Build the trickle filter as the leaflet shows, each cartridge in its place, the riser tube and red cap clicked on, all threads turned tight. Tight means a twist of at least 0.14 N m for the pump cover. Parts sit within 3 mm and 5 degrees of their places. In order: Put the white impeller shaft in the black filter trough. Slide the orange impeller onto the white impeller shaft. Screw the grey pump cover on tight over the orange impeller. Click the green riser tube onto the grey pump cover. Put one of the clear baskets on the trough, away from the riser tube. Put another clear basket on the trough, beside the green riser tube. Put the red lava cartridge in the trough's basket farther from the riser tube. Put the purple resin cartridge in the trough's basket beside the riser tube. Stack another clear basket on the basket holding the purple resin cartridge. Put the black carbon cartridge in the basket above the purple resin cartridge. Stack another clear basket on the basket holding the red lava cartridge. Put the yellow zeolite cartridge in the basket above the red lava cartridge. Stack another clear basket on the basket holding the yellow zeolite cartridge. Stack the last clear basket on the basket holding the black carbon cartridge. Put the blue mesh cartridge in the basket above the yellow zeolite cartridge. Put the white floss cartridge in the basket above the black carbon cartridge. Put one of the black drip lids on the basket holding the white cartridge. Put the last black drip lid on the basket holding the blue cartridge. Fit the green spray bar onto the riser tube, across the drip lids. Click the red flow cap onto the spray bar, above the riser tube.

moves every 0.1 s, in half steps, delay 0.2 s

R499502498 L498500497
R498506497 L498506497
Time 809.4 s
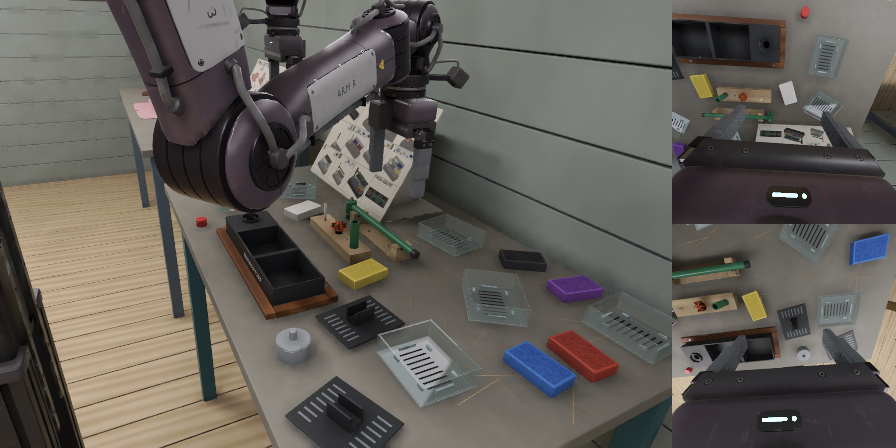C525 R527558420500600500540500408110e480525345 L477544504500600500460500592110e414434501

R498518497e500518500 L499518498e503518501
R499534498e501536502 L499534498e500534500
R499546498e500544500 L498546497e502544499
R499552498e499542498 L501552497e507544501
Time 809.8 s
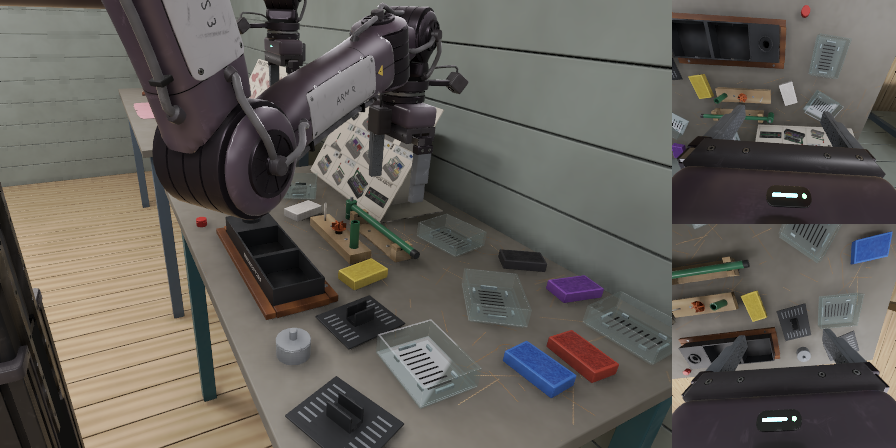C525 R527561419500600500540500408110e480526345 L477547504500600500460500592110e415436501

R498550497e499540498 L499548498e505542501
R500542496e500540500 L498540497e502538499
R499540498e500540500 L498540497e500538500
R499540498e501540502 L498538497e500540500
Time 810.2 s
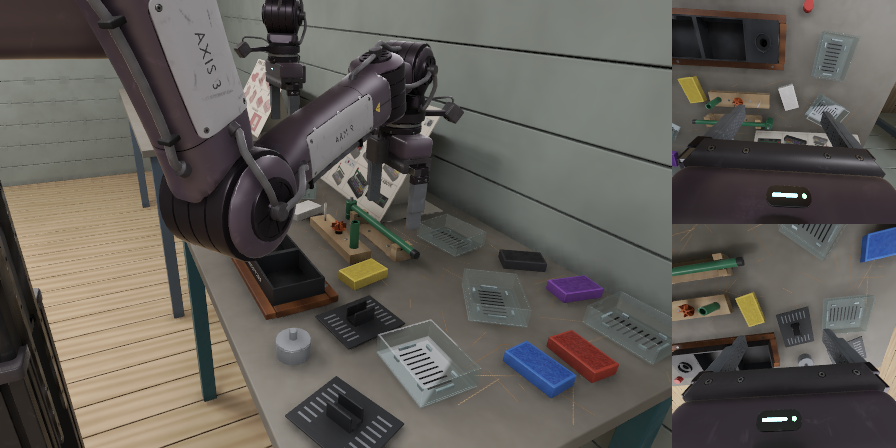C525 R527572420500600500540500408110e480535345 L477557504500600500460500592110e415446501

R499530498e502540503 L499528498e495538499
Re502526503 L499514498e495524499
hold
hold
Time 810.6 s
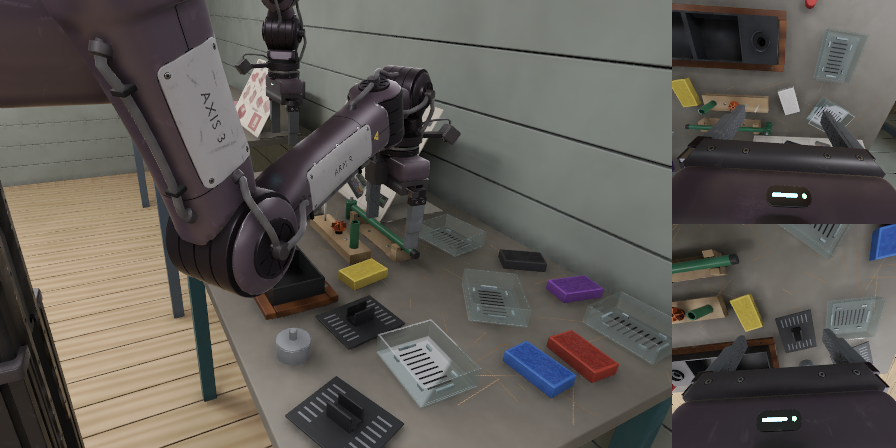C525 R527579420500600500540500408110e480545345 L477565504500600500460500592110e415454501

hold
hold
hold
R503500501501498497500
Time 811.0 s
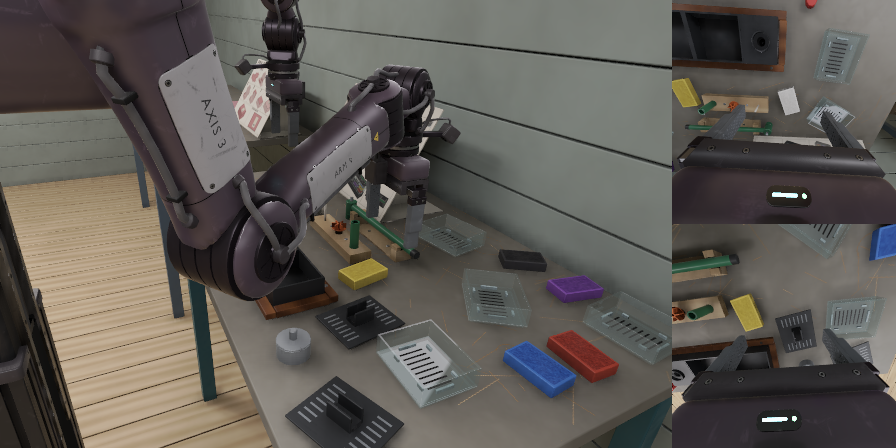C525 R527579420500600500540500408110e480545345 L477564504500600500460500592110e414455501

R509492511504490491500
R517482530508478482500
R525468548511464471500
R526456566514452460500
R519446581515440454500
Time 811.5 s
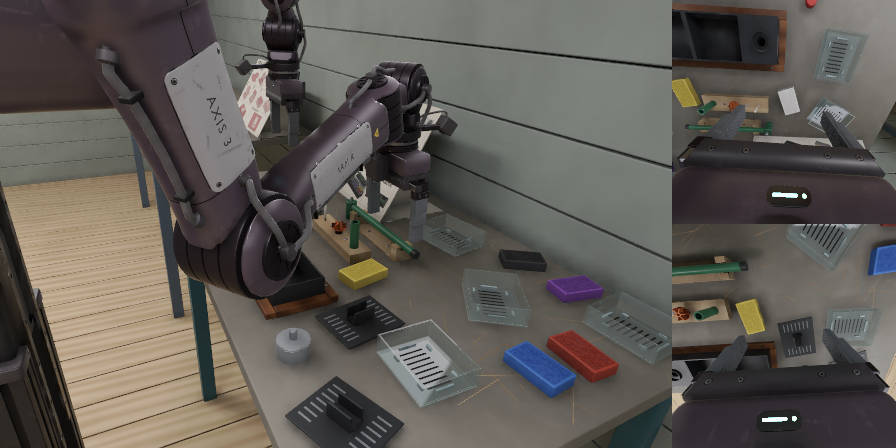C525 R530575425510599504551499414110e484545345 L477564504500600500460500592110e414455501

R503438595515426450500
R481436603515414445500
R450442602511404443500e567470492
R417460589507394443500e575464490
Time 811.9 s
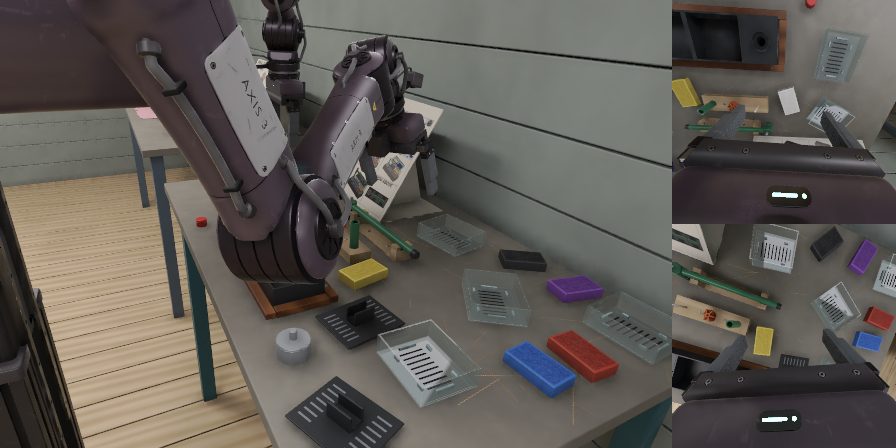C525 R533565441534591523580485441110e492542345 L477564504500600500460500592110e414455501

R390488565498386448500e574458488
R372514529488382451500e574452488
R369528492482382453500e574442488
R381536457477388456500e573434491
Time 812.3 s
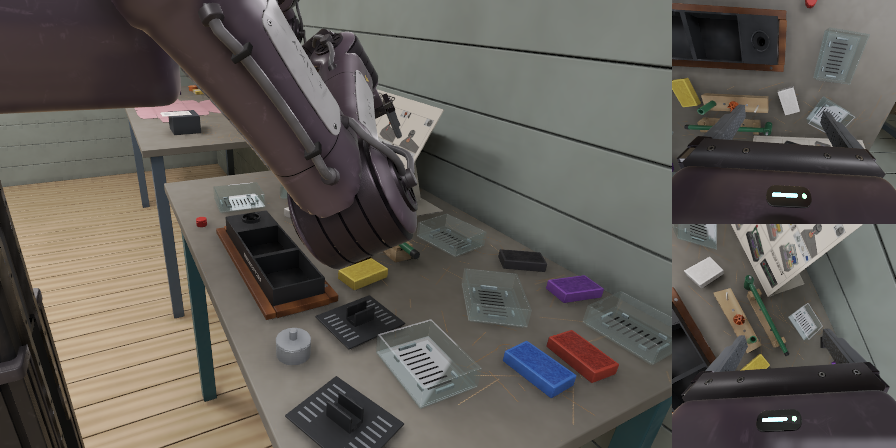C525 R517556461537573557585449511110e508534344 L477565504500600500460500592110e414455501

R399536431476398458500e568426494
R421542407473406460500e562422492
R444552385468412463500e555420492
R468558367463420468500e547420489
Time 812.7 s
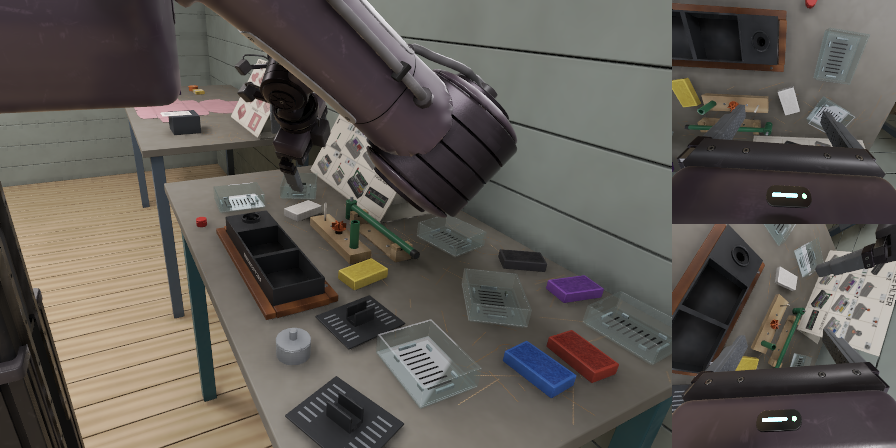C525 R491563454509575565526435571110e524520341 L477565504500600500460500592110e414455501

R488556355461430472500e540422489
R507550351458438475500e533424490
R519540351459446480500e526428490
R525528359462454485500e522434485
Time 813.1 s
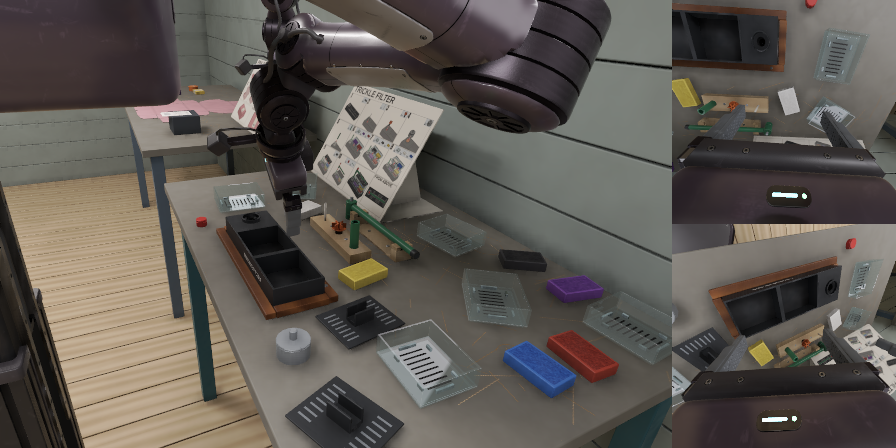C525 R483574426496590544462458582110e535502339 L477565504500600500460500592110e414455501

R531520372464464489500e515444487
R530512391467472491500e511452491
R523506411474478494500e506462494
R516502436482484497500e503474494
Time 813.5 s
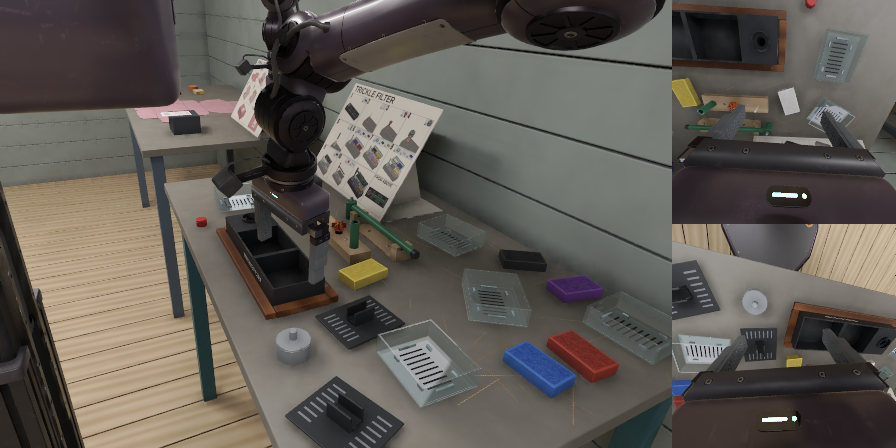C525 R489581396497599516431487571110e540488336 L477564504500600500460500592110e414455501

R509500460489492497500e502484496
R505500481495498499500
hold
R499502498
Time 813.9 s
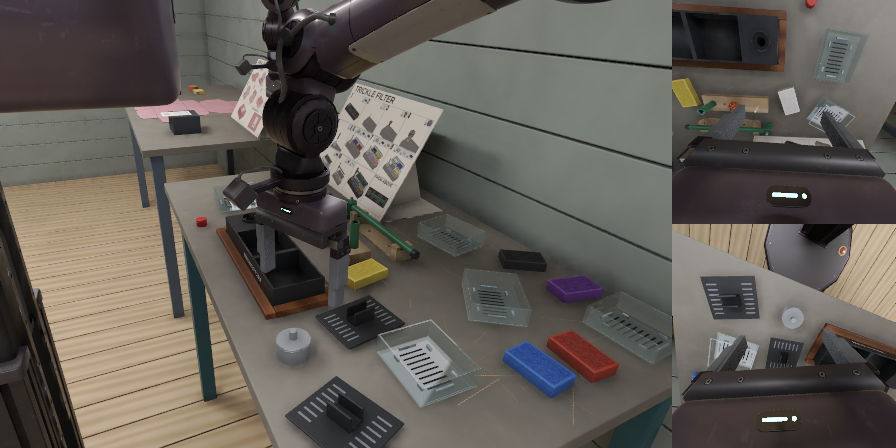C525 R493581382500600501422499563110e541482334 L477564504500600500460500592110e415455501

hold
hold
hold
hold
R498502497
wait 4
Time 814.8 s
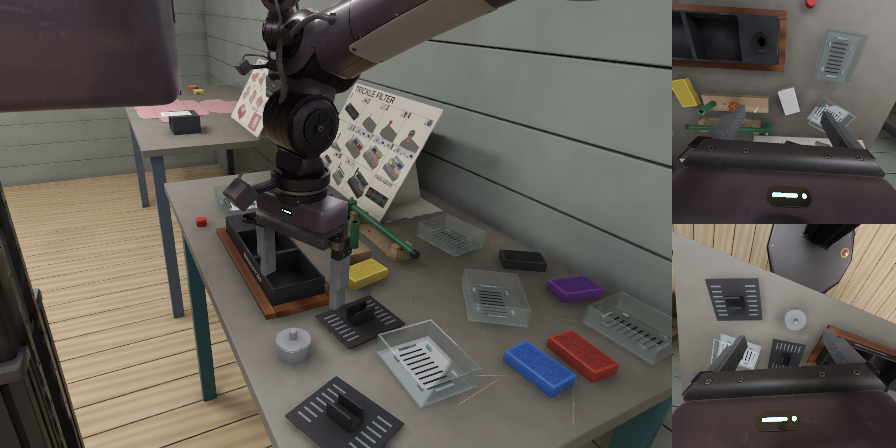C525 R493581381500600500422500563110e541482334 L477564504500600500460500592110e415455501

L497500499
L493500504
L489500509
L486500512502500499500
L483500514501498497500e485502497
L481502515e480502498
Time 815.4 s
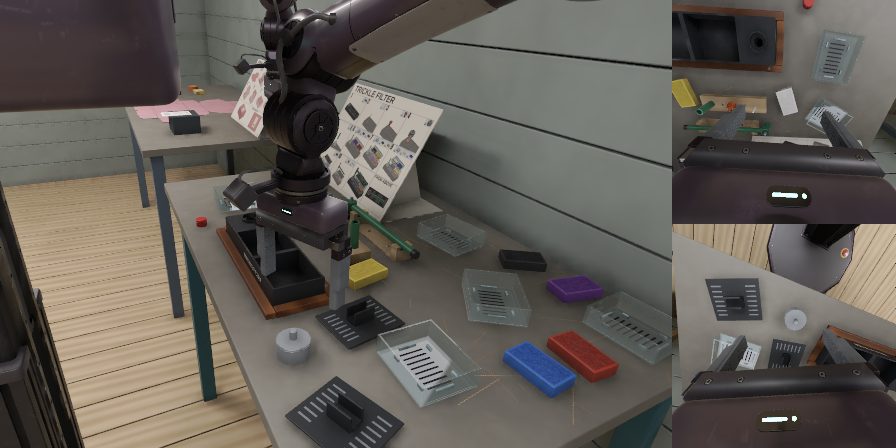C525 R493581381500600500422500563110e541482334 L476564506500600500460500592110e413456501

L479504516e478506498
L478506517499500498500e476508498
L477508516498500497500e473512497
L475510512498502497500e473516497
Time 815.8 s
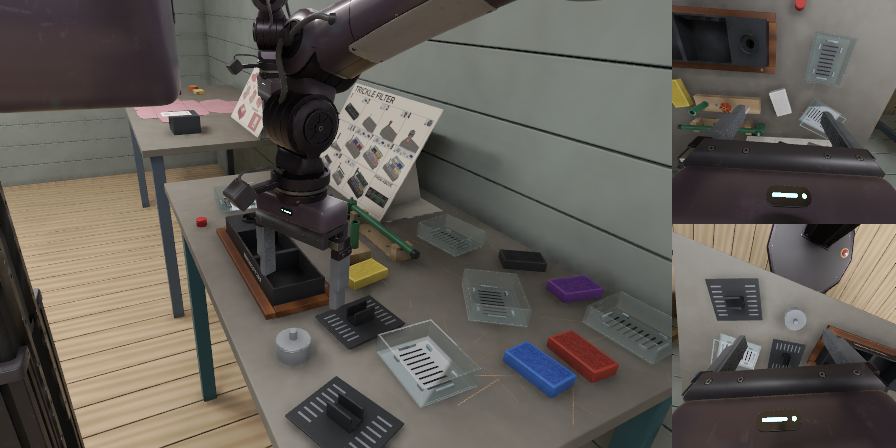C525 R493581381500600500422500563110e541482334 L471565510501600500459501591110e408457501

L474514508498504497500
L477520504496504498500
L481524499495504496500e476530498
L486526492493506495500e476538498
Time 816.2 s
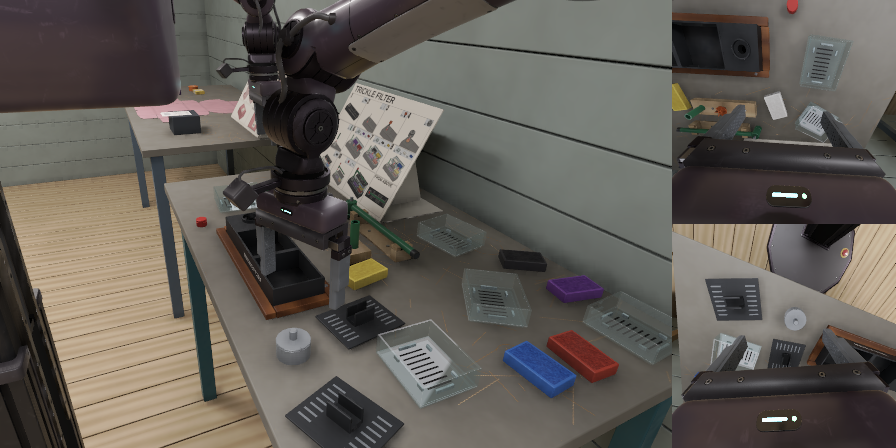C525 R493581381500600500422500563110e541482334 L466568513504600497461504592110e402461500

L491528484492510493500e477540497
L495534475492512493500e485542497
R498502497 L504536470492514493500e490546499
L510536465492518493500
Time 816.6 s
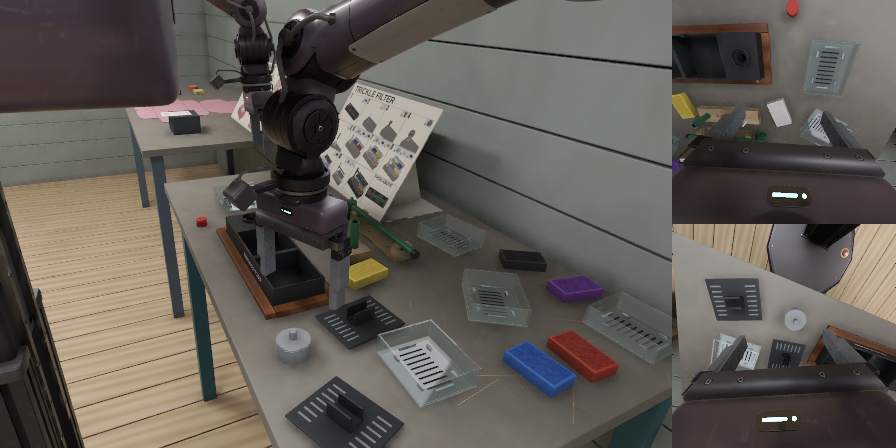C525 R493581381500600500422500563110e541482334 L464574511508599491467511594110e397468499

R499502498 L520536459491522492500
L526536453491524492500e510548501
L534532451491526492500e520546502
L543528446492530491500e530546504
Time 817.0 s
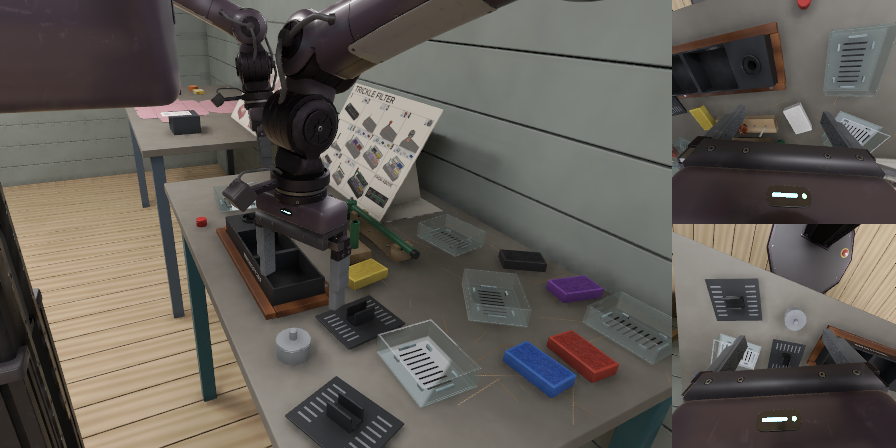C525 R493581381500600500422500563110e541482334 L467582503512598482482520596110e396478499

L543528443495532491500e534542504
L545522446497534490500e540532505
L546518448498536492500e547528506
L547512453501538493500e551524505
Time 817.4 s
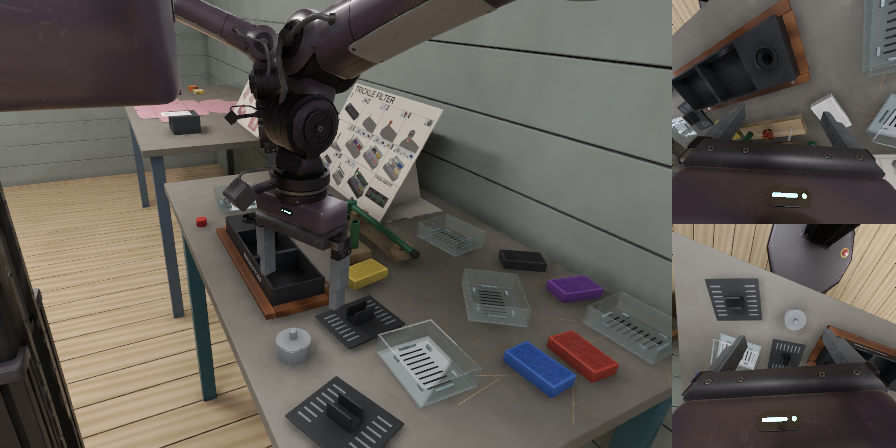C525 R493581381500600500422500563110e541482334 L477588491513596474507525596110e401488500

L545510458502538492500e551514505
L543506462503538494500e553508504
L541500467506538494500e558502504
L539498475508538493500e558494504
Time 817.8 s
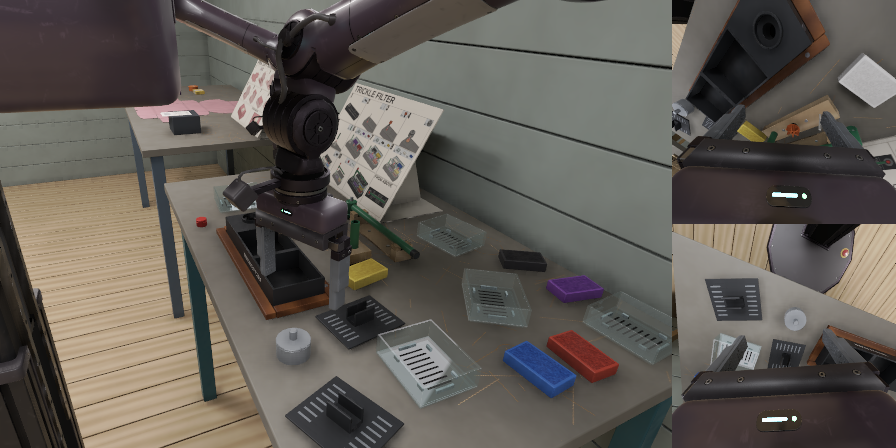C525 R493581381500600500422500563110e541482334 L487591482510595471536524590110e412492501

L537496484510538494500e555486503
L534494492511536496500e554484502
L531492498512534498500e550482499
L526490506514532497500e546476499
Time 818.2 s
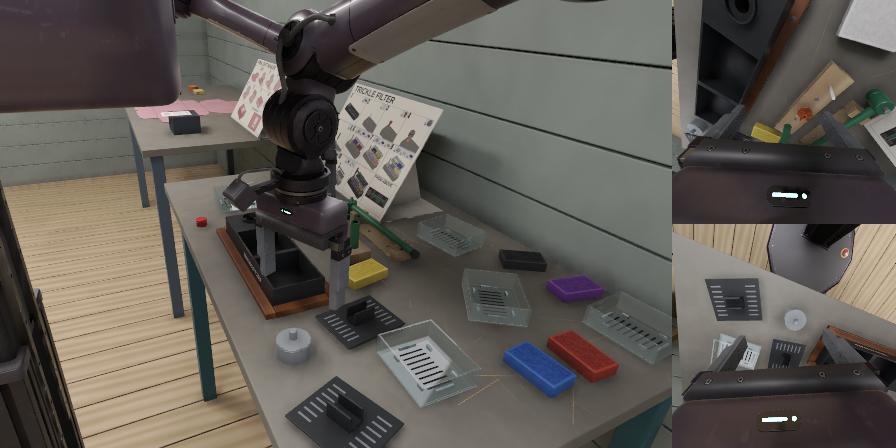C525 R493581381500600500422500563110e541482334 L496590477506597475562516577110e424491502

L524486509515530498500e543472499
L522486515515528498500e537476497
L520486519513524499500e535474496
L515486519513522499500e530472497
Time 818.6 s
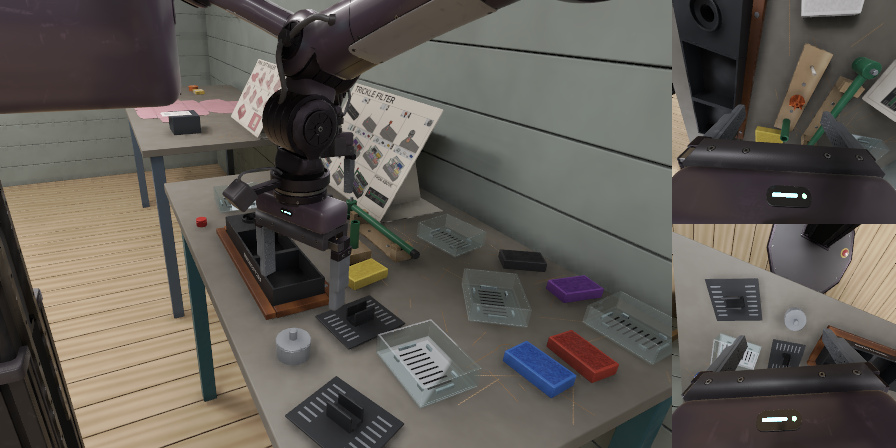C525 R493581381500600500422500563110e541482334 L502587479502599484579508561110e435486502

L514484520513520499500e528476496
L513486518512516500500e525480495
L510488517510512501500e520482495
L506490515510510501500e516482496
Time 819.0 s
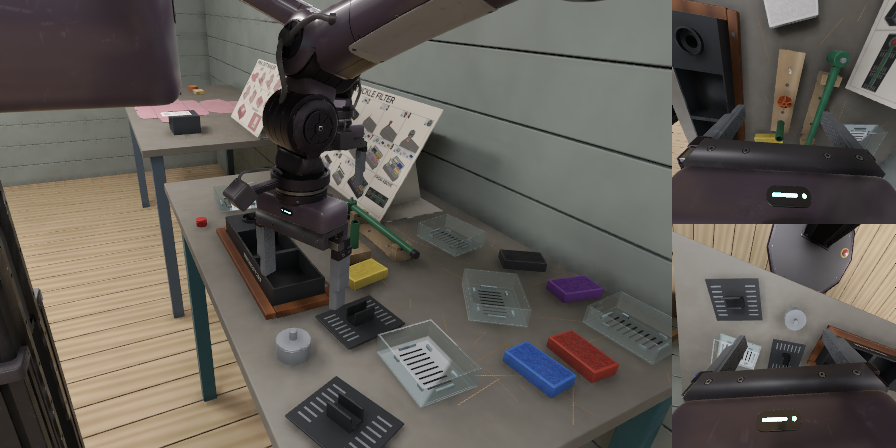C525 R493581381500600500422500563110e541482334 L506584484501600493588502547110e441480501

L504492511507508501500
L504494507504506500500
hold
hold
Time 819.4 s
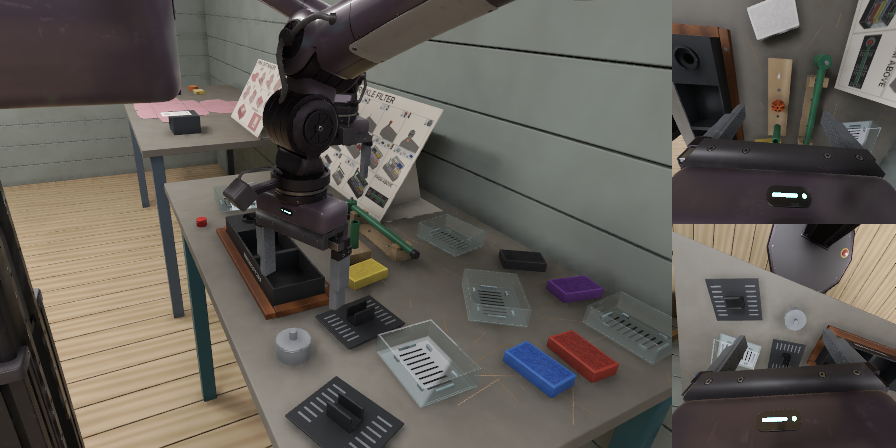C525 R493581381500600500422500563110e541482334 L508581487500600500592500540110e444477500

L499500498
hold
hold
L496500498
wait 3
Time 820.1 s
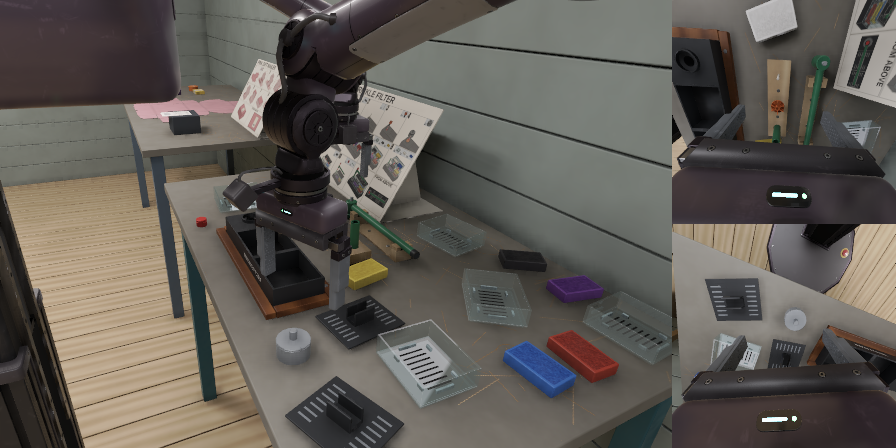C525 R493581381500600500422500563110e541482334 L508581487500600500592500540110e444476500

B499504504
B497511512
B496515517
B497511512
hold
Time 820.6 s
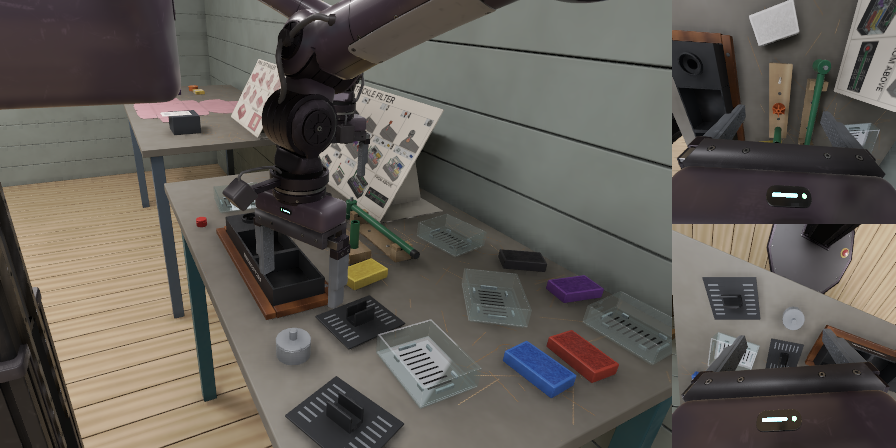C525 R492581383500600500421499562110e540482337 L505581490500600500591500542110e441476502

hold
hold
hold
hold
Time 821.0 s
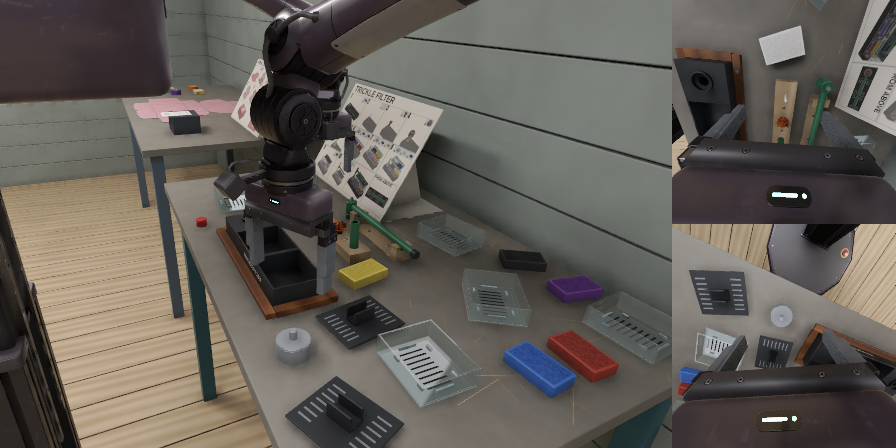C525 R489581388500600500420500560110e539482342 L500581495500600500590500544110e436476505

hold
L499502498
hold
hold
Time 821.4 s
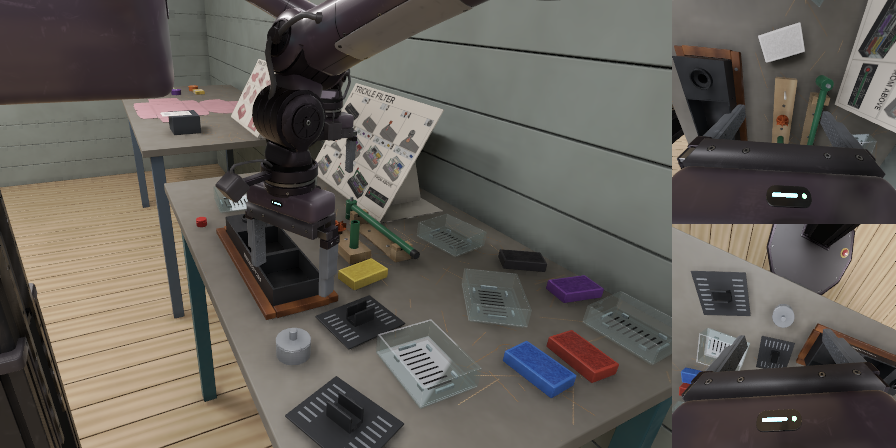C525 R489581387500600500420500560110e539482342 L500581494500600500590500544110e436476505

L499516498500500500474
L499534498500500500460
L499546498500500500460
L502548499502500499460
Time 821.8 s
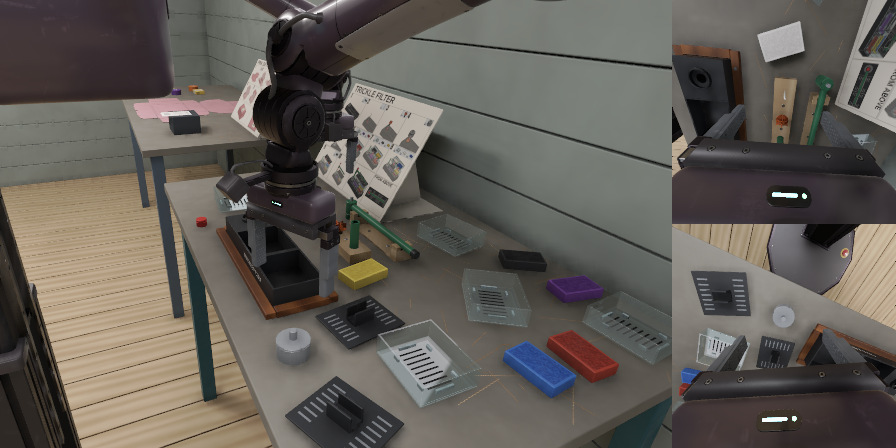C525 R489581387500600500420500560110e539482342 L500583494500600500590500544110e437477505

L501538497502500499460
L499524498500500500460
L499512498500500500460
L499506498500500500470
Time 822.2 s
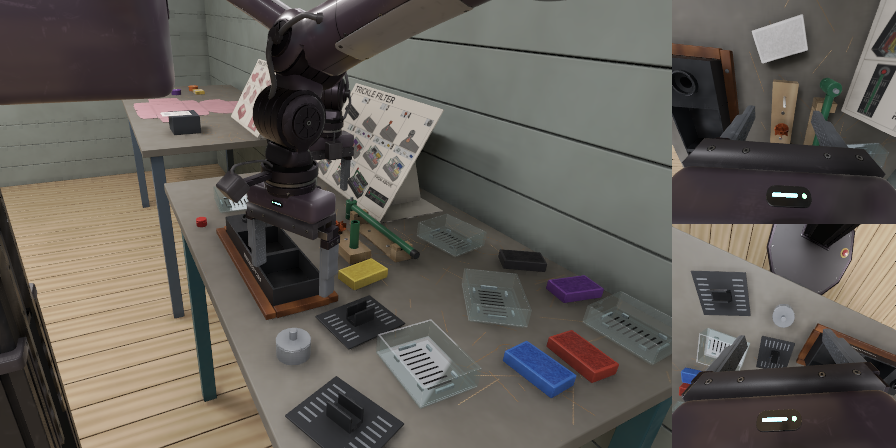C525 R490581387500600500420500560110e539482342 L501593494500600500590500544067e440482503

hold
hold
hold
L499518498
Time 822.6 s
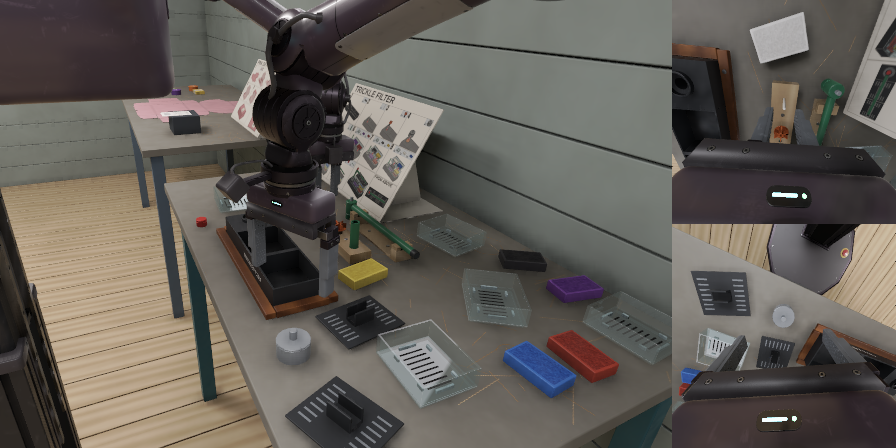C525 R489581387500600500420500560110e539482342 L501594494500600500590500544030e440483503

L502534499
L499536498
L499528498501502497470
L499518498
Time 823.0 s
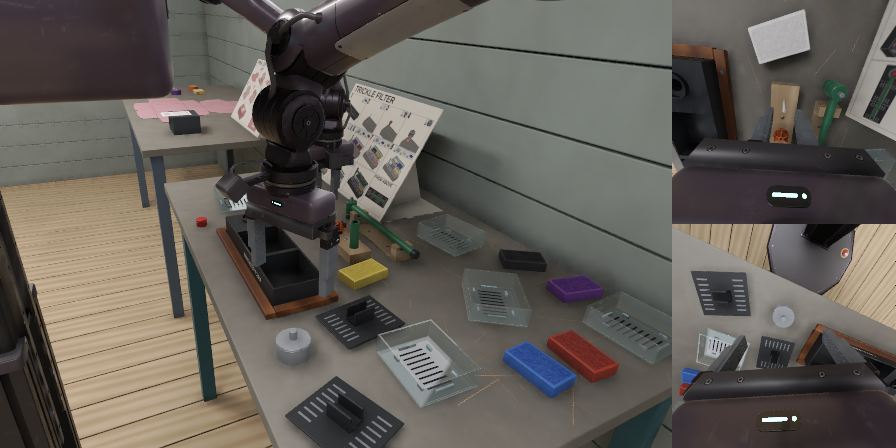C525 R489581387500600500420500560110e539482342 L501598494500600500590500544030e442485502

L499506498500500500500
L499500498
hold
hold
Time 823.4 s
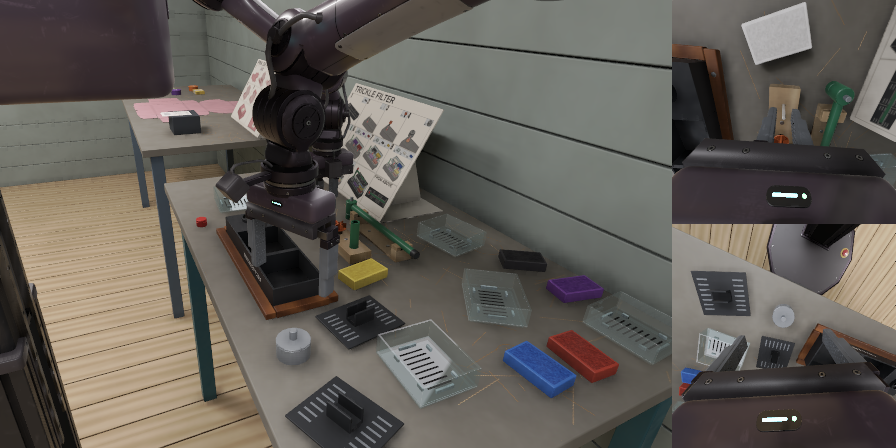C525 R489581387500600500420500560110e539482342 L501602494500600500590500543006e443487501

L497498499
L497484499
L496466498
L479450491e471470514
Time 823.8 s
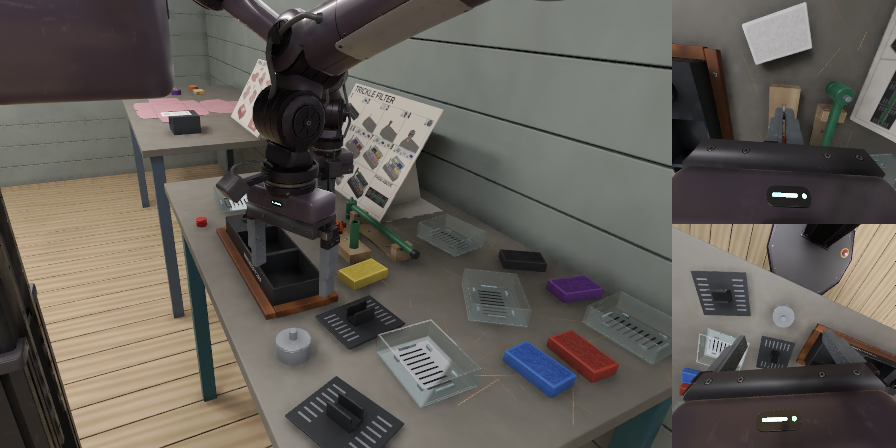C525 R489581387500600500420500560110e539482342 L501601494500600500590500543003e442486502

L456442484e455464519
L431448475e431468521
L408460467e414476519
L398472462
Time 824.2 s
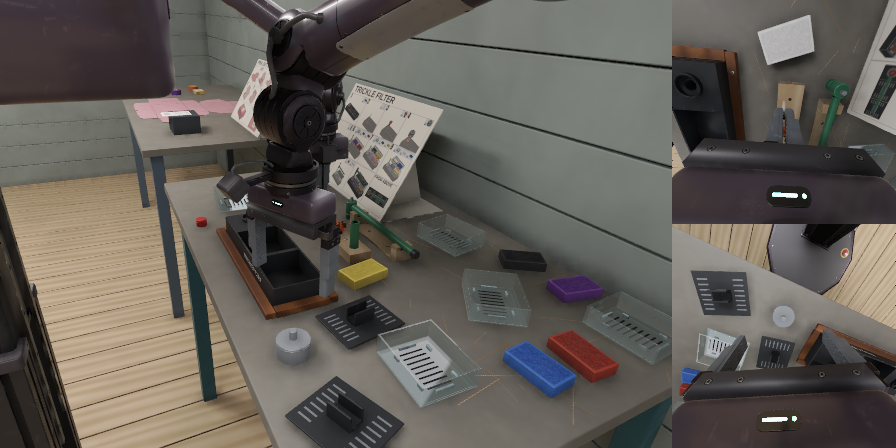C525 R490581387500600500420500560110e539482342 L496591493501600500590499543003e436480505

L398480462
L402488466
L411498470
L438514476
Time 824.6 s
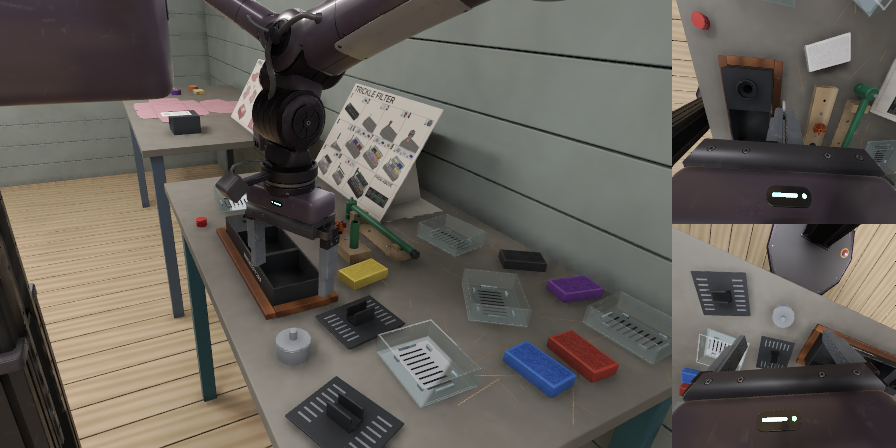C525 R489581387500600500420500560110e539482342 L475584485501600500590499543003e415477508

L463524484
L483524494
L496516498
L499508498
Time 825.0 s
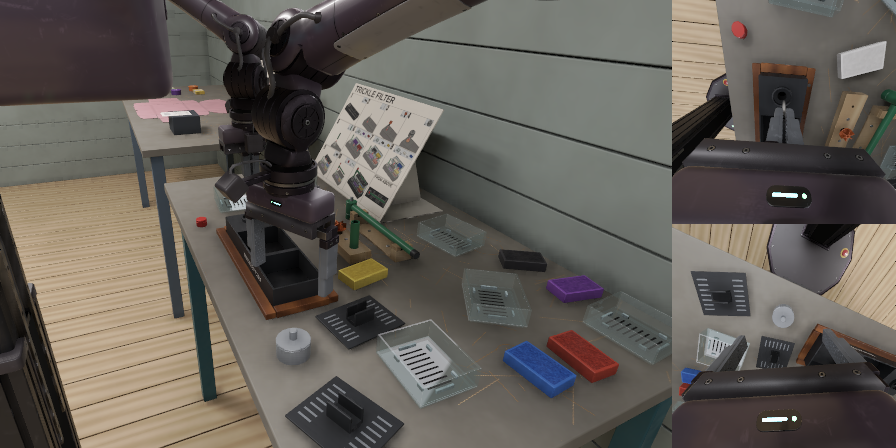C525 R489581387500600500420500560110e539482342 L461585480500600500590500543003e403478506

L499504498
hold
hold
hold
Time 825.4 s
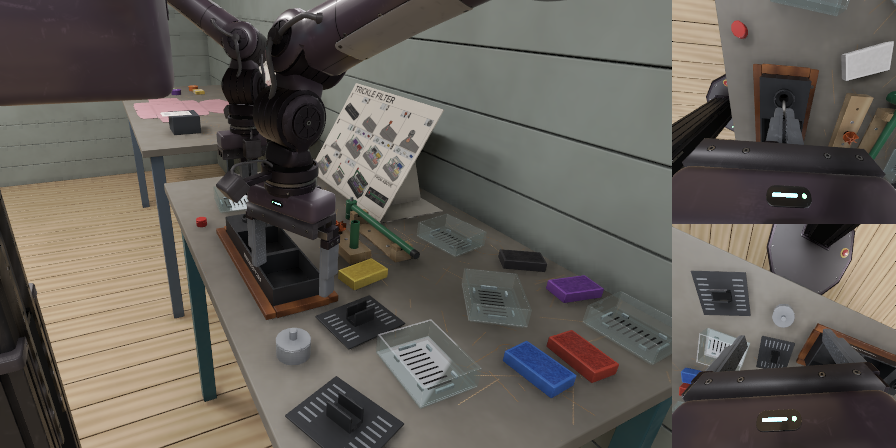C525 R489581387500600500420500560110e539482342 L460588480500600500590500543003e404478506

L499500498
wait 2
L499518498
L500536500
L500542500
L499542498e524508502
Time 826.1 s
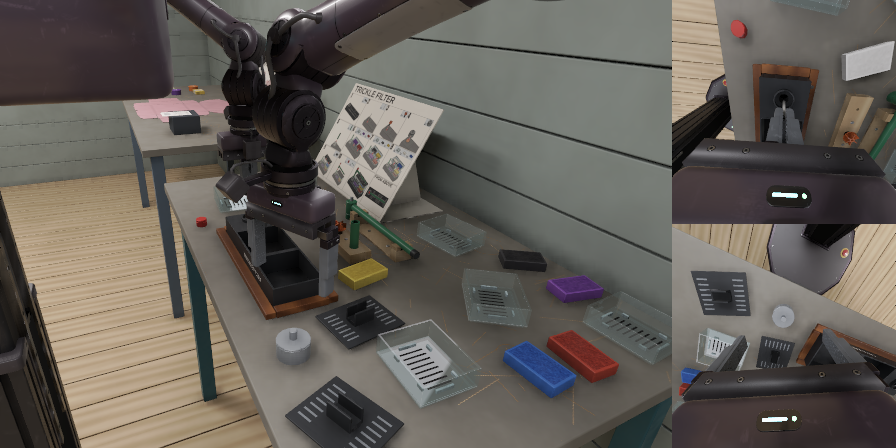C525 R489581387500600500420500560110e539482342 L460589480500600500590500543003e404479506

L496534498e522504502
L499522498
L499518498
L498516497
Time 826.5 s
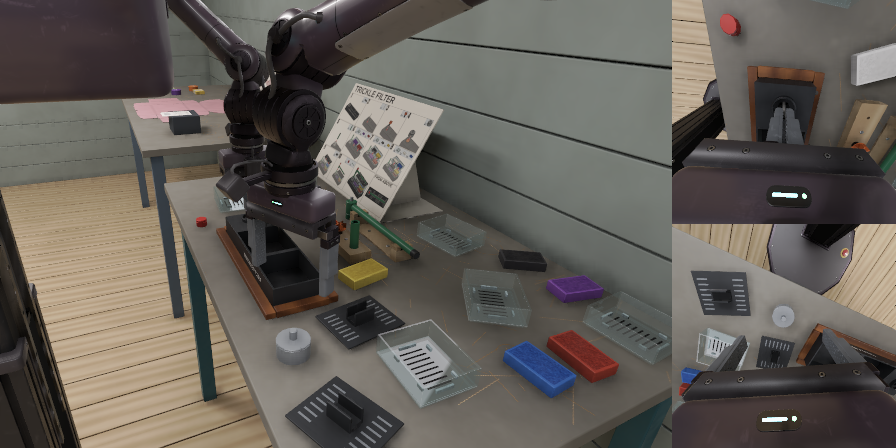C525 R489581387500600500420500560110e539482342 L460598480500600500590500543003e409481507

L499510498
hold
hold
L499502498500498500525
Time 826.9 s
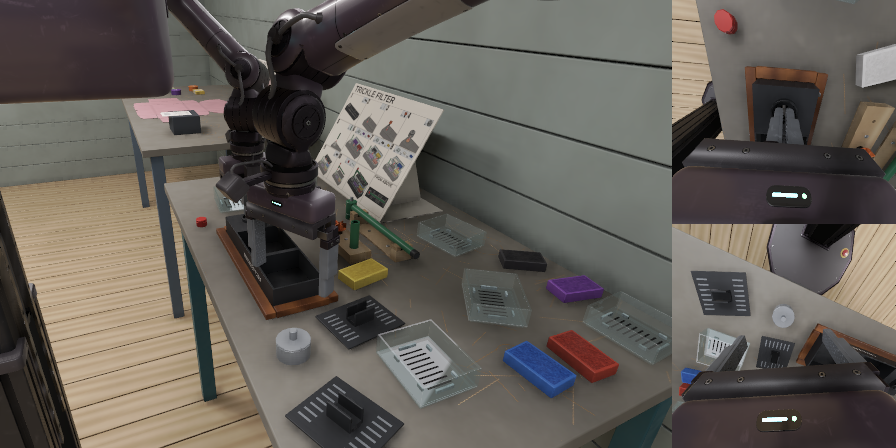C525 R489581387500600500420500560110e539482342 L461601480500600500590500543003e411482507

hold
L499500498
hold
hold
hold
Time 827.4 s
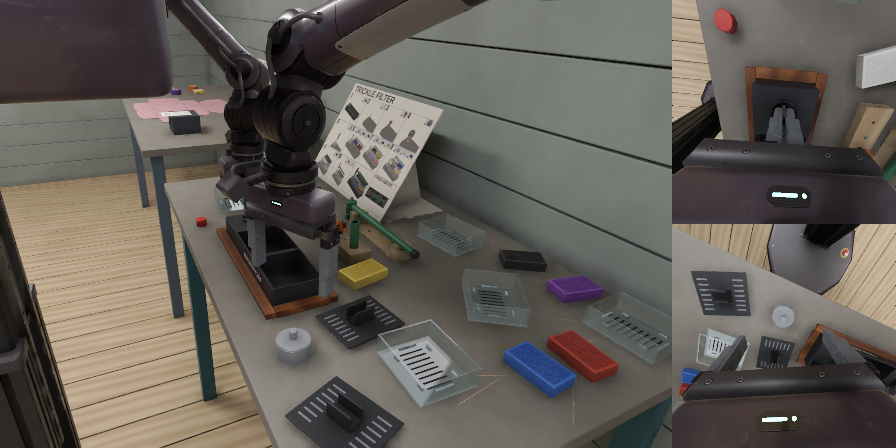C525 R489581387500600500420500560110e539482342 L461601480500600500590500544011e411482507

L499498498
L499484498
L502468499
L517460497
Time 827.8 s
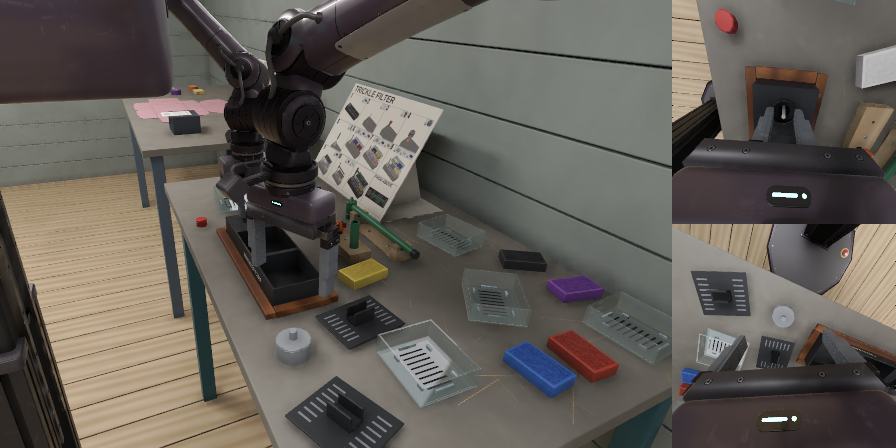C525 R489581387500600500420500560110e539482342 L460601480500600500590500544028e411482507

L535460496502500499522
L563474497
L588490493
L604500493
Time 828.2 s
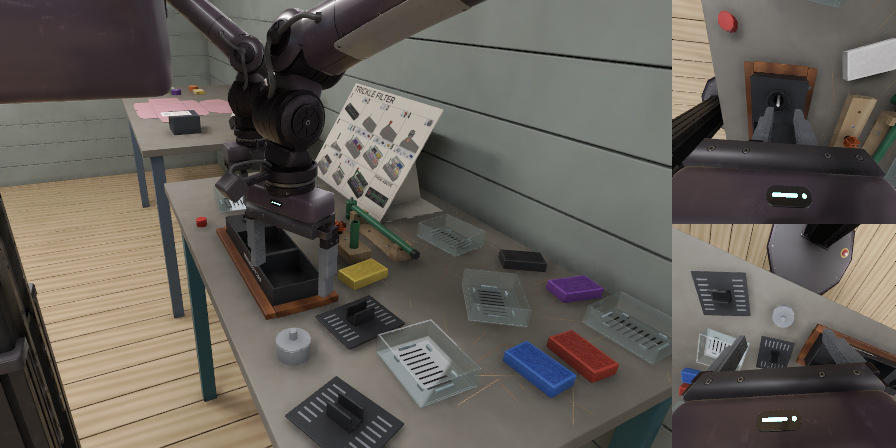C525 R489581387500600500420500560110e539482342 L464592480501600500590499544028e410479507

L612504494e611504485
L612508494
L607508494
L588516493
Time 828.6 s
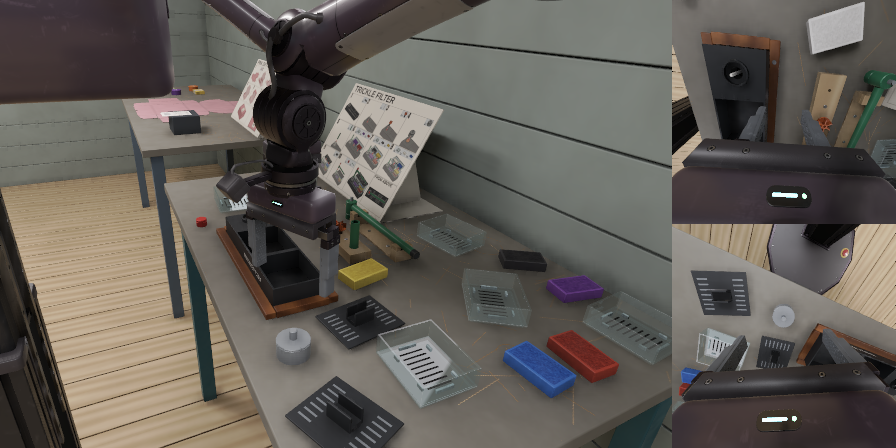C525 R490581387500600500420500560110e539482342 L487591479500600500590500544050e431481506

L566524495
L536526498
L511522499
L500516500
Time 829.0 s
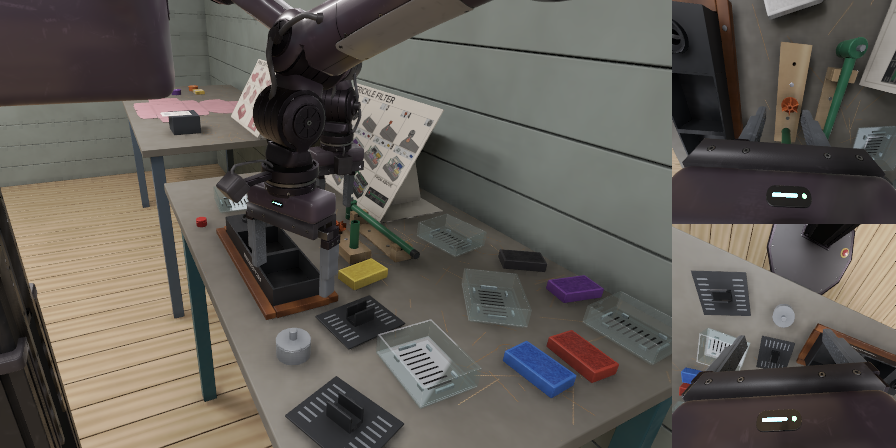C525 R490581387500600500420500560110e539482342 L508596478500600500590500544050e450485498

L500510500
hold
hold
hold
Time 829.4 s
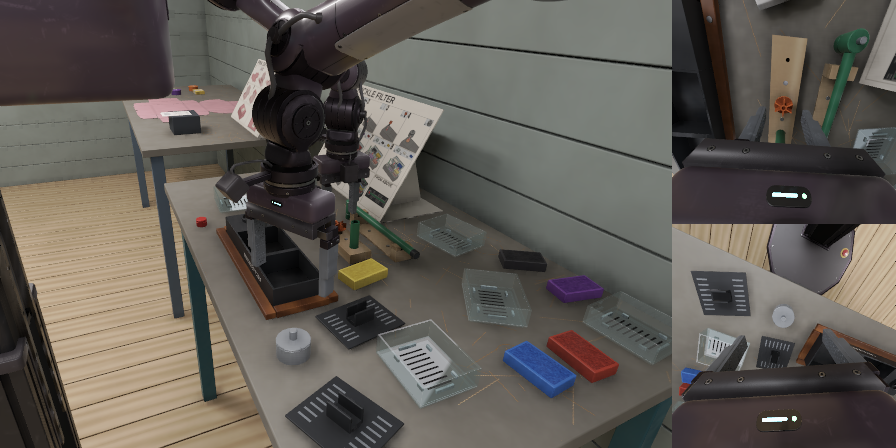C525 R489581387500600500420500560110e539482342 L509598478501600500590499544050e451487498

hold
L497500499
L497508499
L497522499
L496530498
L499526498
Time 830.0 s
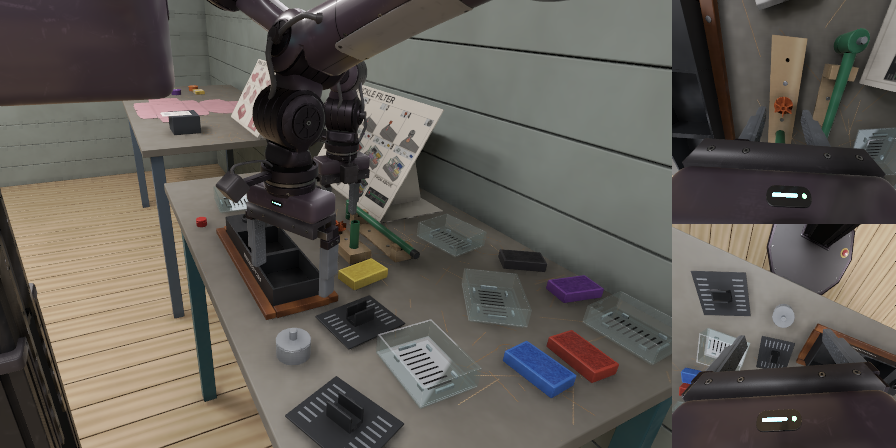C525 R489581387500600500420500560110e539482342 L509599479501600501590499544050e451487498

L499518498500500500460
L499508498500502500460
L499502498500500500460
L499502498500500500460
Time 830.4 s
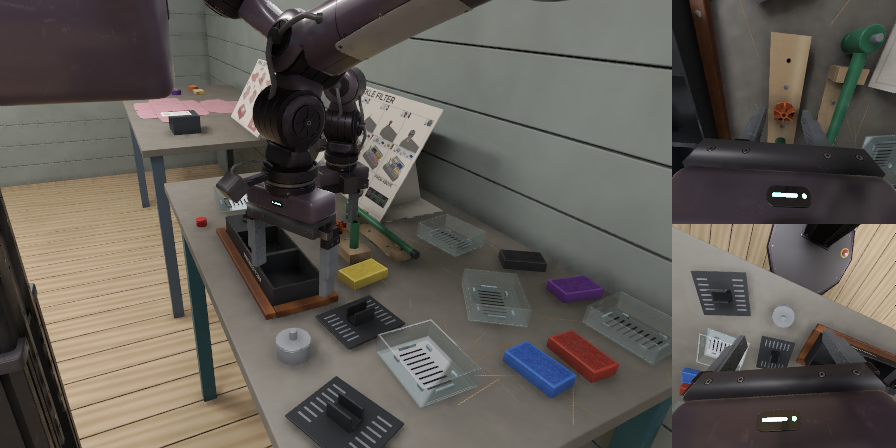C525 R489581387500600500420500560110e539482342 L509605478500600500590499544050e452490496

L497502499500500500468
hold
R499498498500496500500 L497490499
R499492498500488500500 L497472499
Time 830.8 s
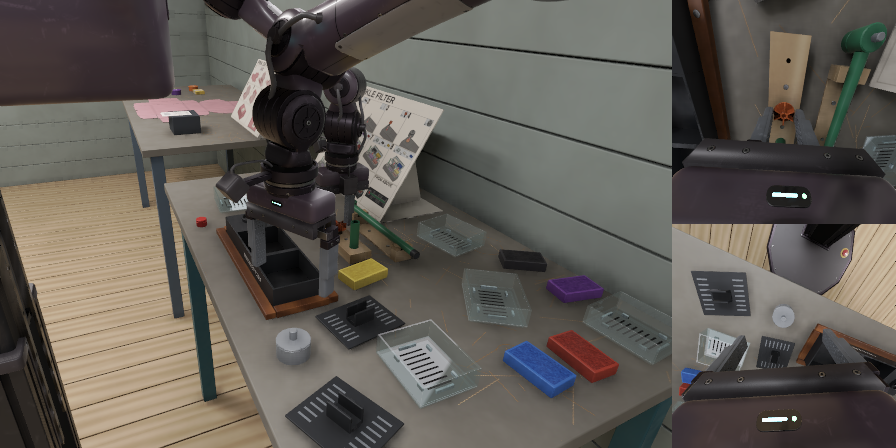C525 R489581387500600500420500560110e539482342 L509605478500600500590500543031e452490496

R499496498500476500500 L483454498e478470517
R497508499500462500500 L456438500e459456528
R497520499500450500500 L425436501
R497526499500440500500 L401444504
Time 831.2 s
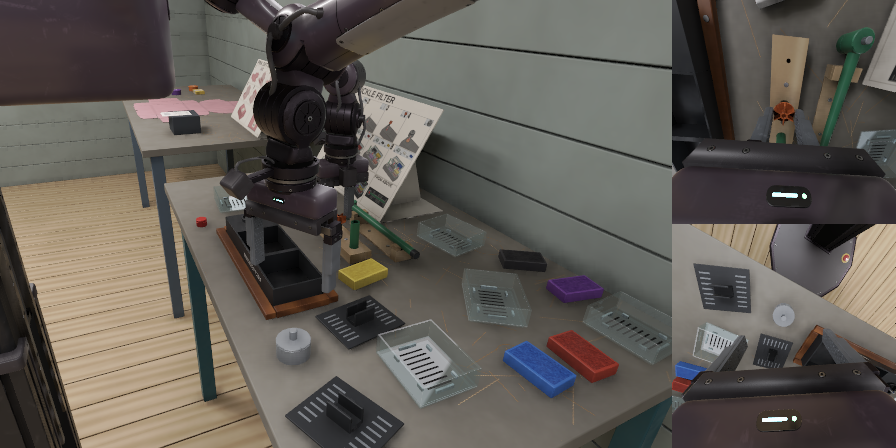C525 R490581387500600500413500548110e539480343 L506597478501600500590499544031e446484500

R499530498500436500500 L389452503
R499530498502436499500 L386456503
R501530497502438499500 L390460501
R501530497500438500500e494496522 L394466500
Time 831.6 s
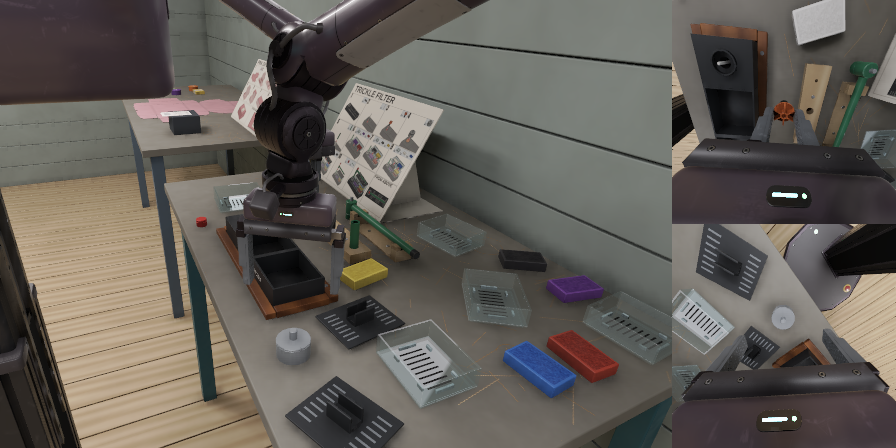C525 R490585387500600500401500510110e538481345 L487586479501600500590499544031e429479506

R499532498500442500465 L411482502
R500536500500452500500 L438506501
R501538497500466500500e496522505 L465518499
R501534497500482500500e499534489 L487518498
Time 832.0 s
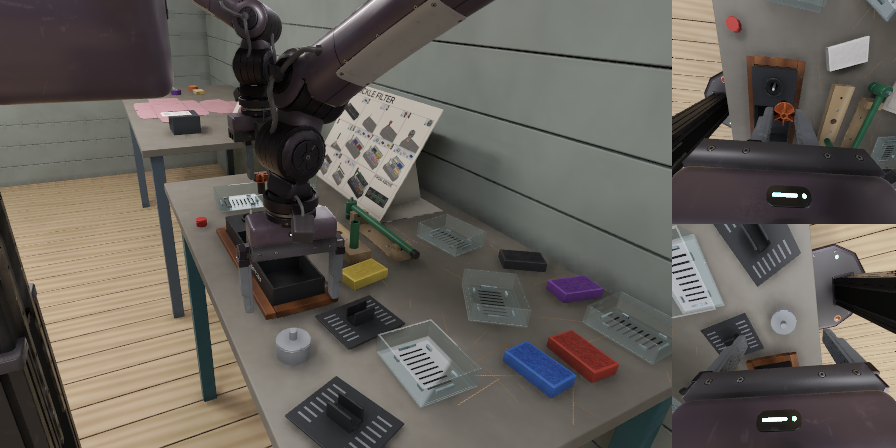C525 R490593387500600500408500460110e537482350 L463579480501600500590499544031e402476506

R501526497e499530487 L499514498
R499514498502498499500e501514493
R499506498e500506496
R498504497500500500500
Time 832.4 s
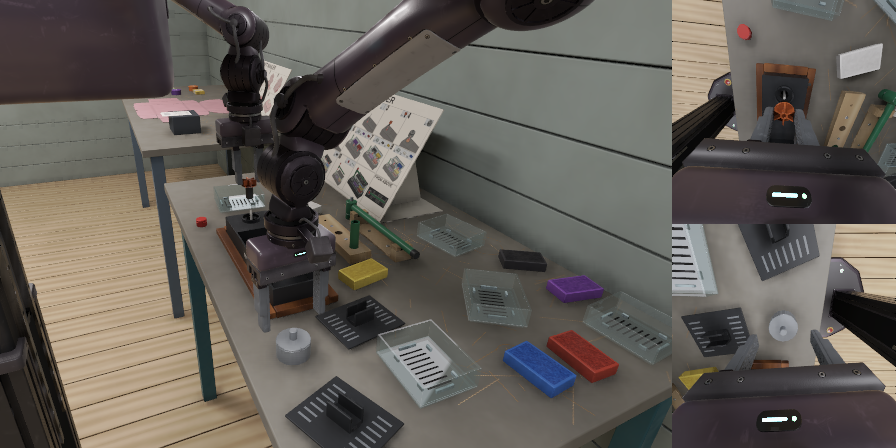C525 R490599387500600500414500449075e537487348 L460582480500600500590500543031e401477506

R499502498
hold
hold
hold
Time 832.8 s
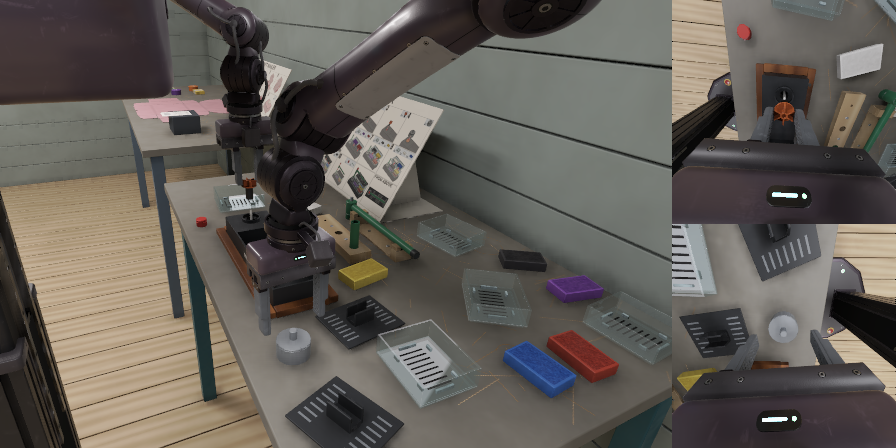C525 R490600387500600500414500449075e537488348 L460582480500600500590500544031e401477506

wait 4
L499516498
L499532498
L499534498
L500526500
L499516498
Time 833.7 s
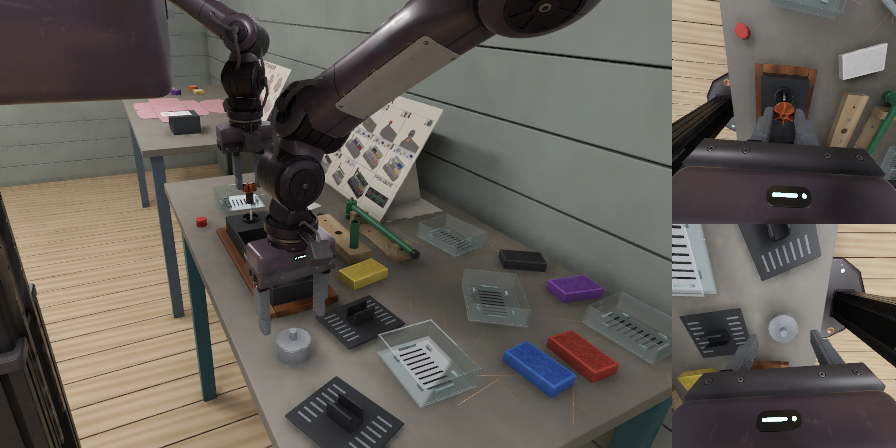C525 R490600387500600500414500449075e537488348 L460585480500600500590500544031e403478506

L499508498
L499504498
hold
hold
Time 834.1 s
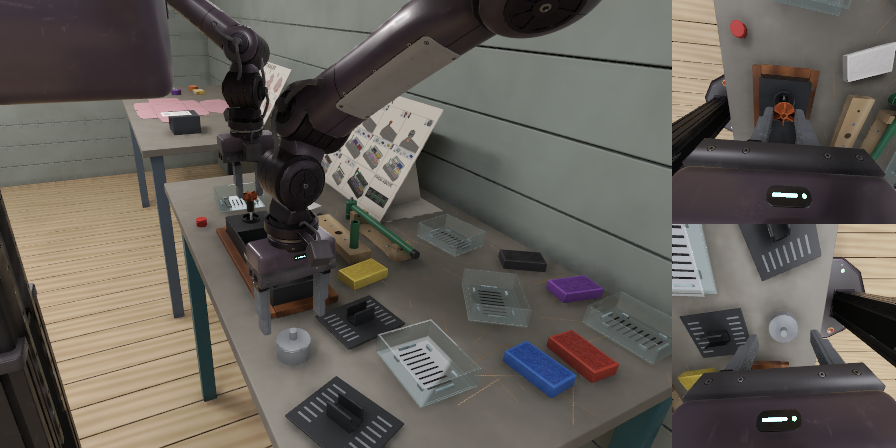C525 R490600387500600500414500449075e537488348 L460589480500600500590500544031e404479507

hold
L500512496
L500524496
L499532498e522506502
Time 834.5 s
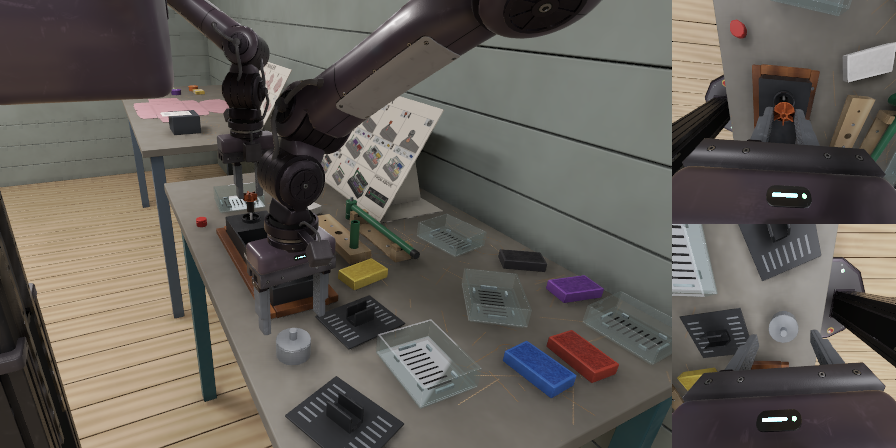C525 R490600387500600500414500449075e537488348 L461590480500600500590500544031e404479507

L497536499e523502503
L499532498e519508501
L499526498
L499522498
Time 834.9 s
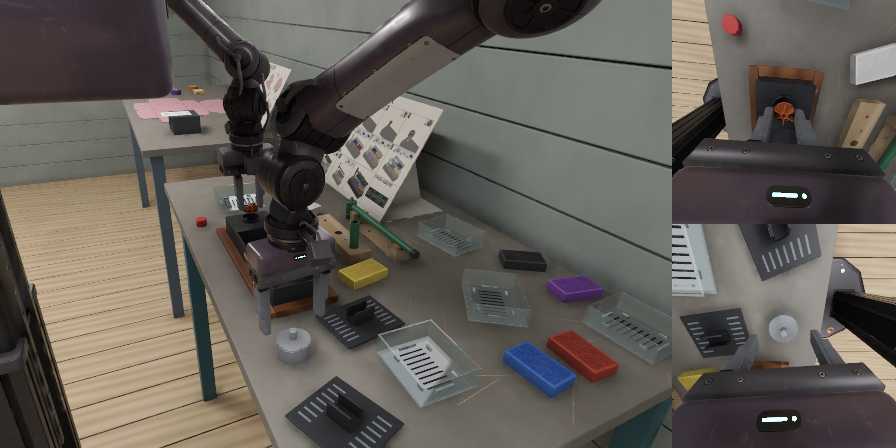C525 R490600387500600500414500449075e537488348 L460597480500600500590500544031e409480507

L499516498
hold
L499502498
L499502498
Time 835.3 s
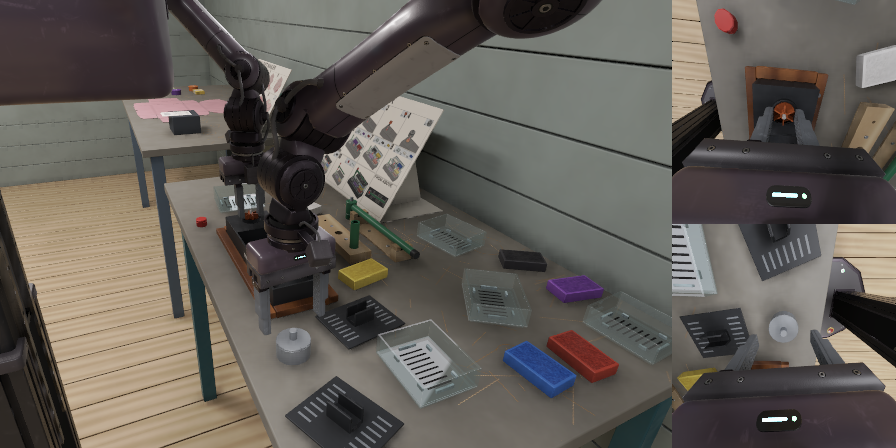C525 R490600387500600500414500449075e537488348 L460601480500600500590500544031e411482507

hold
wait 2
R499518498 L499500498500500500514
R499536498e497530490
R501546497e493548479
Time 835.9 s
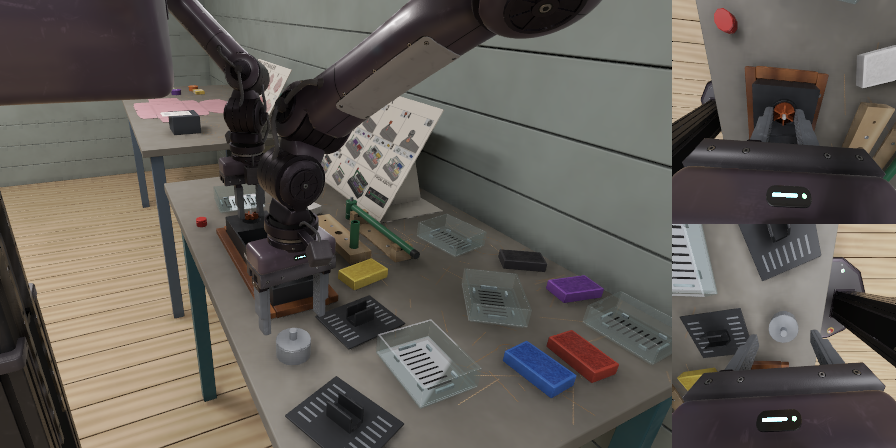C525 R490600387500600500414500449075e537488348 L460601480500600500590500544031e411482507

R501548497e490550478
R499542498e490542483
R499530498500500500460e492530486 L499502498
R499516498500500500460
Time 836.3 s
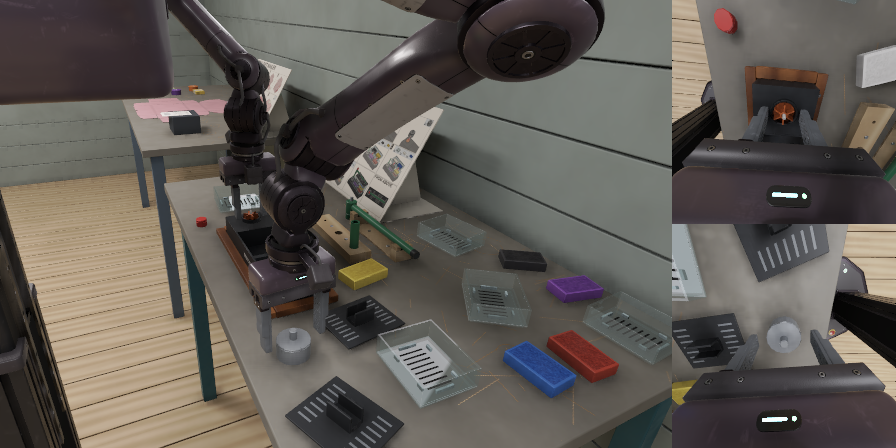C525 R490609387500600500414500449075e535497345 L461601480500600500590500544045e411482507

R499506498502500499460
hold
hold
R499500498500500500460
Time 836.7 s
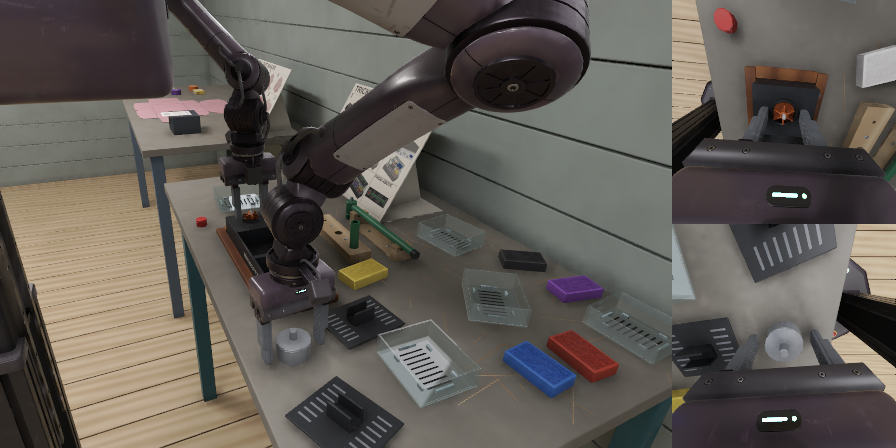C525 R490613387500600500414500449074e534501343 L461601480500600500590500544045e411482507

R499502498500500500460
R497502499500500500490
R497498499500500500490 L499498498
R500484500500500500490 L500486500
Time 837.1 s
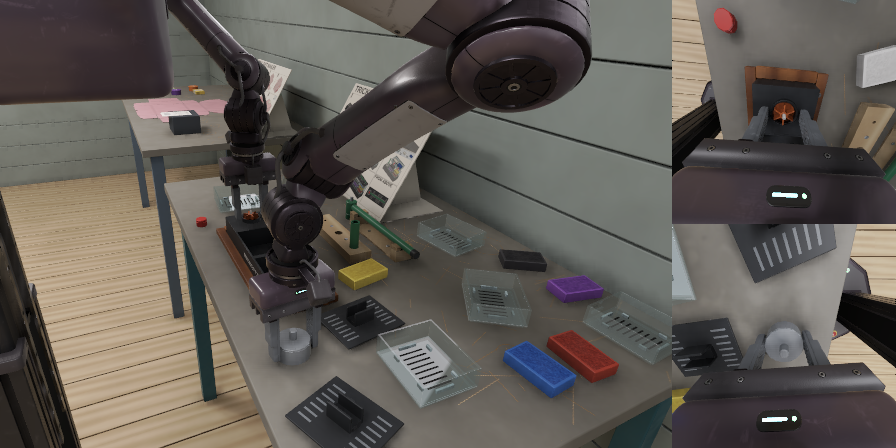C525 R490613387500600500414500449051e534501343 L461601480500600500590500544045e411482507

R502466503500498500500 L499470503
R507448524500490500500 L498450513
R516436548500482500500 L497434527
R526440575500472500500 L497432536
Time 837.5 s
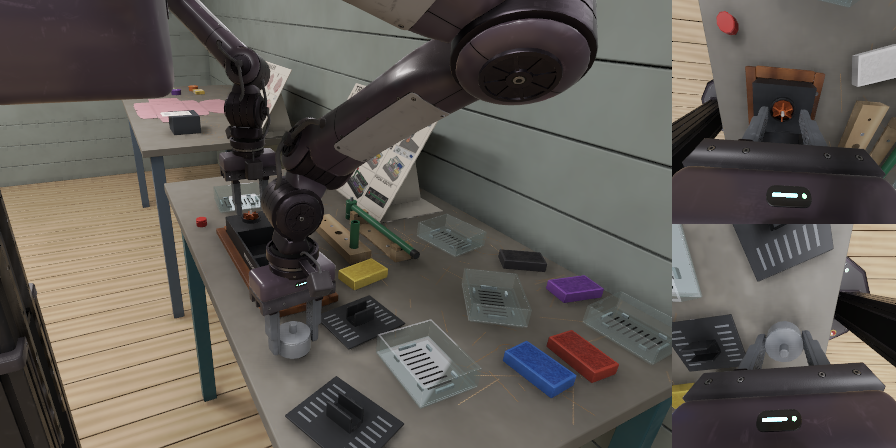C525 R491607388500600500415500447051e535497344 L461596481500600500590500544045e407479507

R532452592500464500500 L497440536
R535464602500460500500 L499462531
R537472605500460500500 L499484523
R536476604500460500490 L500502512
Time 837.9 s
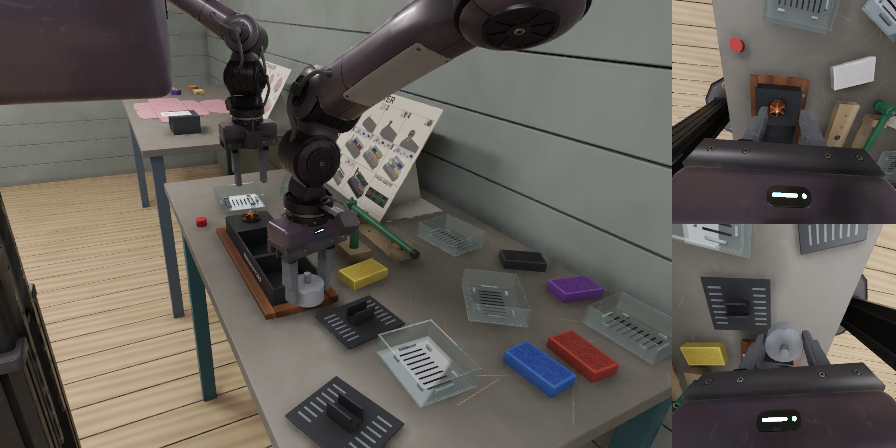C525 R497595406500600500430500429051e534488356 L460582489501600500590499544045e398476505

R533480599502462499490 L499512503
R528488581502468499490 L499512498
R521496562500476500500 L499508498
R514504536502486499500
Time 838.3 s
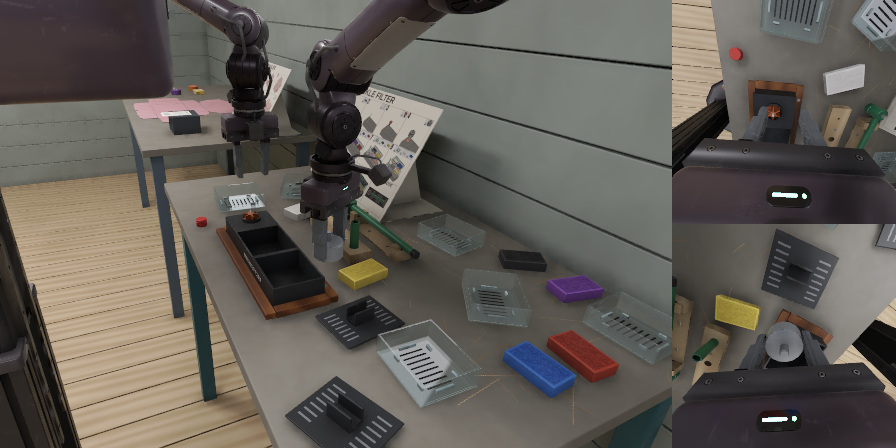C525 R504590427500600500451500413050e529484368 L460582491500600500590500544045e398476505

R506510515502494499500
R504508502
hold
hold
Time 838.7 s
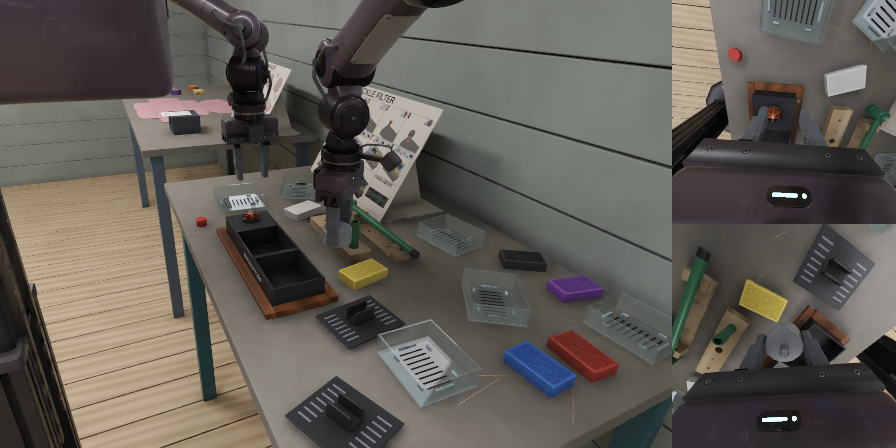C525 R507590436500600500462500407050e525484375 L460583492500600500590500544045e398476505

hold
R498500497500498500500 B500501504
B501502514
B501504528
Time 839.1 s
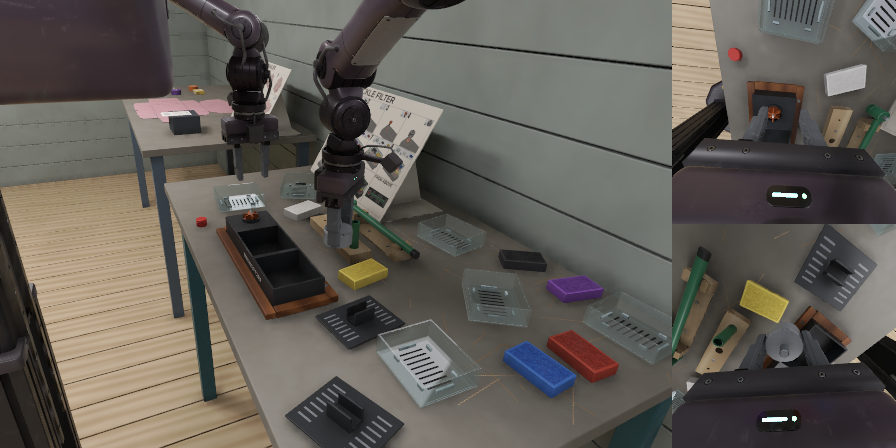C525 R507591436500600500463500407050e525484375 L460583492500600500590500544045e398476505

B502507541
B502509553
B502510562
B502511568
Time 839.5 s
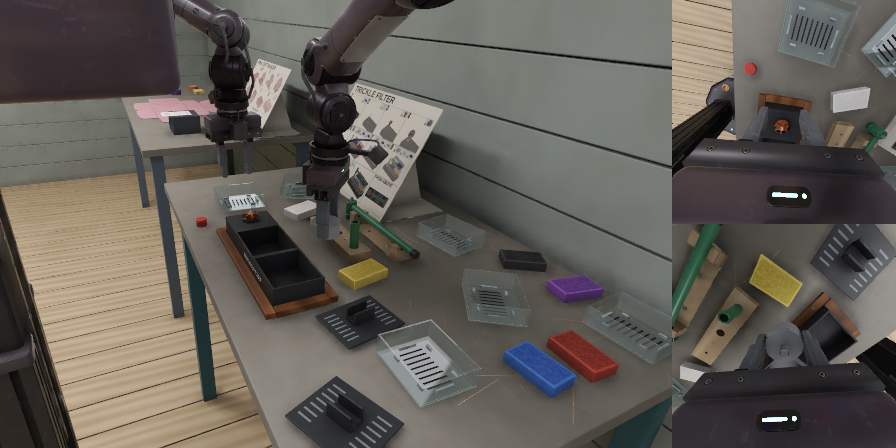C525 R500590446500600500473500404050e524484385 L448583497500600500585500552045e387476505

B503512571
B503512570
B502511566
R501502497 B502510560
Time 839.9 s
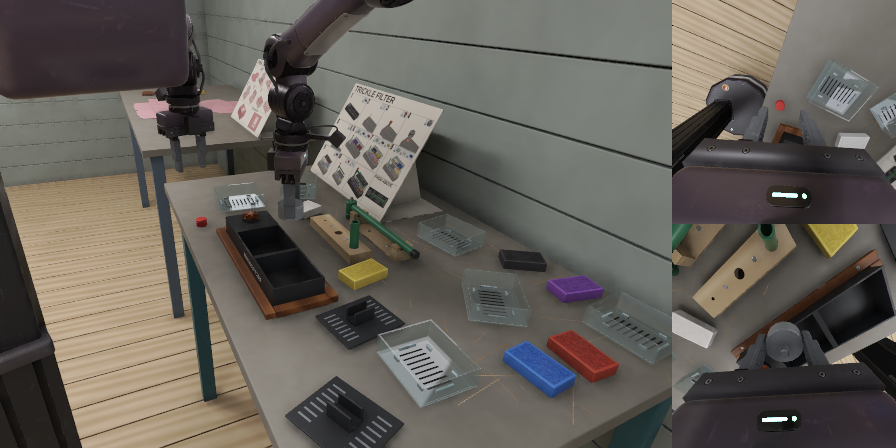C525 R482590466500600500494500400050e518484410 L420583504500600500572500569045e360476499

B502508551
B501506539
B501504525
B501502511
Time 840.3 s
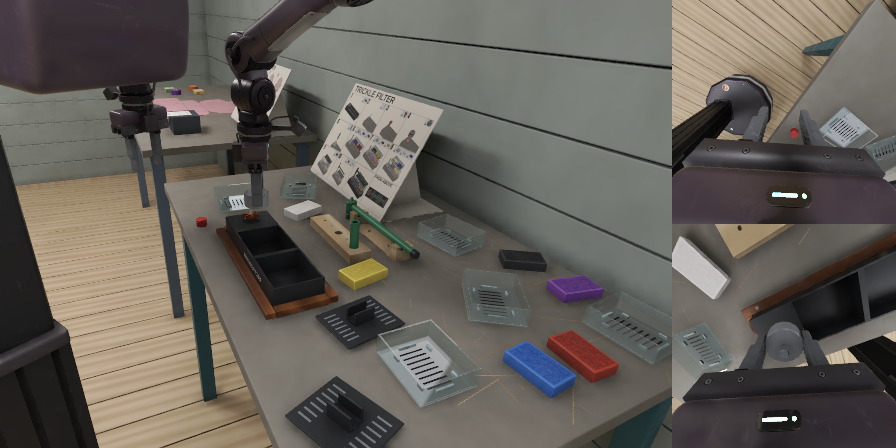C525 R463591479500600500511500401050e509484431 L396583505500600500559500581045e337476489

hold
hold
hold
hold
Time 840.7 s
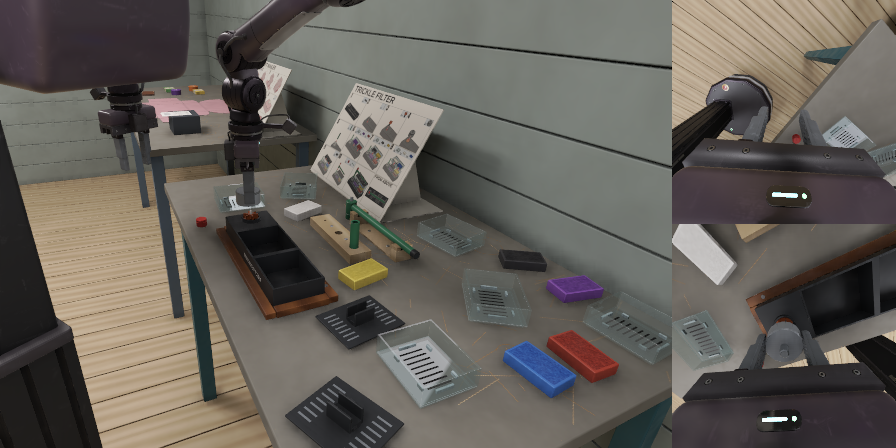C525 R461591480500600500514500401050e506484436 L392583505500600500556500583045e331476486

hold
hold
hold
R503508498
R505516497
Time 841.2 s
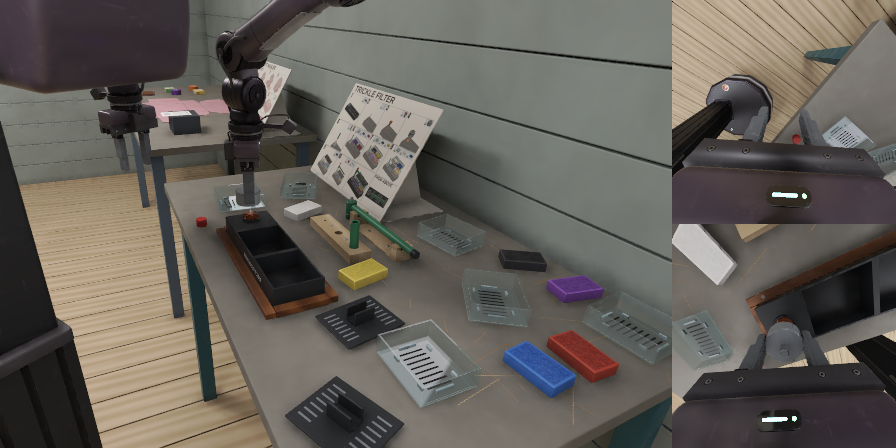C525 R460591481500600500514500401050e506484436 L392583505500600500556500583045e331476486

R502516496
R501510497
R501506497
R501504497
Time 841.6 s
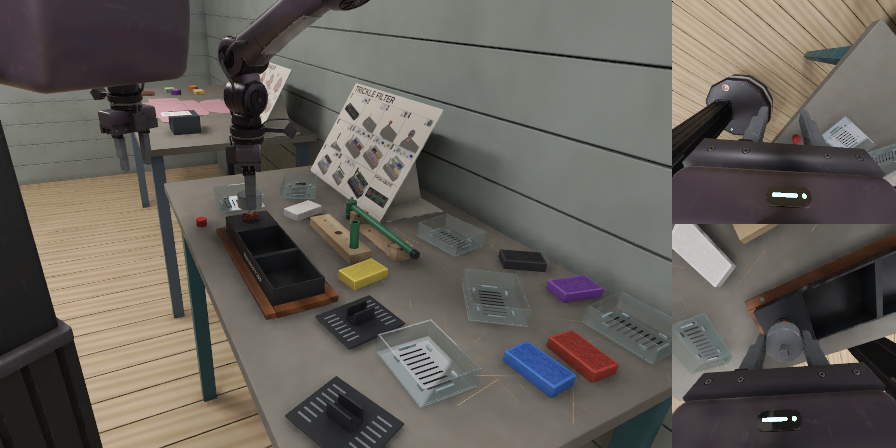C525 R461593480500600500514500401050e506485436 L392583505500600500556500583045e331476486

R501504497
hold
hold
hold
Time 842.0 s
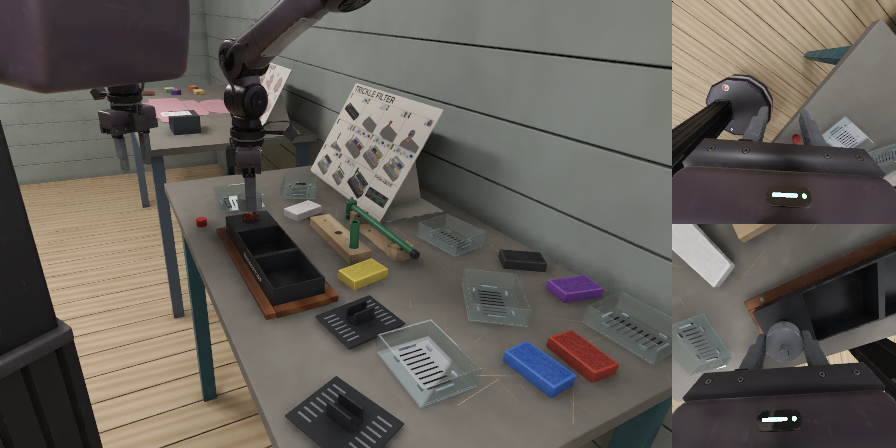C525 R461594480500600500514500401050e505485436 L392583505500600500556500583045e331476486

R501510497
R501520497
R501524497
R501520497502500499500
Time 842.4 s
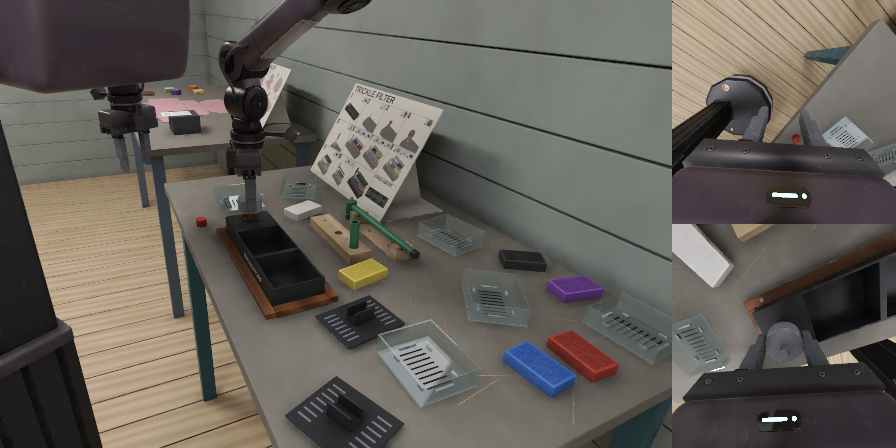C525 R461595480500600500514500401050e505486436 L392583505500600500556500583045e331476486

R501516497
R501512497500504500506
R501506497500522500500
R501504497500544500500
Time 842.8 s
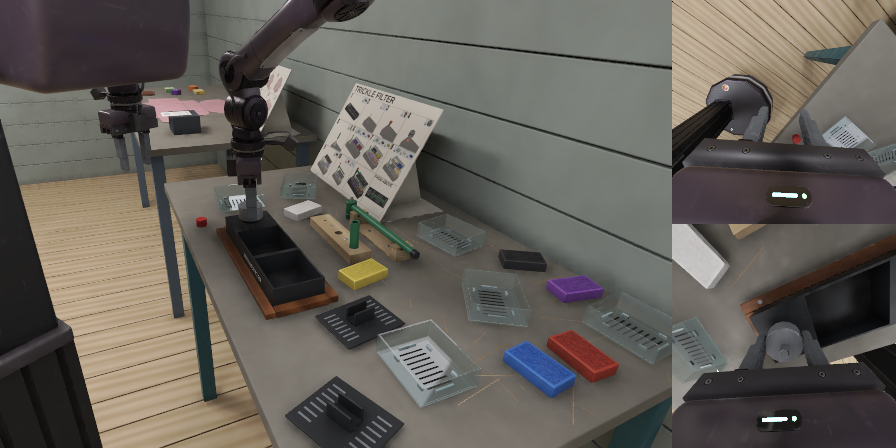C525 R461599480501600500514500401050e504489436 L392583505500600500556500583045e331476486

R499504498500570500500
R500504500500592500500
R500504500501600502500
R502504499501600502500
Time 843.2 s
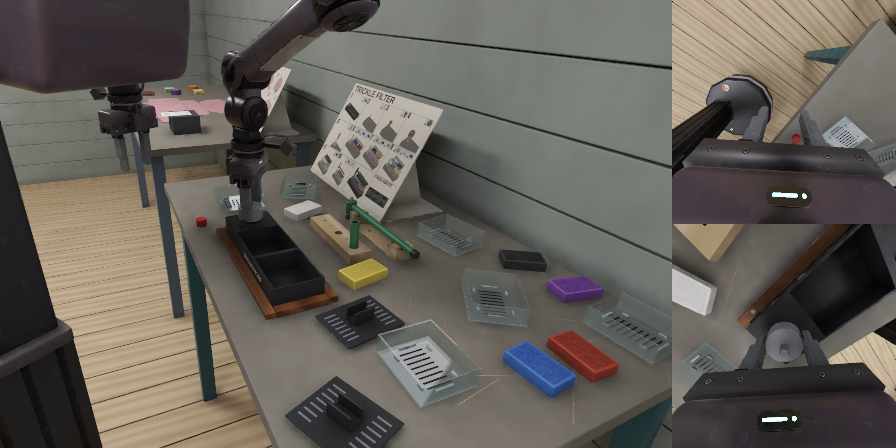C525 R461600480500600500473500404050e505492435 L392583505500600500556500583045e331476486

R502504499502600499500
R503504501502600499500
R503504501500600500500
R504504502502602499500
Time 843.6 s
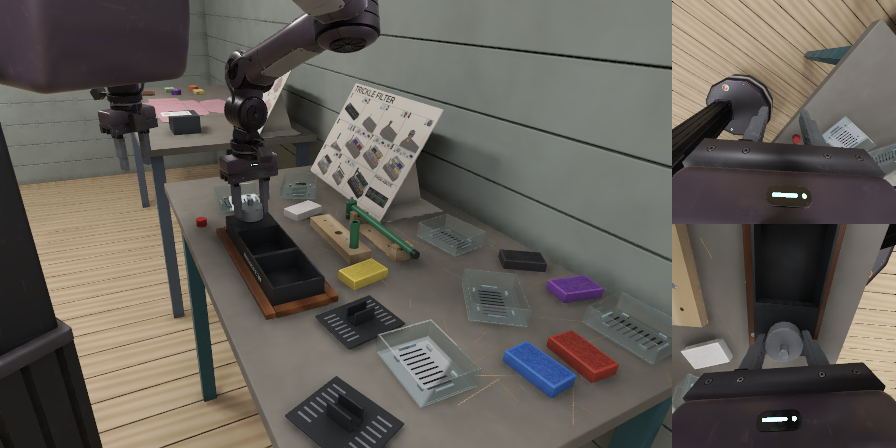C525 R461600480500600500414500449050e506499432 L392583505500600500556500583045e331476486

R504504502502602499500
R504504502502600499500
R505504501502600499500
R507504501502602499500
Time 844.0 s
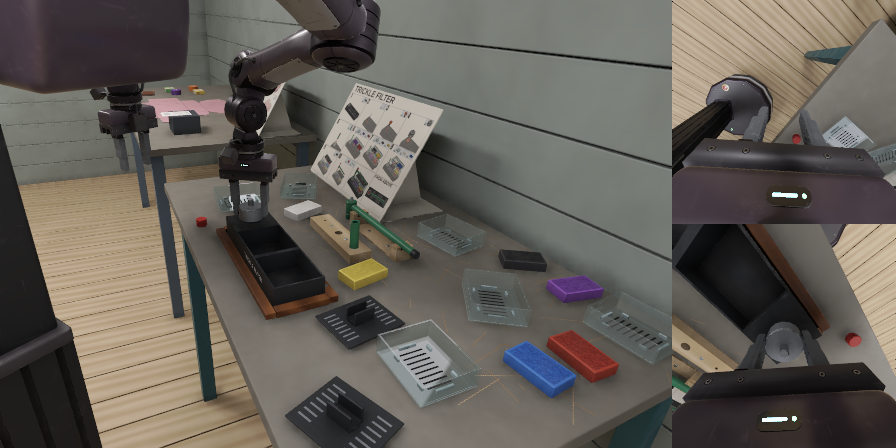C525 R460600480500600500403500524050e506505429 L392583505500600500556500583045e331476486

R507504501502602499500
R509504500502600499500e498514492
R509504500502600499500e498506497
R511504499502602499500e501504497
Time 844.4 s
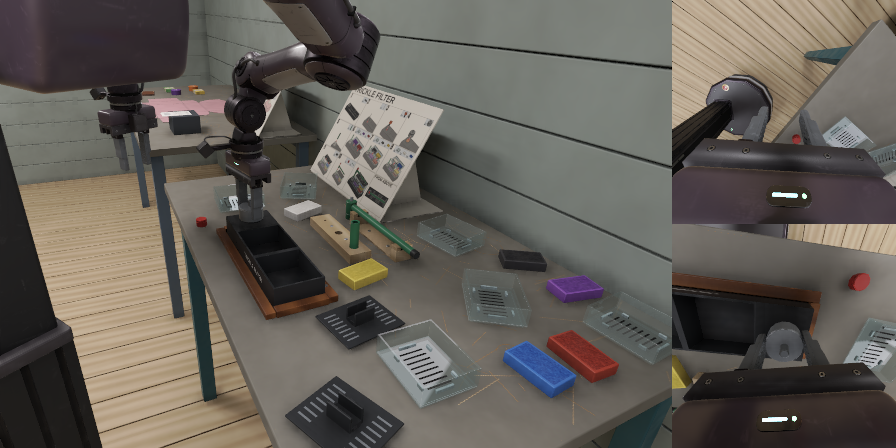C525 R460600480500600500447500585050e505511426 L392583505500600500556500583045e331476486

R510504497500600500500e500504500
R511504496499600498500e501504497
R511504496499602498500e500506496
R509504495499602498500e499502498
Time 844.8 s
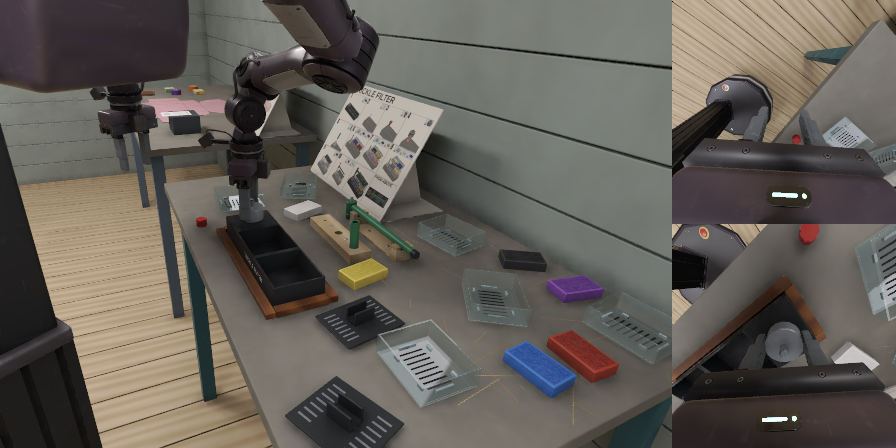C525 R460600481499600500520500598050e505512425 L392583505500600500556500583045e331476486

R509504495499600498500e499502498
R507504496500600500500e501498502
R507504496500600500500e499504498
R506504494500598500500e500502500
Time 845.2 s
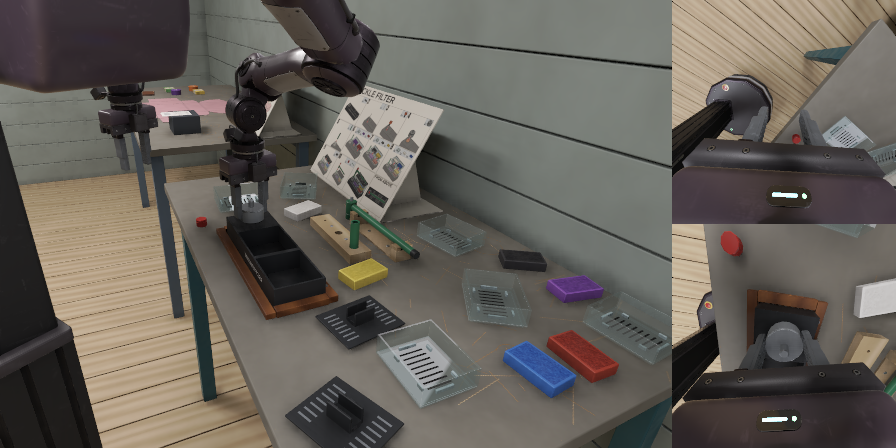C525 R460600481500600500583500556050e505513425 L392583505500600500556500583045e331476486

R504504495500580500500
R503504494500558500500
R503504494500532500500
hold
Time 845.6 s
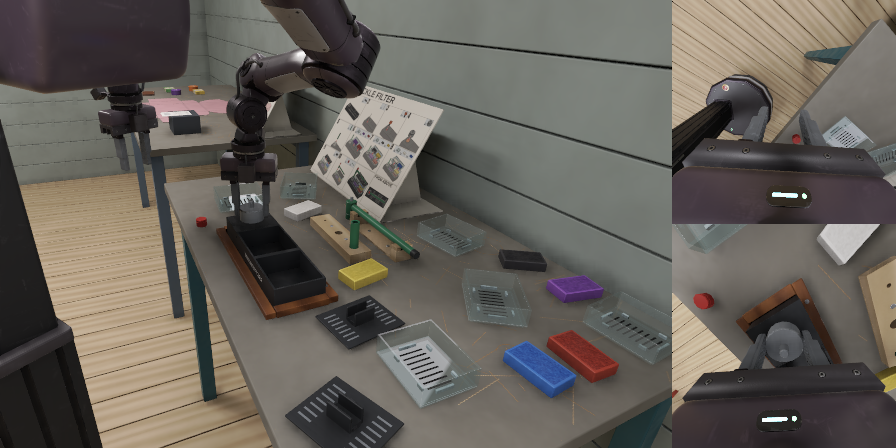C525 R461600481500600501600500494050e505514424 L392583505500600500556500583045e331476486

hold
R501502495499500498514
R501500497499496498500
R501500497500478500500
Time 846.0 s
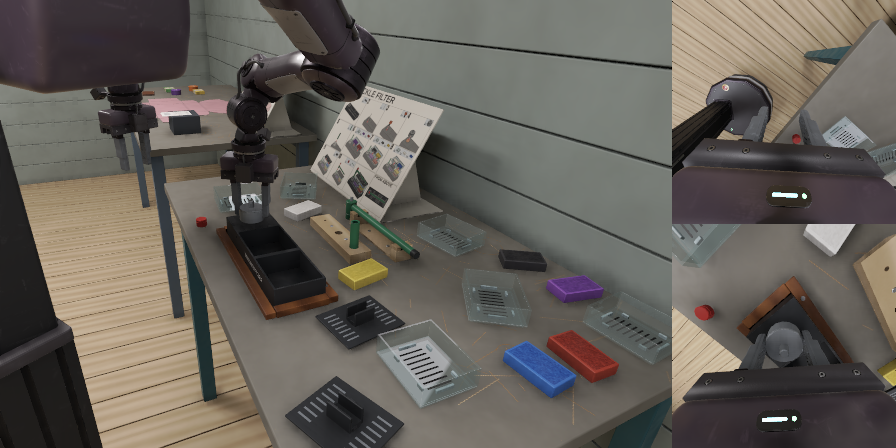C525 R461600481500600500599500485050e505515424 L392583505500600500556500583045e331476486

R501500497500454500500
R501500497500428500500
R502500499500408500500e504472516
R502502499500400500500
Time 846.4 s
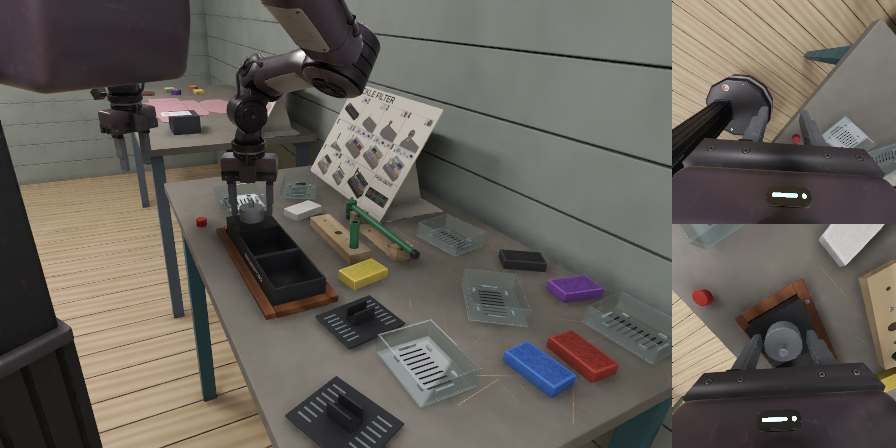C525 R461600481500600500600500510064e505514424 L392583505500600500557500583045e331476486

R499500498500398500500
R500500496500398500500
R501500497500398500500
R501502497500398500500e500470516
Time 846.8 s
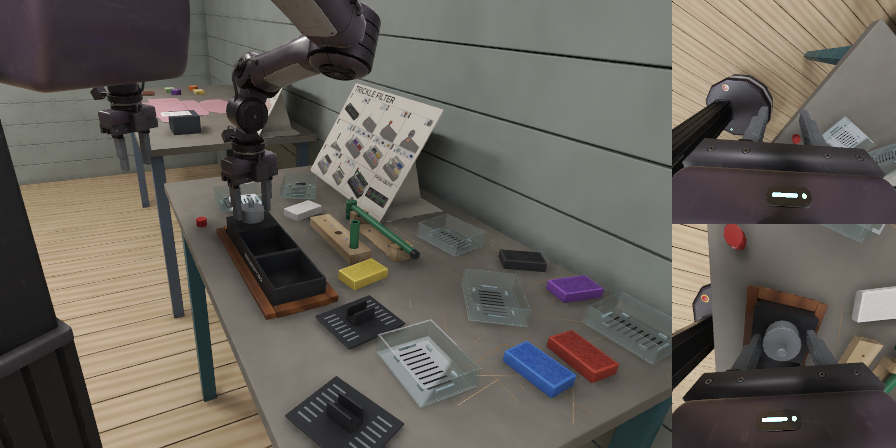C525 R461600481500600500557500582064e506507428 L392583505500600500556500583045e331476486

R501500497500400500500
R501500497500400500500
R499500498500398500500
R501500497500398500500
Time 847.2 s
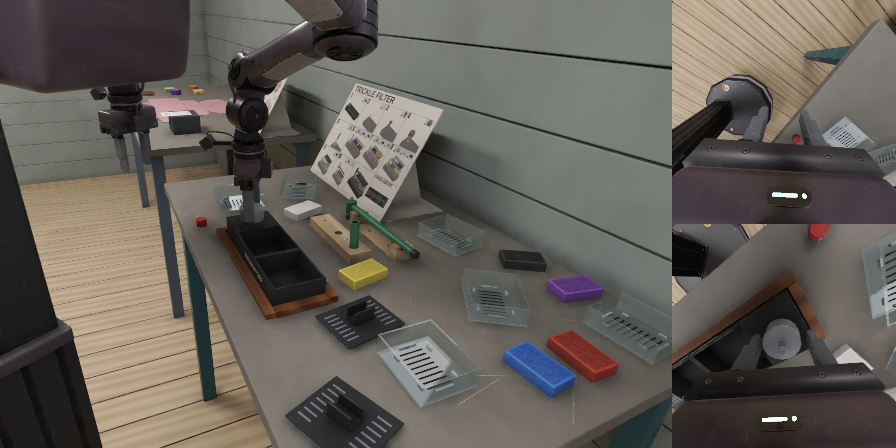C525 R461600481500600500492500600064e506502431 L392583505500600500556500583045e331476486

R501502497500400500500e493464516
R501502497500400500500
R501500497500398500500
R499500498500398500500
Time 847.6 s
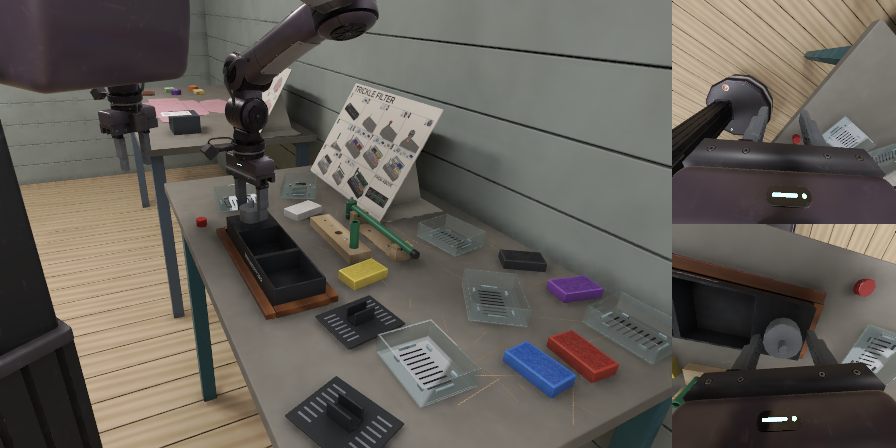C525 R461600481500600500424501565064e505495434 L392583505500600500556500583045e331476486

R502500499500400500500
R501500497500400500500e494482506
R501502497500398500500e500496500
R501502497500398500500e500500500
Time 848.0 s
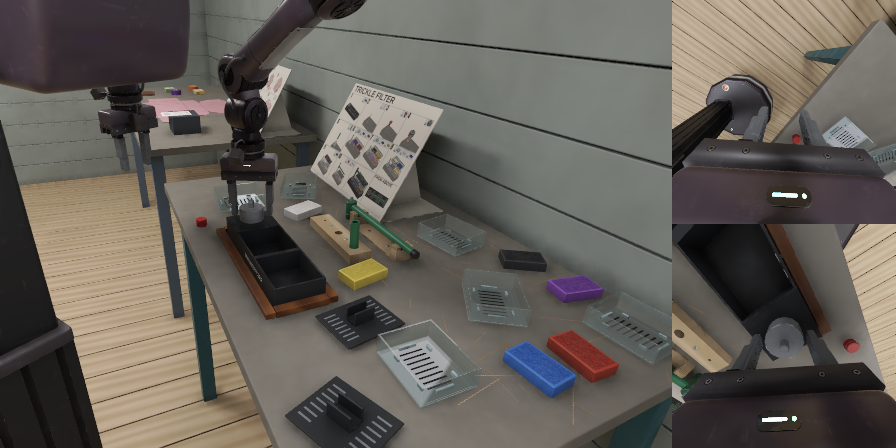C525 R461600481501600500400501492064e502488437 L392583505500600500556500583045e331476486

R501500497500400500500e500498500
R501500497498400501500e498500501
R501502497498402501500e498502501
R501502497500420500500e500502500
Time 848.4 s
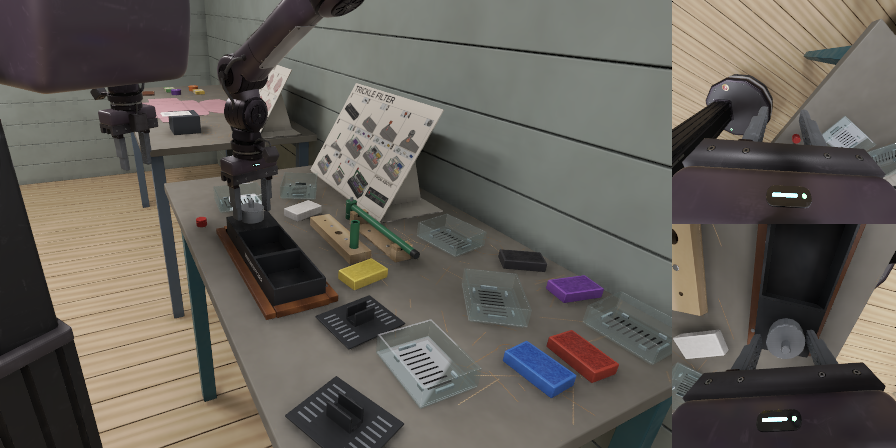C525 R461600481501600500435501424064e502487437 L392583505500600500556500583045e331476486

R501500497500442500500e502506499
R501500497500468500500
R501502497
hold
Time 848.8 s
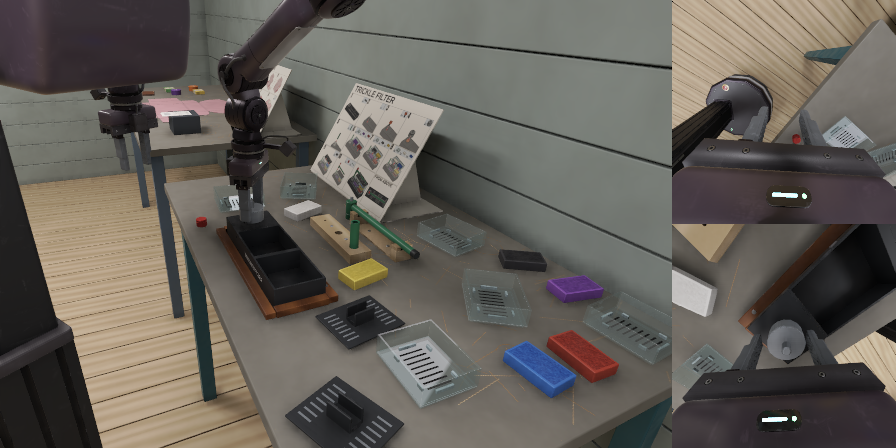C525 R461600481501600500485500401064e502487437 L392583505500600500556500583045e331477486

R499502498500502500482
hold
R501500497
hold
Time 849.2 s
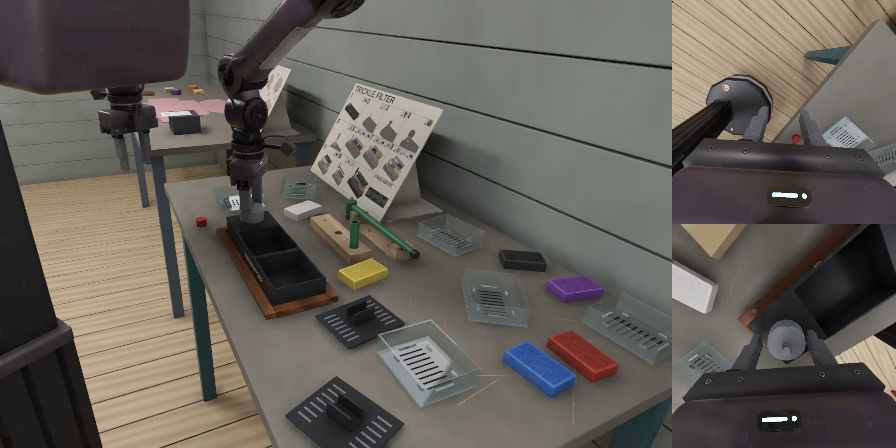C525 R461600481501600500485500401064e502487437 L392583505500600500556500583045e331477486

hold
hold
R504500502503504501500
R503500501503522501500
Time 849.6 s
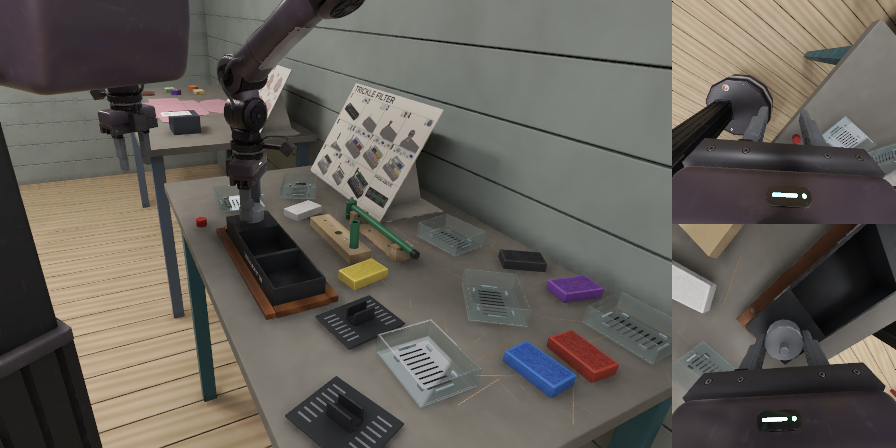C525 R461600480501600499485499401050e502488437 L392583505500600500556500583045e331477486

R503500501502546499500
R503500501502574499500
R504500502503598501500
R504500502502608499500
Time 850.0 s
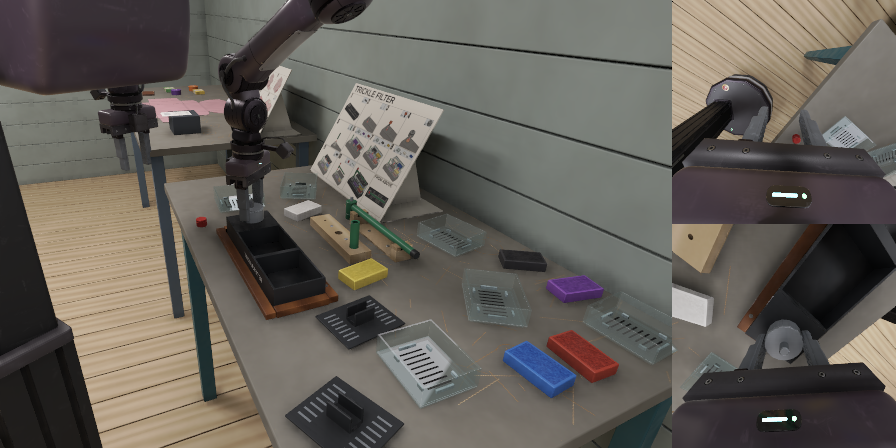C525 R461600480500600499461500408050e503489436 L392583505500600500556500583045e331477486

R504500502502608499500
R504500502502608499500
R504500502502608499500
R504500502502608499500
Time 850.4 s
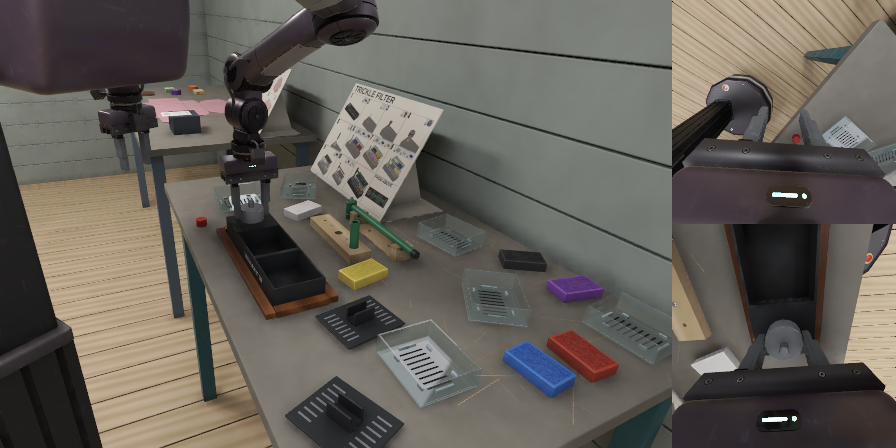C525 R461601480500600499406500465050e505497433 L392583505500600500556500583045e331477486

R504500502502610499500
R504500502502610499500
R504500502502608499500
R504500502502608499500
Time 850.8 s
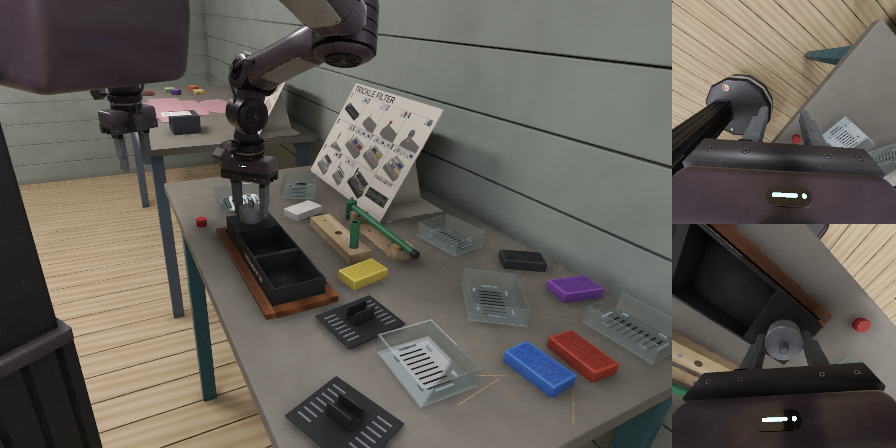C525 R461601480500600499411500545050e506504430 L392583505500600500556500583045e331477486

R504500502501610497500
R504500502501610497500
R504500502502608499500
R504500502502608499500
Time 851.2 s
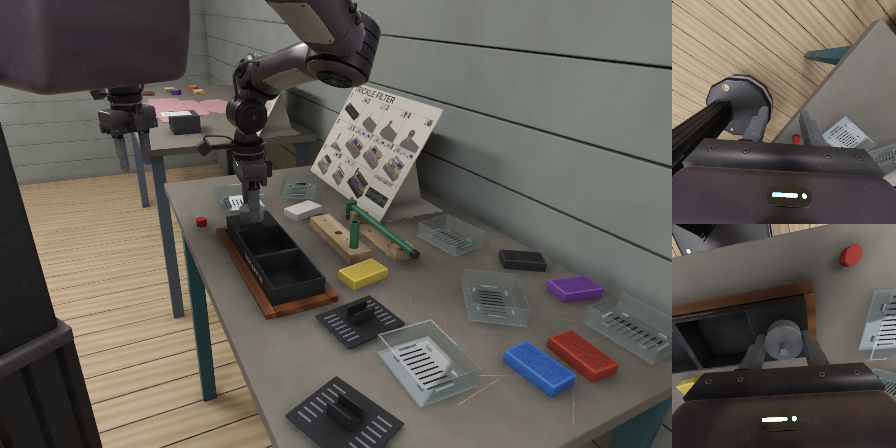C525 R461601480500600500473500596050e506511426 L392583505500600500556500583045e331477486

R504500502502610499500e492516491
R504500502502610499500e495506496
R504500502502608499500
R504500502502608499500e499504498
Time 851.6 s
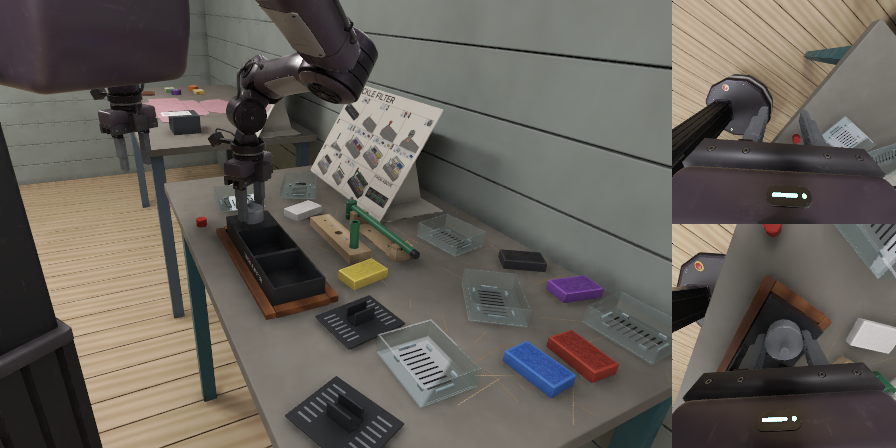C525 R461601480500600500553500585050e504516424 L392583505500600500556500583045e331477486

R504500502502606499500
R504500502502592499500
R504500502502574499500
R504500502502554499500
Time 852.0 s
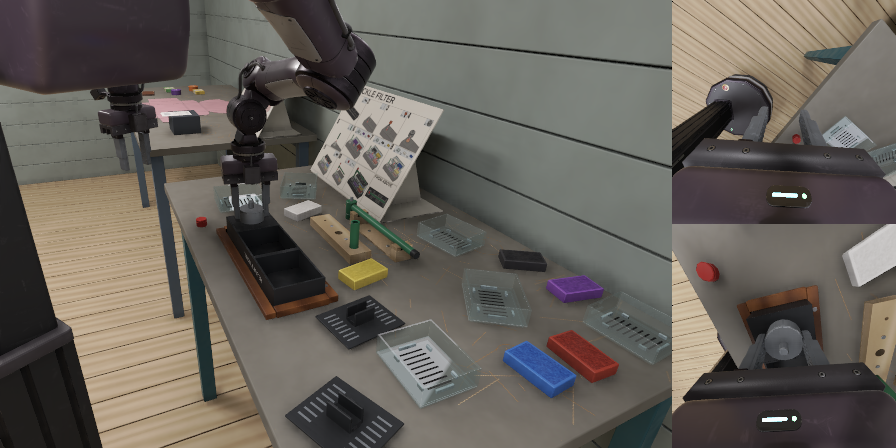C525 R461601480500600500598500522050e503517423 L392583505500600500556500583045e331477486

R504500500502540499500
R503500498502524499500
hold
R504502500
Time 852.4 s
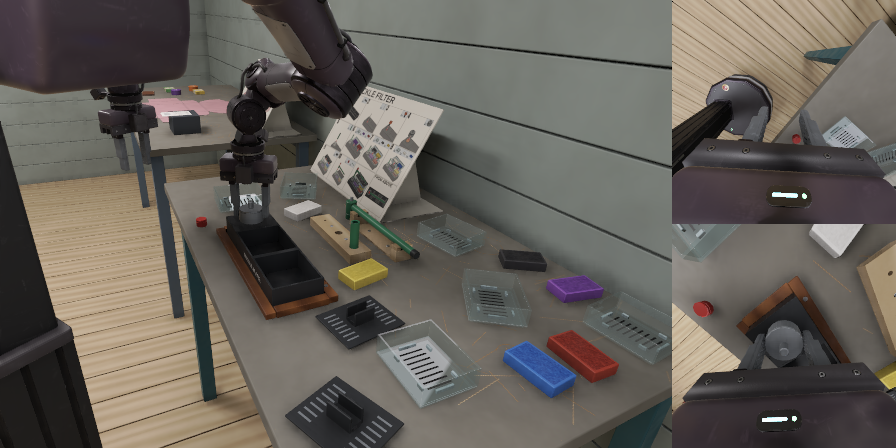C525 R461601481500600500599500487052e502520421 L392583505500600500556500583045e331477486

hold
R501502497500500500500
hold
hold
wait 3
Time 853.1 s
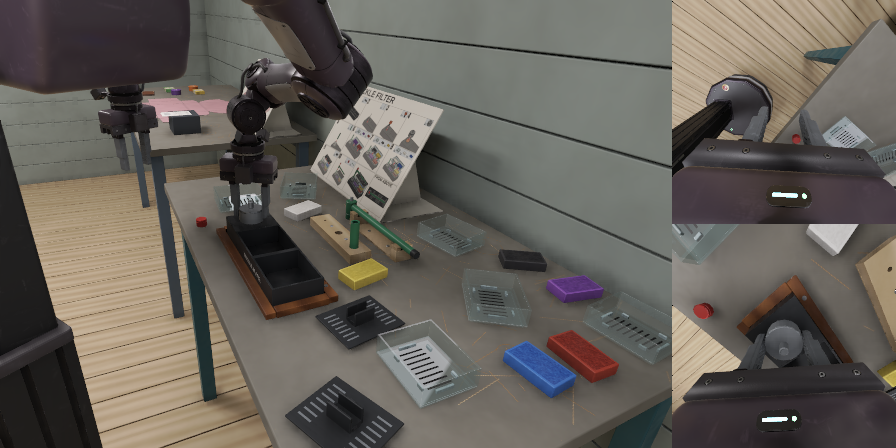C525 R461601481500600500599500486052e502520421 L392583505500600500556500583045e331477486

hold
hold
R501500497500500500517
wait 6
R502490499500502500500
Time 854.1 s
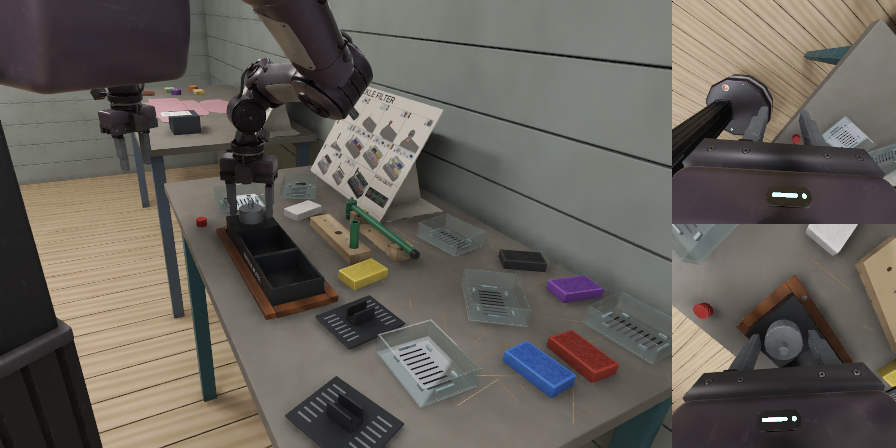C525 R461601481500600500599500486069e502520421 L392583505500600500556500583045e331477486

R502472499e511480512
R506450499e531448526
R514434497500498500472e546420532
R530442488500492500500e554422518
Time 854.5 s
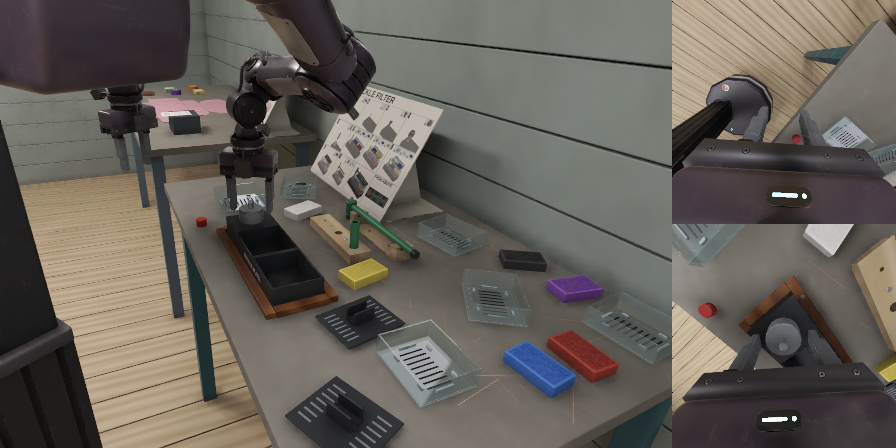C525 R461596481500600500599500485069e503518422 L392583505500600500556500583045e331477486

R548466479500486500500e556438501
R572486473500478500500e566440486
R596494466500470500500e576428473
R609496461498466501500e576434459
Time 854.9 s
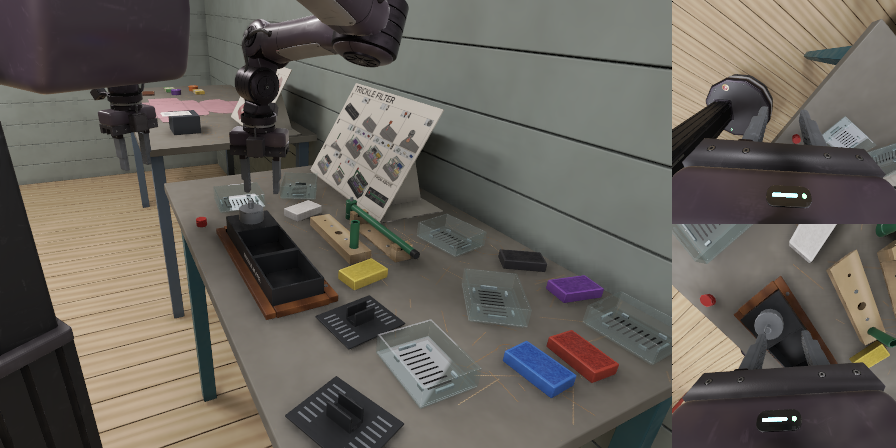C525 R469586478500600501600500493043e515503425 L392583505500600500556500583045e331477486

R612498459498464501500e569454447
R614500458500464500500e562470439
R614500458500464500500e554476437
R604504464500466500500
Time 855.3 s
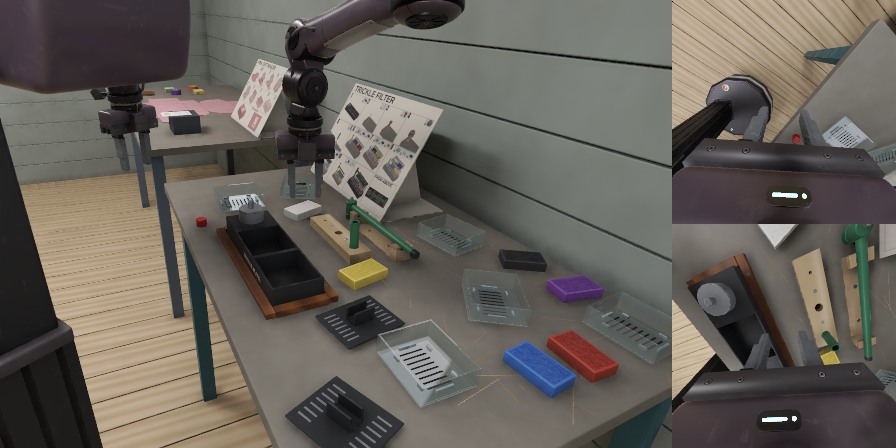C525 R493585470500600500598500520041e531490416 L392583505500600500556500583045e331476486

R584514470500472500500
R555522480499482498500
R525526491
R507522496
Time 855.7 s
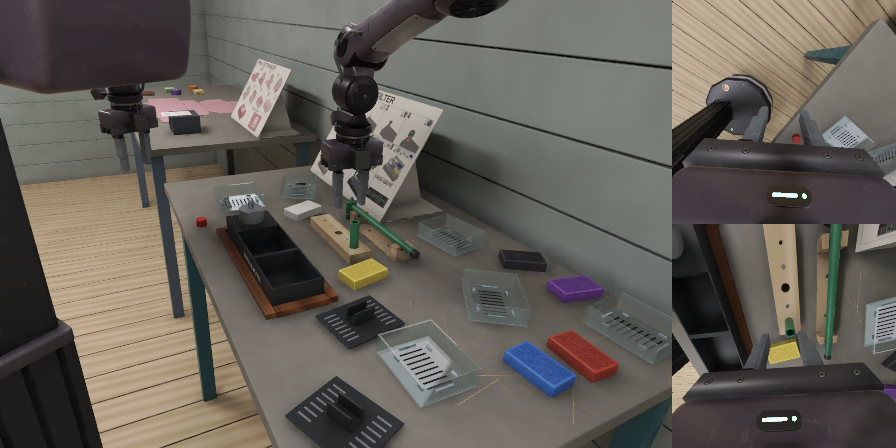C525 R514587463500600500591500542041e541486403 L392583505500600500556500583045e331476486

R501512497
R499506498500500500500
hold
hold
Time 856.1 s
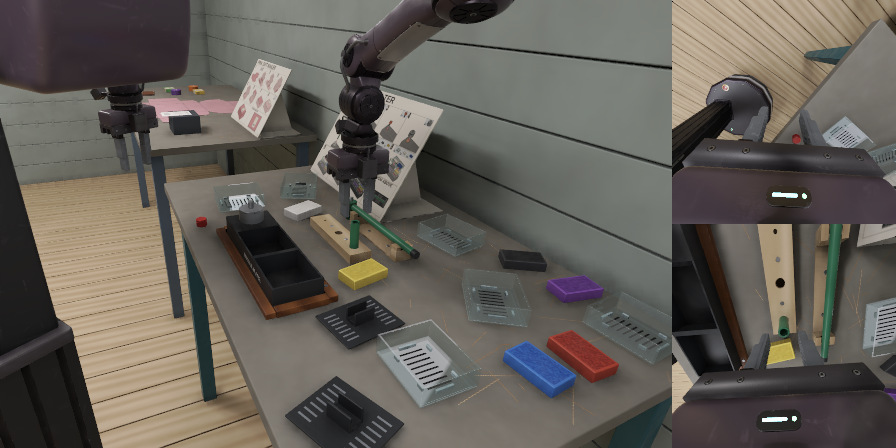C525 R516590463500600500590500543041e541487402 L392583505500600500556500583045e331476486

R499504498
R499520498
R499538498
R499550498
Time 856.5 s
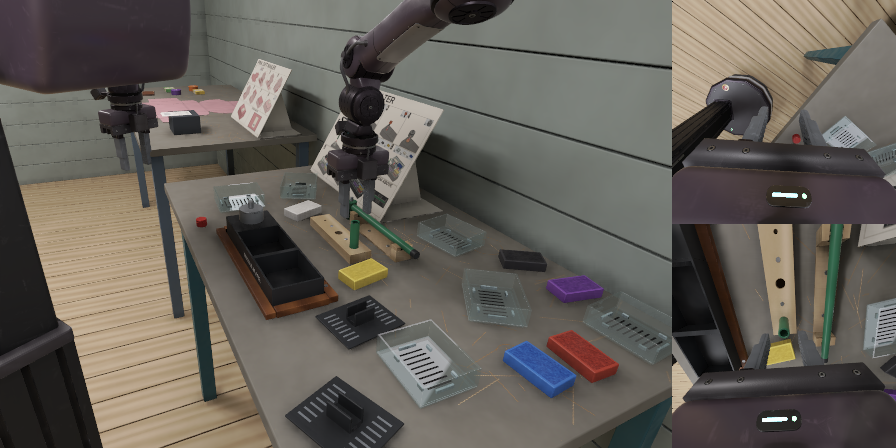C525 R516591463500600500590500543041e541487403 L392583505500600500556500583045e331476486

R501554497
R500546500
R499534498502500499460
R501518497
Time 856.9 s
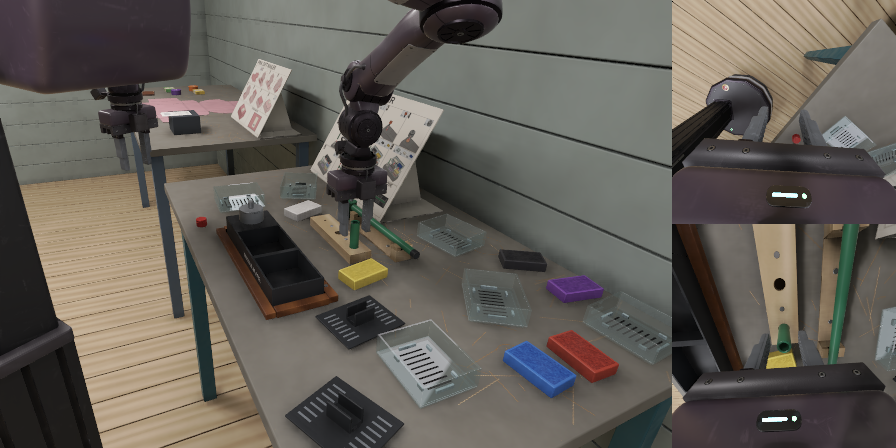C525 R516602463500600500590500543041e539493404 L392583505500600500556500583045e331476486

R501506497
hold
hold
hold
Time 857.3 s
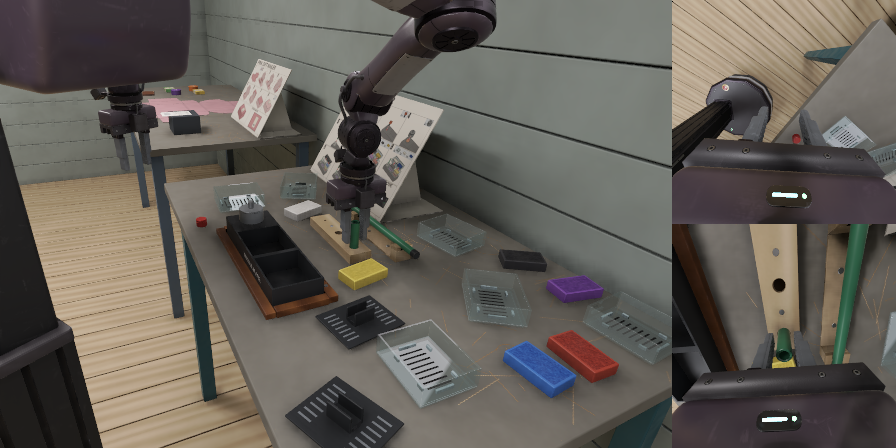C525 R516605463501600500590499543021e538495405 L392583505500600500556500583045e331476486

R499498498
R499482498
R496464500
R473446506
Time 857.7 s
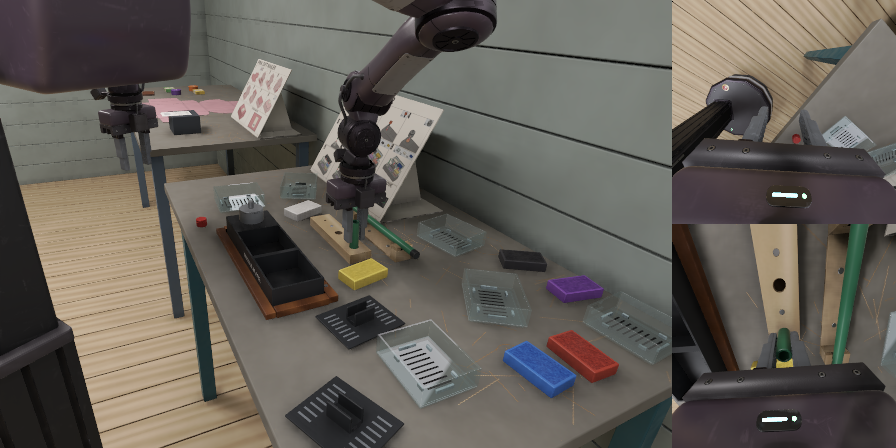C525 R516604463501600500590499543018e538494404 L392583505500600500556500583045e331476486

R446436515
R422440521
R405448527
R398452531e460488559
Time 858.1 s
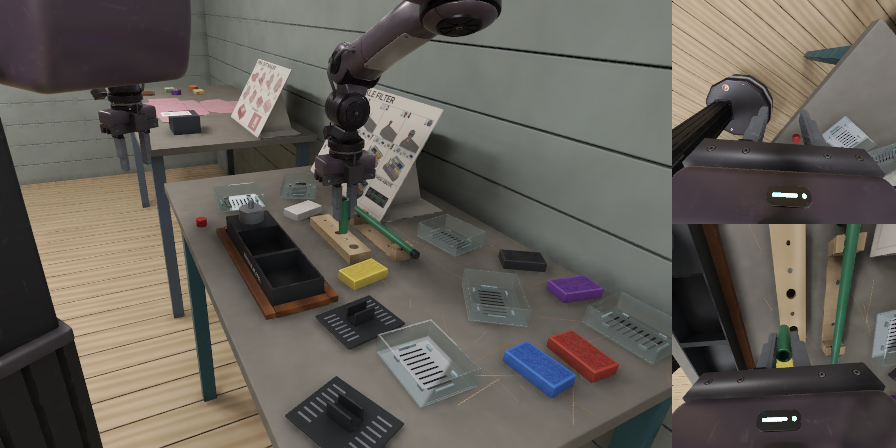C525 R505591466501600501590499543018e537490408 L392583505500600500556500583045e331476486

R395454530e453474566
R393458531e443468569
R395464530e434462570
R399478528e431476560
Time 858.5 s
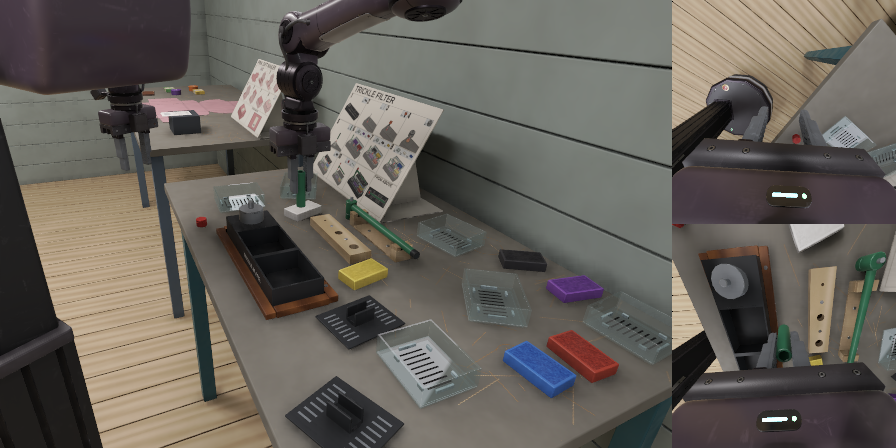C525 R485581473501600501590499543018e530487418 L392583505500600500556500583045e331477486

R406492526e429484552
R432512518e439486539
R462526510
R486526503
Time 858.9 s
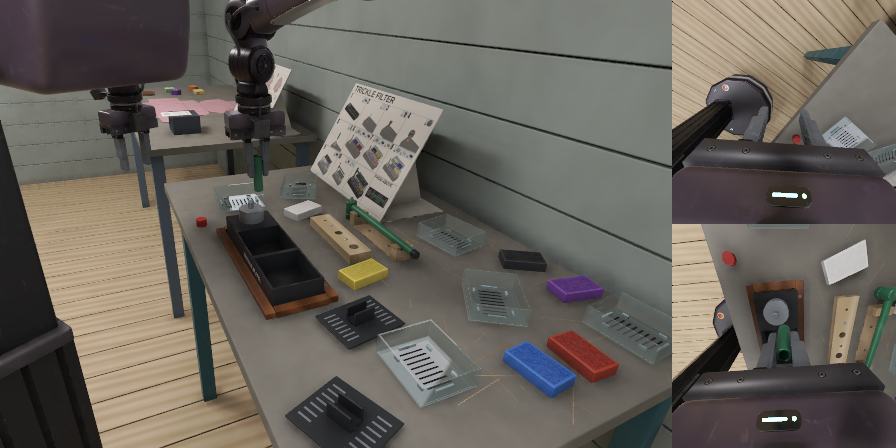C525 R463577479501600500590499543018e515482432 L392583505500600500556500583045e331477486

R497520499
R501510497501500502500
hold
hold
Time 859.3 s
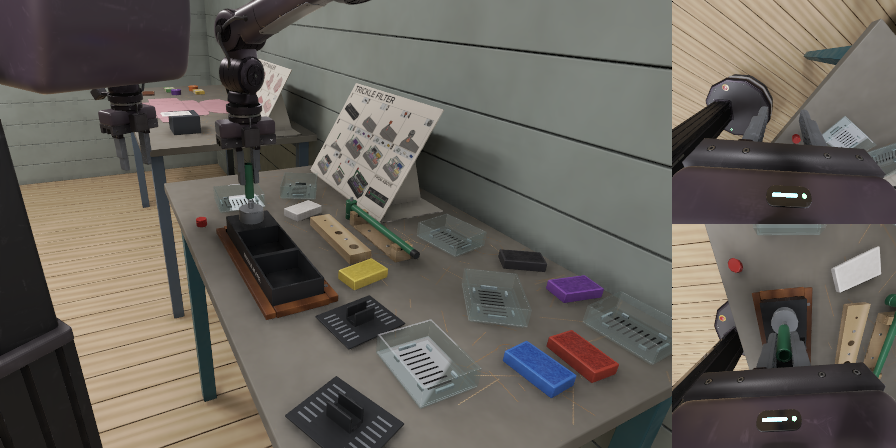C525 R460582480500600500590499543018e509483435 L392583505500600500556500583045e331476486

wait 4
R502500496
hold
hold
hold
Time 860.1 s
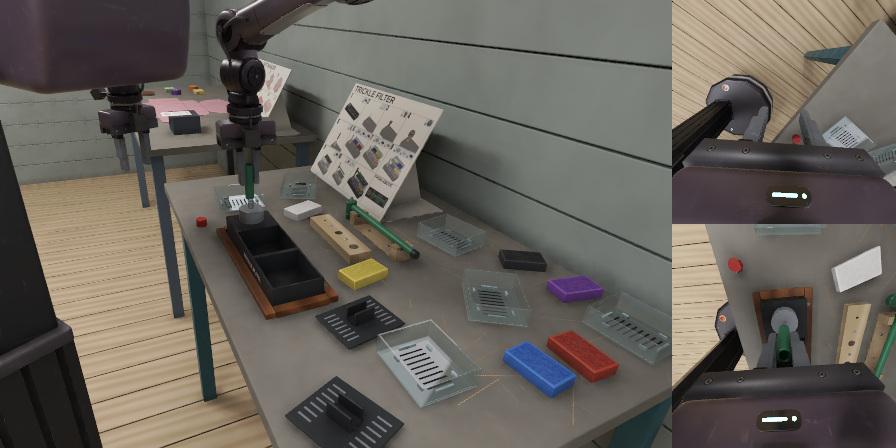C525 R460582480500600500590500543018e510483434 L392583505500600500556500583045e331476486

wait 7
R502508499
R501512502500502500500
R500512500
R501508497
R501504497
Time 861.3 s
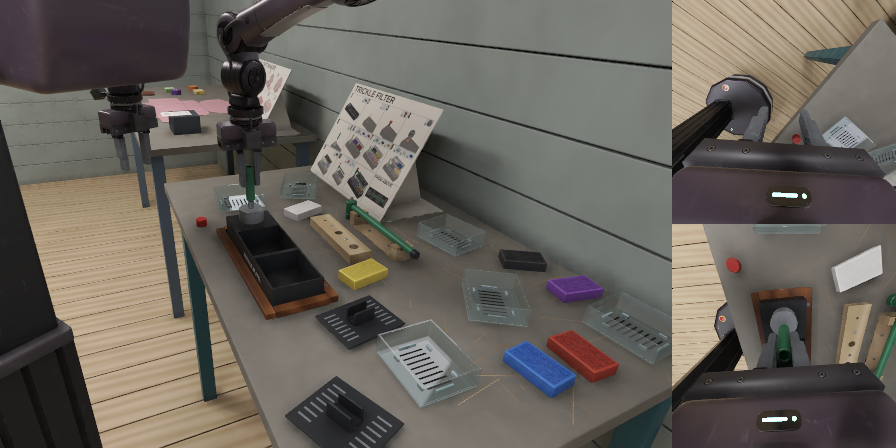C525 R461584481500600500591500542018e509484435 L392583505500600500556500583045e331476486

R501502497
hold
hold
R501508497
R501514497
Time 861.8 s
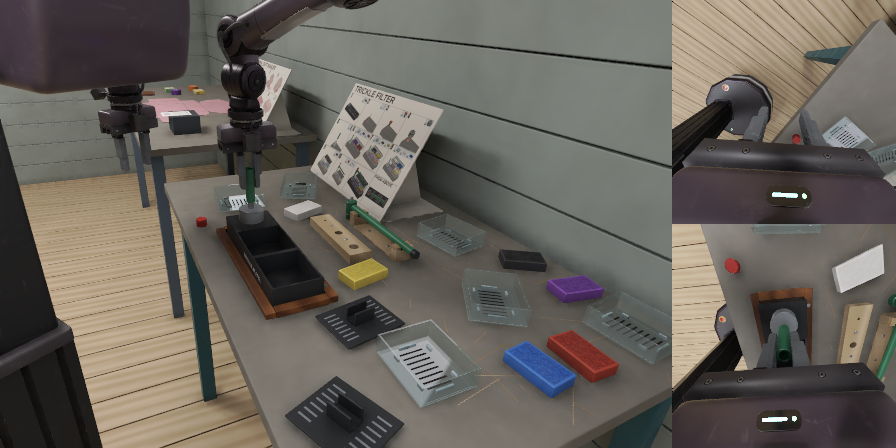C525 R461584481500600500591500542018e509484435 L392583505500600500556500583045e331476486

R501516497
R501516497
R501516497
R501514497
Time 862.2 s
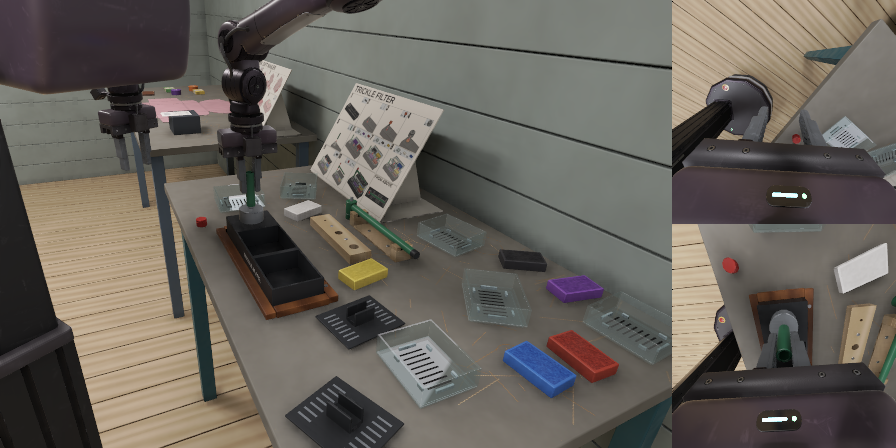C525 R461587481500600500591500542018e508486435 L392583505500600500556500583045e331476486

R501514497
R501512497
R501508497
R501502497
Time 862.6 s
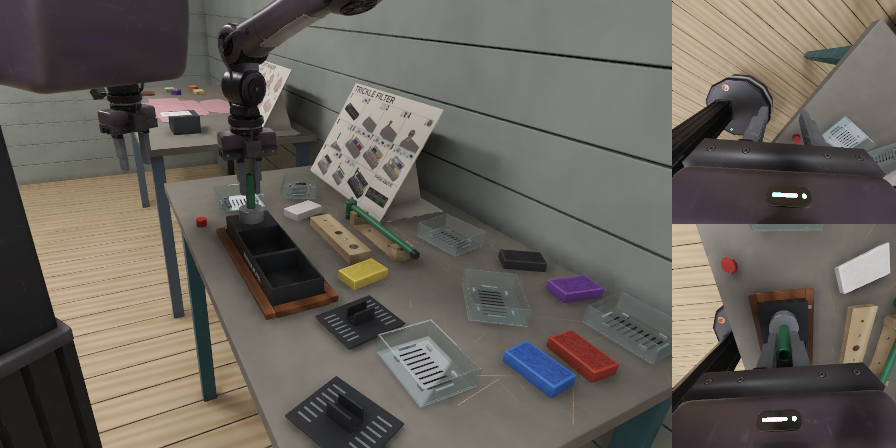C525 R461588481500600500591500542018e508487435 L392583505500600500556500583045e331476486

R501500497
hold
hold
R501500497500500500518
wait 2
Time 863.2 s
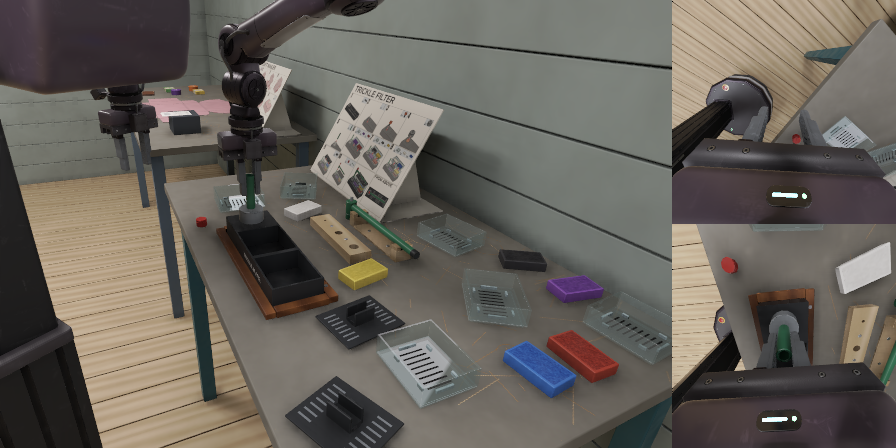C525 R461588481500600500591500542018e508487435 L392583505500600500556500583045e331477486

hold
hold
hold
R502494496
R509478495
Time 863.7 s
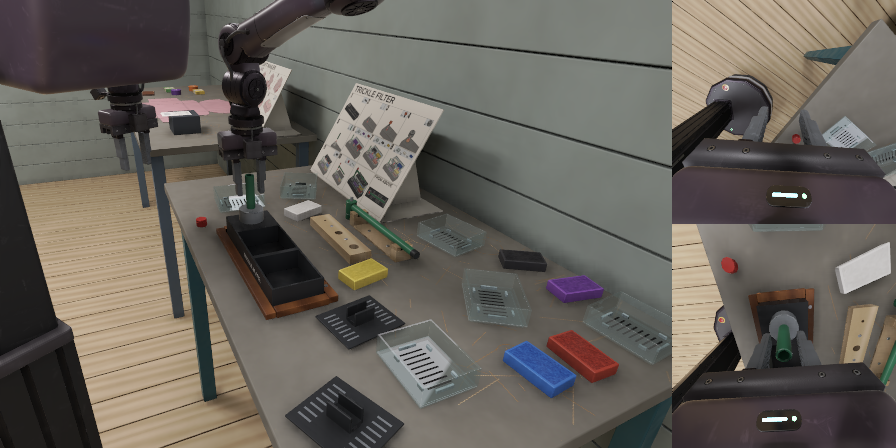C525 R461588481500600500591500542036e508487435 L392583505500600500556500583045e331476486

R530474483500504500540
R557482467500510500540e557480470
R582496453500512500540e570482458
R597506445500514500540
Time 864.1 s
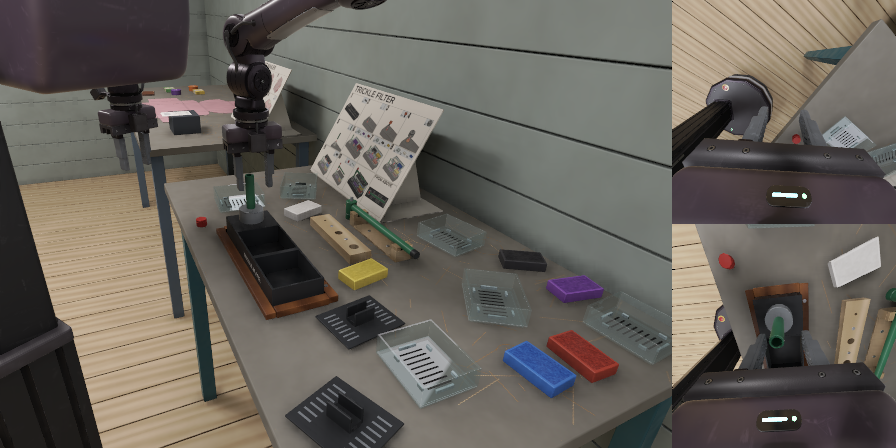C525 R465584478500600500591500540058e512484433 L392583505500600500556500583045e331476486

R606512440500516500531
R609514440500516500500
R607514441500516500500e566492421
R607514441500516500500e557490419
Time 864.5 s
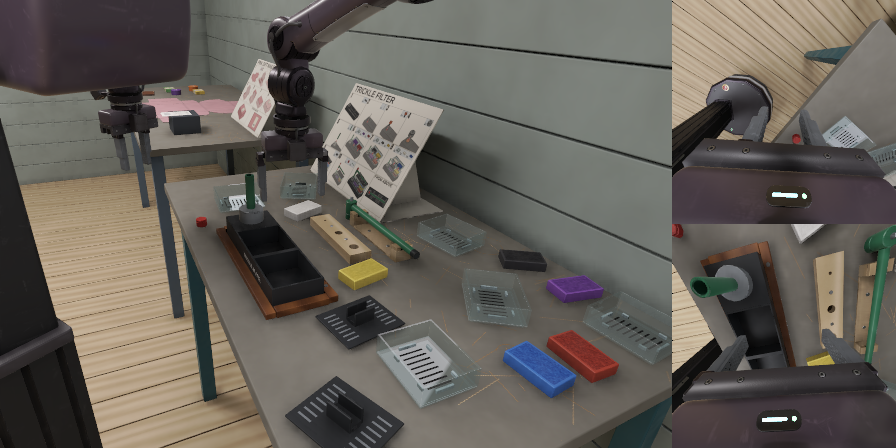C525 R490585465500600500596500528110e533482416 L392583505500600500556500583045e331477486

R607512441500516500500e550488418
R606512440500516500500e544490415
R607512441500516500500e537492415
R607514441500516500500e528492420
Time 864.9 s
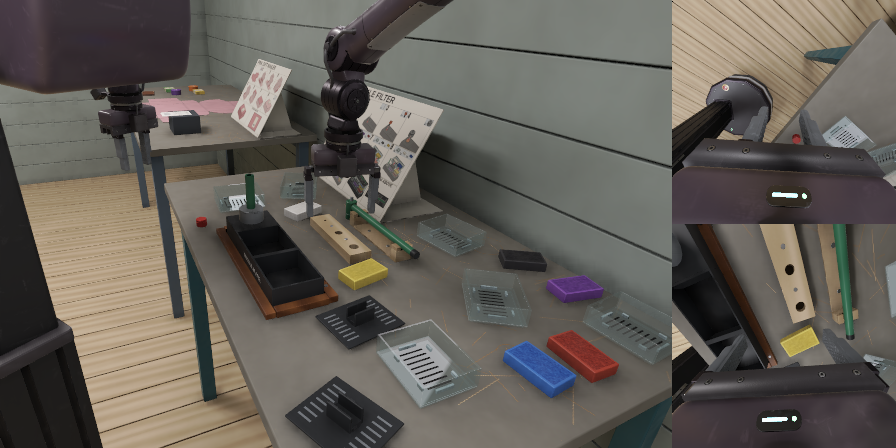C525 R511587454500600500598500517110e542480402 L392583505500600500556500583045e331476486

R607514441500516500500e520496426
R607514441500516500500e515498429
R607512441500518500500e510496437
R607512441499516498500e506496446
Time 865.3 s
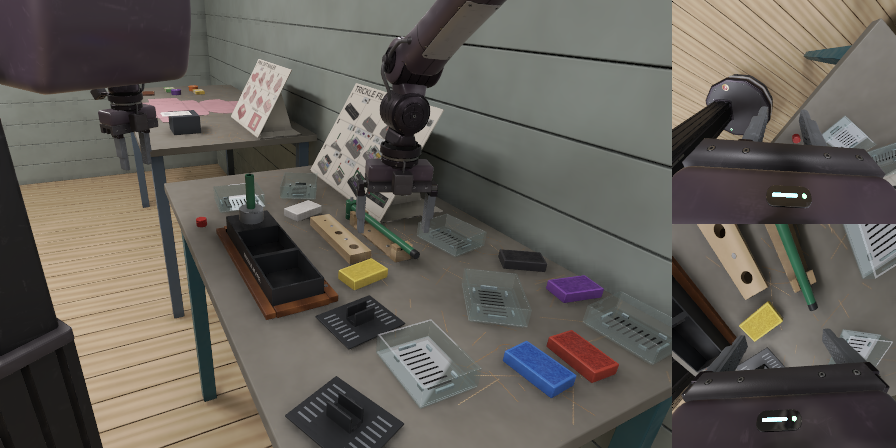C525 R535590441500600500600500505110e549478384 L392583505500600500556500583045e331476486

R607514441499516498500e503500452
R605514442500516500500e501500461
R596516446500514500500e501504477
R581524456501512497500e500508491
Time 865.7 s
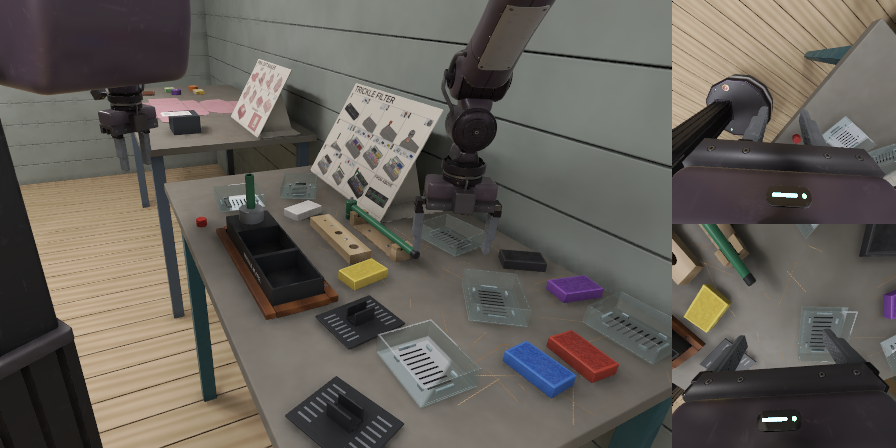C525 R559593428500600500600500492110e551478371 L392583505500600500556500583045e331477486

R557528470501510497500
R527528482
R508522493500502500500
R499514498
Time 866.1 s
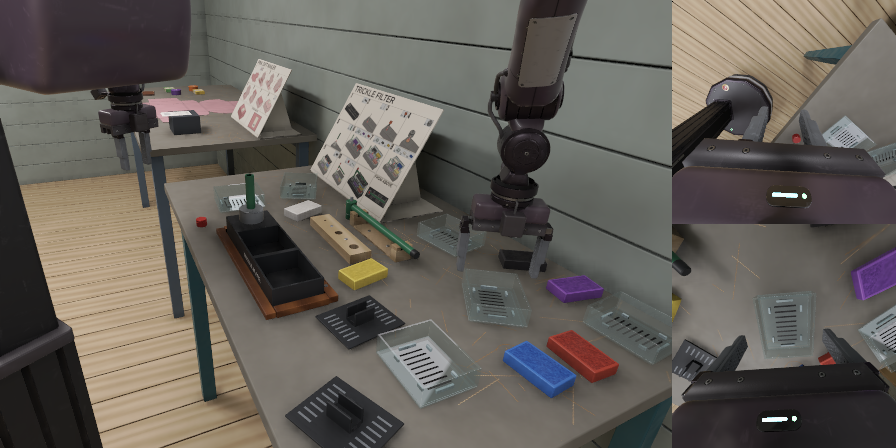C525 R575598420500600500599500484110e551480368 L393583505500600500556500583045e331476486

R498506501
hold
hold
hold
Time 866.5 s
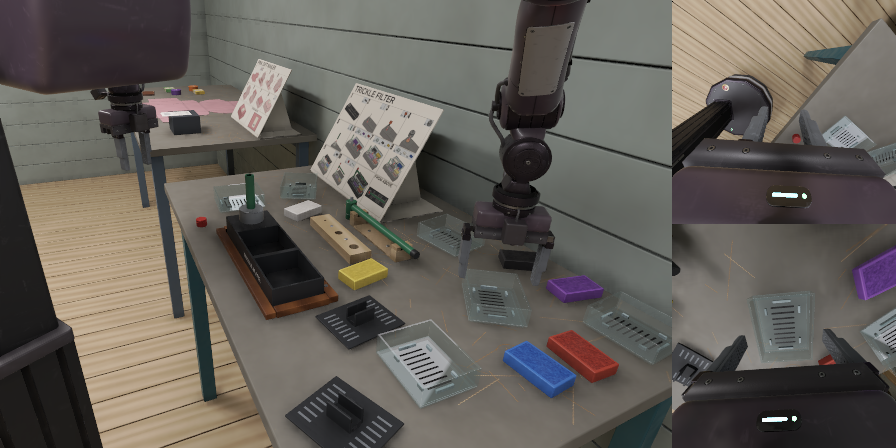C525 R575600420500600500599500484110e550481369 L392583505500600500556500583045e331476486

hold
hold
R497500499
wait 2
R499502498
hold
R499508498
R499520498
R499532498
R499540498
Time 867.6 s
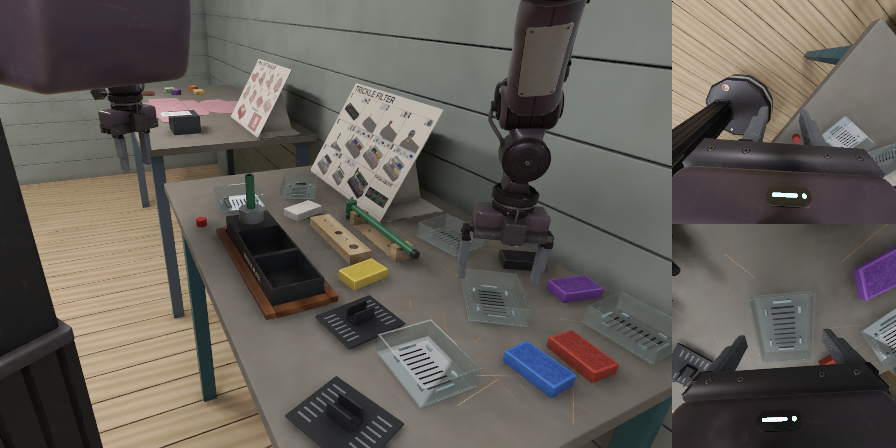C525 R575601420500600500599500484110e550482369 L392583505500600500556500583045e331476486

R499538498
R499528498
R497516499500500500460
R497506499500500500460
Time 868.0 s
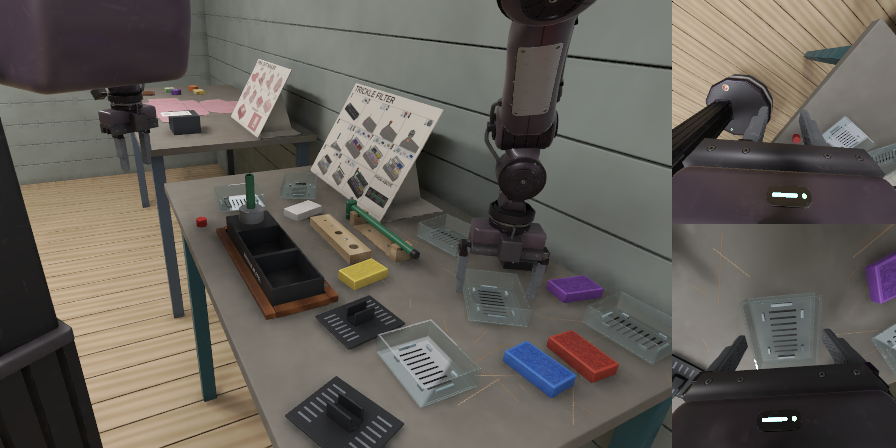C525 R575609420500600500599500484110e550486373 L392583505500600500556500583045e331476486

R500502500502500499460
hold
hold
R499500498500500500460
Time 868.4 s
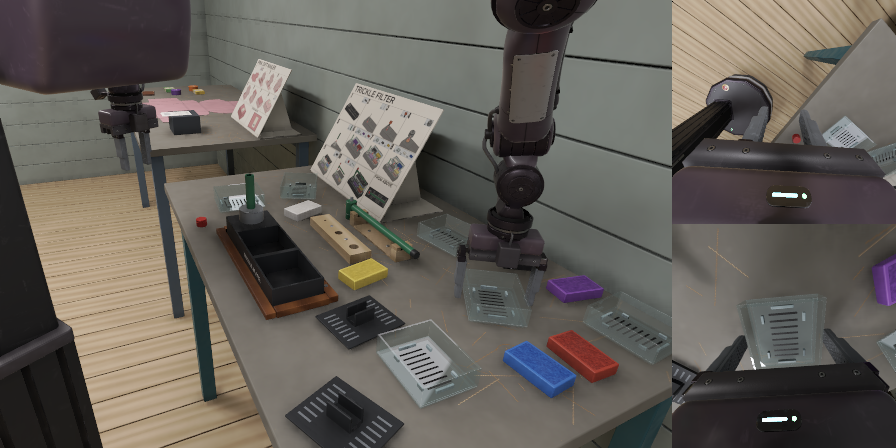C525 R575611420500600500599500484110e549488374 L392583505500600500556500583045e331476486

R499500498500500500490
R499500498500500500490
R499490498500500500490 L505498501500496500500
R497472499 L517492506500490500500
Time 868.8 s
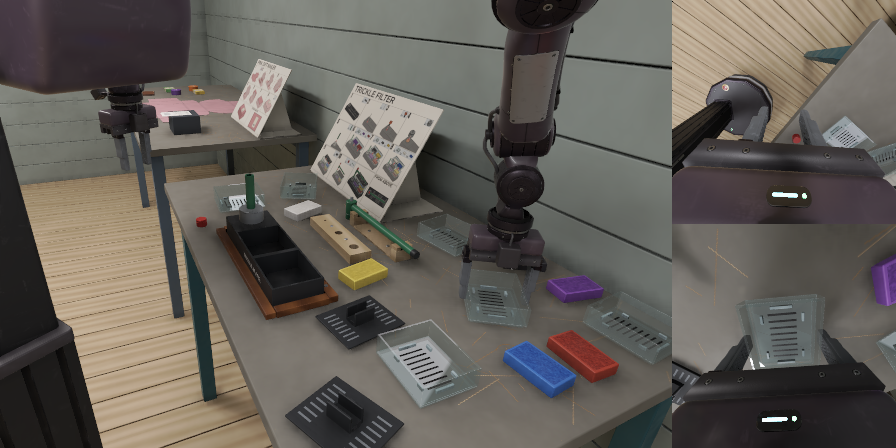C525 R575611420500600500599500484094e549488374 L392583505500600500556500583045e331476486

R480452502500498500500 L541496516500480500540
R454436503500492500500e507458468 L566508527500466500540
R426438508500486500500e504464463 L583518533500454500540
R402454510498482501500e500488468 L595524538500448500540
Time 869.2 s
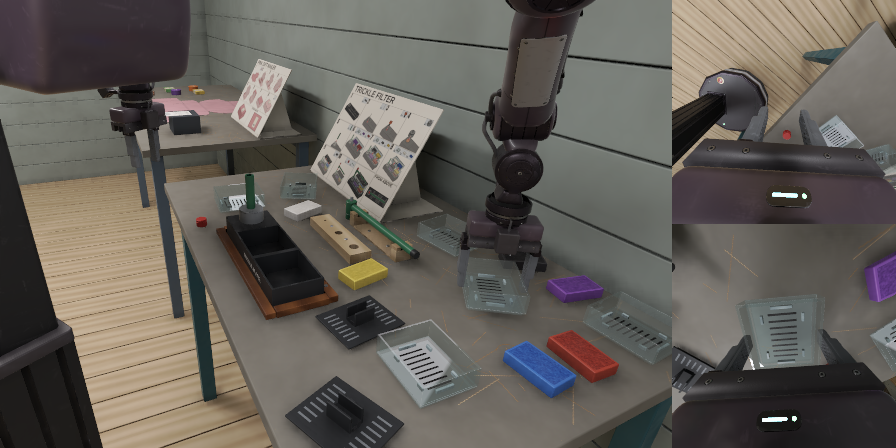C525 R572603420500600501599500485094e550484370 L399582508500600500546500589045e335477490

R387472512498478501500e499500482 L601528539500448500540
R381486513500476500500e500498504 L602528541502448499540
R378494512500478500500 L601528539502446499540
R379494514501478502500 L598528539502446499528
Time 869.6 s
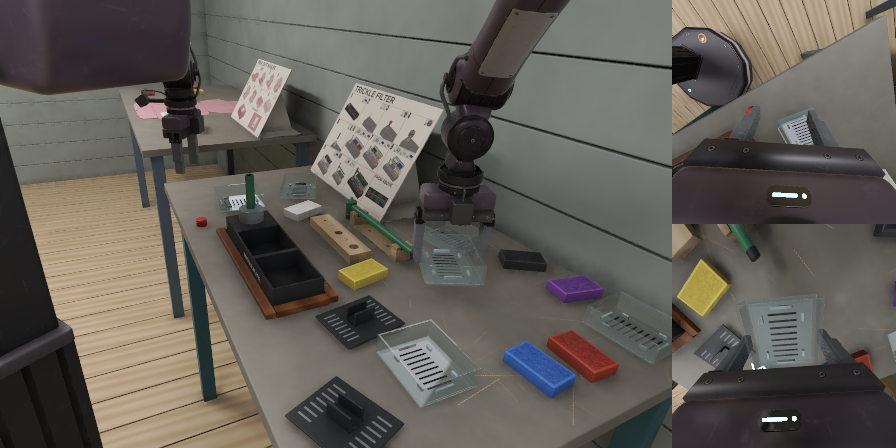C525 R547593423501600500600499503094e551479364 L424588518500600500503500600082e362481504

R379496514499476503500 L586532534500454500500
R381494513498478501500e499508558 L566534527499466498500
R380494511500478500500e493512568 L542534517502478499500
R378494512500476500500e489514578 L517528506502490499500
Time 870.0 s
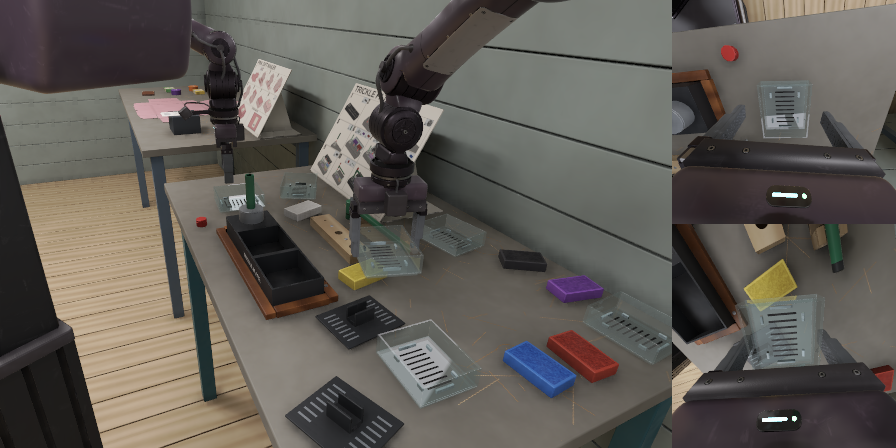C525 R523592426500600500598500518094e550481369 L442594525499600499471500596110e379487506

R380496511500478500500 L503518501
R385500513500478500500 L498510501
R402508510501482502500 L499506498
R431520507501488502500
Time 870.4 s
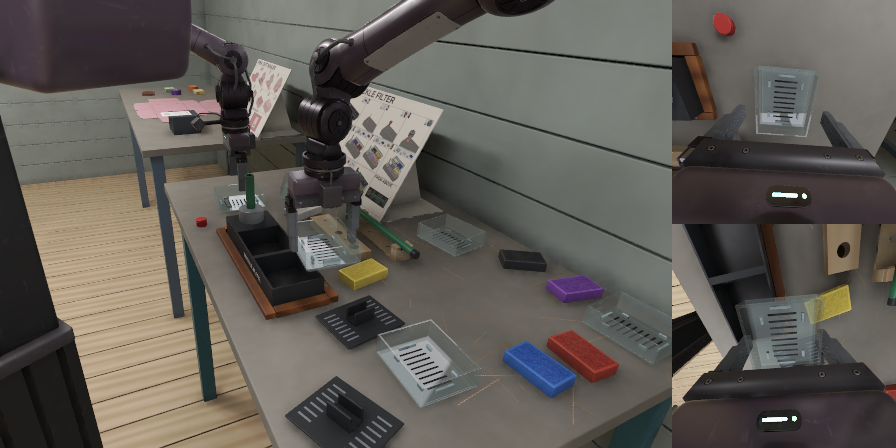C525 R497591429501600500594499534094e548484386 L445599527500600500464500593110e386491505

R460526502500492500500
R484522500 L499500498
R497514499
R501510497
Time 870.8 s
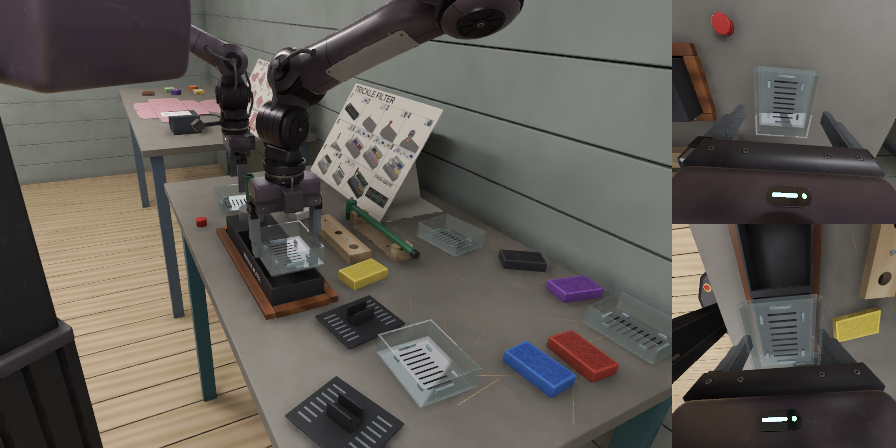C525 R484595431501600500590499543094e542491399 L445600527500600500465500594110e386492505

Re500494504
hold
hold
hold
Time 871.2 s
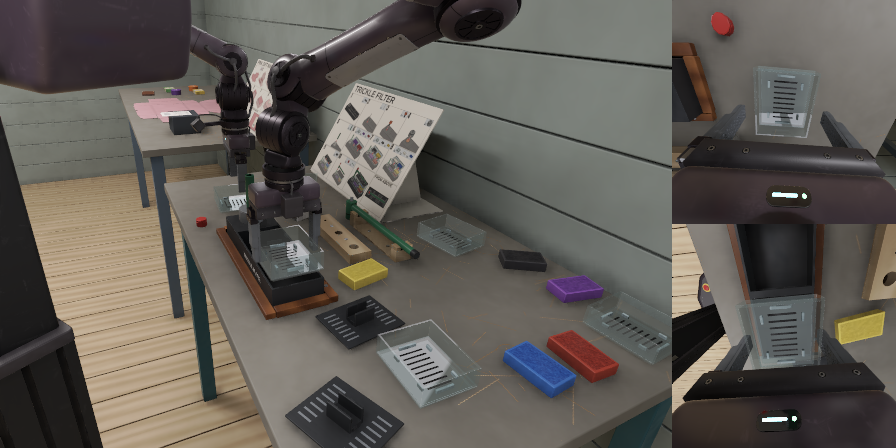C525 R484596431500600500590499543094e541491400 L445600527500600500465500594110e386492505

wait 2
R501512502 L499514498500498500500
R501522502 L499528498
R500524500 L499536498
R500518500 L500538500
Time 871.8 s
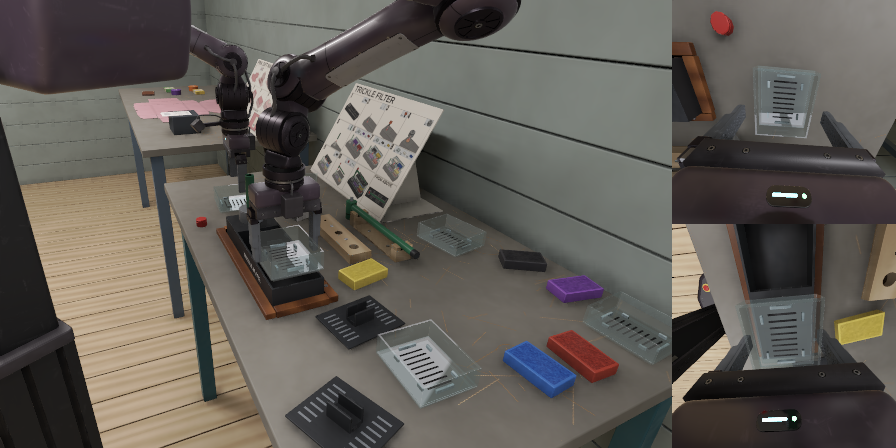C525 R484597431500600500591499542094e541492401 L445601527500600500464500593110e387493504

R497510499 L499534498
L499522498
L499512498
hold
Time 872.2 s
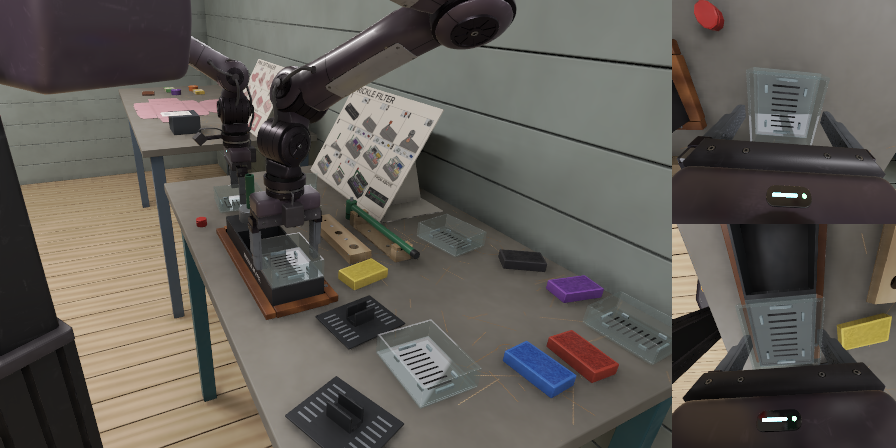C525 R484601431500600500591500542094e540494401 L446609527500600500464500593110e390497503

hold
hold
R501502497500498500516 L499500498502500499460
L499500498502500499460
L499500498500500500460
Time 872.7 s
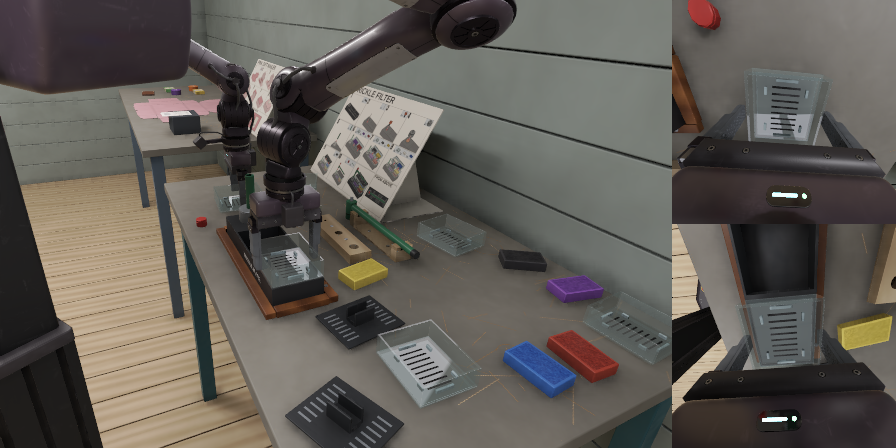C525 R484601431500600501590500543094e541494400 L445610527500600500464500593110e390498503

L499500498
R499502498
L499500498500500500460
L499500498500500500490
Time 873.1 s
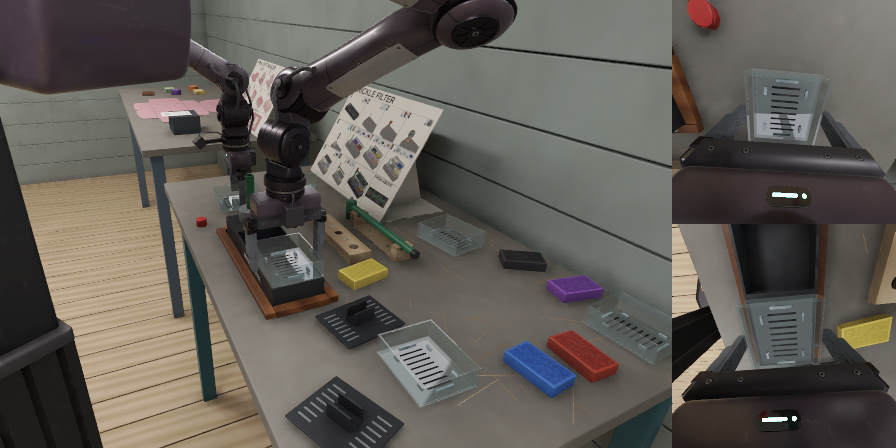C525 R484601431500600500590500543110e541494400 L445610527500600500464500593100e390498503

L499500498500500500490
R499492498 L501490497500500500490
R501474497 L501472497e495478507
R509458495 L516452491500508500500
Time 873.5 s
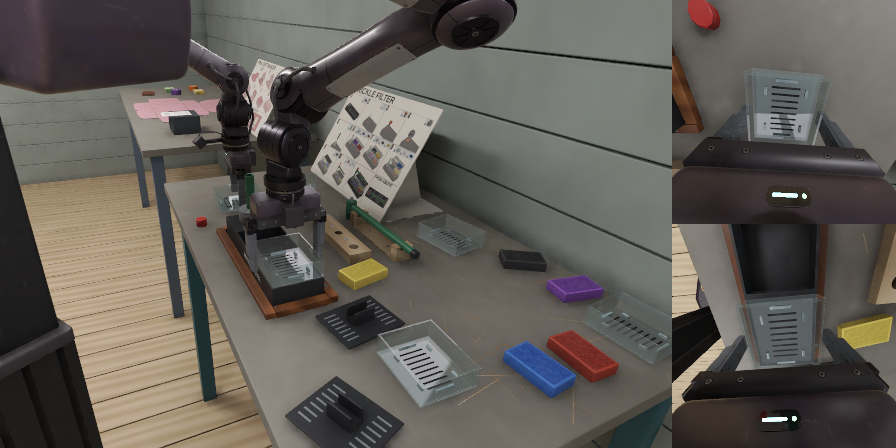C525 R484601431500600500590500543110e541494400 L445610527500600500464500593094e390498503

R520446491 L544434480500520500500
R533452486500502500462 L572432466500532500500
R544472480 L591446453501544502500
R560490473 L599462444501550502500
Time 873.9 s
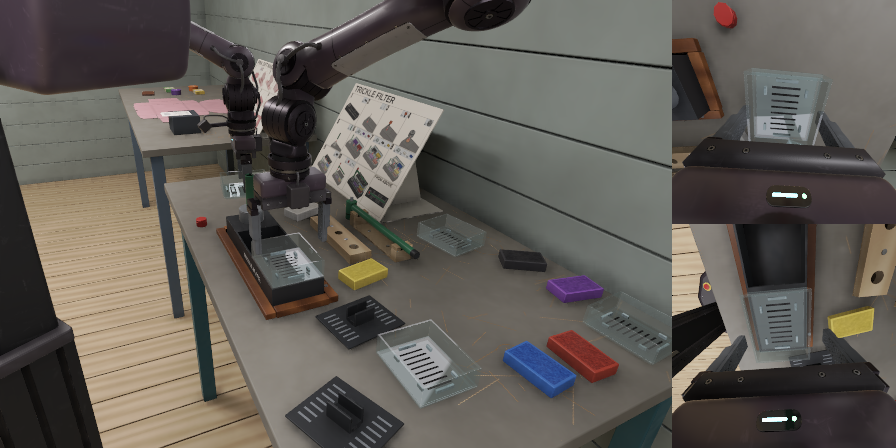C525 R487590430500600501590500543110e543489397 L452598524501600500474500597094e390492504

R584498466e524472417 L600472436500554500500e589482479
R599502460e521470403 L596476429500558500500e587480471
R604504457500502500500 L589476422502562499500e579486469
R608508455 L578478414502562499500e569484468
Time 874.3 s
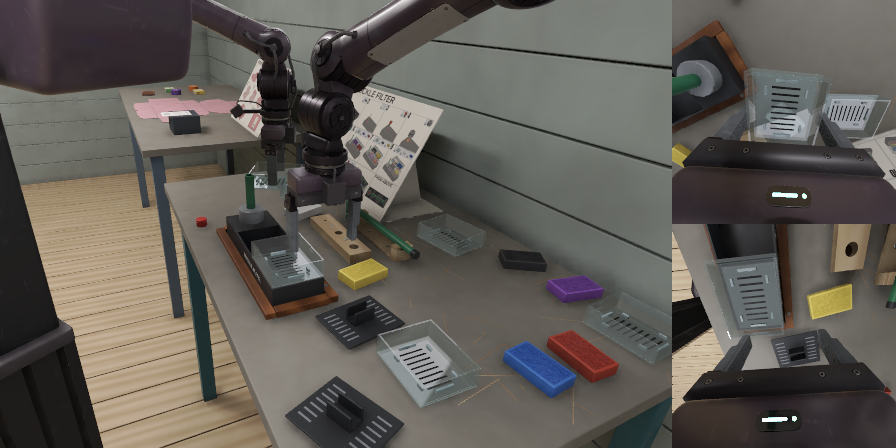C525 R503588424500600500591500542089e549482382 L474590511500600500514500599094e407487502

R608510455 L564478411500562500500e562484467
R607510457499502498500 L545478405500562500500e549478472
R607510457e487502429 L517480401500558500500
R606510456500502500500 L482484400499552498500
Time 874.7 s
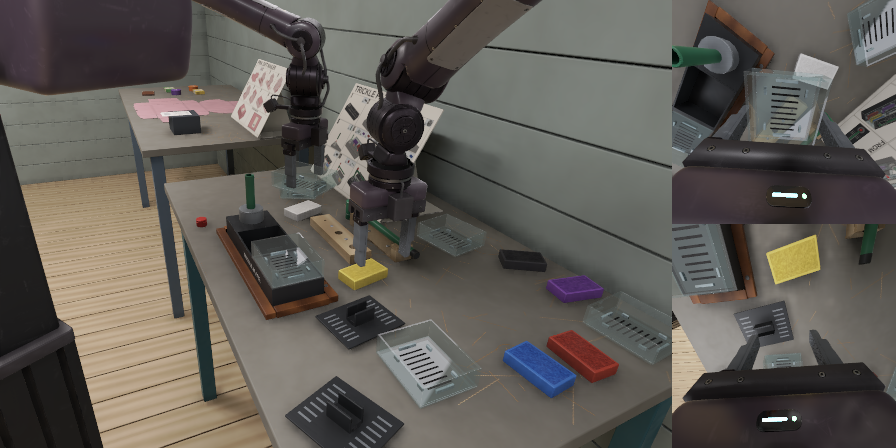C525 R527589414500600500591500541072e550478359 L491584492500600501558499581094e423484495

R605510454 L446492402499544498500
R605510458501502497500 L423508410498534501500
R605510458 L417530423498526501500
R608510459 L430546441498518501500
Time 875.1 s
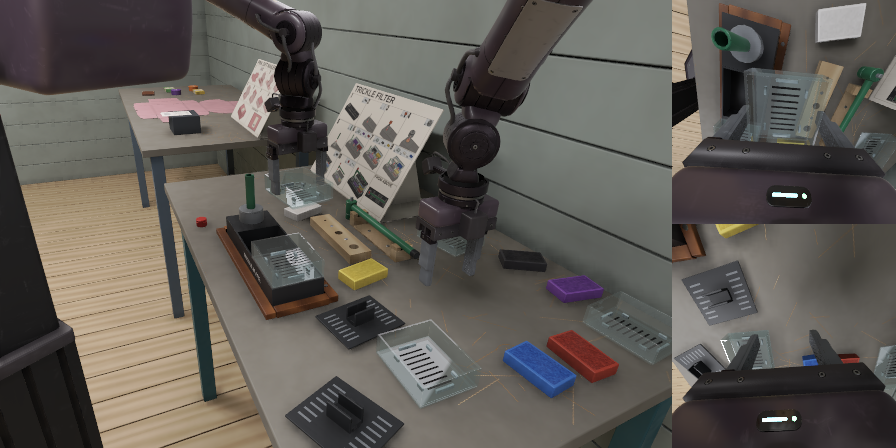C525 R552591404499600500592500540072e547478346 L485582470501600501584499553094e424479495

R610510458500502500500 L453554462500510500500e498526497
R607510457 L476546482500504500500
R605512458499502498500 L490530494
R596516462 L495518499
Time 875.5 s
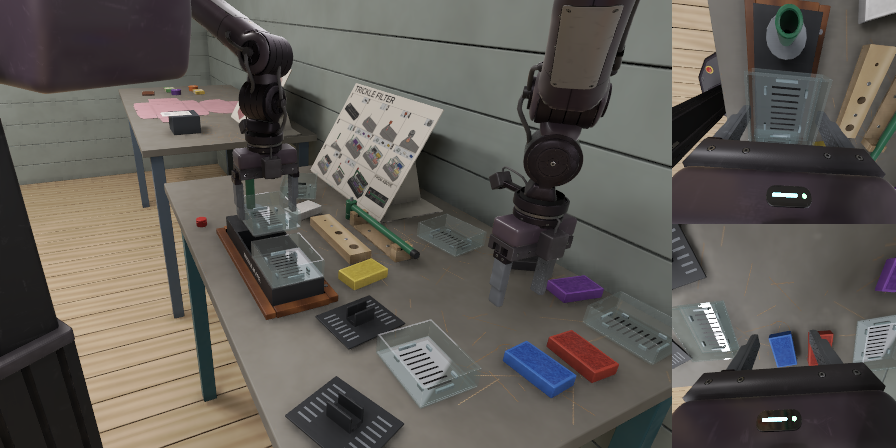C525 R576594395499600500592500539072e547478344 L472591459500600501590499543094e420484496

R576522468 L497508499
R550526478 L497504499
R522524490
R505518497
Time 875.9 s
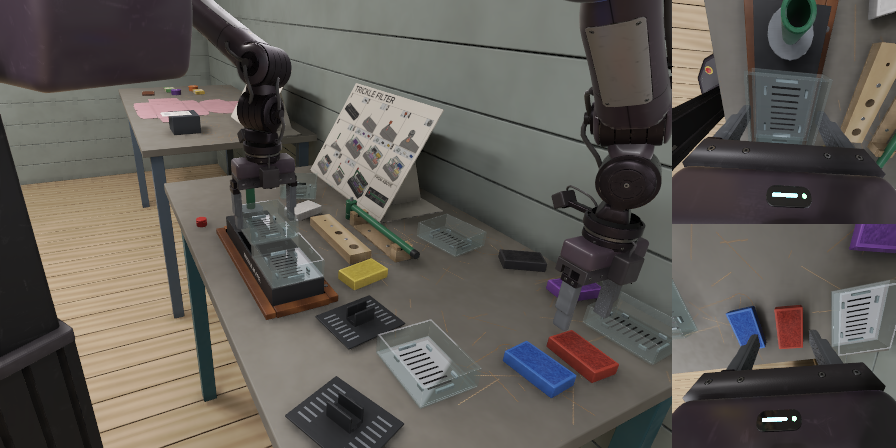C525 R597599387499600500592501538072e549482353 L471595459500600500590499543094e420487496

R499510498
R497506499
hold
hold
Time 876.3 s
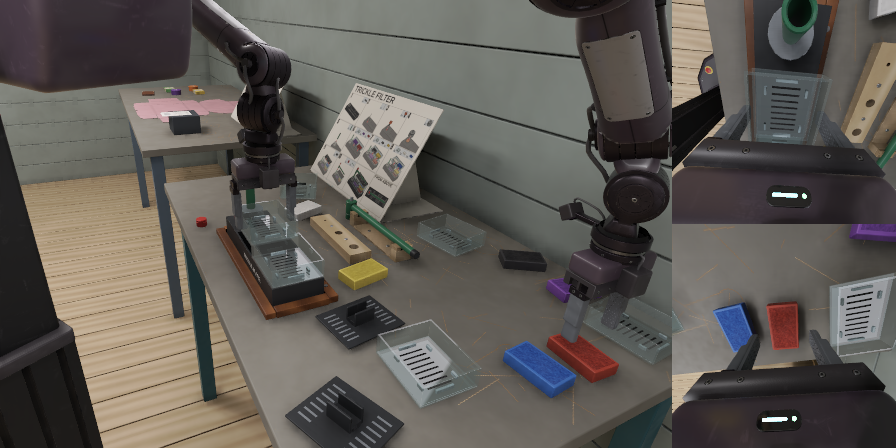C525 R598601386500600500592500538072e549484355 L471595459500600500590499543094e420487496

hold
hold
L498502501
R497498499 L497502502
L496502500
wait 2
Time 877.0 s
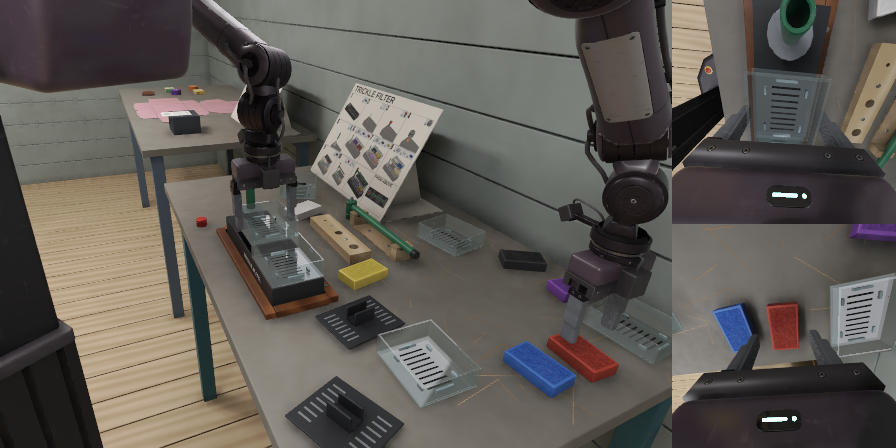C525 R598602386500600500592500538072e549484355 L471595459500600500590500543094e420487496

R498514501 L499510494
R498530501 L499518489
R497540499 L499518494
R497544499 L499516498
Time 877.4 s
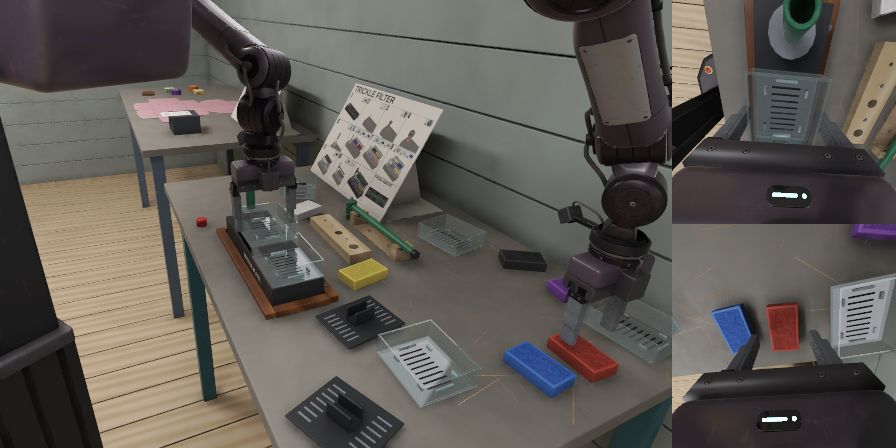C525 R598605386500600500592500538072e549486357 L471597458500600500590500543094e421488495

R497538499502502499500 L496514498
R497524499 L497514499
R497510499500500500500
R497504499
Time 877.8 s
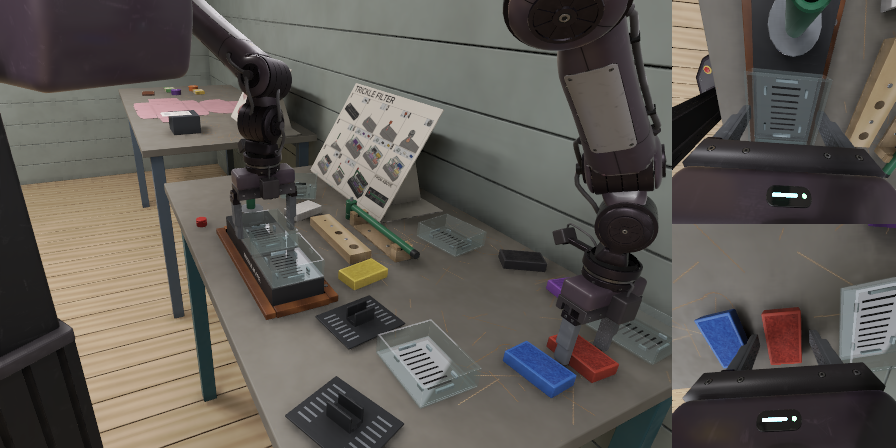C525 R598612386500600500593500538072e549490360 L471600457500600500590500543094e421490494

L497504499
hold
L497500499
hold
hold
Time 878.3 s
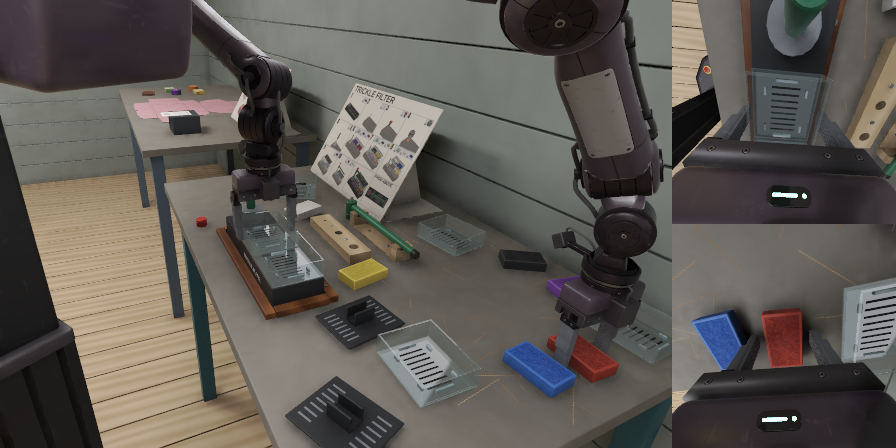C525 R598613386500600500593500538072e548491361 L472600457500600500590500543094e421490494

hold
R497500499500500500460 L497502499500500500516
R497500499500500500460
R497500499500500500460
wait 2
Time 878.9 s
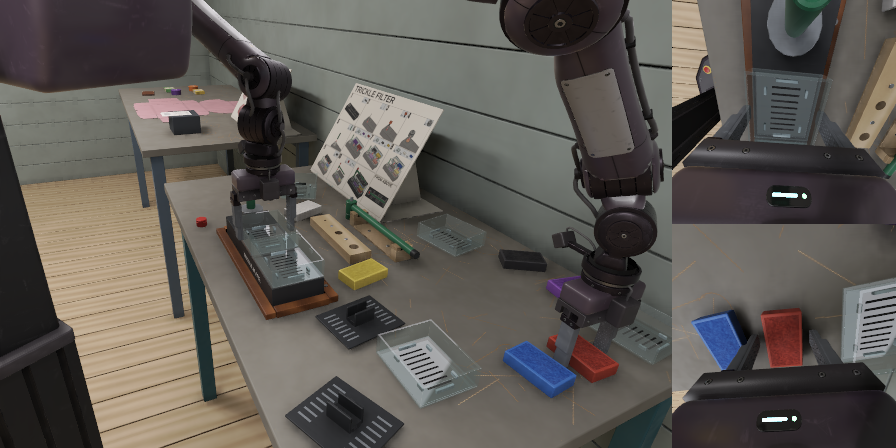C525 R598613386500600500593500538072e548491361 L471600457500600500590500543099e421490494

R498500501500500500460
R498500501499500498490
R496500500499500498490
R497498499500500500490 L498500501
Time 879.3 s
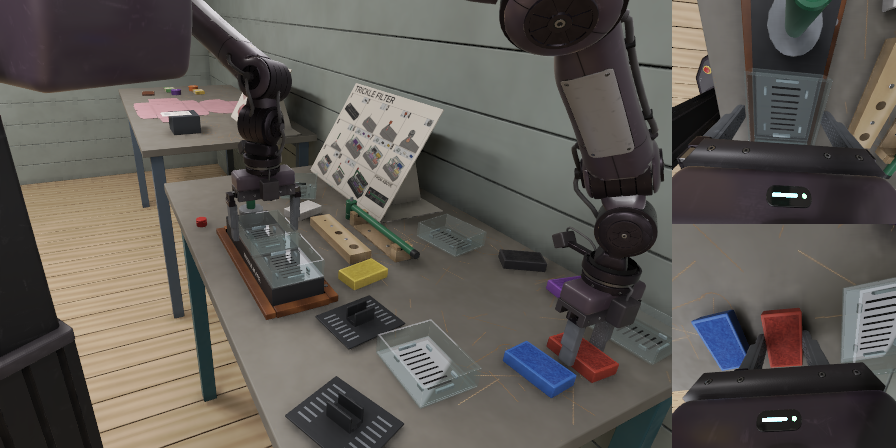C525 R598613386500600500593500538049e548491361 L471600457500600500590500543110e421490494

R497484499 L498486501
R494464501 L496468500500498500500
R470444508 L482450508500496500500
R442430519 L464436518500494500500
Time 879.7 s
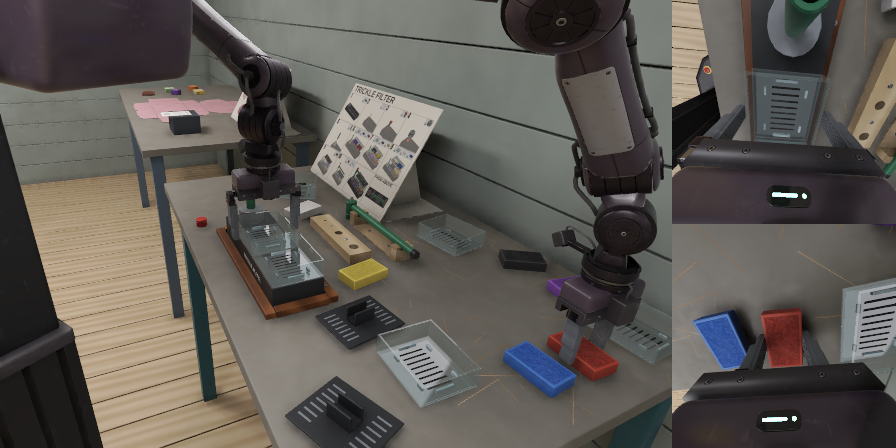C525 R598612387500600500593500538049e548490361 L472599457500600500590500543110e421489494

R417436531 L448422530500492500500
R396454539500498500500 L434414538500488500500e425438538
R387470544e491486468 L422424545500484500500
R385480545501498502500e497488486 L410442552500484500500
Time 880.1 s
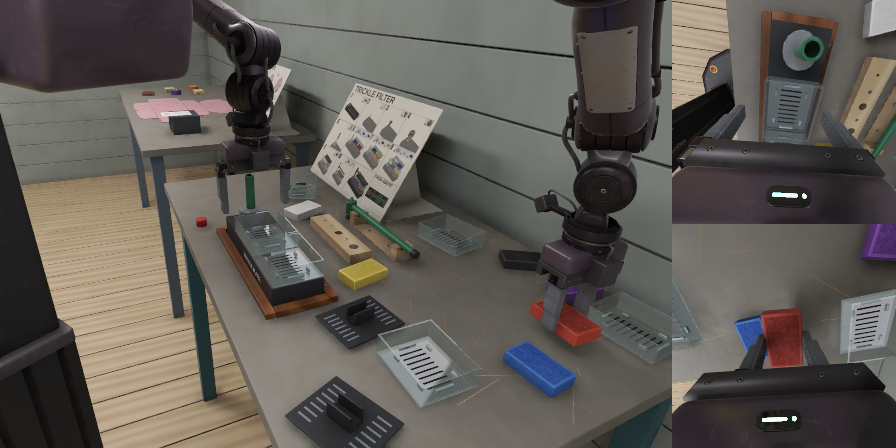C525 R587598391500600500593500538049e548481348 L465584461500600500588500547110e412481501

R382484544 L399468557500482500500
R381484545500498500500 L392492561499480503500
R382486544 L392506564499480503500
R382486544 L392514564500480500500
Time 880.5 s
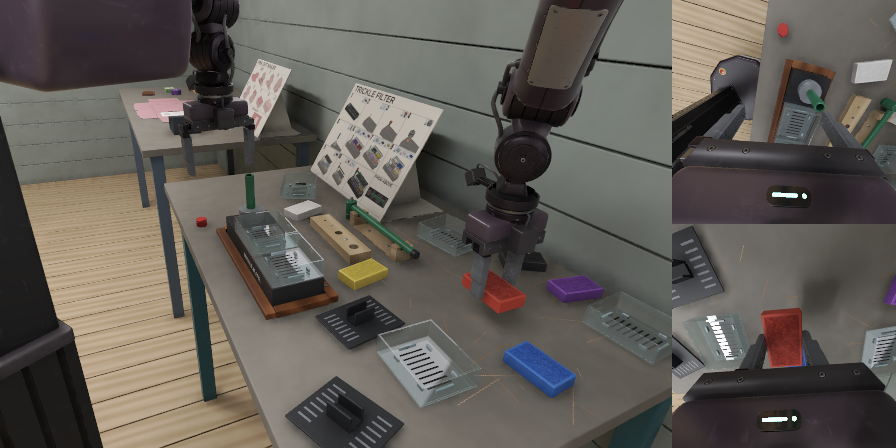C525 R562593401500600501592499539049e546479343 L446571473501600501581499558110e388471507

R384486543501498502500 L391516562500480500500
R384486543e512508562 L392514561500480500500
R384486543498498501500 L393514563500480500500
R385486545 L395518562500480500500
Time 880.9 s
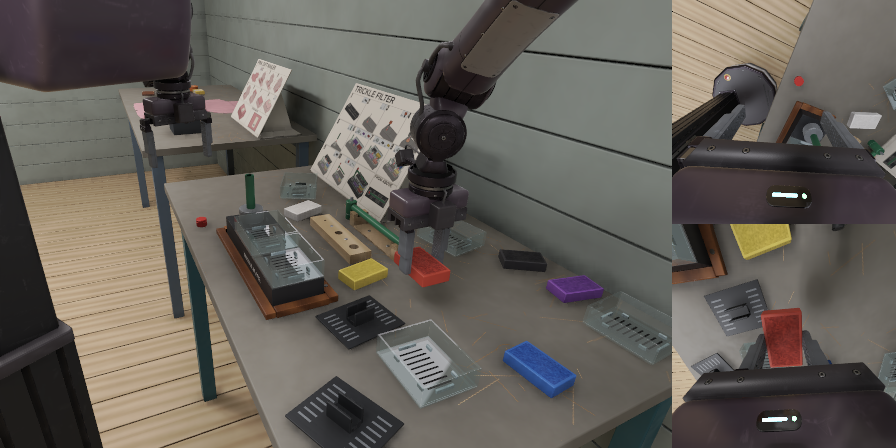C525 R536589411501600501592499540049e548480349 L422573487500600500571500570110e357471502

R384488543500498500500 L406522553501482502500
R387490544e495522609 L421528543501486502500
R389494543501498502500e482522618 L450530529501490502500
R392498541 L477528513
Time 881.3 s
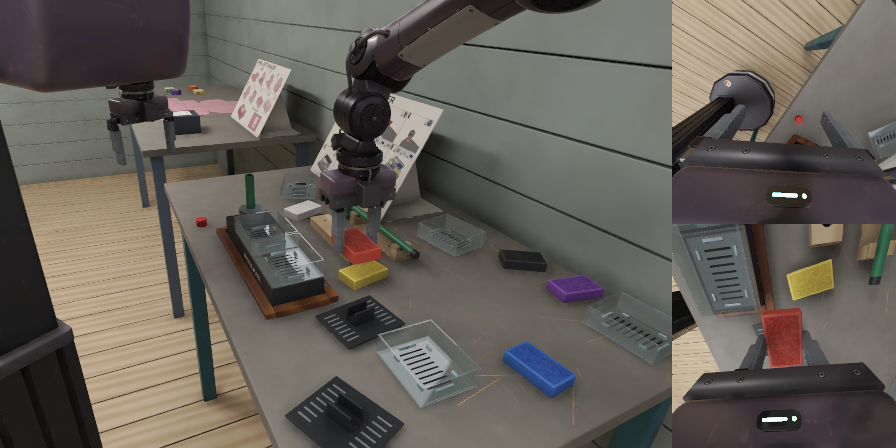C525 R510586421501600500591499542049e550484368 L400577501501600500560500580110e335474489

R414510531 L495520503
R443524521 L501512497
R470528508
R490520499
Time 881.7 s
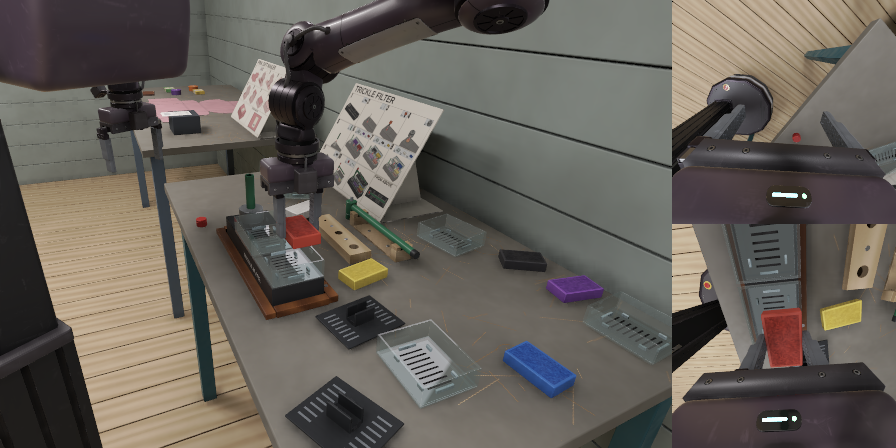C525 R487586430500600500591500542049e545490392 L392582505500600500557500582110e332475487

R499512498
hold
hold
hold
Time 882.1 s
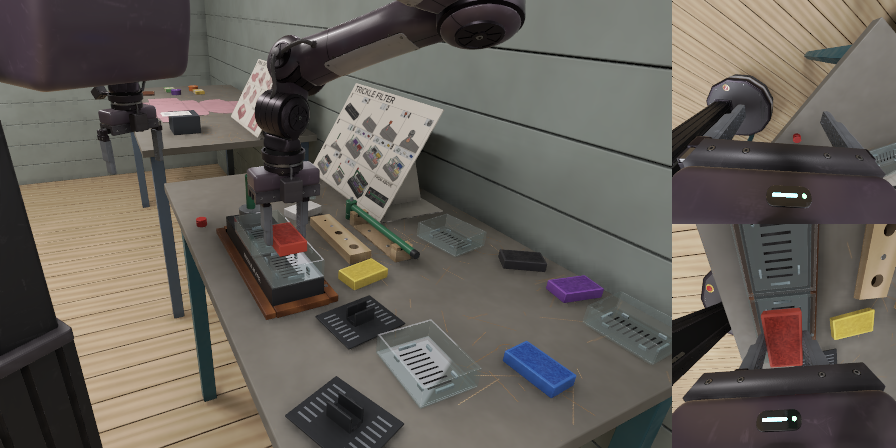C525 R483590431500600500591500542049e542494396 L393583505500600500557500582110e332475487

R501500497
hold
R502502496
L501500497
hold
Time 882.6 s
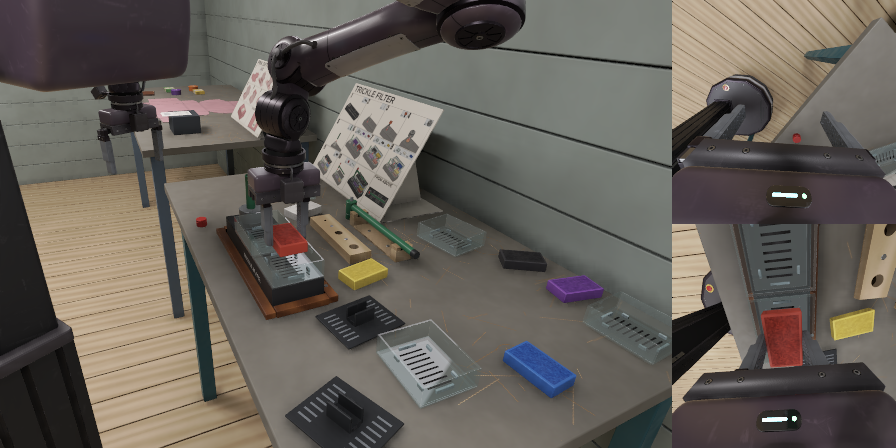C525 R484590431500600500591500542049e542494396 L393583505500600500557500582110e332475487

L501502497
hold
hold
hold
hold
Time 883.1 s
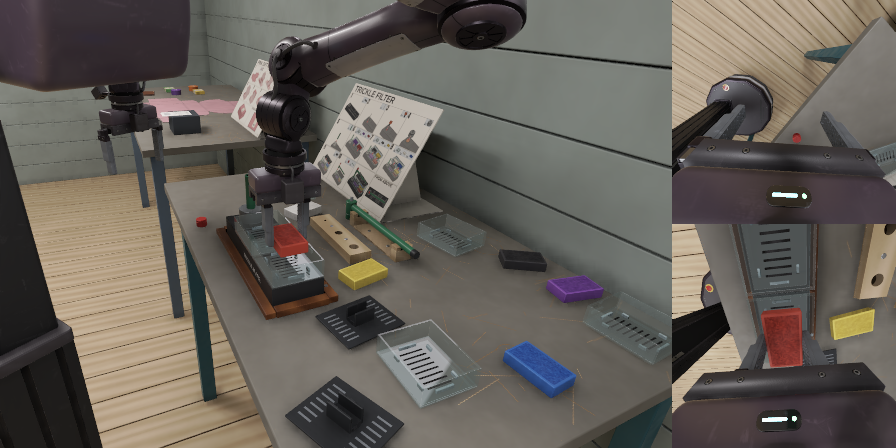C525 R484590431500600500591500542049e543494395 L393583505500600500557500582110e332475487

hold
R501516497
R502530496
R501534497
R502532499
R501528497
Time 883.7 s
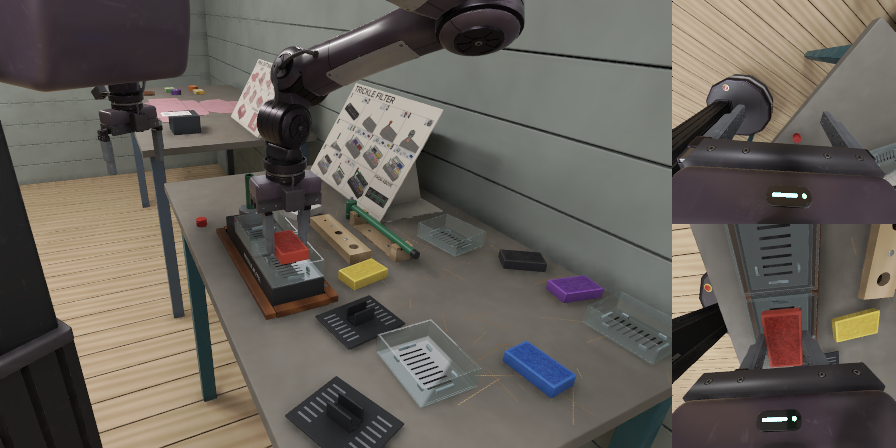C525 R484595431500600500591500542049e542496395 L393583505500600500557500582110e332475487

R499520498e497502506
R499516498e495502507
R499514498
R501510497
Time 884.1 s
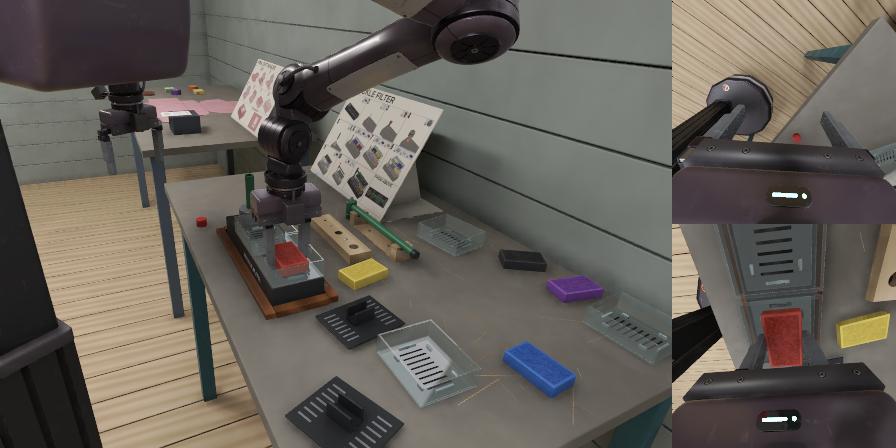C525 R484600431500600500591500542049e541498396 L393583505500600500557500582110e332475487

hold
hold
R499502498499500498510
R499502498499500498507
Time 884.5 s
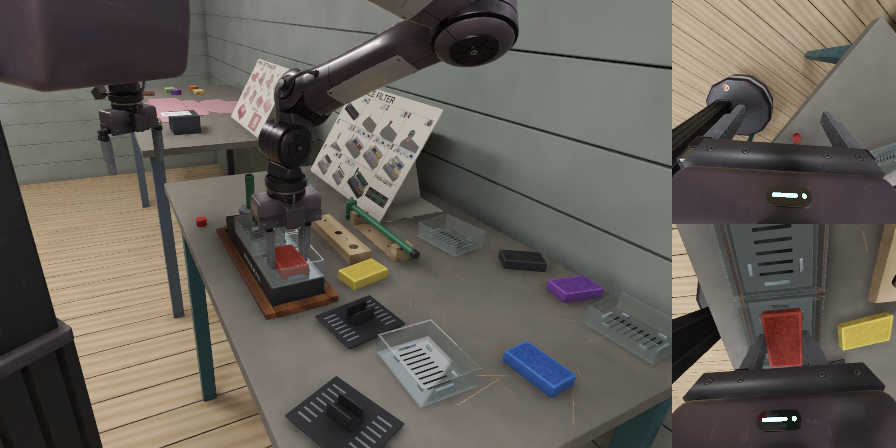C525 R484601431500600500591500542049e541498395 L393583505500600500557500582110e332475487

hold
hold
hold
R501502497
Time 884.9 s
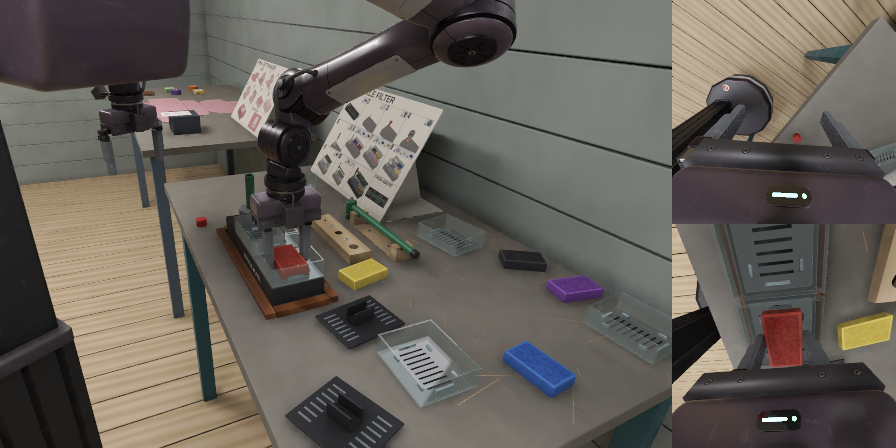C525 R484601431500600500591500542056e541498396 L393583505500600500557500582110e332475487

R501500497
R501484497
R501464497
R508448493500504500500
R519442489500510500506
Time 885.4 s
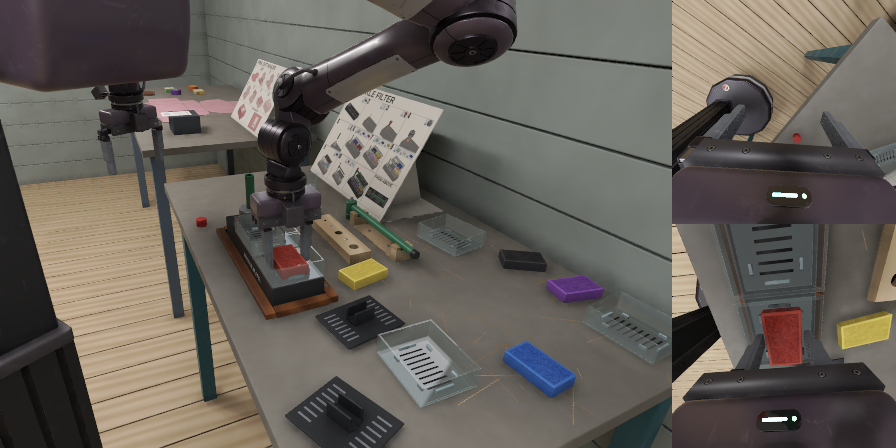C525 R484600431500600500591500542056e541498396 L393583505500600500557500582110e332475487

R538460478500520500500
R557482467500532500500
R583496455500542500500e528472404
R599500448500550500500e524466385
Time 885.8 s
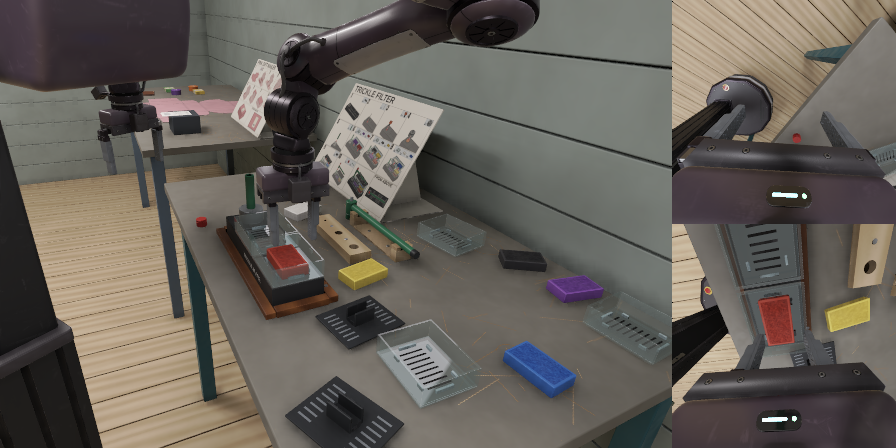C525 R489588428500600500594500535056e545492390 L393583505500600500557500582110e332475487

R604504443500554500500e513470377
R604506443500556500500e502474382
R606510444502556499500e490476393 L499500498
R606512444502556499500e484476408
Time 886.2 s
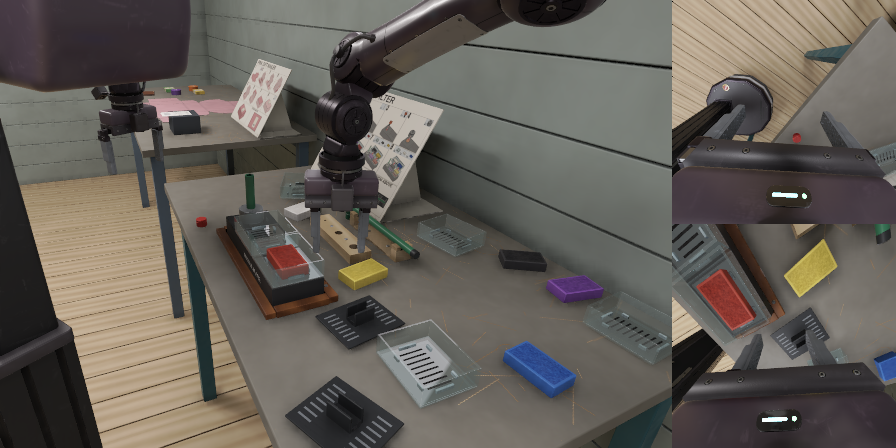C525 R509588418500600500600500498062e550486365 L393583505500600500557500582110e332475487

R605514442500556500500
R604514445500554500500
R604512445500554500500
R606512444500556500500
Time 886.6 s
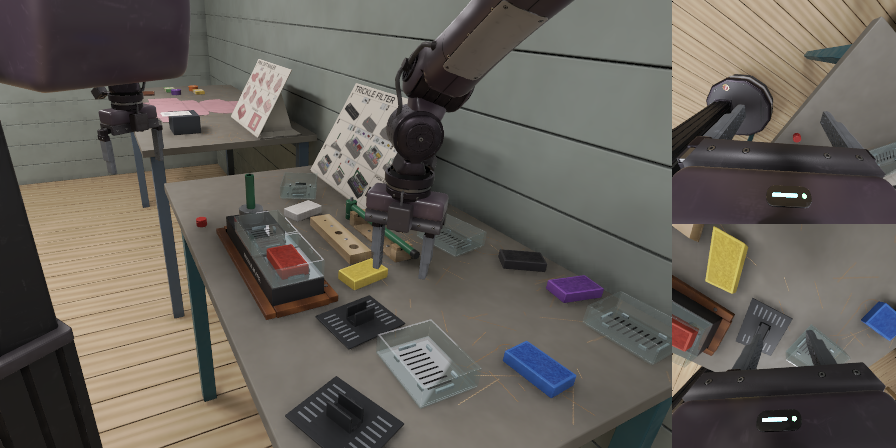C525 R533590405500600500590500456062e547480344 L393583505500600500557500582110e332475487

R605514442500556500500
R604514445499554498500
R604512443499554498500
R604512443502556499500
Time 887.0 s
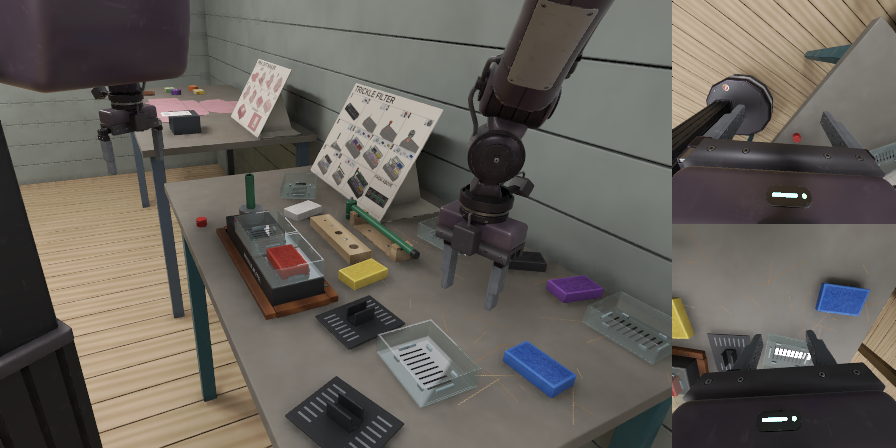C525 R560593392500600500559500419062e543478335 L393583505500600500557500582110e332475487

R604512445502556499500
R598514446500552500500
R581514456499542498500
R560516468499532498500e514510533
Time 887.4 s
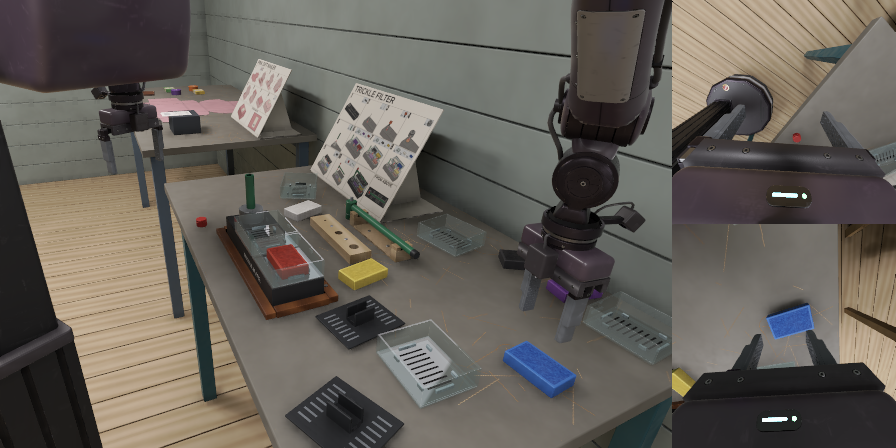C525 R581595381500600500525500403062e543479336 L393583505500600500557500582110e332475487

R536518482499518498500
R517516493501508497500
R501510495
R498502497500500500500
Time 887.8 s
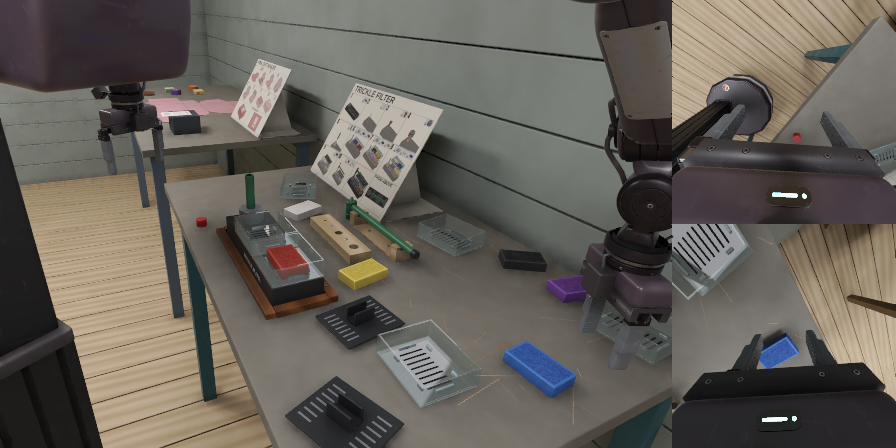C525 R595599374500600500500500400062e546482343 L393583505500600500557500582110e332475487

R499500498
hold
B501499501
B506495510
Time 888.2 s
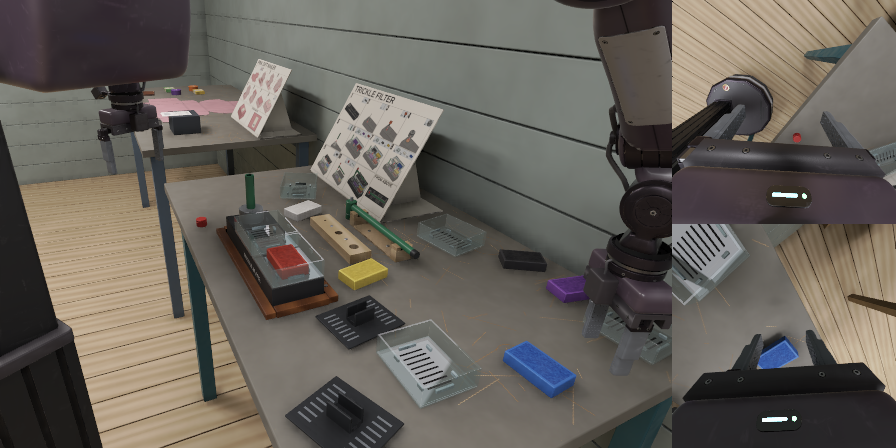C525 R595600373500600500499500400062e546482343 L393583504500600500557500582110e332475487

B516489527
B527482544
B534476554
B537474558
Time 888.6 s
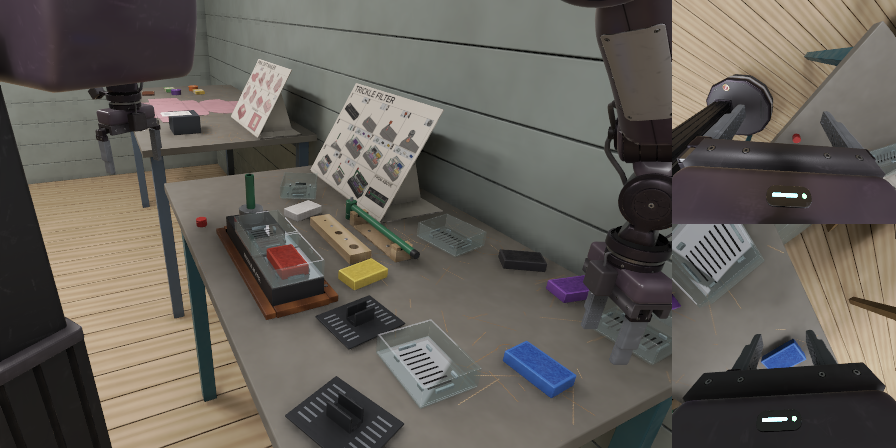C525 R599599380501600500503500400062e551482349 L391582504500600500554500584110e332475485

B535477555
B528481545
B517488529
B506496512
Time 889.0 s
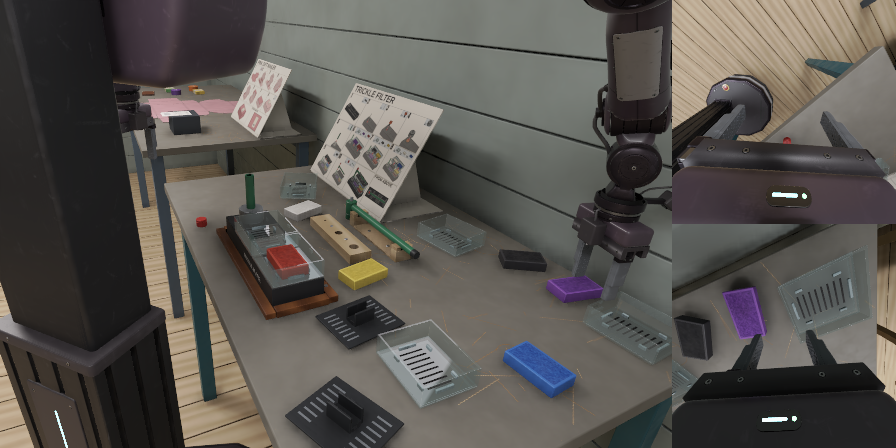C525 R616600420500600500520500402062e573482380 L390582506499600500538500592110e334475476

hold
hold
R498502501
hold
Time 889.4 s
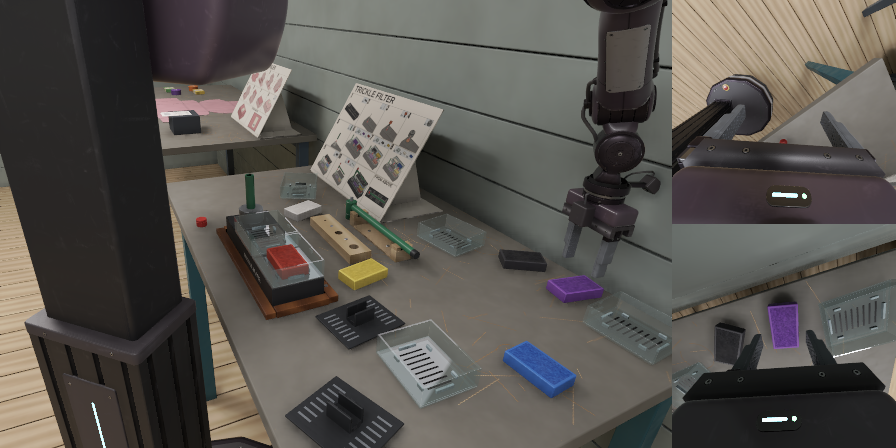C525 R618600431500600500525500403062e578482390 L388582506500600500533500594110e334475473

hold
hold
hold
hold
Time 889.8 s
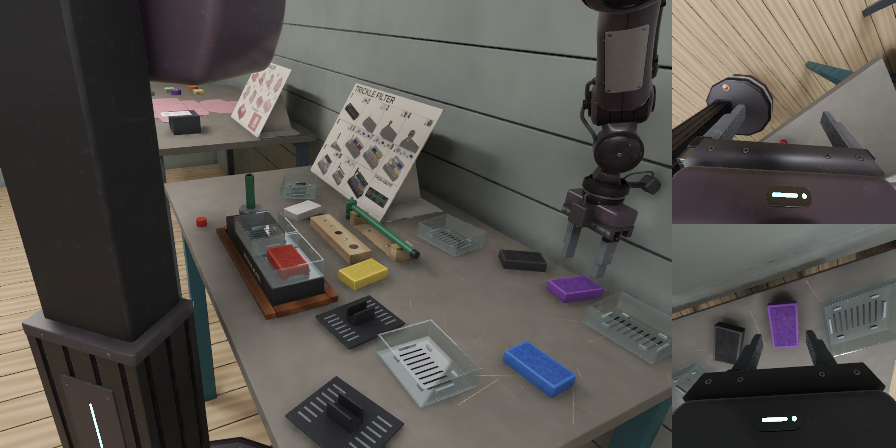C525 R618600432500600500525500403062e578482390 L388583506500600500534500594110e334475473

hold
R499518498
R499534498
R499546498
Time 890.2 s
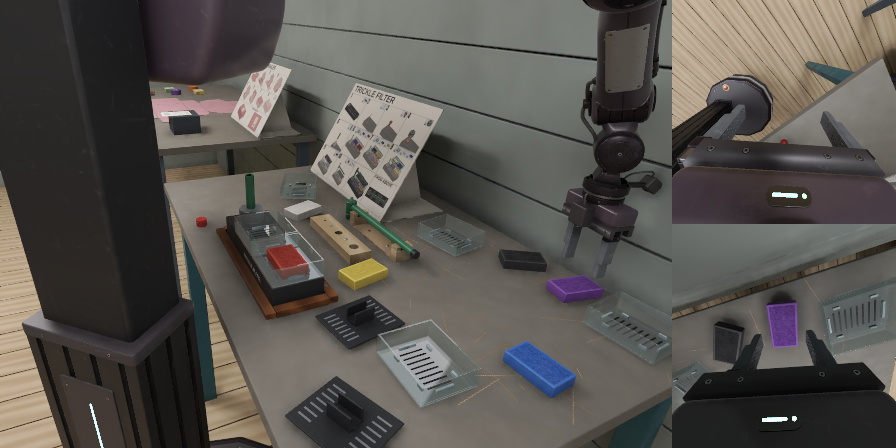C525 R618600431500600500525500403062e578483391 L388583506500600500533500594110e334475473

R499552498
R499544498
R499528498500502500460
R499514498500502500460
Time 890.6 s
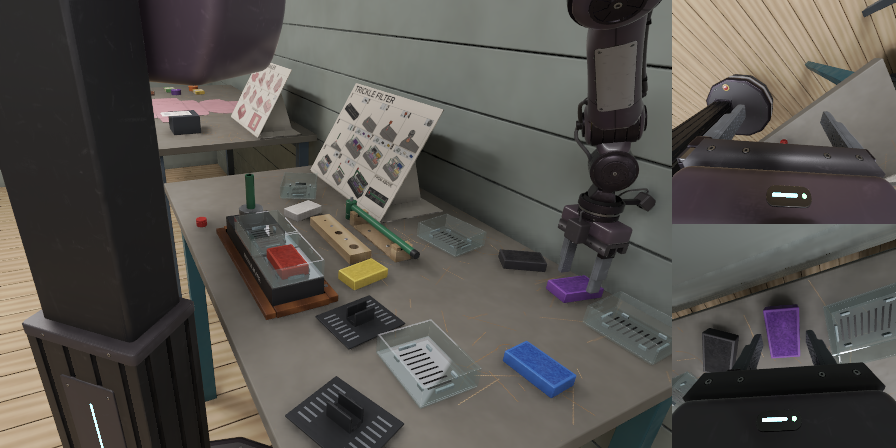C525 R618609431500600500525500403062e577487395 L388583506500600500533500594110e334475473

R499506498500500500460
hold
R499500498502500499460
R499500498502500499490
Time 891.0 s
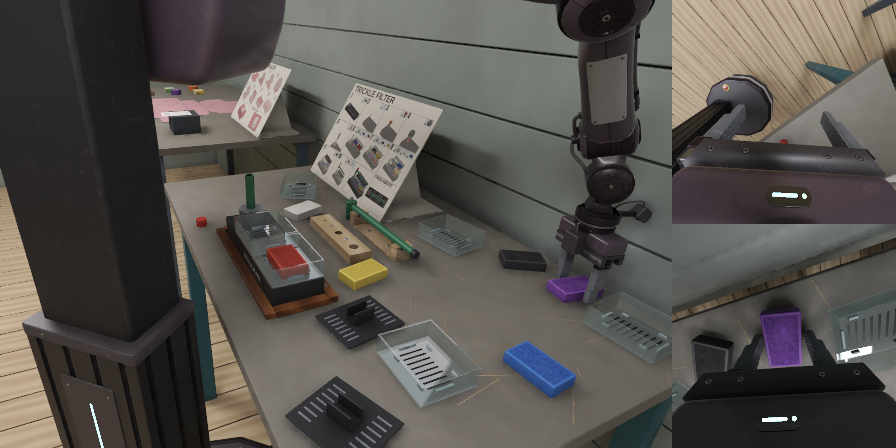C525 R618613431500600500524500403050e577490398 L388583506500600500533500594110e334475473

R499498498500500500490
R497482499500498500490
R491460500
R468440504500490500500
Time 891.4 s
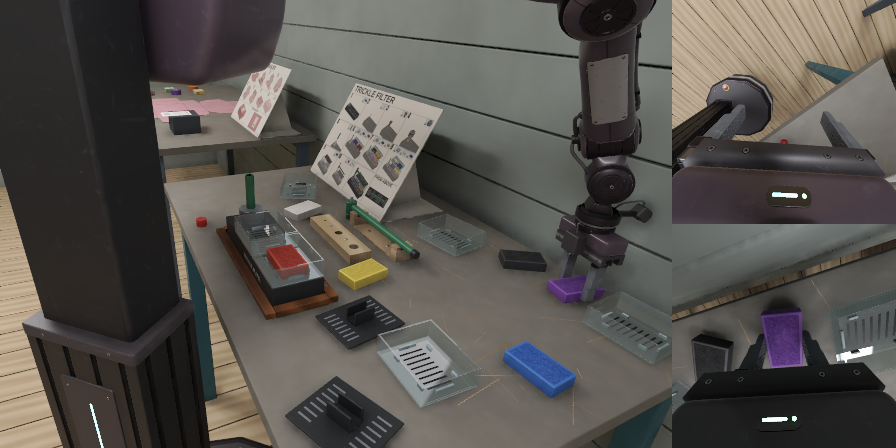C525 R618613431500600500524500403049e577490397 L388583506500600500533500594110e334475473

R439432510500478500500
R409442515500468500500
R389460519498464501500
R380476520498460501500
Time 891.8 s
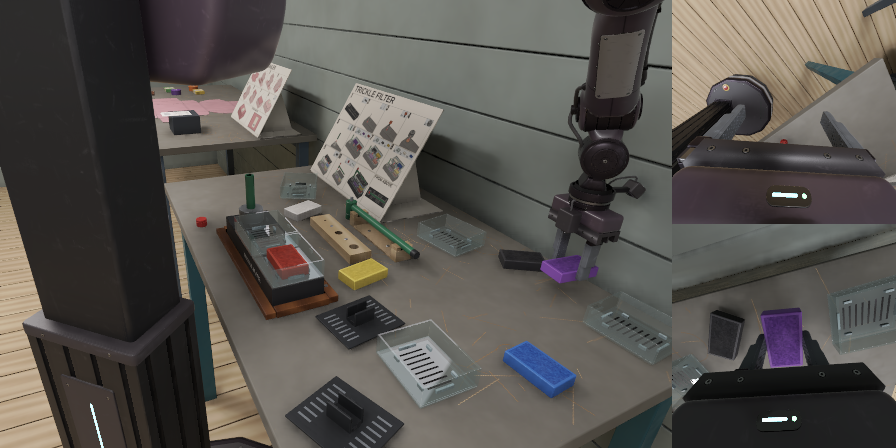C525 R611601432500600500533500406049e578482387 L388583506500600500533500594110e334475473

R378486521500458500500
R379490518500458500500
R380488520501458502500
R378488521501458502500
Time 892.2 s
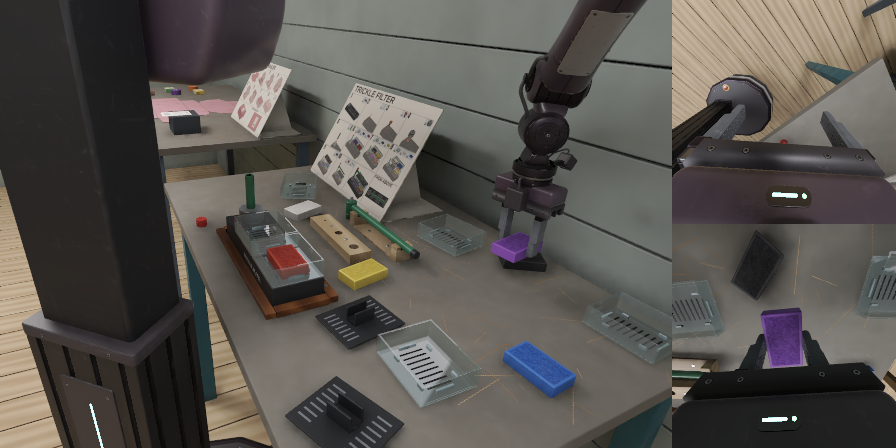C525 R585594437501600500560499420049e577478380 L388583506500600500533500594110e334475473

R377490519498460501500e507508540
R378490521498460501500e507510556
R381490522500458500500e504516564
R379490518501458502500e500518573
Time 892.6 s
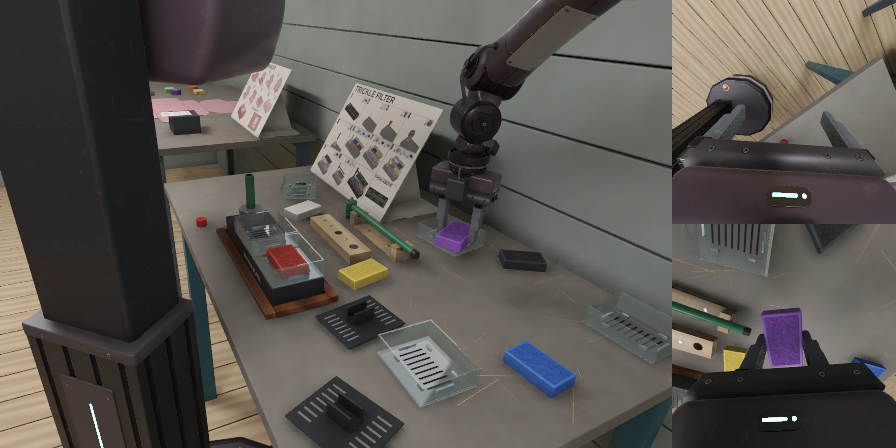C525 R555591443501600500584499446049e578480388 L388583506500600500533500594110e334475473

R379488518501458502500
R378490521500458500500
R377490519500460500500
R378490521500460500500
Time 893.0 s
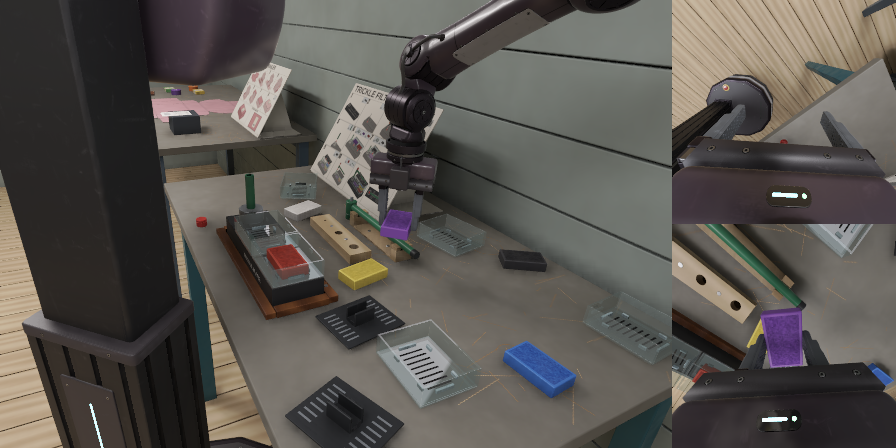C525 R532589447500600500596500472049e578483401 L388583506500600500533500594110e334475473

R380490520498458501500e446526627
R379490518498458501500e428522628
R380490520500458500500e410506629
R382494519500460500500e397490623
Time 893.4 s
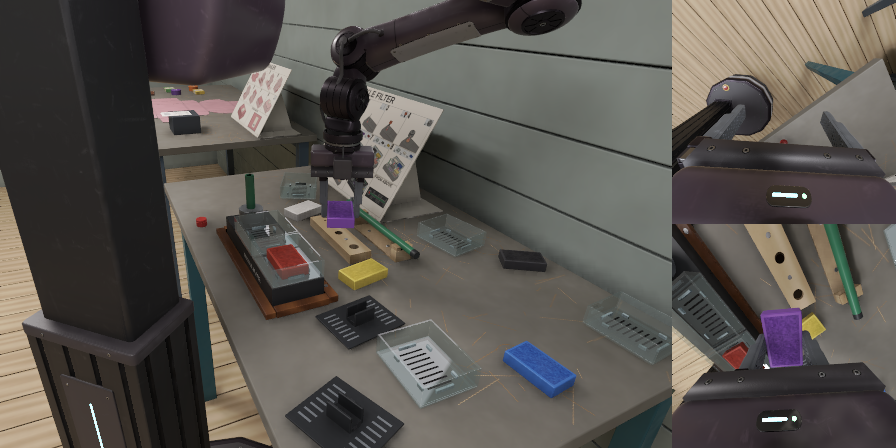C525 R504586452500600500600500504049e569491428 L388583506500600500533500594110e334475473

R390500517500462500500e391484604
R416514511501472502500e415496565
R447524507501482502500
R476526502
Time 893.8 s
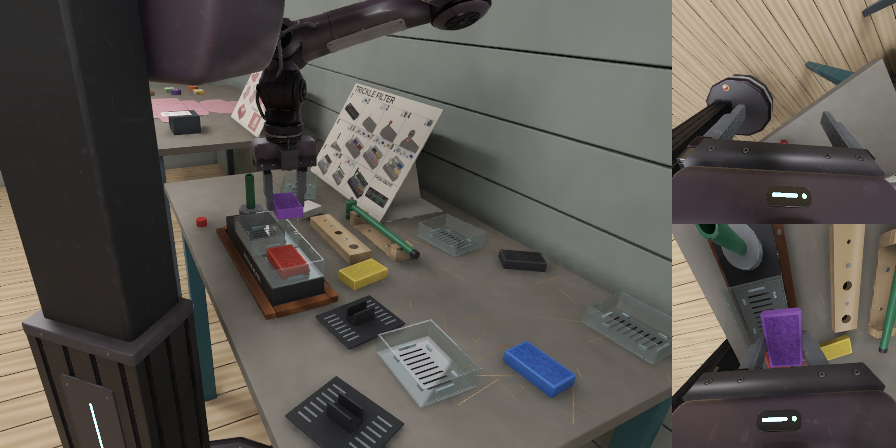C525 R479585456501600500594499534049e547490455 L388583506500600500533500594110e334475473

R495520499501498502500
hold
hold
hold
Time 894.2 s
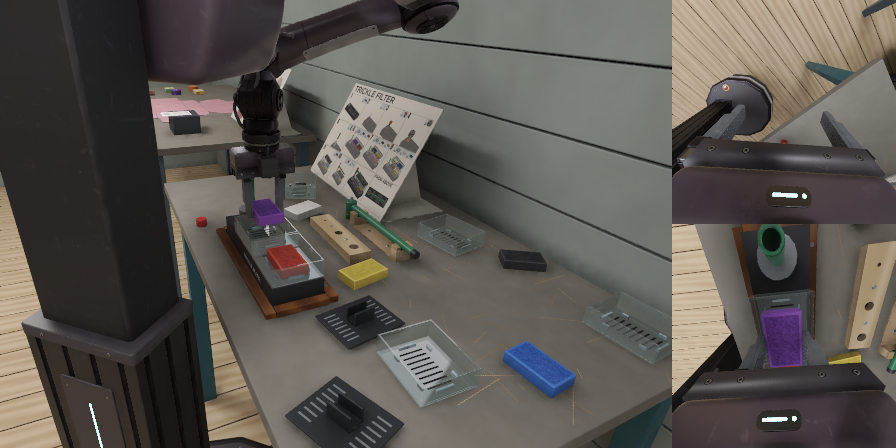C525 R471590458500600500591500542049e539493458 L388583506500600500534500594110e334475473

hold
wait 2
R501518497
R501534497
R501538497
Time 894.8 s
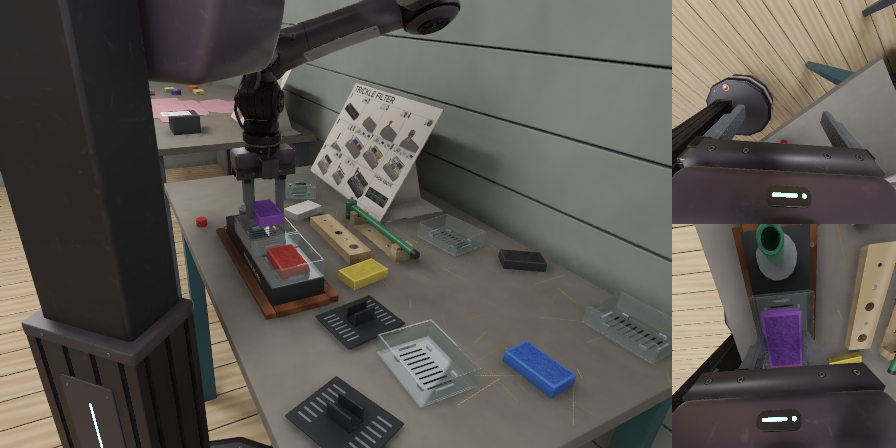C525 R471590458500600500591500542049e539493458 L388583506500600500533500594110e334475473

R502534499502500499500
R501528497
R501522497
R501518497
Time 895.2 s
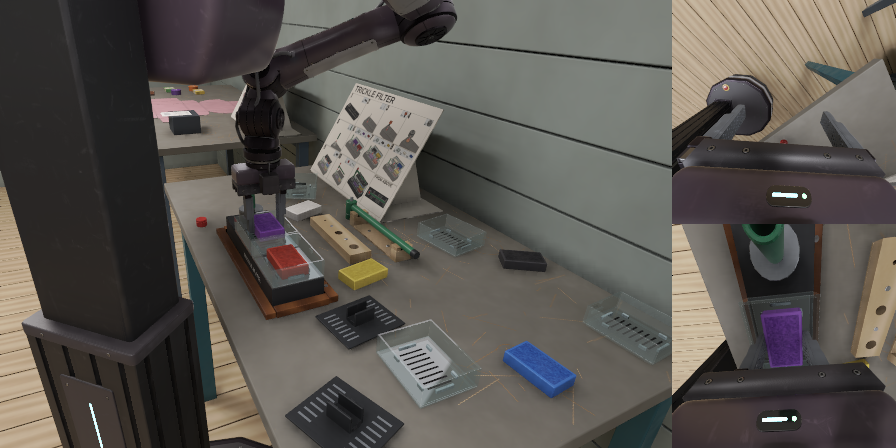C525 R471598458500600500591500542049e538497458 L388583506500600500533500594110e334475473

R501514497
R501508497
R502504499
hold
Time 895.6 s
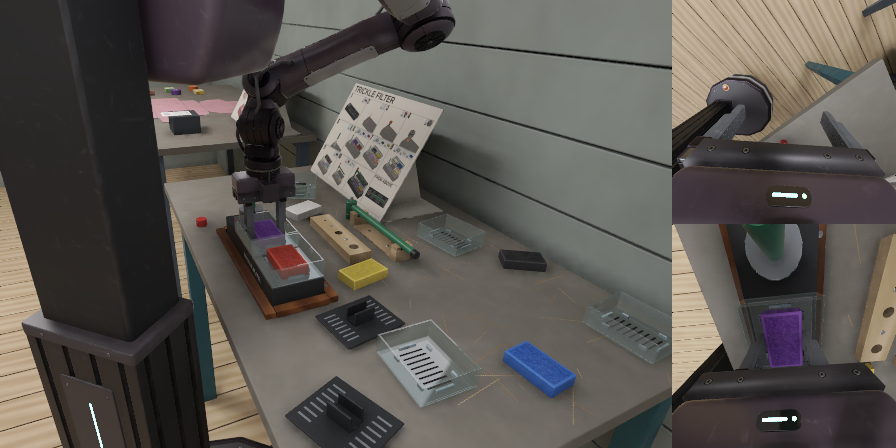C525 R471601457500600500591500542049e538499457 L388583506500600500533500594110e334475473

hold
R501502497500500500500
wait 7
R501502497500500500510
R501502497500500500507
hold
hold
hold
hold
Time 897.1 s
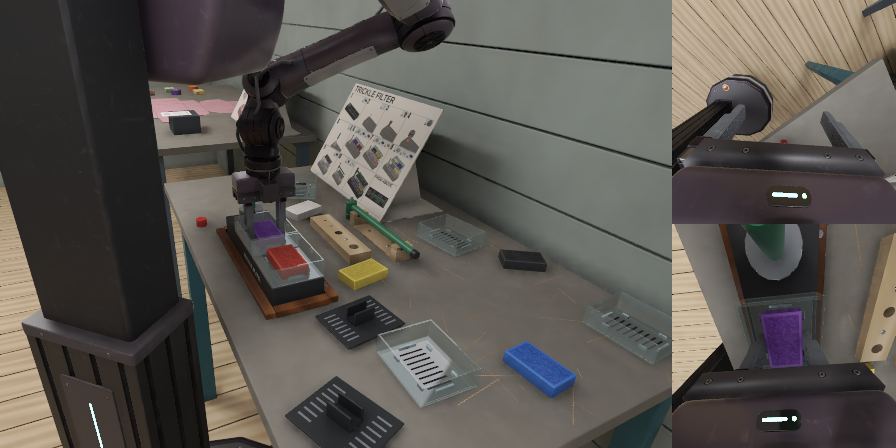C525 R471601457500600500591500542053e538499457 L388583506500600500533500594110e334475473

R502496499
R502480499
R505464501
R518450503500498500500
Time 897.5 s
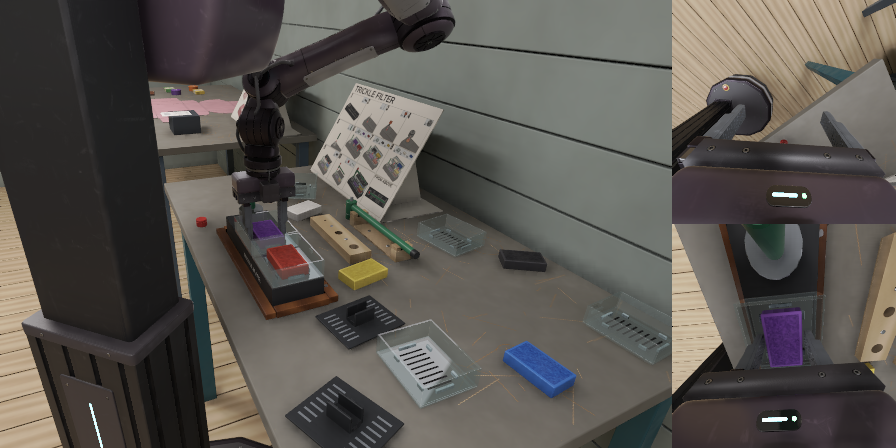C525 R471601457500600500591500542056e538499457 L388583506500600500533500594110e334475473

R532446504500498500540
R543462507500498500540
R557484511500498500540
R582496515500496500540e564466459
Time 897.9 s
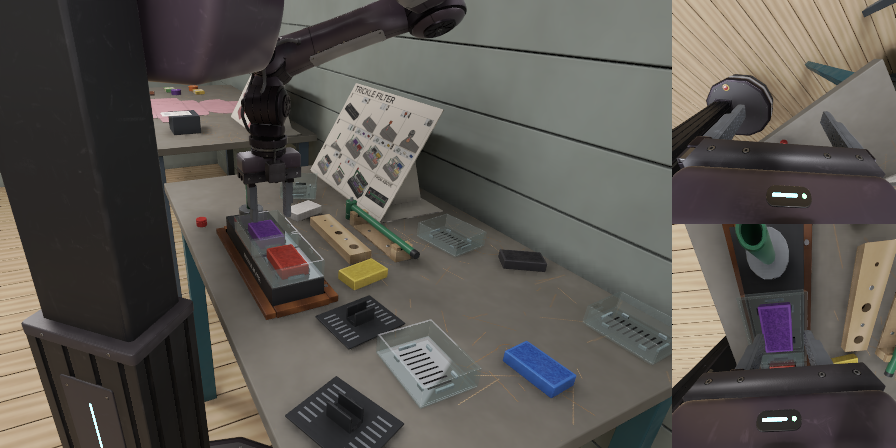C525 R476589459500600500590500543056e545491455 L388583506500600500533500594110e334475473

R606500520500494500539e571462443
R617502523500494500500e575466430
R621504526500494500500e568472425
R621508526500494500500e556472429
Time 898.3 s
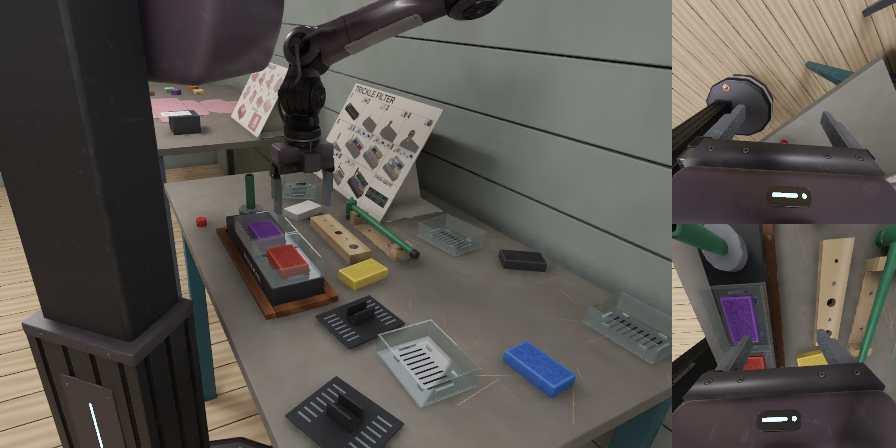C525 R493588462500600500589500546096e557486447 L388583506500600500533500594110e334475473

R621512526502494499500e544474436
R621514526502494499500
R620512524500494500500
R620512524500494500500
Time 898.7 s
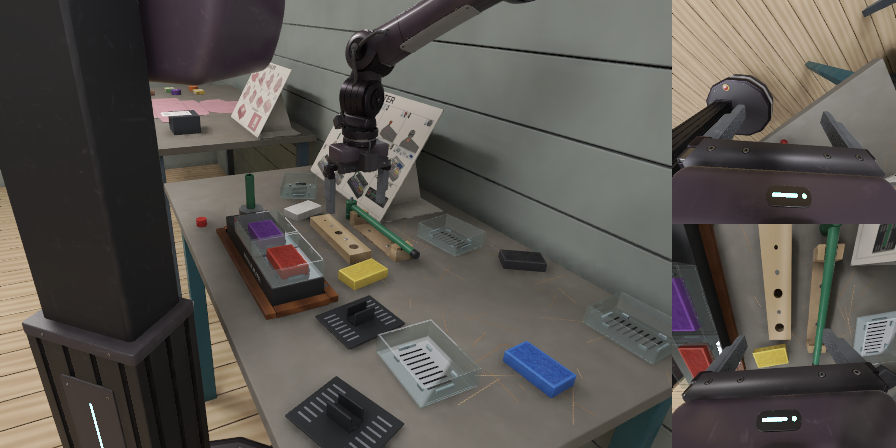C525 R520589469500600500587500550110e569480431 L388583506500600500533500594110e334475473

R619514527502494499500
R619514527501494497500
R615514524499494498500
R599520520500496500500
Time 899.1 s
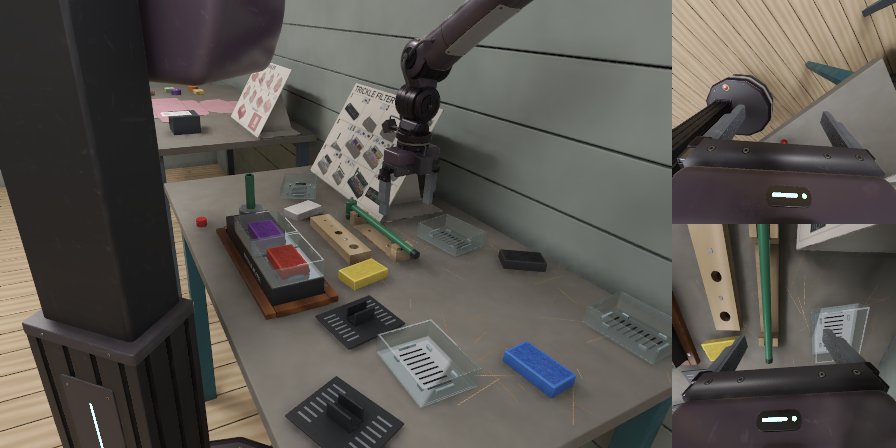C525 R547592475500600500584500554110e574478422 L388583506500600500533500594110e334475473

R578528515502496499500
R544530509
R518524503
R503516501
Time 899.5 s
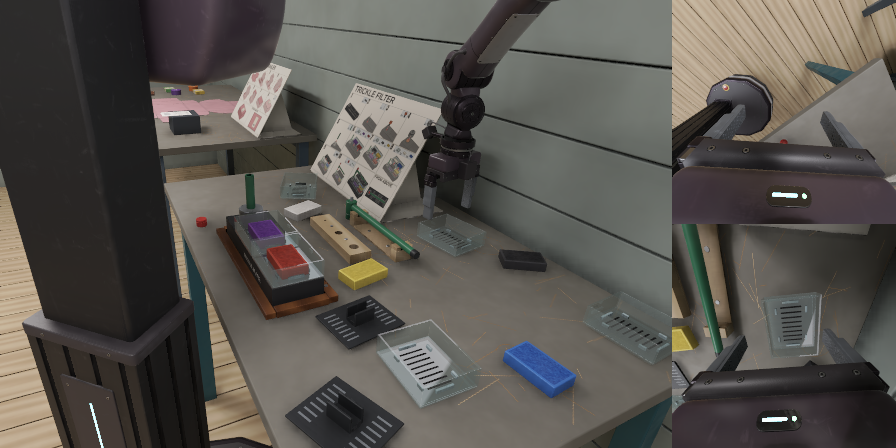C525 R569596479500600500582500557110e574480422 L388583506500600500533500594110e334475473

R499510498
hold
hold
hold
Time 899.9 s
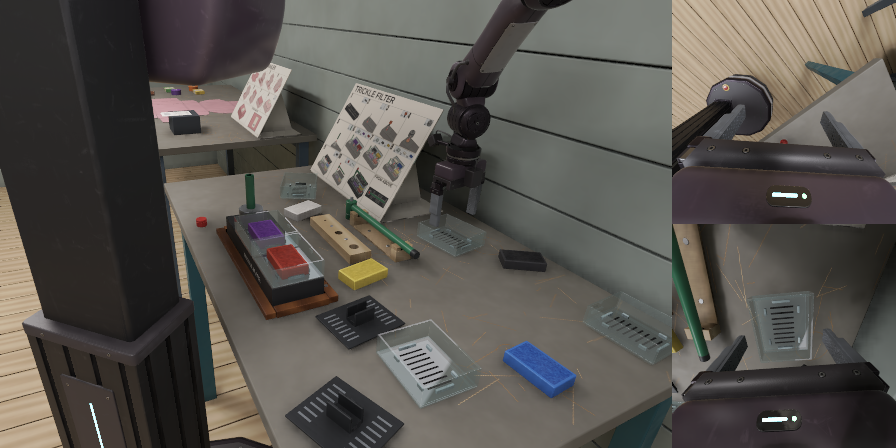C525 R571600480501600500582499557110e573482424 L388583506500600500533500594110e334475473

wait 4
R497514499
R497528499
R499536498
R499540498
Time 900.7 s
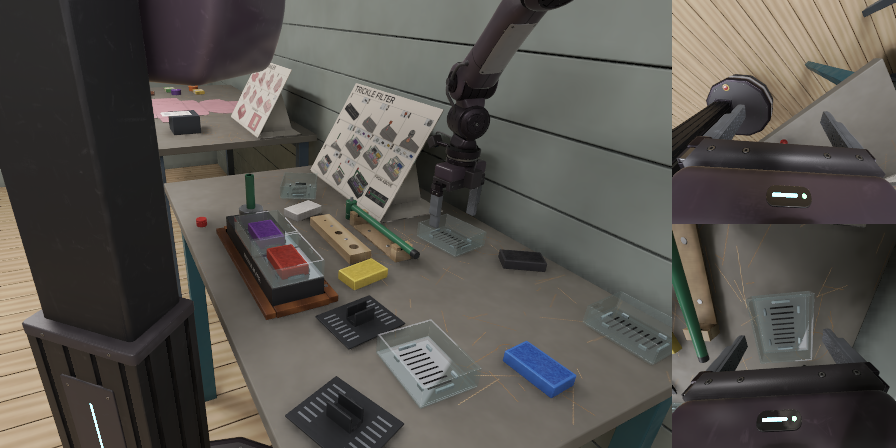C525 R571601480501600500582499557110e572483424 L388583506500600500533500594110e334475473

R499534498
R499522498500500500460
R501512497500500500460
R499504498500500500460
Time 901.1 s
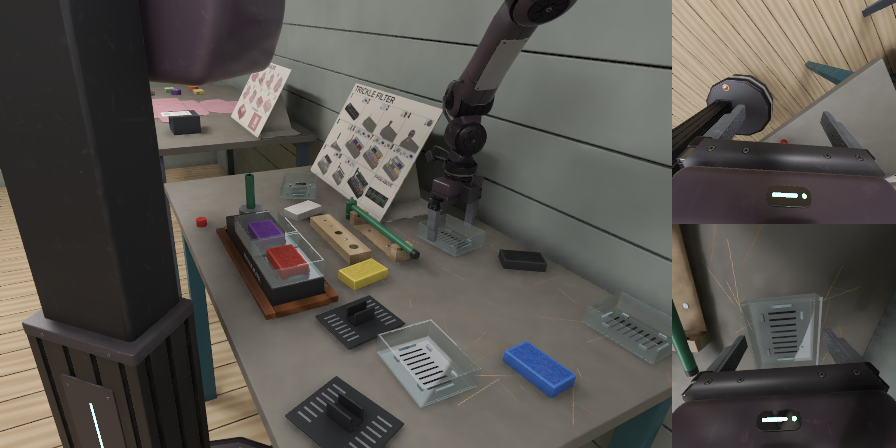C525 R571609480501600500582499557110e570487427 L388583506500600500533500594110e334475473

R499500498
R499500498500500500460
R499500498500500500490
R499498498500500500490
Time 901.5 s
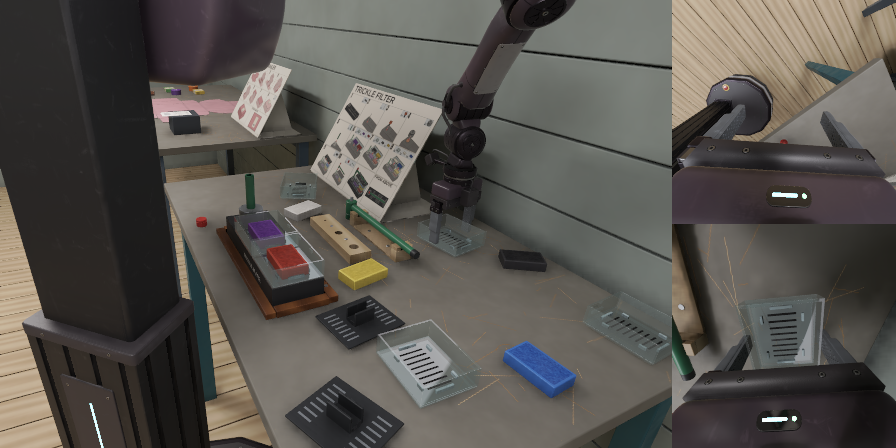C525 R571611480501600500582500557095e570488427 L388583506500600500533500594110e334475473

R499482498500500500490
R494464497
R472444491500502500500
R445434485500504500500
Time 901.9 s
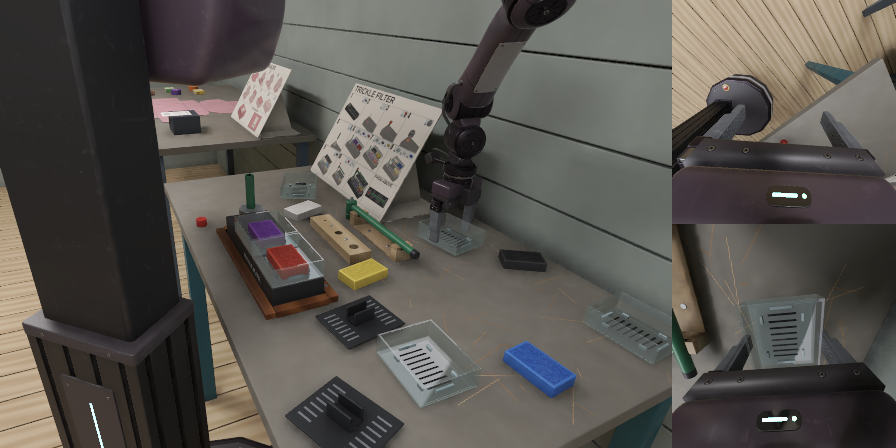C525 R571609480500600500582500557094e570487427 L388583506500600500533500594110e334475473

R417440480500504500500
R399454477500504500500e505480493
R389468476498506501500e500488504
R386478473499506503500e494496517
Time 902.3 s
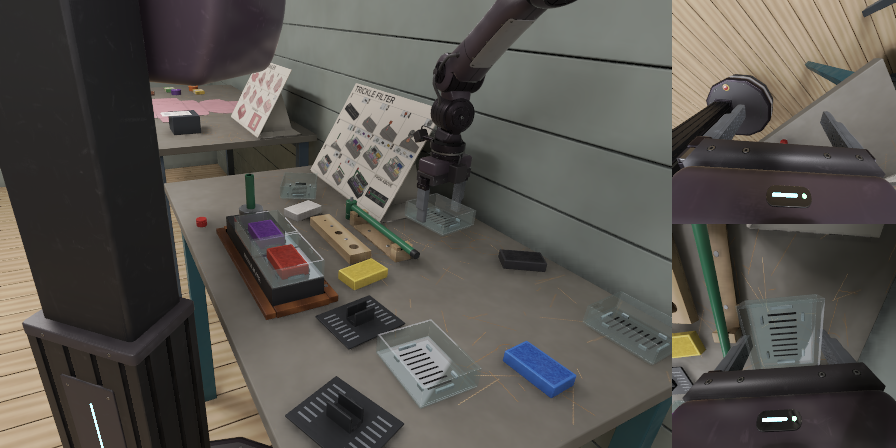C525 R559596477501600500583499555094e574481420 L388583506500600500533500594110e334475473

R385482471500504500500
R386482470500504500500
R387484472498506501500
R386482473498506501500
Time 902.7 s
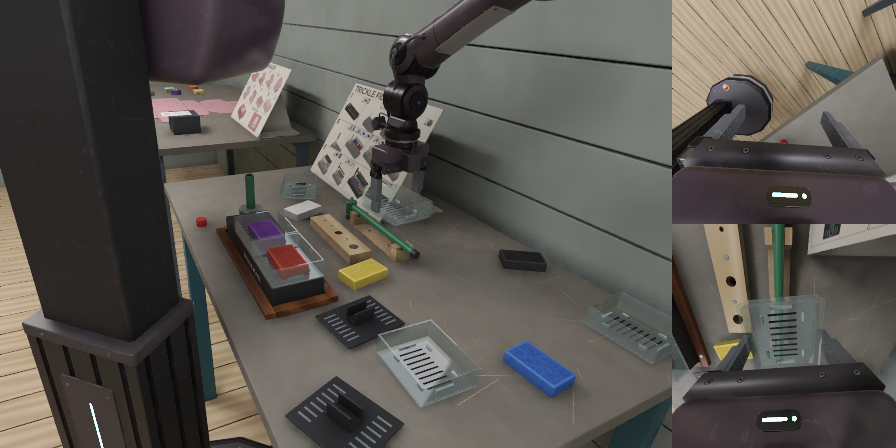C525 R531589471501600500586499552094e572480426 L388583506500600500533500594110e334475473

R386482473500506500500e463510565
R385484471500506500500
R386486473500504500500
R386488473501504502500
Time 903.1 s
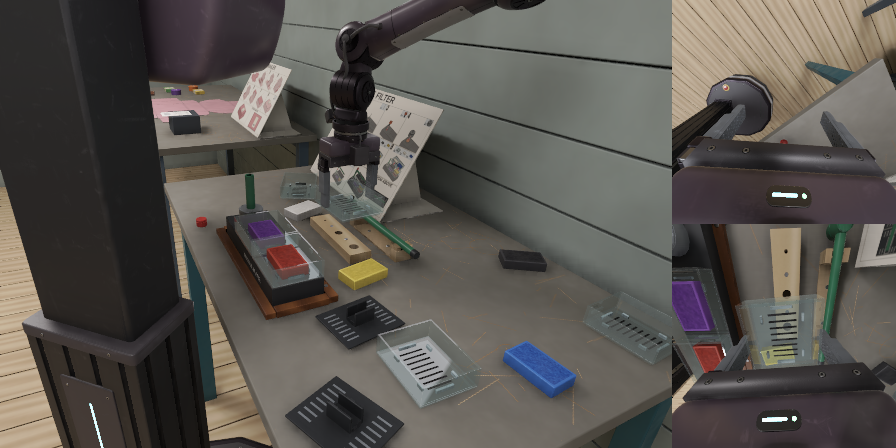C525 R509585466501600500588499548094e566483435 L388583506500600500533500594110e334475473

R387492472501506502500e419510576
R397498473500506500500e407498576
R424512479e428508551
R451524487498502501500e454522524
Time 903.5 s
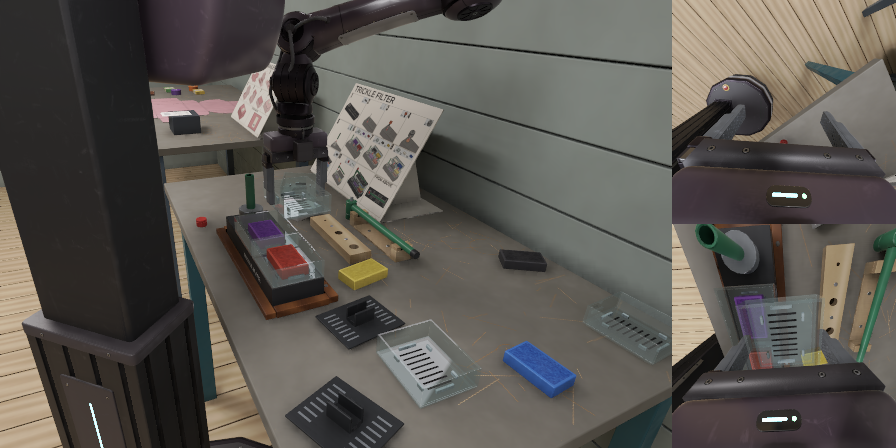C525 R483582460500600500590500544094e551487452 L388583506500600500533500594110e334475473

R477524492e479520507
R495518496e494510501
R502512499
hold
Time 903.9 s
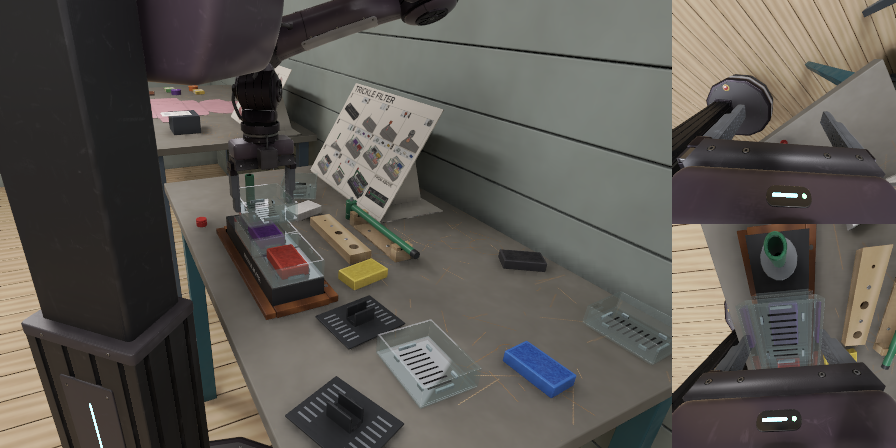C525 R471586458501600499590500543094e539490460 L388583506500600500533500594110e334475473

R501502497
R501502497
hold
hold
hold
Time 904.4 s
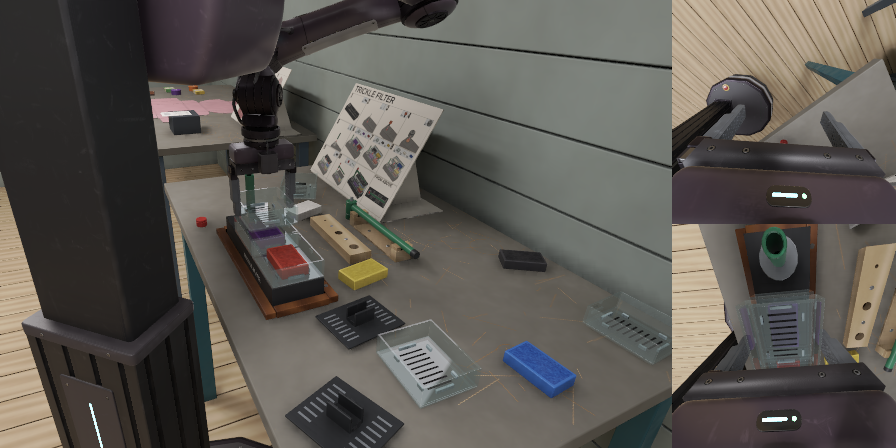C525 R471588458500600499590500543094e539490460 L388583506500600500533500594110e334475473

hold
R502502496
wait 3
R502512499
R502522499502500499500
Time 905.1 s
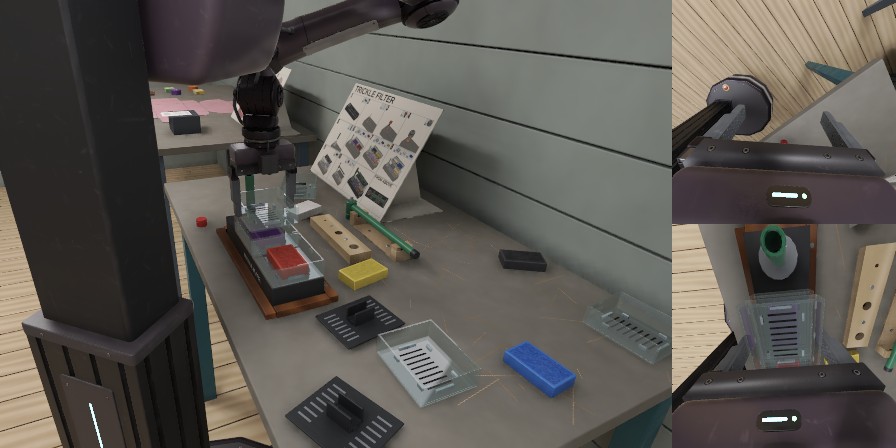C525 R471588457500600499590500543094e539491459 L388583506500600500533500594110e334475473

R502522499
R502518499
R501510497501500502500
hold
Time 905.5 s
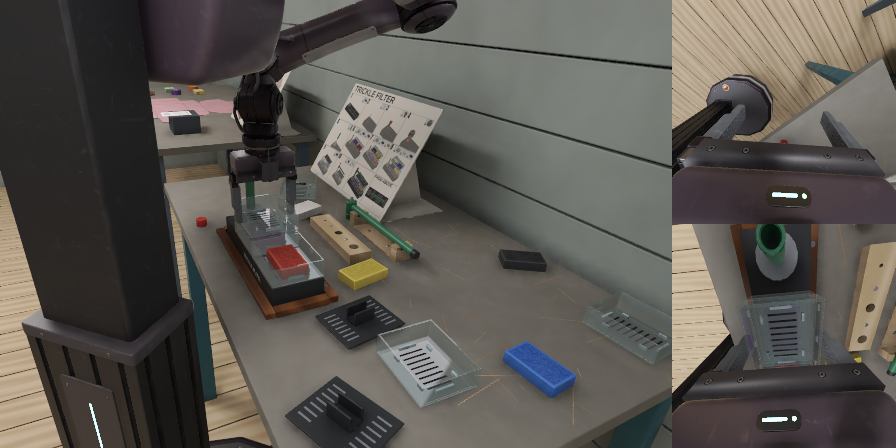C525 R471591458501600500590499543094e538492459 L388583506500600500533500594110e334475473

hold
R501502497
hold
hold
R501502497500500500500
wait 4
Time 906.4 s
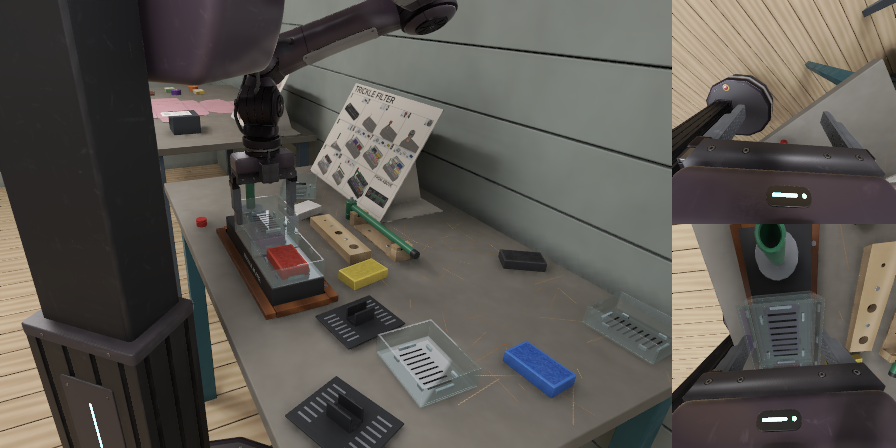C525 R471592458500600500590500543094e538493459 L388583506500600500533500594110e334475473

R501500497500500500516
hold
hold
hold
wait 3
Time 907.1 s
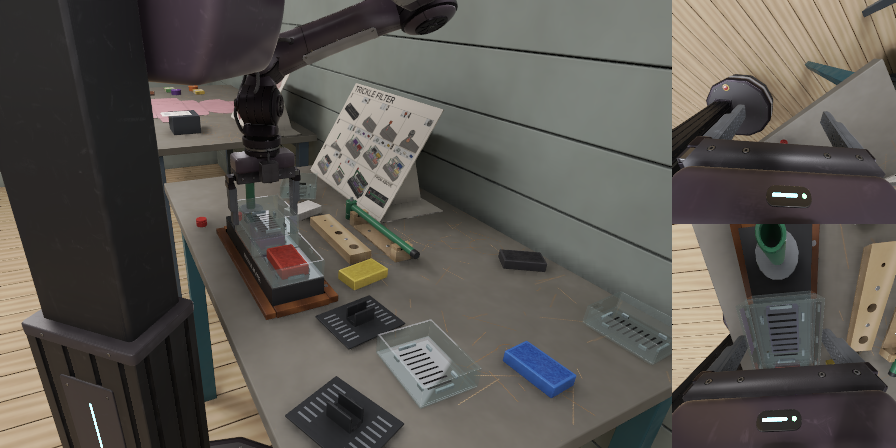C525 R471592458501600500590500543110e538493459 L388583506500600500533500594110e334475473

R502492499
R503474498
R512458498501498502500
R526448497500494500462
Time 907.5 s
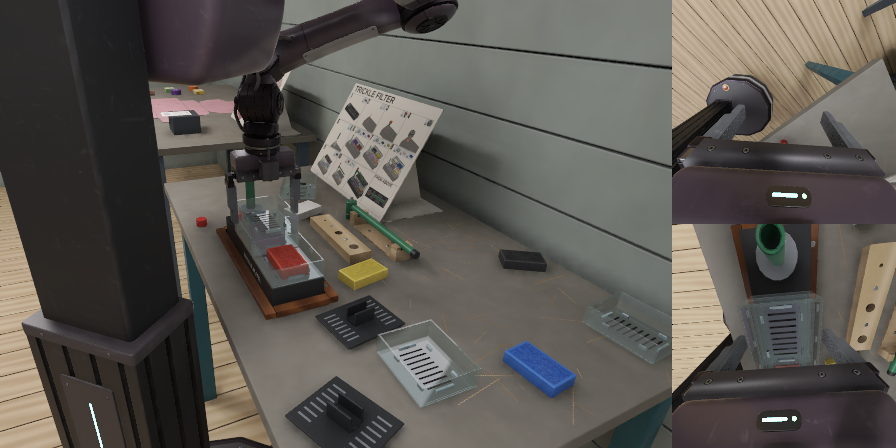C525 R471590458500600500590500543110e539492459 L388583506500600500533500594110e334475473

R540456498500490500500
R552478498500488500500
R571492499500484500500e561470458
R596498498500480500500e577464438
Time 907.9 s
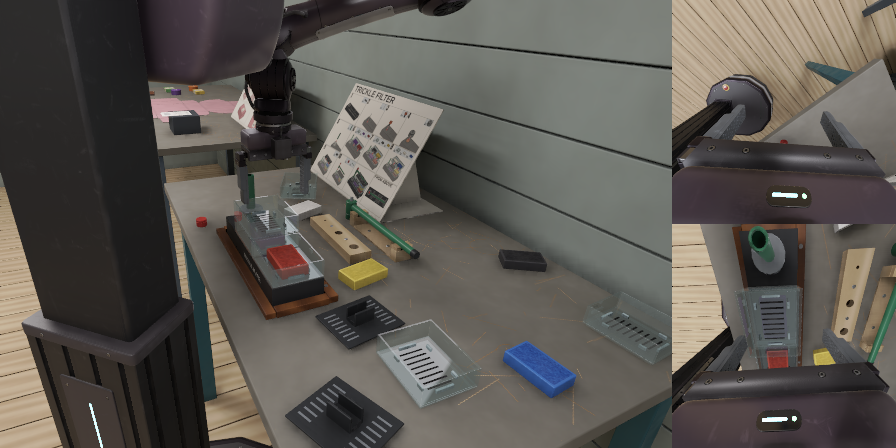C525 R478580458500600500588500548105e545486457 L388583506500600500533500594110e334475473

R614502497500476500500
R622506495500472500500
R623512497500472500500
R619516499502472499500
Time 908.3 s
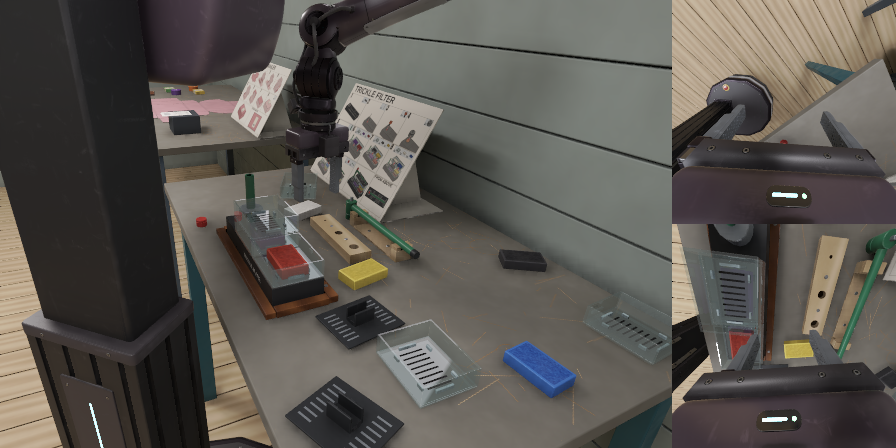C525 R503580458500600500577500564072e566478437 L388583506500600500533500594110e334475473

R619520499502472499500e541482406
R620522501500472500500e530496407
R620522501499472498500e523508415
R620524496499472498500e514502432
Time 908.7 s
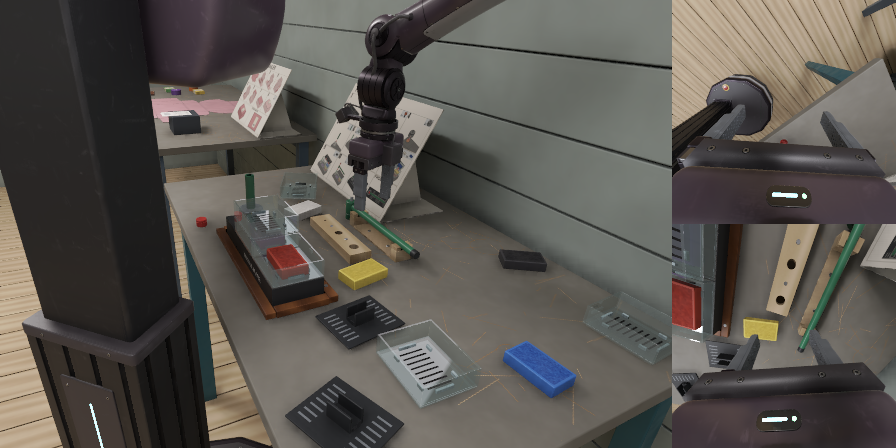C525 R527583458500600501564500577072e575475420 L388583506500600500533500594110e334475473

R619522499500472500500e507508440
R620522501502472499500e505510451
R620522496502472499500e502500471
R619522499502472499500
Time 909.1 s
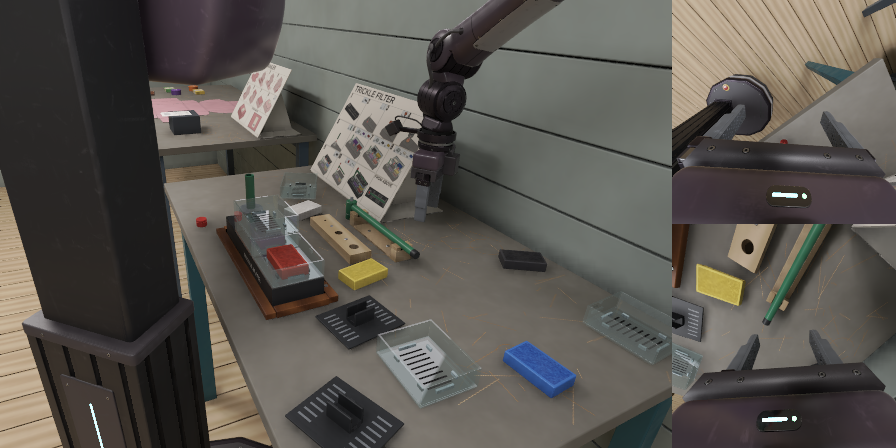C525 R554588458500600500546500589072e578476403 L388583506500600500533500594110e334475473

R620522501501472497500
R619522499499472498500e499514510
R605526498500476500500
R585532500502480499500
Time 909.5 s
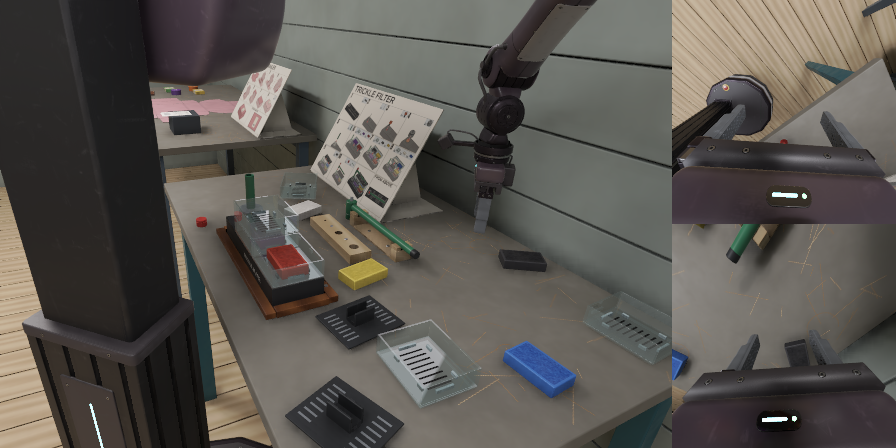C525 R581592458500600500526500597072e578477399 L388583506500600500533500594110e334475473

R557532500501486497500
R525528500
R506522499500498500500
R501512497
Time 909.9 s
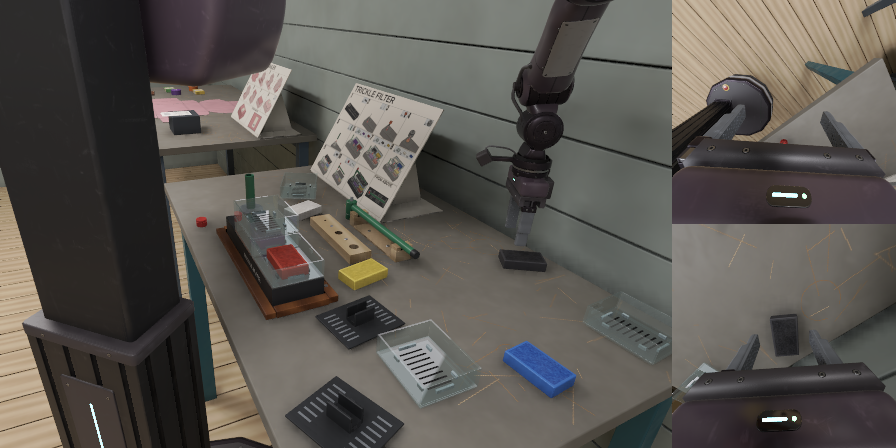C525 R597599458500600500513500599072e578480404 L388583506500600500533500594110e334475473

R499506498
hold
hold
hold
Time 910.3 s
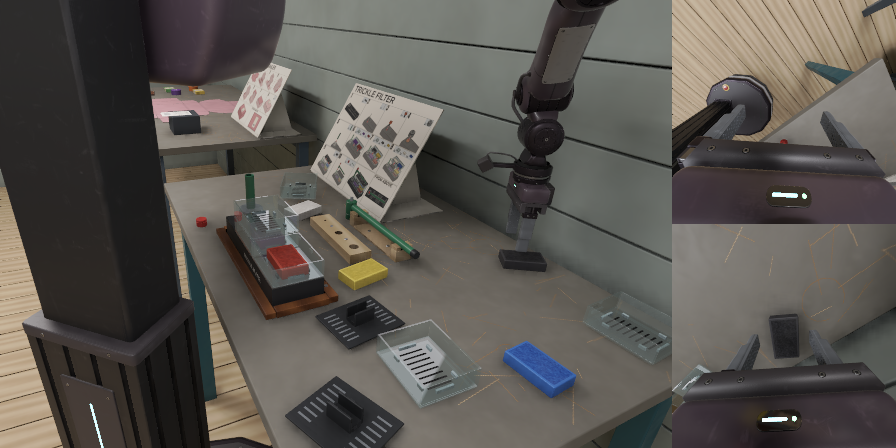C525 R598601458500600500513500599072e577482406 L388583506500600500533500594110e334475473

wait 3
R497500499
hold
hold
R499504498
R499516498
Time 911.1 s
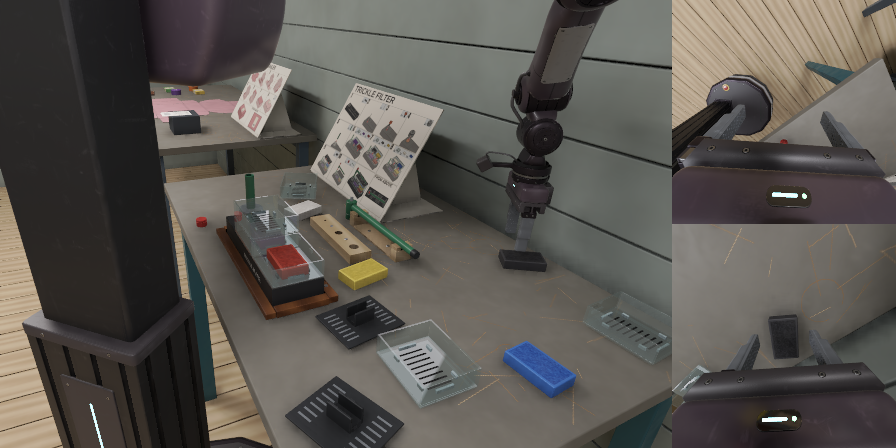C525 R597601458500600500513500599072e577482406 L388583506500600500533500594110e334475473

R499530498
R498542497
R499546498
R497538499
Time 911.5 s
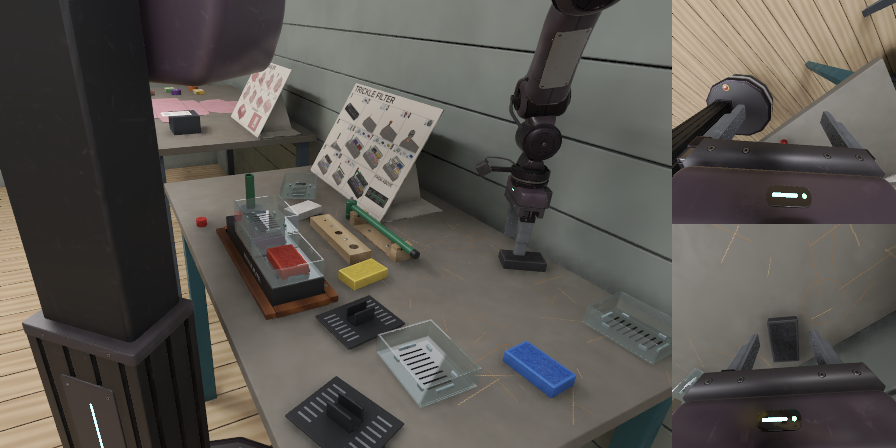C525 R597605458500600500513500599072e577484408 L388583506500600500533500594110e334475473

R497526499502500499460
R499514498502500499460
R499504498500500500460
hold
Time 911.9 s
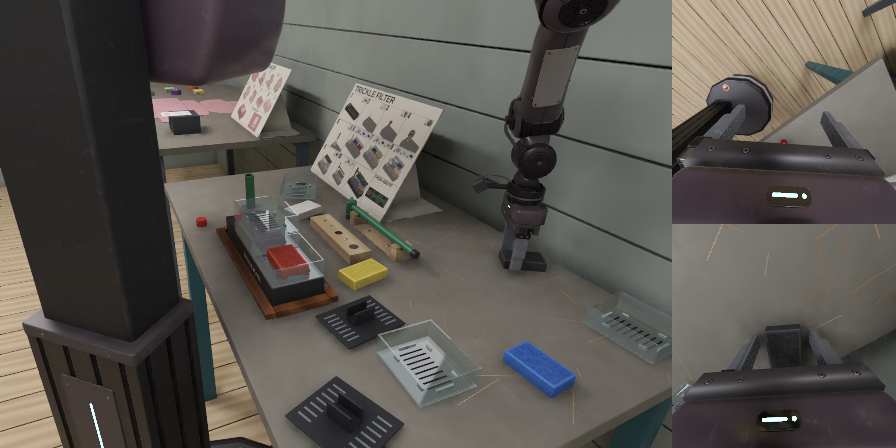C525 R597613458500600500513500599072e575488411 L388583506500600500533500594110e334475473

R499500498500500500460
R499500498500500500490
R499498498500500500490
R499482498500502500490
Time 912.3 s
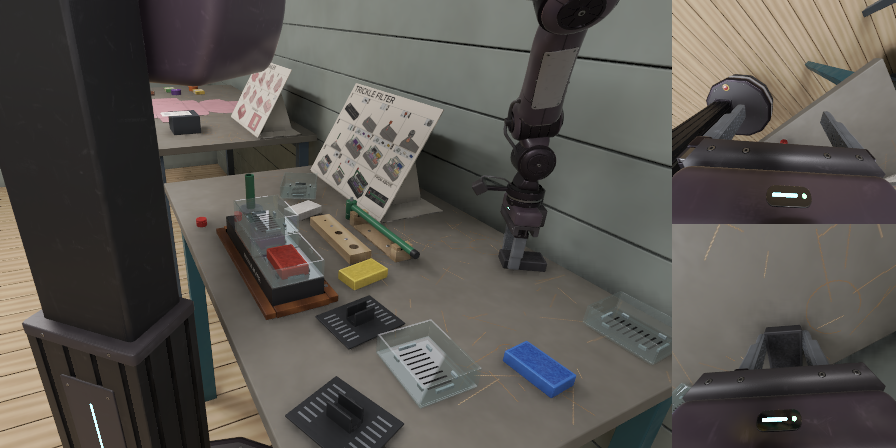C525 R597613458500600500513500599049e575489412 L388583506500600500533500594110e334475473

R495464499
R470444501502506499500
R441432501500512500500
R415440500500518500500e508468466
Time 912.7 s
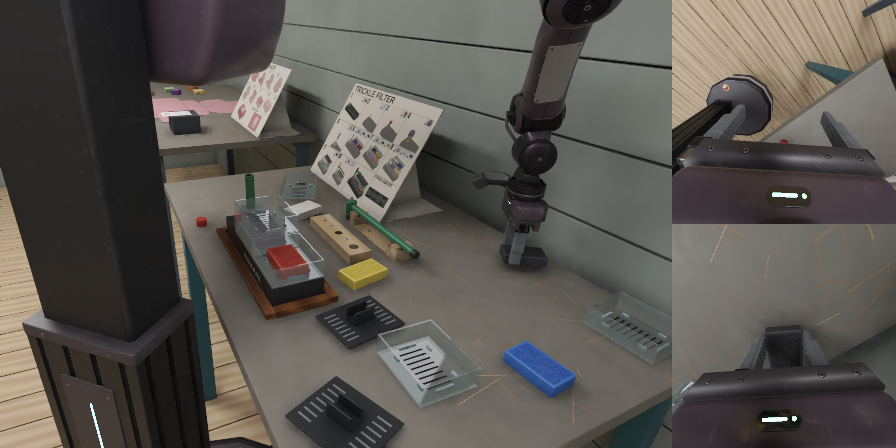C525 R597609458500600500514500599049e576486409 L388583506500600500533500594110e334475473

R397454501500524500500
R385466501498526501500
R384474502498526501500
R382476503500526500500
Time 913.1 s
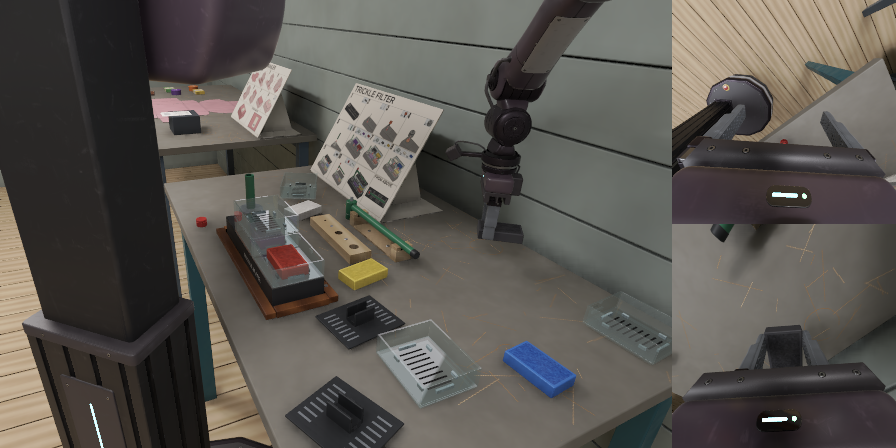C525 R579596459501600501527499596049e578479401 L388583506500600500533500594110e334475473

R382476503500526500500
R383478500501526502500e493502541
R384478502501526502500
R384478502498526501500
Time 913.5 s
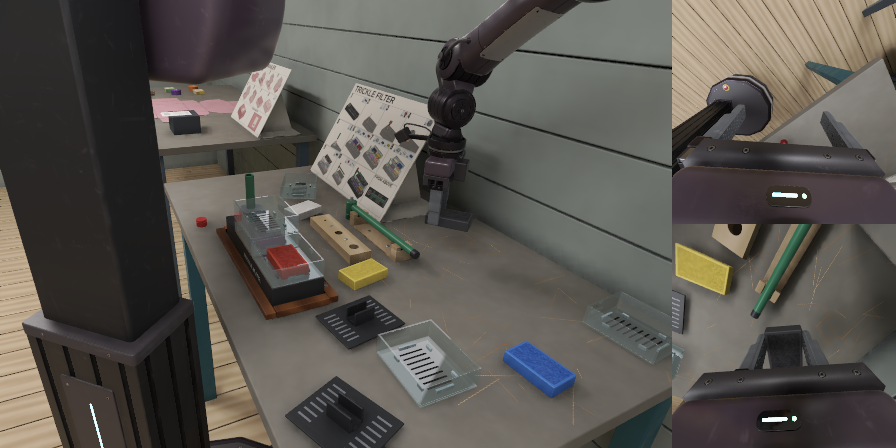C525 R553590460501600500546499589049e578480403 L388583506500600500533500594110e334475473

R381478501498526501500
R382478503500528500500e474512584
R384476502500528500500e463512592
R384476502500526500500e452516597
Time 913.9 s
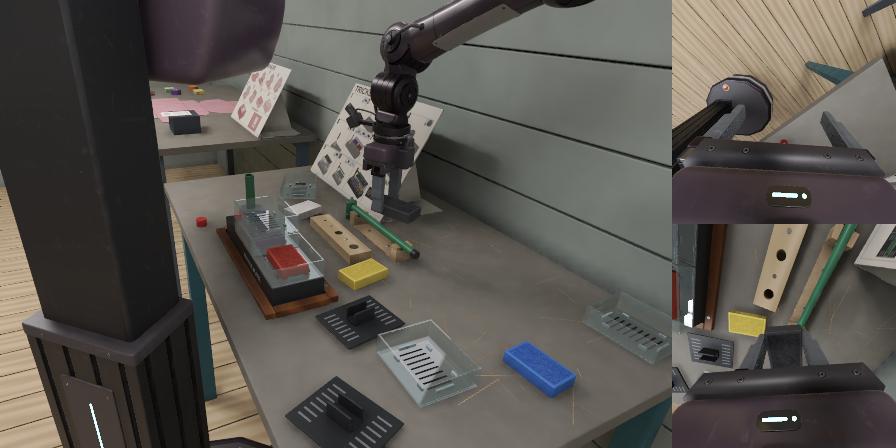C525 R527584460500600500562500578049e575482416 L388583506500600500533500594110e334475473

R384478502501526502500e441498603
R381482501501528502500e422478614
R381484501500528500500e406470614
R388490502500526500500e398480595
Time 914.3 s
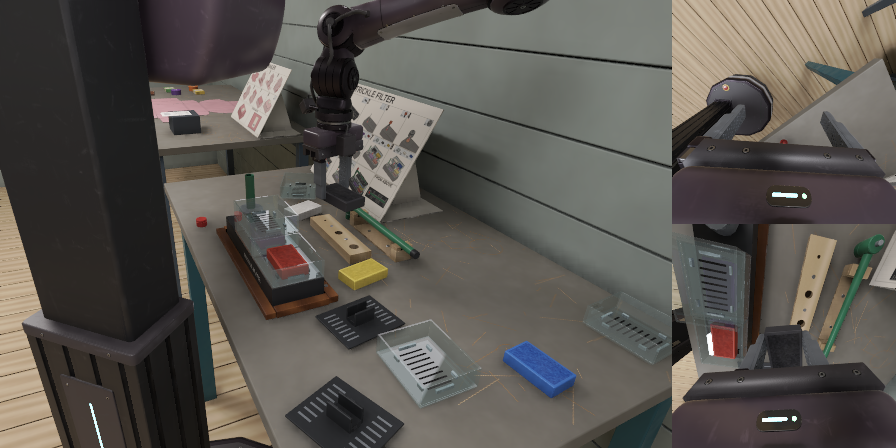C525 R501579461500600501577499564049e565484438 L388583506500600500533500594110e334475473

R397498501500524500500e403502572
R421514499498518501500
R451526498499512503500
R480524498501506502500
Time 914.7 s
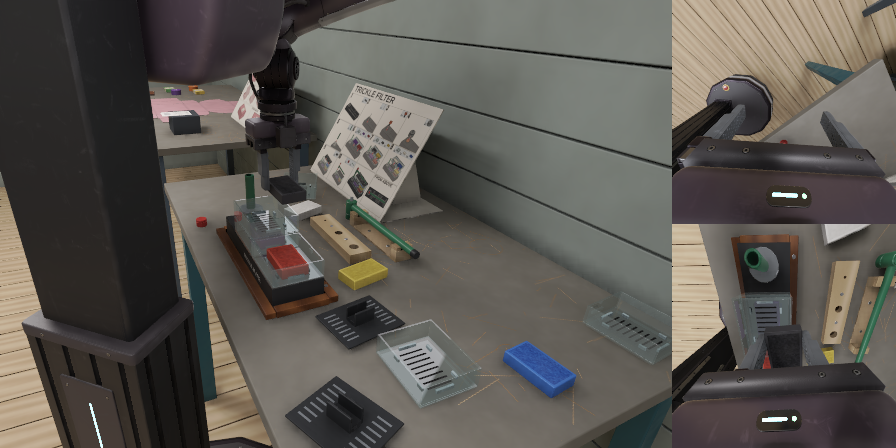C525 R476577462501600500588499547049e543480459 L388583506500600500533500594110e334475473

R497518499
R501510497
hold
hold
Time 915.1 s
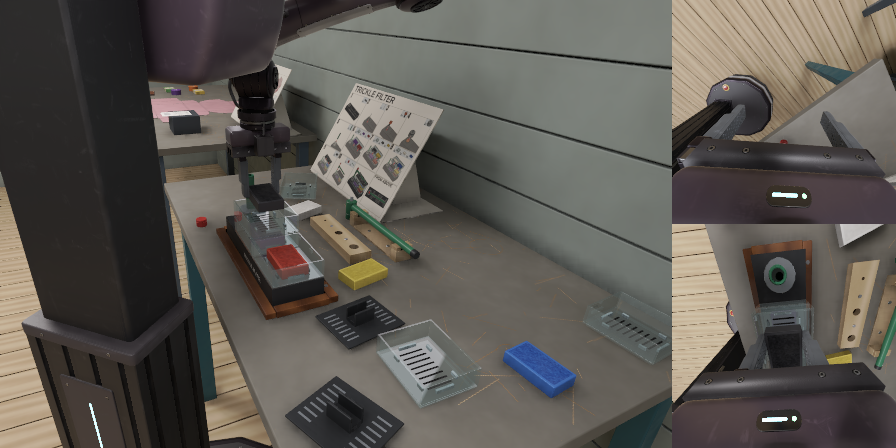C525 R469581462500600500591500542049e537485462 L388583506500600500533500594110e334475473

hold
hold
hold
R503502498
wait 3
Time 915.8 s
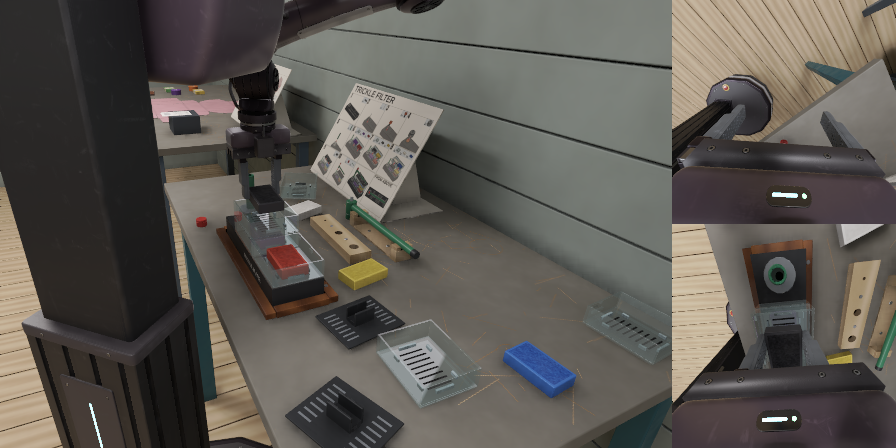C525 R469582462500600500591500542049e537485462 L388583506500600500533500594110e334475473

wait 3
R500508500494500497500
R498516501488500495500
R498530501
R499540498497500499500
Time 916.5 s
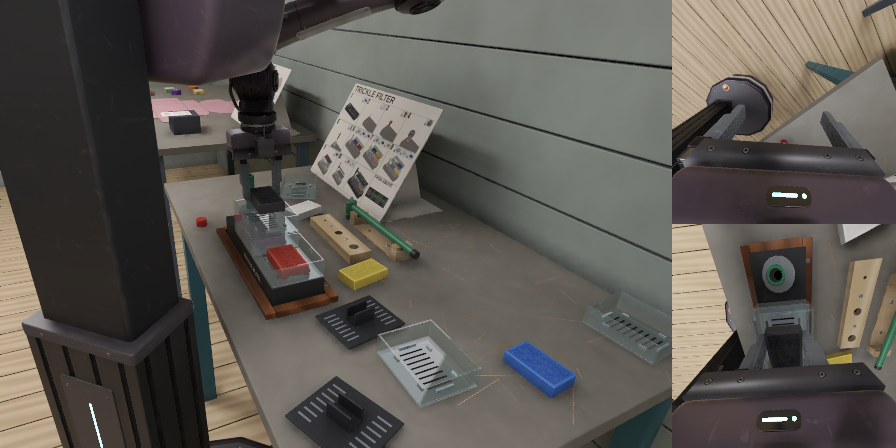C525 R469583463502600495591500542049e535486463 L388583506500600500533500594110e334475473

R501536497
R502526496
R501520497
R502518499
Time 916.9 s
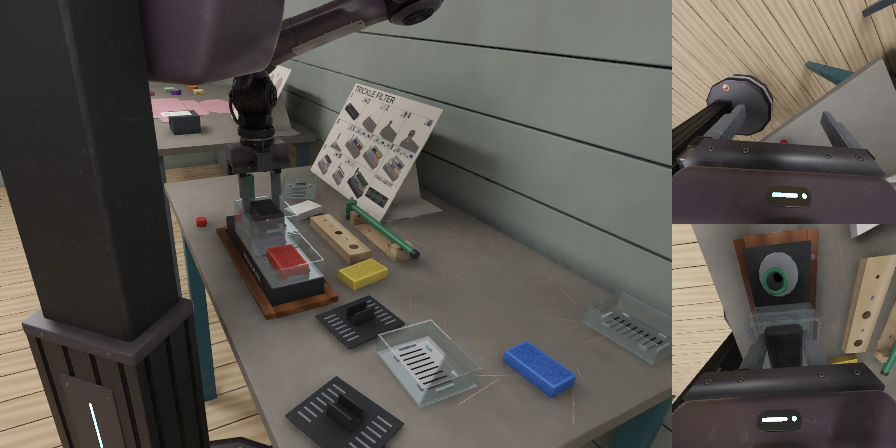C525 R469590463503600494591500542049e533490462 L388583506500600500533500594110e334475473

R501512497
hold
hold
R501502497
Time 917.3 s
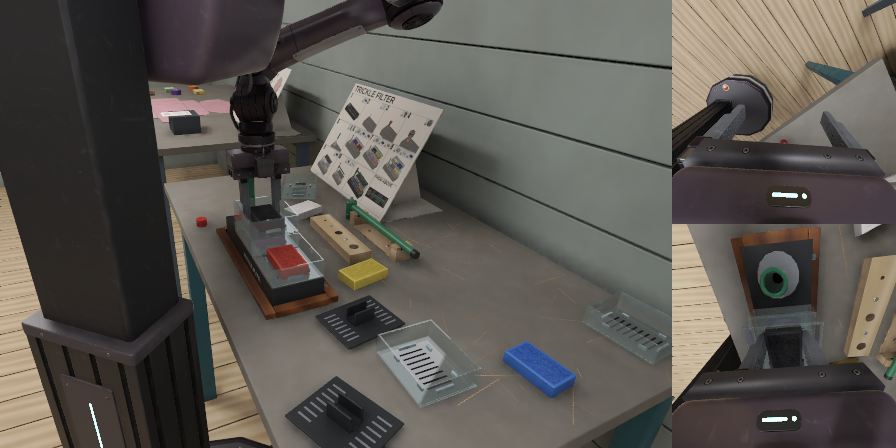C525 R469592463503600494591500542049e533491462 L388583506500600500533500594110e334475473

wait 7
R501502497500500500510
R501502497500500500507
hold
hold
hold
hold
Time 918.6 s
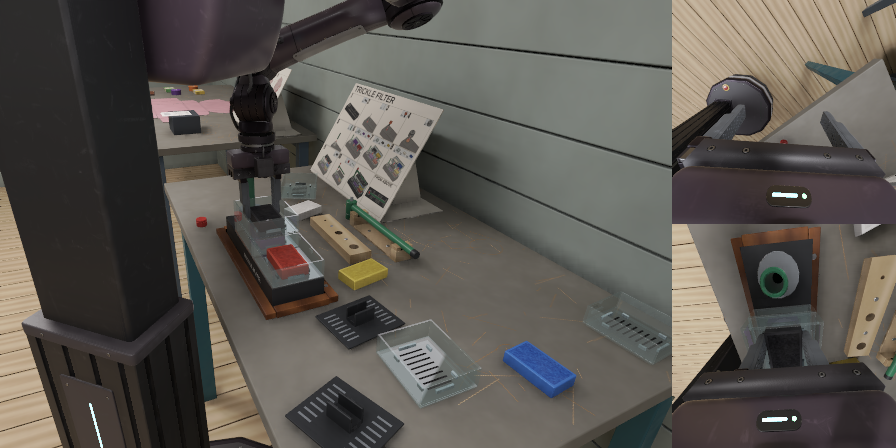C525 R469592463503600494591500542049e533491462 L388583506500600500533500594110e334475473

R501498497
R503484498
R508466498
R523448496
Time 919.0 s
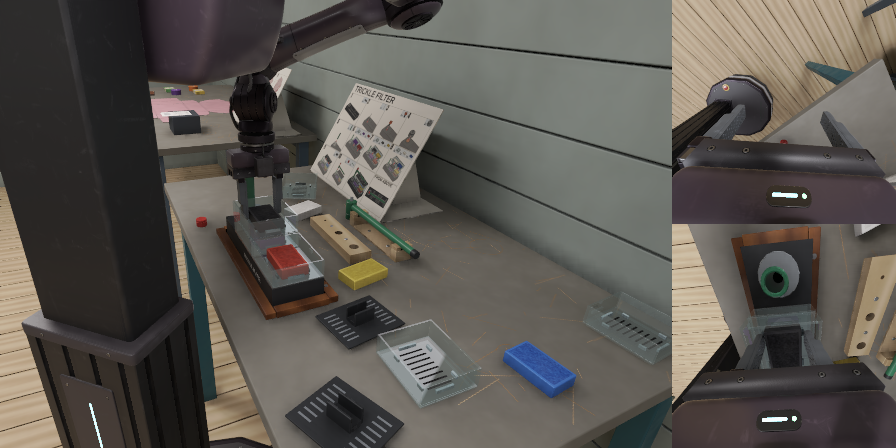C525 R469591463503600494591500542056e533491462 L388583506500600500533500594110e334475473

R541442495502500499540e541446491
R561460490500500500540e554450478
R579484489500498500540e568468461
R599498485500498500540e585480440
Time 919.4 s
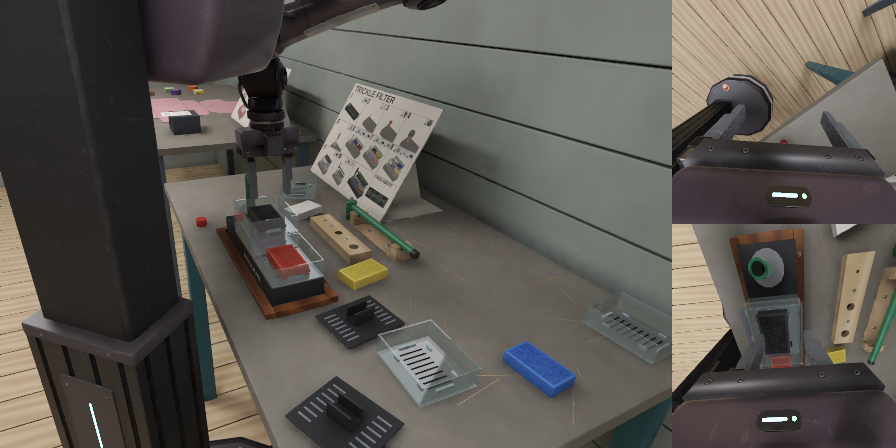C525 R476580462503600495591499542056e539484461 L388583506500600500533500594110e334475473

R615502483501498502540e591476421
R616504478501498502540
R615504476502500499530
R616510473502500499500
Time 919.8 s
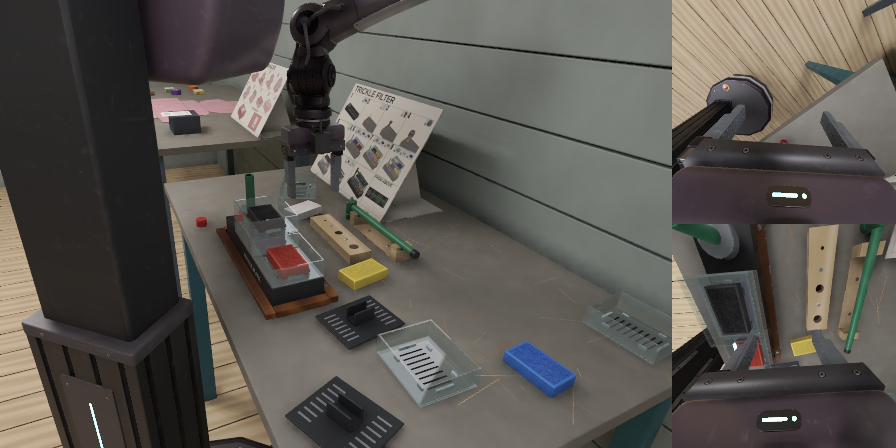C525 R498579459502600495590500544087e557477448 L388583506500600500533500594110e334475473

R615514471
R617516468503498501500e548504371
R616516466 Le501500502
R613516461e521510371
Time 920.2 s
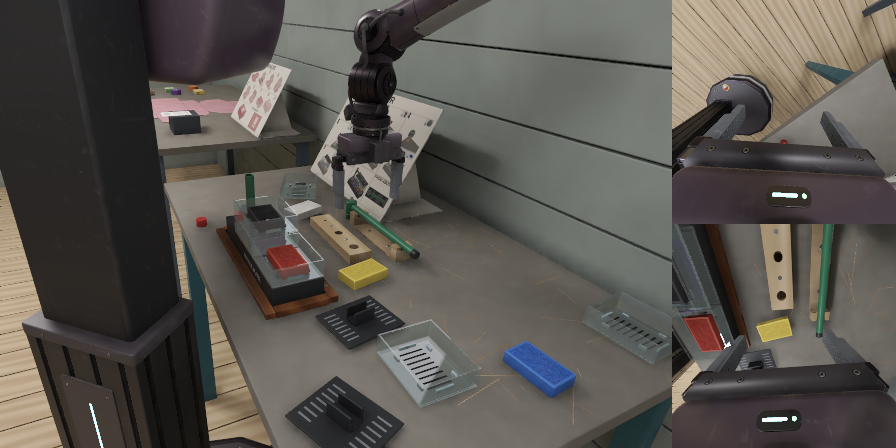C525 R527582453502600497590500544110e576475416 L388583506500600500533500594110e334476473

R614516462e509514382
R616518452500498500500
R611514457
R609516454502498499500
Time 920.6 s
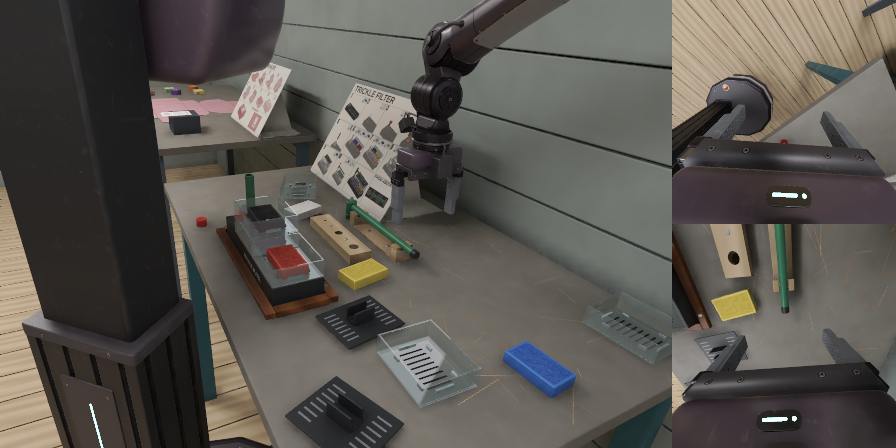C525 R550585445501600497589500545110e579476395 L388583506500600500534500594110e334474474

R609516449
R607516446502498499500
R607516446
R605514442
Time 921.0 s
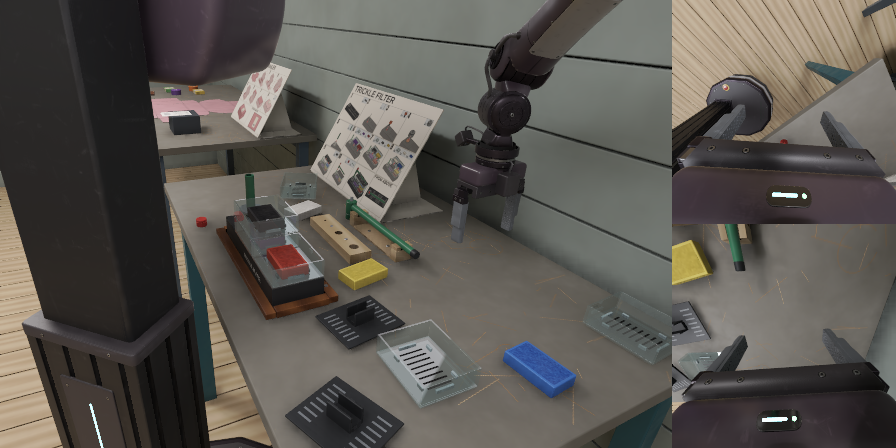C525 R575588434501600498589500546110e576476377 L388583506500600500533500594110e334475473

R604514441502498499500
R602516437
R600516434501500502500
R598514433
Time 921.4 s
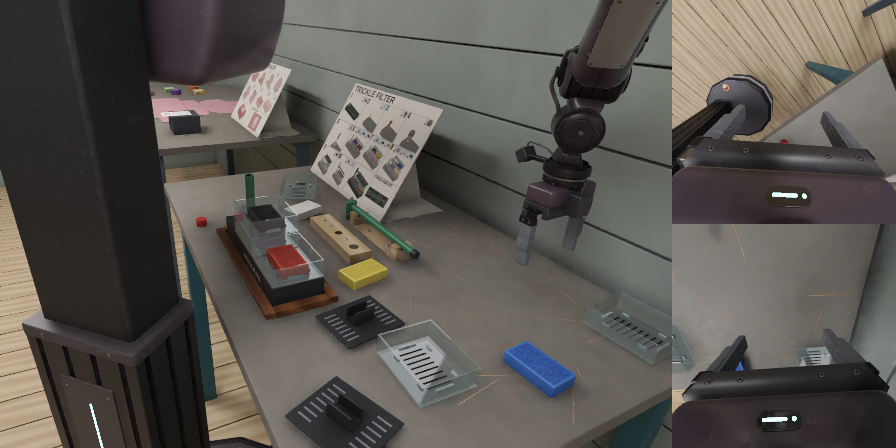C525 R598591422501600499588500547110e574475369 L388583506500600500533500594110e334475474

R594516435502498499500
R578522444
R558526456
R530528476
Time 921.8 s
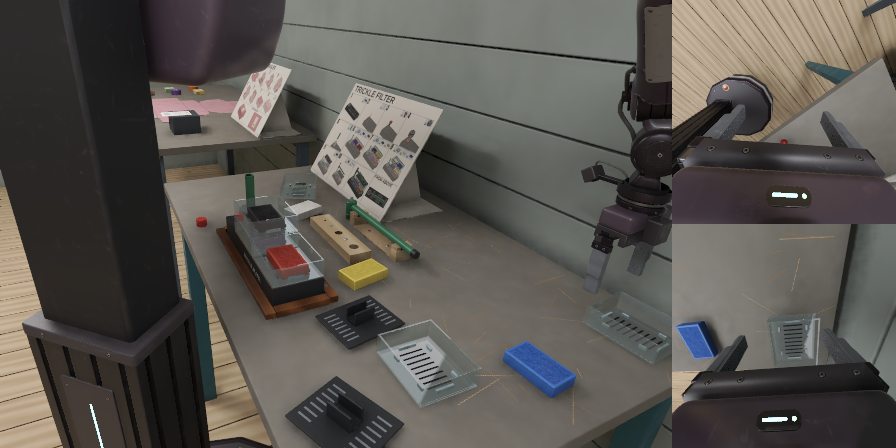C525 R620594407500600500588500548110e575476372 L388583506500600500533500594110e334475474

R508526491
R498518497
R499510498
hold
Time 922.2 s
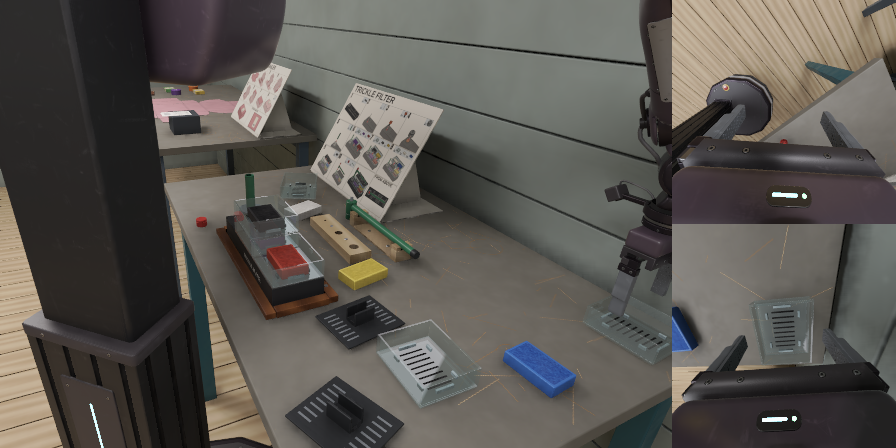C525 R626600403500600500588500548110e576478378 L388583506500600500533500594110e334475474

hold
hold
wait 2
R496500498
hold
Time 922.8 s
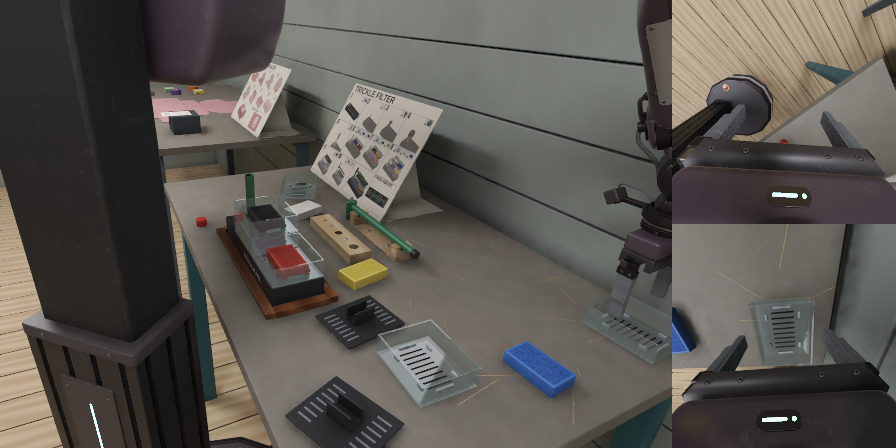C525 R626601403500600500588500548110e577479378 L388583506500600500533500594110e334475474

hold
R499502498
R502512492
R504522486
R503534489
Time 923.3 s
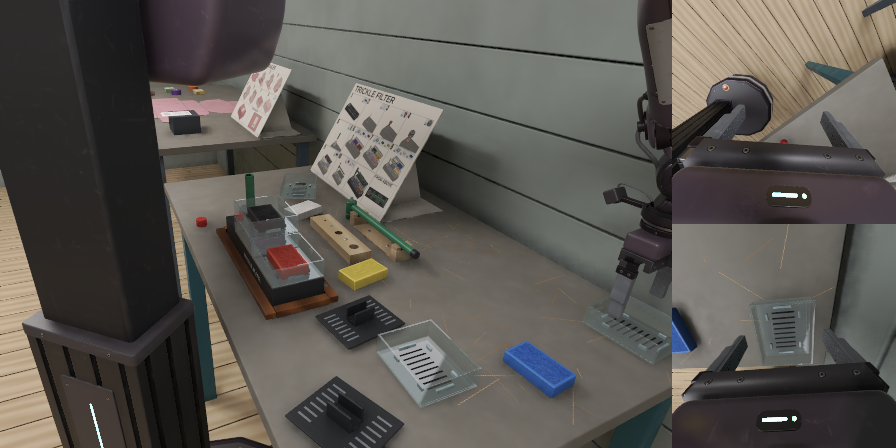C525 R626601403500600500588500548110e577479379 L388583506500600500533500594110e334475474

R501540493
R498534497
R499524498500500500460
R499514498500500500460
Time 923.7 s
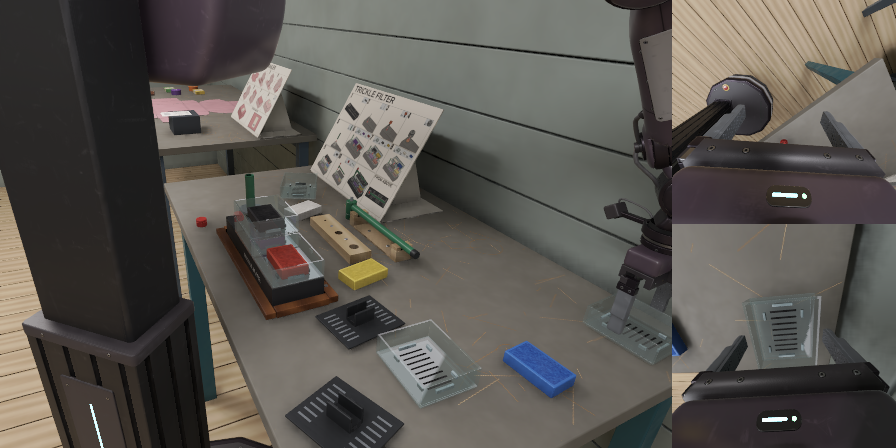C525 R626607401500600500588500548110e577482383 L388583506500600500533500594110e334475474

R498506497502500499460
R499500498
R500500500500500500460
R498500501500500500490
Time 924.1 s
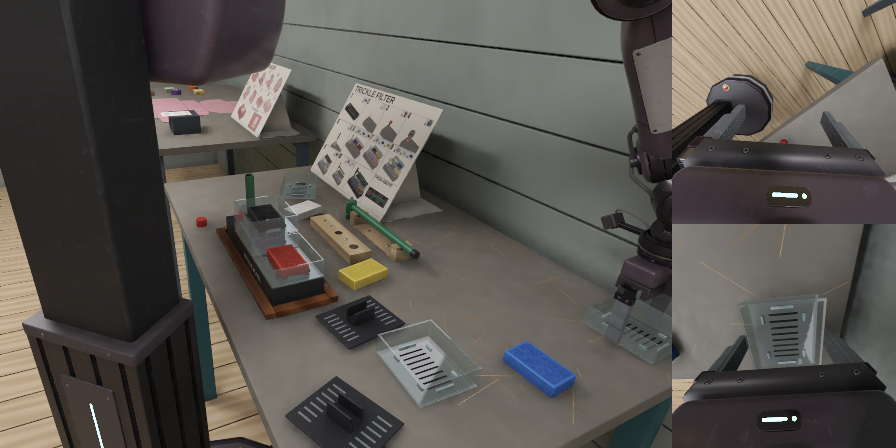C525 R626611401500600500588500548099e577484385 L388583506500600500533500594110e334475473

R497498499500500500490
R499480498500500500490
R494460501
R474444515500498500500
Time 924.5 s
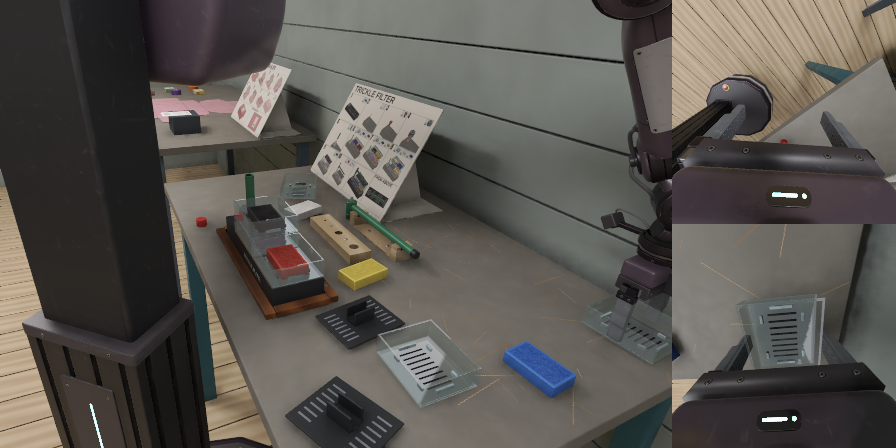C525 R626611401500600500588500548094e577484385 L388583506500600500533500594110e334475474

R454436528500494500500
R442442535500490500500
R437458538500490500500
R421472547501488502500
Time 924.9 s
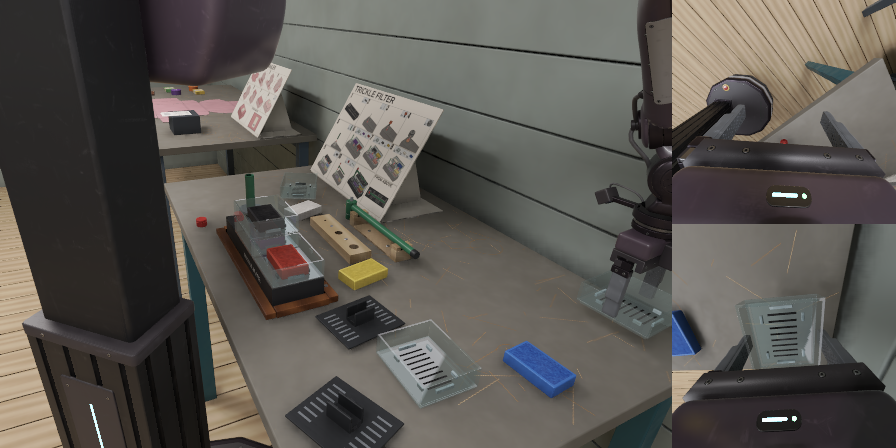C525 R620597405501600500586499551094e575476371 L388583506500600500533500594110e334475473

R405478556501486502500
R398478560500484500500
R396476559498484501500
R393478559498484501500
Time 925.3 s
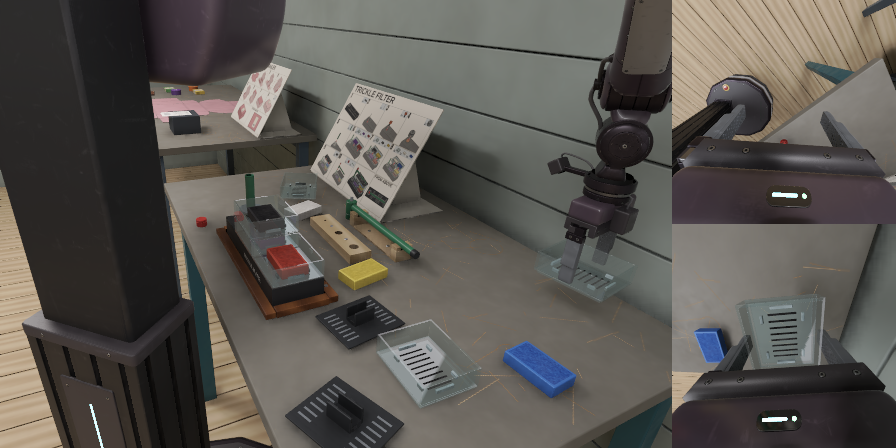C525 R604591415500600501581499558094e573474367 L388583506500600500533500594110e334475474

R392478557501484502500
R391478555501484502500
R391478555500484500500
R391478555500484500500
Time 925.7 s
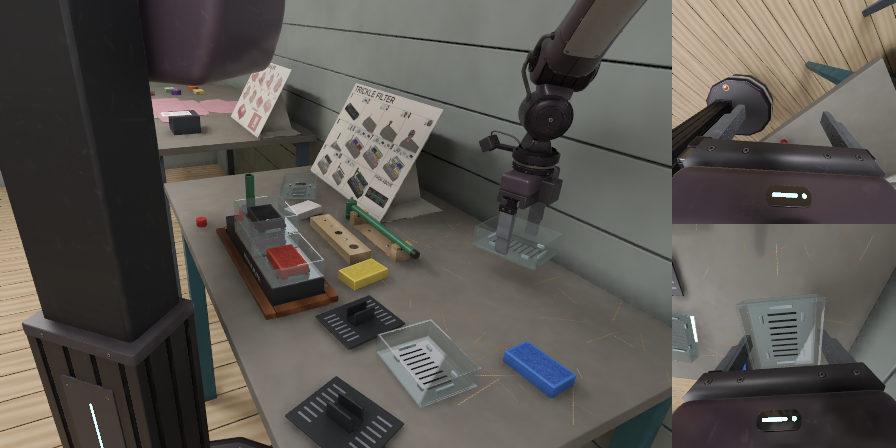C525 R581586429500600500574500568094e573474368 L388583506500600500533500594110e334475474

R392478552500484500500
R391478551500484500500
R390478549501484502500e511510593
R389476547501484502500
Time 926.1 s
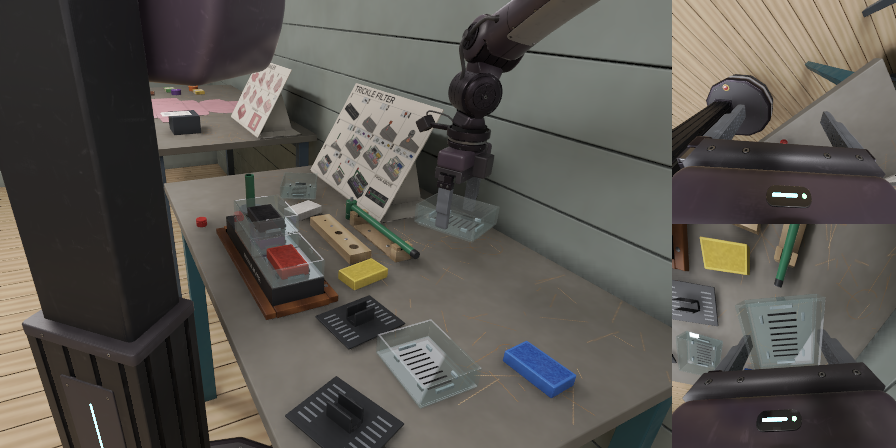C525 R556580441501600500565499576094e577477379 L388583506500600500533500594110e334475474

R389476547500484500500
R387478544498484501500
R385478540498484501500e473500635
R381478533500484500500e457470647
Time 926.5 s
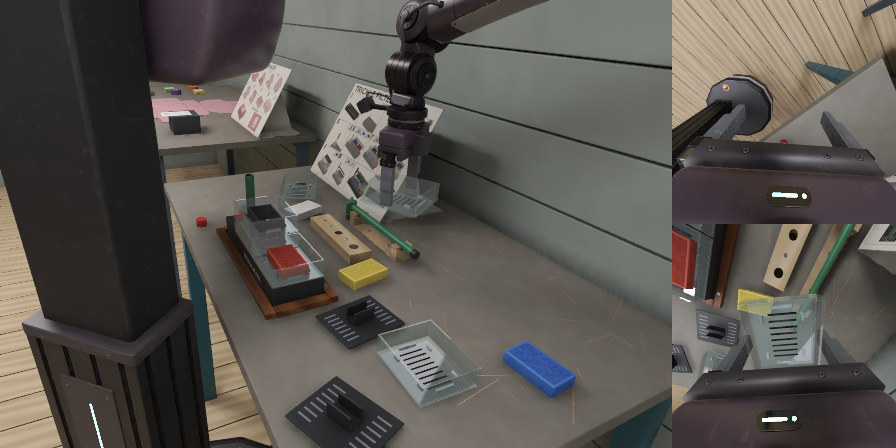C525 R532575452500600501555499584094e578480402 L388583506500600500533500594110e334475474

R381478522500484500500e440450645
R381478510500484500500e423456631
R385480501500486500500e413464614 Le499496503
R402488494501488502500e418484586
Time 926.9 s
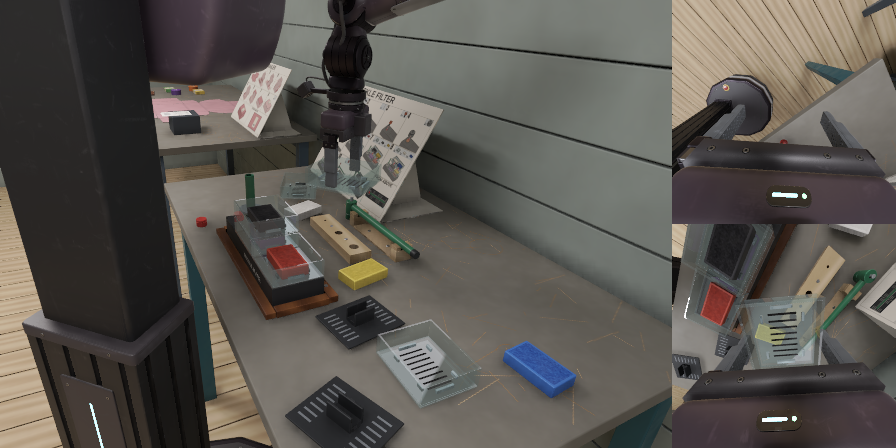C525 R506570460500600500544500590094e568475434 L388583506500600500533500594110e334475473

R423496491501490502500e436502557
R454504492e462508533 Le500502500
R481510495
R495510499
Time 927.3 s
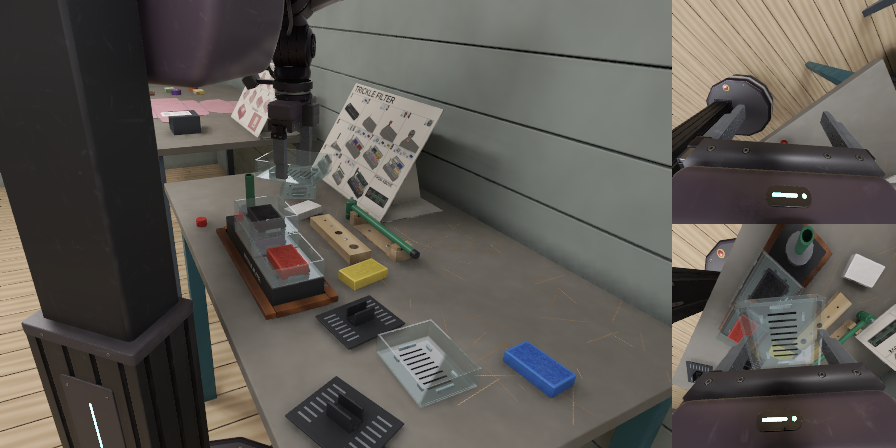C525 R484567460501600500535500594094e551471454 L388583506500600500533500594110e334476473

R501506497500498500500
hold
hold
hold
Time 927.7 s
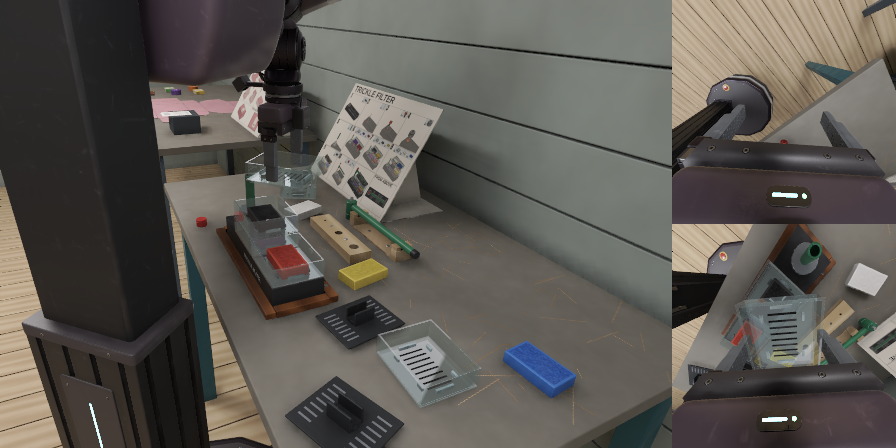C525 R481568460500600500535500594094e548472456 L388583506500600500534500594110e334475473

hold
R502502499
R503502498
hold
hold
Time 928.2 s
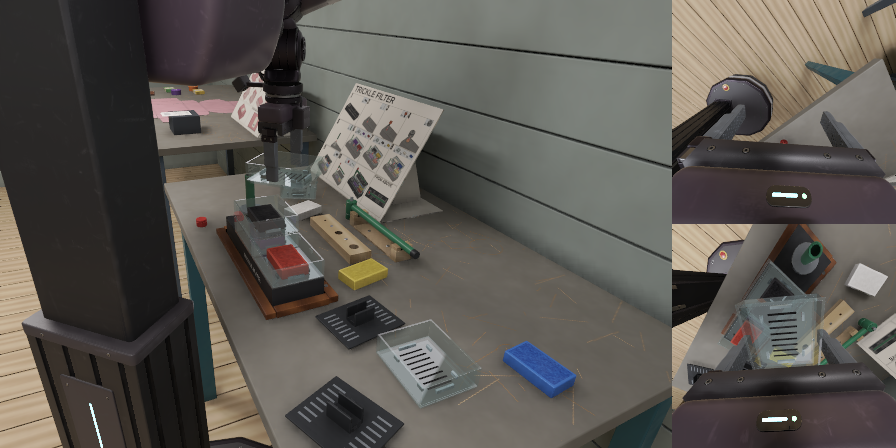C525 R481568460500600500534500594094e548472456 L388583506500600500533500594110e334475473

hold
B500501497
B499503490
B498506479
B497509467
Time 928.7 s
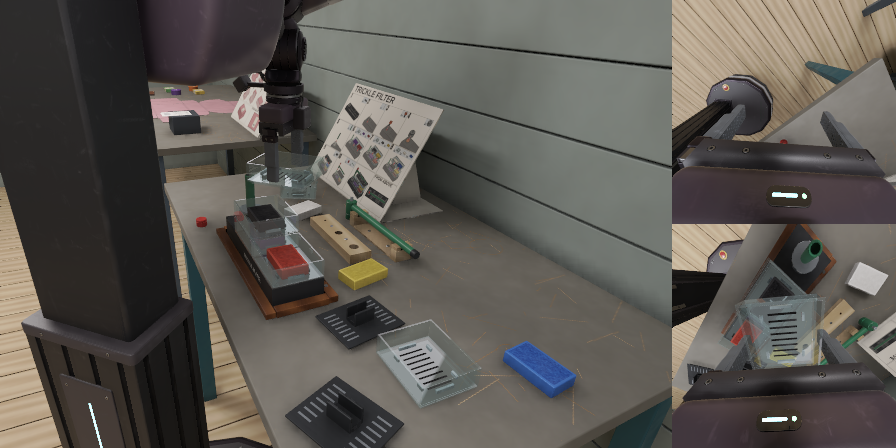C525 R482568459500600500535500594094e549472455 L389583506500600500534500594110e334475474

B497512456
B496515448
B496518440
B495519433
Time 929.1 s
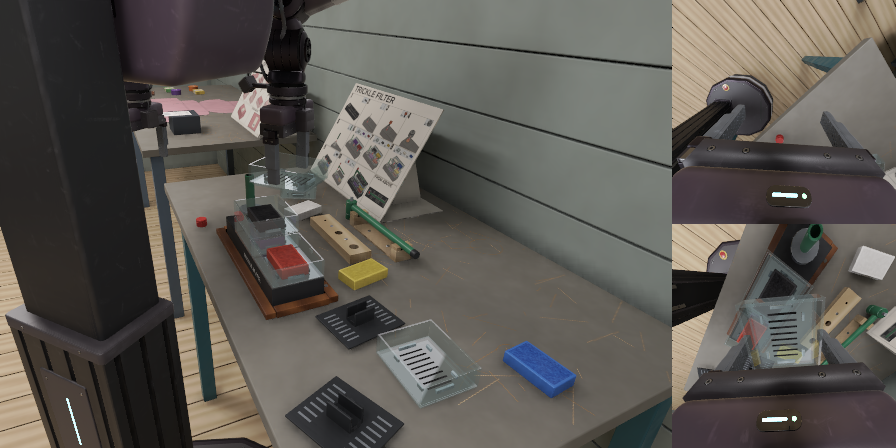C525 R484568455500600500545500589094e550472445 L397583512500600500545500590110e338475484

B495520429
B495521426
B495522424
B495522424
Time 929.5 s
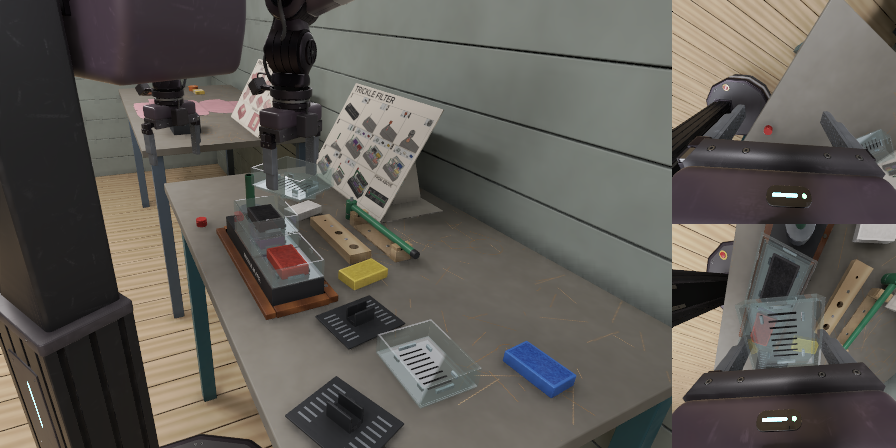C525 R486568447500600500563500578094e549472424 L413583521500600500562500578110e349475505

B495521426
B495520430
B495518435
B496517442
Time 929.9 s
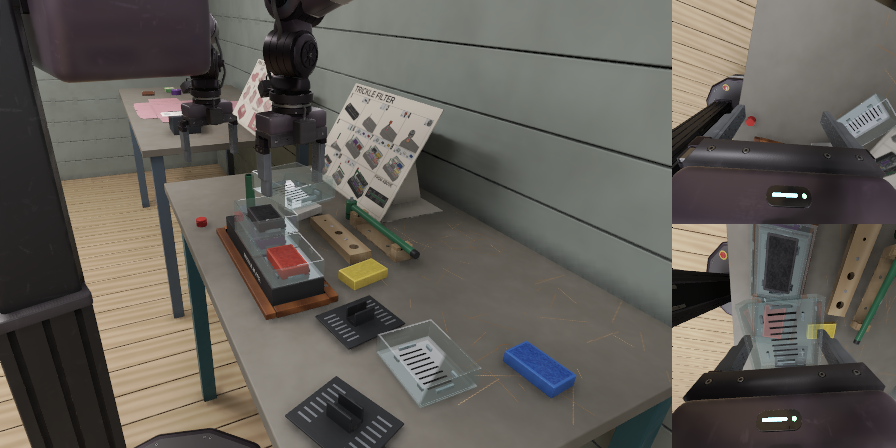C525 R486568438500600500579500561094e542472401 L432583527500600500579500562110e367475526

B497514450
B497511459
B497508470
B498506481
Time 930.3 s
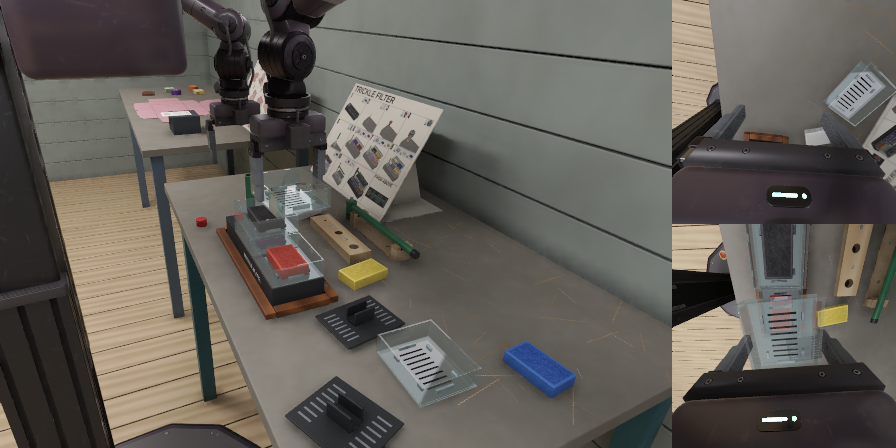C525 R486568431500600500588500547094e534472384 L448583528500600500588500547110e384475539

B499503492
hold
hold
hold
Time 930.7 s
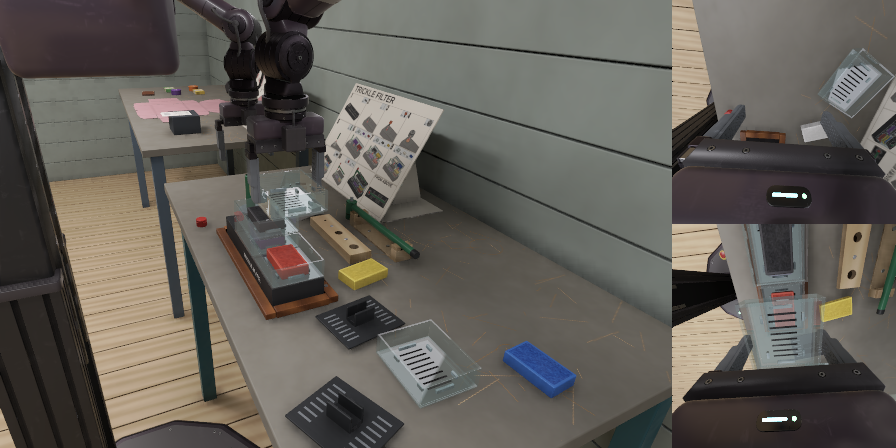C525 R485568429500600500591500542094e530472378 L452583528500600500590500543110e391475543

R499518498
R497536499
R497554499
R497568499
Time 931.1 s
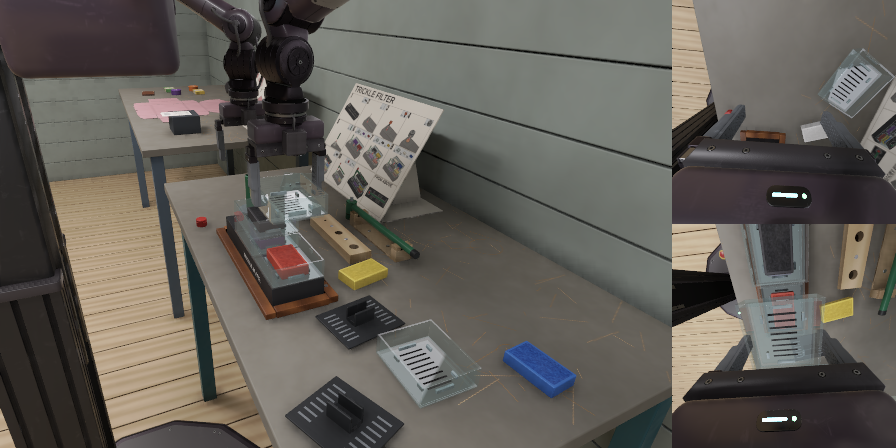C525 R485571429500600500591500542094e530473379 L452583528500600500590500543110e390475543

R497562499
R497546499
R499528498
R499516498
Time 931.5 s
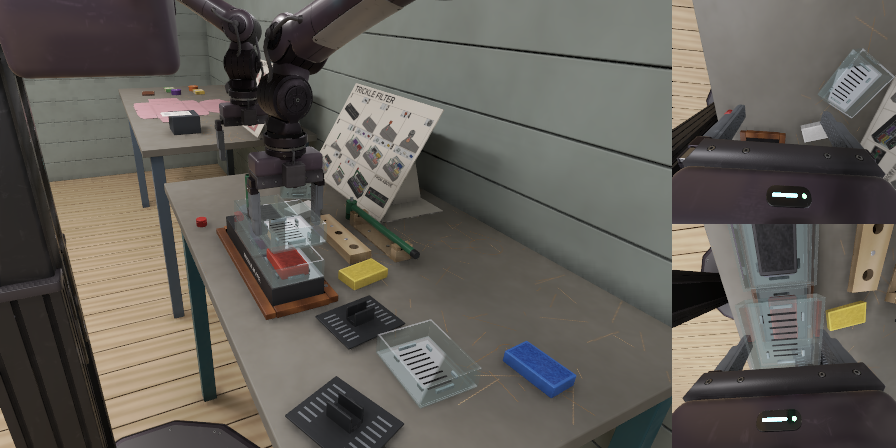C525 R485584429500600500591500542094e529481381 L452583528500600500590500543110e390475543

R499508498
R499504498
hold
R498502497
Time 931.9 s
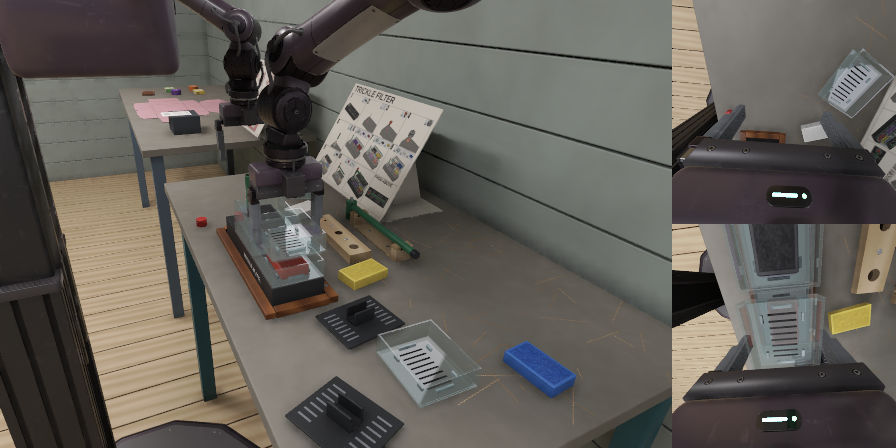C525 R485587429500600500591500542094e528484381 L452583528500600500590500543110e390475543

hold
R499502498
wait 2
R498508504501498502500
R495516507
R496518505e496504514
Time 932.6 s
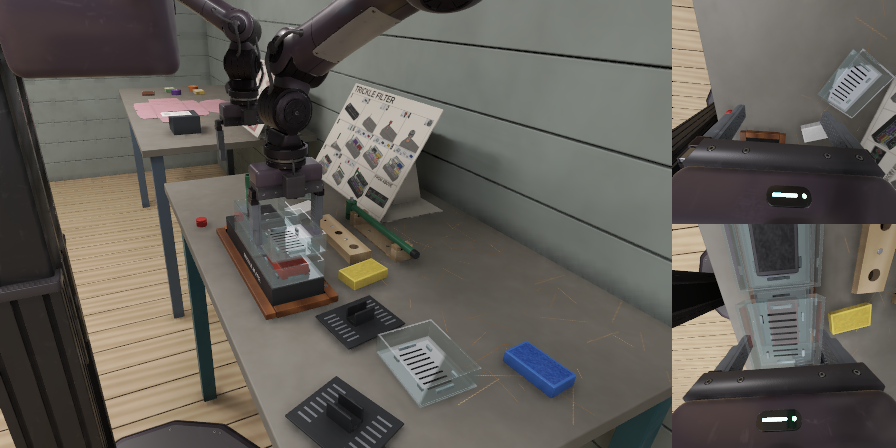C525 R485588430500600500591500542094e528484381 L452583528500600500590500543110e390475543

R498516501
R498514501502500499500
R499514498
hold
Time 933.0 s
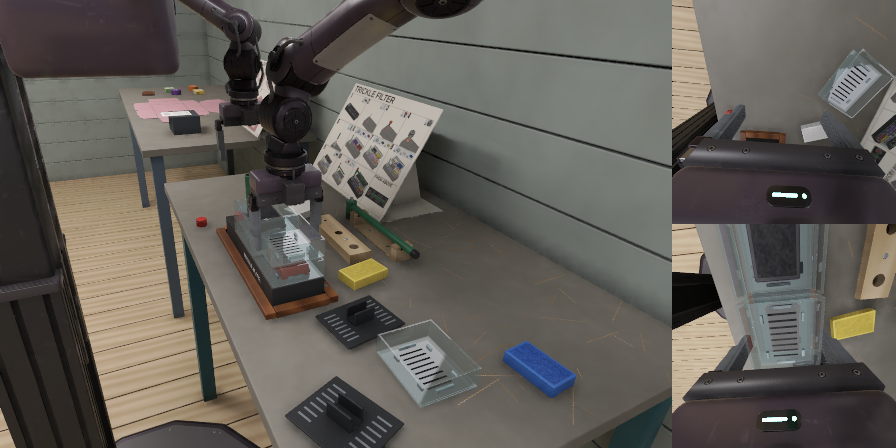C525 R484591431500600500590500543094e528486383 L452583528500600500590500543110e390475543

hold
R499506498500500500516
hold
hold
hold
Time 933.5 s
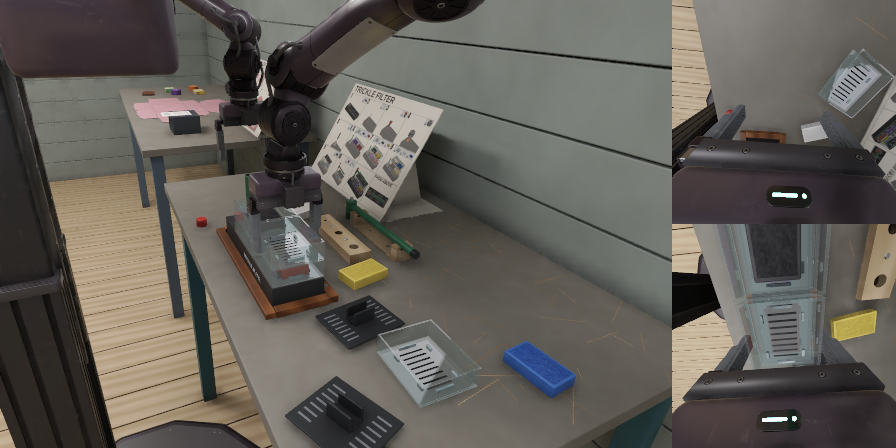C525 R484592431500600500590500543094e528486383 L452583528500600500590500543110e390475543

R498500497 L500498496
R498484497 L506488487500504500500
R501462495 L516478475500512500462
R513448483 L533476449500522500500e539500508
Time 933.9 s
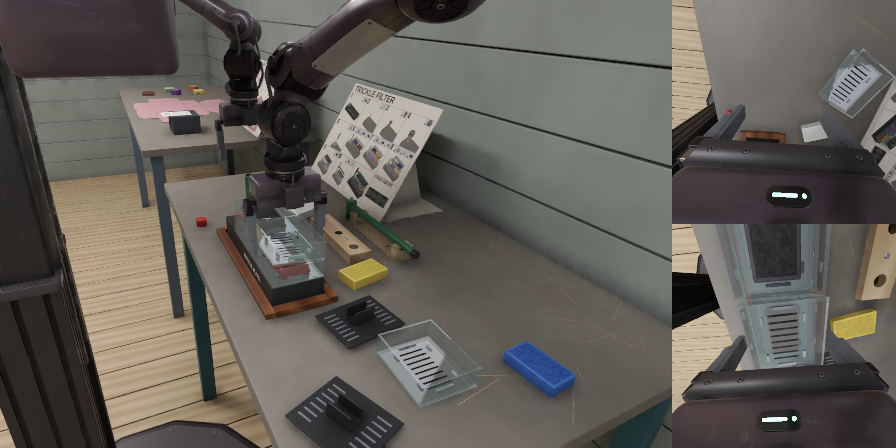C525 R484592431500600500590499543110e528487383 L452583528500600500590500543110e390475543

R524446473 L550476426500530500500
R537462460 L560478411501538502500
R549484449 L566478405500540500500
R565502433500502500500e500478403 L565478403500542500500
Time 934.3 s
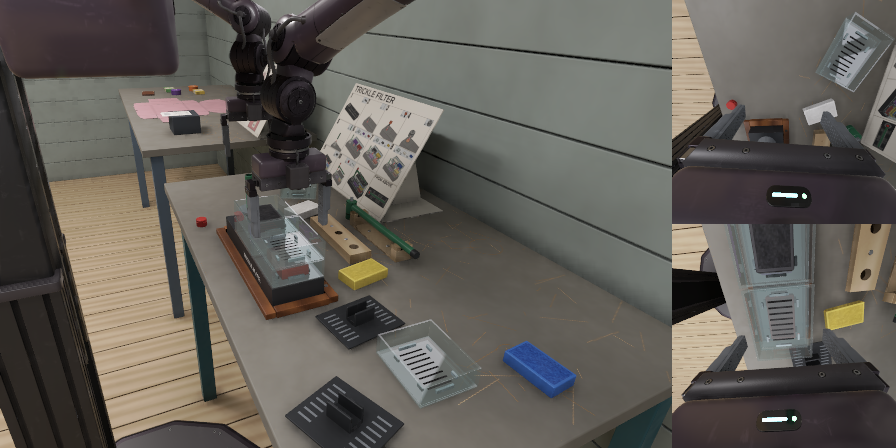C525 R487582428500600501590499543110e530480377 L459577517500600500596500528104e399475544

R579512420e491480388 L563480404500540500500
R583522416e483488385 L555482415500536500500
R583530416e471510385 L547488429500530500500
R583534416 L543496439499526498500
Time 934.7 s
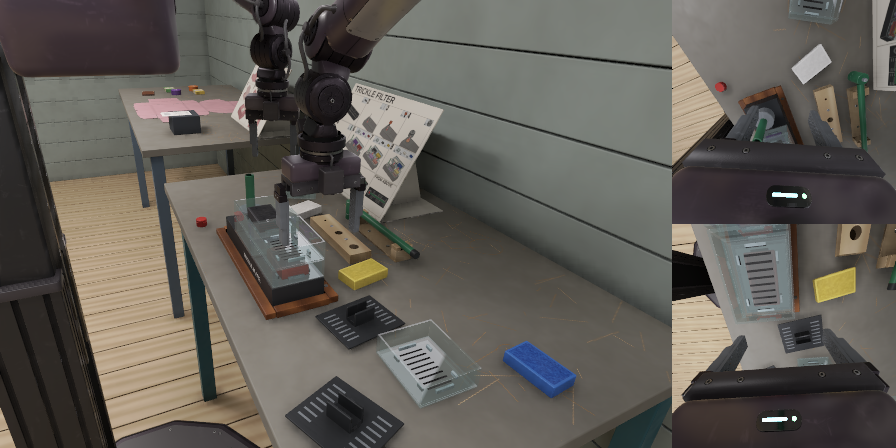C525 R501581414500600501591500542110e530474356 L474572497500600500600500497072e425474542

R581538417500502500500e462516413 L540506438499528498500
R582536418e461520428 L549514428500532500500
R582538418e468514447 L558526416500536500500
R570542428 L563534409500540500500
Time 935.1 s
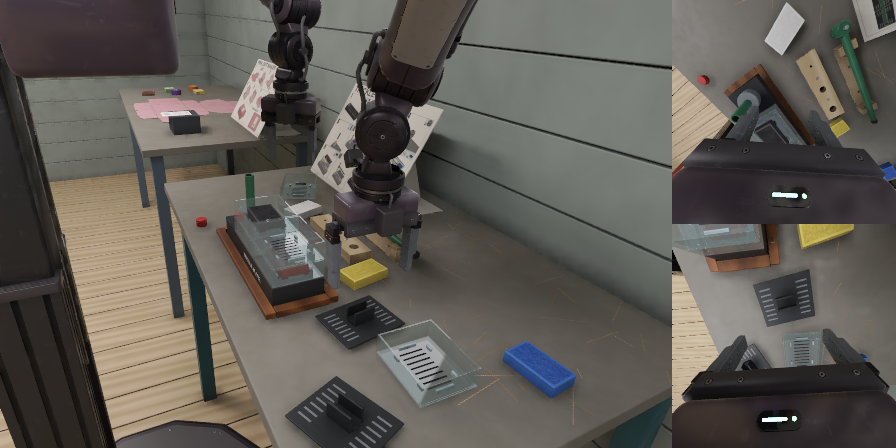C525 R520588396500600501591500542110e522477334 L484571482500600500597500474072e443474535

R553542447e488520486 L563538409500540500500
R529536470 L561544412499538498500
R509528488 L558552416499538498500e561528410
R502518499 L555560418499536498500e555528402
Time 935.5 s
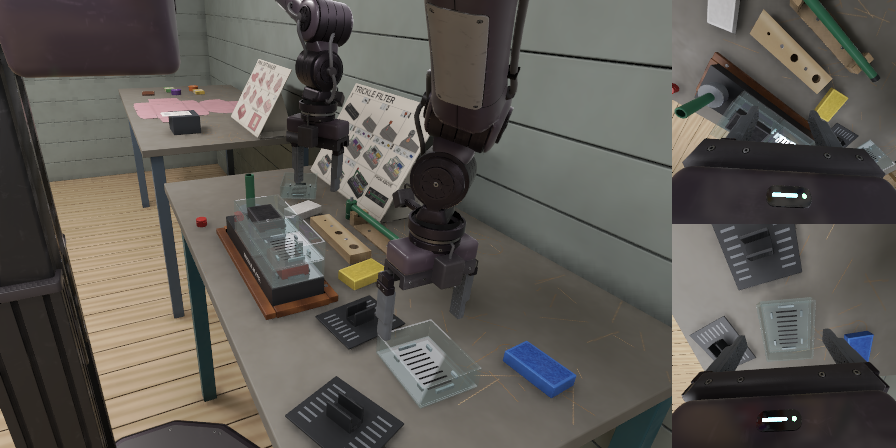C525 R536597380499600501591500542110e517480325 L498578462499600501585501447072e464478518

R498510501 L553562424499534498500
L541560440499528498500
L528556456499520498500
L515544478499510498500
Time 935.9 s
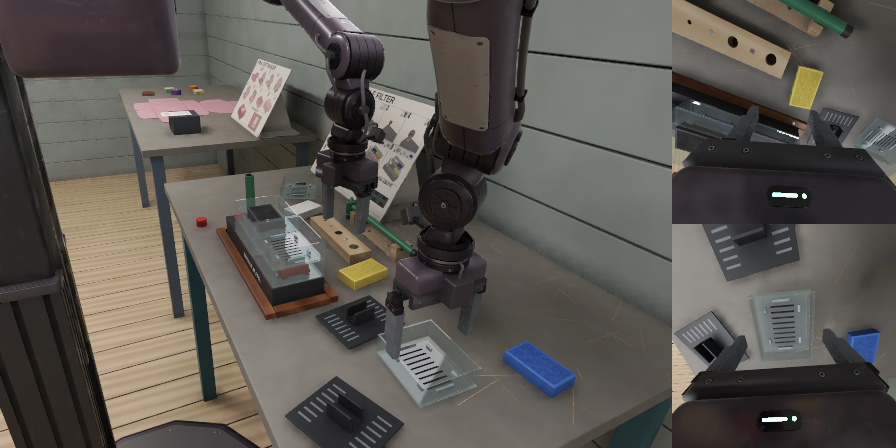C525 R538601378500600501591500542110e517482326 L511590444499600500567501426072e476485497

L506530494
L500516500
L497510502
hold
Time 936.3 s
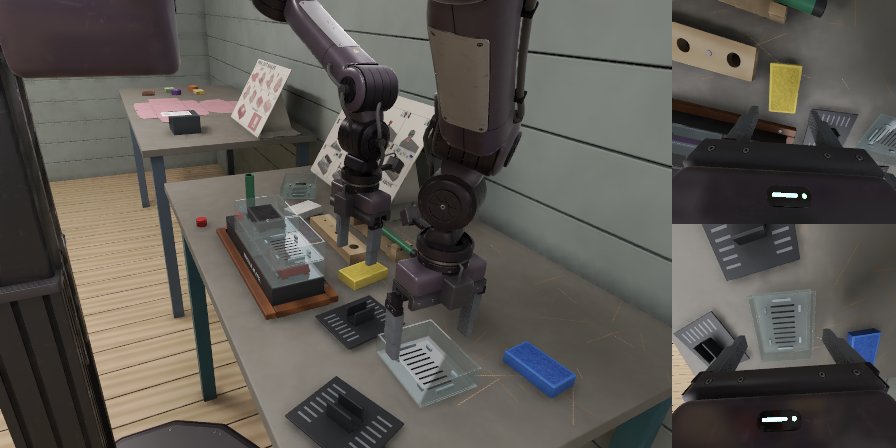C525 R538601378500600501591500541110e517482326 L516600437500600500559500420072e478491487

hold
hold
L498500501
hold
R496500505 L497500502
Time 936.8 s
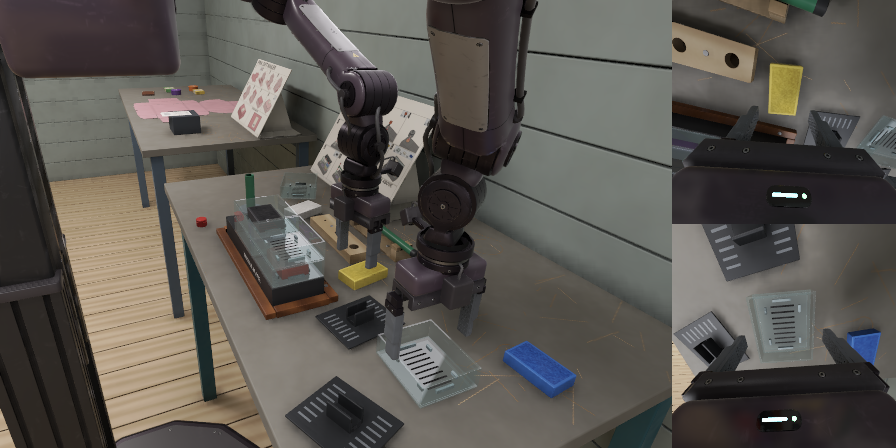C525 R538601378500600501591500541110e517482326 L515601437500600500560500420072e478492486

L498500504500502500500
hold
hold
hold
L496516500
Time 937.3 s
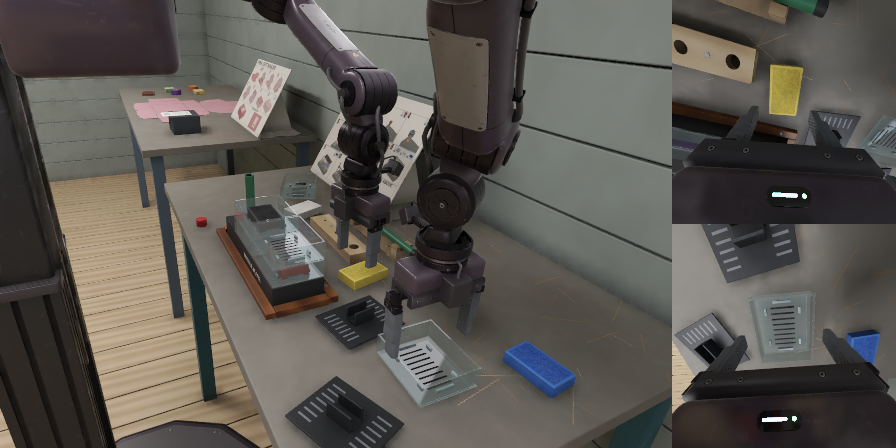C525 R537601379500600501591500541110e517482326 L515601438500600500559500419072e478491487

L497530502
L497542502
L497546502e490540490
L497538502e489536493
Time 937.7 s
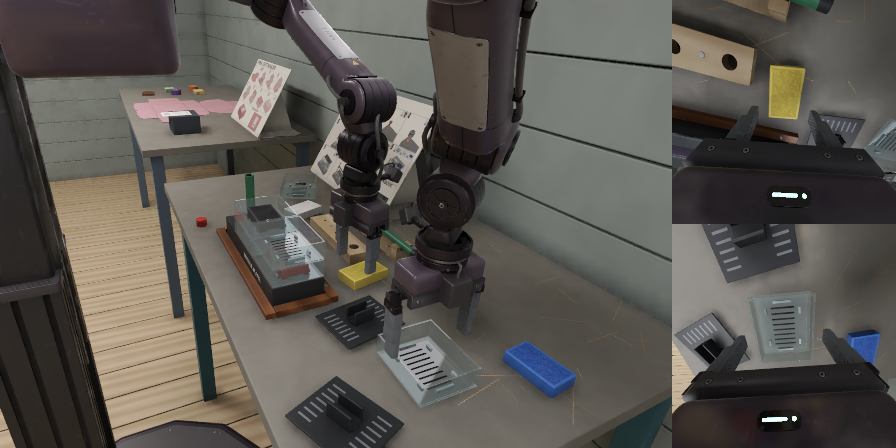C525 R537601379500600501591500541110e517482326 L515605438500600500559500419072e477493486

L497526502501500497460
L498514501501502497460
L497506499500500500460
L498500501
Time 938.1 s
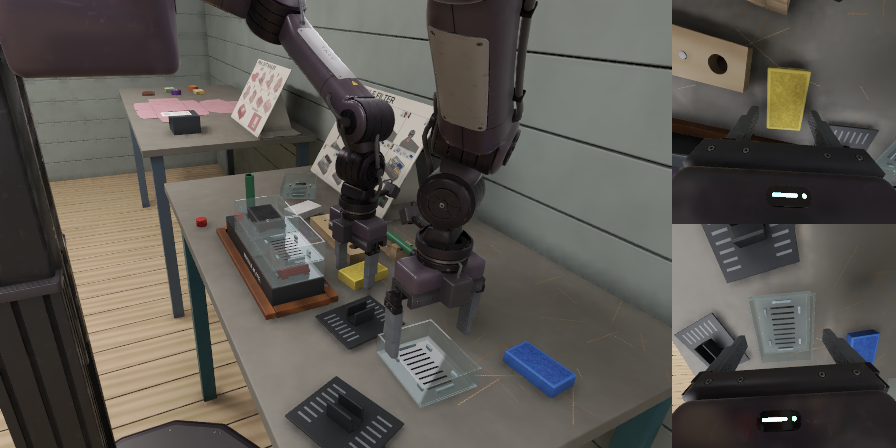C525 R537601379500600501591500541110e517482326 L515613438500600500559500419072e476500484

L498500501500500500460
L498500501500500500490
L498498501500500500490
L497480499500500500490
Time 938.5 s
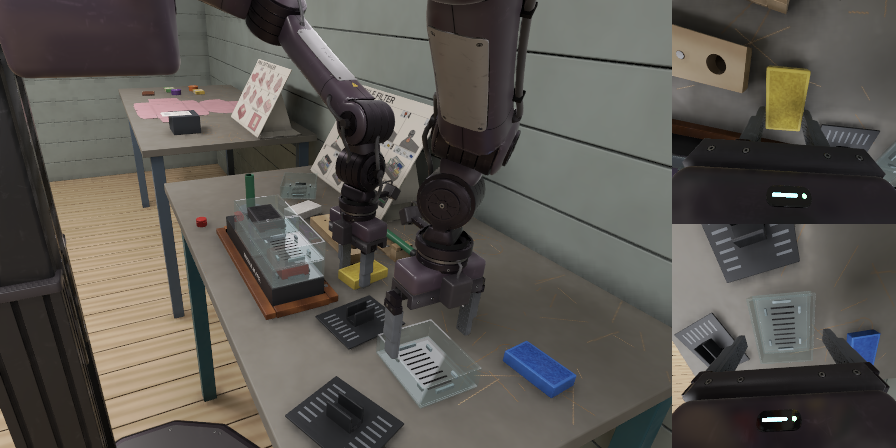C525 R537601379500600501591500541110e517482326 L515613438500600500559500419049e475500483

L495458499499496498500
L485430497500484500500
L475408493500470500500
L465394488500456500500
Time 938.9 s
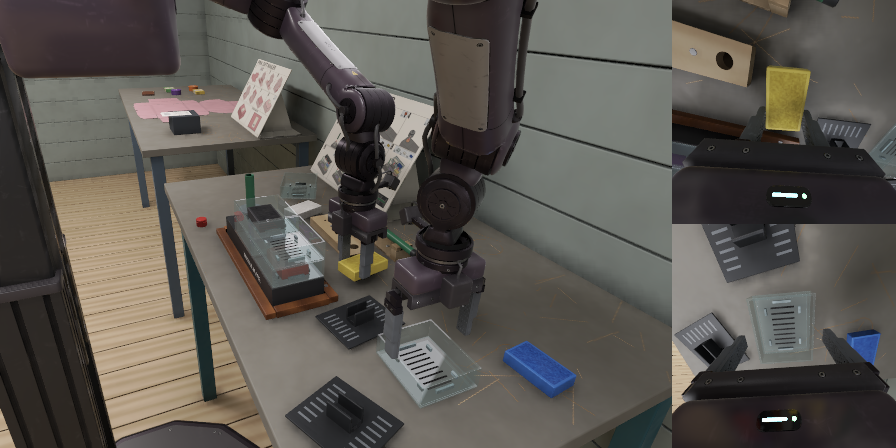C525 R537601379500600501591500541110e517482326 L514606438501600500561500421049e476498486

L458392483500446500500e500460532
L455410482500440500500e505450518
L452436481501436502500e507444508
L451464482499436503500e509450495
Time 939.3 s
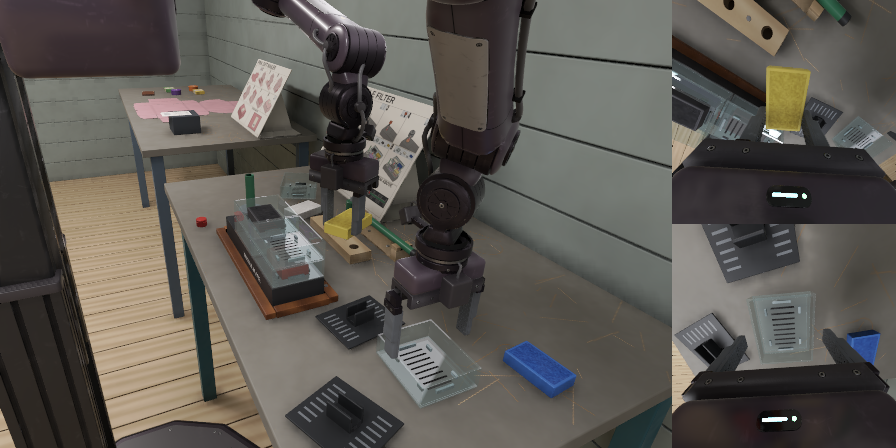C525 R537601379500600501591500541110e517483326 L507583434501600500585499447049e476489495

L451484482499438503500e503476498
L452494481500438500500e503490494
L454496480500436500500e504494491
L455500482500440500500e505492488
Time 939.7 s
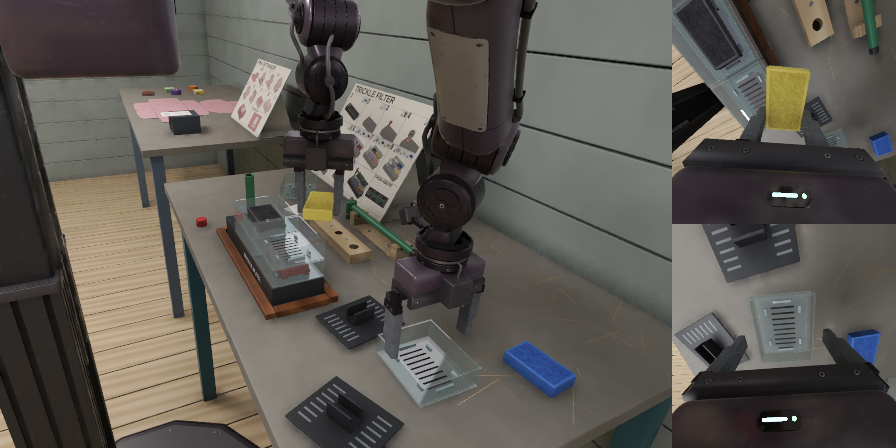C525 R537601379500600501591500541110e517483326 L497576430500600500600500493049e477480495

L459504484500448500500e504496491
L469516490500460500500e502510492
L478528494500474500500
L489526497500488500500
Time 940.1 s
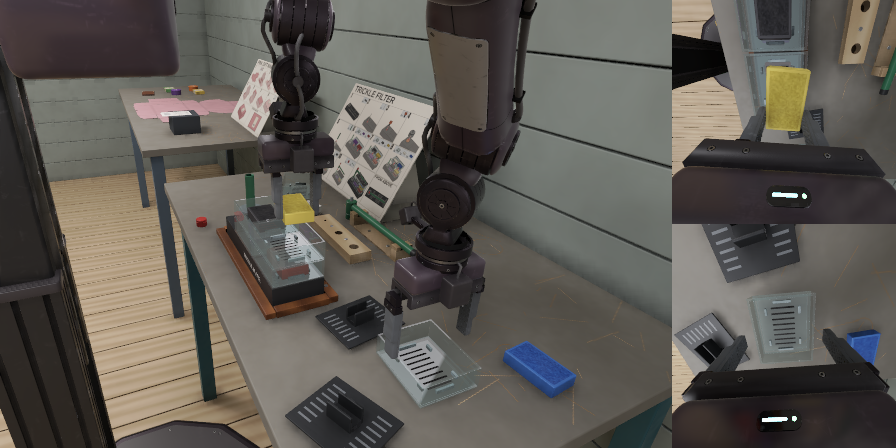C525 R537601379500600501591500541110e517483326 L487577426500600500593499538049e478479493

L496518500
L498510501
hold
hold
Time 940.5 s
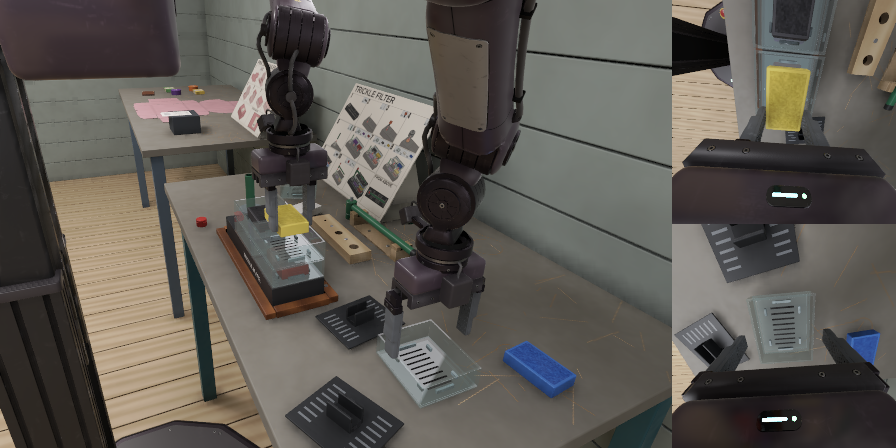C525 R537601379500600501591500541110e517483326 L486581426500600501590500543049e478482492

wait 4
R498512501 L498516501
R498526501 L498532504498498501500
R497536499 L498536504
R497536502 L498534501
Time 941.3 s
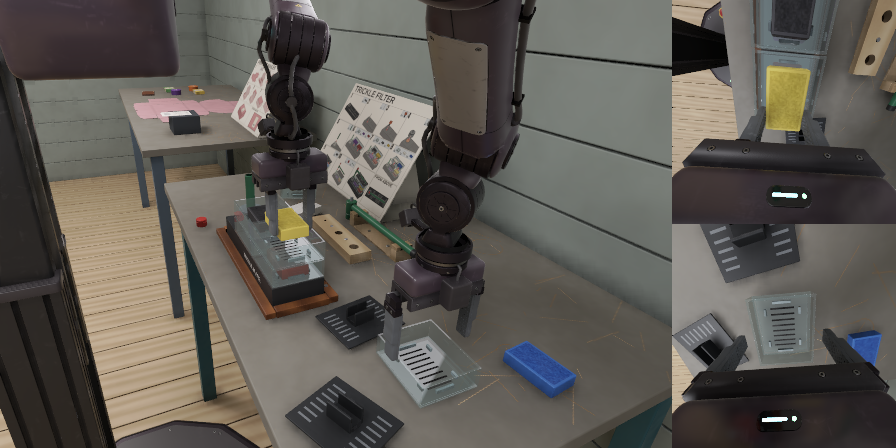C525 R537603379500600501591500541110e517483326 L486583426500600500590500543049e478483492

R497530502499502498500 L498528501
R497522499 L497522502
R497512499500500500500 L497518499
L497514499
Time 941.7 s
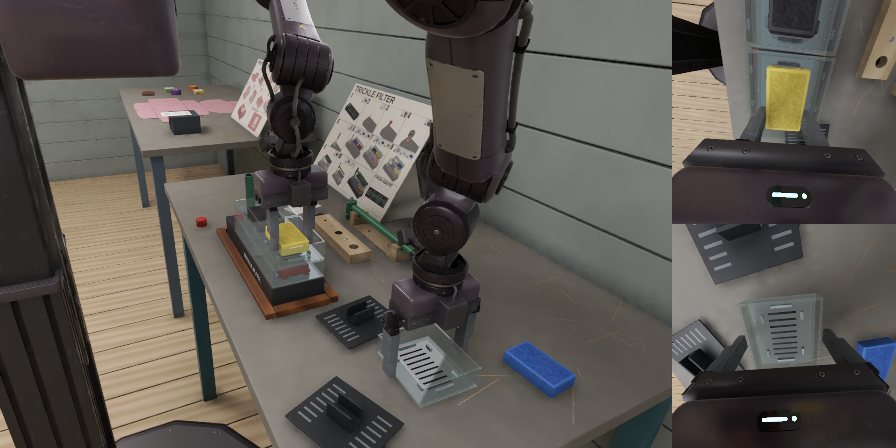C525 R537610379500600500591500541110e518487330 L487590426500600500590500544049e477487491

L498508501
hold
R498500501
hold
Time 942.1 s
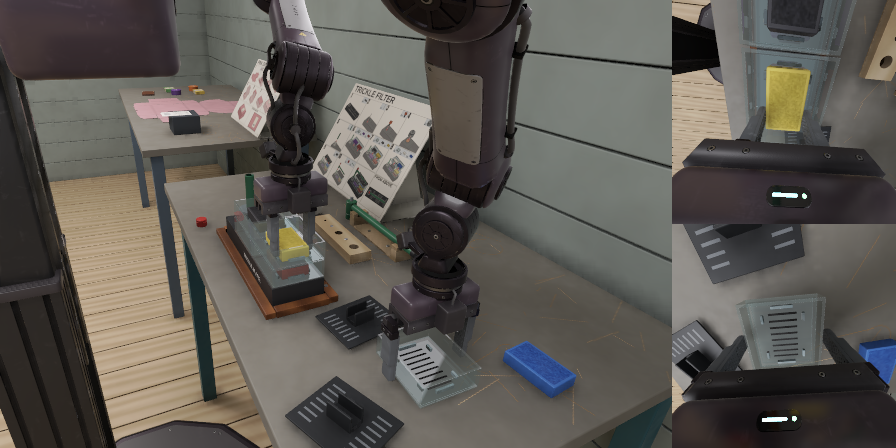C525 R537611379500600500591500541110e519488330 L487592426500600500590500544049e477489490

R498500501500500500460 L497504502499500498510
R498500501500500500460 L497504502499500498507
R498500501500500500460
hold
R498500501500500500460
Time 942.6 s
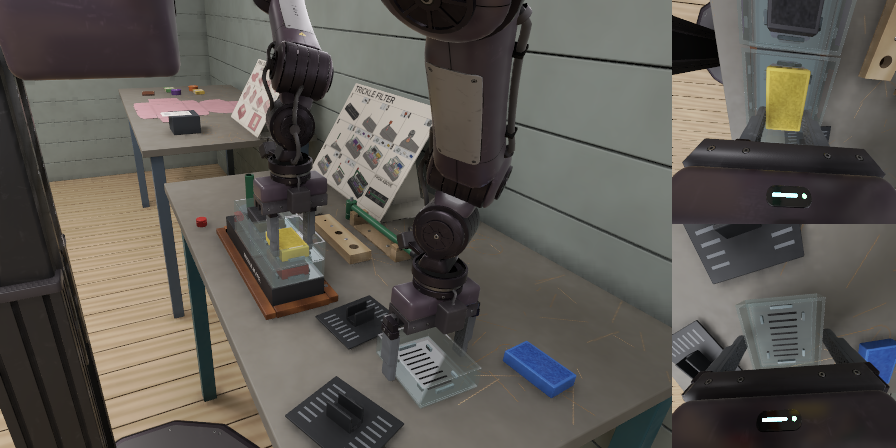C525 R537611379500600501591500541106e519488330 L487592426500600500590500544049e477489490

R498500501500500500460
R498498501499500498490 L498500501
R497482502499500498490 L498484501
R491460505500500500490e498474488 L498464504
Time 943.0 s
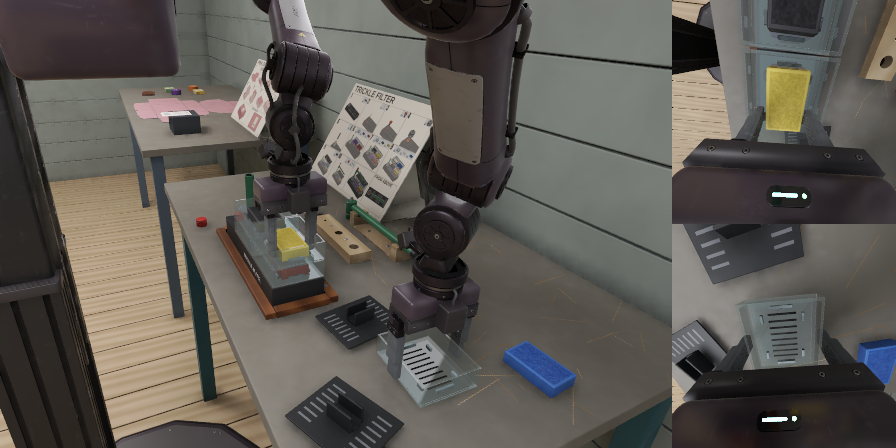C525 R537611379500600500591500541094e519488330 L487592426500600500590500544056e477489491

R474440524 L496450516500502500500
R453428543 L496444530500504500540
R439426558 L496458541500504500540e490464538
R432428566 L494476554500504500540e484470544
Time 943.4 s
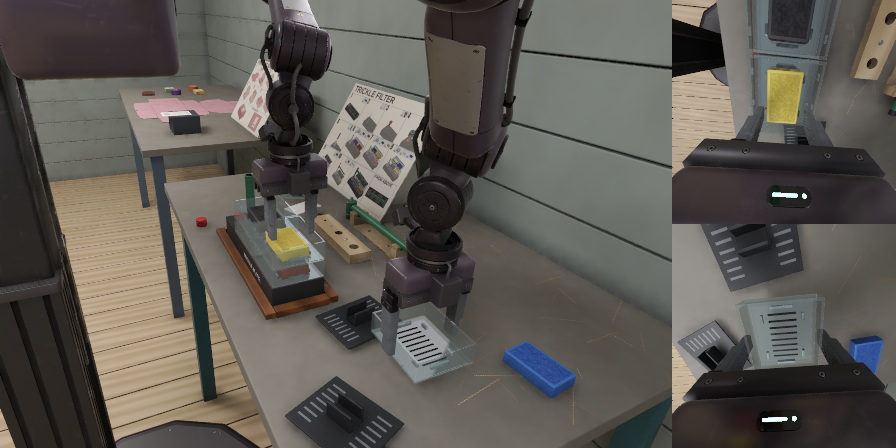C525 R534600382500600501591500541094e518483328 L486583428500600500591500543056e477485494

R428432571498498501500 L495482576500508500540e470472565
R425434570 L496482599500512500540e456468580
R423440574500498500500 L494482611500512500540e444464587
R420450578 L492482615500512500530
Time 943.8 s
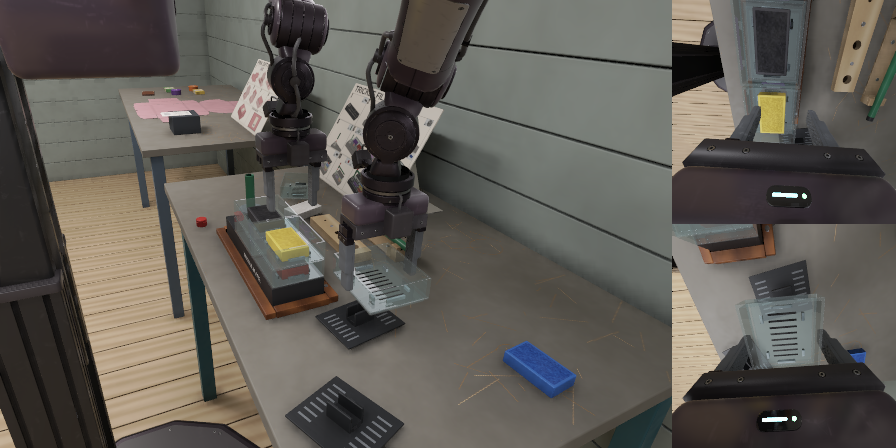C525 R519584397500600500591500542094e520480331 L486577443500600500593500538073e473478505

R415466581 L492482615500512500500
R411480583e531492627 L494482614500512500500
R413492582500498500500e522484639 L494486602501512502500
R419498576e507484637 L493494594501510502500
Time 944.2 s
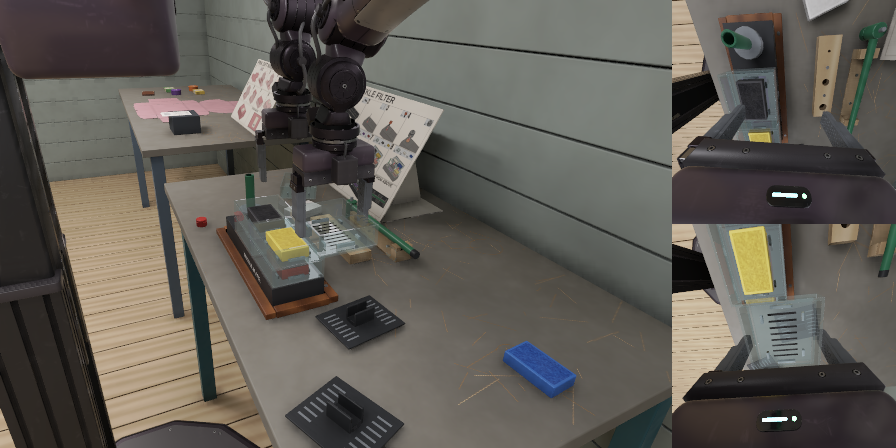C525 R501574414500600500591500542094e528479349 L485573468501600499596500529110e458470525

R436512557e495494609 L495510593502510499500
R457524538 L496524594502510499500
R479524519501500502500 L497534600500510500500e439516530
R493520504 L496540606500512500500e443524525
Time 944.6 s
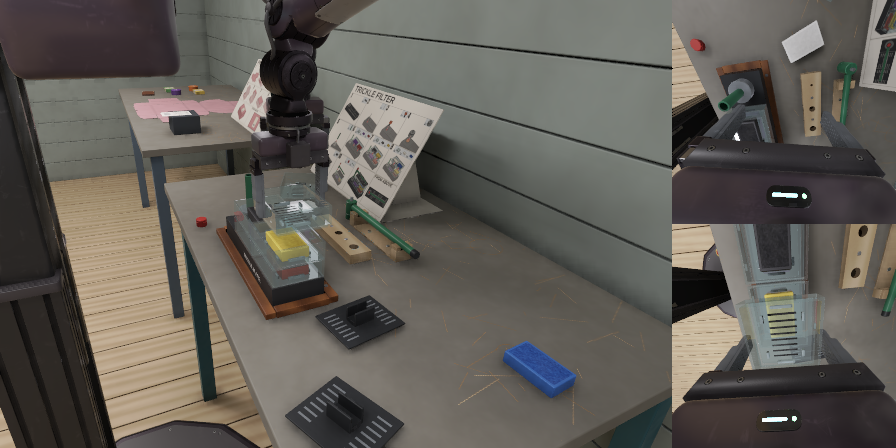C525 R485575429501600500590499543094e530476378 L484573490500600500598500521110e442467536

R499512498 L495540609502512499500e446532522
R499506498 L495540609502512499500e456530516
L492542608500512500500
R499502498 L495540609502512499500
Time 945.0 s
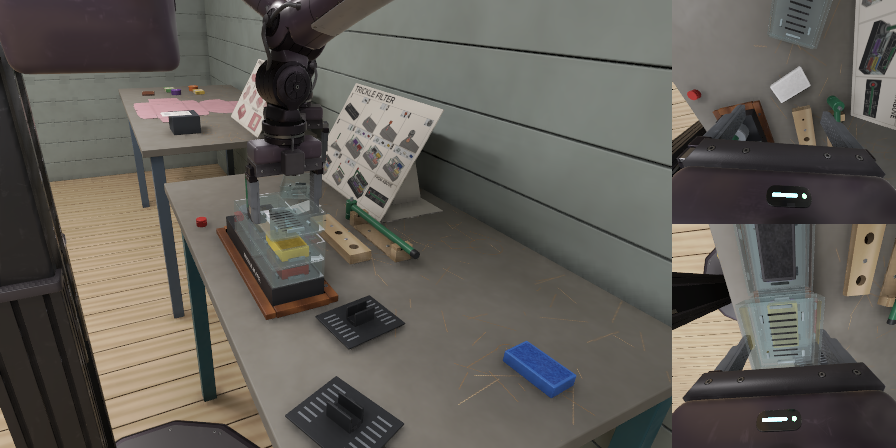C525 R484579431500600500590500543094e529479382 L483583517500600500599500511110e426473542

L497540608502512499500e485522502
L496542601500512500500e497526499
L495544584502508499500
L496542562502506499500
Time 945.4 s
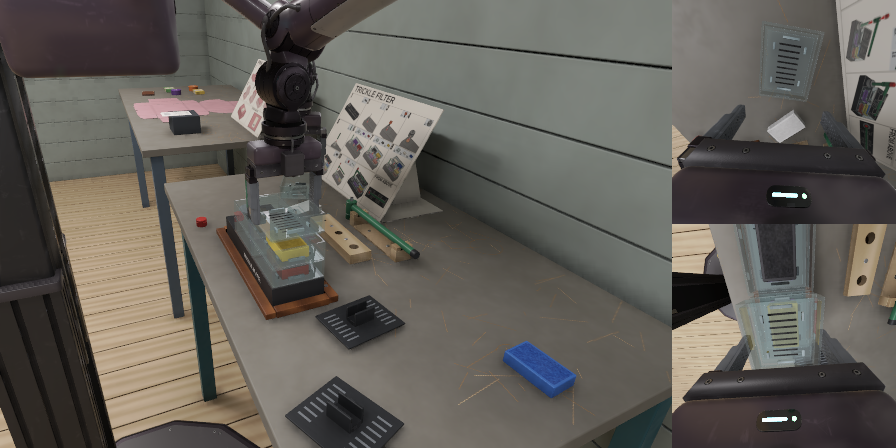C525 R484579431500600500590500543094e529479382 L483590539500600499600500503110e423476543

L498534533
L499524510502502499500
L500516500
L499508498
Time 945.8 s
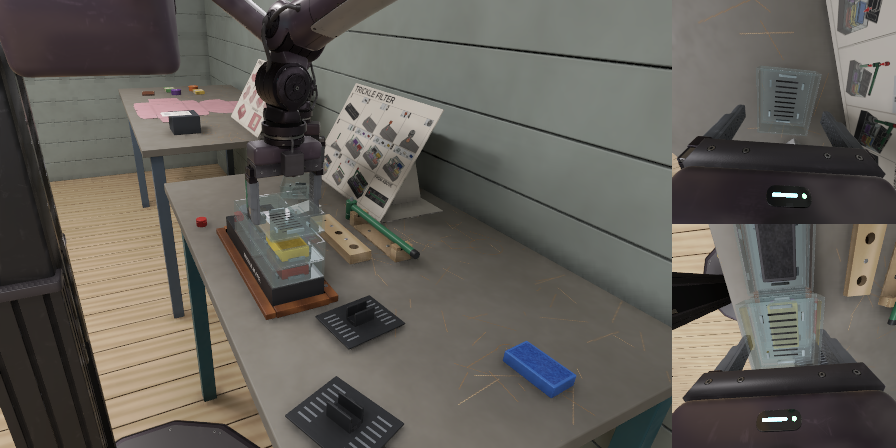C525 R484579431500600500590500543094e529479382 L482599551500600499600500499110e426481542

L499504498
hold
hold
hold
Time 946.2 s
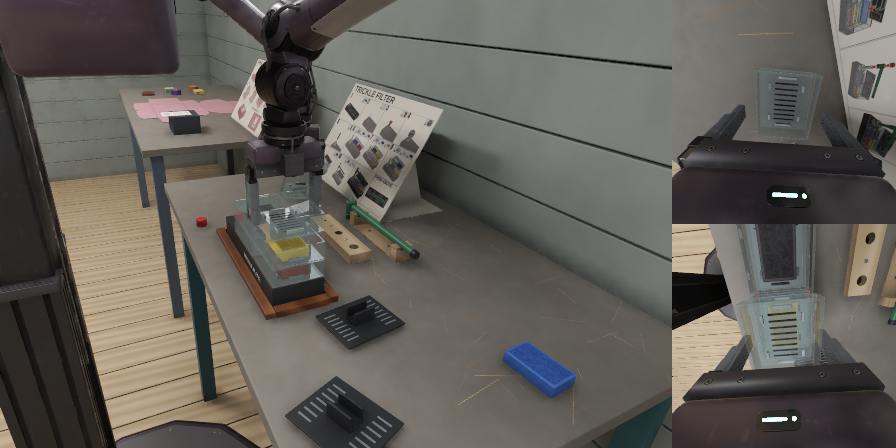C525 R484579431500600500590500543094e529479382 L482601551500600500600500498110e426482541

hold
hold
R500502496 L500500496
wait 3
R499512498 L501512495
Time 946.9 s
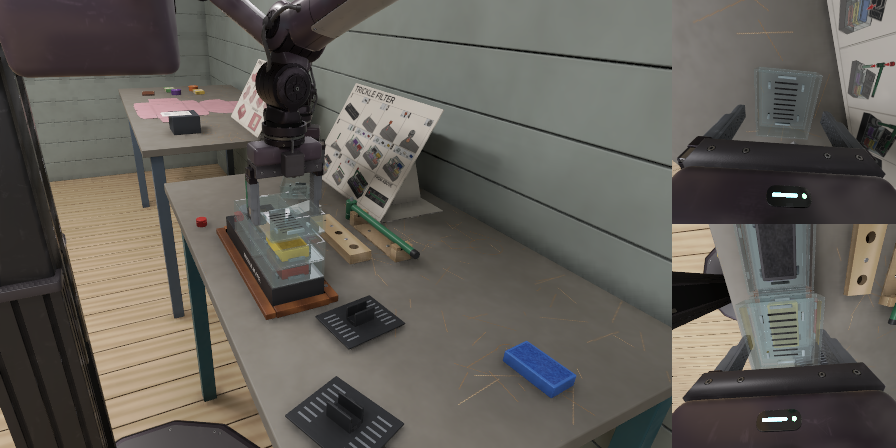C525 R484579431500600500590500543094e529479381 L482600550500600500600500498110e426482541

R501522497 L501526495
R502522499 L501534495
R500516500 L500538496
R499510498 L499532498
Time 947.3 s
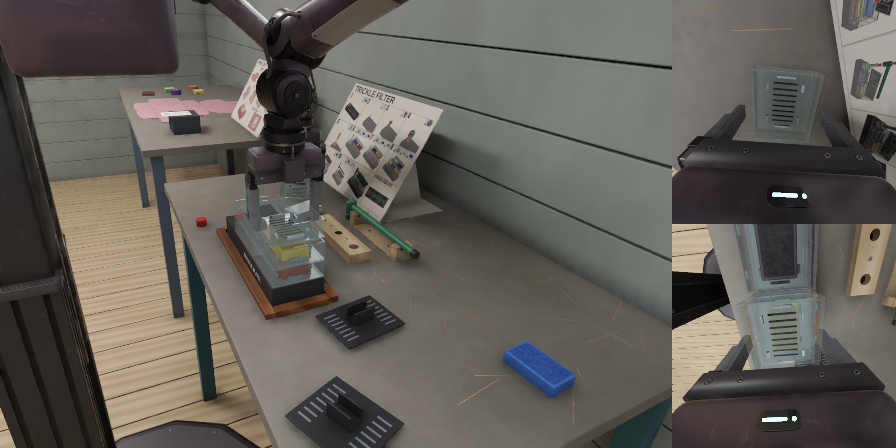C525 R484582431500600500590500543094e529481382 L483604550500600500600500498110e428484541

L499522498
R498504497 L499510498
hold
L499500498
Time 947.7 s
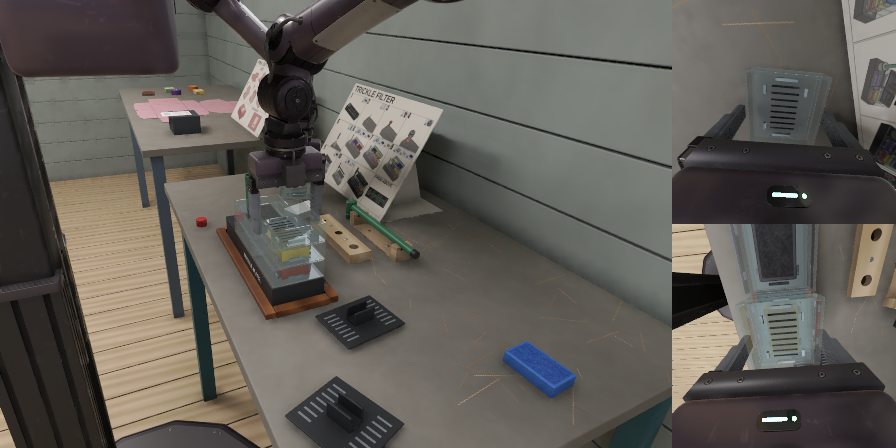C525 R484583431500600500590500543094e529482381 L483610550500600500600500498110e431488539

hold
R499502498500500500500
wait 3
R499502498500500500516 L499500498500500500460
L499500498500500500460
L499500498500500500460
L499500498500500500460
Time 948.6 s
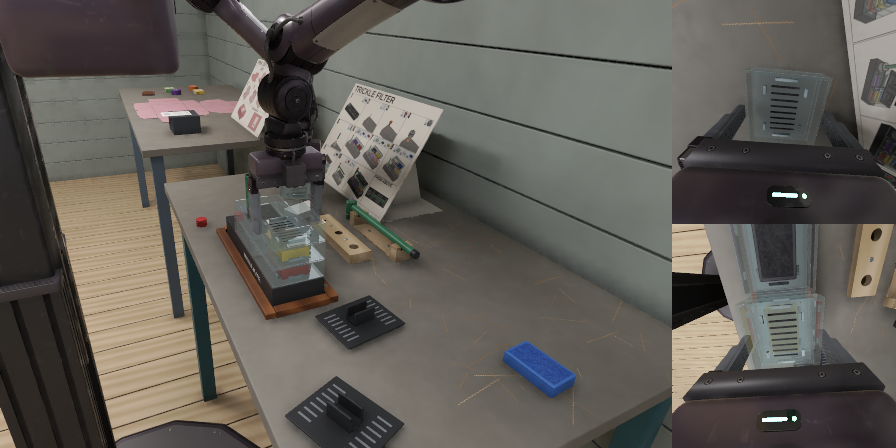C525 R484583431500600500590500543095e529482381 L483610550500600500600500498110e431488539

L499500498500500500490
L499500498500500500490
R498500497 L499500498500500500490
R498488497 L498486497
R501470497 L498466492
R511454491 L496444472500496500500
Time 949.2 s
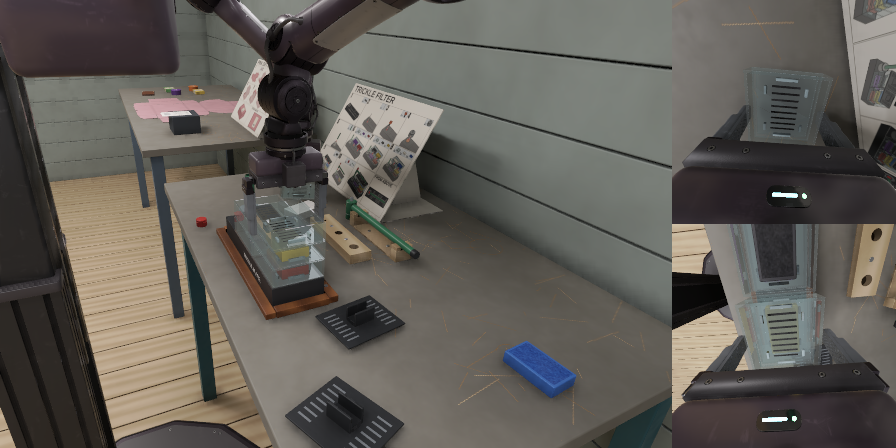C525 R484583431500600500590500543110e529482381 L483610550500600500600500498094e431488539

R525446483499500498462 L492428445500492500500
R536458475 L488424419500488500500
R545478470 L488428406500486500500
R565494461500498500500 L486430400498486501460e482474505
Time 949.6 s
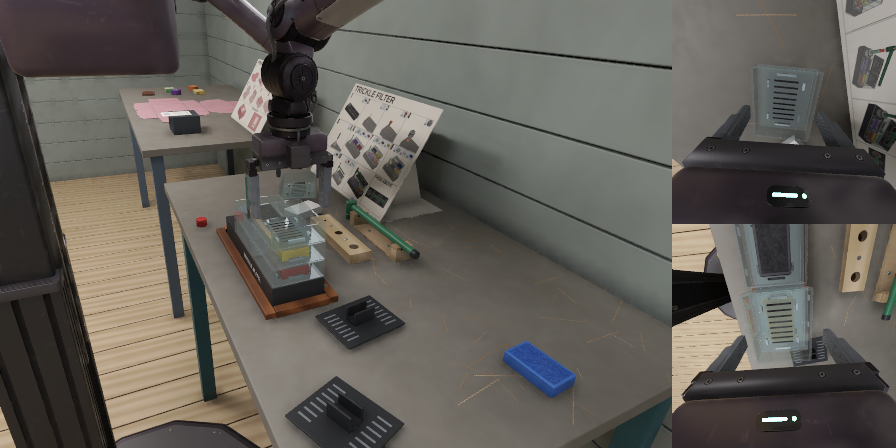C525 R487574429500600500590500543110e530476377 L482598544500600500600500501095e424482542

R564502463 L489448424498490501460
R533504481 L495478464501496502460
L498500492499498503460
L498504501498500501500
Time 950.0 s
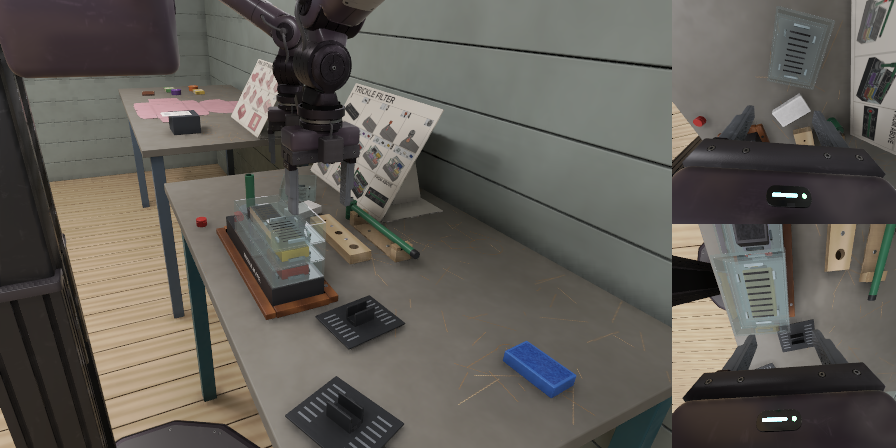C525 R500571422500600500590500544073e530472363 L480583524501600500599499511084e419476544

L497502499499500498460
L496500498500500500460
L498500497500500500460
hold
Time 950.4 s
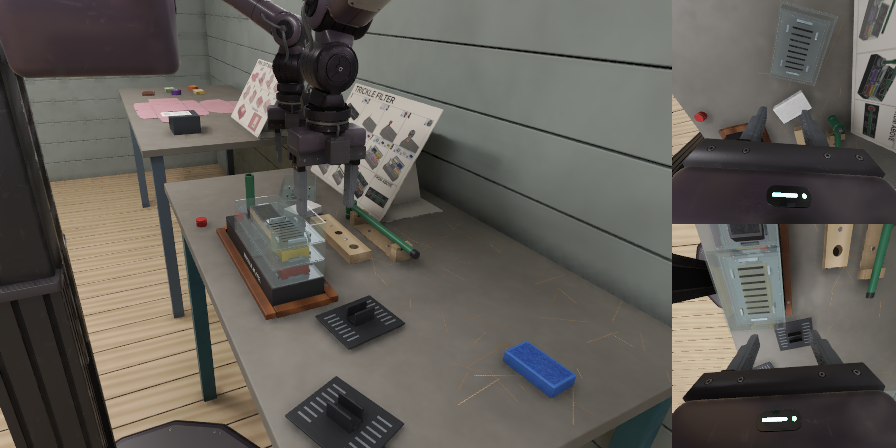C525 R501571422500600500590500544072e530472362 L480583524500600500599500512041e419476544

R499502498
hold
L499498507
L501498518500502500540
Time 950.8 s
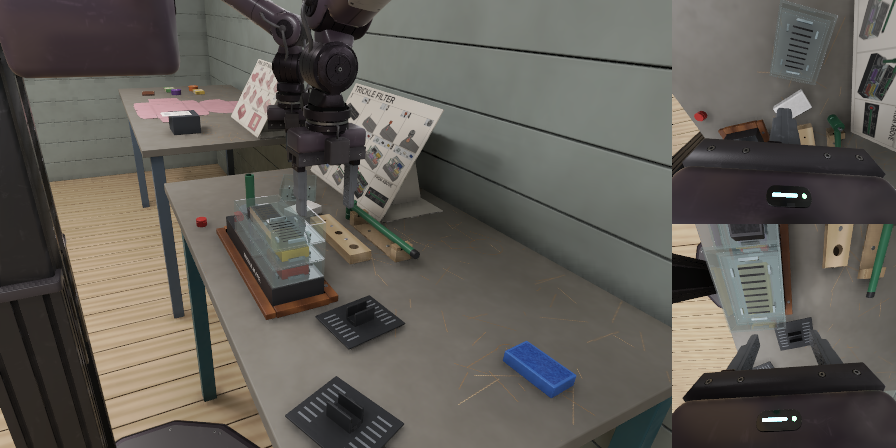C525 R501571422500600500590500544072e530472362 L480583523500600500599500512000e419476544

L503510537500506500540
L505526557500510500540
L507542569500512500540
L508552574502510499540
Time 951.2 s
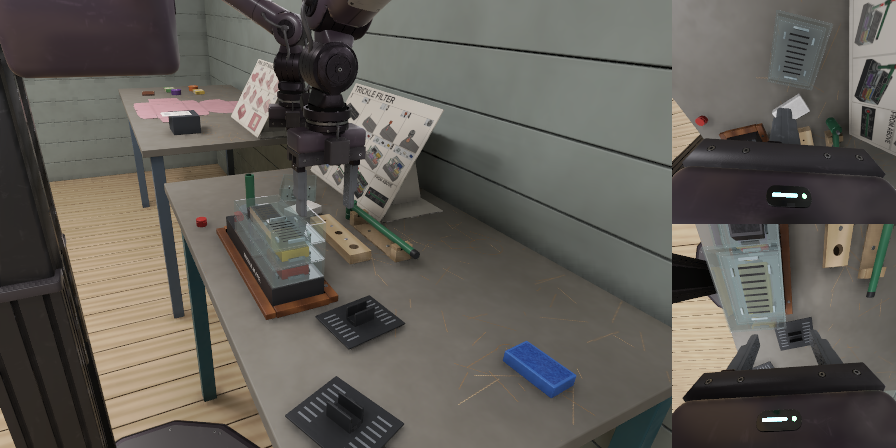C525 R501571422500600500590500544072e530472362 L480584528500600500600500509000e419476544

L505552562502508499540
L502548540502506499540
L502536520502504499540
L499522507500502500540
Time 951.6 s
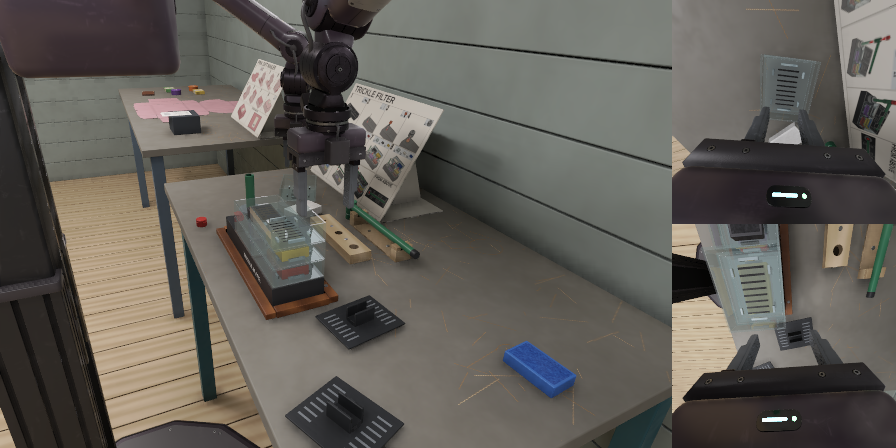C525 R501571422500600500590500544072e530472362 L482594544500600500600500502048e422480543

L500512500500500500533
L499508498
L499504498
L499502498
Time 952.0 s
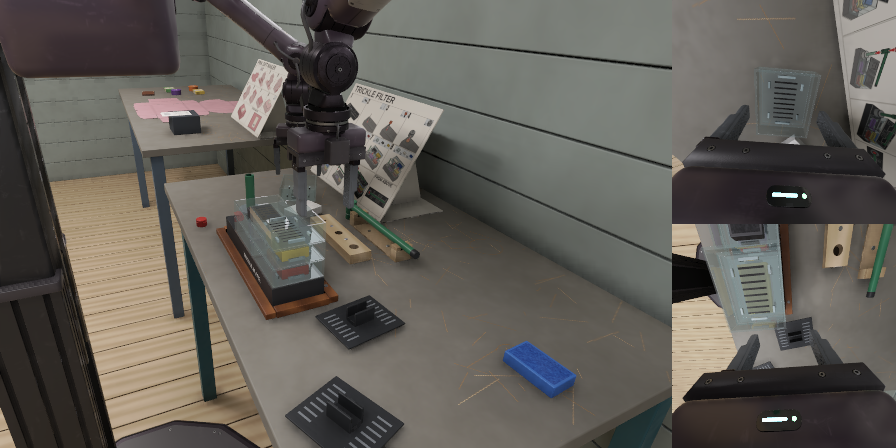C525 R501571422500600500590500544072e530472362 L482600546500600500600500500105e425483542

hold
hold
L498512497
L500526496
L501536497
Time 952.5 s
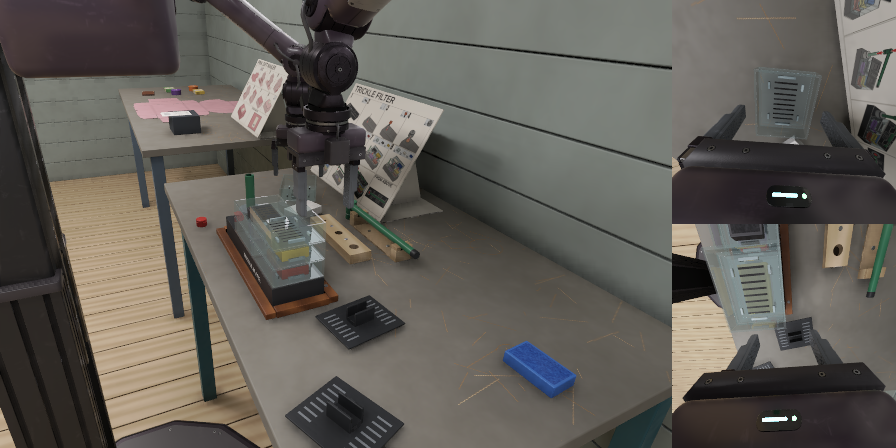C525 R501571422500600500590500544072e530472362 L482600546500600500600500500109e425483542

L501538497e520516491
L499532498e518512492
L497522499502500499460
L497512499502500499460
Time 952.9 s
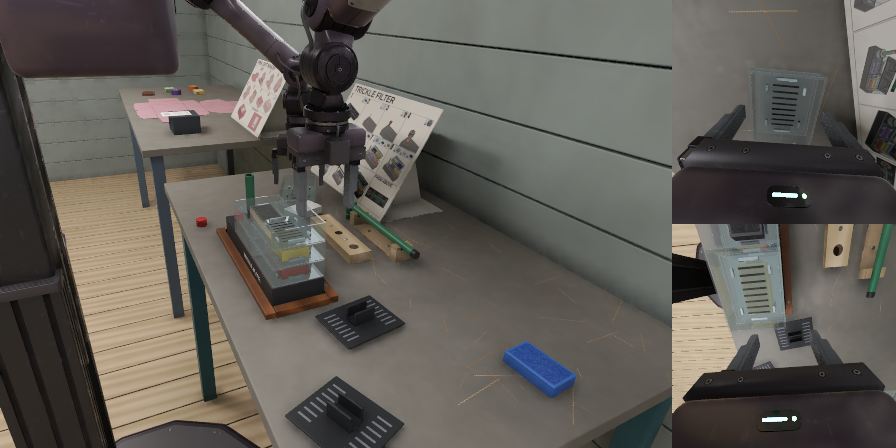C525 R501571422500600500590500544072e530472362 L483607546500600500600500500109e428487540

L499504498500500500460
hold
hold
L499500498500500500460
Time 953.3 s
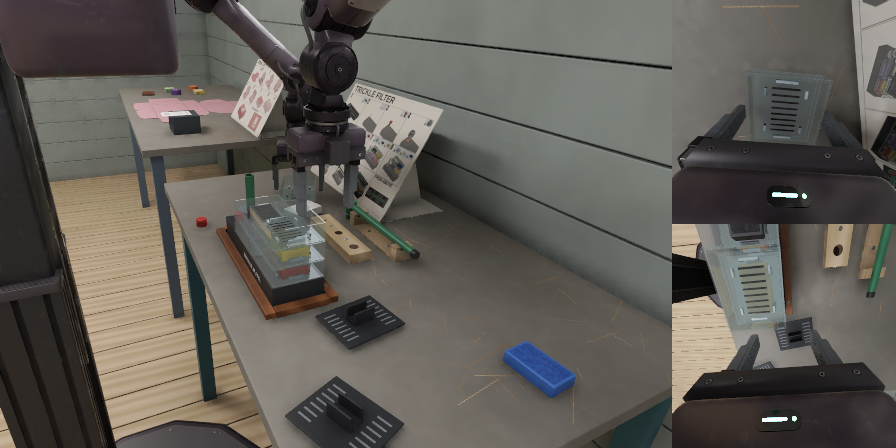C525 R501571422500600500590500544072e530472362 L482610546500600500600500500109e430488539

L499500498500500500490
L499500498500500500490
R501500497 L499496498502500499490
R511496491 L498482497
R529494481 L497462490
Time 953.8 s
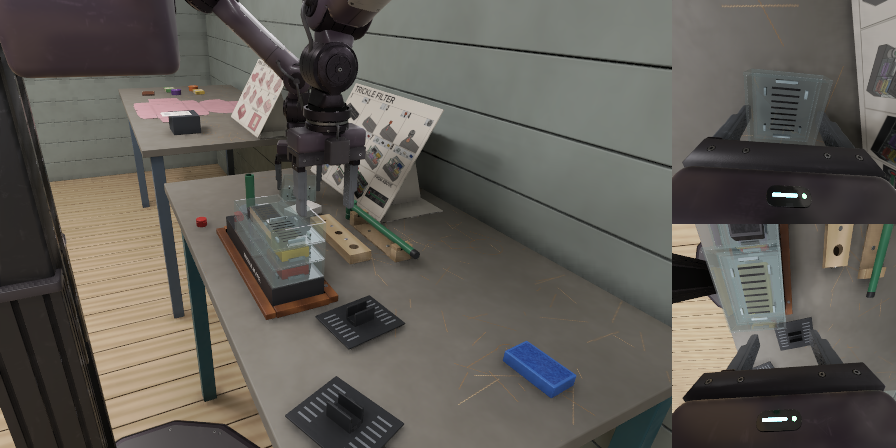C525 R501571422500600500590500544072e530472362 L483610546500600500600500500094e430488539

R555508467500498500500 L494442469500496500500
R577524454 L492428445498492501500
R591532446500498500500 L490424423498490501500
R599536444e484502444 L488426410500488500500e489486504
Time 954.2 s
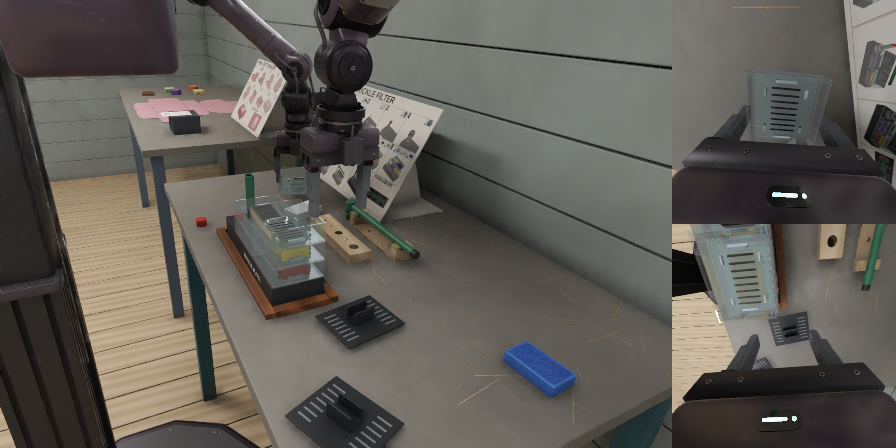C525 R508571418500600500590500544072e529471355 L482602543501600501600499501094e425484542

R601538443500496500500e486502455 L485430405500486500500e489472504
R601536443e487504466 L485430405498486501500e497472502
R601536443502498499500e492506474 L487430404498486501500
R601538443502498499500e498510488 L487432404500486500500
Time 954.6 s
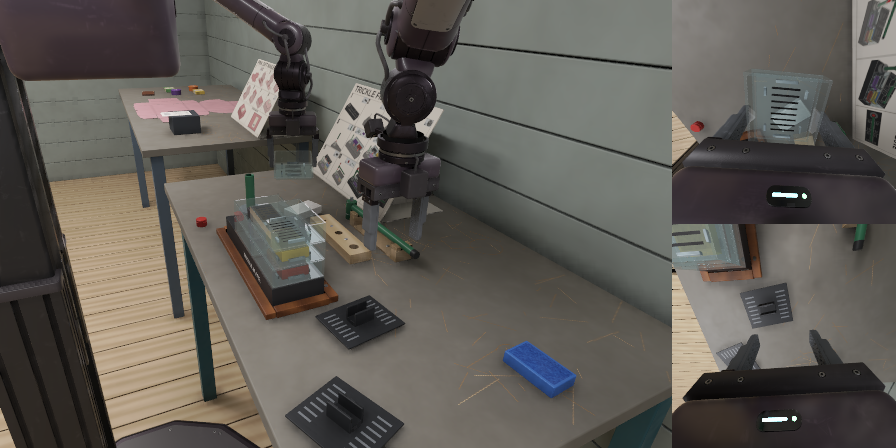C525 R530578406500600500589500546072e526472342 L480585524501600501599499510094e419477543

R601538443499498498500e498524497 L486440400500486500500
R599536444499498498500e498528501 L485454393498486501500
R599538444e504524516 L485472384498484501500e571490483
R598538446501496497500e511520531 L483488381498482501500e591484469
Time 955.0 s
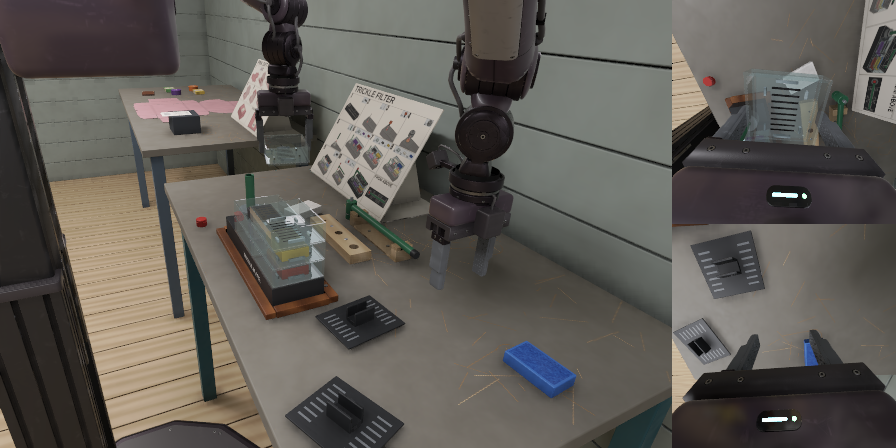C525 R552586393500600500588500548072e525475339 L477570503501600501598499521094e422473543

R582540453 L484498383498482501500e602492456
R563540464 L483504385498484501500e604488445
R535536480 L485516401500486500500e595500441
R512528493 L489528424500488500500e574520448
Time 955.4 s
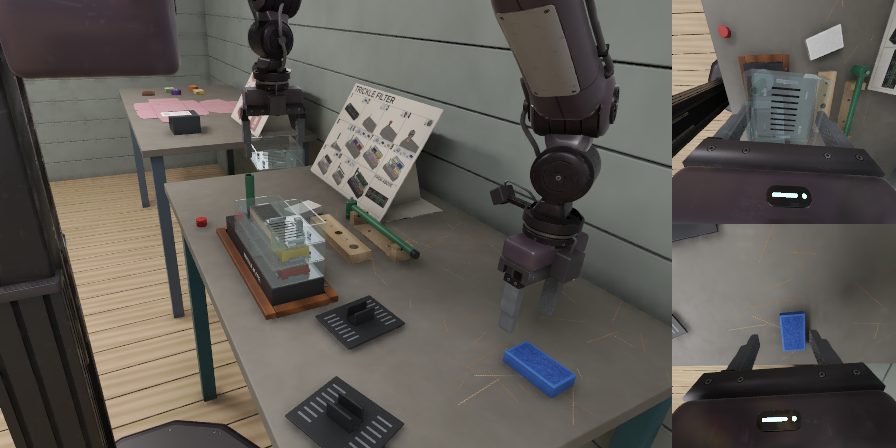C525 R573595382500600500587500550072e526480345 L474566477501600500594499534094e440471537

R502518499 L490540450498492501500e543534466
R498510501 L493546476e521532481
R496504500500500500500 L495536491
L496522498
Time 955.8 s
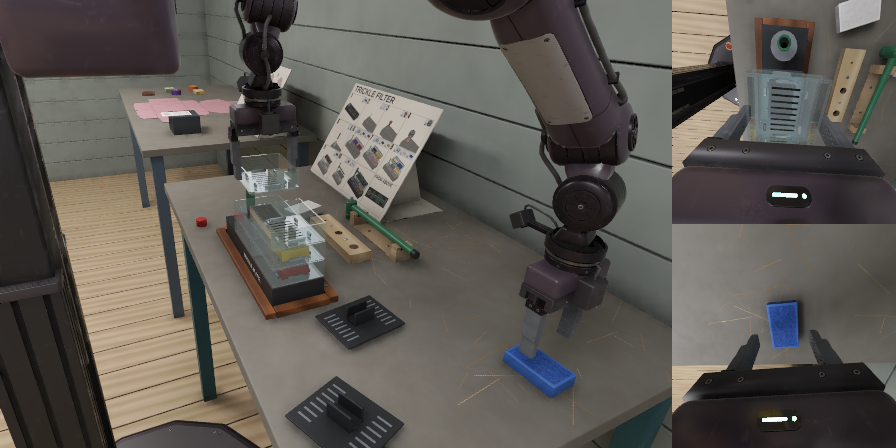C525 R579601379500600500587500550072e527485350 L472572460500600501591500542094e457474525

L498512501
L498506501
R498500501
hold
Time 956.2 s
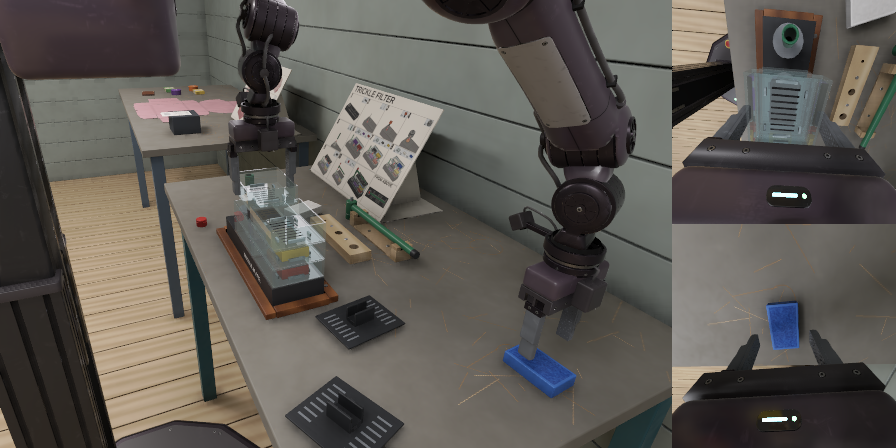C525 R579602379500600500587500550072e527485350 L471578459500600500591500542094e458478524

hold
L499502498
hold
R498500501
R497500502
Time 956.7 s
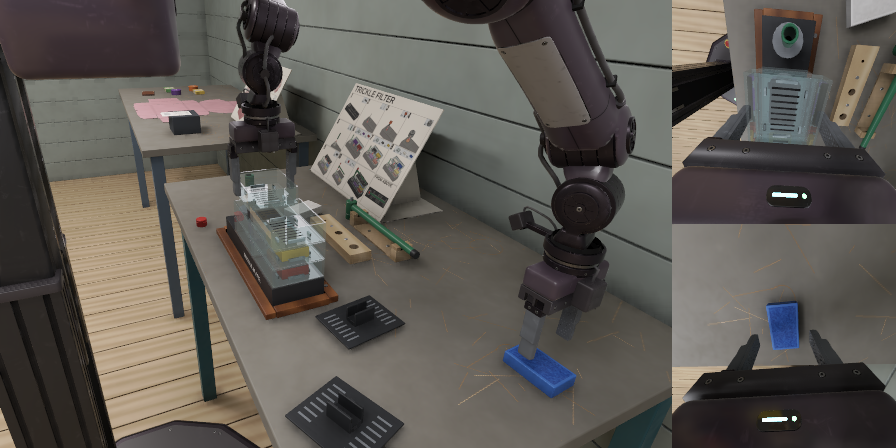C525 R579602379500600500587500550072e527485350 L471578459500600500591500542094e458478524

hold
hold
hold
R498514501 L498508497500498500500
R498528501 L497516495
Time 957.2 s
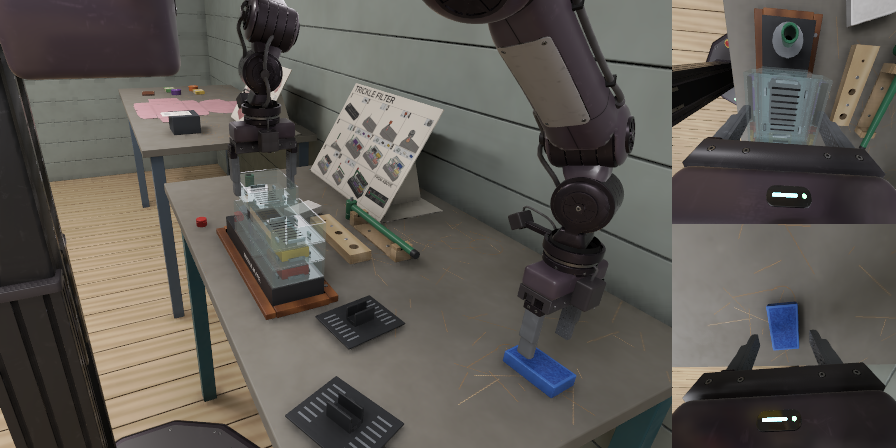C525 R578602379500600500587500550072e527485350 L471578459500600500591500542094e458478524

R497540502 L497520495
R497546502 L499518498
R498538501 L497516499
R498524501 L497512499
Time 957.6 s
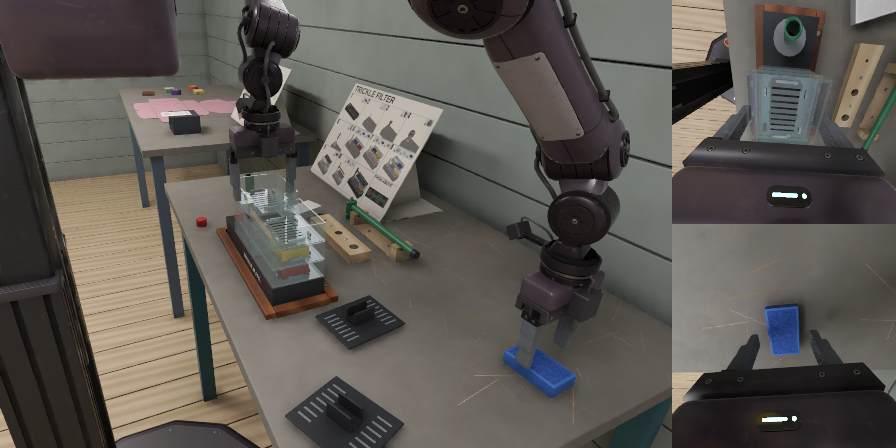C525 R578607379500600500587500550072e527489352 L471580458500600500590500543094e459480523

R498510501 L498508501
hold
hold
R497500499500500500460 L497502499500500500516
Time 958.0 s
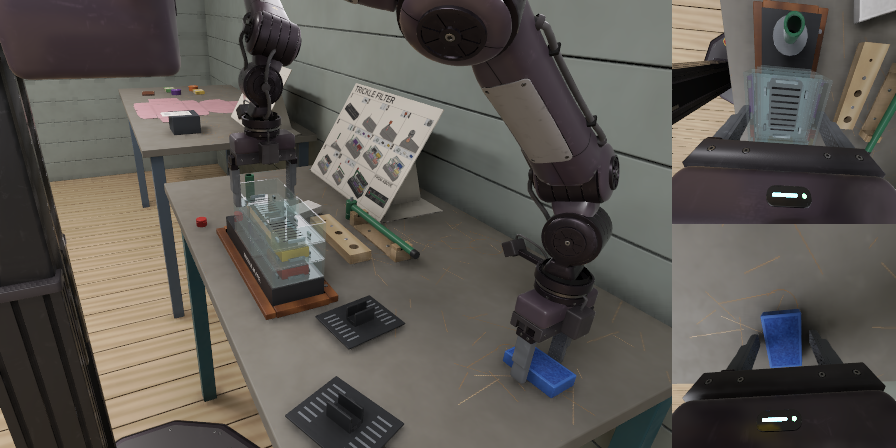C525 R578613380500600500587500550072e527494356 L472583457500600500590500543094e459481523

R497500499500500500460
R497500499500500500460
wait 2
R498500501499500498460 L498502501
R498500501499500498460
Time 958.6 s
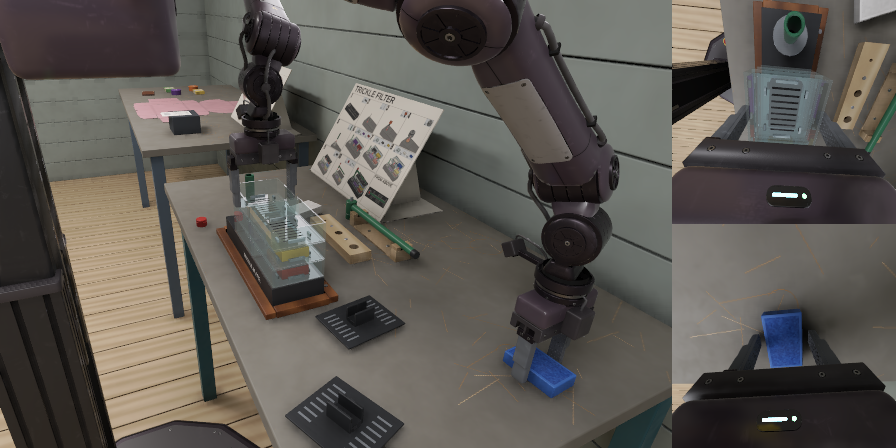C525 R578613379500600500587500550061e527494356 L471583457500600500590500543103e459482523

R498502501500500500490
R497492499500500500490 L498492501
R496474500500500500490 L498474501
R483454507 L500456509502506499500
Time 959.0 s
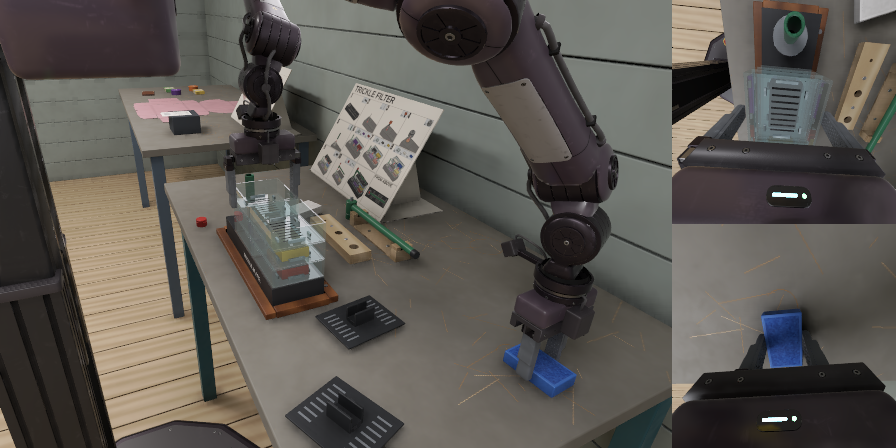C525 R578613380500600500587500550049e527494356 L471583458500600500590500543110e459482523

R463436519 L502446524502516499500
R440432532 L507454540500524500462
R419436544500502500500e491454457 L510474554500532500500e459462533
R409444550 L515490567500540500500e453470534
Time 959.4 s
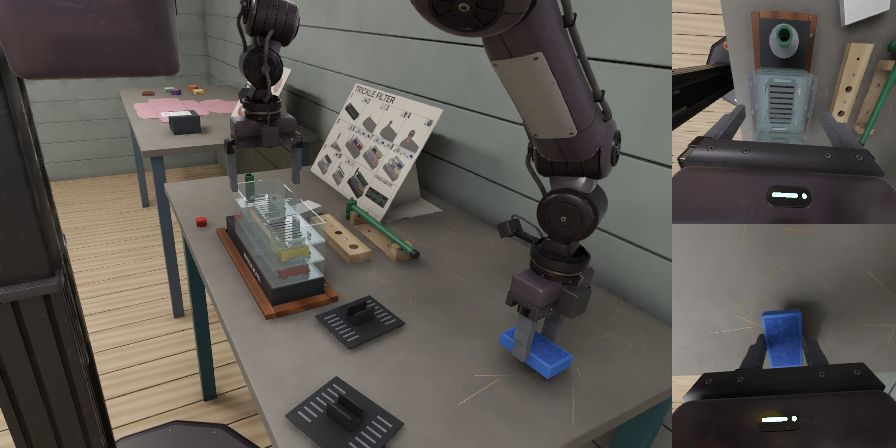C525 R575603381501600500587499550049e527486348 L472574460500600500593499537110e457476525

R407450551499502503500e493474476 L521498585500550500500e443474537
R403454548499502503500e498478488 L524508590500556500500
R405452552 L524522590500556500500e450492529
R401454549498502501500e501488502 L521542589500556500500e464504518
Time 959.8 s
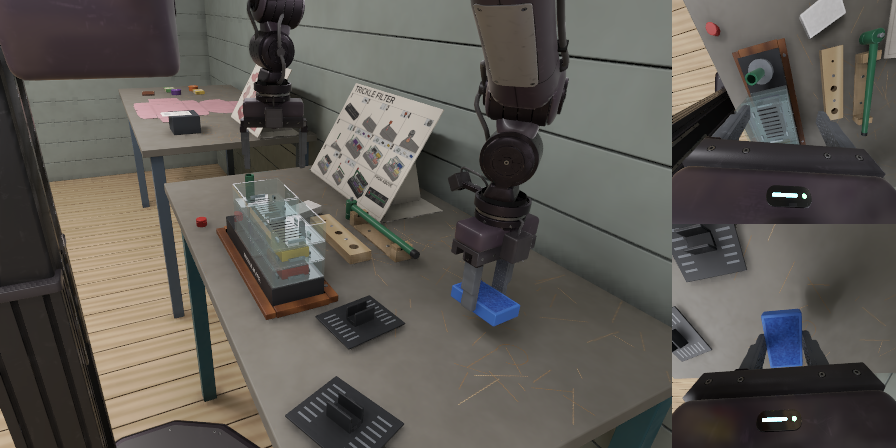C525 R553589393501600500588499548049e524477339 L477570478500600500600500502081e443468535

R405452552e503496510 L524560590501556497500e468524516
R403456548499502503500e508494518 L521574589500556500500e471544514
R405452552501502502500e513488532 L523576588502556499500e480544509
R403458553500502500500e516492544 L520576579502548499500e494542501
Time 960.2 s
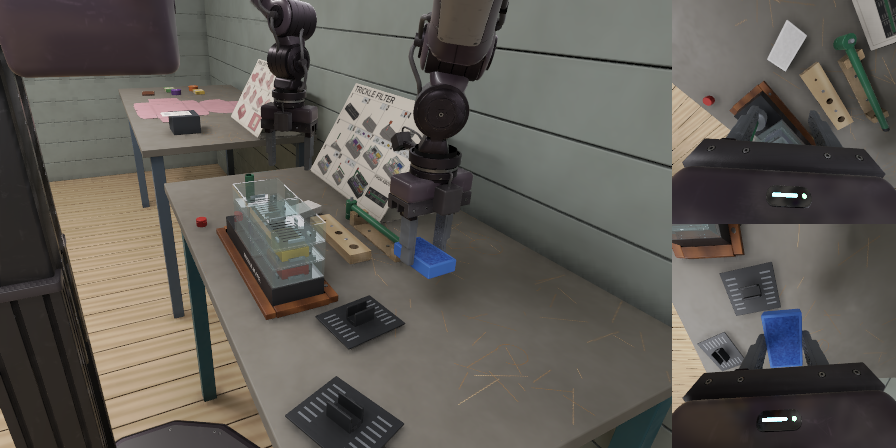C525 R535579403501600500588499547049e525475339 L482579495500600500594500465072e436470539

R400466550e519496561 L514570561502538499500e501540497
R396476552499502503500e519498577 L509556536501526497500e504532495
R397484554501504502500e518486596 L503538514e502526496
R399494553e511486611 L501522502500504500500
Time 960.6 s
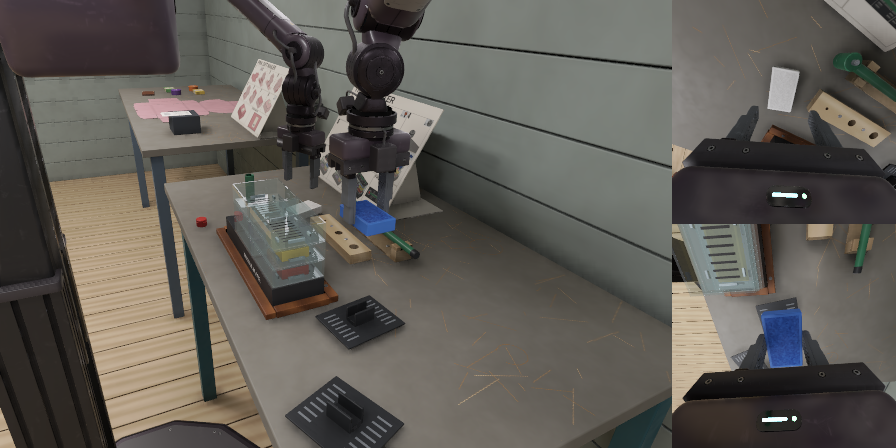C525 R514569415501600500589499546049e528473349 L486595513500600500575500434072e434480539

R402500551500502500500e503488614 L497514499
R418510542e493492605
R446522526e492508571 L499502498
R470526512501502502500e495516535
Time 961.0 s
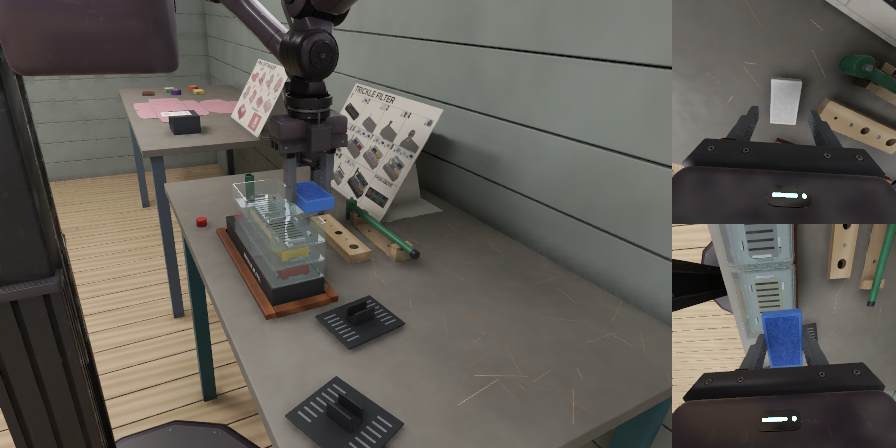C525 R491567427501600500590499544049e530470372 L487601515500600500571500430072e435483538

R488522502
R499514498
hold
hold
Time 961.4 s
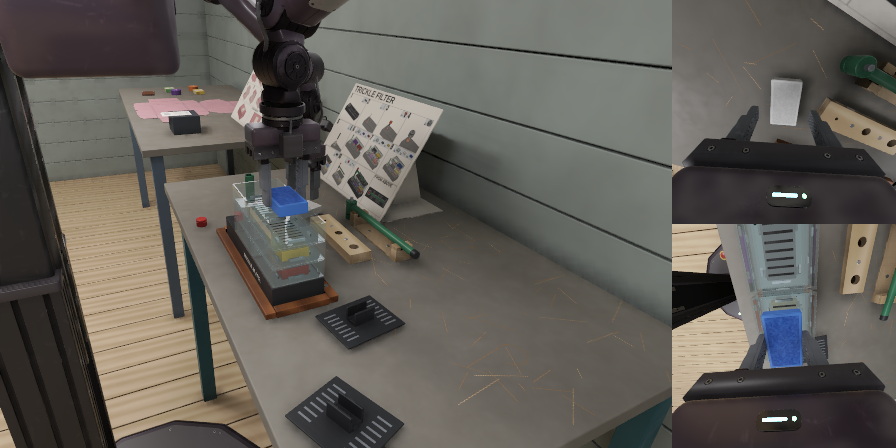C525 R483572431500600500590500543049e529472383 L487601515500600500571500430072e435484538

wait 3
R498502497
hold
R499502498
hold
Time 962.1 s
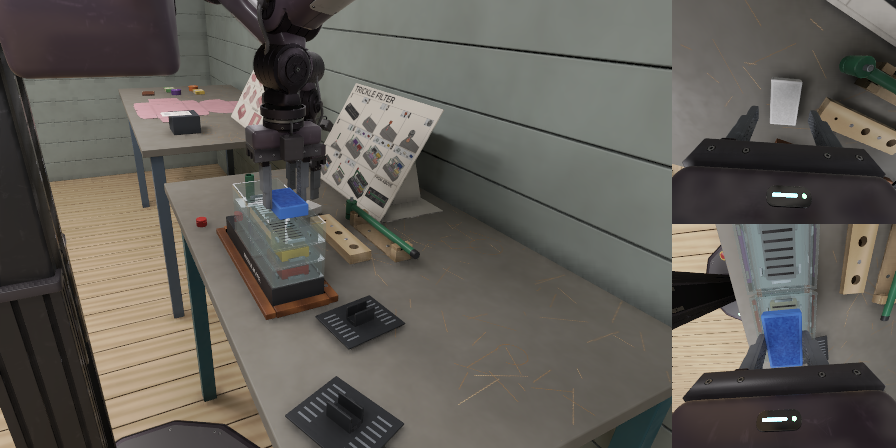C525 R484573431500600500590500543049e529472382 L487601515500600500571500430072e435483538

R499502498
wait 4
R500516500 L499516498
R501532502 L499530498
R501536502 L499542498
R501534502 L499546498
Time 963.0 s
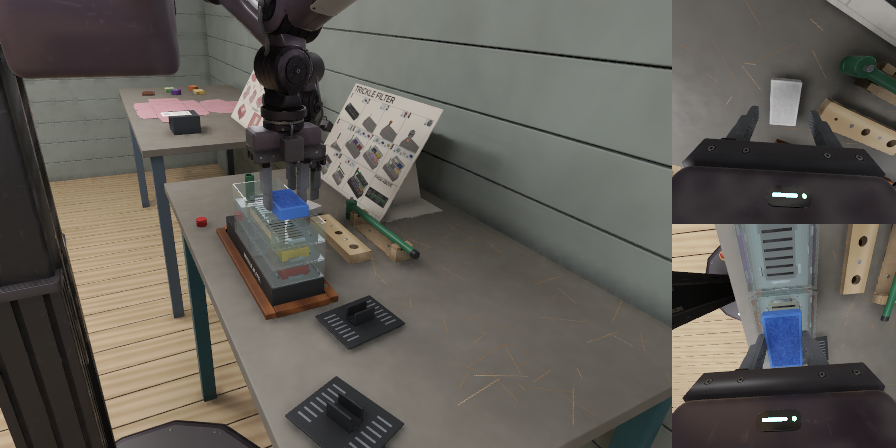C525 R484574431500600500590500543049e529473382 L487602515500600500571500430072e436484538

R499528498 L498538497
R498520497 L499524498
R498518497 L499512498
R499516498
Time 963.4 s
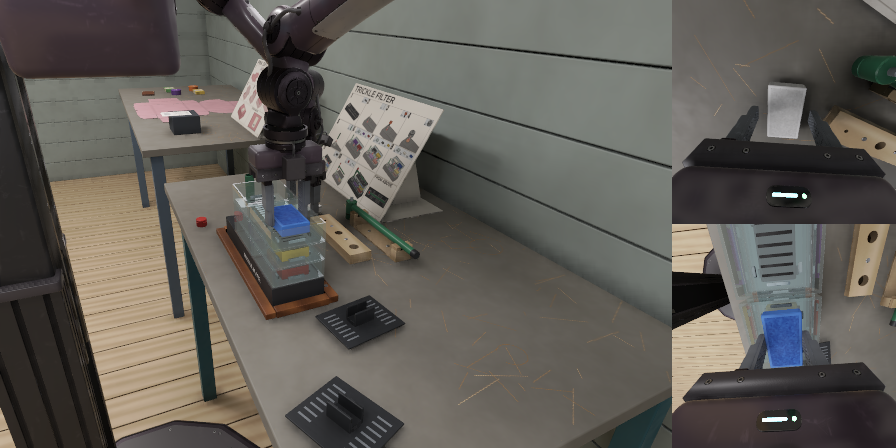C525 R484582431500600500590500543049e529479384 L487612514500600500571500430072e439490535

L499502498
R499506498
hold
hold
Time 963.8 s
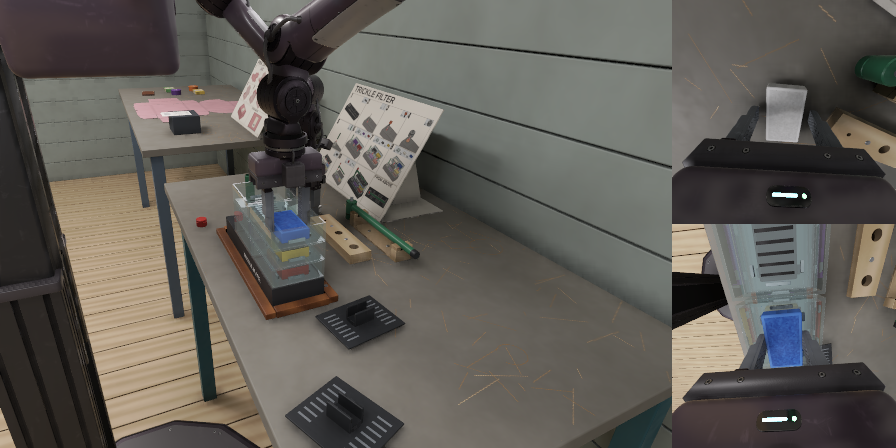C525 R484583431500600500590500543049e528480384 L487613514500600500571500430072e439490535

R499502498
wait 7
R499502498500500500510 L497500499500500500460
R499502498500500500507 L499500498500500500460
L499502498500500500460
hold
L499500498502500499460
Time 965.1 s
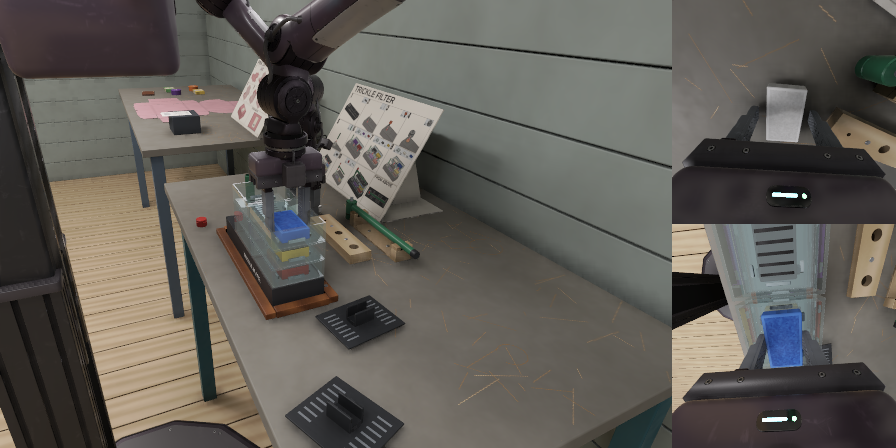C525 R484583431500600500590500543051e529480383 L487613514500600500571500430066e439490535

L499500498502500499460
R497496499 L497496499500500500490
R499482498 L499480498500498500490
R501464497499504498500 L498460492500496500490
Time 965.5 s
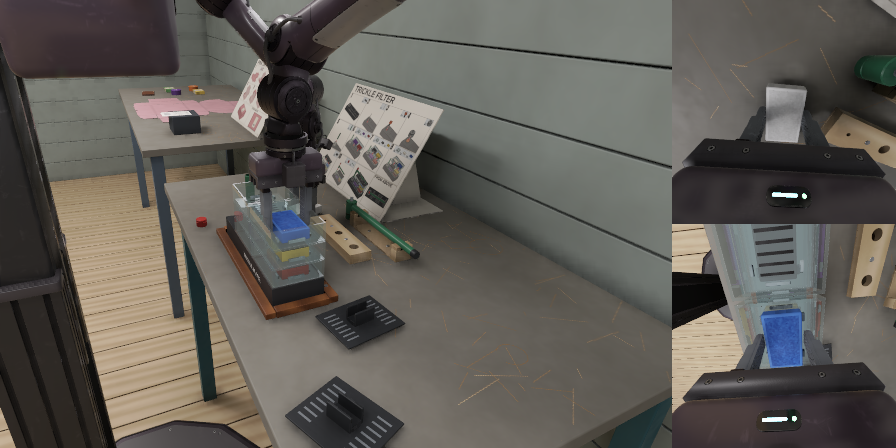C525 R484583431500600500590500543056e529480383 L487613514500600500571500430049e439490535

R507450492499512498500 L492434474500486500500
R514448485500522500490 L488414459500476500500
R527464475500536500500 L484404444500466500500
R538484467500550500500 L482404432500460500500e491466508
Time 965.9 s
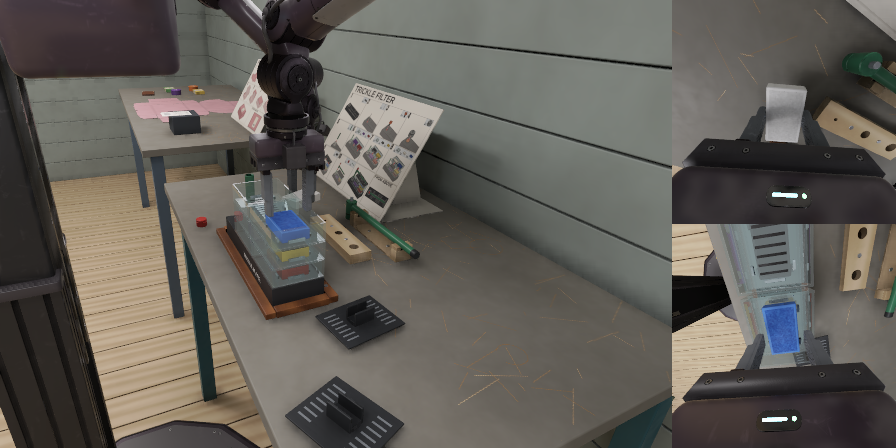C525 R486574430501600500593500537056e529475382 L486601511501600500577500436049e435486538

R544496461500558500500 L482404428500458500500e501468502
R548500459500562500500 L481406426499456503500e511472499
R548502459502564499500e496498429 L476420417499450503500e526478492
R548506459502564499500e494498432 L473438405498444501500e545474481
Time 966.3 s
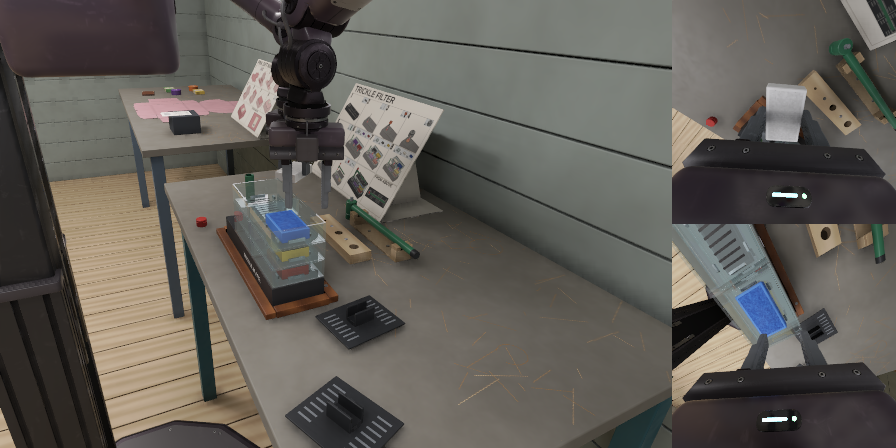C525 R495570423500600500600500499046e530472369 L482579497501600500592499462049e432479540

R549524461500564500500 L472462399498440501500e569466468
R548550459500564500500 L472484399499438503500e581474456
R546580460500562500500 L473496400498440501500e584482445
R544598464500558500500 L476504410500444500500e577492445
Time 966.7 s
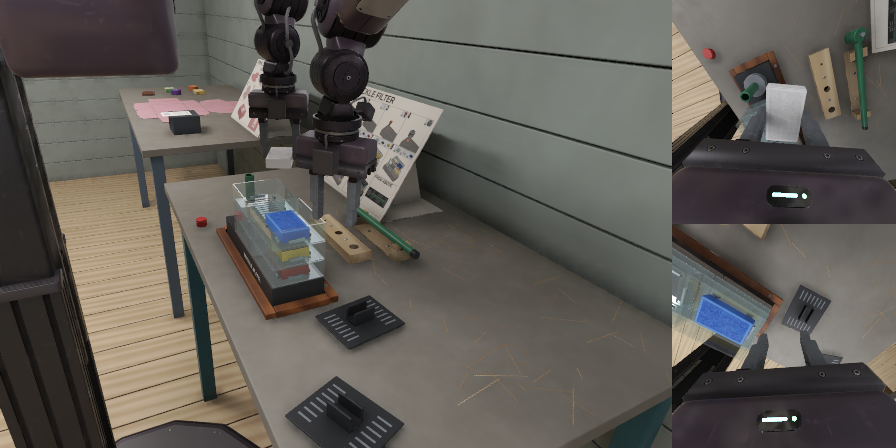C525 R506574414500600500587500451046e529473353 L477567476501600500600499504049e441472536

R536596470500546500500 L481516435500458500500e554512458
R525582479501534497500 L486528460498474501500e534524471
R513558490501518497500 L492526482498488501500
R503536498500506500500 L495518496
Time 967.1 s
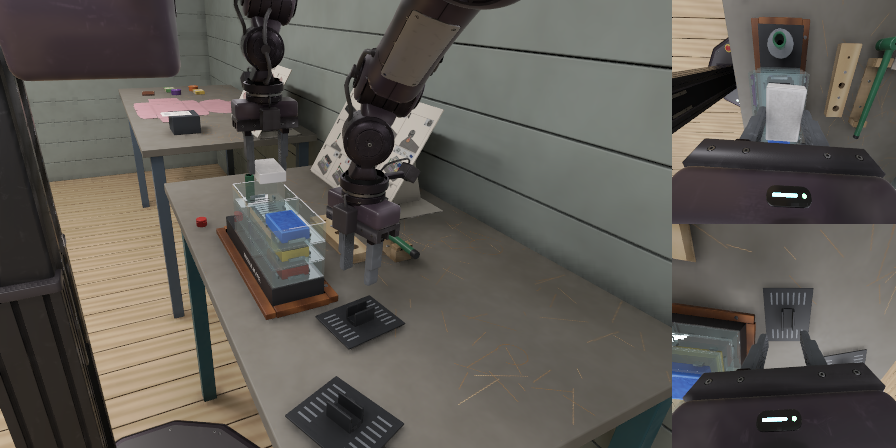C525 R515594407500600500560500420046e527483346 L473569459500600501592499539049e457471525

R497520499
R497510499
hold
hold
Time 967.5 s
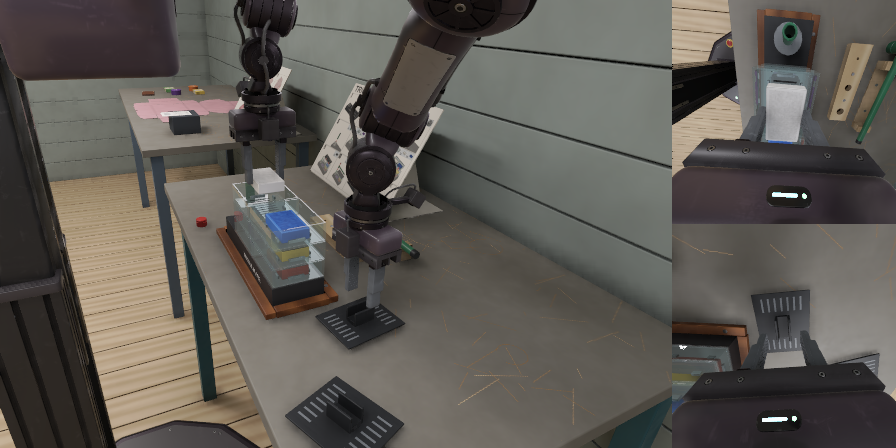C525 R516601406500600500556500417046e526488347 L472572457500600500591500542049e459474523

hold
hold
L498502501
R497500502 L498504501
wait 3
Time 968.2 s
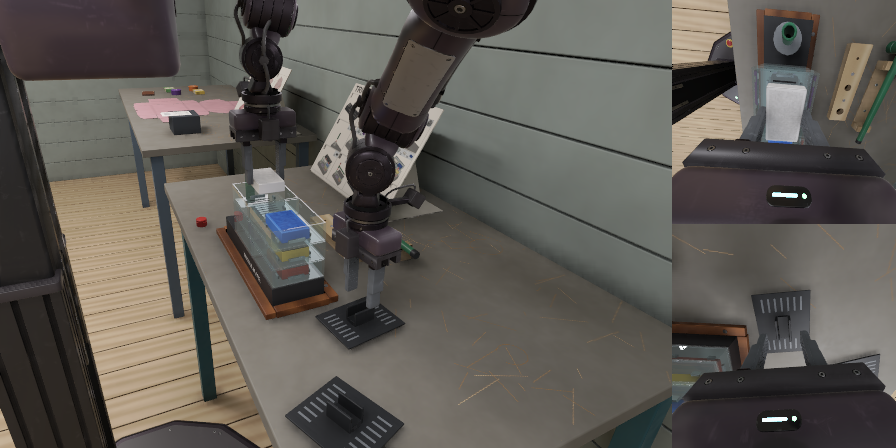C525 R516601406500600500556500417046e526488347 L472572458500600500591500542049e459474523

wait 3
R500514500 L496516500500498500500
R500528500 L493530499
R500538500 L495534499
R498540501 L497532499
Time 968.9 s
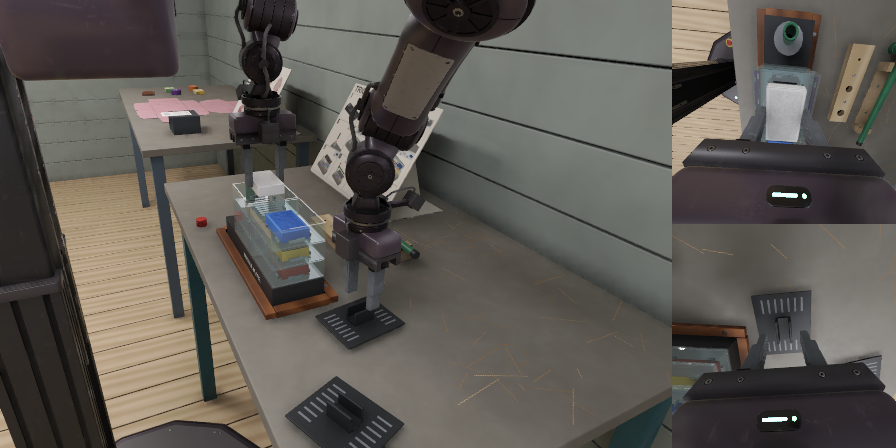C525 R516604406500600500556500417046e526490348 L471576457500600500590500543049e459476523

R497534499502500499500e499512510 L497526499
R499522498 L498520501
R498512501 L498516501
L497514499499500498500
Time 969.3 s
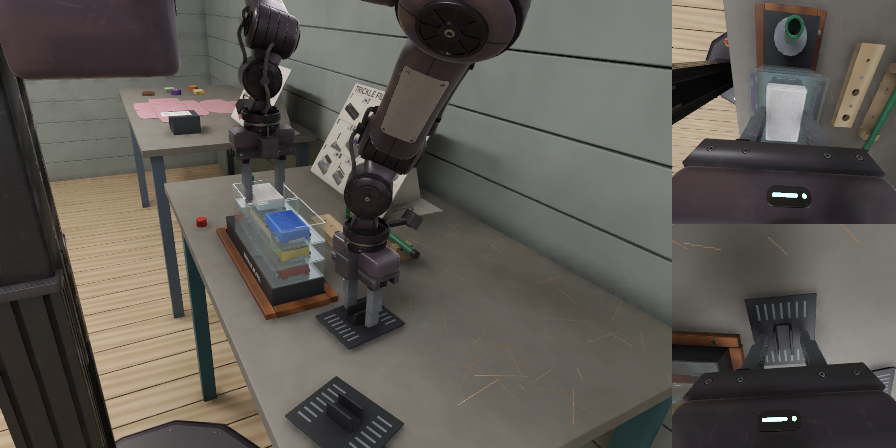C525 R516611406500600500556500417046e526493350 L471581457500600500590500543049e460479522

L497510499
L498504501
R499500498
hold
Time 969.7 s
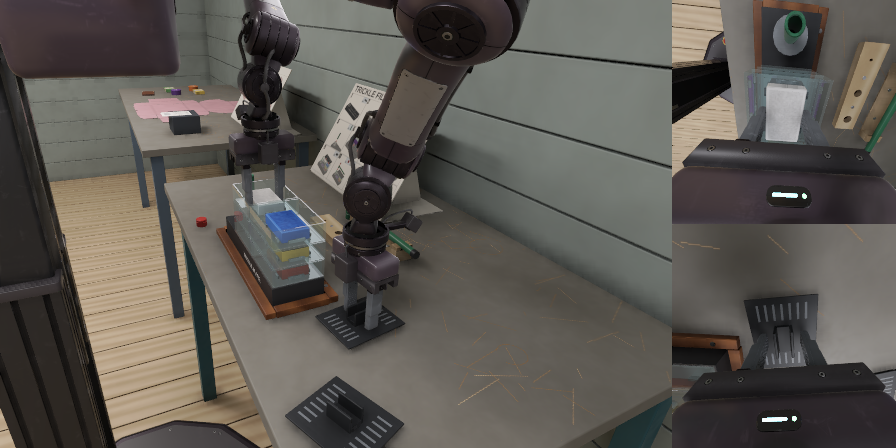C525 R516612406500600500556500417046e526493351 L471583457501600500590500543049e460481522

R497500499500500500460 L498502501502500499510
R498500501500500500460 L498502501500500500507
R498502501500500500460 L497502499500500500500
hold
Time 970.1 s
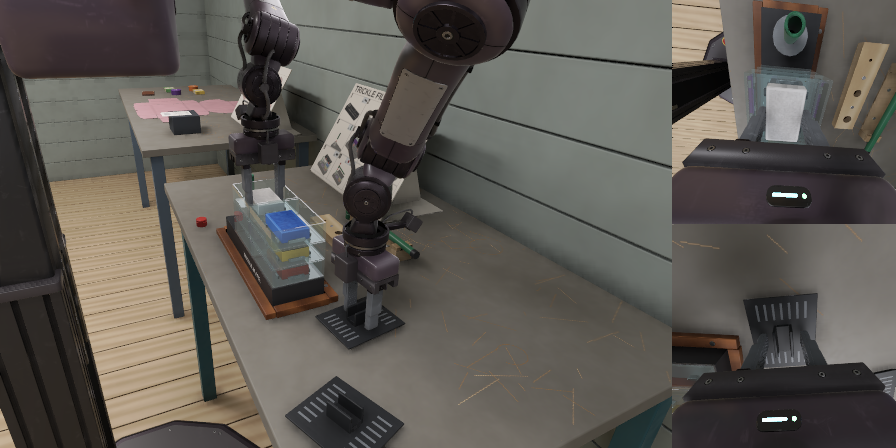C525 R516612406500600500556500417046e526493350 L471583458501600500590499543049e460481522

hold
R499500498500500500461
hold
hold
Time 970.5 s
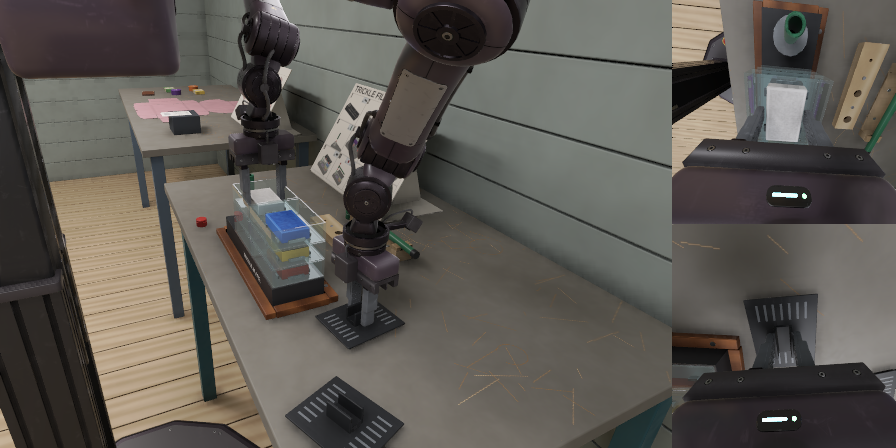C525 R516612406500600500556500417025e526493351 L471583457501600500590499543056e460481522

R498498501 L500498500
R498484501 L500482500
R497462502 L499464503
R491434505500496500500 L504450507
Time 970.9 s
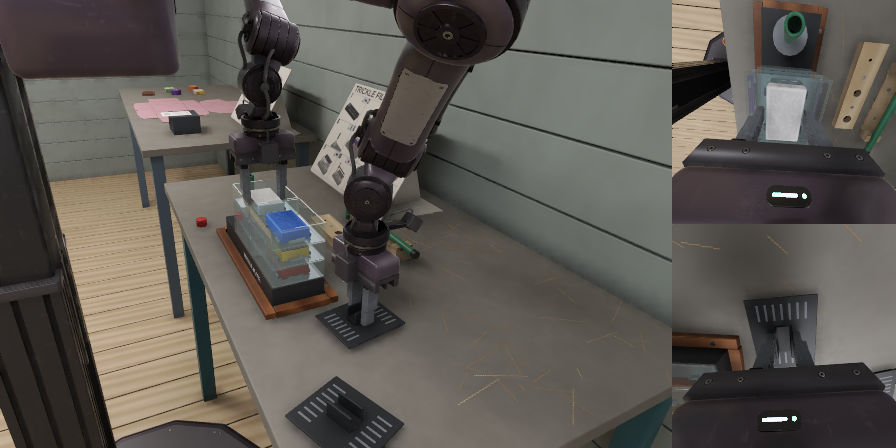C525 R516611406500600500556500417025e526493350 L471582458500600500590500543056e460481522

R487412510500490500500e506454490 L513446518500500500494
R484398516499486498500e509446495 L529464534
R481392523499484498500e508446502 L544484553
R475392528498480501500 L559498572
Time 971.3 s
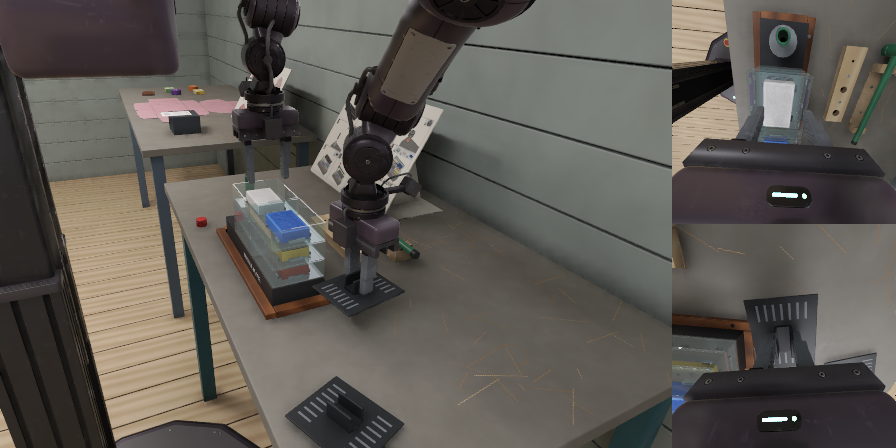C525 R514595408500600501560500420025e526486347 L474571461501600500590499543056e457474525

R469398534498474501500 L569506585e469486522
R455424546498462501500 L574520589e480494514
R443450562498450501500 L576532588e491502508
R437476571498444501500 L572544586500498500500
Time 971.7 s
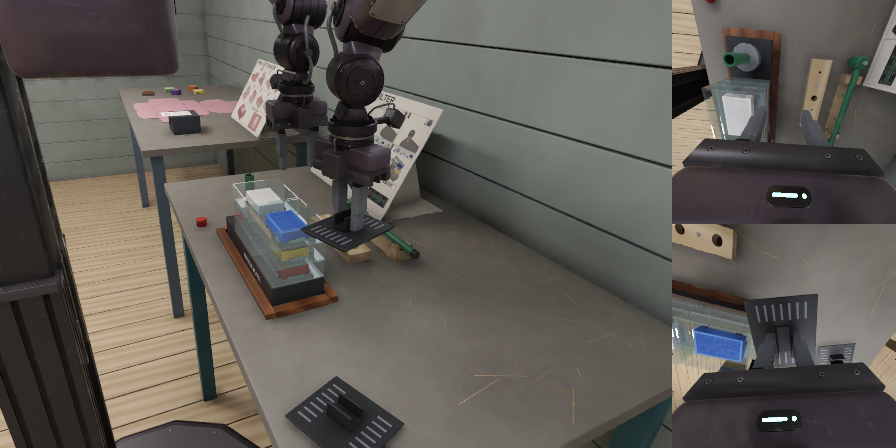C525 R509571415501600501574500432025e528475349 L488571477500600500590500543050e450470531

R434492574500442500500e504480613 L569550585
R430498575500440500500e493472621 L567554581
R432496575500440500500e486482612 L564554576
R432496575500440500500e477492605 L553554564
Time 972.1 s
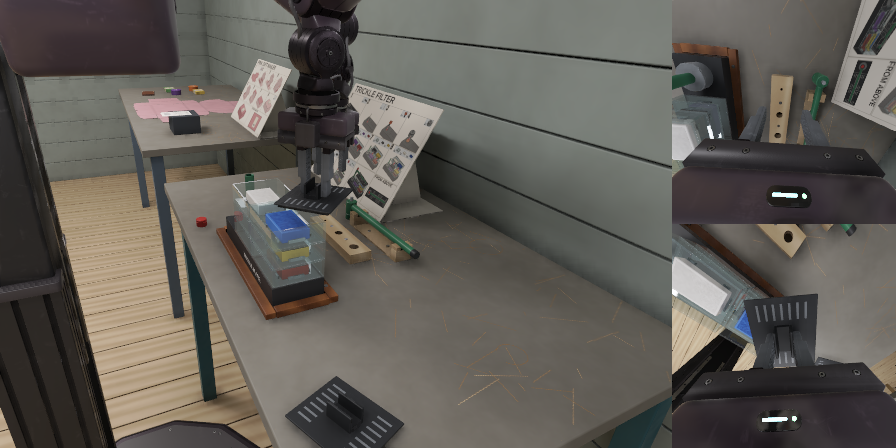C525 R495566431500600500595500470025e530470370 L505581497500600499590501544050e450473531

R433498573501440502500e469496598 L541552548
R435500572503442501500e464498590 L524542526
R438504565502448499500 L508530507
R453516547500460500500 L502518499
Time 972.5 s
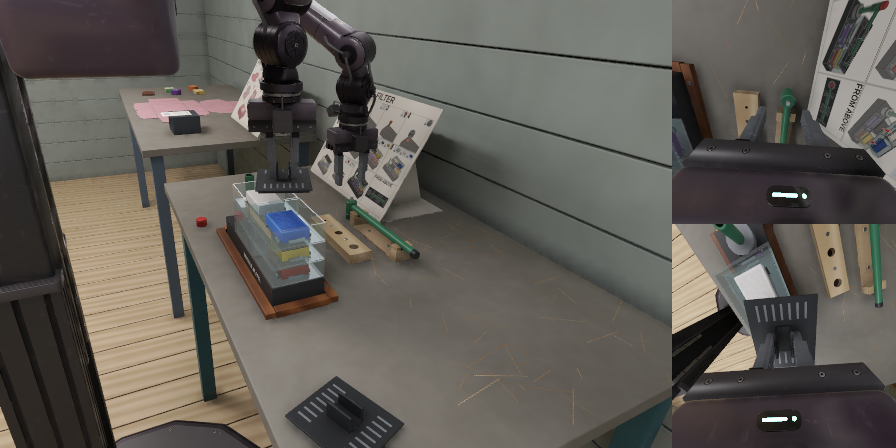C525 R480566448500600499599500516025e525467395 L516593510500600499590501544050e456480526

R471526530500474500500 L499510498
R487524514502488499500
R497518502
R498510497501500502500
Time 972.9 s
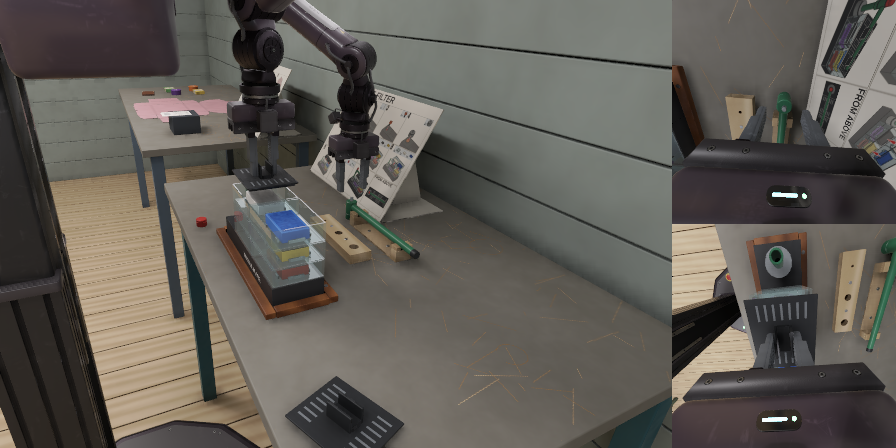C525 R471569458501600499591500542025e517469410 L517596511500600500590500543050e458483524

R498506497
R499504498
hold
hold
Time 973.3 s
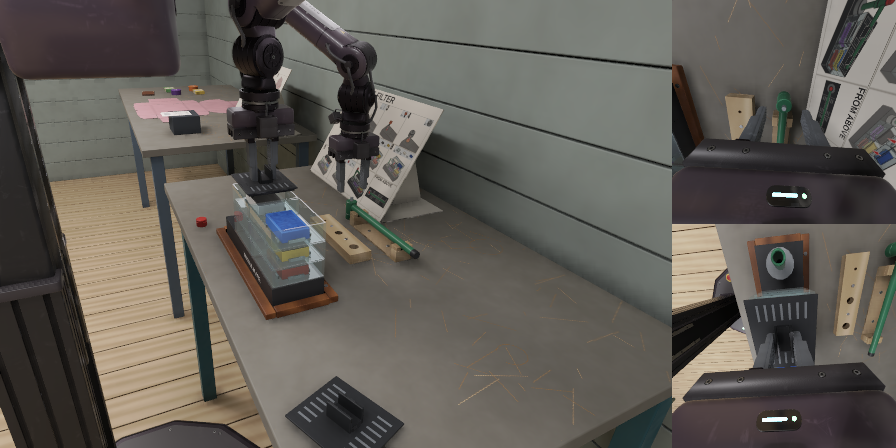C525 R471571458500600500590500543025e517470410 L517596510500600500590500543050e458483524

hold
hold
hold
R500502496 L498500497
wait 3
R501512497
R502522499
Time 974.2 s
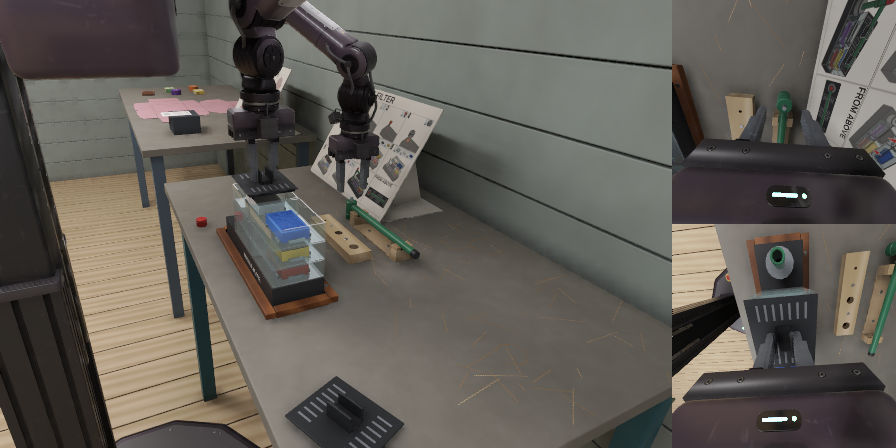C525 R471572457500600500590500543025e517470410 L517596510500600500590500544050e458483524

R502522499
R499518498
R499512498
hold
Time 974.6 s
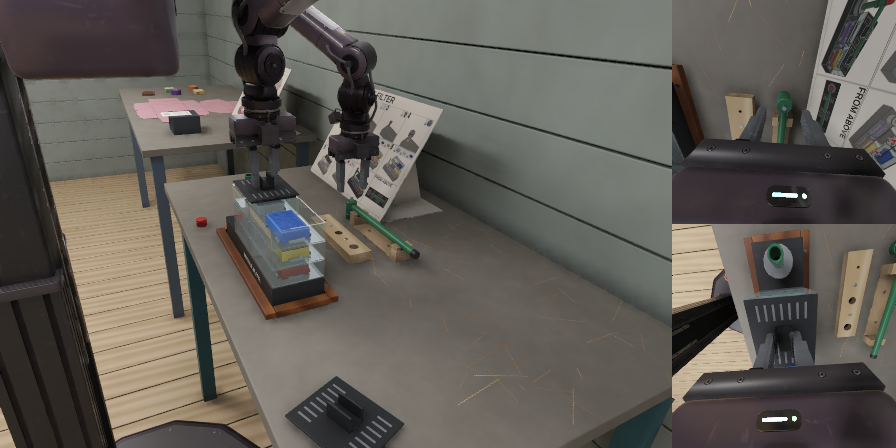C525 R472575457500600500590500543025e517472411 L517596510500600500590500544050e458483524

L499502498
hold
R499502498
hold
hold
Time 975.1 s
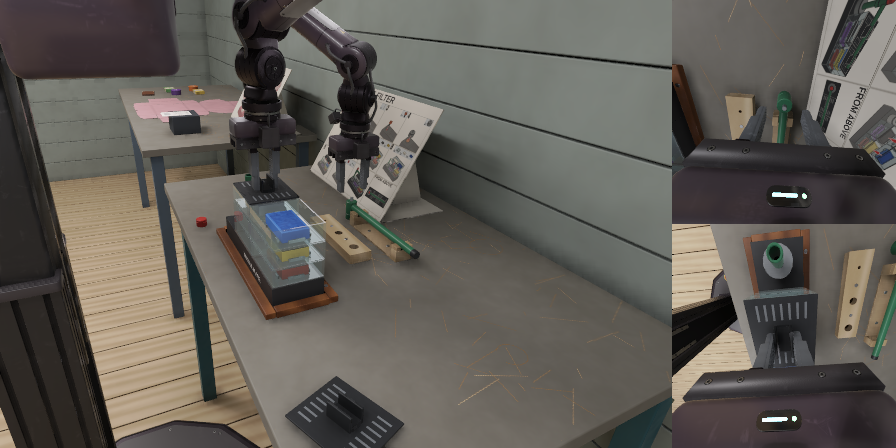C525 R472576457500600500590500543025e517473411 L517596510500600500590500544050e458483524

hold
R499502498500500500516
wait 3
R499500498
R499488498
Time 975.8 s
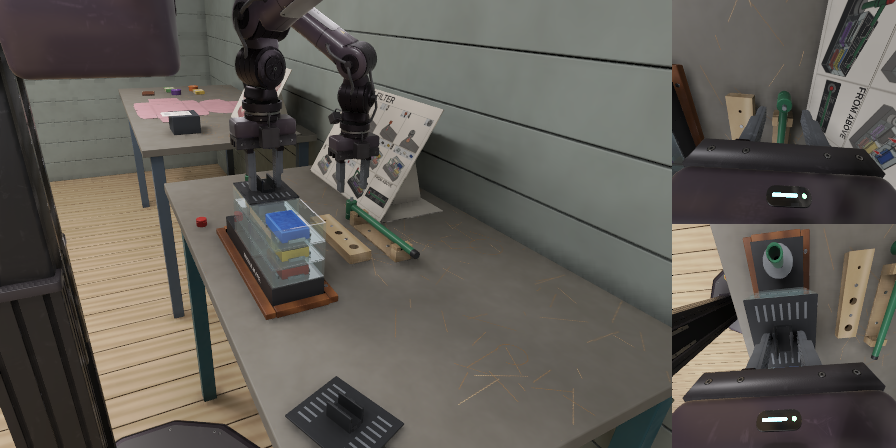C525 R472576457500600500591500543041e517473411 L517596510500600500590500544050e458483524

R498472497
R507456492
R519446485500498500506
R534460471500496500500
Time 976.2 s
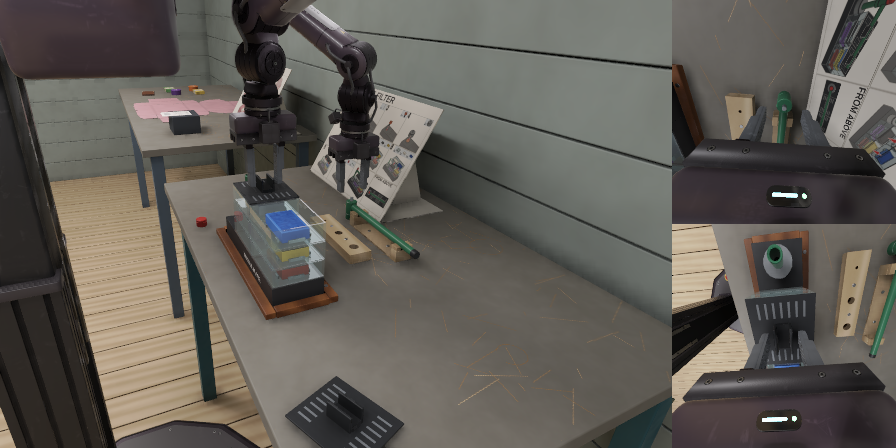C525 R472573457500600500590500543041e518471410 L517596510500600500590500544050e458483524

R552480459500494500500
R570494444500492500500e531476425
R578504430500492500500
R579512420500490500500
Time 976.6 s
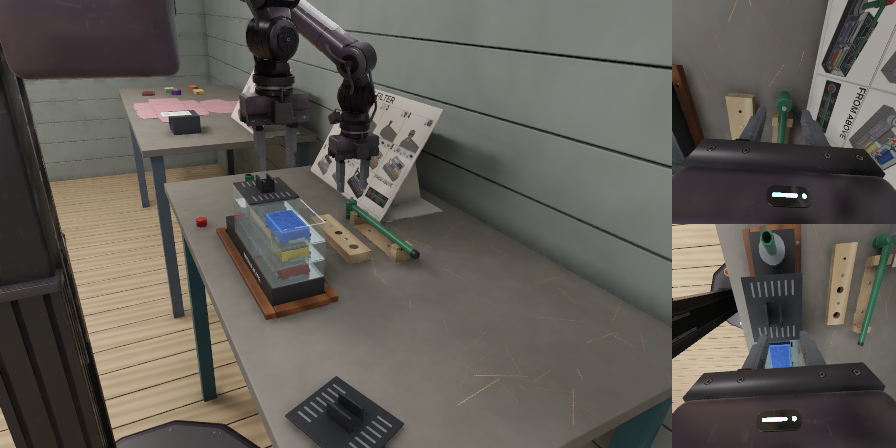C525 R480564452500600500589500545047e523465400 L517596510500600500590500544050e458483524

R577522413499488498500
R569526408499490498500e514498395
R561528405500490500500e505498396
R552534401500490500500e498508391
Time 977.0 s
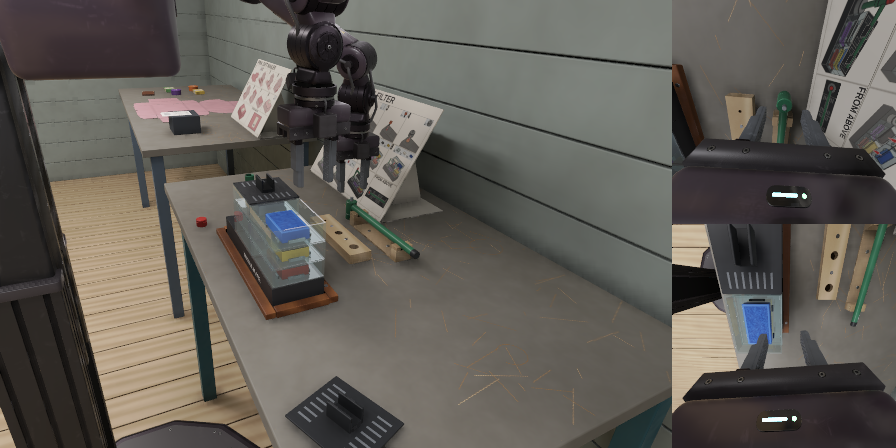C525 R497566435500600500585500552047e529463378 L517596510500600500590500544050e458483524

R543540397500490500500e489534380
R533544396500488500500e477554370
R523546395499488498500e463550378 Le503500498
R514546391499490498500e451544381
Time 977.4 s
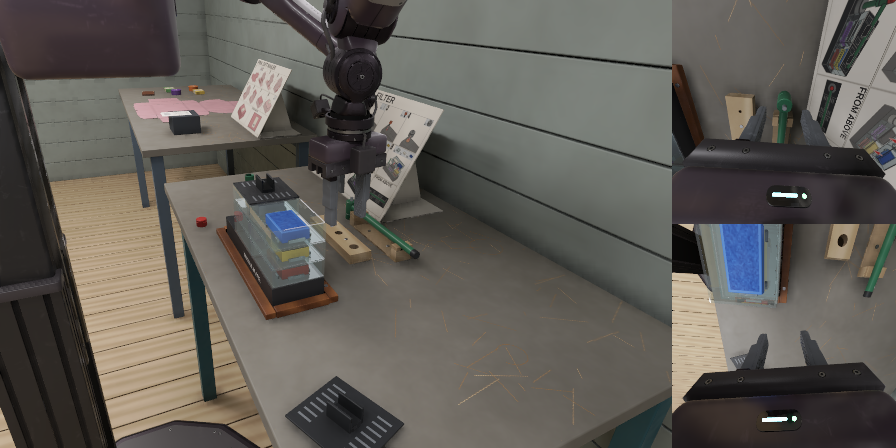C525 R510573413500600500581500558047e528466353 L517596510500600500590500544050e458483524

R505544391500490500500e433542382
R498542391500490500500e421532391
R492542389499490498500e417518407
R484542392499490498500
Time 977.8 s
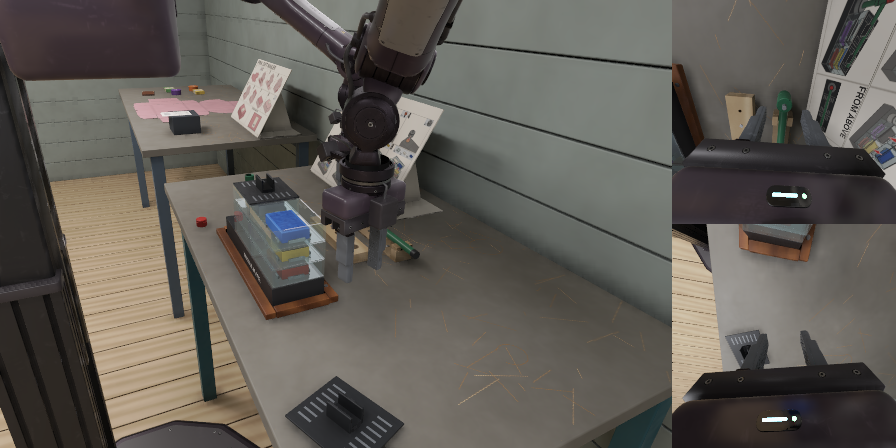C525 R514583389500600500576500565047e517476325 L517596510500600500590500544050e458483524

R477542396500490500500
R478542413500492500500
R481542435500494500500
R487538461
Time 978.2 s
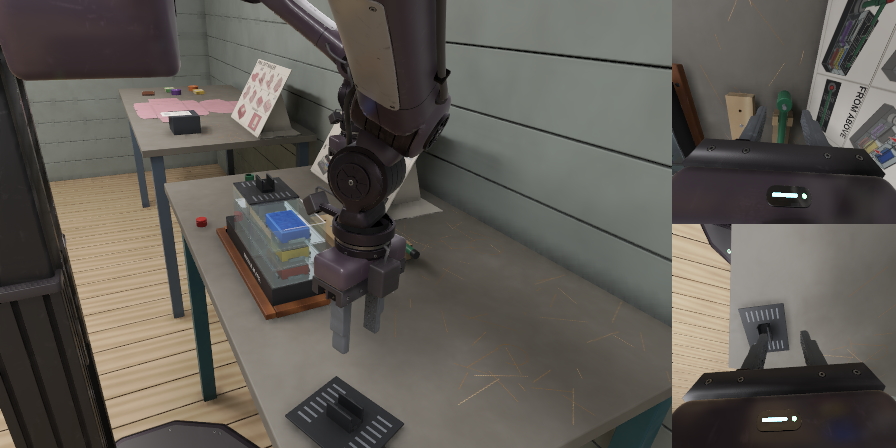C525 R510594362500600500570500571047e495478304 L517596510500600500590500544050e458483524

R494530485
R498518497
R498510501
hold
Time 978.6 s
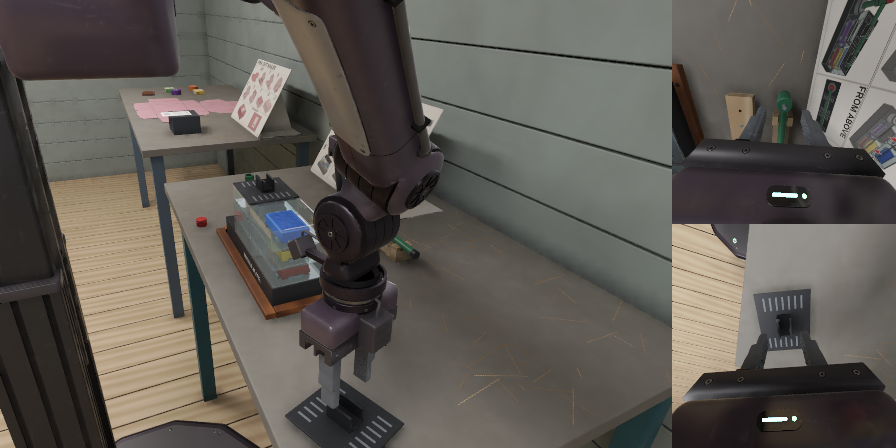C525 R508600355500600500569500572047e493478303 L517596510500600500590500544050e458483524

hold
hold
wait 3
R498500504
hold
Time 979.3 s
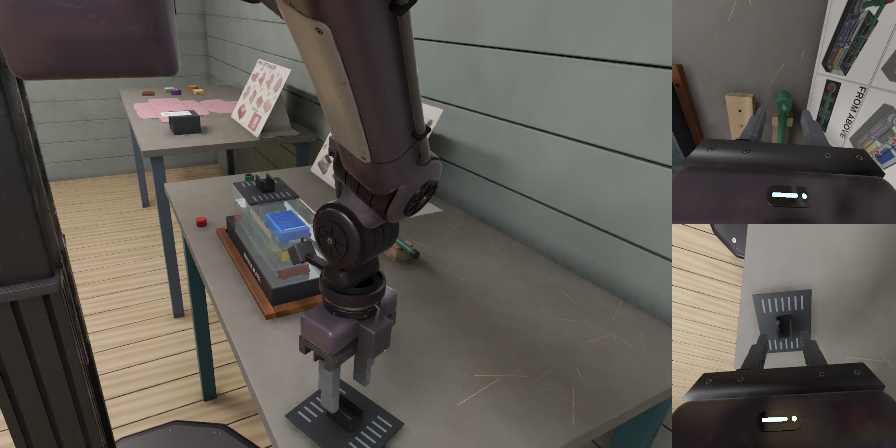C525 R508602355500600500569500572047e494479304 L517596510500600500590500544050e458483524

R498502501
hold
hold
R498512501
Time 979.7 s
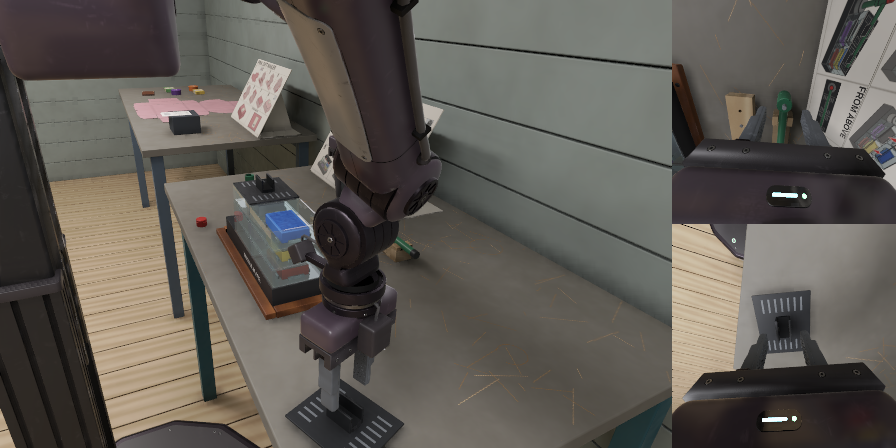C525 R508602356500600500569500572047e494479304 L517596510500600500590500544050e458483524

R498524501
R497534502
R498540501e519522517
R498536501e511524512
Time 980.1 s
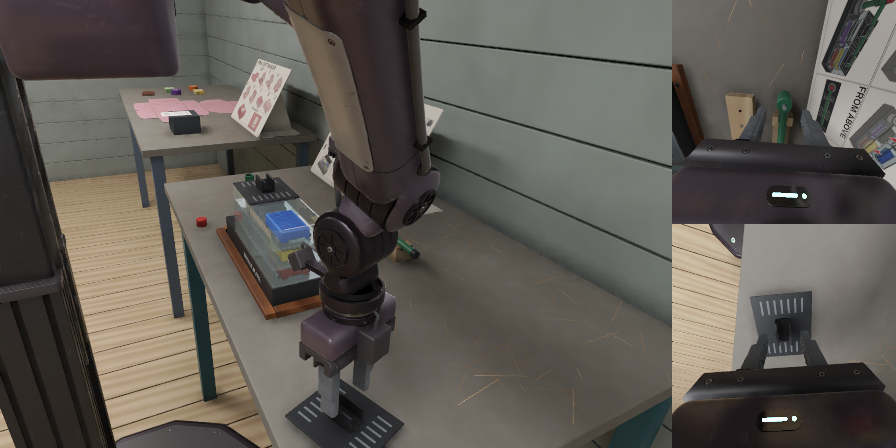C525 R508606356500600500569500572047e498480306 L517596510500600500590500544050e458483524

R497526499499500498460e508514507
R498514501501500497460e507508508
R497506499500500500460
R498500501500500500500
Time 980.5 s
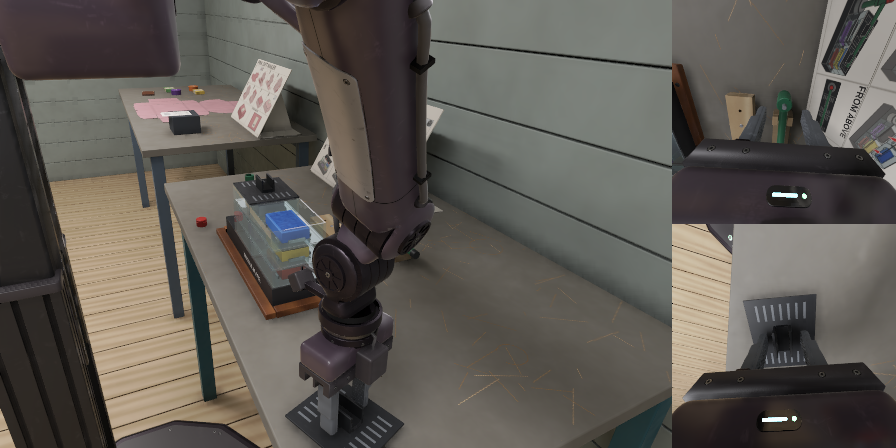C525 R508612356500600500569500572047e500484308 L517596510500600500590500544050e458483524

R498500501500500500465
hold
hold
R498486501
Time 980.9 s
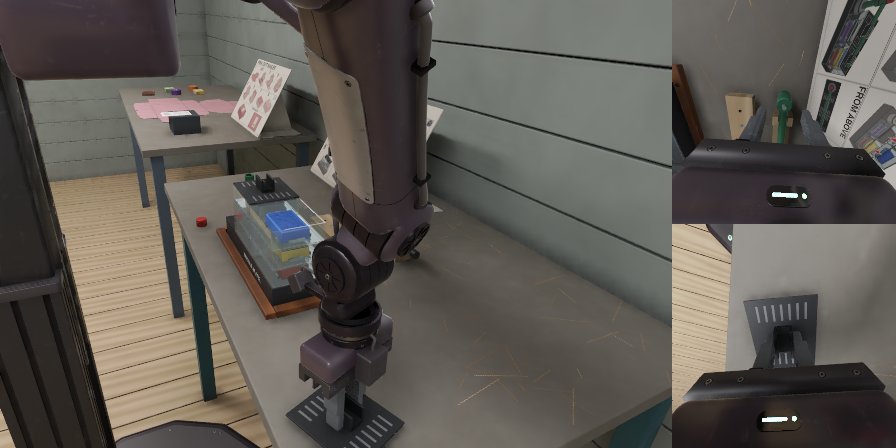C525 R508612356500600500569500572025e500484309 L517596510500600500590500544050e458483524

R499466503
R509448525500502500500
R524436553500506500500
R533434578500510500500
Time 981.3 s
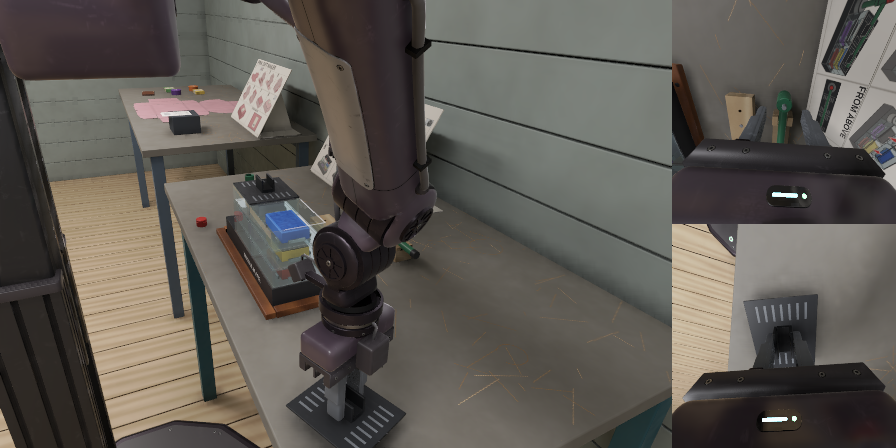C525 R508607357500600500569500572025e498482307 L517596510500600500590500544050e458483524

R536438595500510500500
R528438601500510500500
R518436600500512500500e565498566
R505434601500514500500
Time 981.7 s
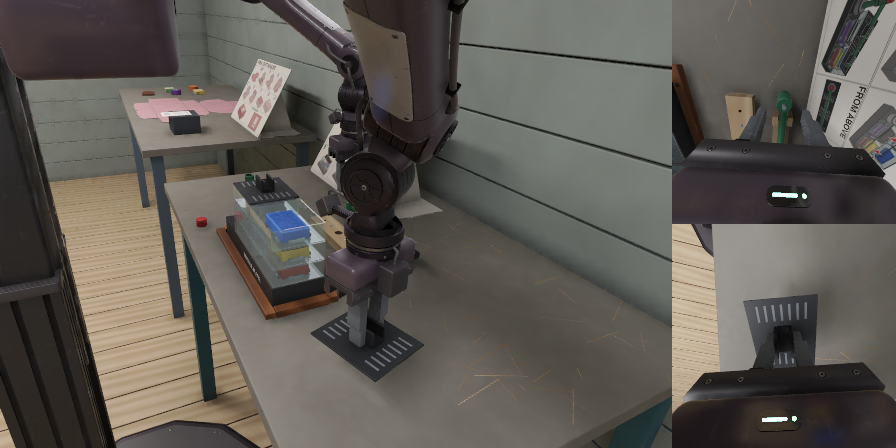C525 R516592375500600501574499567025e504482311 L517596510500600500590500544050e458483524

R494432598497514499500
R480432594498512501500
R468434590500512500500e552464590
R458448579500512500500e548442597
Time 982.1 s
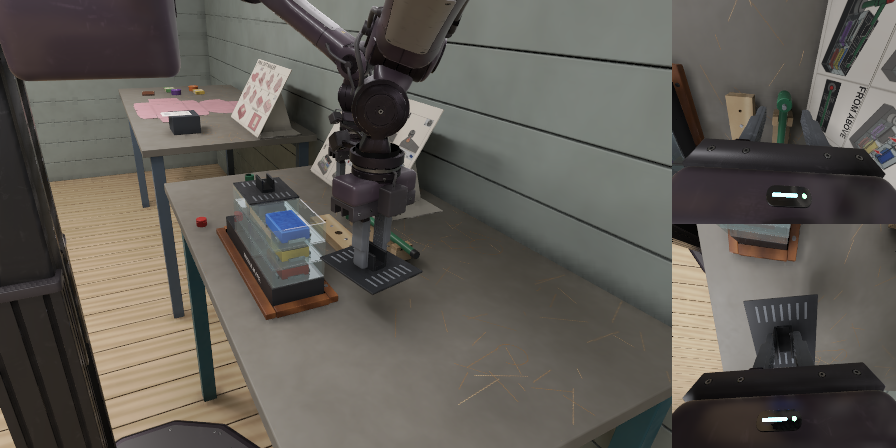C525 R516577398500600500580500560025e518482327 L517596510500600500590500544050e458483524

R448464571500512500500e535446598 Le503502498
R430476572500512500500e528454606
R414482572500514500500e520466620
R407488567500514500500e509472621
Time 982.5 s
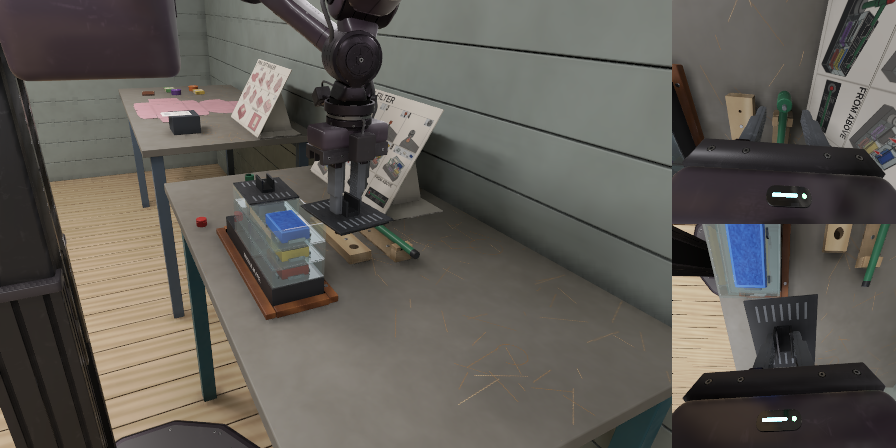C525 R507566415501600500585499552025e528472348 L517596510500600500590500544050e458483524

R410496556501512502500e497482612
R433516536501508502500
R461536520
R482536508
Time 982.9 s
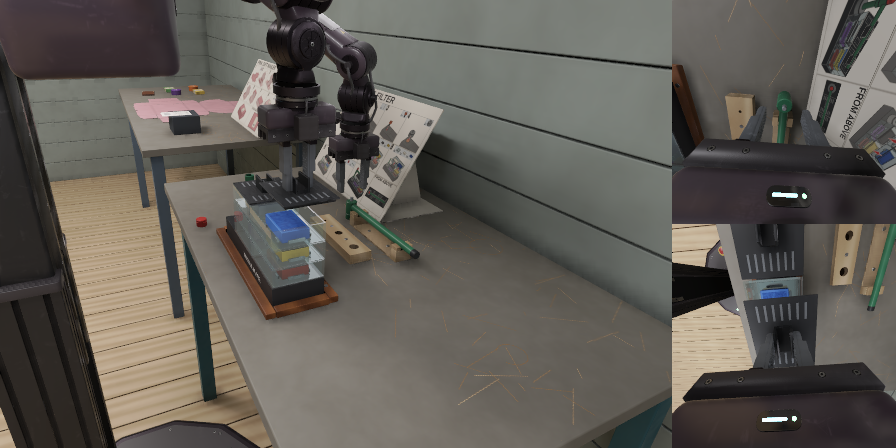C525 R486565430501600499590500544025e529467379 L517596510500600500590500544050e458482524

R494524501502502499500
R497514499
R497508499
hold
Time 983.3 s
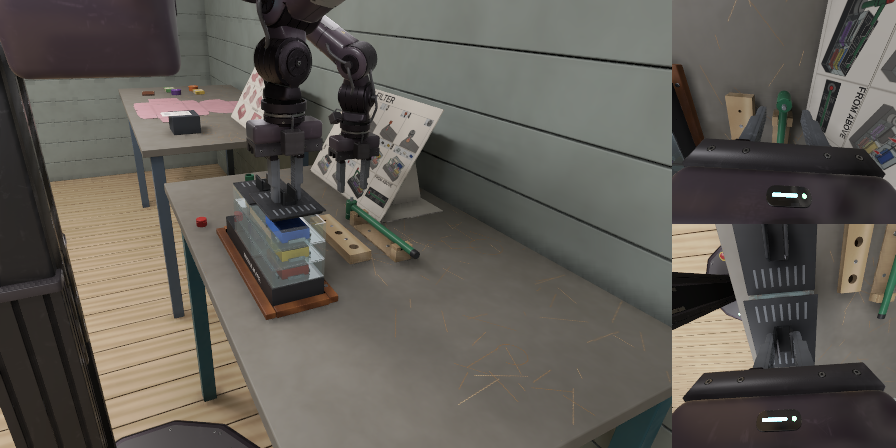C525 R484571431500600500591500542025e529471382 L517596510500600500590500544050e458482524

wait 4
R499502498
R500502496
hold
hold
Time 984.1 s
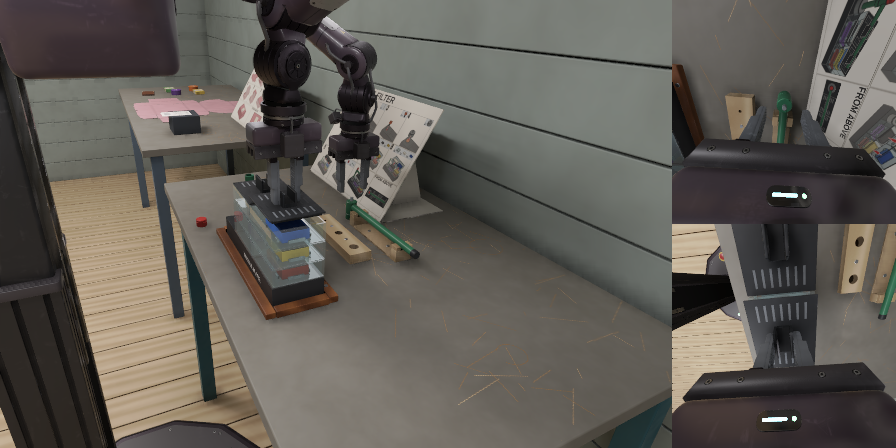C525 R484571431501600500591499542025e529471382 L517596510500600500590500544050e458482524

hold
R498512501 L499518498
R498522501 L501538497
R500524500 L501550497
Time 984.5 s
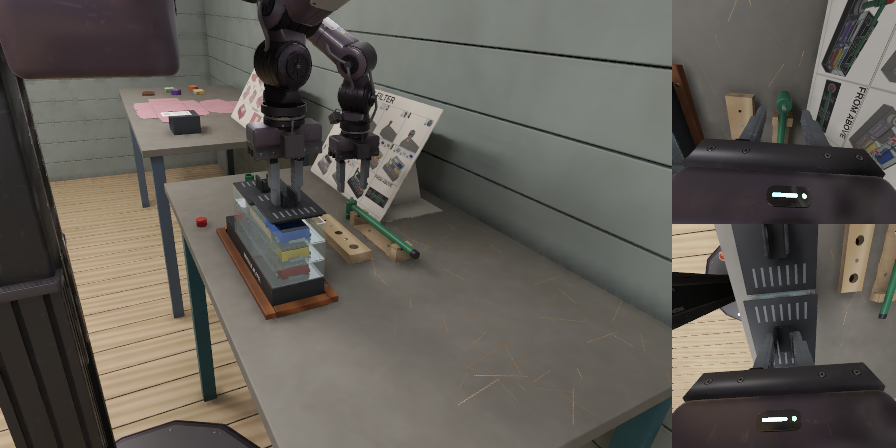C525 R484572431501600500591499542025e529472382 L517596510500600500590500544050e458483523

R499520498 L501552497
R497512499 L499544498
L499532498
L497518499
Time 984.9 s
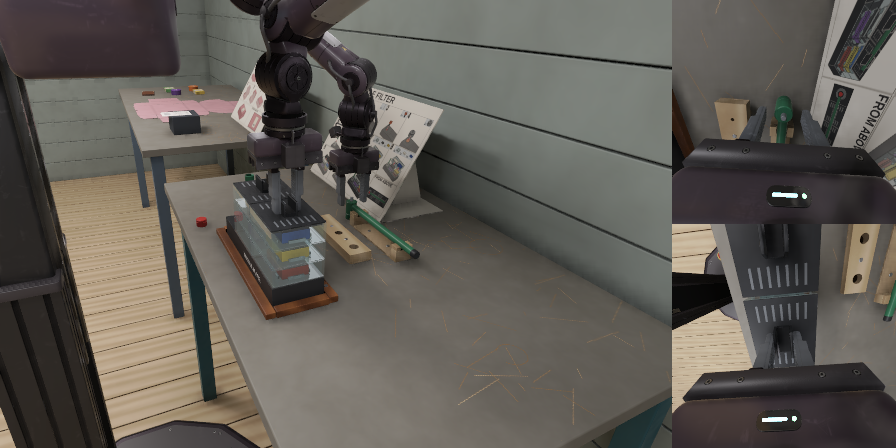C525 R484576431500600500591500543025e529474383 L517606510500600500590500543050e460489520

hold
L500500500
hold
R499502498
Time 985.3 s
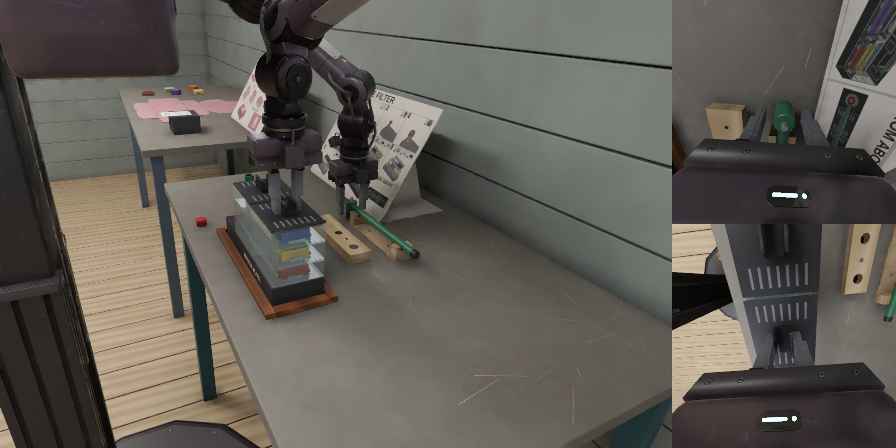C525 R484576431500600500590500543025e529474383 L517610510500600500590500544050e460492519

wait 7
R499502498500500500516 L497500499502500499460
L497500499502500499460
L499502498500500500460
L499502498
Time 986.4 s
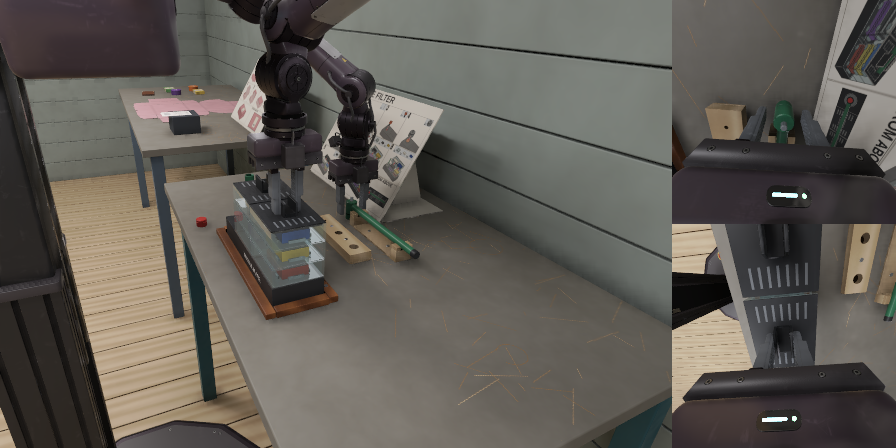C525 R484576431500600500591500542025e529474383 L517610510500600500590500544050e460492519

hold
L498500501500500500461
hold
L499500498
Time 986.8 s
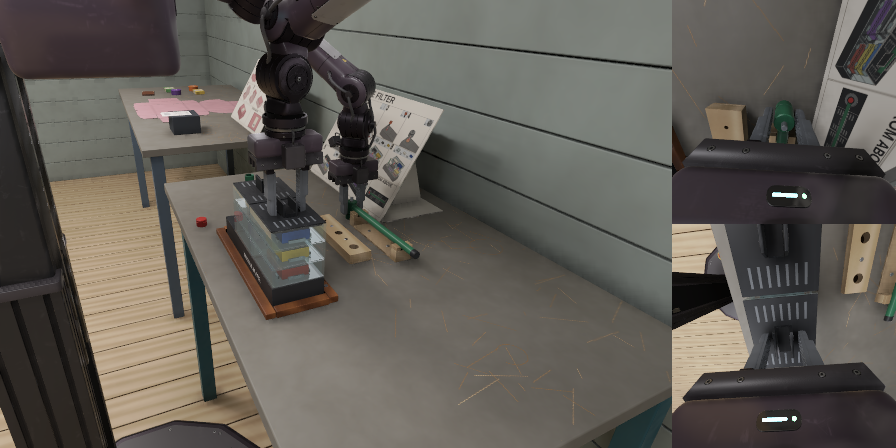C525 R484576431500600500591500542041e529474383 L517610510500600500590500543026e460492519

hold
R497490499 L499492498
R497472499 L499480498
R505458493 L496464493
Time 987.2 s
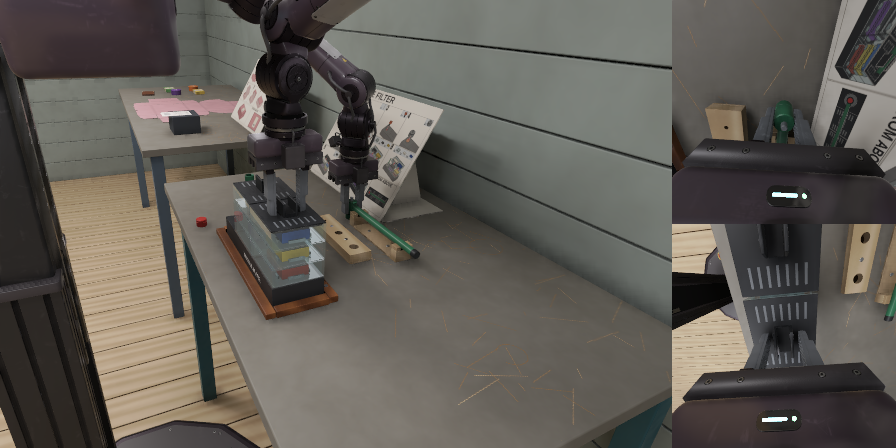C525 R484576431500600500591500542041e529474383 L517610510500600500590500544026e461492519

R514448485 L493454483
R532456471 L492448474
R546478455 L491446464
R561496438e499482402 L489444449
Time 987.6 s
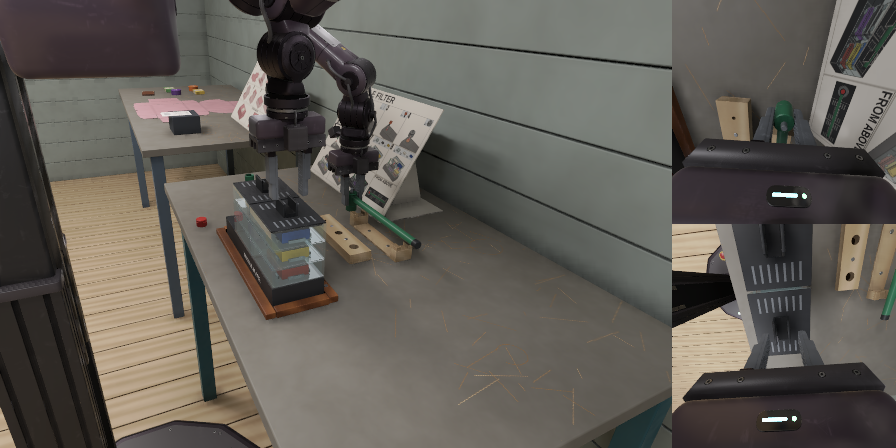C525 R487565429500600500591500543041e530467375 L516601508500600500590500543026e458486523

R573504422 L487446436
R575512409 L484452431
R570520400 L482456428e512478493
R563522397e453506377 L482456425e515476489
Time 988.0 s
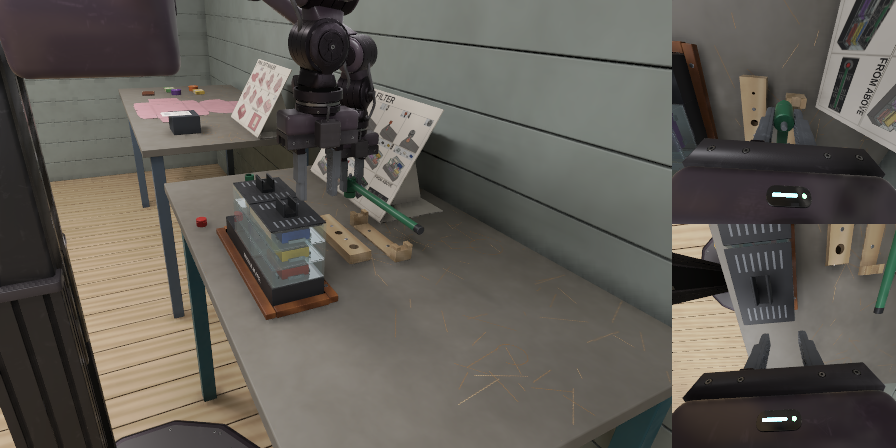C525 R500564417500600500591500542041e529465356 L514590498501600500590499544026e458481524

R554522393 L481456426
R546524391499498498500e425528381 L482458425
R539526386 L481460426500502500500
R529524382 L482456425
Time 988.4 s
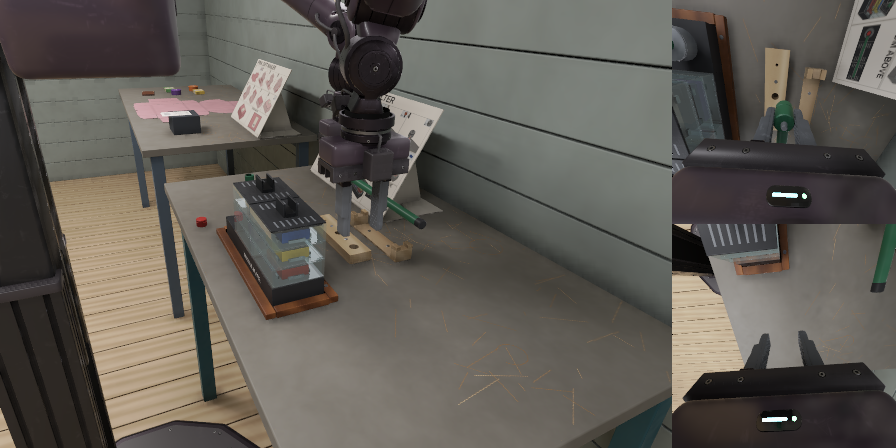C525 R514568394500600500591500542041e518467328 L511580482501600500590499544026e460476522

R522524381 L482458425
R511524381 L482458428e526474469
R505522384 L483458429e528458461
R500528408 L483464434e526452457
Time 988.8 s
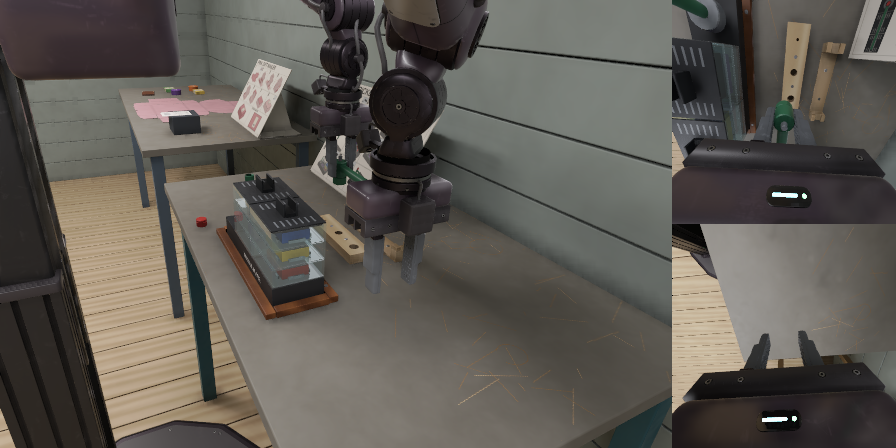C525 R521574368500600500590500543041e497474305 L507570465501600501590499543026e465473518

R498536439e464502486 L483472443e521458460
R499534470e496488498 L489480456e516474468
R498524492e509494504 L492488466
R498512501e508496502 L492496474
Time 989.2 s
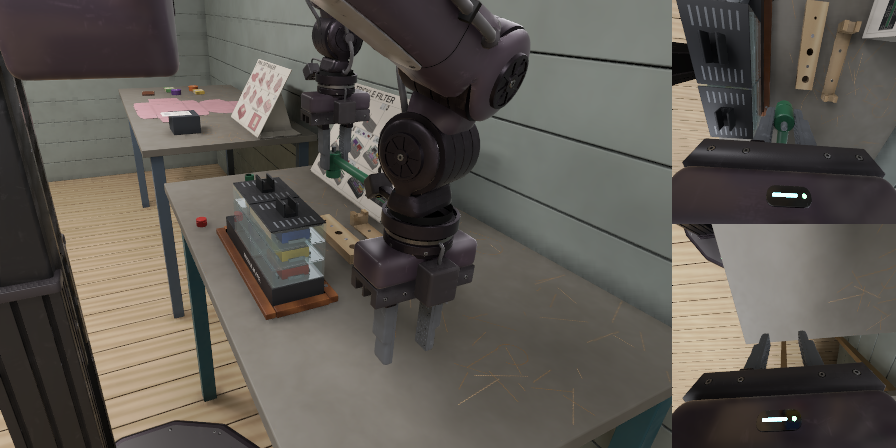C525 R522580347500600500590500543041e480477297 L504562450501600501590499543026e470464508

L493502483
L495504491
hold
hold
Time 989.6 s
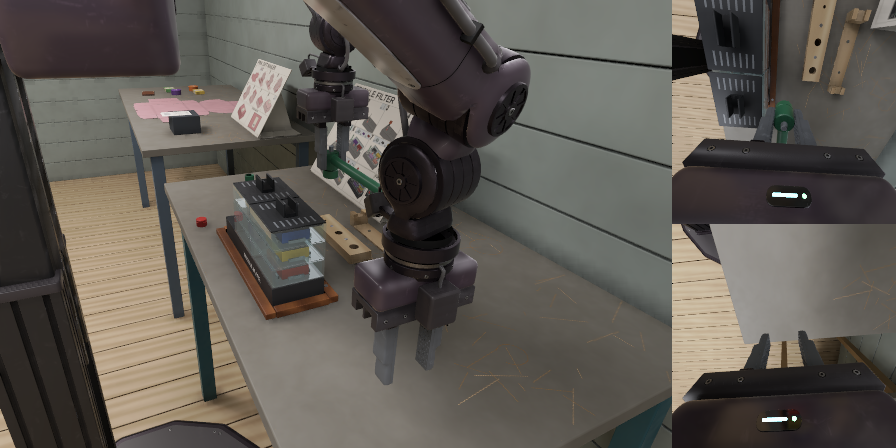C525 R522583346500600500590500543041e481476297 L503561444500600501590500543026e473463504

hold
hold
L497500502
R497502502 L496502505
hold
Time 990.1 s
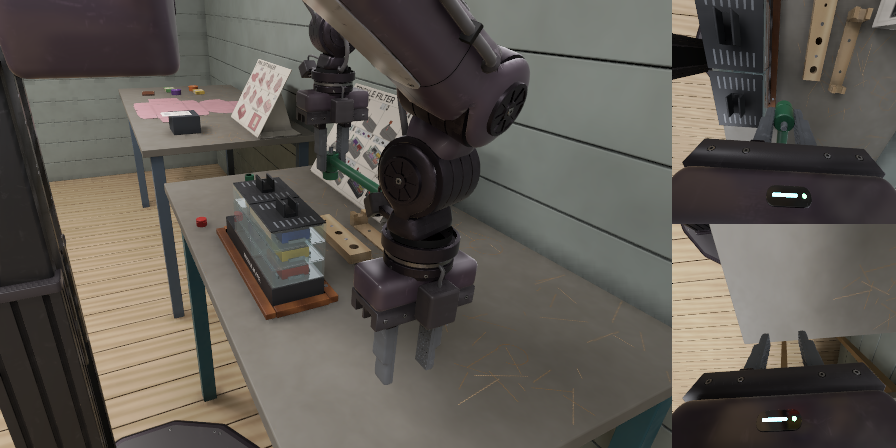C525 R522583346500600500590500543041e481476297 L503561443500600500590500543026e473463504

R497500502
hold
hold
B500501500
B497508500
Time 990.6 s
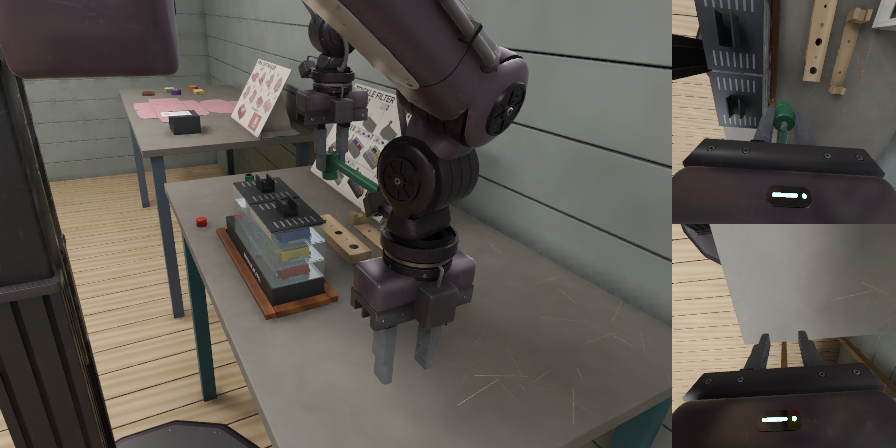C525 R522583346500600500590500543041e481476297 L503561444500600500590499543026e472463504

B491519500
B486532500
B481542501
B478550501
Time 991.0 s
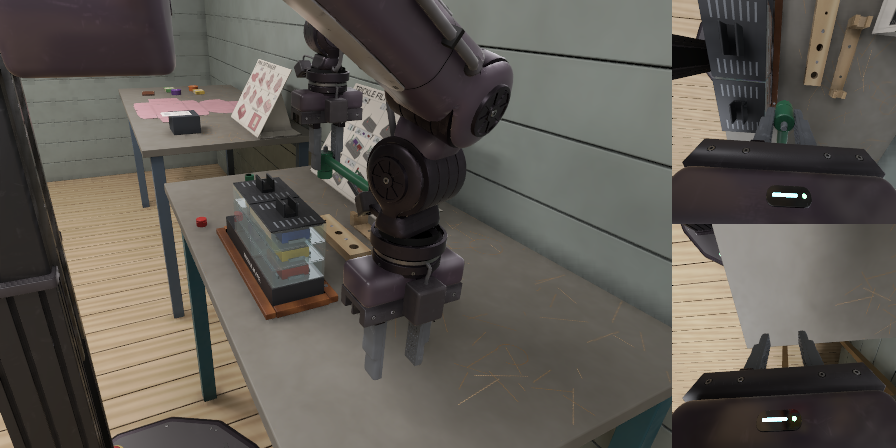C525 R518584349500600500590500543041e478476300 L499561447500600501590500543026e469463507

B477553500
B477554500
B477551500
B480545500
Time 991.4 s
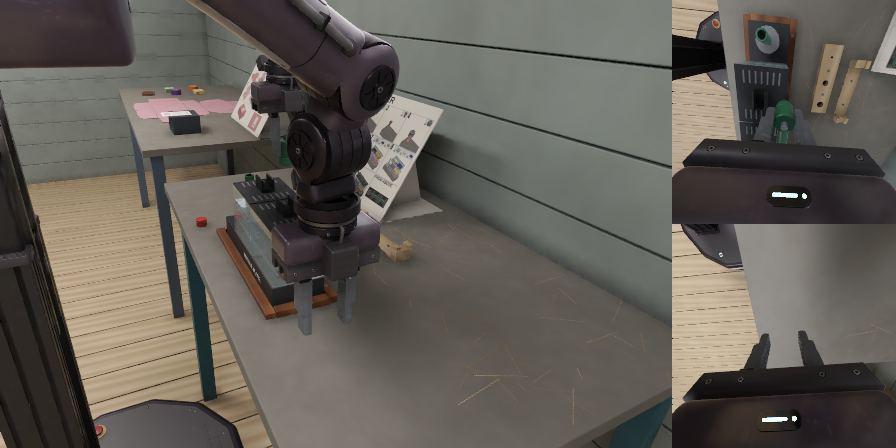C525 R499583366501600500590500543041e460476315 L479561464501600500590499543026e452463523

B484537500
B488527501
B494514501
hold
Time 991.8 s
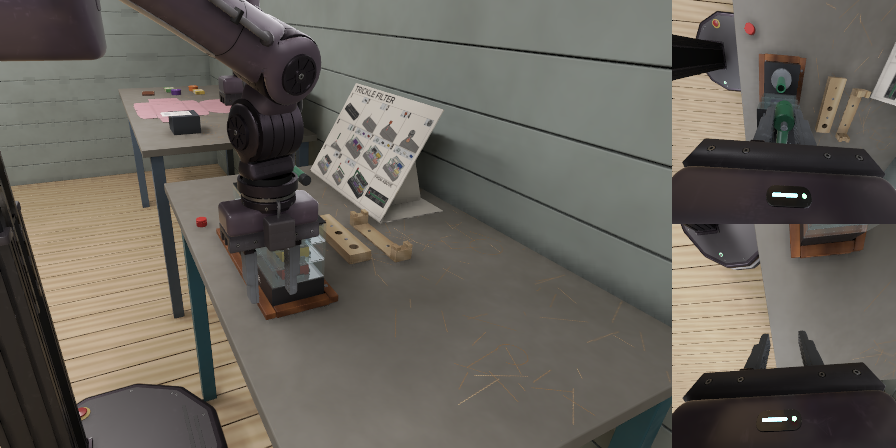C525 R483583380501600500590500543041e444476330 L463561478501600500590499543026e435463537

hold
hold
hold
hold
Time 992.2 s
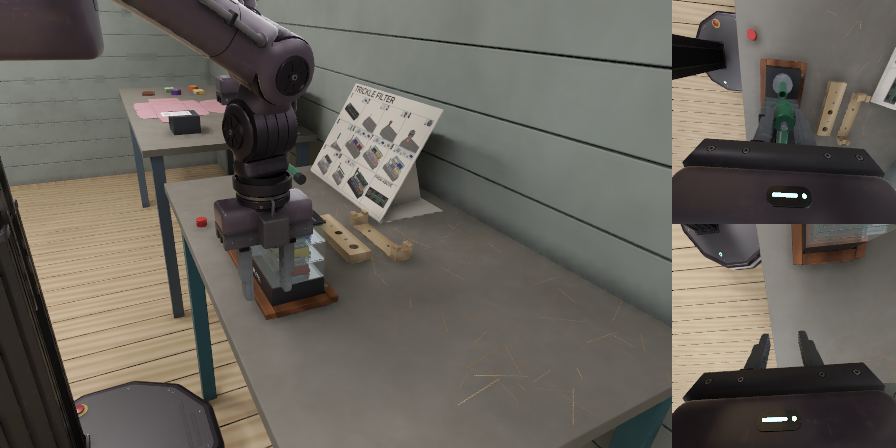C525 R482584381500600500590500544041e441476333 L463561479500600500590500543026e432463540

hold
hold
hold
L497512502
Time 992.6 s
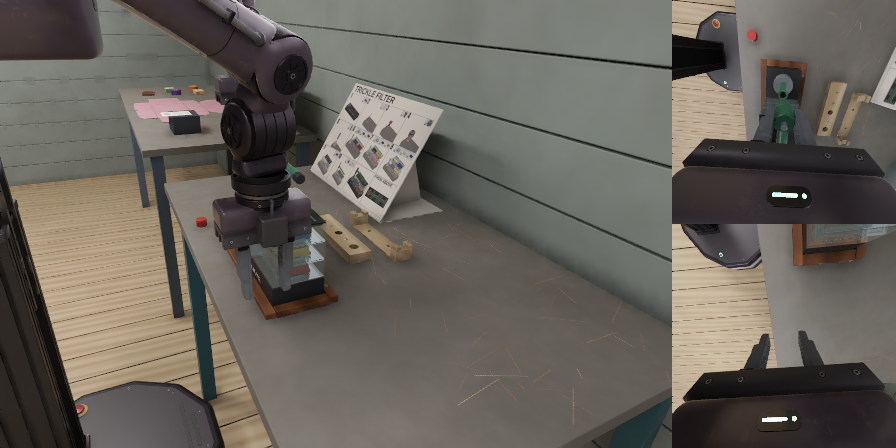C525 R482583381500600500590500544041e441476332 L462561479500600500590499543026e432463540

L494522506
L494524506
L495522503
L496518500
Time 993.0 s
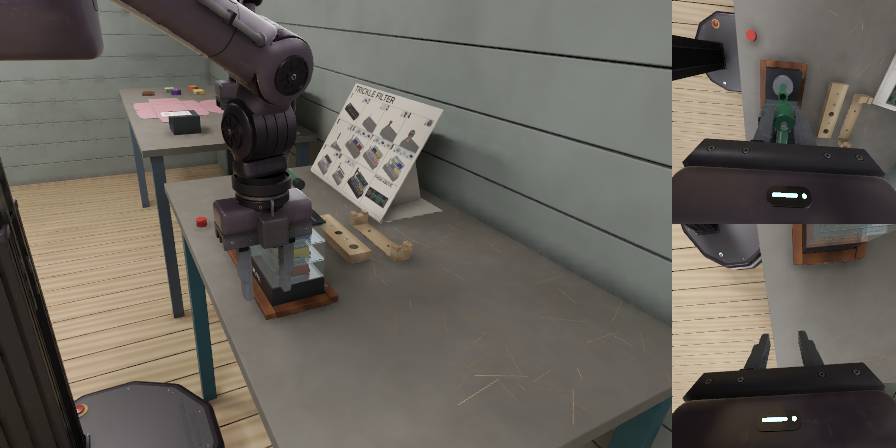C525 R482583381500600500590500544041e441476333 L462564480500600500590500543026e432464540

L498512501
L498506501
hold
hold
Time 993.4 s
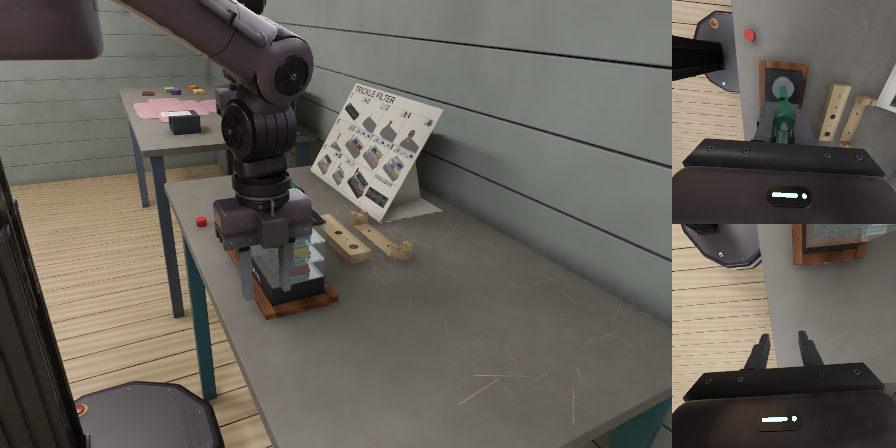C525 R482583381500600500590500544041e441476333 L462567480500600500590500543026e432467540

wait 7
L495516503498502501500
L493530504
L493530504
L494522501
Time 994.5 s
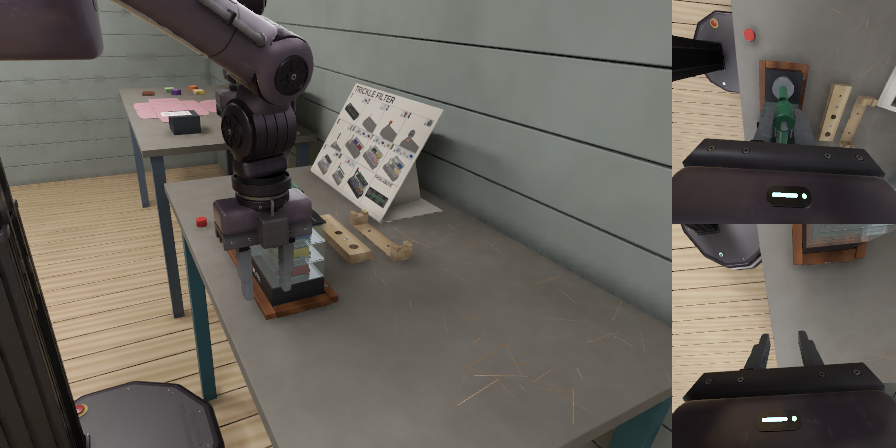C525 R482583381500600500590500544041e441476333 L461568480500600500591500542026e432468540

L496514500
L497510499
hold
hold
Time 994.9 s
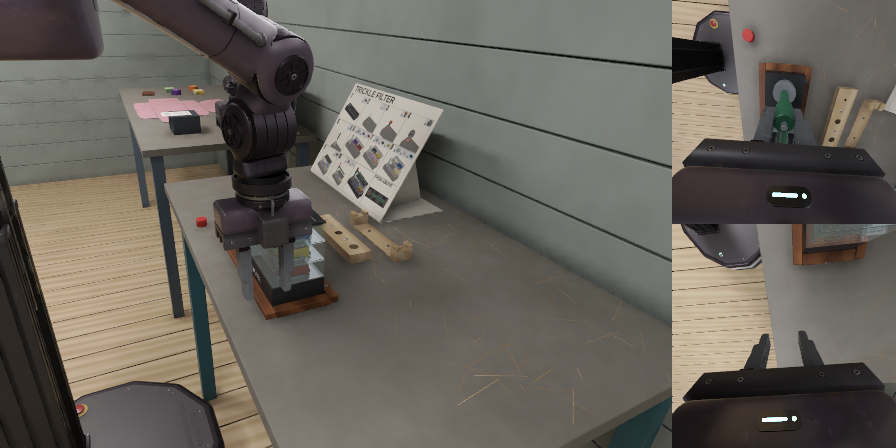C525 R482583381500600500590500544041e441476333 L461573480500600500591500542026e432471540

hold
L498506501
L498504501
hold
L500504500
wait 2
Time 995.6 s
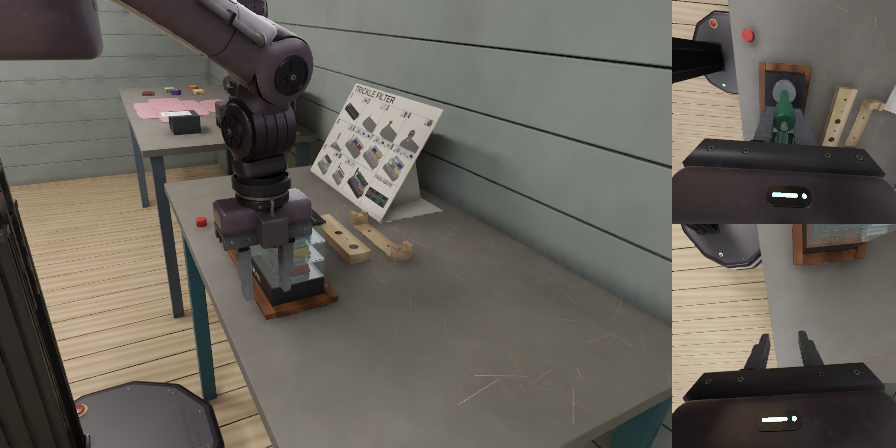C525 R482583381500600500590500544041e441476333 L461573480500600500591500542026e433471540

hold
L496502500
hold
L498502501
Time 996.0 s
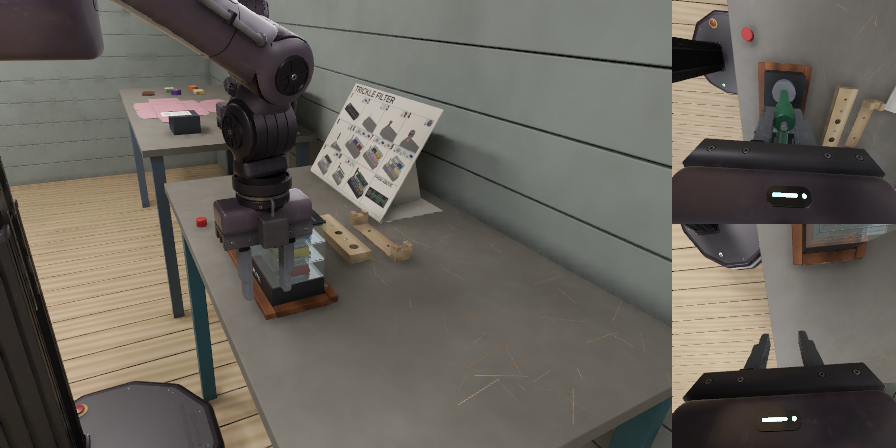C525 R482583381500600500590500544041e441476333 L461574480500600500591500542026e433471539

hold
hold
L498506501
L498514501
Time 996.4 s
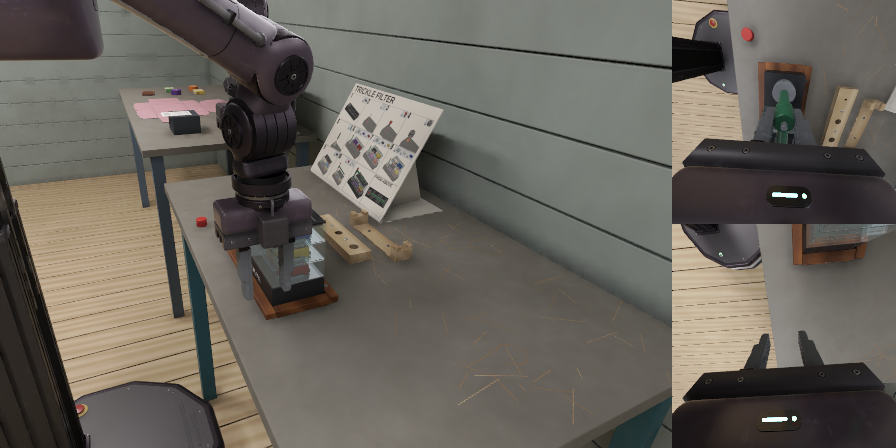C525 R482583381500600500590500544041e441476333 L461574480500600500591500542026e433471539

L496516500
L496514500
hold
L498504501
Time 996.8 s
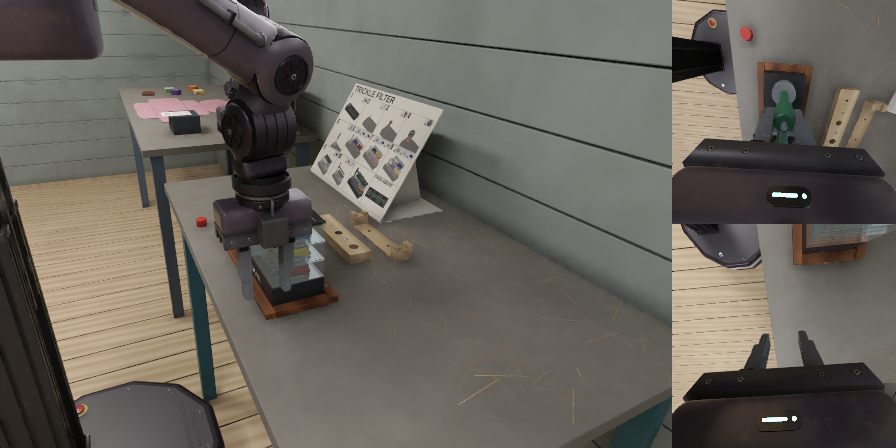C525 R482583381500600500590500544041e441476333 L461576480500600500591500542026e433473539

hold
hold
L497502502500500500518
hold
hold
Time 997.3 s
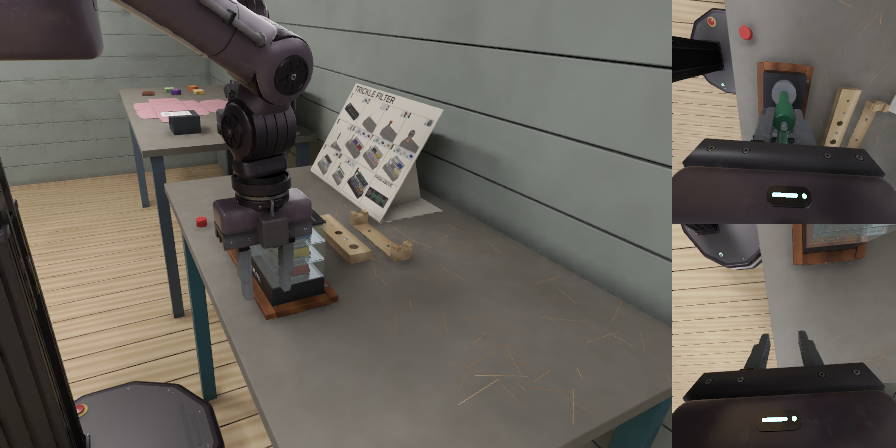C525 R482583381500600500590500544041e441476333 L461577480500600499591500542026e433473539

hold
hold
hold
R497498502 L498500501
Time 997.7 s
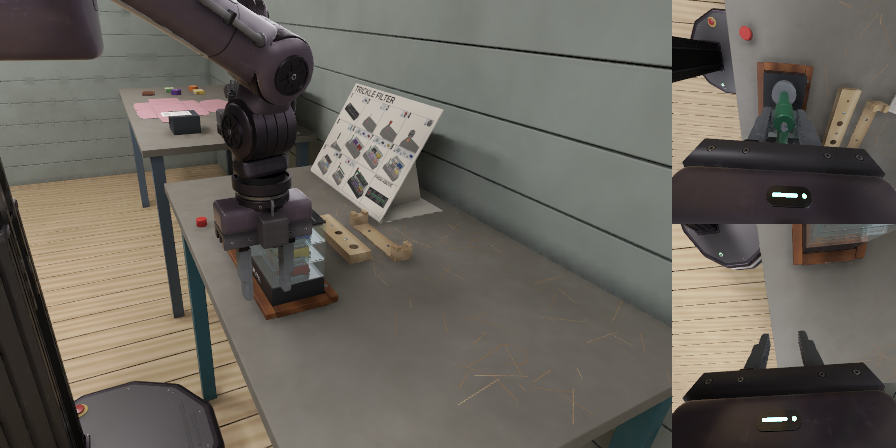C525 R482583381500600500590500544041e441476333 L461577480500600499591500542042e433473539

R499484510 L497484502
R499468523500500500506 L496464505e496472505
R502454552 L488448516
R506444579 L482438529
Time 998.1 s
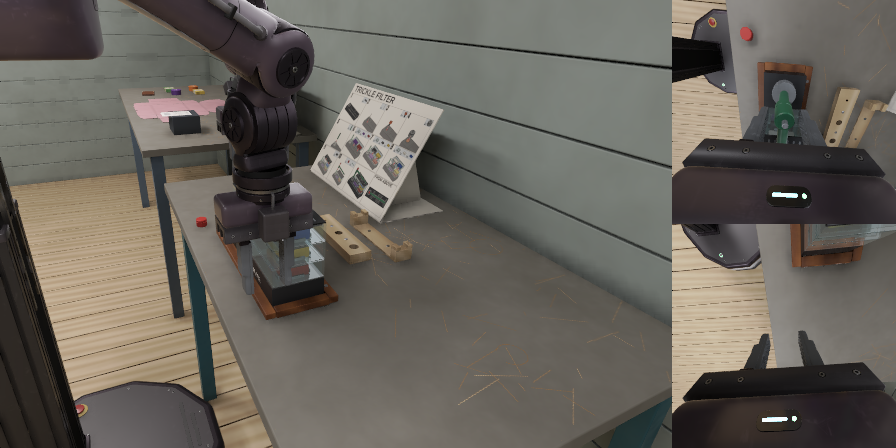C525 R482581383500600500590500544041e441476332 L461574480500600499591500542044e433472540

R504440597 L469452550
R501442603 L456474571
R495456609 L446496586e438488572
R488476613 L442514595e427492574
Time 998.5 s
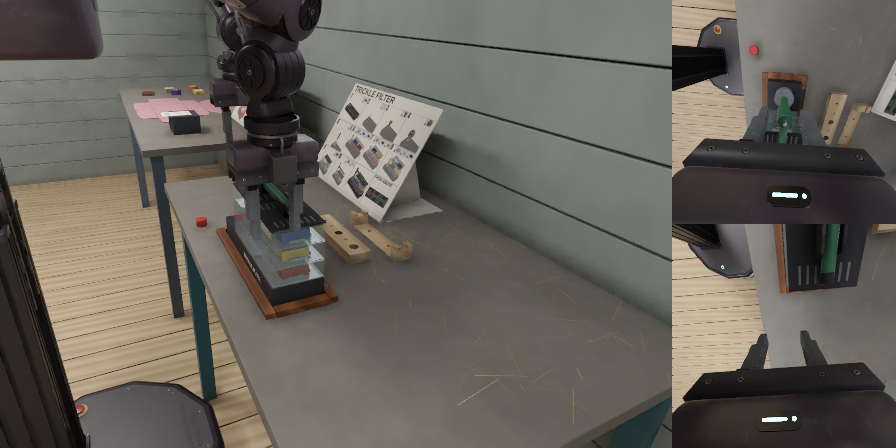C525 R484568401501600500590500544047e451475337 L456563489500600499591500542044e427464547

R482488618e597480597 L440522596
R476494620e588484606 L438522597
R468496617e576482618 L438522597
R458496616e564474625 L438522597
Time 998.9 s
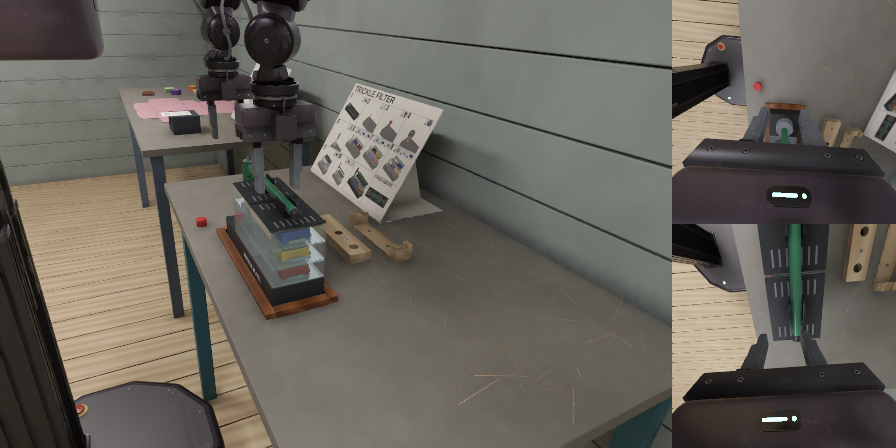C525 R481563426500600500590500544047e472471355 L443565510500600499591500542044e411462564

R452494613e547482627 L439522595502498499500e387524548
R442496609e533480635 L439524595e381534538
R435496604502502499500e521476633 L440524596e373536524
R430496600e505488630 L440522596e375532516
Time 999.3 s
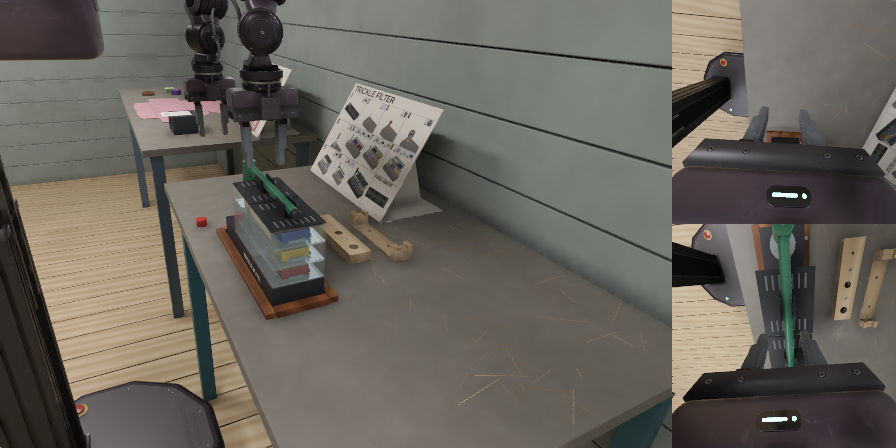C525 R472562452500600500590500543047e487467382 L430570531500600499590500543044e387465576

R425498591e496502622 L439522595e386528503
R424500580501500502500e487496611 L443524590e402524494
R433500564e481484592 L453530575
R448504546e479492572 L465534552
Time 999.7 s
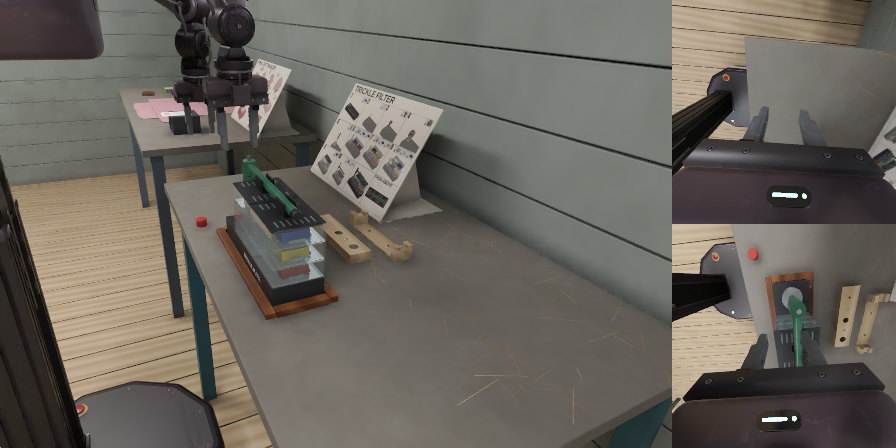C525 R456561474501600500590500543047e489464411 L417575553500600499590500543044e359472579

R459524533e483514556 L481530527
R465548527e487532549 L493522508
R460574527 L500514500
R452592532e474576559 L501508497e506498503
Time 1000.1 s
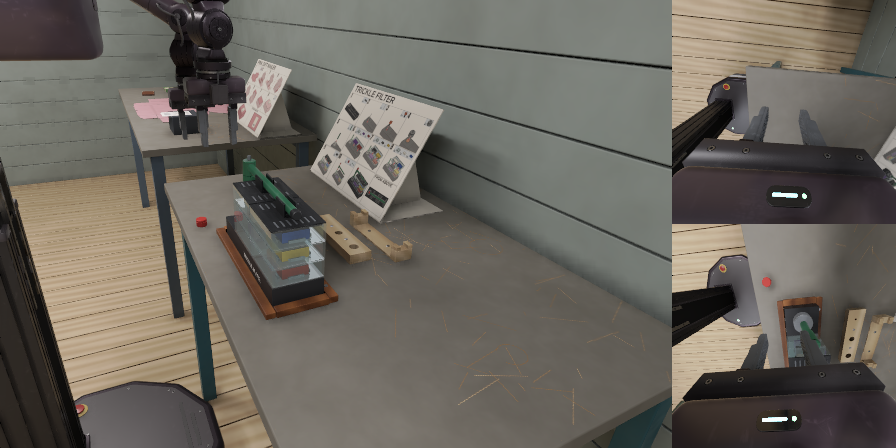C525 R445564484500600500590500543047e485463429 L411582563500600500590500543044e348475577

R447602532 L499504498e504502500
R447602532 Le503502498
R458592527
R469578518
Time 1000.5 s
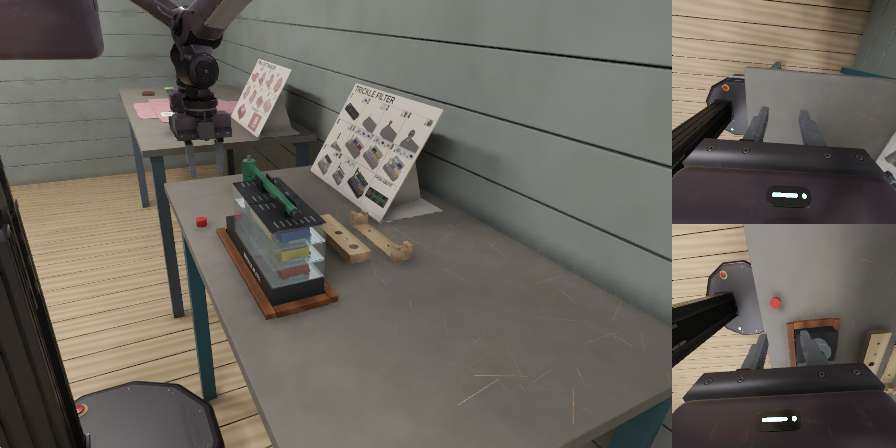C525 R434585492500600500591500543047e479478442 L411583564500600500590500543044e349475578

R482558508
R494536501e489532501
R499518498e498526492
R498510497e501518490
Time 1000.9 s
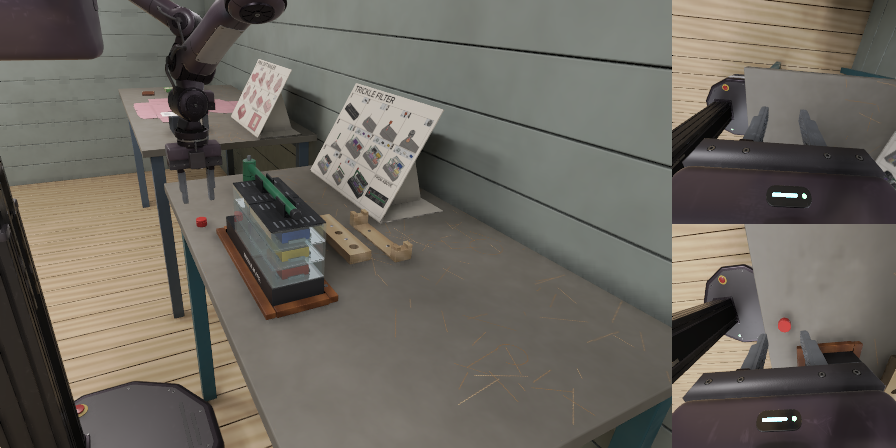C525 R428600496500600500590500543047e471491450 L411583563500600500590500543044e349475578

Re500510496
hold
hold
hold
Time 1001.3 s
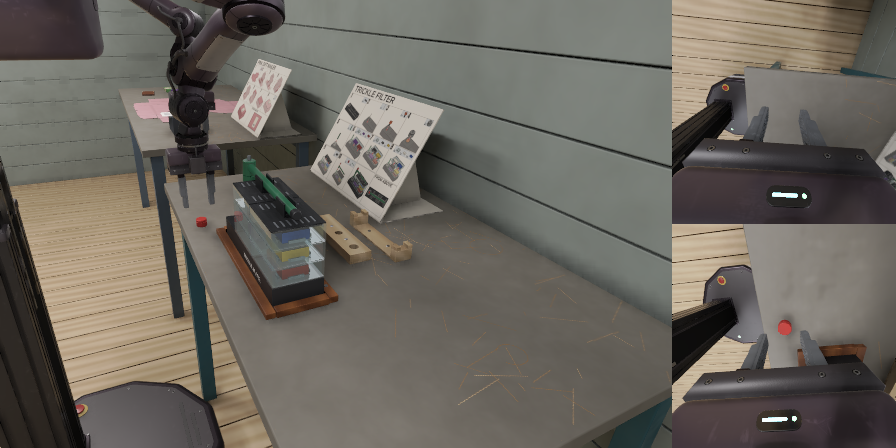C525 R428602496500600500590500543047e471495448 L411583563500600500590500543044e349475578

hold
R502502496 L500500496
R501502495 L501500495
hold
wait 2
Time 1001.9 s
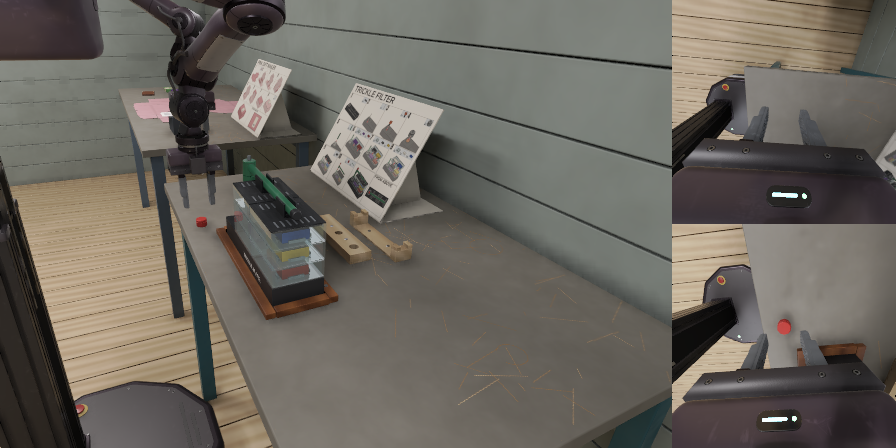C525 R429602495500600500590500543047e471495448 L411583563500600500590500543044e349475578

R499516498
R499532498
R499546498e488534495
R499550498e487546489
R501542497
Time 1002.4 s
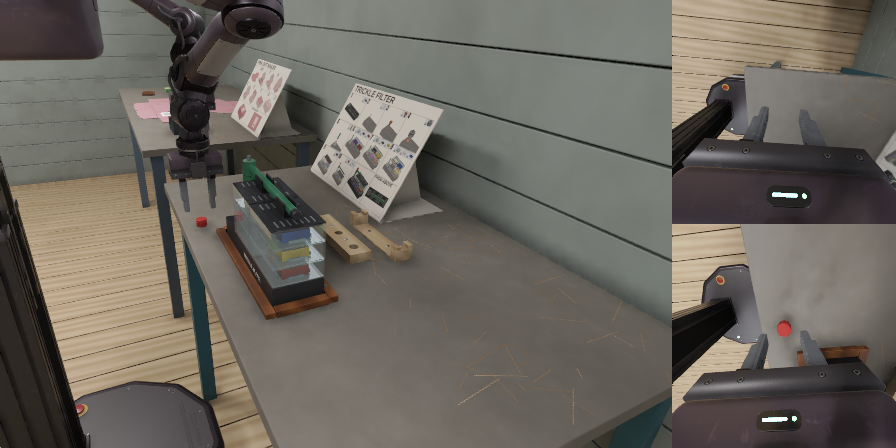C525 R429605495500600500590500543047e470497448 L411583563500600500590500543044e350475578

R501528497500500500460
R499514498500500500460
R499506498502500499460
R499502498
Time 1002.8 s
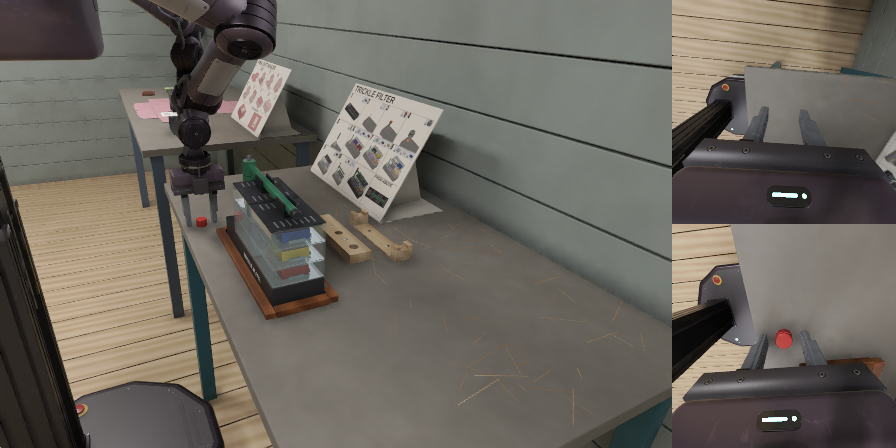C525 R429614495500600500590500543047e468504447 L411583563500600500590500543044e350475578

R498500497500500500460
R499500498500500500470
hold
hold
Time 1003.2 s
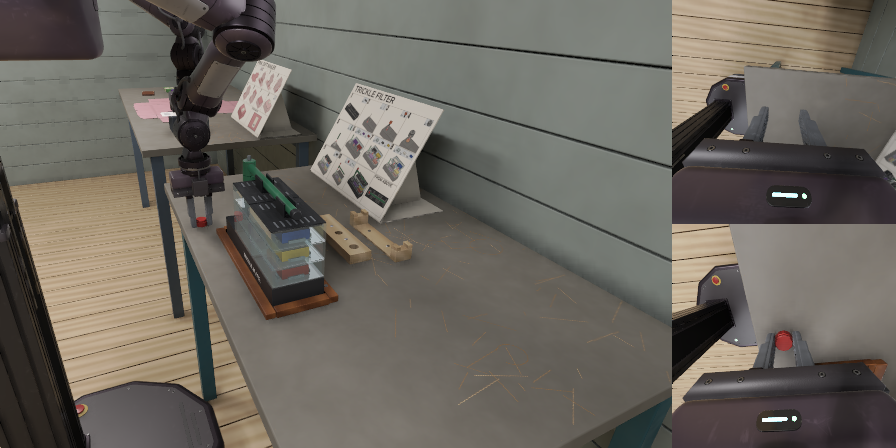C525 R429614495500600500590500543024e468504447 L411583563500600500590500543044e350475578

R501498497
R500482496
R501462495
R514434492
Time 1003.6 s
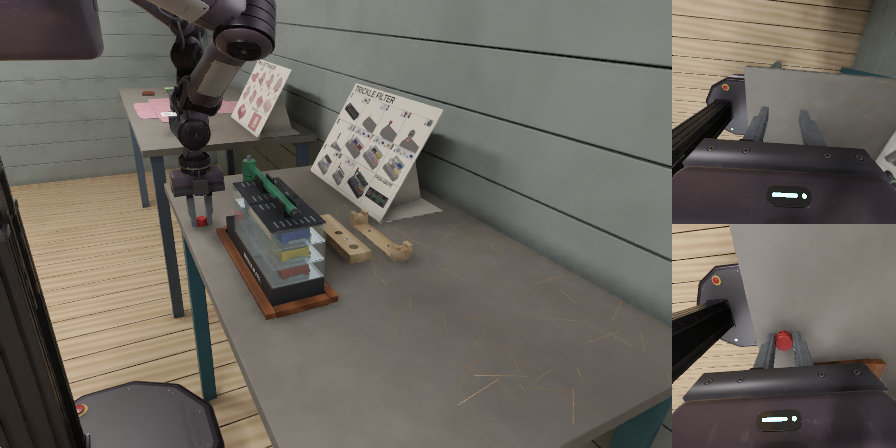C525 R429613495500600500590500543024e468504447 L411583563500600500590500543044e350475578

R528412484
R541400479e546436467
R548396475e546428460
R550394474e541426456
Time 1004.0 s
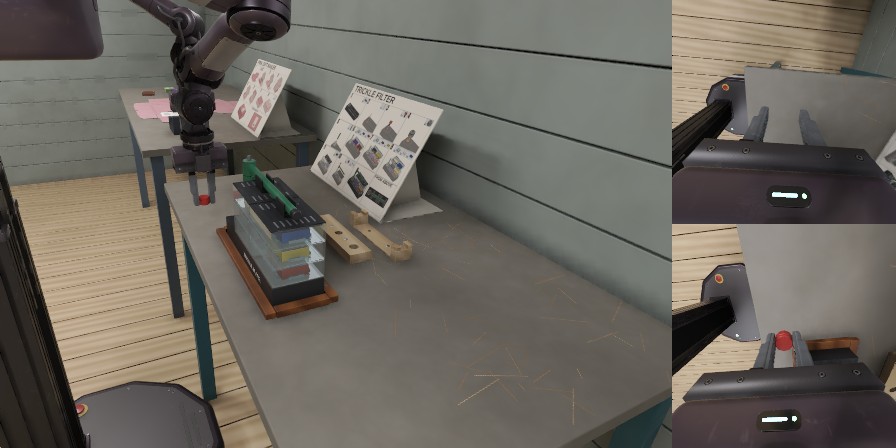C525 R433597493500600501590499543024e474497443 L411583563500600500590500543044e350475578

R551394473e535408457 L498502497
R553396472e526394457 Le503500501
R555404471e517398453
R560430468e513426446
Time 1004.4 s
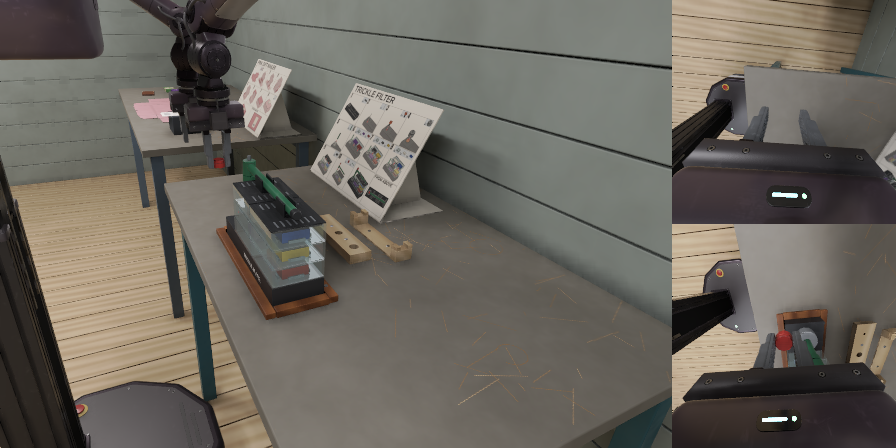C525 R446570487501600501590499543024e485473431 L411583563500600500590500543044e350475578

R562460467
R547498473
R530526483
R514528492
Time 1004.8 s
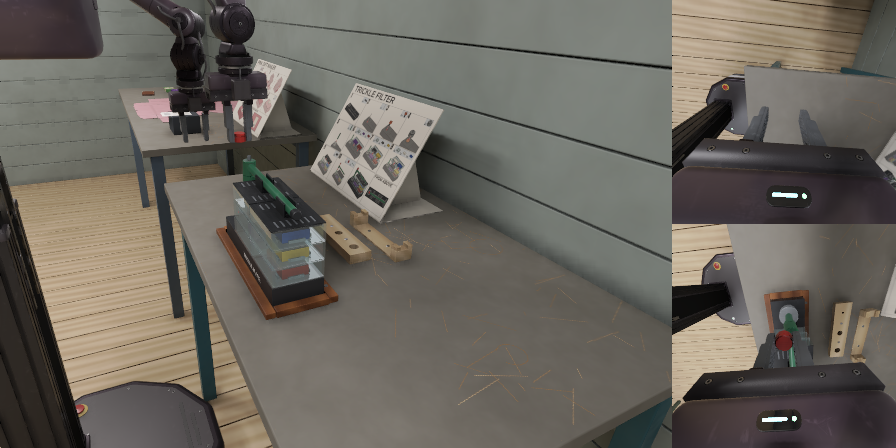C525 R458560482500600501590499543024e487462422 L411583563500600500590500543044e350475578

R503518498
R499510498
hold
hold
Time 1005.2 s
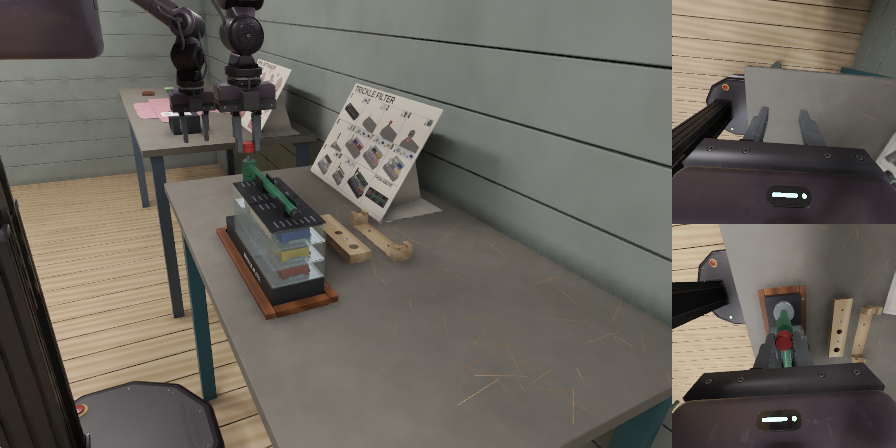C525 R461565480500600500590500543024e488465419 L411583563500600500590500543044e350475578

hold
hold
L499500498
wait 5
R499508498
R502514499
R502514499
R499510498
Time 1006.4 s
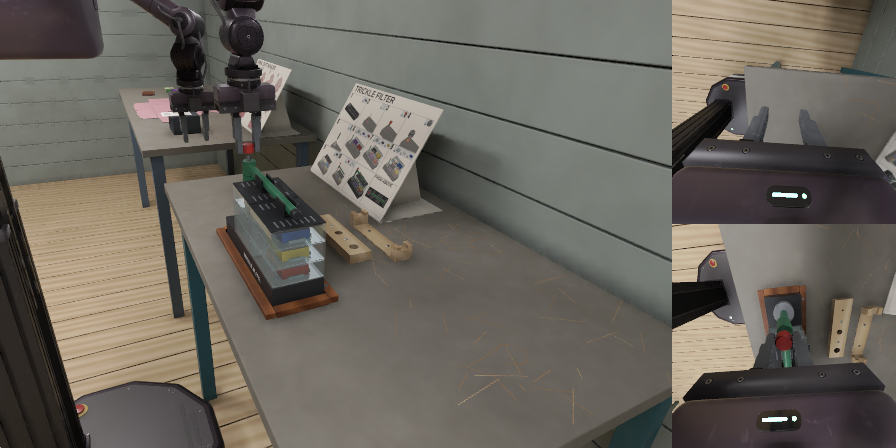C525 R461565480500600500590500543024e488465420 L411583563500600500590500543044e350475578

R499506498
hold
hold
hold
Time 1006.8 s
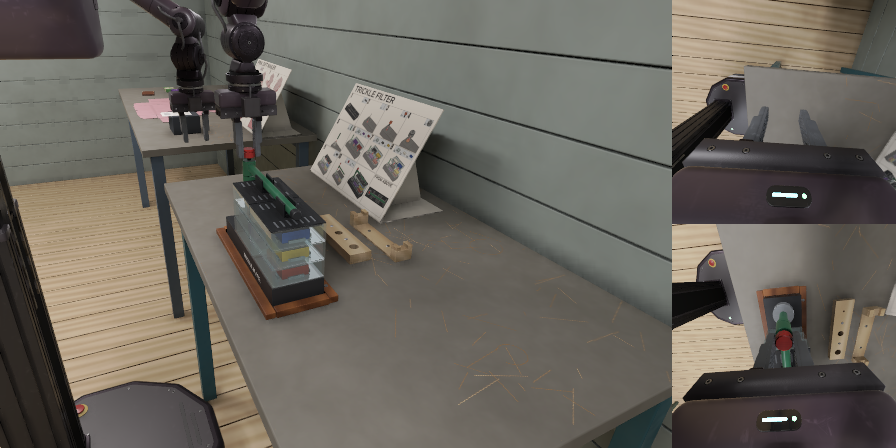C525 R461568481500600500590500543024e488467420 L411583563500600500590500543044e350475578

R498508497
R498514497
R496518498
R496516498
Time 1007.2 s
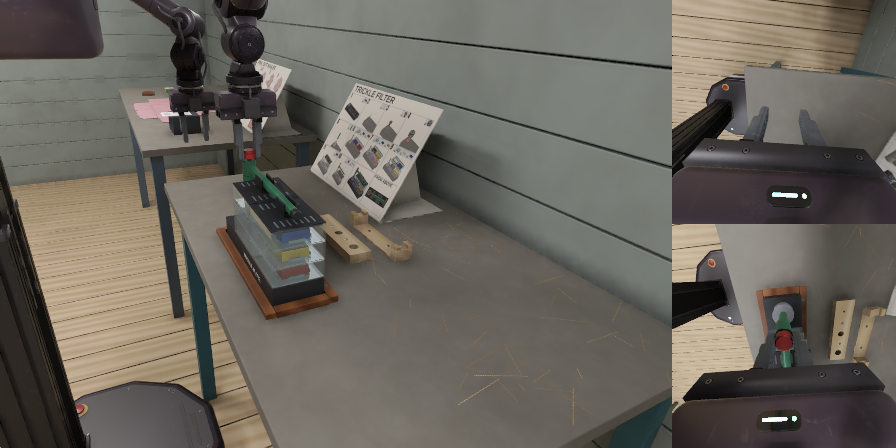C525 R461569481500600500590500543024e488467420 L411583563500600500590500543044e350475578

R498514497
R498512497
R498508497
R498504497
R498502497
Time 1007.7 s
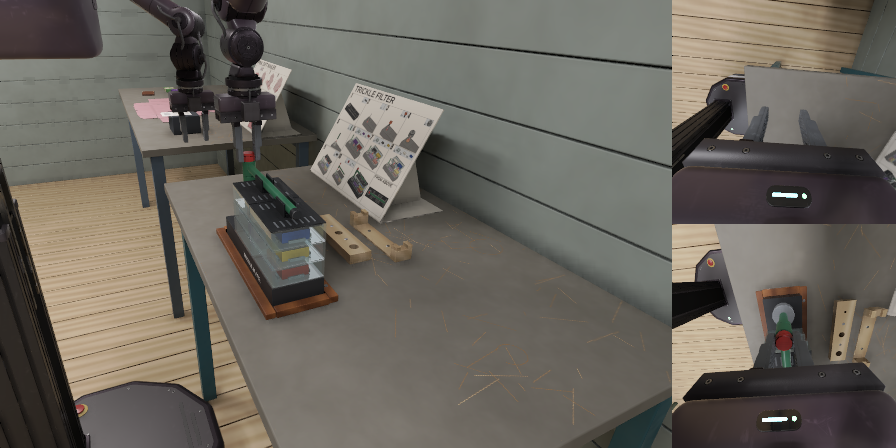C525 R461570481501600500590499543024e488468421 L411583563500600500590500543044e350475578

hold
hold
hold
hold
hold
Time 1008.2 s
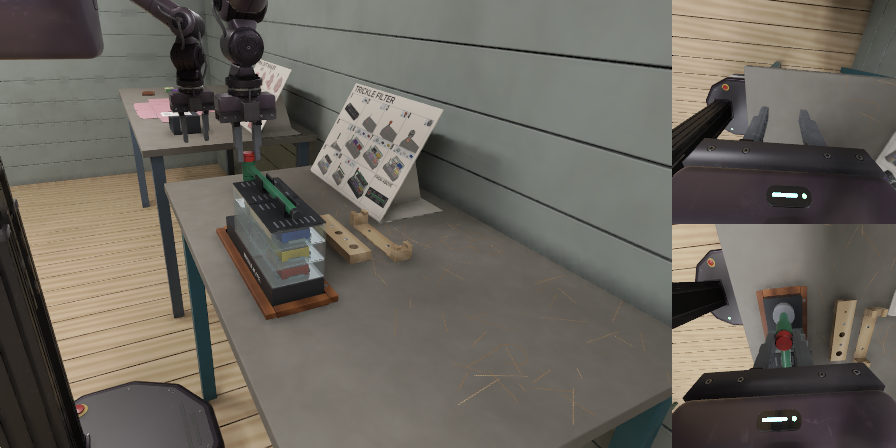C525 R461570481501600500590499543024e488468420 L411583563500600500590500543044e350475578

R498504497
hold
hold
R499502498
hold
hold
hold
R499502498500500500516
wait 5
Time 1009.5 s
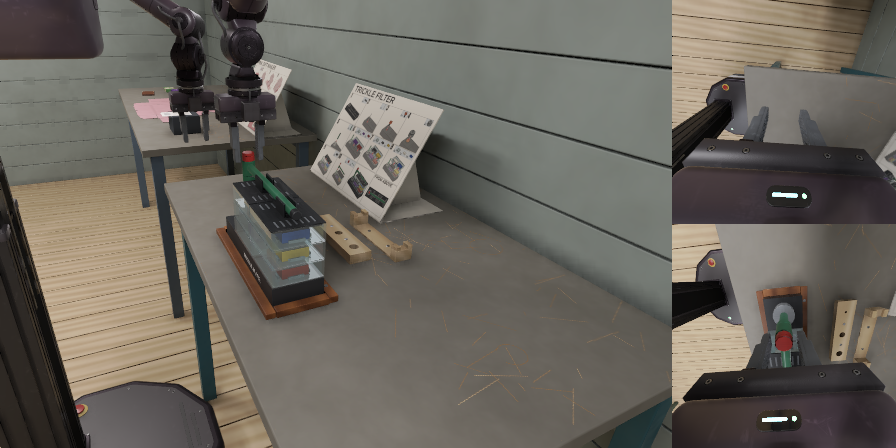C525 R461570481500600500590500543040e488468421 L411583563500600500590500543044e350475578

R498494497
R500478496
R502462487
R506454471
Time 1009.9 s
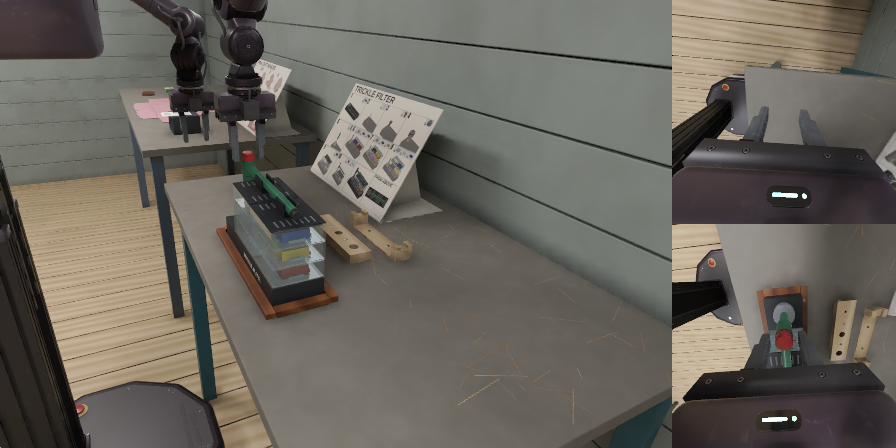C525 R461568480500600500590500543040e488468420 L411583563500600500590500543044e350475578

R517458449
R526468421
R531478402e500480392
R536484394e491482383
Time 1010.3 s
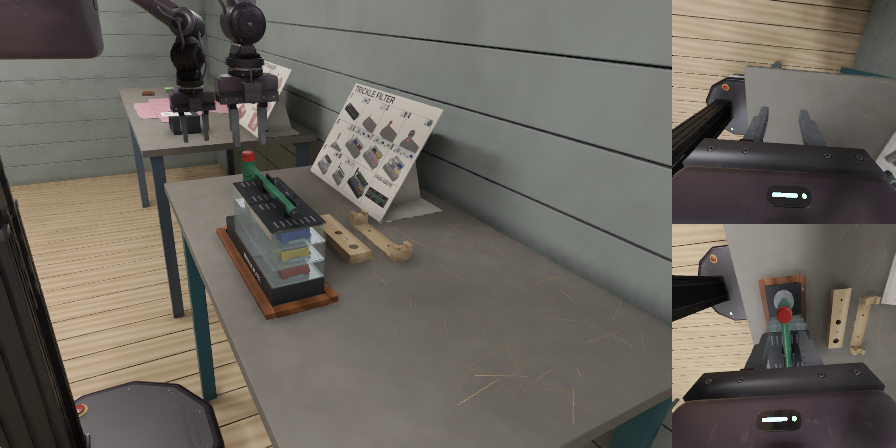C525 R463559472500600500590500543040e489463412 L411583563500600500590500543044e350475578

R532494403
R521510428
R512522456
R505522481
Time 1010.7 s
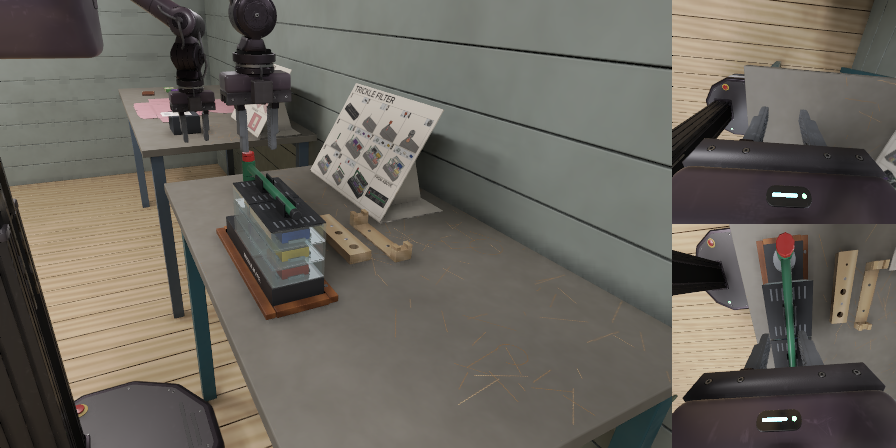C525 R471557450500600501590499543040e486460383 L411583563500600500590500543044e350474578

R501516495
hold
R497502499500502500500
hold
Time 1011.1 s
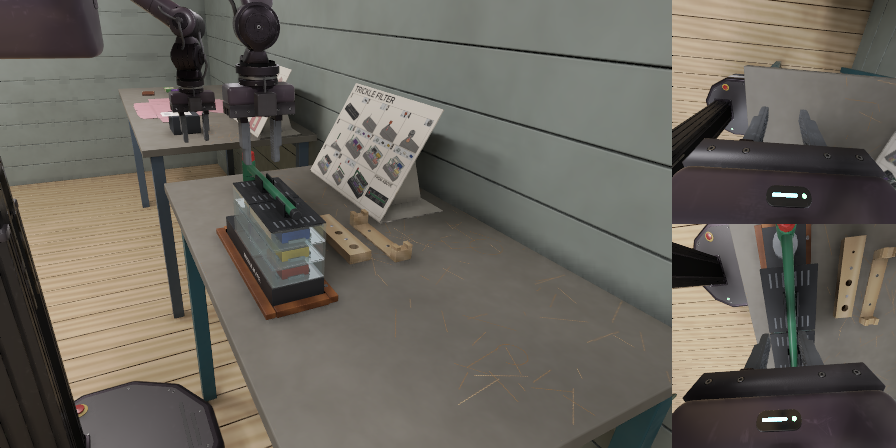C525 R472560447500600500590500543040e486462381 L411583563500600500590500543044e350474578

R499502498500500500500
hold
hold
hold
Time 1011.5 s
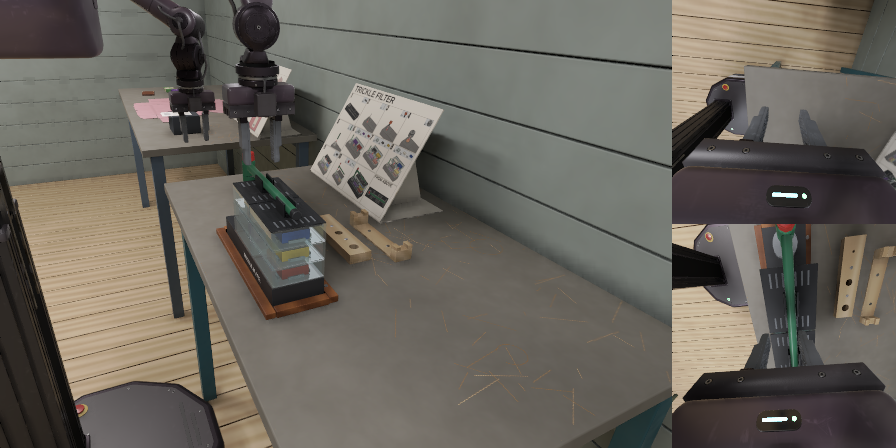C525 R472560447500600500591500542040e486462381 L411583563500600500590500543044e350474578

hold
hold
hold
hold
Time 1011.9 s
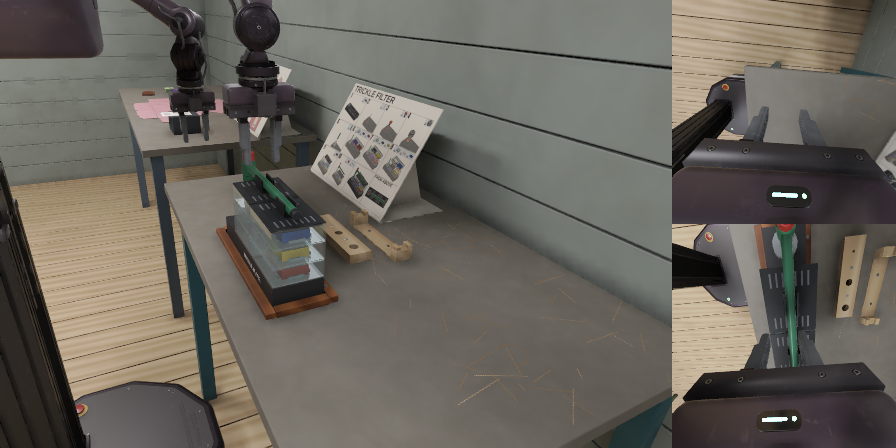C525 R472560447500600500591500542040e486462381 L411583563500600500590500543044e350474578

done
